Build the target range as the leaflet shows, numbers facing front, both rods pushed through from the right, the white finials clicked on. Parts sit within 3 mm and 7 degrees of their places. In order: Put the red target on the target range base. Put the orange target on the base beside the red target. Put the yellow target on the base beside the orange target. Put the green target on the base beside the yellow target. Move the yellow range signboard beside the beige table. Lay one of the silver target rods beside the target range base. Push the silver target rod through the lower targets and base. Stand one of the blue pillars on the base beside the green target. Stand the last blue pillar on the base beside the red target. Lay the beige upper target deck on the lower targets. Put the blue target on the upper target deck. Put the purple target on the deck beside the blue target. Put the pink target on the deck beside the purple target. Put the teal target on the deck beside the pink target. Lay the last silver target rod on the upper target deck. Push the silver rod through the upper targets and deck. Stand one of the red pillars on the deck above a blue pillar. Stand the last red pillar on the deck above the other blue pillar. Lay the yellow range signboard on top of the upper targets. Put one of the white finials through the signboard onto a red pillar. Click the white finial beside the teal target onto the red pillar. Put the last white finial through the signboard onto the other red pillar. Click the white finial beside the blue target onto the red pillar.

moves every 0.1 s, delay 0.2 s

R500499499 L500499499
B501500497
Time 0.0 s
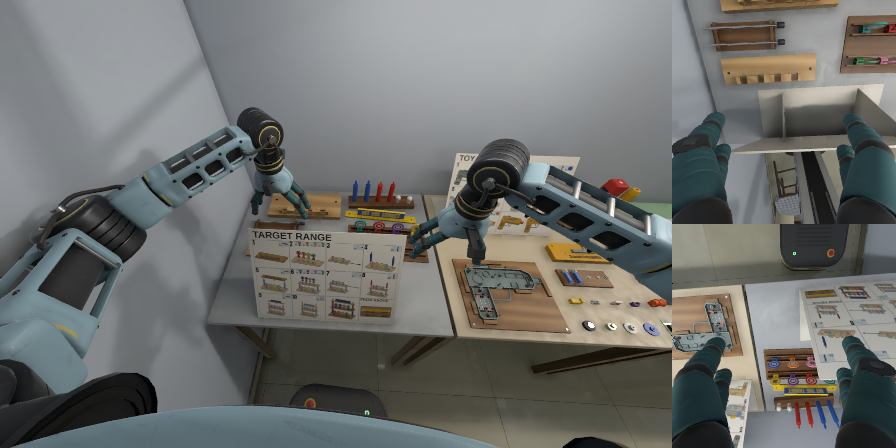C552 R558612320500600500401500511112t519434631i519566631m481566631r481434631e613566267 L463618356500600500599500489112t519566631i519434631m481434631r481566631e410572300 E506552

B505500488
R500500499 L500500499 B511500475
B516501463
B521501453
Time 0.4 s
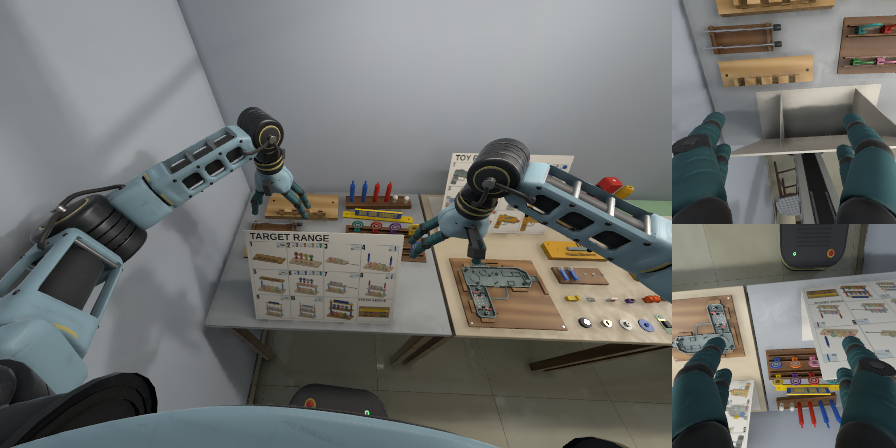C552 R558611320500600500401500511112t519434631i519566631m481566631r481434631e613566269 L463618356500600500599500489112t519566631i519434631m481434631r481566631e410572300 E506552

B525500444
B528500435
B530500429
B532500425
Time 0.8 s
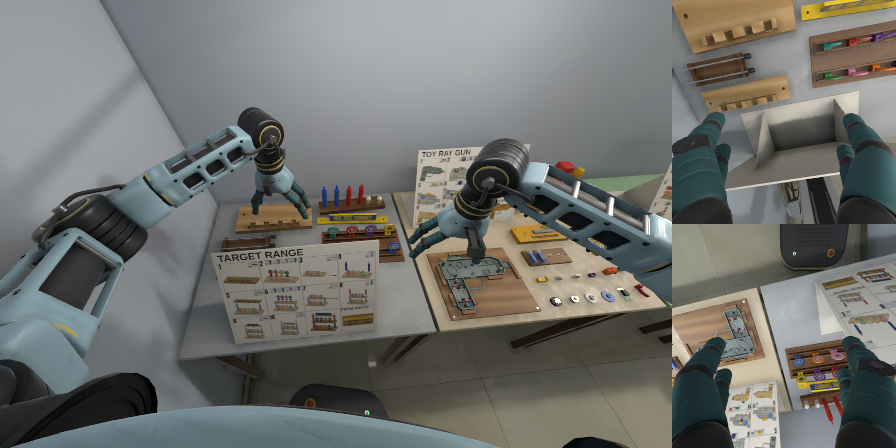C552 R558612320500600500401500511112t519434631i519566631m481566631r481434631e613566268 L463618356500600500599500489112t519566631i519434631m481434631r481566631e411572300 E506552

B534499423
B534499423
B532500425
B530500429
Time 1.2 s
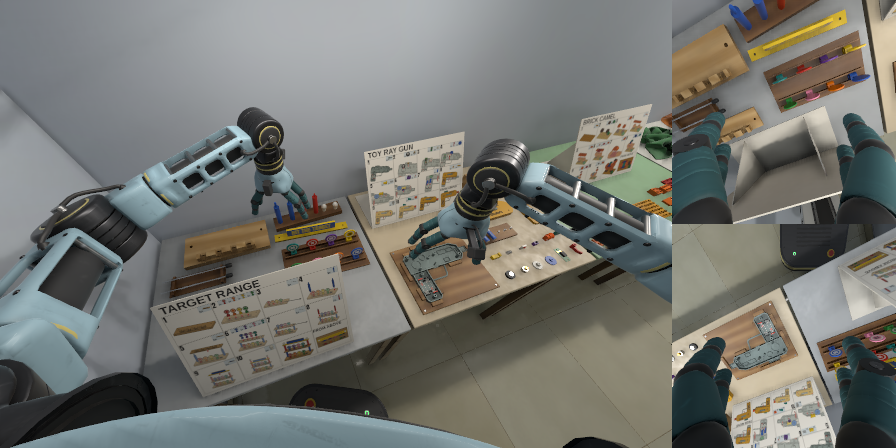C552 R558612320500600500401500511112t519434631i519566631m481566631r481434631e612566269 L463618356500600500599500489112t519566631i519434631m481434631r481566631e408572296 E506552

B528500435
B525500443
B521500452
B516500463
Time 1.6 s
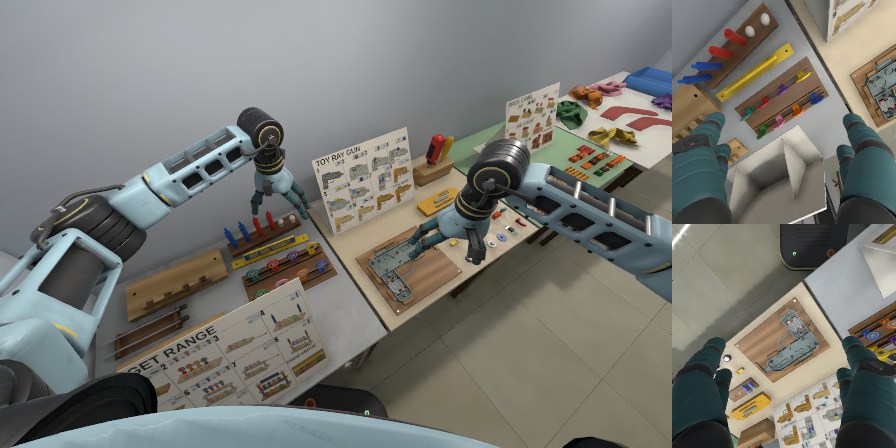C553 R558612319500600500401500511112t519434631i519566631m481566631r481434631e612566268 L463618355500600500599500489112t519566631i519434631m481434631r481566631e408571296 E506552

B511501475
B505501487
hold
hold
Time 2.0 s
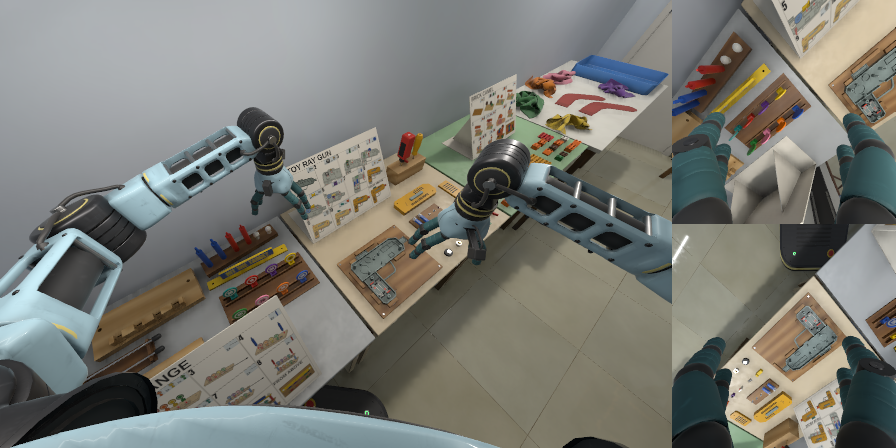C553 R558612319500600500401500511112t519434631i519566631m481566631r481434631e612565267 L462618355500600500599500489112t519566631i519434631m481434631r481566631e409571298 E506552

hold
hold
hold
hold
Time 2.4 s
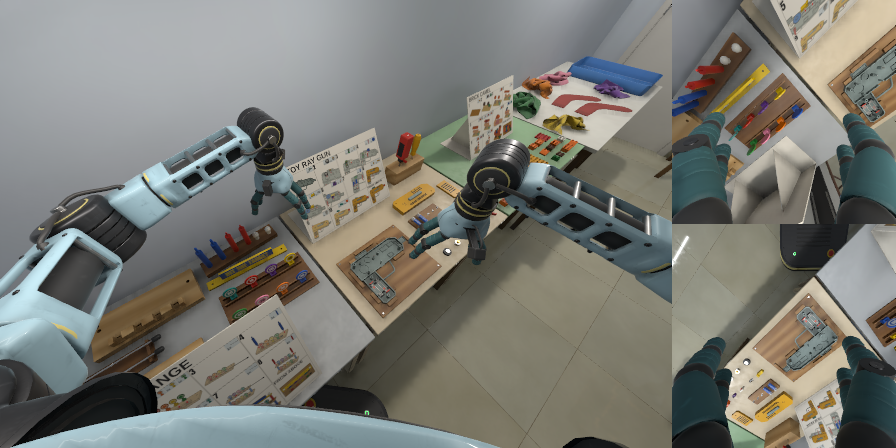C552 R558612320500600500401500511112t519434631i519566631m481566631r481434631e613566268 L463618356500600500599500489112t519566631i519434631m481434631r481566631e411572301 E506552

hold
hold
L494505494500494500500t500493500i500507500m500507500r500493500
L487512490500486500500t500488500i500512500m500512500r500488500
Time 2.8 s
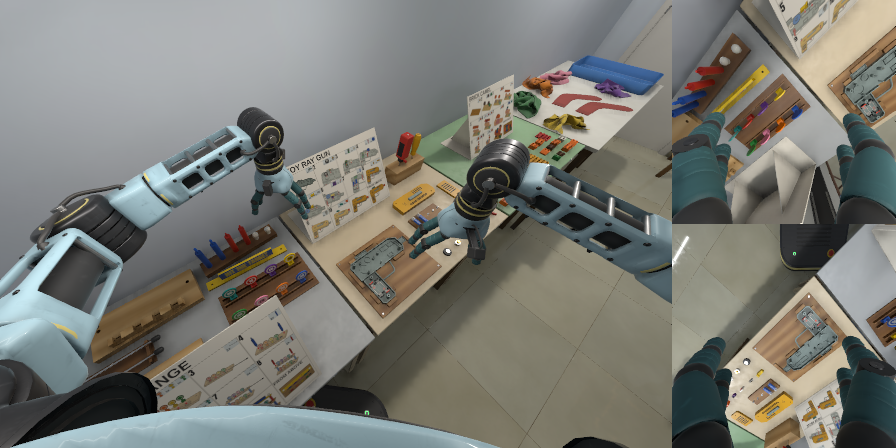C553 R558612320500600500401500511112t519434631i519566631m481566631r481434631e613566267 L463618356500600500599500489112t519566631i519434631m481434631r481566631e410572300 E506552

L480519485500476500500t500488500i500512500m500512500r500488500
L476522482500469500500t500489500i500511500m500511500r500489500
L475523481500464500500t500489500i500511500m500511500r500489500
L475523481500462500500t500489500i500511500m500511500r500489500
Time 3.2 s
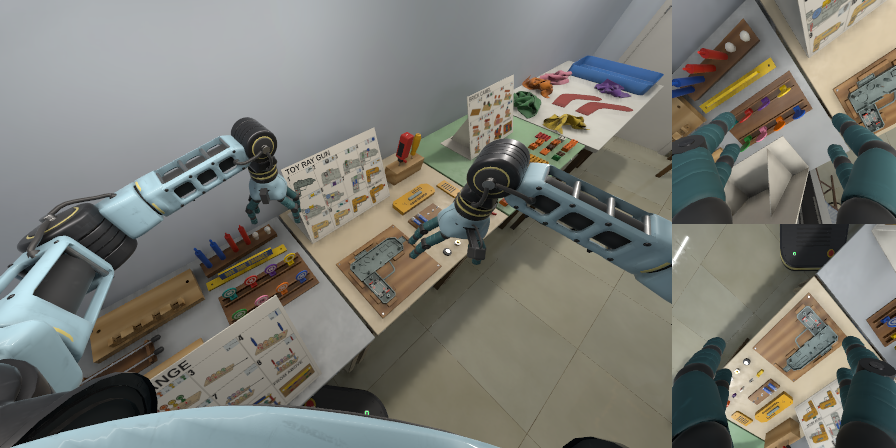C553 R558612320500600500401500511112t519434631i519566631m481566631r481434631e613566267 L458623352500600500600500508093t519554631i519445631m481445631r481555631e407573297 E506552

L477523482500462500500t500489500i500511500m500511500r500489500
L479523483500462500500t500489500i500511500m500511500r500489500
L480522484500461500500t500489500i500511500m500511500r500489500
L480522485500461500500t500488500i500511500m500511500r500489500
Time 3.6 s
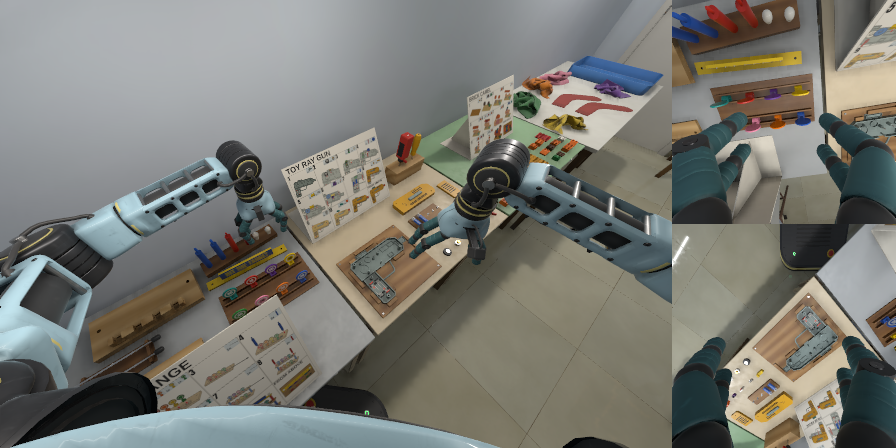C552 R558612320500600500401500511112t519434631i519566631m481566631r481434631e613566268 L450631347500600500586500551067t519540631i519457631m481457631r481543631e399576290 E506552

L481522486500461500500t500488500i500512500m500512500r500488500
L482522486499461500500t500488500i500512500m500512500r500488500
L483523486499461500500t500494500i500513500m500513500r500487500
L483524486500462500500t500494500i500506500m500506500r500494500
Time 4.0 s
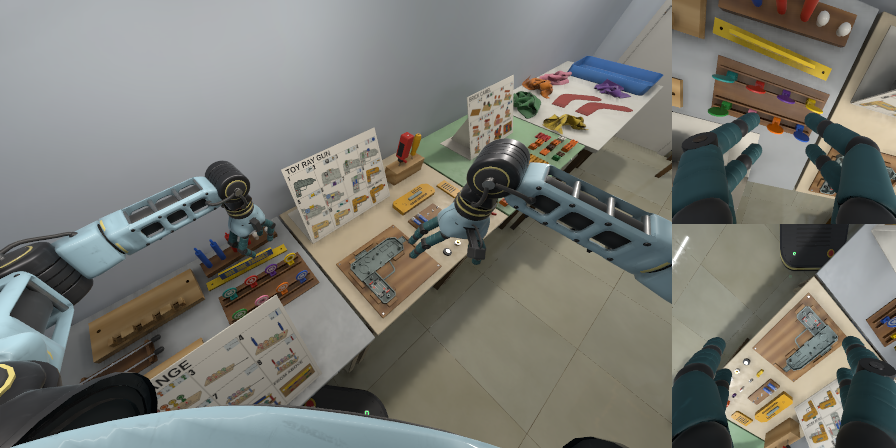C552 R558612320500600500401500511112t519434631i519566631m481566631r481434631e613566268 L443639342500600500553500585040t519526631i519470632m481470632r481530632e394578284 E506552

L484525487500462501500t500496500i500506500m500506500r500494500
L484526488500461501500t500496499i500505499m500505499r500495499
L485529488500461500500t500492497i500513496m500513496r500487496
L486531488500461500500t500499500i500502500m500502500r500498500
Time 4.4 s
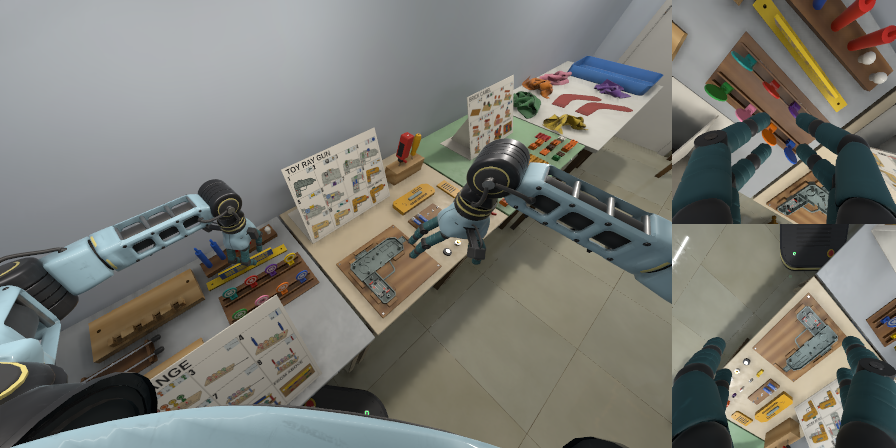C552 R558612320500600500401500511112t519434631i519566631m481566631r481434631e613566268 L437648337500600500509500600023t519519631i519480632m481480632r481520632e390580279 E506552

L487534489500463500500
L489535491500465500500
L492533494500471500500
L496526496501478500500t500501500i500499500m500499500r500501500
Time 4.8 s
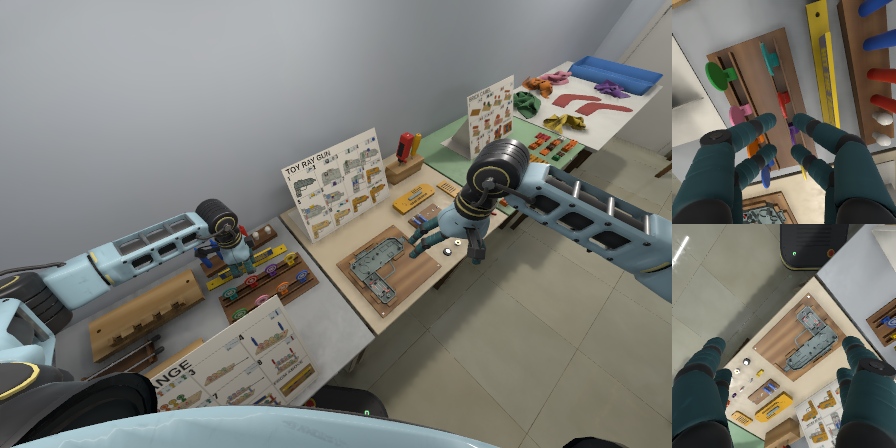C552 R558612320500600500401500511112t519434631i519566631m481566631r481434631e613566268 L432659334500600499463500593016t519516631i519484631m481484631r481516631e389583274 E506552

L499516497501487501500
L500507498
hold
L500500499500500500500
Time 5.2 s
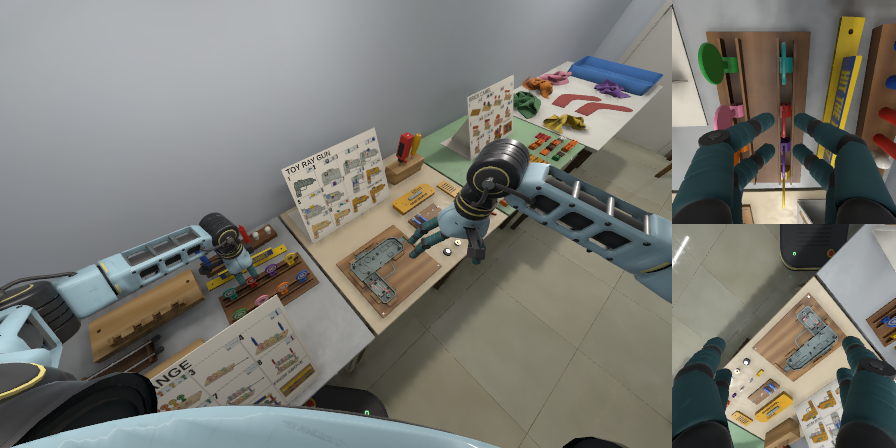C552 R558612320500600500401500511112t519434631i519566631m481566631r481434631e613566268 L431667333500600500442500581019t519517631i519483631m481483631r481517631e390586273 E506552

L500499499
hold
L500500499
L501506500500501499500
L501513500
L501518500
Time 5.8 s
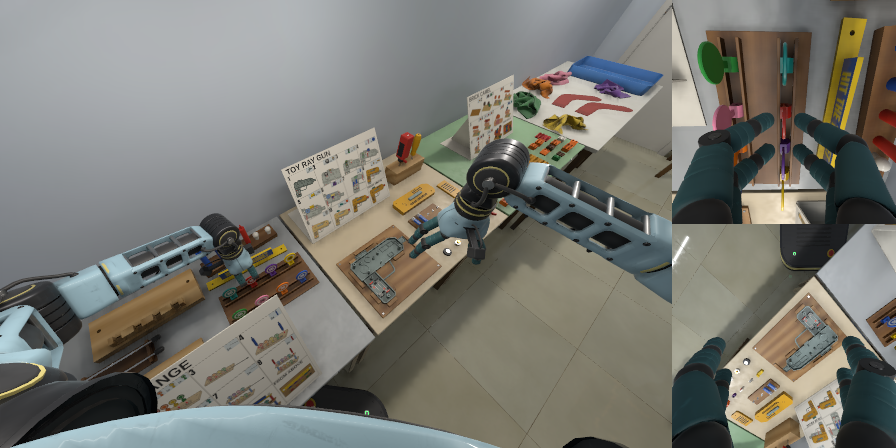C552 R558612320500600500401500511112t519434631i519566631m481566631r481434631e613566268 L431668333500600500441500581019t519518631i519483631m481483631r481517631e391587273 E506552

L501519499
L501517499
L500513499
L500508499
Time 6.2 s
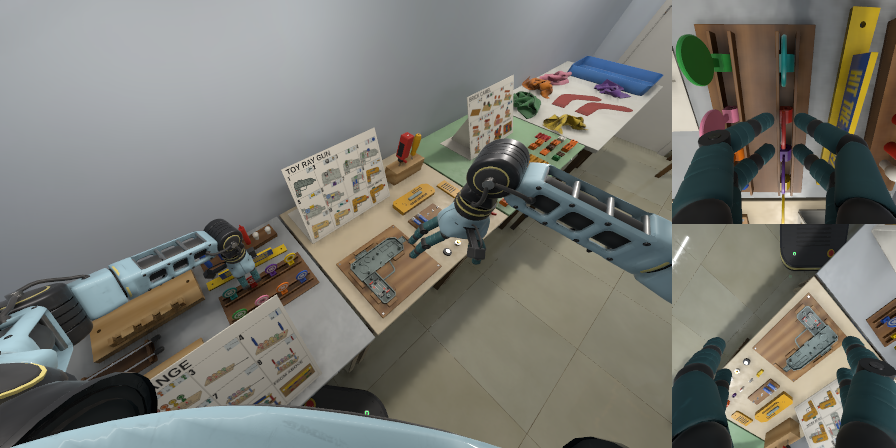C552 R558612320500600500401500511112t519434631i519566631m481566631r481434631e613566268 L431674333501600499442501581019t519518631i519483631m481483631r481517631e393589273 E506552

hold
L500500499
hold
hold
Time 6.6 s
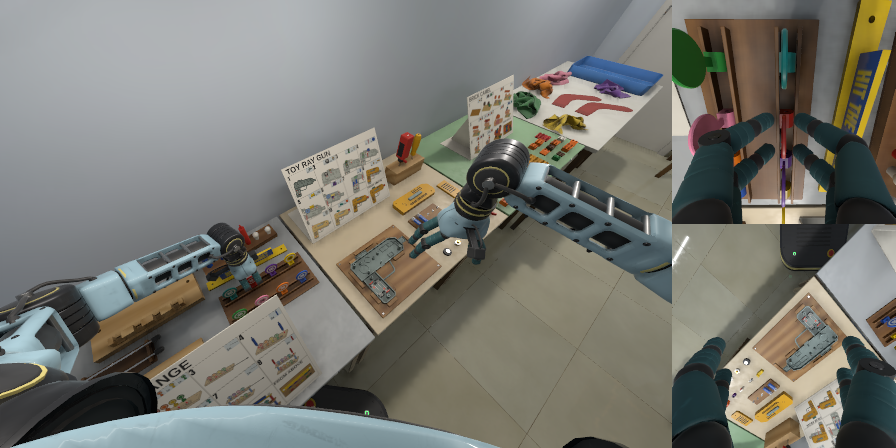C552 R558612320500600500401500511112t519434631i519566631m481566631r481434631e613566268 L431677333500600499442501581019t519518631i519483631m481483631r481517631e394591274 E506552

hold
hold
L500499498
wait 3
Lt500495500i500505500m500505500r500495500
hold
Lt500495500i500505500m500505500r500495500
Lt500495500i500505500m500505500r500495500
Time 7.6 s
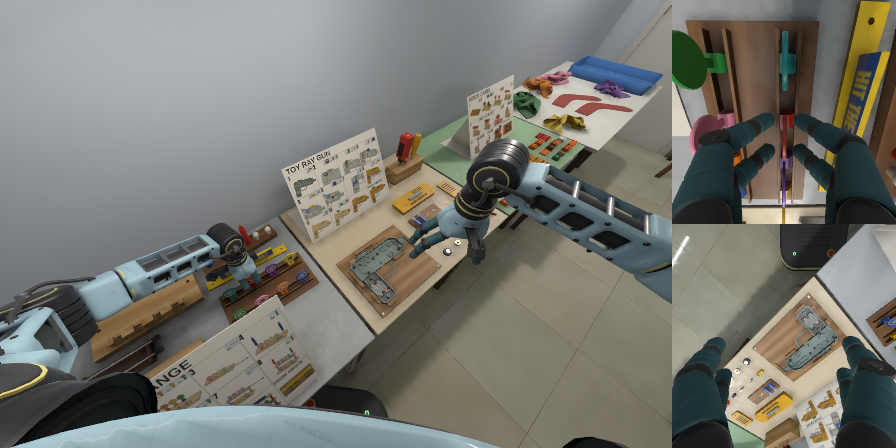C552 R558612320500600500401500511112t519434631i519566631m481566631r481434631e613566268 L431677333500600499442501581017t519517631i519483631m481483631r481517631e394590273 E506552

Lt500495500i500505500m500505500r500495500
Lt500495500i500505500m500505500r500495500
Lt500495500i500505500m500505500r500495500
Lt500499500i500501500m500501500r500499500
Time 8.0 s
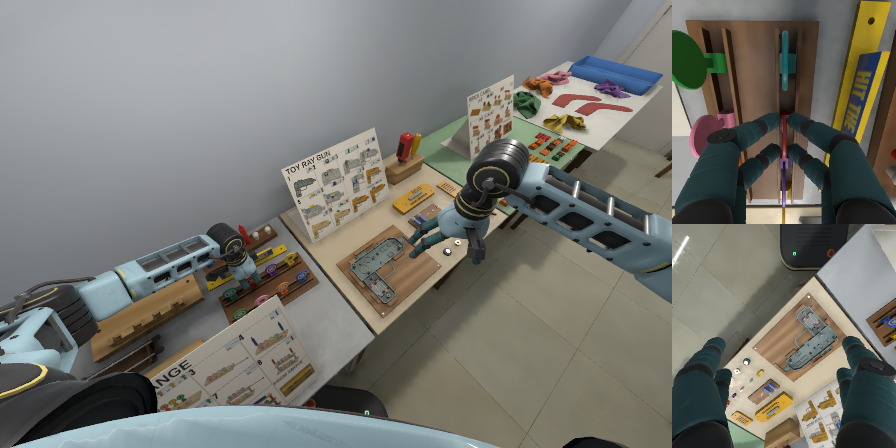C552 R558612320500600500401500511112t519434631i519566631m481566631r481434631e613566268 L431677333500600499442501581004t519510631i519490631m481490631r481510631e394590273 E506552

Lt500489495i500517492m500516492r500484492
Lt500480487i500531479m500530479r500470479
L500498499t500473481i500539468m500539469r500462469
L500492499i500538469m500537470r500463470
L500484499t500475484
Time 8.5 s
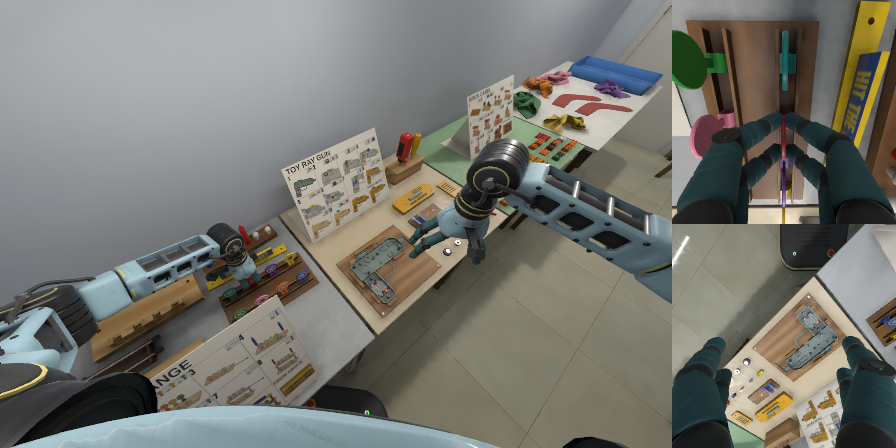C552 R558612320500600500401500511112t519434631i519566631m481566631r481434631e613566268 L431677333500600499442501581000t519507631i519492631m481493631r481507631e394590273 E506552

L499475499r500464471
L497468498500500501500
L490460494499500501500
L481454490498500502500
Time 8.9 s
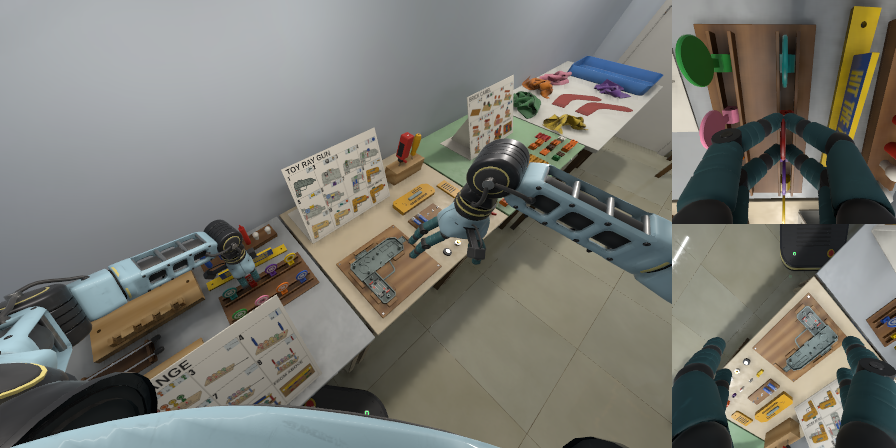C552 R558612320500600500401500511112t519434631i519566631m481566631r481434631e613566268 L431673333500600500442500581000t519506630i519493631m481493630r481507630e392588273 E506552

L468455484498499502500
L458463479498499503500
L449474475497499503500
L445484473497500503500
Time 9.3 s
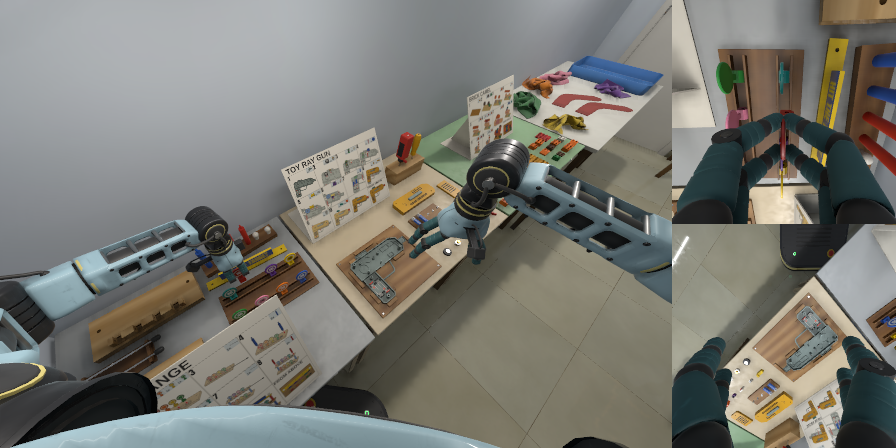C552 R558612320500600500401500511112t519434631i519566631m481566631r481434631e613566268 L427660331499600499441500581000t519506630i519493631m481493630r481507630e385580270 E506552

L443492472497500503500
L442498471497499503500
L442502471497499504500
L442505472497499504500
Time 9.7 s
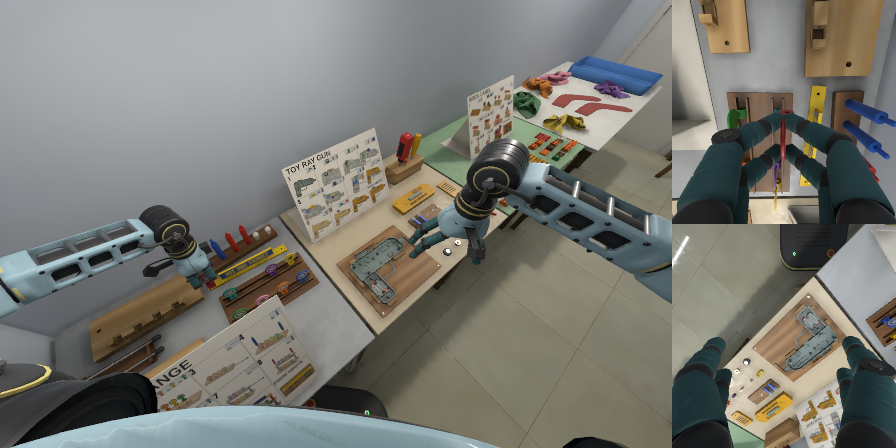C552 R558612320500600500401500511112t519434631i519566631m481566631r481434631e613566268 L407651321495600497441500581000t519506630i519493631m481493630r481507630e376566261 E506552

L443507472497499504500
L443509472497499503500
L443509472497499503500
L443509471498500504500
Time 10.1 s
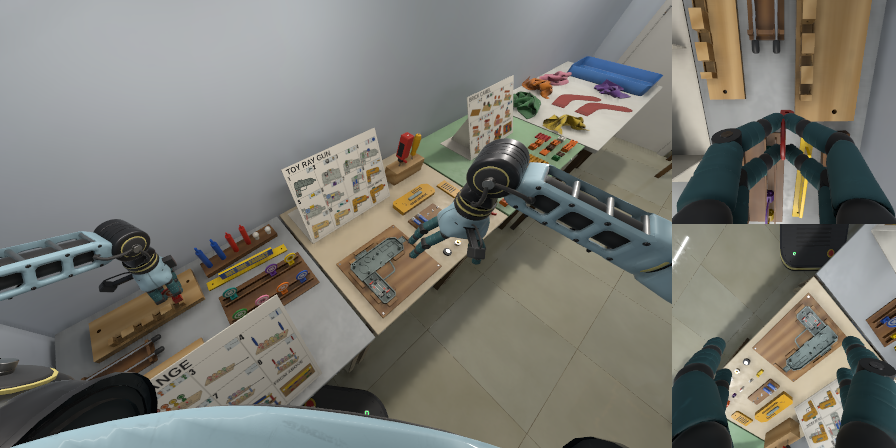C552 R558612320500600500401500511112t519434631i519566631m481566631r481434631e613566268 L389653313492599494440500580000t519506630i519493631m481493630r481507630e374554255 E506552

L444509472498500504500
L445509472498499503500
L446511473498499503500
L450514475
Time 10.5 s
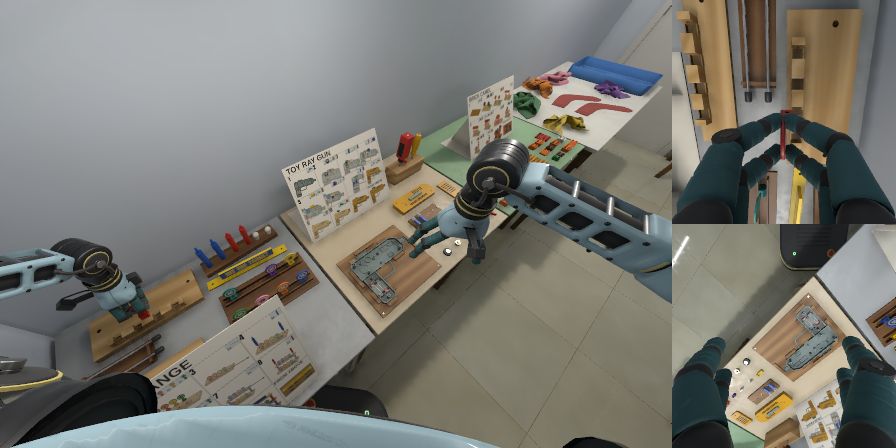C552 R558612320500600500401500511112t519434631i519566631m481566631r481434631e613566268 L367657302488599490439501580000t519506630i519493631m481493630r481507630e373549253 E506552

L463517481499500503500
L477518487
L490513493
hold
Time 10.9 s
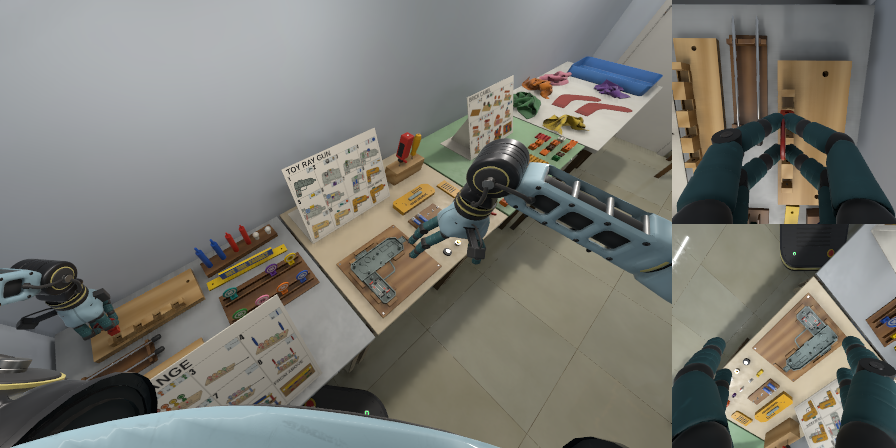C552 R558612320500600500401500511112t519434631i519566631m481566631r481434631e613566268 L349662294486598488439501579000t519506630i519493631m481493630r481507630e373550252 E506552

hold
L501499499
hold
hold
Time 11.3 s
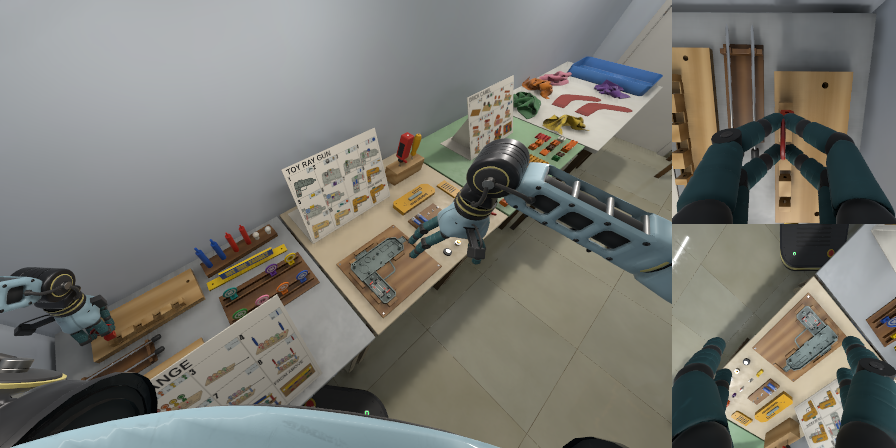C552 R558612320500600500401500511112t519434631i519566631m481566631r481434631e613566268 L346665292484598487439500579000t519506630i519493631m481493630r481507630e373552253 E506552

L501503500499500499500
L501506501498500499500
L501508501498500499500
L501507501
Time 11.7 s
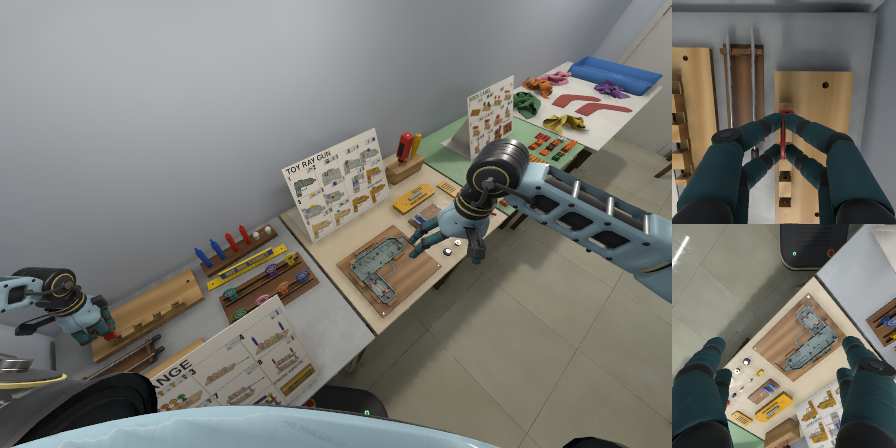C552 R558612320500600500401500511112t519434631i519566631m481566631r481434631e613566268 L346665292484598487439501579000t519506630i519493631m481493630r481507630e373553253 E506552

L502505501
L503502501
L503501500
L503501500
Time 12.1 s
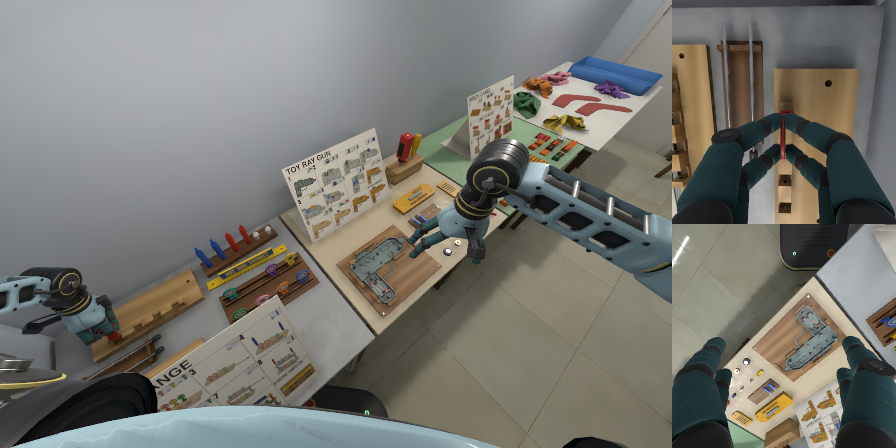C552 R558612320500600500401500511112t519434631i519566631m481566631r481434631e613566268 L346668293485598485439503579000t519506630i519493631m481493630r481507630e374557254 E506552

L502502499
L501502499501500499500
L499502497503500496500
L497503496506500493500
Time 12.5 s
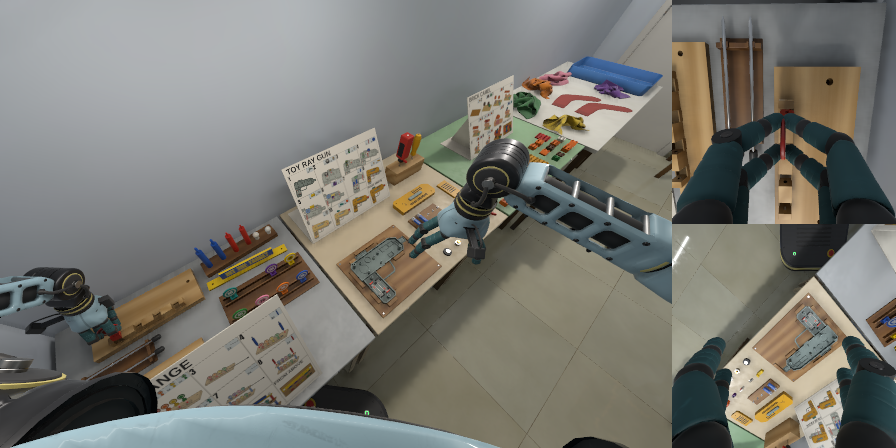C552 R558612320500600500401500511112t519434631i519566631m481566631r481434631e613566268 L347669293485598485439503579000t519506630i519493631m481493630r481507630e374558254 E506552

L495504495508500491500t500476485i500538469
L495505495508500490500
L495506495507500491500
L496506496506500493500
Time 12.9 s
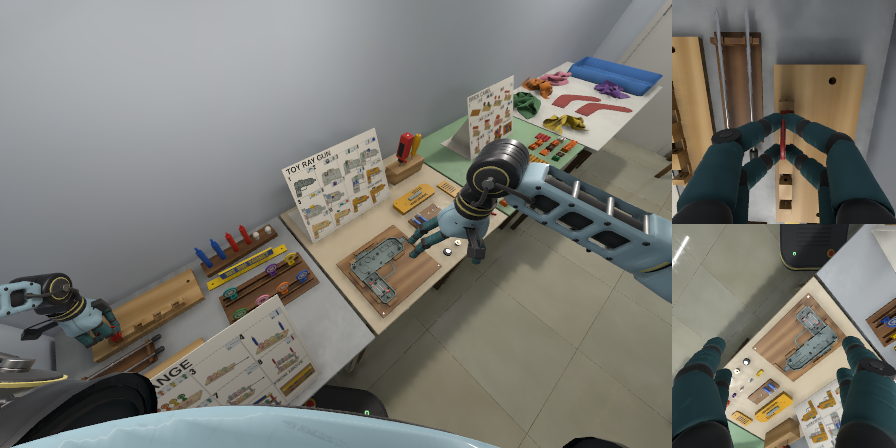C552 R558612320500600500401500511112t519434631i519566631m481566631r481434631e613566268 L346671292493599492439503579000t519506630i519493631m481493630r481506630e374557254 E506552

L498505496504500496500
L499503497
hold
hold
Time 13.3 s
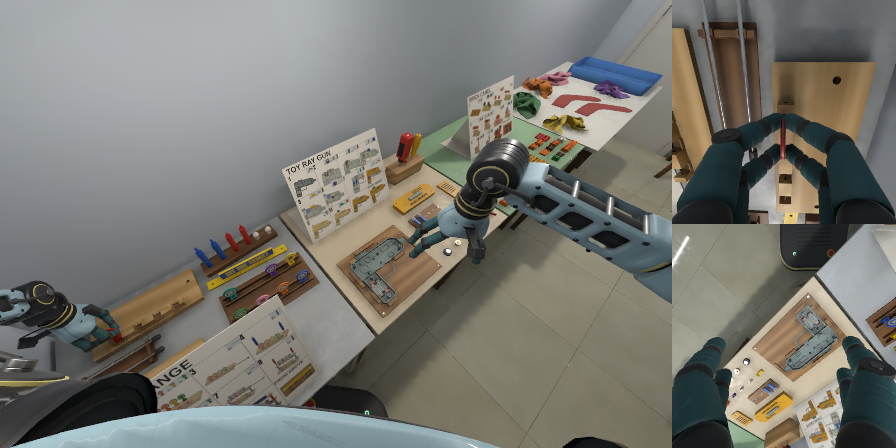C552 R558612320500600500401500511112t519434631i519566631m481566631r481434631e613566268 L345673291502600498439503579000t519506630i519493631m481493630r481507630e374559253 E506552

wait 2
L501499499t500487494i500522487m500521488r500479488
L501498499t501500500i500500499m500501500r500501500
Lt500502500i500498500m500498500r500502500
L501496499t500504500i500496500m500496500r500504500
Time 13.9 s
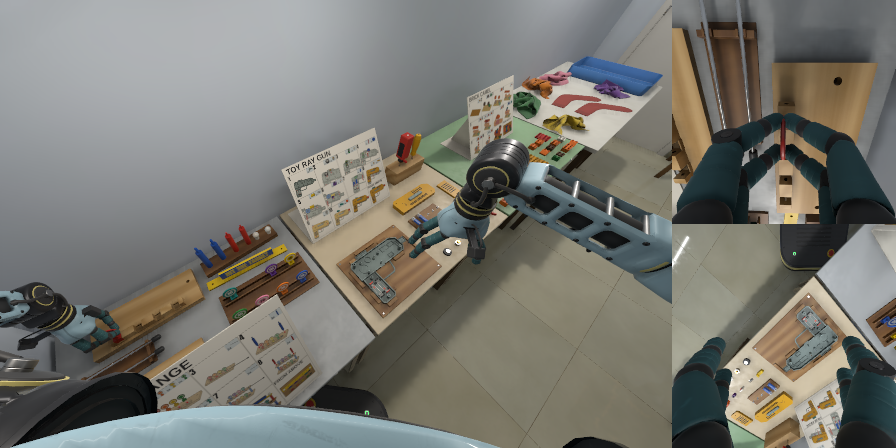C552 R558612320500600500401500511112t519434631i519566631m481566631r481434631e613566268 L344673291502600498439502579000t519507630i519493631m481493631r481507630e374559253 E506552

L501489499t500509500i500492500m500491500r500508500
L502481499t500510500i500491500m500491500r500509500
L508473501t500506500i500494500m500494500r500506500
L516469504
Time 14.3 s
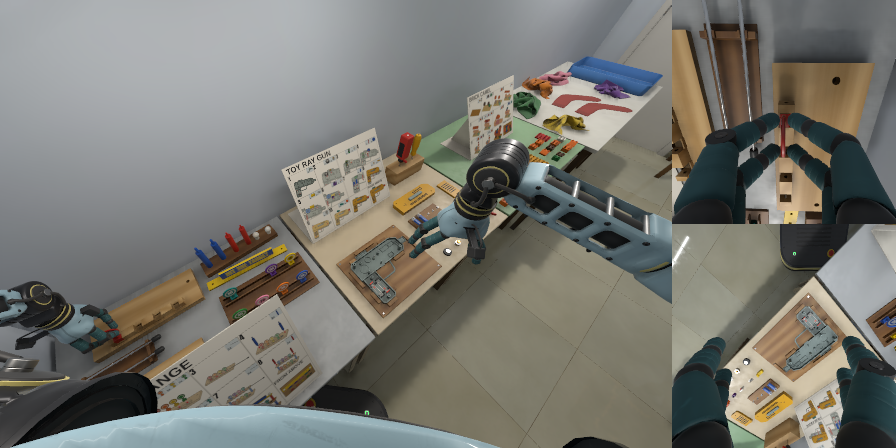C552 R558612320500600500401500511112t519434631i519566631m481566631r481434631e613566268 L345671291501600498439502579011t519513631i519486631m481487631r481513631e374558253 E506552

L533474509
L549482514
L559490518
L563494519500501499500
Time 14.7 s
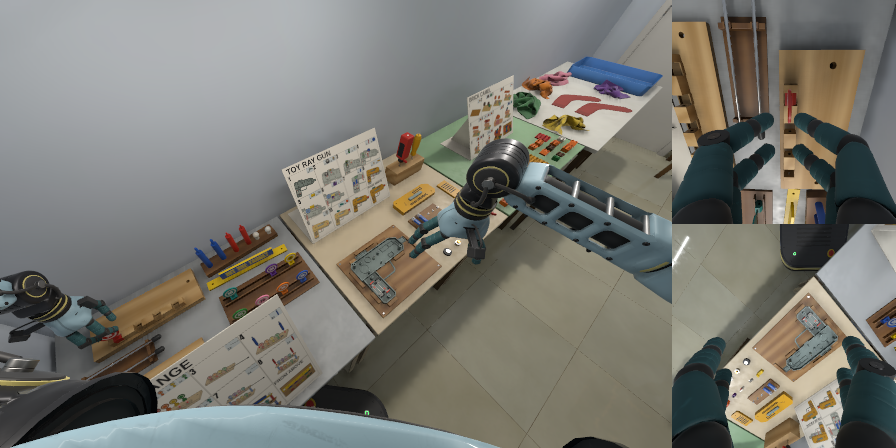C552 R558612320500600500401500511112t519434631i519566631m481566631r481434631e613566268 L352662293501600498439502579019t519517631i519482631m481483631r481517631e373548252 E506552

L564496519501501499500
L565497519
L564497519501501500500
L564496520
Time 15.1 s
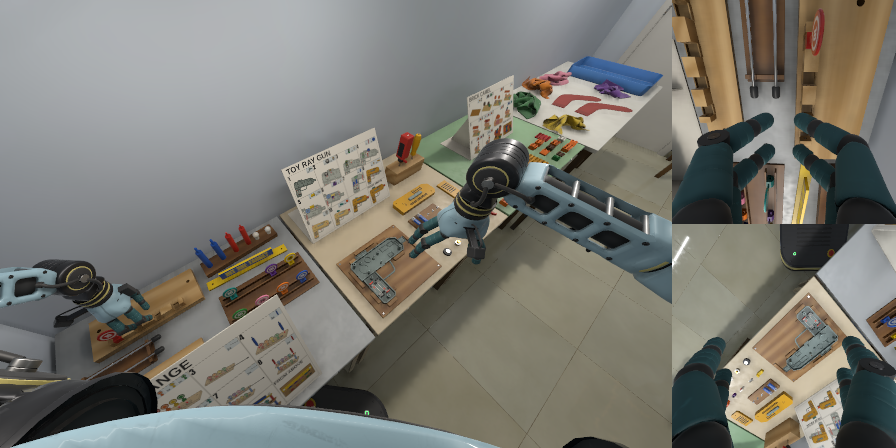C552 R558612320500600500401500511112t519434631i519566631m481566631r481434631e613566268 L373660300501600498440502580019t519517631i519482631m481483631r481517631e373545253 E506552

L564496520
L564496520
L563497519501500500500
L563497519501501500500e509545513
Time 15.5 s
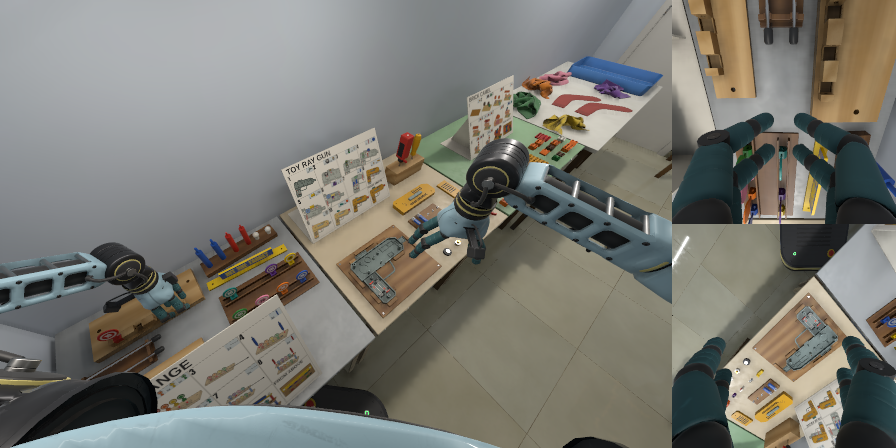C552 R558612320500600500401500511112t519434631i519566631m481566631r481434631e613566268 L392659306501600499441501580019t519517631i519482631m481483631r481517631e373551254 E506552

L563497519e513547516
L564496519e519549521
L564497519e524548524
L564497519501501501500
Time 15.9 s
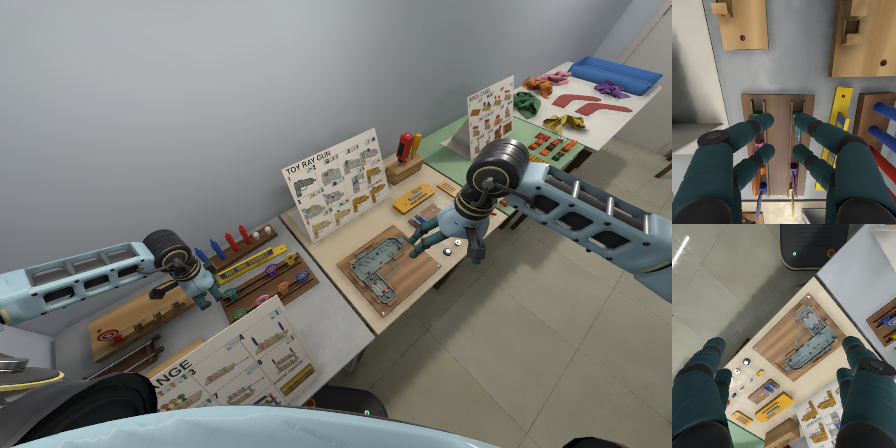C552 R558612320500600500401500511112t519434631i519566631m481566631r481434631e613566268 L417658314500600499441501581019t519517631i519482631m481483631r481517631e376567258 E506552

L564499519
L563503519
L559511518
L552519515
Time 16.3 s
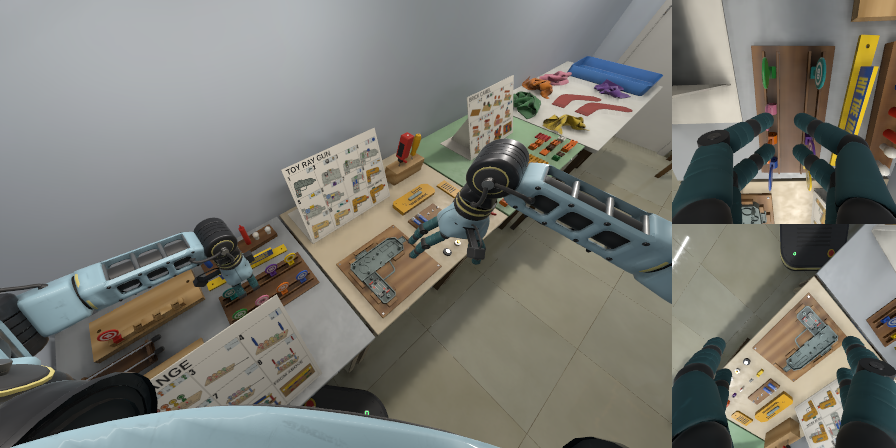C552 R558612320500600500401500511112t519434631i519566631m481566631r481434631e613566268 L436658320500600499442500581019t519517631i519482631m481483631r481517631e385583267 E506552

L537524510
L522524505
L509517501
hold
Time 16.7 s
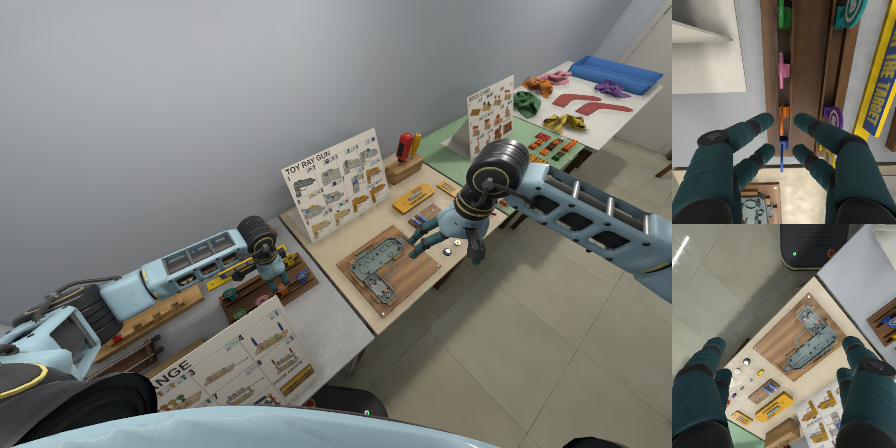C552 R558612320500600500401500511112t519434631i519566631m481566631r481434631e613566268 L455664326499600499442500581019t519517631i519482631m481483631r481517631e399595275 E506552

hold
hold
hold
L499507500
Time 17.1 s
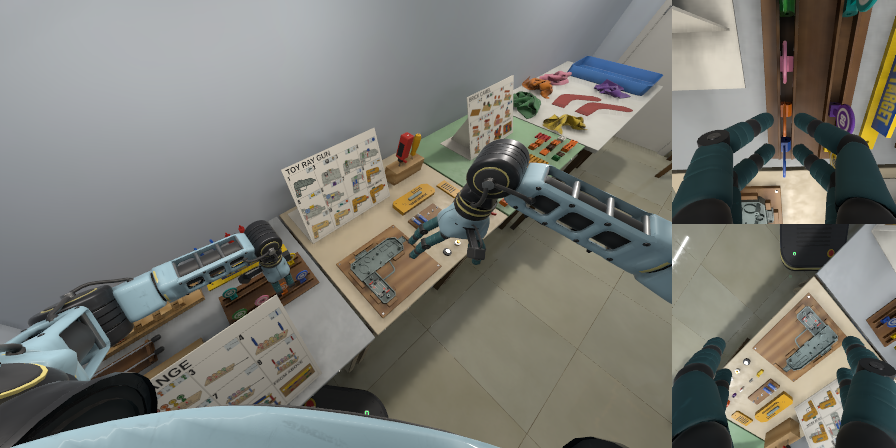C552 R558612320500600500401500511112t519434631i519566631m481566631r481434631e613566268 L457668327499600500442500581019t519517631i519482631m481483631r481517631e402597276 E506552

L499514500
L499520500
L499520499
L500517499
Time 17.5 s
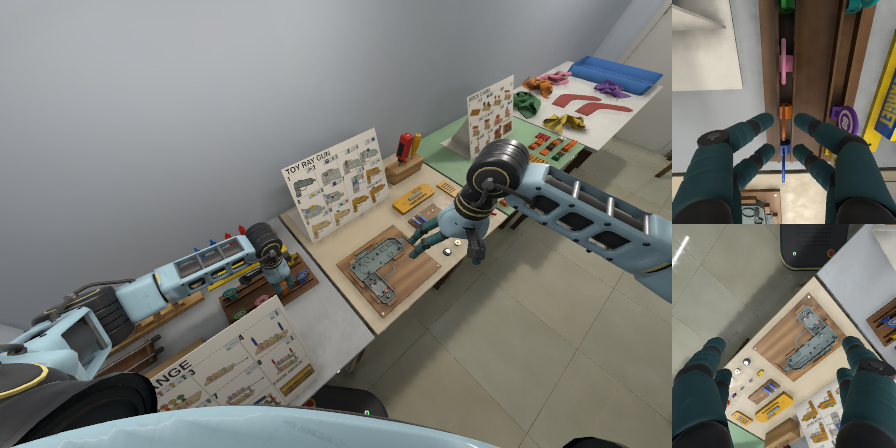C552 R558612320500600500401500511112t519434631i519566631m481566631r481434631e613566268 L457671327500600500442500581019t519517631i519482631m481483631r481517631e403597276 E506552

L500513499
L500508499
hold
hold
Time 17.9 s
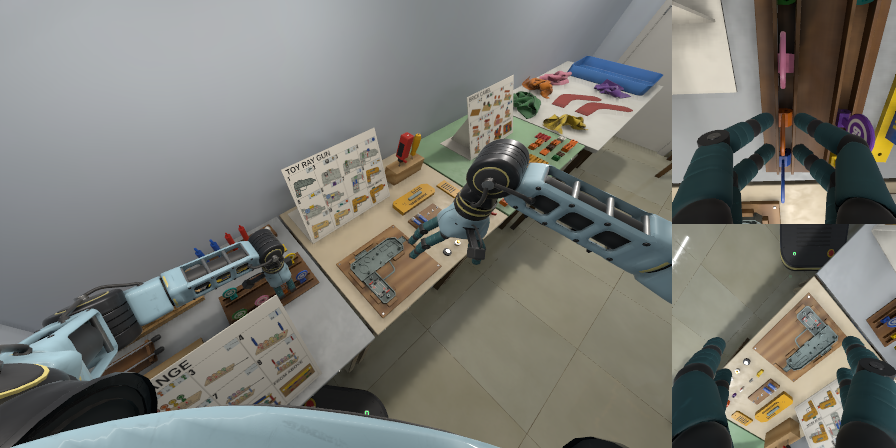C552 R558612320500600500401500511112t519434631i519566631m481566631r481434631e613566268 L457677327500600500442500581019t519517631i519482631m481483631r481517631e405599276 E506552

hold
Lt500496500i500505500m500505500r500496500
hold
Li500505500m500505500r500496500
Lt500496500i500505500m500505500r500496500
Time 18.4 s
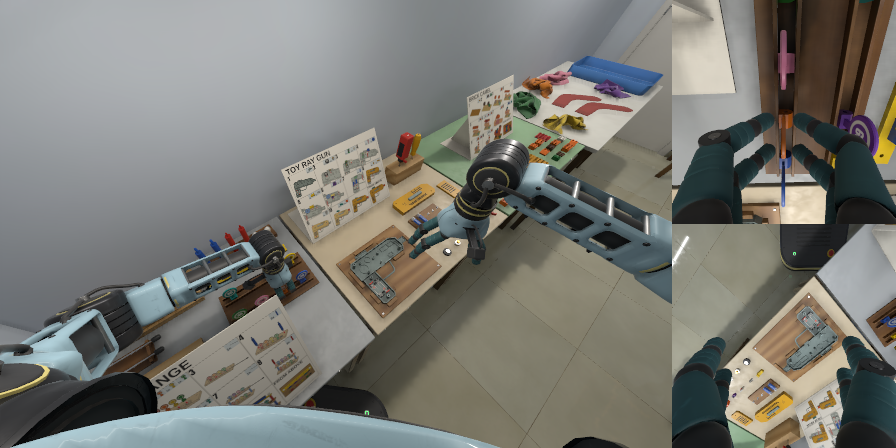C552 R558612320500600500401500511112t519434631i519566631m481566631r481434631e613566268 L457677327500600500442500581018t519517631i519483631m481483631r481517631e405599276 E506552

Li500505500m500505500r500496500
Lt500496500i500505500m500505500r500496500
Lt500496500i500505500m500505500r500496500
Lt500496500i500505500m500505500r500496500
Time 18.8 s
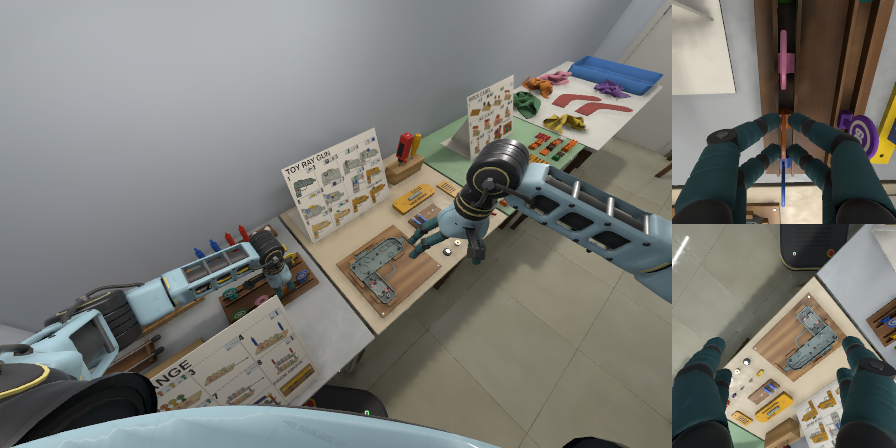C552 R558612320500600500401500511112t519434631i519566631m481566631r481434631e613566268 L457677327500600500442500581005t519511631i519490631m481490631r481511631e405599275 E506552

Lt499500500i500502499m500502499r500499500
L499500499t500490495i500517491m500517491r500484492
Lt500480488i500531479m500530479r500469480
Lt500474483i500538470m500537470r500462470
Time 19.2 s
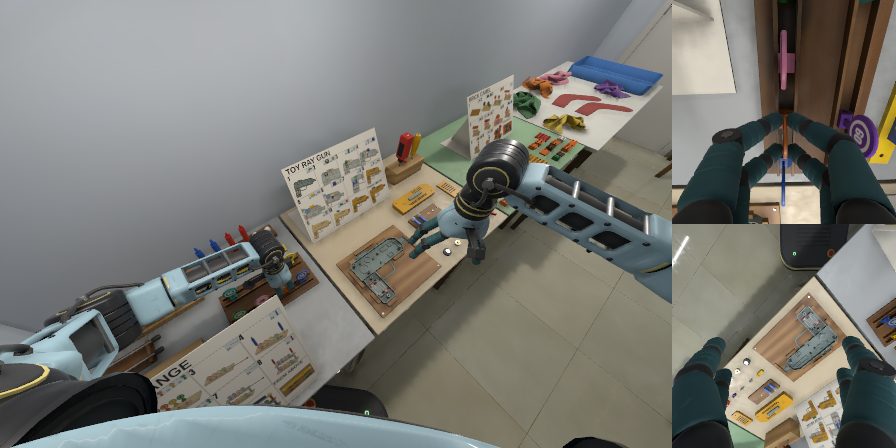C552 R558612320500600500401500511112t519434631i519566631m481566631r481434631e613566268 L457677327500600500442500581001t519509631i519492632m481492632r481510631e405599276 E506552

L500498499i500536471
L500491499
L500483499t500476485r500464472
L498473499
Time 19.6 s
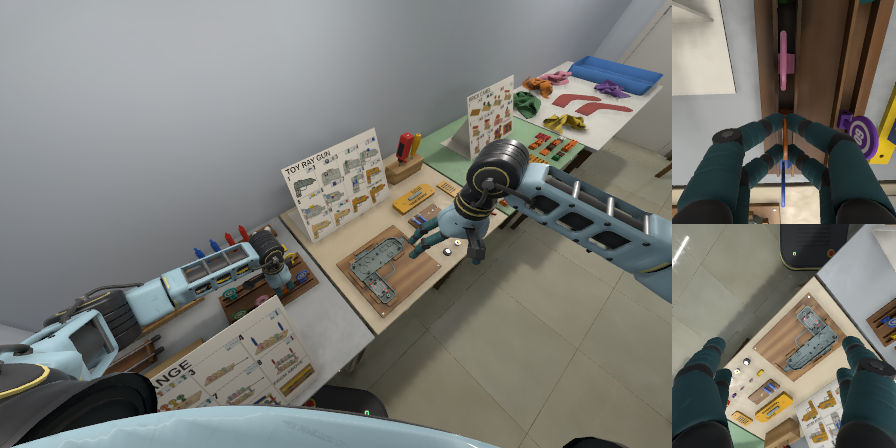C552 R558612320500600500401500511112t519434631i519566631m481566631r481434631e613566268 L457677327500600500442500581000t519507629i519494630m481494630r481508630e405599275 E506552

L494465498
L484456495499500501500
L472452492498500502500
L458457488498500503500
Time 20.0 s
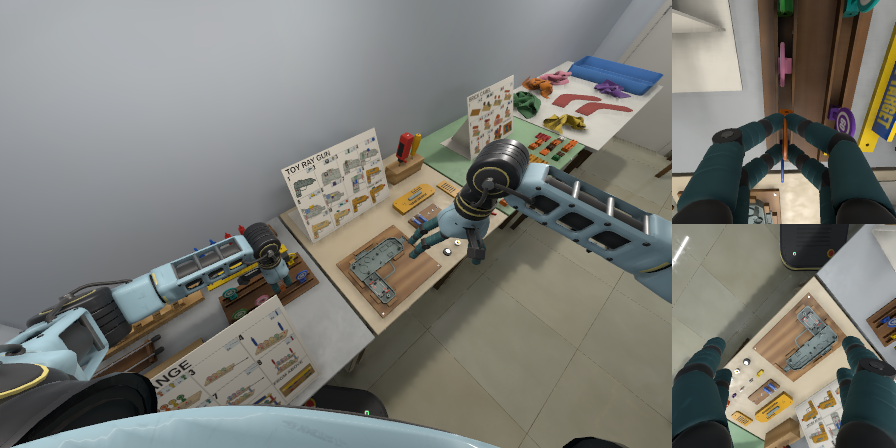C552 R558612320500600500401500511112t519434631i519566631m481566631r481434631e613566268 L455667327500600500442500581000t519507629i519494630m481494630r481508630e402597275 E506552

L447466485497499503500
L439478483497499503500
L435487482497499503500
L434494482497499503500
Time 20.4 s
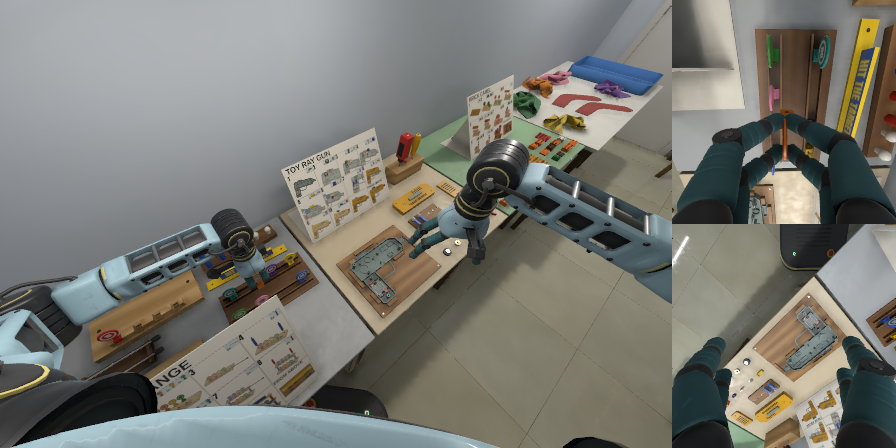C552 R558612320500600500401500511112t519434631i519566631m481566631r481434631e613566268 L441653323497600498441499581000t519507629i519494630m481494630r481508630e390588272 E506552

L433499482497499503500
L434503482497499504500
L434505482497499504500
L435507482497500504500
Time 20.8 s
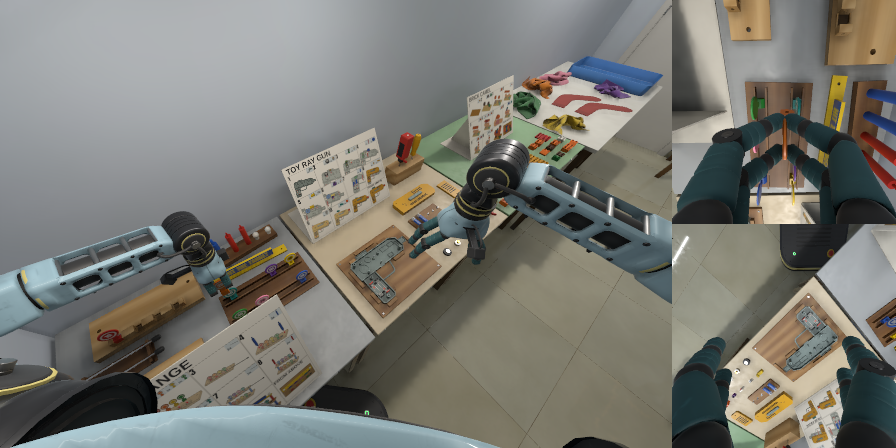C552 R558612320500600500401500511112t519434631i519566631m481566631r481434631e613566268 L418652317494600495440500580000t519507629i519494630m481494630r481508630e379573263 E506552

L435508481497500504500
L435509481497499504500
L435509481497499504500
L434509482
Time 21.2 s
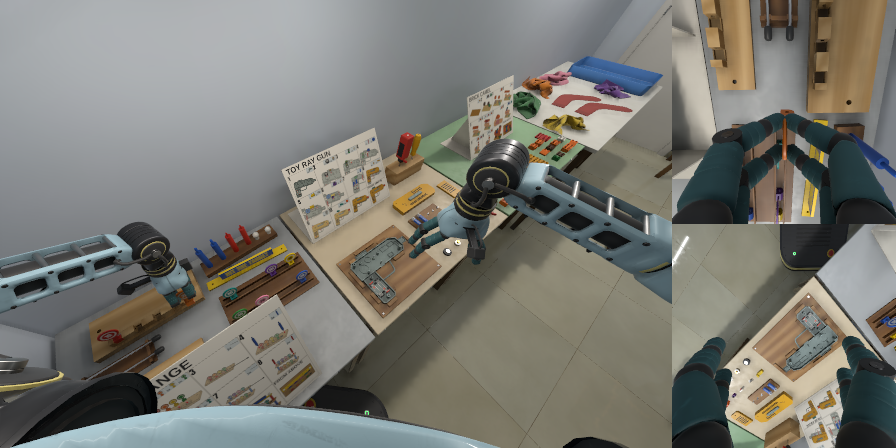C552 R558612320500600500401500511112t519434631i519566631m481566631r481434631e613566268 L395655311489599492440500580000t519507629i519494630m481494630r481508630e374560257 E506552

L435509482498499503500
L437510482498499503500
L441513483
L455517487499500503500
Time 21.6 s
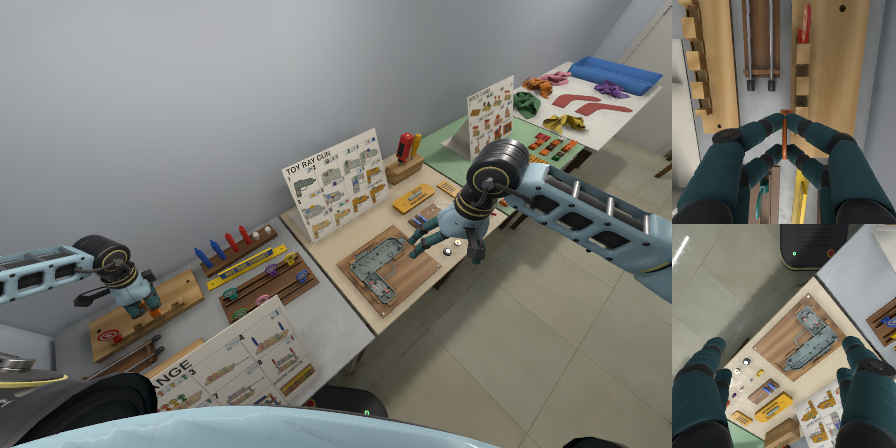C552 R558612320500600500401500511112t519434631i519566631m481566631r481434631e613566268 L372658305486598488439501579000t519507629i519494630m481494630r481508630e373553254 E506552

L471518491
L487513495
L496507497
L500501499500500501500
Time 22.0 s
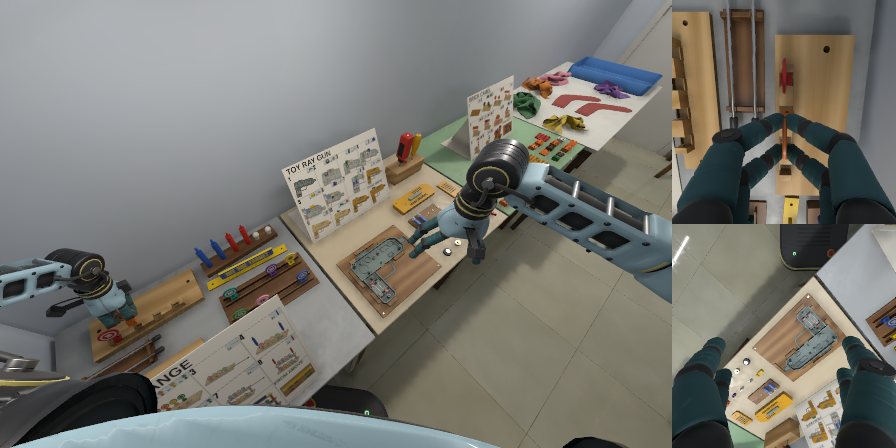C552 R558612320500600500401500511112t519434631i519566631m481566631r481434631e613566268 L357664301485598487439501579000t519507629i519494630m481494630r481508630e374555254 E506552

L502500499
hold
hold
L502502499
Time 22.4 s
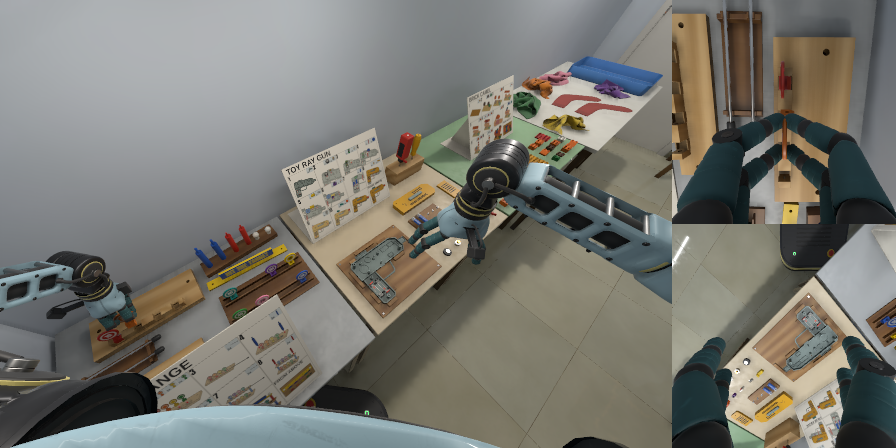C552 R558612320500600500401500511112t519434631i519566631m481566631r481434631e613566268 L356665300484598487439500579000t519507629i519494630m481494630r481508630e374557254 E506552

L502506499
L502507499
L502507499500500500500
L502505500
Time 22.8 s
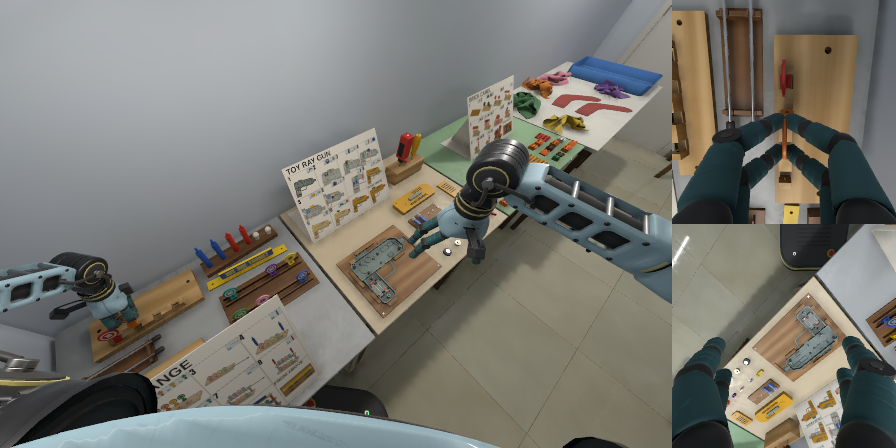C552 R558612320500600500401500511112t519434631i519566631m481566631r481434631e613566268 L357667300484598487439500579000t519507629i519494630m481494630r481508630e374557255 E506552

L503503501t500477486r500464471
L503501501
L502501500
L502501499
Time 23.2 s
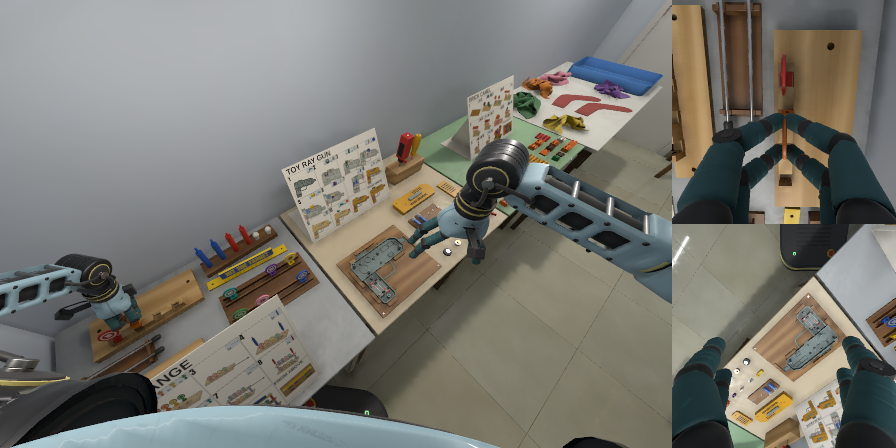C552 R558612320500600500401500511112t519434631i519566631m481566631r481434631e613566268 L357669301484598487439501579000t519507629i519494630m481494630r481508630e374560255 E506552

L501502499501500499500
L499503497503500496500
L497503496506500492500
L496504495507500490500
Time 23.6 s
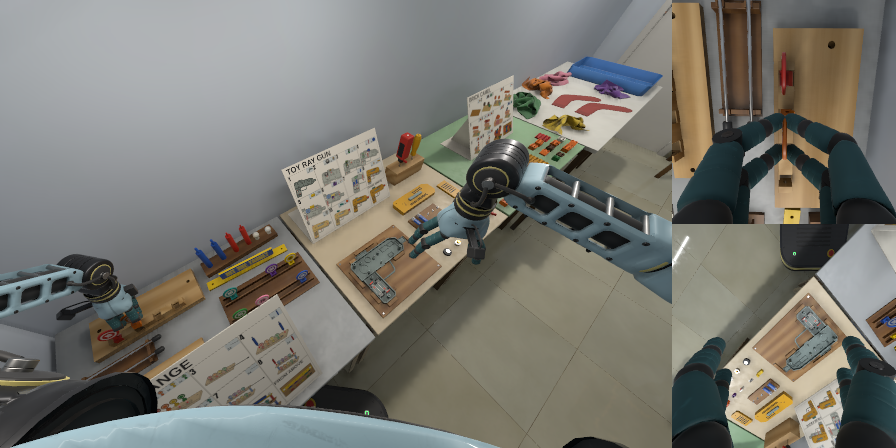C552 R558612320500600500401500511112t519434631i519566631m481566631r481434631e613566268 L357670301484598487439501579000t519507629i519494630m481494630r481508630e374561255 E506552

L495505495508500490500
L496506495507500491500
L496506496506500493500
L498505497504500496500
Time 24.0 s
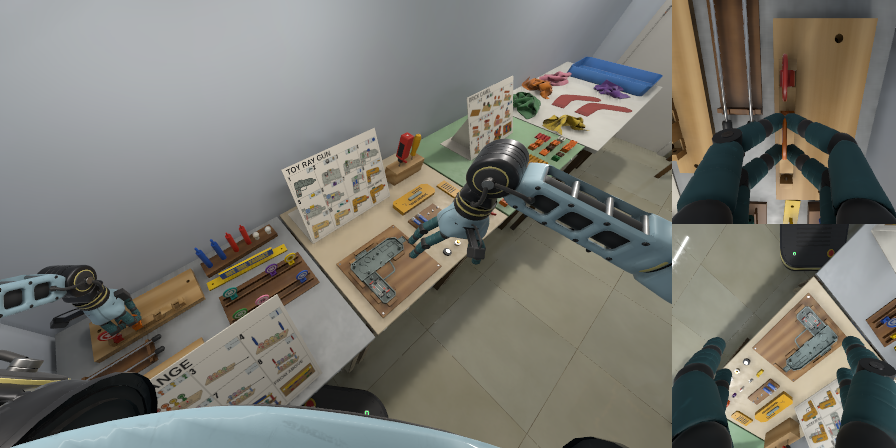C552 R558612320500600500401500511112t519434631i519566631m481566631r481434631e613566268 L356671300495600495439501579000t519507629i519494630m481494630r481508630e374559255 E506552

L499503498
L501501498
L501500498
hold
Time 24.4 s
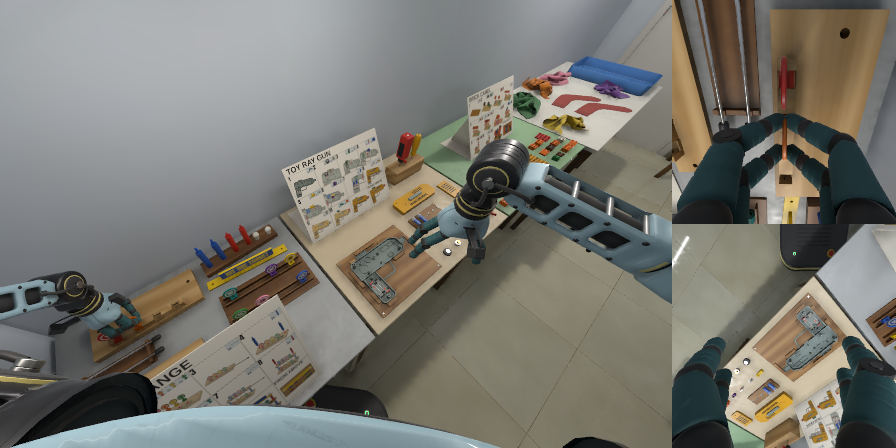C552 R558612320500600500401500511112t519434631i519566631m481566631r481434631e613566268 L355673299500600499439501579000t519507629i519494630m481494630r481508630e374559254 E506552

hold
Lt500482490i500529480m500529480r500471480
L501498499t500494497i500511495m500511495r500489495
Lt500501500i500499500m500499500r500501500
L501496499t500503500i500497500m500497500r500503500
L501489499t500504500i500495500m500495500r500505500
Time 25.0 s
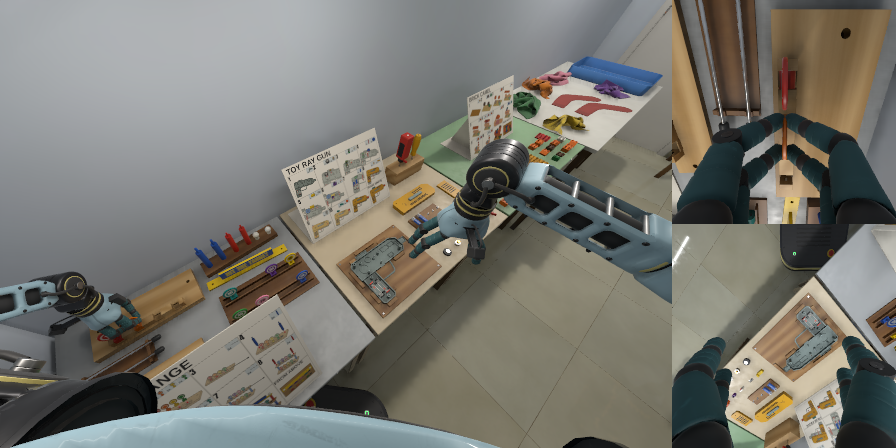C552 R558612320500600500401500511112t519434631i519566631m481566631r481434631e613566268 L355673299500600499439501579000t519508630i519494630m481494630r481508630e374559254 E506552

L501481499t500508501i500490500m500490500r500508500
L506473502
L514471506i500494500m500494500r500504500
L530476514
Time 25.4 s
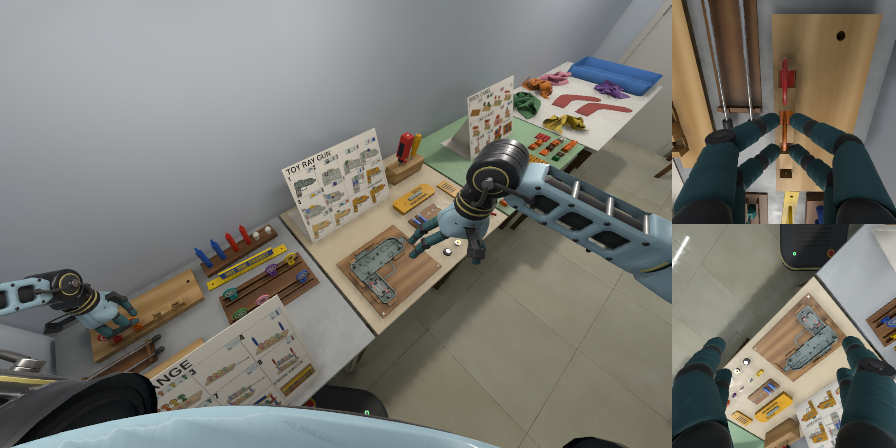C552 R558612320500600500401500511112t519434631i519566631m481566631r481434631e613566268 L355669299500600499439500579012t519515630i519486631m481487631r481515631e374556254 E506552

L544485521
L554493527
L557497529500501499500
L558499529
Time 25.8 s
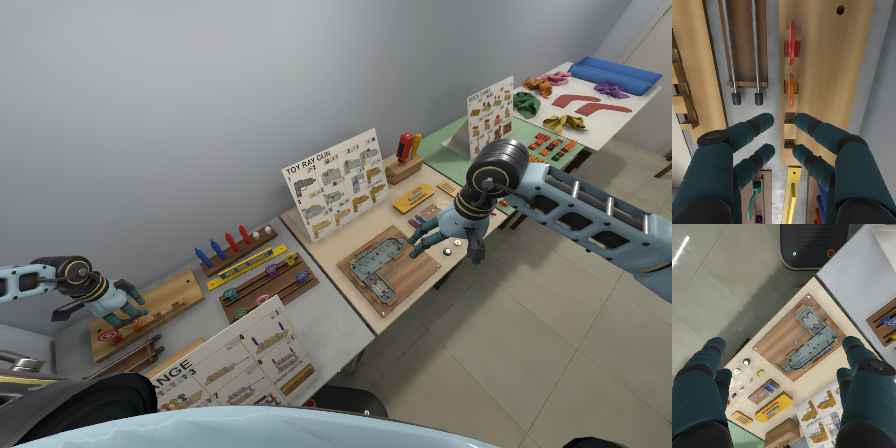C552 R558612320500600500401500511112t519434631i519566631m481566631r481434631e613566268 L366662304500600499439500579019t519517631i519482631m481483631r481517631e373550254 E506552

L558500529
L558500529
L558500529
L558500529501501500500
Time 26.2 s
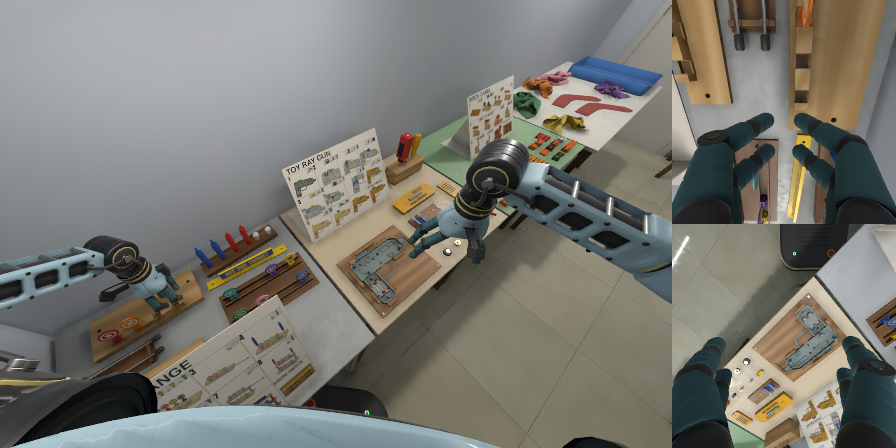C552 R558612320500600500401500511112t519434631i519566631m481566631r481434631e613566268 L386662315501600499440501580019t519517631i519482631m481483631r481517631e374558255 E506552

L558499530e518540521
L558499530
L558499529
L559500529
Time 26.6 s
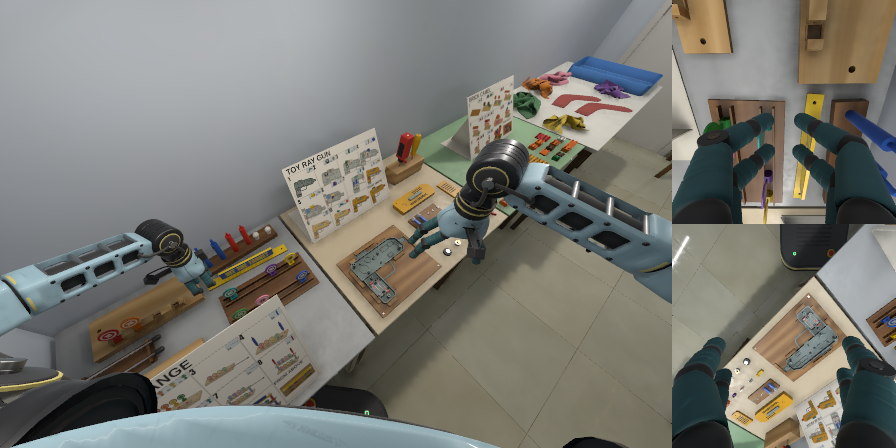C552 R558612320500600500401500511112t519434631i519566631m481566631r481434631e613566268 L406662325501600499440501580019t519517631i519482631m481483631r481517631e378573260 E506552

L558500529501501500500
L558500529
L558500529
L558500528
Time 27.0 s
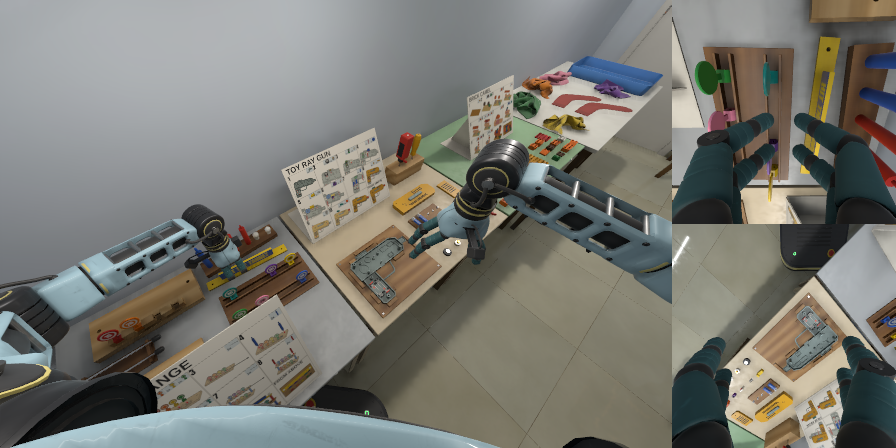C552 R558612320500600500401500511112t519434631i519566631m481566631r481434631e613566268 L426662336501600499441501581019t519517631i519482631m481483631r481517631e388585270 E506552

L558500528501501500500
L556502527
L552506526
L539511519
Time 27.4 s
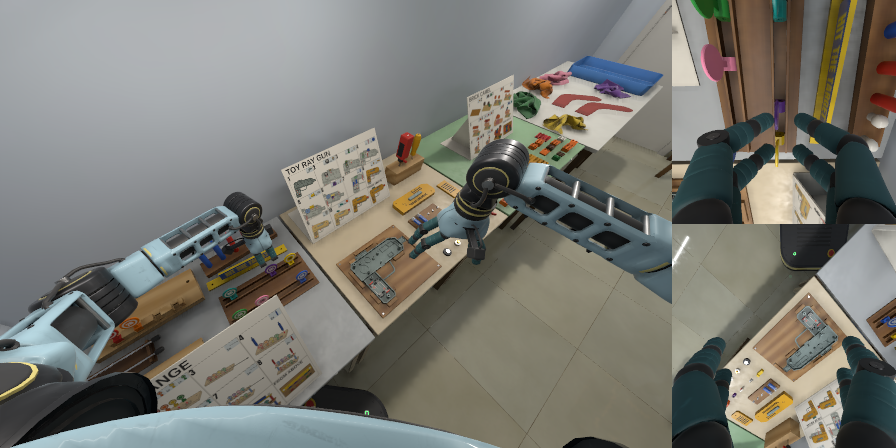C552 R558612320500600500401500511112t519434631i519566631m481566631r481434631e613566268 L443663345500600499441501581019t519518631i519482631m481483631r481517631e403593282 E506552

L525514512
L512511505
hold
hold
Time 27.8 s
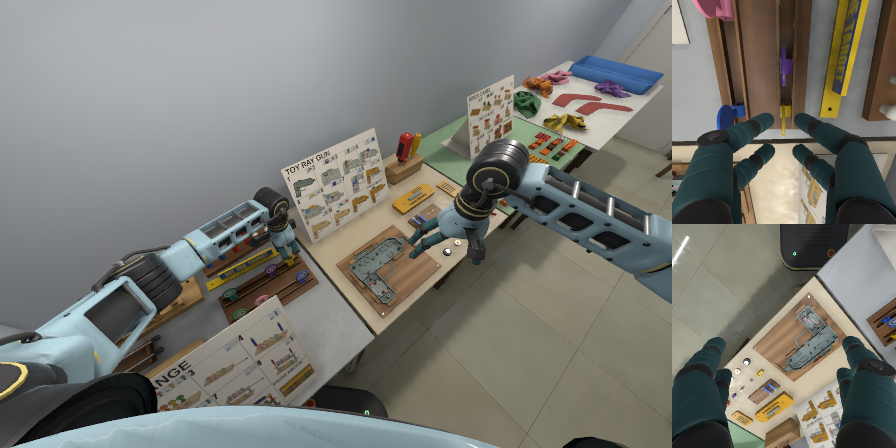C553 R558612320500600500401500511112t519434631i519566631m481566631r481434631e613566267 L458666353500600499442501581019t519518631i519482631m481483631r481517631e417595289 E506552

hold
hold
hold
hold
L499507499
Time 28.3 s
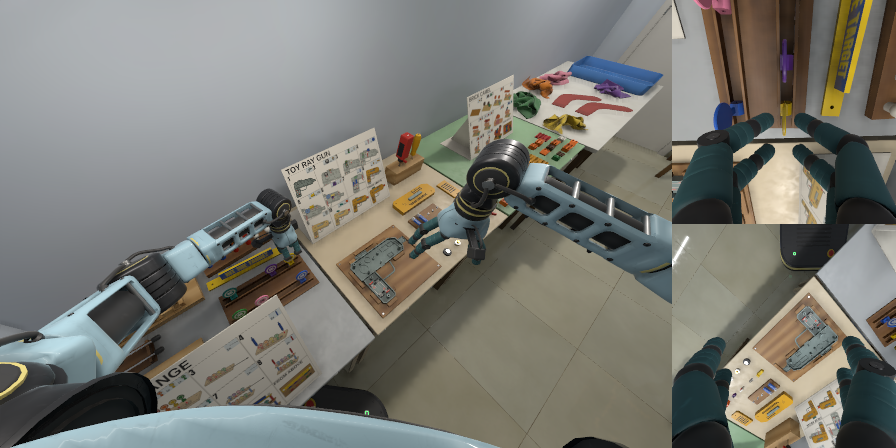C552 R558612320500600500401500511112t519434631i519566631m481566631r481434631e613566267 L460668353501600500442500581019t519518631i519482631m481483631r481517631e419595290 E506552

L498515499
L498520499
L499520498
L500518498500500500500
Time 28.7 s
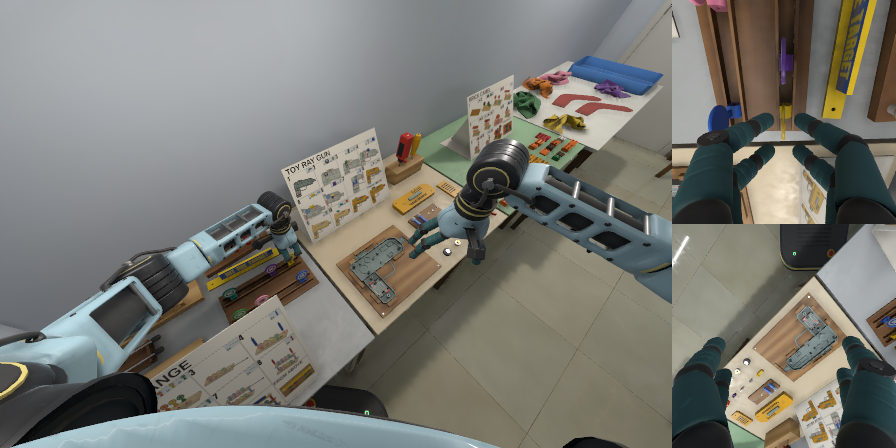C552 R558612320500600500401500511112t519434631i519566631m481566631r481434631e613566268 L459671353500600500442500581019t519518631i519482631m481483631r481517631e420596290 E506552

L500514498
L500508499
hold
hold
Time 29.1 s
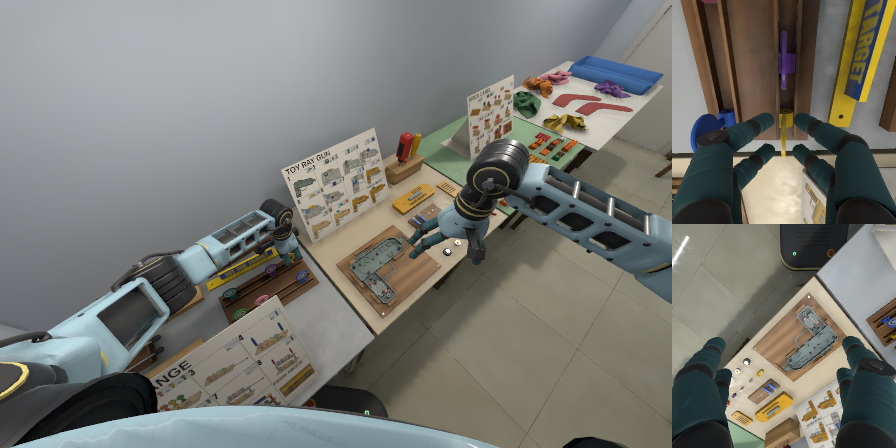C552 R558612320500600500401500511112t519434631i519566631m481566631r481434631e613566267 L459677353501600500442501581019t519518631i519482631m481483631r481517631e423597290 E506552

hold
Lt500496500i500504500m500504500r500496500
hold
Lt500495500i500504500m500504500
Lt500495500i500504500m500504500r500496500
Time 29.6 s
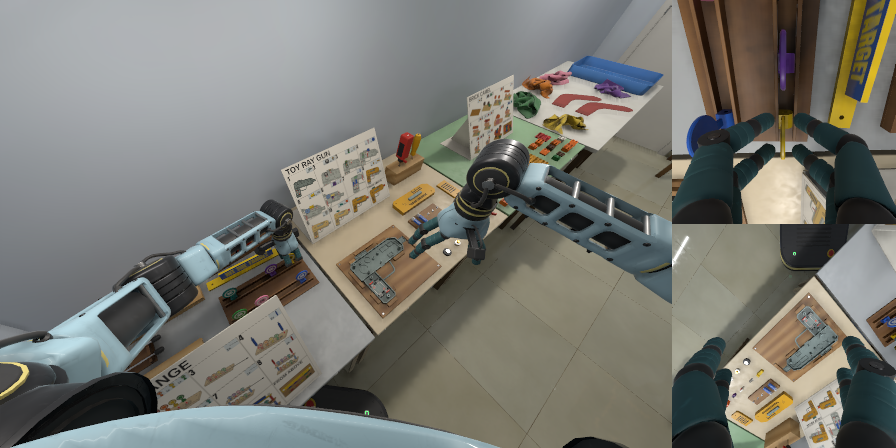C552 R558612320500600500401500511112t519434631i519566631m481566631r481434631e613566267 L459678353501600500442500581016t519516631i519484631m481484631r481516631e423597290 E506552

Lt500495500i500504500m500504500
Lt500495500i500504500m500504500r500496500
Lt500495500i500504500m500504500r500496500
Lt500495500i500504500m500504500
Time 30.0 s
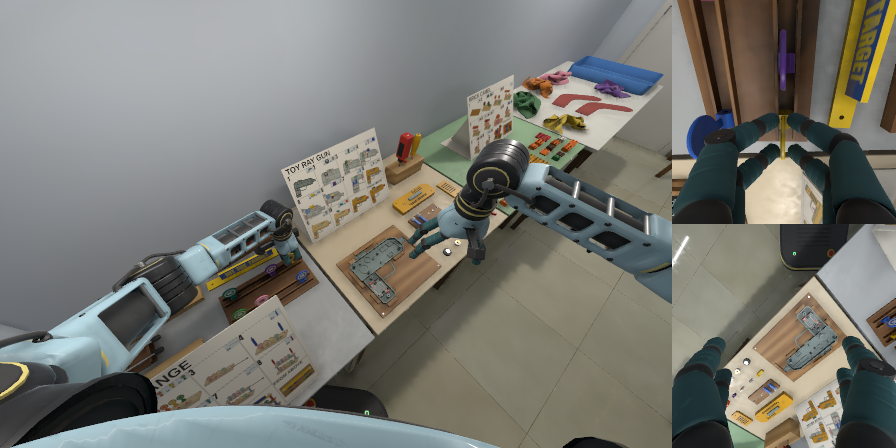C552 R558612320500600500401500511112t519434631i519566631m481566631r481434631e613566267 L459678353501600500442500581005t519510631i519488631m481489631r481512631e423597290 E506552

Lt500501500i500499500m500504500r500496500
Lt500495498i500507497m500507497r500494498
Lt500485491i500523487m500522487r500479488
Lt500475484i500536475m500534475r500466475
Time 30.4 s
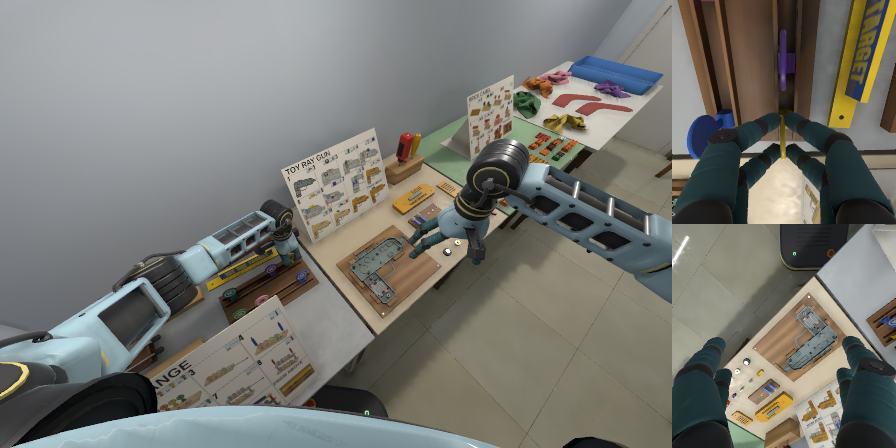C552 R558612320500600500401500511112t519434631i519566631m481566631r481434631e613566267 L459678353500600500442500581002t519507632i519489631m481491631r481509631e423597290 E506552

L500498499t500474482i500538471m500537471r500463471
L500491499t500475483r500464472
L499483499
L498473498
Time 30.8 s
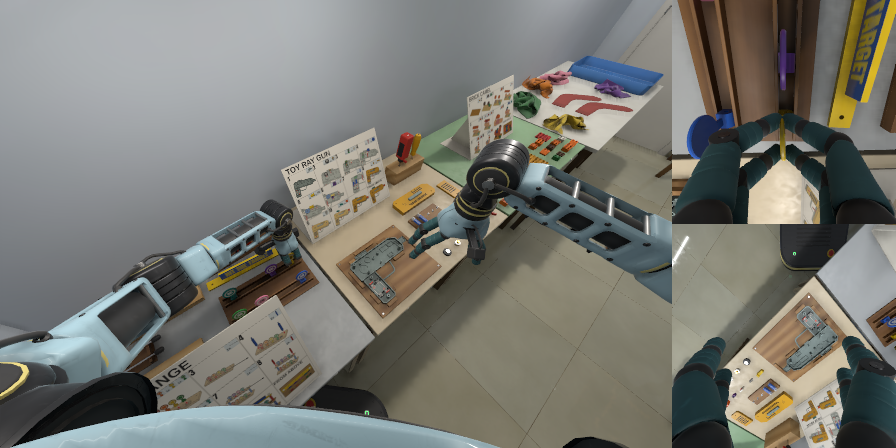C552 R558612320500600500401500511112t519434631i519566631m481566631r481434631e613566267 L459677353500600500442500581000t519505630i519492630m481493630r481507630e423597290 E506552

L495465496499499501500
L485456492
L474452487498499502500
L460457480497500502500
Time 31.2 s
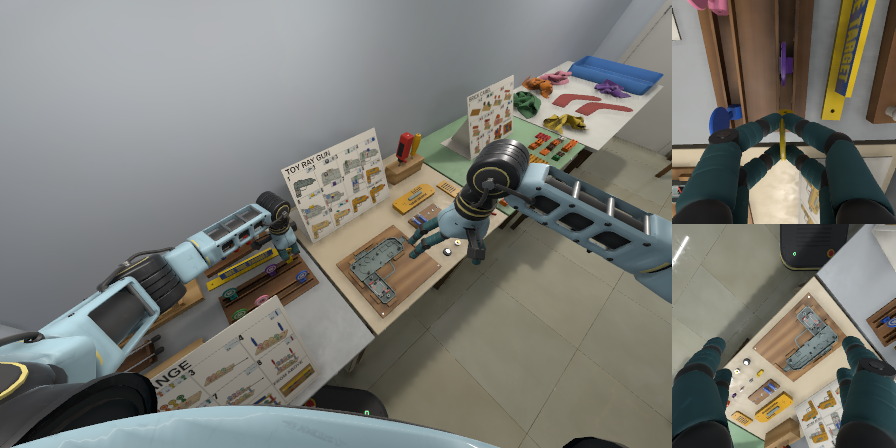C552 R558612320500600500401500511112t519434631i519566631m481566631r481434631e613566267 L458668353500600500441500581000t519505630i519492630m481493630r481507630e419596290 E506552

L450466475497500503500
L443478471497500503500
L440487470497499503500
L438495469496499503500
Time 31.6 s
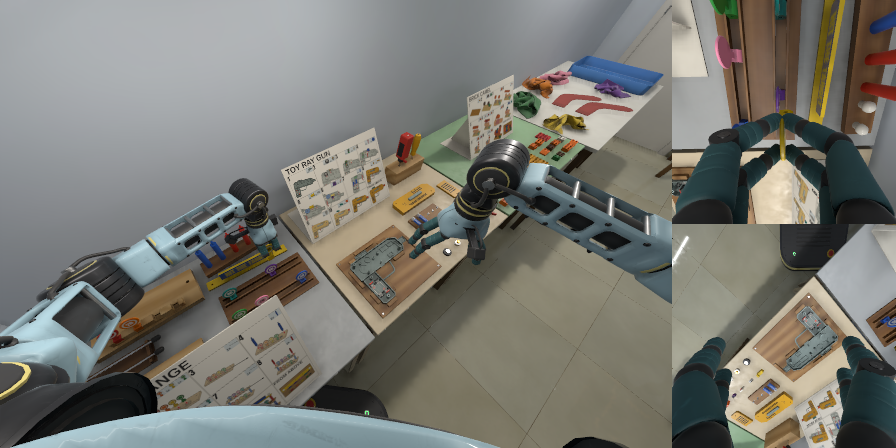C552 R558612320500600500401500511112t519434631i519566631m481566631r481434631e613566267 L444654346497600498441500581000t519505630i519492630m481493630r481507630e405591285 E506552

L438499469496499504500
L438503469496499504500
L439506470497499504500
L439508470497500504500
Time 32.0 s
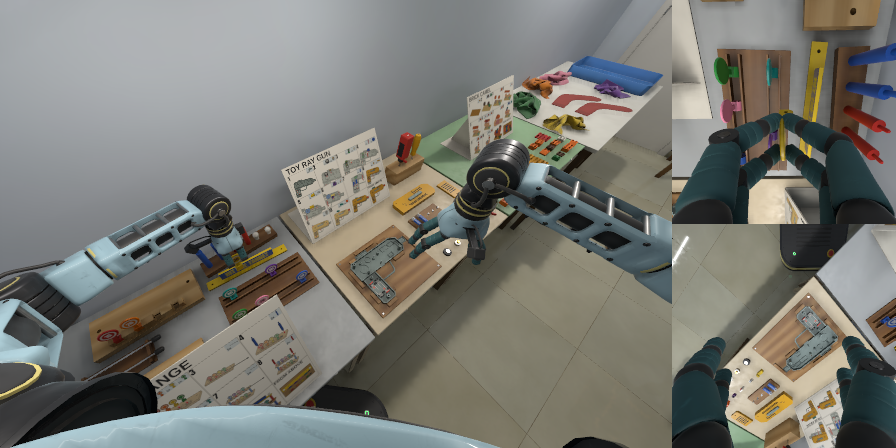C552 R558612320500600500401500511112t519434631i519566631m481566631r481434631e613566268 L423652336494600495440500580000t519505630i519492630m481493630r481507630e390584275 E506552

L439509470497500504500
L439509469497499503500
L439509469497499503500t500476484
L440509469498499503500
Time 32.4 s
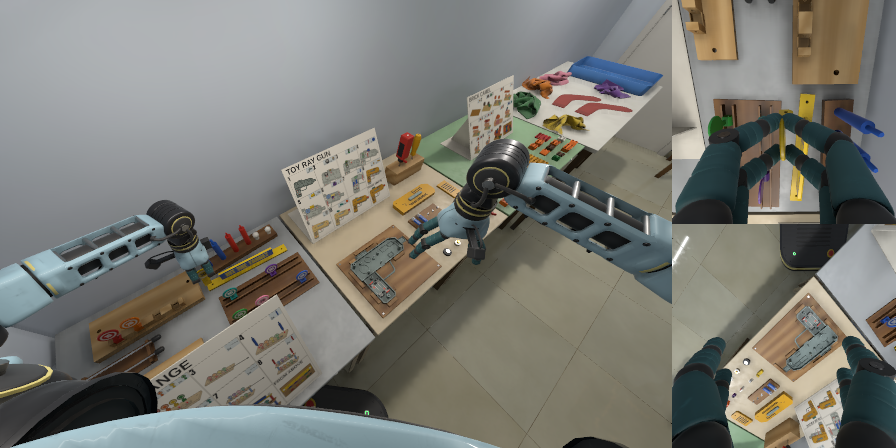C552 R558612320500600500401500511112t519434631i519566631m481566631r481434631e613566268 L405655327490599492440500580000t519505630i519492630m481493630r481507630e381575265 E506552

L440509470498500503500
L441511471498500503500
L446514473498500503500
L459517479
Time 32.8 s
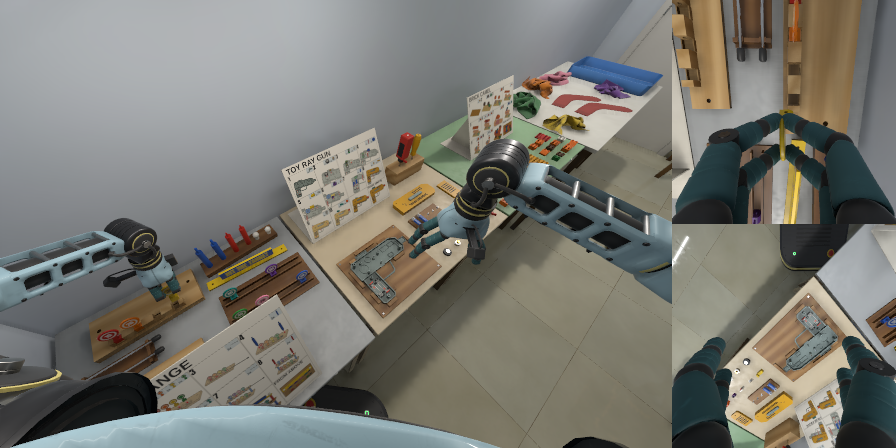C552 R558612320500600500401500511112t519434631i519566631m481566631r481434631e613566268 L383658317487599489439501579000t519505630i519492630m481493630r481507630e376565258 E506552

L474518486499499502500
L487513492
hold
hold
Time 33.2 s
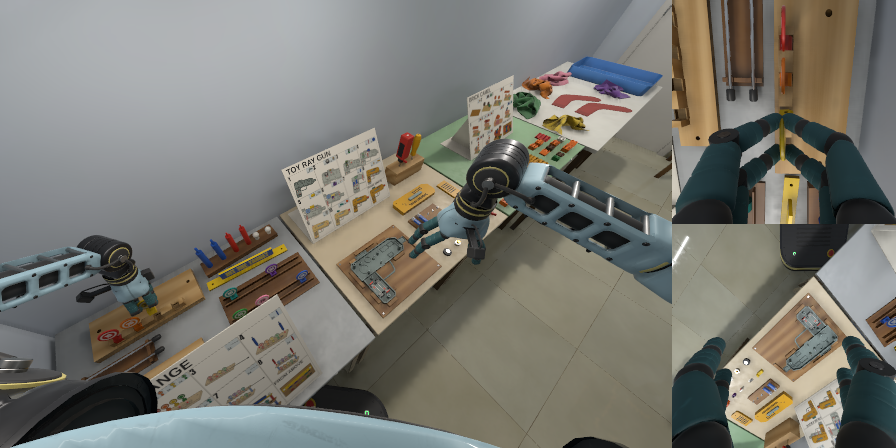C552 R558612320500600500401500511112t519434631i519566631m481566631r481434631e613566268 L367665309485598487438501579000t519505630i519492630m481493630r481507630e375562256 E506552

hold
L501499499
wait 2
L502499499
hold
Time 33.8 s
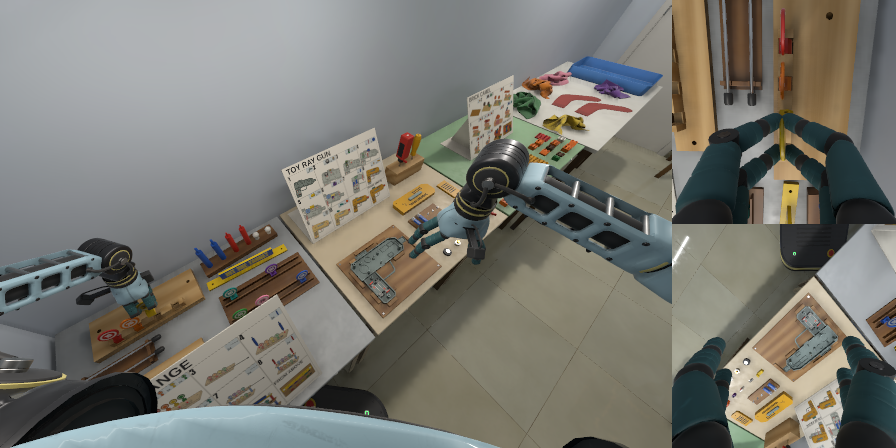C552 R558612320500600500401500511112t519434631i519566631m481566631r481434631e613566268 L366666308484598487438501579000t519505630i519492630m481493630r481507630e375563256 E506552

Lt500476485m500536471r500464471
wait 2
L500502500500502499500
L500505500500503498500
L501506500
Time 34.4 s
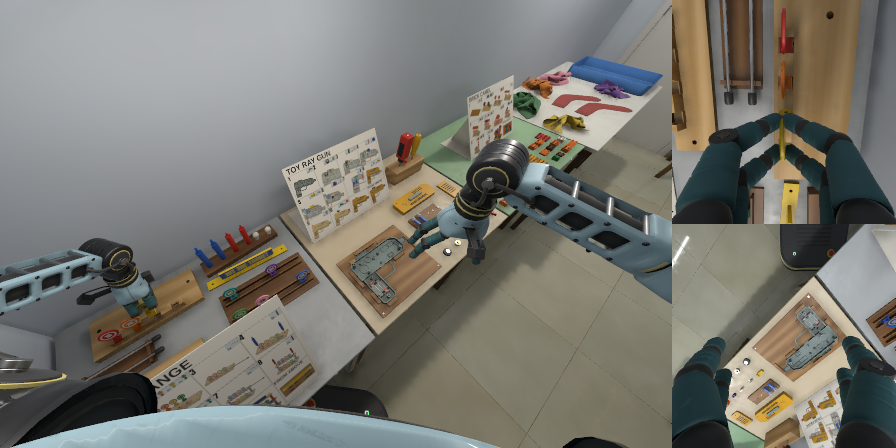C552 R558612320500600500401500511112t519434631i519566631m481566631r481434631e613566268 L366666308484598487438501579000t519505630i519492630m481493630r481507630e375563256 E506552

L502506500
L502504500
L503503501500500500500
hold
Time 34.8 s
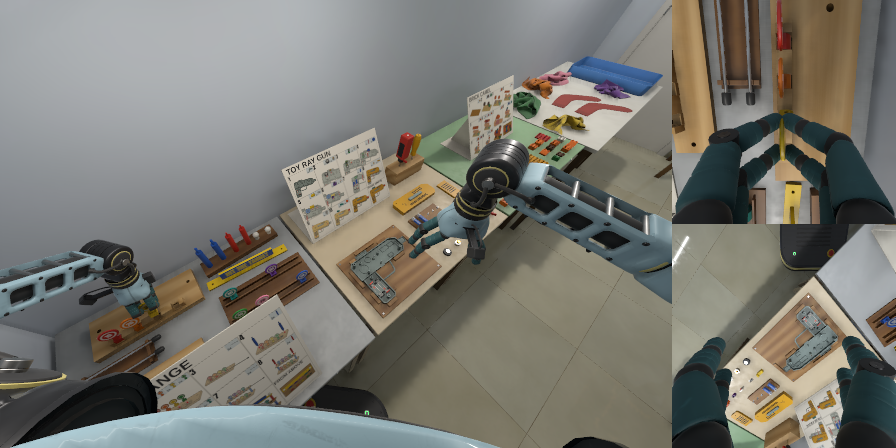C552 R558612320500600500401500511112t519434631i519566631m481566631r481434631e613566268 L366668309485598487440502580000t519505630i519492630m481493630r481507630e375565257 E506552

L502501500
L501502500
L501502499500500499500
L499503497503500496500
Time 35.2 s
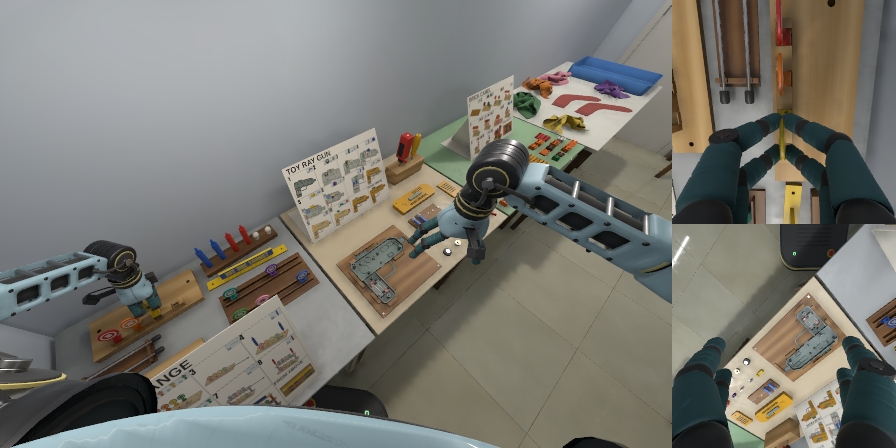C552 R558612320500600500401500511112t519434631i519566631m481566631r481434631e613566268 L367669309486598487440502580000t519505630i519492630m481493630r481507630e376566257 E506552

L497503496506500493500
L495504495508500491500
L495505494508500490500
L495506494507500491500
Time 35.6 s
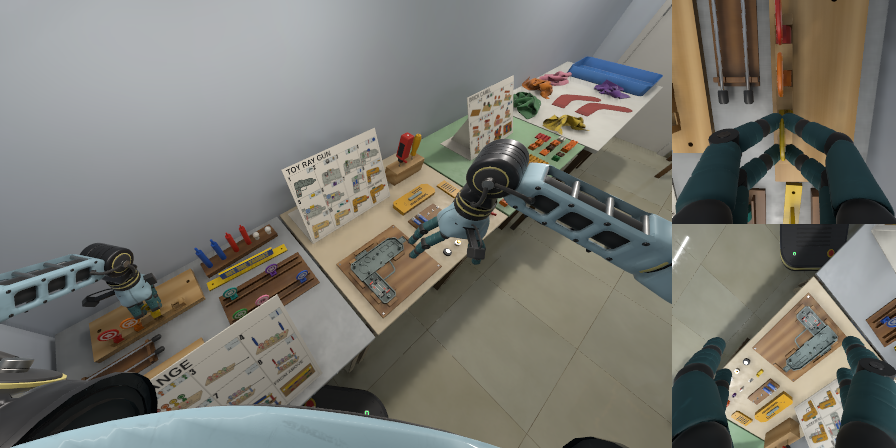C552 R558612320500600500401500511112t519434631i519566631m481566631r481434631e613566268 L367670309488599488440502580000t519505630i519492630m481493630r481507630e375566257 E506552

L496506495506500493500t499477486i500537471
L497505497504500495500
L499503497
L501502498
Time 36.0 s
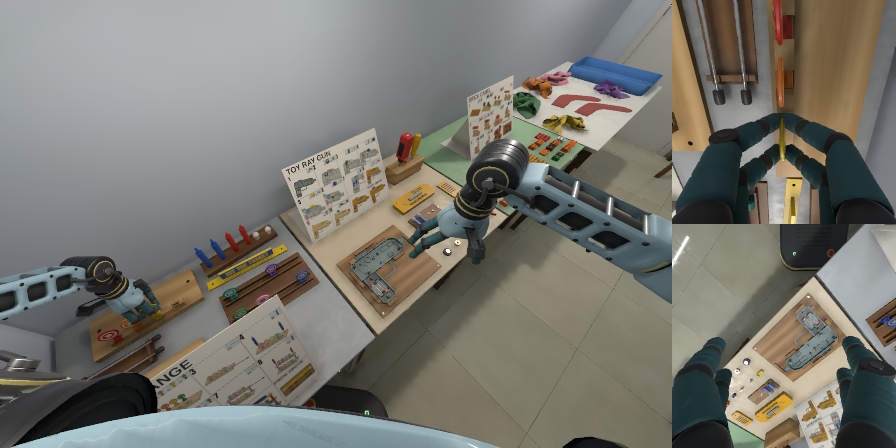C552 R558612320500600500401500511112t519434631i519566631m481566631r481434631e613566268 L365672308499600497441502581000t519505630i519492630m481493630r481507630e375563255 E506552

hold
hold
hold
L500498499t500482490i500530480m500529480r500471480
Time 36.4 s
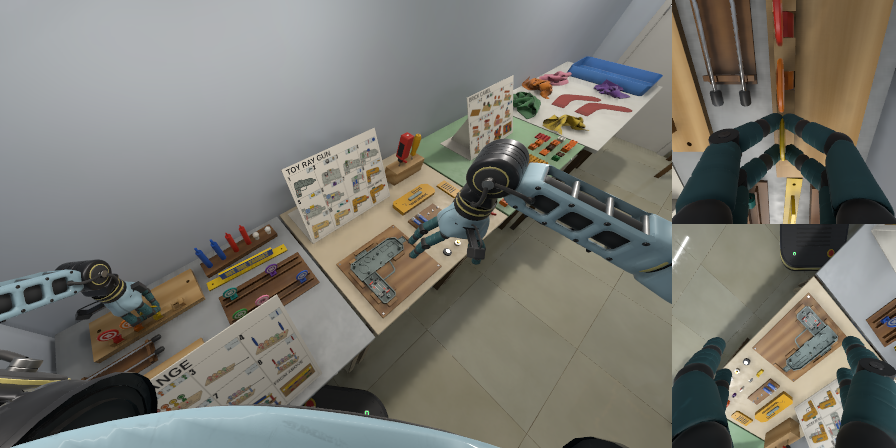C552 R558612320500600500401500511112t519434631i519566631m481566631r481434631e613566268 L365674307503600499441502581000t518505630i519492630m481493630r481507630e375564255 E506552

Lt500494497i500511495m500511495r500489495
L500497499t500501500i500499500m500499500r500501500
L501496499t500503500i500497500m500497500r500503500
L501489499t500504500i500495500m500495500r500505500
L502480499t500510500i500491500m500491500r500509500
L506469499i500493500
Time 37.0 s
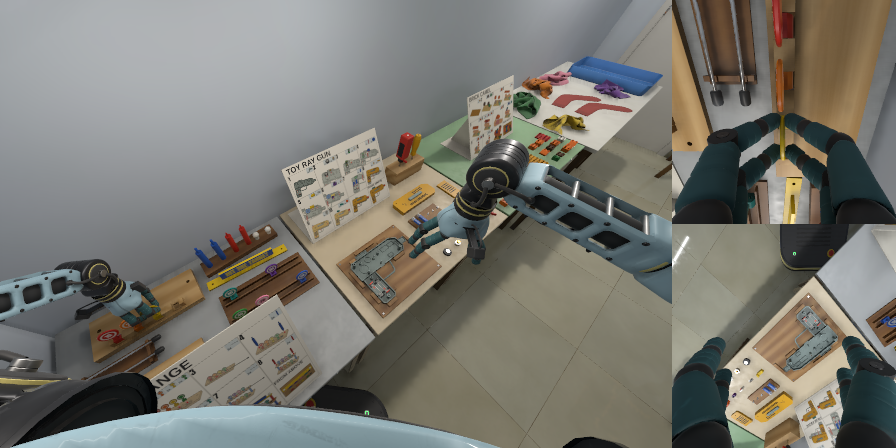C552 R558612320500600500401500511112t519434631i519566631m481566631r481434631e613566268 L365673307503600499441502581002t518508630i519489631m481491631r481509630e375563255 E506552

L514463499i500496500m500495500
L532466498
L550475498500500500500t500501501r500501501
L563487498
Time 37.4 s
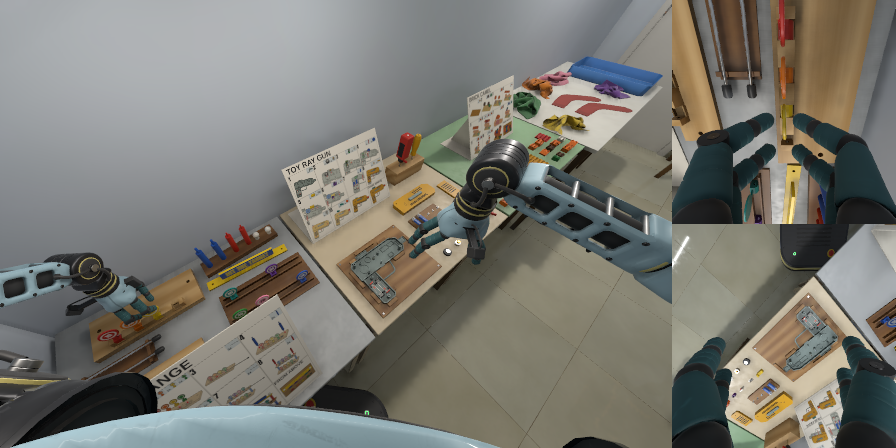C552 R558612320500600500401500511112t519434631i519566631m481566631r481434631e613566268 L367664307502600500441501581019t518517630i519482631m481483631r481517630e374554254 E506552

L568497498500500500500
L569503498
L569506498500499500500
L569507498
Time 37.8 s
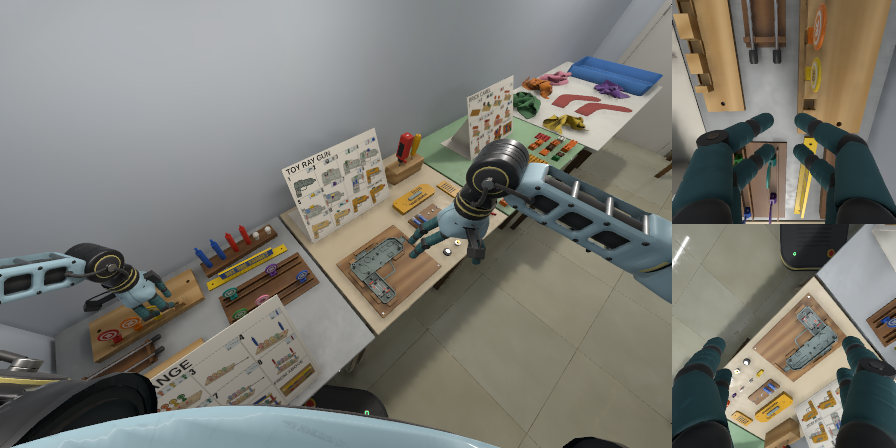C552 R558612320500600500401500511112t519434631i519566631m481566631r481434631e613566268 L385658307501600500441501581020t518518631i519482631m481483631r481518631e373549254 E506552

L569508499
L567510499501500500500
L563512499
L548516499
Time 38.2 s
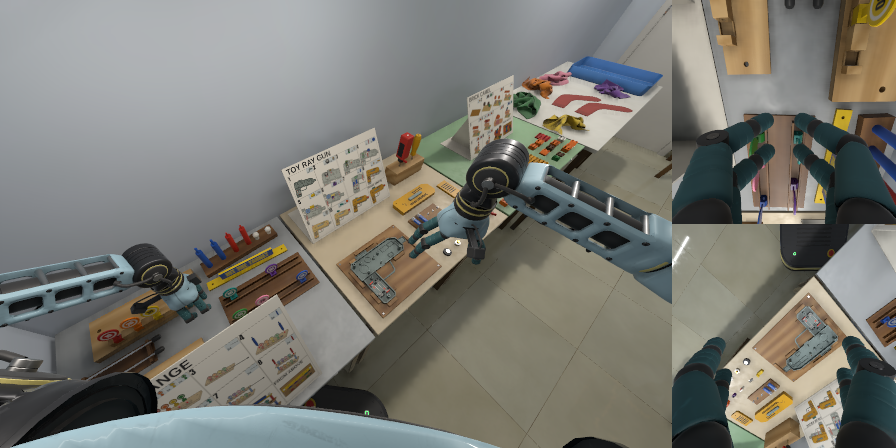C552 R558612320500600500401500511112t519434631i519566631m481566631r481434631e613566268 L409661306501600499440501580020t518518631i519482631m481483631r481518631e374561255 E506552

L532518499
L516514498500500500500
hold
hold
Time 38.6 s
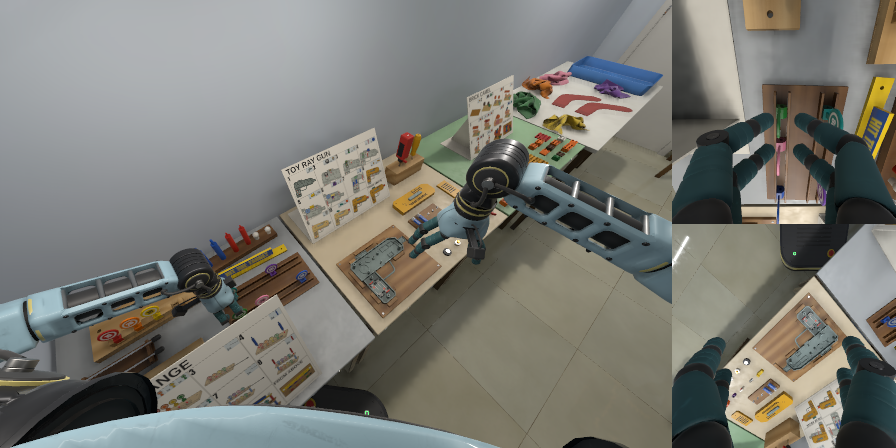C552 R558612320500600500401500511112t519434631i519566631m481566631r481434631e613566268 L426665307501600500440500580020t518518631i519482631m481483631r481518631e379577257 E506552

hold
hold
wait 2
L499500499
hold
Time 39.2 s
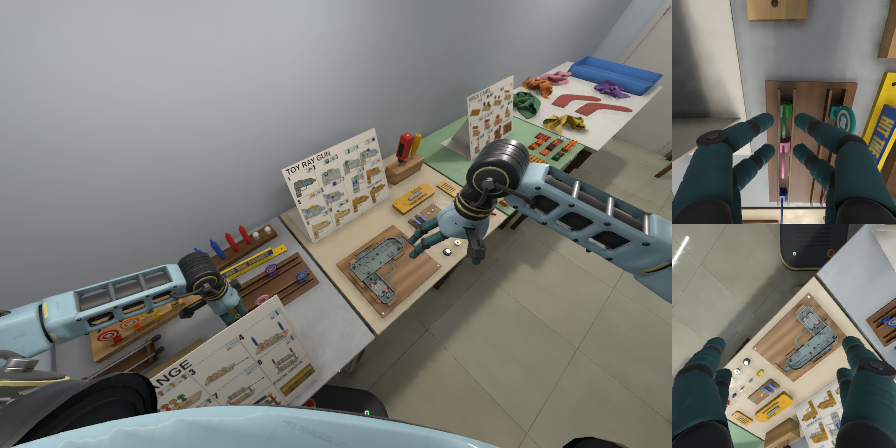C552 R558612320500600500401500511112t519434631i519566631m481566631r481434631e613566268 L429668306501600500440501580020t518518631i519482631m481483631r481518631e380579258 E506552

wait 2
L500506499
L501513500
L501518500
L501519499
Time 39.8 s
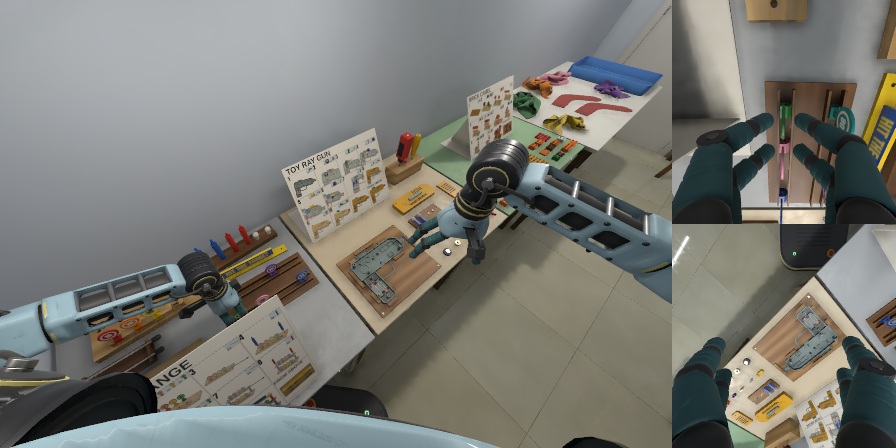C552 R558612320500600500401500511112t519434631i519566631m481566631r481434631e613566268 L428668306501600500440501580020t518518631i519482631m481483631r481518631e380579258 E506552

L500516499
L500513498
L500507499
hold
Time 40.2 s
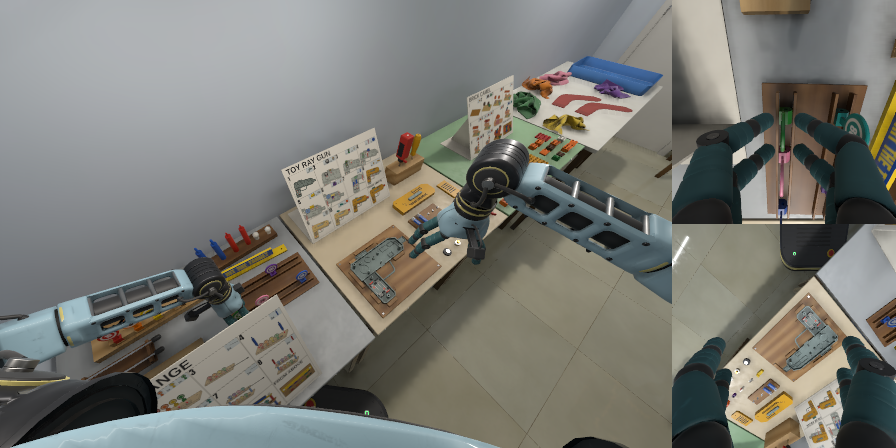C552 R558612320500600500401500511112t519434631i519566631m481566631r481434631e613566268 L428675306501600500440501580020t518518631i519482631m481483631r481518631e382583257 E506552

hold
hold
Lt500494500i500504501m500504501r500494500
hold
Lt500494499i500504500m500504500
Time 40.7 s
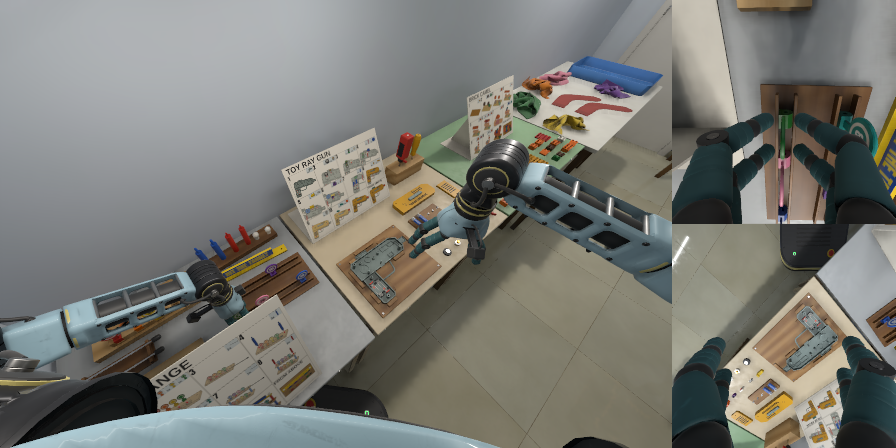C552 R558612320500600500401500511112t519434631i519566631m481566631r481434631e613566268 L428677306501600500440501580019t518518631i519482631m481483631r481518631e383585257 E506552

Lt500494500i500506500m500506500r500494500
Lt500495500i500506500m500506500r500494500
Lt500495500i500505500m500505500r500494500
Lt500495500i500505500m500506500r500494500
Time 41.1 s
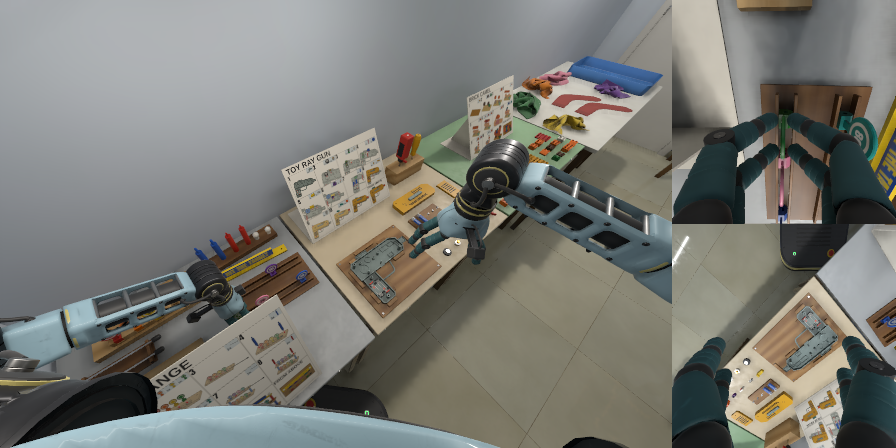C552 R558612320500600500401500511112t519434631i519566631m481566631r481434631e613566268 L428677306501600500440501580006t518510631i519488631m481488631r481511631e383585257 E506552

Lt500495498i500508497m500508497r500492497
Lt500485491i500524486m500524486r500477486
Lt500476484i500536473m500536473r500465473
L500496499t500474482i500539469m500539468r500462468
L500488499t500475483i500538470m500538469r500463469
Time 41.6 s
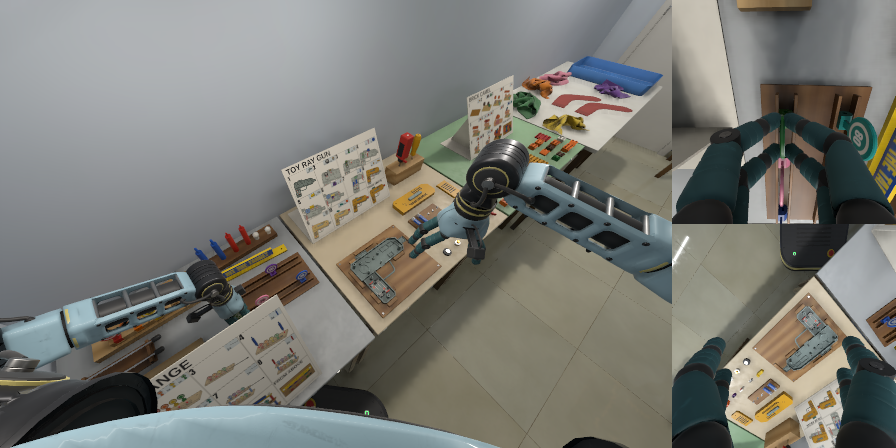C552 R558612320500600500401500511112t519434631i519566631m481566631r481434631e613566268 L428677307501600500440501580000t518506631i519491631m481492631r481507632e383585258 E506552

L497479500500500501500
L491472501499500502500
L477471503498500503500
L460475507497500504500
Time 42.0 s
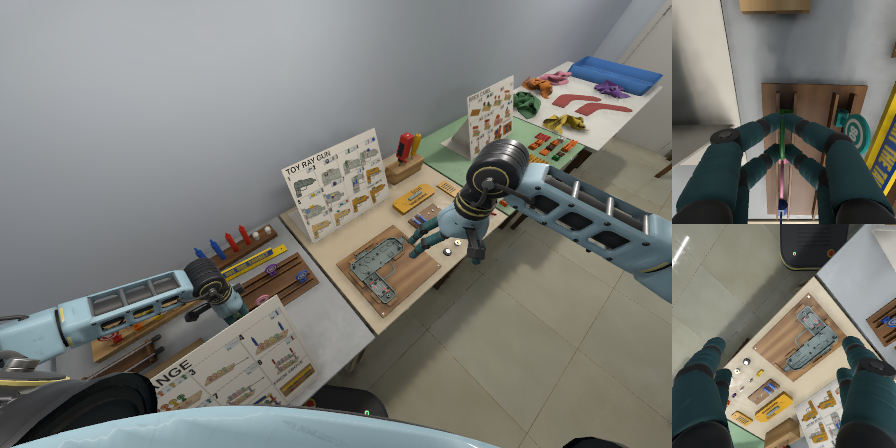C552 R558612320500600500401500511112t519434631i519566631m481566631r481434631e613566268 L428675306501600500440500580000t518505630i519492631m481493631r481506631e381582257 E506552

L445481510496500505500
L437487512495499506500
L434490513495499506500
L434492512495499507500
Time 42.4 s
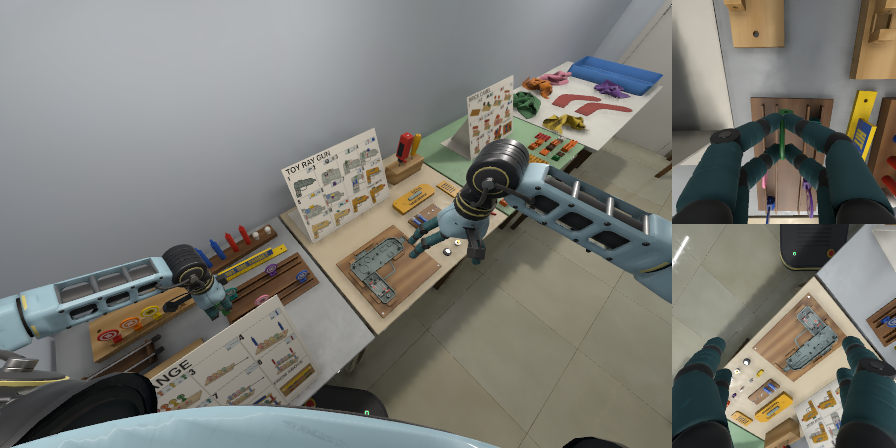C552 R558612320500600500401500511112t519434631i519566631m481566631r481434631e613566268 L416665309496600497440500580000t518505630i519492631m481493631r481506631e377573257 E506552

L435494512495499507500
L436497511496499506500
L445502510497499505500
L461509506498499504500
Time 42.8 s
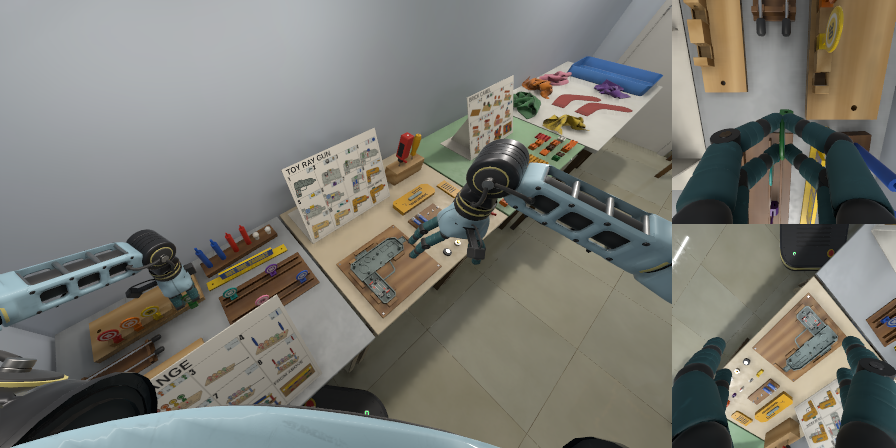C552 R558612320500600500401500511112t519434631i519566631m481566631r481434631e613566268 L393662313489599491439501579000t518505630i519492631m481493631r481506631e376567257 E506552

L478512503
L490509500499500502500
hold
L500500499
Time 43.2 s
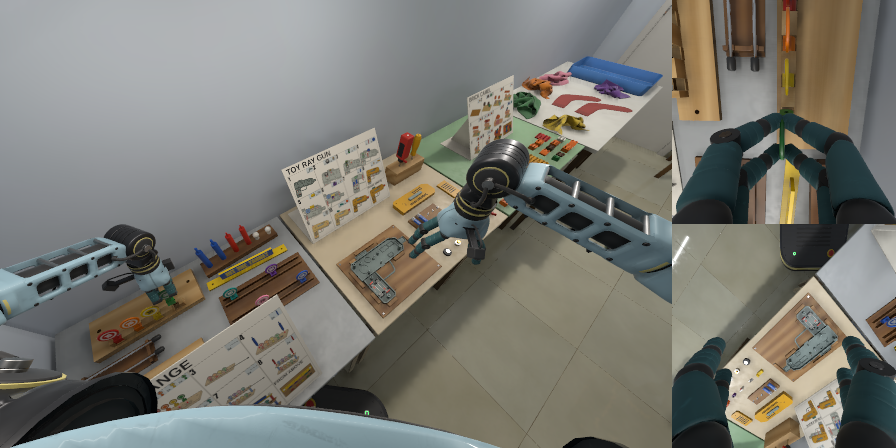C552 R558612320500600500401500511112t519434631i519566631m481566631r481434631e613566268 L377665316485598487438501579000t518505630i519492631m481493631r481506631e377570258 E506552

hold
L501499499501500501500t500476485
hold
hold
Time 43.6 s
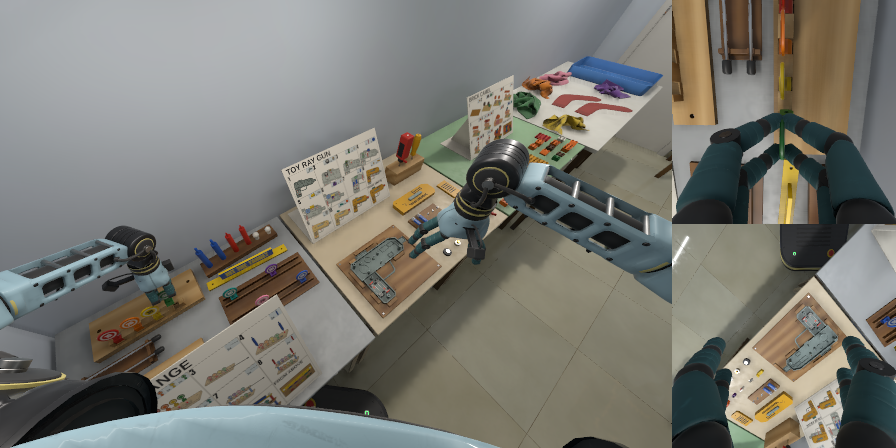C552 R558612320500600500401500511112t519434631i519566631m481566631r481434631e613566268 L376666316484598486438501579000t518505630i519492631m481493631r481506631e377571259 E506552

L501499499
L501501499500501499500
L502504500499501497500
L502506500499501497500
L502506500
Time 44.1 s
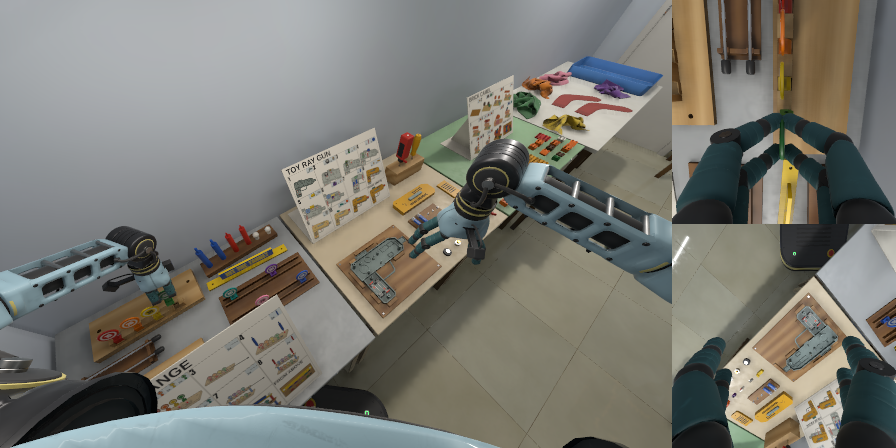C552 R558612320500600500401500511112t519434631i519566631m481566631r481434631e613566268 L376666316484598487438500579000t518505630i519492631m481493631r481506631e377571259 E506552

L501505500
L502503501
L503502501
L503501500
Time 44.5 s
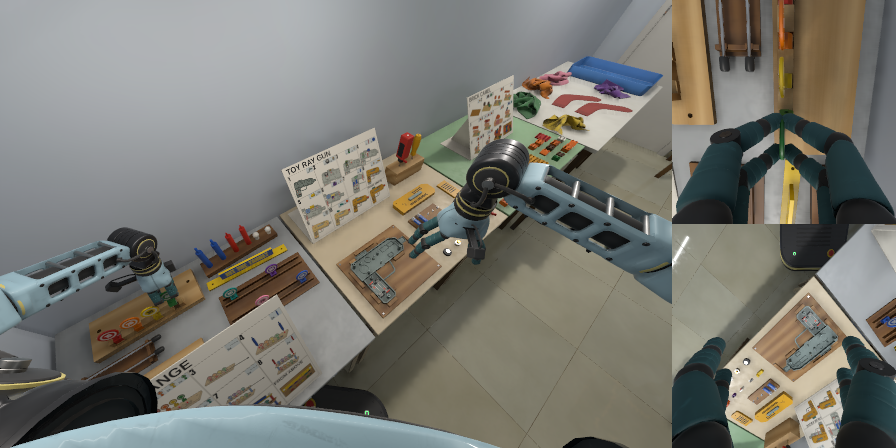C552 R558612320500600500401500511112t519434631i519566631m481566631r481434631e613566268 L377668317486598486439503579000t518505630i519492631m481493631r481506631e378573259 E506552

L502502500
L501502499
L499503498502500498500
L497503497505500494500
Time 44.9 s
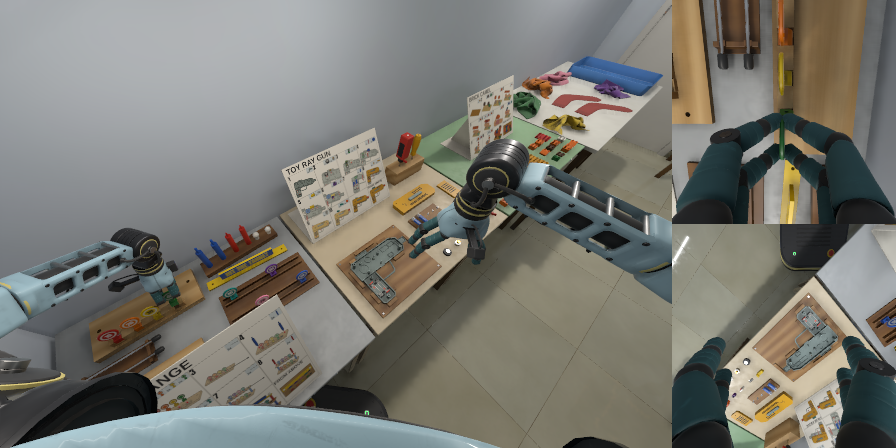C552 R558612320500600500401500511112t519434631i519566631m481566631r481434631e613566268 L377669317486598486439503579000t518505630i519492631m481493631r481506631e379575260 E506552

L496503495507500491500
L495504494508500490500
L495506495507500490500
L496507495506500492500
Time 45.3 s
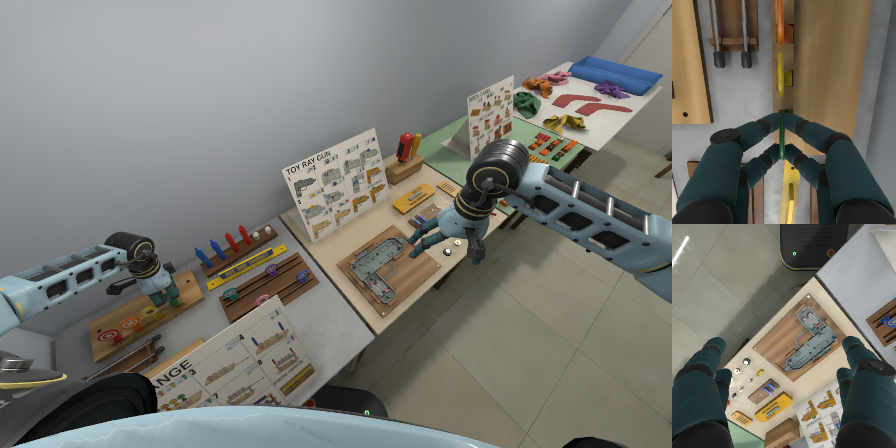C552 R558612320500600500401500511112t519434631i519566631m481566631r481434631e613566268 L376670317492599490439503579000t519505630i519492631m481493631r481506631e378573258 E506552

L497505496505500494500
L499504497
L500502498
hold
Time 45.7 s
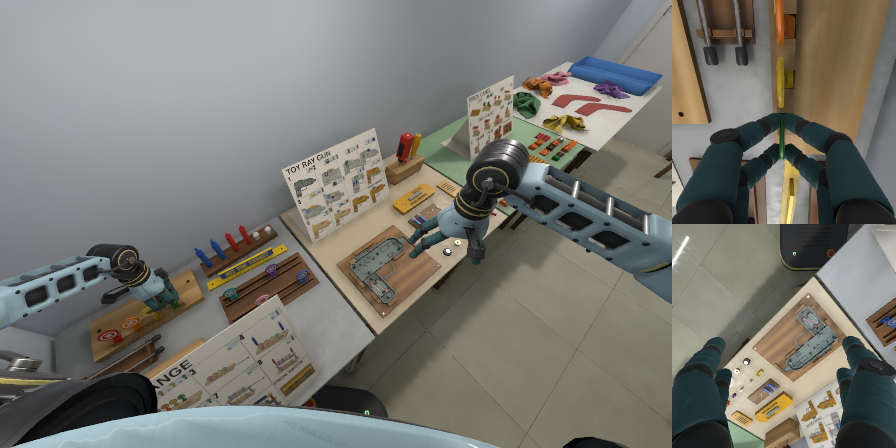C552 R558612320500600500401500511112t519434631i519566631m481566631r481434631e613566268 L375673315502600498440503580000t518505630i519492631m481493631r481506631e377570256 E506552

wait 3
Lt500477485m500538468
L501499498
hold
hold
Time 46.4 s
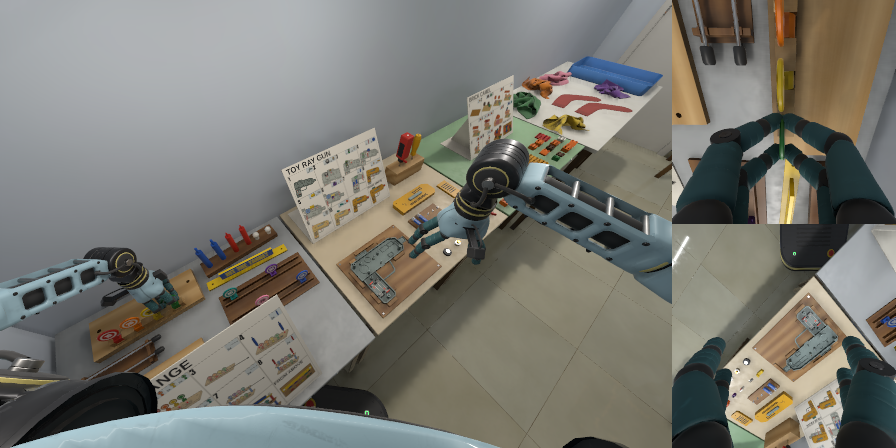C552 R558612320500600500401500511112t519434631i519566631m481566631r481434631e613566268 L375674315503600499440503580000t518505630i519492631m481493631r481506631e376570256 E506552

L501499499
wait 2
Lt500488494i500522488m500522487r500479488
L501498499t501500500i500501500m500501500r500501500
Lt500502500i500498500m500498500r500502500
L501496499t500504500i500496500m500496500r500504500
L501489499t500510499i500490499m500490499r500511499
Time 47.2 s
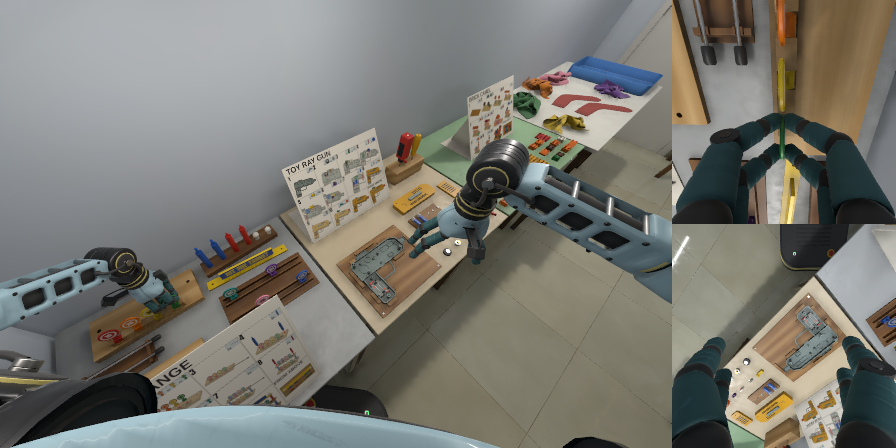C552 R558612320500600500401500511112t519434631i519566631m481566631r481434631e613566268 L375673315503600499440503580000t519506630i519491631m481492631r481507631e376570256 E506552

L501479499t500512500i500489499m500489499r500512499
L505469502t500508501i500493500m500493500r500508500
L511464508500501500500i500498500
L525468519
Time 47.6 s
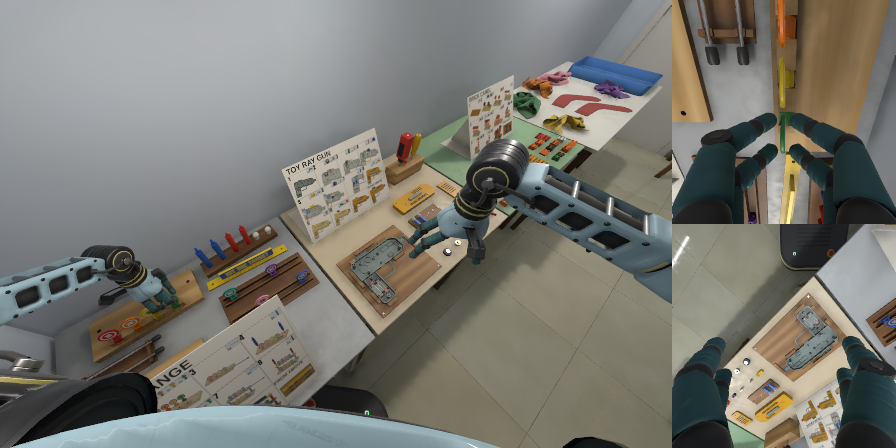C552 R558612320500600500401500511112t519434631i519566631m481566631r481434631e613566268 L375670315503600499440502580016t519516630i519483631m481484631r481516631e376567256 E506552

L539478531500502500500
L548492538
L552501542501502501500
L553507542
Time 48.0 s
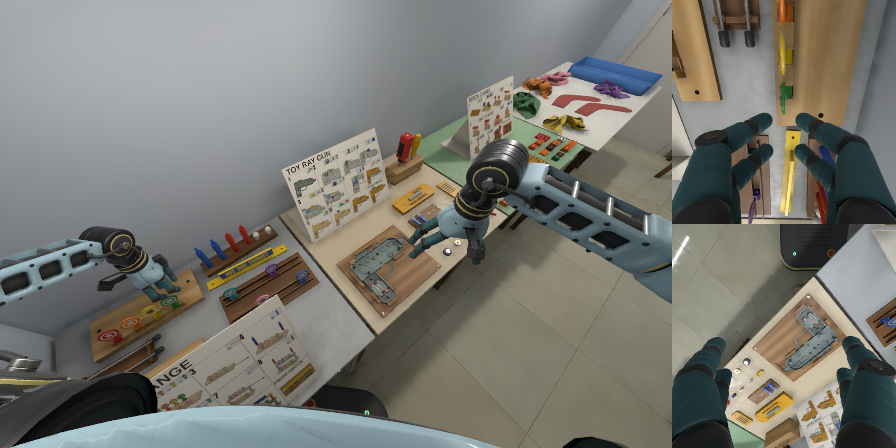C552 R558612320500600500401500511112t519434631i519566631m481566631r481434631e613566268 L380661319503600499440502580022t519519631i519481631m481481631r481519631e375564257 E506552

L554510542501502501500
L553514542501502501500
L552518541501502502500
L548524537501502502500
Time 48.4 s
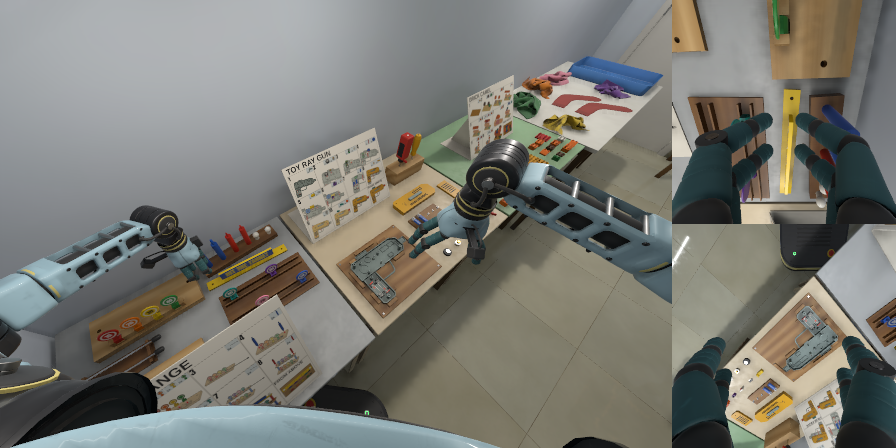C552 R558612320500600500401500511112t519434631i519566631m481566631r481434631e613566268 L400662335502600499442502582022t519519631i519481631m481481631r481519631e383581265 E506552

L542530532
L530532522
L518529512502501501500
L507519504
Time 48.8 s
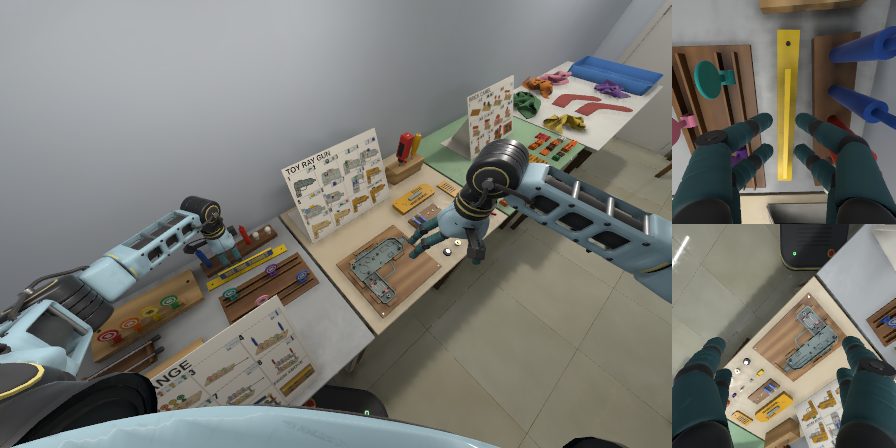C552 R558612320500600500401500511112t519434631i519566631m481566631r481434631e613566268 L416670349501600499444502583022t519519631i519481631m481481631r481519631e399591278 E506552

hold
hold
hold
L500500499500500500500
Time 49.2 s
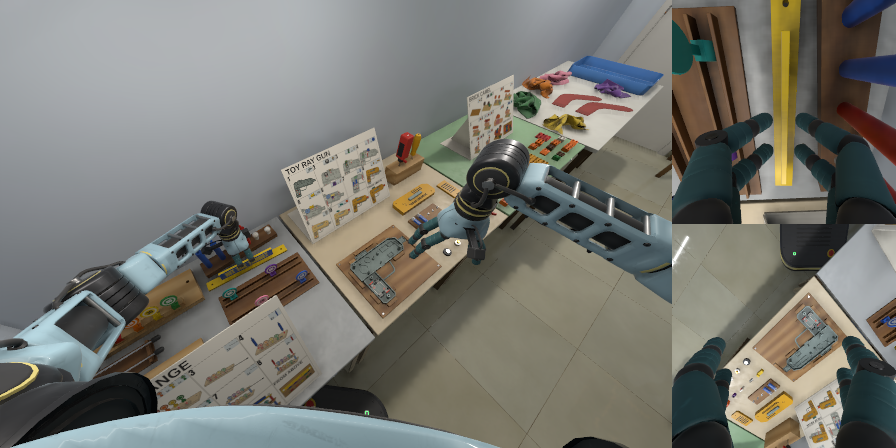C553 R558612320500600500401500511112t519434631i519566631m481566631r481434631e613566267 L421677353500600499445500583022t519519631i519481631m481481631r481519631e406594282 E506552

hold
hold
L499508499
L499516498
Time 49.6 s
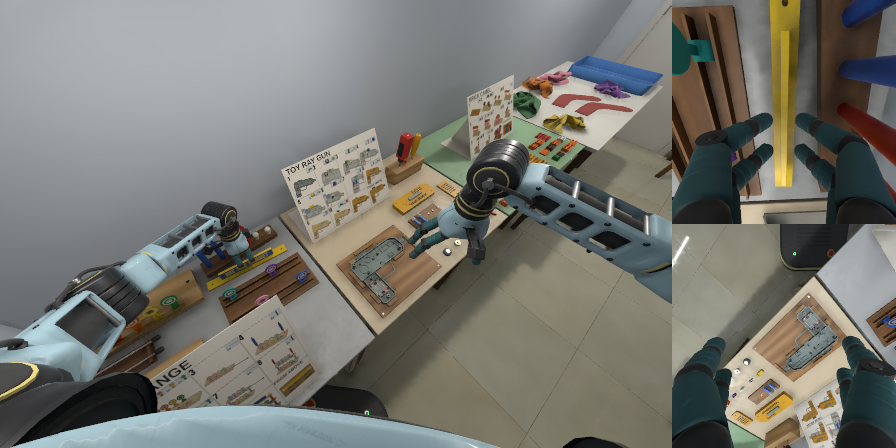C552 R558612320500600500401500511112t519434631i519566631m481566631r481434631e613566268 L421677353500600500445500583022t519519631i519481631m481481631r481519631e406595283 E506552

L499519498
L500516499
L500509499
hold
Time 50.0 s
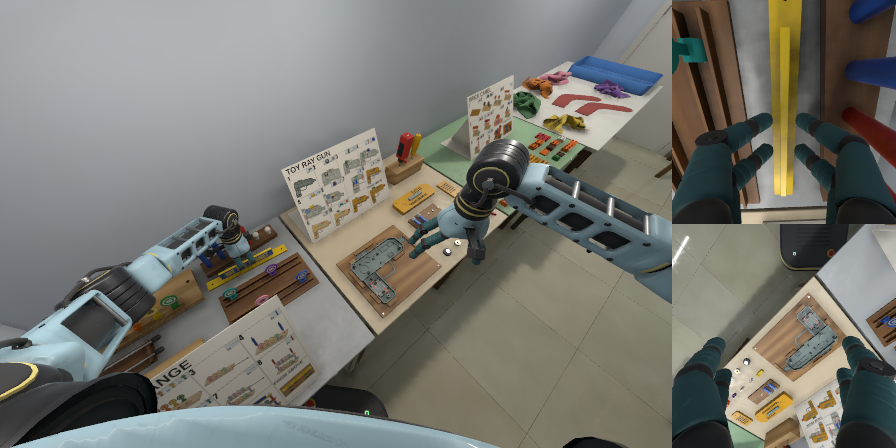C552 R558612320500600500401500511112t519434631i519566631m481566631r481434631e613566268 L421682353500600500445500583022t519519631i519481631m481481631r481519631e409596284 E506552

hold
hold
hold
hold
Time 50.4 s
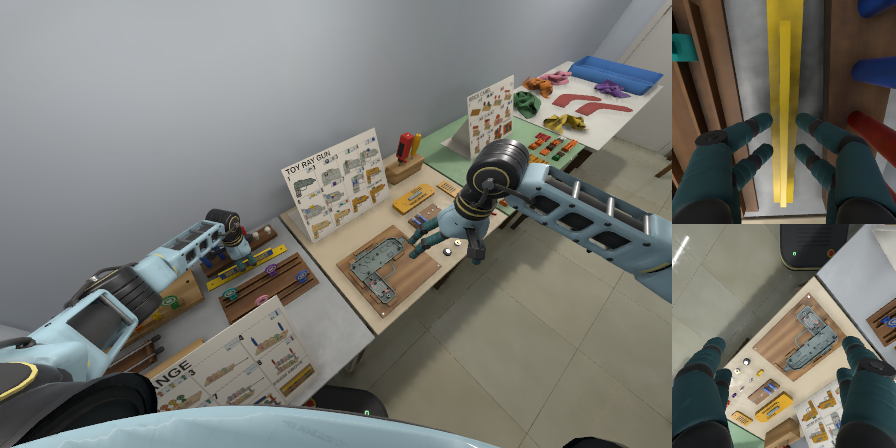C552 R558612320500600500401500511112t519434631i519566631m481566631r481434631e613566267 L421684353500600500445500583022t519519631i519481631m481481631r481519631e410596284 E506552

hold
Le498493506
Le495487510
Le493482513
Le495482513
Le497481514
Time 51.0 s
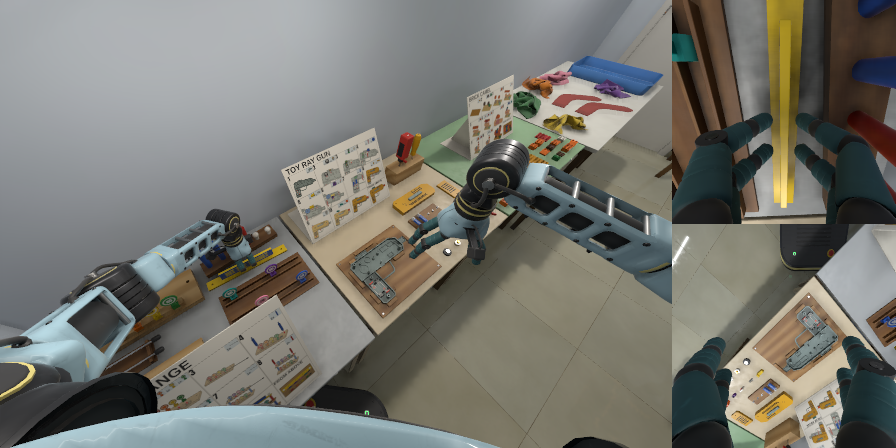C552 R558612320500600500401500511112t519434631i519566631m481566631r481434631e613566268 L421684353500600500445500583022t519519631i519481631m481481631r481519631e409594285 E506552

L499499499500500499500e499481514
Le501482514
Le502483514
Le504483514
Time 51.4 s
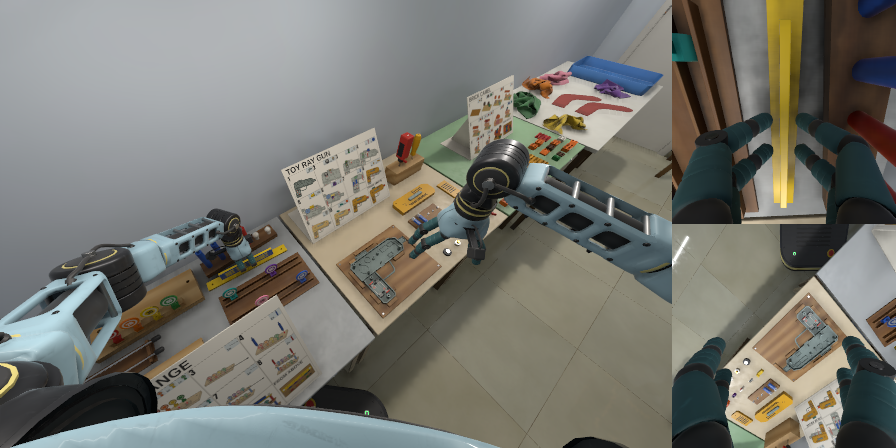C552 R558612320500600500401500511112t519434631i519566631m481566631r481434631e613566267 L421685353500600500445500583022t519519631i519481631m481481631r481519631e407588289 E506552

Le506483514
hold
Le505492508
hold
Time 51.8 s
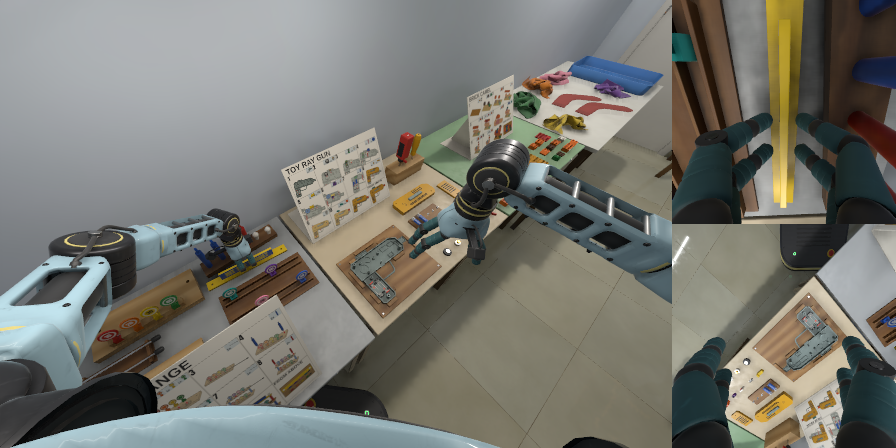C552 R558612320500600500401500511112t519434631i519566631m481566631r481434631e613566267 L421685353501600500445500583022t519519631i519481631m481481631r481519631e407581294 E506552

hold
hold
hold
Lt500495500i500504500m500505500r500495500
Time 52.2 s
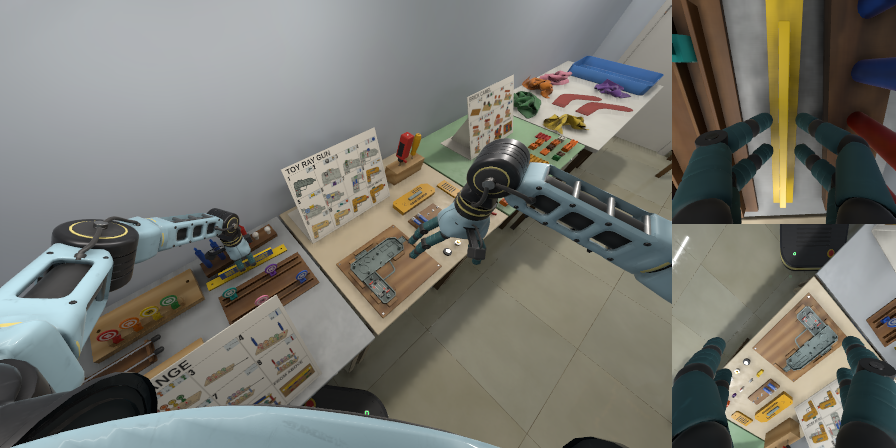C552 R558612320500600500401500511112t519434631i519566631m481566631r481434631e613566267 L421684353500600500445500583022t519519631i519481631m481481631r481519631e408579296 E506552

hold
Lt500495500m500505500r500495500
Lt500495500i500504500m500505500r500495500
Lt500495500i500504500m500505500r500495500
Lt500495500m500505500r500495500
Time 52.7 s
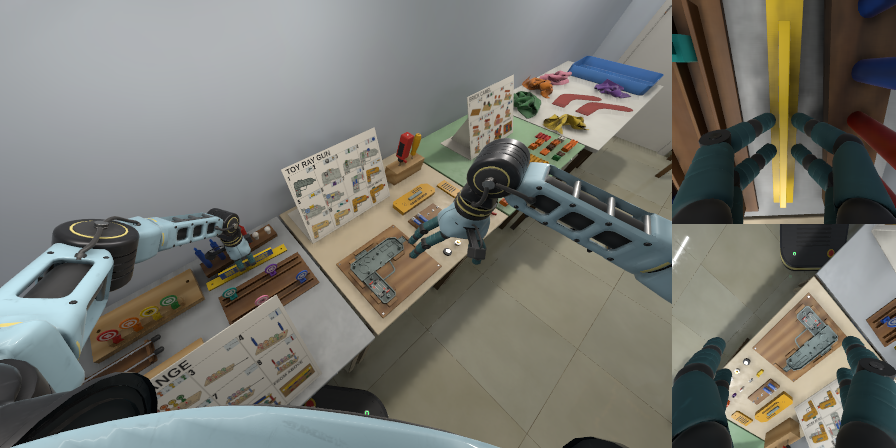C552 R558612320500600500401500511112t519434631i519566631m481566631r481434631e613566267 L421684353500600500445500583014t519514631i519484631m481485631r481515631e408579296 E506552

Lt500494500i500504501m500505500r500495500
Lt500500499i500504501m500500499r500495500
Lt500496498i500504499m500506498r500495498
Lt500485492i500520489m500522488r500480489
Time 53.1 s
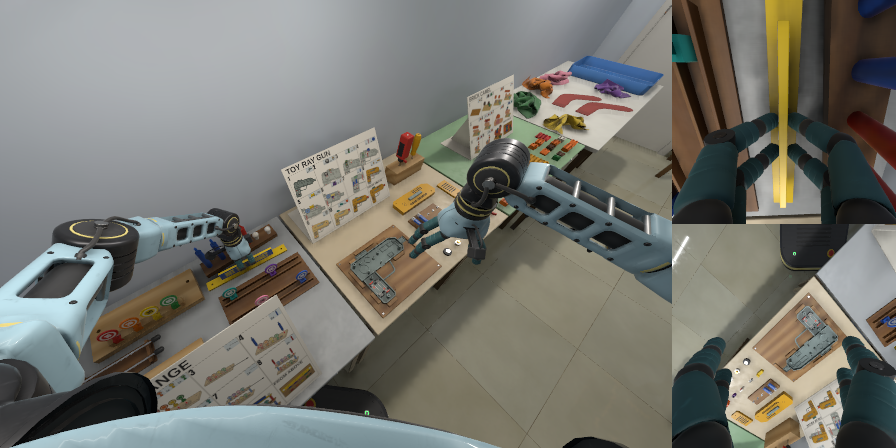C552 R558612320500600500401500511112t519434631i519566631m481566631r481434631e613566267 L421684353500600500445500583006t519510632i519488631m481489632r481511631e408579296 E506552

Lt500476486i500533477m500535477r500467477
Lt500472482i500538470m500540469r500462470
L500495499i500537471m500539470
L500486498500501500500t500474484
L502474498500502500500
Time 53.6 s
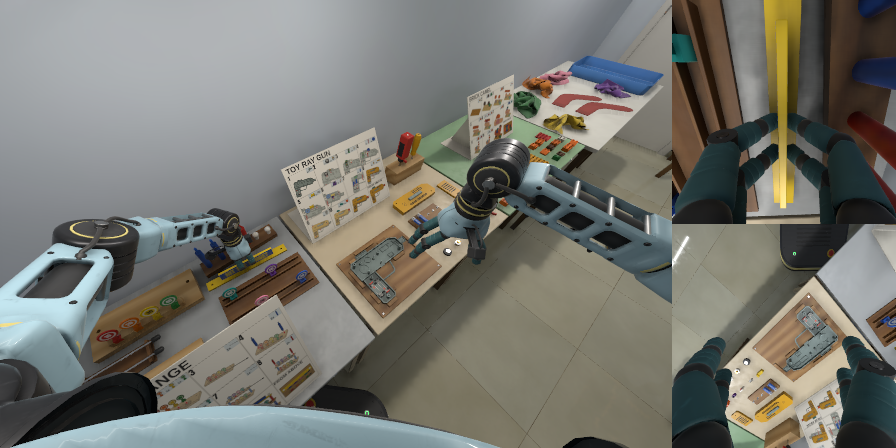C553 R558612320500600500401500511112t519434631i519566631m481566631r481434631e613566267 L421684353501600500445500583001t519507630i519490631m481490631r481508631e408579296 E506552

L505459496500505500500
L511447493500508500500
L519442488500511500500
L529444482500513500500
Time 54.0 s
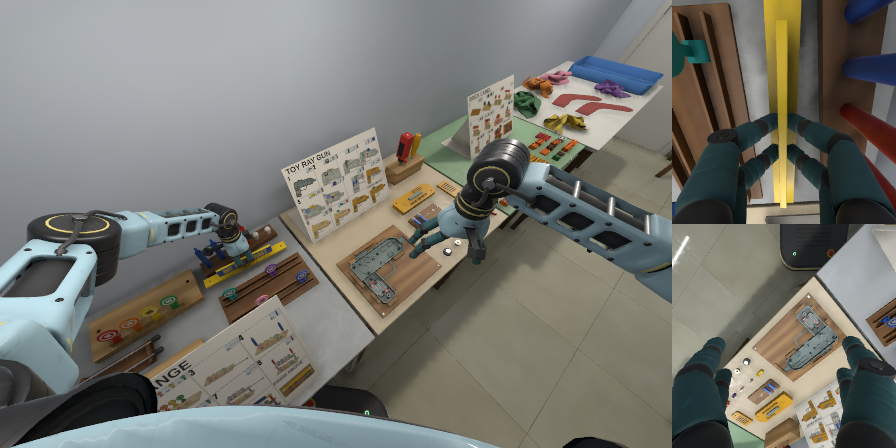C553 R558612320500600500401500511112t519434631i519566631m481566631r481434631e613566267 L421677352500600500447500585001t519507630i519490631m481491631r481508631e403573295 E506552

L540453477499514500500
L549464472499515500500
L555477469499516500500
L558487467499516500500
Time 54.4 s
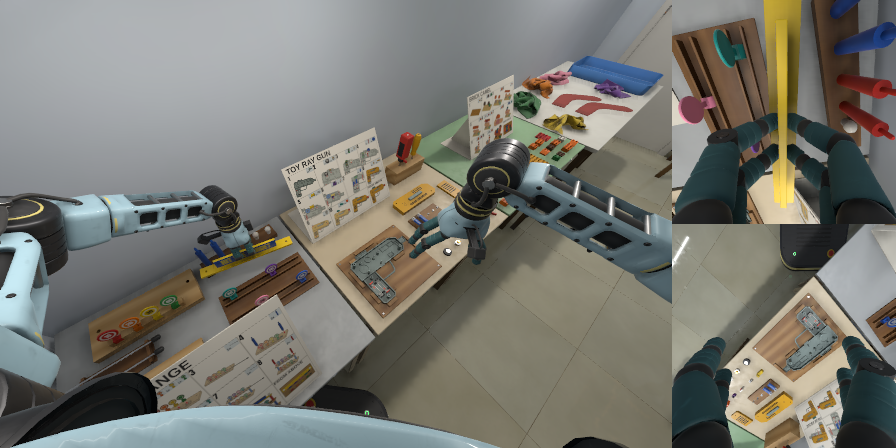C552 R558612320500600500401500511112t519434631i519566631m481566631r481434631e613566267 L428660348500600501458499591001t519507630i519490630m481491631r481508631e395562292 E506552

L560496466499517500500e518499515
L560502465499517500500e525502519
L560506466499517500500
L560509466499517499500
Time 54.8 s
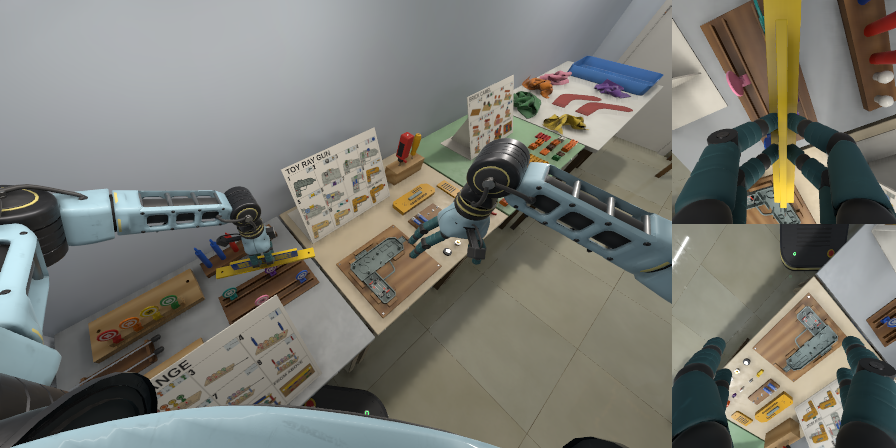C552 R558612320500600500401500511112t519434631i519566631m481566631r481434631e613566268 L450652337500600501478499597001t519507630i519490631m481491631r481508631e397560294 E506552

L559512466499517499500
L559514466500517499500
L558517467500516500500
L556520468500515500500e549518513
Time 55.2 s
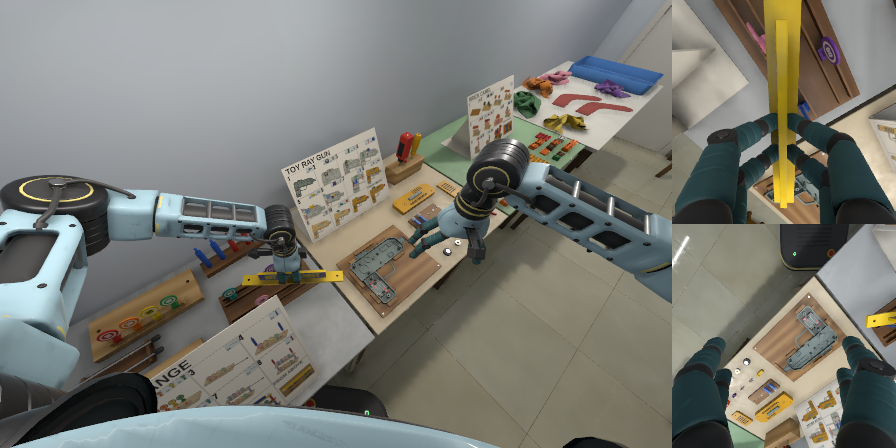C552 R558612320500600500401500511112t519434631i519566631m481566631r481434631e613566268 L471655326500600500498500600001t519507630i519490631m481491631r481508631e408563301 E506552

L554526469500514499500e551520509
L550532471500514499500
L543539475500513499500
L533542480500511499500
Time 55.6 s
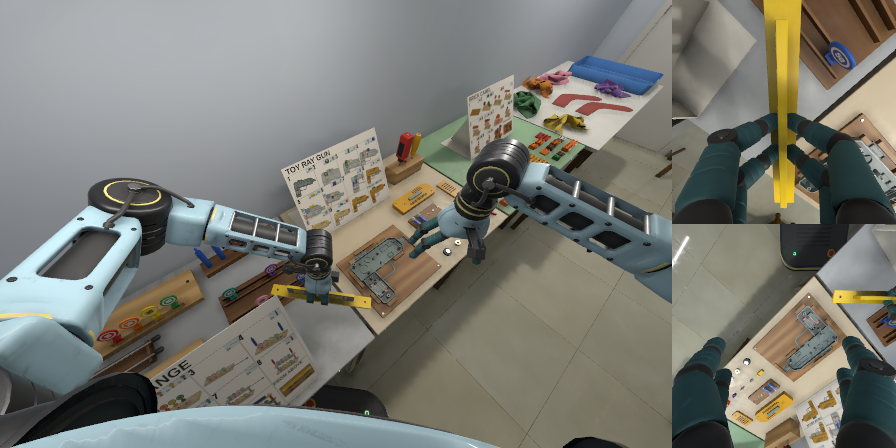C552 R558612320500600500401500511112t519434631i519566631m481566631r481434631e613566268 L490663315499600500517501599001t519507630i519490631m481491631r481508631e425569306 E506552

L520539487501508499500
L509529493t500475485i500537471
L502516498501502499500
hold
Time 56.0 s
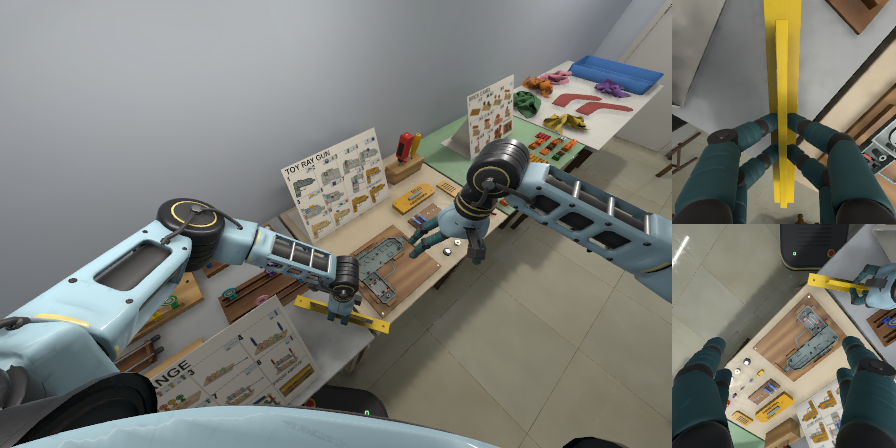C552 R558612320500600500401500511112t519434631i519566631m481566631r481434631e612566268 L503677307499600499531501595001t519507630i519490631m481491631r481508631e440579305 E506552

hold
L498500499
hold
L498501499
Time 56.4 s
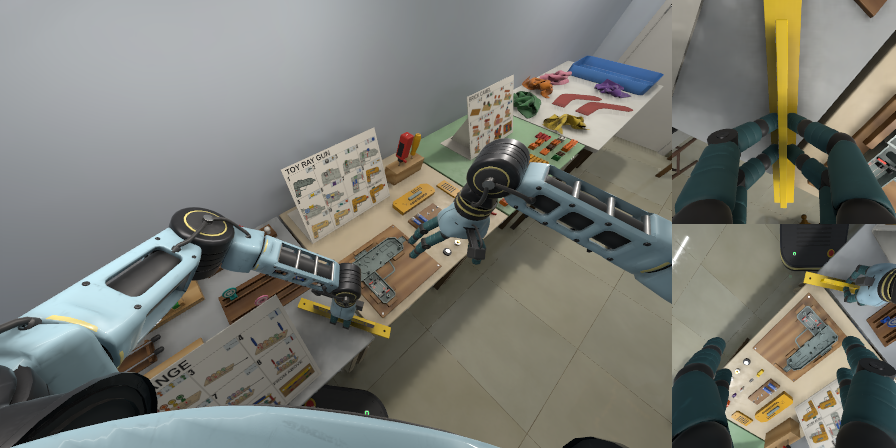C552 R558612320500600500401500511112t519434631i519566631m481566631r481434631e613566268 L504681307500600500532500595001t519507630i519490630m481491631r481508631e442582303 E506552

L497505500
L496508500499501500500i500538470m500538471
L497508500
L498507499
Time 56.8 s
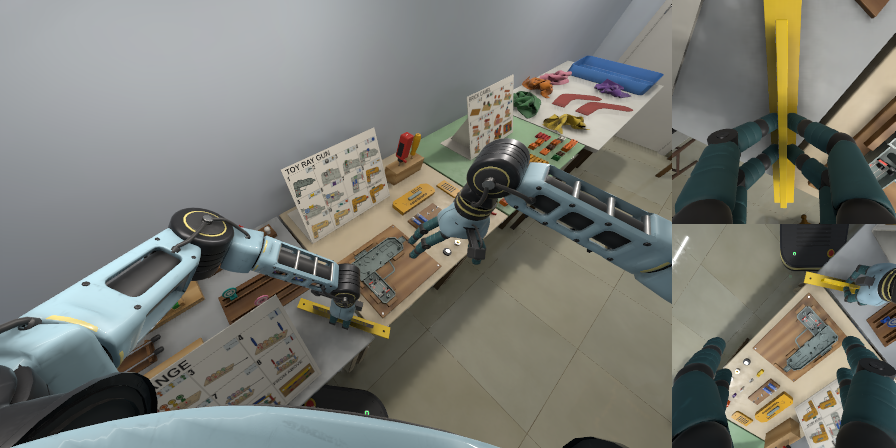C552 R558612320500600500401500511112t519434631i519566631m481566631r481434631e613566268 L504682307500600500532500595001t519507630i519490630m481491631r481508631e442582303 E506552

hold
L499501499
hold
hold
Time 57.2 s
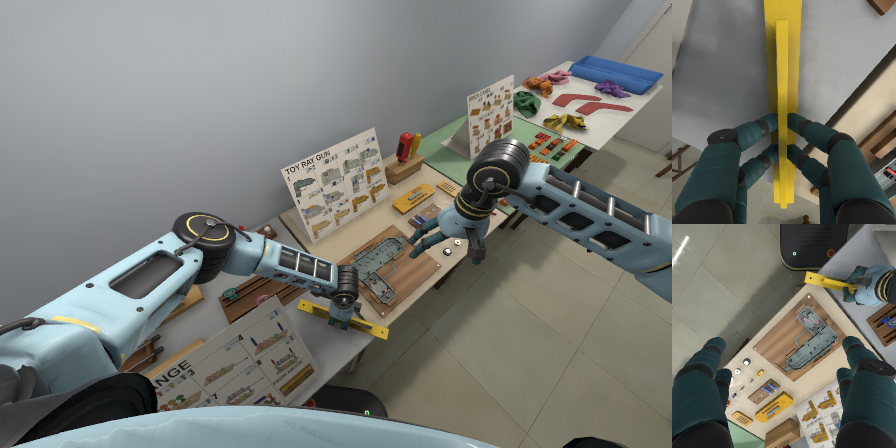C552 R558612320500600500401500511112t519434631i519566631m481566631r481434631e613566268 L503684307500600499533501594001t519507630i519490631m481491631r481508631e442584302 E506552

hold
hold
L498500500
L497500500
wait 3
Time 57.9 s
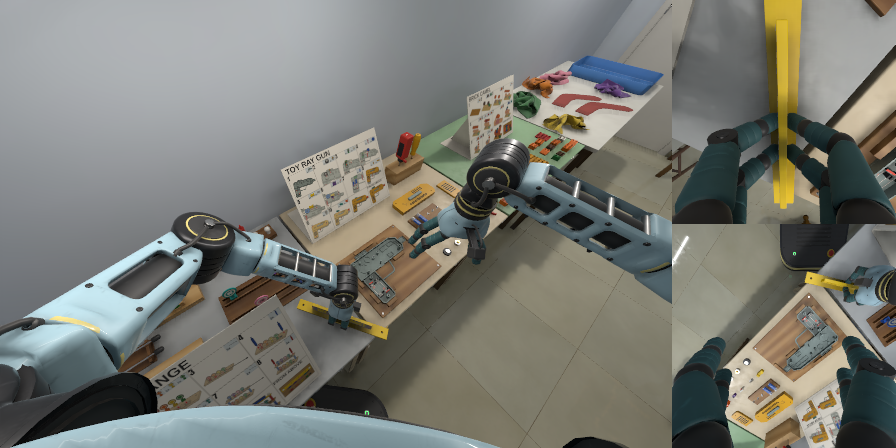C552 R558612320500600500401500511112t519434631i519566631m481566631r481434631e613566268 L503685307500600499533501594001t519507630i519490630m481491631r481508630e442584303 E506552

Lt500484492i500526484m500526485r500475485
Lt500497499i500505498m500505498r500495498
L499499499t500502500i500498500m500498500r500502500
L499497499t500504500i500496500m500496500r500504500
L499490499t500508500i500493500m500493500r500508500
L499480499t500510500i500491500m500491500r500510500
L500466500501500499500t500507500i500495500m500494500r500507500
L501455501501499499500m500497500
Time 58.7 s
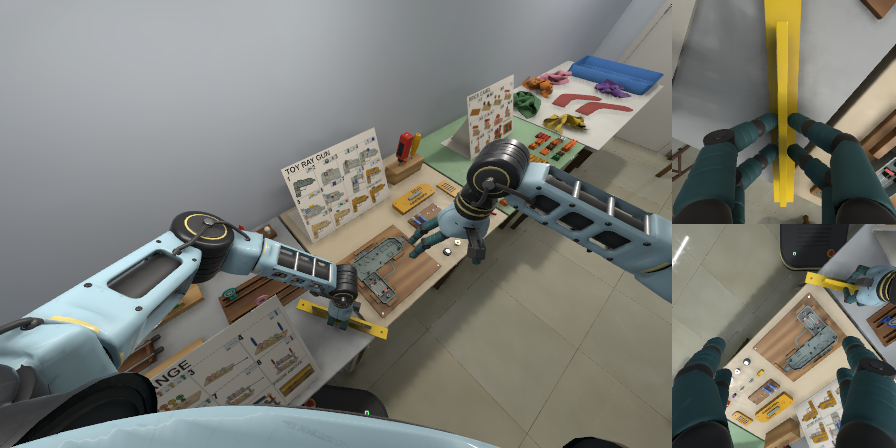C552 R558612320500600500401500511112t519434631i519566631m481566631r481434631e613566268 L503683307500600499533501594010t519512631i519486631m481486631r481512631e441583303 E506552

L503445503502498499500
L505438505502498500500e489466511
L506435508503498500500e492464510
L508434509503497500500e496463509
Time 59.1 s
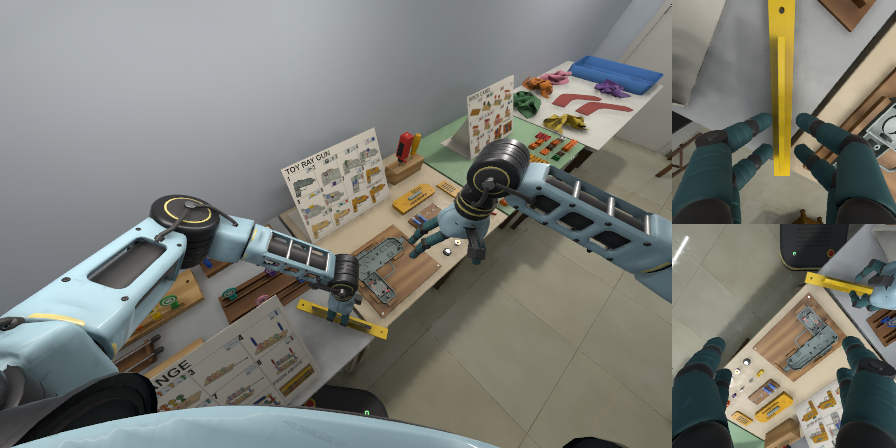C552 R558612320500600500401500511112t519434631i519566631m481566631r481434631e613566268 L503672308501600500532499595022t519519631i519481631m481481631r481519631e437575306 E506552

L510434511503497499500
L511434512503497499500
L511435513503497499500
L512435514504497500500
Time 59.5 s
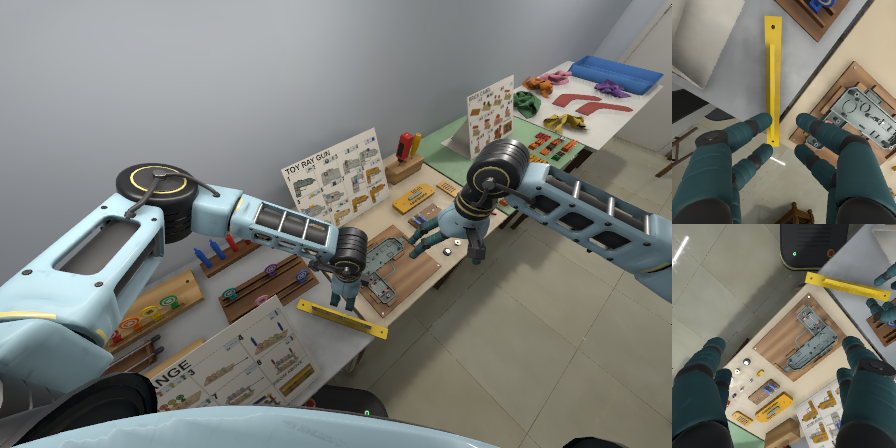C552 R558612320500600500401500511112t519434631i519566631m481566631r481434631e613566268 L506650311502600504529495595022t519519631i519481631m481481631r481519631e434563309 E506552

L513436515504496500500
L514436516504496499500
L515436517504496499500
L515436517504496499500
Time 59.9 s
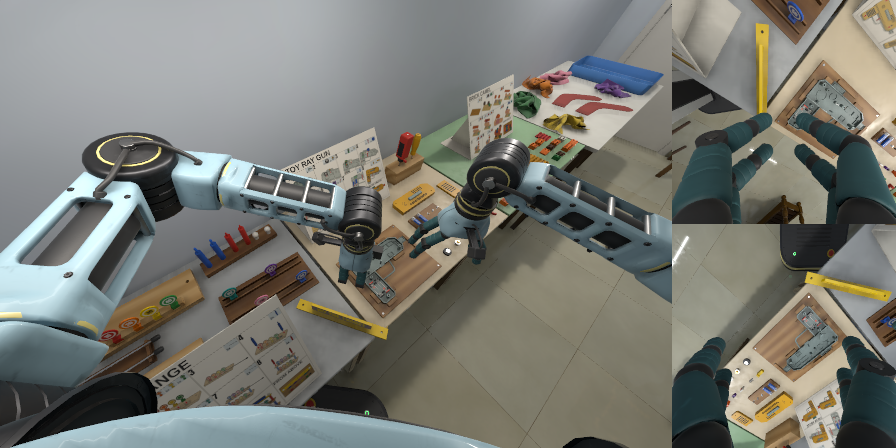C552 R558612320500600500401500511112t519434631i519566631m481566631r481434631e613566268 L510624317503600510525490596022t519519631i519481631m481481631r481519631e434552310 E506552

L515436517504497499500
L515437517504497499500
L516437517504497499500
L516437518504496499500
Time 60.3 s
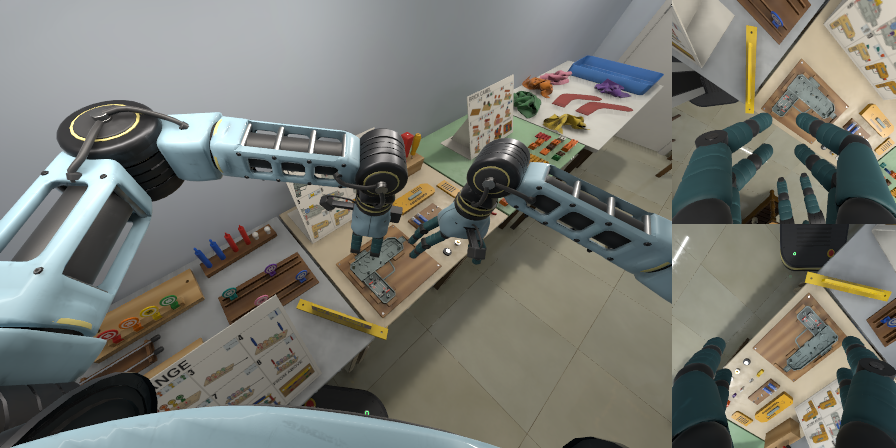C552 R558612320500600500401500511112t519434631i519566631m481566631r481434631e613566268 L516602323503599514520485597022t519519631i519481631m481481631r481519631e438542310 E506552

L516438518504496499500
L515438518504497500500
L515438517504497500500
L515437517504497499500
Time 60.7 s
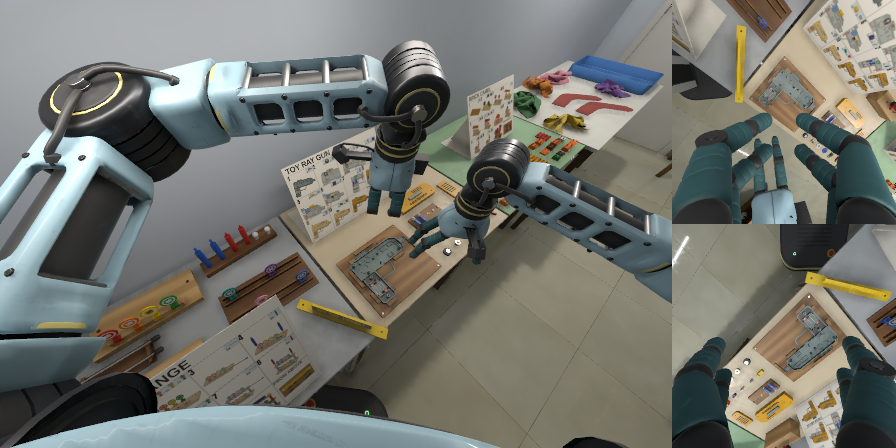C552 R558612320500600500401500511112t519434631i519566631m481566631r481434631e613566268 L522580330503598519516481597022t519519631i519481631m481481631r481519631e444533308 E506552

L515439517504497499500
L514442516504498499500
L511453513
L508465509503499500500
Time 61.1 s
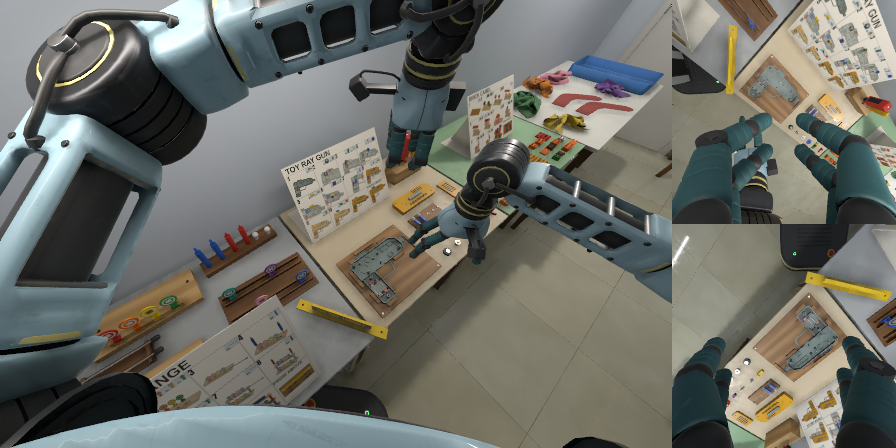C552 R558612320500600500401500511112t519434631i519566631m481566631r481434631e612566268 L526561336503597522513478597022t519519631i519481631m481481631r481519631e454524303 E506552

L503480505
L500491502
hold
hold
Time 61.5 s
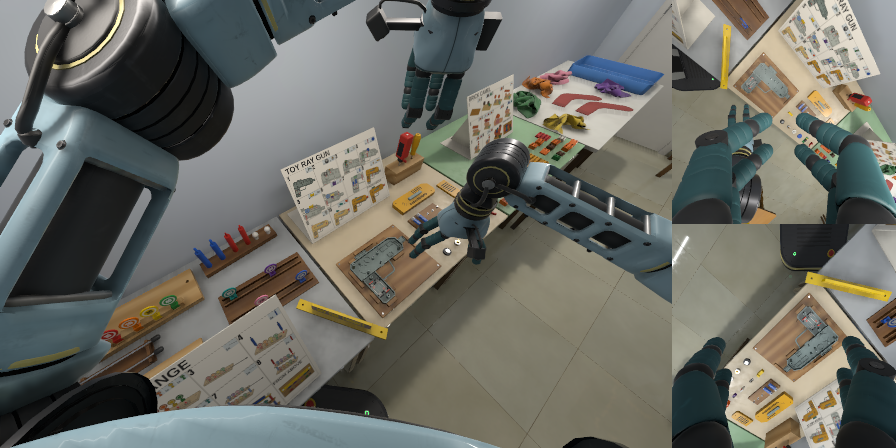C552 R558612320500600500401500511112t519434631i519566631m481566631r481434631e612566268 L531545341502597525511475596022t519519631i519481631m481481631r481519631e463519298 E506552

hold
hold
L499499498
B500500503
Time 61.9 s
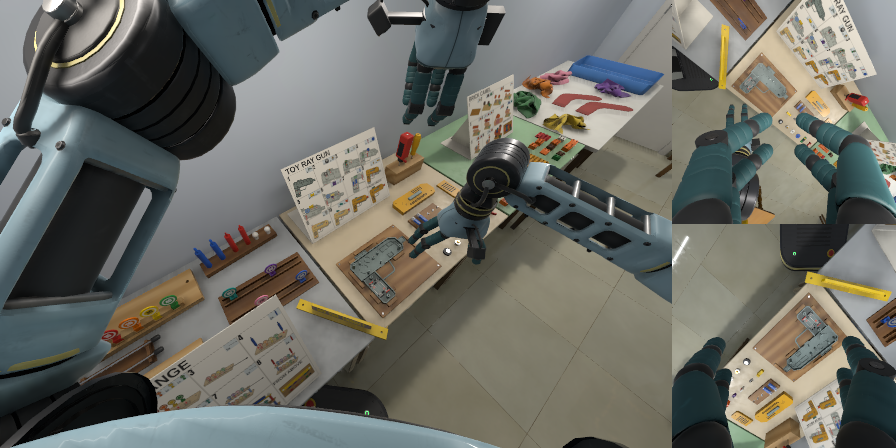C552 R558612320500600500401500511112t519434631i519566631m481566631r481434631e612566268 L531544341502597526511474596022t519519631i519481631m481481631r481519631e464518297 E506552

B499501511
B497501523
B495502536
L496499498500500499500 B494503547
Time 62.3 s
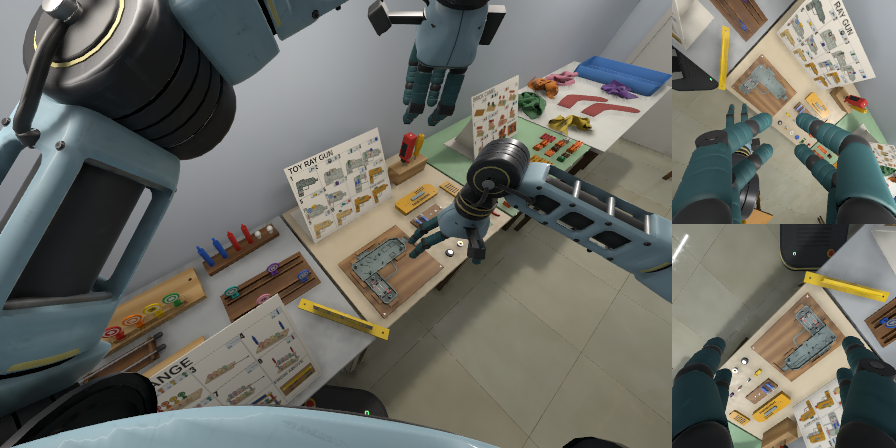C552 R557612320500600500401500511112t519434631i519566631m481566631r481434631e612566268 L531544341502597526511474596022t519519631i519481631m481481631r481519631e463518297 E506552

B494503556
L497500499 B493503564
B492504571
B491504575
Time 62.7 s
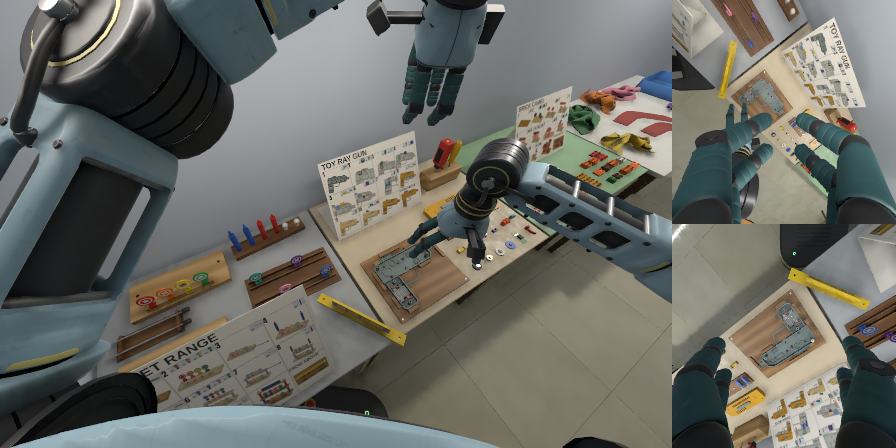C552 R557612320500600500401500511112t519434631i519566631m481566631r481434631e612566268 L531544341503597526511474596022t519519631i519481631m481481631r481519631e463518297 E506552

B491504577
B491504577
B491504574
B491504569
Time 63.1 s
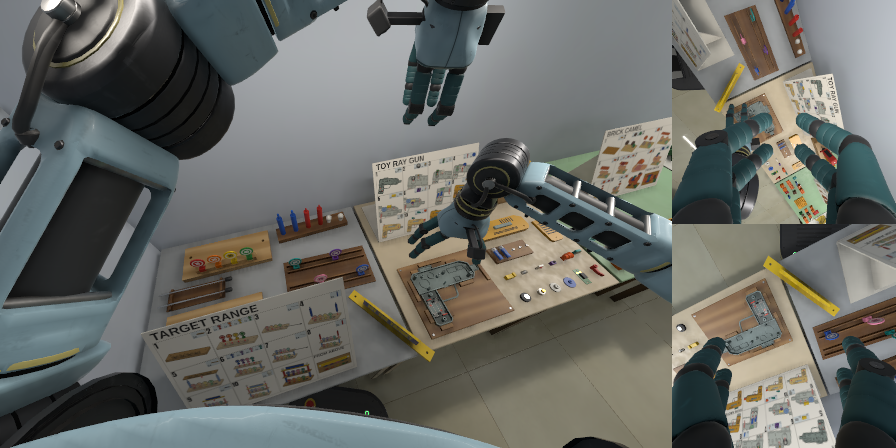C553 R557612320500600500401500511112t519434631i519566631m481566631r481434631e614566264 L531544341503597526511474596022t519519631i519481631m481481631r481519631e466518299 E506552

B493504563
B494503555
B495502545
B496502534
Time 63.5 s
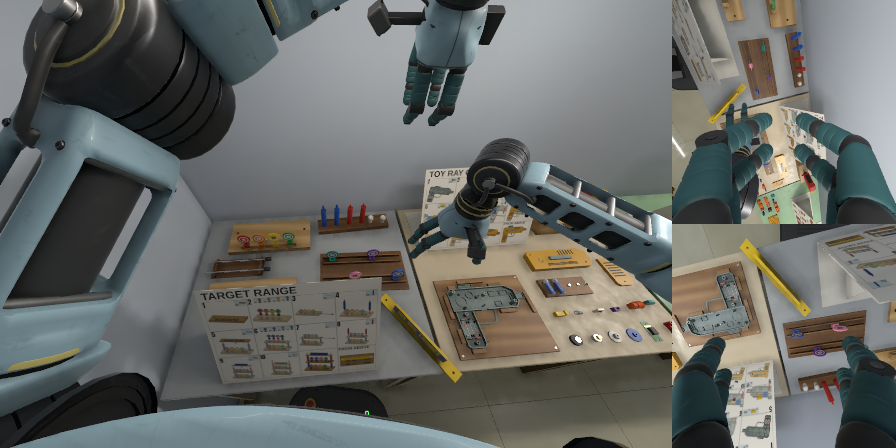C552 R558612320500600500401500511112t519434631i519566631m481566631r481434631e614566265 L531544341503597526511474596022t519519631i519481631m481481631r481519631e466518298 E506552

B497502522
B499501510
B502500508
B505500515
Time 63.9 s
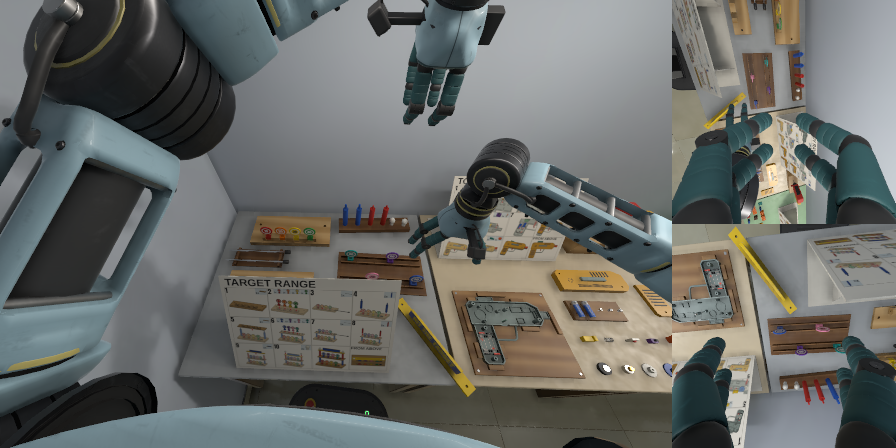C552 R558612320500600500401500511112t519434631i519566631m481566631r481434631e613566267 L531544341503597526511474596022t519519631i519481631m481481631r481519631e464518297 E506552

B508501528
B512501540
B515502551
B518503560
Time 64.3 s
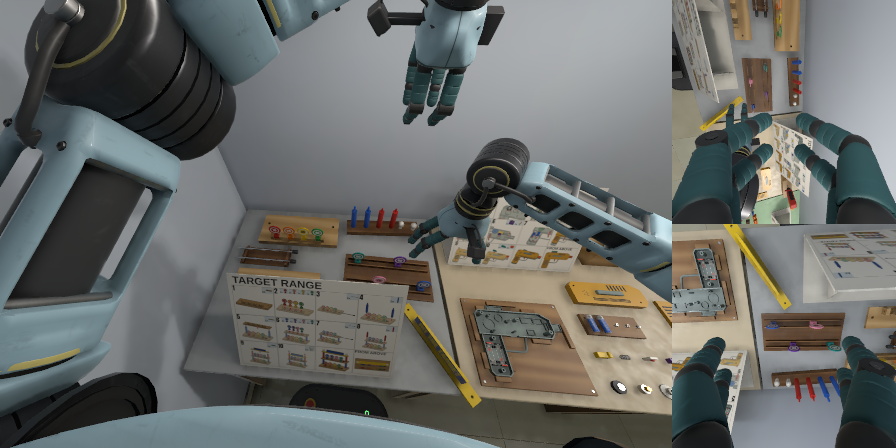C552 R557612320500600500401500511112t519434631i519566631m481566631r481434631e612566266 L531544342503597526511474596022t519519631i519481631m481481631r481519631e464519298 E506552

B520503567
B522503572
B523503576
B523504577
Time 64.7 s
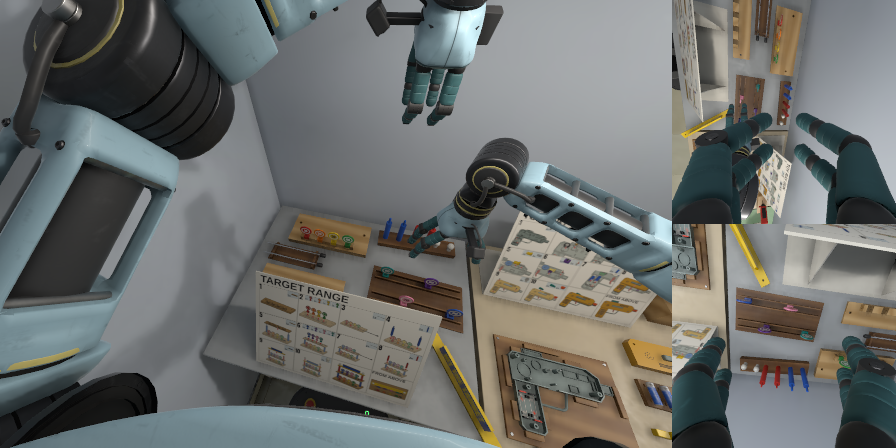C552 R557612320500600500401500511112t519434631i519566631m481566631r481434631e612566268 L531544341503597526511474596022t519519631i519481631m481481631r481519631e463518297 E506552

B523504576
B522503573
B520503568
B518503561
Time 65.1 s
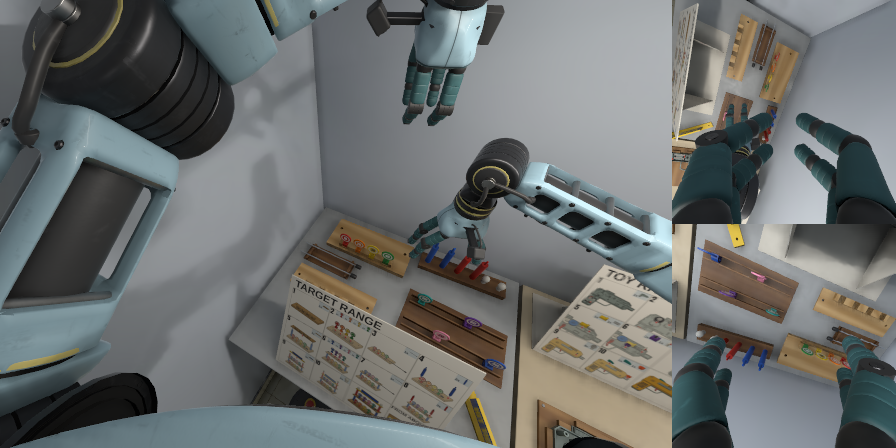C553 R557612320500600500401500511112t519434631i519566631m481566631r481434631e613566263 L531544341503597526511474596022t519519631i519481631m481481631r481519631e465518297 E506552

B515502552
B512501542
B509501530
B506501518
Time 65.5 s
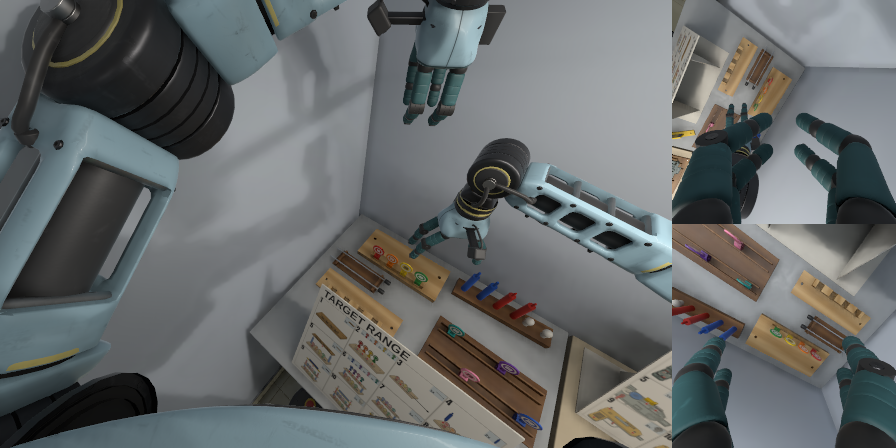C553 R558612319500600500401500511112t519434631i519566631m481566631r481434631e613565264 L531544341503597526511474596022t519519631i519481631m481481631r481519631e465518296 E506552

hold
hold
hold
hold
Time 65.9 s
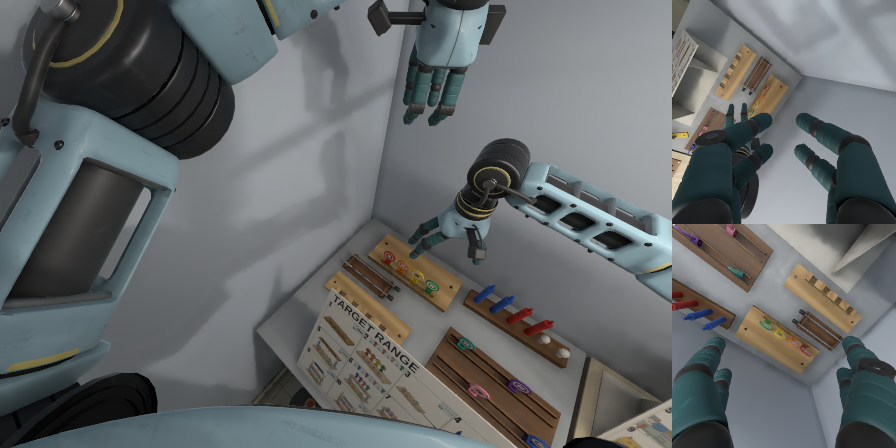C553 R558612319500600500401500511112t519434631i519566631m481566631r481434631e613565267 L531544341503597526511474596022t519519631i519481631m481481631r481519631e464518297 E506552

hold
hold
R498500500 L498501499
R499505499e500506500 L498505498e502506500
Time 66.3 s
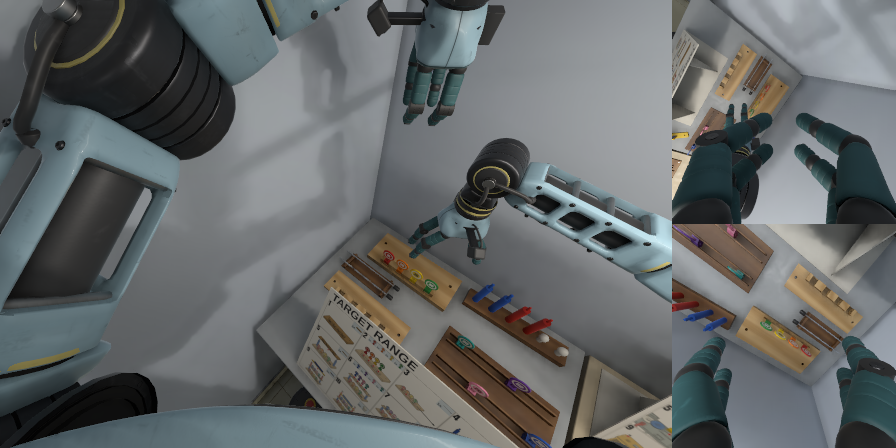C552 R558612320500600500401500511112t519434631i519566631m481566631r481434631e612566268 L531544341503597526511474596022t519519631i519481631m481481631r481519631e464518297 E506552

R499513498e500514500 L499513498e502515500
R499522498e500522500 L498522498e501522501
R499529499e499526500 L498529499e499527502
R499530499e499527500 L498530499e499528502
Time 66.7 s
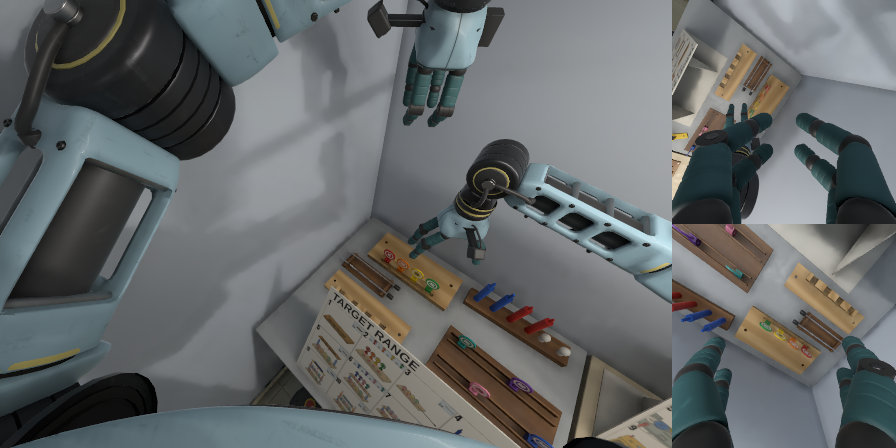C552 R558612320500600500401500511112t519434631i519566631m481566631r481434631e612565268 L531545341503597526511474596022t519519631i519481631m481481631r481519631e464518298 E506552

R499527499e499526500 L498527499e501527500
R499525499e499526501 L498525498e502527500
R499524498e499526501 L498524498e502526499
R499524498e499526501 L499524498e502526499
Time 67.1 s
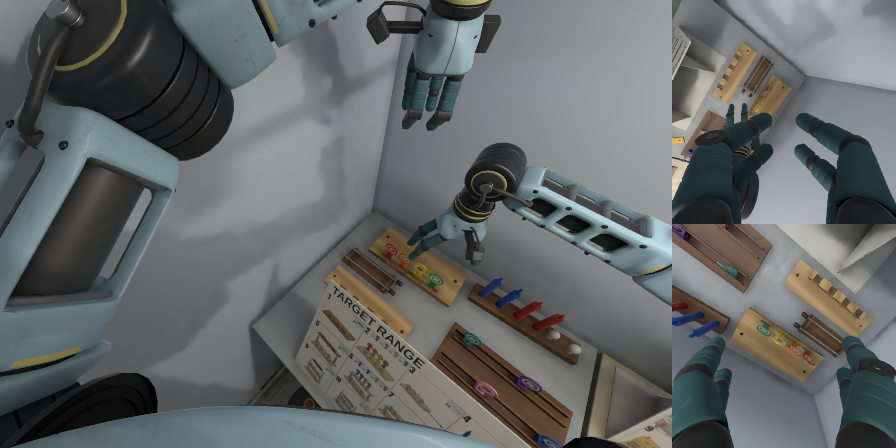C553 R558613320500600500401500511112t519434631i519566631m481566631r481434631e612565267 L531546341503597526511474596022t519519631i519481631m481481631r481519631e463518298 E506552

R499520499e499525501 L498520499e504524498
R499513499e499518502 L498513499e505518497
Le504510498
hold
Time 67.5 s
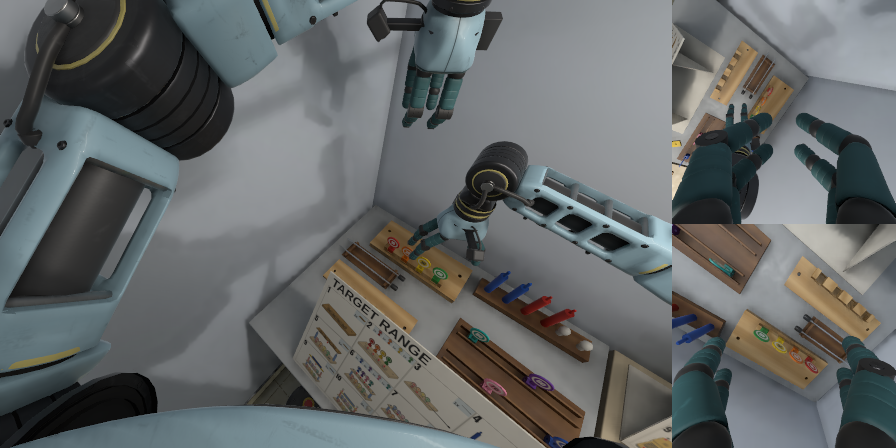C552 R558613320500600500401500511112t519434631i519566631m481566631r481434631e612565267 L531545341503597526511474596022t519519631i519481631m481481631r481519631e463518298 E506552

hold
hold
hold
R492507504500497500500t500502500i500498500m500498500r500502500 L499500499
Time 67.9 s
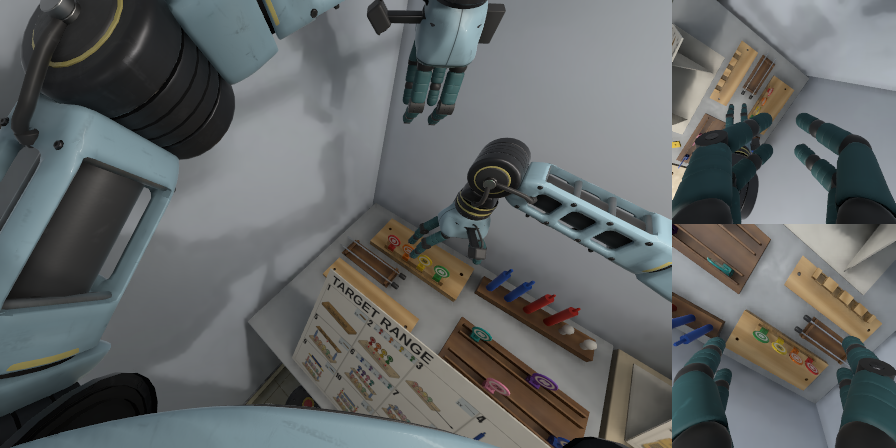C552 R558611320500600500401500511112t519434631i519566631m481566631r481434631e613565268 L531544341503597526511474596022t519519631i519481631m481481631r481519631e464518297 E506552

R484515508500493500500t500512500i500488500m500488500r500512500
R473525514501487500500
R466533518501481500500t500511500i500489500m500489500r500511500
R461538521502476500500t500511499i500490499m500490499r500510499
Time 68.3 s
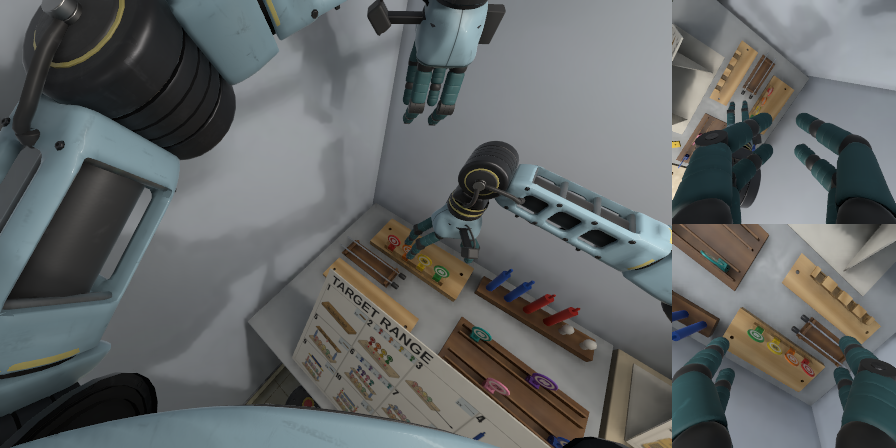C552 R555615322500600499400500506102t519441632i519560632m481560632r481440632e611566269 L531544341503597526511474596022t519519631i519481631m481481631r481519631e464518297 E506552

R459541522502472500500t500511500i500489500m500489500r500511500
R458542522503469501500t500511500i500489500m500489500r500511500
R459543522503468501500t500512500i500488500m500488500r500512500
R460545521503468501500t500512500i500489500m500489500r500511500
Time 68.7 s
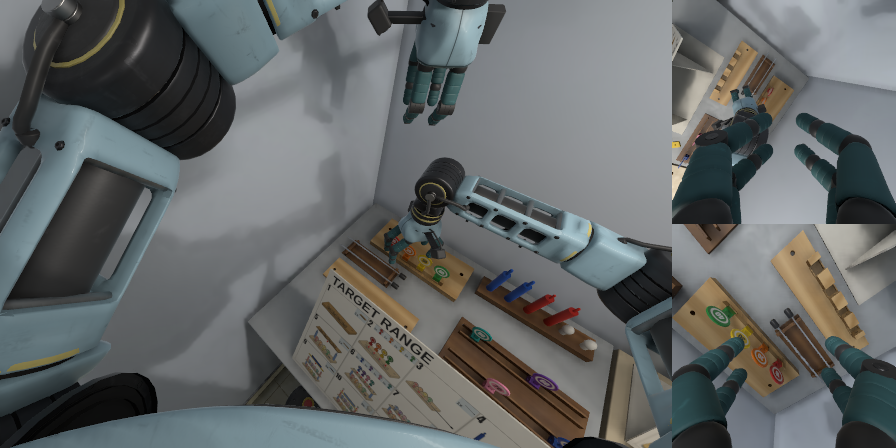C552 R542628329500600500403500477076t519455631i519547631m481547631r481453631e601572278 L531544341503597526511474596022t519519631i519481631m481481631r481519631e464518297 E506552

R463547520503470501500t500512500i500489500m500489500r500511500
R467549518503472501500t500512500i500488500m500488500r500512500
R473548514503476501500t500512500i500488500m500488500r500512500
R482541509502482501500t500512500i500488500m500488500r500512500
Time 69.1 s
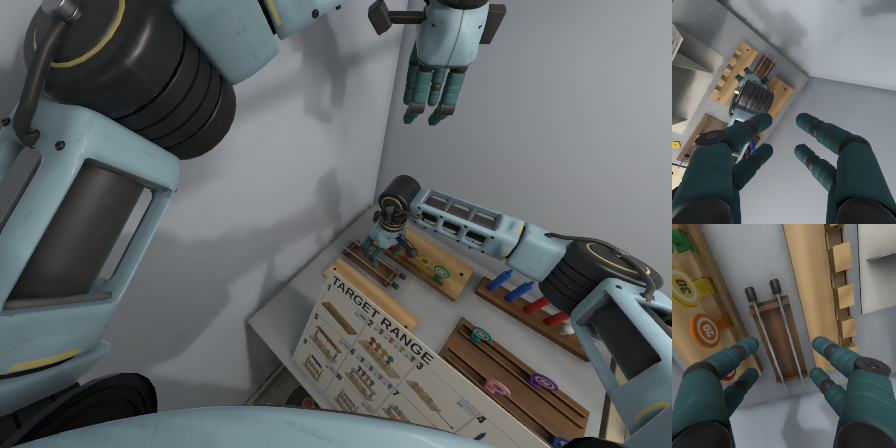C553 R529644337498600501418499443049t519469631i519534631m481534631r481466631e587578285 L531544341503597526511474596022t519519631i519481631m481481631r481519631e464518297 E506552

R490532504502488501500t500506500i500488500m500488500r500512500
R496519501502493501500t500505500i500494500m500494500r500506500
Rt500501499
R499502499501499500500t500506499i500494498m500494498r500506498
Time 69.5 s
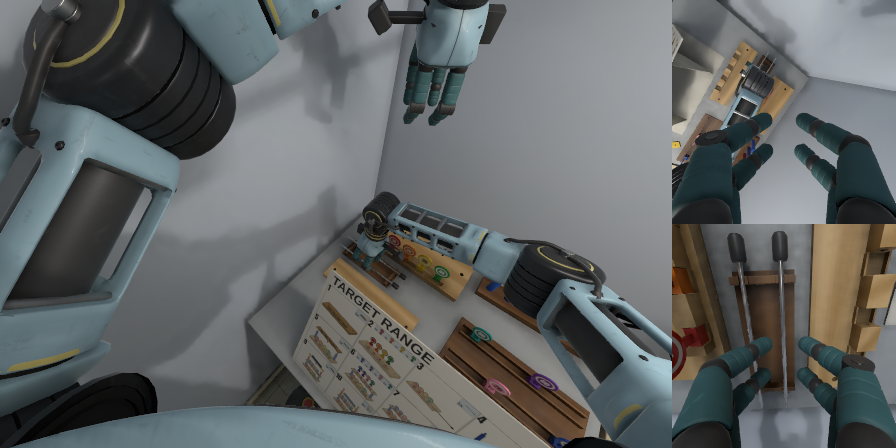C553 R523658340497600502431499427023t519481631i519521632m481521632r481479632e577583287 L531544341503597526511474596022t519519631i519481631m481481631r481519631e464518297 E506552

Rt500501500i500498500m500498500r500502500
Rt500503499i500493498m500493498r500507498
R499500499t500498500i500500501m500500501r500500501
R499506499
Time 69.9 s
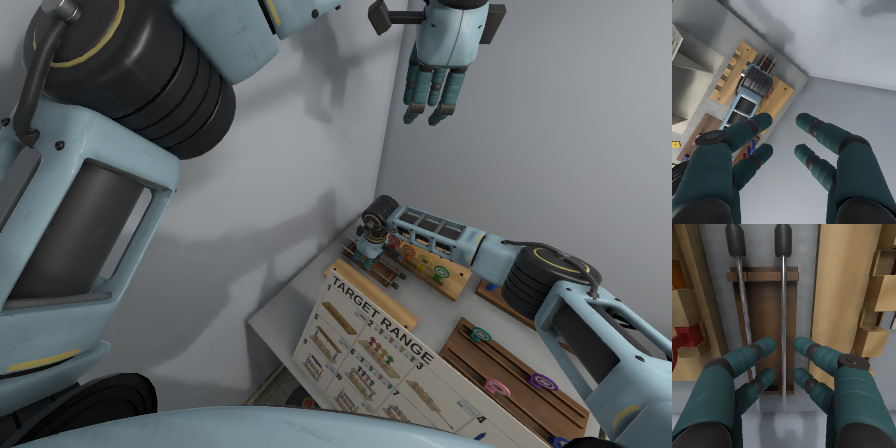C552 R523659341497600503433500426015t519485631i519517631m481517631r481483631e576584286 L531544341503597526511474596022t519519631i519481631m481481631r481519631e464518297 E506552

R500513498t500498501i500502501m500502501r500498501
R500516498i500501500m500501500r500499500
R500514499
R500508499
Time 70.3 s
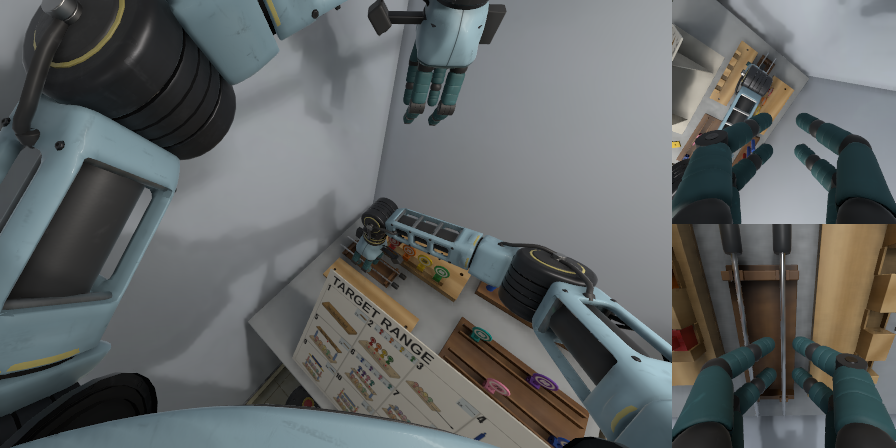C552 R522661340497600503433500426016t519484631i519516631m481516631r481484631e575584286 L531544341503597526511474596022t519519631i519481631m481481631r481519631e464518297 E506552

hold
hold
hold
R499500499
hold
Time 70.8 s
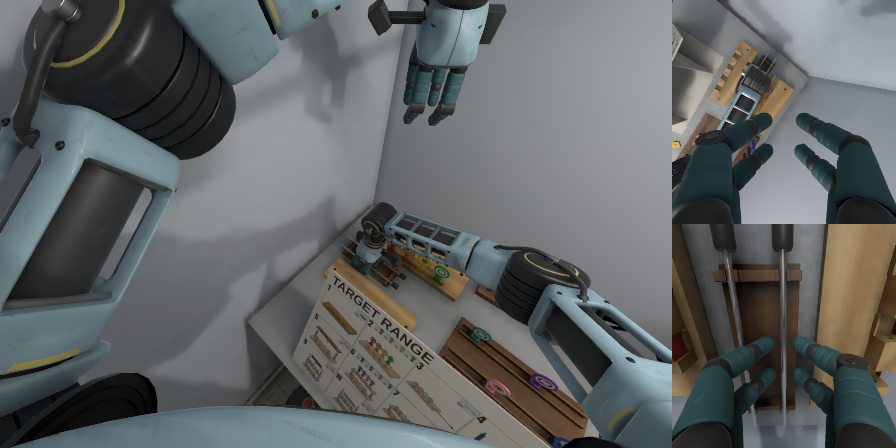C553 R523665340497600503433500426017t519483631i519517631m481517631r481483631e574586286 L531544341503597526511474596022t519519631i519481631m481481631r481519631e464518297 E506552

Rt500505500i500495500m500495500r500505500
hold
Rt500505500i500495500m500495500r500505500
Rt500505500i500495500m500495500r500505500
Rt500505500i500495500m500495500r500505500
R500499499t500505500i500495500m500495500r500505500
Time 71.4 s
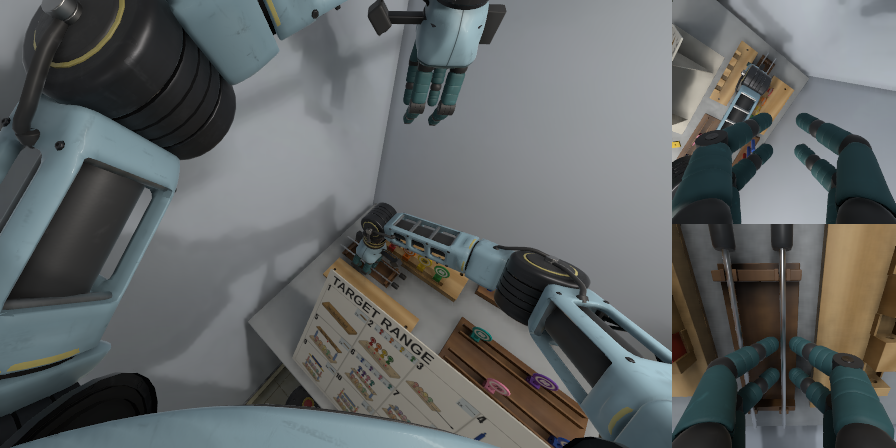C553 R523665340497600503433500426008t519488631i519512631m481512631r481488631e574586286 L531544341503597526511474596022t519519631i519481631m481481631r481519631e464518297 E506552

Rt500501500i500495500m500497500r500503500
Rt500503498i500496498m500495498r500504498
Rt500504498i500495497m500494497r500505497
hold
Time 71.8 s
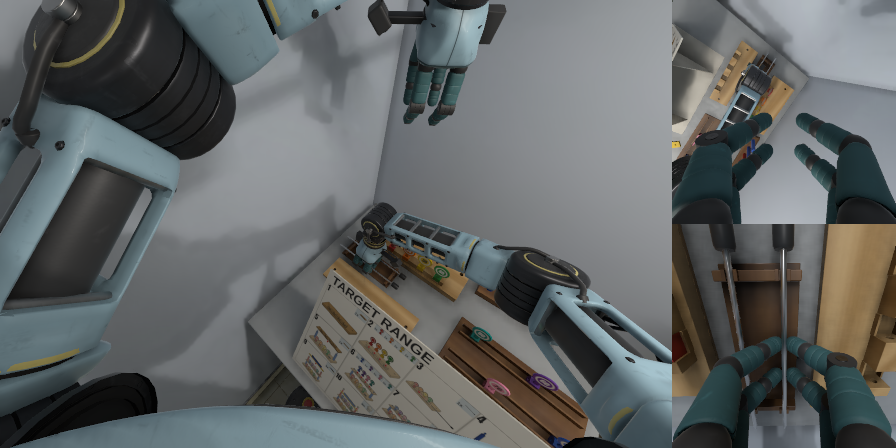C553 R523665340497600503433500426001t519492632i519509632m481509632r481491632e574586286 L531544341503597526511474596022t519519631i519481631m481481631r481519631e464518297 E506552

R499495499
R499486499
R506477496
R519471490
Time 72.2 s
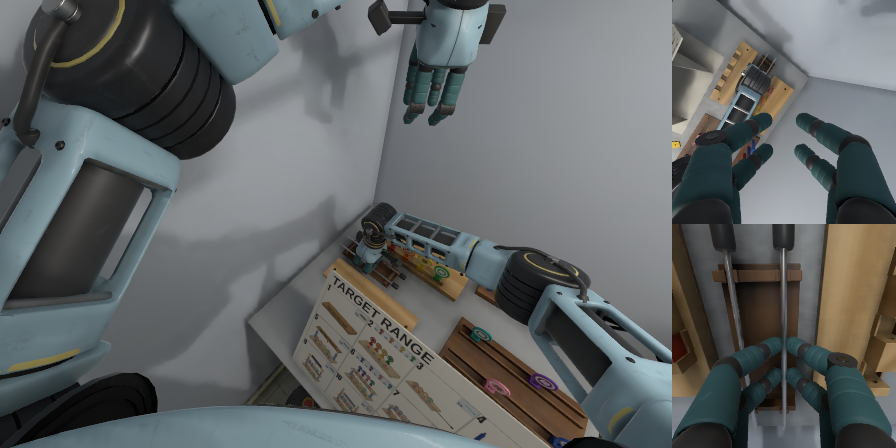C553 R523665340497600503433500426000t519492631i519508631m481508631r481491631e574586286 L531544341503597526511474596022t519519631i519481631m481481631r481519631e464518297 E506552

R533469483
R545471477
R553474474
R556475472
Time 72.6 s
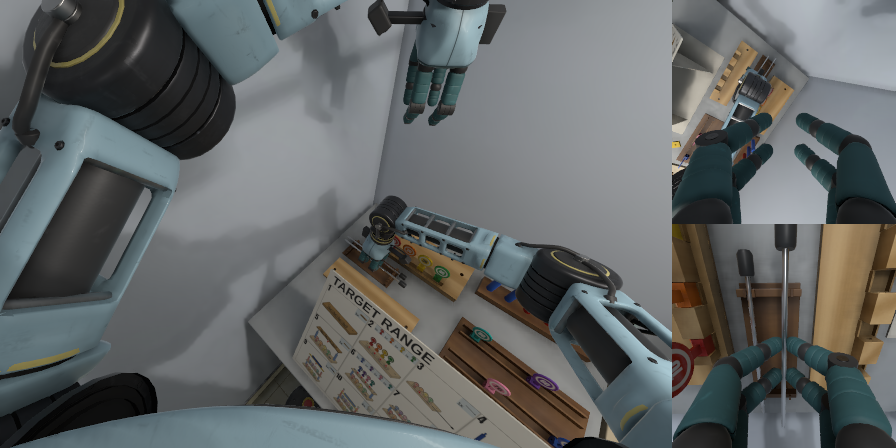C553 R528656338497600504433500426000t519492631i519509631m481508631r481491631e584582284 L531544341503597526511474596022t519519631i519481631m481481631r481519631e464518297 E506552

R556476472
R556476472
R555475472
R556475472
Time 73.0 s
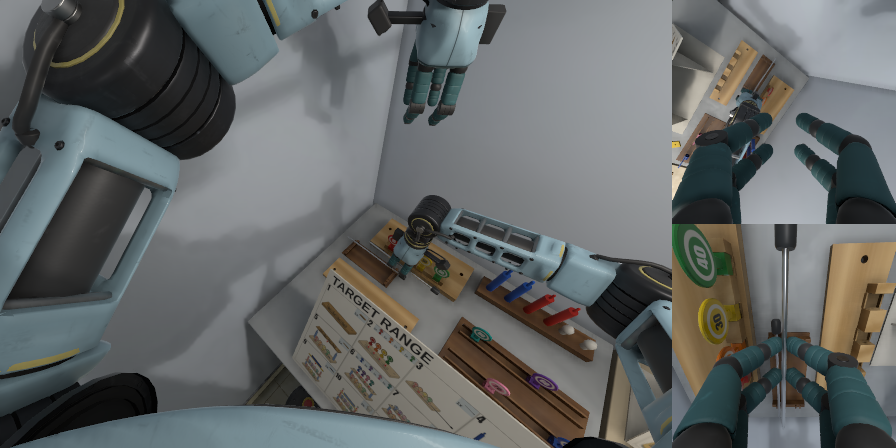C552 R546648329497600504432501426000t519492631i519509631m481508631r481491631e602577274 L531544341503597526511474596022t519519631i519481631m481481631r481519631e464518297 E506552

R556475472
R556476472499499499500
R556477472
R556480471
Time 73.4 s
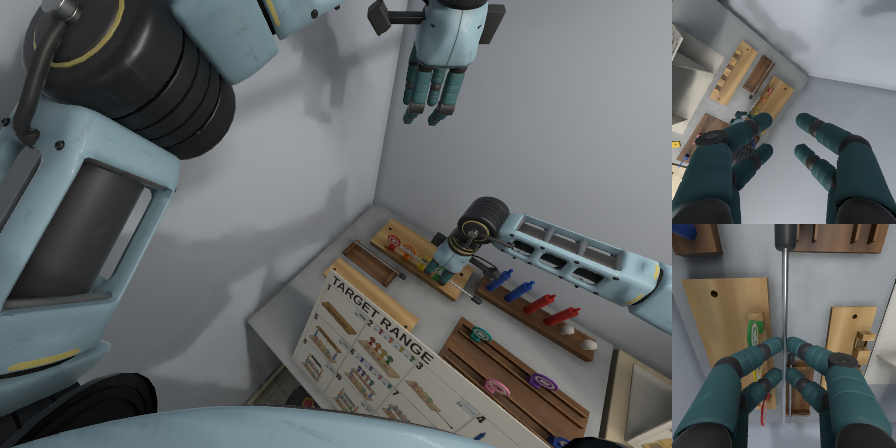C552 R566639320497600504432500426000t519492631i519509631m481508631r481491631e616570260 L531544341503597526511474596022t519519631i519481631m481481631r481519631e464518297 E506552

R556489471
R556503472
R548522476
R535540482
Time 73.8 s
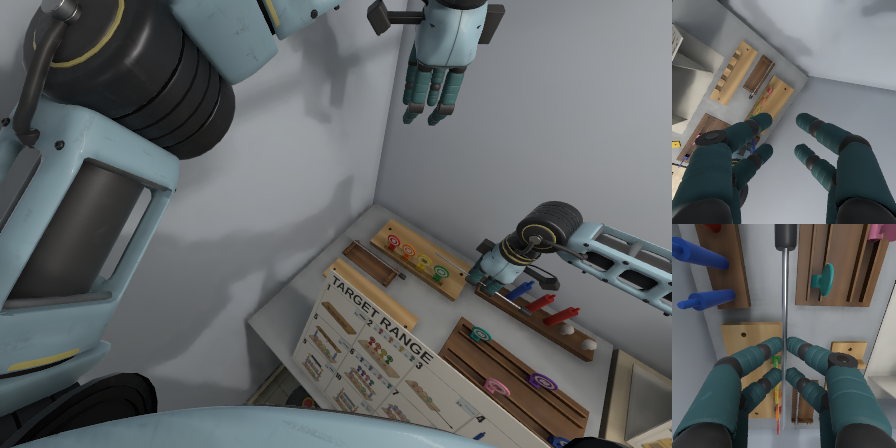C552 R586632310497600504433501426000t519492631i519509631m481508631r481491631e624561243 L531544341503597526511474596022t519519631i519481631m481481631r481519631e464518297 E506552

R520553489499500499500
R509559494
R502554497e495517517
R499543498
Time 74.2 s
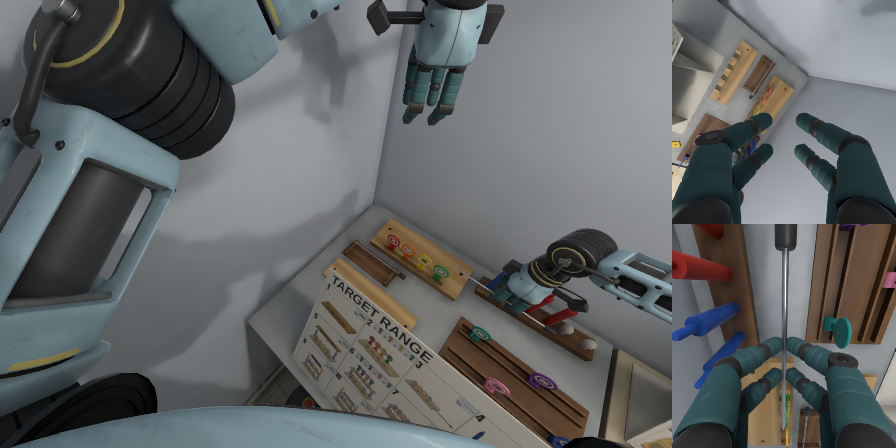C552 R600644304497600503433500426000t519492631i519509631m481508631r481491631e625560236 L531544341503597526511474596022t519519631i519481631m481481631r481519631e463518298 E506552

R498528499
R498514499
hold
hold
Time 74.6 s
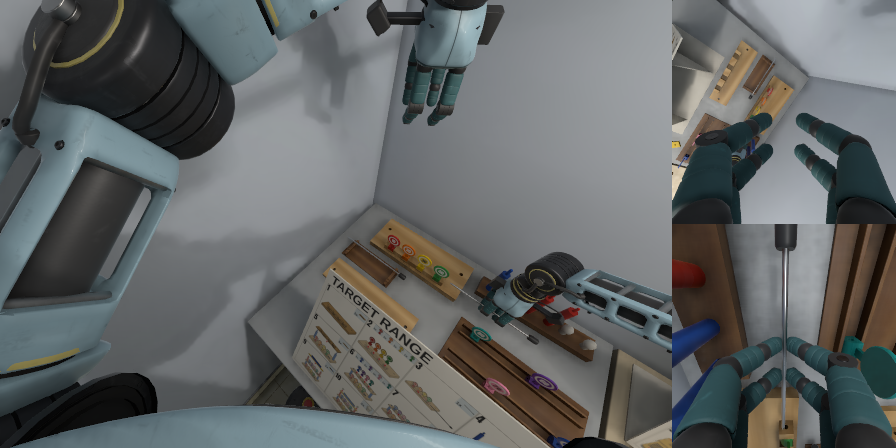C552 R600661303497600502433499426000t519492631i519509631m481508631r481491631e624565240 L531544341503597526511474596022t519519631i519481631m481481631r481519631e463518297 E506552

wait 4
R498498499
hold
hold
hold
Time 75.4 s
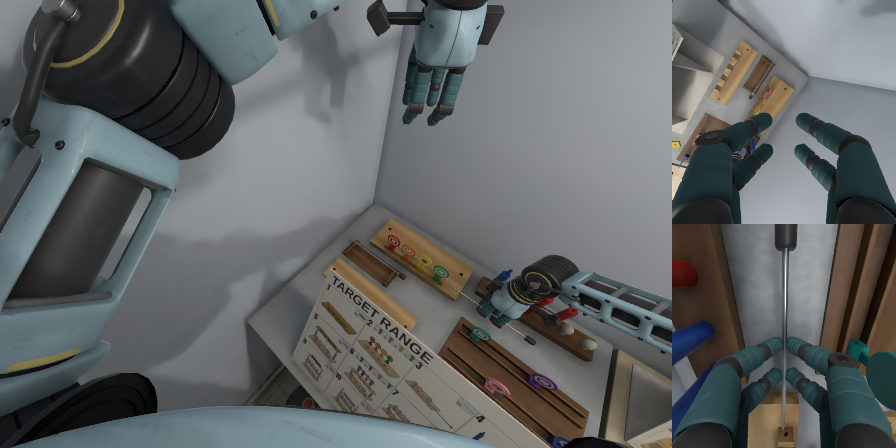C552 R600662303497600502433500426000t519492631i519509631m481508631r481491631e623566241 L531544341503597526511474596022t519519631i519481631m481481631r481519631e463518298 E506552

R497500501500498500500
R494500502
R492500504
R492499505
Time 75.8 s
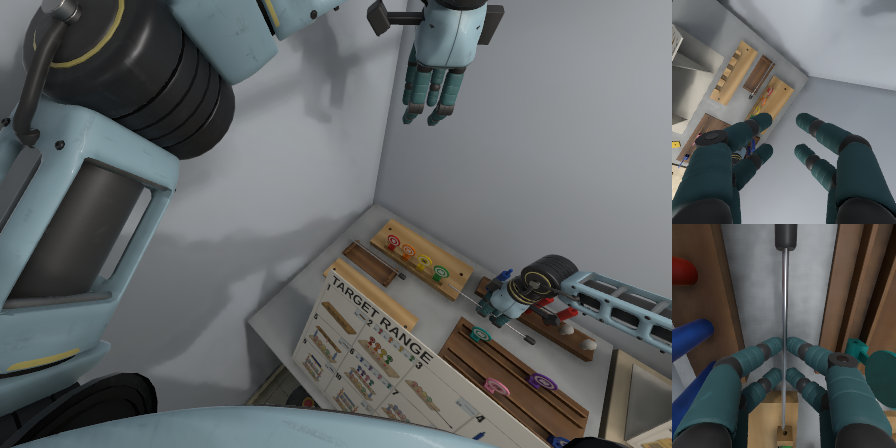C552 R600662303497600502434500425000t519492631i519509631m481508631r481491631e623566241 L531544341503597526511474596022t519519631i519481631m481481631r481519631e463518298 E506552

R493499505
R493499505
R491499507500499500500
R488499509
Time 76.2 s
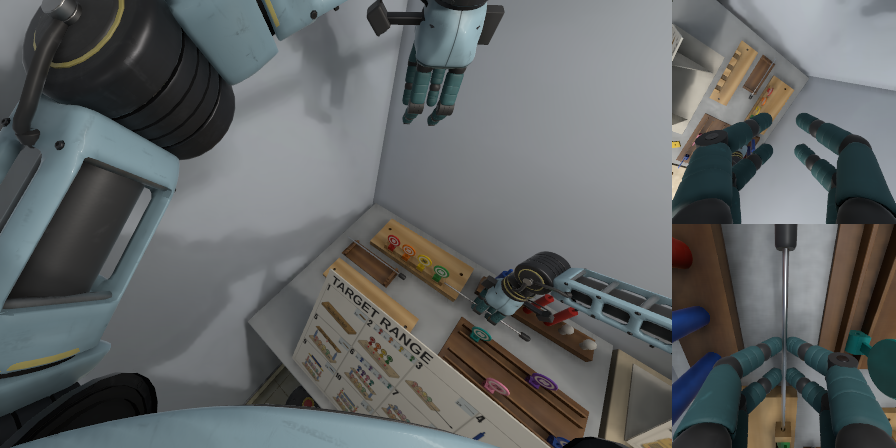C552 R597662305497600502434500424000t519492631i519509631m481508631r481491631e623567243 L531544341503597526511474596022t519519631i519481631m481481631r481519631e463518298 E506552

R485499512
R483499513
R483499514
R484499512
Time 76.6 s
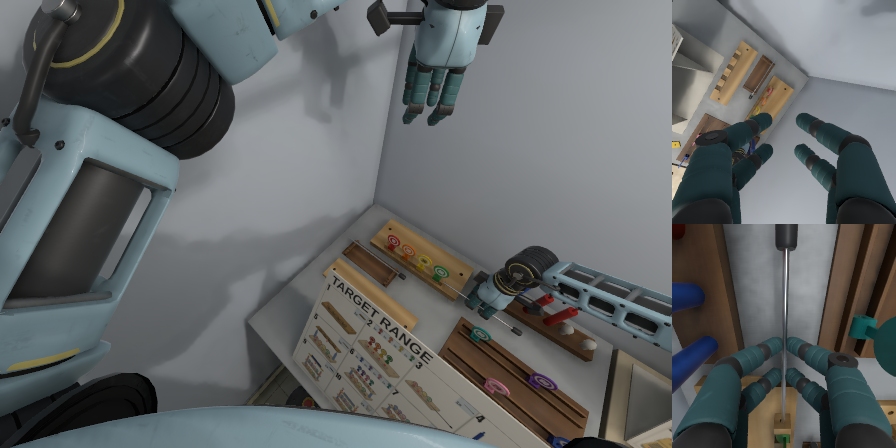C552 R594662308497600502435500424000t519492631i519509631m481508631r481491631e622569246 L531544341503597526511474596022t519519631i519481631m481481631r481519631e463518298 E506552

R489499508
hold
hold
hold
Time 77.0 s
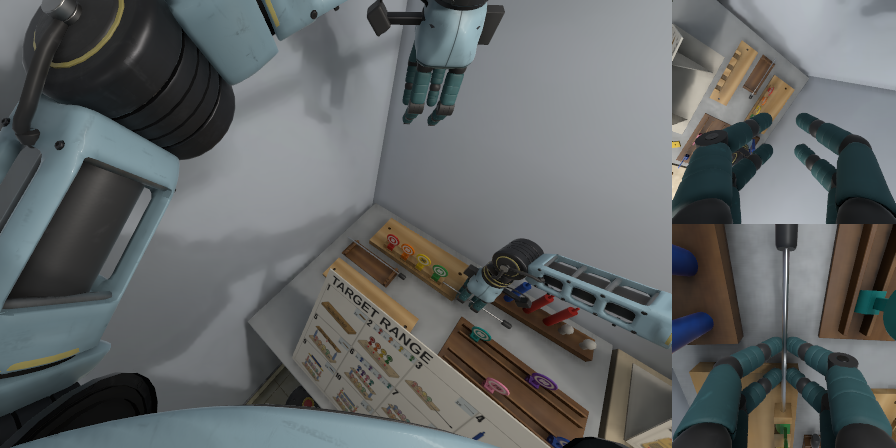C552 R589662313497600502435500424000t519492631i519509631m481508631r481491631e620571250 L531544341503597526511474596022t519519631i519481631m481481631r481519631e463518298 E506552

hold
hold
Rt500502499i500496498m500496498r500503499
Rt500501500i500499500m500499500r500501500
Rt500499500i500501500m500501500r500499500
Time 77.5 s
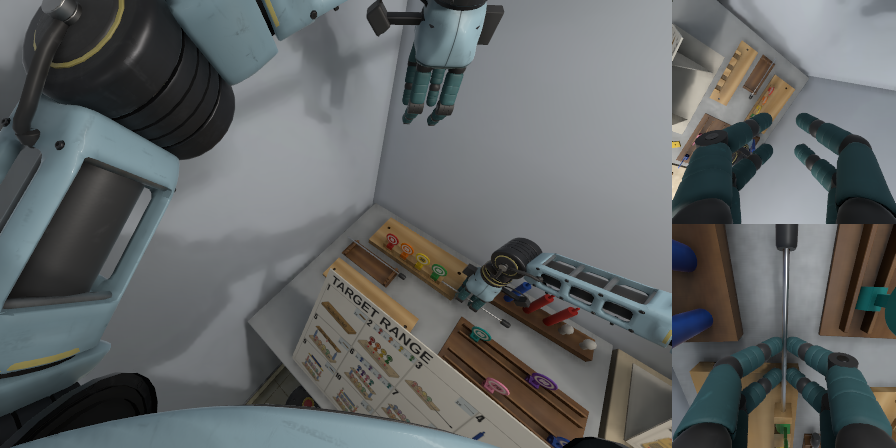C552 R589662313497600502435500424000t519493631i519509631m481509631r481491631e619571251 L531544341503597526511474596022t519519631i519481631m481481631r481519631e463518298 E506552

Rt500497500i500503500m500503500r500497500
Rt500495500i500505500m500506500r500495500
Rt500494500i500505500m500506500r500493500
Ri500503500m500505500r500496500
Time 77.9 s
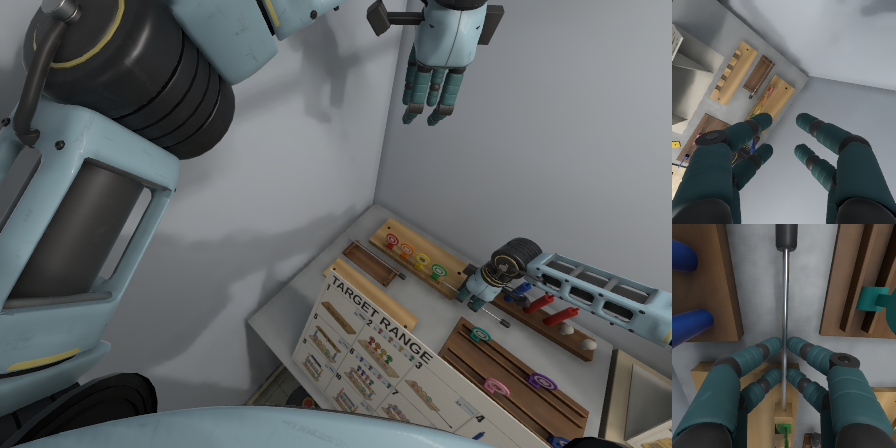C552 R589662313497600502435500424003t519491631i519511631m481509631r481490631e619571251 L531544341503597526511474596022t519519631i519481631m481481631r481519631e463518298 E506552

Rt500498500m500502500r500499500
hold
hold
R500497498
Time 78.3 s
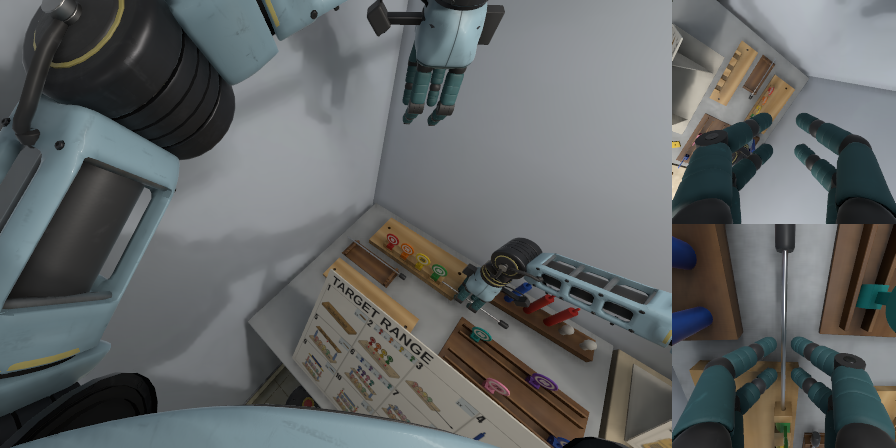C552 R589662313497600502435500424013t519485631i519515631m481515631r481485631e620571251 L531544341503597526511474596022t519519631i519481631m481481631r481519631e464518297 E506552

R502489496499500500500
R506480492497500500500
R515481482495500499500
R524487473494501499500
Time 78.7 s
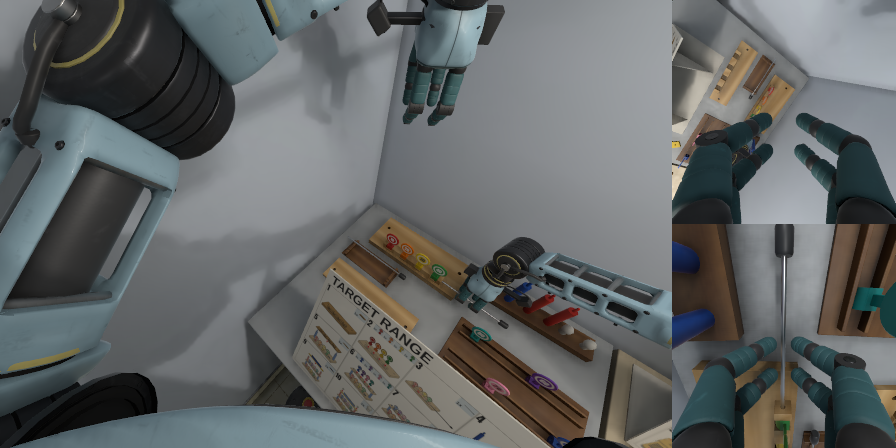C552 R589660312497600501435499424013t519485631i519515631m481515631r481486631e620571250 L531544341503597526511474596022t519519631i519481631m481481631r481519631e464518297 E506552

R530494466492501499500
R532497464491500500500
R533499464491500500500
R533500464491500499500
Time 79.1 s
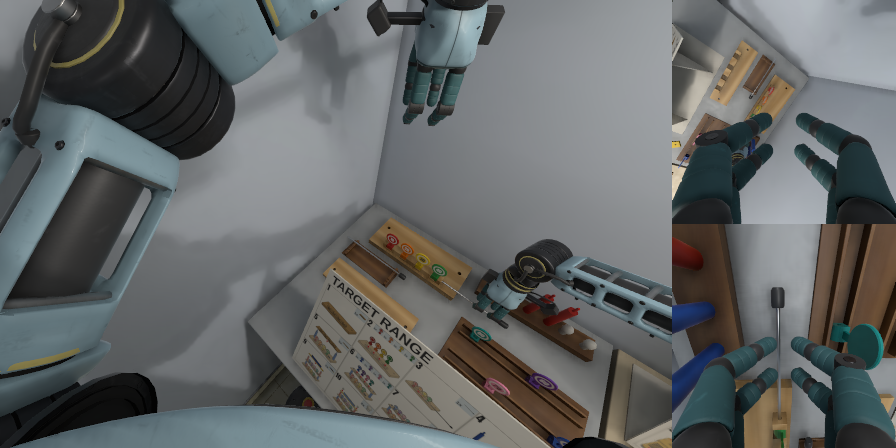C552 R598656303498600494434494425013t519485631i519515631m481515631r481486631e623566244 L531544341503597526511474596022t519519631i519481631m481481631r481519631e464518298 E506552

R532503464491501499500
R530507466492500499500
R522514475493500499500
R512519485495500499500
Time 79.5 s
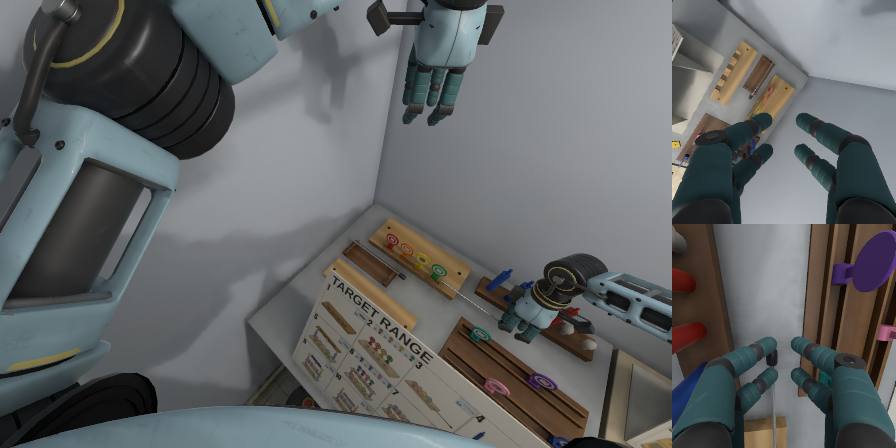C552 R610657291498599484434486426013t519485631i519515631m481515631r481486631e625562237 L531544341503597526511474596022t519519631i519481631m481481631r481519631e463518298 E506552

R505515494
hold
hold
R499499499500500500500
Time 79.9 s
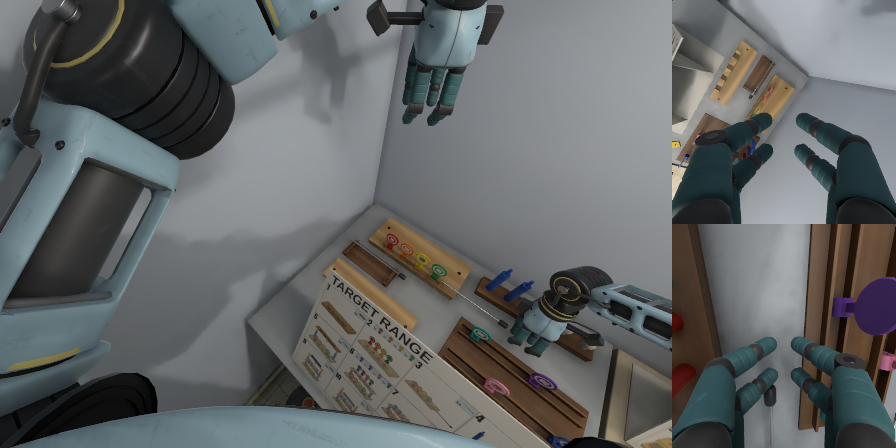C552 R614662286499598478434483427013t519485631i519515631m481515631r481486631e625563236 L531544341503597526511474596022t519519631i519481631m481481631r481519631e463518298 E506552

hold
hold
R495499503
R492499507
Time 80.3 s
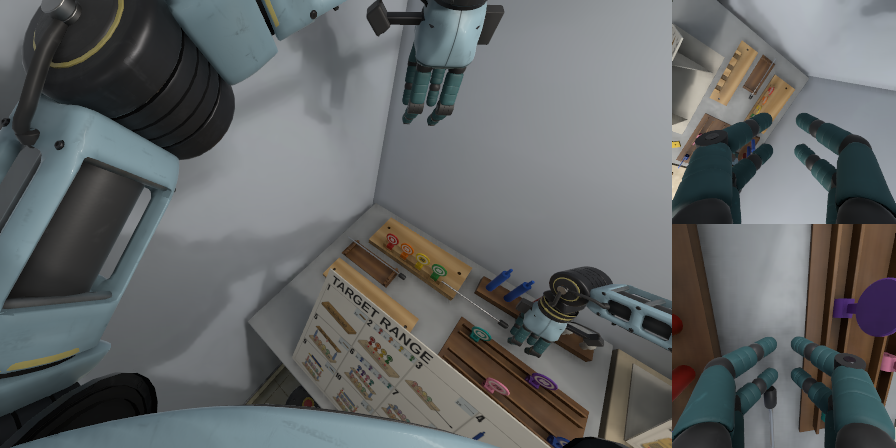C552 R614663285499598478434482427013t519485631i519515631m481515631r481486631e625563236 L531544341503597526511474596022t519519631i519481631m481481631r481519631e463518298 E506552

R487497511
R484496513
R482496514
R481497515
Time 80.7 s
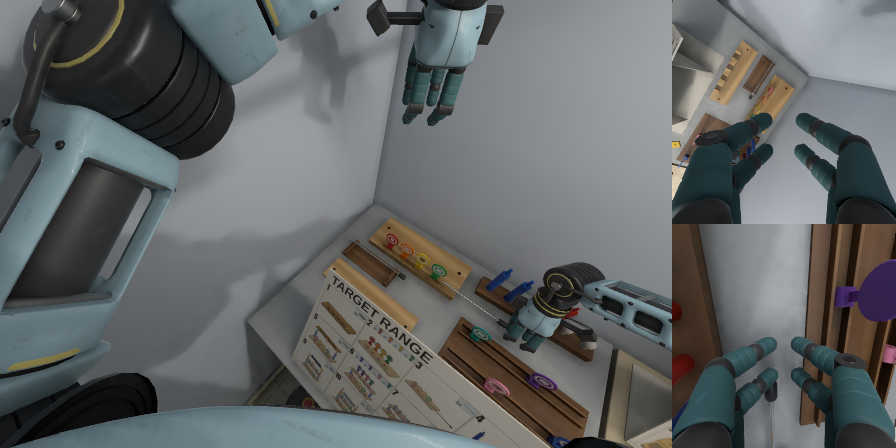C552 R612662288499597478434482427013t519485631i519515631m481515631r481486631e624564238 L531544341503597526511474596022t519519631i519481631m481481631r481519631e463518298 E506552

R481497515
R480497516
R481497516e495505517
R481498515
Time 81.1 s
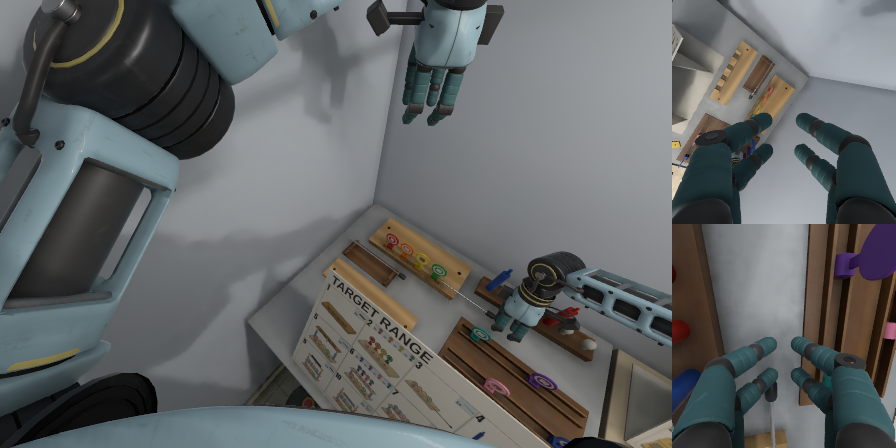C552 R606661293499597478434482427013t519485631i519515631m481515631r481486631e623567242 L531544341503597526511474596022t519519631i519481631m481481631r481519631e463518298 E506552

R480498516501500501500
R479498517502501501500
R478499518503501503500
R477499518504501504500
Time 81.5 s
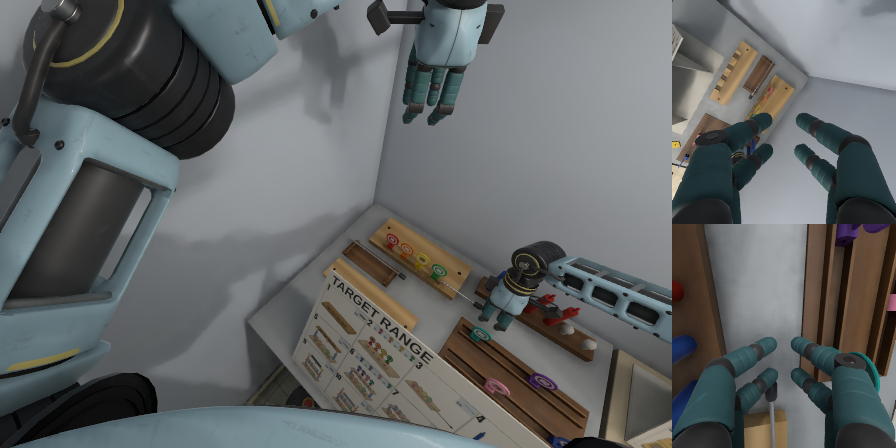C552 R599661299498598478434482427013t519485631i519515631m481515631r481486631e621568248 L531544341503597526511474596022t519519631i519481631m481481631r481519631e464518297 E506552

R477499518505501505500
R477499519505501505500
R479500518504501505500
R480500516504501504500
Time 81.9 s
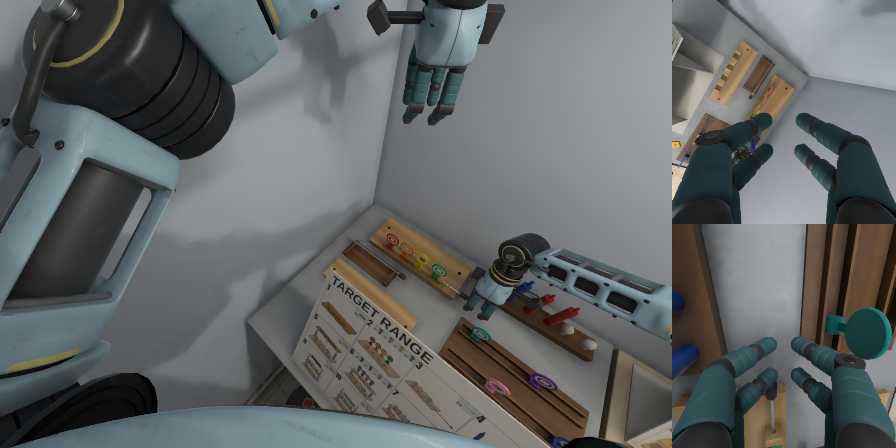C552 R591661306493598483434483427013t519485631i519515631m481515631r481486631e619571252 L531544341503597526511474596022t519519631i519481631m481481631r481519631e464518297 E506552

R483500513
R486499511502501501500
R488499509501500501500
R490499507
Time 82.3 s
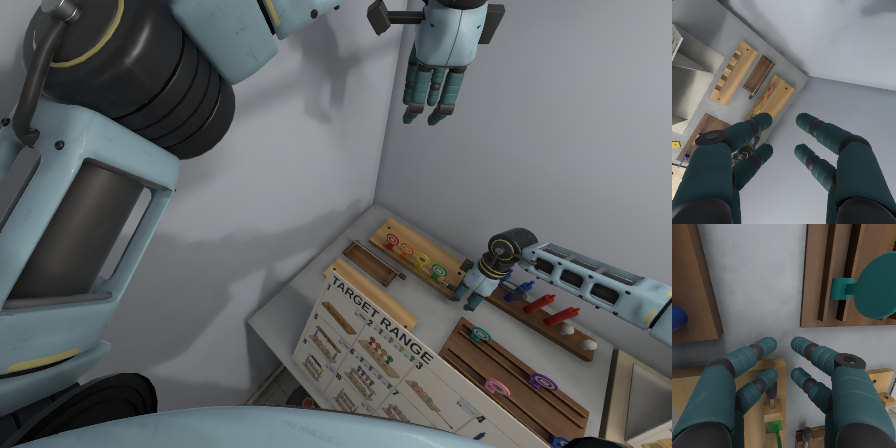C552 R585661312489598486434482427013t519485631i519515631m481515631r481486631e617573255 L531544341503597526511474596022t519519631i519481631m481481631r481519631e464518297 E506552

R493499504
hold
hold
hold
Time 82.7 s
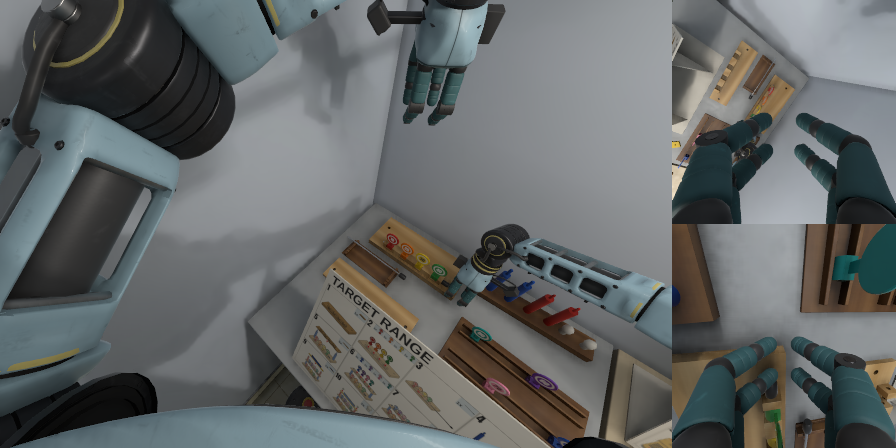C552 R582661314488598487434482427013t519485631i519515631m481515631r481486631e616574258 L531544341503597526511474596022t519519631i519481631m481481631r481519631e464518297 E506552

R503493496t500490500i500510500m500509500r500488500
R506485493r500486500
R508472490m500508500r500490500
R507462488r500497500
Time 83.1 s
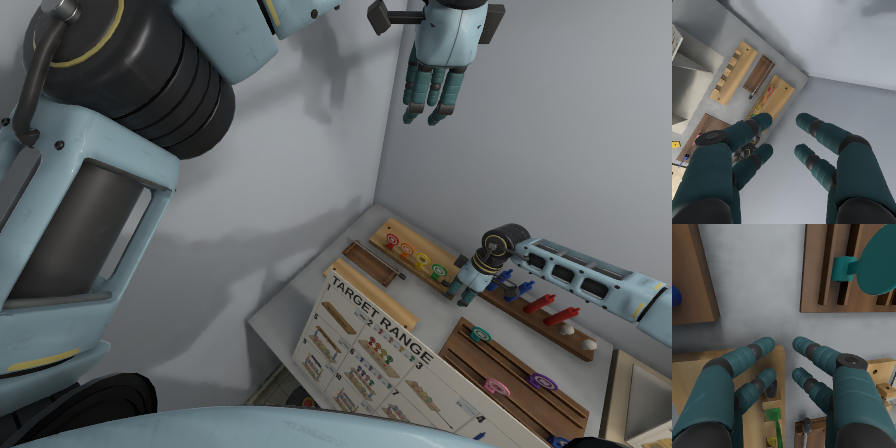C552 R582660314488598487434482427016t519484631i519516631m481516631r481484631e616574257 L531544341503597526511474596022t519519631i519481631m481481631r481519631e464518297 E506552

R508452482
R511446478500499500500r500501500
R515448483500493500500
R517455492501485501500
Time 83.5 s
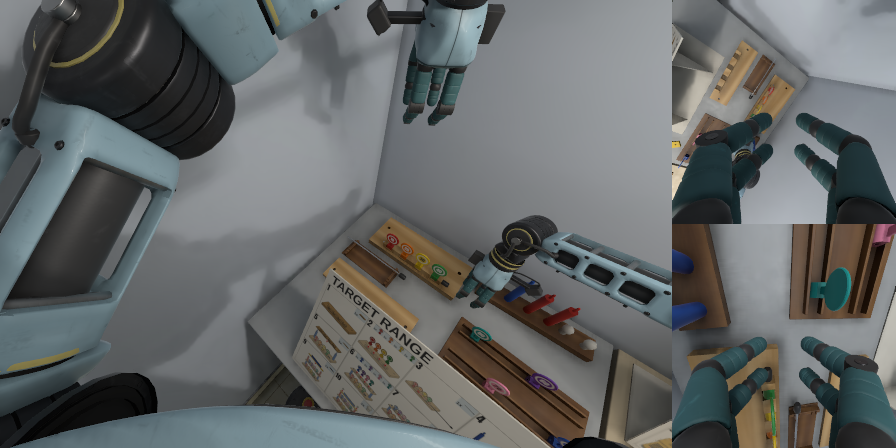C552 R586646309488599488434483427033t519476631i519524631m481524631r481475631e620568251 L531544341503597526511474596022t519519631i519481631m481481631r481519631e464518297 E506552

R514469501501475502500
R510480505502466503500
R507488506503462503500
R506490505503460503500
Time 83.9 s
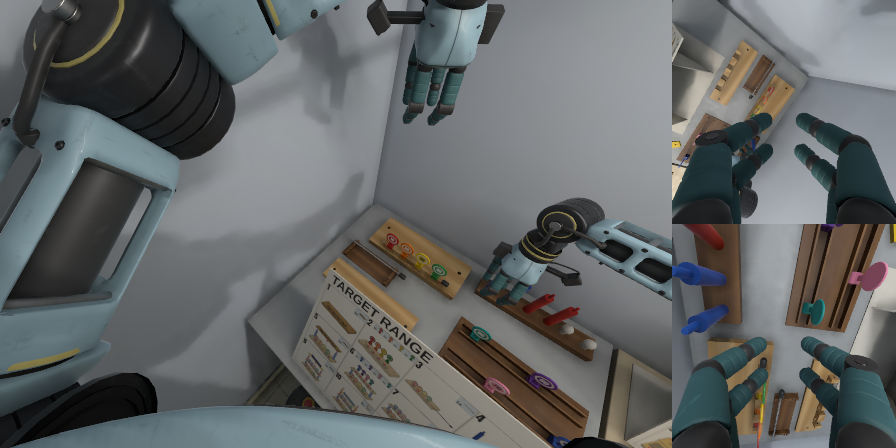C552 R591632307490599488450484415033t519475631i519525631m481524631r481475631e624561244 L531544341503597526511474596022t519519631i519481631m481481631r481519631e464518298 E506552

R505492504503460504500
R504493504502460504500e499497506
R504493505502460504500
R504493505502460504500
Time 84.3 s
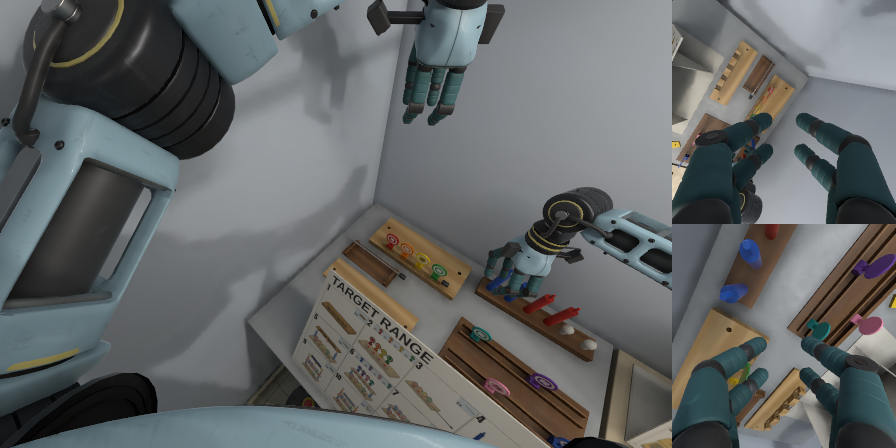C552 R593629309491599486490486402033t519475631i519525631m481524631r481475631e623561245 L531544341503597526511474596022t519519631i519481631m481481631r481519631e464518297 E506552

R504494505501460505500
R504494505500460505500
R504494505500460505500
R503495506499459505500
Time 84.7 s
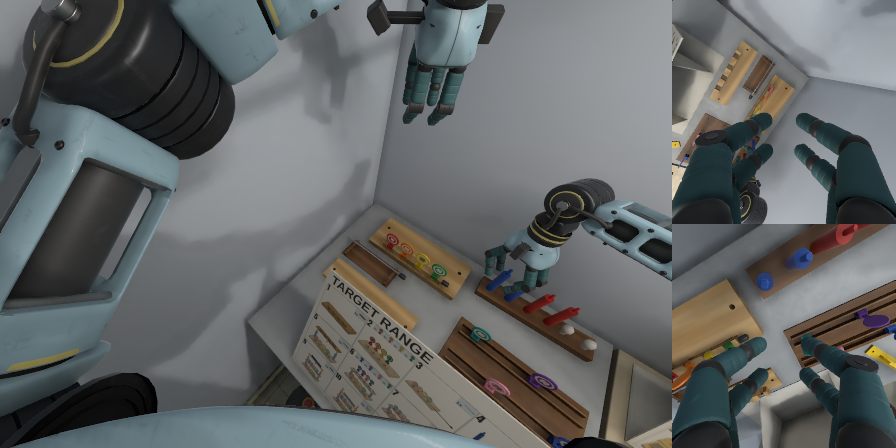C552 R596627311493598484544489411033t519475631i519525631m481524631r481475631e623560247 L531544341503597526511474596022t519519631i519481631m481481631r481519631e464518297 E506552

R503495506499459504500
R503495506498460504500
R504495506498460504500
R504495505497460504500
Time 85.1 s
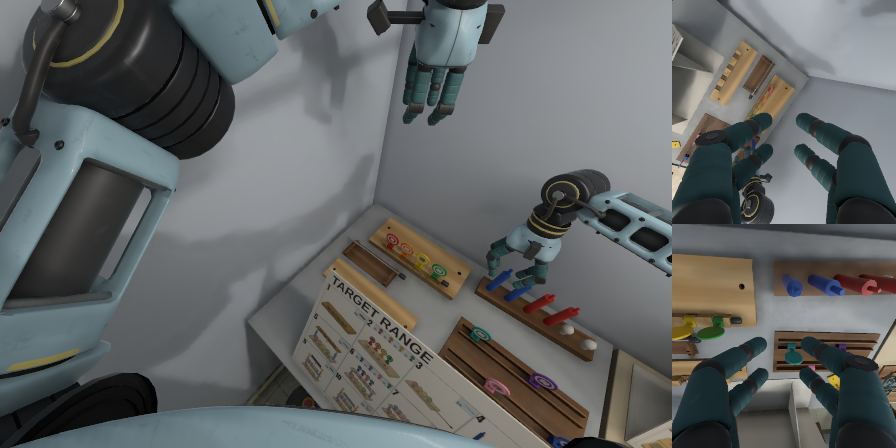C552 R597625313496598480582492443033t519475631i519525631m481524631r481475631e622561251 L531544341503597526511474596022t519519631i519481631m481481631r481519631e464518297 E506552

R504495505497460503500
R503495506496460502500
R504496506496460502500
R504497507495460502500
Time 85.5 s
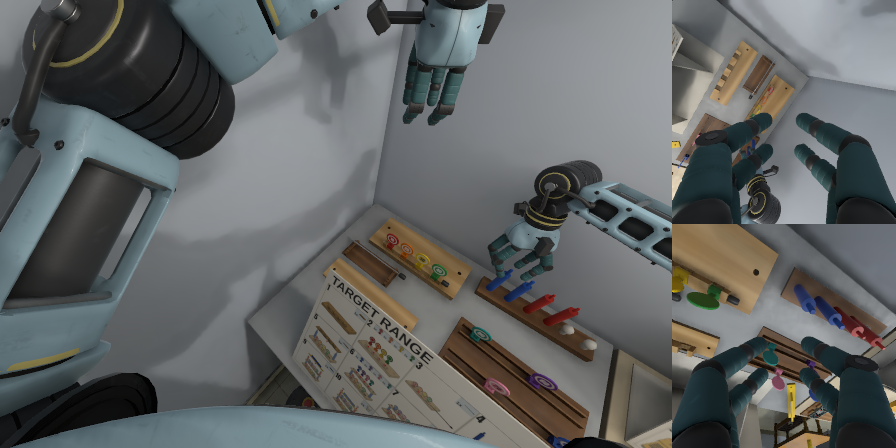C552 R599624315502597476599495488033t519475631i519525631m481524631r481475631e620561255 L531544341503597526511474596022t519519631i519481631m481481631r481519631e464518297 E506552

R504498507495460501500e494496513
R504498508495460500500
R505499508496459500500
R506504508496461499500
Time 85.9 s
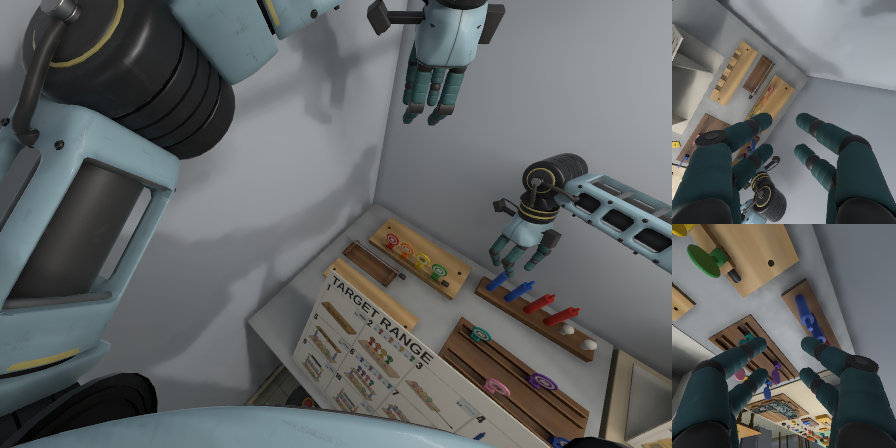C552 R601623318513596473593498536033t519475631i519525631m481524631r481475631e618561260 L531544341503597526511474596022t519519631i519481631m481481631r481519631e464518297 E506552

R508515510497468499500
R509527512497477499500
R507532510499487499500
R504530505
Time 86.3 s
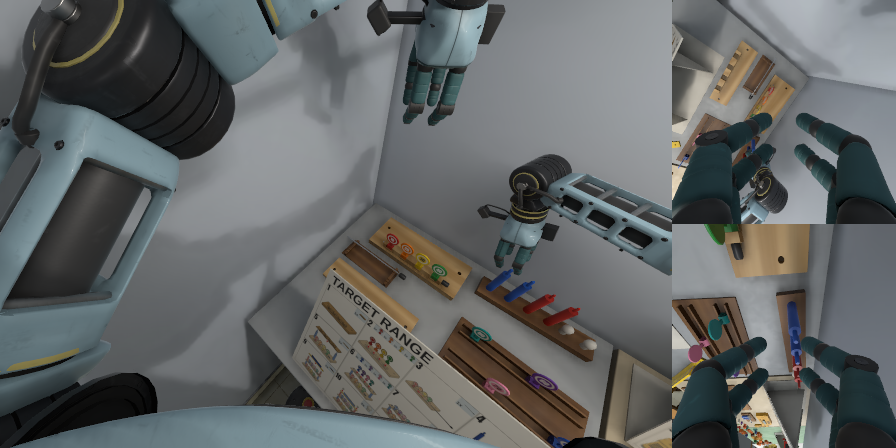C552 R604625321523594476572500570033t519475631i519525631m481524631r481475631e616561263 L531544341503597526511474596022t519519631i519481631m481481631r481519631e464518297 E506552

R501519501
R499509499
hold
R498500499500500500500
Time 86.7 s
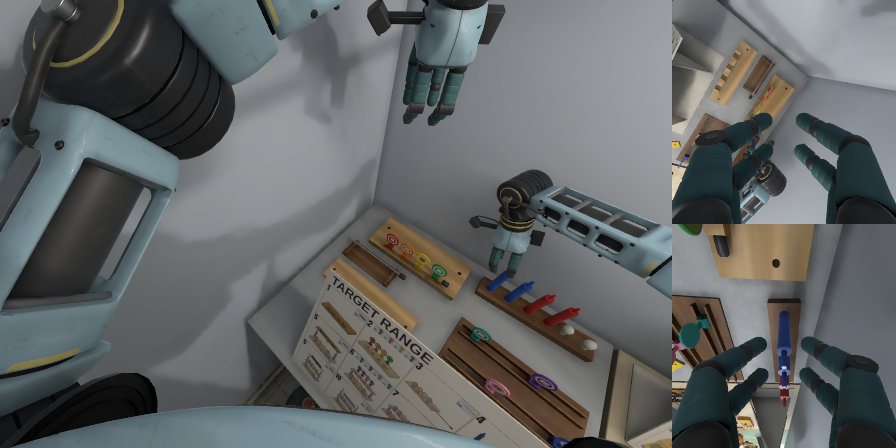C553 R606636324527594478563500577033t519475631i519525631m481524631r481475631e614564265 L531544341503597526511474596022t519519631i519481631m481481631r481519631e464518297 E506552

hold
hold
R500507499
R500515499
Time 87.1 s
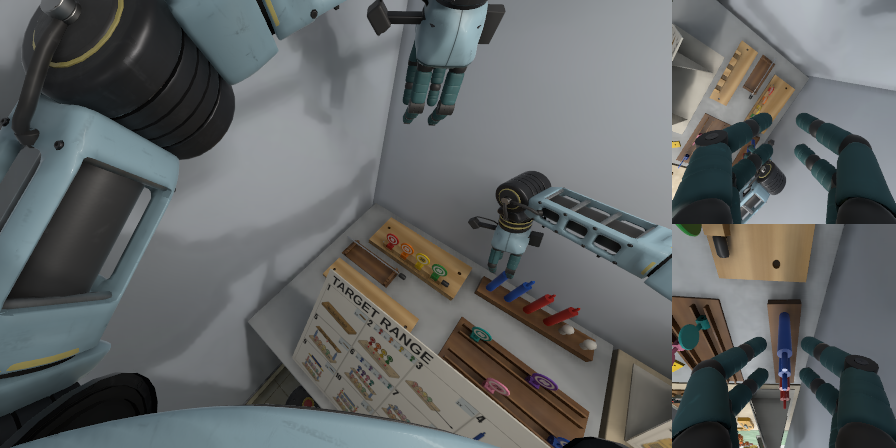C552 R606636324526594478563500577033t519475631i519525631m481524631r481475631e614565265 L531544341503597526511474596022t519519631i519481631m481481631r481519631e464518297 E506552

R500521498
R500522499
R499519499
R499515499
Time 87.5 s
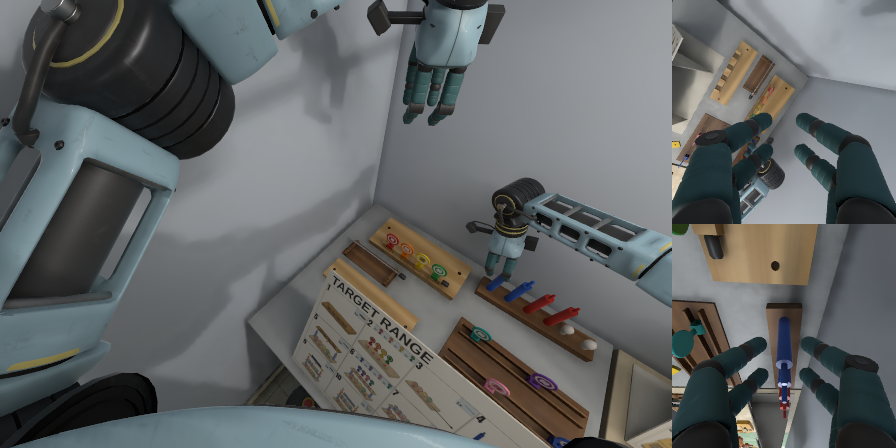C552 R606641324526594478564501577033t519475631i519525631m481524631r481475631e613566266 L531544341503597526511474596022t519519631i519481631m481481631r481519631e464518297 E506552

R499508499501500500500
hold
hold
hold
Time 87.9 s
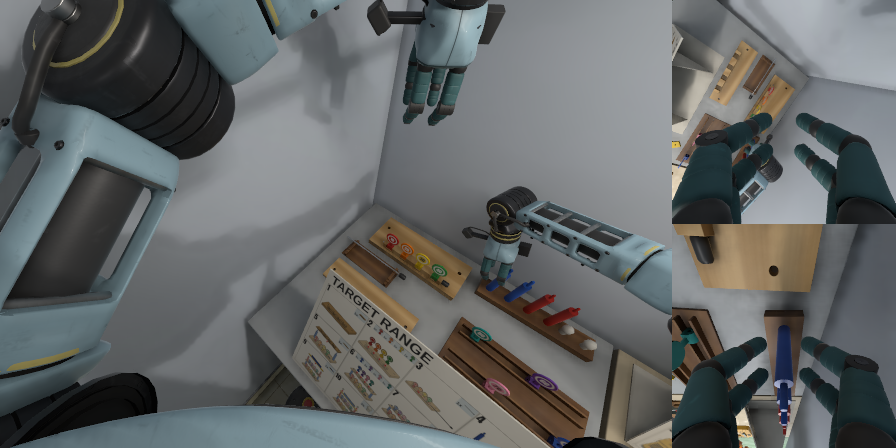C552 R606646324526594478564500577033t519475631i519525631m481524631r481475631e612568267 L531544341503597526511474596022t519519631i519481631m481481631r481519631e464518297 E506552

Rt500506500i500494500m500495500r500505500
hold
Rm500495500r500505500
Rt500506500i500494500m500495500r500505500
Rt500505500i500494500m500495500r500505500
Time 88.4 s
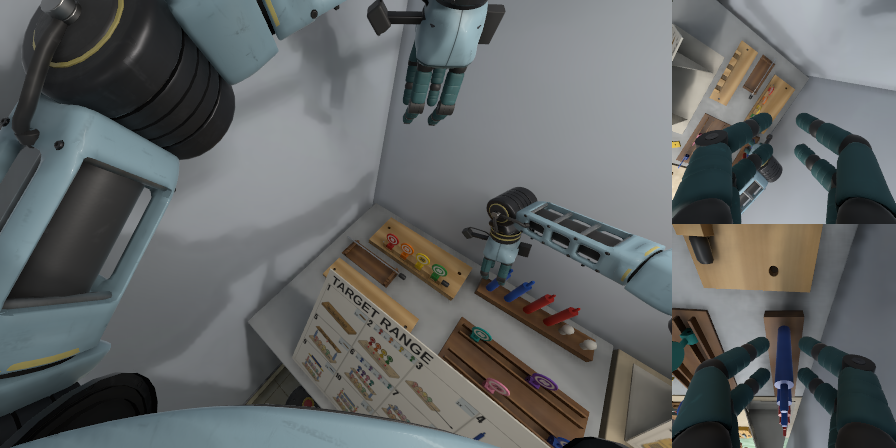C552 R606647324526594478564500577025t519480631i519521631m481521631r481478631e612569267 L531544341503597526511474596022t519519631i519481631m481481631r481519631e464518297 E506552

Rt500506500i500494500m500495500r500505500
Rt500506500i500494500m500495500r500505500
Rt500506500i500494500m500500499r500500499
Rt500506500i500494500r500499500
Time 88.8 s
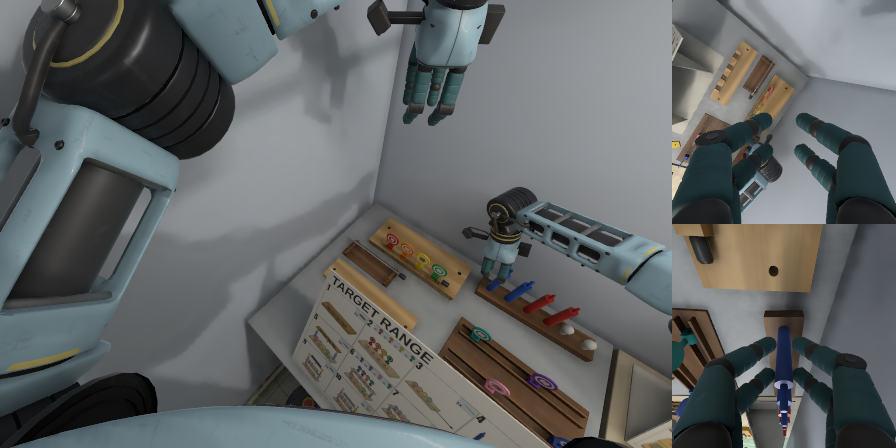C552 R606647324526594478564500577013t519486631i519515631m481517631r481483631e612569267 L531544341503597526511474596022t519519631i519481631m481481631r481519631e464518297 E506552

Rt500506500i500494500
Ri500494500
Rt500502498i500496497m500494498r500506498
R499498499t500502498i500496497m500494499
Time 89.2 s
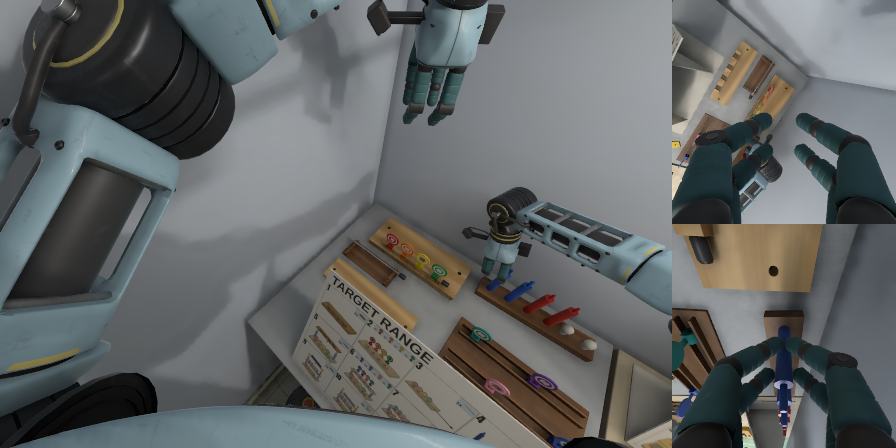C552 R606647324526594478564500577000t519493631i519508631m481517631r481482631e612569267 L531544341503597526511474596022t519519631i519481631m481481631r481519631e464518297 E506552

R499492499m500495499
R498486500
R496479501
R491476504500501500500
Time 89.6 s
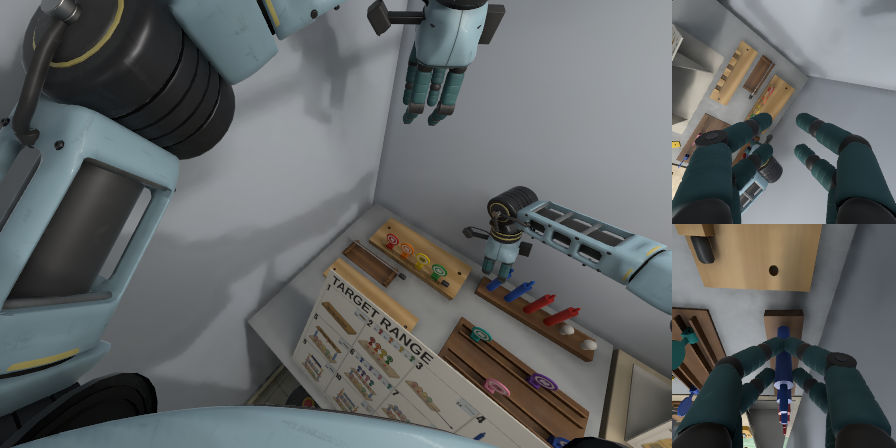C552 R606645324526594478564500577000t519494631i519507630m481516631r481483631e612568266 L531544341503597526511474596022t519519631i519481631m481481631r481519631e464518297 E506552

R479479513500502500500
R466485520
R458493525500503500500
R458501525500503500500
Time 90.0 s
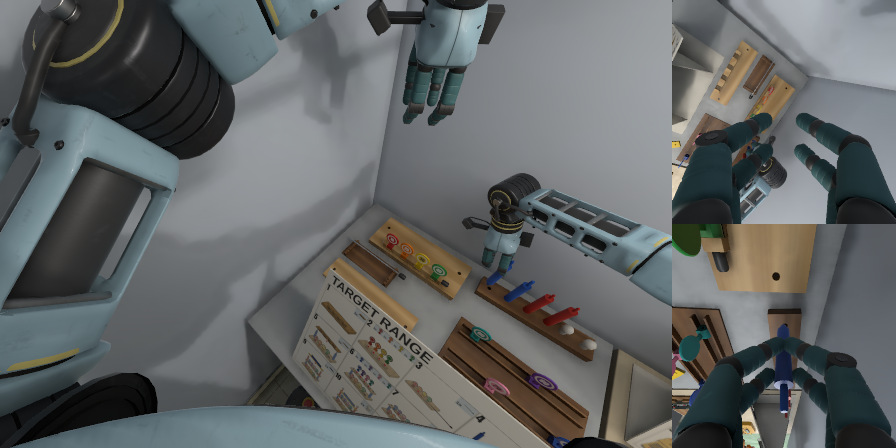C552 R603639326526594478564500577000t519494631i519507630m481516631r481483631e612566268 L531544341503597526511474596022t519519631i519481631m481481631r481519631e463518297 E506552

R468508519
R480512512500501499500
R490510504
hold
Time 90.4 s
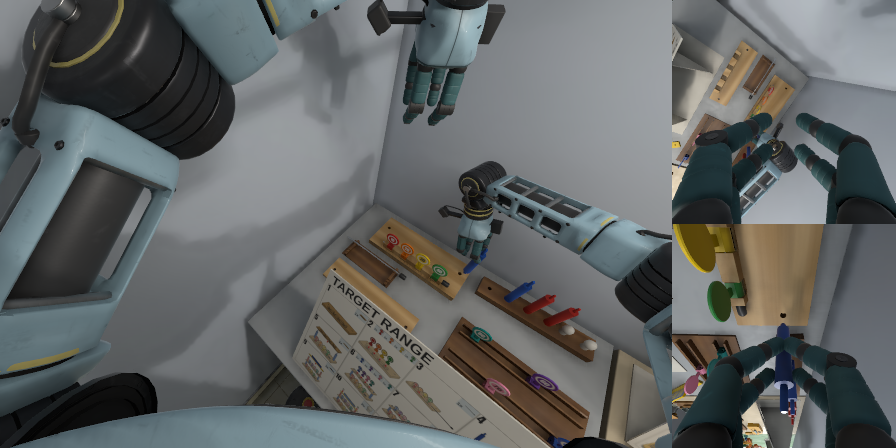C553 R589639335525594477567501574000t519494631i519507630m481516631r481483631e603568277 L531544341503597526511474596022t519519631i519481631m481481631r481519631e464518297 E506552

R498501499501500500500
hold
hold
R500502499501500500500
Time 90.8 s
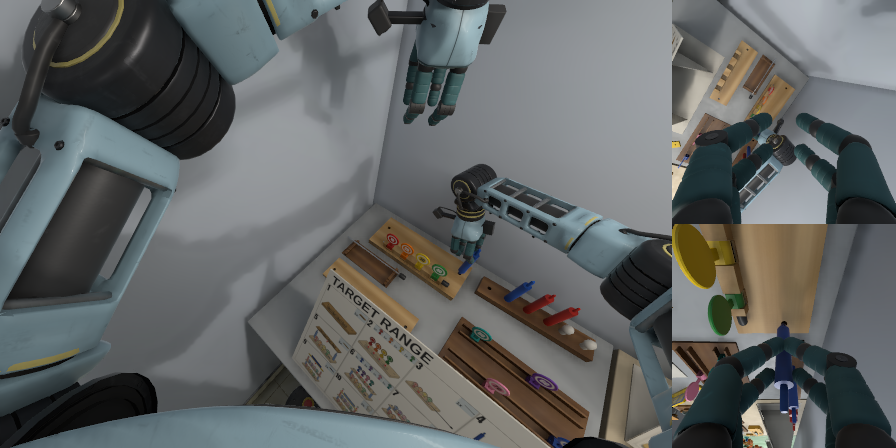C552 R588641336526594477567500574000t519494631i519507630m481516631r481483631e600570279 L531544341503597526511474596022t519519631i519481631m481481631r481519631e464518297 E506552

R500505499
R500507499
R499506499
R499504499
hold
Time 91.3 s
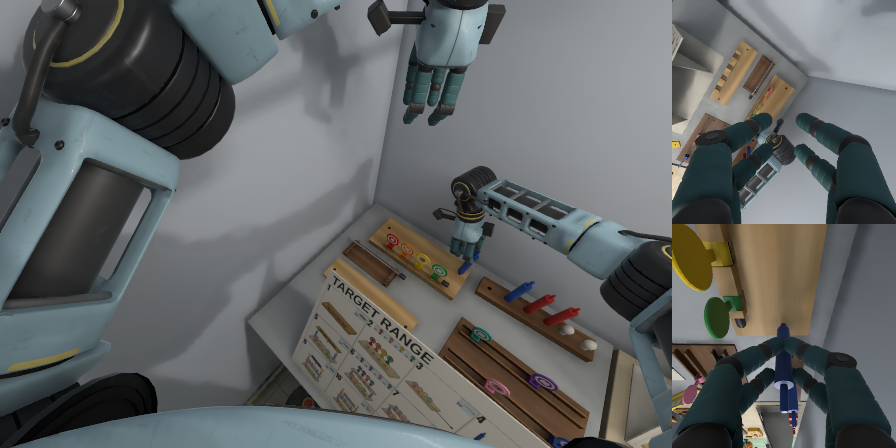C552 R588643336525594478567500574000t519494631i519507630m481516631r481483631e600570279 L531544341503597526511474596022t519519631i519481631m481481631r481519631e464518297 E506552

hold
hold
R499503498501500500500
R499507498
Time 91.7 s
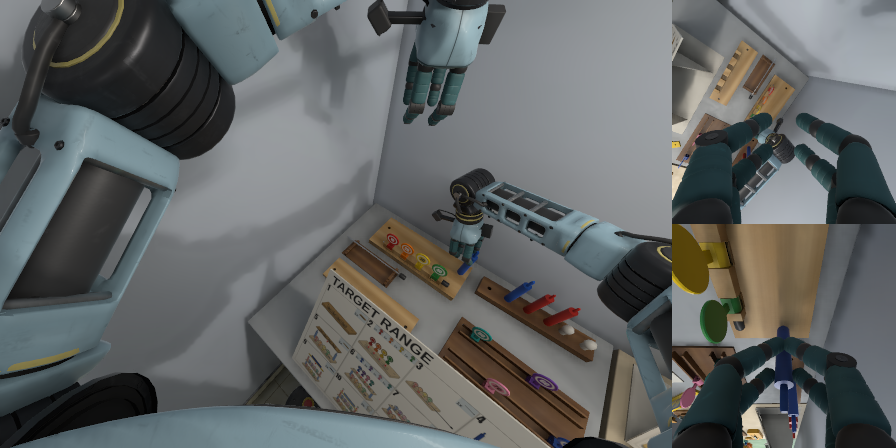C553 R588644336525594478567500574000t519494631i519507630m481516631r481483631e600571279 L531544341503597526511474596022t519519631i519481631m481481631r481519631e464518297 E506552

hold
R499503499
hold
hold
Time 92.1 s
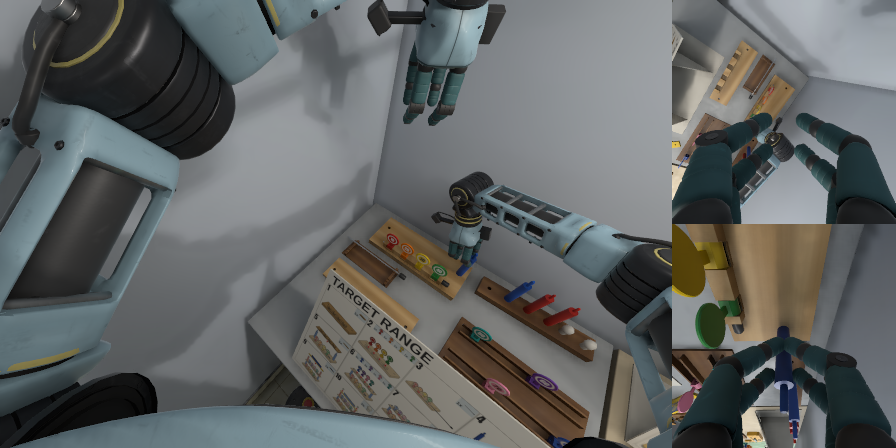C552 R588646336525594478567499574000t519494631i519507630m481516631r481483631e600571279 L531544341503597526511474596022t519519631i519481631m481481631r481519631e464518297 E506552

R499499499t500500499i500499499m500497499r500504499
Rt500493501i500506501m500501500r500499500
R499498499t500485501i500514501m500507500r500494500
R499496499t500483500i500517500m500508500r500492500
R499490499t500488500i500513500m500507500
R499482499
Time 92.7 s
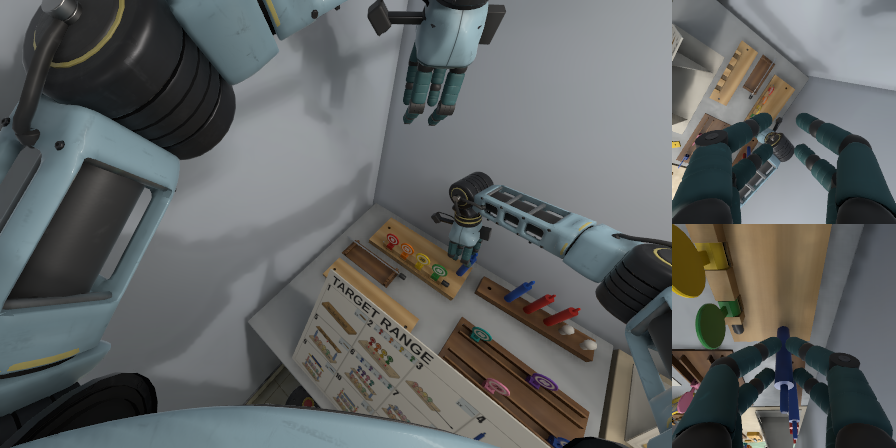C552 R588646336525594478567499574008t519487631i519512631m481518631r481482631e600571279 L531544341503597526511474596022t519519631i519481631m481481631r481519631e464518297 E506552

R499474498
R500467497
R500458494
R502452487499499500500
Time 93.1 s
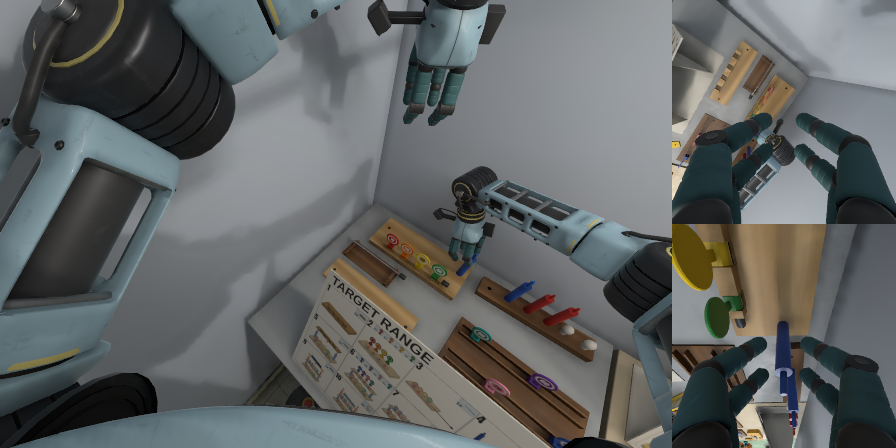C553 R588641335525594479567499574033t519476631i519524631m481524631r481476631e602569278 L531544341503597526511474596022t519519631i519481631m481481631r481519631e464518297 E506552

R506458472
R510470458
R517488449499499500500
R523503449498498500500
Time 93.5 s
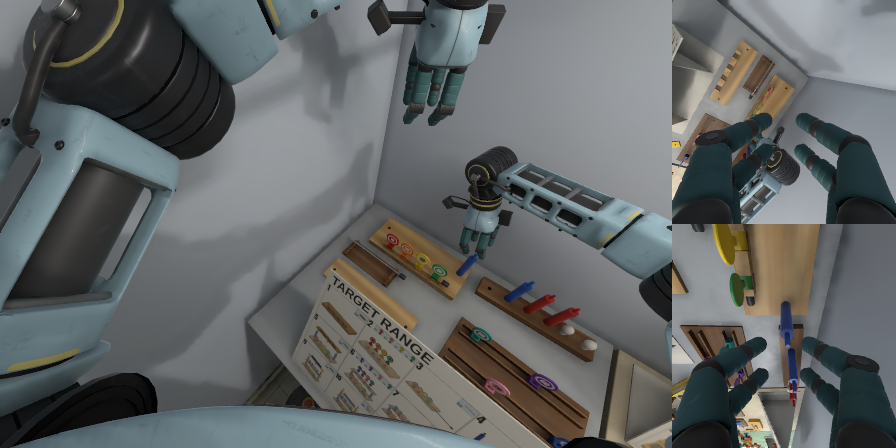C553 R589628333526594479566499575033t519475631i519525631m481525631r481475631e608564274 L531544341503597526511474596022t519519631i519481631m481481631r481519631e464518297 E506552

R534513461
R544517478498499500500
R549519495
R547521505499499500500
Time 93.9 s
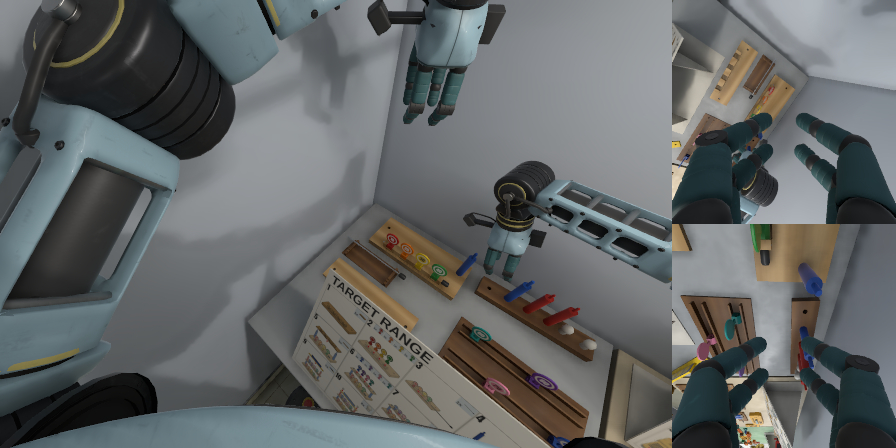C552 R597625316526594479565499576033t519475631i519525631m481525631r481475631e618561260 L531544341503597526511474596022t519519631i519481631m481481631r481519631e464518298 E506552

R535521507
R521520504500499499500
R509513501
hold
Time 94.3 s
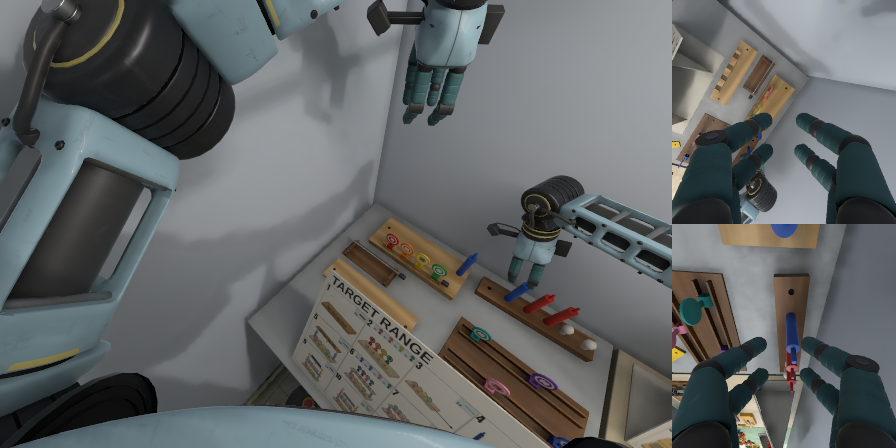C552 R613633316525594478564501577033t519475631i519525631m481525631r481475631e619562256 L531544341503597526511474596022t519519631i519481631m481481631r481519631e463518297 E506552

hold
hold
hold
R500507499
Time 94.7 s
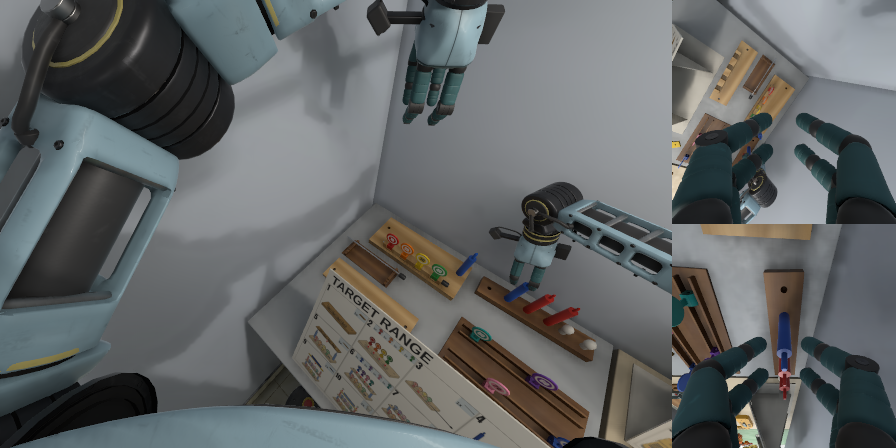C552 R615636316526594478564500577033t519475631i519525631m481525631r481475631e619563257 L531544341503597526511474596022t519519631i519481631m481481631r481519631e463518297 E506552

R500515499
R500521499
R499522499
R498519499
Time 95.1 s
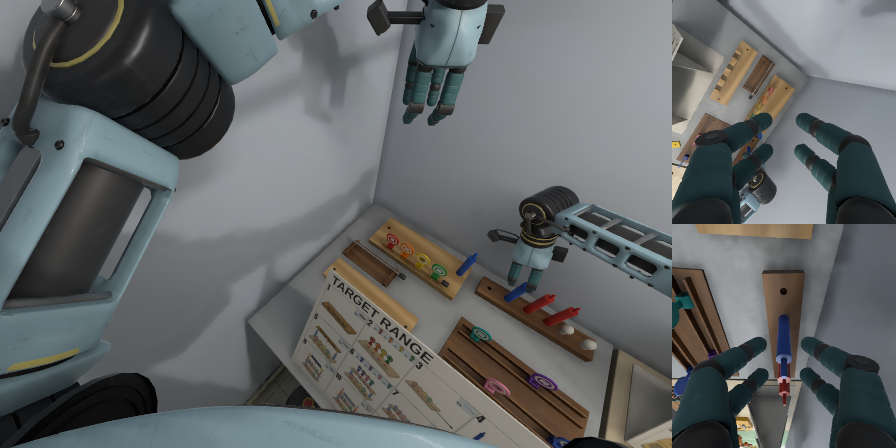C552 R616639316526594478564500577033t519475631i519525631m481525631r481475631e619564257 L531544341503597526511474596022t519519631i519481631m481481631r481519631e464518297 E506552

R499515499
R499508499
hold
hold
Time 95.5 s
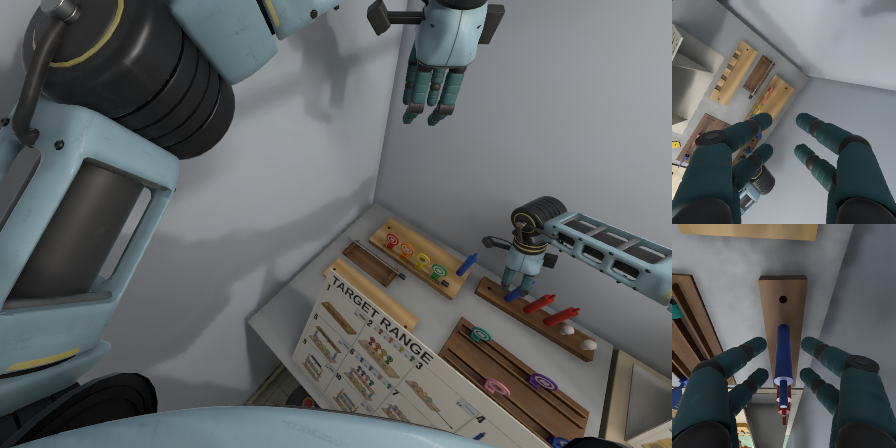C552 R616646316526594478564500577033t519475631i519525631m481525631r481475631e618567258 L531544341503597526511474596022t519519631i519481631m481481631r481519631e463518297 E506552

hold
Rt500505500i500495500m500496500r500505500
hold
Rt500505500i500495500m500496500
Rt500505500i500495500m500496500r500505500
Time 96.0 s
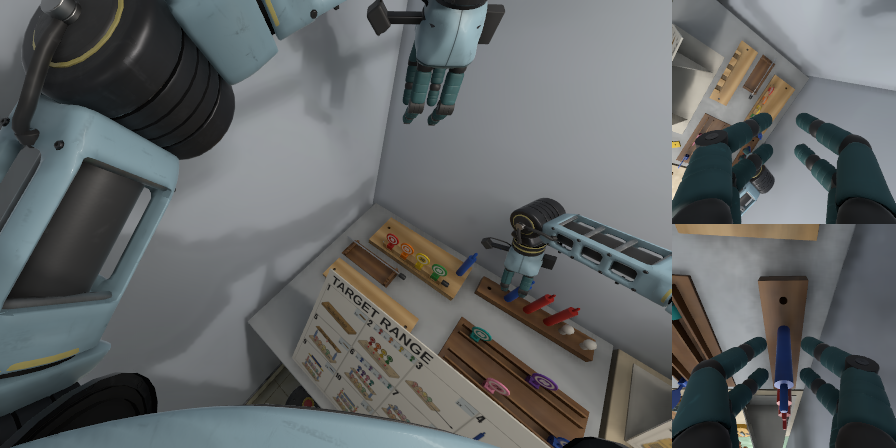C552 R616647316527594478564500577033t519476631i519525631m481525631r481475631e617567258 L531544341503597526511474596022t519519631i519481631m481481631r481519631e463518297 E506552

Rt500505500i500495500m500496500r500504500
Rt500505500i500495500m500496500r500504500
Rt500505500i500495500m500496500r500504500
Rt500505500i500495500m500496500r500504500
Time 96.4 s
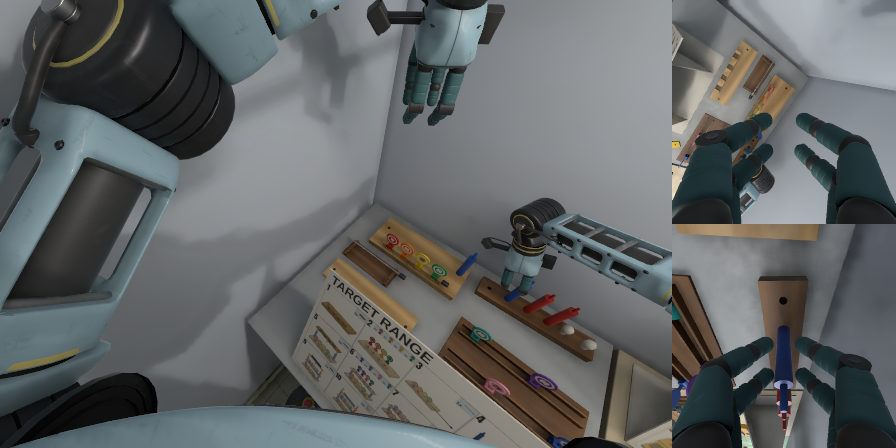C552 R616647316527594478564500577018t519483631i519518631m481519631r481482631e617567258 L531544341503597526511474596022t519519631i519481631m481481631r481519631e464518297 E506552

Rt500505500i500495500m500501500r500499500
Rt500505500i500495500m500501500r500499500
Rt500505500i500495500
Rt500505500i500495500
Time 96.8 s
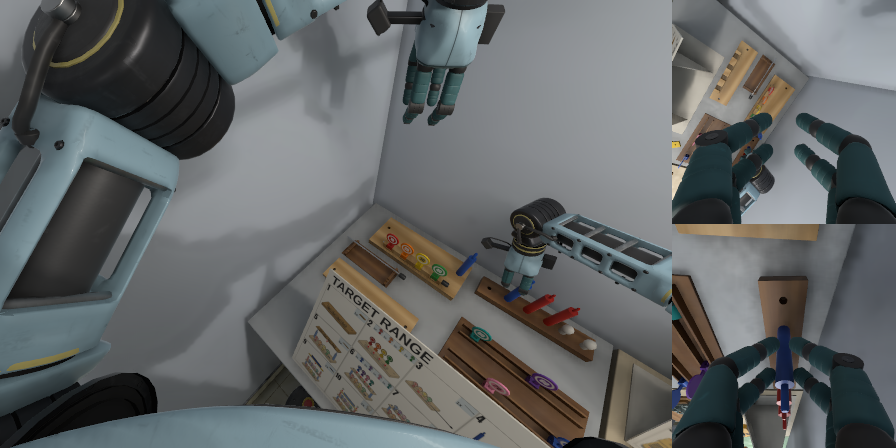C552 R616647316527594478564500577008t519488631i519513631m481517631r481484631e618567258 L531544341503597526511474596022t519519631i519481631m481481631r481519631e464518297 E506552

Ri500495500
Rt500503499i500497499m500495499r500505499
R499498499t500504498i500495497m500493498r500507498
R499491499t500502499i500497499m500498500r500503500
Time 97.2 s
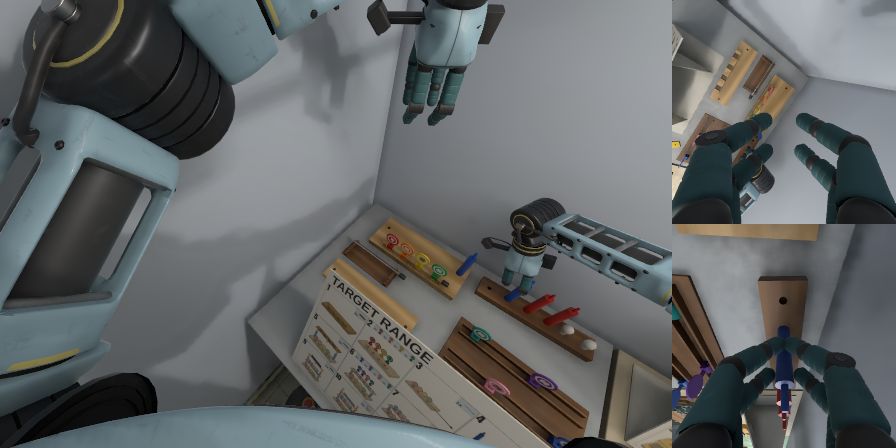C552 R616647316527594478564500577000t519494632i519508632m481518631r481483631e617567258 L531544341503597526511474596022t519519631i519481631m481481631r481519631e464518297 E506552

R499482499t500504498i500494497m500496498r500505498
R499471499i500493498m500495498
R498462499
R495450499
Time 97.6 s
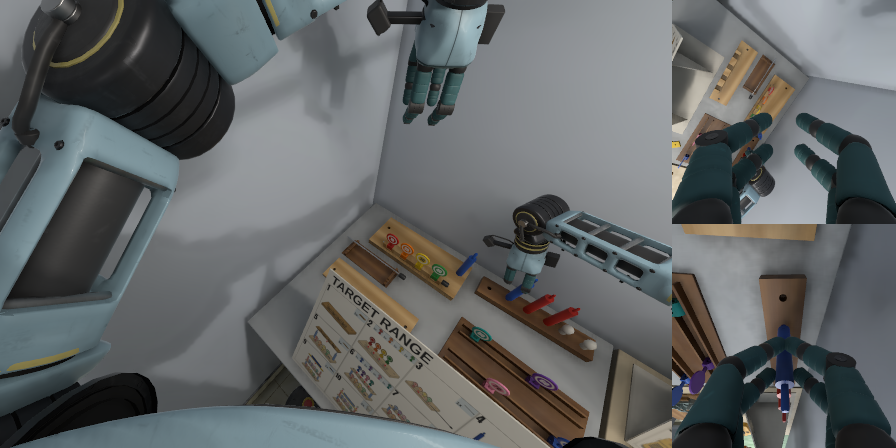C552 R616643316527594478564500577000t519495631i519507631m481517631r481484631e618566258 L531544341503597526511474596022t519519631i519481631m481481631r481519631e463518297 E506552

R491441498
R483437496
R474439495i500495498e501482503
R460451493
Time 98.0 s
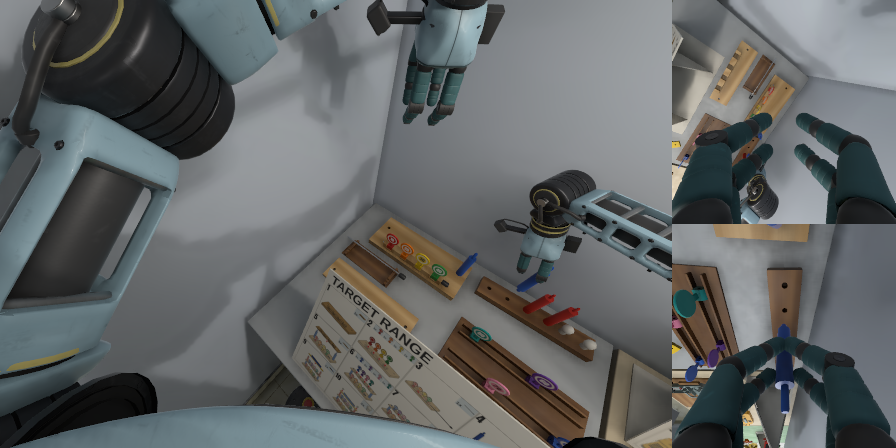C552 R614629316527594479563499577000t519495631i519507631m481517631r481484631e620561255 L531544341503597526511474596022t519519631i519481631m481481631r481519631e463518297 E506552

R447466491t500503499
R438485493
R436500496499502500500
R444507502499513500500e482503532
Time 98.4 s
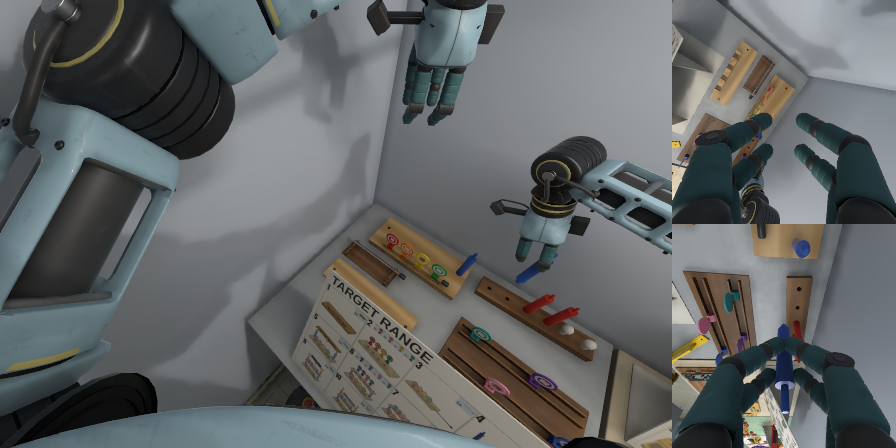C552 R600610314527594479563499577000t519494631i519507632m481517631r481484631e620556256 L531544341503597526511474596022t519519631i519481631m481481631r481519631e464518298 E506552

R456509507499525501500e482497530
R467507511500535501500e483492527
R474506512500540501500
R479504513500541500500i500496498
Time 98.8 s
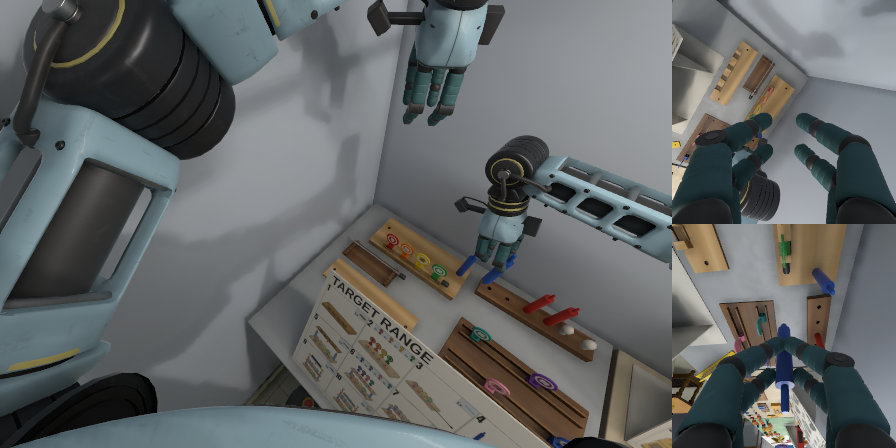C552 R582612315523594474576500565000t519494631i519507632m481517631r481484631e615557266 L531544341503597526511474596022t519519631i519481631m481481631r481519631e464518297 E506552

R482503513500541500500t500503499
R484503513500540500500t500502499
R485503514501540500500t500502499
R486503514501541500500t500502498i500496498
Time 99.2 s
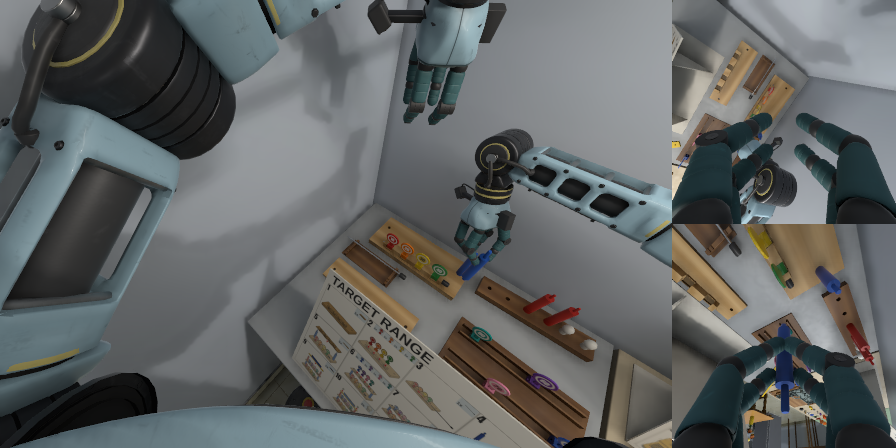C552 R575613319510594466596500527000t519494631i519507631m481517631r481484631e610556272 L531544341503597526511474596022t519519631i519481631m481481631r481519631e464518297 E506552

R487503514501541500500
R488503514501541500500
R489503514500540500500
R489503514500540500500
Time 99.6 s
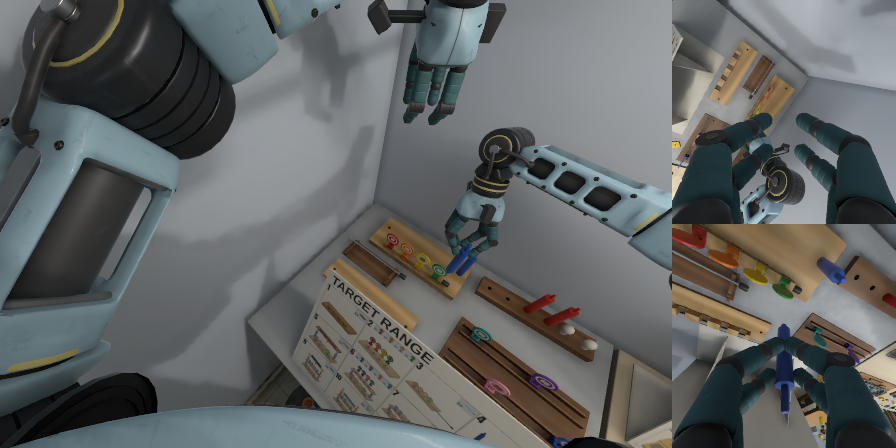C553 R570615325490594467596500472000t519494631i519507631m481517631r481484631e609558274 L531544341503597526511474596022t519519631i519481631m481481631r481519631e464518297 E506552

R489502513500540500500
R490502514501541500500i500497498
R491502514501541500500
R491502514501541500500
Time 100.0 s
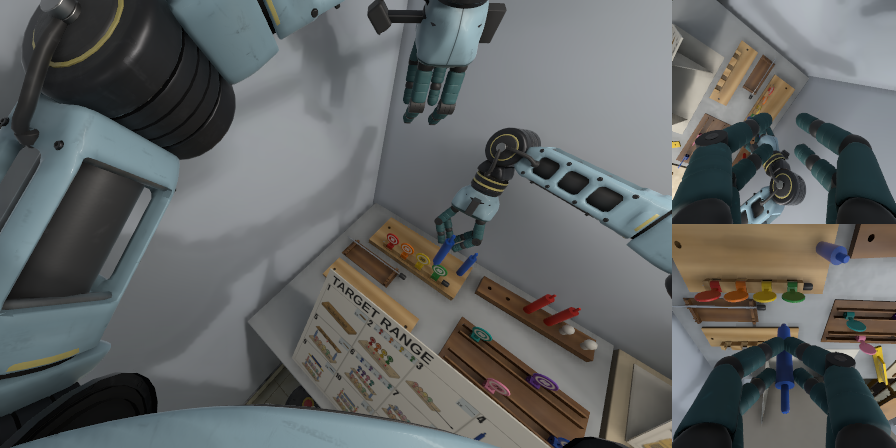C553 R566616330478594473576499435000t519494631i519507631m481517631r481484631e609560274 L531544341503597526511474596022t519519631i519481631m481481631r481519631e464518297 E506552

R491501514500541500500
R491501515500540500500
R490502516500540500500
R490502516501540500500
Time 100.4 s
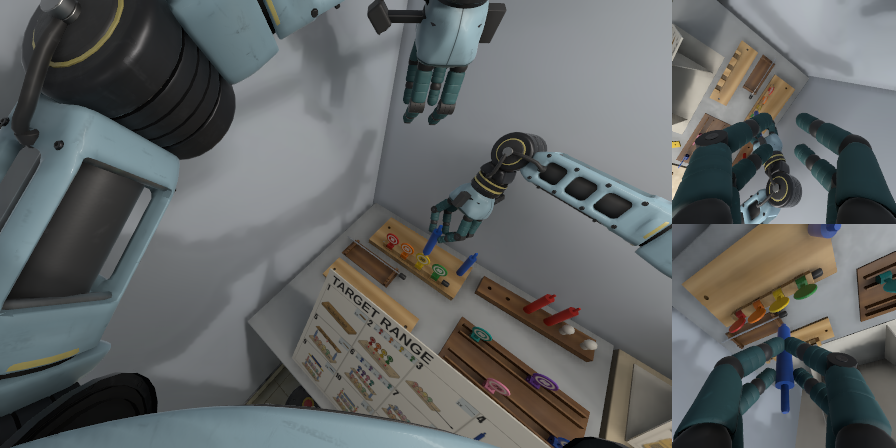C552 R563617335468594488535500406000t519494630i519507630m481517631r481484631e610561271 L531544341503597526511474596022t519519631i519481631m481481631r481519631e464518297 E506552

R490502516501541500500
R490502516501541500500
R490503517500541500500t500502499
R489504518500541501500
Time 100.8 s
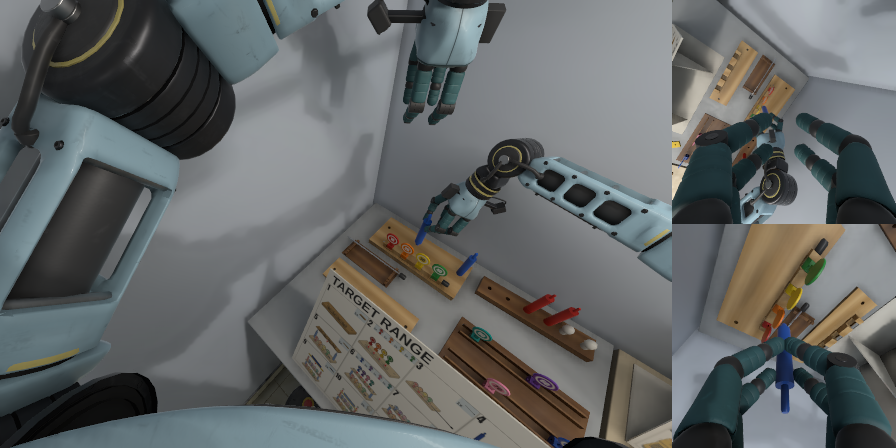C552 R560618342466594504487500401000t519494630i519507630m481517631r481484631e611561270 L531544341503597526511474596022t519519631i519481631m481481631r481519631e464518297 E506552

R489504520500541501500
R487505522501541500500
R486507526501538500500
R482515535501527500500
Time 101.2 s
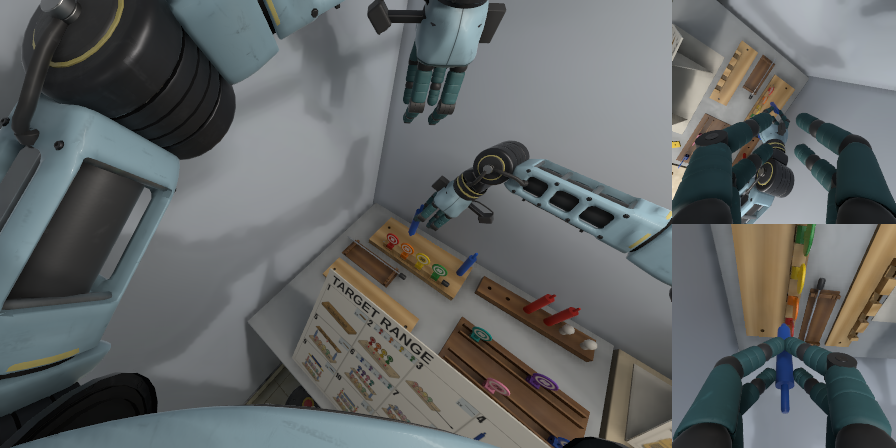C552 R556620350473594521436499423000t519494630i519507630m481517631r481484631e610562272 L531544341503597526511474596022t519519631i519481631m481481631r481519631e464518297 E506552

R479524543500515500500
R478535543
R481542537501502499500
R487541524
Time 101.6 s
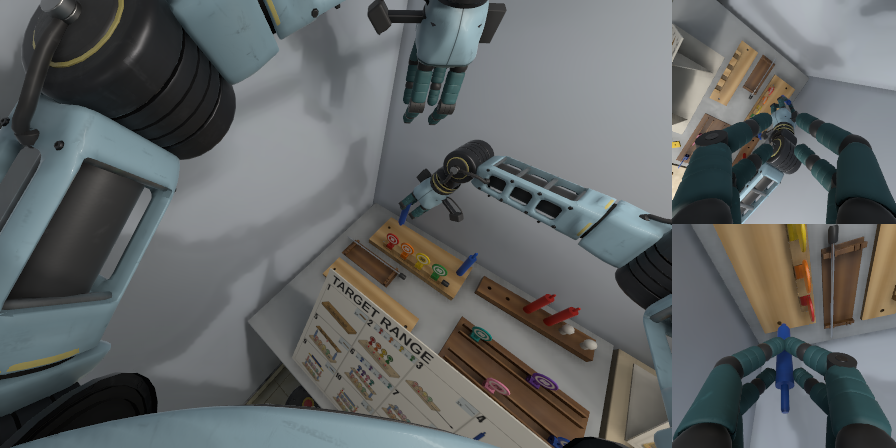C552 R551626363480594528416499445000t519494630i519507630m481517631r481484631e601564280 L531544341503597526511474596022t519519631i519481631m481481631r481519631e464518297 E506552

R493534512
R498521503
hold
hold
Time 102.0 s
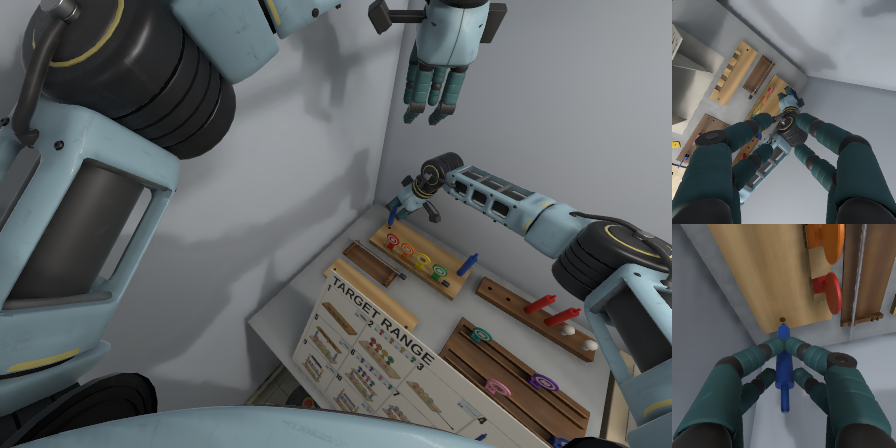C553 R547640371481594528416499446000t519494630i519507630m481517631r481484631e589570287 L531544341503597526511474596022t519519631i519481631m481481631r481519631e464518297 E506552

hold
hold
R500501498
R501502498500499501500
R501504498
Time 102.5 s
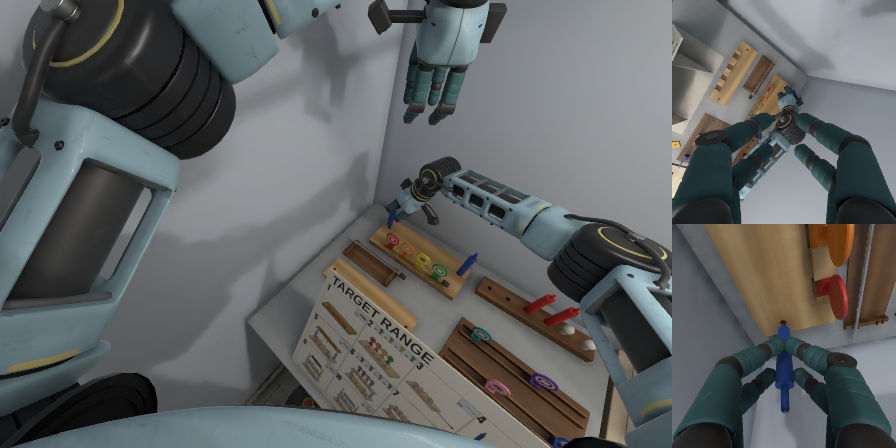C553 R547641371481594529416500446000t519494630i519507630m481517631r481484631e588571287 L531544341503597526511474596022t519519631i519481631m481481631r481519631e464518297 E506552

R500504498
R499505498
R499505499
hold
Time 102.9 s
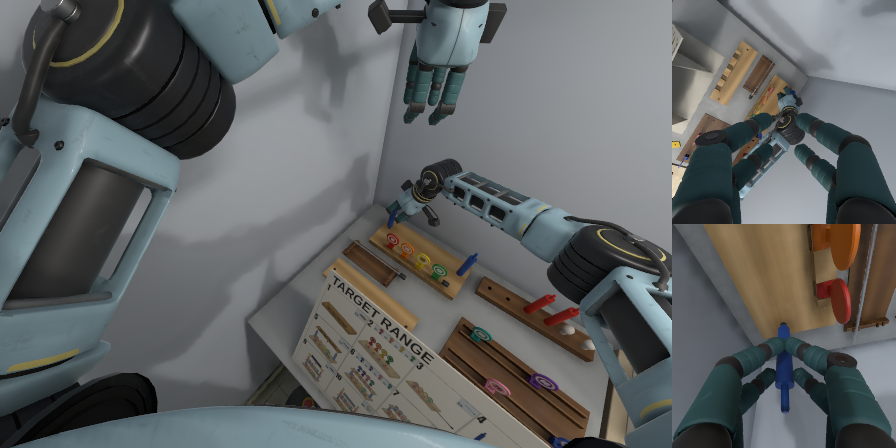C553 R547642371480594529416499445000t519494630i519507630m481517631r481484631e588572287 L531544341503597526511474596022t519519631i519481631m481481631r481519631e464518297 E506552

hold
hold
R498503498
R498507498501501500500
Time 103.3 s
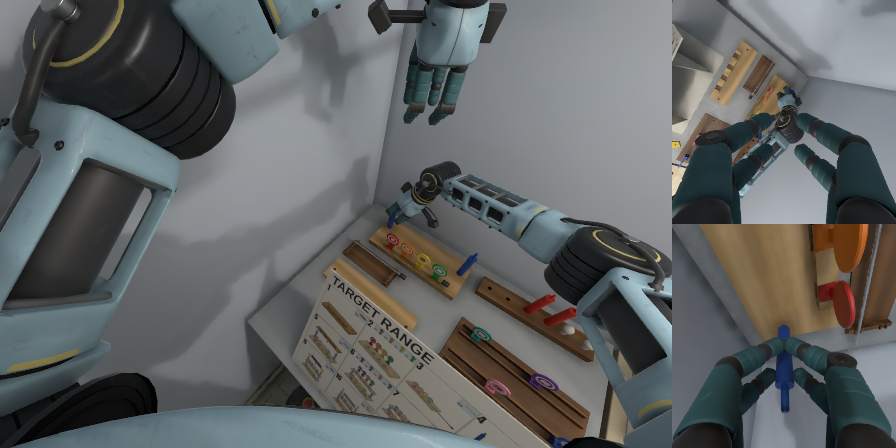C553 R547644371480594529416499445000t519494630i519507630m481517631r481484631e587573287 L531544341503597526511474596022t519519631i519481631m481481631r481519631e464518297 E506552

hold
R499503499
R499500499500500500500
hold
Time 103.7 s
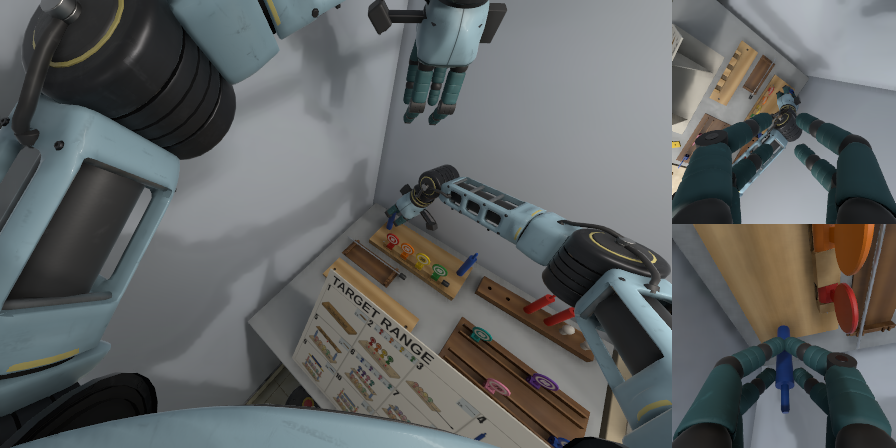C553 R547646371480594529416499446000t519494630i519507630m481517631r481484631e587574287 L531544341503597526511474596022t519519631i519481631m481481631r481519631e464518297 E506552

Ri500497499
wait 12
Rt500499500i500500499m500497499r500503499
R499498499t500489501i500509501m500502500r500497500
Rt500480501i500519501m500508500r500492500
R499496499t500480500i500520500m500509500r500490500
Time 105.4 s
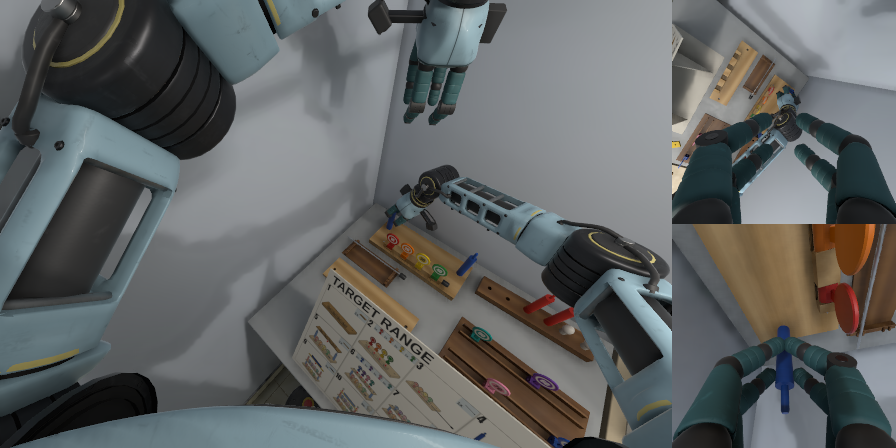C552 R547646371480594529416499446000t519494630i519507630m481517631r481484631e587574287 L531544341503597526511474596022t519519631i519481631m481481631r481519631e464518297 E506552

R499489498t500488500i500514500
R499480498i500506500
R499469497499499500500
R497463494498498499500
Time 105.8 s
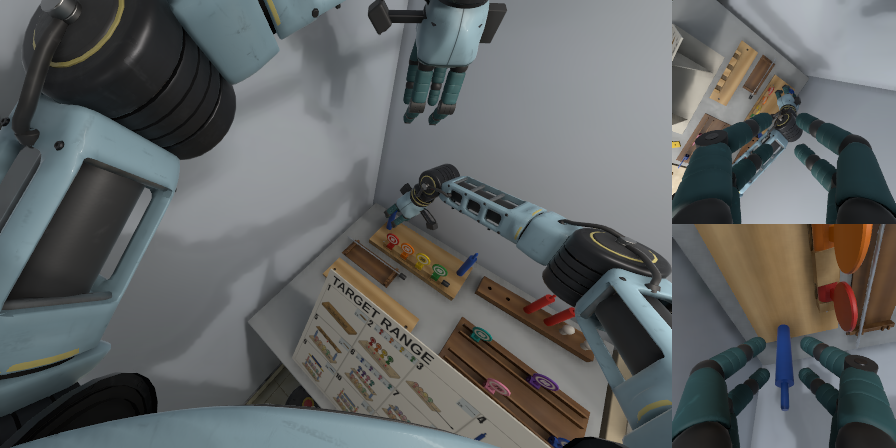C553 R547645371480594529416499446036t519473631i519526631m481525631r481476631e587573287 L531544341503597526511474596022t519519631i519481631m481481631r481519631e464518297 E506552

R488462482497497498500t500501500e510479501
R478468467495496496500i500499500e512482497
R470484454494494495500e509488498
R466501447492493494500t500501500
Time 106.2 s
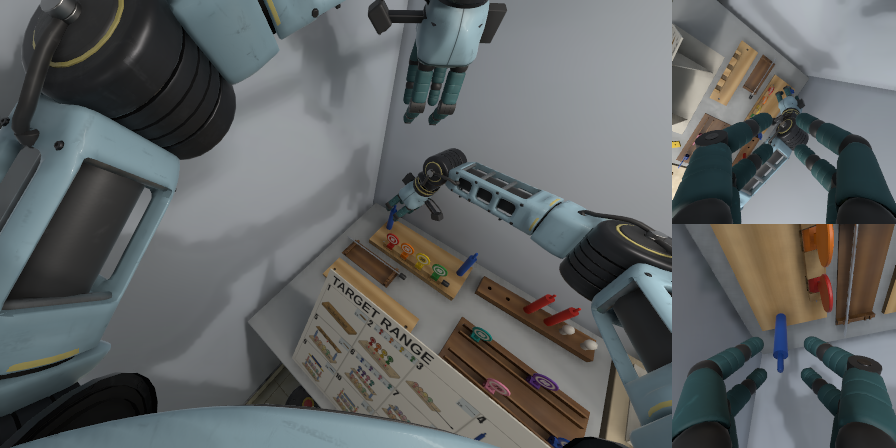C553 R546634369481594528417499445039t519473631i519527631m481526631r481474631e591568286 L531544341503597526511474596022t519519631i519481631m481481631r481519631e464518297 E506552

R465515446491492494500i500499500
R465523446491492494500
R465528447491492493500
R465530447492492493500
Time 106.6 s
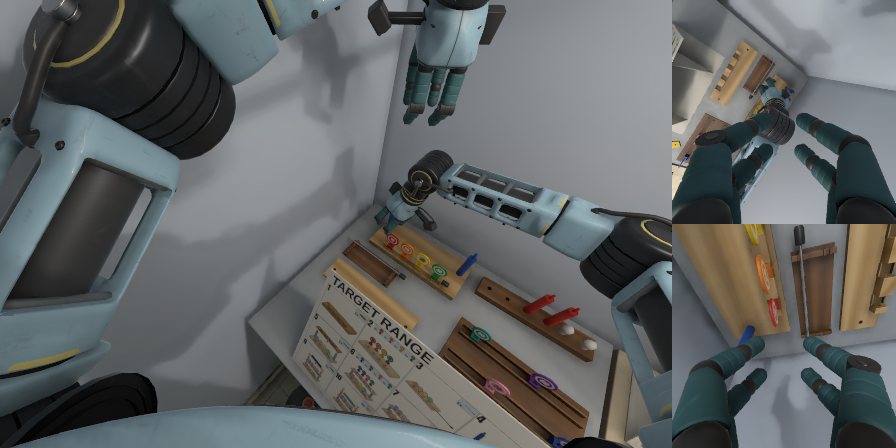C552 R536632353485597519421500439037t519474631i519527631m481526631r481474631e594566286 L531544341503597526511474596022t519519631i519481631m481481631r481519631e464518297 E506552

R465530447492492493500
R466530448493492494500
R468532450493493494500
R471533455494494494500
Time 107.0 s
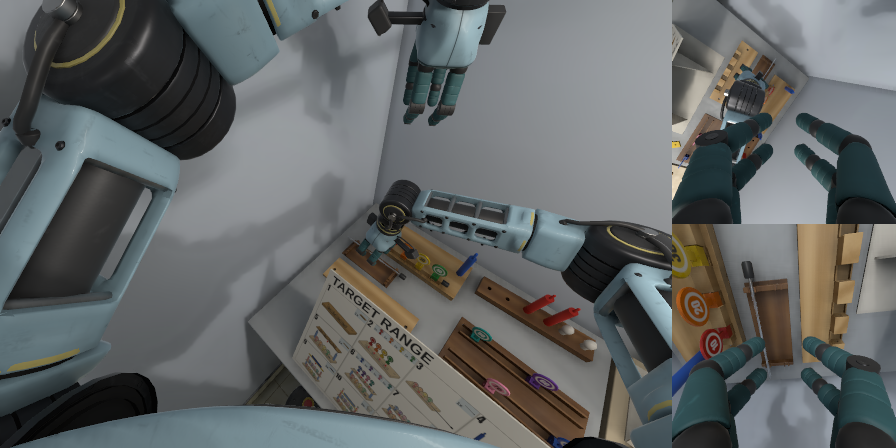C553 R524642334492599509427500431036t519474631i519526631m481526631r481474631e589570287 L531544341503597526511474596022t519519631i519481631m481481631r481519631e464518297 E506552

R478531466495496496500
R486526479497497497500
R493517489
hold
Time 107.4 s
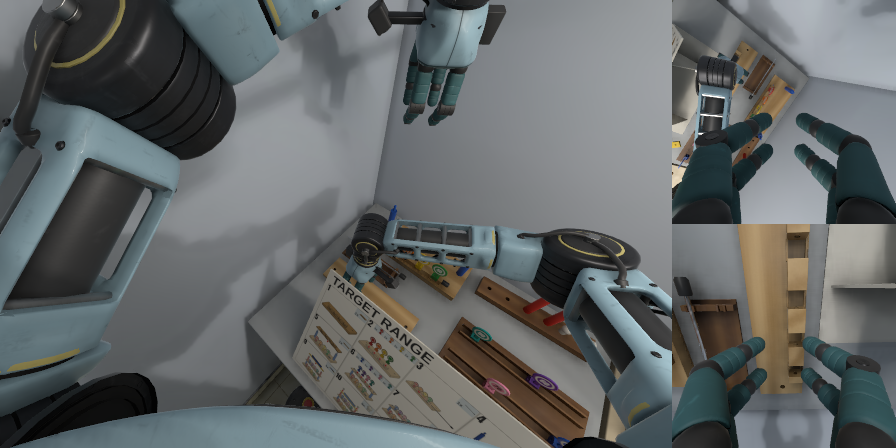C552 R515652320498600502432500427036t519474631i519526631m481526631r481474631e582576288 L531544341503597526511474596022t519519631i519481631m481481631r481519631e464518297 E506552

hold
hold
hold
hold
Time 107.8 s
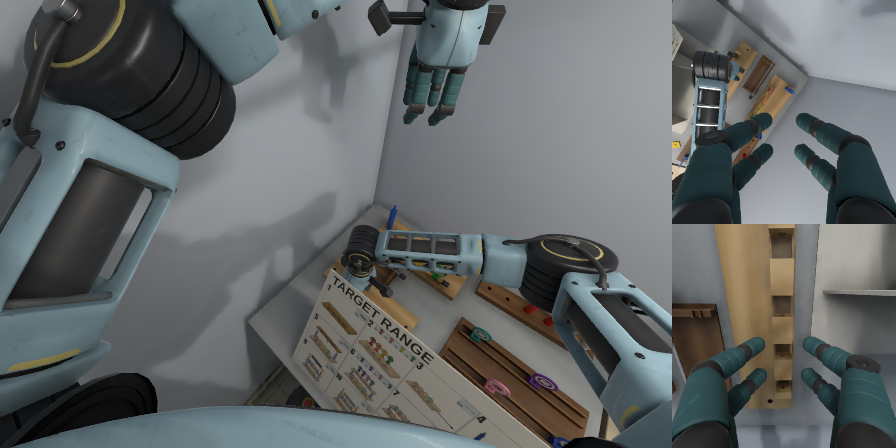C552 R513658316500600500434500425036t519474631i519526631m481526631r481474631e579578288 L531544341503597526511474596022t519519631i519481631m481481631r481519631e464518297 E506552

R500507499
R501514499
R500518499
R500515499
R500509499
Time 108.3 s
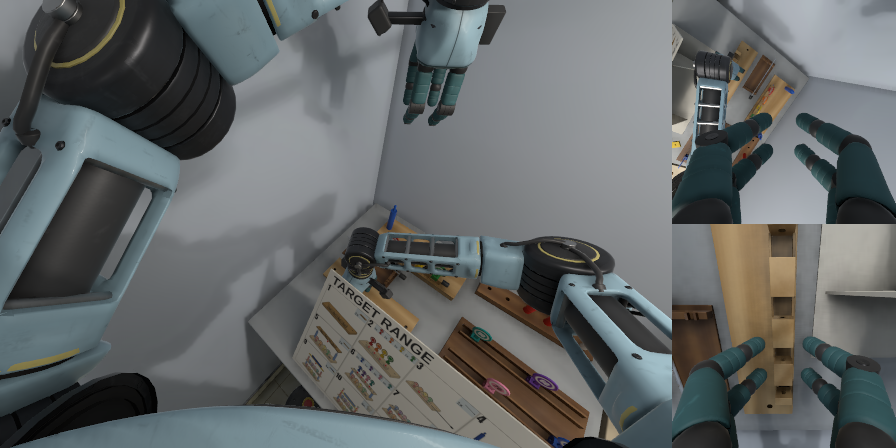C552 R513661316500600500434500425036t519474631i519526631m481526631r481474631e579579288 L531544341503597526511474596022t519519631i519481631m481481631r481519631e464518297 E506552

R500504500
hold
hold
hold
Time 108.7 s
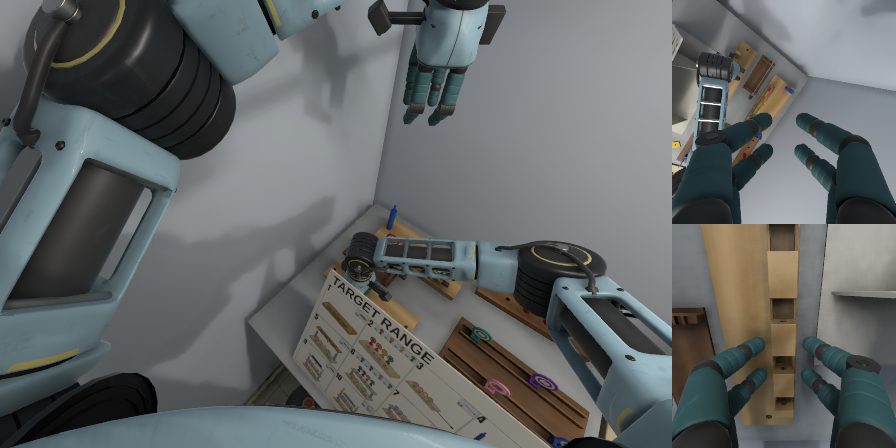C552 R513664316500600500434500425036t519474631i519526631m481526631r481474631e578581287 L531544341503597526511474596022t519519631i519481631m481481631r481519631e464518297 E506552

Rt500505500i500494500m500496500r500504500
hold
Rt500505500m500496500r500504500
Rt500505500i500494500m500496500r500504500
Rt500505500i500494500m500496500r500504500
Rt500505500i500494500m500496500r500504500
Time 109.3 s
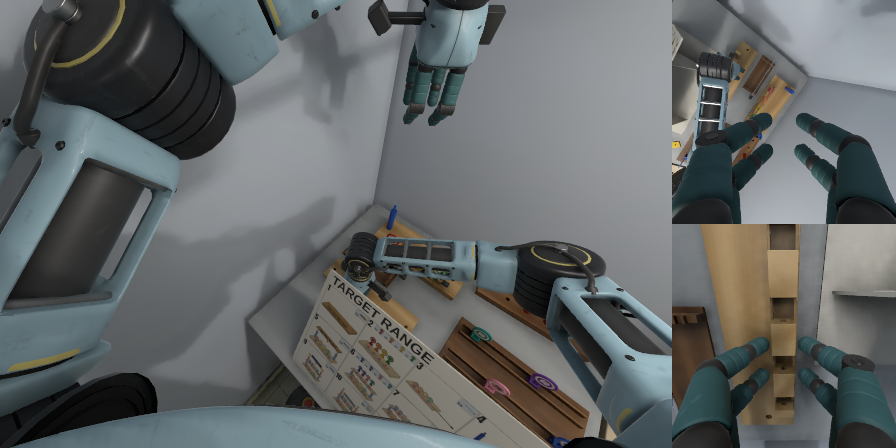C552 R513664316500600500434500425026t519479631i519521631m481523631r481477631e578581287 L531544341503597526511474596022t519519631i519481631m481481631r481519631e464518297 E506552

Rt500501500i500499500m500496501r500504501
Rm500496500r500504500
Rm500496500r500505500
Rt500506498i500491497m500494498r500506498
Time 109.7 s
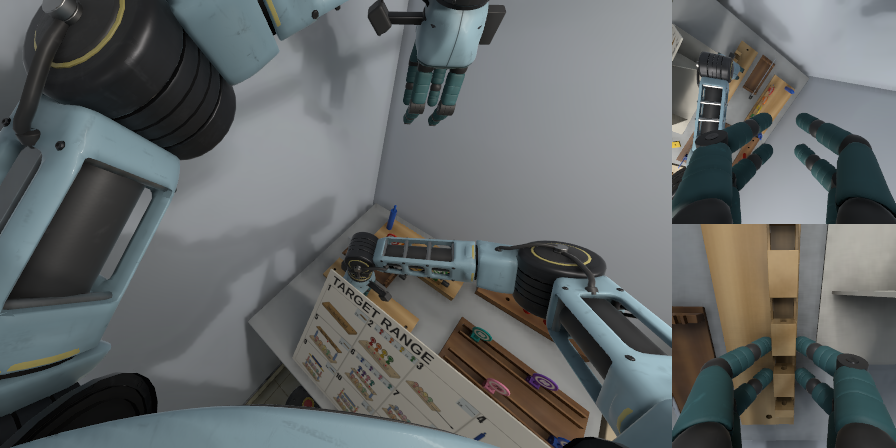C552 R513664316500600500434500425020t519482632i519518632m481518631r481481631e578581287 L531544341503597526511474596022t519519631i519481631m481481631r481519631e464518297 E506552

Rt500514495i500479492m500483493r500518493
Rt500520491i500469485m500472486r500528486
R500494499t500521490i500467482m500470483r500530483
R500485499i500468482m500470484
R505472504e509484504
R513460511r500529484e515477504
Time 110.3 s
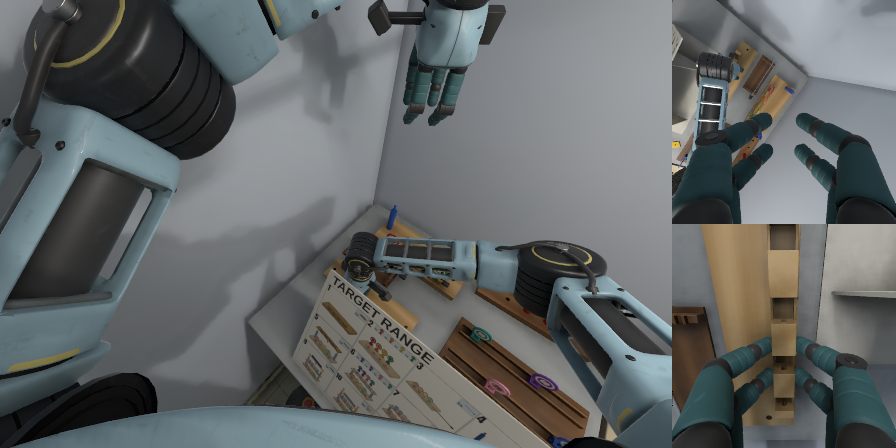C553 R513664316500600500434500425016t519484631i519516631m481516631r481484631e578581287 L531544341503597526511474596022t519519631i519481631m481481631r481519631e464518297 E506552

R523453519
R532452526
R539455531
R543459535
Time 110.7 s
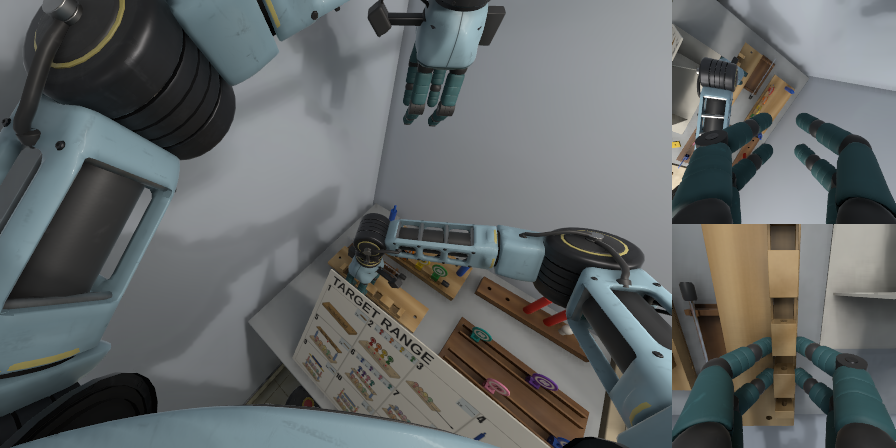C552 R517653319500600500434500425016t519484630i519516631m481516631r481484631e583575288 L531544341503597526511474596022t519519631i519481631m481481631r481519631e464518297 E506552

R544462536
R545464537500501499500
R545466537
R546467538
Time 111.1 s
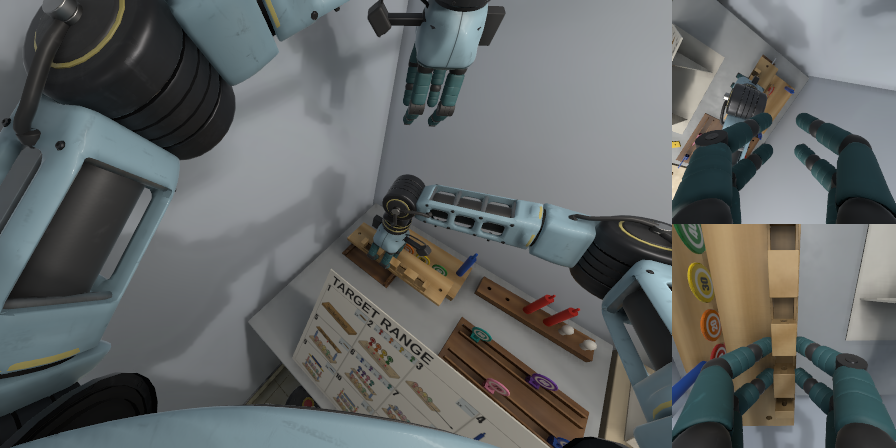C553 R533637333499600500434499425016t519484630i519516631m481516631r481484631e591567287 L531544341503597526511474596022t519519631i519481631m481481631r481519631e464518297 E506552

R547472538
R547480538
R539493532
R526508522
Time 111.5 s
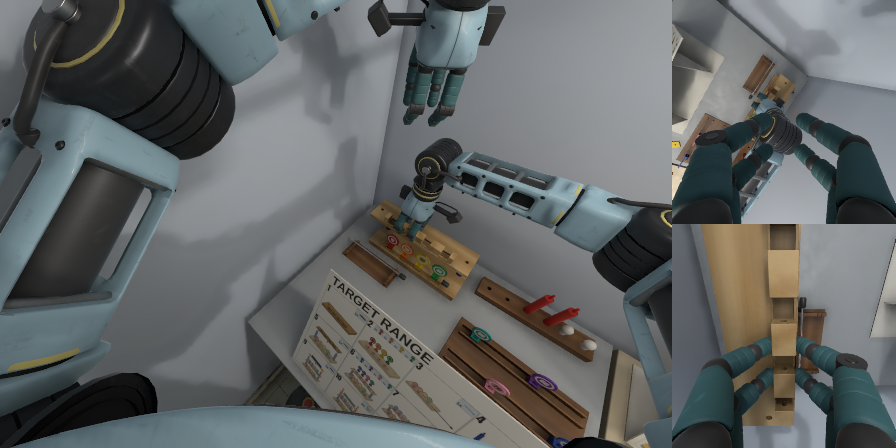C553 R550626346500600500433499426016t519484630i519516631m481516631r481484631e595561285 L531544341503597526511474596022t519519631i519481631m481481631r481519631e464518297 E506552

R513514511
hold
hold
hold
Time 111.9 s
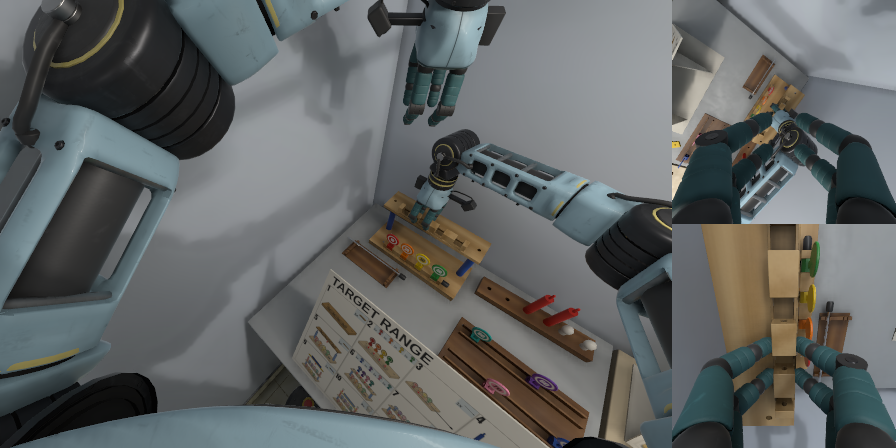C553 R559628354500600499433499426016t519484630i519516631m481516631r481484631e593561286 L531544341503597526511474596022t519519631i519481631m481481631r481519631e464518297 E506552

hold
R499499499
R499500499
R500502499
R500503498499500499500
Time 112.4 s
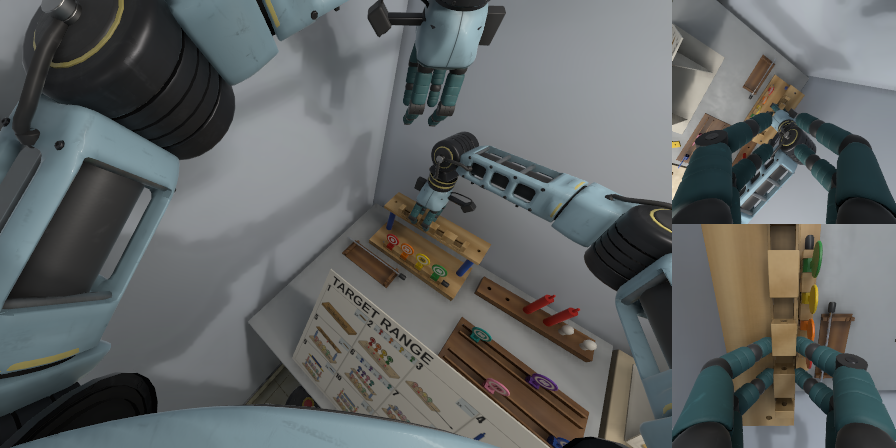C553 R559629354500600500433500426016t519484630i519516631m481516631r481484631e593562286 L531544341503597526511474596022t519519631i519481631m481481631r481519631e464518297 E506552

R500504498
R499505498
R498505499
R498504499
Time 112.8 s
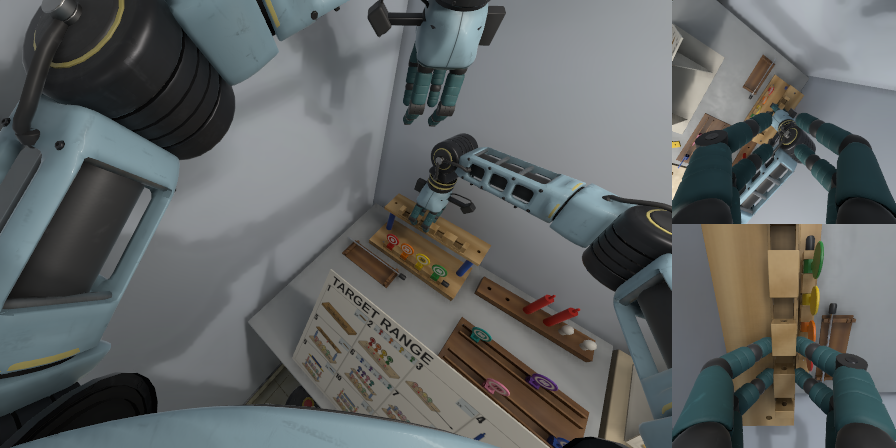C553 R559630354500600499433500426016t519484630i519516631m481516631r481484631e593562287 L531544341503597526511474596022t519519631i519481631m481481631r481519631e464518297 E506552

hold
hold
hold
hold
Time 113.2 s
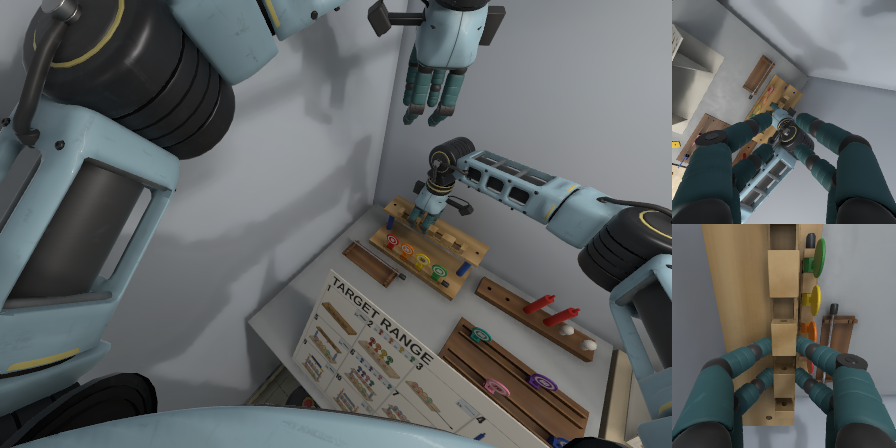C553 R559632354501600499433500426016t519484630i519516631m481516631r481484631e592563287 L531544341503597526511474596022t519519631i519481631m481481631r481519631e464518297 E506552

hold
R500503499
R501507499
R501510499
R501510499
R500507499
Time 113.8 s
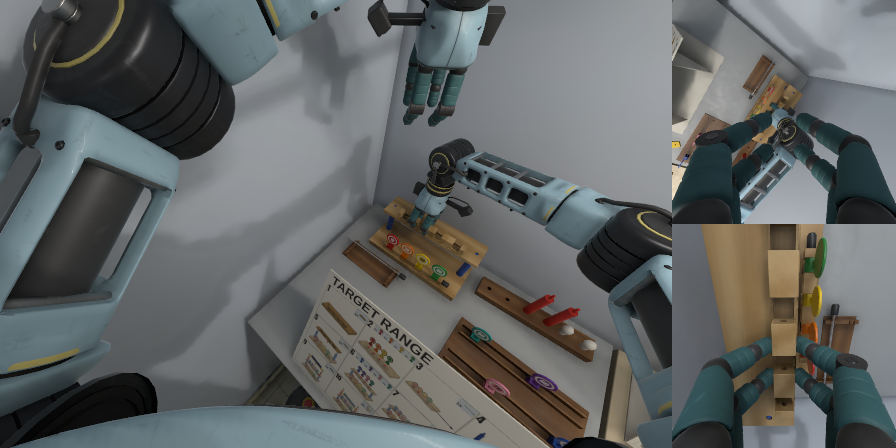C553 R559633354501600499433500426016t519484630i519516631m481516631r481484631e592564287 L531544341503597526511474596022t519519631i519481631m481481631r481519631e464518297 E506552

hold
hold
hold
hold
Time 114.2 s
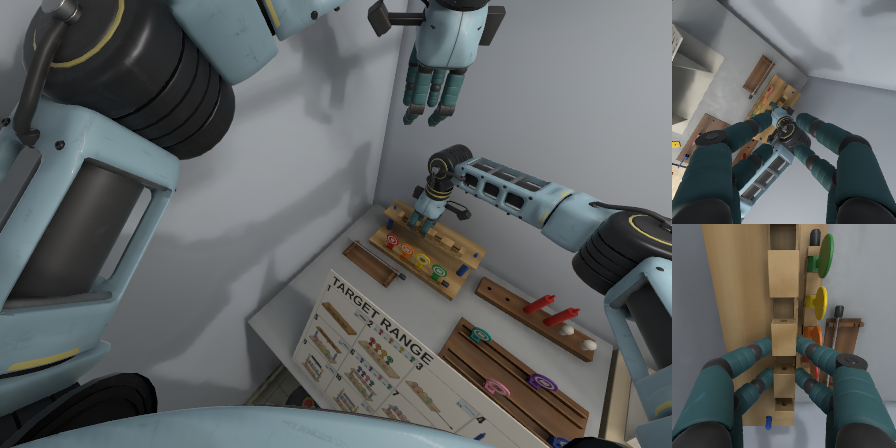C553 R560637354501600499433500426016t519484630i519516631m481516631r481484631e591565287 L531544341503597526511474596022t519519631i519481631m481481631r481519631e464518297 E506552

hold
R499499499500500500500t500510496i500483492m500484493r500516493
R499498499t500499500i500499500m500499500r500499500
Rt500498500i500502500m500502500r500498500
R499496499t500496500i500504500m500504500r500496500
R499489499t500492500i500510500m500509500r500492500
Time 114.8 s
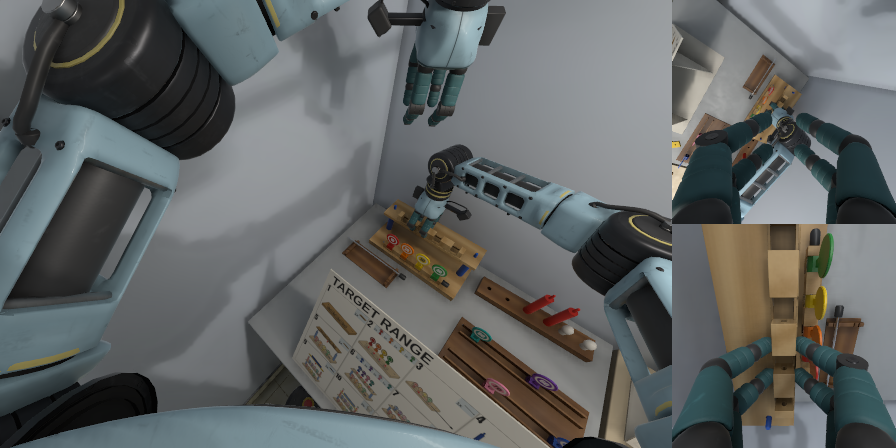C553 R560637354500600499433500426018t519483631i519517631m481517631r481482631e592565287 L531544341503597526511474596022t519519631i519481631m481481631r481519631e464518297 E506552

R500482497t500492500i500509499m500509500r500492500
R504475487t500495500i500506499m500506500r500495500
R509473475m500502500
R515477461500501501500
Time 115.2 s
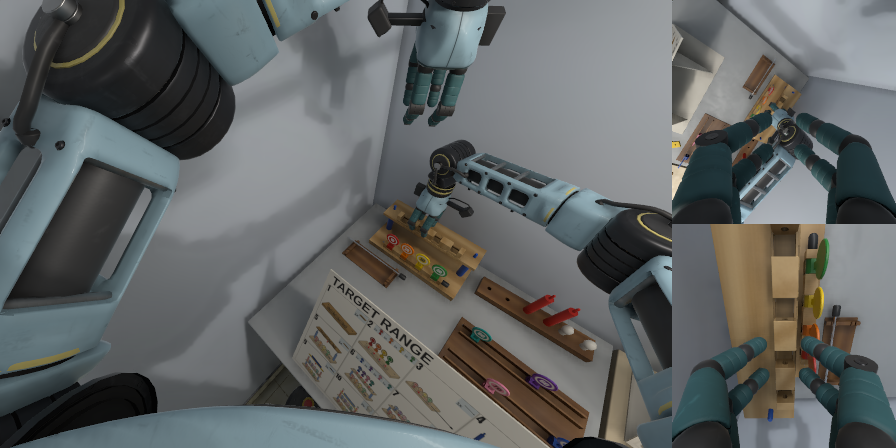C553 R560634354501600499433500426033t519476631i519524631m481524631r481476631e592564287 L531544341503597526511474596022t519519631i519481631m481481631r481519631e464518297 E506552

R520484450
R523490443i500499500
R524493441499501500500
R524494441
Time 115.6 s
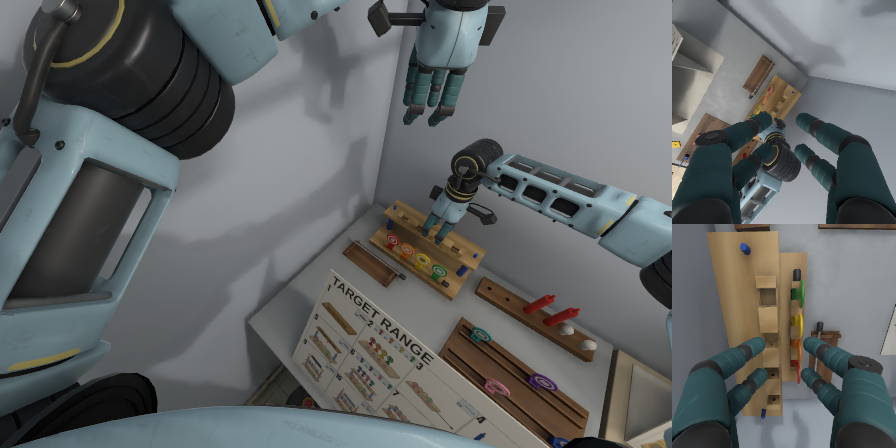C553 R565626343500600500432500426036t519474631i519527631m481526631r481474631e605560278 L531544341503597526511474596022t519519631i519481631m481481631r481519631e464518297 E506552

R524494441
R524494440498501501500
R524495440
R523495442
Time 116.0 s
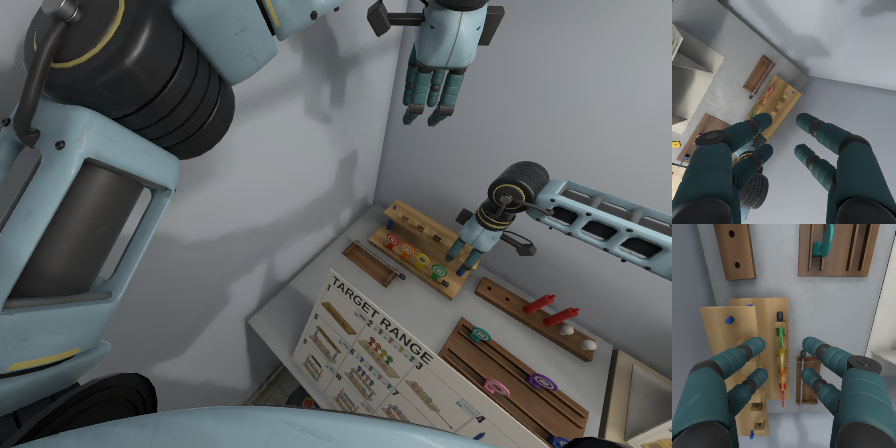C552 R574623321500600501432501427036t519474631i519526631m481526631r481474631e618558261 L531544341503597526511474596022t519519631i519481631m481481631r481519631e464518297 E506552

R521495446499501500500
R517496456
R512497467
R507498481
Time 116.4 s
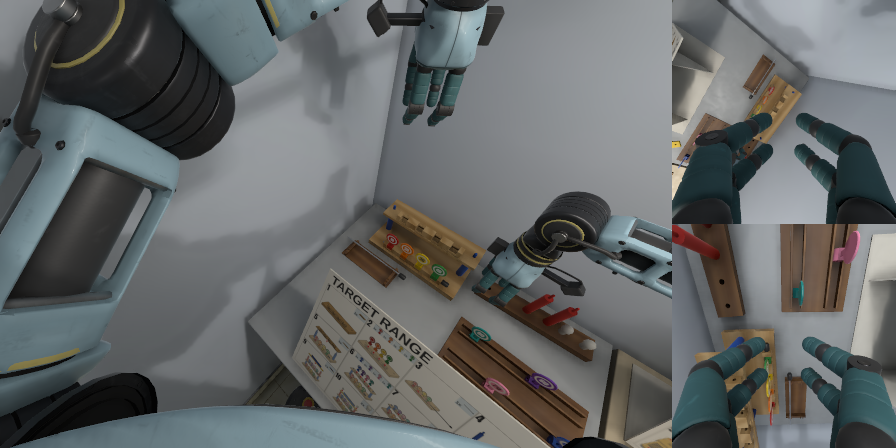C552 R583622302499600501431500428036t519474631i519526631m481526631r481474631e625555241 L531544341503597526511474596022t519519631i519481631m481481631r481519631e463518298 E506552

R502499491
R500499497
hold
hold
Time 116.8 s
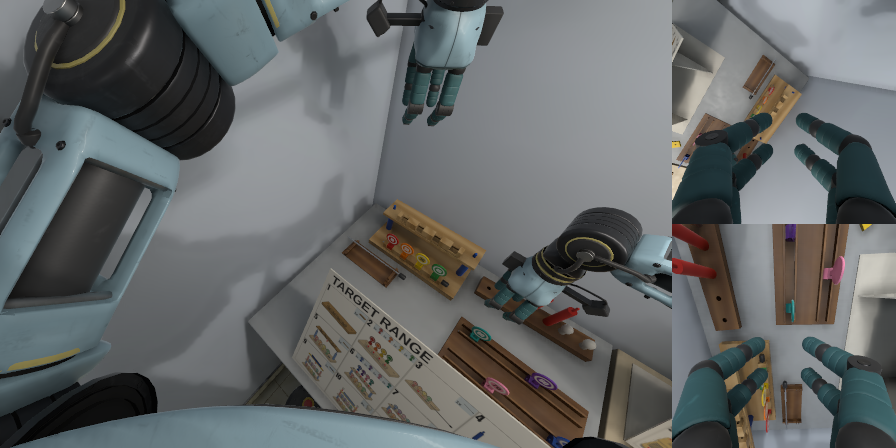C552 R585621296499600500431500428036t519474631i519526631m481526631r481474631e626554232 L531544341503597526511474596022t519519631i519481631m481481631r481519631e463519298 E506552

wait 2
R499497499 L498497499
R499491499e500491501 L498491499e502492499
R499481499e500482501 L498482499e502484499
R499473499e500476501 L498473498e503477499
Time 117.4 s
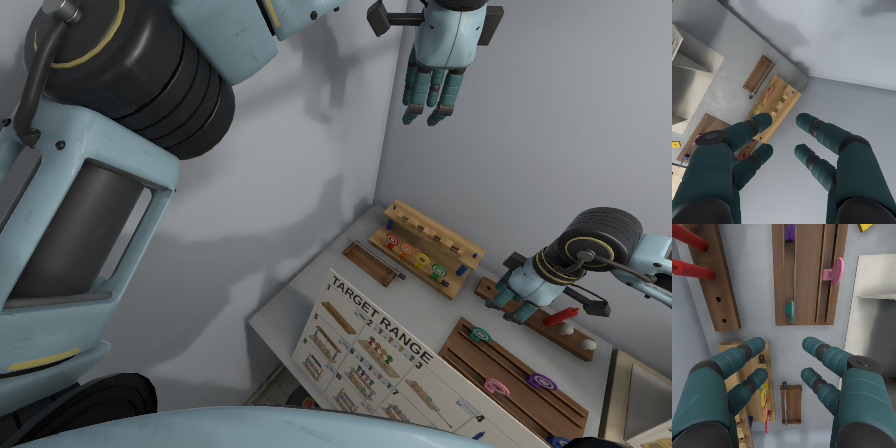C552 R585621295499600500431499428036t519474631i519526631m481526631r481474631e626554232 L531544341503597526511474596022t519519631i519481631m481481631r481519631e464518298 E506552

R498469499e500474501 L498469498e504474498
R498471499e500474501 L499471498e504474498
R499476499e500475502 L499476499e501476500
R499485499e500481502 L499486499e499482502
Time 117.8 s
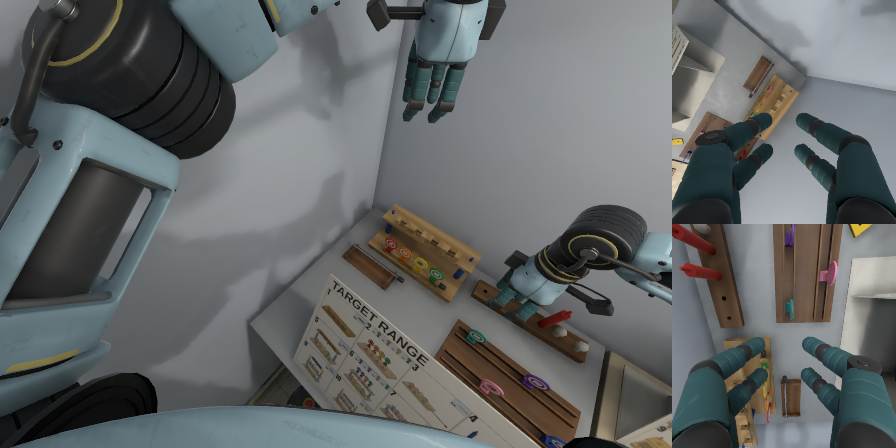C552 R585620295499600500431499428036t519474631i519526631m481526631r481474631e626552231 L531543341503597526511474596022t519519631i519481631m481481631r481519631e464517297 E506552

hold
R499498499
hold
hold
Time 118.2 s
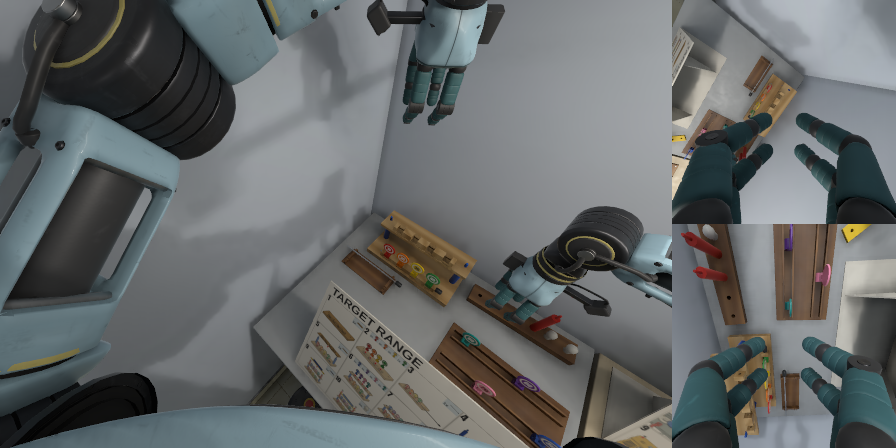C552 R585621295499600500431499428036t519474631i519526631m481526631r481474631e626553232 L531544341503597526511474596022t519519631i519481631m481481631r481519631e464518298 E506552

hold
E495500
E474502
E442504
E409506
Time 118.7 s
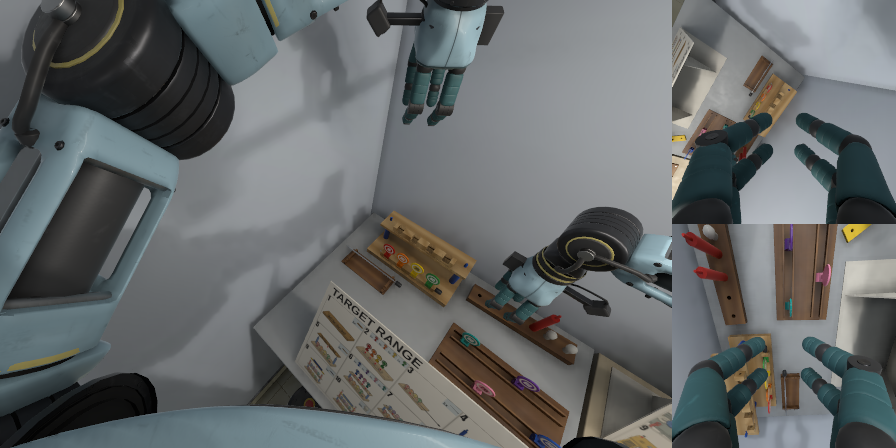C552 R585621295499600500431499428036t519474631i519526631m481526631r481474631e626553232 L531544341503597526511474596022t519519631i519481631m481481631r481519631e463518298 E506552

E385508
E376509
E384508
E410506
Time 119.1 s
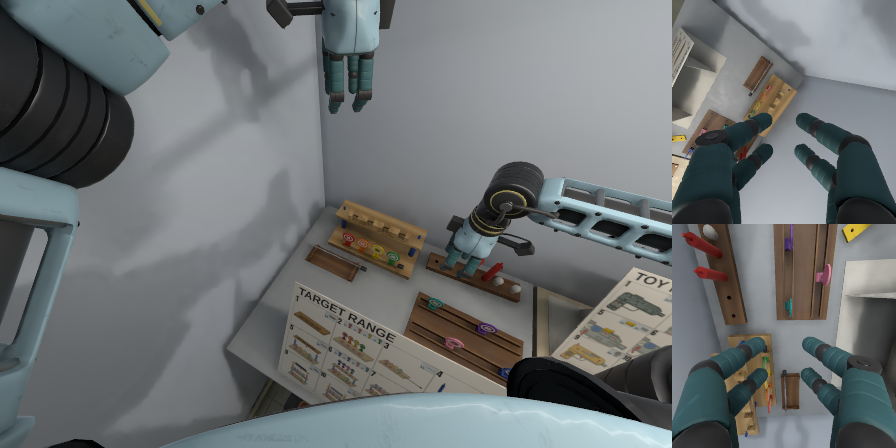C554 R560621320499600499457499410036t519474631i519526631m481526631r481474631e619553273 L494544346495597525480474594022t519519631i519481631m481481631r481519631e444518283 E488553

E446504
hold
hold
hold
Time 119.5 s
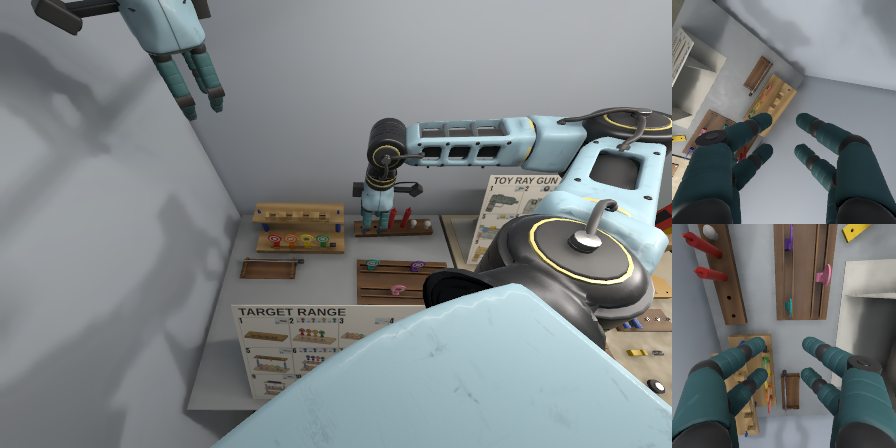C555 R521620337500600499496499400036t519474631i519526631m481526631r481474631e593552317 L449543335485597521444474579022t519519631i519481631m481481631r481519631e428517258 E465555

hold
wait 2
R508504495
R519510491
R533517486
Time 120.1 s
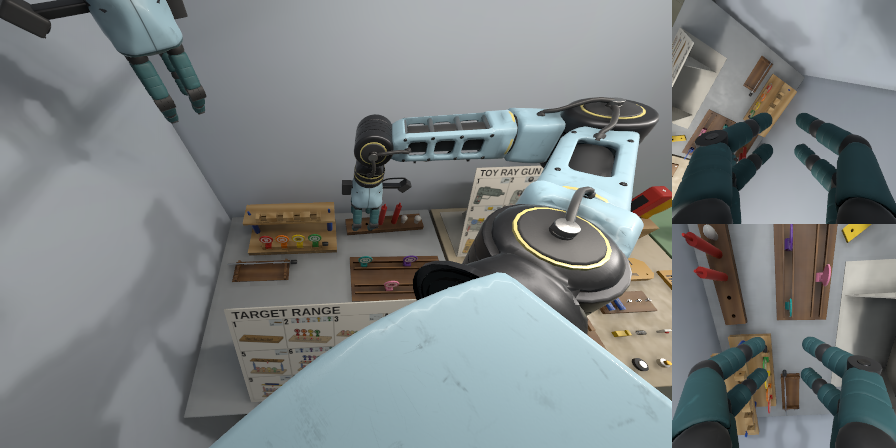C556 R515620339500600499502499400036t519474631i519526631m481526631r481474631e589552322 L444543333484597520440474576022t519519631i519481631m481481631r481519631e427517254 E462555

R543523482
R549526479
R552528478
R552528477e525486456
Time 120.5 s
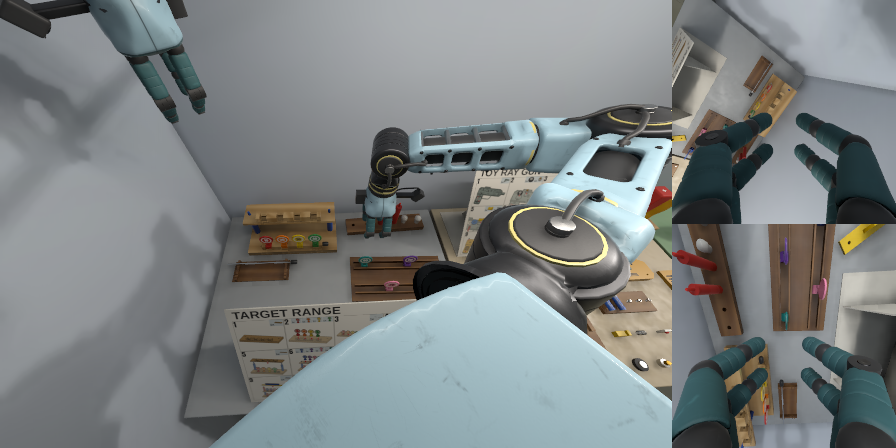C556 R525625335499600499501499400036t519474631i519526631m481526631r481474631e596551314 L444543333484597520440474576022t519519631i519481631m481481631r481519631e427517254 E462555

R553529478e520486457
R552529478e515486461
R553529478e511483465
R553528478e508484468
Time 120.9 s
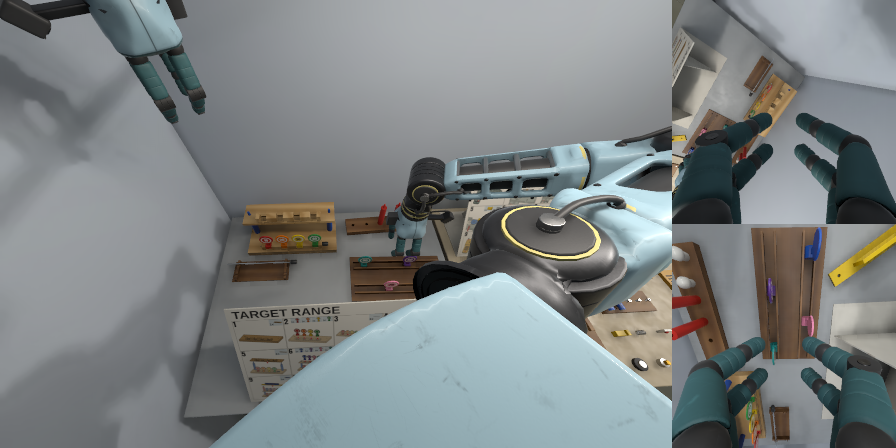C556 R543636328499600499502499400036t519474631i519526631m481526631r481474631e605546299 L444543333484597520440474576022t519519631i519481631m481481631r481519631e427517254 E462555

R553529477
R550530479
R545531481
R533529486
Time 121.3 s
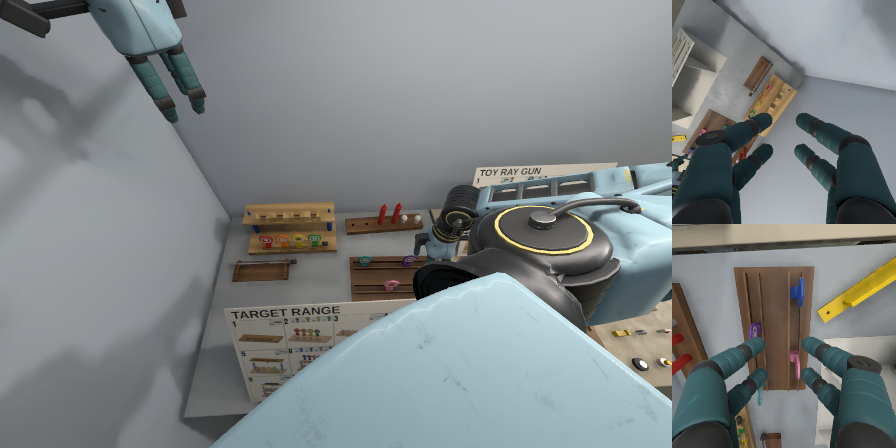C556 R561646321499600499502499400036t519474631i519526631m481526631r481474631e608540288 L444543333484597520440474576022t519519631i519481631m481481631r481519631e427517254 E462555

R521524490
R510515495
hold
hold
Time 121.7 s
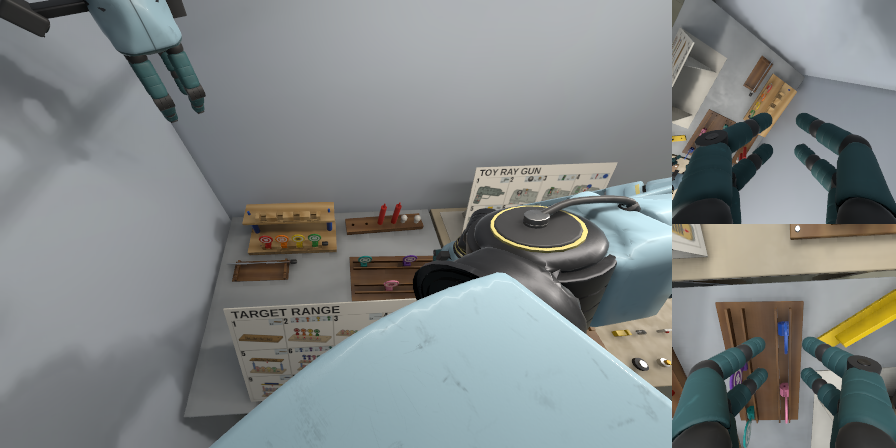C556 R573656316499600499502499400036t519474631i519526631m481526631r481474631e608539287 L444543333484597520440474576022t519519631i519481631m481481631r481519631e427517254 E462555

hold
R498506498t500504500i500496500m500495500r500505500
R498514498501500500500
R498519498t500504500i500496500
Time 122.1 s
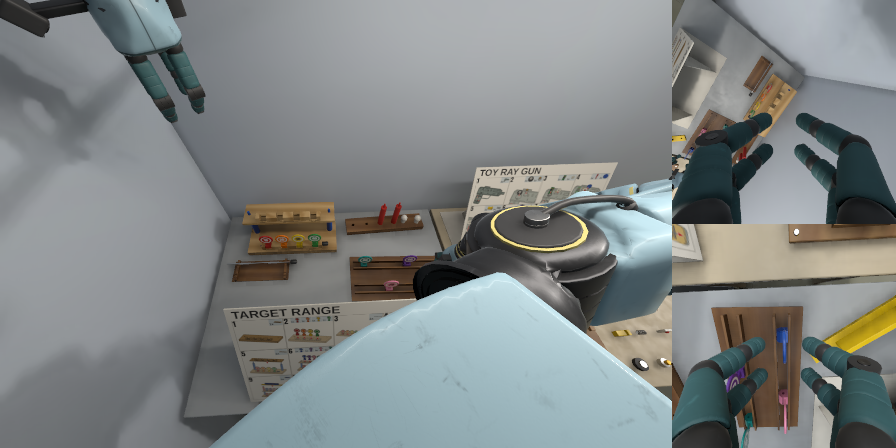C556 R575659315500600499502499400036t519474631i519526631m481526631r481474631e608540288 L444543333484597520440474576022t519519631i519481631m481481631r481519631e427517254 E462555

R500519499t500504500i500496500m500495500r500505500e495509521
R500516499t500504500i500496500m500496500e494507521
R500513498t500501500i500499500m500499500r500501500e494505519
Rt500505499i500492498m500492498r500509498
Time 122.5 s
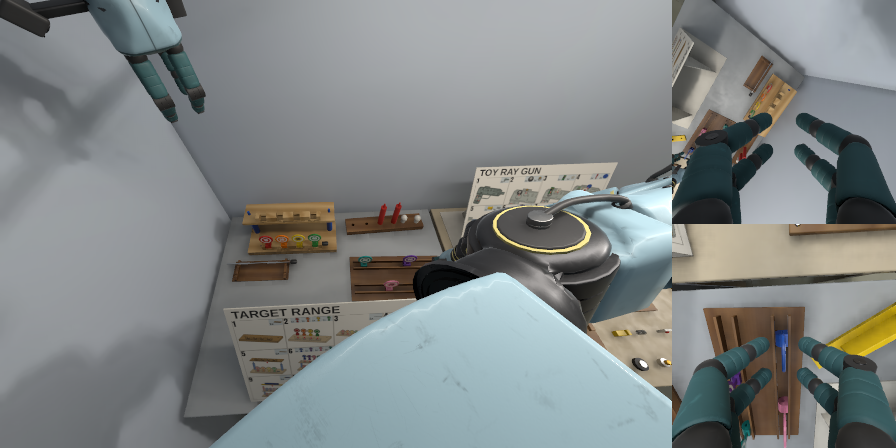C556 R574663315500600500502500400028t519478631i519522631m481522631r481479631e607544292 L444543333484597520440474576022t519519631i519481631m481481631r481519631e427517254 E462555

Rt500502500i500498500m500499500r500501500
Rt500505499i500493498m500492498r500508498
Rt500499501i500501501m500502501r500497501
Ri500502501
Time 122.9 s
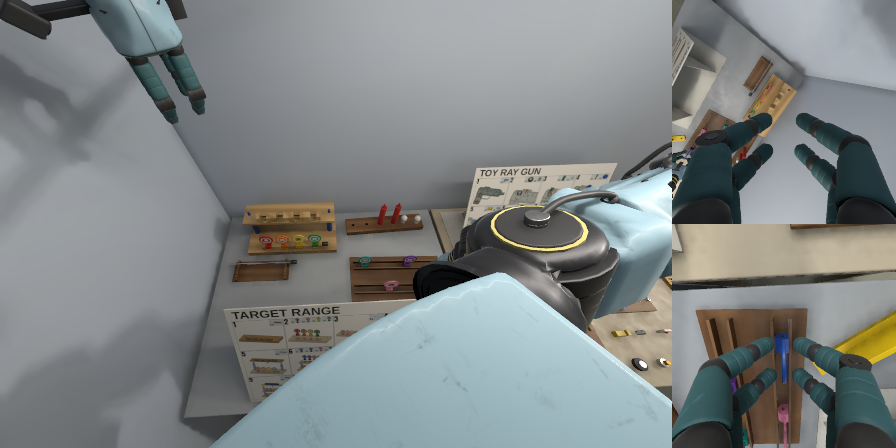C556 R575668315500600500502500400017t519483630i519516630m481516630r481485630e606545297 L444544333484597520440474576022t519519631i519481631m481481631r481519631e427517254 E462555

Rt500503501i500499502m500498501r500502501
Ri500497501
Rt500505500
Rt500506500i500495500m500495500r500505500
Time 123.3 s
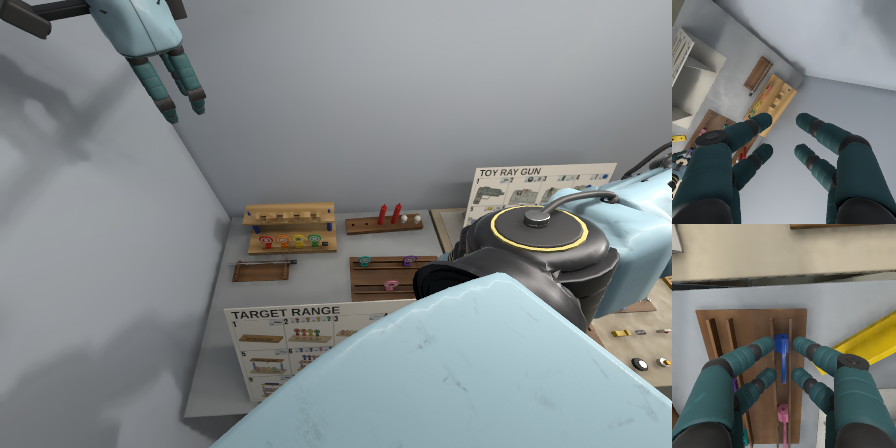C556 R574668315500600500502500400017t519483631i519516631m481516631r481484631e605545297 L444543333484597520440474576022t519519631i519481631m481481631r481519631e427517254 E462555

Rt500505500i500495500m500496500r500505500
Rt500505500i500495500m500495500r500505500
Rt500505500i500495500m500495500r500505500
Rt500502499i500498499m500499499r500501499
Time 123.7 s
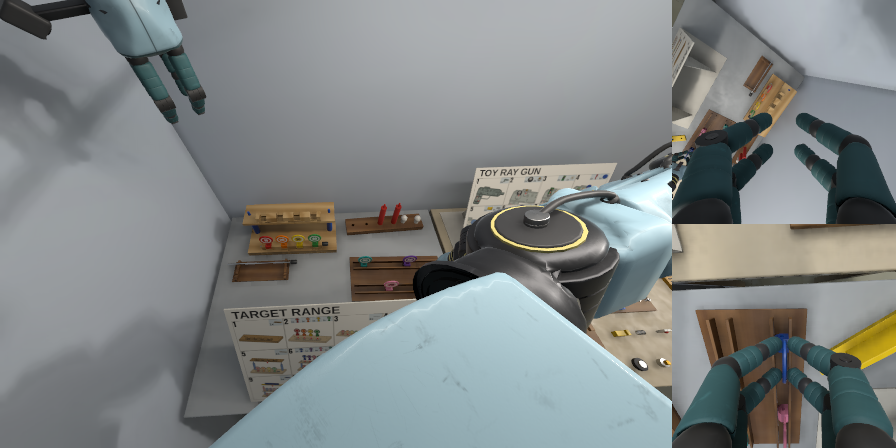C556 R574668315500600500502500400003t519491631i519510631m481510631r481491631e605545297 L444544333484597520440474576022t519519631i519481631m481481631r481519631e427517254 E462555

Rt500511494i500483491m500484491r500517491
Rt500521487i500469479m500470479r500531479
R500499499t500526482i500461469m500462470r500538470
R500492499m500463472
R499484499i500463470r500536471
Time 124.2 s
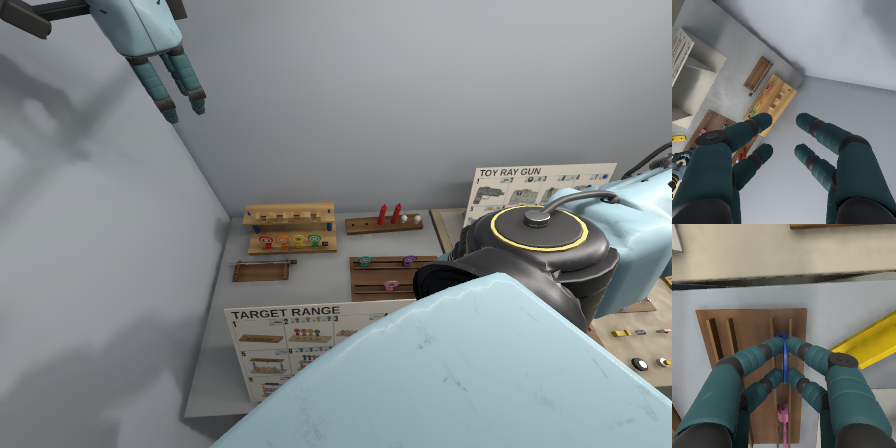C556 R574668315500600500502500400000t519494630i519508631m481508630r481493630e606545297 L444544333484597520440474576022t519519631i519481631m481481631r481519631e427517254 E462555

R496475500t500524484
R492469501
R478465506500500501500
R464464511500500502500
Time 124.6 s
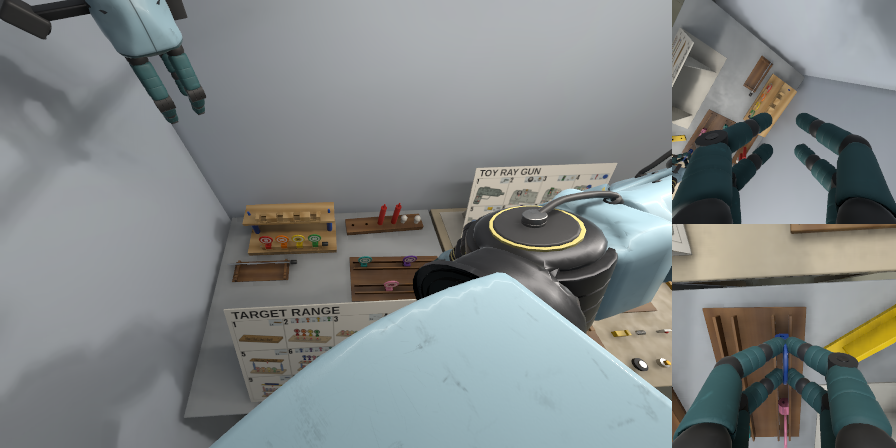C556 R574665315500600500502500400000t519495630i519508630m481507630r481494630e606542294 L444544333484597520440474576022t519519631i519481631m481481631r481519631e427517254 E462555

R451469516
R444475519500499502500
R440481520500499503500
R439484521
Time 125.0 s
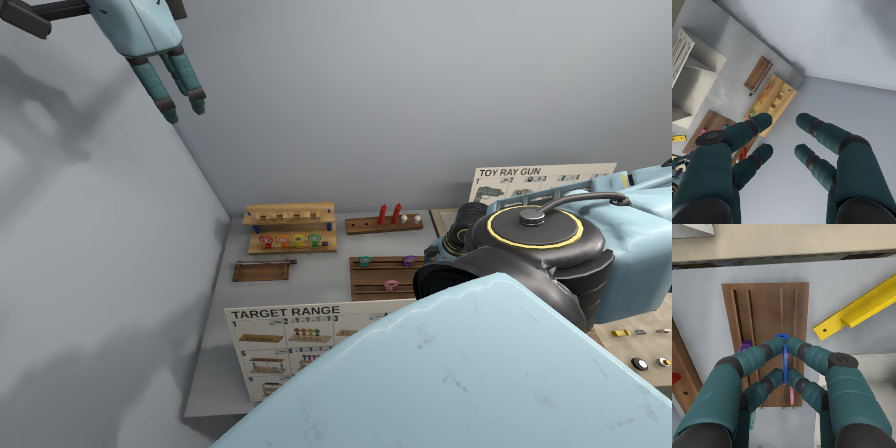C556 R564652319498600500501500400000t519495630i519508630m481507630r481494630e607539291 L444543333484597520440474576022t519519631i519481631m481481631r481519631e427518255 E462555

R439486521500500503500
R438487521500500504500
R438487520500499504500
R438487520500499504500
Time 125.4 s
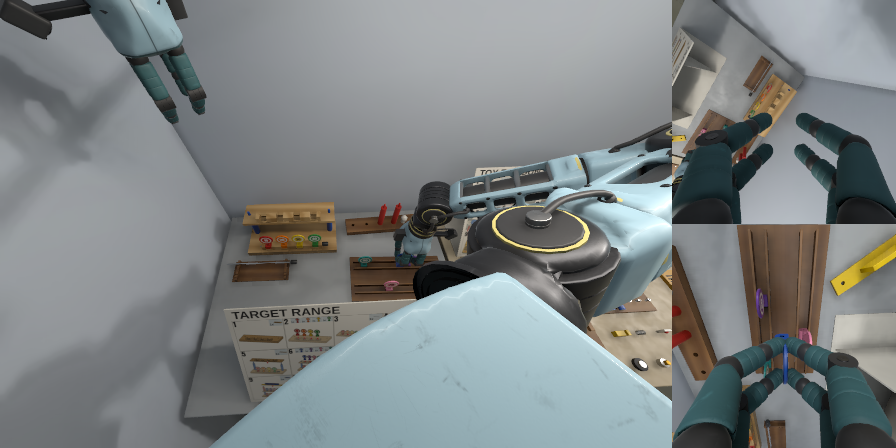C556 R543646327496600500502500400000t519495630i519508630m481507630r481494630e603546303 L444544333484597520440474576022t519519631i519481631m481481631r481519631e427517254 E462555

R438487520501500504500
R438487520501500504500
R439487520501500504500
R439487520e456510534
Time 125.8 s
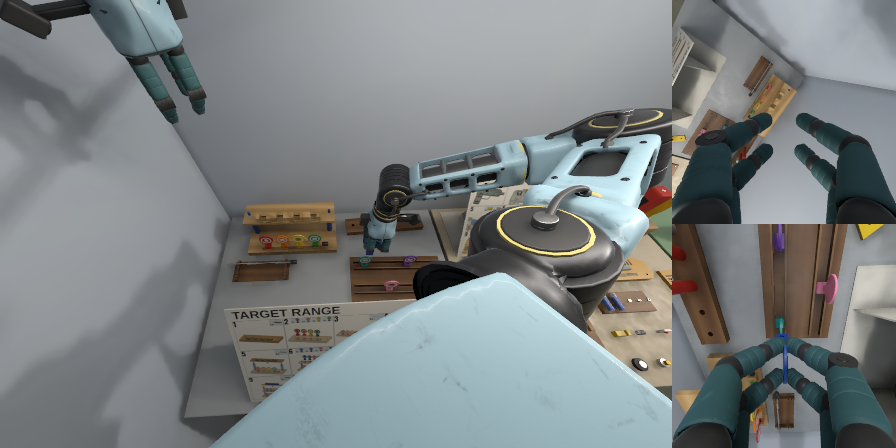C556 R521642334492600499503499400000t519495630i519508630m481507630r481494630e593554318 L444543333484597520440474576022t519519631i519481631m481481631r481519631e427517254 E462555

R439486520500499504500
R439486521
R439486520501499504500
R439487520501500504500
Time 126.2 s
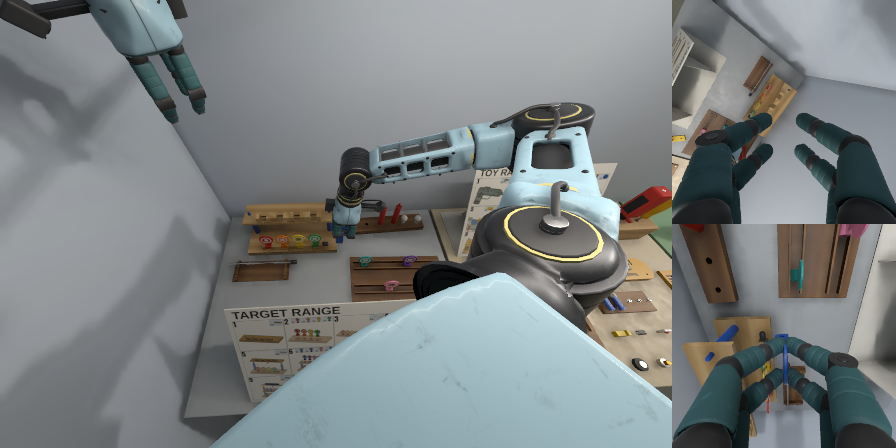C556 R500637342488599499503499400000t519495630i519508630m481507630r481494630e578558330 L444543333484597520440474576022t519519631i519481631m481481631r481519631e427517254 E462555

R439487520501500504500
R439487520501500504500
R439487520
R439487520501500503500
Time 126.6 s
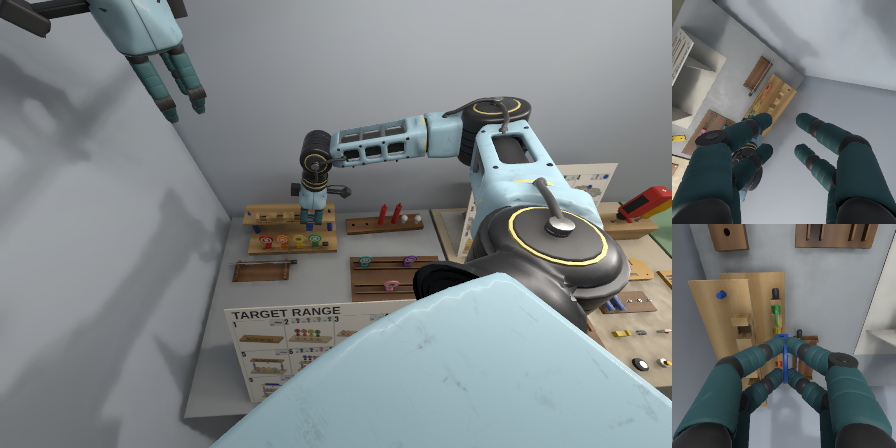C556 R478633349484599499504499400000t519495630i519508630m481507630r481494630e560560337 L444543332484597520440474576022t519519631i519481631m481481631r481519631e427517254 E462555

R440489520501500503500e442500501
R444494519501500503500
R457502515
R472509509
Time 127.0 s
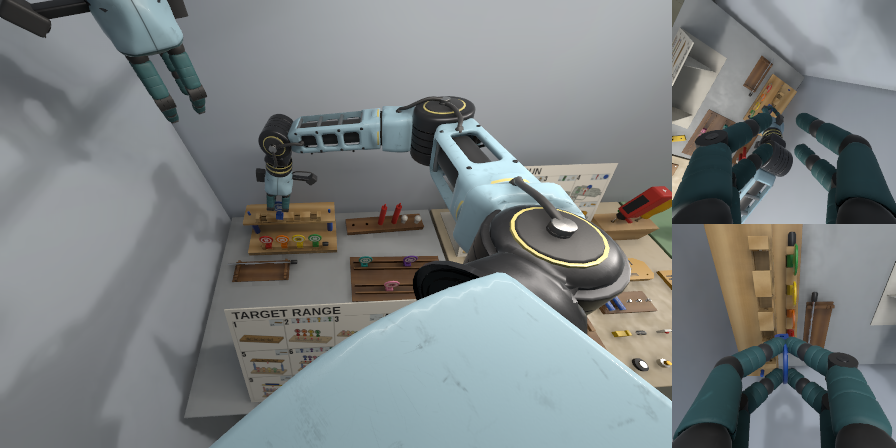C556 R457629357482598498504499400000t519495630i519508630m481507630r481494630e540561339 L444543332484597520440474576022t519519631i519481631m481481631r481519631e427517254 E462555

R487509504
hold
R500502500501500501500
R501500500501500501500
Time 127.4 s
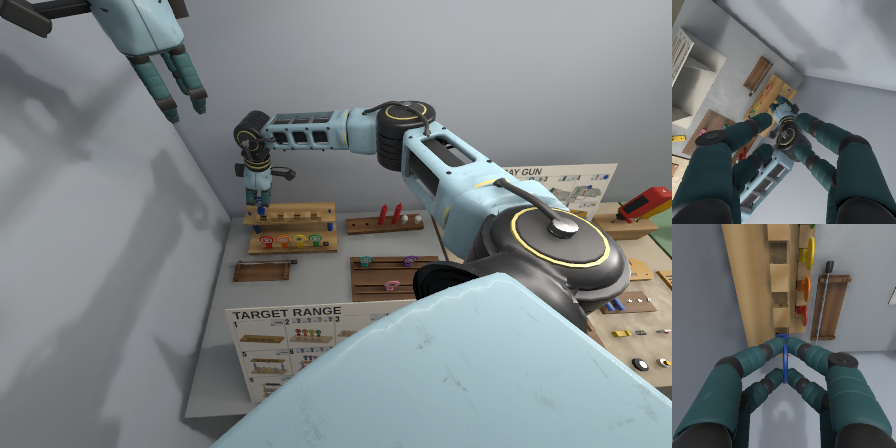C556 R445631361480598498504499400000t519495630i519508630m481507630r481494630e528562338 L444543332484597520440474576022t519519631i519481631m481481631r481519631e428517254 E462555

hold
R500500499
R501503500501500501500
R502506500501499502500
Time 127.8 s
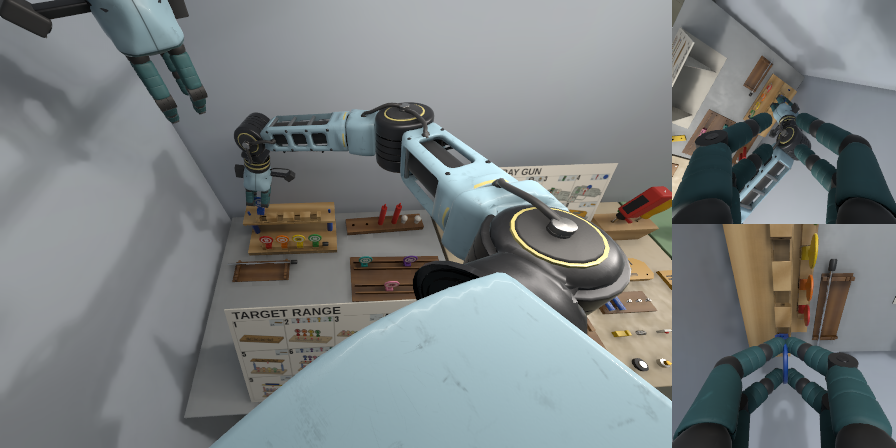C556 R445631361479598499504500400000t519495630i519508630m481507630r481494630e527563338 L444543332484597520440474576022t519519631i519481631m481481631r481519631e427517254 E462555

R502508500t500523485i500462470m500464471
R501507499
R502505499
R503503499
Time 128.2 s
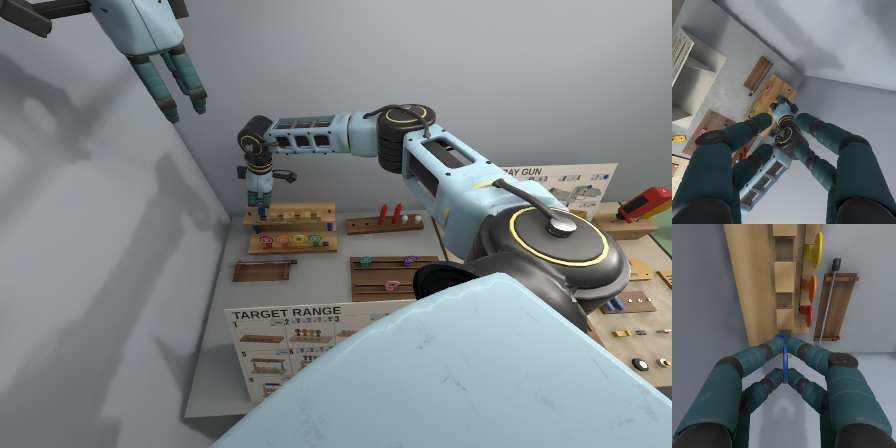C556 R445633362478598500505501400000t519495630i519508630m481507630r481494630e529563338 L444543332484597520440474576022t519519631i519481631m481481631r481519631e428517254 E462555

R503502499
R502502498
R501502498
R500502498501500499500
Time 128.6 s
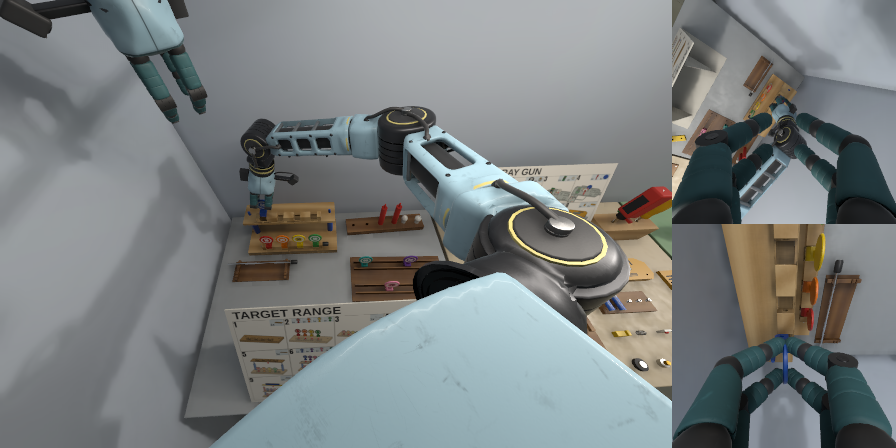C556 R446635362477597500505501400000t519495630i519508630m481507630r481494630e529564338 L444543332484597520440474576022t519519631i519481631m481481631r481519631e428517254 E462555

R497502498501500495500
R494503498501500491500
R492504498501501488500
R492505498501501488500
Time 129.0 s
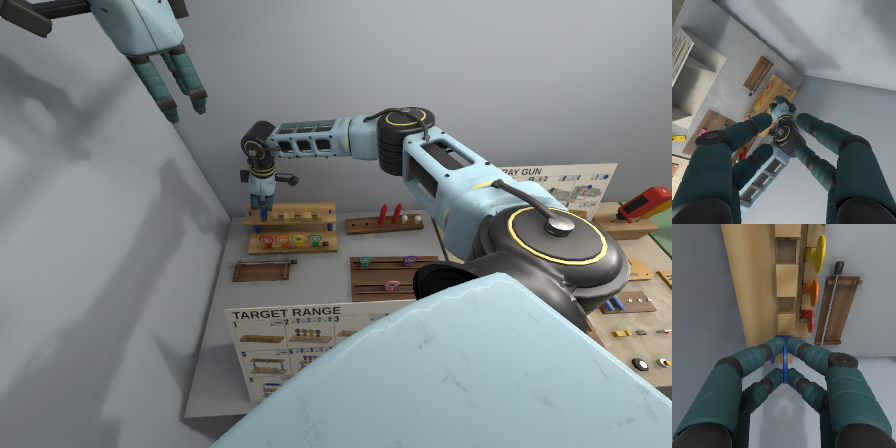C556 R446636362479598500505501400000t519495630i519508630m481507630r481494630e528564337 L444543332484597520440474576022t519519631i519481631m481481631r481519631e427517254 E462555

R493506499501500489500
R495507498501500490500
R497505498
R499503497
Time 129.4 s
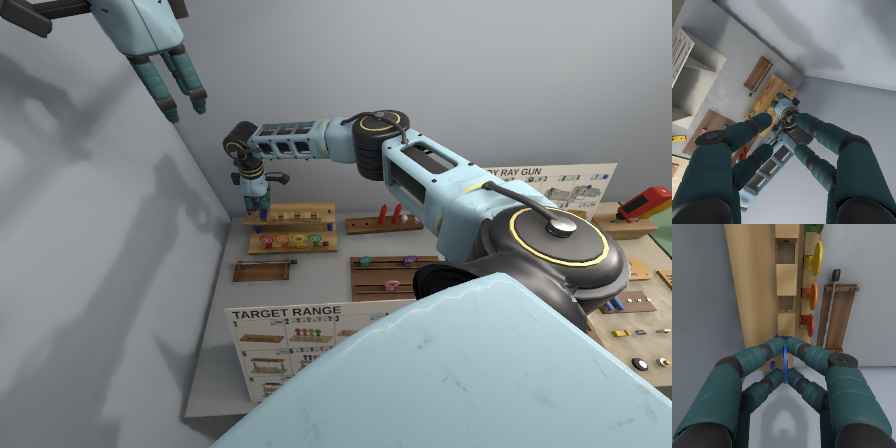C556 R443637362493600501505501400000t519495630i519508630m481507630r481494630e517564334 L444543333484597520440474576022t519519631i519481631m481481631r481519631e428517254 E462555

hold
hold
hold
hold
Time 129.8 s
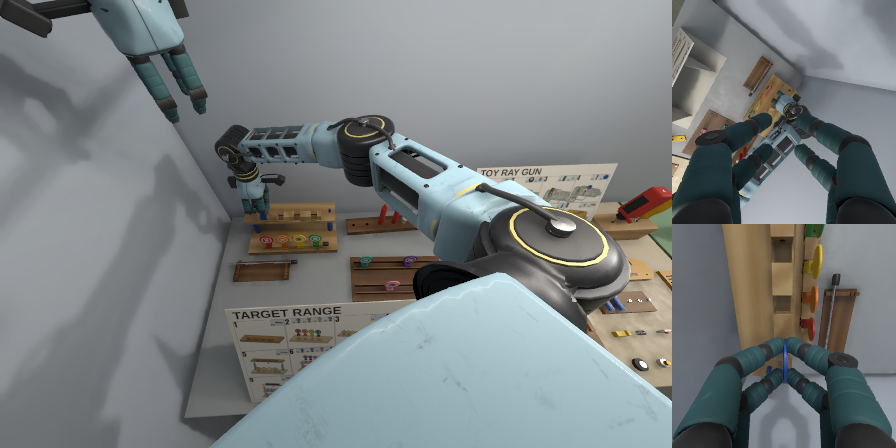C556 R443639361498600501505501400000t519495630i519508630m481507630r481494630e513565332 L444543332484597520440474576022t519519631i519481631m481481631r481519631e428517254 E462555

Rt500518490i500470479m500471480r500529480
R500498498t500506497i500489495m500489495r500511495
Rt500499500i500501500m500501500r500499500
R500496499t500497500i500503500m500503500r500497500
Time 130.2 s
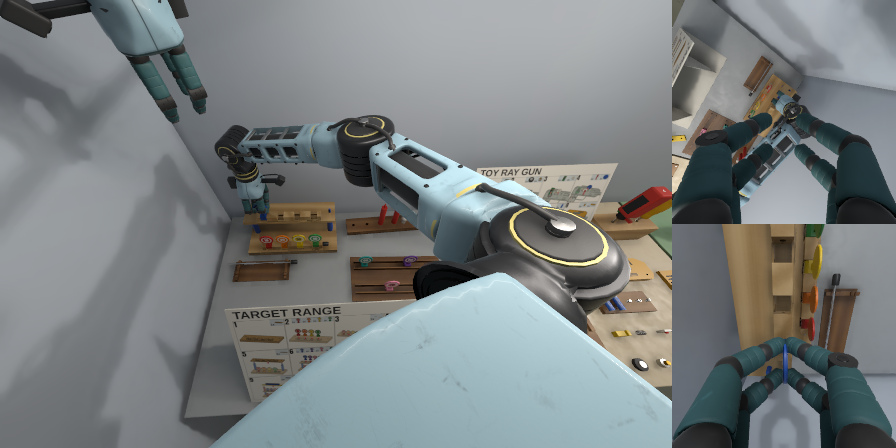C556 R443639361498600501505501400000t519495630i519508630m481507630r481494630e512565332 L444543332484597520440474576022t519519631i519481631m481481631r481519631e428517254 E462555

R501489499t500496500i500505500m500505500r500495500
R501480498t500490500i500509500m500509500r500491500
R506470497i500507500
R513465495i500504500m500504500
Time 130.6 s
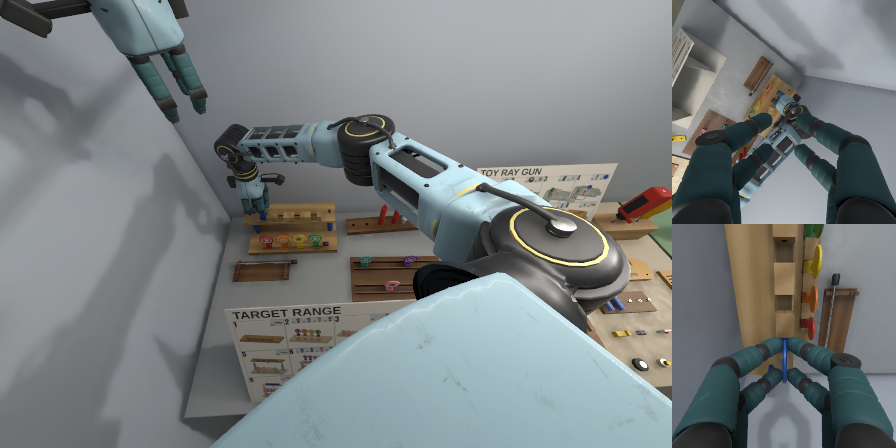C556 R443639361498600501505502400003t519492630i519511631m481510630r481491631e513564332 L444543332484597520440474576022t519519631i519481631m481481631r481519631e428517254 E462555

R531471492499500499500
R548482487
R561496485
R565507483
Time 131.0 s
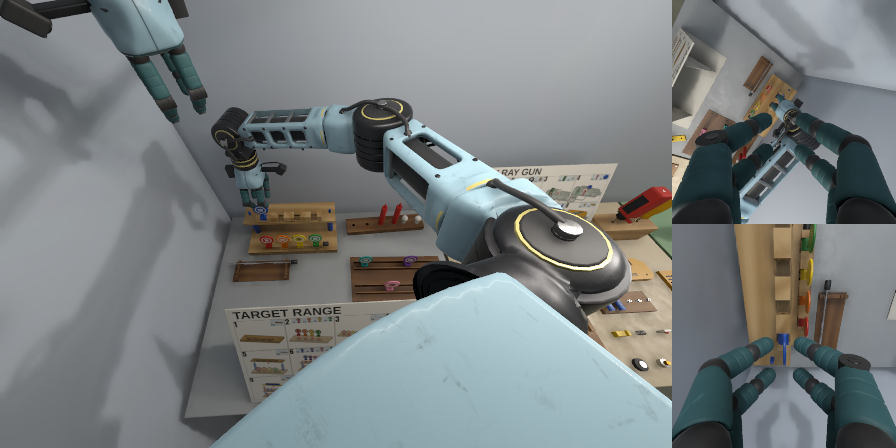C556 R447628360498600502505502400019t519482630i519517631m481517631r481483631e520559336 L444543332484597520440474576022t519519631i519481631m481481631r481519631e428517254 E462555

R565514483
R564517483
R564518483
R564518483499501498500
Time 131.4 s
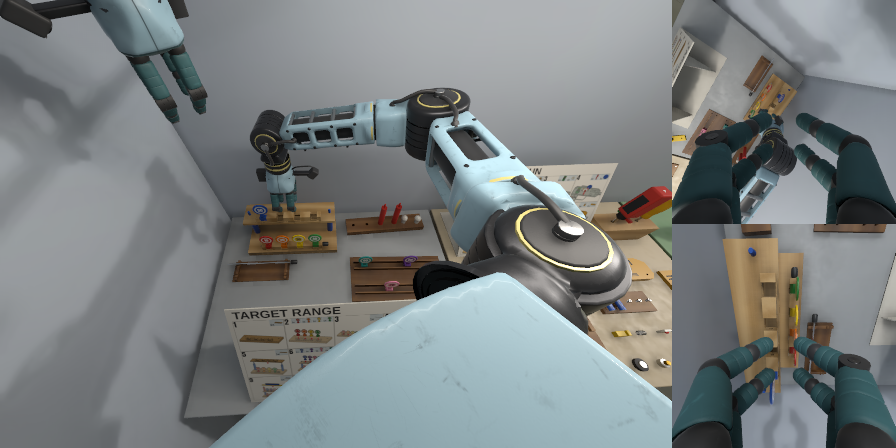C556 R468628356498600502505502400019t519482630i519517631m481517631r481483631e543558340 L444543332484597520440474576022t519519631i519481631m481481631r481519631e427517254 E462555

R565518483
R565518483
R564518483
R564518483
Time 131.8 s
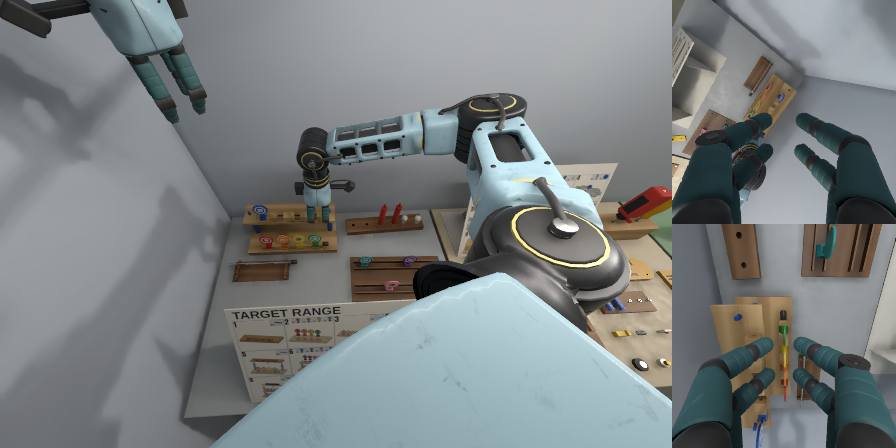C556 R490634351499600502504502400019t519482630i519517631m481517631r481483631e563559336 L444543332484597520440474576022t519519631i519481631m481481631r481519631e427517254 E462555

R563517483499500499500
R563518483
R563517483499501499500
R563517483
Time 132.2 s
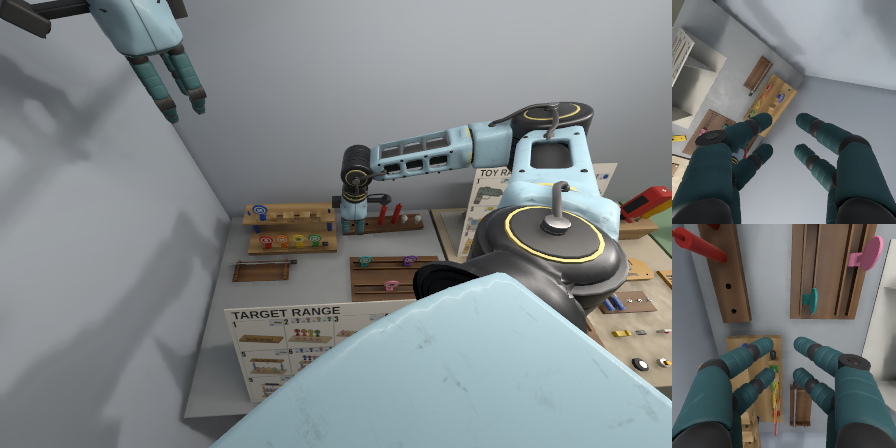C556 R509640346499600501504501400019t519482630i519517631m481517631r481483631e581557327 L444543332484597520440474576022t519519631i519481631m481481631r481519631e427517254 E462555

R563517484
R563518484e529487464
R561520484e524488467
R556521485e517492472
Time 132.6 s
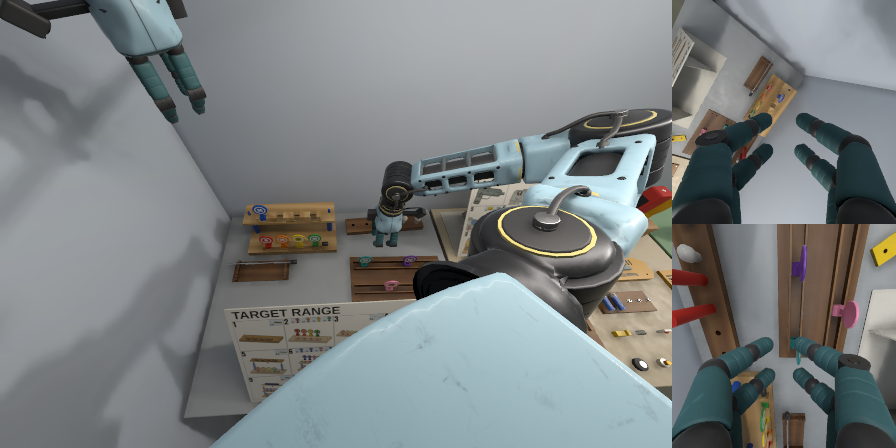C556 R534647340499600501503501400019t519482630i519517631m481517631r481483631e595552315 L444543333484597520440474576022t519519631i519481631m481481631r481519631e427517254 E462555

R542522488500500499500
R527521492
R513515496
hold
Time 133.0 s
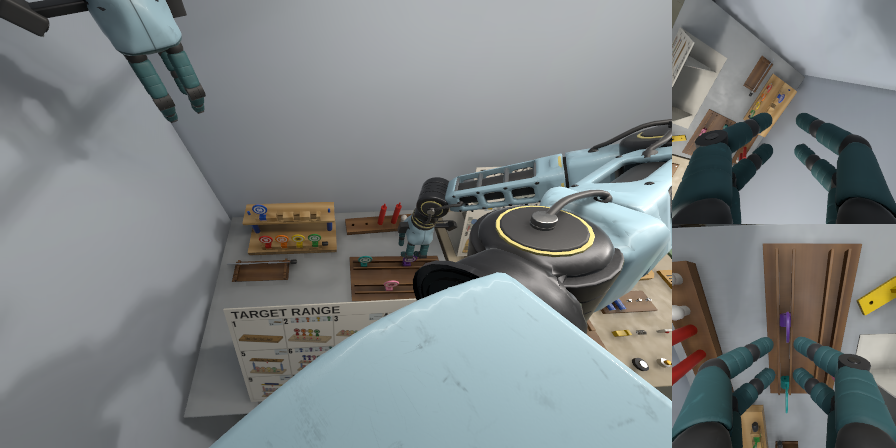C556 R552653336500600500503500400019t519482630i519517631m481517631r481483631e602548305 L444543333484597520440474576022t519519631i519481631m481481631r481519631e427517254 E462555

hold
hold
hold
R499506498500501500500
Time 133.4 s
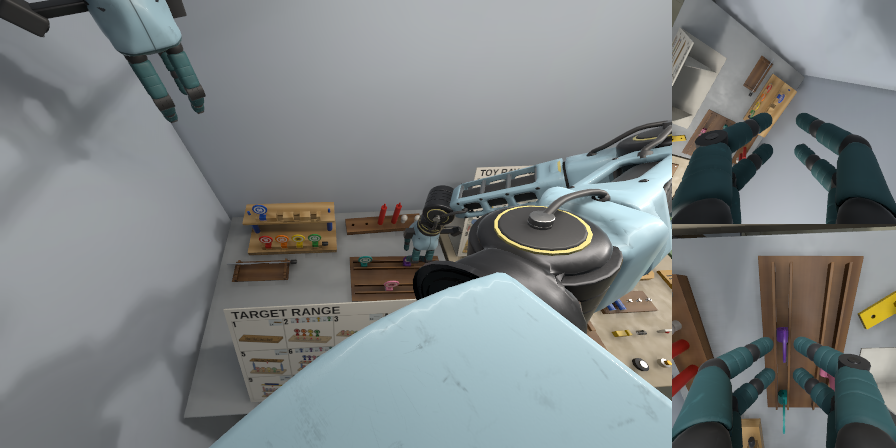C556 R557658335500600500503500400019t519482630i519517631m481517631r481483631e602549305 L444543333484597520440474576022t519519631i519481631m481481631r481519631e427517254 E462555

R499513498
R499518498
R499519499
R500516499
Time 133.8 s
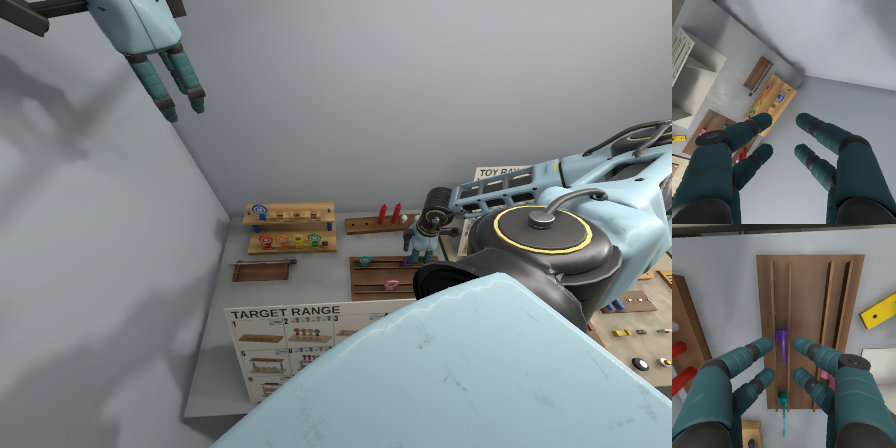C556 R557660335500600500503500400019t519482630i519517631m481517631r481483631e601550307 L444543333484597520440474576022t519519631i519481631m481481631r481519631e427517254 E462555

R500513498
hold
hold
R500500499
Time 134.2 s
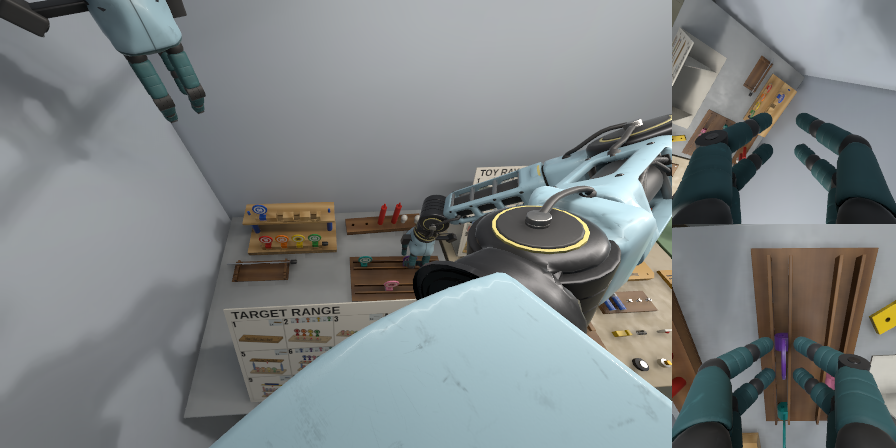C556 R557666335500600500502500400019t519482630i519517631m481517631r481483631e598552311 L444543333484597520440474576022t519519631i519481631m481481631r481519631e427517254 E462555

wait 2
Rt500503500i500496500m500496500r500504500
hold
Rt500503501
Rt500503500i500496500m500496500r500504500
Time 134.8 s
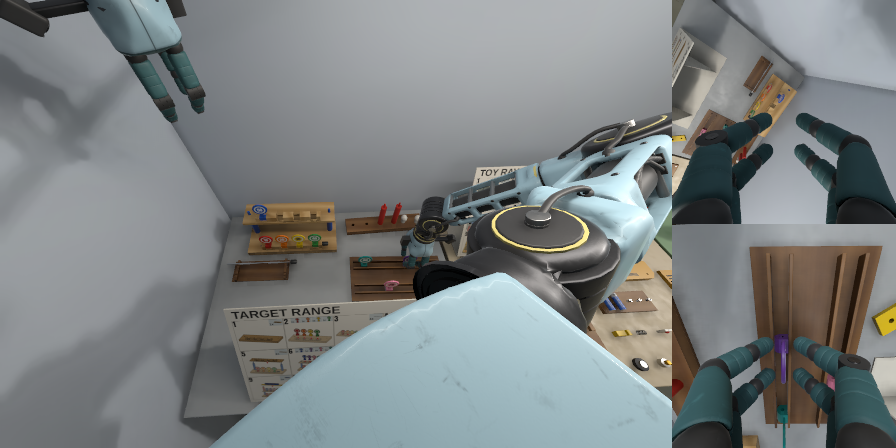C556 R557668335500600500502500400018t519483630i519517631m481517630r481483631e598552311 L444543333484597520440474576022t519519631i519481631m481481631r481519631e427517254 E462555

Rt500504500i500496500r500504500
Rt500505500i500496500m500496500r500504500
Ri500496500m500496500r500504500
Rt500504500i500496500r500504500
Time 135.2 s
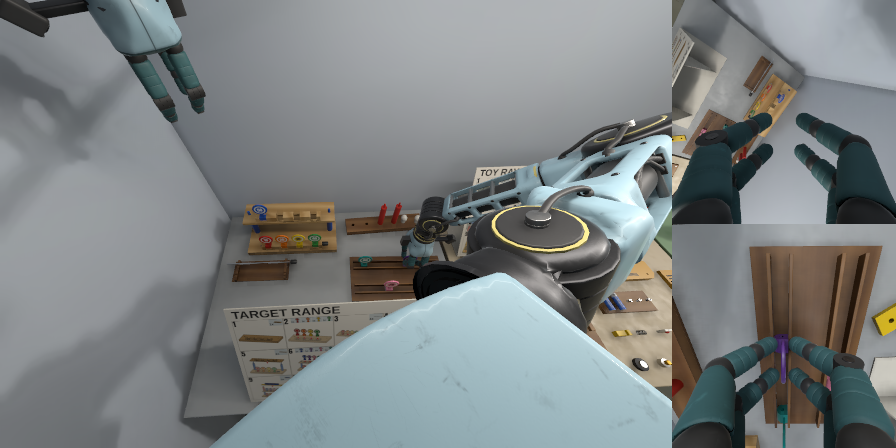C556 R557668335500600500502500400010t519486631i519513631m481513631r481487631e598552311 L444543333484597520440474576022t519519631i519481631m481481631r481519631e427517254 E462555

Rt500505500i500496500m500496500r500504500
Rt500501500i500499500m500500501r500501500
Rt500510495i500484492m500484492r500516492
Rt500519488i500470480m500470480r500530480
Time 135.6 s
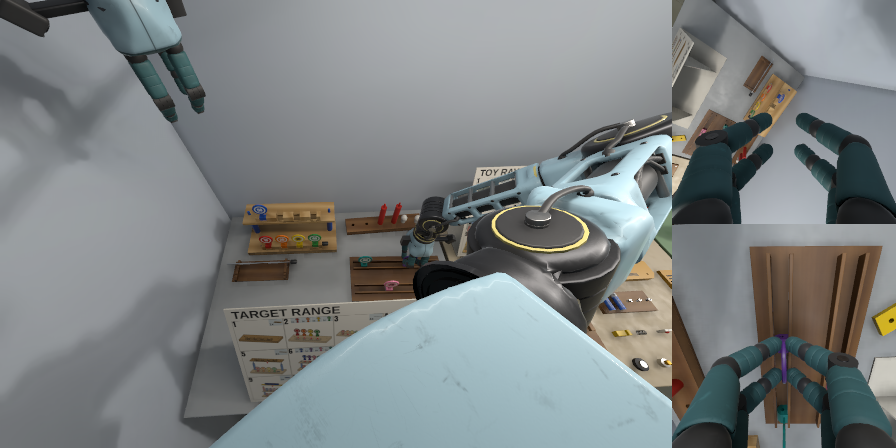C556 R557668335500600500502500400001t519491631i519509631m481509631r481491631e598552311 L444543333484597520440474576022t519519631i519481631m481481631r481519631e427517254 E462555

Rt500525483i500462470m500462470r500537470
Rm500464471
R500495499r500536472
R500487498t500523485
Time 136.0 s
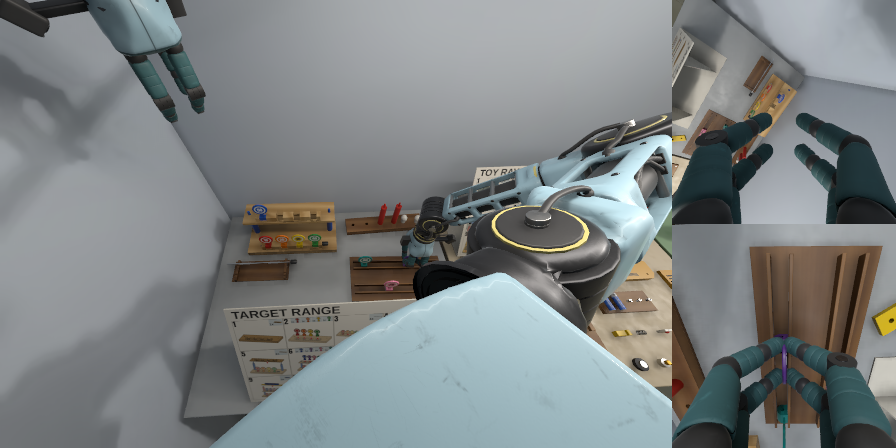C556 R557668335500600500502500400000t519494630i519507630m481507630r481493630e598552311 L444543333484597520440474576022t519519631i519481631m481481631r481519631e427517254 E462555

R498478499
R496470499
R489462502500500501500
R477456505500500502500
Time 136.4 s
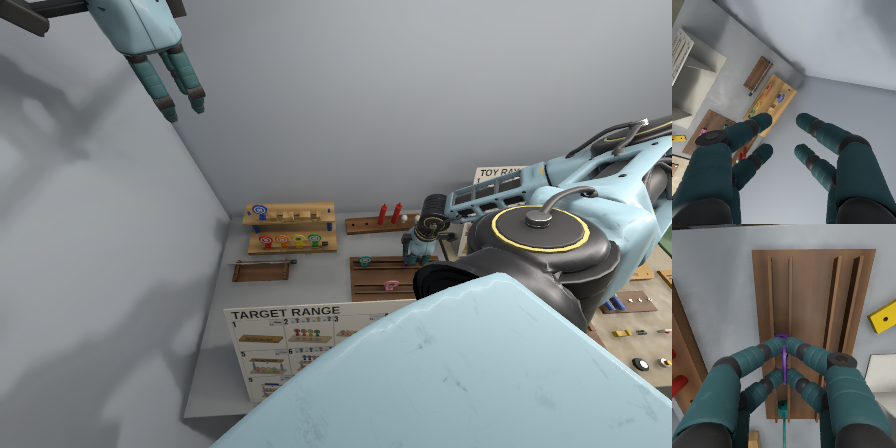C556 R557664335500600500502500400000t519494629i519507630m481507630r481494630e599551309 L444543333484597520440474576022t519519631i519481631m481481631r481519631e427517254 E462555

R463455509500500503500
R452460512499500503500
R444467515499499503500
R440473516500499504500
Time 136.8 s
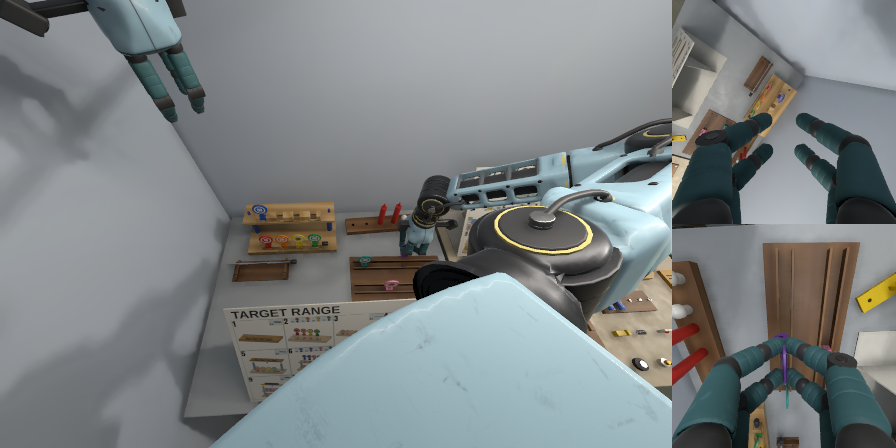C556 R552652336499600500502501400000t519494629i519507630m481507630r481494630e602548305 L444543333484597520440474576022t519519631i519481631m481481631r481519631e427517254 E462555

R437478516500499504500
R436482516500500505500
R436484515500500505500
R436486516501500505500e461509536
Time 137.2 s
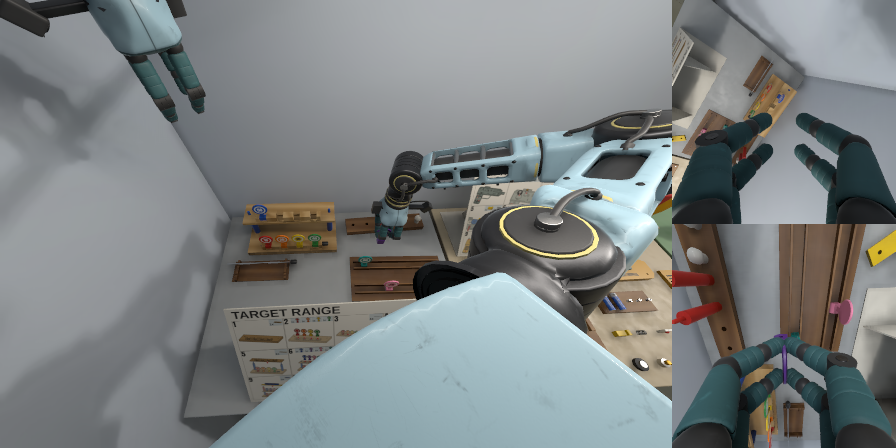C556 R530640342494600500503500400000t519494629i519507630m481507630r481494630e596552314 L444543333484597520440474576022t519519631i519481631m481481631r481519631e427517254 E462555

R436487516501500505500e456507534
R436487516501499505500e452504532
R436487516501499505500
R436487516501499505500
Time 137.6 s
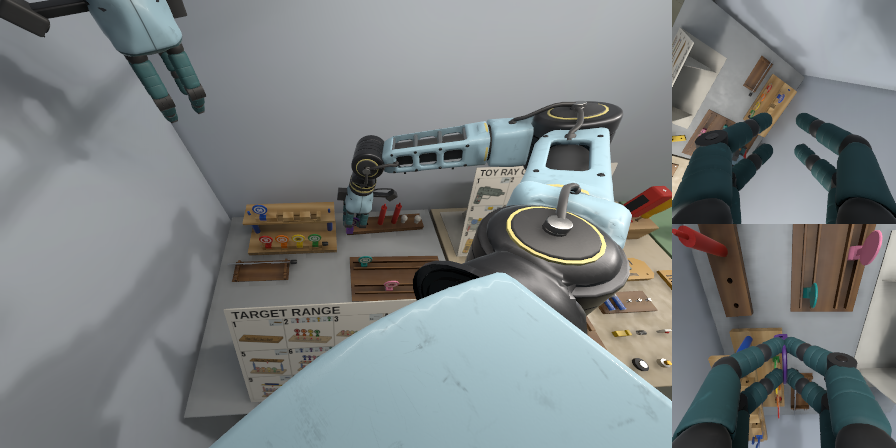C556 R510636347490599499503500400000t519494629i519507630m481507630r481494630e582556327 L444543333484597520440474576022t519519631i519481631m481481631r481519631e427517254 E462555

R436487516501500504500
R436487516501500504500
R436489516501500504500
R438491515501500504500
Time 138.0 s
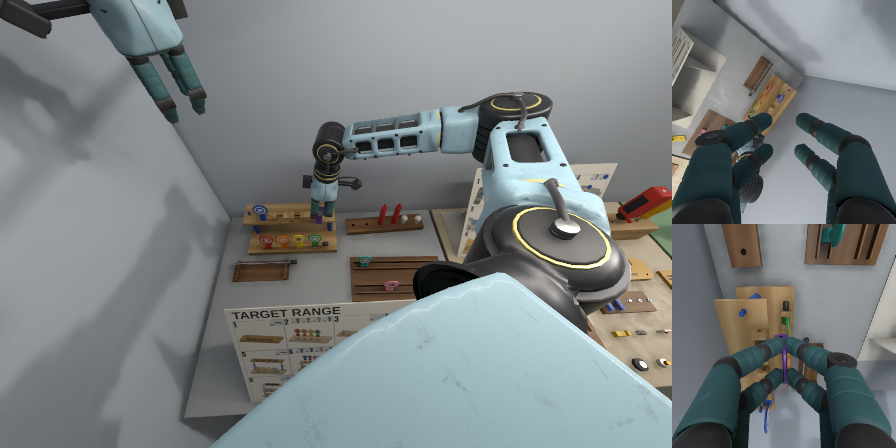C556 R485631354485599499504500400000t519494629i519507630m481507630r481494630e565557336 L444543332484597520440474576022t519519631i519481631m481481631r481519631e427517254 E462555

R447498513501500504500
R462506509
R478510505
R491508502
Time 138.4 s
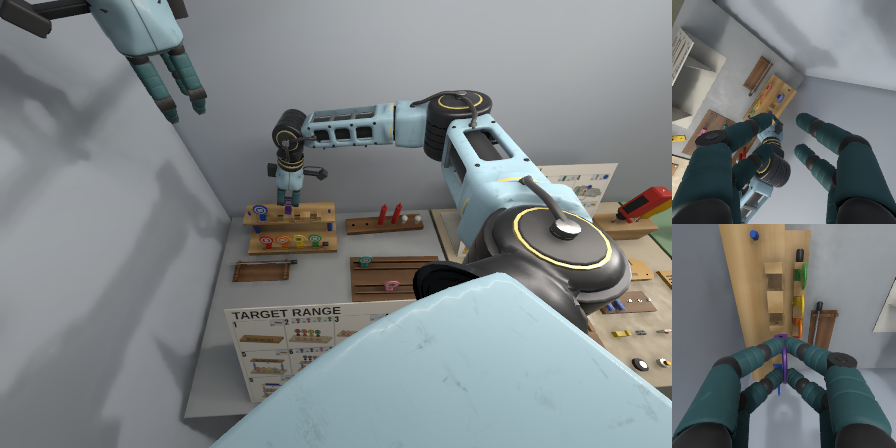C556 R466628359481598499504500400000t519494629i519507630m481507630r481494630e546559340 L444543332484597520440474576022t519519631i519481631m481481631r481519631e427517254 E462555

Rt500522486i500463470m500464471
R500501499
hold
hold
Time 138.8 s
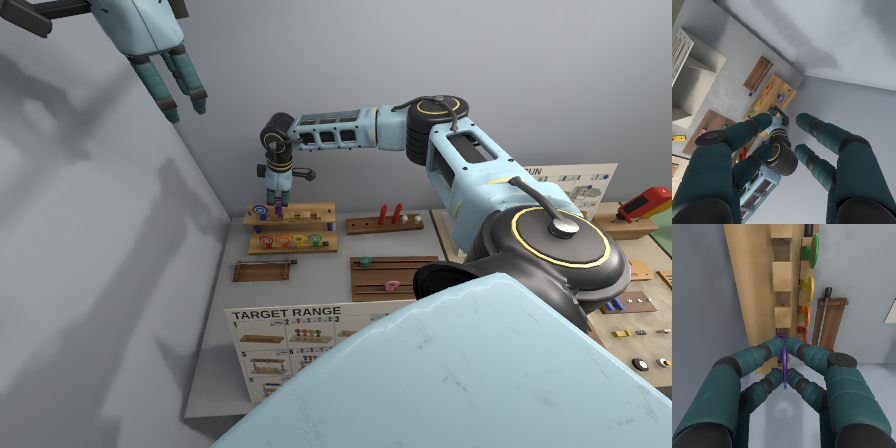C556 R458631362479598500504501400000t519494629i519507630m481507630r481494630e541561339 L444543332484597520440474576022t519519631i519481631m481481631r481519631e428517254 E462555

R500502499
R501505500
R501507500
R502507499
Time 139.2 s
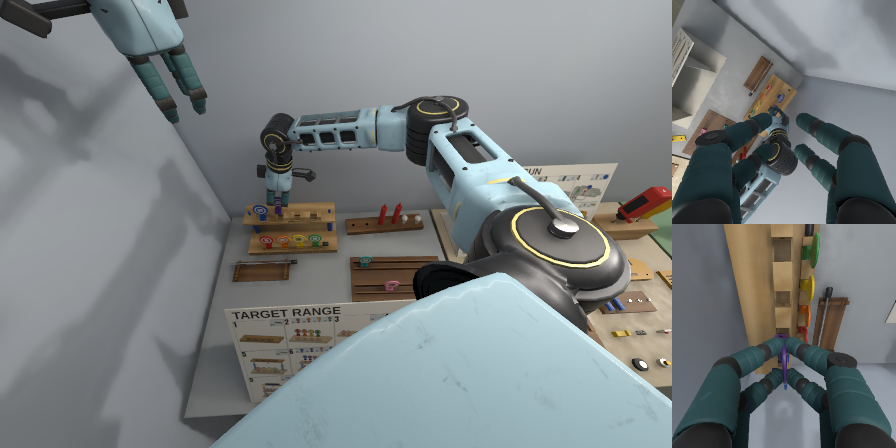C556 R458632362479598500504501400000t519494629i519507630m481507630r481494630e541561339 L444543332484597520440474576022t519519631i519481631m481481631r481519631e427517254 E462555

R502505498
R503502498
R503501499
R502501499
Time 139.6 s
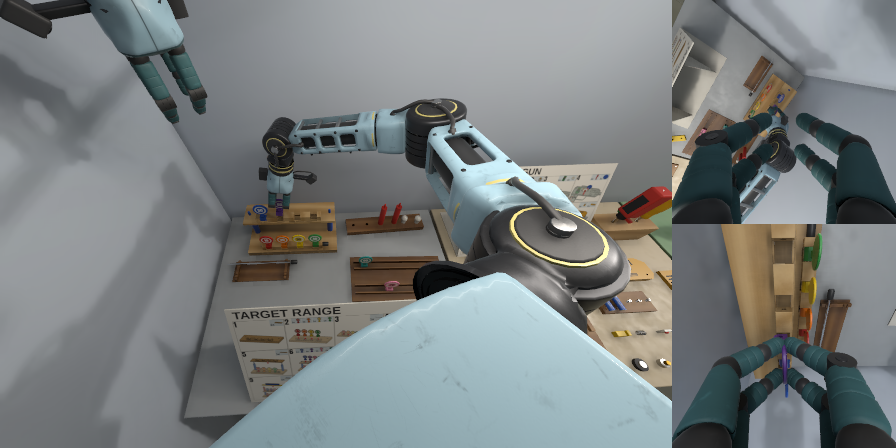C556 R458634362479598500504501400000t519494629i519507630m481507630r481494630e541562339 L444543332484597520440474576022t519519631i519481631m481481631r481519631e427517254 E462555

R501502499499500500500
R499502498
R497502498500500496500
R494503498501500491500
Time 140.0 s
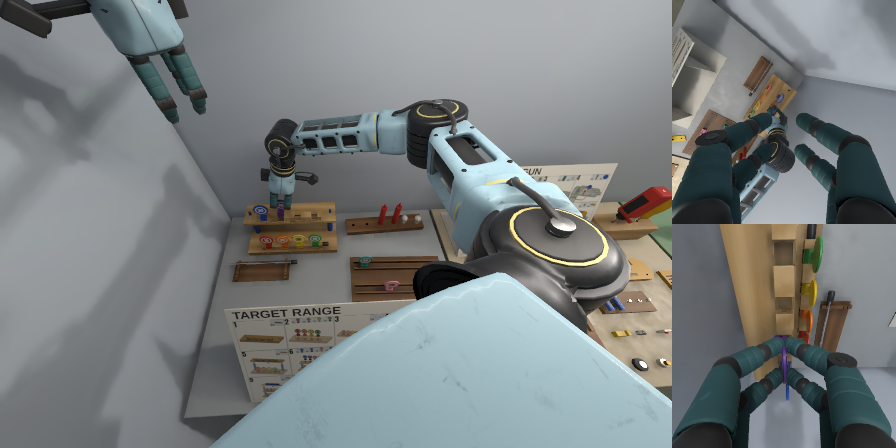C556 R459635362479598500504501400000t519494629i519507630m481507630r481494630e541562339 L444543332484597520440474576022t519519631i519481631m481481631r481519631e427517254 E462555

R493503498501500488500
R492504498501500487500
R493506498501500489500
R494506498501500491500
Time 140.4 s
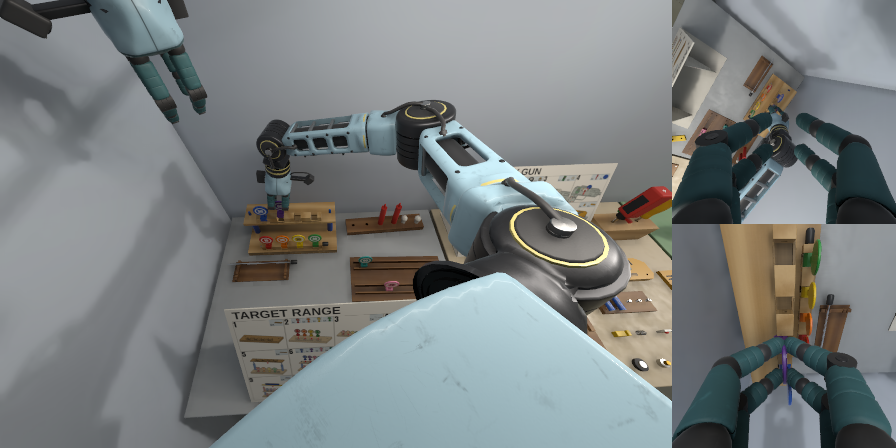C556 R457636362487599500504500400000t519494629i519507630m481507630r481494630e535562339 L444543332484597520440474576022t519519631i519481631m481481631r481519631e427517254 E462555

R496505498501500494500
R498502497
hold
R500500498
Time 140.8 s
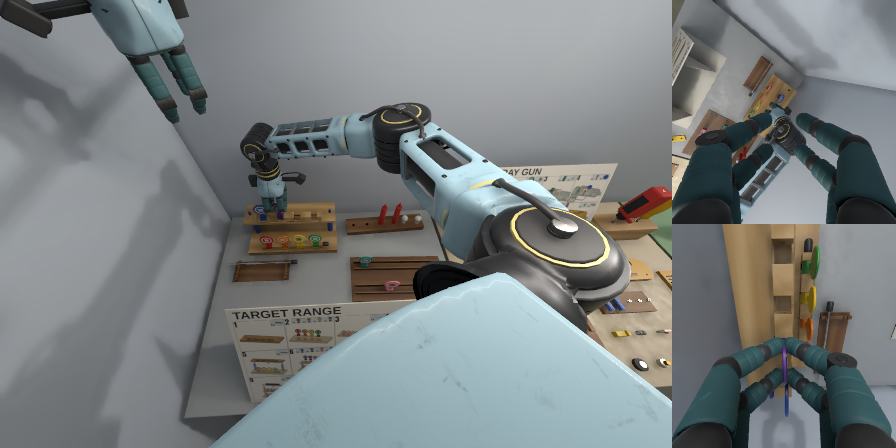C556 R456639362499600500504500400000t519494629i519507630m481507630r481494630e527563337 L444543332484597520440474576022t519519631i519481631m481481631r481519631e428517254 E462555

hold
hold
hold
hold
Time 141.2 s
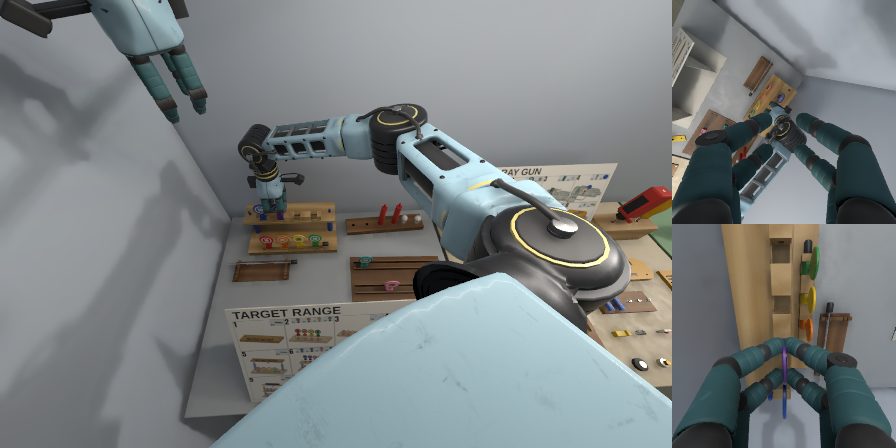C556 R456639362500600501504501400000t519494629i519507630m481507630r481494630e526563337 L444543332484597520440474576022t519519631i519481631m481481631r481519631e428517254 E462555

Rt500517491i500470479m500470479r500528481
R500498498t500506498i500489495m500489495r500511495
Rt500499500i500501500m500501500r500499500
R500496499t500497500i500503500m500503500r500497500
R500488499t500495500i500505500m500505500r500495500
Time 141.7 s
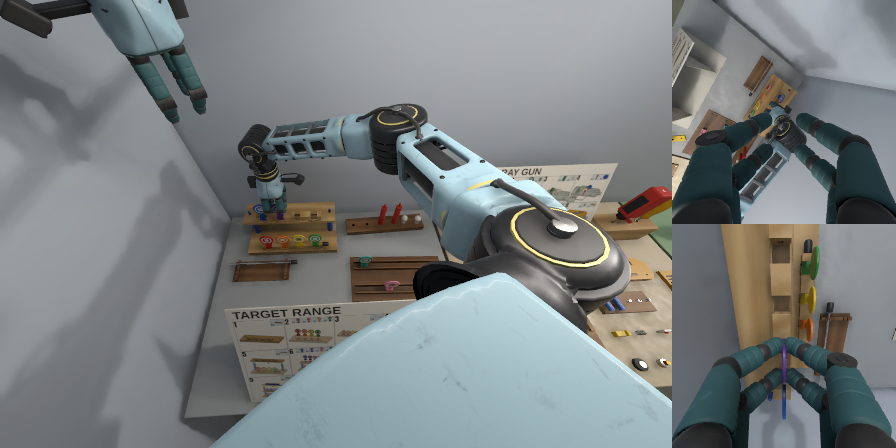C556 R456639362500600501504501400000t519493630i519508630m481508630r481493630e526563337 L444543332484597520440474576022t519519631i519481631m481481631r481519631e428517254 E462555

R501479498t500491500i500508500m500508500r500491500
R506469495i500508500
R514465490i500505500
R530474482499501500500t500499500e535485507
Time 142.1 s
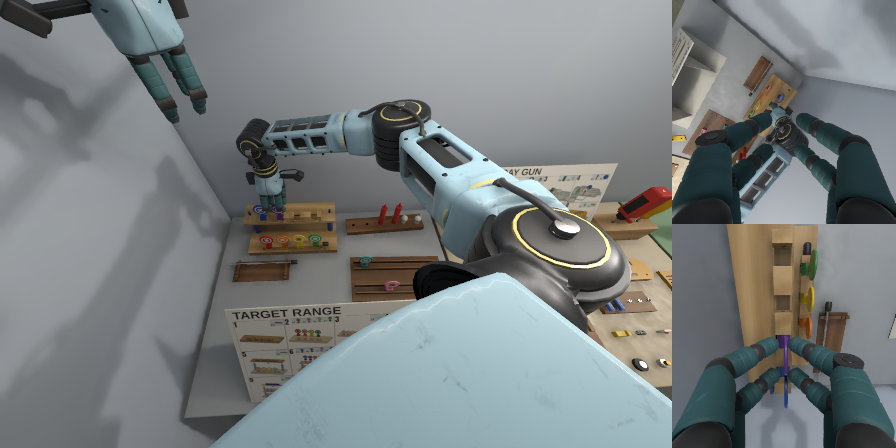C556 R456636362500600501504501400009t519487630i519512631m481512630r481488630e527562337 L444543332484597520440474576022t519519631i519481631m481481631r481519631e428517254 E462555

R545487474t500500501e547488506
R555502468499501499500
R559512466
R559519465499501499500
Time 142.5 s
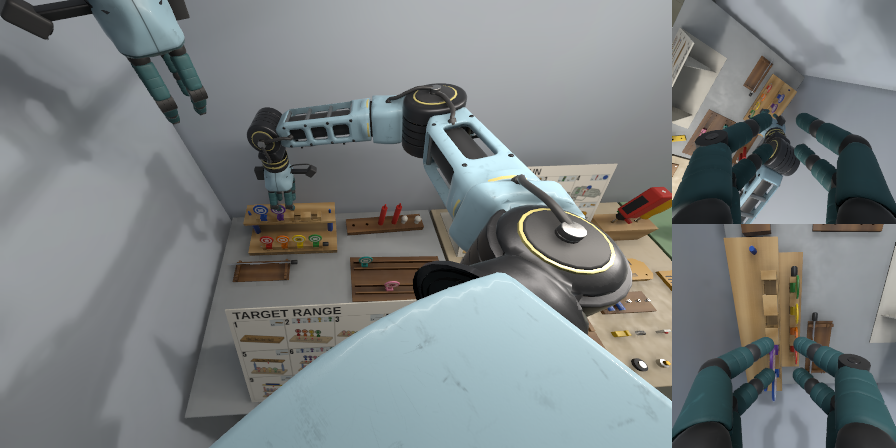C556 R467627356499600501503501400018t519483631i519517631m481517631r481482631e538556340 L444544332484597520440474576022t519519631i519481631m481481631r481519631e428517254 E462555

R558521465
R557522465498501499500
R558522466498501498500
R558523466
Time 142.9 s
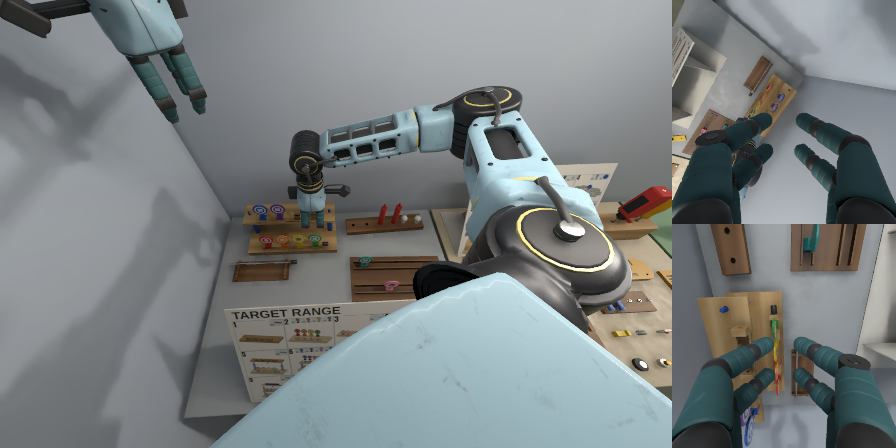C556 R484632346499600501503501400018t519483631i519517631m481517631r481482631e558557338 L444543332484597520440474576022t519519631i519481631m481481631r481519631e427517254 E462555

R558523466499501499500
R558522466499501499500
R558522466
R557521466499501499500
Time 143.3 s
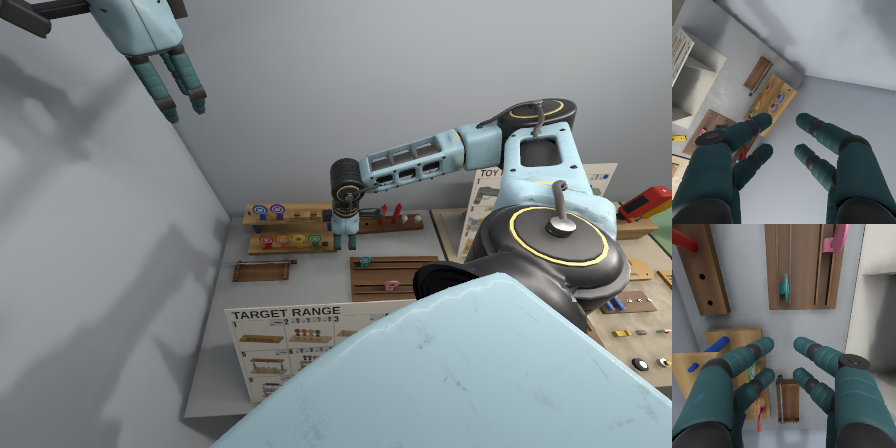C556 R504640335500600500502500400018t519483631i519517631m481517631r481482631e576558331 L444543333484597520440474576022t519519631i519481631m481481631r481519631e427517254 E462555

R556522466499501499500
R554523467
R551525470
R539525477
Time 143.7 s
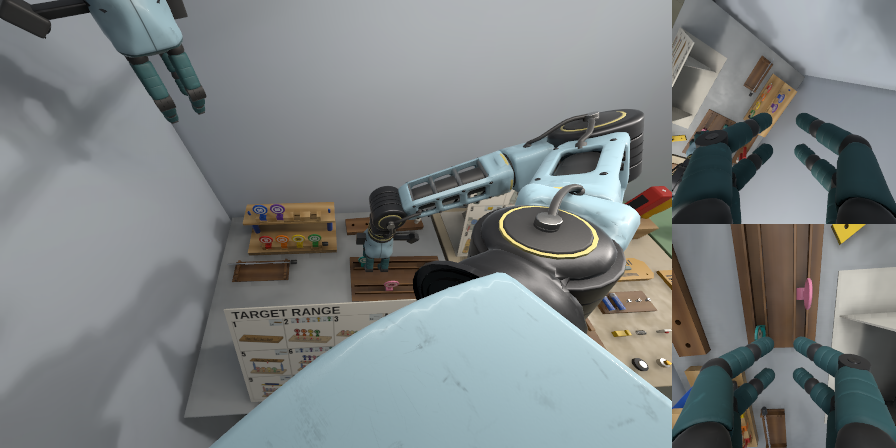C556 R524648324500600499500499400018t519483631i519517631m481517631r481482631e591556320 L444543333484597520440474576022t519519631i519481631m481481631r481519631e427517254 E462555

R525523485
R512516492
R504508496
R501502498500501500500
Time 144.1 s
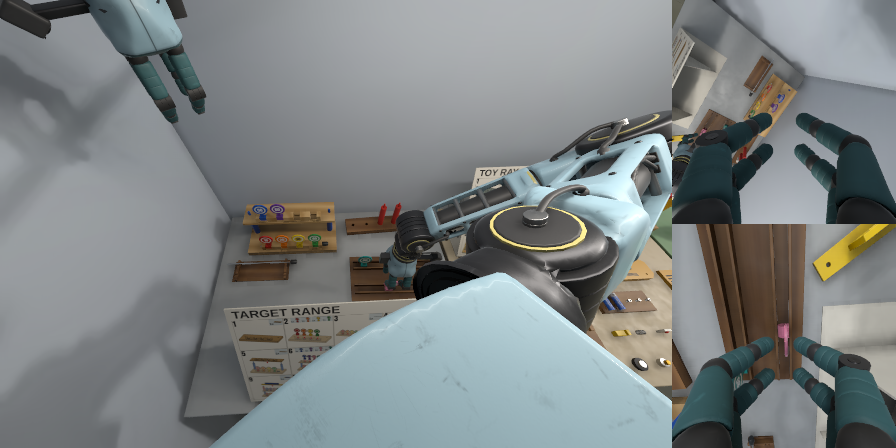C556 R539657315500600499500499400018t519483631i519517631m481517631r481482631e597553313 L444543333484597520440474576022t519519631i519481631m481481631r481519631e427517254 E462555

hold
hold
R499506498
R498513498
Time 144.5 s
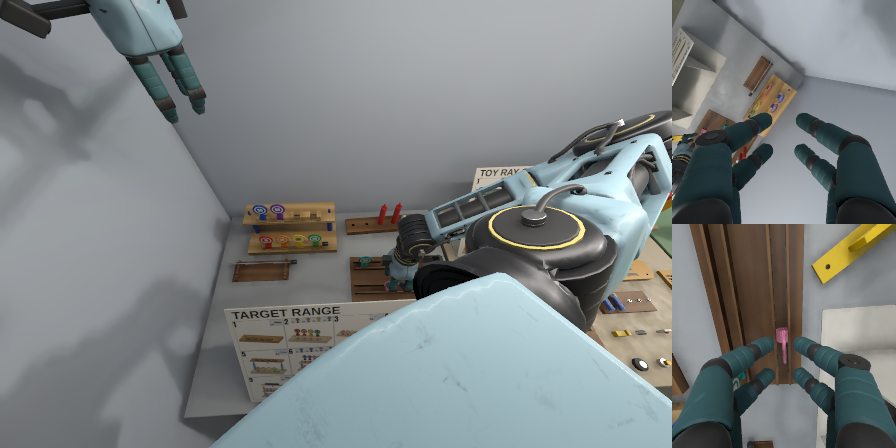C556 R540659315501600499499499400018t519483631i519517631m481517631r481482631e597553313 L444543333484597520440474576022t519519631i519481631m481481631r481519631e427517254 E462555

R498518499
R499519499
R500517499
R500513498
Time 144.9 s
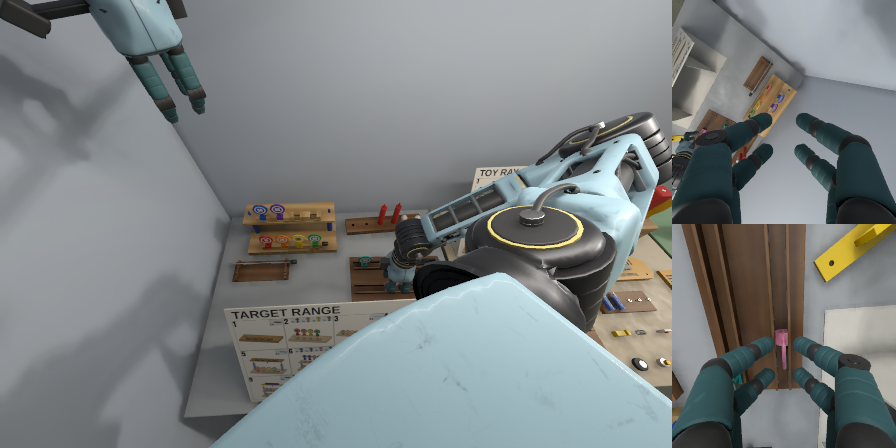C556 R539663315500600499499499400018t519483631i519517631m481517631r481482631e595555316 L444543333484597520440474576022t519519631i519481631m481481631r481519631e427517254 E462555

R500507498
hold
hold
hold
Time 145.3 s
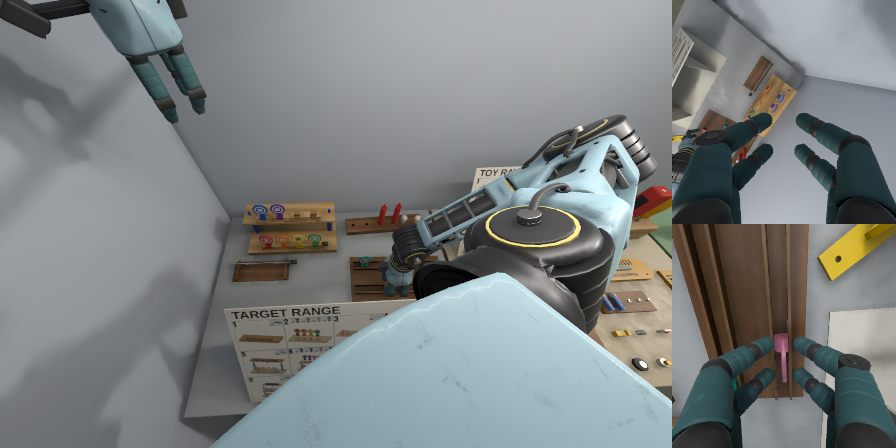C556 R539668314500600499499499400018t519483631i519517631m481517631r481482631e592558318 L444543333484597520440474576022t519519631i519481631m481481631r481519631e427517254 E462555

Rt500505500i500496500m500496500r500504500
hold
Rt500505500
Rt500505500i500496501m500496501r500504501
Rt500505500i500496501m500496501r500504501
Rt500505500i500496500m500496500r500504500
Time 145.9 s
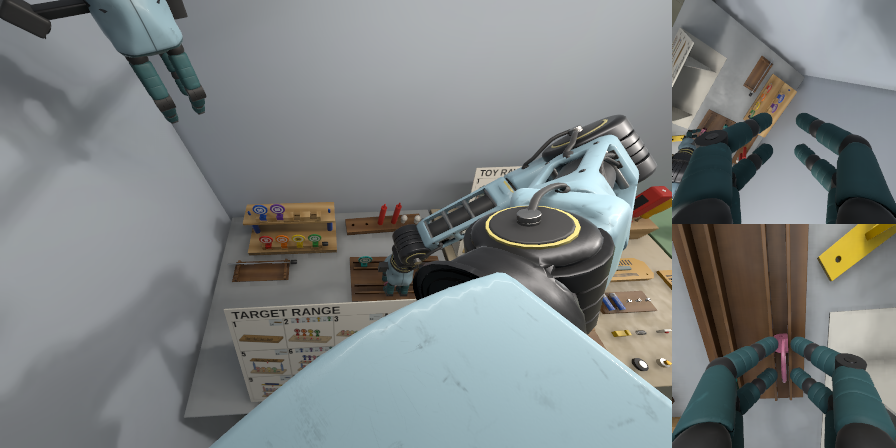C556 R539668314500600499499499400010t519487631i519514631m481514631r481486631e592558318 L444543333484597520440474576022t519519631i519481631m481481631r481519631e427517254 E462555

Rt500505500i500494500m500494500r500506500
Rt500504500i500494500m500494500r500506500
Rt500500499i500499500r500505500
R500500499t500507497i500490496m500491496r500509496
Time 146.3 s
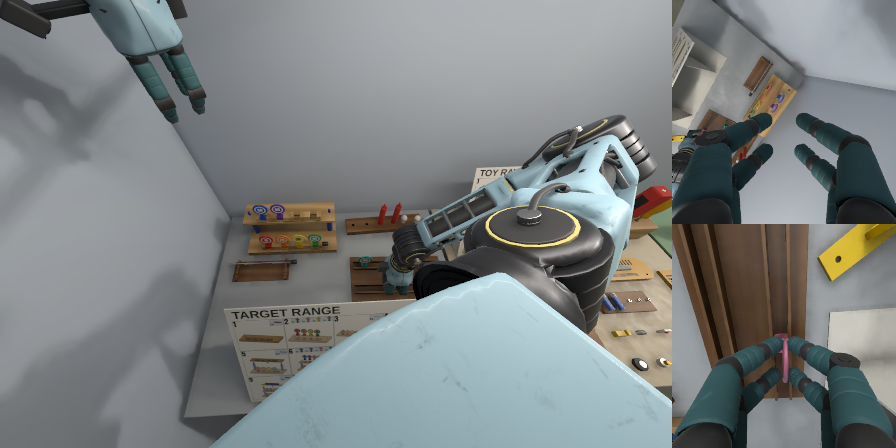C556 R539668314500600499499499400002t519493632i519510632m481510631r481490631e592558318 L444543333484597520440474576022t519519631i519481631m481481631r481519631e427517254 E462555

Rt500518490i500475485m500476485r500524485
Rt500527483i500463472m500464472r500536472
R500495499t500527481i500460468m500462468r500538469
R500487499i500461469m500463469r500537470
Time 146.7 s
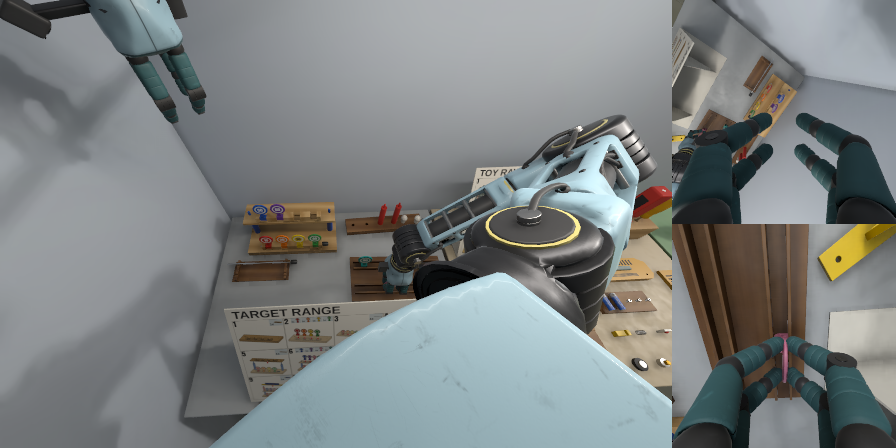C556 R539668315500600499499499400000t519493631i519509632m481508632r481492632e592558318 L444543333484597520440474576022t519519631i519481631m481481631r481519631e427517254 E462555

R498477500t500526482
R495469502500500501500t500526483
R486463508500500502500
R473460517500499503500
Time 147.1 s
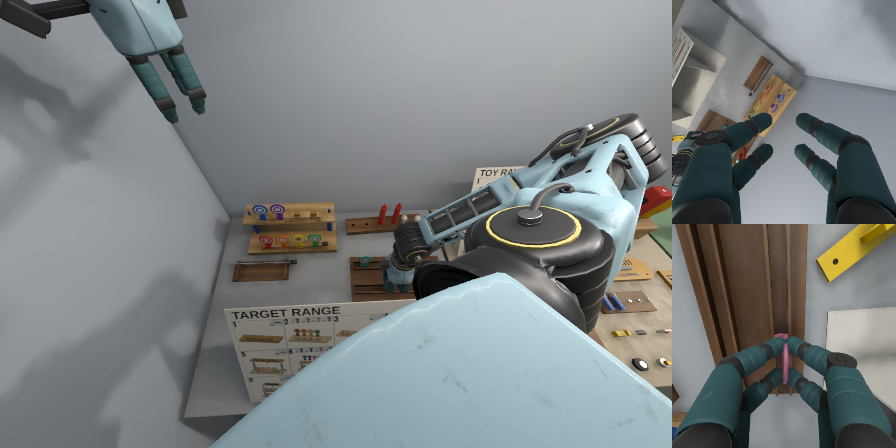C556 R539664315500600499499499400000t519495630i519508631m481507631r481493631e594556316 L444543333484597520440474576022t519519631i519481631m481481631r481519631e427517254 E462555

R461461526500499503500
R452466532500499504500
R448471535501499505500
R446476536501499505500
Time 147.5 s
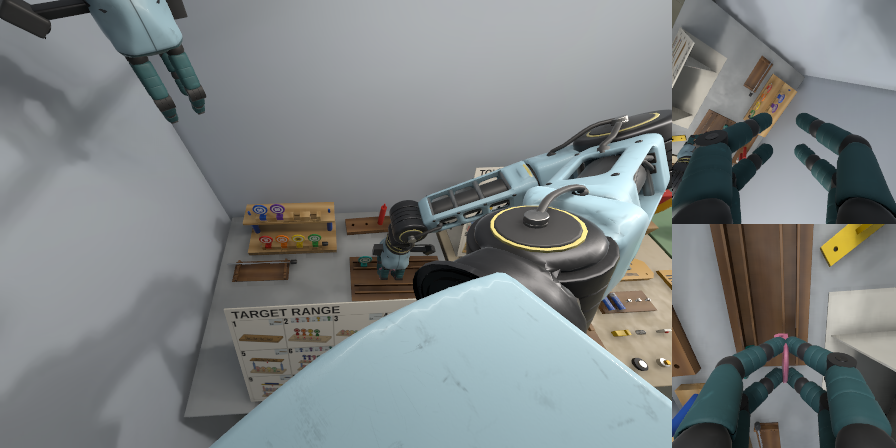C556 R534653319498600499500499400000t519495630i519508631m481507631r481493631e595553315 L444543333484597520440474576022t519519631i519481631m481481631r481519631e427517254 E462555

R445478536501499506500e467506530
R445478536501499506500e465502529
R445478537501499506500e462498528
R446478537501499505500
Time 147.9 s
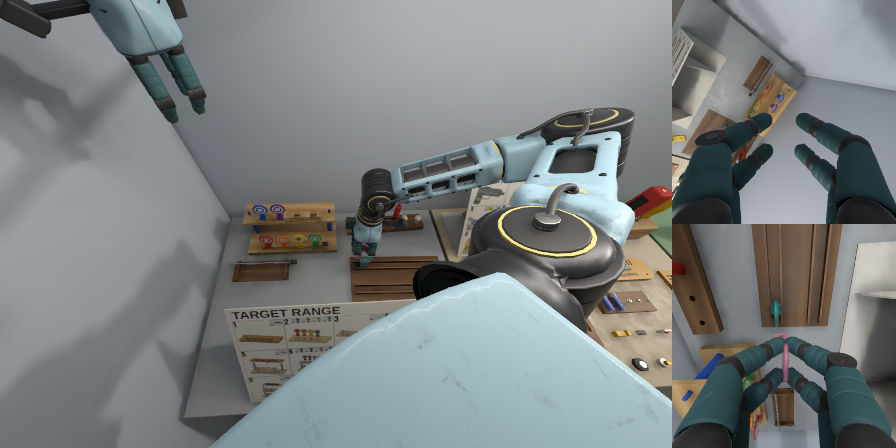C556 R516643331493600499501499400000t519495630i519508631m481507631r481493631e587556324 L444543333484597520440474576022t519519631i519481631m481481631r481519631e427517254 E462555

R446478537501499506500
R446479536501499506500
R446480536501499505500
R447482535501499504500
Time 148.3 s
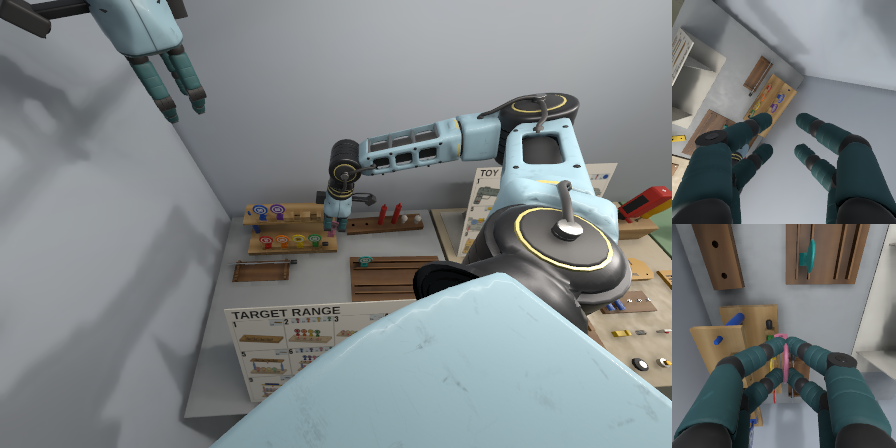C556 R494635346486599499503500400000t519495630i519508631m481507631r481493631e573556333 L444543333484597520440474576022t519519631i519481631m481481631r481519631e427517254 E462555

R454490530501499504500
R465500522
R479507513
hold
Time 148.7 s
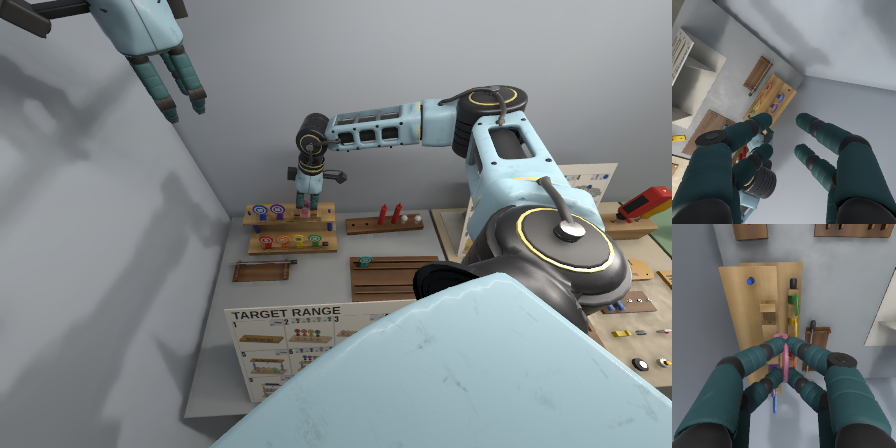C556 R476629359481598499504500400000t519495630i519508631m481507631r481493631e558556338 L444543332484597520440474576022t519519631i519481631m481481631r481519631e427517254 E462555

R498503501501500501500
Rt500525484i500461468m500463469
hold
hold
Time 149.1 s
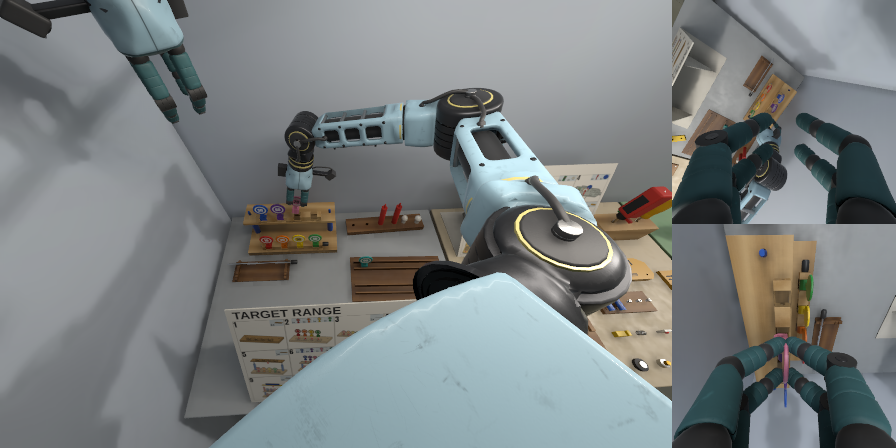C556 R471631362480598499504500400000t519495630i519508631m481507631r481493631e552558339 L444543332484597520440474576022t519519631i519481631m481481631r481519631e427517254 E462555

R501503498
R501505498
R501507498
R501507498
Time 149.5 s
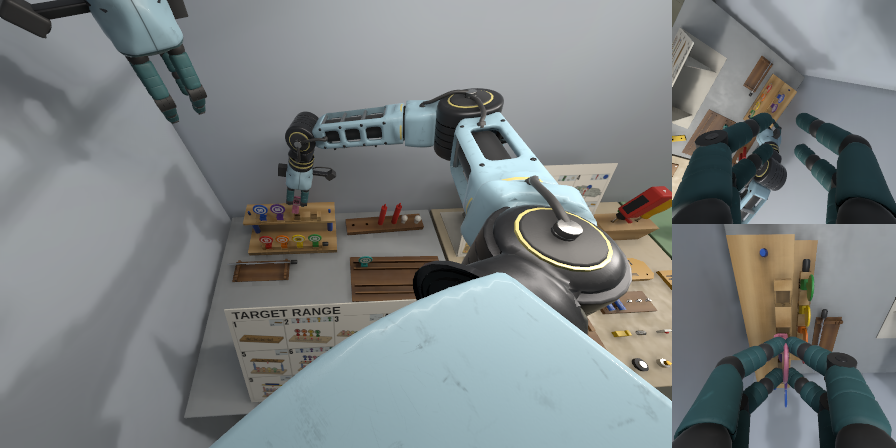C556 R471631362479598499504500400000t519495630i519508631m481507631r481493631e552558339 L444543332484597520440474576022t519519631i519481631m481481631r481519631e427517254 E462555

R502505498
R503503498
R503501498
R502501499
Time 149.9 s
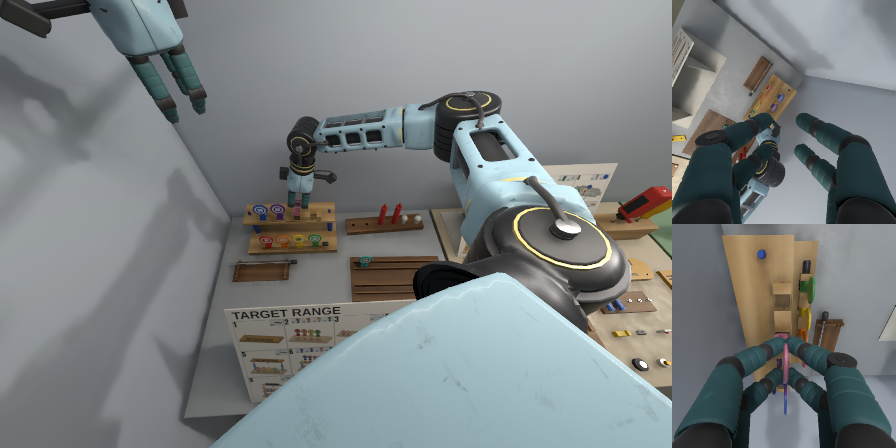C556 R471634362479598499504500400000t519495630i519508631m481507631r481493631e552559339 L444543332484597520440474576022t519519631i519481631m481481631r481519631e427517254 E462555

R501502499
R500502499500500499500
R497502498500500495500
R494503498500500491500
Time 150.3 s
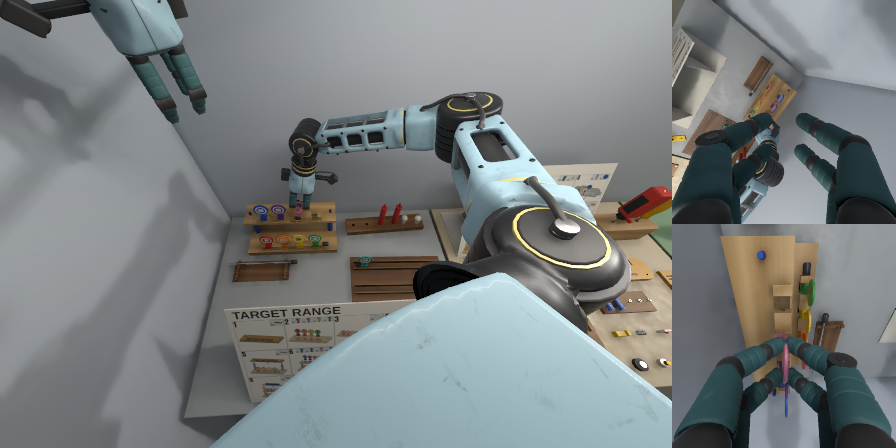C556 R472635362479598499504500400000t519495630i519508631m481507631r481493631e553559339 L444543332484597520440474576022t519519631i519481631m481481631r481519631e427517254 E462555

R492505498501500488500
R492507499501500487500
R493509499501500488500
R493506498501500490500
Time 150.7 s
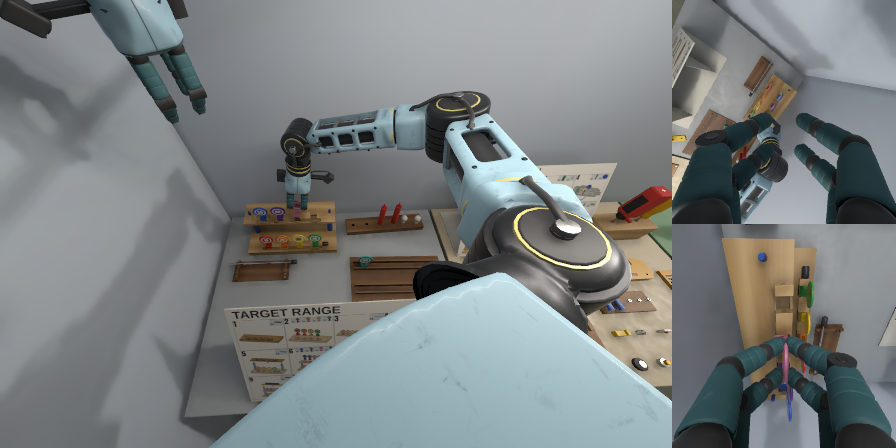C556 R470635362487599499505500400000t519495630i519508631m481507631r481494630e547559340 L444543333484597520440474576022t519519631i519481631m481481631r481519631e427517254 E462555

R496504497
R498502496
R500501497
hold
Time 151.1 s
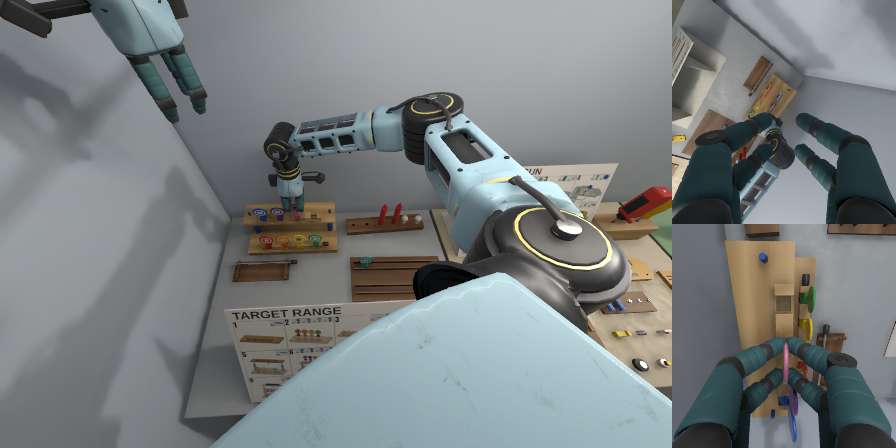C556 R469638362500600500505500400000t519495630i519508631m481507631r481494630e539560339 L444543332484597520440474576022t519519631i519481631m481481631r481519631e428517254 E462555

hold
Rt500524485m500462468
hold
hold
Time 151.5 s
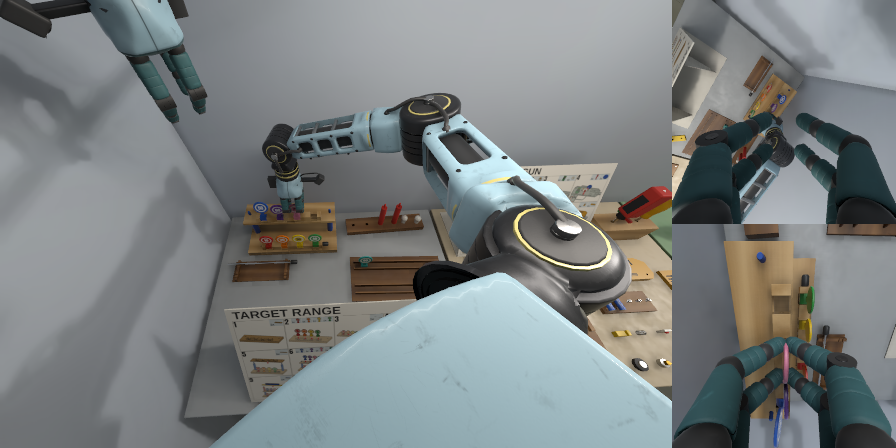C556 R468639362500600500505500400000t519495630i519508631m481507631r481494630e538560339 L444543332484597520440474576022t519519631i519481631m481481631r481519631e427517254 E462555

Rt500519489i500468478m500469478r500529479
R500498498t500507497i500488494m500488494r500511494
Rt500499500i500501500m500501500r500499500
R500496499t500497500i500503500m500503500r500497500
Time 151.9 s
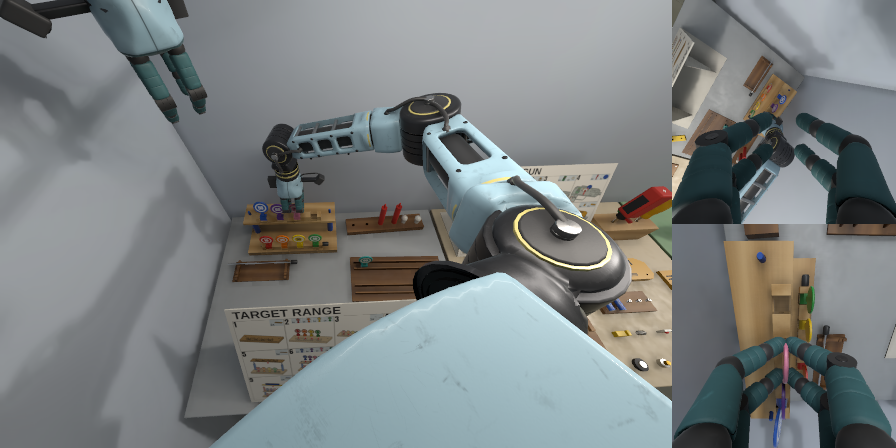C556 R468639362500600500505500400000t519495630i519508631m481507631r481493631e538560339 L444543332484597520440474576022t519519631i519481631m481481631r481519631e427517254 E462555

R500490499t500495500i500505500m500505500r500496500
R500481498t500489500i500509500m500510500r500490500e499490502
R503472496i500507499r500492500
R509467493t500494500i500504499m500505500
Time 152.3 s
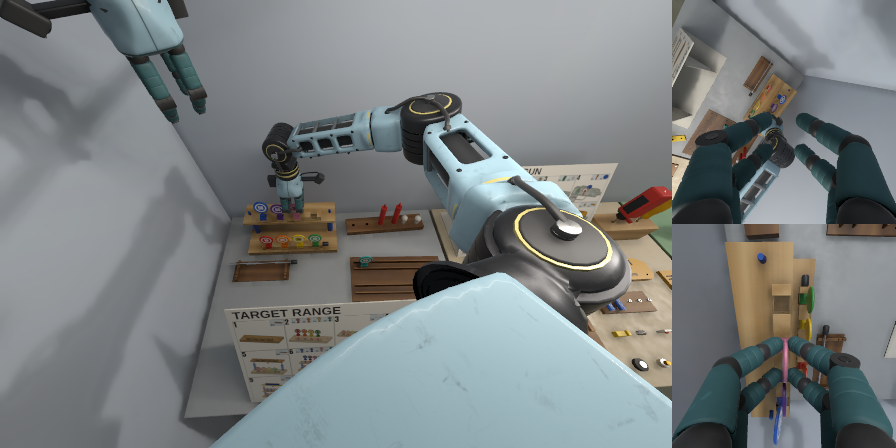C556 R469638362500600500505500400004t519491631i519512631m481510631r481490631e539560340 L444543332484597520440474576022t519519631i519481631m481481631r481519631e427517254 E462555

R524474486i500501500r500498500
R540487479499500499500
R550503474
R554514471
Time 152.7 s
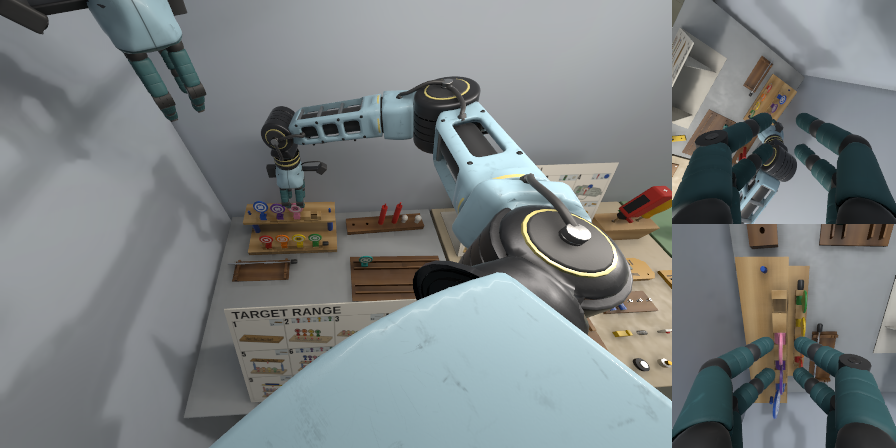C556 R472627360500600501505501400019t519482631i519518631m481518631r481482631e544554340 L444543332484597520440474576022t519519631i519481631m481481631r481519631e428517254 E462555

R554521470498501500500
R553524471
R552526471
R552527472
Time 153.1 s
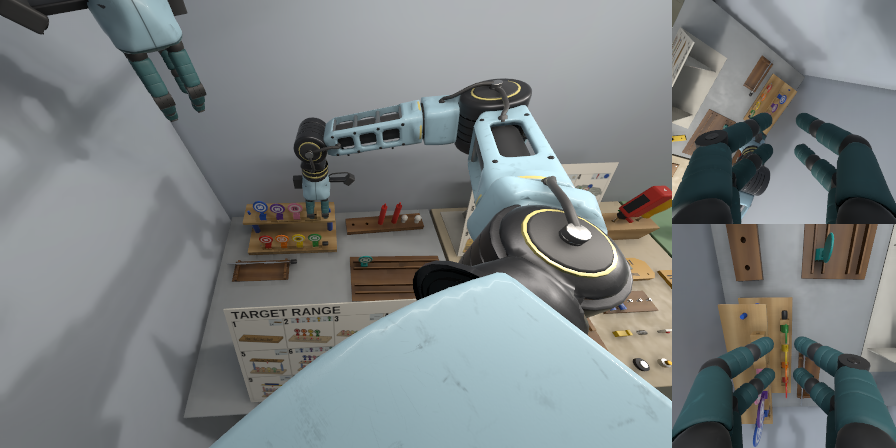C556 R489630351500600500504500400019t519482631i519518631m481518631r481482631e562554337 L444543332484597520440474576022t519519631i519481631m481481631r481519631e428517254 E462555

R551530472498500499500
R548532473
R543537476
R536539480e514503489
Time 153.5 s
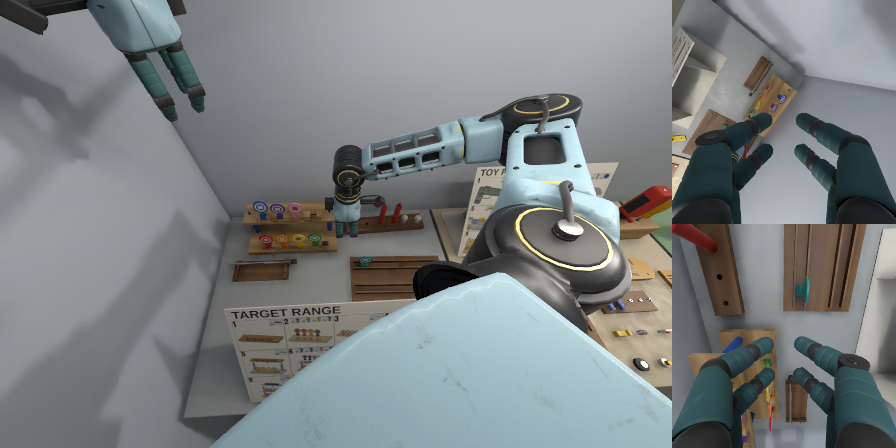C556 R507640342499600499504499400019t519482631i519518631m481518631r481482631e577556330 L444543333484597520440474576022t519519631i519481631m481481631r481519631e428517254 E462555

R524536486e504504496
R513529491500501500500e497502502
R505518495e496502503
R502507498e498502501
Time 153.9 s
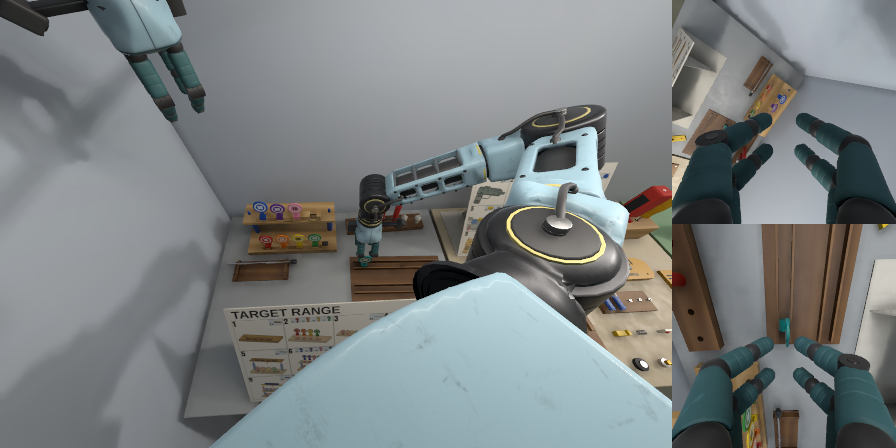C556 R520654335500600498504498400019t519482631i519518631m481518631r481482631e584558326 L444543333484597520440474576022t519519631i519481631m481481631r481519631e427517254 E462555

R501501499500500500500
hold
hold
R499506498
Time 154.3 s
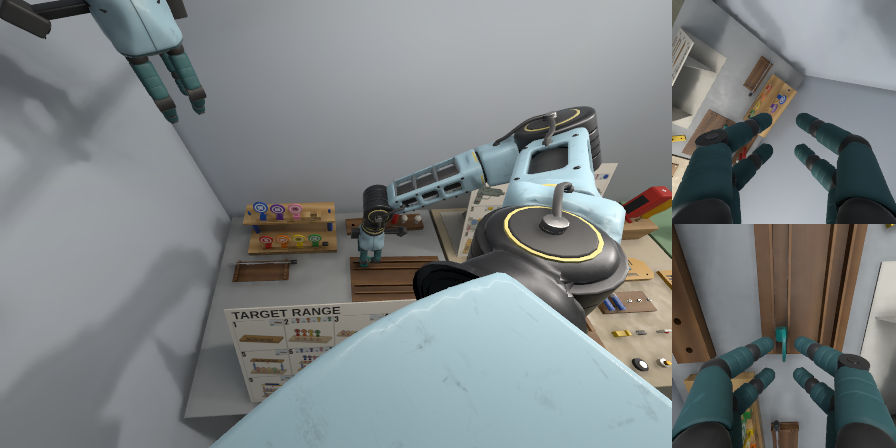C556 R522659334500600498503498400019t519482631i519518631m481518631r481482631e583559326 L444543333484597520440474576022t519519631i519481631m481481631r481519631e427517254 E462555

R499513498
R499518498
R500519499
R500516499
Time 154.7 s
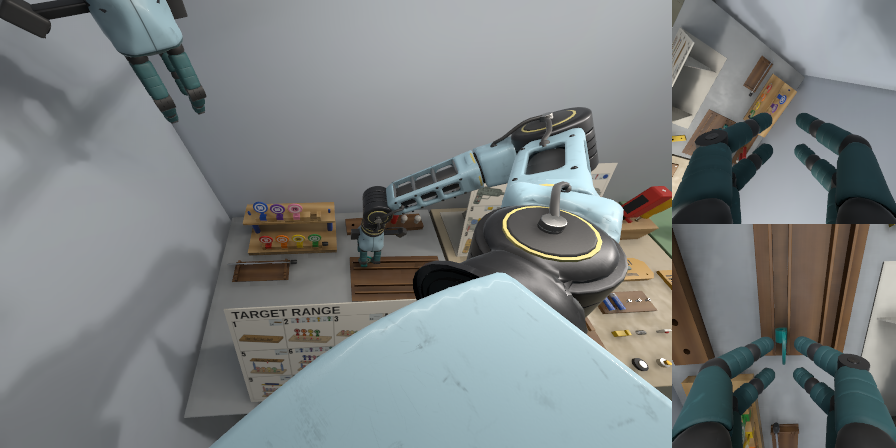C556 R522661334500600498503498400019t519482631i519518631m481518631r481482631e582559327 L444543333484597520440474576022t519519631i519481631m481481631r481519631e427517254 E462555

R500513499
R500507498
hold
hold
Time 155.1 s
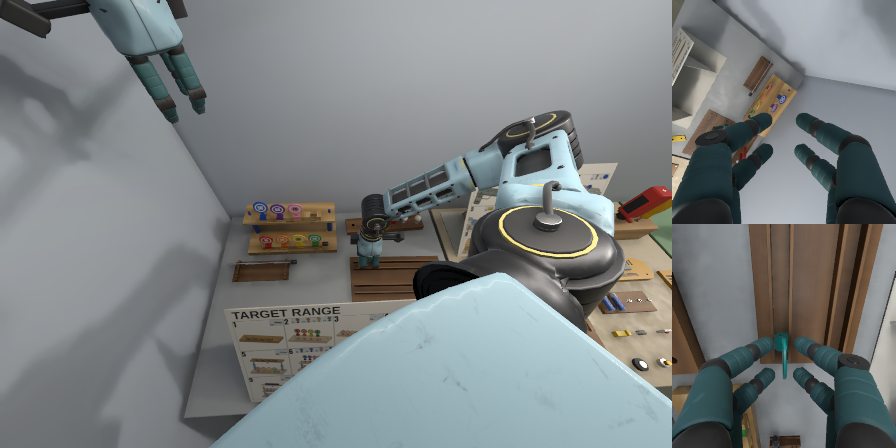C556 R522667334500600497503497400019t519482631i519518631m481518631r481482631e579562328 L444543333484597520440474576022t519519631i519481631m481481631r481519631e427517254 E462555

hold
Rt500504500i500494500m500495500r500505500
hold
Rt500504500i500494500m500495500
Rt500504500i500494500m500495500r500505500
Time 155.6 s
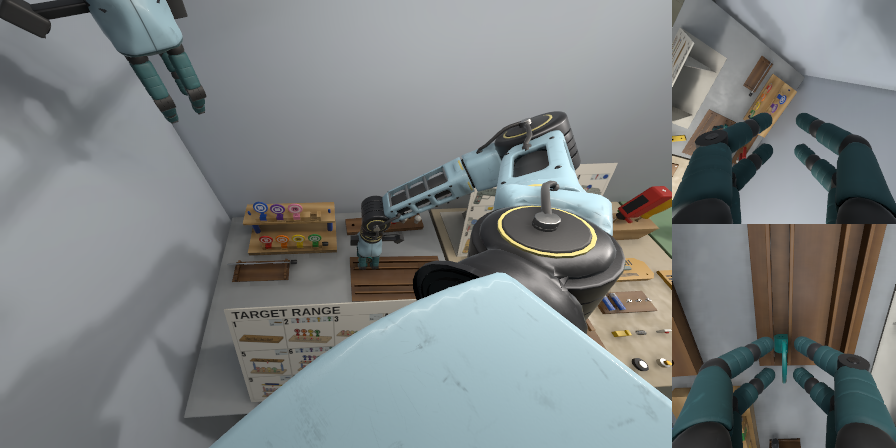C556 R522668334500600498503498400019t519483631i519518631m481517631r481483631e579562329 L444543333484597520440474576022t519519631i519481631m481481631r481519631e427517254 E462555

Rt500504500i500494500m500495500r500505500
Rt500504500i500494500m500495500r500505500
Rt500504500i500494500m500495500r500505500
Rt500500501i500499499m500495500r500502500
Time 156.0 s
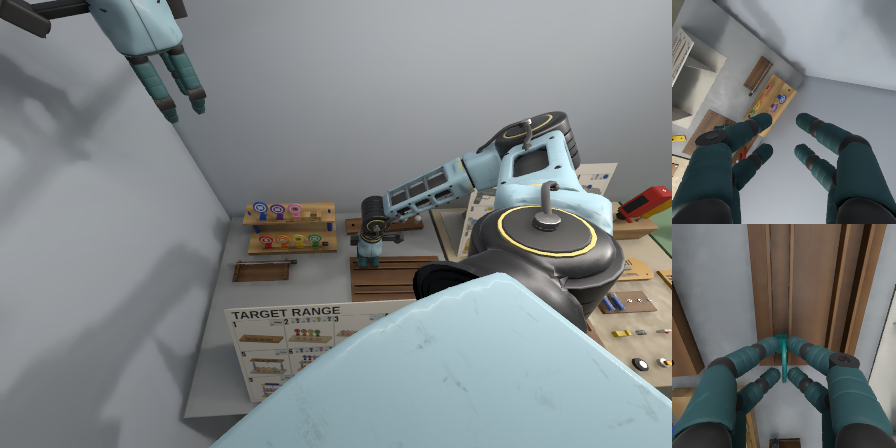C556 R522668334500600498503498400005t519489631i519510631m481511631r481489631e579562328 L444543333484597520440474576022t519519631i519481631m481481631r481519631e427517254 E462555

Rt500509495i500484491m500484492r500515492
Rt500520488i500469479m500471480r500529480
Rt500527482i500461469m500462469r500539469
Rt500525484i500463470r500537470
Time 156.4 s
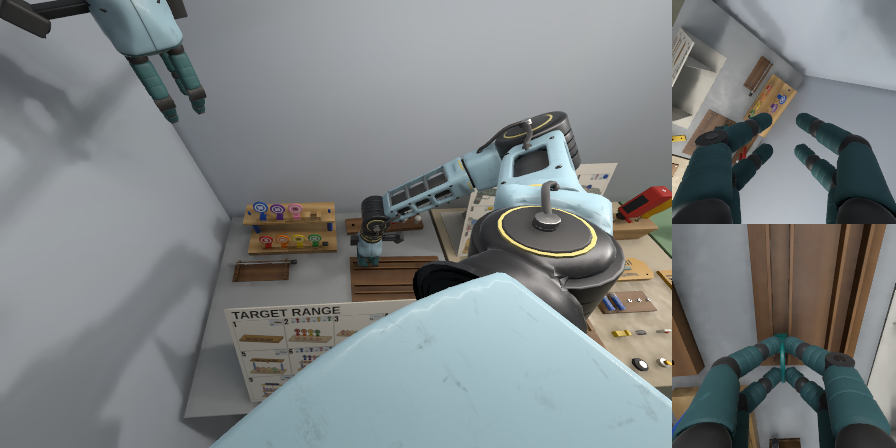C556 R522668334500600498503498400000t519491630i519506631m481507631r481492631e579562329 L444543333484597520440474576022t519519631i519481631m481481631r481519631e427517254 E462555

R500495499r500537471
R500488499i500463470
R499479499
R498472500500500501500
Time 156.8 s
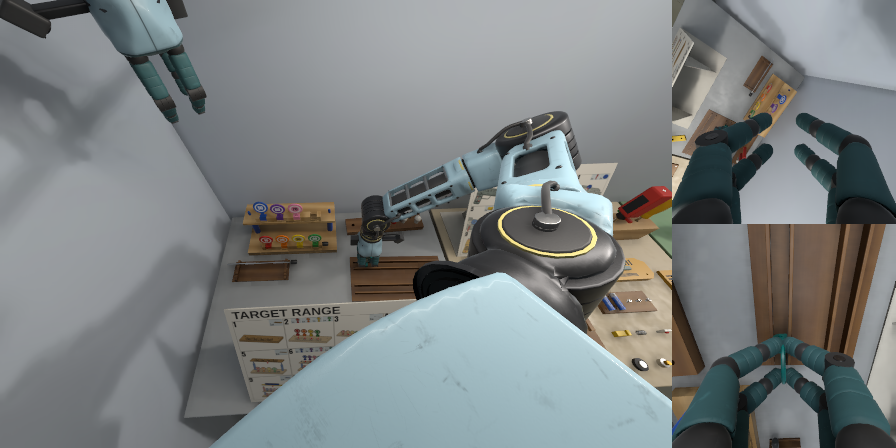C556 R522667334500600498503498400000t519492630i519506631m481506631r481493630e579562328 L444543333484597520440474576022t519519631i519481631m481481631r481519631e427517254 E462555

R494463503500500502500
R488454507501500504500
R480450514501500505500
R471451520501499506500
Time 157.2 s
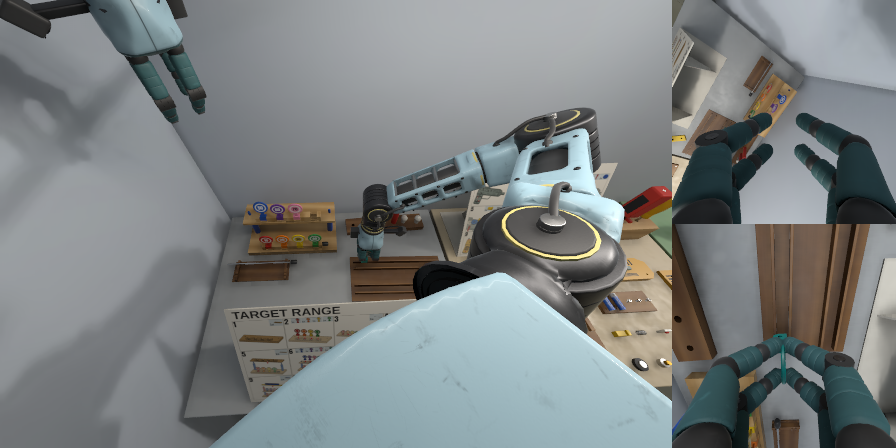C556 R521657335498600498503498400000t519492630i519506631m481506631r481493630e583559326 L444543333484597520440474576022t519519631i519481631m481481631r481519631e427517254 E462555

R464457526500499506500
R458463530500499506500
R454469533501500507500e472495520
R452472534501500507500
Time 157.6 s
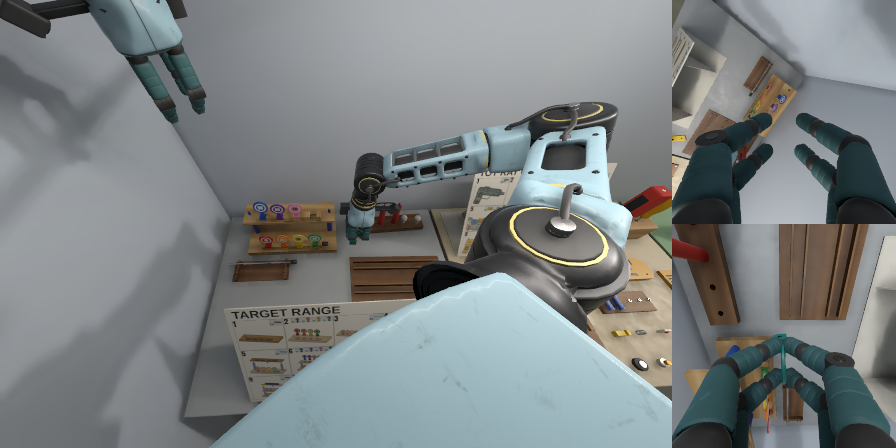C556 R510641343491600499504499400000t519492629i519506631m481506631r481493630e584556326 L444543333484597520440474576022t519519631i519481631m481481631r481519631e427517254 E462555

R453476534501500507500
R454479533501500506500
R460487529501500505500
R470498521501500504500
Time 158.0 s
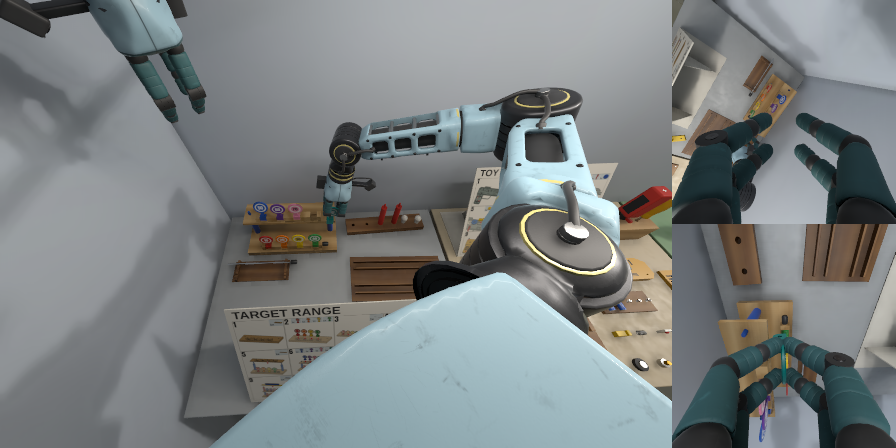C556 R494632355484599499504500400000t519492629i519506631m481506631r481493630e574554332 L444543333484597520440474576022t519519631i519481631m481481631r481519631e427517254 E462555

R482506512
hold
hold
R500500499501500501500
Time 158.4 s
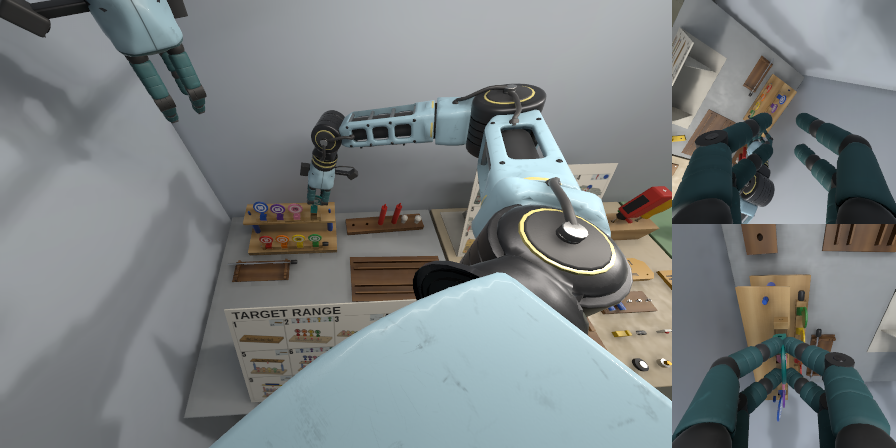C556 R484631362480598499504500400000t519492629i519506631m481506631r481493630e565555336 L444543332484597520440474576022t519519631i519481631m481481631r481519631e427517254 E462555

hold
hold
Rt500523485r500537470
R500501498
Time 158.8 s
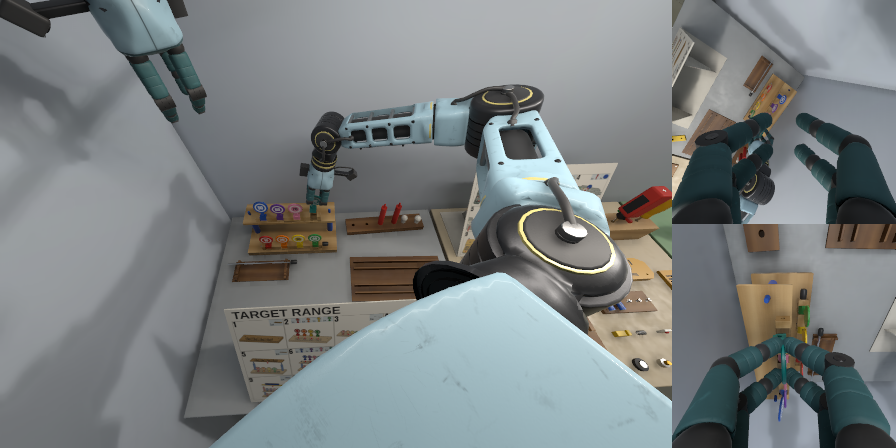C556 R484631363479598500504501400000t519492629i519506631m481506631r481493630e564555337 L444543332484597520440474576022t519519631i519481631m481481631r481519631e427517254 E462555

R500504498498501501500
R500507498498501502500
R500507498
R501506498
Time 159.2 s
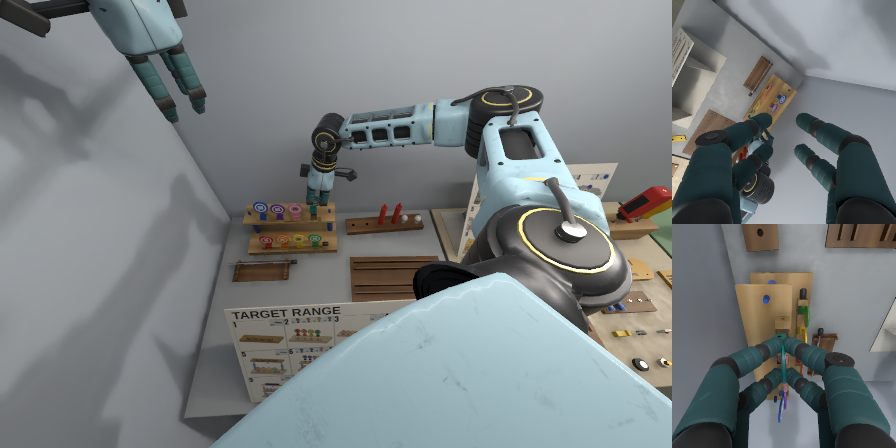C556 R484632363479598499504500400000t519492629i519506631m481506631r481493630e564556336 L444543332484597520440474576022t519519631i519481631m481481631r481519631e427517254 E462555

R503504498
R503502499
R502501499
R501501499
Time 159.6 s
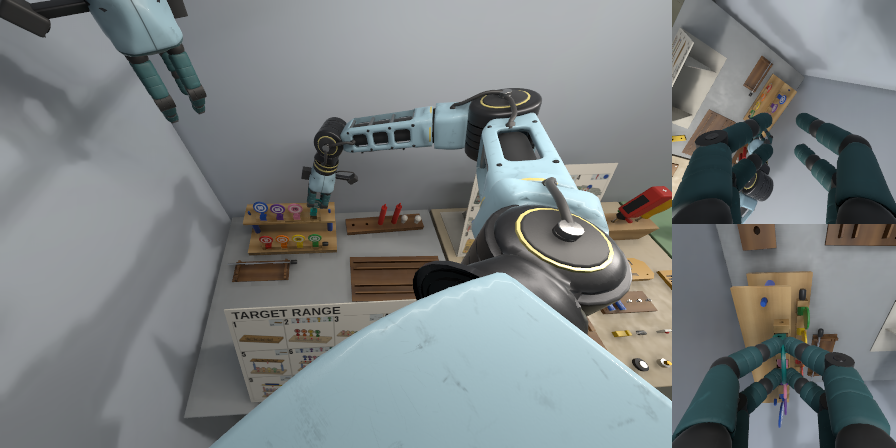C556 R484635362477597498503499400000t519492629i519506631m481506631r481493630e564556336 L444543332484597520440474576022t519519631i519481631m481481631r481519631e427517254 E462555

R501502498
R499502498500500497500
R496502498500500493500
R493503499500500489500
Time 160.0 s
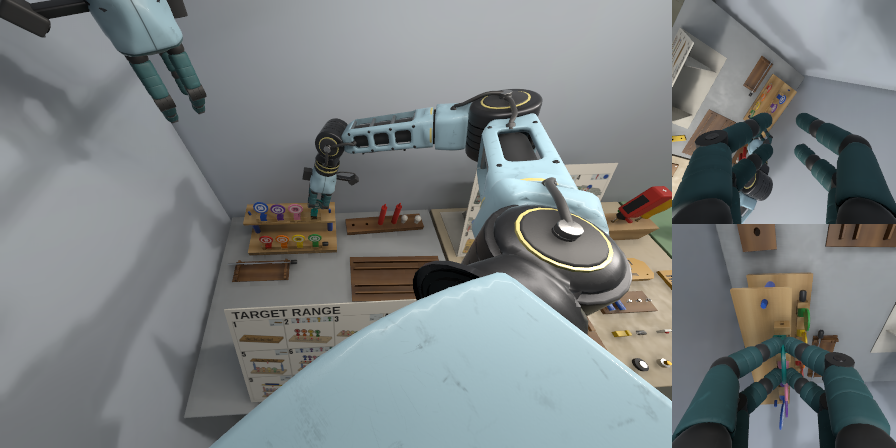C556 R485635363477597498503499400000t519492629i519506631m481506631r481493630e565557336 L444543332484597520440474576022t519519631i519481631m481481631r481519631e427517254 E462555

R492504499500500487500
R492506498501500488500
R493506498501500489500
R495505497501500492500t500523486m500463468
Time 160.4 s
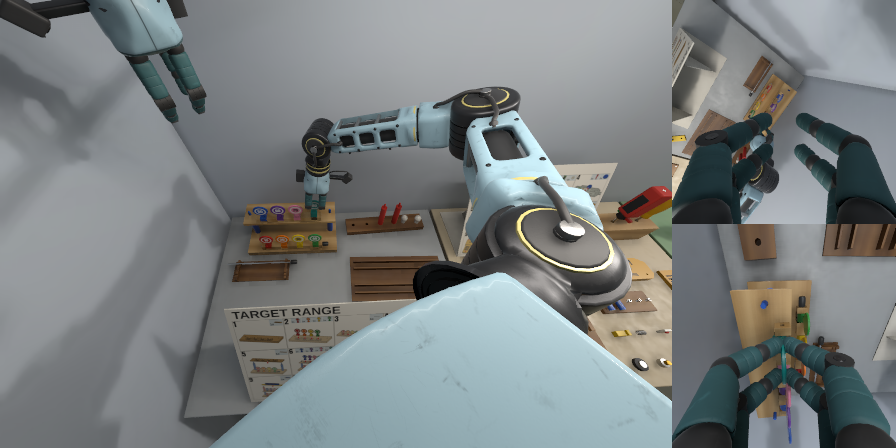C556 R483636363489599498503498400000t519492629i519506631m481506631r481493630e558557338 L444543333484597520440474576022t519519631i519481631m481481631r481519631e427517254 E462555

R497503497
R499502498
R500501498
hold
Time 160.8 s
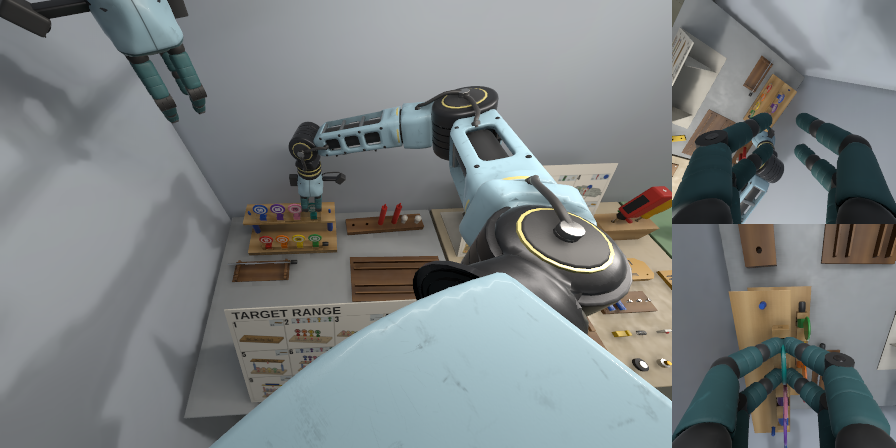C556 R482639362498600498503498400000t519492629i519506631m481506631r481493630e551557339 L444543332484597520440474576022t519519631i519481631m481481631r481519631e428517254 E462555

hold
Rt500518491i500470480m500470479r500530480
R500498499t500506498i500489495m500489495r500511495
Rt500499500i500501500m500501500r500499500
R500496499t500497500i500503500m500503500r500497500
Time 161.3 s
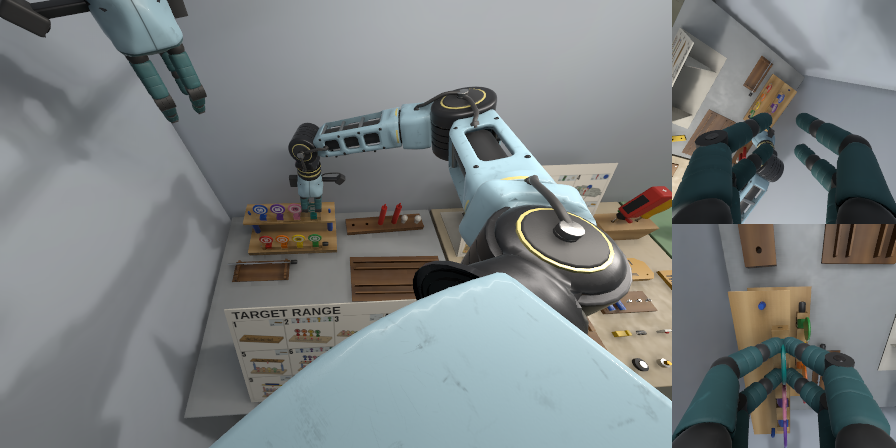C556 R481639362498600499503499400000t519492630i519506631m481506631r481493630e551558339 L444543332484597520440474576022t519519631i519481631m481481631r481519631e427517254 E462555

R500489498t500495499i500505499m500505499r500495499
R499481498t500482500i500520499m500520499r500482499
R493473498t500481501i500522500m500521500r500480500e498487501
R484469499t500487501i500516500m500516500r500485501
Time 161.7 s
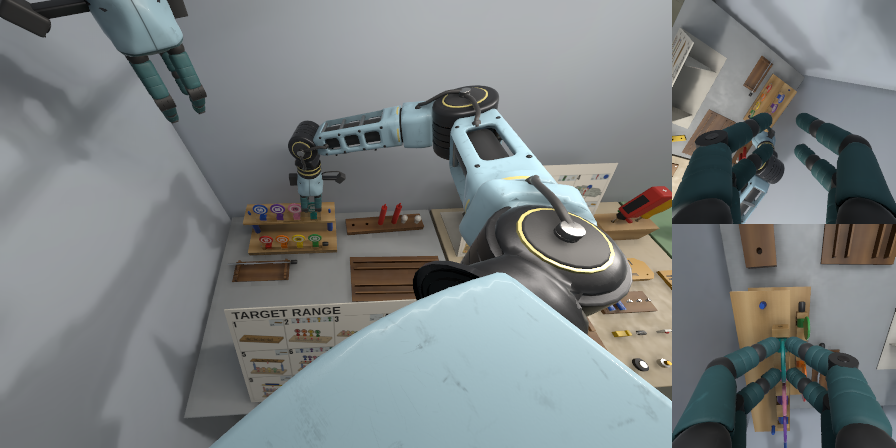C556 R482637362498600499503499400007t519487630i519510631m481511631r481488630e551557339 L444543332484597520440474576022t519519631i519481631m481481631r481519631e427517254 E462555

R467474499m500507500
R451481500500500499500i500502500
R440489499501500499500
R436493499501499499500
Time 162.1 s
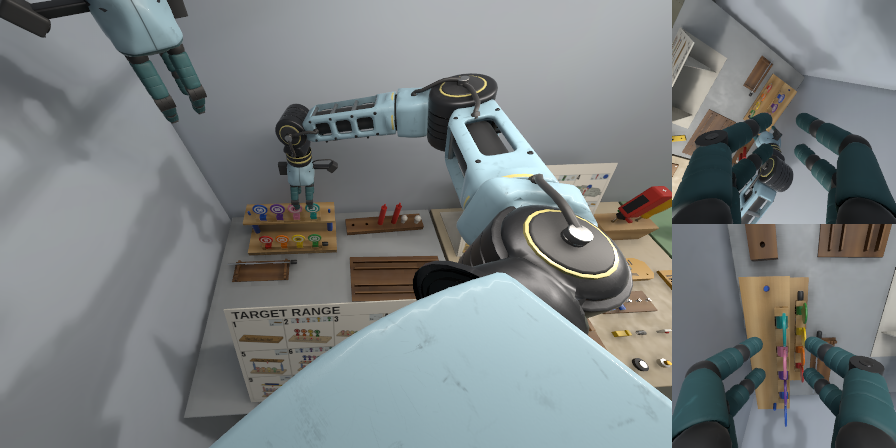C556 R476629362498600499503499400041t519472631i519528631m481529631r481472631e548553340 L444543332484597520440474576022t519519631i519481631m481481631r481519631e427517254 E462555

R436498499
R441501499502499500500
R455508498
R471512498
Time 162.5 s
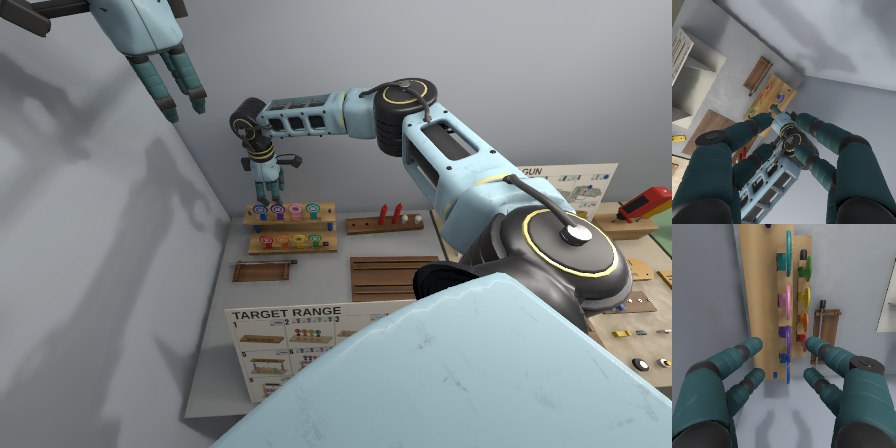C556 R453626363500600498504498400041t519471631i519529631m481529631r481471631e527554338 L444543332484597520440474576022t519519631i519481631m481481631r481519631e428517254 E462555

R486511498
hold
hold
hold
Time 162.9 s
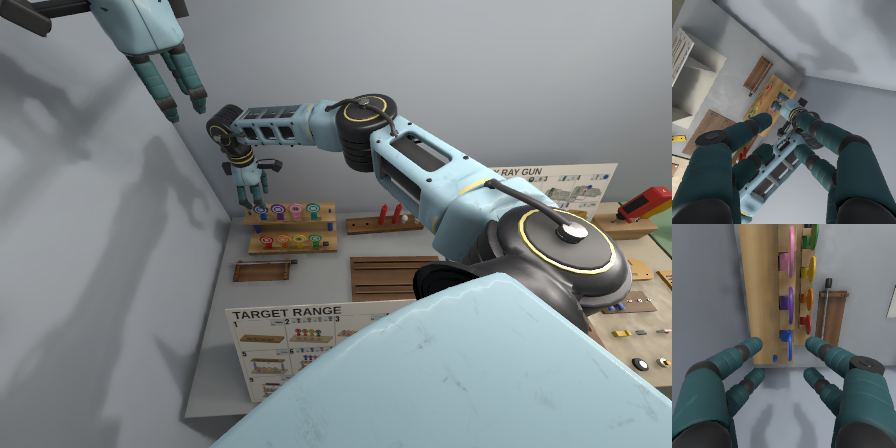C556 R443629363500600499504499400041t519471631i519529631m481529631r481471631e512558333 L444543332484597520440474576022t519519631i519481631m481481631r481519631e428517254 E462555

hold
hold
hold
R499493491t500511500i500489500m500488500r500512500
R498488481501500500500i500488500
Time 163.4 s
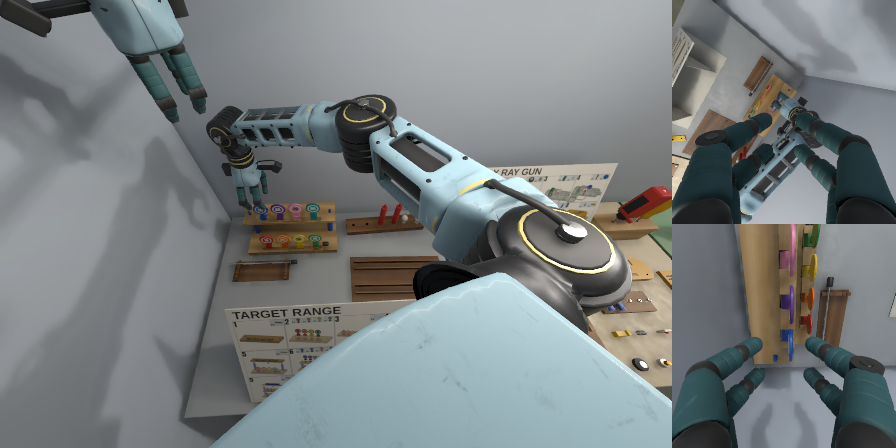C556 R443630363500600500504500400041t519471631i519529631m481529631r481471631e512558333 L444543332484597520440474576022t519519631i519481631m481481631r481519631e428517254 E462555

R495490464503500500500t500511500i500488500m500488500r500512500
R493499451504500501500t500503499i500494498m500494498r500507498
R492515445505500501500t500512496i500481493m500481493r500519492
R493530448505500501500t500504499i500494498m500494498r500507498
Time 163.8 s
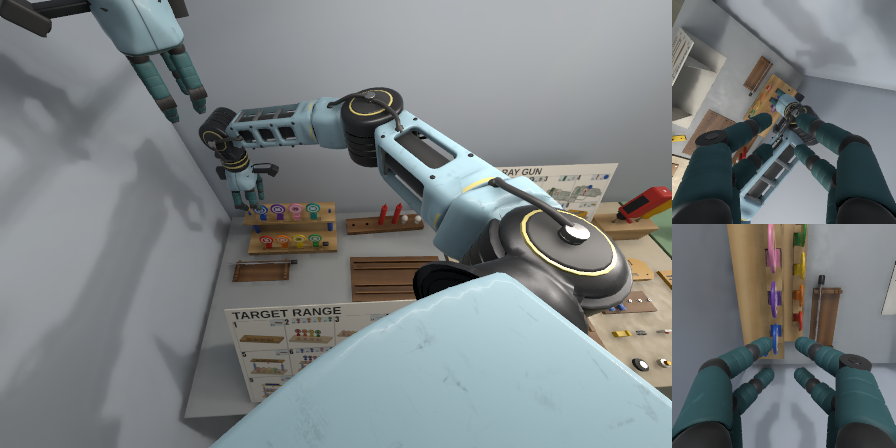C556 R441627355499600503504503400019t519483631i519517631m481517631r481483631e514556334 L444543332484597520440474576022t519519631i519481631m481481631r481519631e428517254 E462555

R495545459505500501500t500510497i500485494m500485494r500515494
R496555470506500502500t500498501i500502502m500502502r500498502
R498561481506500502500t500496503i500508504m500507504r500492504
R499563488506499502500t500494503
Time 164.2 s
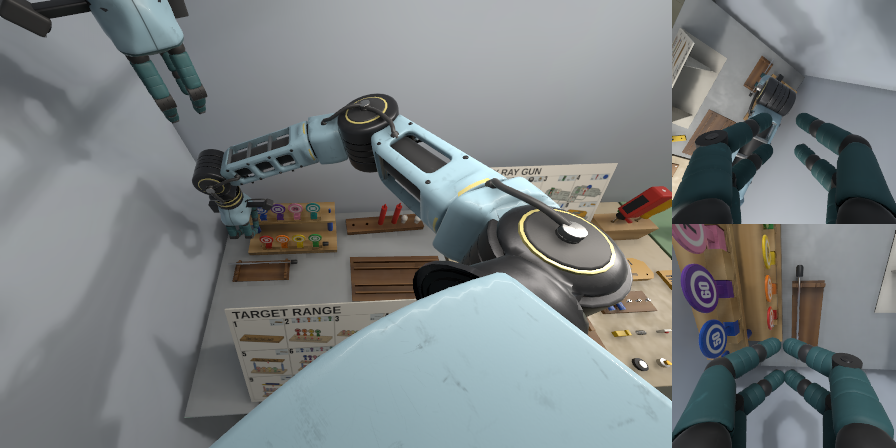C556 R439638340498600509504509401000t519491628i519505626m481507627r481494627e513558334 L444543333484597520440474576022t519519631i519481631m481481631r481519631e428517254 E462555

R500562494505499502500m500506502
R501559496505499502500
R501548498504500502500
R501536499r500499500
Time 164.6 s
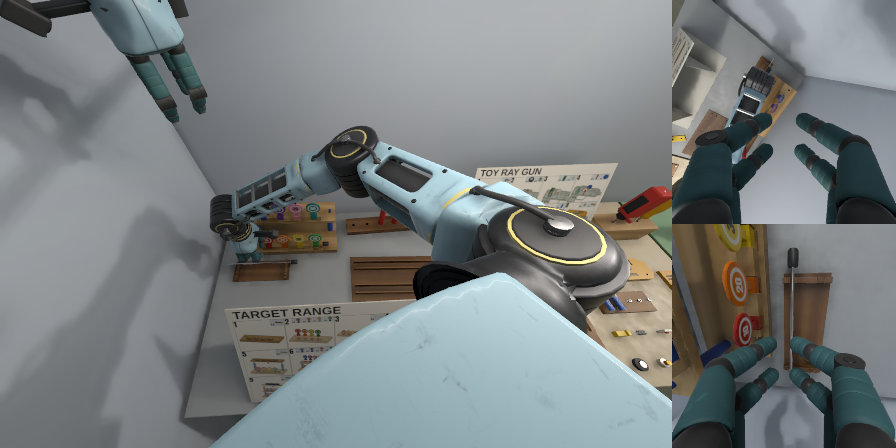C556 R438660336496599515504516401013t519485631i519514631m481514631r481486631e509569329 L444543332484597520440474576022t519519631i519481631m481481631r481519631e428517254 E462555

R501520500502500501500
R501509500
hold
hold
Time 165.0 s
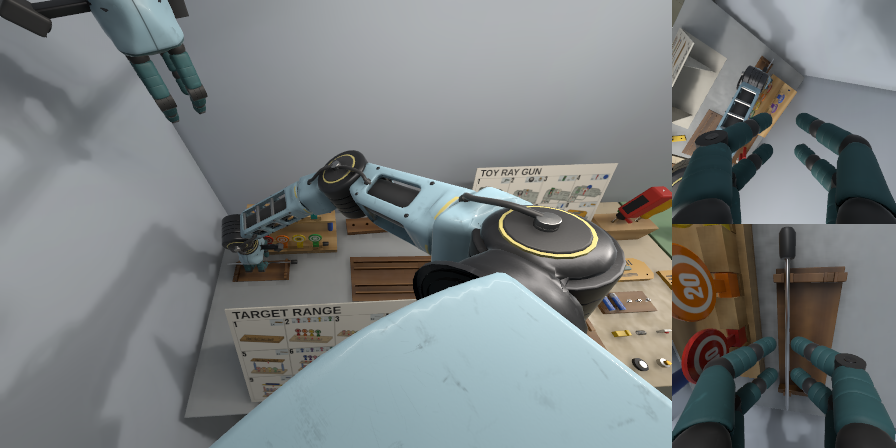C556 R439672336495598518504518402013t519485631i519515631m481515631r481485631e506577324 L444543332484597520440474576022t519519631i519481631m481481631r481519631e428517254 E462555

R500499499
R500500499
R500506499
R500513499
R500515499
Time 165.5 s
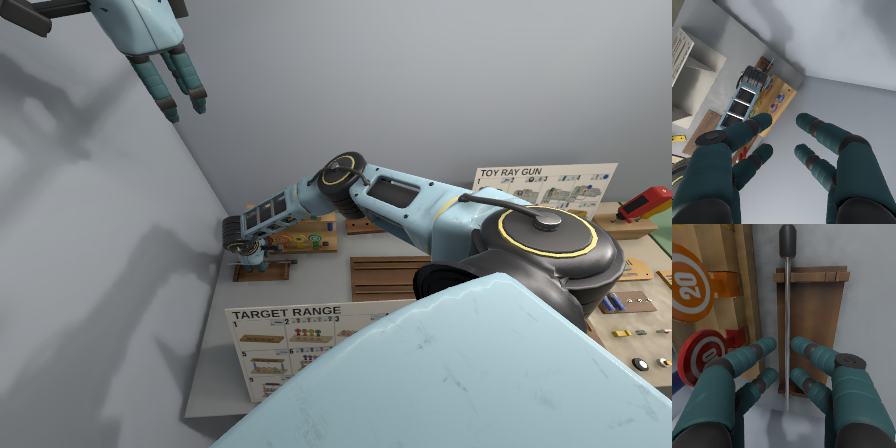C556 R438673336495598519504519402013t519485631i519515631m481515631r481485631e506577323 L444543333484597520440474576022t519519631i519481631m481481631r481519631e428517254 E462555

R501513499501500501500
R501508499
hold
hold
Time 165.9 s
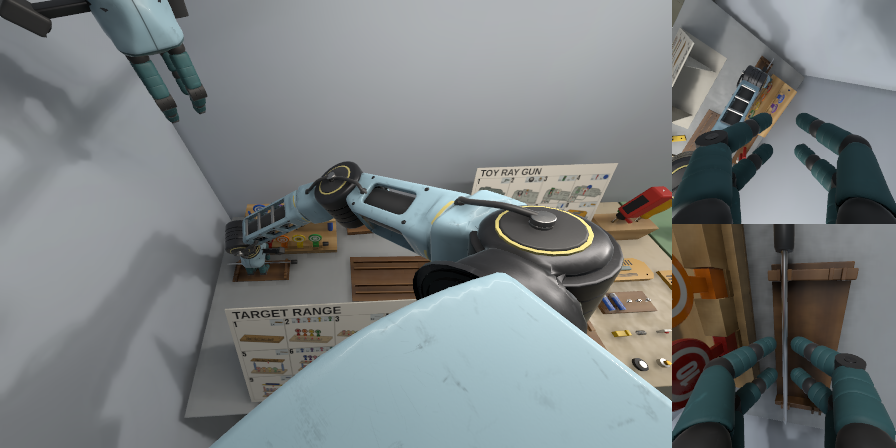C556 R438677336495598519504519402013t519485631i519515631m481515631r481485631e505580321 L444543333484597520440474576022t519519631i519481631m481481631r481519631e428517254 E462555

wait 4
R501499499
hold
hold
Rt500505500i500495500m500495500r500505500
hold
Rt500505500i500495500r500505500
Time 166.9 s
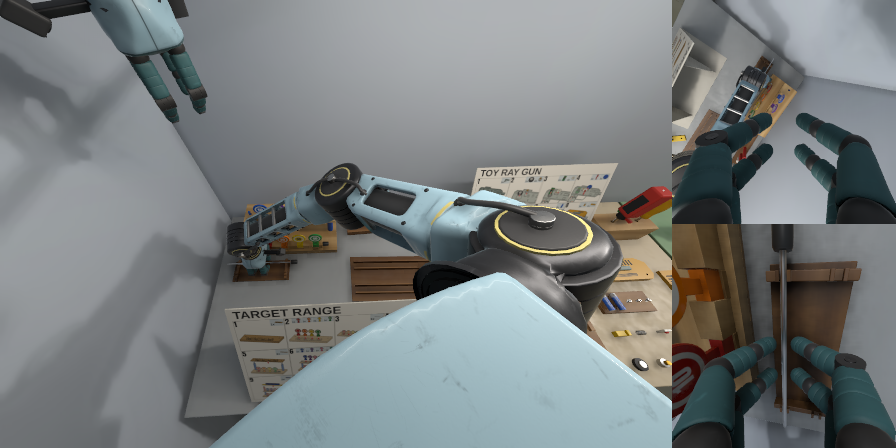C556 R439678336494598519504520402013t519485631i519515631m481515631r481485631e505581320 L444543333484597520440474576022t519519631i519481631m481481631r481519631e428517254 E462555

Rt500505500i500495500m500495500r500506500
Rt500505500i500495500m500495500r500505500
Rt500501500i500499500m500498500r500501500
Rt500503498i500495497m500495498r500505497
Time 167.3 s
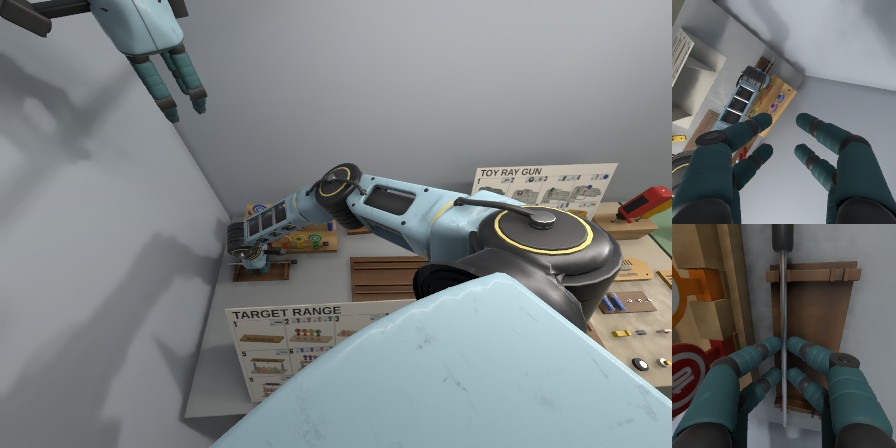C556 R439678336494598519504520402004t519490631i519510631m481510631r481490631e505581320 L444543333484597520440474576022t519519631i519481631m481481631r481519631e428517254 E462555

Ri500494497m500495497r500506497
R501495499t500504498
R501485499500499500500i500495498r500505498
R502471500499497500500e507480516
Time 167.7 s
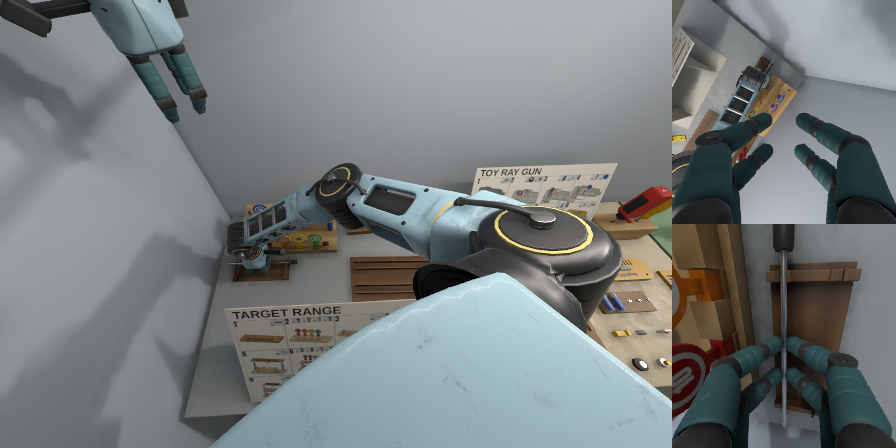C556 R439678336494598519504520402001t519492631i519509631m481509631r481491631e505581320 L444543333484597520440474576022t519519631i519481631m481481631r481519631e428517254 E462555

R503457501497493499500
R505445503496489499500
R506437504495486498500
R507433505494484498500
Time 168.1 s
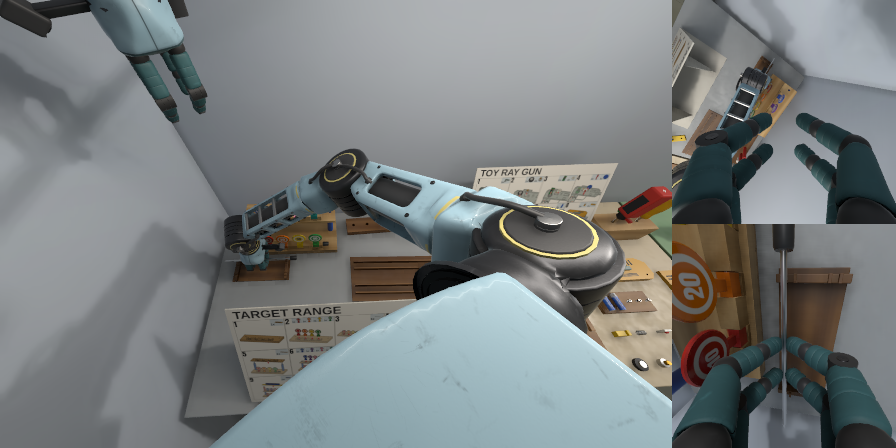C556 R439672336494598519506519402001t519492631i519509631m481509631r481491631e507575325 L444543332484597520440474576022t519519631i519481631m481481631r481519631e428517254 E462555

R508431505493482498500
R508430505493481498500
R507430505493481497500
R507432504494482496500
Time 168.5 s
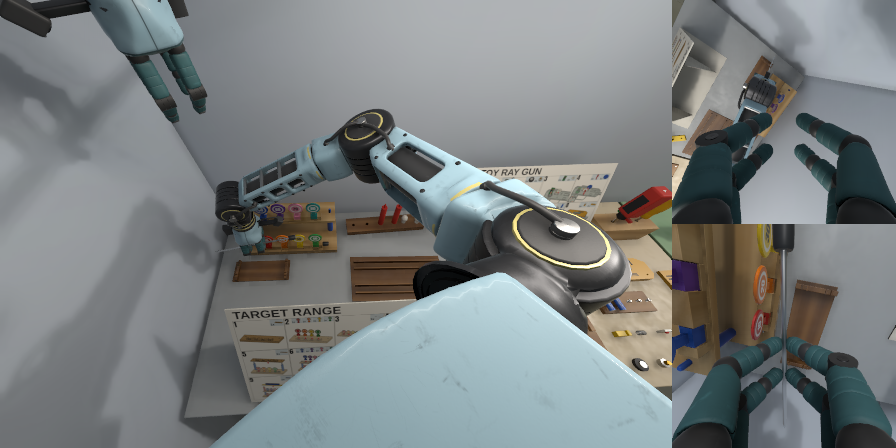C556 R441651338492599512522513403001t519492631i519509631m481509631r481491631e515562334 L444543332484597520440474576022t519519631i519481631m481481631r481519631e428517254 E462555

R507433504494483496500
R506440503495486497500
R505452502496490498500
R503468501498494498500e500484499
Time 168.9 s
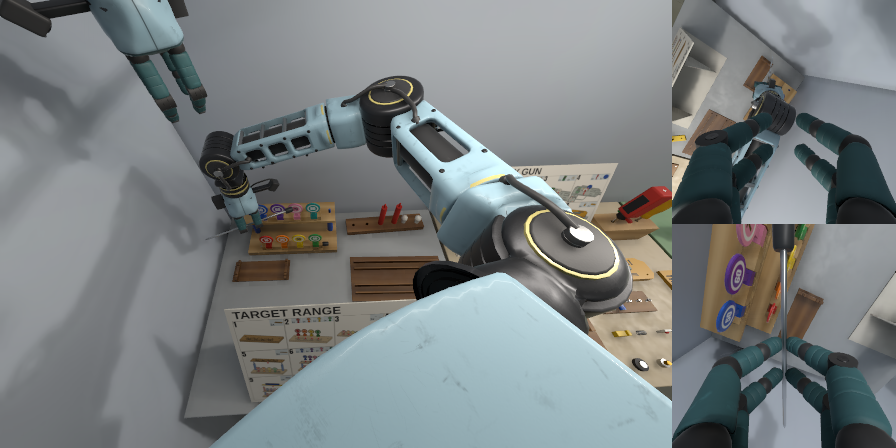C556 R444625340494600502545505411001t519492631i519509631m481509631r481491631e522552337 L444543332484597520440474576022t519519631i519481631m481481631r481519631e428517254 E462555

R501483500e497492499
Re496497499
hold
hold
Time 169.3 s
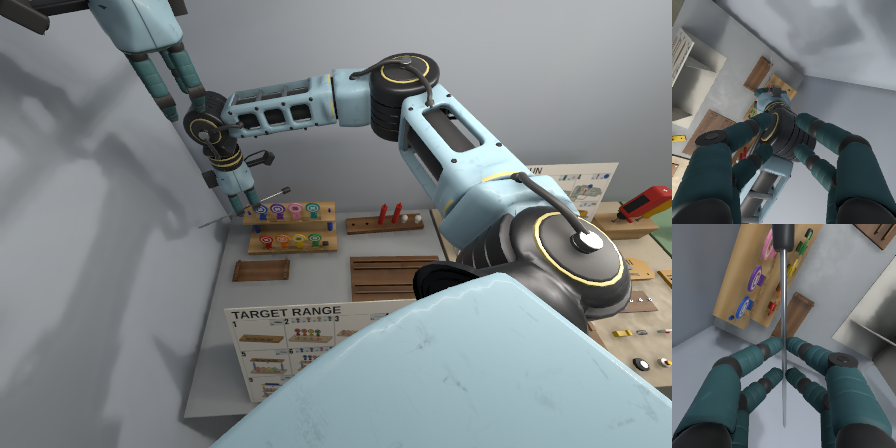C556 R445611341496600499554501416001t519492631i519509631m481509631r481491631e523546337 L444543332484597520440474576022t519519631i519481631m481481631r481519631e428517254 E462555

hold
hold
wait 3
B500500497
B501498487
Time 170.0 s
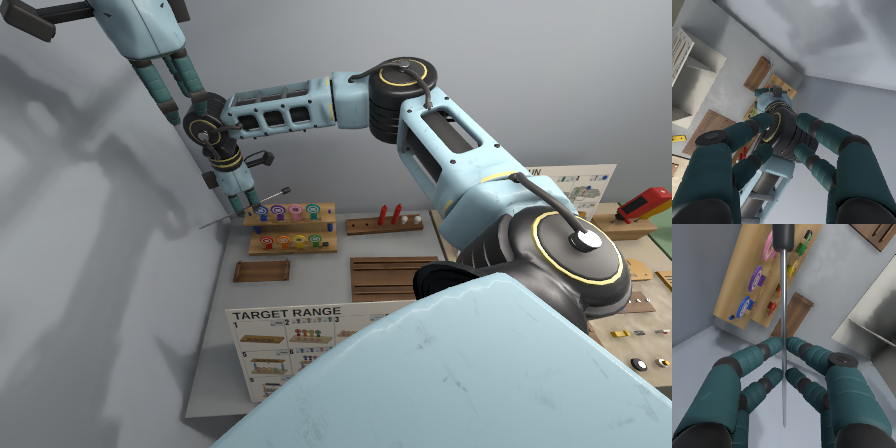C556 R445612341496600499554501416001t519492631i519509631m481509631r481491631e523547337 L444544332484597520440474576022t519519631i519481631m481481631r481519631e427518254 E462555

B502496472
B503495458
R503500500 B504494446
B504492437
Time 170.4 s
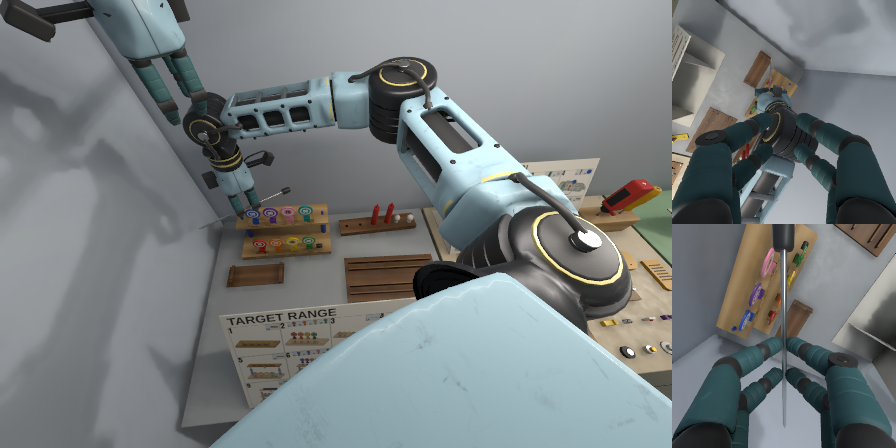C556 R445612341497600499554501416001t519492631i519509631m481509631r481491631e522547338 L444544333484597521440474576022t519519631i519481631m481481631r481519631e427518253 E462555

B504491431
B504490427
B505491427
B505491431
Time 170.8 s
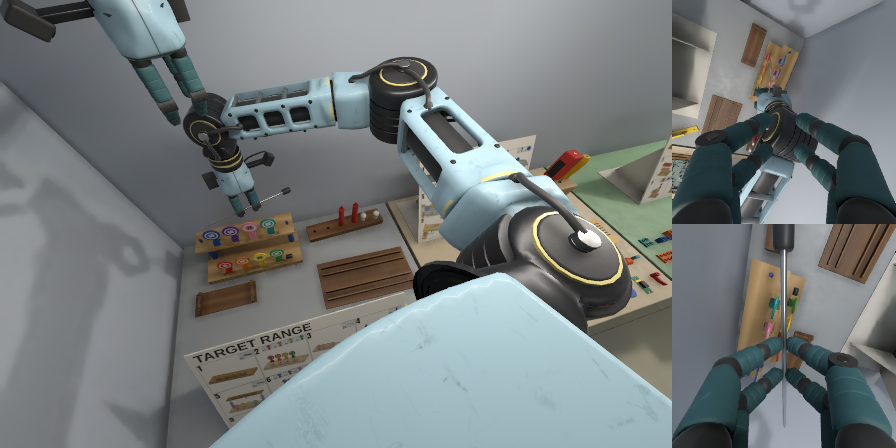C556 R445612340496600498554501416001t519492631i519509631m481509631r481491631e520547337 L444544332484597520440474576022t519519631i519481631m481481631r481519631e426518251 E462555

B504492438
B503493447
B503495458
B502497472
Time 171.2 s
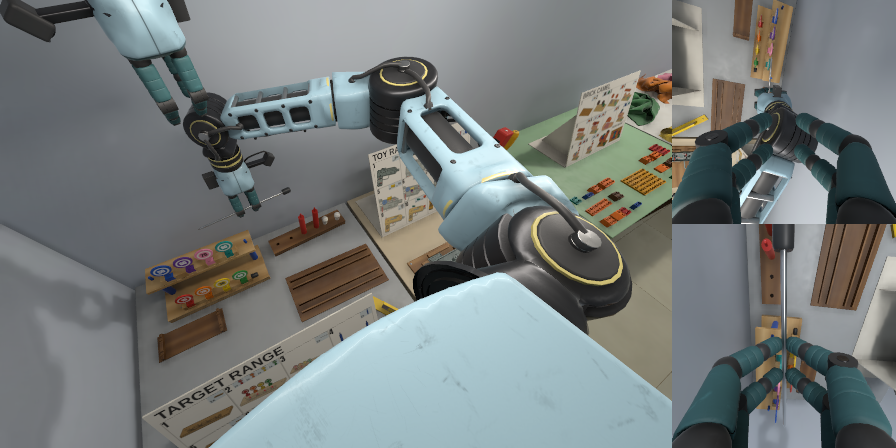C556 R445612340496600498554501416001t519492631i519509631m481509631r481491631e520547337 L444544332484597520440474576022t519519631i519481631m481481631r481519631e426517251 E462555

B501499487
hold
hold
hold
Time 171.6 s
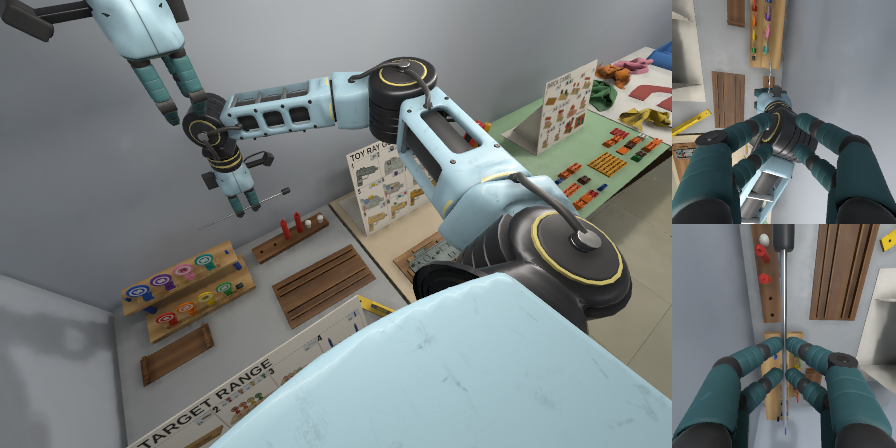C556 R445612340496600498554501416001t519492631i519509631m481509631r481491631e522547337 L444544332484597520440474576022t519519631i519481631m481481631r481519631e426517253 E462555

hold
hold
hold
hold
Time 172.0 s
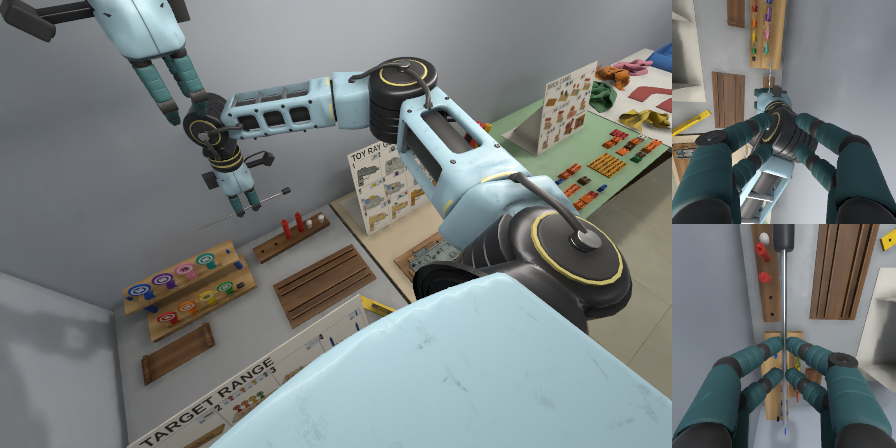C556 R445612341496600499554501416001t519492631i519509631m481509631r481491631e523547338 L444544332484597520440474576022t519519631i519481631m481481631r481519631e427518254 E462555

hold
R500501498 L499501497
R500506498e498508500 L500507498e501508501
R500515499e498517500 L500515498e501517501
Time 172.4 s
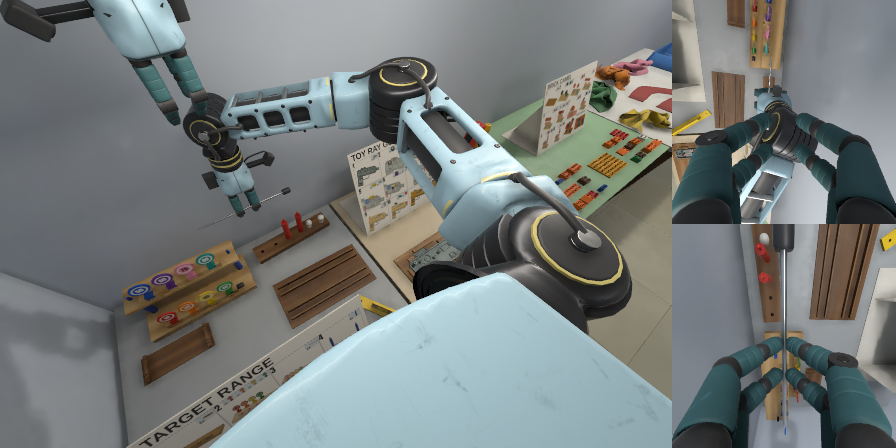C556 R445612341496600499554501416001t519492631i519509631m481509631r481491631e523547337 L444544332484597520440474576022t519519631i519481631m481481631r481519631e427518254 E462555

R500524499e498524499 L500524498e501525501
R500529499e498528500 L500529498e500529501
R500530499e499530500 L500530498e499530501
R500526498e499528500 L500526498e501528501
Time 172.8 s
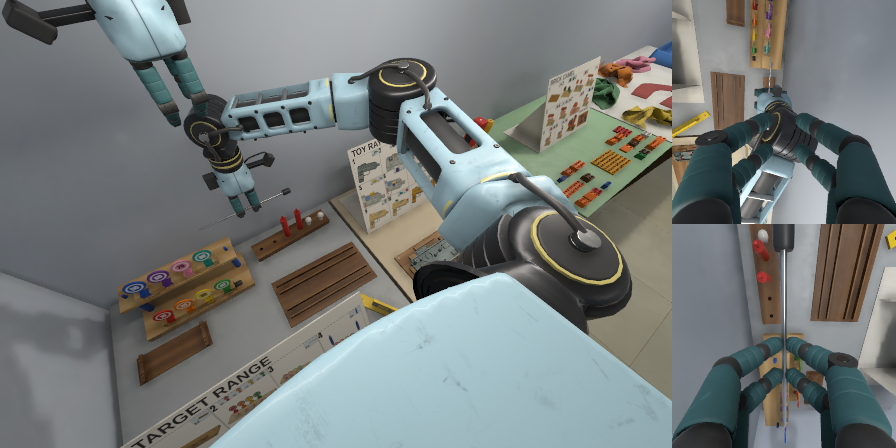C556 R445613341496600498554501416001t519492631i519509631m481509631r481491631e523547338 L444545333484597520440474576022t519519631i519481631m481481631r481519631e427518254 E462555

R501518498e499523500 L500519498e503523501
Le504514501
hold
R500500498
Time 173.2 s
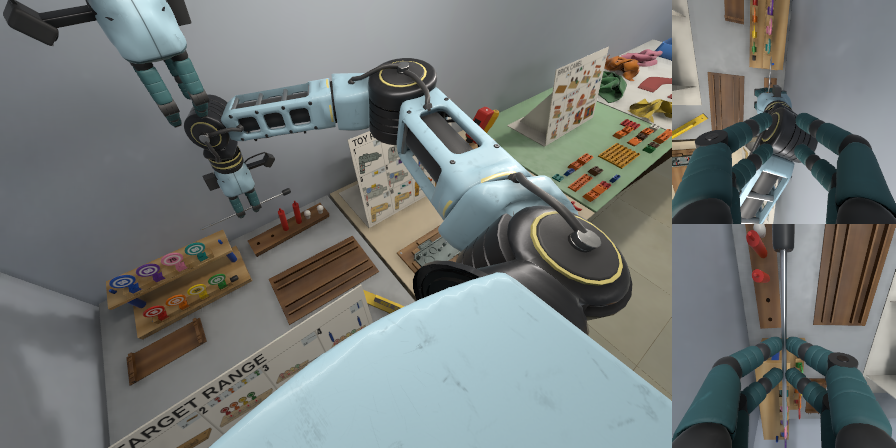C556 R445613341496600498554501416001t519492631i519509631m481509631r481491631e523547337 L444545332484597520440474576022t519519631i519481631m481481631r481519631e427517254 E462555

hold
hold
R500500499
R500502499 L498502497i500501500m500501500r500499500
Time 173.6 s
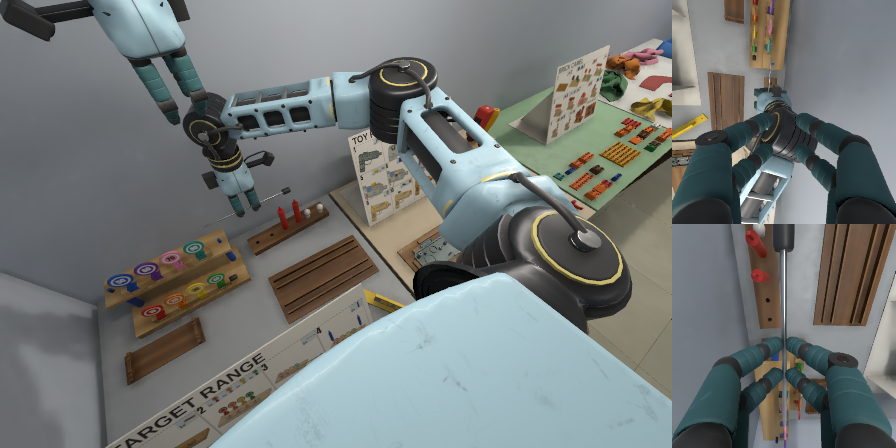C556 R445612341496600499554501416001t519492631i519509631m481509631r481491631e523547338 L444544333484597520440474576022t519519631i519481631m481481631r481519631e427518254 E462555

R500509499 L490510495t500493498i500512496m500513496r500488496
R500519499 L481520492500498500500t500498501i500502500m500503500r500498500
R499532500 L469531489499491499500t500491497i500515494m500515494r500485494
R499540500 L462538488498482497500t500501501i500499501m500499501r500501501
R499545500 L461538488497472495500t500493497i500511496m500511496r500489496
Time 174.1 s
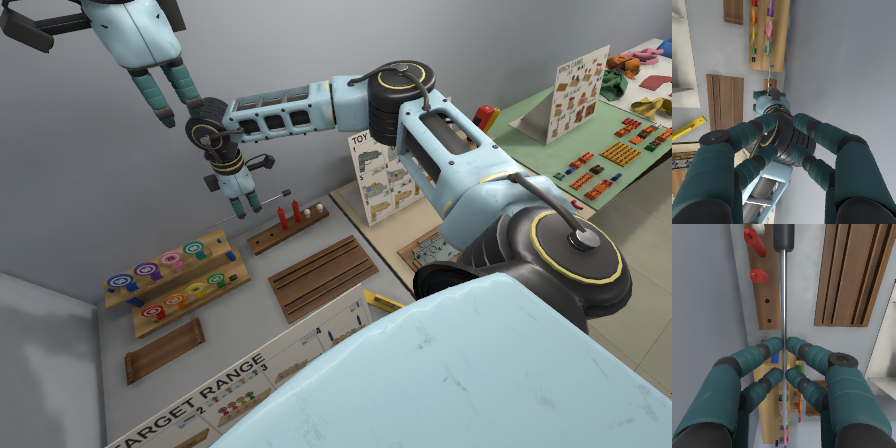C556 R445615341496600498554501416001t519492631i519509631m481509631r481491631e522549337 L441547332484597520440474575013t519515630i519487629m481487630r481513629e423519253 E462555

R500542500 L465536489497465494500t500503502i500493503m500493503r500507503
R501534500 L469532489497461494500
R501524499 L472530490497460493500
R501513498 L473528491498460493500
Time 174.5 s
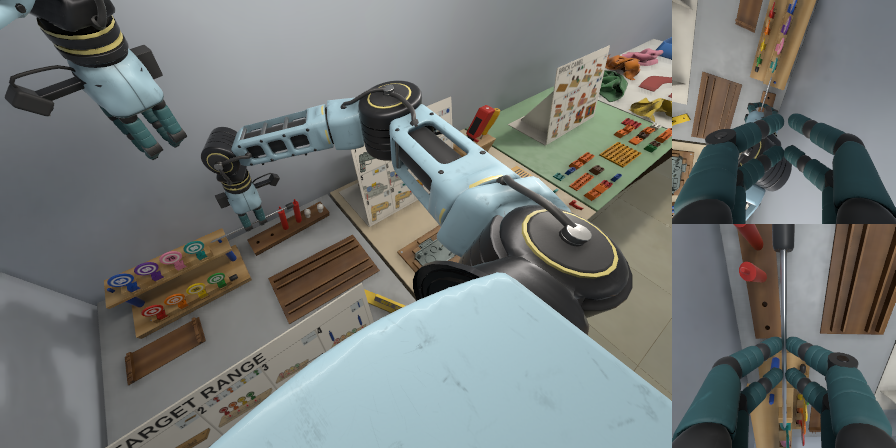C556 R445630341497600498554500416001t519492631i519509631m481509631r481491631e521556337 L429560328484598513419479555003t519511629i519492628m481493628r481508628e414525250 E462555

L472528491499460493500
R500500499 L472529491500460493500
L472531490501460493500
L471534490502460493500
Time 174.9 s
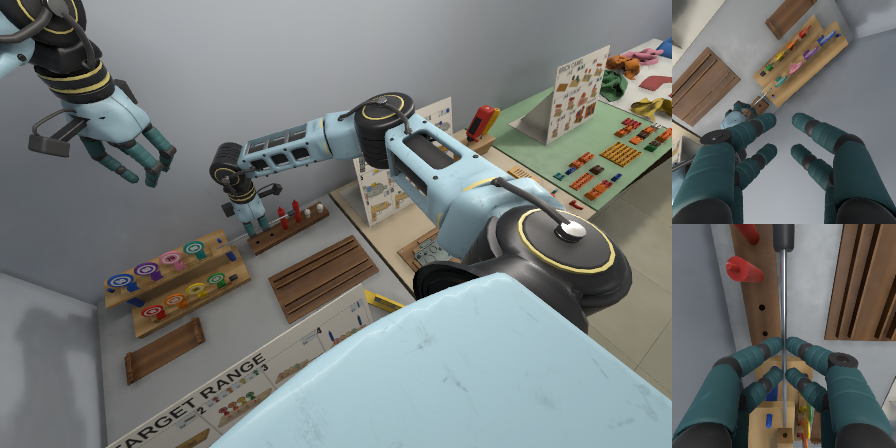C556 R445637341496600498554501416001t519492631i519509631m481509631r481491631e520559336 L419571325488599503401488511015t519515631i519485631m481485631r481515631e409530249 E462555

L469537489503462494500
L465543488503469496500
L463549487502479497500
L463554487501489498500
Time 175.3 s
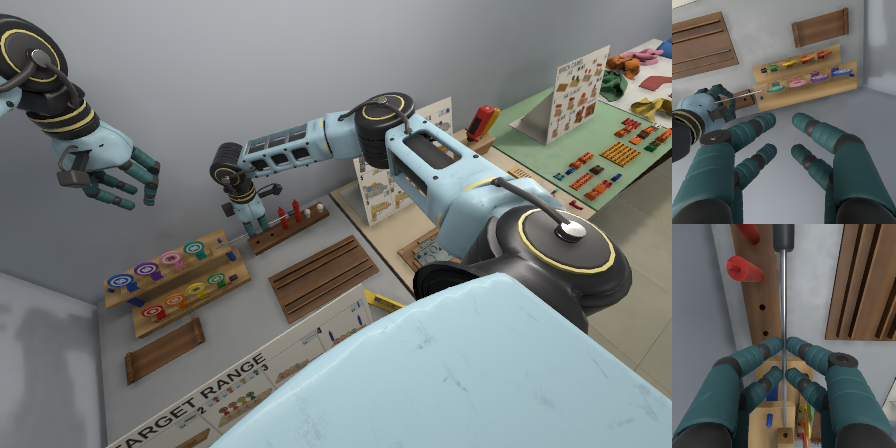C556 R445636341496600498554501416001t519492631i519509631m481509631r481491631e520559336 L410581323495600501405496469015t519515631i519484631m481485631r481516631e402536245 E462555

L465557488
L468559489
Rt500502499i500494497m500496498r500506497 L471561490
L476562491
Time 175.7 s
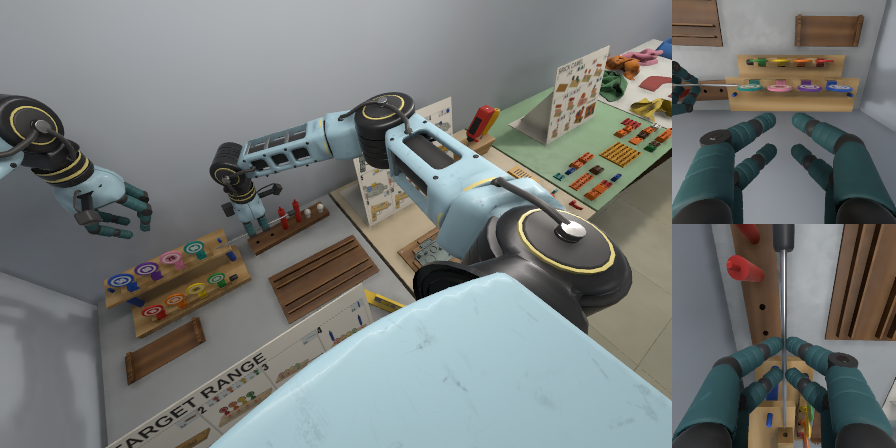C556 R445636341496600499554501416001t519492631i519509631m481509631r481491631e520559336 L396601318499600502415500447015t519515631i519484631m481485631r481516631e396545240 E462555

L482560493
L489551495
Rt500503499i500495498m500496499r500504498 L494540497
L498526498
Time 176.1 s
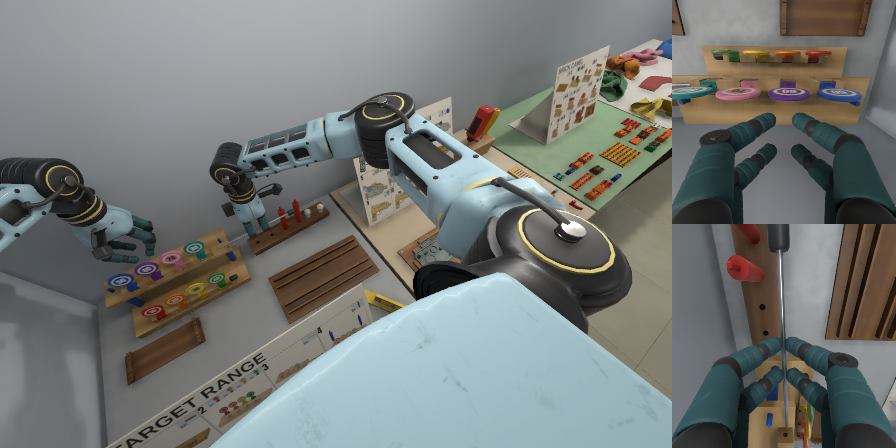C556 R445636341496600499554501416001t519491631i519508631m481509631r481492631e520559336 L387623316499600502416500446015t519515631i519484631m481485631r481516631e395555239 E462555

L500517499
L501512499
L501509500
hold
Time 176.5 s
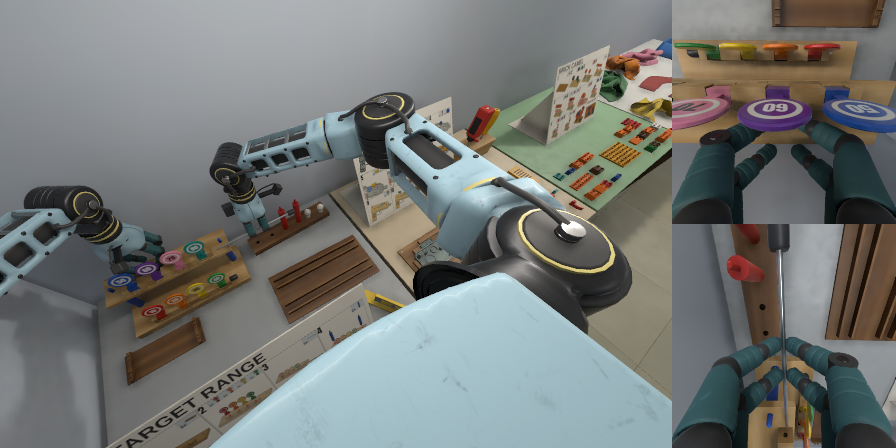C556 R445636341496600499554501416001t519491631i519508631m481510631r481492631e520559336 L385634315499600502415500447015t519515631i519484631m481485631r481516631e397560240 E462555

hold
L501503499
hold
Li500500501
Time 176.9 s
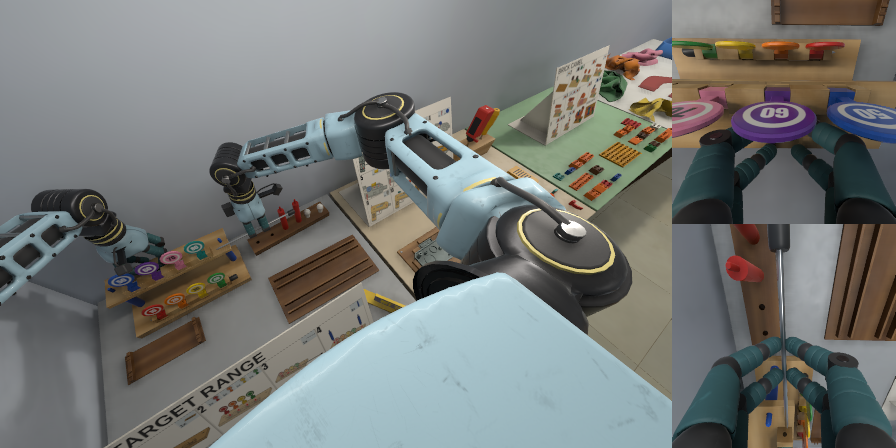C556 R445636341496600499554501416001t519491631i519508631m481509631r481492631e520559336 L385636316498600502415500447015t519515631i519485631m481485631r481516631e397561241 E462555

hold
hold
R500500501
Li500499501
Lt499500500
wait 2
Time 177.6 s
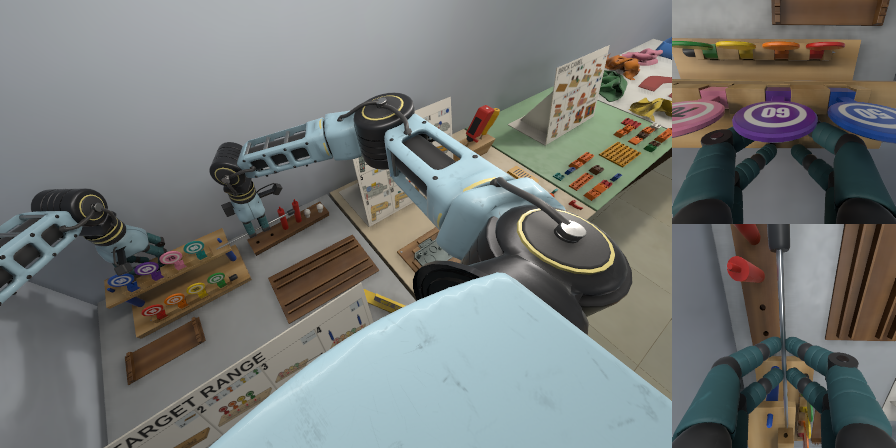C556 R444637342496600499554501416001t519491631i519508631m481509631r481492631e520559336 L385636316498600502415500447015t519516631i519485631m481485631r481516631e397561241 E462555

R502498499500500501500 Lt499500501i500498501
R504497499 Lt500500501
hold
Li500498501
hold
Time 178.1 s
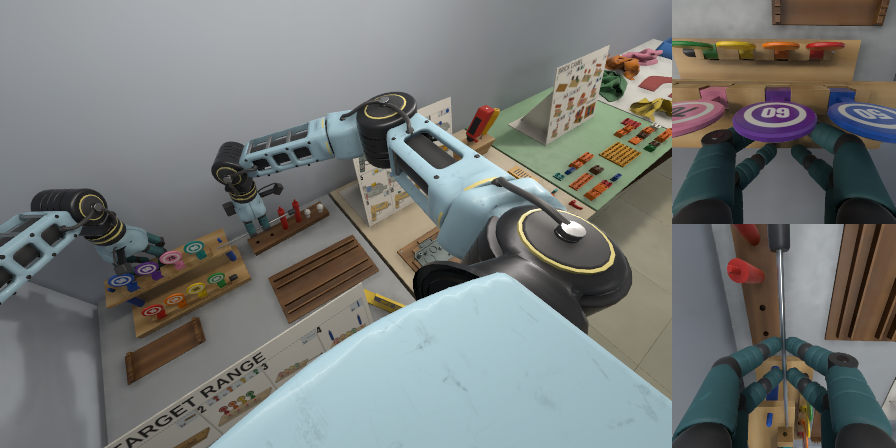C556 R445636342495600499554501416001t519491631i519508631m481509631r481492631e521559337 L385636316498600502415500447014t518515631i519485631m481485631r481516631e397561241 E462555

hold
R498500498499501499500
R496500497499502499500
R494500496 Li500497501
R493500495i500496499m500495498r500504499 Lt500501500
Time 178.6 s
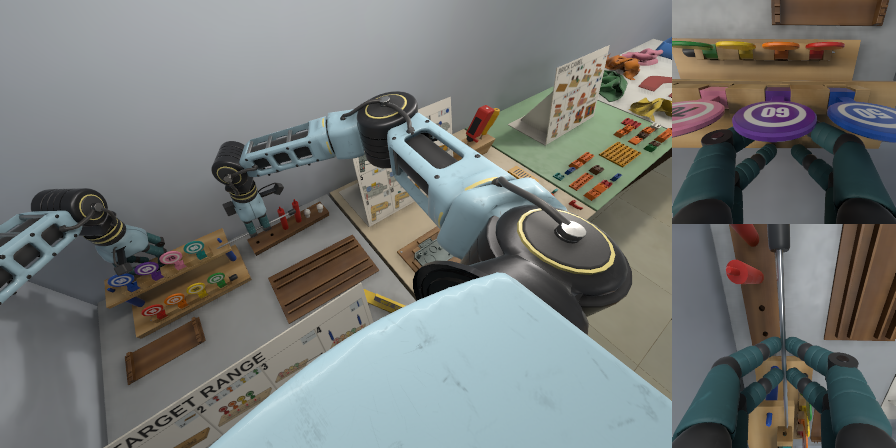C556 R445636342496600498553501415001t519491631i519508631m481509631r481492631e521559337 L385636316498600502415500447014t518515631i519485631m481485631r481516631e397561241 E462555

R493499495
R493499495
R493499495
R492500494
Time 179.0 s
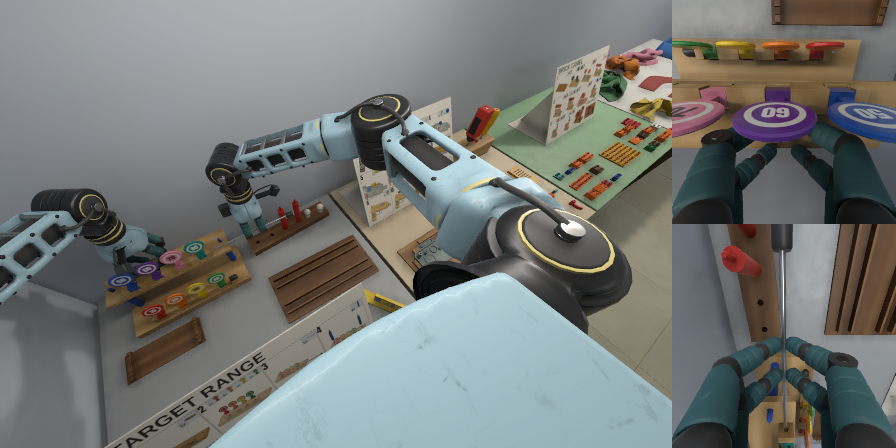C556 R443636340496600498552500415001t519491631i519509631m481509631r481491631e518559336 L385636316498600502415500447014t518515631i519485631m481485631r481516631e397561241 E462555

R489500492
R486500490 Lt500501501
R483500489 Li500496501
R482500488
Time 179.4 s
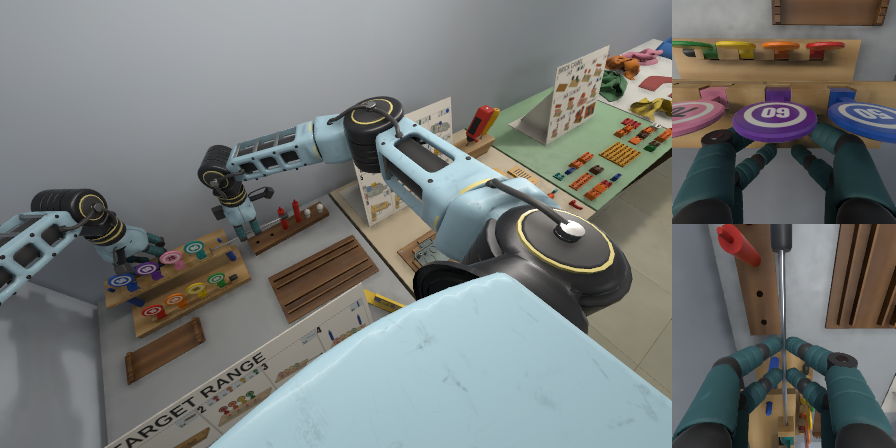C556 R440636338496600498552500415001t519491631i519509631m481509631r481491631e515559335 L385636316498600502415500447014t518515631i519485631m481485631r481516631e397561241 E462555

R483500488
R485500489500500501500
R490499492 Lt501502500
R495499496
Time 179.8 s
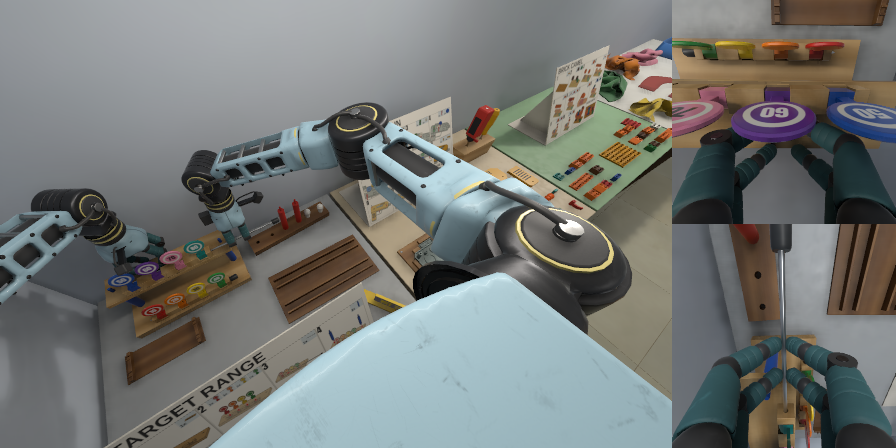C556 R433636334496600497552500415001t519491631i519509631m481509631r481491631e510560332 L385636316498600502415500447014t518515631i519484631m481485631r481516631e397561241 E462555

Lt501501500
L501504499501500500500i500499501m500501500r500499500
Lt500496499i500505499m500506498r500494498
Lt499492497i500510496m500511496r500490496
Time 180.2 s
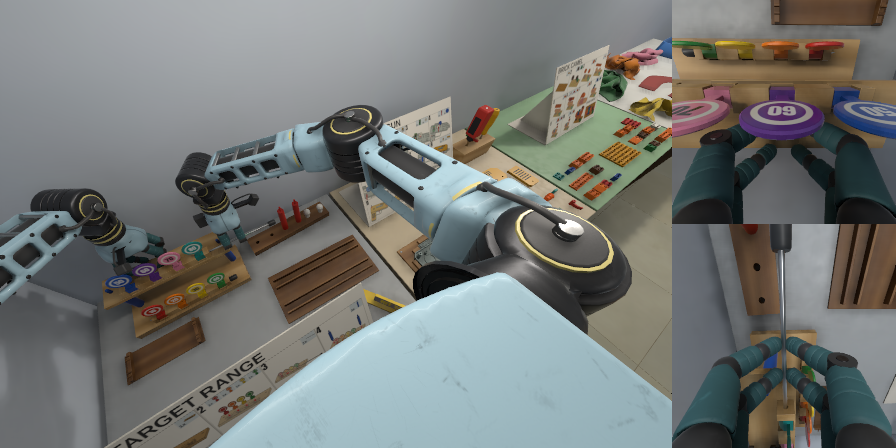C556 R431636333496600498552500415001t519491631i519509631m481509631r481492631e507560330 L384636315498600502415499447017t519517631i519485631m481485631r481516631e397561241 E462555

Ri500496498m500497499r500503499 Lt499491497i500511496m500511496r500489496
Rt500501500i500499500m500499500r500501500 Lm500507498r500493498
Rt500499500i500501500m500501500r500499500 Lt500499501i500502500m500501500r500499500
Rt500497500i500503500m500503500r500497500 Lt500507503i500490503m500491503r500509503
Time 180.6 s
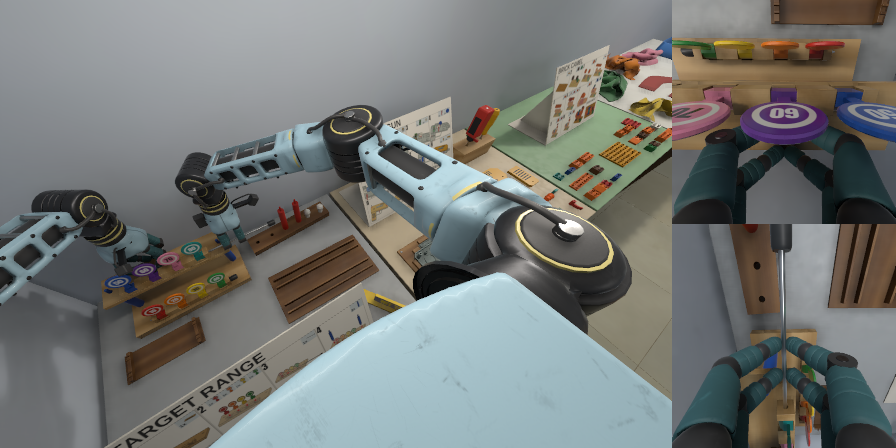C556 R431636333496600498552500415001t519491631i519509631m481509631r481492631e507560330 L385636315498600502415500447004t519511629i519492628m481493628r481508628e397562241 E462555

Rt500495500i500505500m500505500r500495500 Lt500508504i500490504
Lt500509504
Rm500502500r500496500 Lt500509503i500494502m500494501
Rr500497500 Lt500509503i500494502m500496501
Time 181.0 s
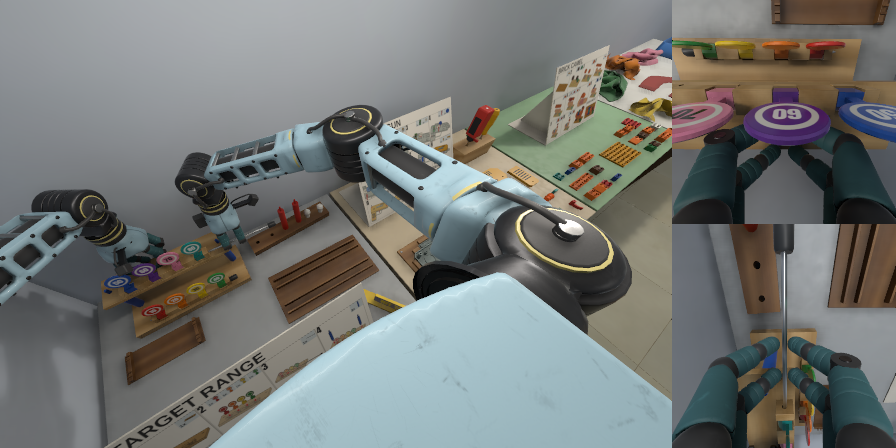C556 R431636333496600497552500415009t519487631i519512631m481513631r481489631e507560330 L385636316498600502415500447007t519512630i519489629m481488630r481514630e397562241 E462555

Rr500499500 Li500494502m500496501
Lt500508503i500494502
R501497500 Lt500508503i500494502m500498501
R504489501501500499500
R509481504501500498500 Lm500501500
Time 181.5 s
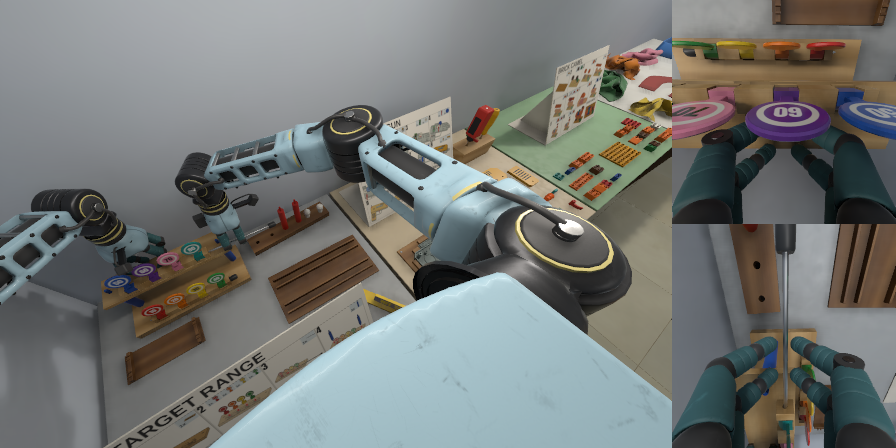C556 R431636333496600497552500415012t519486631i519514632m481514631r481486631e507560330 L385636316498600502415500447013t519515631i519486631m481483631r481516631e397561241 E462555

R521482510502500497500
R533488516503500496500
R541495520503500495500 Lt500507502
R544498521503499494500
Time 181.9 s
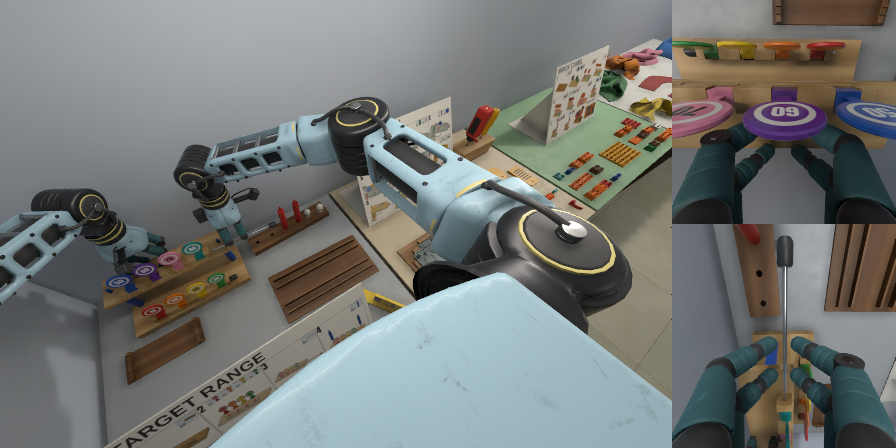C556 R434631334497600499552501415012t519486631i519514632m481514631r481486631e510558332 L385636316498600502415500447015t519515631i519484631m481483632r481516631e397561241 E462555

R545500522503499493500e529492511
R544501522504499493500e528491509 Lm500501500e501501501
R543504521504499494500
R541507520504499494500m500501500 L499504498i500498501
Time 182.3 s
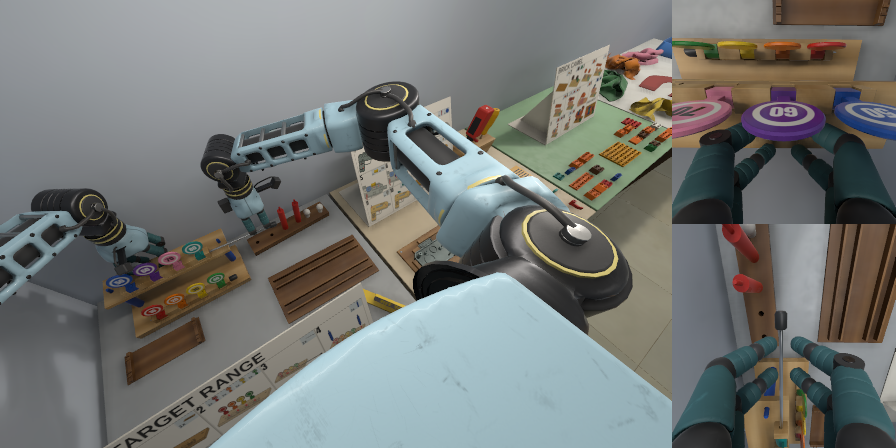C556 R449630342503600503553501415012t519486631i519514632m481514631r481486631e521554337 L385635316498600502415500447017t519516631i519483631m481483631r481516631e397561241 E462555

R530516514
R517519508502500496500 Lt499506502
R507516502
Li500498501
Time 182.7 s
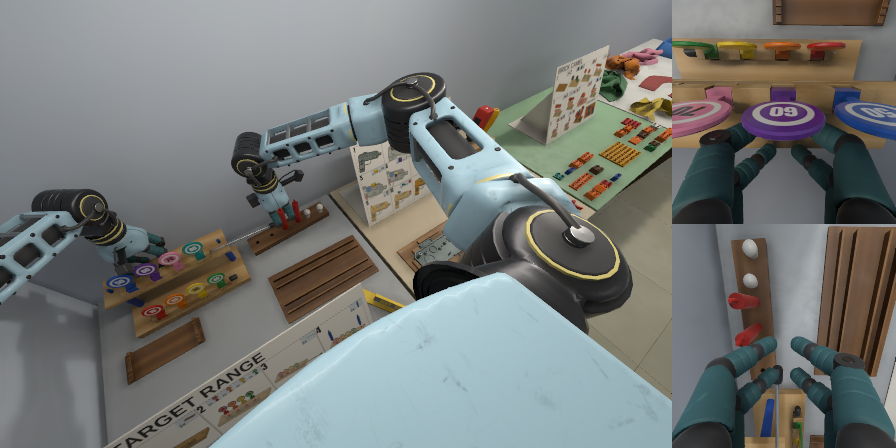C556 R463633349509599507554502416012t519486631i519514632m481515631r481486631e530553340 L385636316498600502415500447017t519516631i519483631m481484631r481516631e397561241 E462555

Li500499501
R499500499
Lt500506501
R499500499 Lt500505501
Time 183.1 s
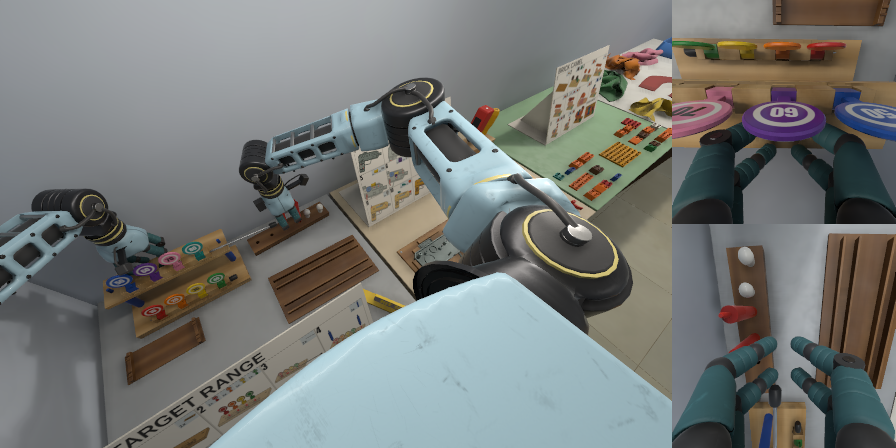C556 R465637350511599508554501416012t519486631i519514632m481515631r481486631e530555340 L385636316498600502415500447017t518516632i519484631m481484631r481516631e397561241 E462555

R497500495 Li500499500
R495500491
R490499489 Lt500503501
R485498489
R481497489
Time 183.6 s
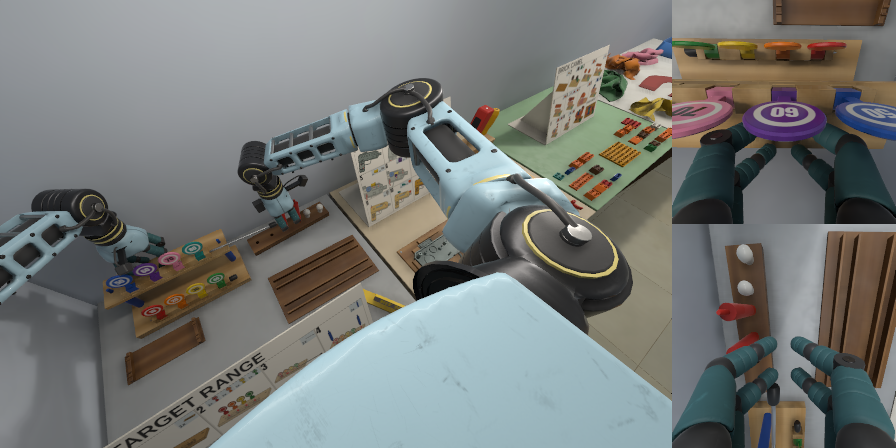C556 R465637349511599508554501416012t519486631i519514632m481515631r481486631e529555339 L385636316498600502415500447017t519517631i519484631m481484631r481516631e397561241 E462555

R479497488r500499500 Lt500503501
R478497488 Lt500502501i500500501
R479498487
R479498487
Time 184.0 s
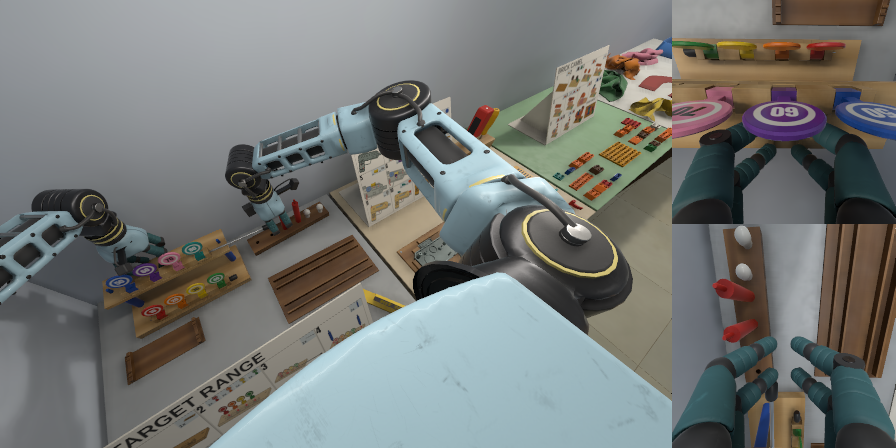C556 R460636346511599508554501416012t519486631i519514632m481515631r481486631e524556338 L385636316498600502415500447017t519517631i519484631m481484631r481516631e397561241 E462555

R478499486 Li500501500
R476499485499500501500 Lt500501501
R475499485499500502500
R475499484498500504500r500501500
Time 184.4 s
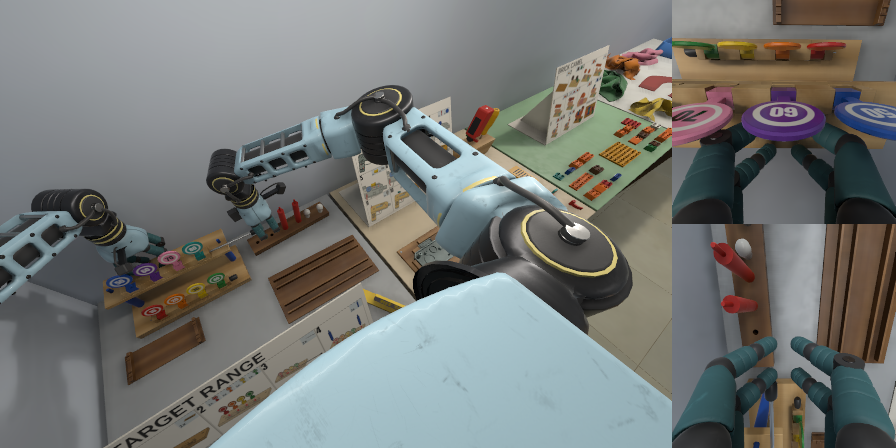C556 R451636341511599508554501416012t519486631i519514632m481515631r481485631e517556336 L385636316498600502415500447017t519517631i519484631m481484631r481516631e397561241 E462555

R475499484497500505500 Li500502500
R476500484497500506500
R476500485497500506500 Lt500502500
R477501485497500506500 Li500503499
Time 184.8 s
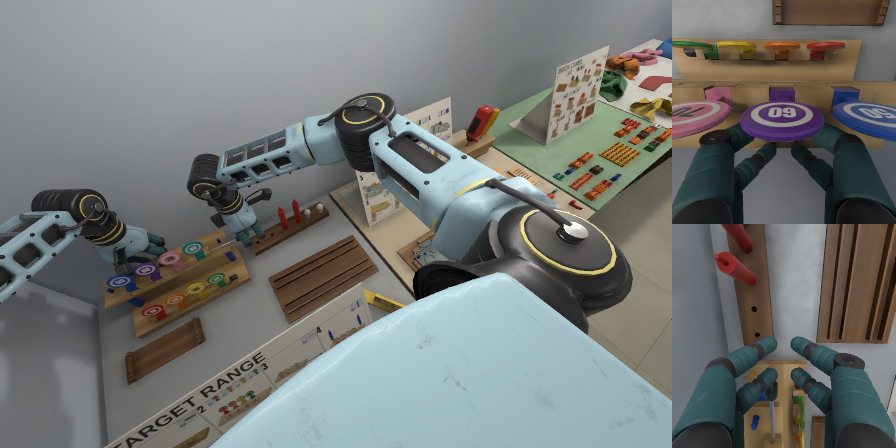C556 R443635336508600506554501416012t519486631i519514632m481515631r481486631e511558333 L385636316498600502415500447017t519516632i519483631m481484631r481516631e397561241 E462555

R478500486497500505500 Lt500501500
R481500487498500504500 Li500503500
R485500490
R488500492
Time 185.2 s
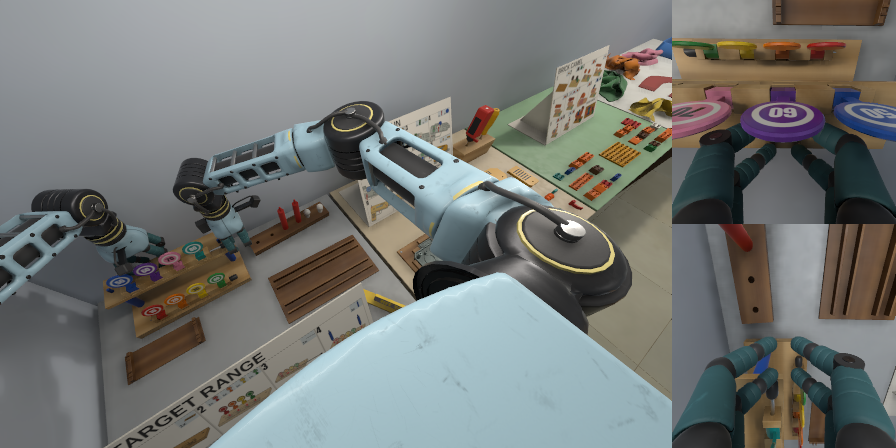C556 R434636330502600502553501415012t519486631i519514632m481515631r481486631e507559330 L385636316498600502415500447016t519516631i519484631m481484631r481516631e397561241 E462555

R491500494
R494500495
hold
Rr500499500
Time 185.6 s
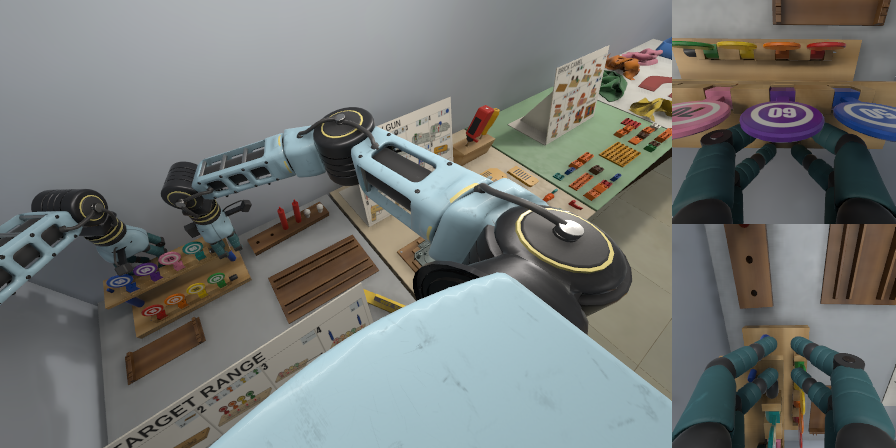C556 R430636328500600501553501415012t519486631i519514632m481515631r481486631e504560328 L385636316499600502415500447015t519516631i519485631m481484631r481516631e397561241 E462555

hold
Lt499500501
R500499500t500495500i500505500m500505500r500494500
R504496502t500490500i500510500m500510500r500488500 Li500501500
R508491505m500509500r500486500 Lt500500501
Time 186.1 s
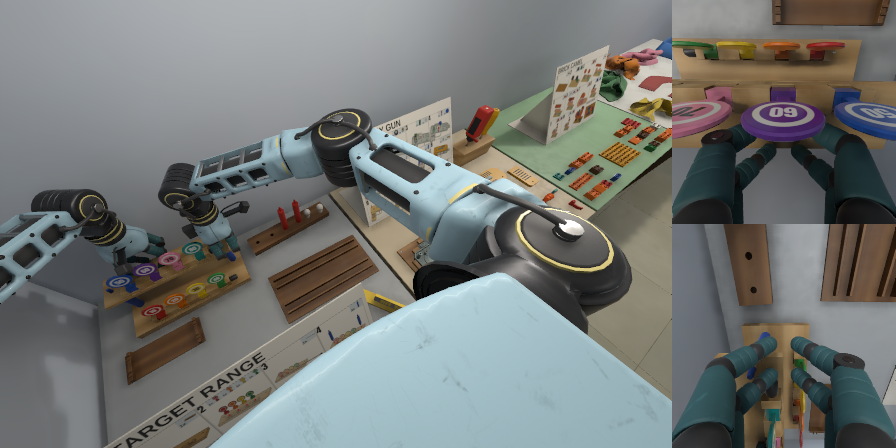C556 R429636327500600501553501415012t519486631i519514632m481515631r481485631e503560328 L385636316498600502415500447015t519516631i519485631m481484631r481516631e397561241 E462555

R512481508499501501500r500488500
R514473511499502501500r500497500
R523473521498505503500r500502500 Lt500502500
R534480532496509505500e542487521
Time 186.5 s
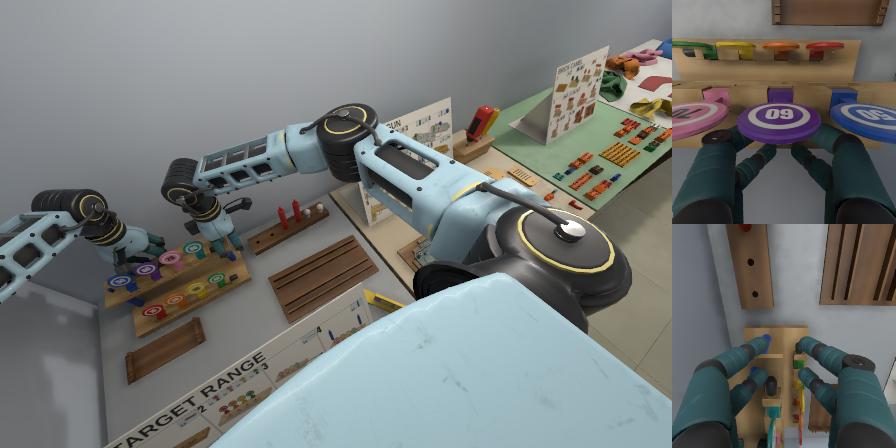C556 R431633328499600501553501415031t519476631i519523632m481524631r481473631e506559330 L385636316498600502415500447013t518514631i519485631m481484631r481516631e397561241 E462555

R542488541495512508500r500503500e555492523 Li500501500
R547494546495514509500 Li500500501
R548498546495515510500
R548498546495516510500 Li500498501
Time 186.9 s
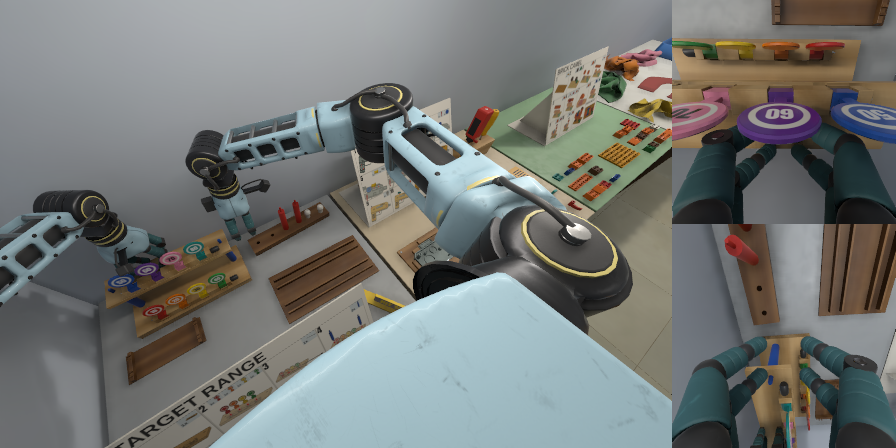C556 R441626338493600498545501411032t519476631i519524632m481525631r481474631e520554337 L385637316498600502415500447013t518515631i519486631m481484631r481516631e397561241 E462555

R547502546496516511500 Lt501501501
R546505545497516511500
R543514542497514510500
R539521537498512508500 Lt500502501i500497501
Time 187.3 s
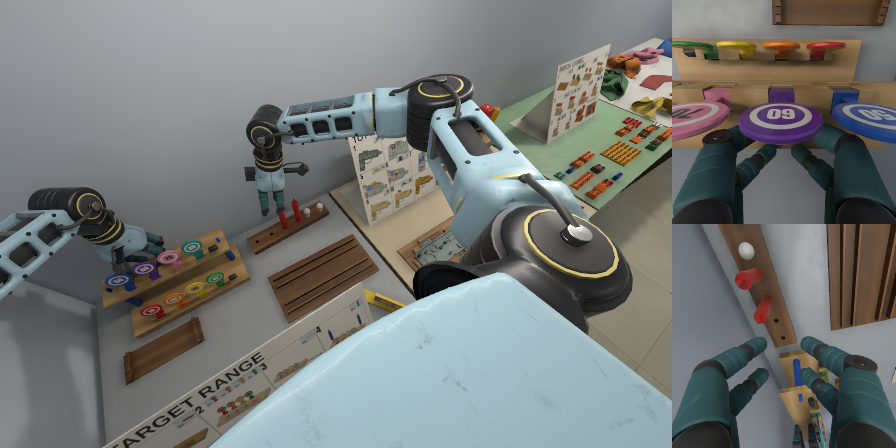C556 R457623354479598495528501404032t519476631i519524632m481525631r481475631e542554341 L385635315498600502415500447013t518515631i519486631m481484631r481516631e396561240 E462555

R527525526499509506500
R516524514500507504500
R507517505 Li500496501
hold
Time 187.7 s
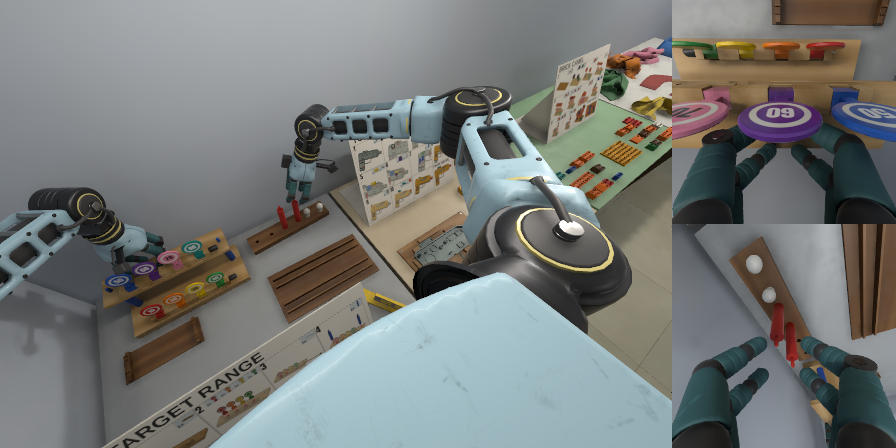C556 R470629368468595496513500401032t519476631i519524632m481525631r481475631e555557339 L384635315498600502415500447013t519515631i519486631m481484631r481516631e396561240 E462555

hold
R499500499 Lt500503501i500496501
hold
R499501499
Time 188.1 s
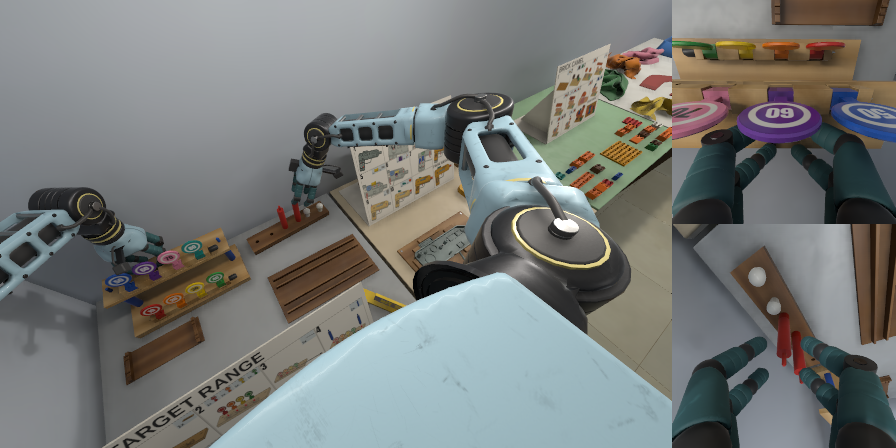C556 R472634369466594497509500400032t519476631i519524632m481525631r481475631e557559339 L384635315498600502415500447013t519515631i519485631m481484631r481516631e396561241 E462555

R499508499 Li500495501
R498515498
R498521498 Lt500504501
R499522499 Li500496502
R500519499500500500500
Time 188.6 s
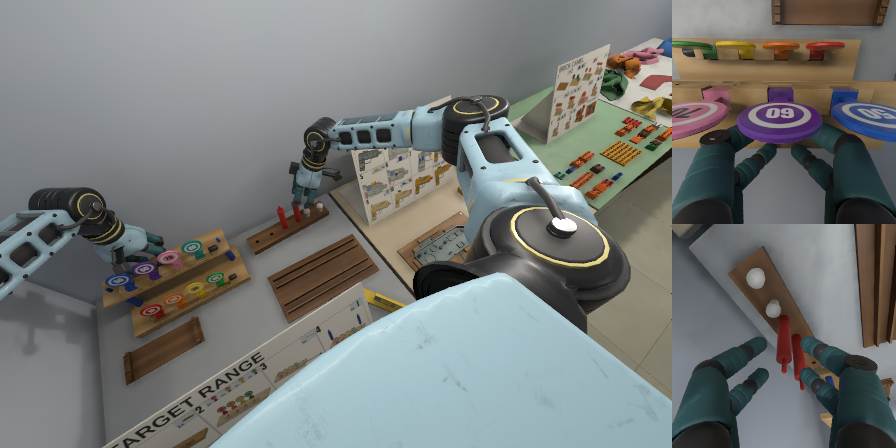C556 R472637369466594497509500400032t519476631i519524632m481525631r481475631e556560339 L384635315498600502415499447015t519515631i519484631m481484631r481516631e396561241 E462555

R500515499 Lt500504502m500500499
R499509499
hold
hold
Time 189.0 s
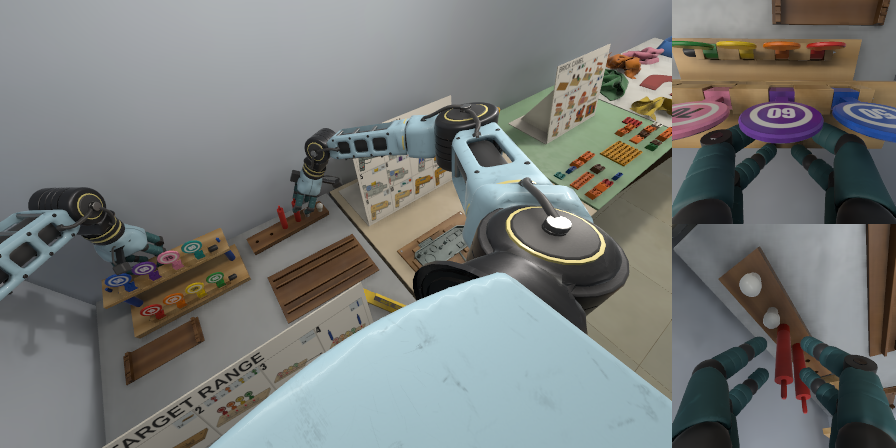C556 R472644369466594497509500400032t519476631i519524632m481525631r481475631e554563338 L385635315498600502415500447015t519516631i519485631m481485631r481516631e396561240 E462555

Lm500500501
Li500495502
hold
hold
hold
R499499498
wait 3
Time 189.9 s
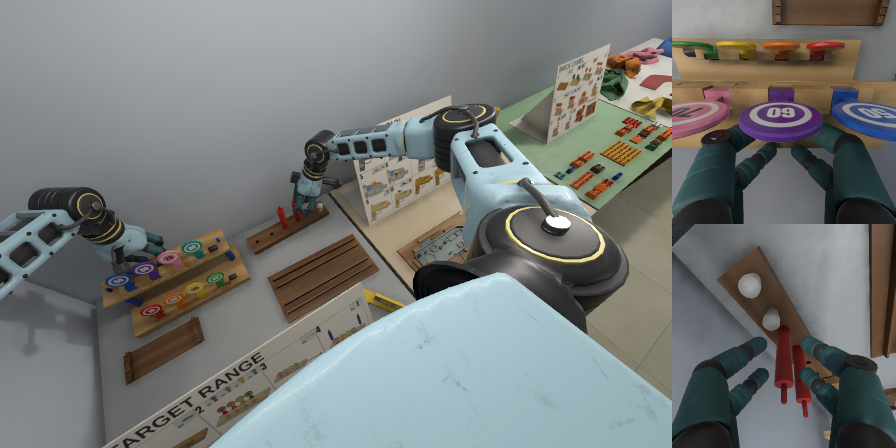C556 R472644369466594497509500400032t519476631i519524632m481525631r481475631e553563339 L385635316498600502415500447014t519515631i519485631m481485631r481516631e396561241 E462555

Rt500506500i500494500m500495500r500505500
hold
Rt500506500i500494500m500495500r500505500
Rt500506500i500494500m500495500r500505500
Rt500506500i500494500m500495500r500505500 Lt499504501
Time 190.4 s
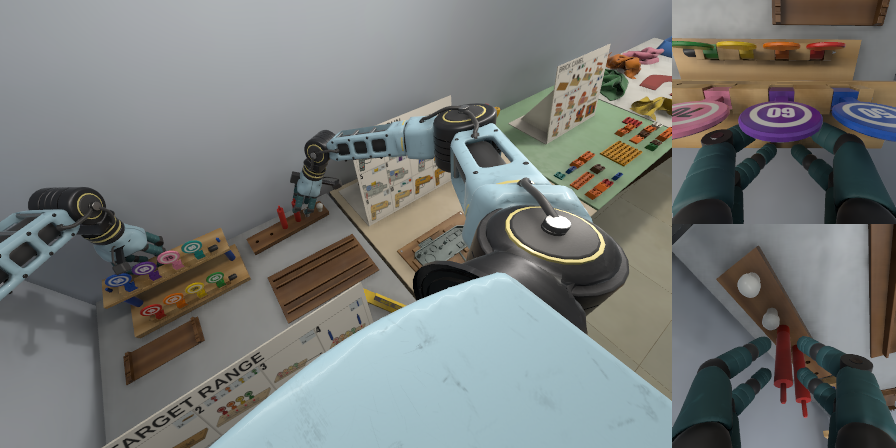C556 R472644369466594497509500400023t519481631i519520632m481521631r481479631e553563339 L384635316498600502415500447014t519515631i519485631m481485631r481516631e396561241 E462555

Rt500506500i500494500m500495500r500505500
Rt500506500i500494500m500495500r500505500
Rt500506500i500494500m500500499r500500499
Rt500506499i500494499m500500499r500500499 Lt500504501i500494502
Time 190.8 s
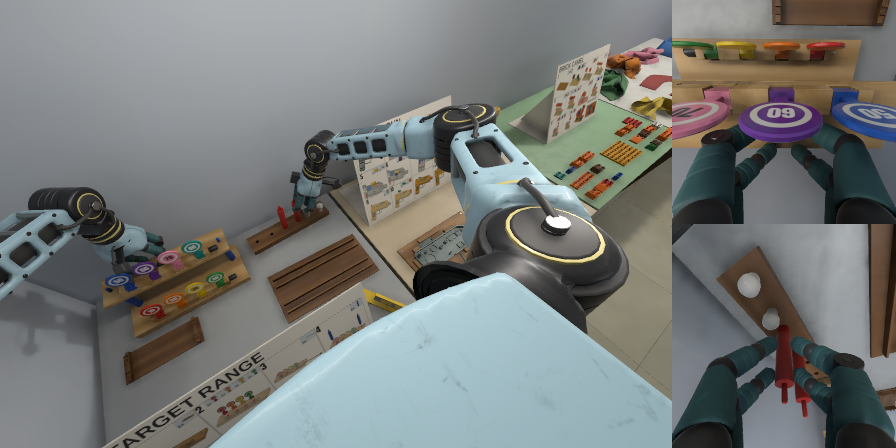C556 R472644369466594497509500400010t519488632i519513632m481517631r481483631e553563339 L385635316498600502415500447015t518516631i519485631m481485631r481516631e396561241 E462555

Rt500505499i500494499
Rt500502499i500496498m500495499r500505499 Li500494501
Rt500505498i500492496m500489497r500511497 Lt500503501
Rt500504498
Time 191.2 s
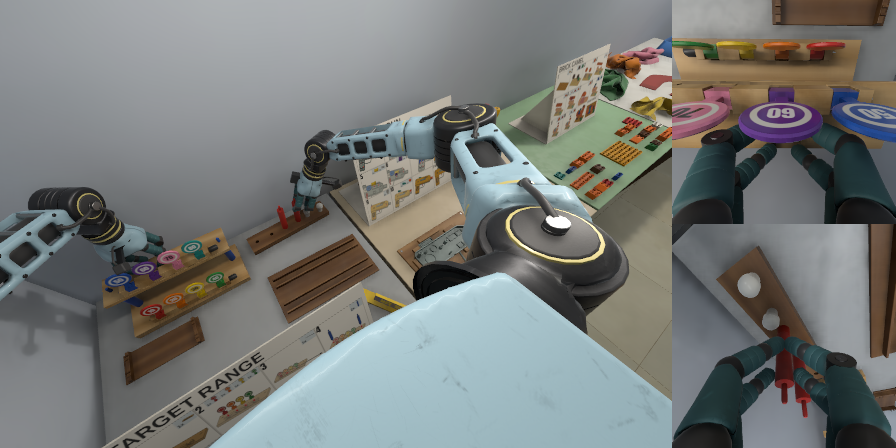C556 R472644369466594497509500400000t519494631i519508631m481517631r481483631e553563339 L385635316498600502415500447015t518516631i519485631m481485631r481516631e396561241 E462555

Rt500502499i500497499m500494499r500506499
R500498499i500497499
R500492499r500506498 Lt501503501i500495502
R499483499m500494498r500506498
R499472499500499500500
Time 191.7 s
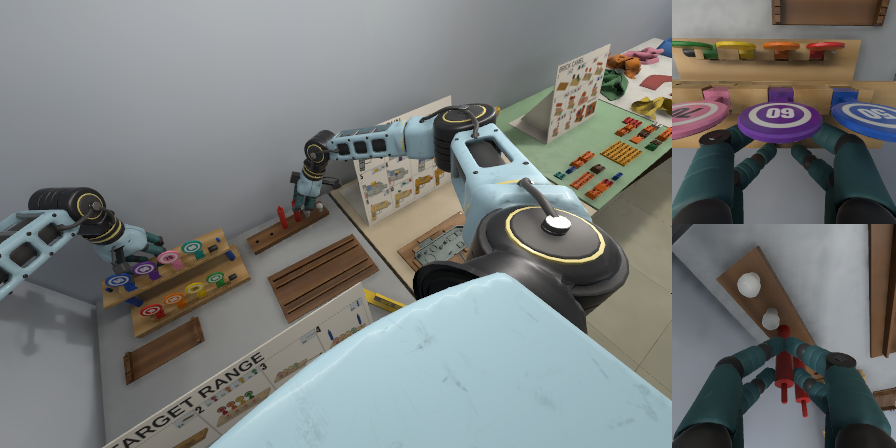C556 R472644369466594497509500400000t519494631i519507631m481516631r481484631e553563339 L384635315498600502415500447016t518516631i519484631m481485631r481516631e396561241 E462555

R499462499500497500500
R499449499500494500500
R497440497500491500500 Li500496502
R488438491500489500500
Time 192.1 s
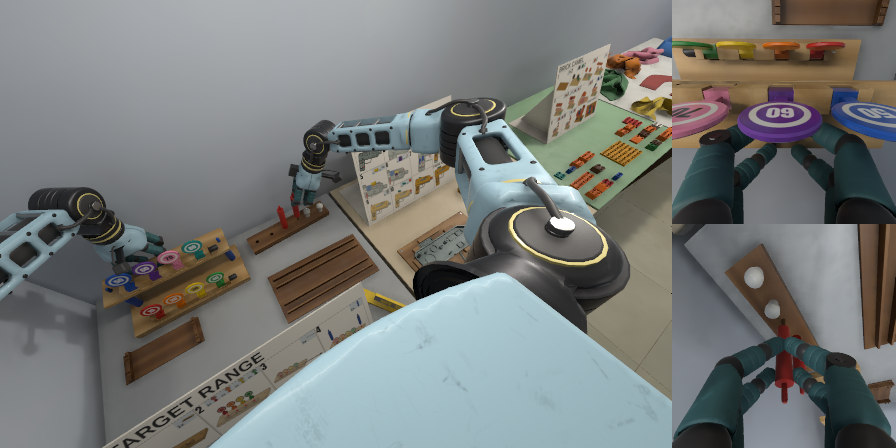C556 R472636369466594497511500401000t519494631i519507631m481516632r481484631e556560339 L385635315498600502415500447016t519516631i519484631m481485631r481516631e396561241 E462555

R478442484500488500500 Lt500502501
R463455474499487500500e473484506
R453470466499487500500
R447485461500486500500
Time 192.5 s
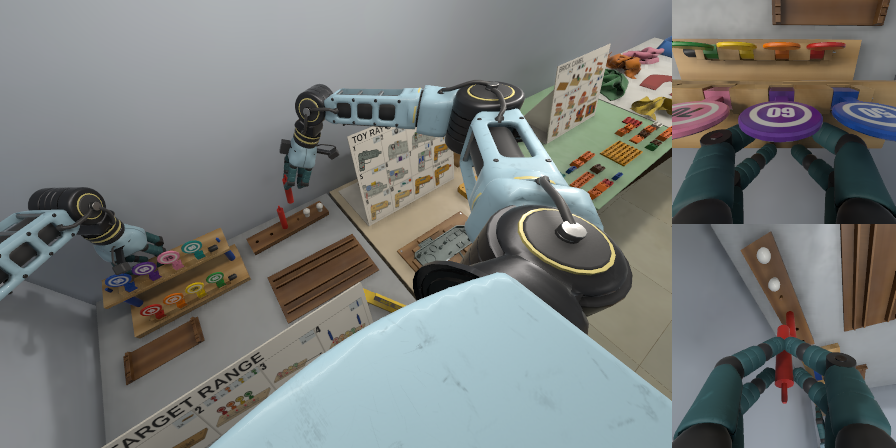C556 R469618368466594494520501402000t519494631i519507631m481516631r481484631e556554339 L384635315498600502415500447016t519516631i519484631m481485631r481516631e396561241 E462555

R445496459500486500500 Lt500501501
R444504459500487500500
R444509459500488500500t500501499i500497498
R445511460500489501500
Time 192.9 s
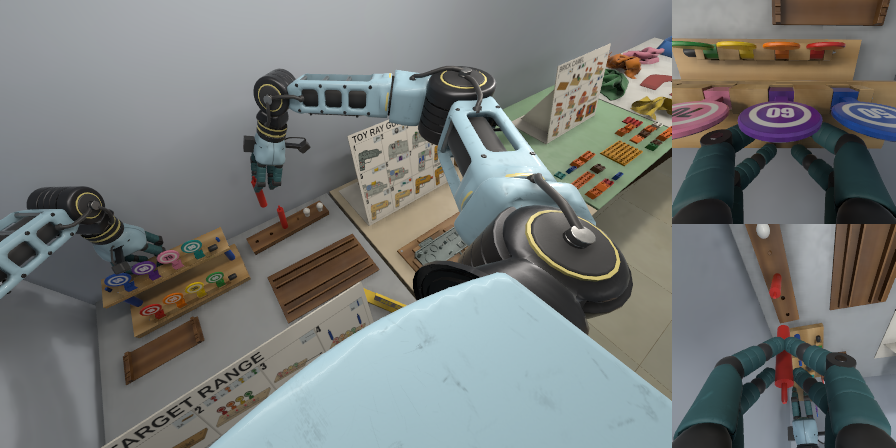C556 R454608356468594488536501407000t519494631i519507631m481516631r481484631e543551341 L385634316498600502415500447016t519516631i519484631m481485631r481516631e396560241 E462555

R448511462500491501500
R458510468500493501500t500502499i500497499 Li500497501
R468507476500495501500
R482504486
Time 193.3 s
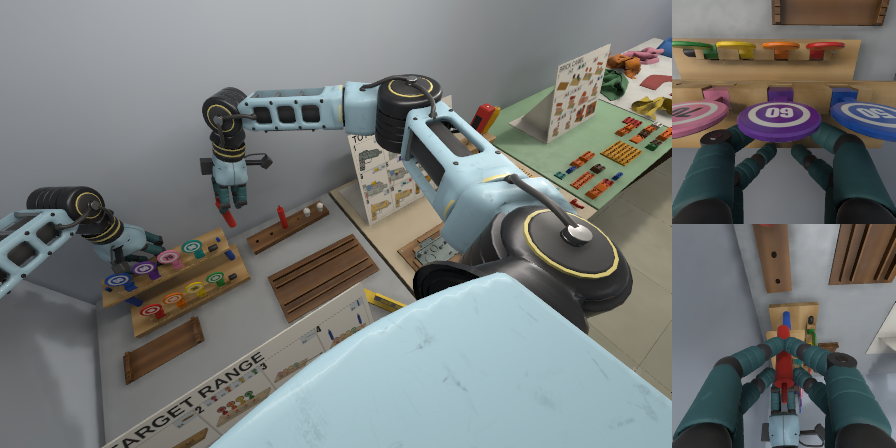C556 R433611341471594483550500413000t519493630i519507630m481516631r481484631e524553338 L385634316498600502415500447016t519516631i519484631m481485631r481516631e397560241 E462555

hold
R498501498 Lt500502500i500498501
hold
hold
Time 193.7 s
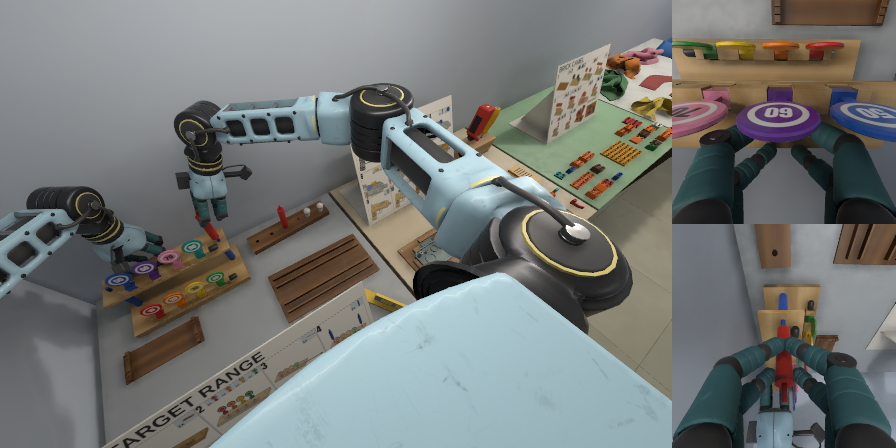C556 R424613335471594481554500416000t519494630i519507630m481516631r481484631e516554336 L385634316498600502415500447016t519515631i519483631m481485631r481516631e397560241 E462555

Lt499501500i500498501
hold
R501500500
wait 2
Li500498502
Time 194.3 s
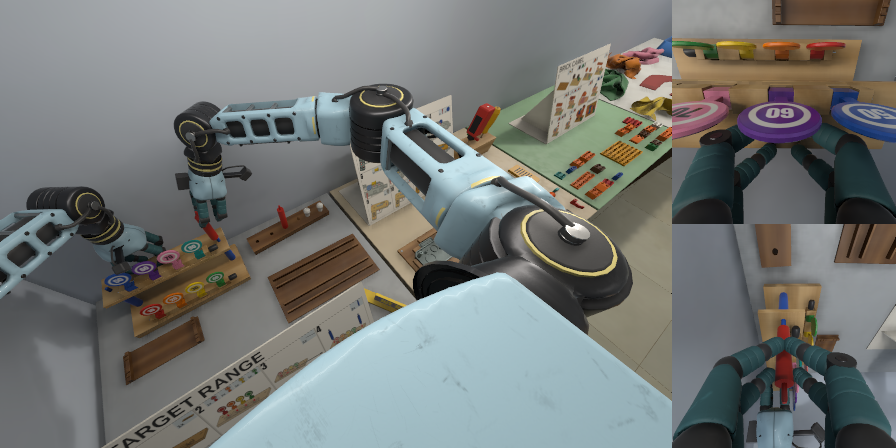C556 R424613335470594481554500416000t519494630i519507630m481516631r481484631e516555335 L385634316499600502415500447016t518516631i519484631m481485631r481516631e396560240 E462555

Lt500500501
Li500499502
Lt501500501
R500501500
R500504500501500499500
R500506500501500498500 Li500499501
R500508500
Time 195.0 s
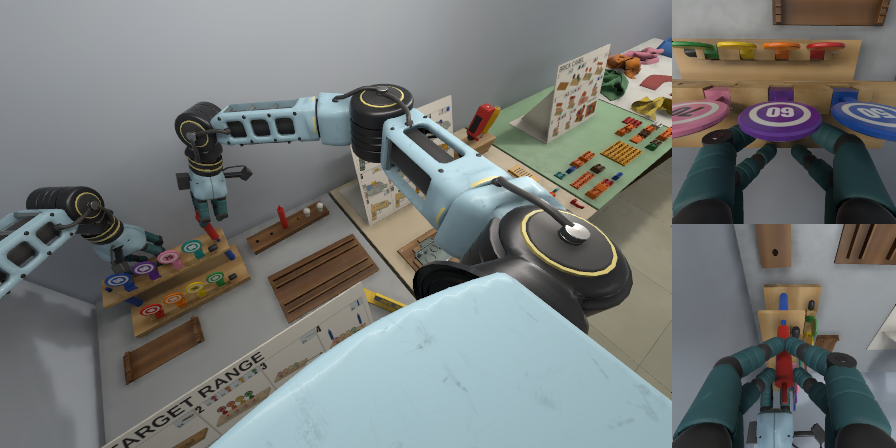C556 R424614335470594481554500416000t519494630i519507630m481516631r481484631e516555336 L385634316499600502415500447016t519516632i519484632m481485631r481516631e396560241 E462555

R500507499 Li500498500
Lt500500499
Li500499500
hold
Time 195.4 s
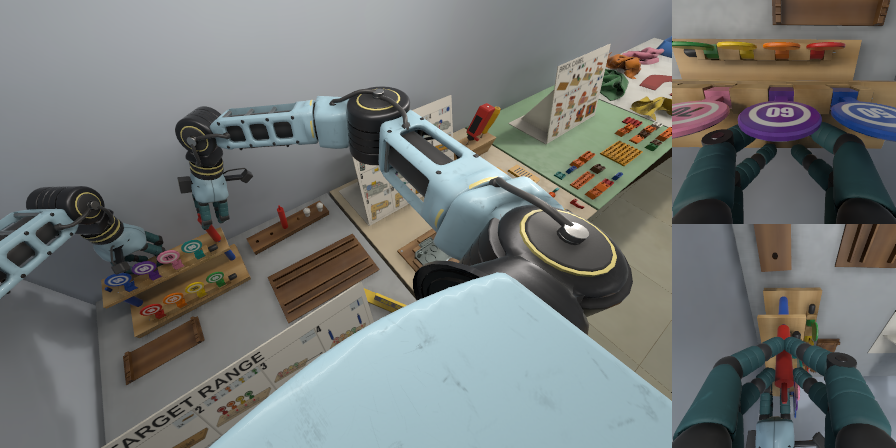C556 R424616335472594482554500416000t519494630i519507630m481516631r481484631e515555335 L385634316499600502415500447016t519516632i519484632m481485631r481516631e396560241 E462555

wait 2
R500504501499500500500 Lt500499501
R501508501
hold
R501504500
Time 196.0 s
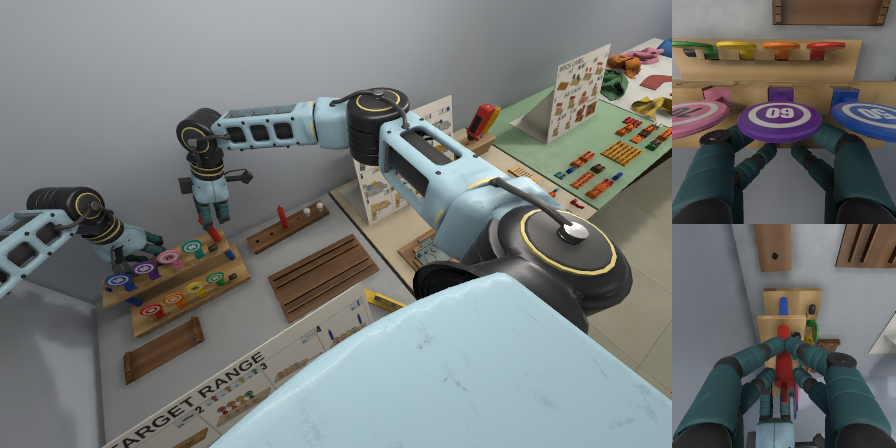C556 R424617335472594482554499416000t519494630i519507630m481516631r481484631e515556335 L385634316499600503415500447016t519516631i519484631m481485631r481516631e396560240 E462555

hold
Li500501500
hold
Rm500495498
Rt500497501i500502500m500498499r500502499 L501504500
R500499500t500488501i500511501m500504500r500496500 L502504500
Rt500483501i500517501m500508500r500492500 L502503500t499501500
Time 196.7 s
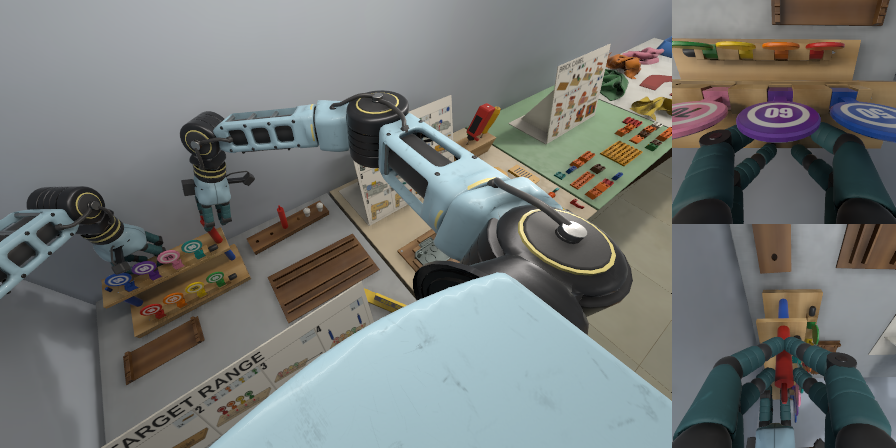C556 R425619335472594481554499416000t519494630i519507630m481516631r481484631e515557335 L385634316498600502415500447016t519515631i519483631m481485631r481516631e396560241 E462555

R500497499t500486500m500508499r500492499 L502503500i500502501
R500490499t500492500m500506500r500494500 L502502500
R501482499 L502500500
R503474500m500501500r500499500 L501499499
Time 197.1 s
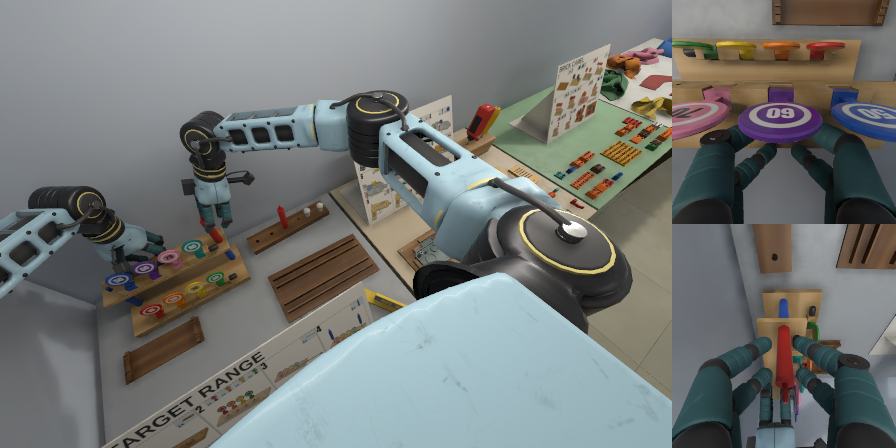C556 R425618336472594481554499416026t519479631i519520631m481522631r481478631e515557335 L385634316498600502415500447016t518516631i519484631m481485631r481516631e397560241 E462555

R508469500 L500497499i500499500
R523469502 L500491499t501499500
R540471504 L501483499
R554477505 L503473499
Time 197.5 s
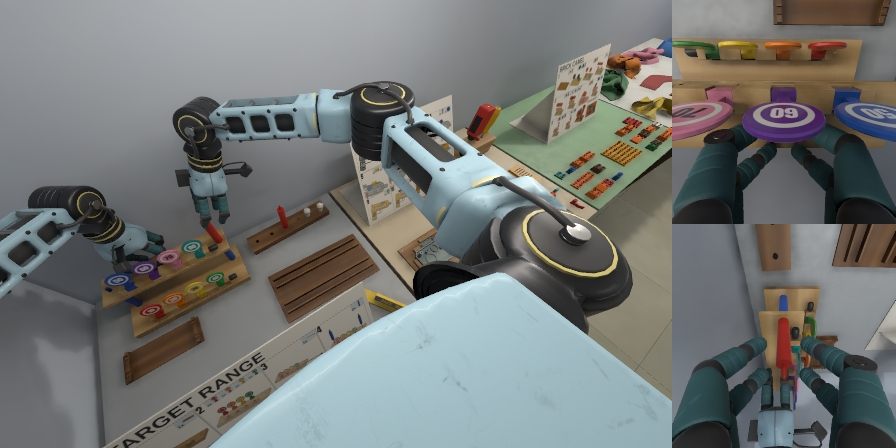C556 R426611335472594482554499416032t519476631i519524631m481525631r481475631e517553336 L385634316498600502415500447014t518516631i519486632m481485631r481516631e397560240 E462555

R561481506e556490510 L505465500i500499500e498492500
R563485506 L510455501e498479500
R562486506 L516449503500501500500
R562487506499499499500 L527447506500510500500
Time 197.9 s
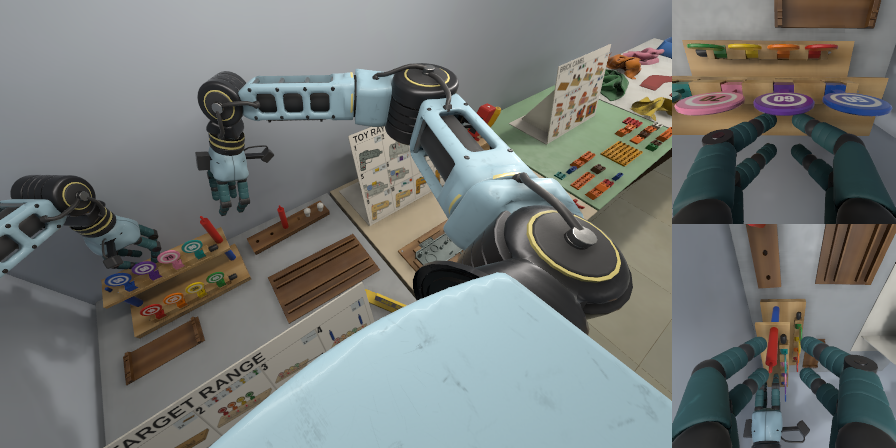C556 R441602337471594482553500416032t519476631i519524631m481525631r481475631e534549340 L386626316498600503415500447014t519515631i519485631m481485631r481516631e395557239 E462555

R562486506 L536450508500520500500
R560486506 L545457510499529500500
R557487506 L549463511499534500500
R546490504 L552468513500537500500
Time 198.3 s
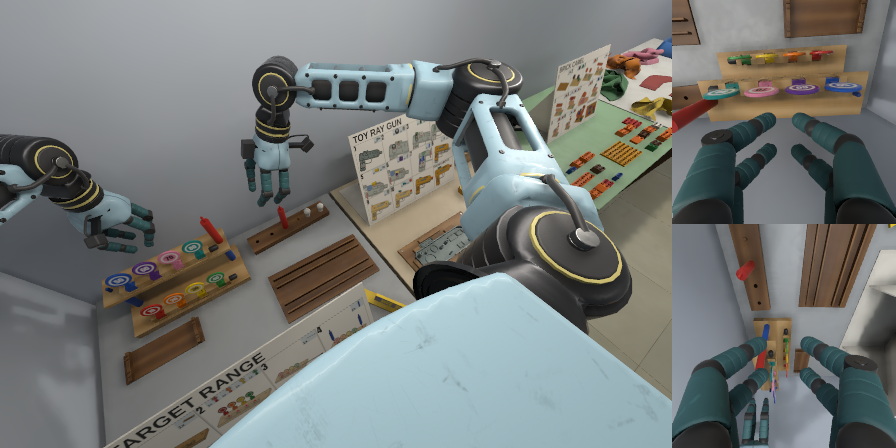C556 R463597340471594482554500416032t519476631i519524631m481525631r481475631e555548339 L394609318498600503410500456015t519515631i519484631m481485631r481516631e395548239 E462555

R534493503 L553472513500537499500
R519496501 L553476513500532499500
R509498500 L551481512500526499500
L541491510500516500500
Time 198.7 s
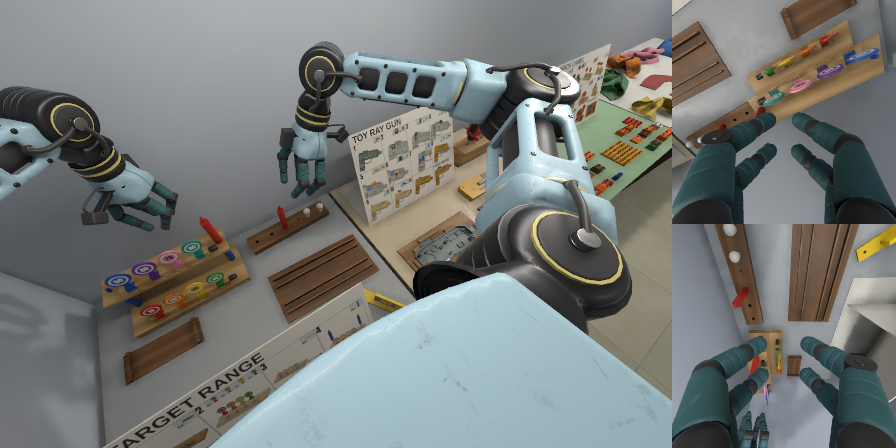C556 R479594342471594482554500416032t519476631i519524631m481525631r481475631e569548335 L411597323499600504400499497015t519515631i519484631m481485631r481516631e400543245 E462555

L529502506
L515505502
hold
L501501498
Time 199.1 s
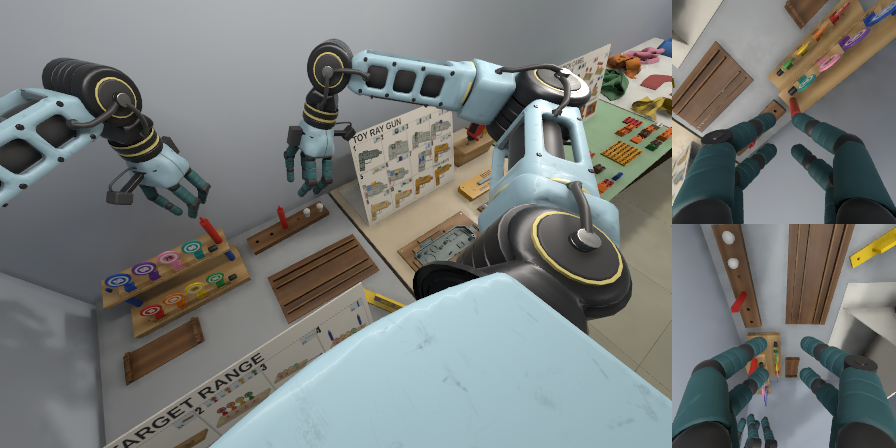C556 R482593342472594481554499416032t519476631i519524631m481525631r481475631e571548334 L425593327500600503402499520015t519515631i519484631m481485631r481516631e407541251 E462555

hold
hold
hold
hold
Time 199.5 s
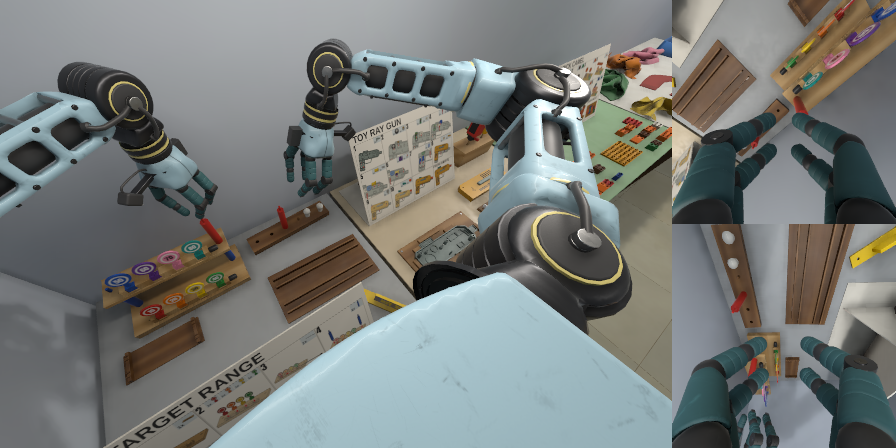C556 R482593342472594481554499416032t519476631i519524631m481525631r481475631e571548334 L428594327500600503402500520015t519515631i519484631m481485631r481516631e407542251 E462555

R500499498
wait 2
R500499498 L499499498
L498499498 B499500498
L496499497 B499500496
R500499498 L494499496500499500500 B498500494
L491500495500498500500 B498500492
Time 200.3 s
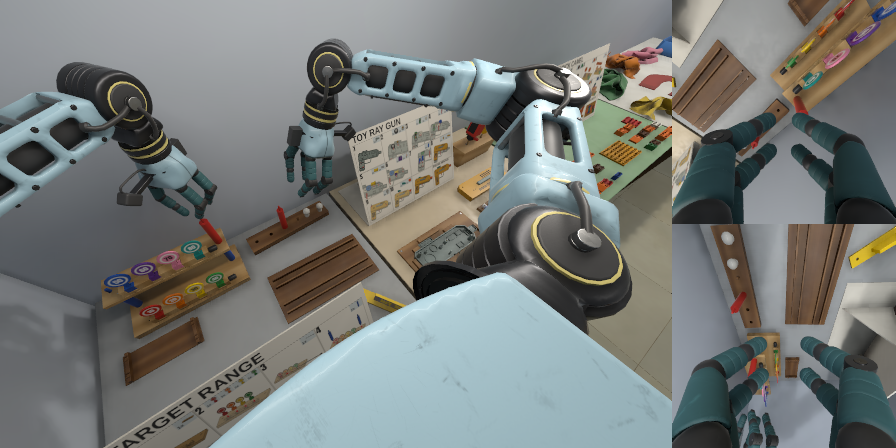C556 R482593342472594481554499416032t519476631i519524631m481525631r481475631e571548334 L428594327500600503402500520015t519515631i519484631m481485631r481516631e407542251 E462555

L489500494500497500500 B497500490
L487500493500497500500 B497499489
L486499492500497500500 B496499487
L484499492500497500500 B495500485
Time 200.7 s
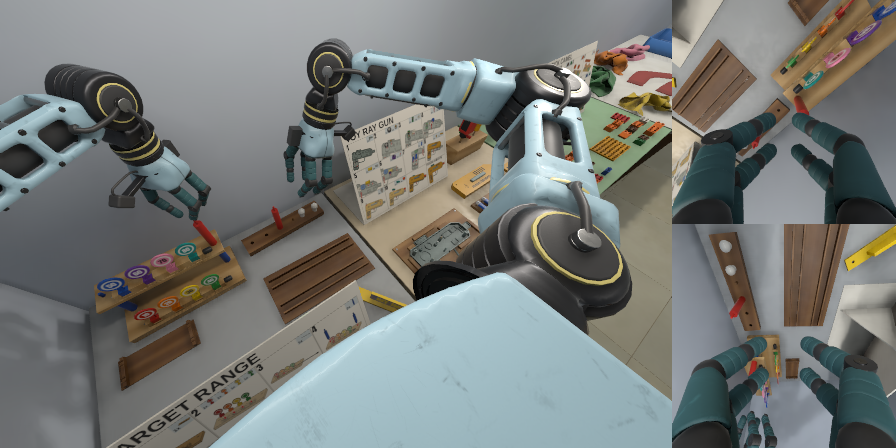C556 R482593342472594481554499416032t519476631i519524631m481525631r481475631e571548334 L425594326500600503402500518015t519515631i519484631m481485631r481516631e406542250 E462555

L482499491500496500500 B495500484
L480499489500496500500 B495500483
L479500488500495500500 B494499481
L478500488500495500500 B494499479
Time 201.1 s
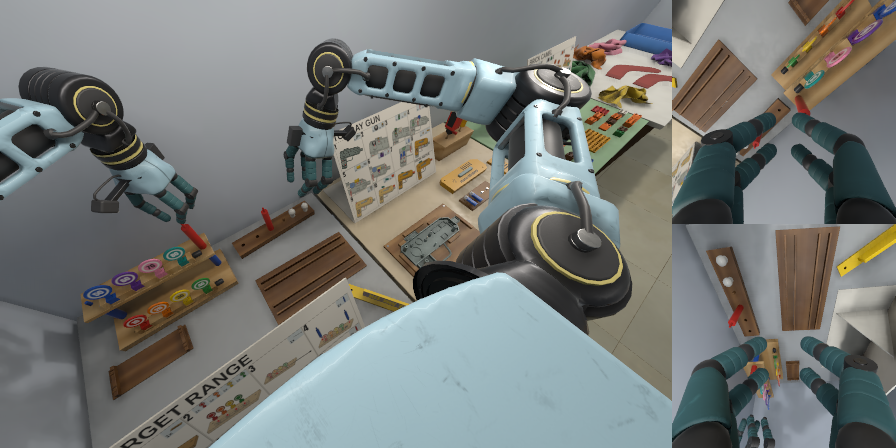C556 R482593342472594481554499416032t519476631i519524631m481525631r481475631e571548334 L419594324500600503401500514015t519515631i519484631m481485631r481516631e402542247 E462555

L477499487500495500500 B494500478
L476499486500495500500 B493500478
L474500485500494500500 B493499477
L474499484500494500500 B493499477
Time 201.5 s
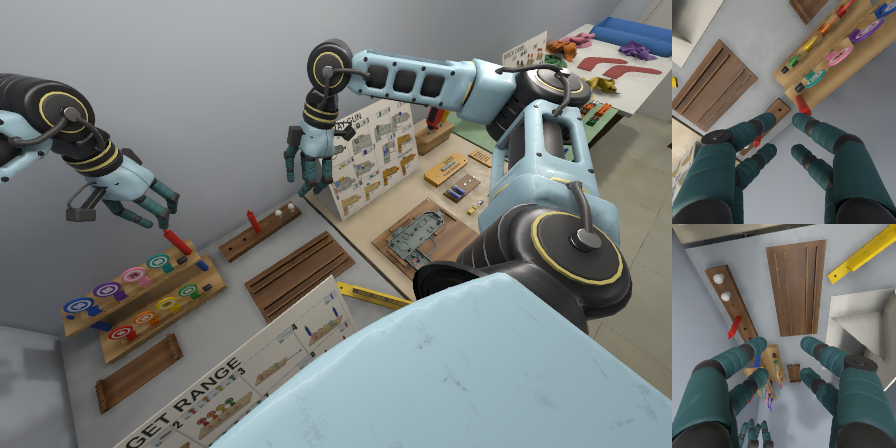C556 R482593342472594481554499416032t519476631i519524631m481525631r481475631e571548334 L412594320500600503400500508015t519515631i519484631m481485631r481516631e398542243 E462555

L475499484500494500500 B493500476
L475500483500494500500 B493500476
L475500482500494500500 B493499476
L475500482500494500500 B492499476
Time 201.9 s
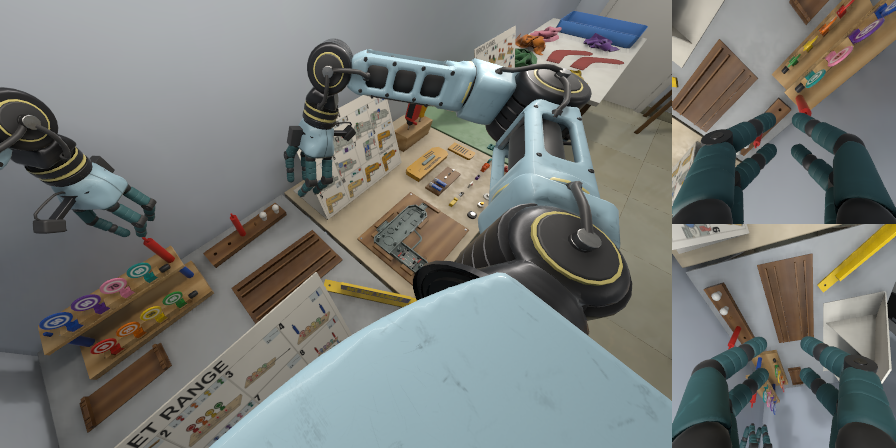C556 R482593342472594481554499416032t519476631i519524631m481525631r481475631e570548335 L402594315500600503400500501015t519515631i519484631m481485631r481516631e394542237 E462555

L476499482500494500500 B492500476
L477499482500494500500 B493500476
L477499481500494500500 B494499477
L477500482500495500500 B493499478
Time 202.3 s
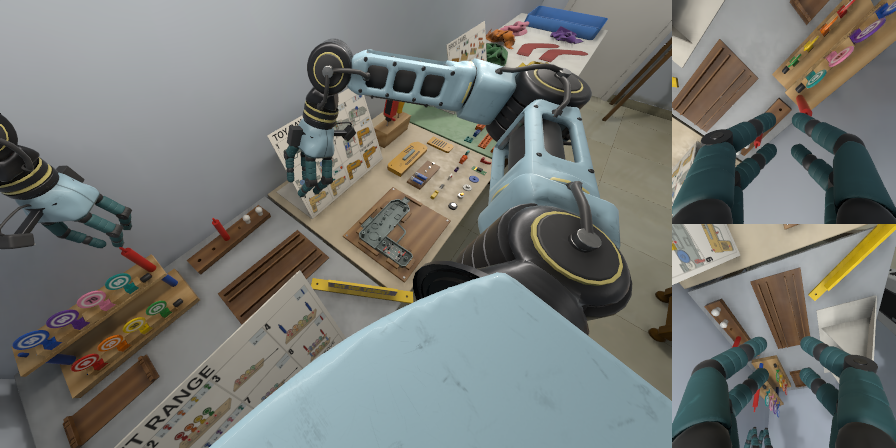C556 R482593342472594481554499416032t519476631i519524631m481525631r481475631e570548335 L393594309500600503400500493015t519515631i519484631m481485631r481516631e390542230 E462555

L479500483500495501500 B493500479
L481499483500495501500 B494500480
L482499483500495500500 B495500481
L483500484500495500500 B495499482
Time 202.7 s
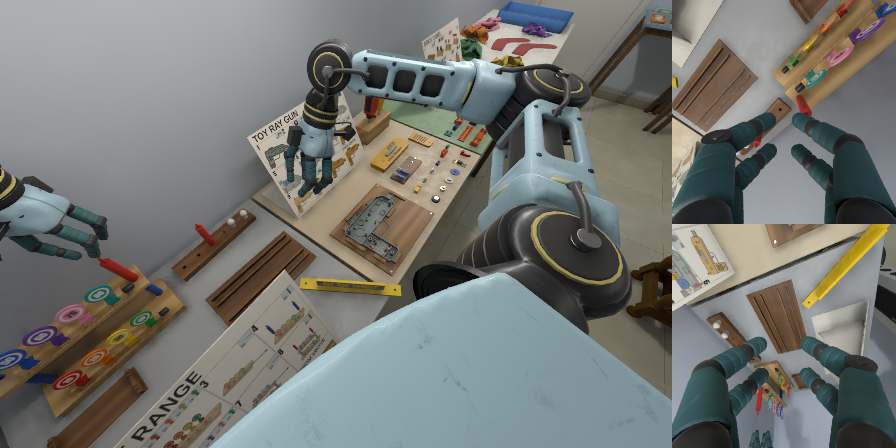C556 R482593342472594481554499416032t519476631i519524631m481525631r481475631e570548335 L385594303499600504401500487015t519515631i519484631m481485631r481516631e387543224 E462555

L485500486500496500500 B495499484
L487500486500496500500 B495500486
L488499487500497500500 B496500487
L489499488500497500500 B497500488
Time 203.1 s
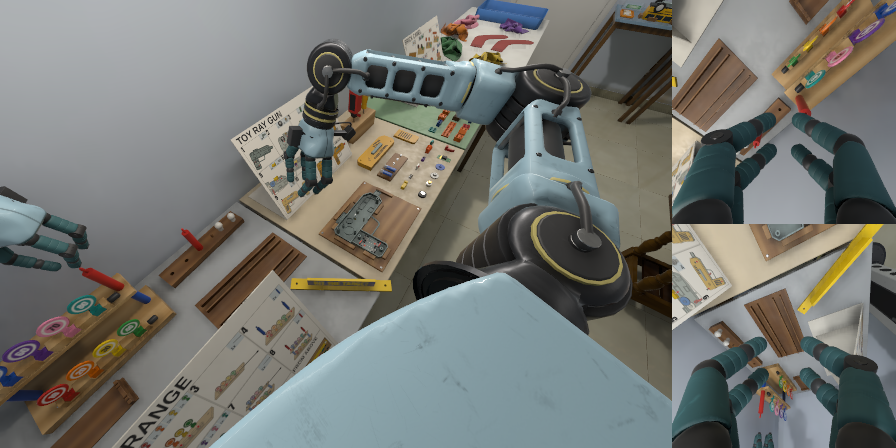C556 R482593342472594481554499416032t519476631i519524631m481525631r481475631e571548335 L380594299499600504402500481015t519515631i519484631m481485631r481516631e385543220 E462555

L491500491 B497500490
L493500493499498500500 B498500493
L495500494 B498499495
L497499495500499500500 B499500496
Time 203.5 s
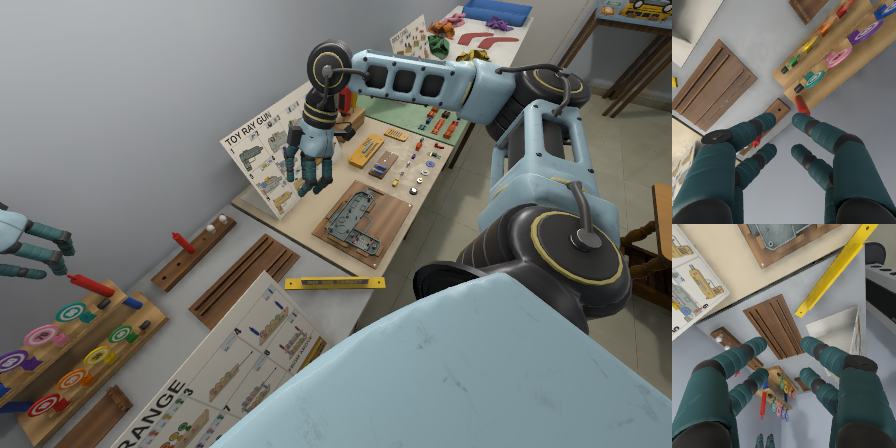C556 R482593342472594481554499416032t519476631i519524631m481525631r481475631e571548335 L376594295499600504402500478015t519515631i519484631m481485631r481516631e384543217 E462555

L499499496
L498499496500499500500
L496500495500499500500 B500499498
L496500493 B500498496
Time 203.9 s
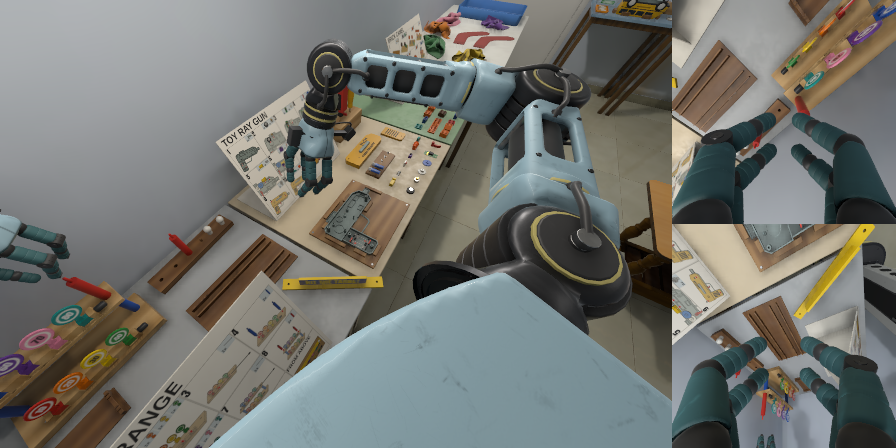C556 R482593342472594481554499416032t519476631i519524631m481525631r481475631e571548334 L375594294499600503403500477015t519515631i519484631m481485631r481516631e384543216 E462555

L496499491500499500500 B501498494
L495499488500498500500 B501497492
L493499485500497500500 B501497491
L492500483500497500500 B501496489
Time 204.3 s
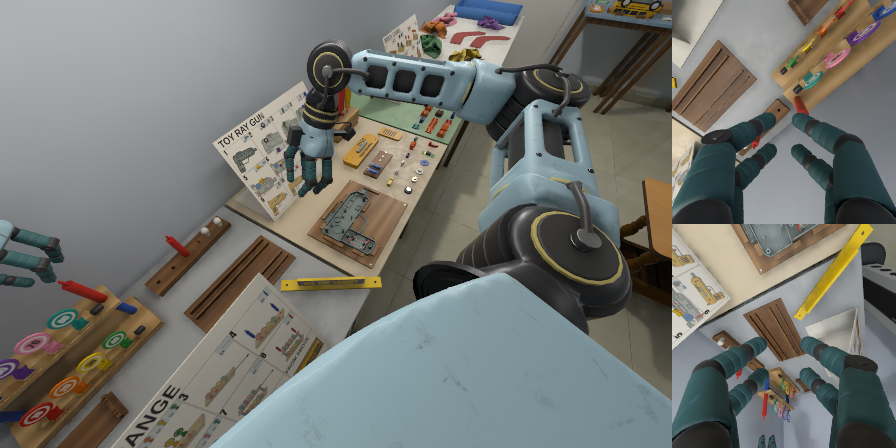C556 R482593342472594481554499416032t519476631i519524631m481525631r481475631e571548334 L373594292499600503403500476015t519515631i519484631m481485631r481516631e383544214 E462555

L491499480500497500500 B501496487
L489499478500497500500 B501495486
L488499475500496500500 B501494484
L488500473500496500500 B501494483
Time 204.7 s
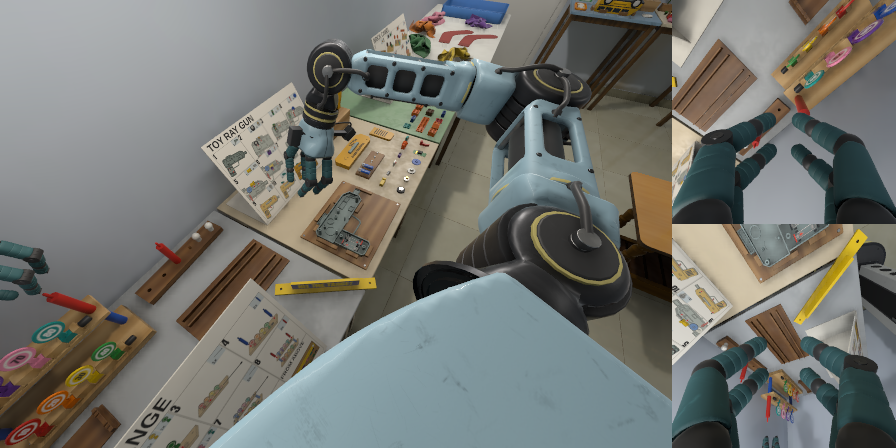C556 R482593342472594481554499416032t519476631i519524631m481525631r481475631e571548334 L371594287499600503404500473015t519515631i519484631m481485631r481516631e383544209 E462555

L488500471500495500500e499497475 B502494482
L487499468499495500500e500497474 B502494480
L485499466499495500500e500501475 B502493479
L486500465499495500500e501503474 B502493478
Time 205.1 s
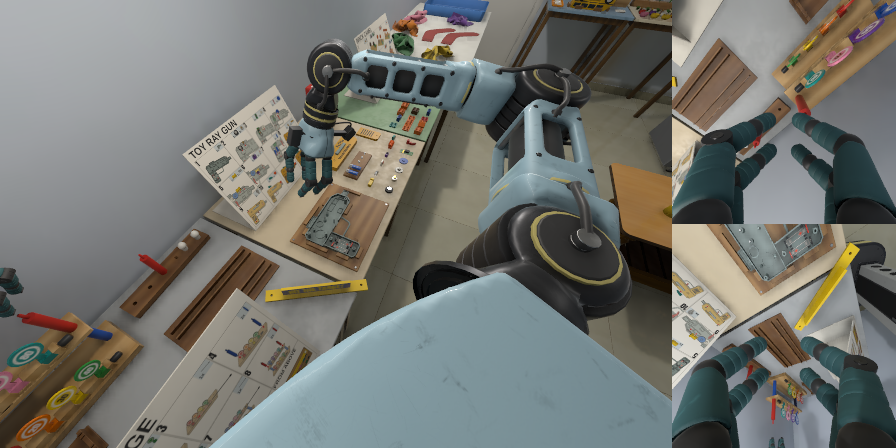C556 R482593342472594481554499416032t519476631i519524631m481525631r481475631e570548335 L365594277499600504406500467015t519515631i519484631m481485631r481516631e382544199 E462555

L486500463500494500500 B502492478
L487499462500494500500 B502492477
L487499461500494500500 B502492477
L487499460499494500500 B502492476
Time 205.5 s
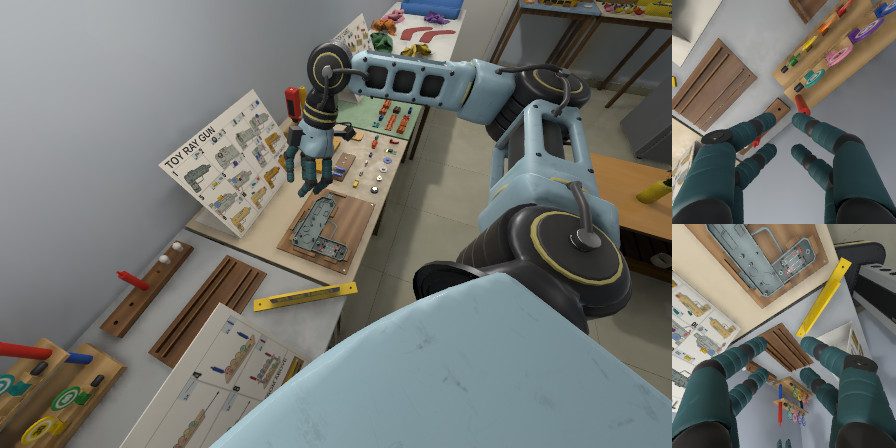C556 R482593342472594481554499416032t519476631i519524631m481525631r481475631e570548335 L360594264498600503408500461015t519515631i519484631m481485631r481516631e382545189 E462555

L487500459499494500500 B502492476
L489499459500494500500 B502492475
L489499459500494500500 B502492475
L490499459500494500500 B502491476
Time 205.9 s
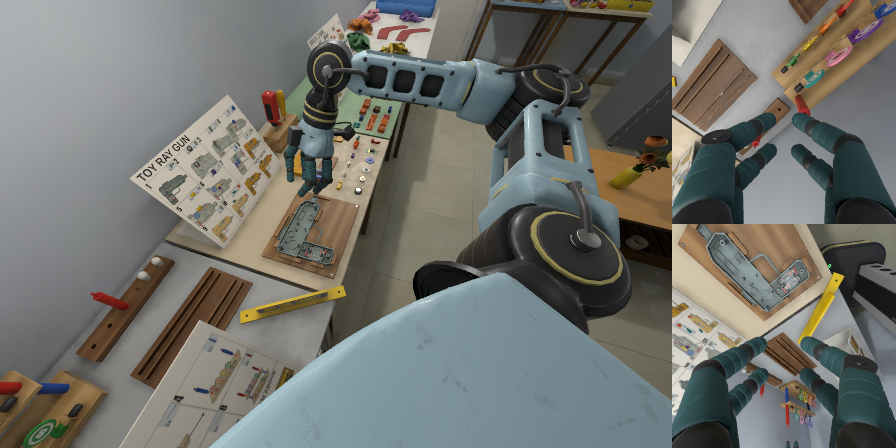C556 R482593342472594481554499416032t519476631i519524631m481525631r481475631e570548335 L355594251498600503411500454015t519515631i519484631m481485631r481516631e385546178 E462555

L491500459499494500500 B502491477
L493500459499494500500 B502492477
L493500460499494500500 B502493477
L493499461500494500500 B502493478
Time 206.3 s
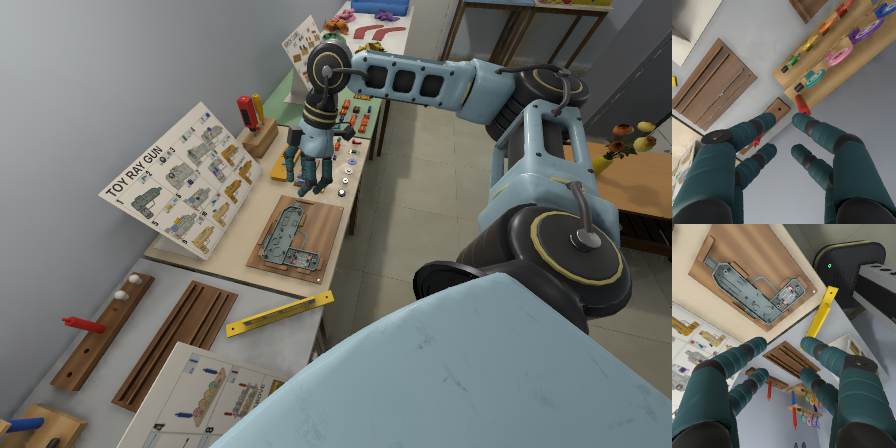C556 R482593342472594481554499416032t519476631i519524631m481525631r481475631e570548335 L352594237498600503414500448015t519515631i519484631m481485631r481516631e389548167 E462555

L494499462500495500500 B502493479
L496499464500495500500 B502493479
L497500466499495500500 B502493480
L497500469499495500500 B501494482
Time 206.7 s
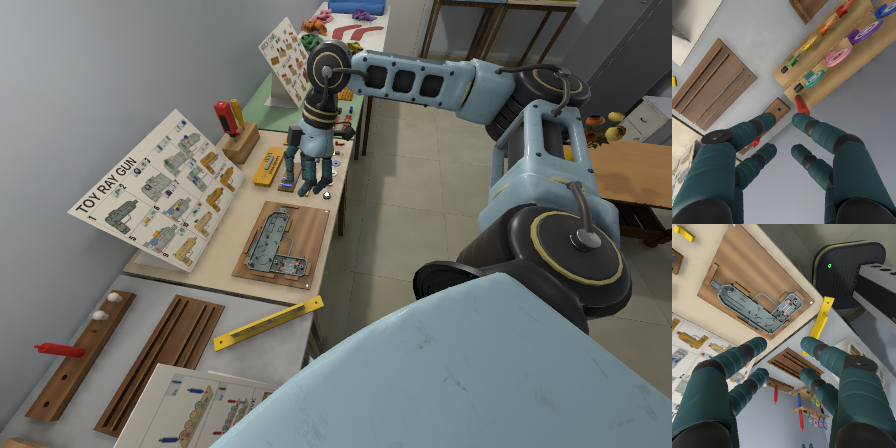C556 R482593342472594481554499416032t519476631i519524631m481525631r481475631e571548335 L349594225498600503418500443015t519515631i519484631m481485631r481516631e393550160 E462555

L497500471499496500500 B501494484
L498499472500496500500 B501495485
L499499474500496500500 B501496486
L500499478 B501496488
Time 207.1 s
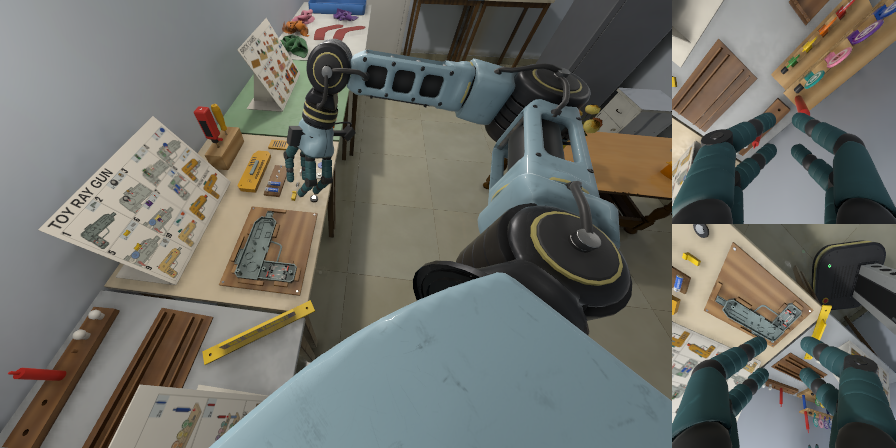C556 R482593342472594481554499416032t519476631i519524631m481525631r481475631e570548335 L348594213498600503421500438015t519515631i519484631m481485631r481516631e398551153 E462555

L500500480500497500500e508505493 B501496490
L500500484e506507495 B501497491
L500500487500498500500e504505496 B501498493
L500500490 B501498495
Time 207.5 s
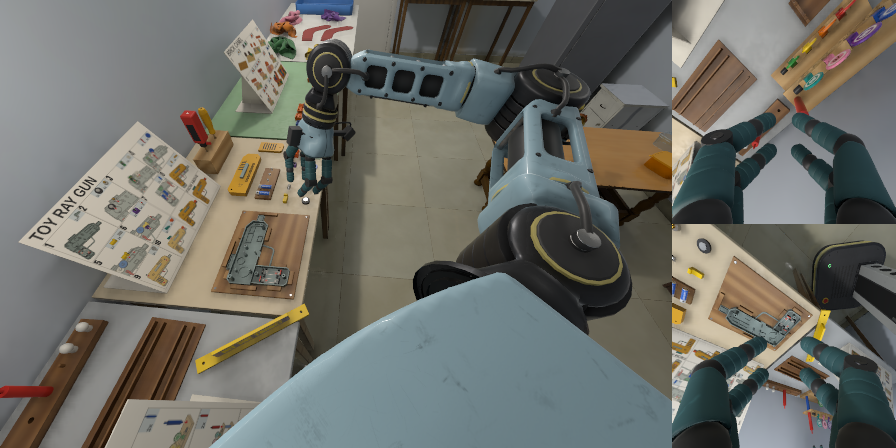C556 R481593342472594481554499416032t519476631i519524631m481525631r481475631e571548335 L347594205498600503424500435015t519515631i519484631m481485631r481516631e402552150 E462555

L500500492499499500500 B500499497
hold
hold
L501499499
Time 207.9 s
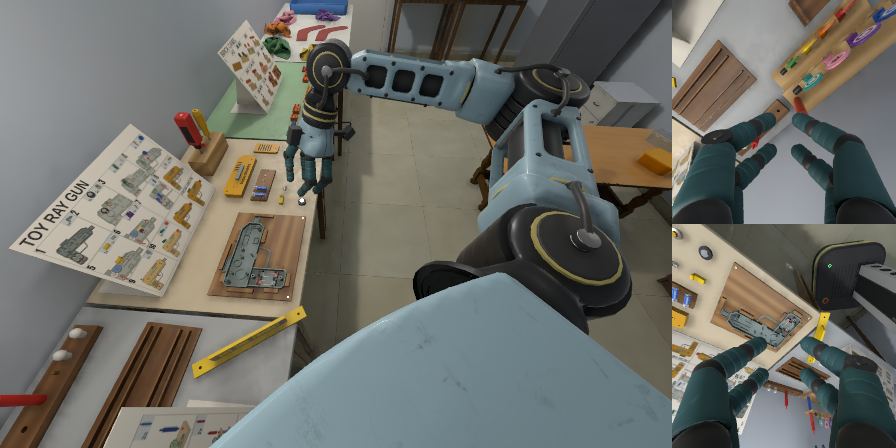C556 R481593342472594481554499416032t519476631i519524631m481525631r481475631e571548335 L347594202498600502425500434015t519515631i519484631m481485631r481516631e403553148 E462555

hold
hold
E503499
E518498
E544495
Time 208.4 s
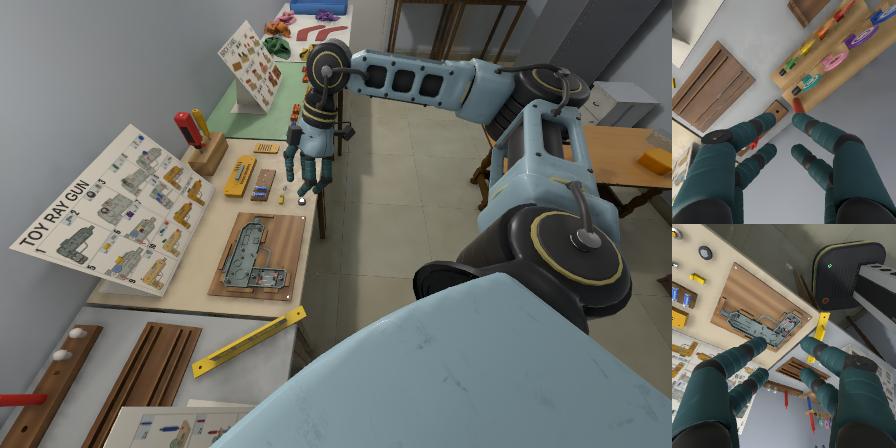C556 R481593342472594481554499416032t519476631i519524631m481525631r481475631e571548335 L347594201498600502425500434015t519515631i519484631m481485631r481516631e403553149 E462555

E574492
E604489
E629487
E648485
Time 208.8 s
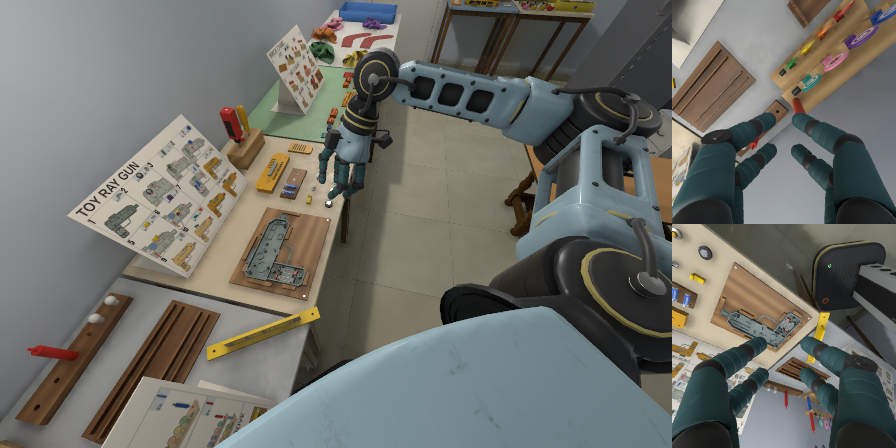C554 R504593343469594487536499407032t519476631i519524631m481525631r481475631e590548318 L344595233498600502413500450015t519515631i519484631m481485631r481516631e388554170 E473554

E660484
E665483
E661483
E649485
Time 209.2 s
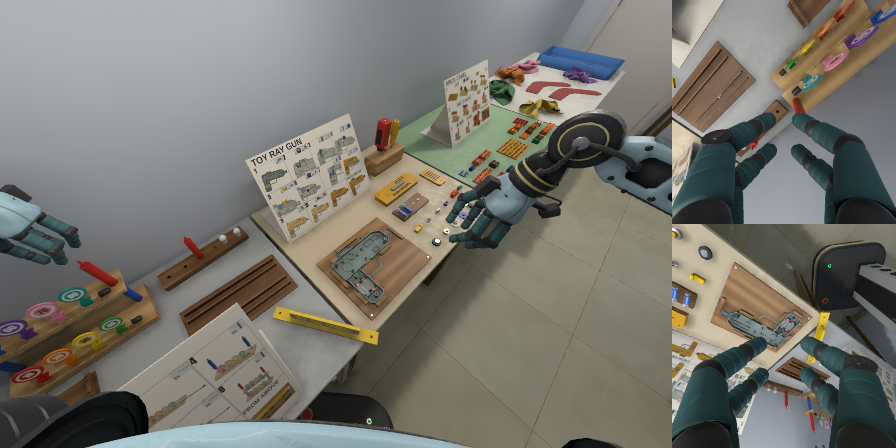C551 R570595317467594508473499404032t519476631i519524631m481525631r481475631e624550246 L375596324500600503401500512015t519515631i519484631m481485631r481516631e373555247 E510550

E630487
E605489
E575492
E543496
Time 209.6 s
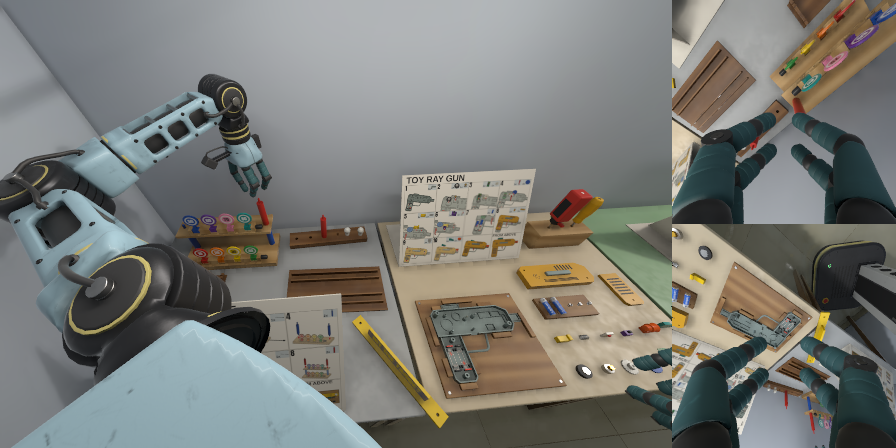C547 R607596258479594526421499438032t519476631i519524631m481525631r481475631e608551168 L454597378502600502427500568015t519515631i519484631m481485631r481516631e407556317 E546546

hold
hold
hold
hold
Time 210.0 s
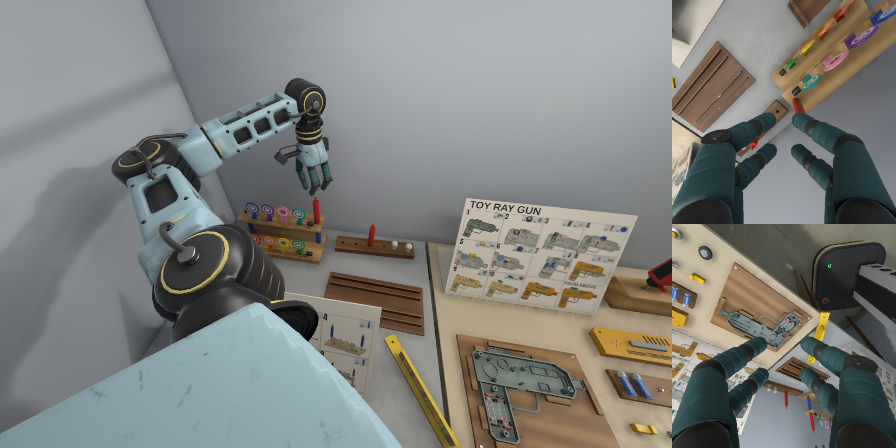C546 R610596236484594530411499455032t519476631i519524631m481525631r481475631e594551147 L484597384502600502442500581015t519515631i519484631m481485631r481516631e426556334 E558545

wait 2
L508507500500502500500t500507500i500493500m500493500r500507501
L518515501500505500500t500509500i500491500m500491500r500509501
L532526502501509499500r500508500
L542534503501512499500
L548539504501516498500
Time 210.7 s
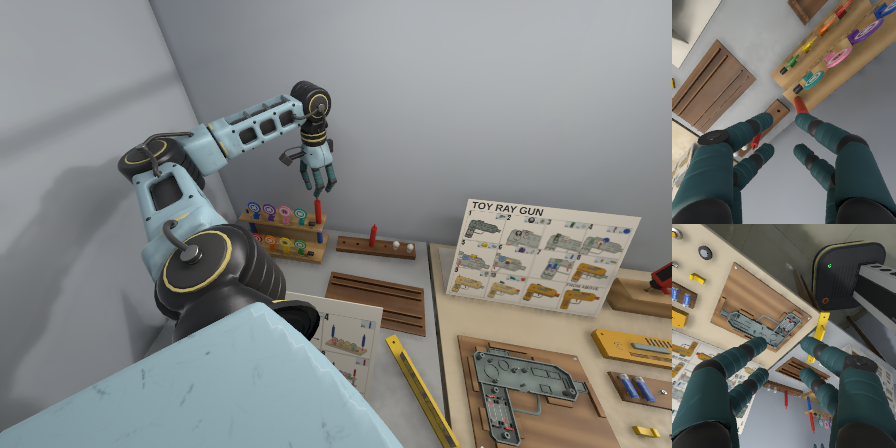C546 R611596235484594530411499455032t519476631i519524631m481525631r481475631e593551147 L488600385502600502444500583025t519521631i519480632m481480632r481520631e428556335 E558545

L550541504501518498500
L551541504501519497500
L551542504501519497500
L549543504501518497500
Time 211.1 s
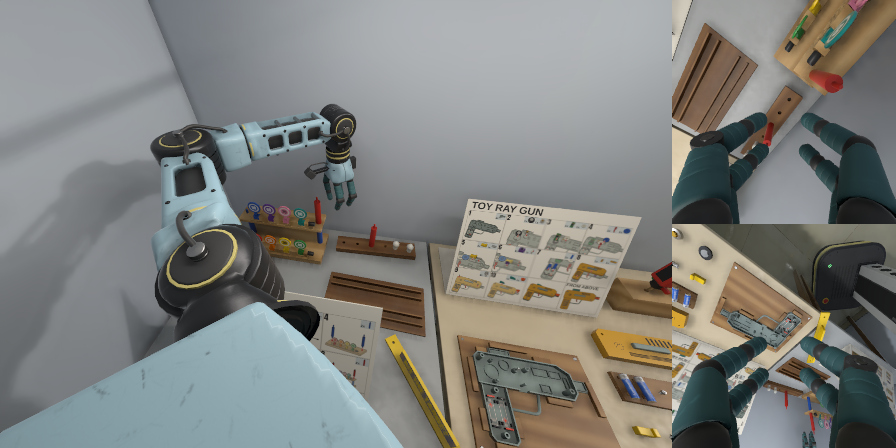C546 R610596235484594530411499455032t519476631i519524631m481525631r481475631e593551147 L503613386503600501459500591033t519524631i519476631m481476632r481524631e438554342 E558545

L544543504501516498500
L532538502502513498500
L520530501502509498500
L508518500
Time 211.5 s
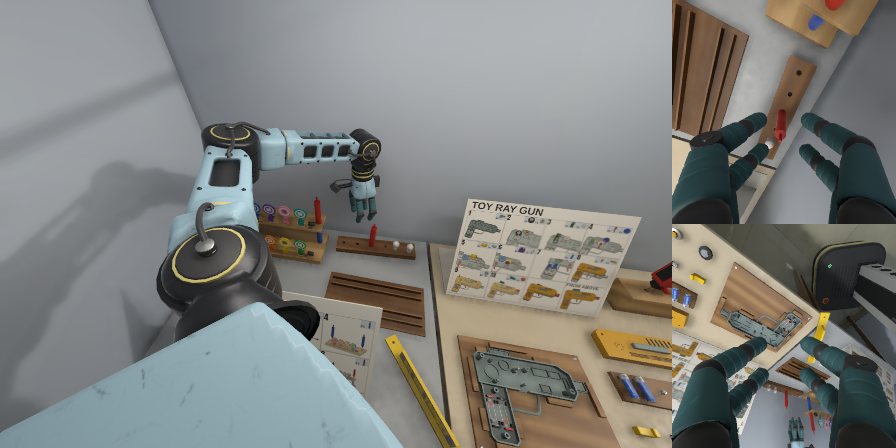C546 R610596235484594530411499455032t519476631i519524631m481525631r481475631e593551147 L520628388506600500480501598033t519524631i519475631m481476632r481525631e454555348 E558545

L502508499
hold
hold
hold
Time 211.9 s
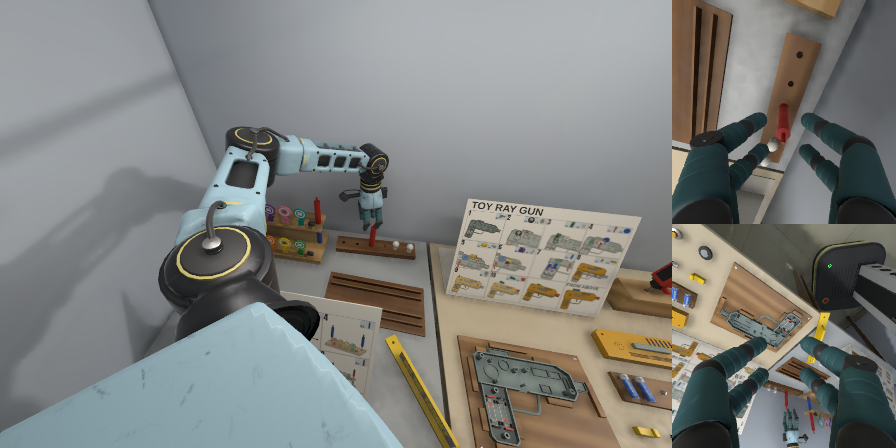C546 R610596235484594530411499455032t519476631i519524631m481525631r481475631e593551147 L525636388507600501488500599033t519524631i519475631m481476632r481525631e459557349 E558545

hold
hold
L500498499
L500498498
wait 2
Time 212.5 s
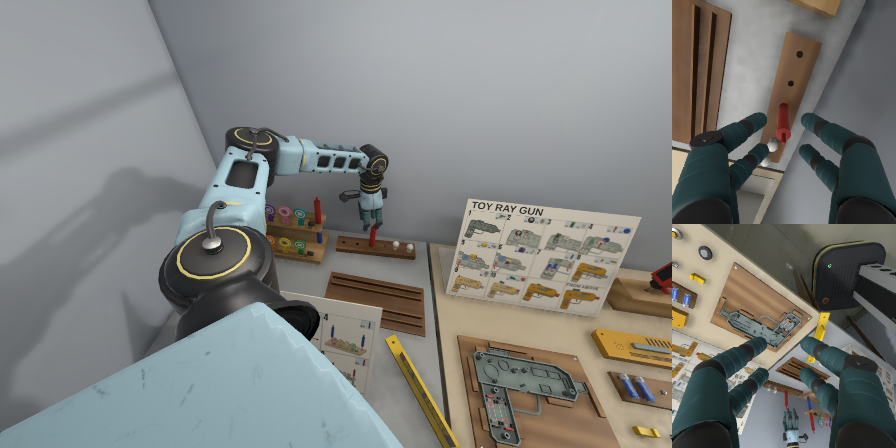C546 R610596235484594530411499455032t519476631i519524631m481525631r481475631e593551147 L525636388507600501488500599033t519524631i519475631m481476632r481525631e459557349 E558545

hold
L500507500
L500515500e509501502
L500522500
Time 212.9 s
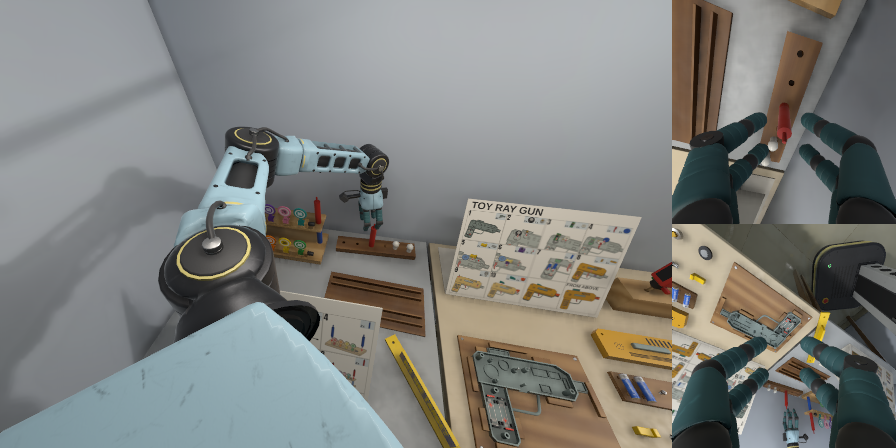C546 R610596235484594530411499455032t519476631i519524631m481525631r481475631e593551147 L526636388507600501488500599033t519524631i519475631m481476632r481525631e459557349 E558545

L499522499
L499519499
L499515499500500500500
hold
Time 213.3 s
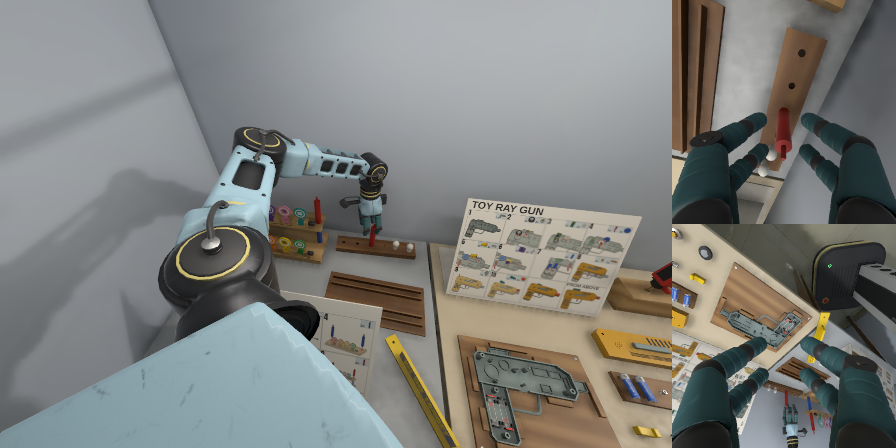C546 R610596235484594530411499455032t519476631i519524631m481525631r481475631e593551147 L526643388507600501488500599033t519524631i519475631m481476632r481525631e462558350 E558545

hold
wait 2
Lt500495500i500506500m500506500r500495500
hold
Lt500495500i500506500m500506500r500495500
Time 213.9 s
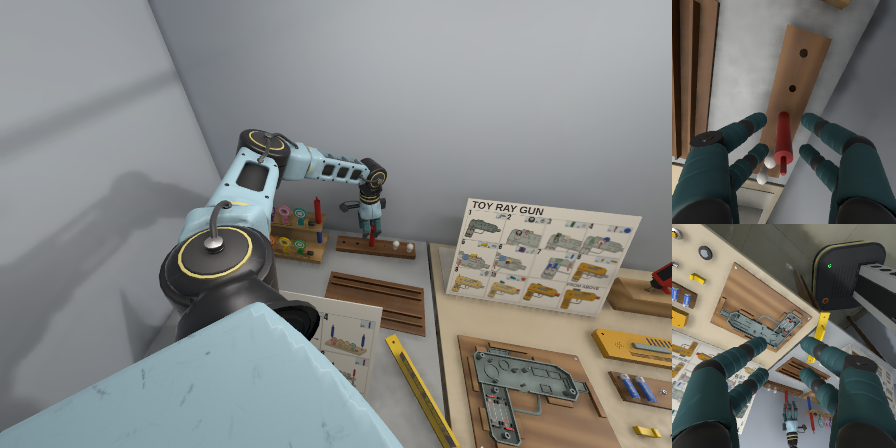C546 R610596235484594530411499455032t519476631i519524631m481525631r481475631e593551147 L526646388507600501488500599033t519524631i519475631m481476632r481525631e463559350 E558545

Lt500495500i500506500m500506500r500495500
Lt500495500i500506500m500506500r500495500
Lt500495500i500506500m500506500r500495500
Lt500495500i500506500m500501500r500500501
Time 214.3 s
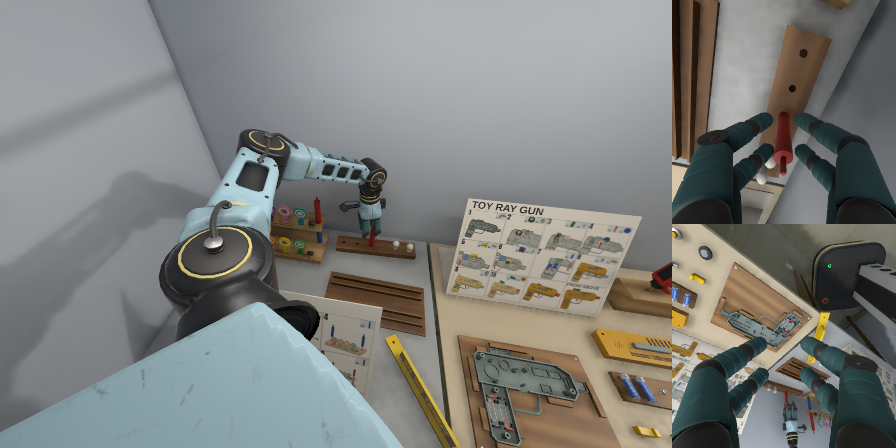C546 R610596235484594530411499455032t519476631i519524631m481525631r481475631e593551147 L526646388507600501488500599020t519518631i519482631m481482632r481519631e463559350 E558545

Lt500495500i500506500m500501499r500501500
Lt500495500i500506500
Lt500494500i500506500r500500499
Lt500494500i500505500
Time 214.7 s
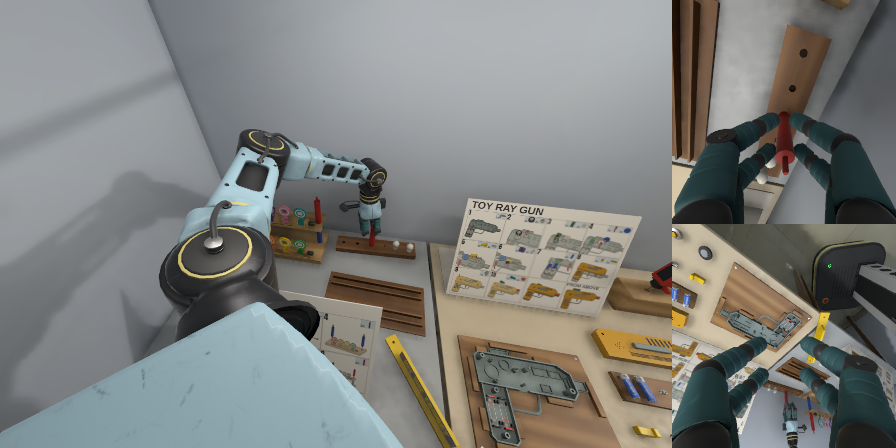C546 R610596235484594530411499455032t519476631i519524631m481525631r481475631e593551147 L526646388507600501488500599009t519513631i519488632m481484632r481518632e463559350 E558545

Lt500499499i500503499m500503499r500496499
Lt500497497i500507496m500509497r500490497
Lt500499498i500505497m500506498r500493498
L500495499
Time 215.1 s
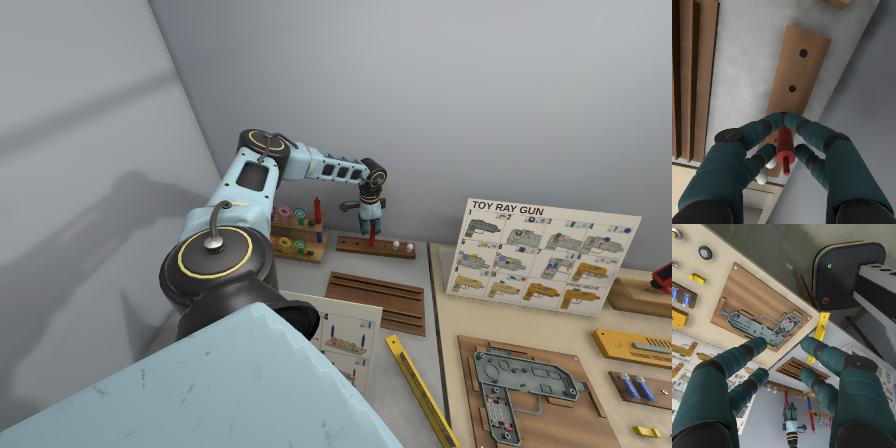C546 R610596235484594530411499455032t519476631i519524631m481525631r481475631e593551147 L526646388507600501488500599000t519507632i519493632m481485631r481519631e463559350 E558545

L500488499
L499477499
L499468499
L498457499
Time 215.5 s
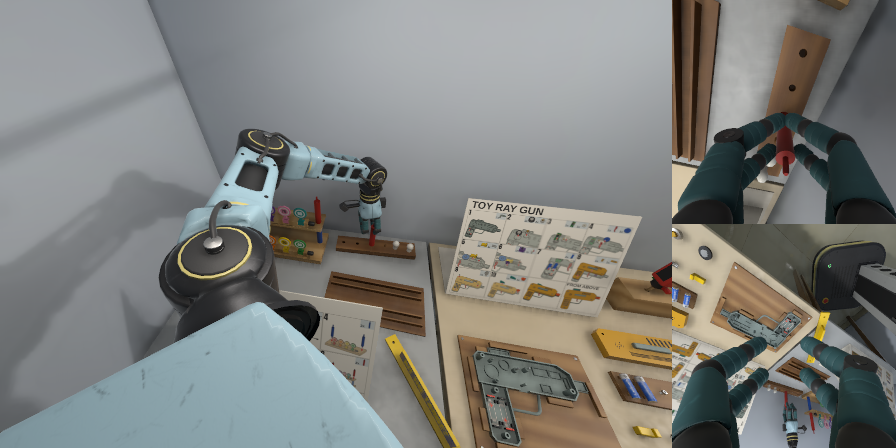C546 R610596235484594530411499455032t519476631i519524631m481525631r481475631e593551147 L526644388507600501488500599000t519508630i519495631m481485631r481517631e463559350 E558545

L495446499
L488440500
L477439501
L466443503
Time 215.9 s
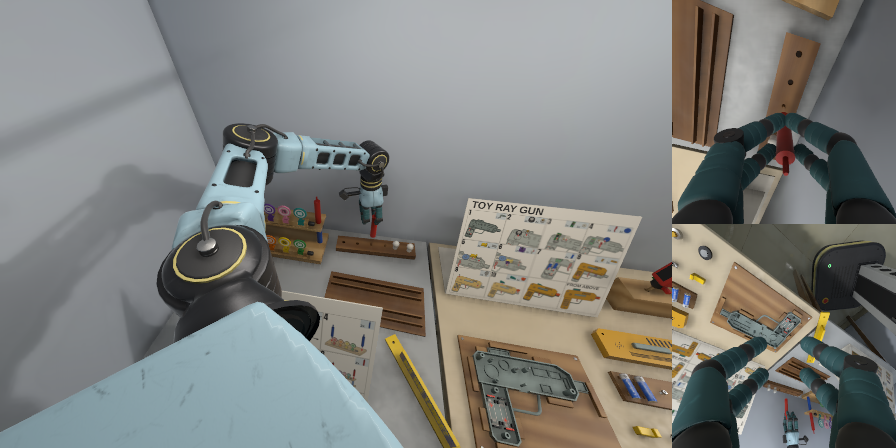C546 R610596235484594530411499455032t519476631i519524631m481525631r481475631e593551147 L525631388507600501488500599000t519508630i519495631m481485631r481517631e458555349 E558545

L457448504
L450453505499499501500
L446457505499497501500
L444460505499494501500
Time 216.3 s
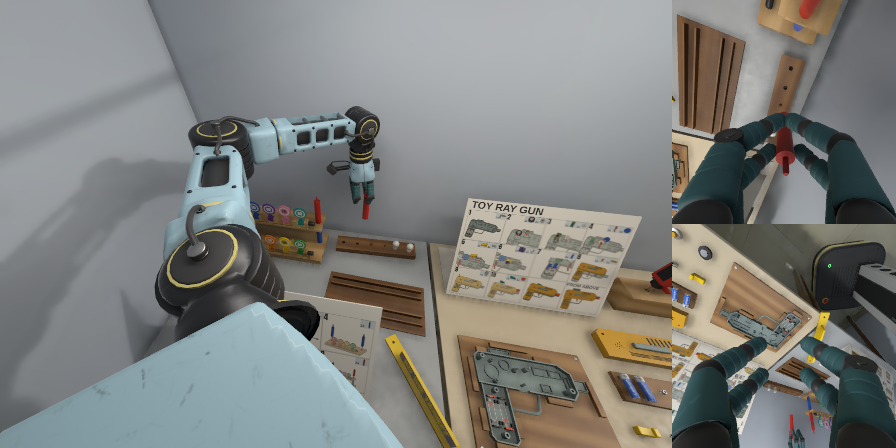C546 R610596235484594530411499455032t519476631i519524631m481525631r481475631e593551147 L515611390508600502488499599000t519508630i519495631m481485631r481517631e447553346 E558545

L443463505499491501500
L442464505499488501500
L441465505500486501500
L440465505500484501500
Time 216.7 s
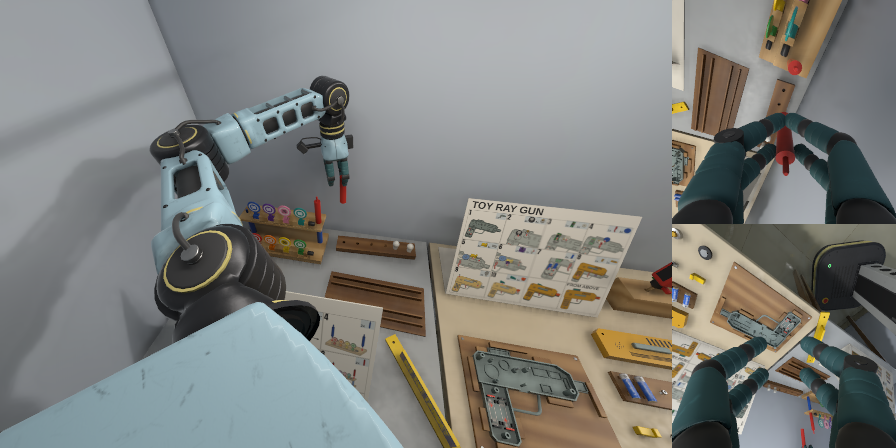C546 R610596235484594530411499455032t519476631i519524631m481525631r481475631e593551147 L497596392508600501482500598000t519508630i519495631m481485631r481517631e436554341 E558545

L440465505500483501500
L441465505500483501500
L441465505499482501500
Re499500501 L441466505499481501500e491491492
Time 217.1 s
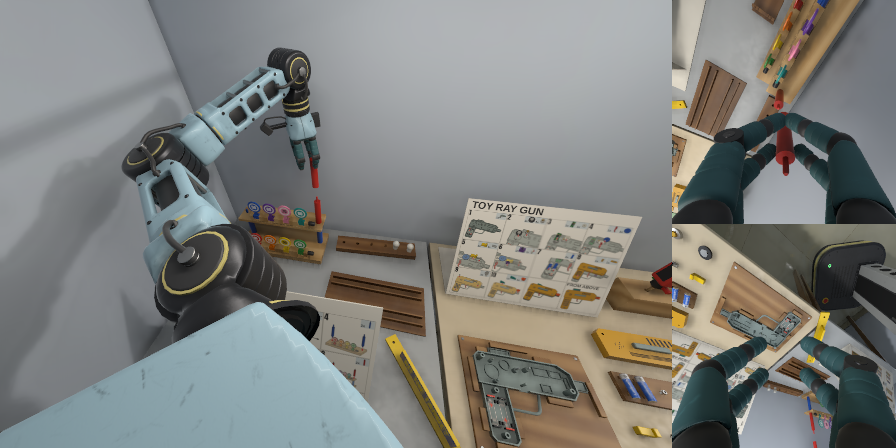C546 R610596235484594530411499455032t519476631i519524631m481525631r481475631e593551147 L476584394507600503464500593000t519508630i519495631m481485631r481517631e428555335 E558545

L440466505500481501500
L440467505500481501500
L439469505500481501500e491471488
L438478505500481501500e491469487
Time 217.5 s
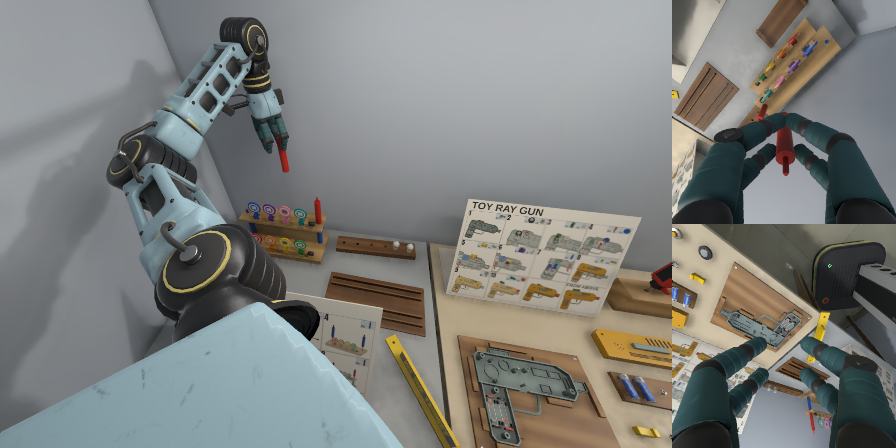C546 R611596235484594530411499455032t519476631i519524631m481525631r481475631e593552147 L459574396507600504447501585000t519508630i519495631m481485631r481517631e425554332 E558545

L437491505501482501500e490471485
L441510505501482501500e489476483
L450530505501483501500e488485482
L463547503501484501500
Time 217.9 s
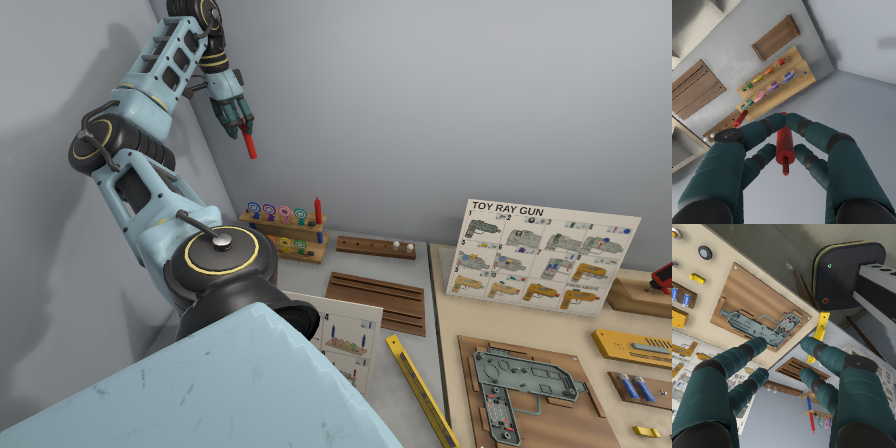C546 R611596235484594530411499455032t519476631i519524631m481525631r481475631e593552147 L438565398506600504430501571000t519508630i519495631m481485631r481517631e421544328 E558545

L476558501501485501500
L487564500501486501500
L494566499501488500500
L498566498501492500500
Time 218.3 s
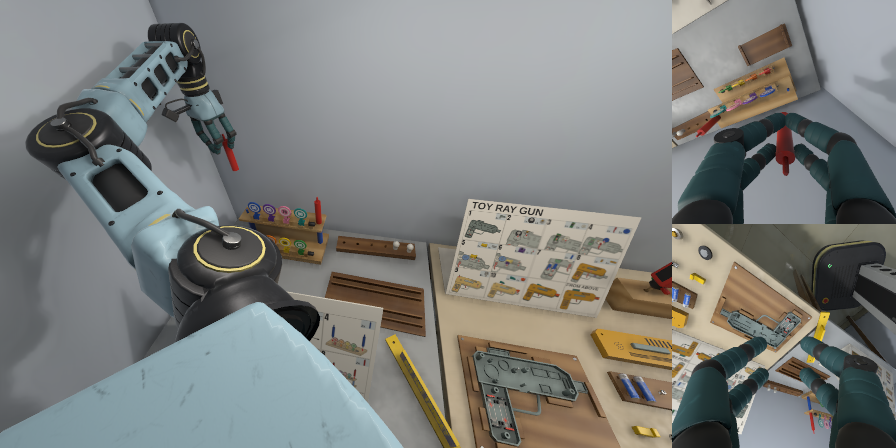C546 R611596235484594530411499455032t519476631i519524631m481525631r481475631e594552147 L421580400504600506416500554000t519508630i519495631m481485631r481517631e417542323 E558545

L499564498e496515497
L499556498e498516500
L499544498e500512503
L499528498
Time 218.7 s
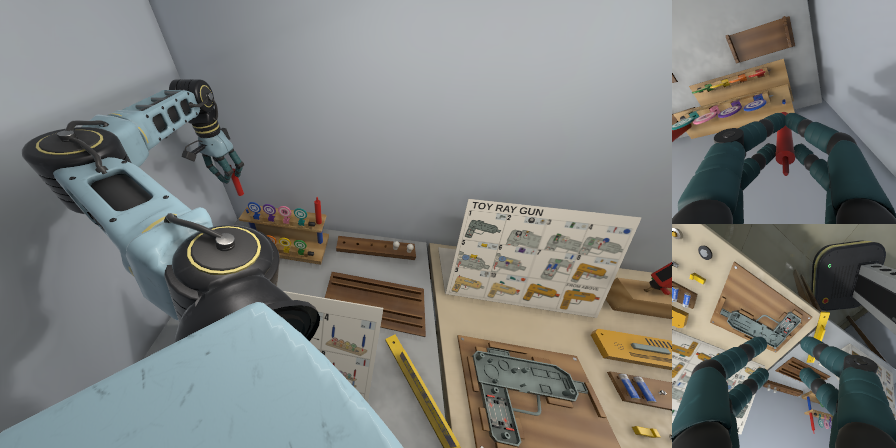C546 R611596235484594530411499455032t519476631i519524631m481525631r481475631e594552147 L419603400503600507410500544000t519508630i519495631m481485631r481517631e415546320 E558545

L499514498
hold
hold
hold
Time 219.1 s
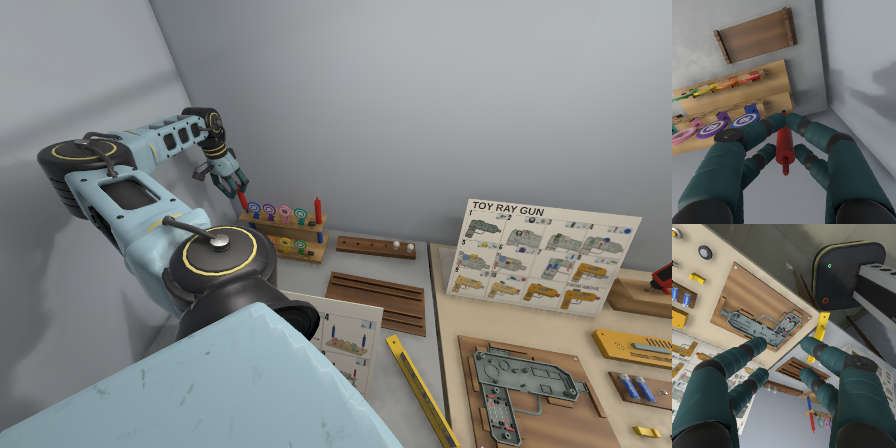C546 R611596235484594530411499455032t519476631i519524631m481525631r481475631e594552147 L419615400503600507410500544000t519508630i519495631m481485631r481517631e415549321 E558545

hold
hold
Li500503498
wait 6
L501500499500499501500
L502501499500499502500
L502503499
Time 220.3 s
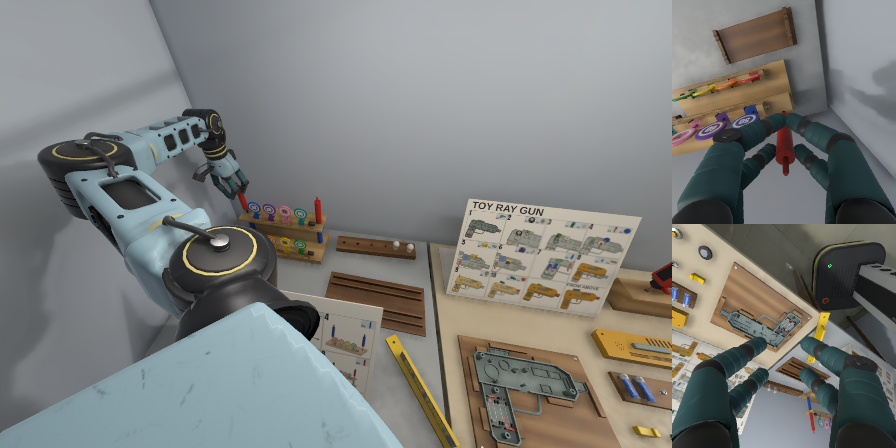C546 R611596235484594530411499455032t519476631i519524631m481525631r481475631e594552147 L419616400503600507410500544000t519508630i519494630m481485631r481517631e415549321 E558545

L501504499
L500505499
L500505498
hold
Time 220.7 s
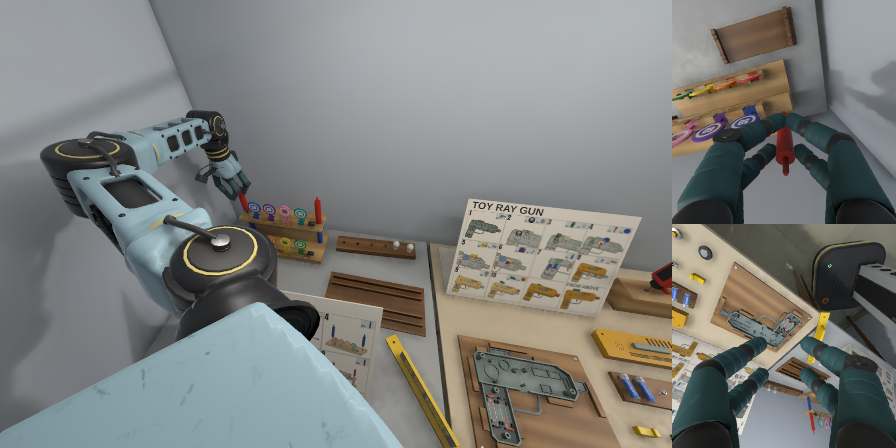C546 R611596235484594530411499455032t519476631i519524631m481525631r481475631e594552147 L420617401501600507410498543000t519508630i519494630m481485631r481517631e415549321 E558545

hold
hold
hold
L499499499
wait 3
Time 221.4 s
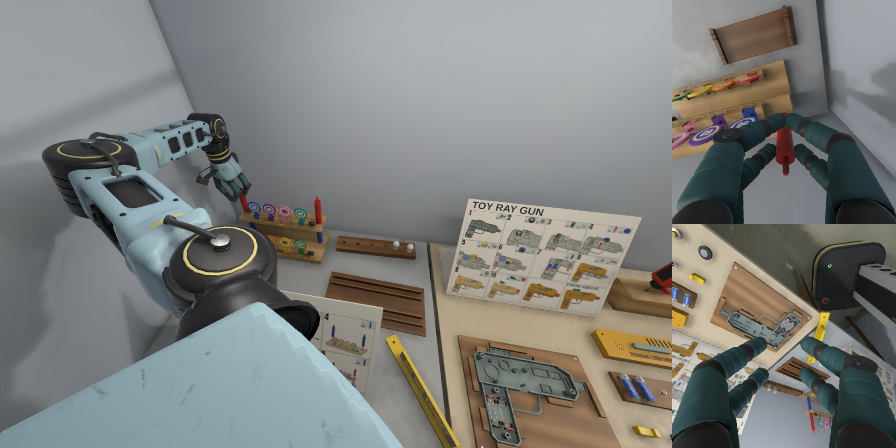C546 R611596235484594530411499455032t519476631i519524631m481525631r481475631e594552147 L420618400501600507410498543000t519508630i519494630m481485631r481517631e415549321 E558545

hold
L500503499
L500507499500501500500
L500507499
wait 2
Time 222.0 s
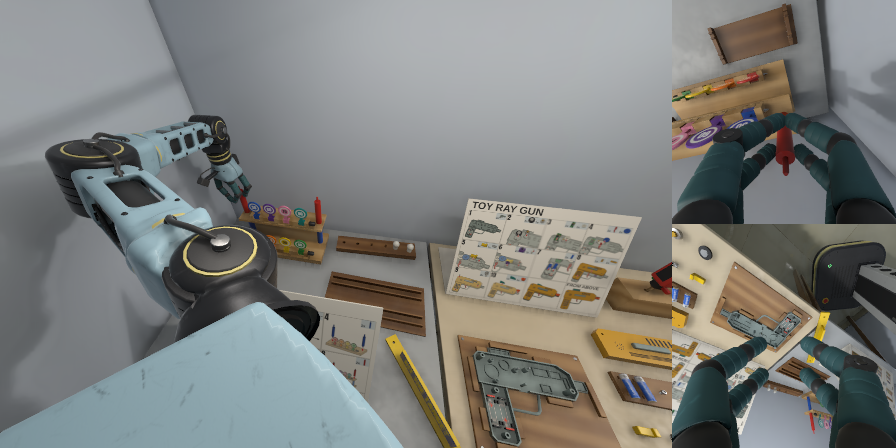C546 R611596235484594530411499455032t519476631i519524631m481525631r481475631e594552147 L420619401501600507410498543000t519508630i519494630m481485631r481517631e416549322 E558545

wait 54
L500498499t500499500i500501500m500504499r500496499
Lt500507501i500493501m500499500r500500499
Lt500514501i500484501m500492500r500505500
L500496498t500516501i500482501m500491500r500507500
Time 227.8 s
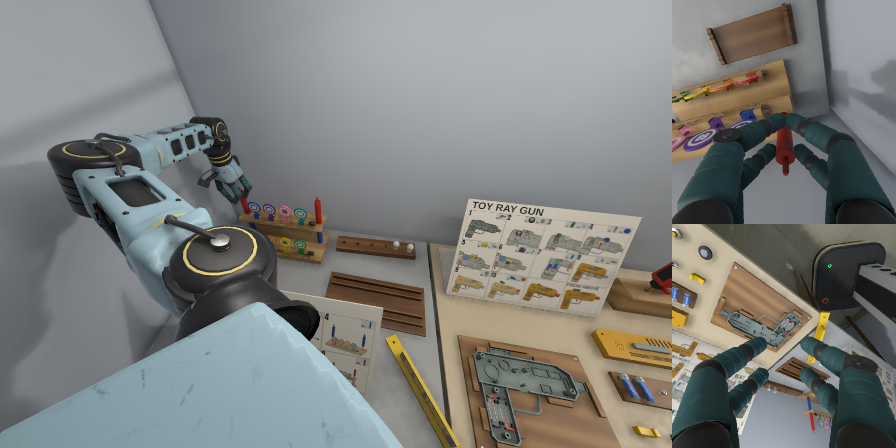C546 R611596235484594530411499455032t519476631i519524631m481525631r481475631e594552147 L420621401501600507410498544000t519508630i519494630m481485631r481517631e416550322 E558545

L500489498t500511500m500492500
L500480498i500493500
L502470497
L507464495e496494493
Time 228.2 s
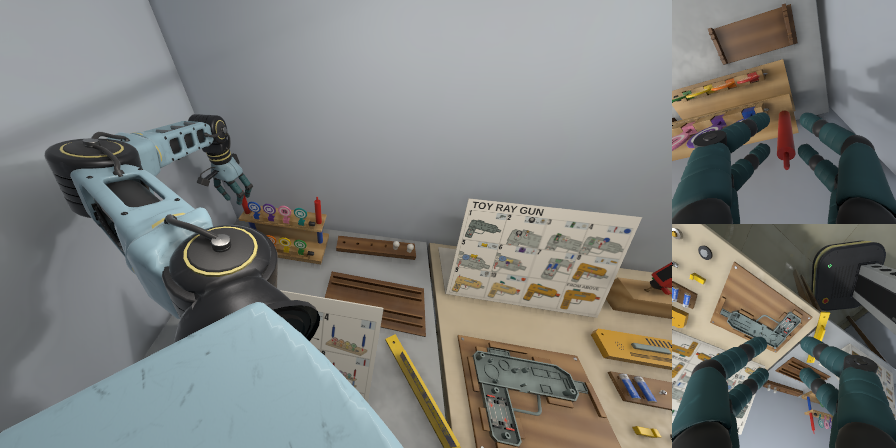C546 R611596235484594530411499455032t519476631i519524631m481525631r481475631e594552147 L420618401501600507410498544031t519524631i519477632m481477631r481524631e416549322 E558545

L520462486e493492489
L534465477e491491485
L546474469499505500500e491492483
L553484465499511500500e492494484
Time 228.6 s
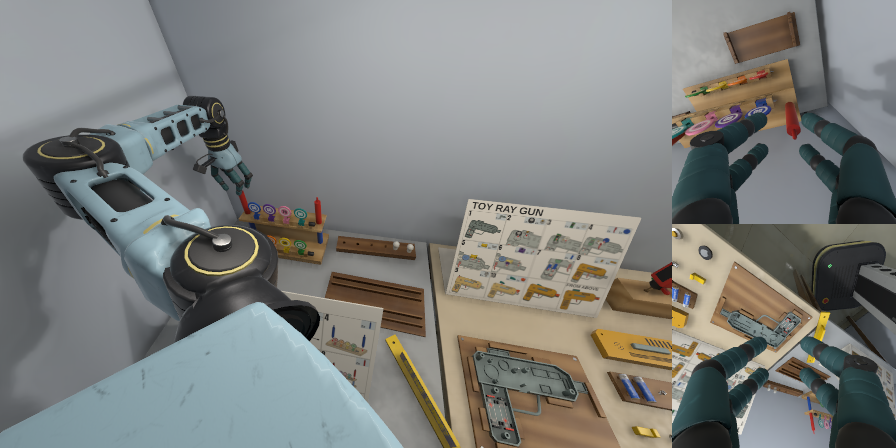C546 R611596235484594530411499455032t519476631i519524631m481525631r481475631e594552147 L424607398501600507410498544033t519525631i519476631m481475631r481525631e414547319 E558545

L557492464499516500500e495497490
L558497465499518500500e498499496
L560500467498520499500
L560502468498521499500
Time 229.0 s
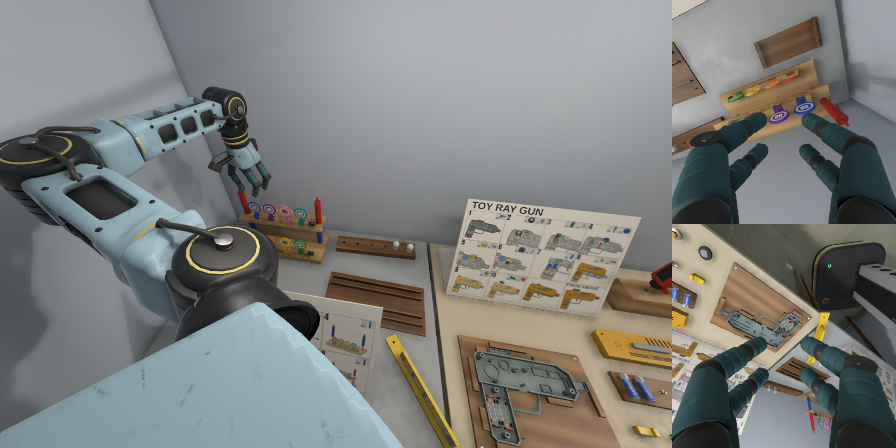C546 R611596235484594530411499455032t519476631i519524631m481525631r481475631e594552147 L442601387501600507417497555033t519525631i519476631m481475631r481525631e411544314 E558545

L561503470498523499500
L562503471499524499500
L563503471499525499500e514505523
L563504471499525500500e517508527
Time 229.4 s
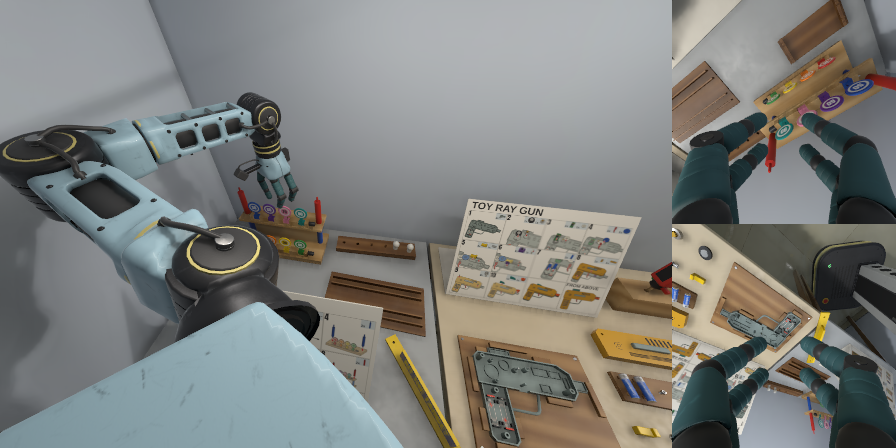C546 R611596235484594530411499455032t519476631i519524631m481525631r481475631e594552147 L463602377502600505433497574033t519525631i519476631m481475631r481525631e412544315 E558545

L563505472499526500500e523510532
L562506472499527500500
L562507472499528500500
L561507471499529500500
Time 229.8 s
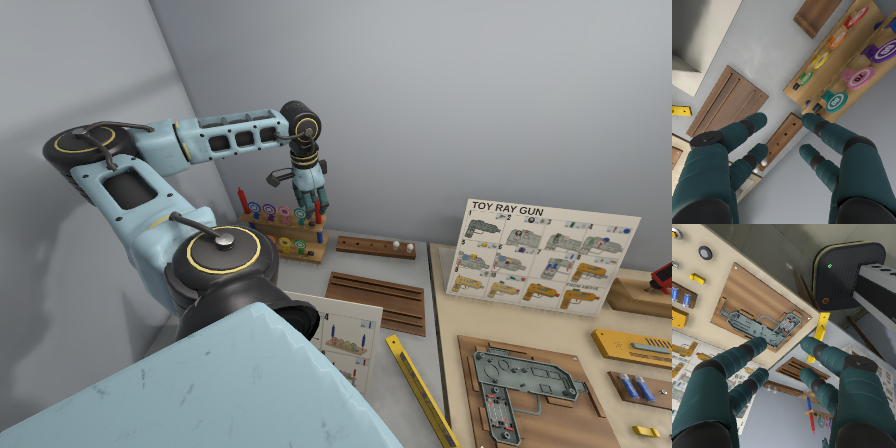C546 R611596235484594530411499455032t519476631i519524631m481525631r481475631e593552147 L485603368502600504458498591033t519525631i519476631m481475631r481525631e417546324 E558545

L560508470499528499500
L559510468499528499500
L558511467499528500500
L557512465499529500500
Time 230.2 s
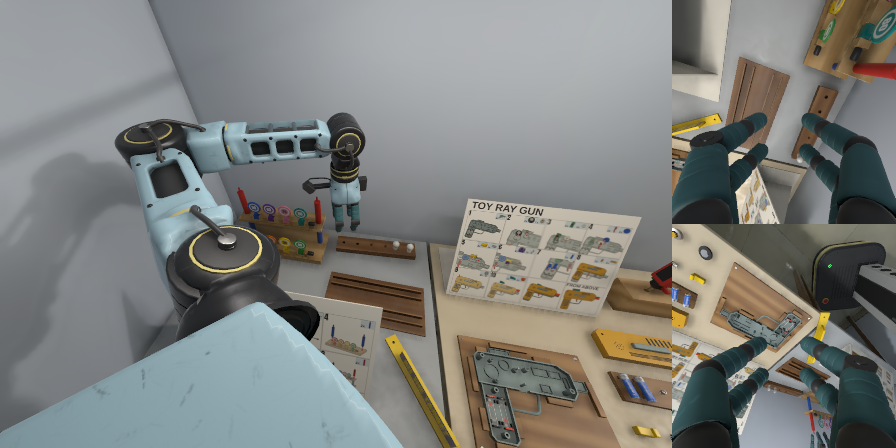C546 R610596235484594530411499455032t519476631i519524631m481525631r481475631e593552147 L507606358502600502491498600033t519525631i519476631m481475631r481525631e429550336 E558545

L555513463500529500500
L553514460500528500500
L549515457500527500500e555515514
L546516454500527500500
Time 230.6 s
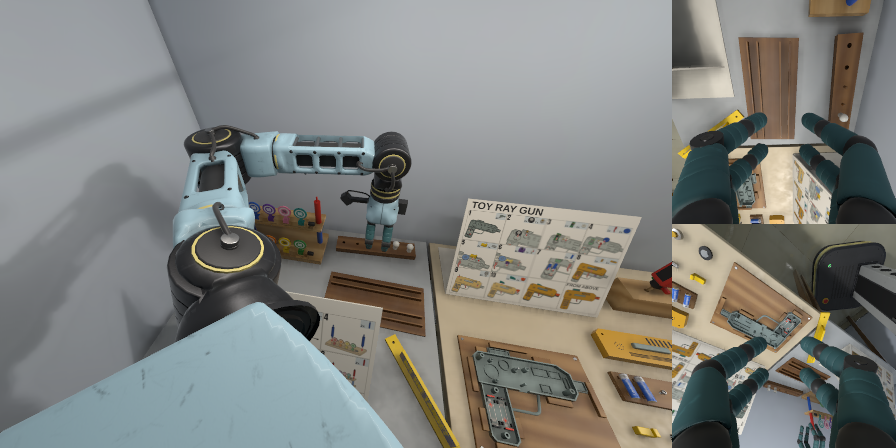C546 R610596235484594530411499455032t519476631i519524631m481525631r481475631e593552147 L527611346502600500526499597033t519525631i519476631m481475631r481525631e446556346 E558545

L541516450500527499500
L537517446500526500500
L530517443500525500500
L524518440500524500500
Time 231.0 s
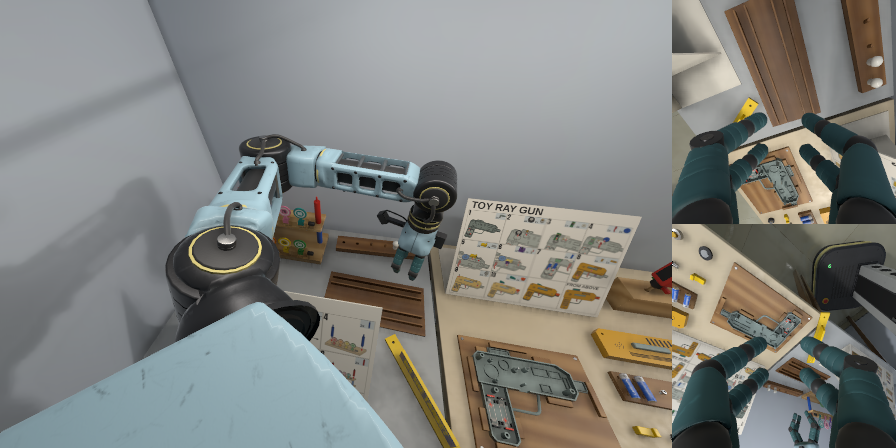C546 R610596235484594530411499455032t519476631i519524631m481525631r481475631e593552147 L543616330501600500556500583033t519525631i519476631m481475631r481525631e466561350 E558545

L516518438499523499500
L511519436499522499500
L505521436500521500500
L502523437500519500500
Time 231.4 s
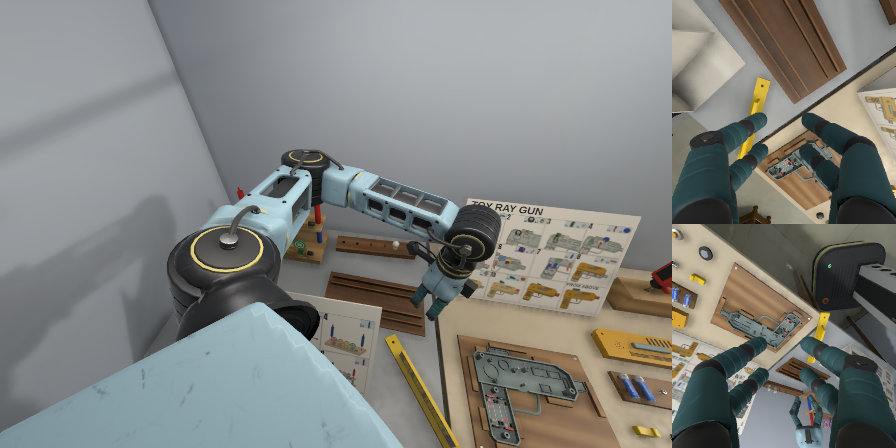C546 R610596235484594530411499455032t519476631i519524631m481525631r481475631e593552147 L551623309500600500577500563033t519525631i519476631m481475631r481525631e483567348 E558545

L498527440500517500500
L495529446499514500500e530517480
L494527458499509499500
L495523471
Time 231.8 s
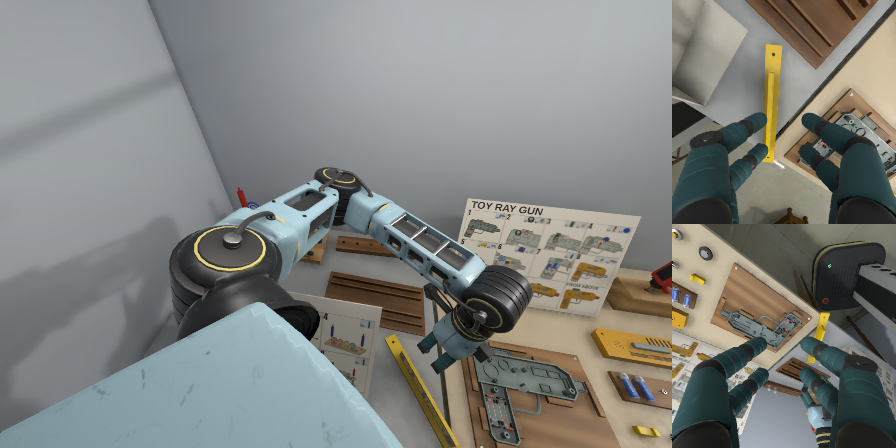C546 R610596235484594530411499455032t519476631i519524631m481525631r481475631e593552147 L552630290500600500589500546033t519525631i519476631m481475631r481525631e497574342 E558545

L496515485
hold
hold
L499500500500500500500
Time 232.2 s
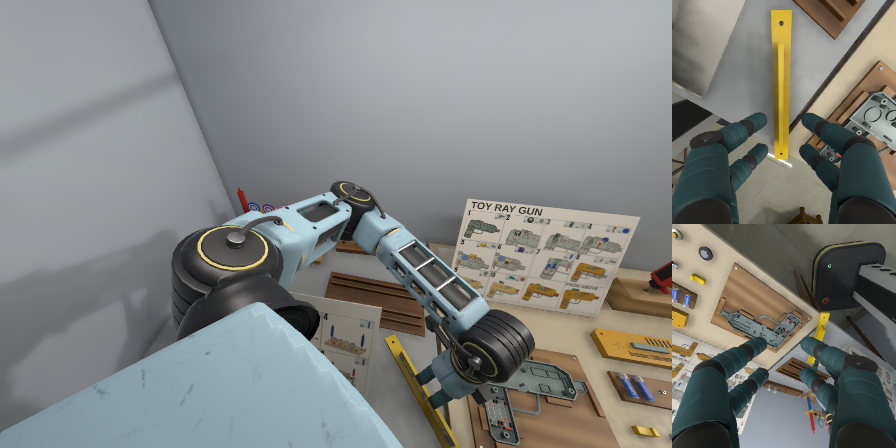C546 R610596235484594530411499455032t519476631i519524631m481525631r481475631e593552147 L551639278500600500592500539033t519525631i519476631m481475631r481525631e503579338 E558545

hold
L499499500
hold
Le506485503
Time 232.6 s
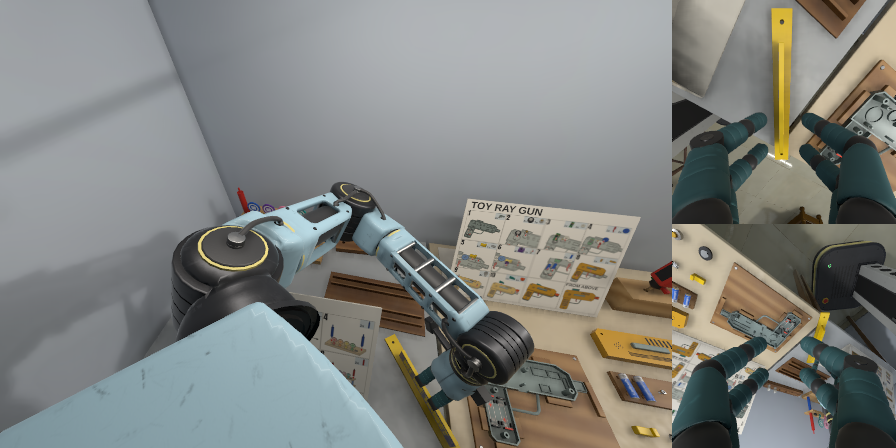C546 R610596235484594530411499455032t519476631i519524631m481525631r481475631e593552147 L551640277500600500592500539033t519525631i519476631m481475631r481525631e503579337 E558545

Le512469505
Le517457504
Le518452501
Le518452497
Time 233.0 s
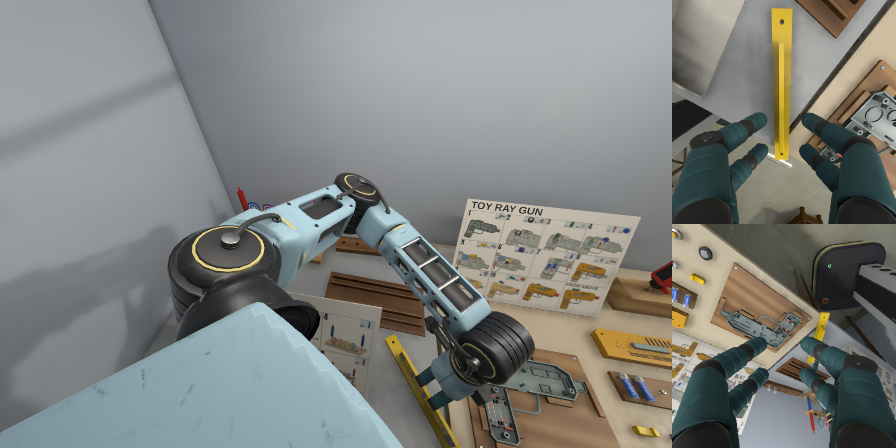C546 R610596235484594530411499455032t519476631i519524631m481525631r481475631e593552147 L551640277500600500592500539033t519525631i519476631m481475631r481525631e505574338 E558545

Le519451492
Le517455489
hold
Le505483496
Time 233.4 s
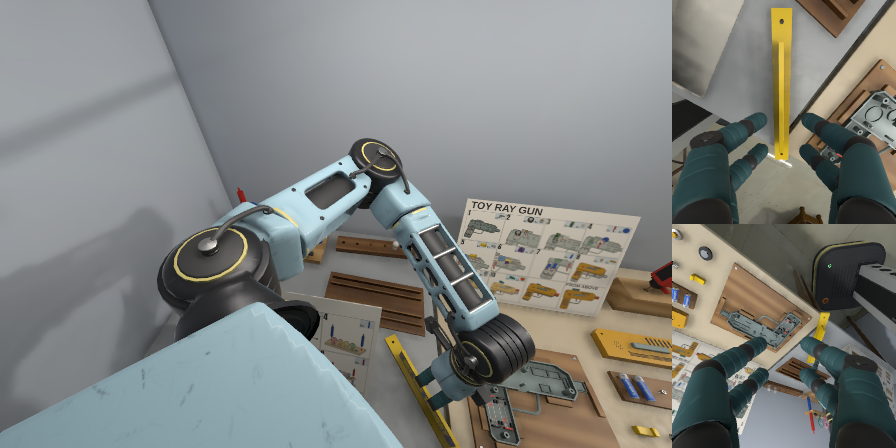C546 R610596235484594530411499455032t519476631i519524631m481525631r481475631e593552147 L551640277500600500592500539033t519525631i519476631m481475631r481525631e511558337 E558545

hold
hold
hold
hold
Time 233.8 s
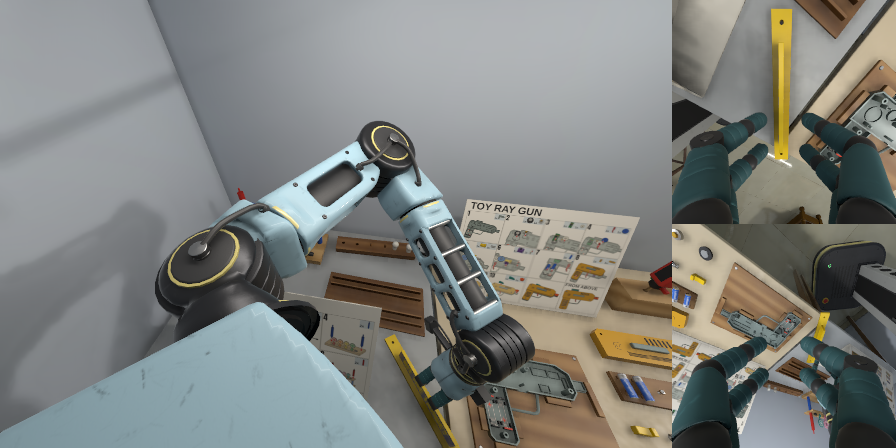C546 R610597235484594530411499455032t519476631i519524631m481525631r481475631e593552147 L551640278500600500592500539033t519525631i519476631m481475631r481525631e514550335 E558545

L498509500t500495500i500505500m500506500r500495500
L498519501
L498527501t500495500r500495500
L498530501t500495498i500509497m500509497r500492497
L498531501500500500500t500499500i500502500m500502500r500499500
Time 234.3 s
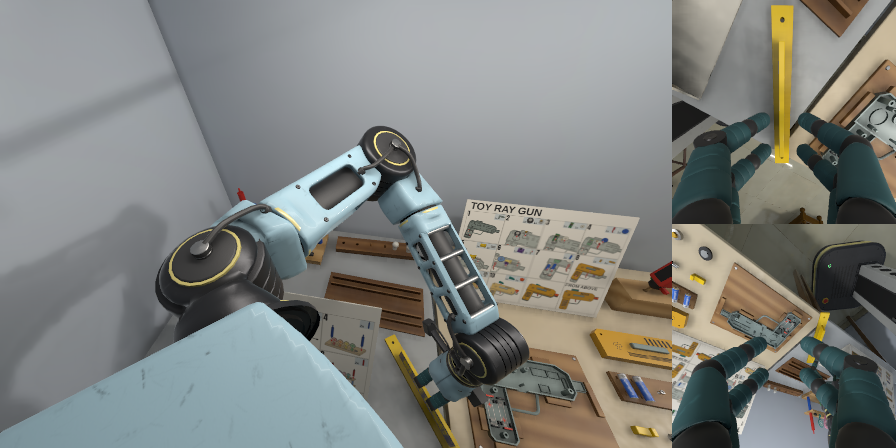C546 R610597235484594530411499455032t519476631i519524631m481525631r481475631e593552147 L551644278500600500592500539025t519521631i519479631m481480631r481521631e515552335 E558545

L498530501i500499500m500499500
L498530501i500497501
L498528500
L498524500
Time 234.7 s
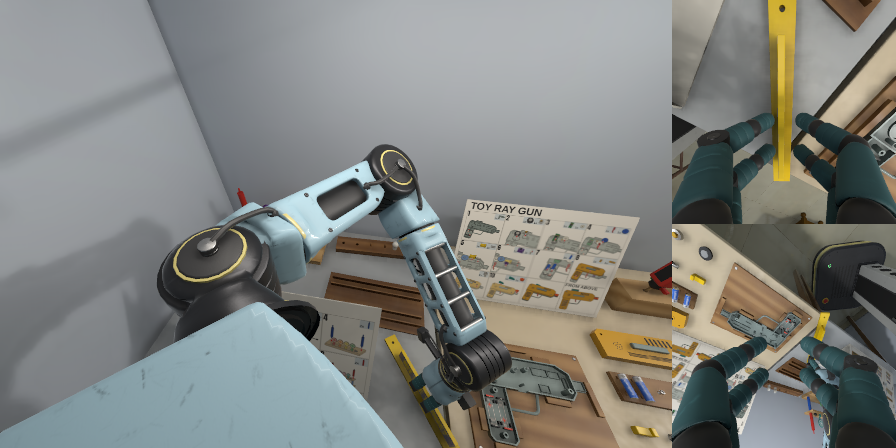C546 R610597235484594530411499455032t519476631i519524631m481525631r481475631e593552147 L550655278499600500592501539021t519519631i519482631m481482631r481518631e516558333 E558545

L499518500
L499511500
hold
hold
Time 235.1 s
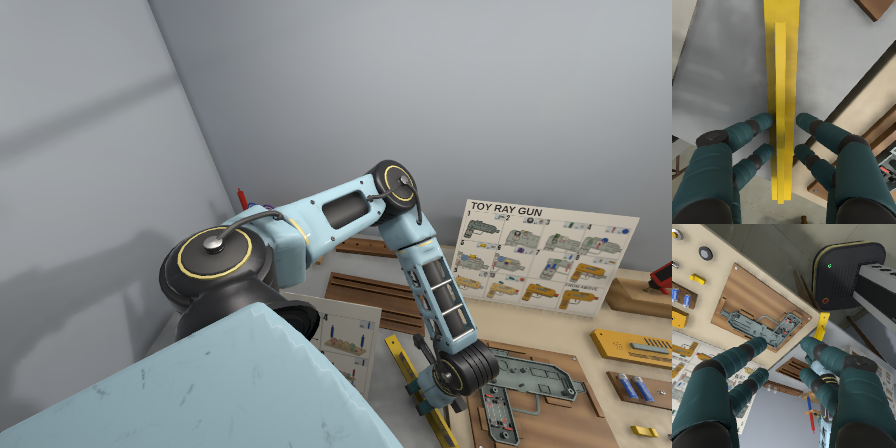C546 R610597235484594530411499455032t519476631i519524631m481525631r481475631e593552147 L550663278499600500592501539022t519519631i519481631m481481631r481519631e517564332 E558545

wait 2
L499499501
Lt500495500i500505500m500505500r500495500
hold
Lt500495500i500505500
Lt500495500i500505500m500505500r500495500
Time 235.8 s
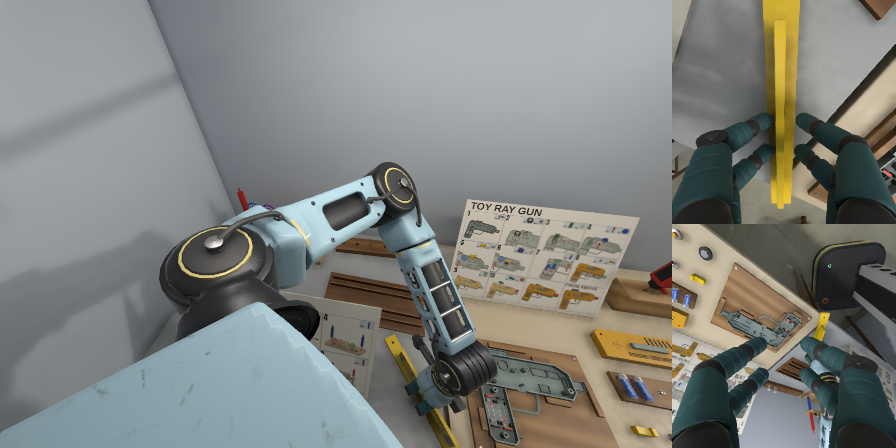C546 R610597235484594530411499455032t519476631i519524631m481525631r481475631e593552147 L550664278500600500592500539021t519518631i519482631m481482631r481518631e517565331 E558545

Lt500495500i500505500m500505500r500495500
Lt500495500i500505500m500505500r500495500
Lt500495500i500505500m500505500r500495500
Lt500500499i500501500m500501500r500495500
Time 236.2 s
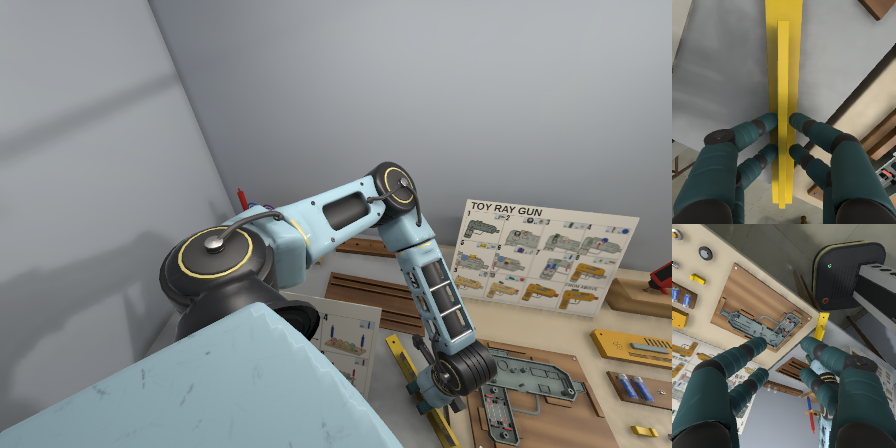C546 R610597235484594530411499455032t519476631i519524631m481525631r481475631e593552147 L550664278500600500592500539008t519511631i519488631m481487631r481512631e517565331 E558545

Lt500490495i500516492m500516492r500485493
Lt500480488i500531481m500530481r500471482
Lt500472483i500540469m500540470r500462470
Lt500474483
L499494500i500538470m500538471
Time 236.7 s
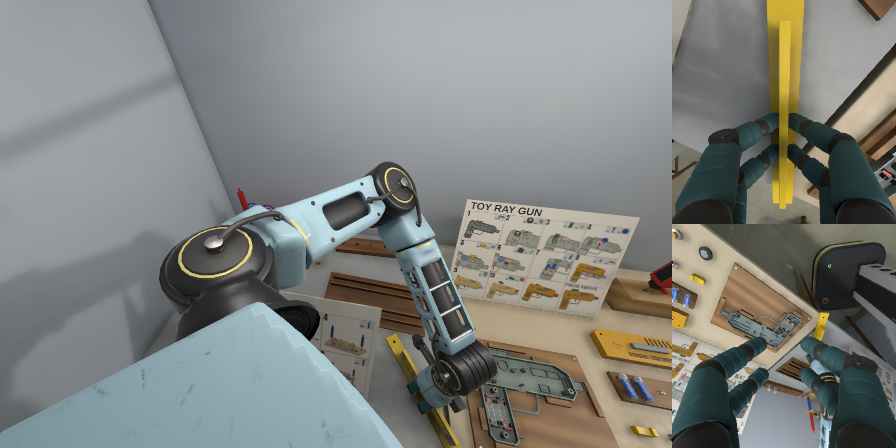C546 R610597235484594530411499455032t519476631i519524631m481525631r481475631e593552147 L550664278500600500592500539002t519508630i519491631m481490631r481508631e517565331 E558545

L499485500t500475484r500464471e500488503
L499471502
L500458506
L500450512
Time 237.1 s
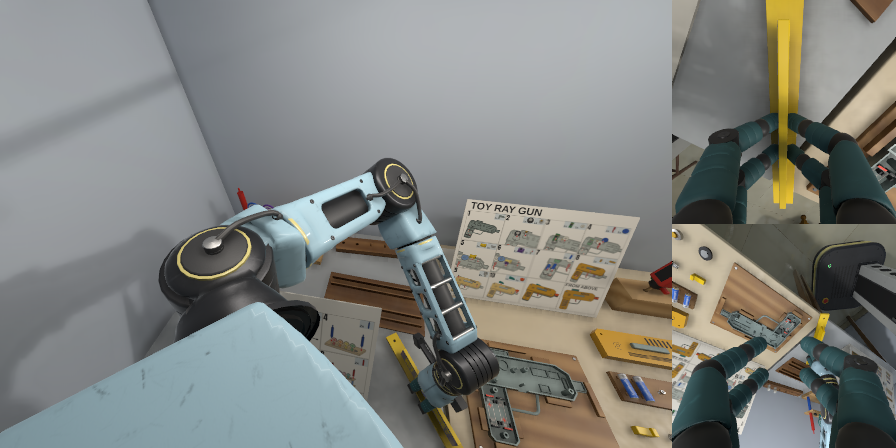C546 R610597235484594530411499455032t519476631i519524631m481525631r481475631e593552147 L550661278500600500592500539001t519508630i519491631m481491631r481508631e517563332 E558545

L500447519
L499448526
L498451532
L496455538e463472519
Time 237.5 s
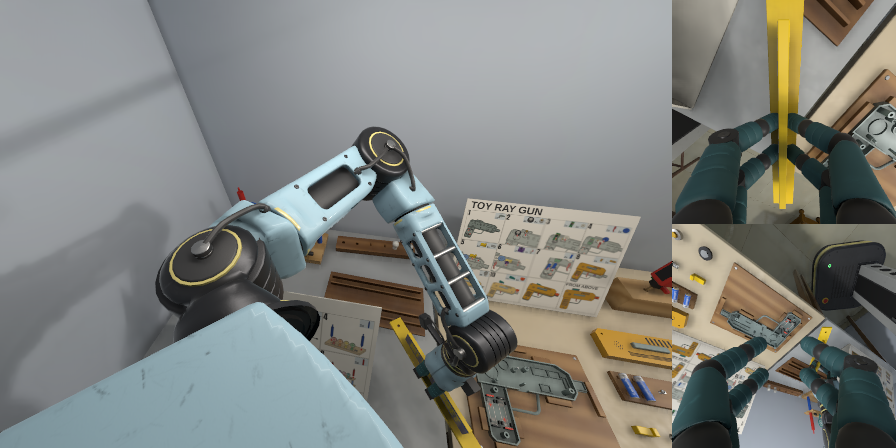C546 R610596235484594530411499455032t519476631i519524631m481525631r481475631e593552147 L551643283500600500592500539001t519508630i519491631m481491631r481508630e513553337 E558545

L495458542
L493462546500499501500
L491465548500497501500
L488468550500494501500
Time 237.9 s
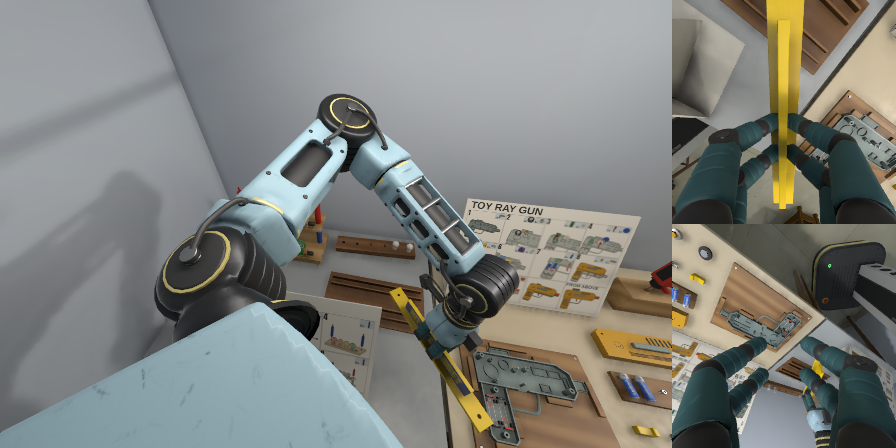C546 R610596235484594530411499455032t519476631i519524631m481525631r481475631e593552147 L550628296500600500592500539001t519508630i519491631m481491631r481508630e500543343 E558545

L485471551501491500500
L482474551501488500500
L478476550501486501500
L475478550501485501500
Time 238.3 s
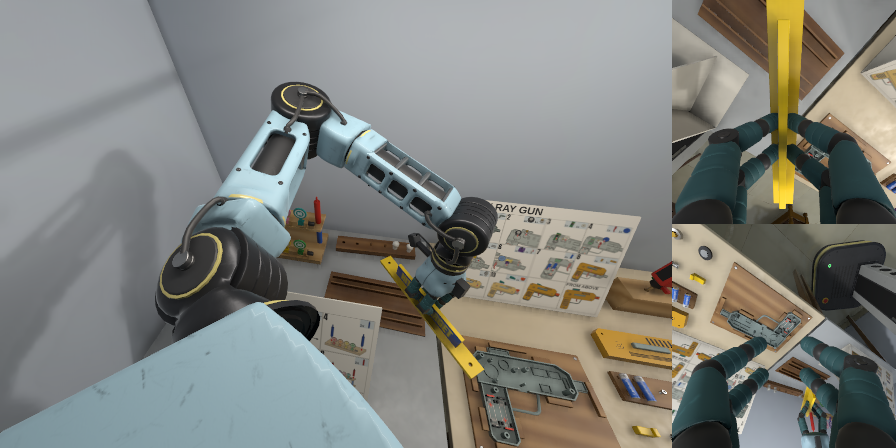C546 R610596235484594530411499455032t519476631i519524631m481525631r481475631e593552147 L547618311500600499589500545001t519508630i519491631m481491631r481508630e483540348 E558545

L471479549501484501500t500476485m500538470
L468481547500483501500e454508497
L464483546500482501500
L462485544501482501500
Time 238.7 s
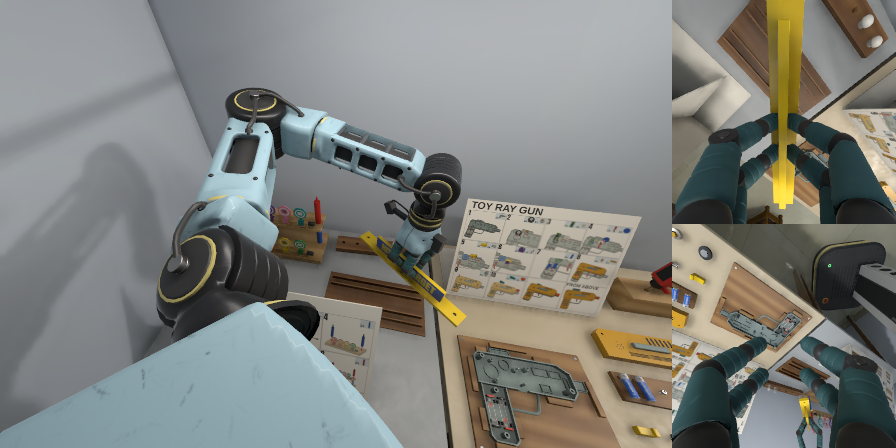C546 R610596235484594530411499455032t519476631i519524631m481525631r481475631e593552147 L537609330500600499579500561001t519508630i519491631m481491631r481508630e466542350 E558545

L459487542501481501500
L457488540501481501500
L455489539501481501500
L453490538501482501500
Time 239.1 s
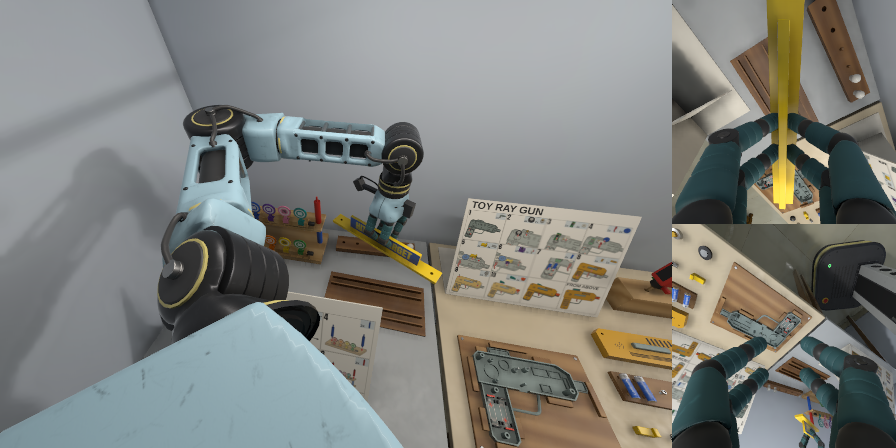C546 R610596235484594530411499455032t519476631i519524631m481525631r481475631e593552147 L525604345501600499564500577001t519508630i519491631m481491631r481508630e450547347 E558545

L452492536501482501500
L450492534501482501500
L449493532500483501500
L448494531500484501500e478522481
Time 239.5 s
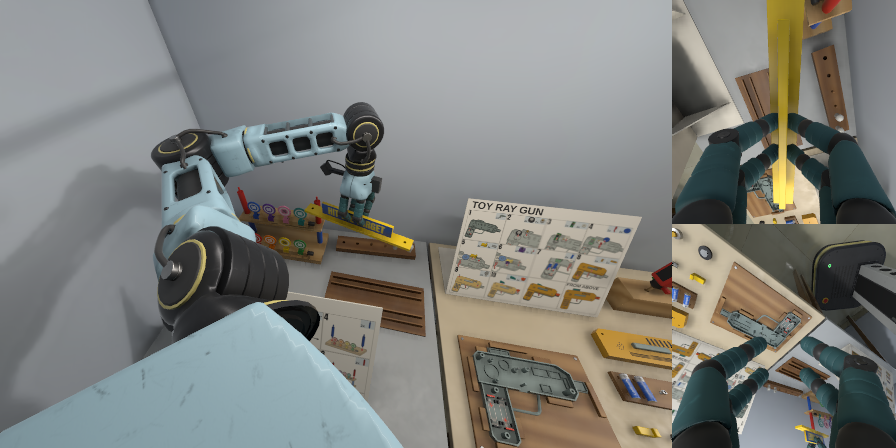C546 R610596235484594530411499455032t519476631i519524631m481525631r481475631e593552147 L511601357501600500548500588001t519508630i519491631m481491631r481508630e436556341 E558545

L448495530500485501500e481517482
L448496530501487501500e481509482
L447497530501489502500e481498483
L447497530501492502500e483491485
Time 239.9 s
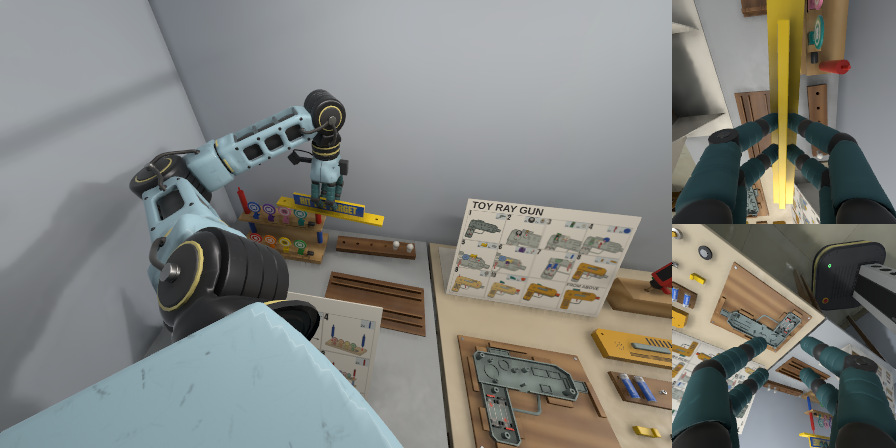C546 R610596235484594530411499455032t519476631i519524631m481525631r481475631e593552147 L492599370501600499528500596001t519508630i519491631m481491631r481508630e428564334 E558545

L448497531t500476486r500464471e486488488
L449497533e489485491
L451498535
L453501537
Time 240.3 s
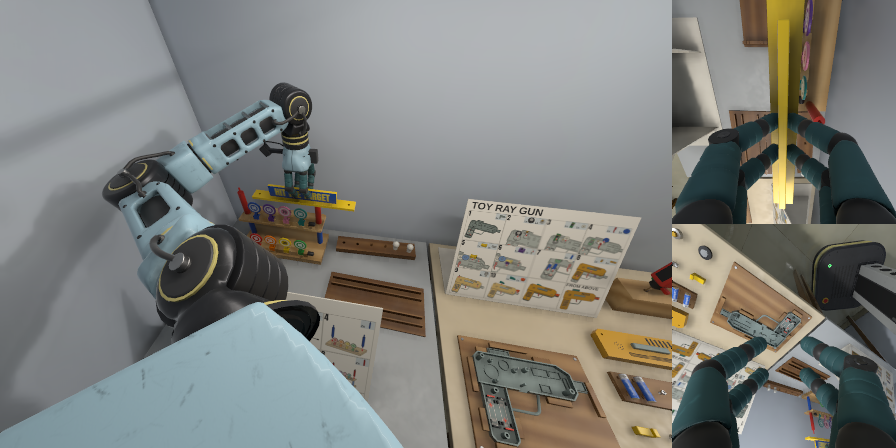C546 R611596235484594530411499455032t519476631i519524631m481525631r481475631e593552147 L474598380501600500519500598001t519508630i519491631m481491631r481508630e422563329 E558545

L456506538
L463512534
L472517525
L483516514
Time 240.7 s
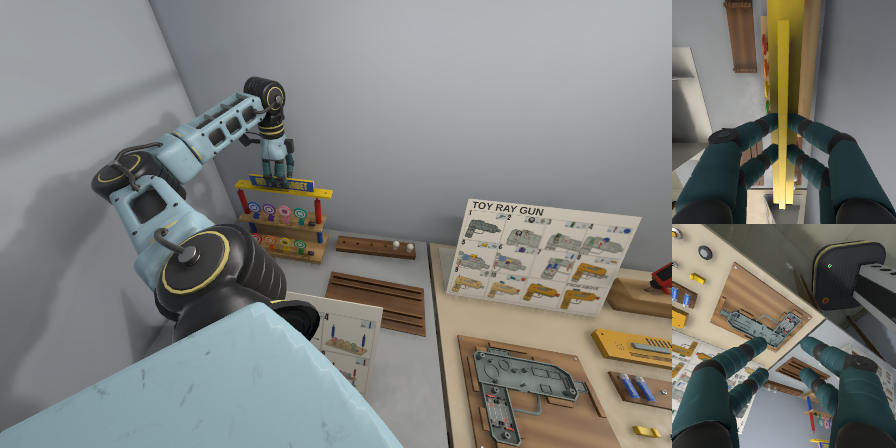C546 R611596235484594530411499455032t519476631i519524631m481525631r481475631e593552147 L458599393501600499519501598001t519508630i519491631m481491631r481508630e421559328 E558545

L491509506
L496503501
hold
hold
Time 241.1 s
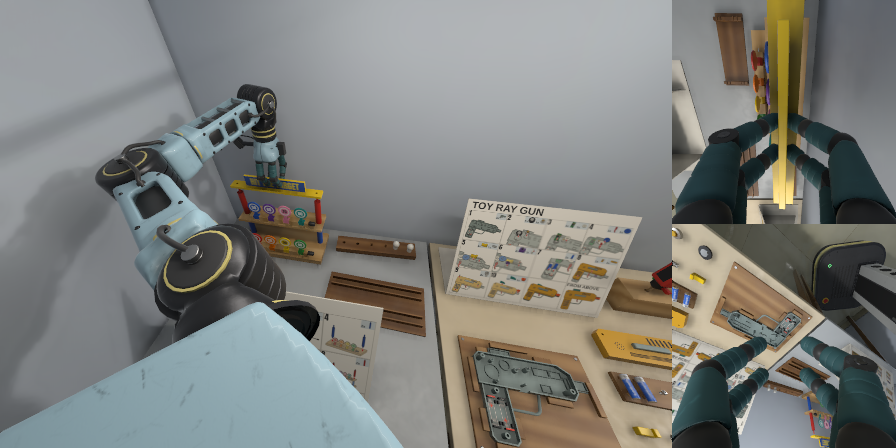C546 R611596235484594530411499455032t519476631i519524631m481525631r481475631e593552147 L453604399500600500519500598001t519508630i519491631m481491631r481508630e422558329 E558545

hold
L500500498499500500500
L501501498498500500500
L501503498t500477487i500539469r500463470
L501504498
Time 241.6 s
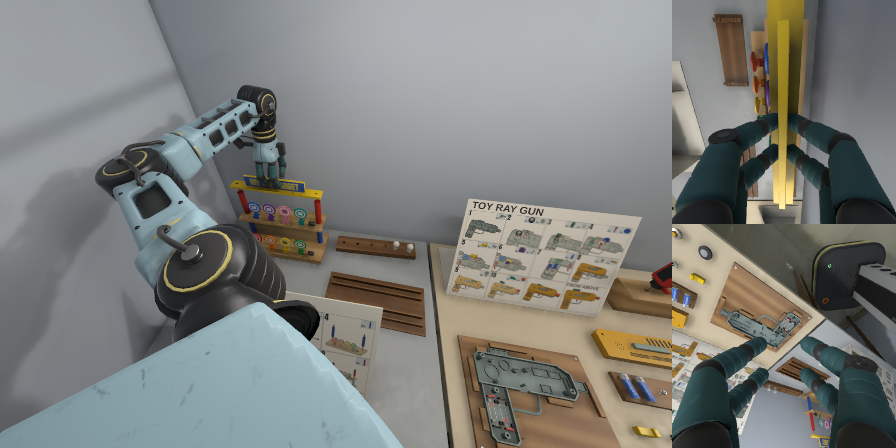C546 R611596235484594530411499455032t519476631i519524631m481525631r481475631e593552147 L453605399500600500519500598001t519508630i519491631m481491631r481508630e422558329 E558545

L501505498499500500500
L500504499
L500503499
hold
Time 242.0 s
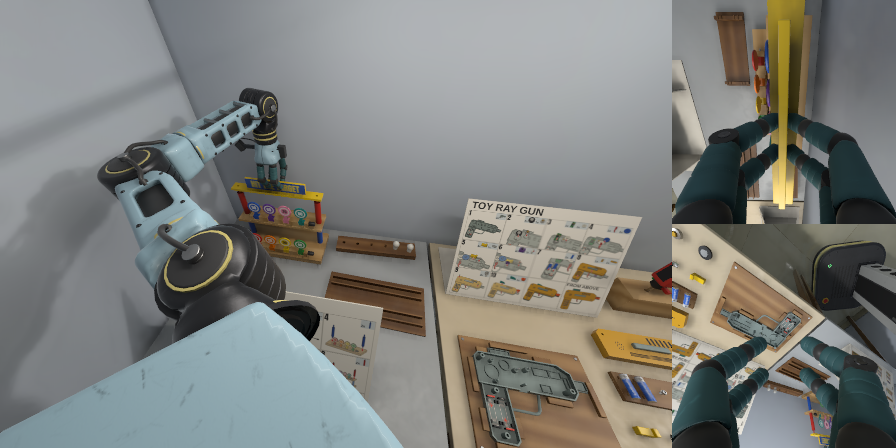C546 R611596235484594530411499455032t519476631i519524631m481525631r481475631e593552147 L453606399500600498519502598001t519508630i519491631m481491631r481508630e422558330 E558545

hold
hold
L499502499
L500505499
L500507499
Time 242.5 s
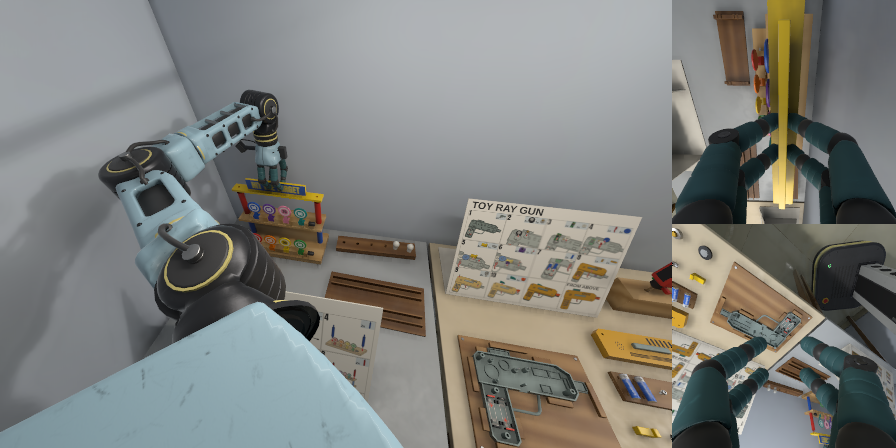C546 R611596235484594530411499455032t519476631i519524631m481525631r481475631e593552147 L453607399500600497519503598001t519508630i519491631m481491631r481508630e422558330 E558545

L500507499500499501500
L500505499
hold
hold
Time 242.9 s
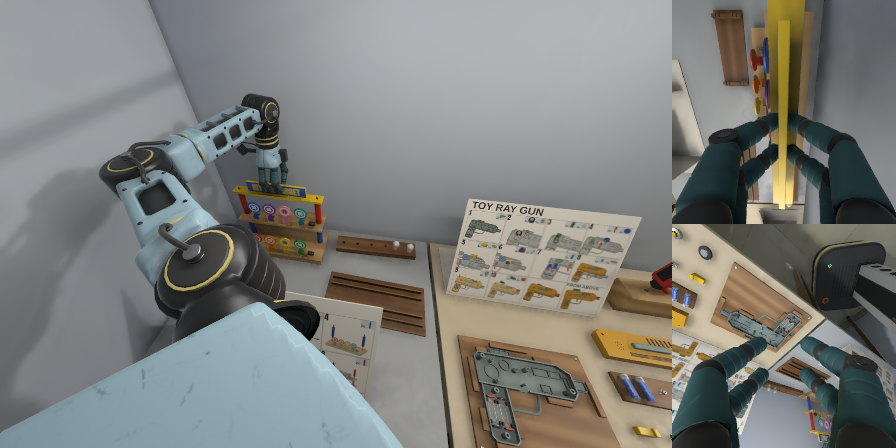C546 R611596235484594530411499455032t519476631i519524631m481525631r481475631e593552147 L453610399499600497519503598001t519508630i519491631m481491631r481508630e423558330 E558545

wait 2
Lt500488495i500522488m500522488r500479488
L499499499t500500501i500499500m500500501r500501500
L499498499t500502500i500498500m500498500r500502500
L499497499t500504500i500496500m500496500r500504500
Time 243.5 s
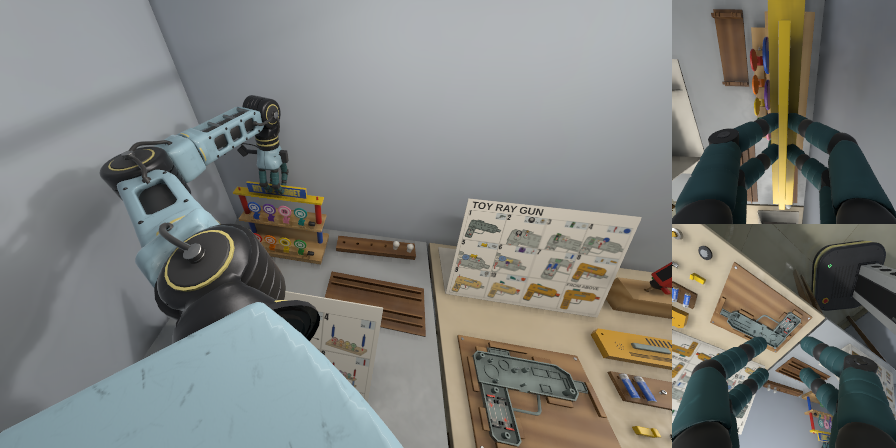C546 R611596235484594530411499455032t519476631i519524631m481525631r481475631e593552147 L453610399499600497518503598002t519509630i519491631m481490631r481508631e423557330 E558545

L500490499t500510499i500490499m500490499r500511499e501504500
L501481499t500515500i500486500m500486500r500515500
L509471497500498499500t500511500i500489500m500489500r500512500
L520467495500495499500i500494500m500494500
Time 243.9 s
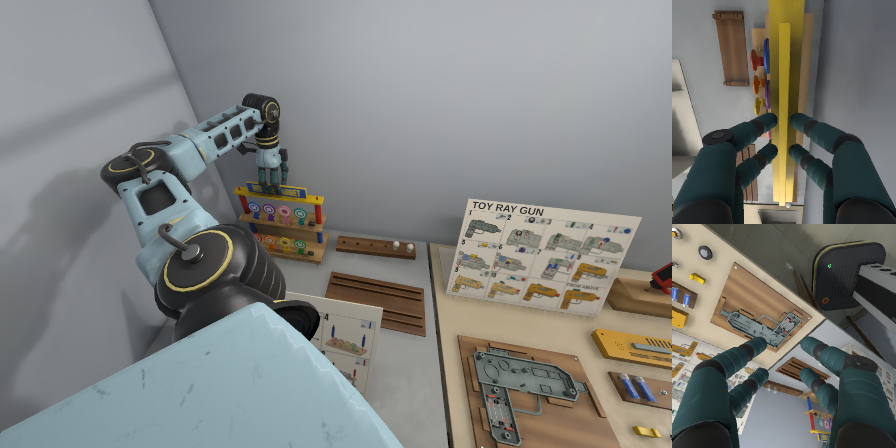C546 R611596235484594530411499455032t519476631i519524631m481525631r481475631e593552147 L453608399499600497518503598016t519516630i519484631m481484631r481515631e423558330 E558545

L537473491500491499500r500502500
L551484489500489499500
L560496487500488498500
L563504487500487498500
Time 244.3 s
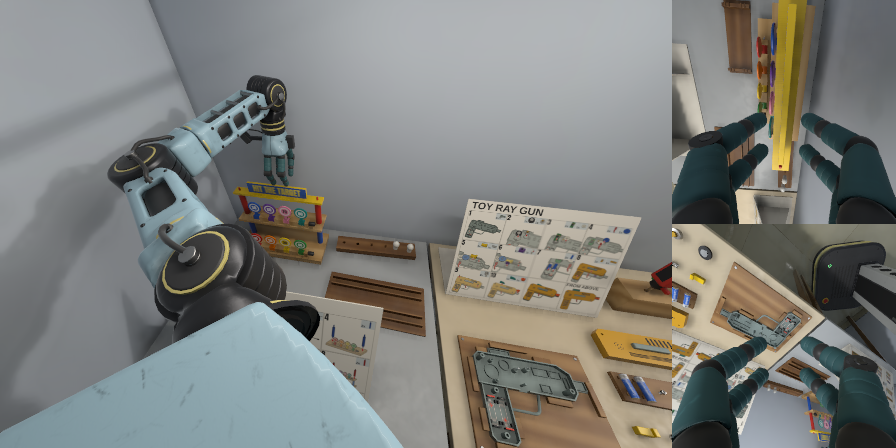C546 R611596235484594530411499455032t519476631i519524631m481525631r481475631e594552147 L462599397500600498511502599033t519524631i519475631m481475631r481525631e425557332 E558545

L563510487500485497500
L563512486500484497500
L563513486500484497500
L563513486501484497500
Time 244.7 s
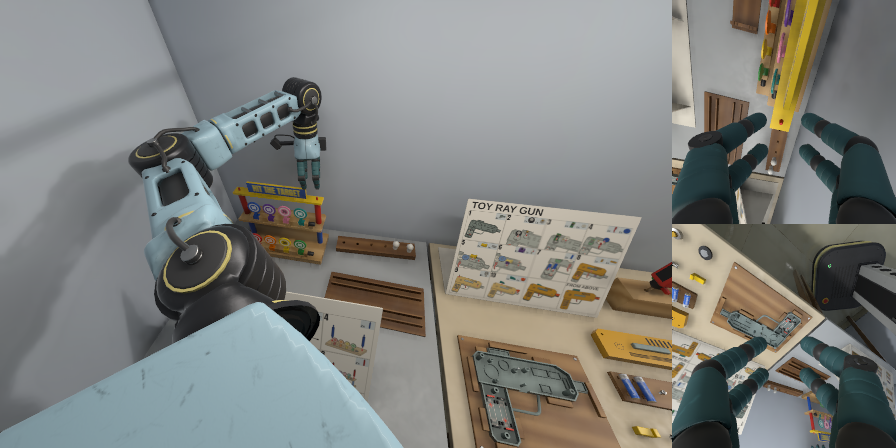C546 R610596235484594530411499455032t519476631i519524631m481525631r481475631e593552147 L483601393502600498495502600033t519524631i519475631m481475631r481525631e430555337 E558545

L562513486501483497500
L562514486501482497500
L562516487501482497500
L562518487501482497500
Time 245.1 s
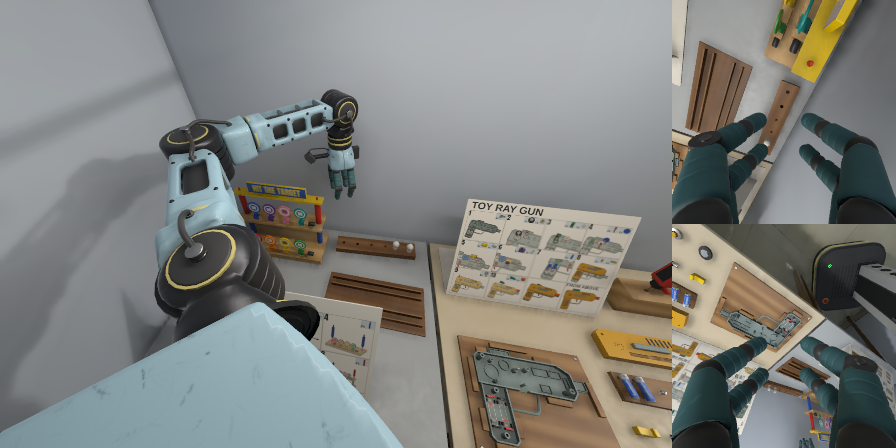C546 R610596235484594530411499455032t519476631i519524631m481525631r481475631e593552147 L503605390504600499478502597033t519524631i519475631m481475631r481525631e440553343 E558545

Re499500501 L561521487502483497500e542496513
L560523487502483497500e545498511
L557527488502483497500e546499508
L555532488502483497500
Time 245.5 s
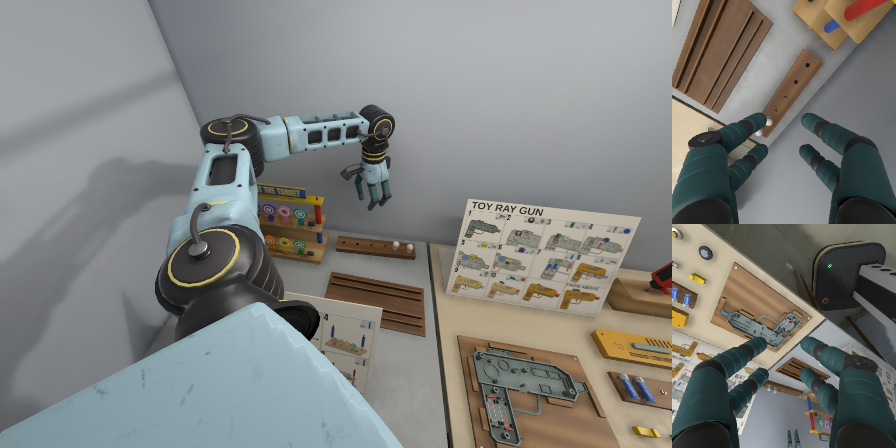C546 R610596235484594530411499455032t519476631i519524631m481525631r481475631e593552147 L527612385507600502455501589033t519524631i519475631m481475631r481525631e453553348 E558545

L551538489502483497500
L547543490502484497500
L541549491502485498500
L534553492503486498500
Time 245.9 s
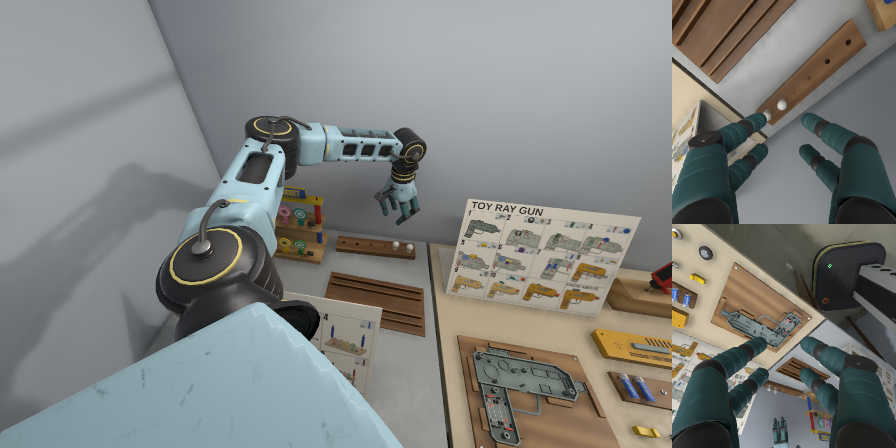C546 R610596235484594530411499455032t519476631i519524631m481525631r481475631e593552147 L546624381508600505438501578033t519524631i519475631m481475631r481524631e469553351 E558545

L526556494503488498500
L518556496503489498500
L510548498502492498500
L504536499501494498500
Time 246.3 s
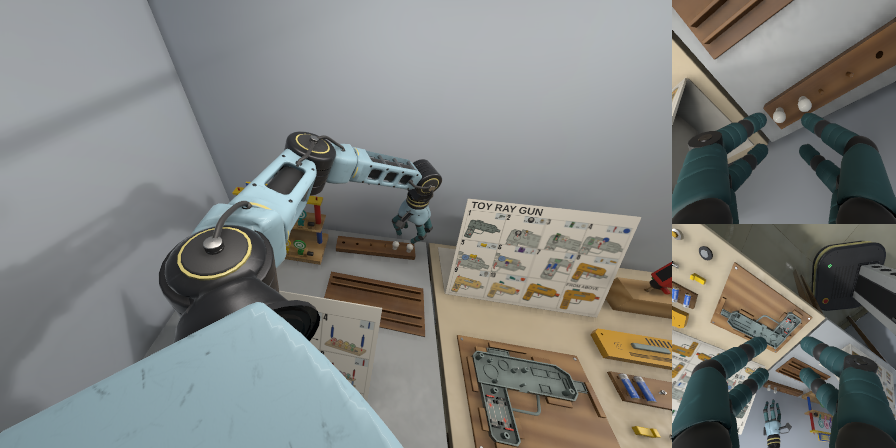C546 R610596235484594530411499455032t519476631i519524631m481525631r481475631e593552147 L558642379508599509426500567033t519524631i519475631m481475631r481525631e484560349 E558545

L500521500501497499500
hold
hold
hold
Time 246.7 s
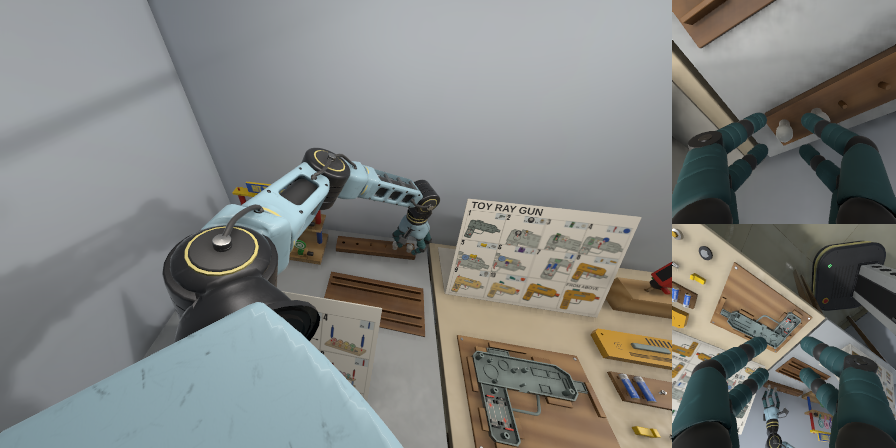C546 R610596235484594530411499455032t519476631i519524631m481525631r481475631e593552147 L560654379508599510421500562033t519524631i519475631m481475631r481525631e490567346 E558545

hold
L500507499
L500515499501499499500
L499518499
L499515500
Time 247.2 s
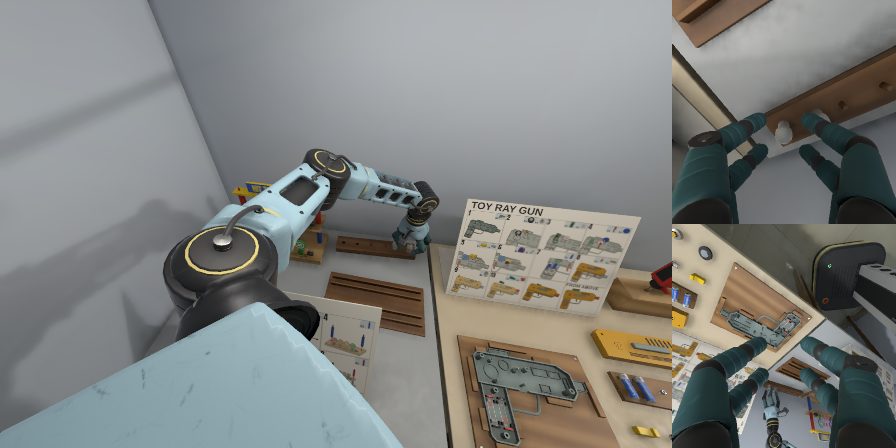C546 R610596235484594530411499455032t519476631i519524631m481525631r481475631e593552147 L560655379508599510421500562033t519524631i519475631m481475631r481525631e491567346 E558545

L499509500
hold
hold
hold
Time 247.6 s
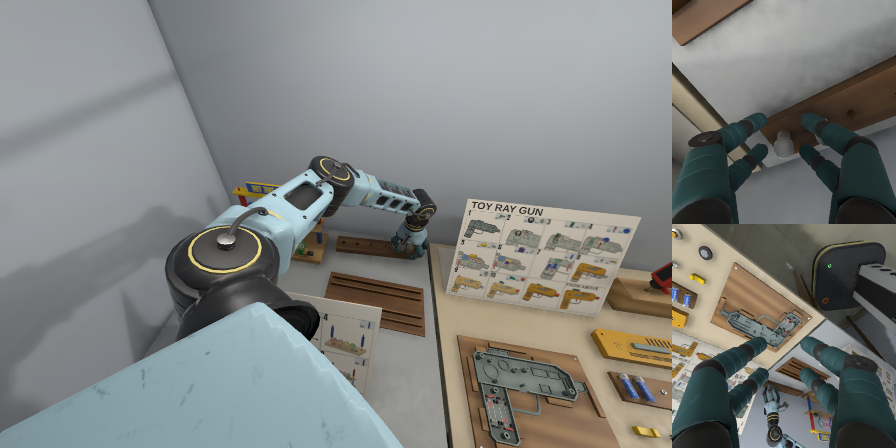C546 R610596235484594530411499455032t519476631i519524631m481525631r481475631e593552147 L560660379509599511421500561033t519524631i519475631m481475631r481525631e493570345 E558545

Lt500496500i500505500m500505500r500496500
hold
Lm500505500r500496500
Lt500496500i500505500m500505500r500496500
Li500505500m500505500r500496500
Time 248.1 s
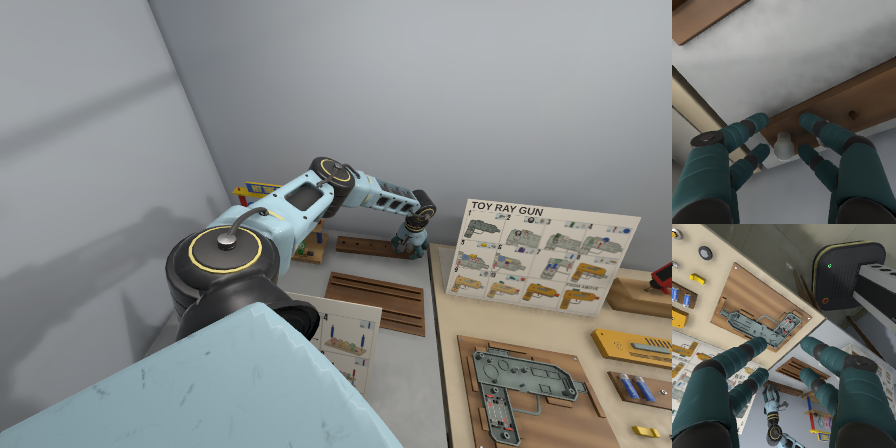C546 R610596235484594530411499455032t519476631i519524631m481525631r481475631e593552147 L560661379509599511421500561027t519522631i519478631m481478631r481522631e493571345 E558545

Lt500496500m500505500r500496500
Lt500496500i500505500m500505500r500496500
Li500504500m500500499r500501500
Lt500496500i500505500m500500499
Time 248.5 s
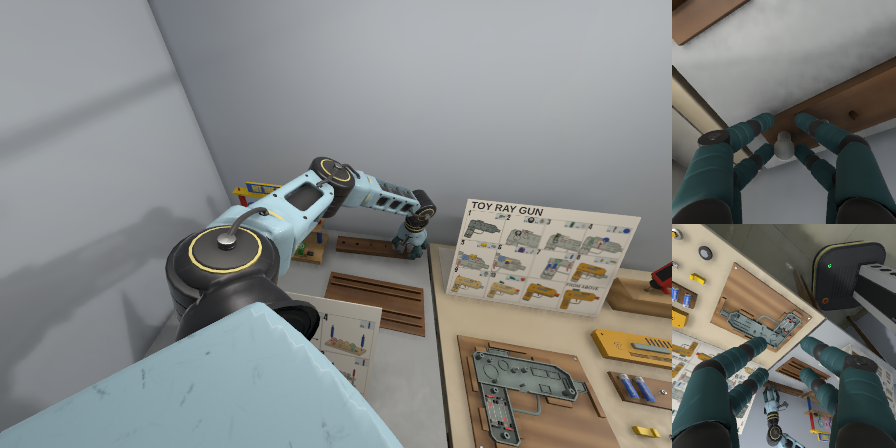C546 R610596235484594530411499455032t519476631i519524631m481525631r481475631e593552147 L560661379509599511421500561018t519518631i519483631m481483631r481519631e493570345 E558545

Lt500496501i500505501
Li500505500
Lt500496500i500505500
Lt500494500i500506500m500499500
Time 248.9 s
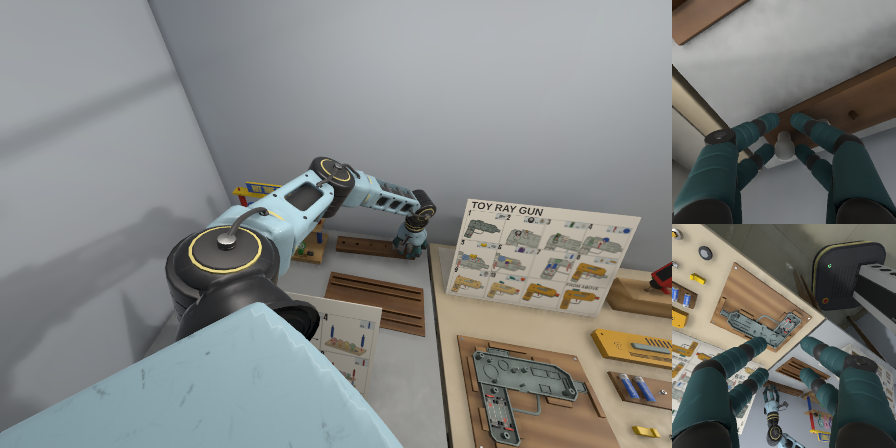C546 R610596235484594530411499455032t519476631i519524631m481525631r481475631e593552147 L560661379509599511421500561009t519513631i519488631m481483631r481520631e493570345 E558545

hold
Lt500495500
Lt500497499i500505498m500505499r500494499
Lt500497499i500502499m500504500r500495500
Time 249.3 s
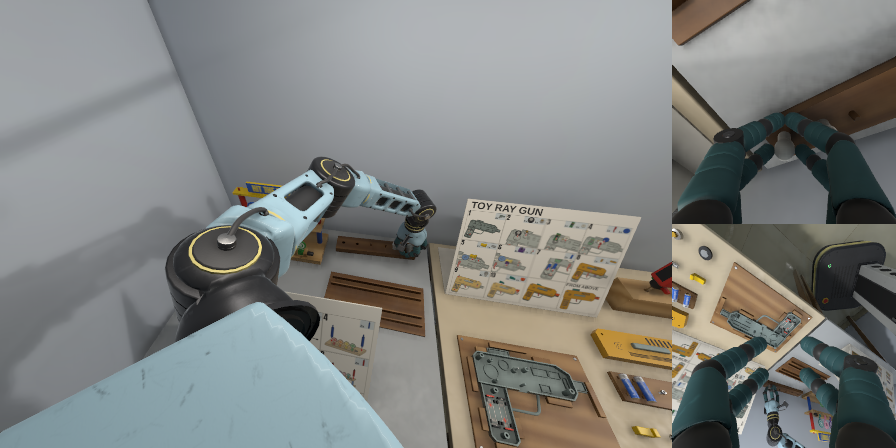C546 R610596235484594530411499455032t519476631i519524631m481525631r481475631e593552147 L560661379509599511421500561000t519508631i519494632m481482631r481520631e493570345 E558545

Lm500504500
L499498499t500496498i500507497m500503499r500497499
L498490499t500495498m500504498r500496498
L496479500
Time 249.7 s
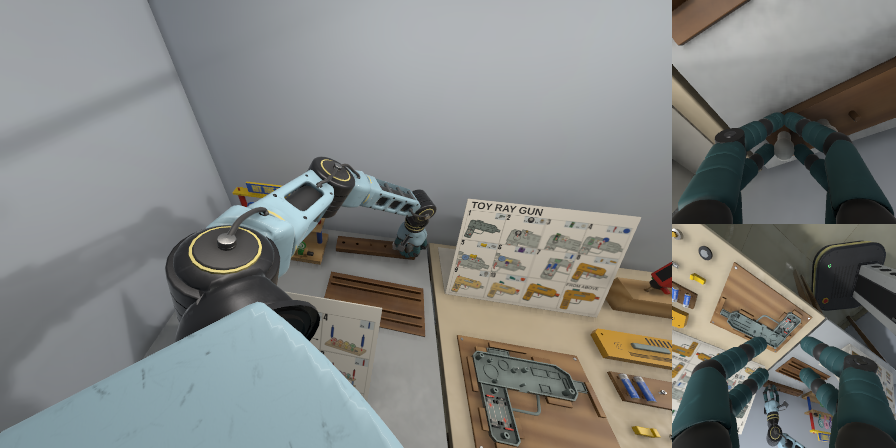C546 R610596235484594530411499455032t519476631i519524631m481525631r481475631e593552147 L560661379509599511421500561000t519507632i519493632m481483631r481518631e493570345 E558545

L490464501500501500500
L481452502e473472513
Re500498501 L470447503t500497498
L459448504
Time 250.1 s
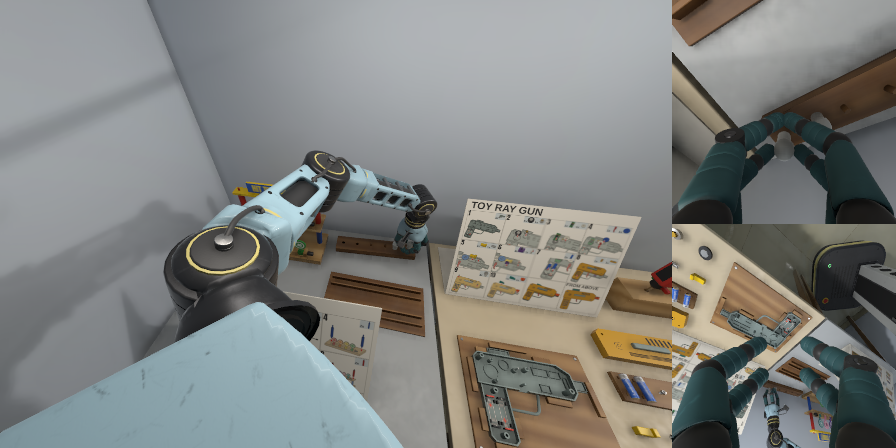C546 R610596235484594530411499455032t519476631i519524631m481525631r481475631e593552147 L559657379509599512421500561000t519506631i519494632m481483631r481518631e489567347 E558545

L451453505499501501500i500506497
L446457506
L442461507499501501500
L440464507
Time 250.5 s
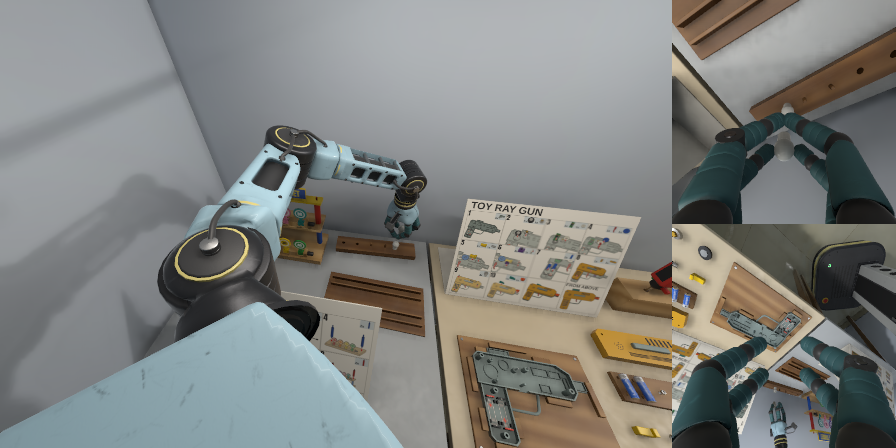C546 R610596235484594530411499455032t519476631i519524631m481525631r481475631e593552147 L547637381510599512422500562000t519507631i519494632m481483631r481518631e473557351 E558545

L438467507500501501500t500497499
L438468507
L437470507500501501500i500505498
L437470507499501501500
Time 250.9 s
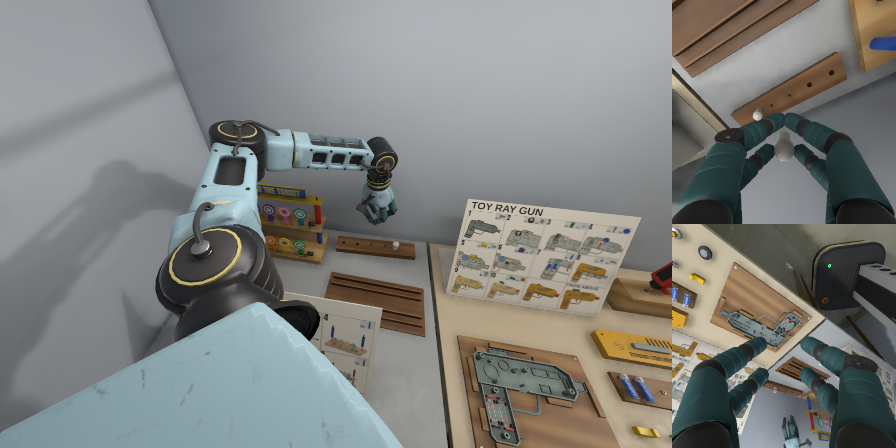C546 R610596235484594530411499455032t519476631i519524631m481525631r481475631e593552147 L527624383510599512422500563000t519507631i519494631m481483631r481518631e452554348 E558545

L437470507
L437470507499501500500t500497499
L438472507i500504498e466509474
L441476507500501501500t500498499
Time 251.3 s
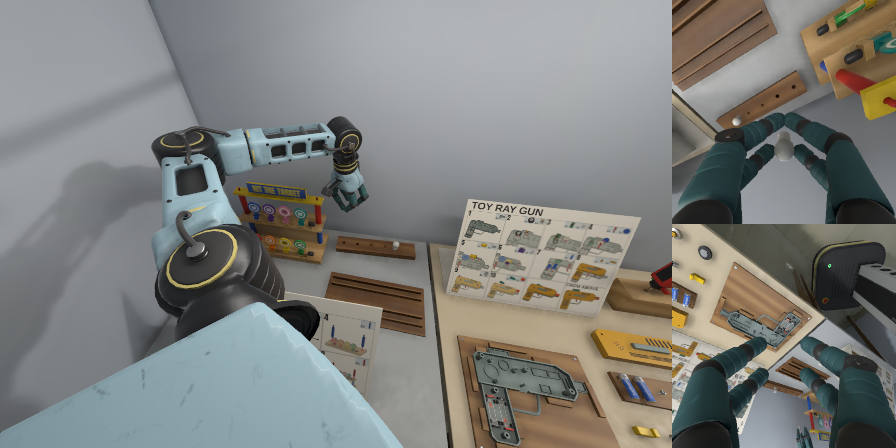C546 R610596235484594530411499455032t519476631i519524631m481525631r481475631e593552147 L505614386510599512423500564000t519507631i519494631m481483631r481518631e434555340 E558545

L452489505
L465500504
L481505502
hold
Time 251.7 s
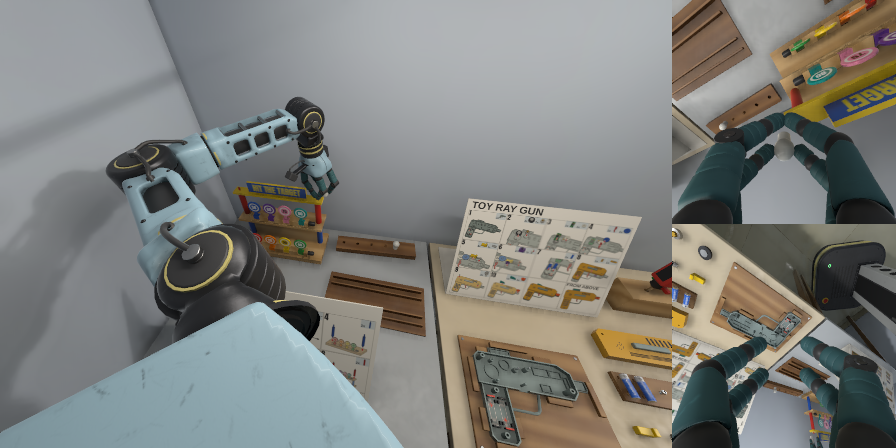C546 R611596235484594530411499455032t519476631i519524631m481525631r481475631e593552147 L486605389510599512424501565000t519507631i519494631m481483631r481518631e423557331 E558545

Li500504498
hold
hold
L499500498501501500500
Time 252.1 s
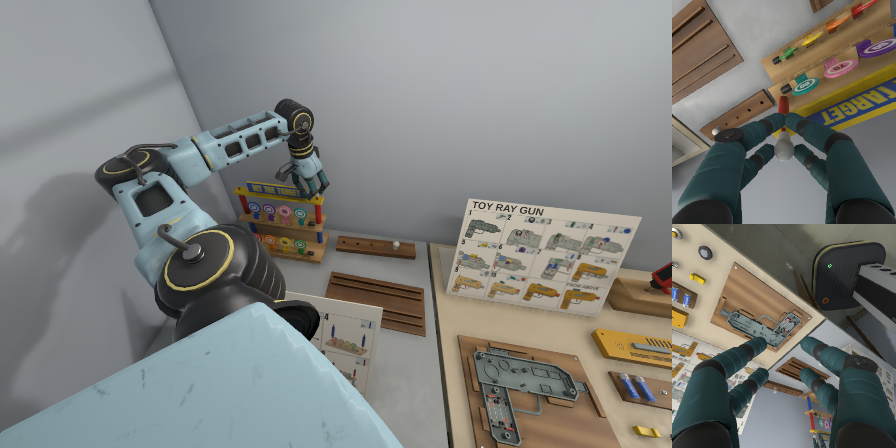C546 R611596235484594530411499455032t519476631i519524631m481525631r481475631e593552147 L481607389510599511424500565000t519507631i519494631m481483631r481518631e422558329 E558545

L499501498502501499500
L499502498
L499503498502500499500
L500505499
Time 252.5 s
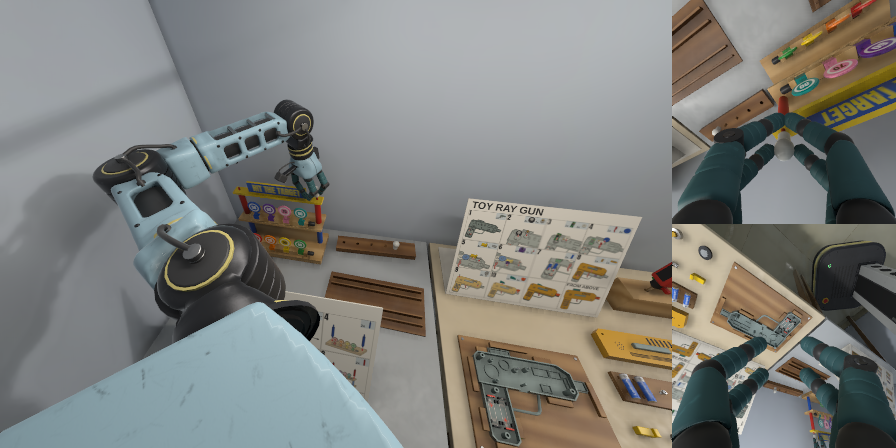C546 R611596235484594530411499455032t519476631i519524631m481525631r481475631e593552147 L481607389510599512424499565000t519507631i519494631m481483631r481518631e421558329 E558545

L500505499
L500504499
hold
hold
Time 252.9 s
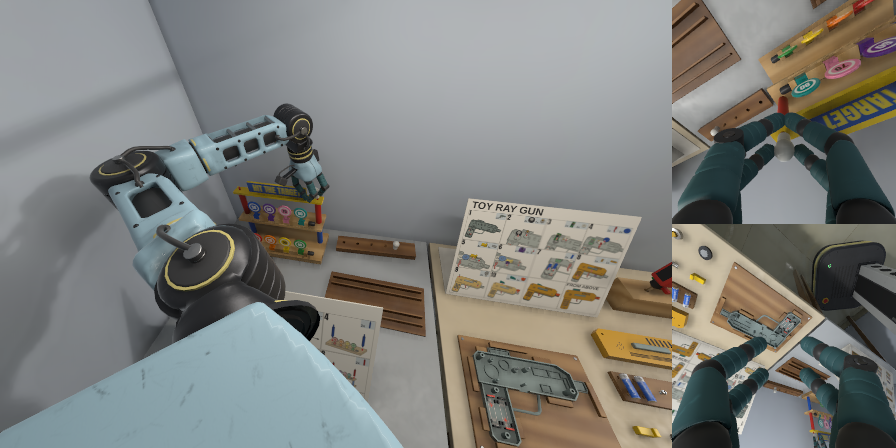C546 R611596235484594530411499455032t519476631i519524631m481525631r481475631e593552147 L481609389511598514424499565000t519507631i519494631m481484630r481518631e420558328 E558545

Lt500498499i500503498
hold
hold
Lt500499499
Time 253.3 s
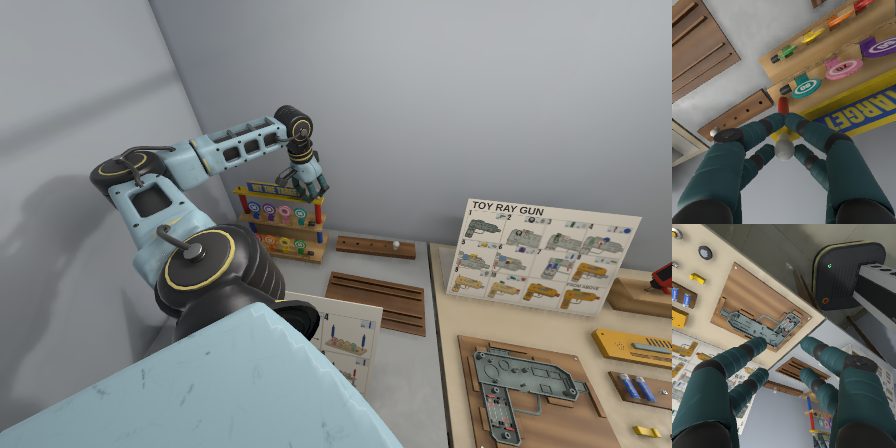C546 R611596235484594530411499455032t519476631i519524631m481525631r481475631e593552147 L481610389510599514424499565000t519507631i519494631m481484630r481518631e420558328 E558545

hold
hold
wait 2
L500499499500500503500t500498499
L501500498499499505500
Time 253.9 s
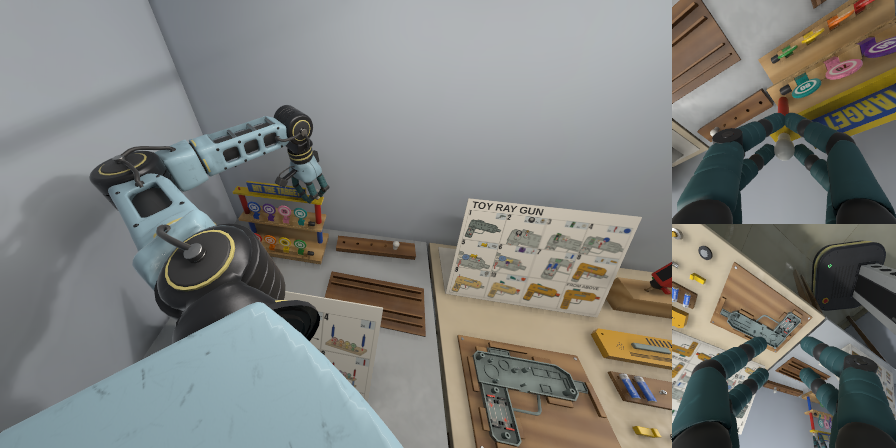C546 R611596235484594530411499455032t519476631i519524631m481525631r481475631e593552147 L481609389510599514424499565000t519507630i519494630m481484630r481518631e420558328 E558545

L502500498499499507500
L502501499499499507500
L502501499499500507500
L501501499499500506500
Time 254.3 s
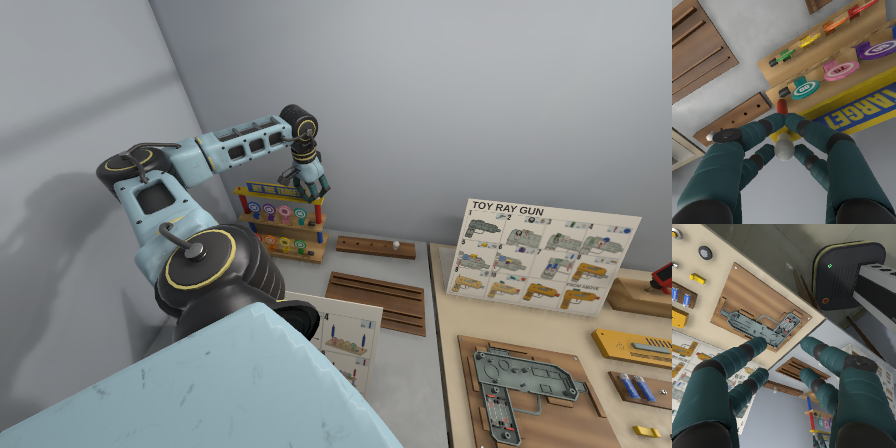C546 R611596235484594530411499455032t519476631i519524631m481525631r481475631e593552147 L481610389506599513424496565000t519507630i519494630m481484630r481518631e422557330 E558545

L500500498499500505500
hold
hold
L500499499
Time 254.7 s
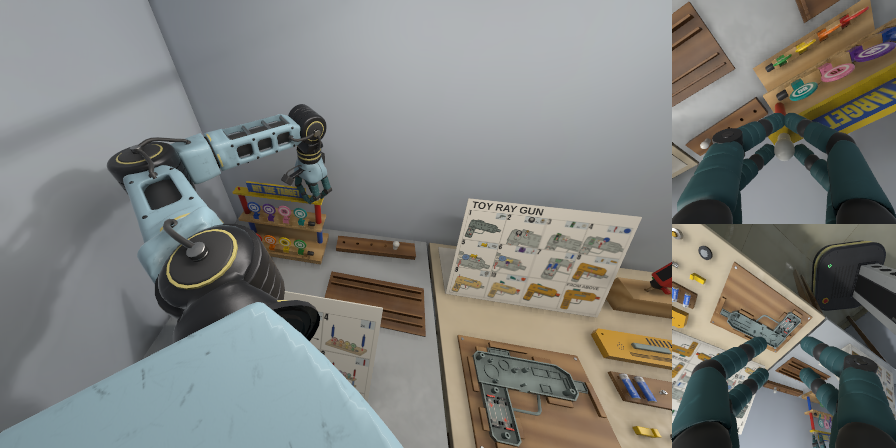C546 R610596235484594530411499455032t519476631i519524631m481525631r481475631e593552147 L482610389498599511424491565000t519507630i519494630m481484630r481518631e425556332 E558545

hold
hold
hold
hold
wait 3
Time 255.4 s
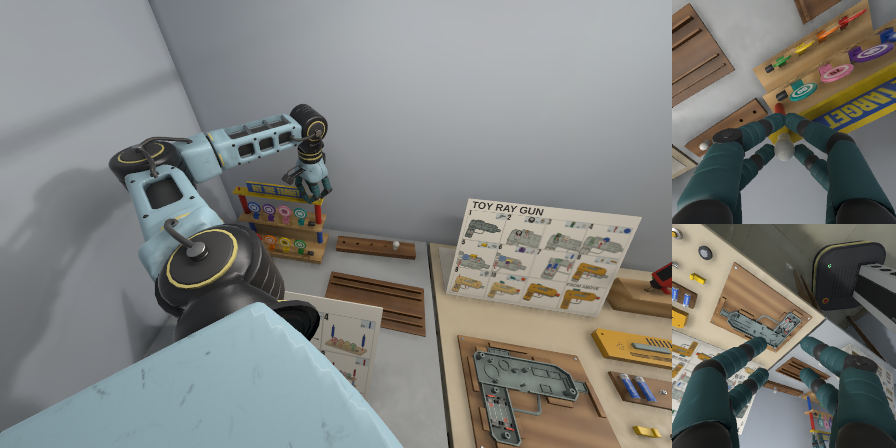C546 R610596235484594530411499455032t519476631i519524631m481525631r481475631e593552147 L482610389497599511424490565000t519507630i519494630m481484630r481518631e425556333 E558545

Lt500499500i500503499m500503499r500497499
Lt500506501i500494500m500499500r500500499
Lt500516501i500484501m500494501r500504500
Lt500519501i500479501m500492501r500506501
Lt500514500i500484501r500506501
Lt500506500i500492500
Lr500502500
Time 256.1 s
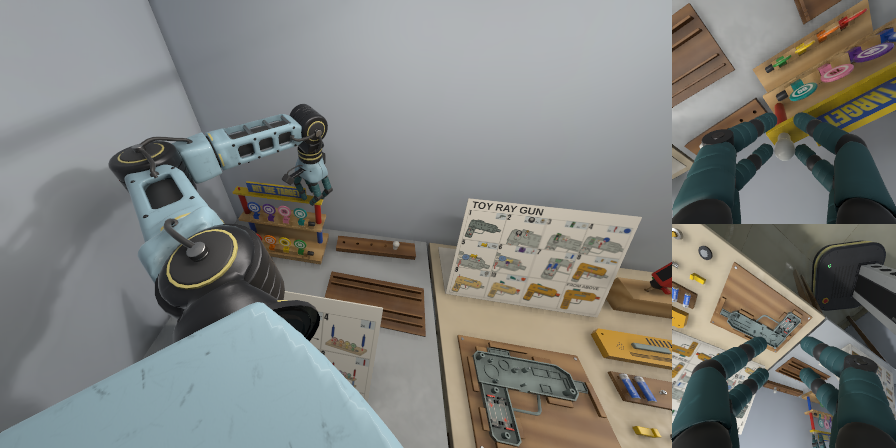C546 R610596235484594530411499455032t519476631i519524631m481525631r481475631e593552147 L482610389497599511424490565022t519520631i519482631m481479631r481521631e425556333 E558545

Lt500499500
hold
L499498499i500501500
L499496499
L499490499498500499500t500499500
L498485500496500498500
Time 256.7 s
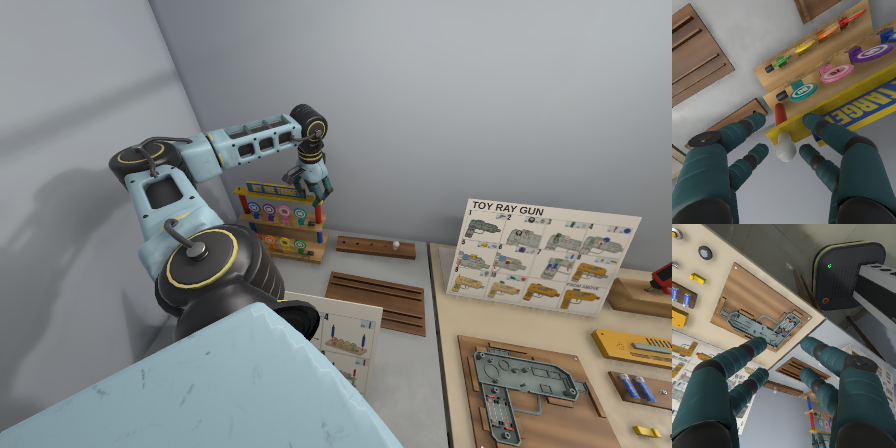C546 R610596235484594530411499455032t519476631i519524631m481525631r481475631e593552147 L482610389497599511424490565035t519526631i519474631m481476631r481525631e425556333 E558545

L497484501493500497500
L497487501492501497500
L498492501494501498500
hold
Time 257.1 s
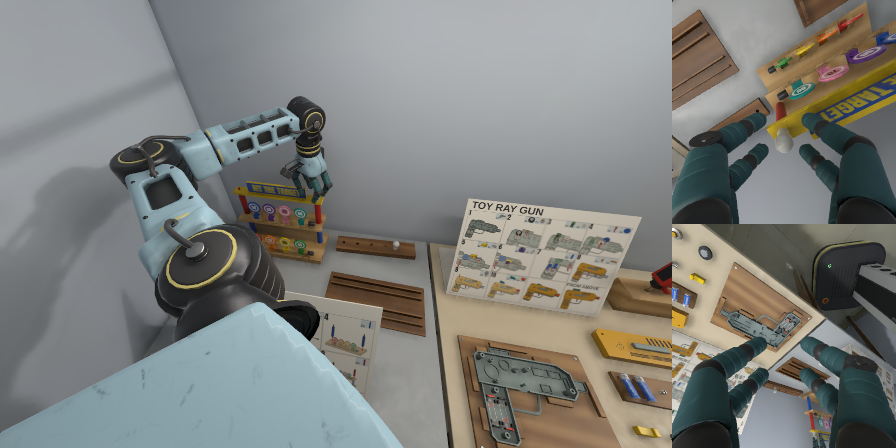C546 R610596235484594530411499455032t519476631i519524631m481525631r481475631e593552147 L481606389499600507424495565034t519525631i519475631m481476631r481525631e425556333 E558545

L500499499499500500500
hold
L499499498
Lt500494500i500506500m500505500r500495500
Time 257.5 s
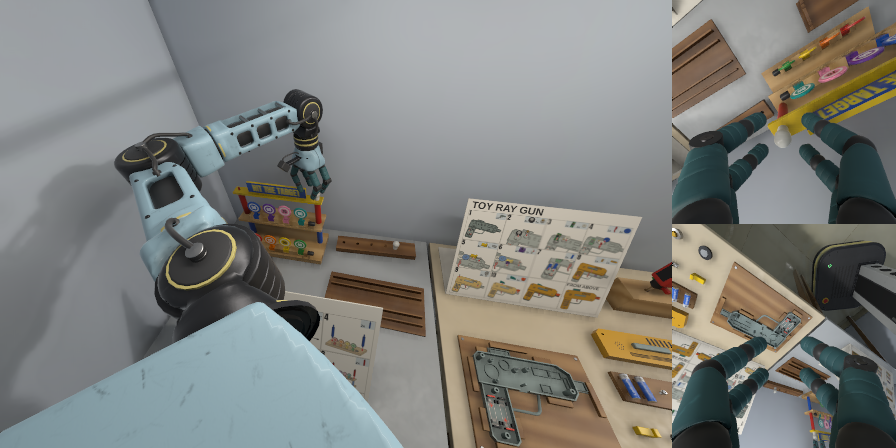C546 R610596235484594530411499455032t519476631i519524631m481525631r481475631e593552147 L481604389501600502425500566034t519525631i519475631m481476631r481525631e427556334 E558545

L499499499
Lt500494500i500506500m500505500r500495500
Lt500494500i500506500m500505500r500495500
Lt500494500i500506500m500505500r500495500
Lt500494500i500506500m500505500r500495500
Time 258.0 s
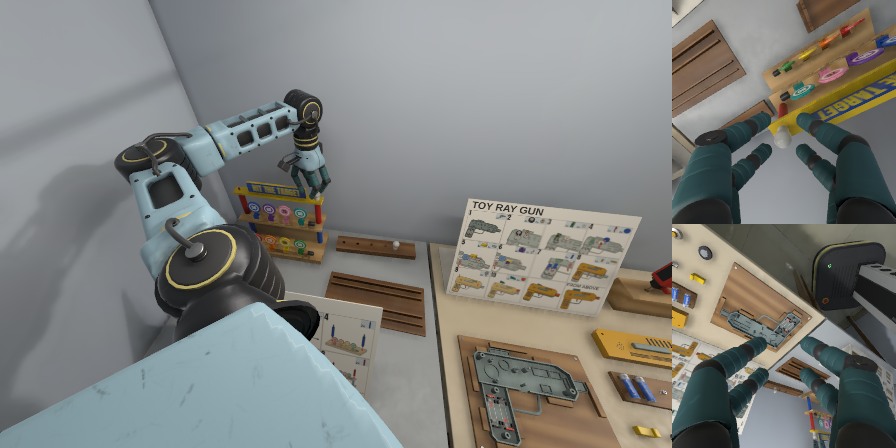C546 R610596235484594530411499455032t519476631i519524631m481525631r481475631e593552147 L481604389501600501425500566023t519519631i519480631m481480631r481520631e427556334 E558545

Lt500494500i500506500m500505500r500495500
Lt500494500i500506500m500505500r500495500
Lt500494500i500506500m500505500r500495500
Lt500494500i500506500m500505500r500495500
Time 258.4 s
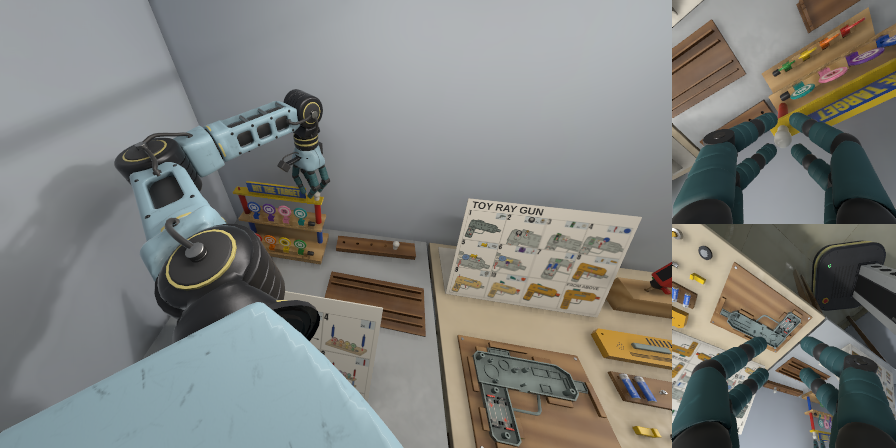C546 R610596235484594530411499455032t519476631i519524631m481525631r481475631e593552147 L481604389501600501425500566009t519512631i519487631m481485631r481515631e427556334 E558545

Li500506500m500505500r500495500
Lm500505500r500495500
L500500499i500504499m500505500r500495500
L500504498499499501500t500495498i500508497m500505498r500495498
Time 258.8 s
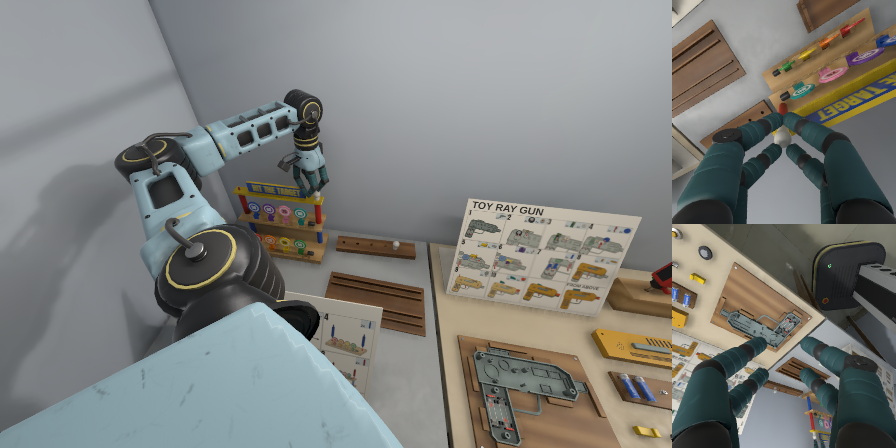C546 R610596235484594530411499455032t519476631i519524631m481525631r481475631e593552147 L481604389501600501425500566000t519506632i519492632m481491631r481509631e427556334 E558545

L500507498t500496498i500507497m500503498r500497498
L500509498i500506497
L500509499499500500500t500493498i500508497m500505498r500495498
L499511499r500495498
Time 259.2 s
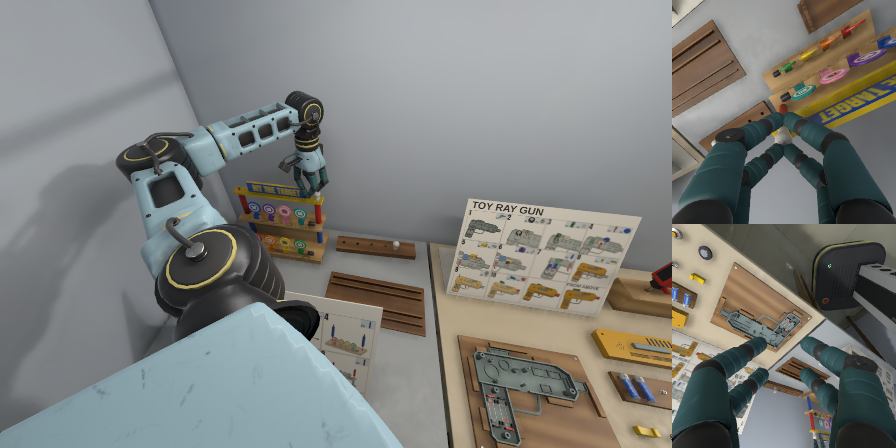C546 R610596235484594530411499455032t519476631i519524631m481525631r481475631e593552147 L481605389500600501424500565000t519506632i519493632m481493631r481507631e427556335 E558545

L499512500i500508497
Lt500495497i500508496
Li500508496
hold
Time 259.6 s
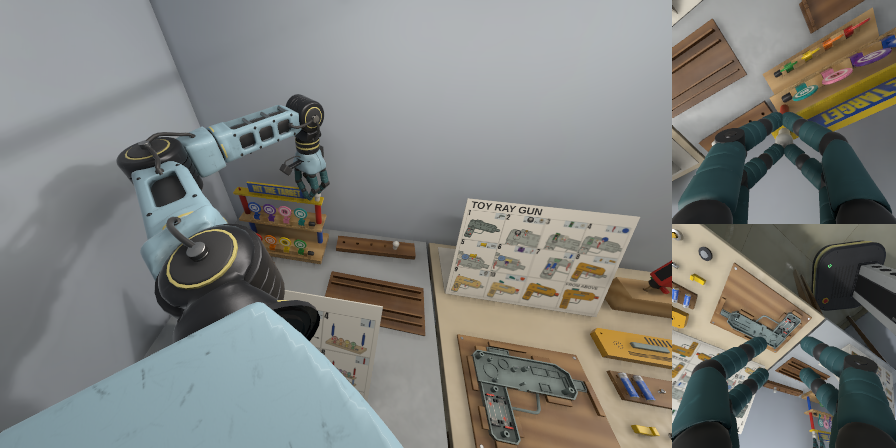C546 R611596235484594530411499455032t519476631i519524631m481525631r481475631e593552148 L481607390501600501424500565000t519504632i519493633m481493631r481508631e427556336 E558545

Lt500496498i500507497
hold
L498509501
L498507501t500496498i500506497
L498505501
L498503501t500497498
L498502501
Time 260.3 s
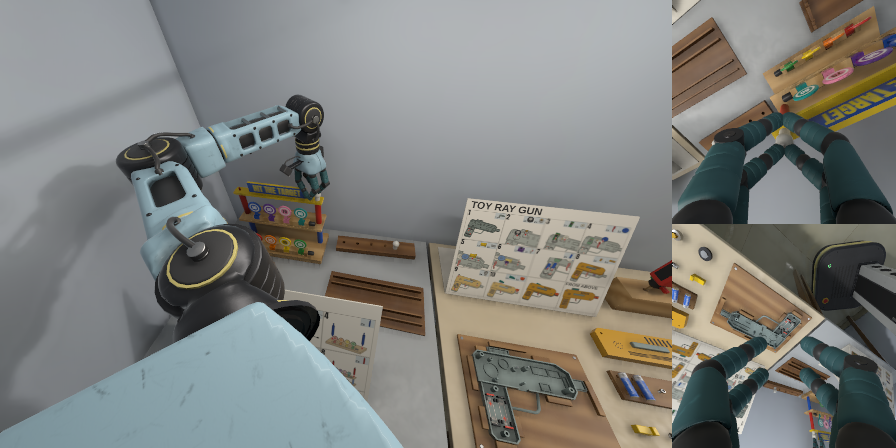C546 R611596235484594530411499455032t519476631i519524631m481525631r481475631e593552148 L482607390501600501424500565000t519505631i519493632m481493630r481508630e427556336 E558545

L498501500i500505497
L499500499
L499499499
L499498499
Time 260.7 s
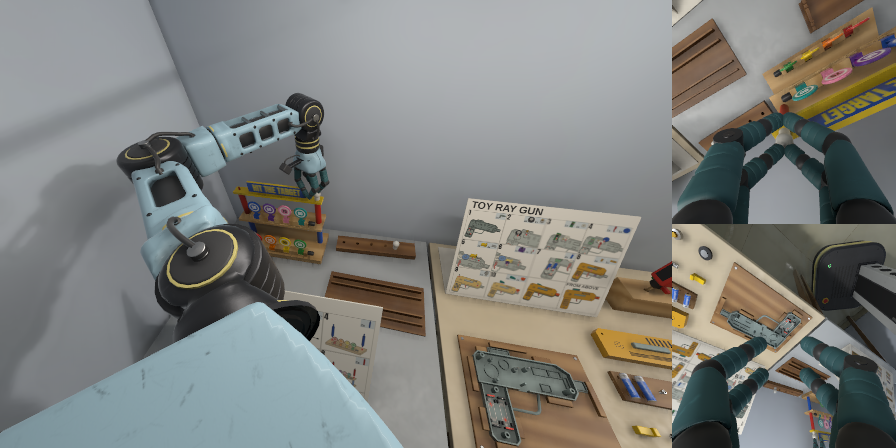C546 R611596235484594530411499455032t519476631i519524631m481525631r481475631e593552147 L481606390500600500424500565000t519505631i519493631m481493631r481508631e427555335 E558545

L499496499
L499494498t500498498
L499489498i500505498
L499487498t500499499
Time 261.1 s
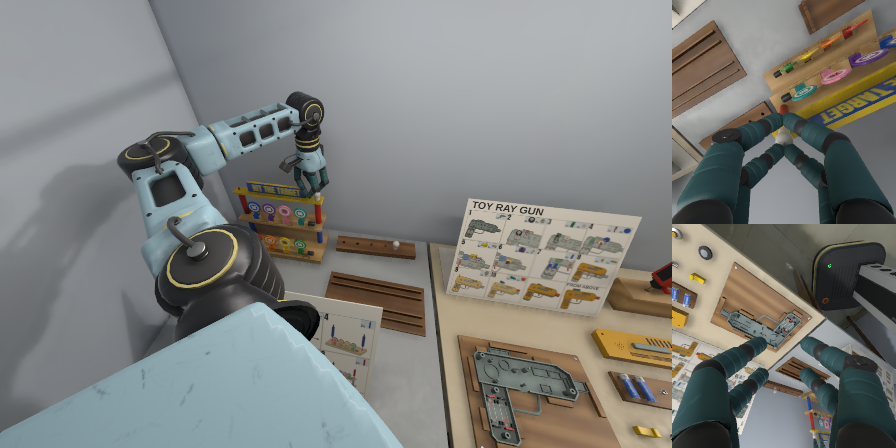C546 R611596235484594530411499455032t519476631i519524631m481525631r481475631e593552147 L481605389500600500424500565000t519505631i519493631m481494631r481507631e427555335 E558545

Lt500499499i500504498
Lm500504498
hold
hold
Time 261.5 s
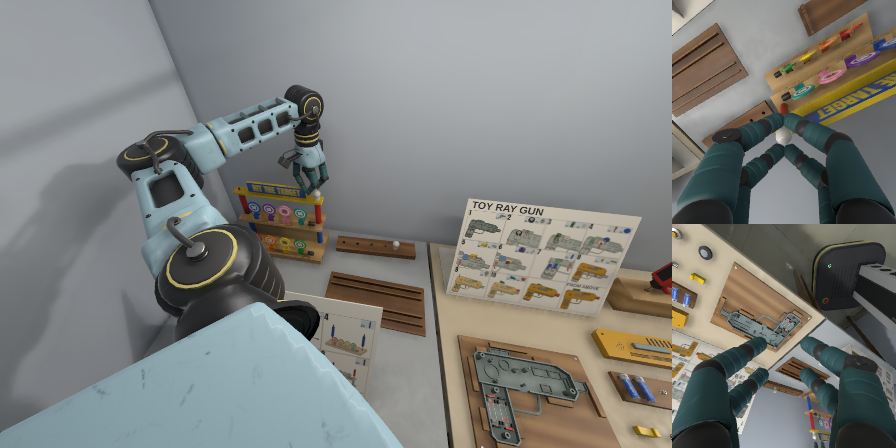C546 R610596235484594530411499455032t519476631i519524631m481525631r481475631e593552147 L481602389500600500424500565000t519506630i519493631m481494631r481507631e427555335 E558545

L507492499501501500500t500500499i500502499m500503499r500497499
L516487498501502500500t500507501i500494500m500495500r500504500
L533495496501505499500t500517501i500483501m500486500r500513500
L548509495501507499500t500519501i500480501m500482500r500517500
L558521494502508498500
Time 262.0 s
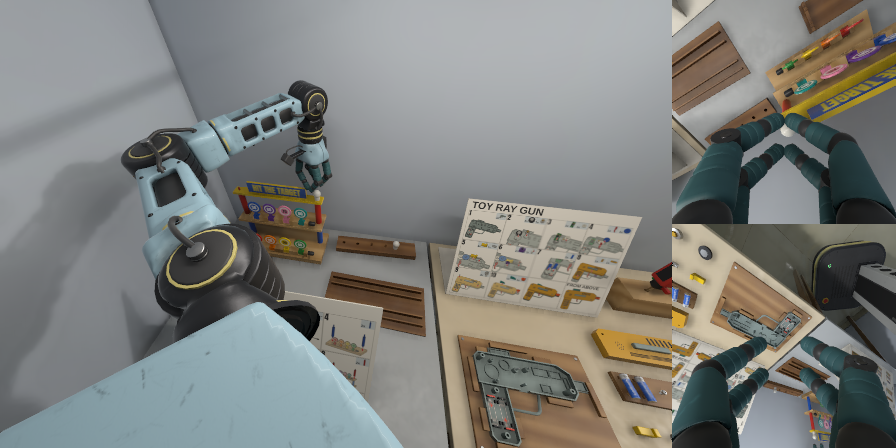C546 R611596235484594530411499455032t519476631i519524631m481525631r481475631e593552147 L483600389500600500425500566000t519508630i519493630m481493631r481508631e429555336 E558545

L562526494502509498500t500506500i500492500
L562528493502510497500t500501500
L562530493502512496500i500500499e540498518
Re499497500 L561532493503512496500t500499500i500501500e541498516
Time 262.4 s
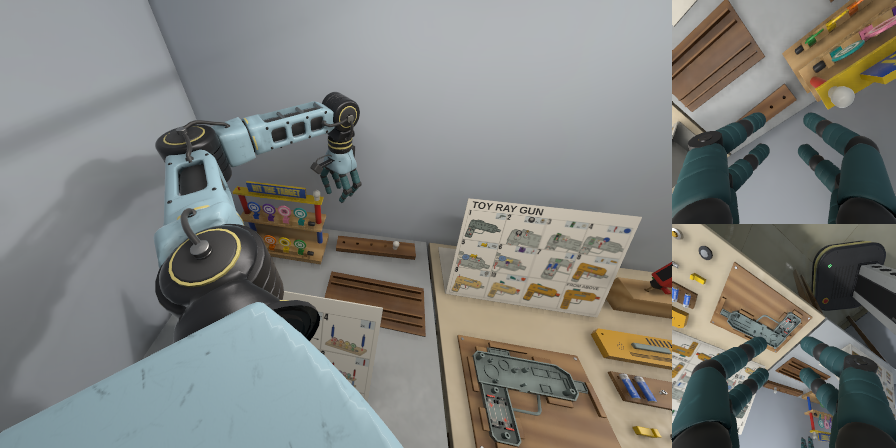C546 R610596235484594530411499455032t519476631i519524631m481525631r481475631e593552147 L504606388501600502432499573037t519527631i519474631m481476631r481524631e438554342 E558545

L559534493503512496500e544500515
L556539494503512496500e544503512
L552543495503512496500t500499500
L547549495503511496500i500501500
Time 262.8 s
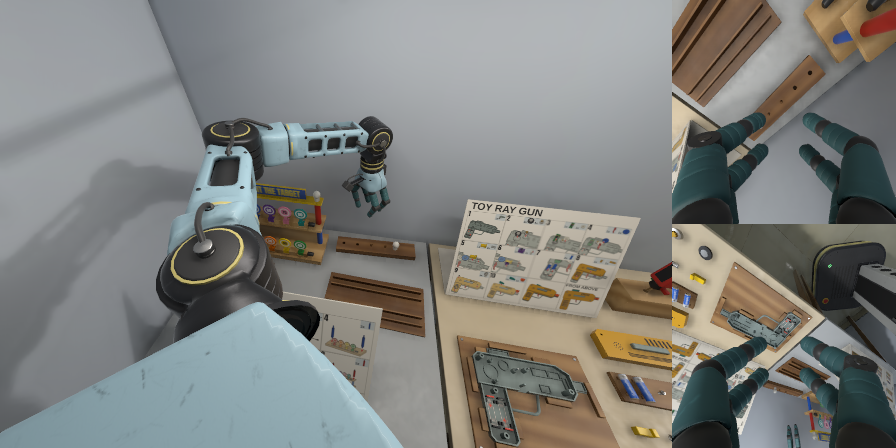C546 R610597235484594530411499455032t519476631i519524631m481525631r481475631e593552147 L526619386505600504443500582035t519526631i519474631m481475631r481524631e453554348 E558545

L540554496502511496500
L530558496502510496500
L522559497502509496500
L513551498502506497500
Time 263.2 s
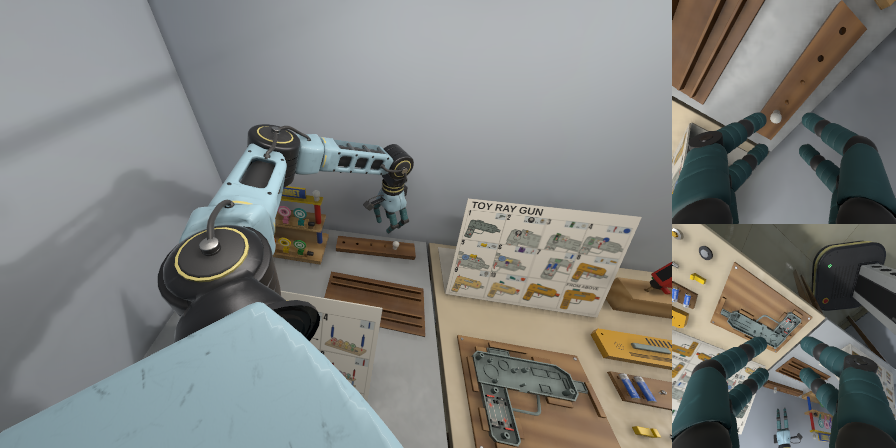C546 R610596235484594530411499455032t519476631i519524631m481525631r481475631e593551147 L542636384509600504455500589034t519525631i519475631m481475631r481524631e469557350 E558545

L506539499502504497500
L501523500
L498510500501501499500
hold
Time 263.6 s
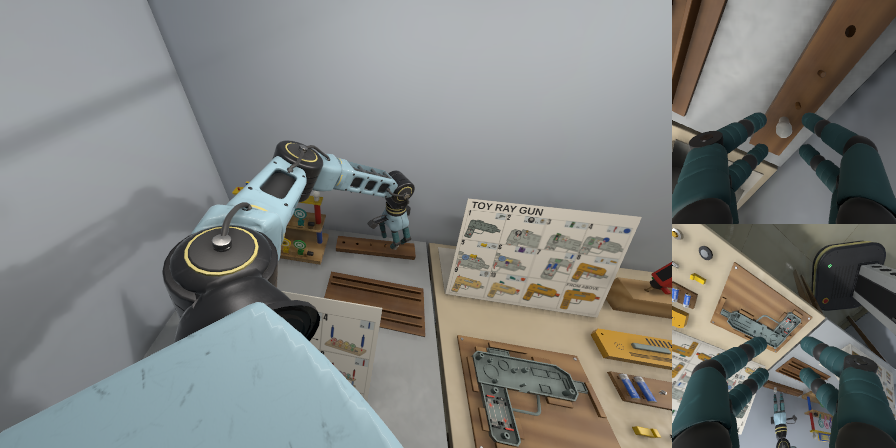C546 R610596235484594530411499455032t519476631i519524631m481525631r481475631e593551147 L547653384512599505462500592034t519525631i519475631m481475631r481524631e478564349 E558545

L499500499
hold
L500501499
L500507499
L500514499
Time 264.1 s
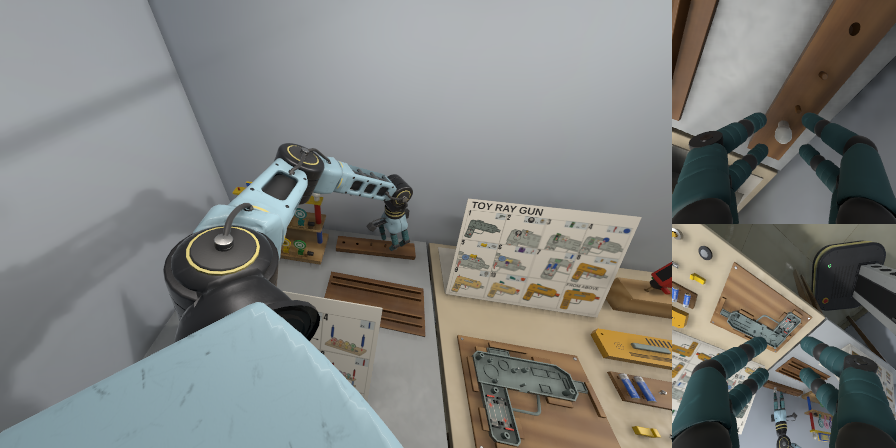C546 R610596235484594530411499455032t519476631i519524631m481525631r481475631e593551147 L547654384513599505462500593034t519525631i519475631m481475631r481524631e478566349 E558545

L499517499
L499515499
L499510499
hold
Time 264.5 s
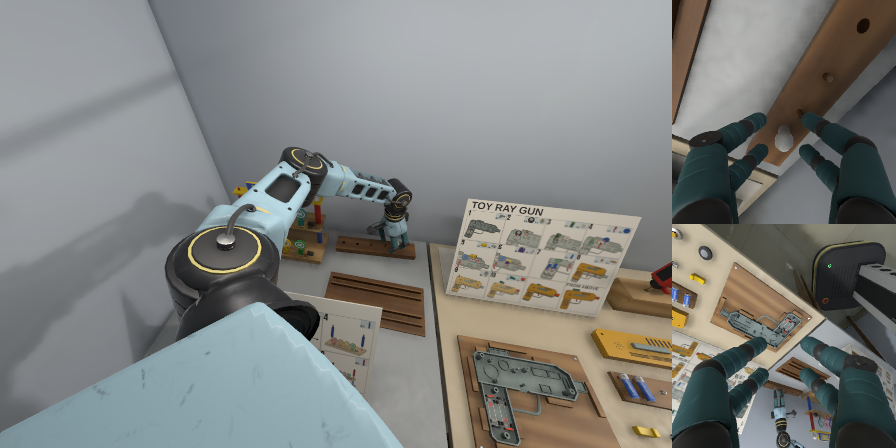C546 R610596235484594530411499455032t519476631i519524631m481525631r481475631e593551147 L547658384513599505463500593034t519525631i519475631m481475631r481524631e480568349 E558545

hold
hold
Lt500495500i500505500m500505500r500496500
hold
Lt500495500i500505500r500496500
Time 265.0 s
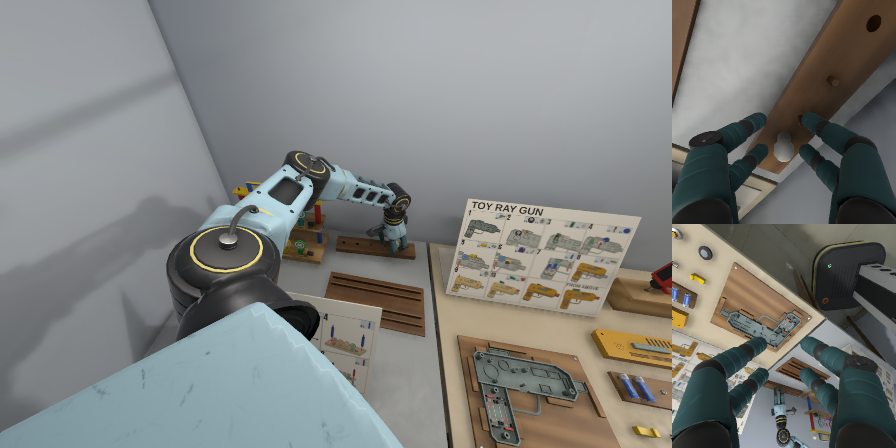C546 R610596235484594530411499455032t519476631i519524631m481525631r481475631e593551147 L547661384513599505462500593034t519525631i519475631m481475631r481524631e481569348 E558545

Lt500495500i500505500m500505500r500496500
Lt500495500i500505500m500505500r500496500
Lt500499500i500505500r500496500
Li500505500m500505500r500496500
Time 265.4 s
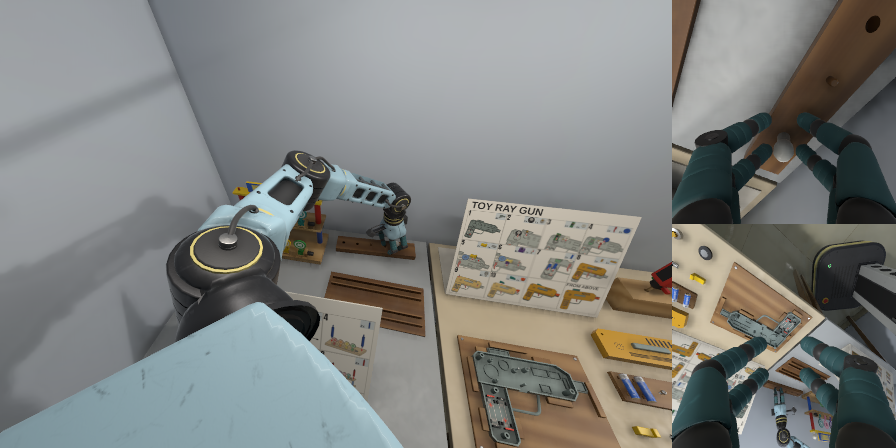C546 R610596235484594530411499455032t519476631i519524631m481525631r481475631e593551147 L547661384513599505462500593023t519520631i519481631m481480631r481520631e481569348 E558545

Li500505500m500499500r500501500
Li500505500m500499500
Li500505500
Li500505500
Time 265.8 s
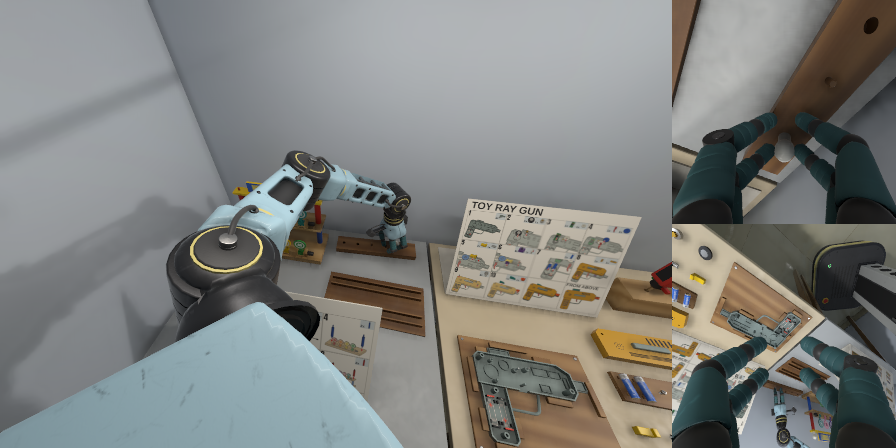C546 R610596235484594530411499455032t519476631i519524631m481525631r481475631e593551147 L547661384513599505462500593016t519519631i519486631m481483631r481518631e481569348 E558545

Li500505500
Li500505500
Lt500496499i500504498m500506498r500495499
Lt500493498i500507496m500510497r500491497
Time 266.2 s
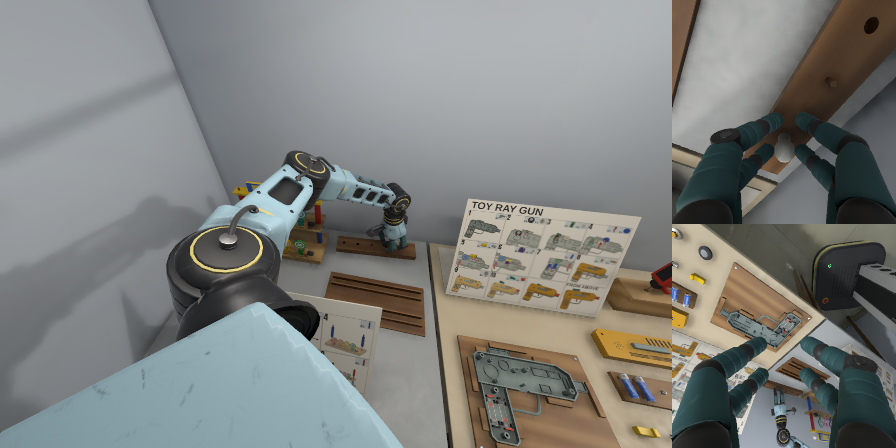C546 R610596235484594530411499455032t519476631i519524631m481525631r481475631e593551147 L547661384513599505462500593011t519519631i519491631m481482631r481519631e481569348 E558545

hold
hold
Lr500492498
hold
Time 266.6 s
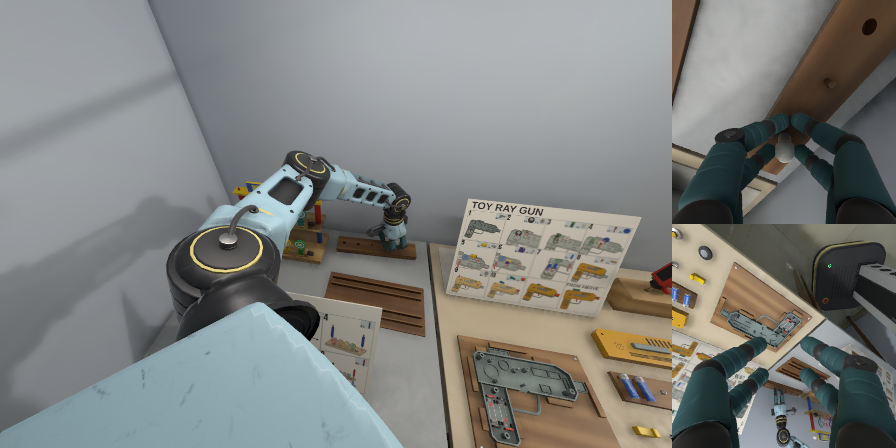C546 R610596235484594530411499455032t519476631i519524631m481525631r481475631e593551147 L547661384513599505462500593000t519513630i519498628m481484631r481518631e481569348 E558545

hold
hold
hold
hold
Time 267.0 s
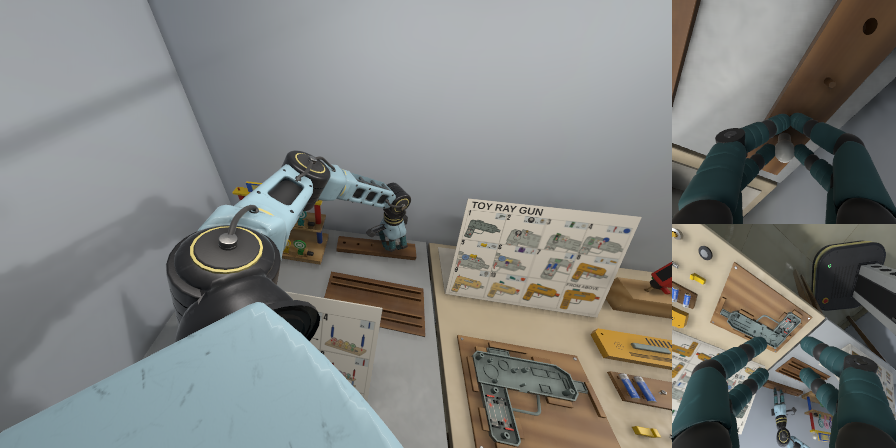C546 R610596235484594530411499455032t519476631i519524631m481525631r481475631e593551147 L547661384513599505462500593000t519513630i519499628m481484631r481518631e481569348 E558545

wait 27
L499497499
L499489499
L499478498
L495463495
L489451493
L480442490500499500500
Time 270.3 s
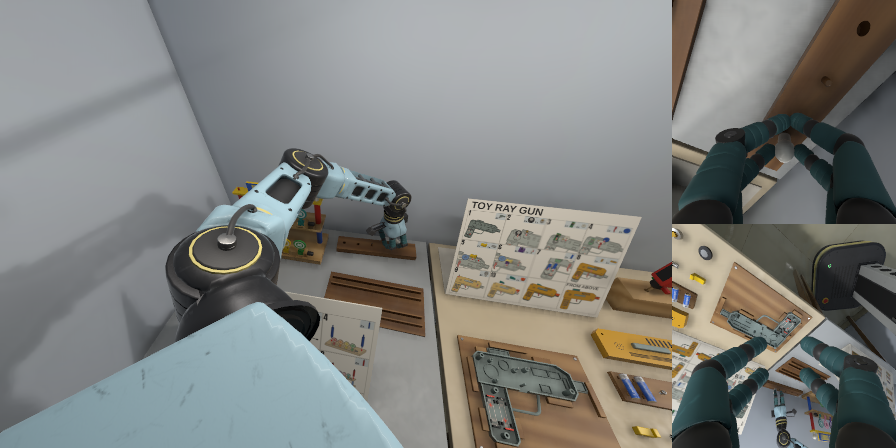C546 R610596235484594530411499455032t519476631i519524631m481525631r481475631e593551147 L547658384513599505462500593000t519513630i519499628m481484631r481518631e479567349 E558545

L471440490500498500500
L463442489500496500500
L458445489499494500500
L453449490499493500500
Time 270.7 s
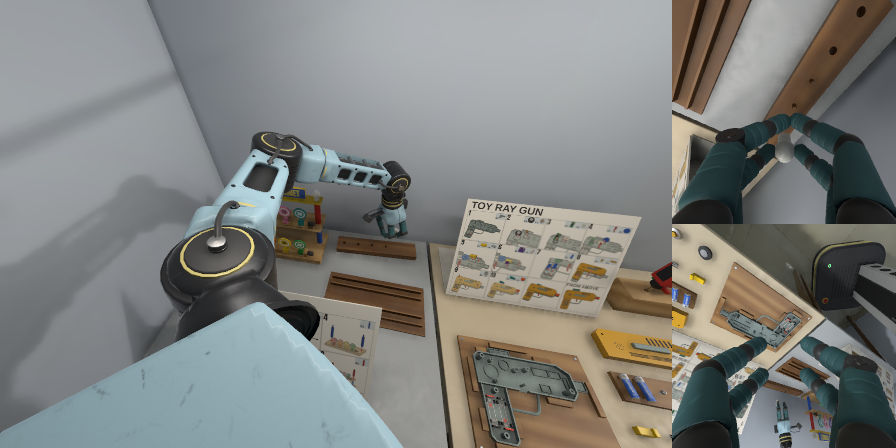C546 R610596235484594530411499455032t519476631i519524631m481525631r481475631e593551147 L541640381513599506461499592000t519513630i519499628m481484631r481518631e466559350 E558545

L450452492499493501500
L446457494499493501500
L443460495499492501500
L439465497499491501500
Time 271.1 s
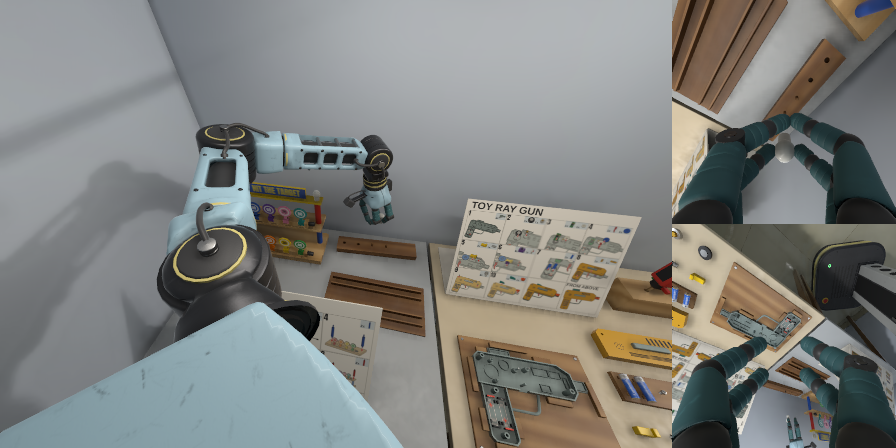C546 R610596235484594530411499455032t519476631i519524631m481525631r481475631e593551147 L526621378514599508455499589000t519513630i519499628m481484631r481518631e448555346 E558545

L437468499499491501500e457506470
L435473501499491501500e461510469
L434476503499491501500
L433480505499491501500
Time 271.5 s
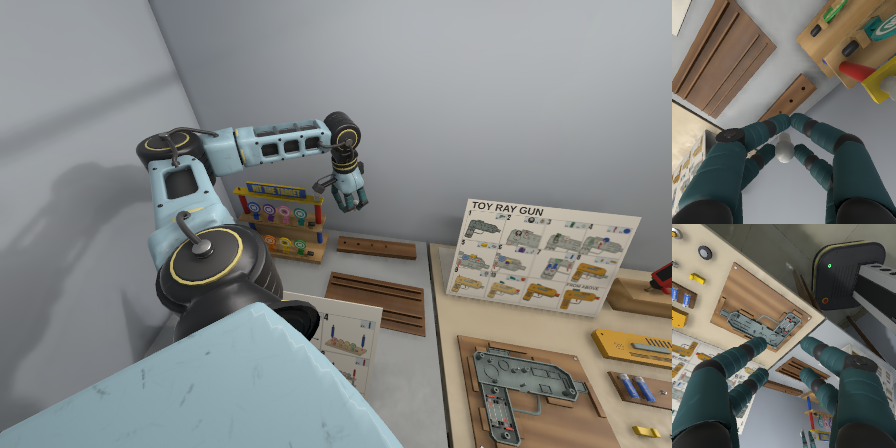C546 R610596235484594530411499455032t519476631i519524631m481525631r481475631e593551147 L506608377512599509446499584000t519513630i519499628m481484631r481518631e430555337 E558545

L432483507499491501500
L432486508499491501500
L431487510500492501500e480507471
L431489511500492501500e483506473
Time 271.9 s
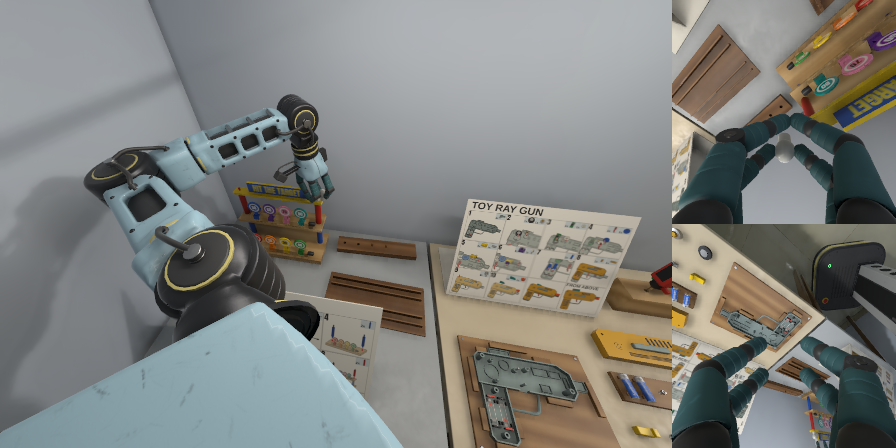C546 R611596235484594530411499455032t519476631i519524631m481525631r481475631e593552147 L483601379512599510437500578000t519513630i519499628m481484631r481518631e418558325 E558545

L431491513500492501500e486505476
L431493514500493501500e490502482
L432494516500493501500e493500487
L432495518500495501500e496497493
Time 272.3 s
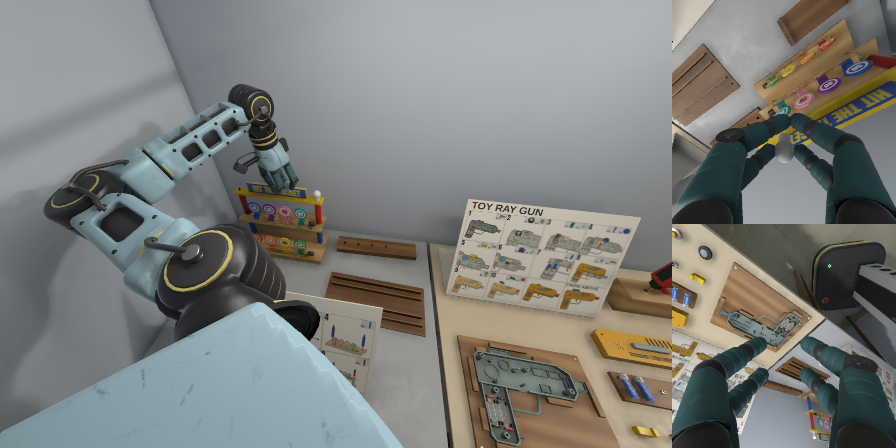C546 R611596235484594530411499455032t519476631i519524631m481525631r481475631e593552147 L462598383511599510431500572000t519513630i519499628m481484631r481518631e412560316 E558545

L433497522500496501500e500496501
L436500528e505495510
L443505533501498501500e510494520
L456515530501499501500
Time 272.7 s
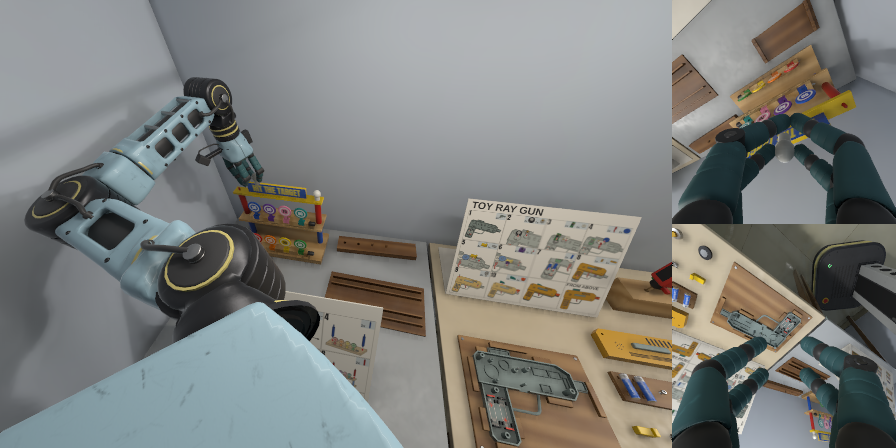C546 R611596235484594530411499455032t519476631i519524631m481525631r481475631e594551147 L436596390510599510425501567000t519513630i519499628m481484631r481518631e410560313 E558545

L470526523
L484528513
L492524505
L497514501
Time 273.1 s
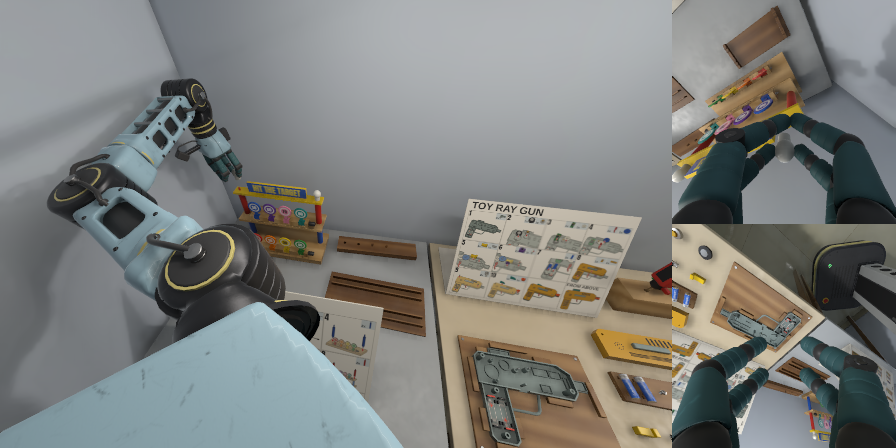C546 R611596235484594530411499455032t519476631i519524631m481525631r481475631e594552147 L420600400510599510425501566000t519513630i519499628m481484631r481518631e414558319 E558545

L499506499
hold
hold
hold
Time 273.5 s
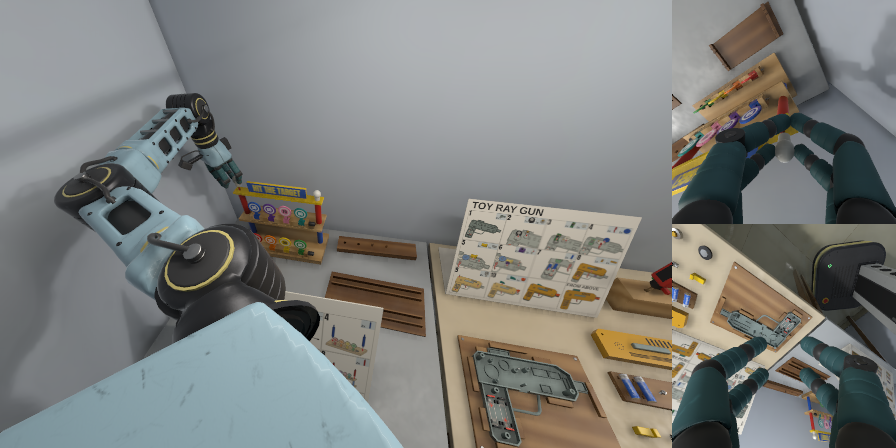C546 R611596235484594530411499455032t519476631i519524631m481525631r481475631e594552147 L418607402509599511425500566000t519513630i519499628m481484631r481518631e414559320 E558545

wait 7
L500502498
L500504497499500501500
L500506497
L500506498
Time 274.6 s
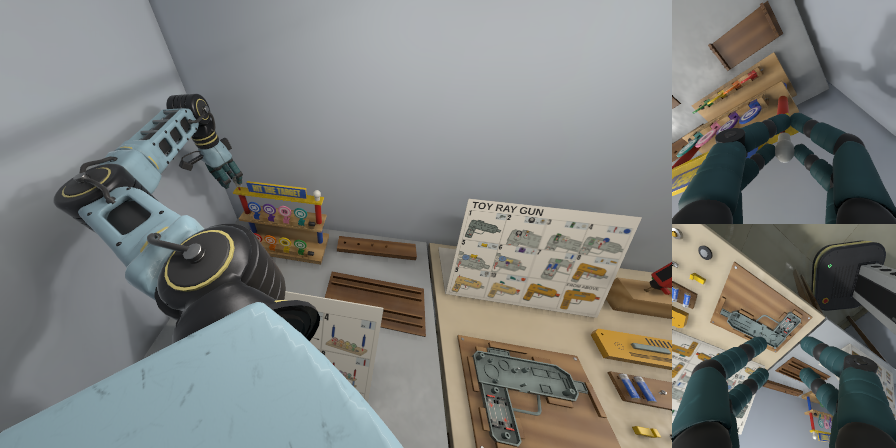C546 R611596235484594530411499455032t519476631i519524631m481525631r481475631e594552147 L418607402509599511424500566000t519513630i519499628m481484631r481518631e414559319 E558545

hold
hold
hold
hold
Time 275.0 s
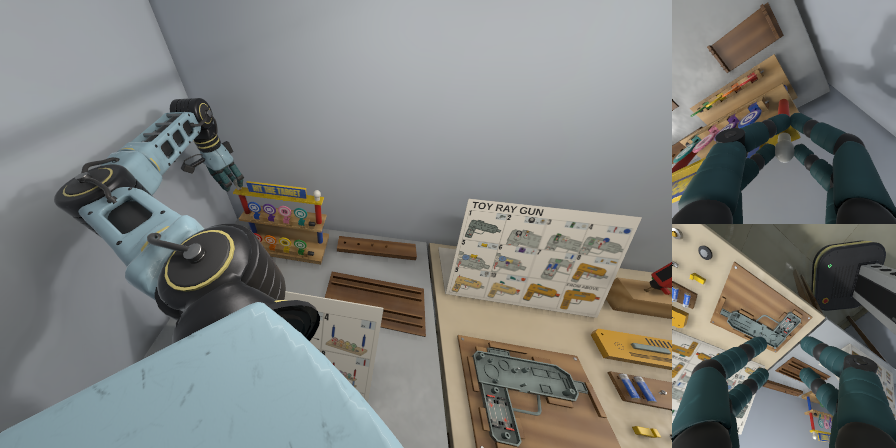C546 R611596235484594530411499455032t519476631i519524631m481525631r481475631e594552147 L418609401508599510424500566000t519513630i519499628m481484631r481518631e414559319 E558545

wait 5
L500501498500500499500
L501503498499500499500
hold
L500501499
hold
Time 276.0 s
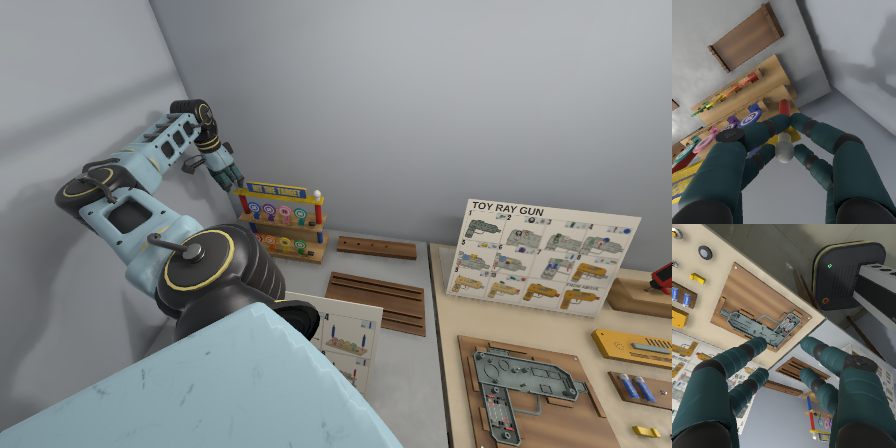C546 R611596235484594530411499455032t519476631i519524631m481525631r481475631e594552147 L419610401509599509424501566000t519513630i519499628m481484631r481518631e414559320 E558545

hold
hold
hold
hold
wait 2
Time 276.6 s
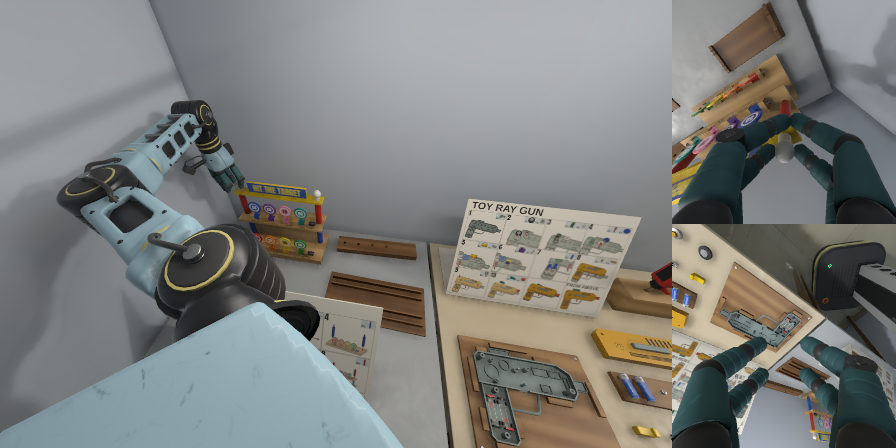C546 R611596235484594530411499455032t519476631i519524631m481525631r481475631e594552147 L419611401509599509424501566000t519513630i519499628m481484631r481518631e414559320 E558545

hold
Li500501500r500493498
Lt500503501i500493502m500503499r500497499
Lt500508501i500483503m500496500r500503500
Lt500511501i500478502m500492500r500507500
Lm500491500r500507500
Lm500494500r500505500
Lr500502500
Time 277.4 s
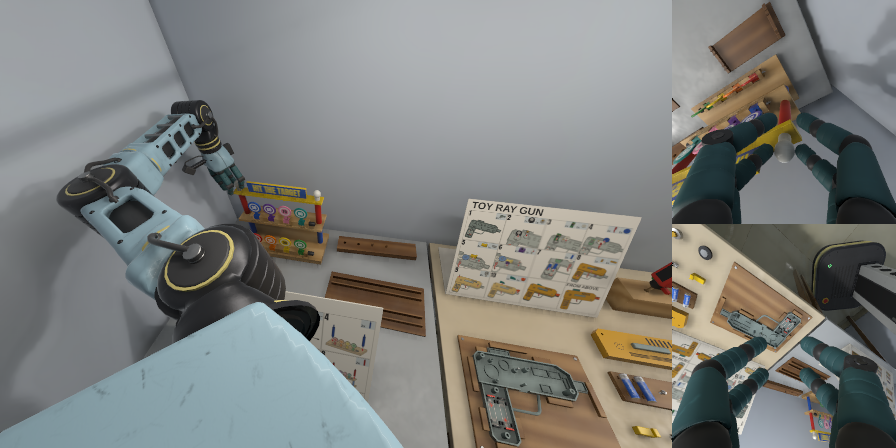C546 R611596235484594530411499455032t519476631i519524631m481525631r481475631e594552147 L419611401509599509424501566018t519520631i519486631m481481631r481520631e414559320 E558545

hold
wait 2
L500496499
L500490499499500501500
L500484499497500503500
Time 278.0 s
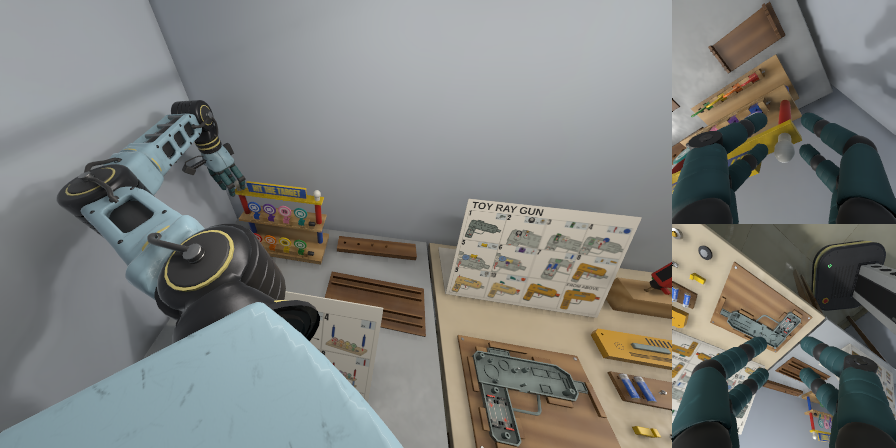C546 R611596235484594530411499455032t519476631i519524631m481525631r481475631e594552147 L419611401509599509424501566032t519524631i519476631m481475631r481525631e414559320 E558545

L499483500495500506500
L499485500493500508500e511494515
hold
L500495500
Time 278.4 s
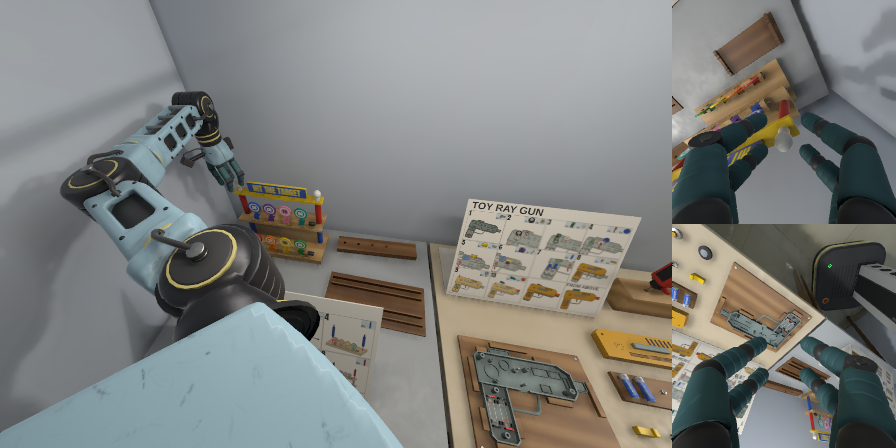C546 R611596235484594530411499455032t519476631i519524631m481525631r481475631e594552147 L418606402505600505424500566032t519524631i519476631m481475631r481525631e416558322 E558545

hold
hold
hold
Lt500495500i500504500m500505500r500495500
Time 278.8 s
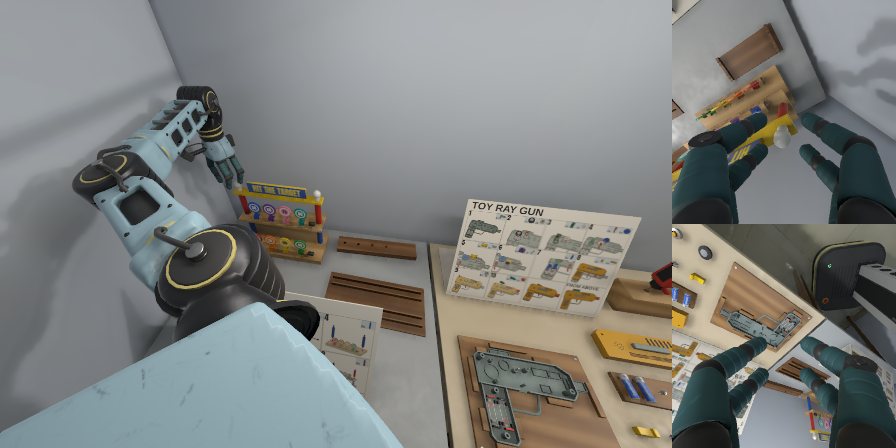C546 R611596235484594530411499455032t519476631i519524631m481525631r481475631e593552147 L418605402501600501424500565032t519524631i519476631m481475631r481525631e418557325 E558545

hold
hold
Lt500495500i500504500m500505500r500495500
Li500504500m500505500r500495500
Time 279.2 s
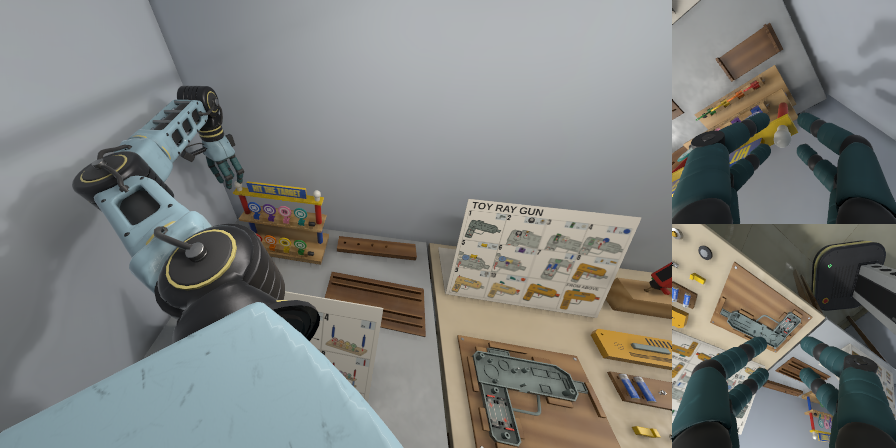C546 R611596235484594530411499455032t519476631i519524631m481525631r481475631e593552147 L418605402501600501424500565025t519520631i519479631m481479631r481521631e418557325 E558545

Lt500496500
Lt500495500i500504500m500505500r500495500
Li500504500m500505500r500496500
Lt500495500i500504500r500495500
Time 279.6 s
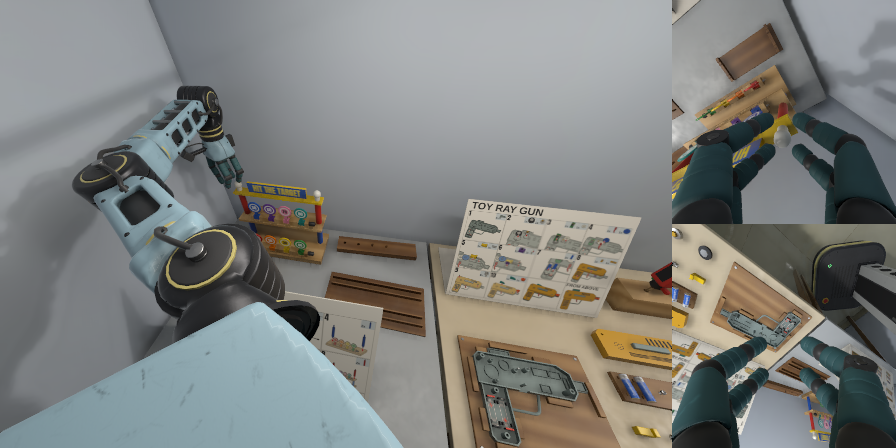C546 R611596235484594530411499455032t519476631i519524631m481525631r481475631e594552147 L418605402501600501424500565017t519515631i519483631m481484631r481516631e418557325 E558545

Lt500495500i500504500m500505500r500495500
Lt500495500i500504500m500505500r500495500
Lt499495500i500504500r500495500
Lt499496500i500504500m500505500r500495500
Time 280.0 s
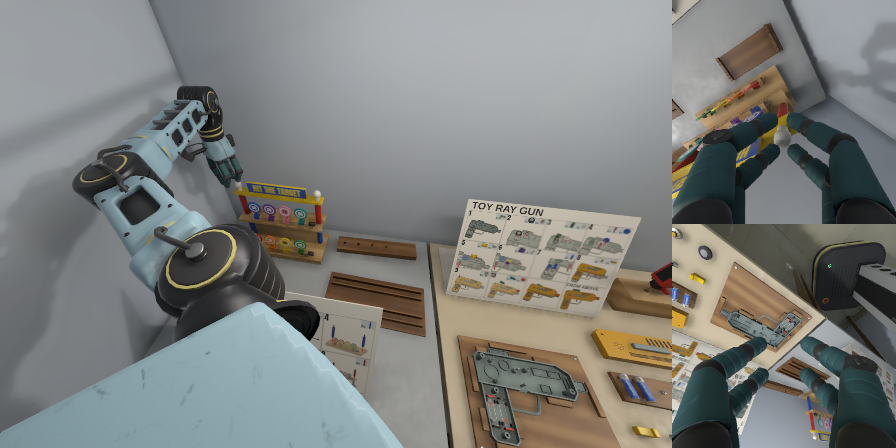C546 R611596235484594530411499455032t519476631i519524631m481525631r481475631e594552147 L418605402501600501424500565006t519509631i519487631m481489631r481511631e418557325 E558545

Li500504500m500505500r500495500
L500500498i500504500
L501503498499500501500i500504500
L501506497i500505500
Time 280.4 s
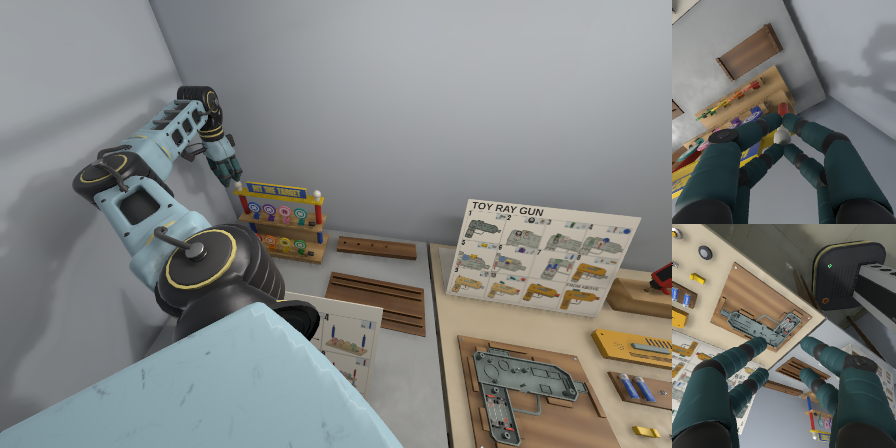C546 R611596235484594530411499455032t519476631i519524631m481525631r481475631e594552147 L418605402501600501424500565000t518505631i519491631m481493631r481507631e418557325 E558545

L500508498499501501500t500495498i500505498m500507497r500493497
L500509498t500496498
L499512499
L498514500
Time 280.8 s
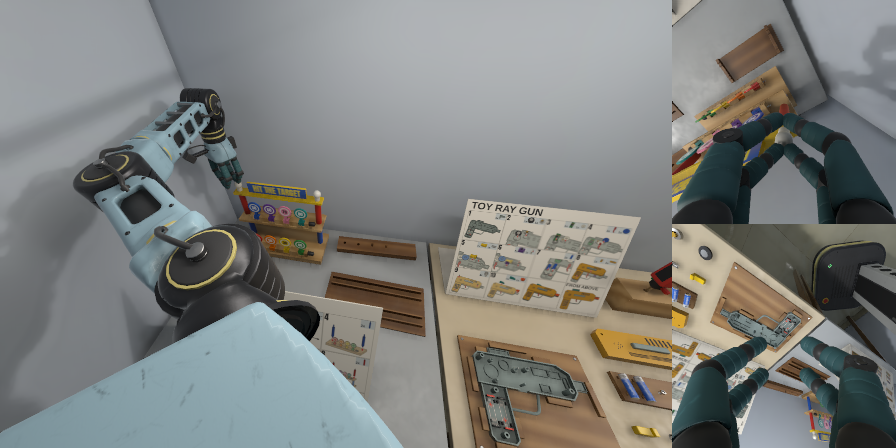C546 R611596235484594530411499455032t519476631i519524631m481525631r481475631e593552147 L419606402500600501425500566000t518506631i519493632m481493632r481507632e418557325 E558545

hold
hold
hold
L498510502i500504498
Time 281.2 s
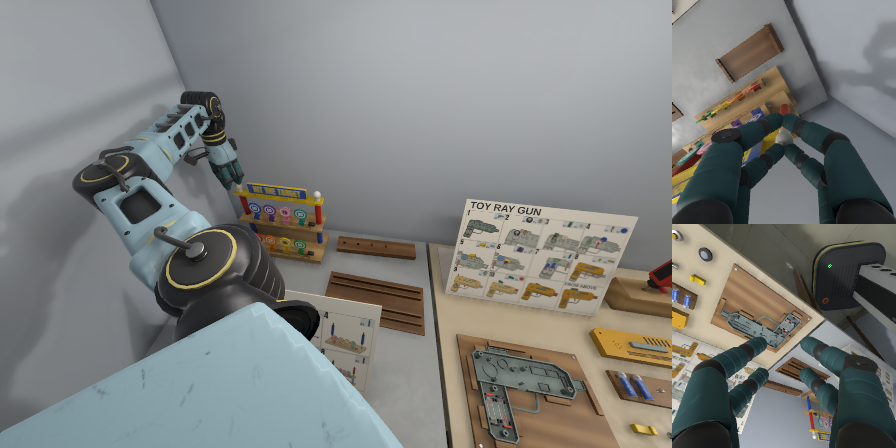C545 R611597236484594530411499455032t519476631i519524631m481525631r481475631e593552149 L419607402500600502425499566000t518505631i519492631m481493631r481508631e417557327 E558545

L498507502
L498506502
L498504502i500504498
L498503501
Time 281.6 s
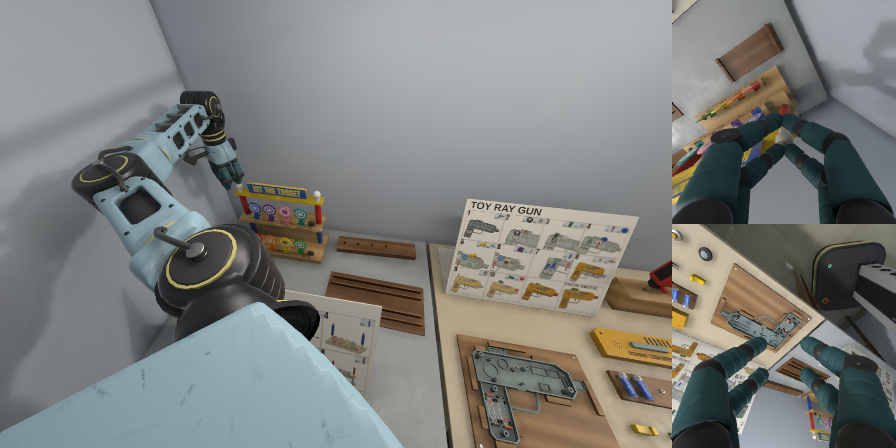C546 R611597236484594530411499455032t519476631i519524631m481525631r481475631e593552148 L419606402500600502425499566000t518505631i519492631m481493631r481508631e417557326 E558545

L498502500t500498499
L499500500
L499499499
L499497499i500503498
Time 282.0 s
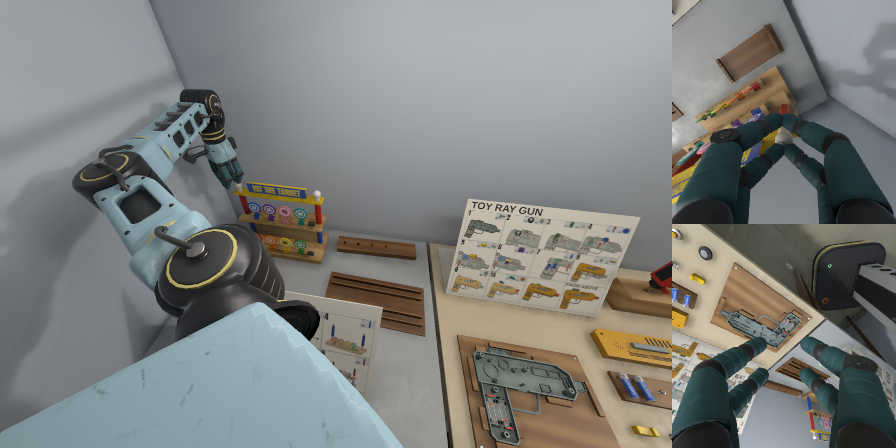C546 R611596235484594530411499455032t519476631i519524631m481525631r481475631e593552147 L419606402500600501425500566000t518505631i519492631m481493631r481507632e418557325 E558545

L499495499
L499491499
L499487498
L499489498
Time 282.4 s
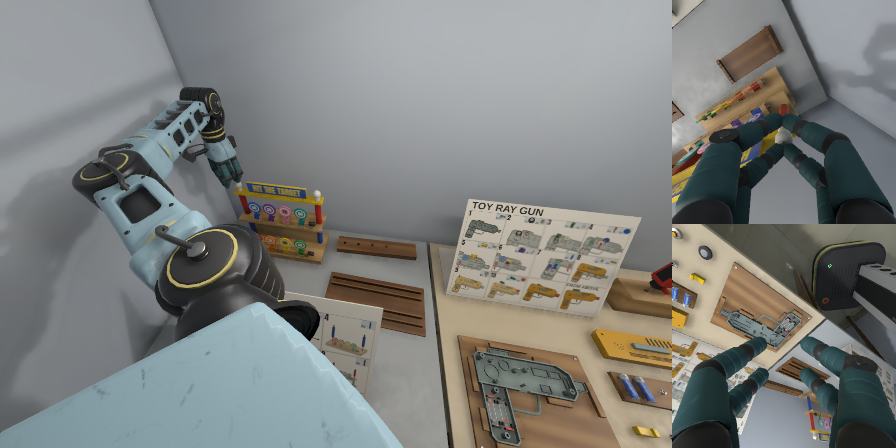C546 R611596235484594530411499455032t519476631i519524631m481525631r481475631e594552147 L419605402500600500425500566000t518505631i519492630m481494631r481506631e418556325 E558545

hold
hold
hold
L503493491500498500500m500505498r500495498
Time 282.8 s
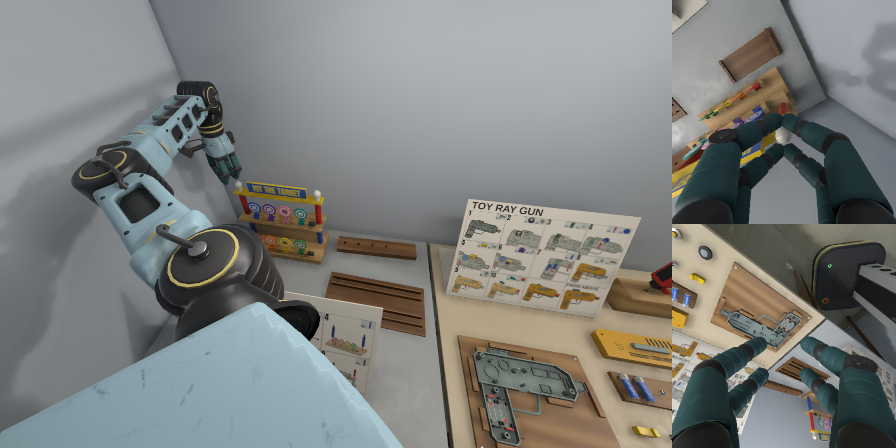C546 R611596235484594530411499455032t519476631i519524631m481525631r481475631e594552147 L419602402500600500425500566000t518505631i519491630m481494631r481506631e418556325 E558545

L507487481500496500500t500505500i500498500m500499499r500501499
L514484465500493500500t500516501i500487501m500486500r500514500
L519485452500490500500t500521501i500480501m500479500r500522500
L523489443500488499500t500519500m500480500r500520500e474492455
L523493442499487499500e478491456
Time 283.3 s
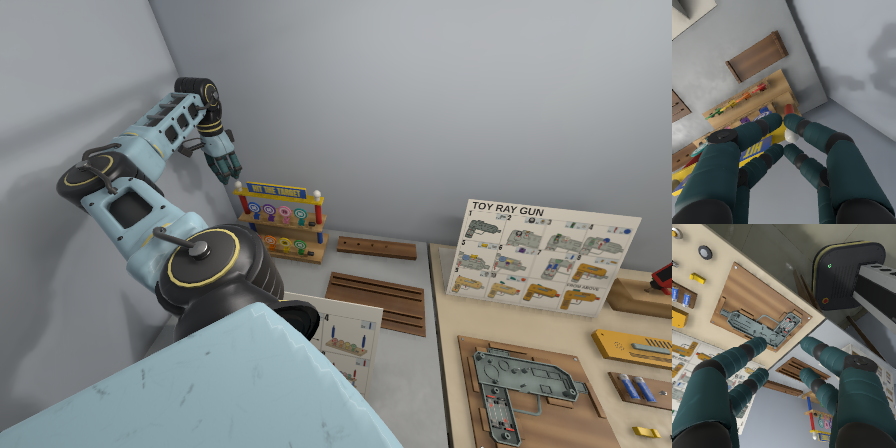C546 R611596235484594529411499455032t519476631i519524631m481525631r481475631e593552147 L420600398499600500423499564000t518507631i519491630m481493631r481507631e415556320 E558545

L520496450499490499500e485492463
L515498463499493499500t500501500i500499500m500499500r500501500
L508499478
hold
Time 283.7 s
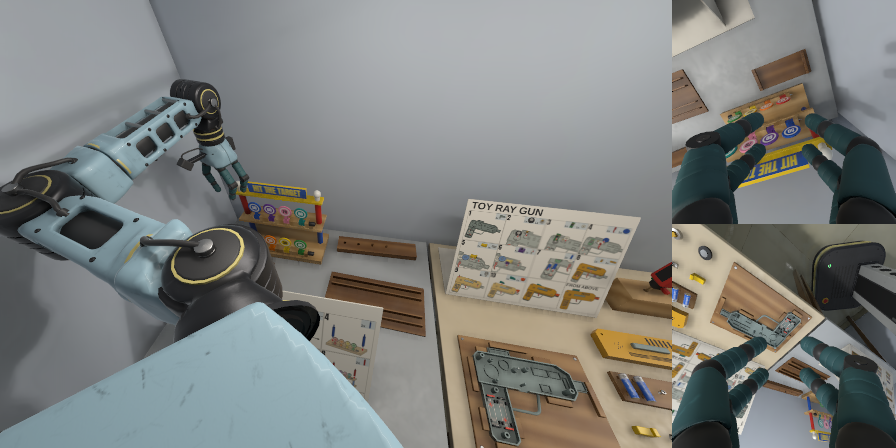C546 R611596235484594530411499455032t519476631i519524631m481525631r481475631e594552147 L429596378499600501414498552041t518529631i519472631m481472631r481528631e407554306 E558545

L501500496
hold
L500500499
hold
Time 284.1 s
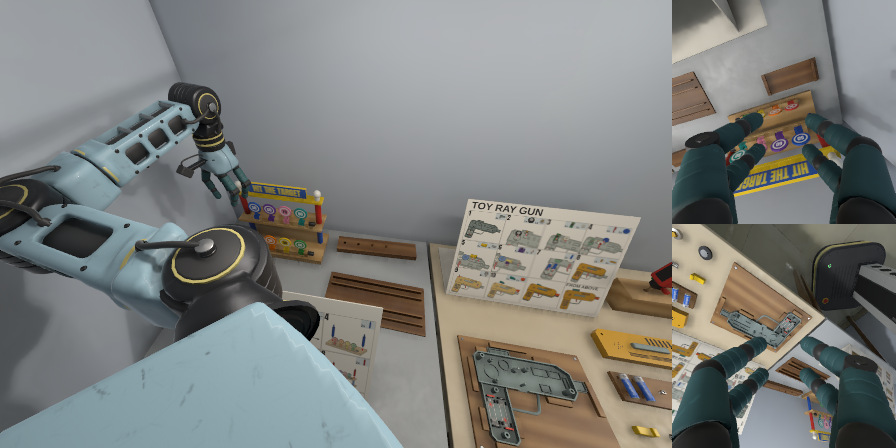C546 R611596235484594530411499455032t519476631i519524631m481525631r481475631e594552147 L431596373499600501413499549041t518528631i519472631m481472631r481528631e405554301 E558545

hold
hold
hold
hold
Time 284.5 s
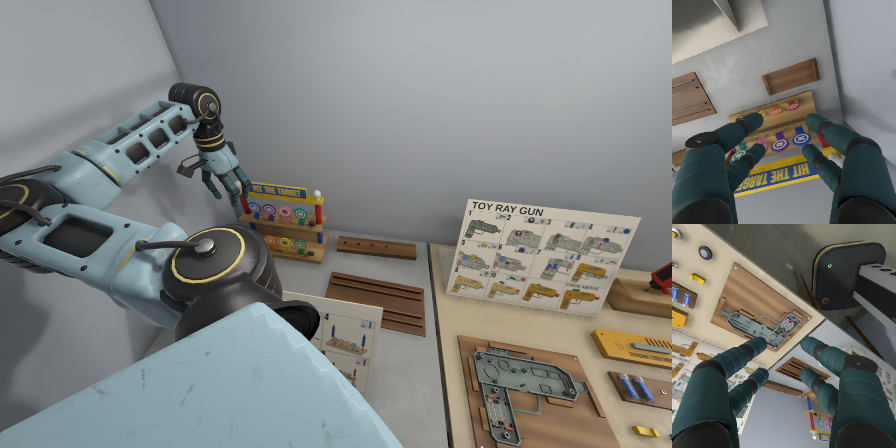C546 R611596235484594530411499455032t519476631i519524631m481525631r481475631e594552147 L431596373499600500413499549041t518528631i519472631m481472631r481528631e406554302 E558545

hold
hold
hold
hold
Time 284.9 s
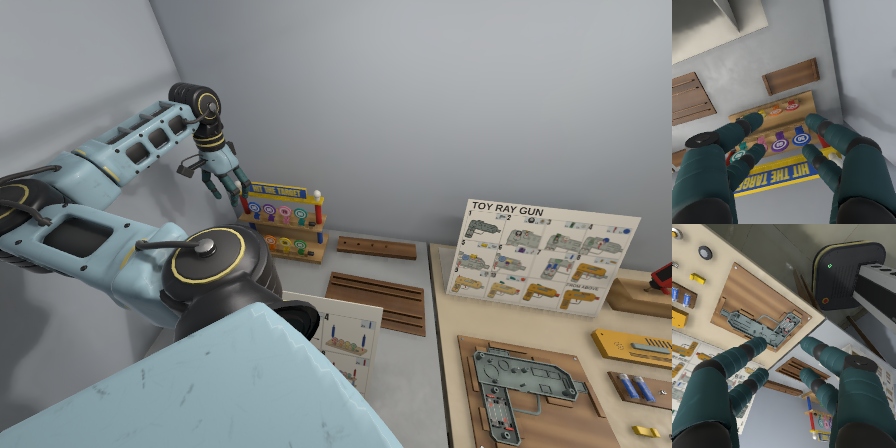C546 R611596235484594530411499455032t519476631i519524631m481525631r481475631e594552147 L431596373500600500413499549041t518528631i519472631m481472631r481528631e406554302 E558545

done
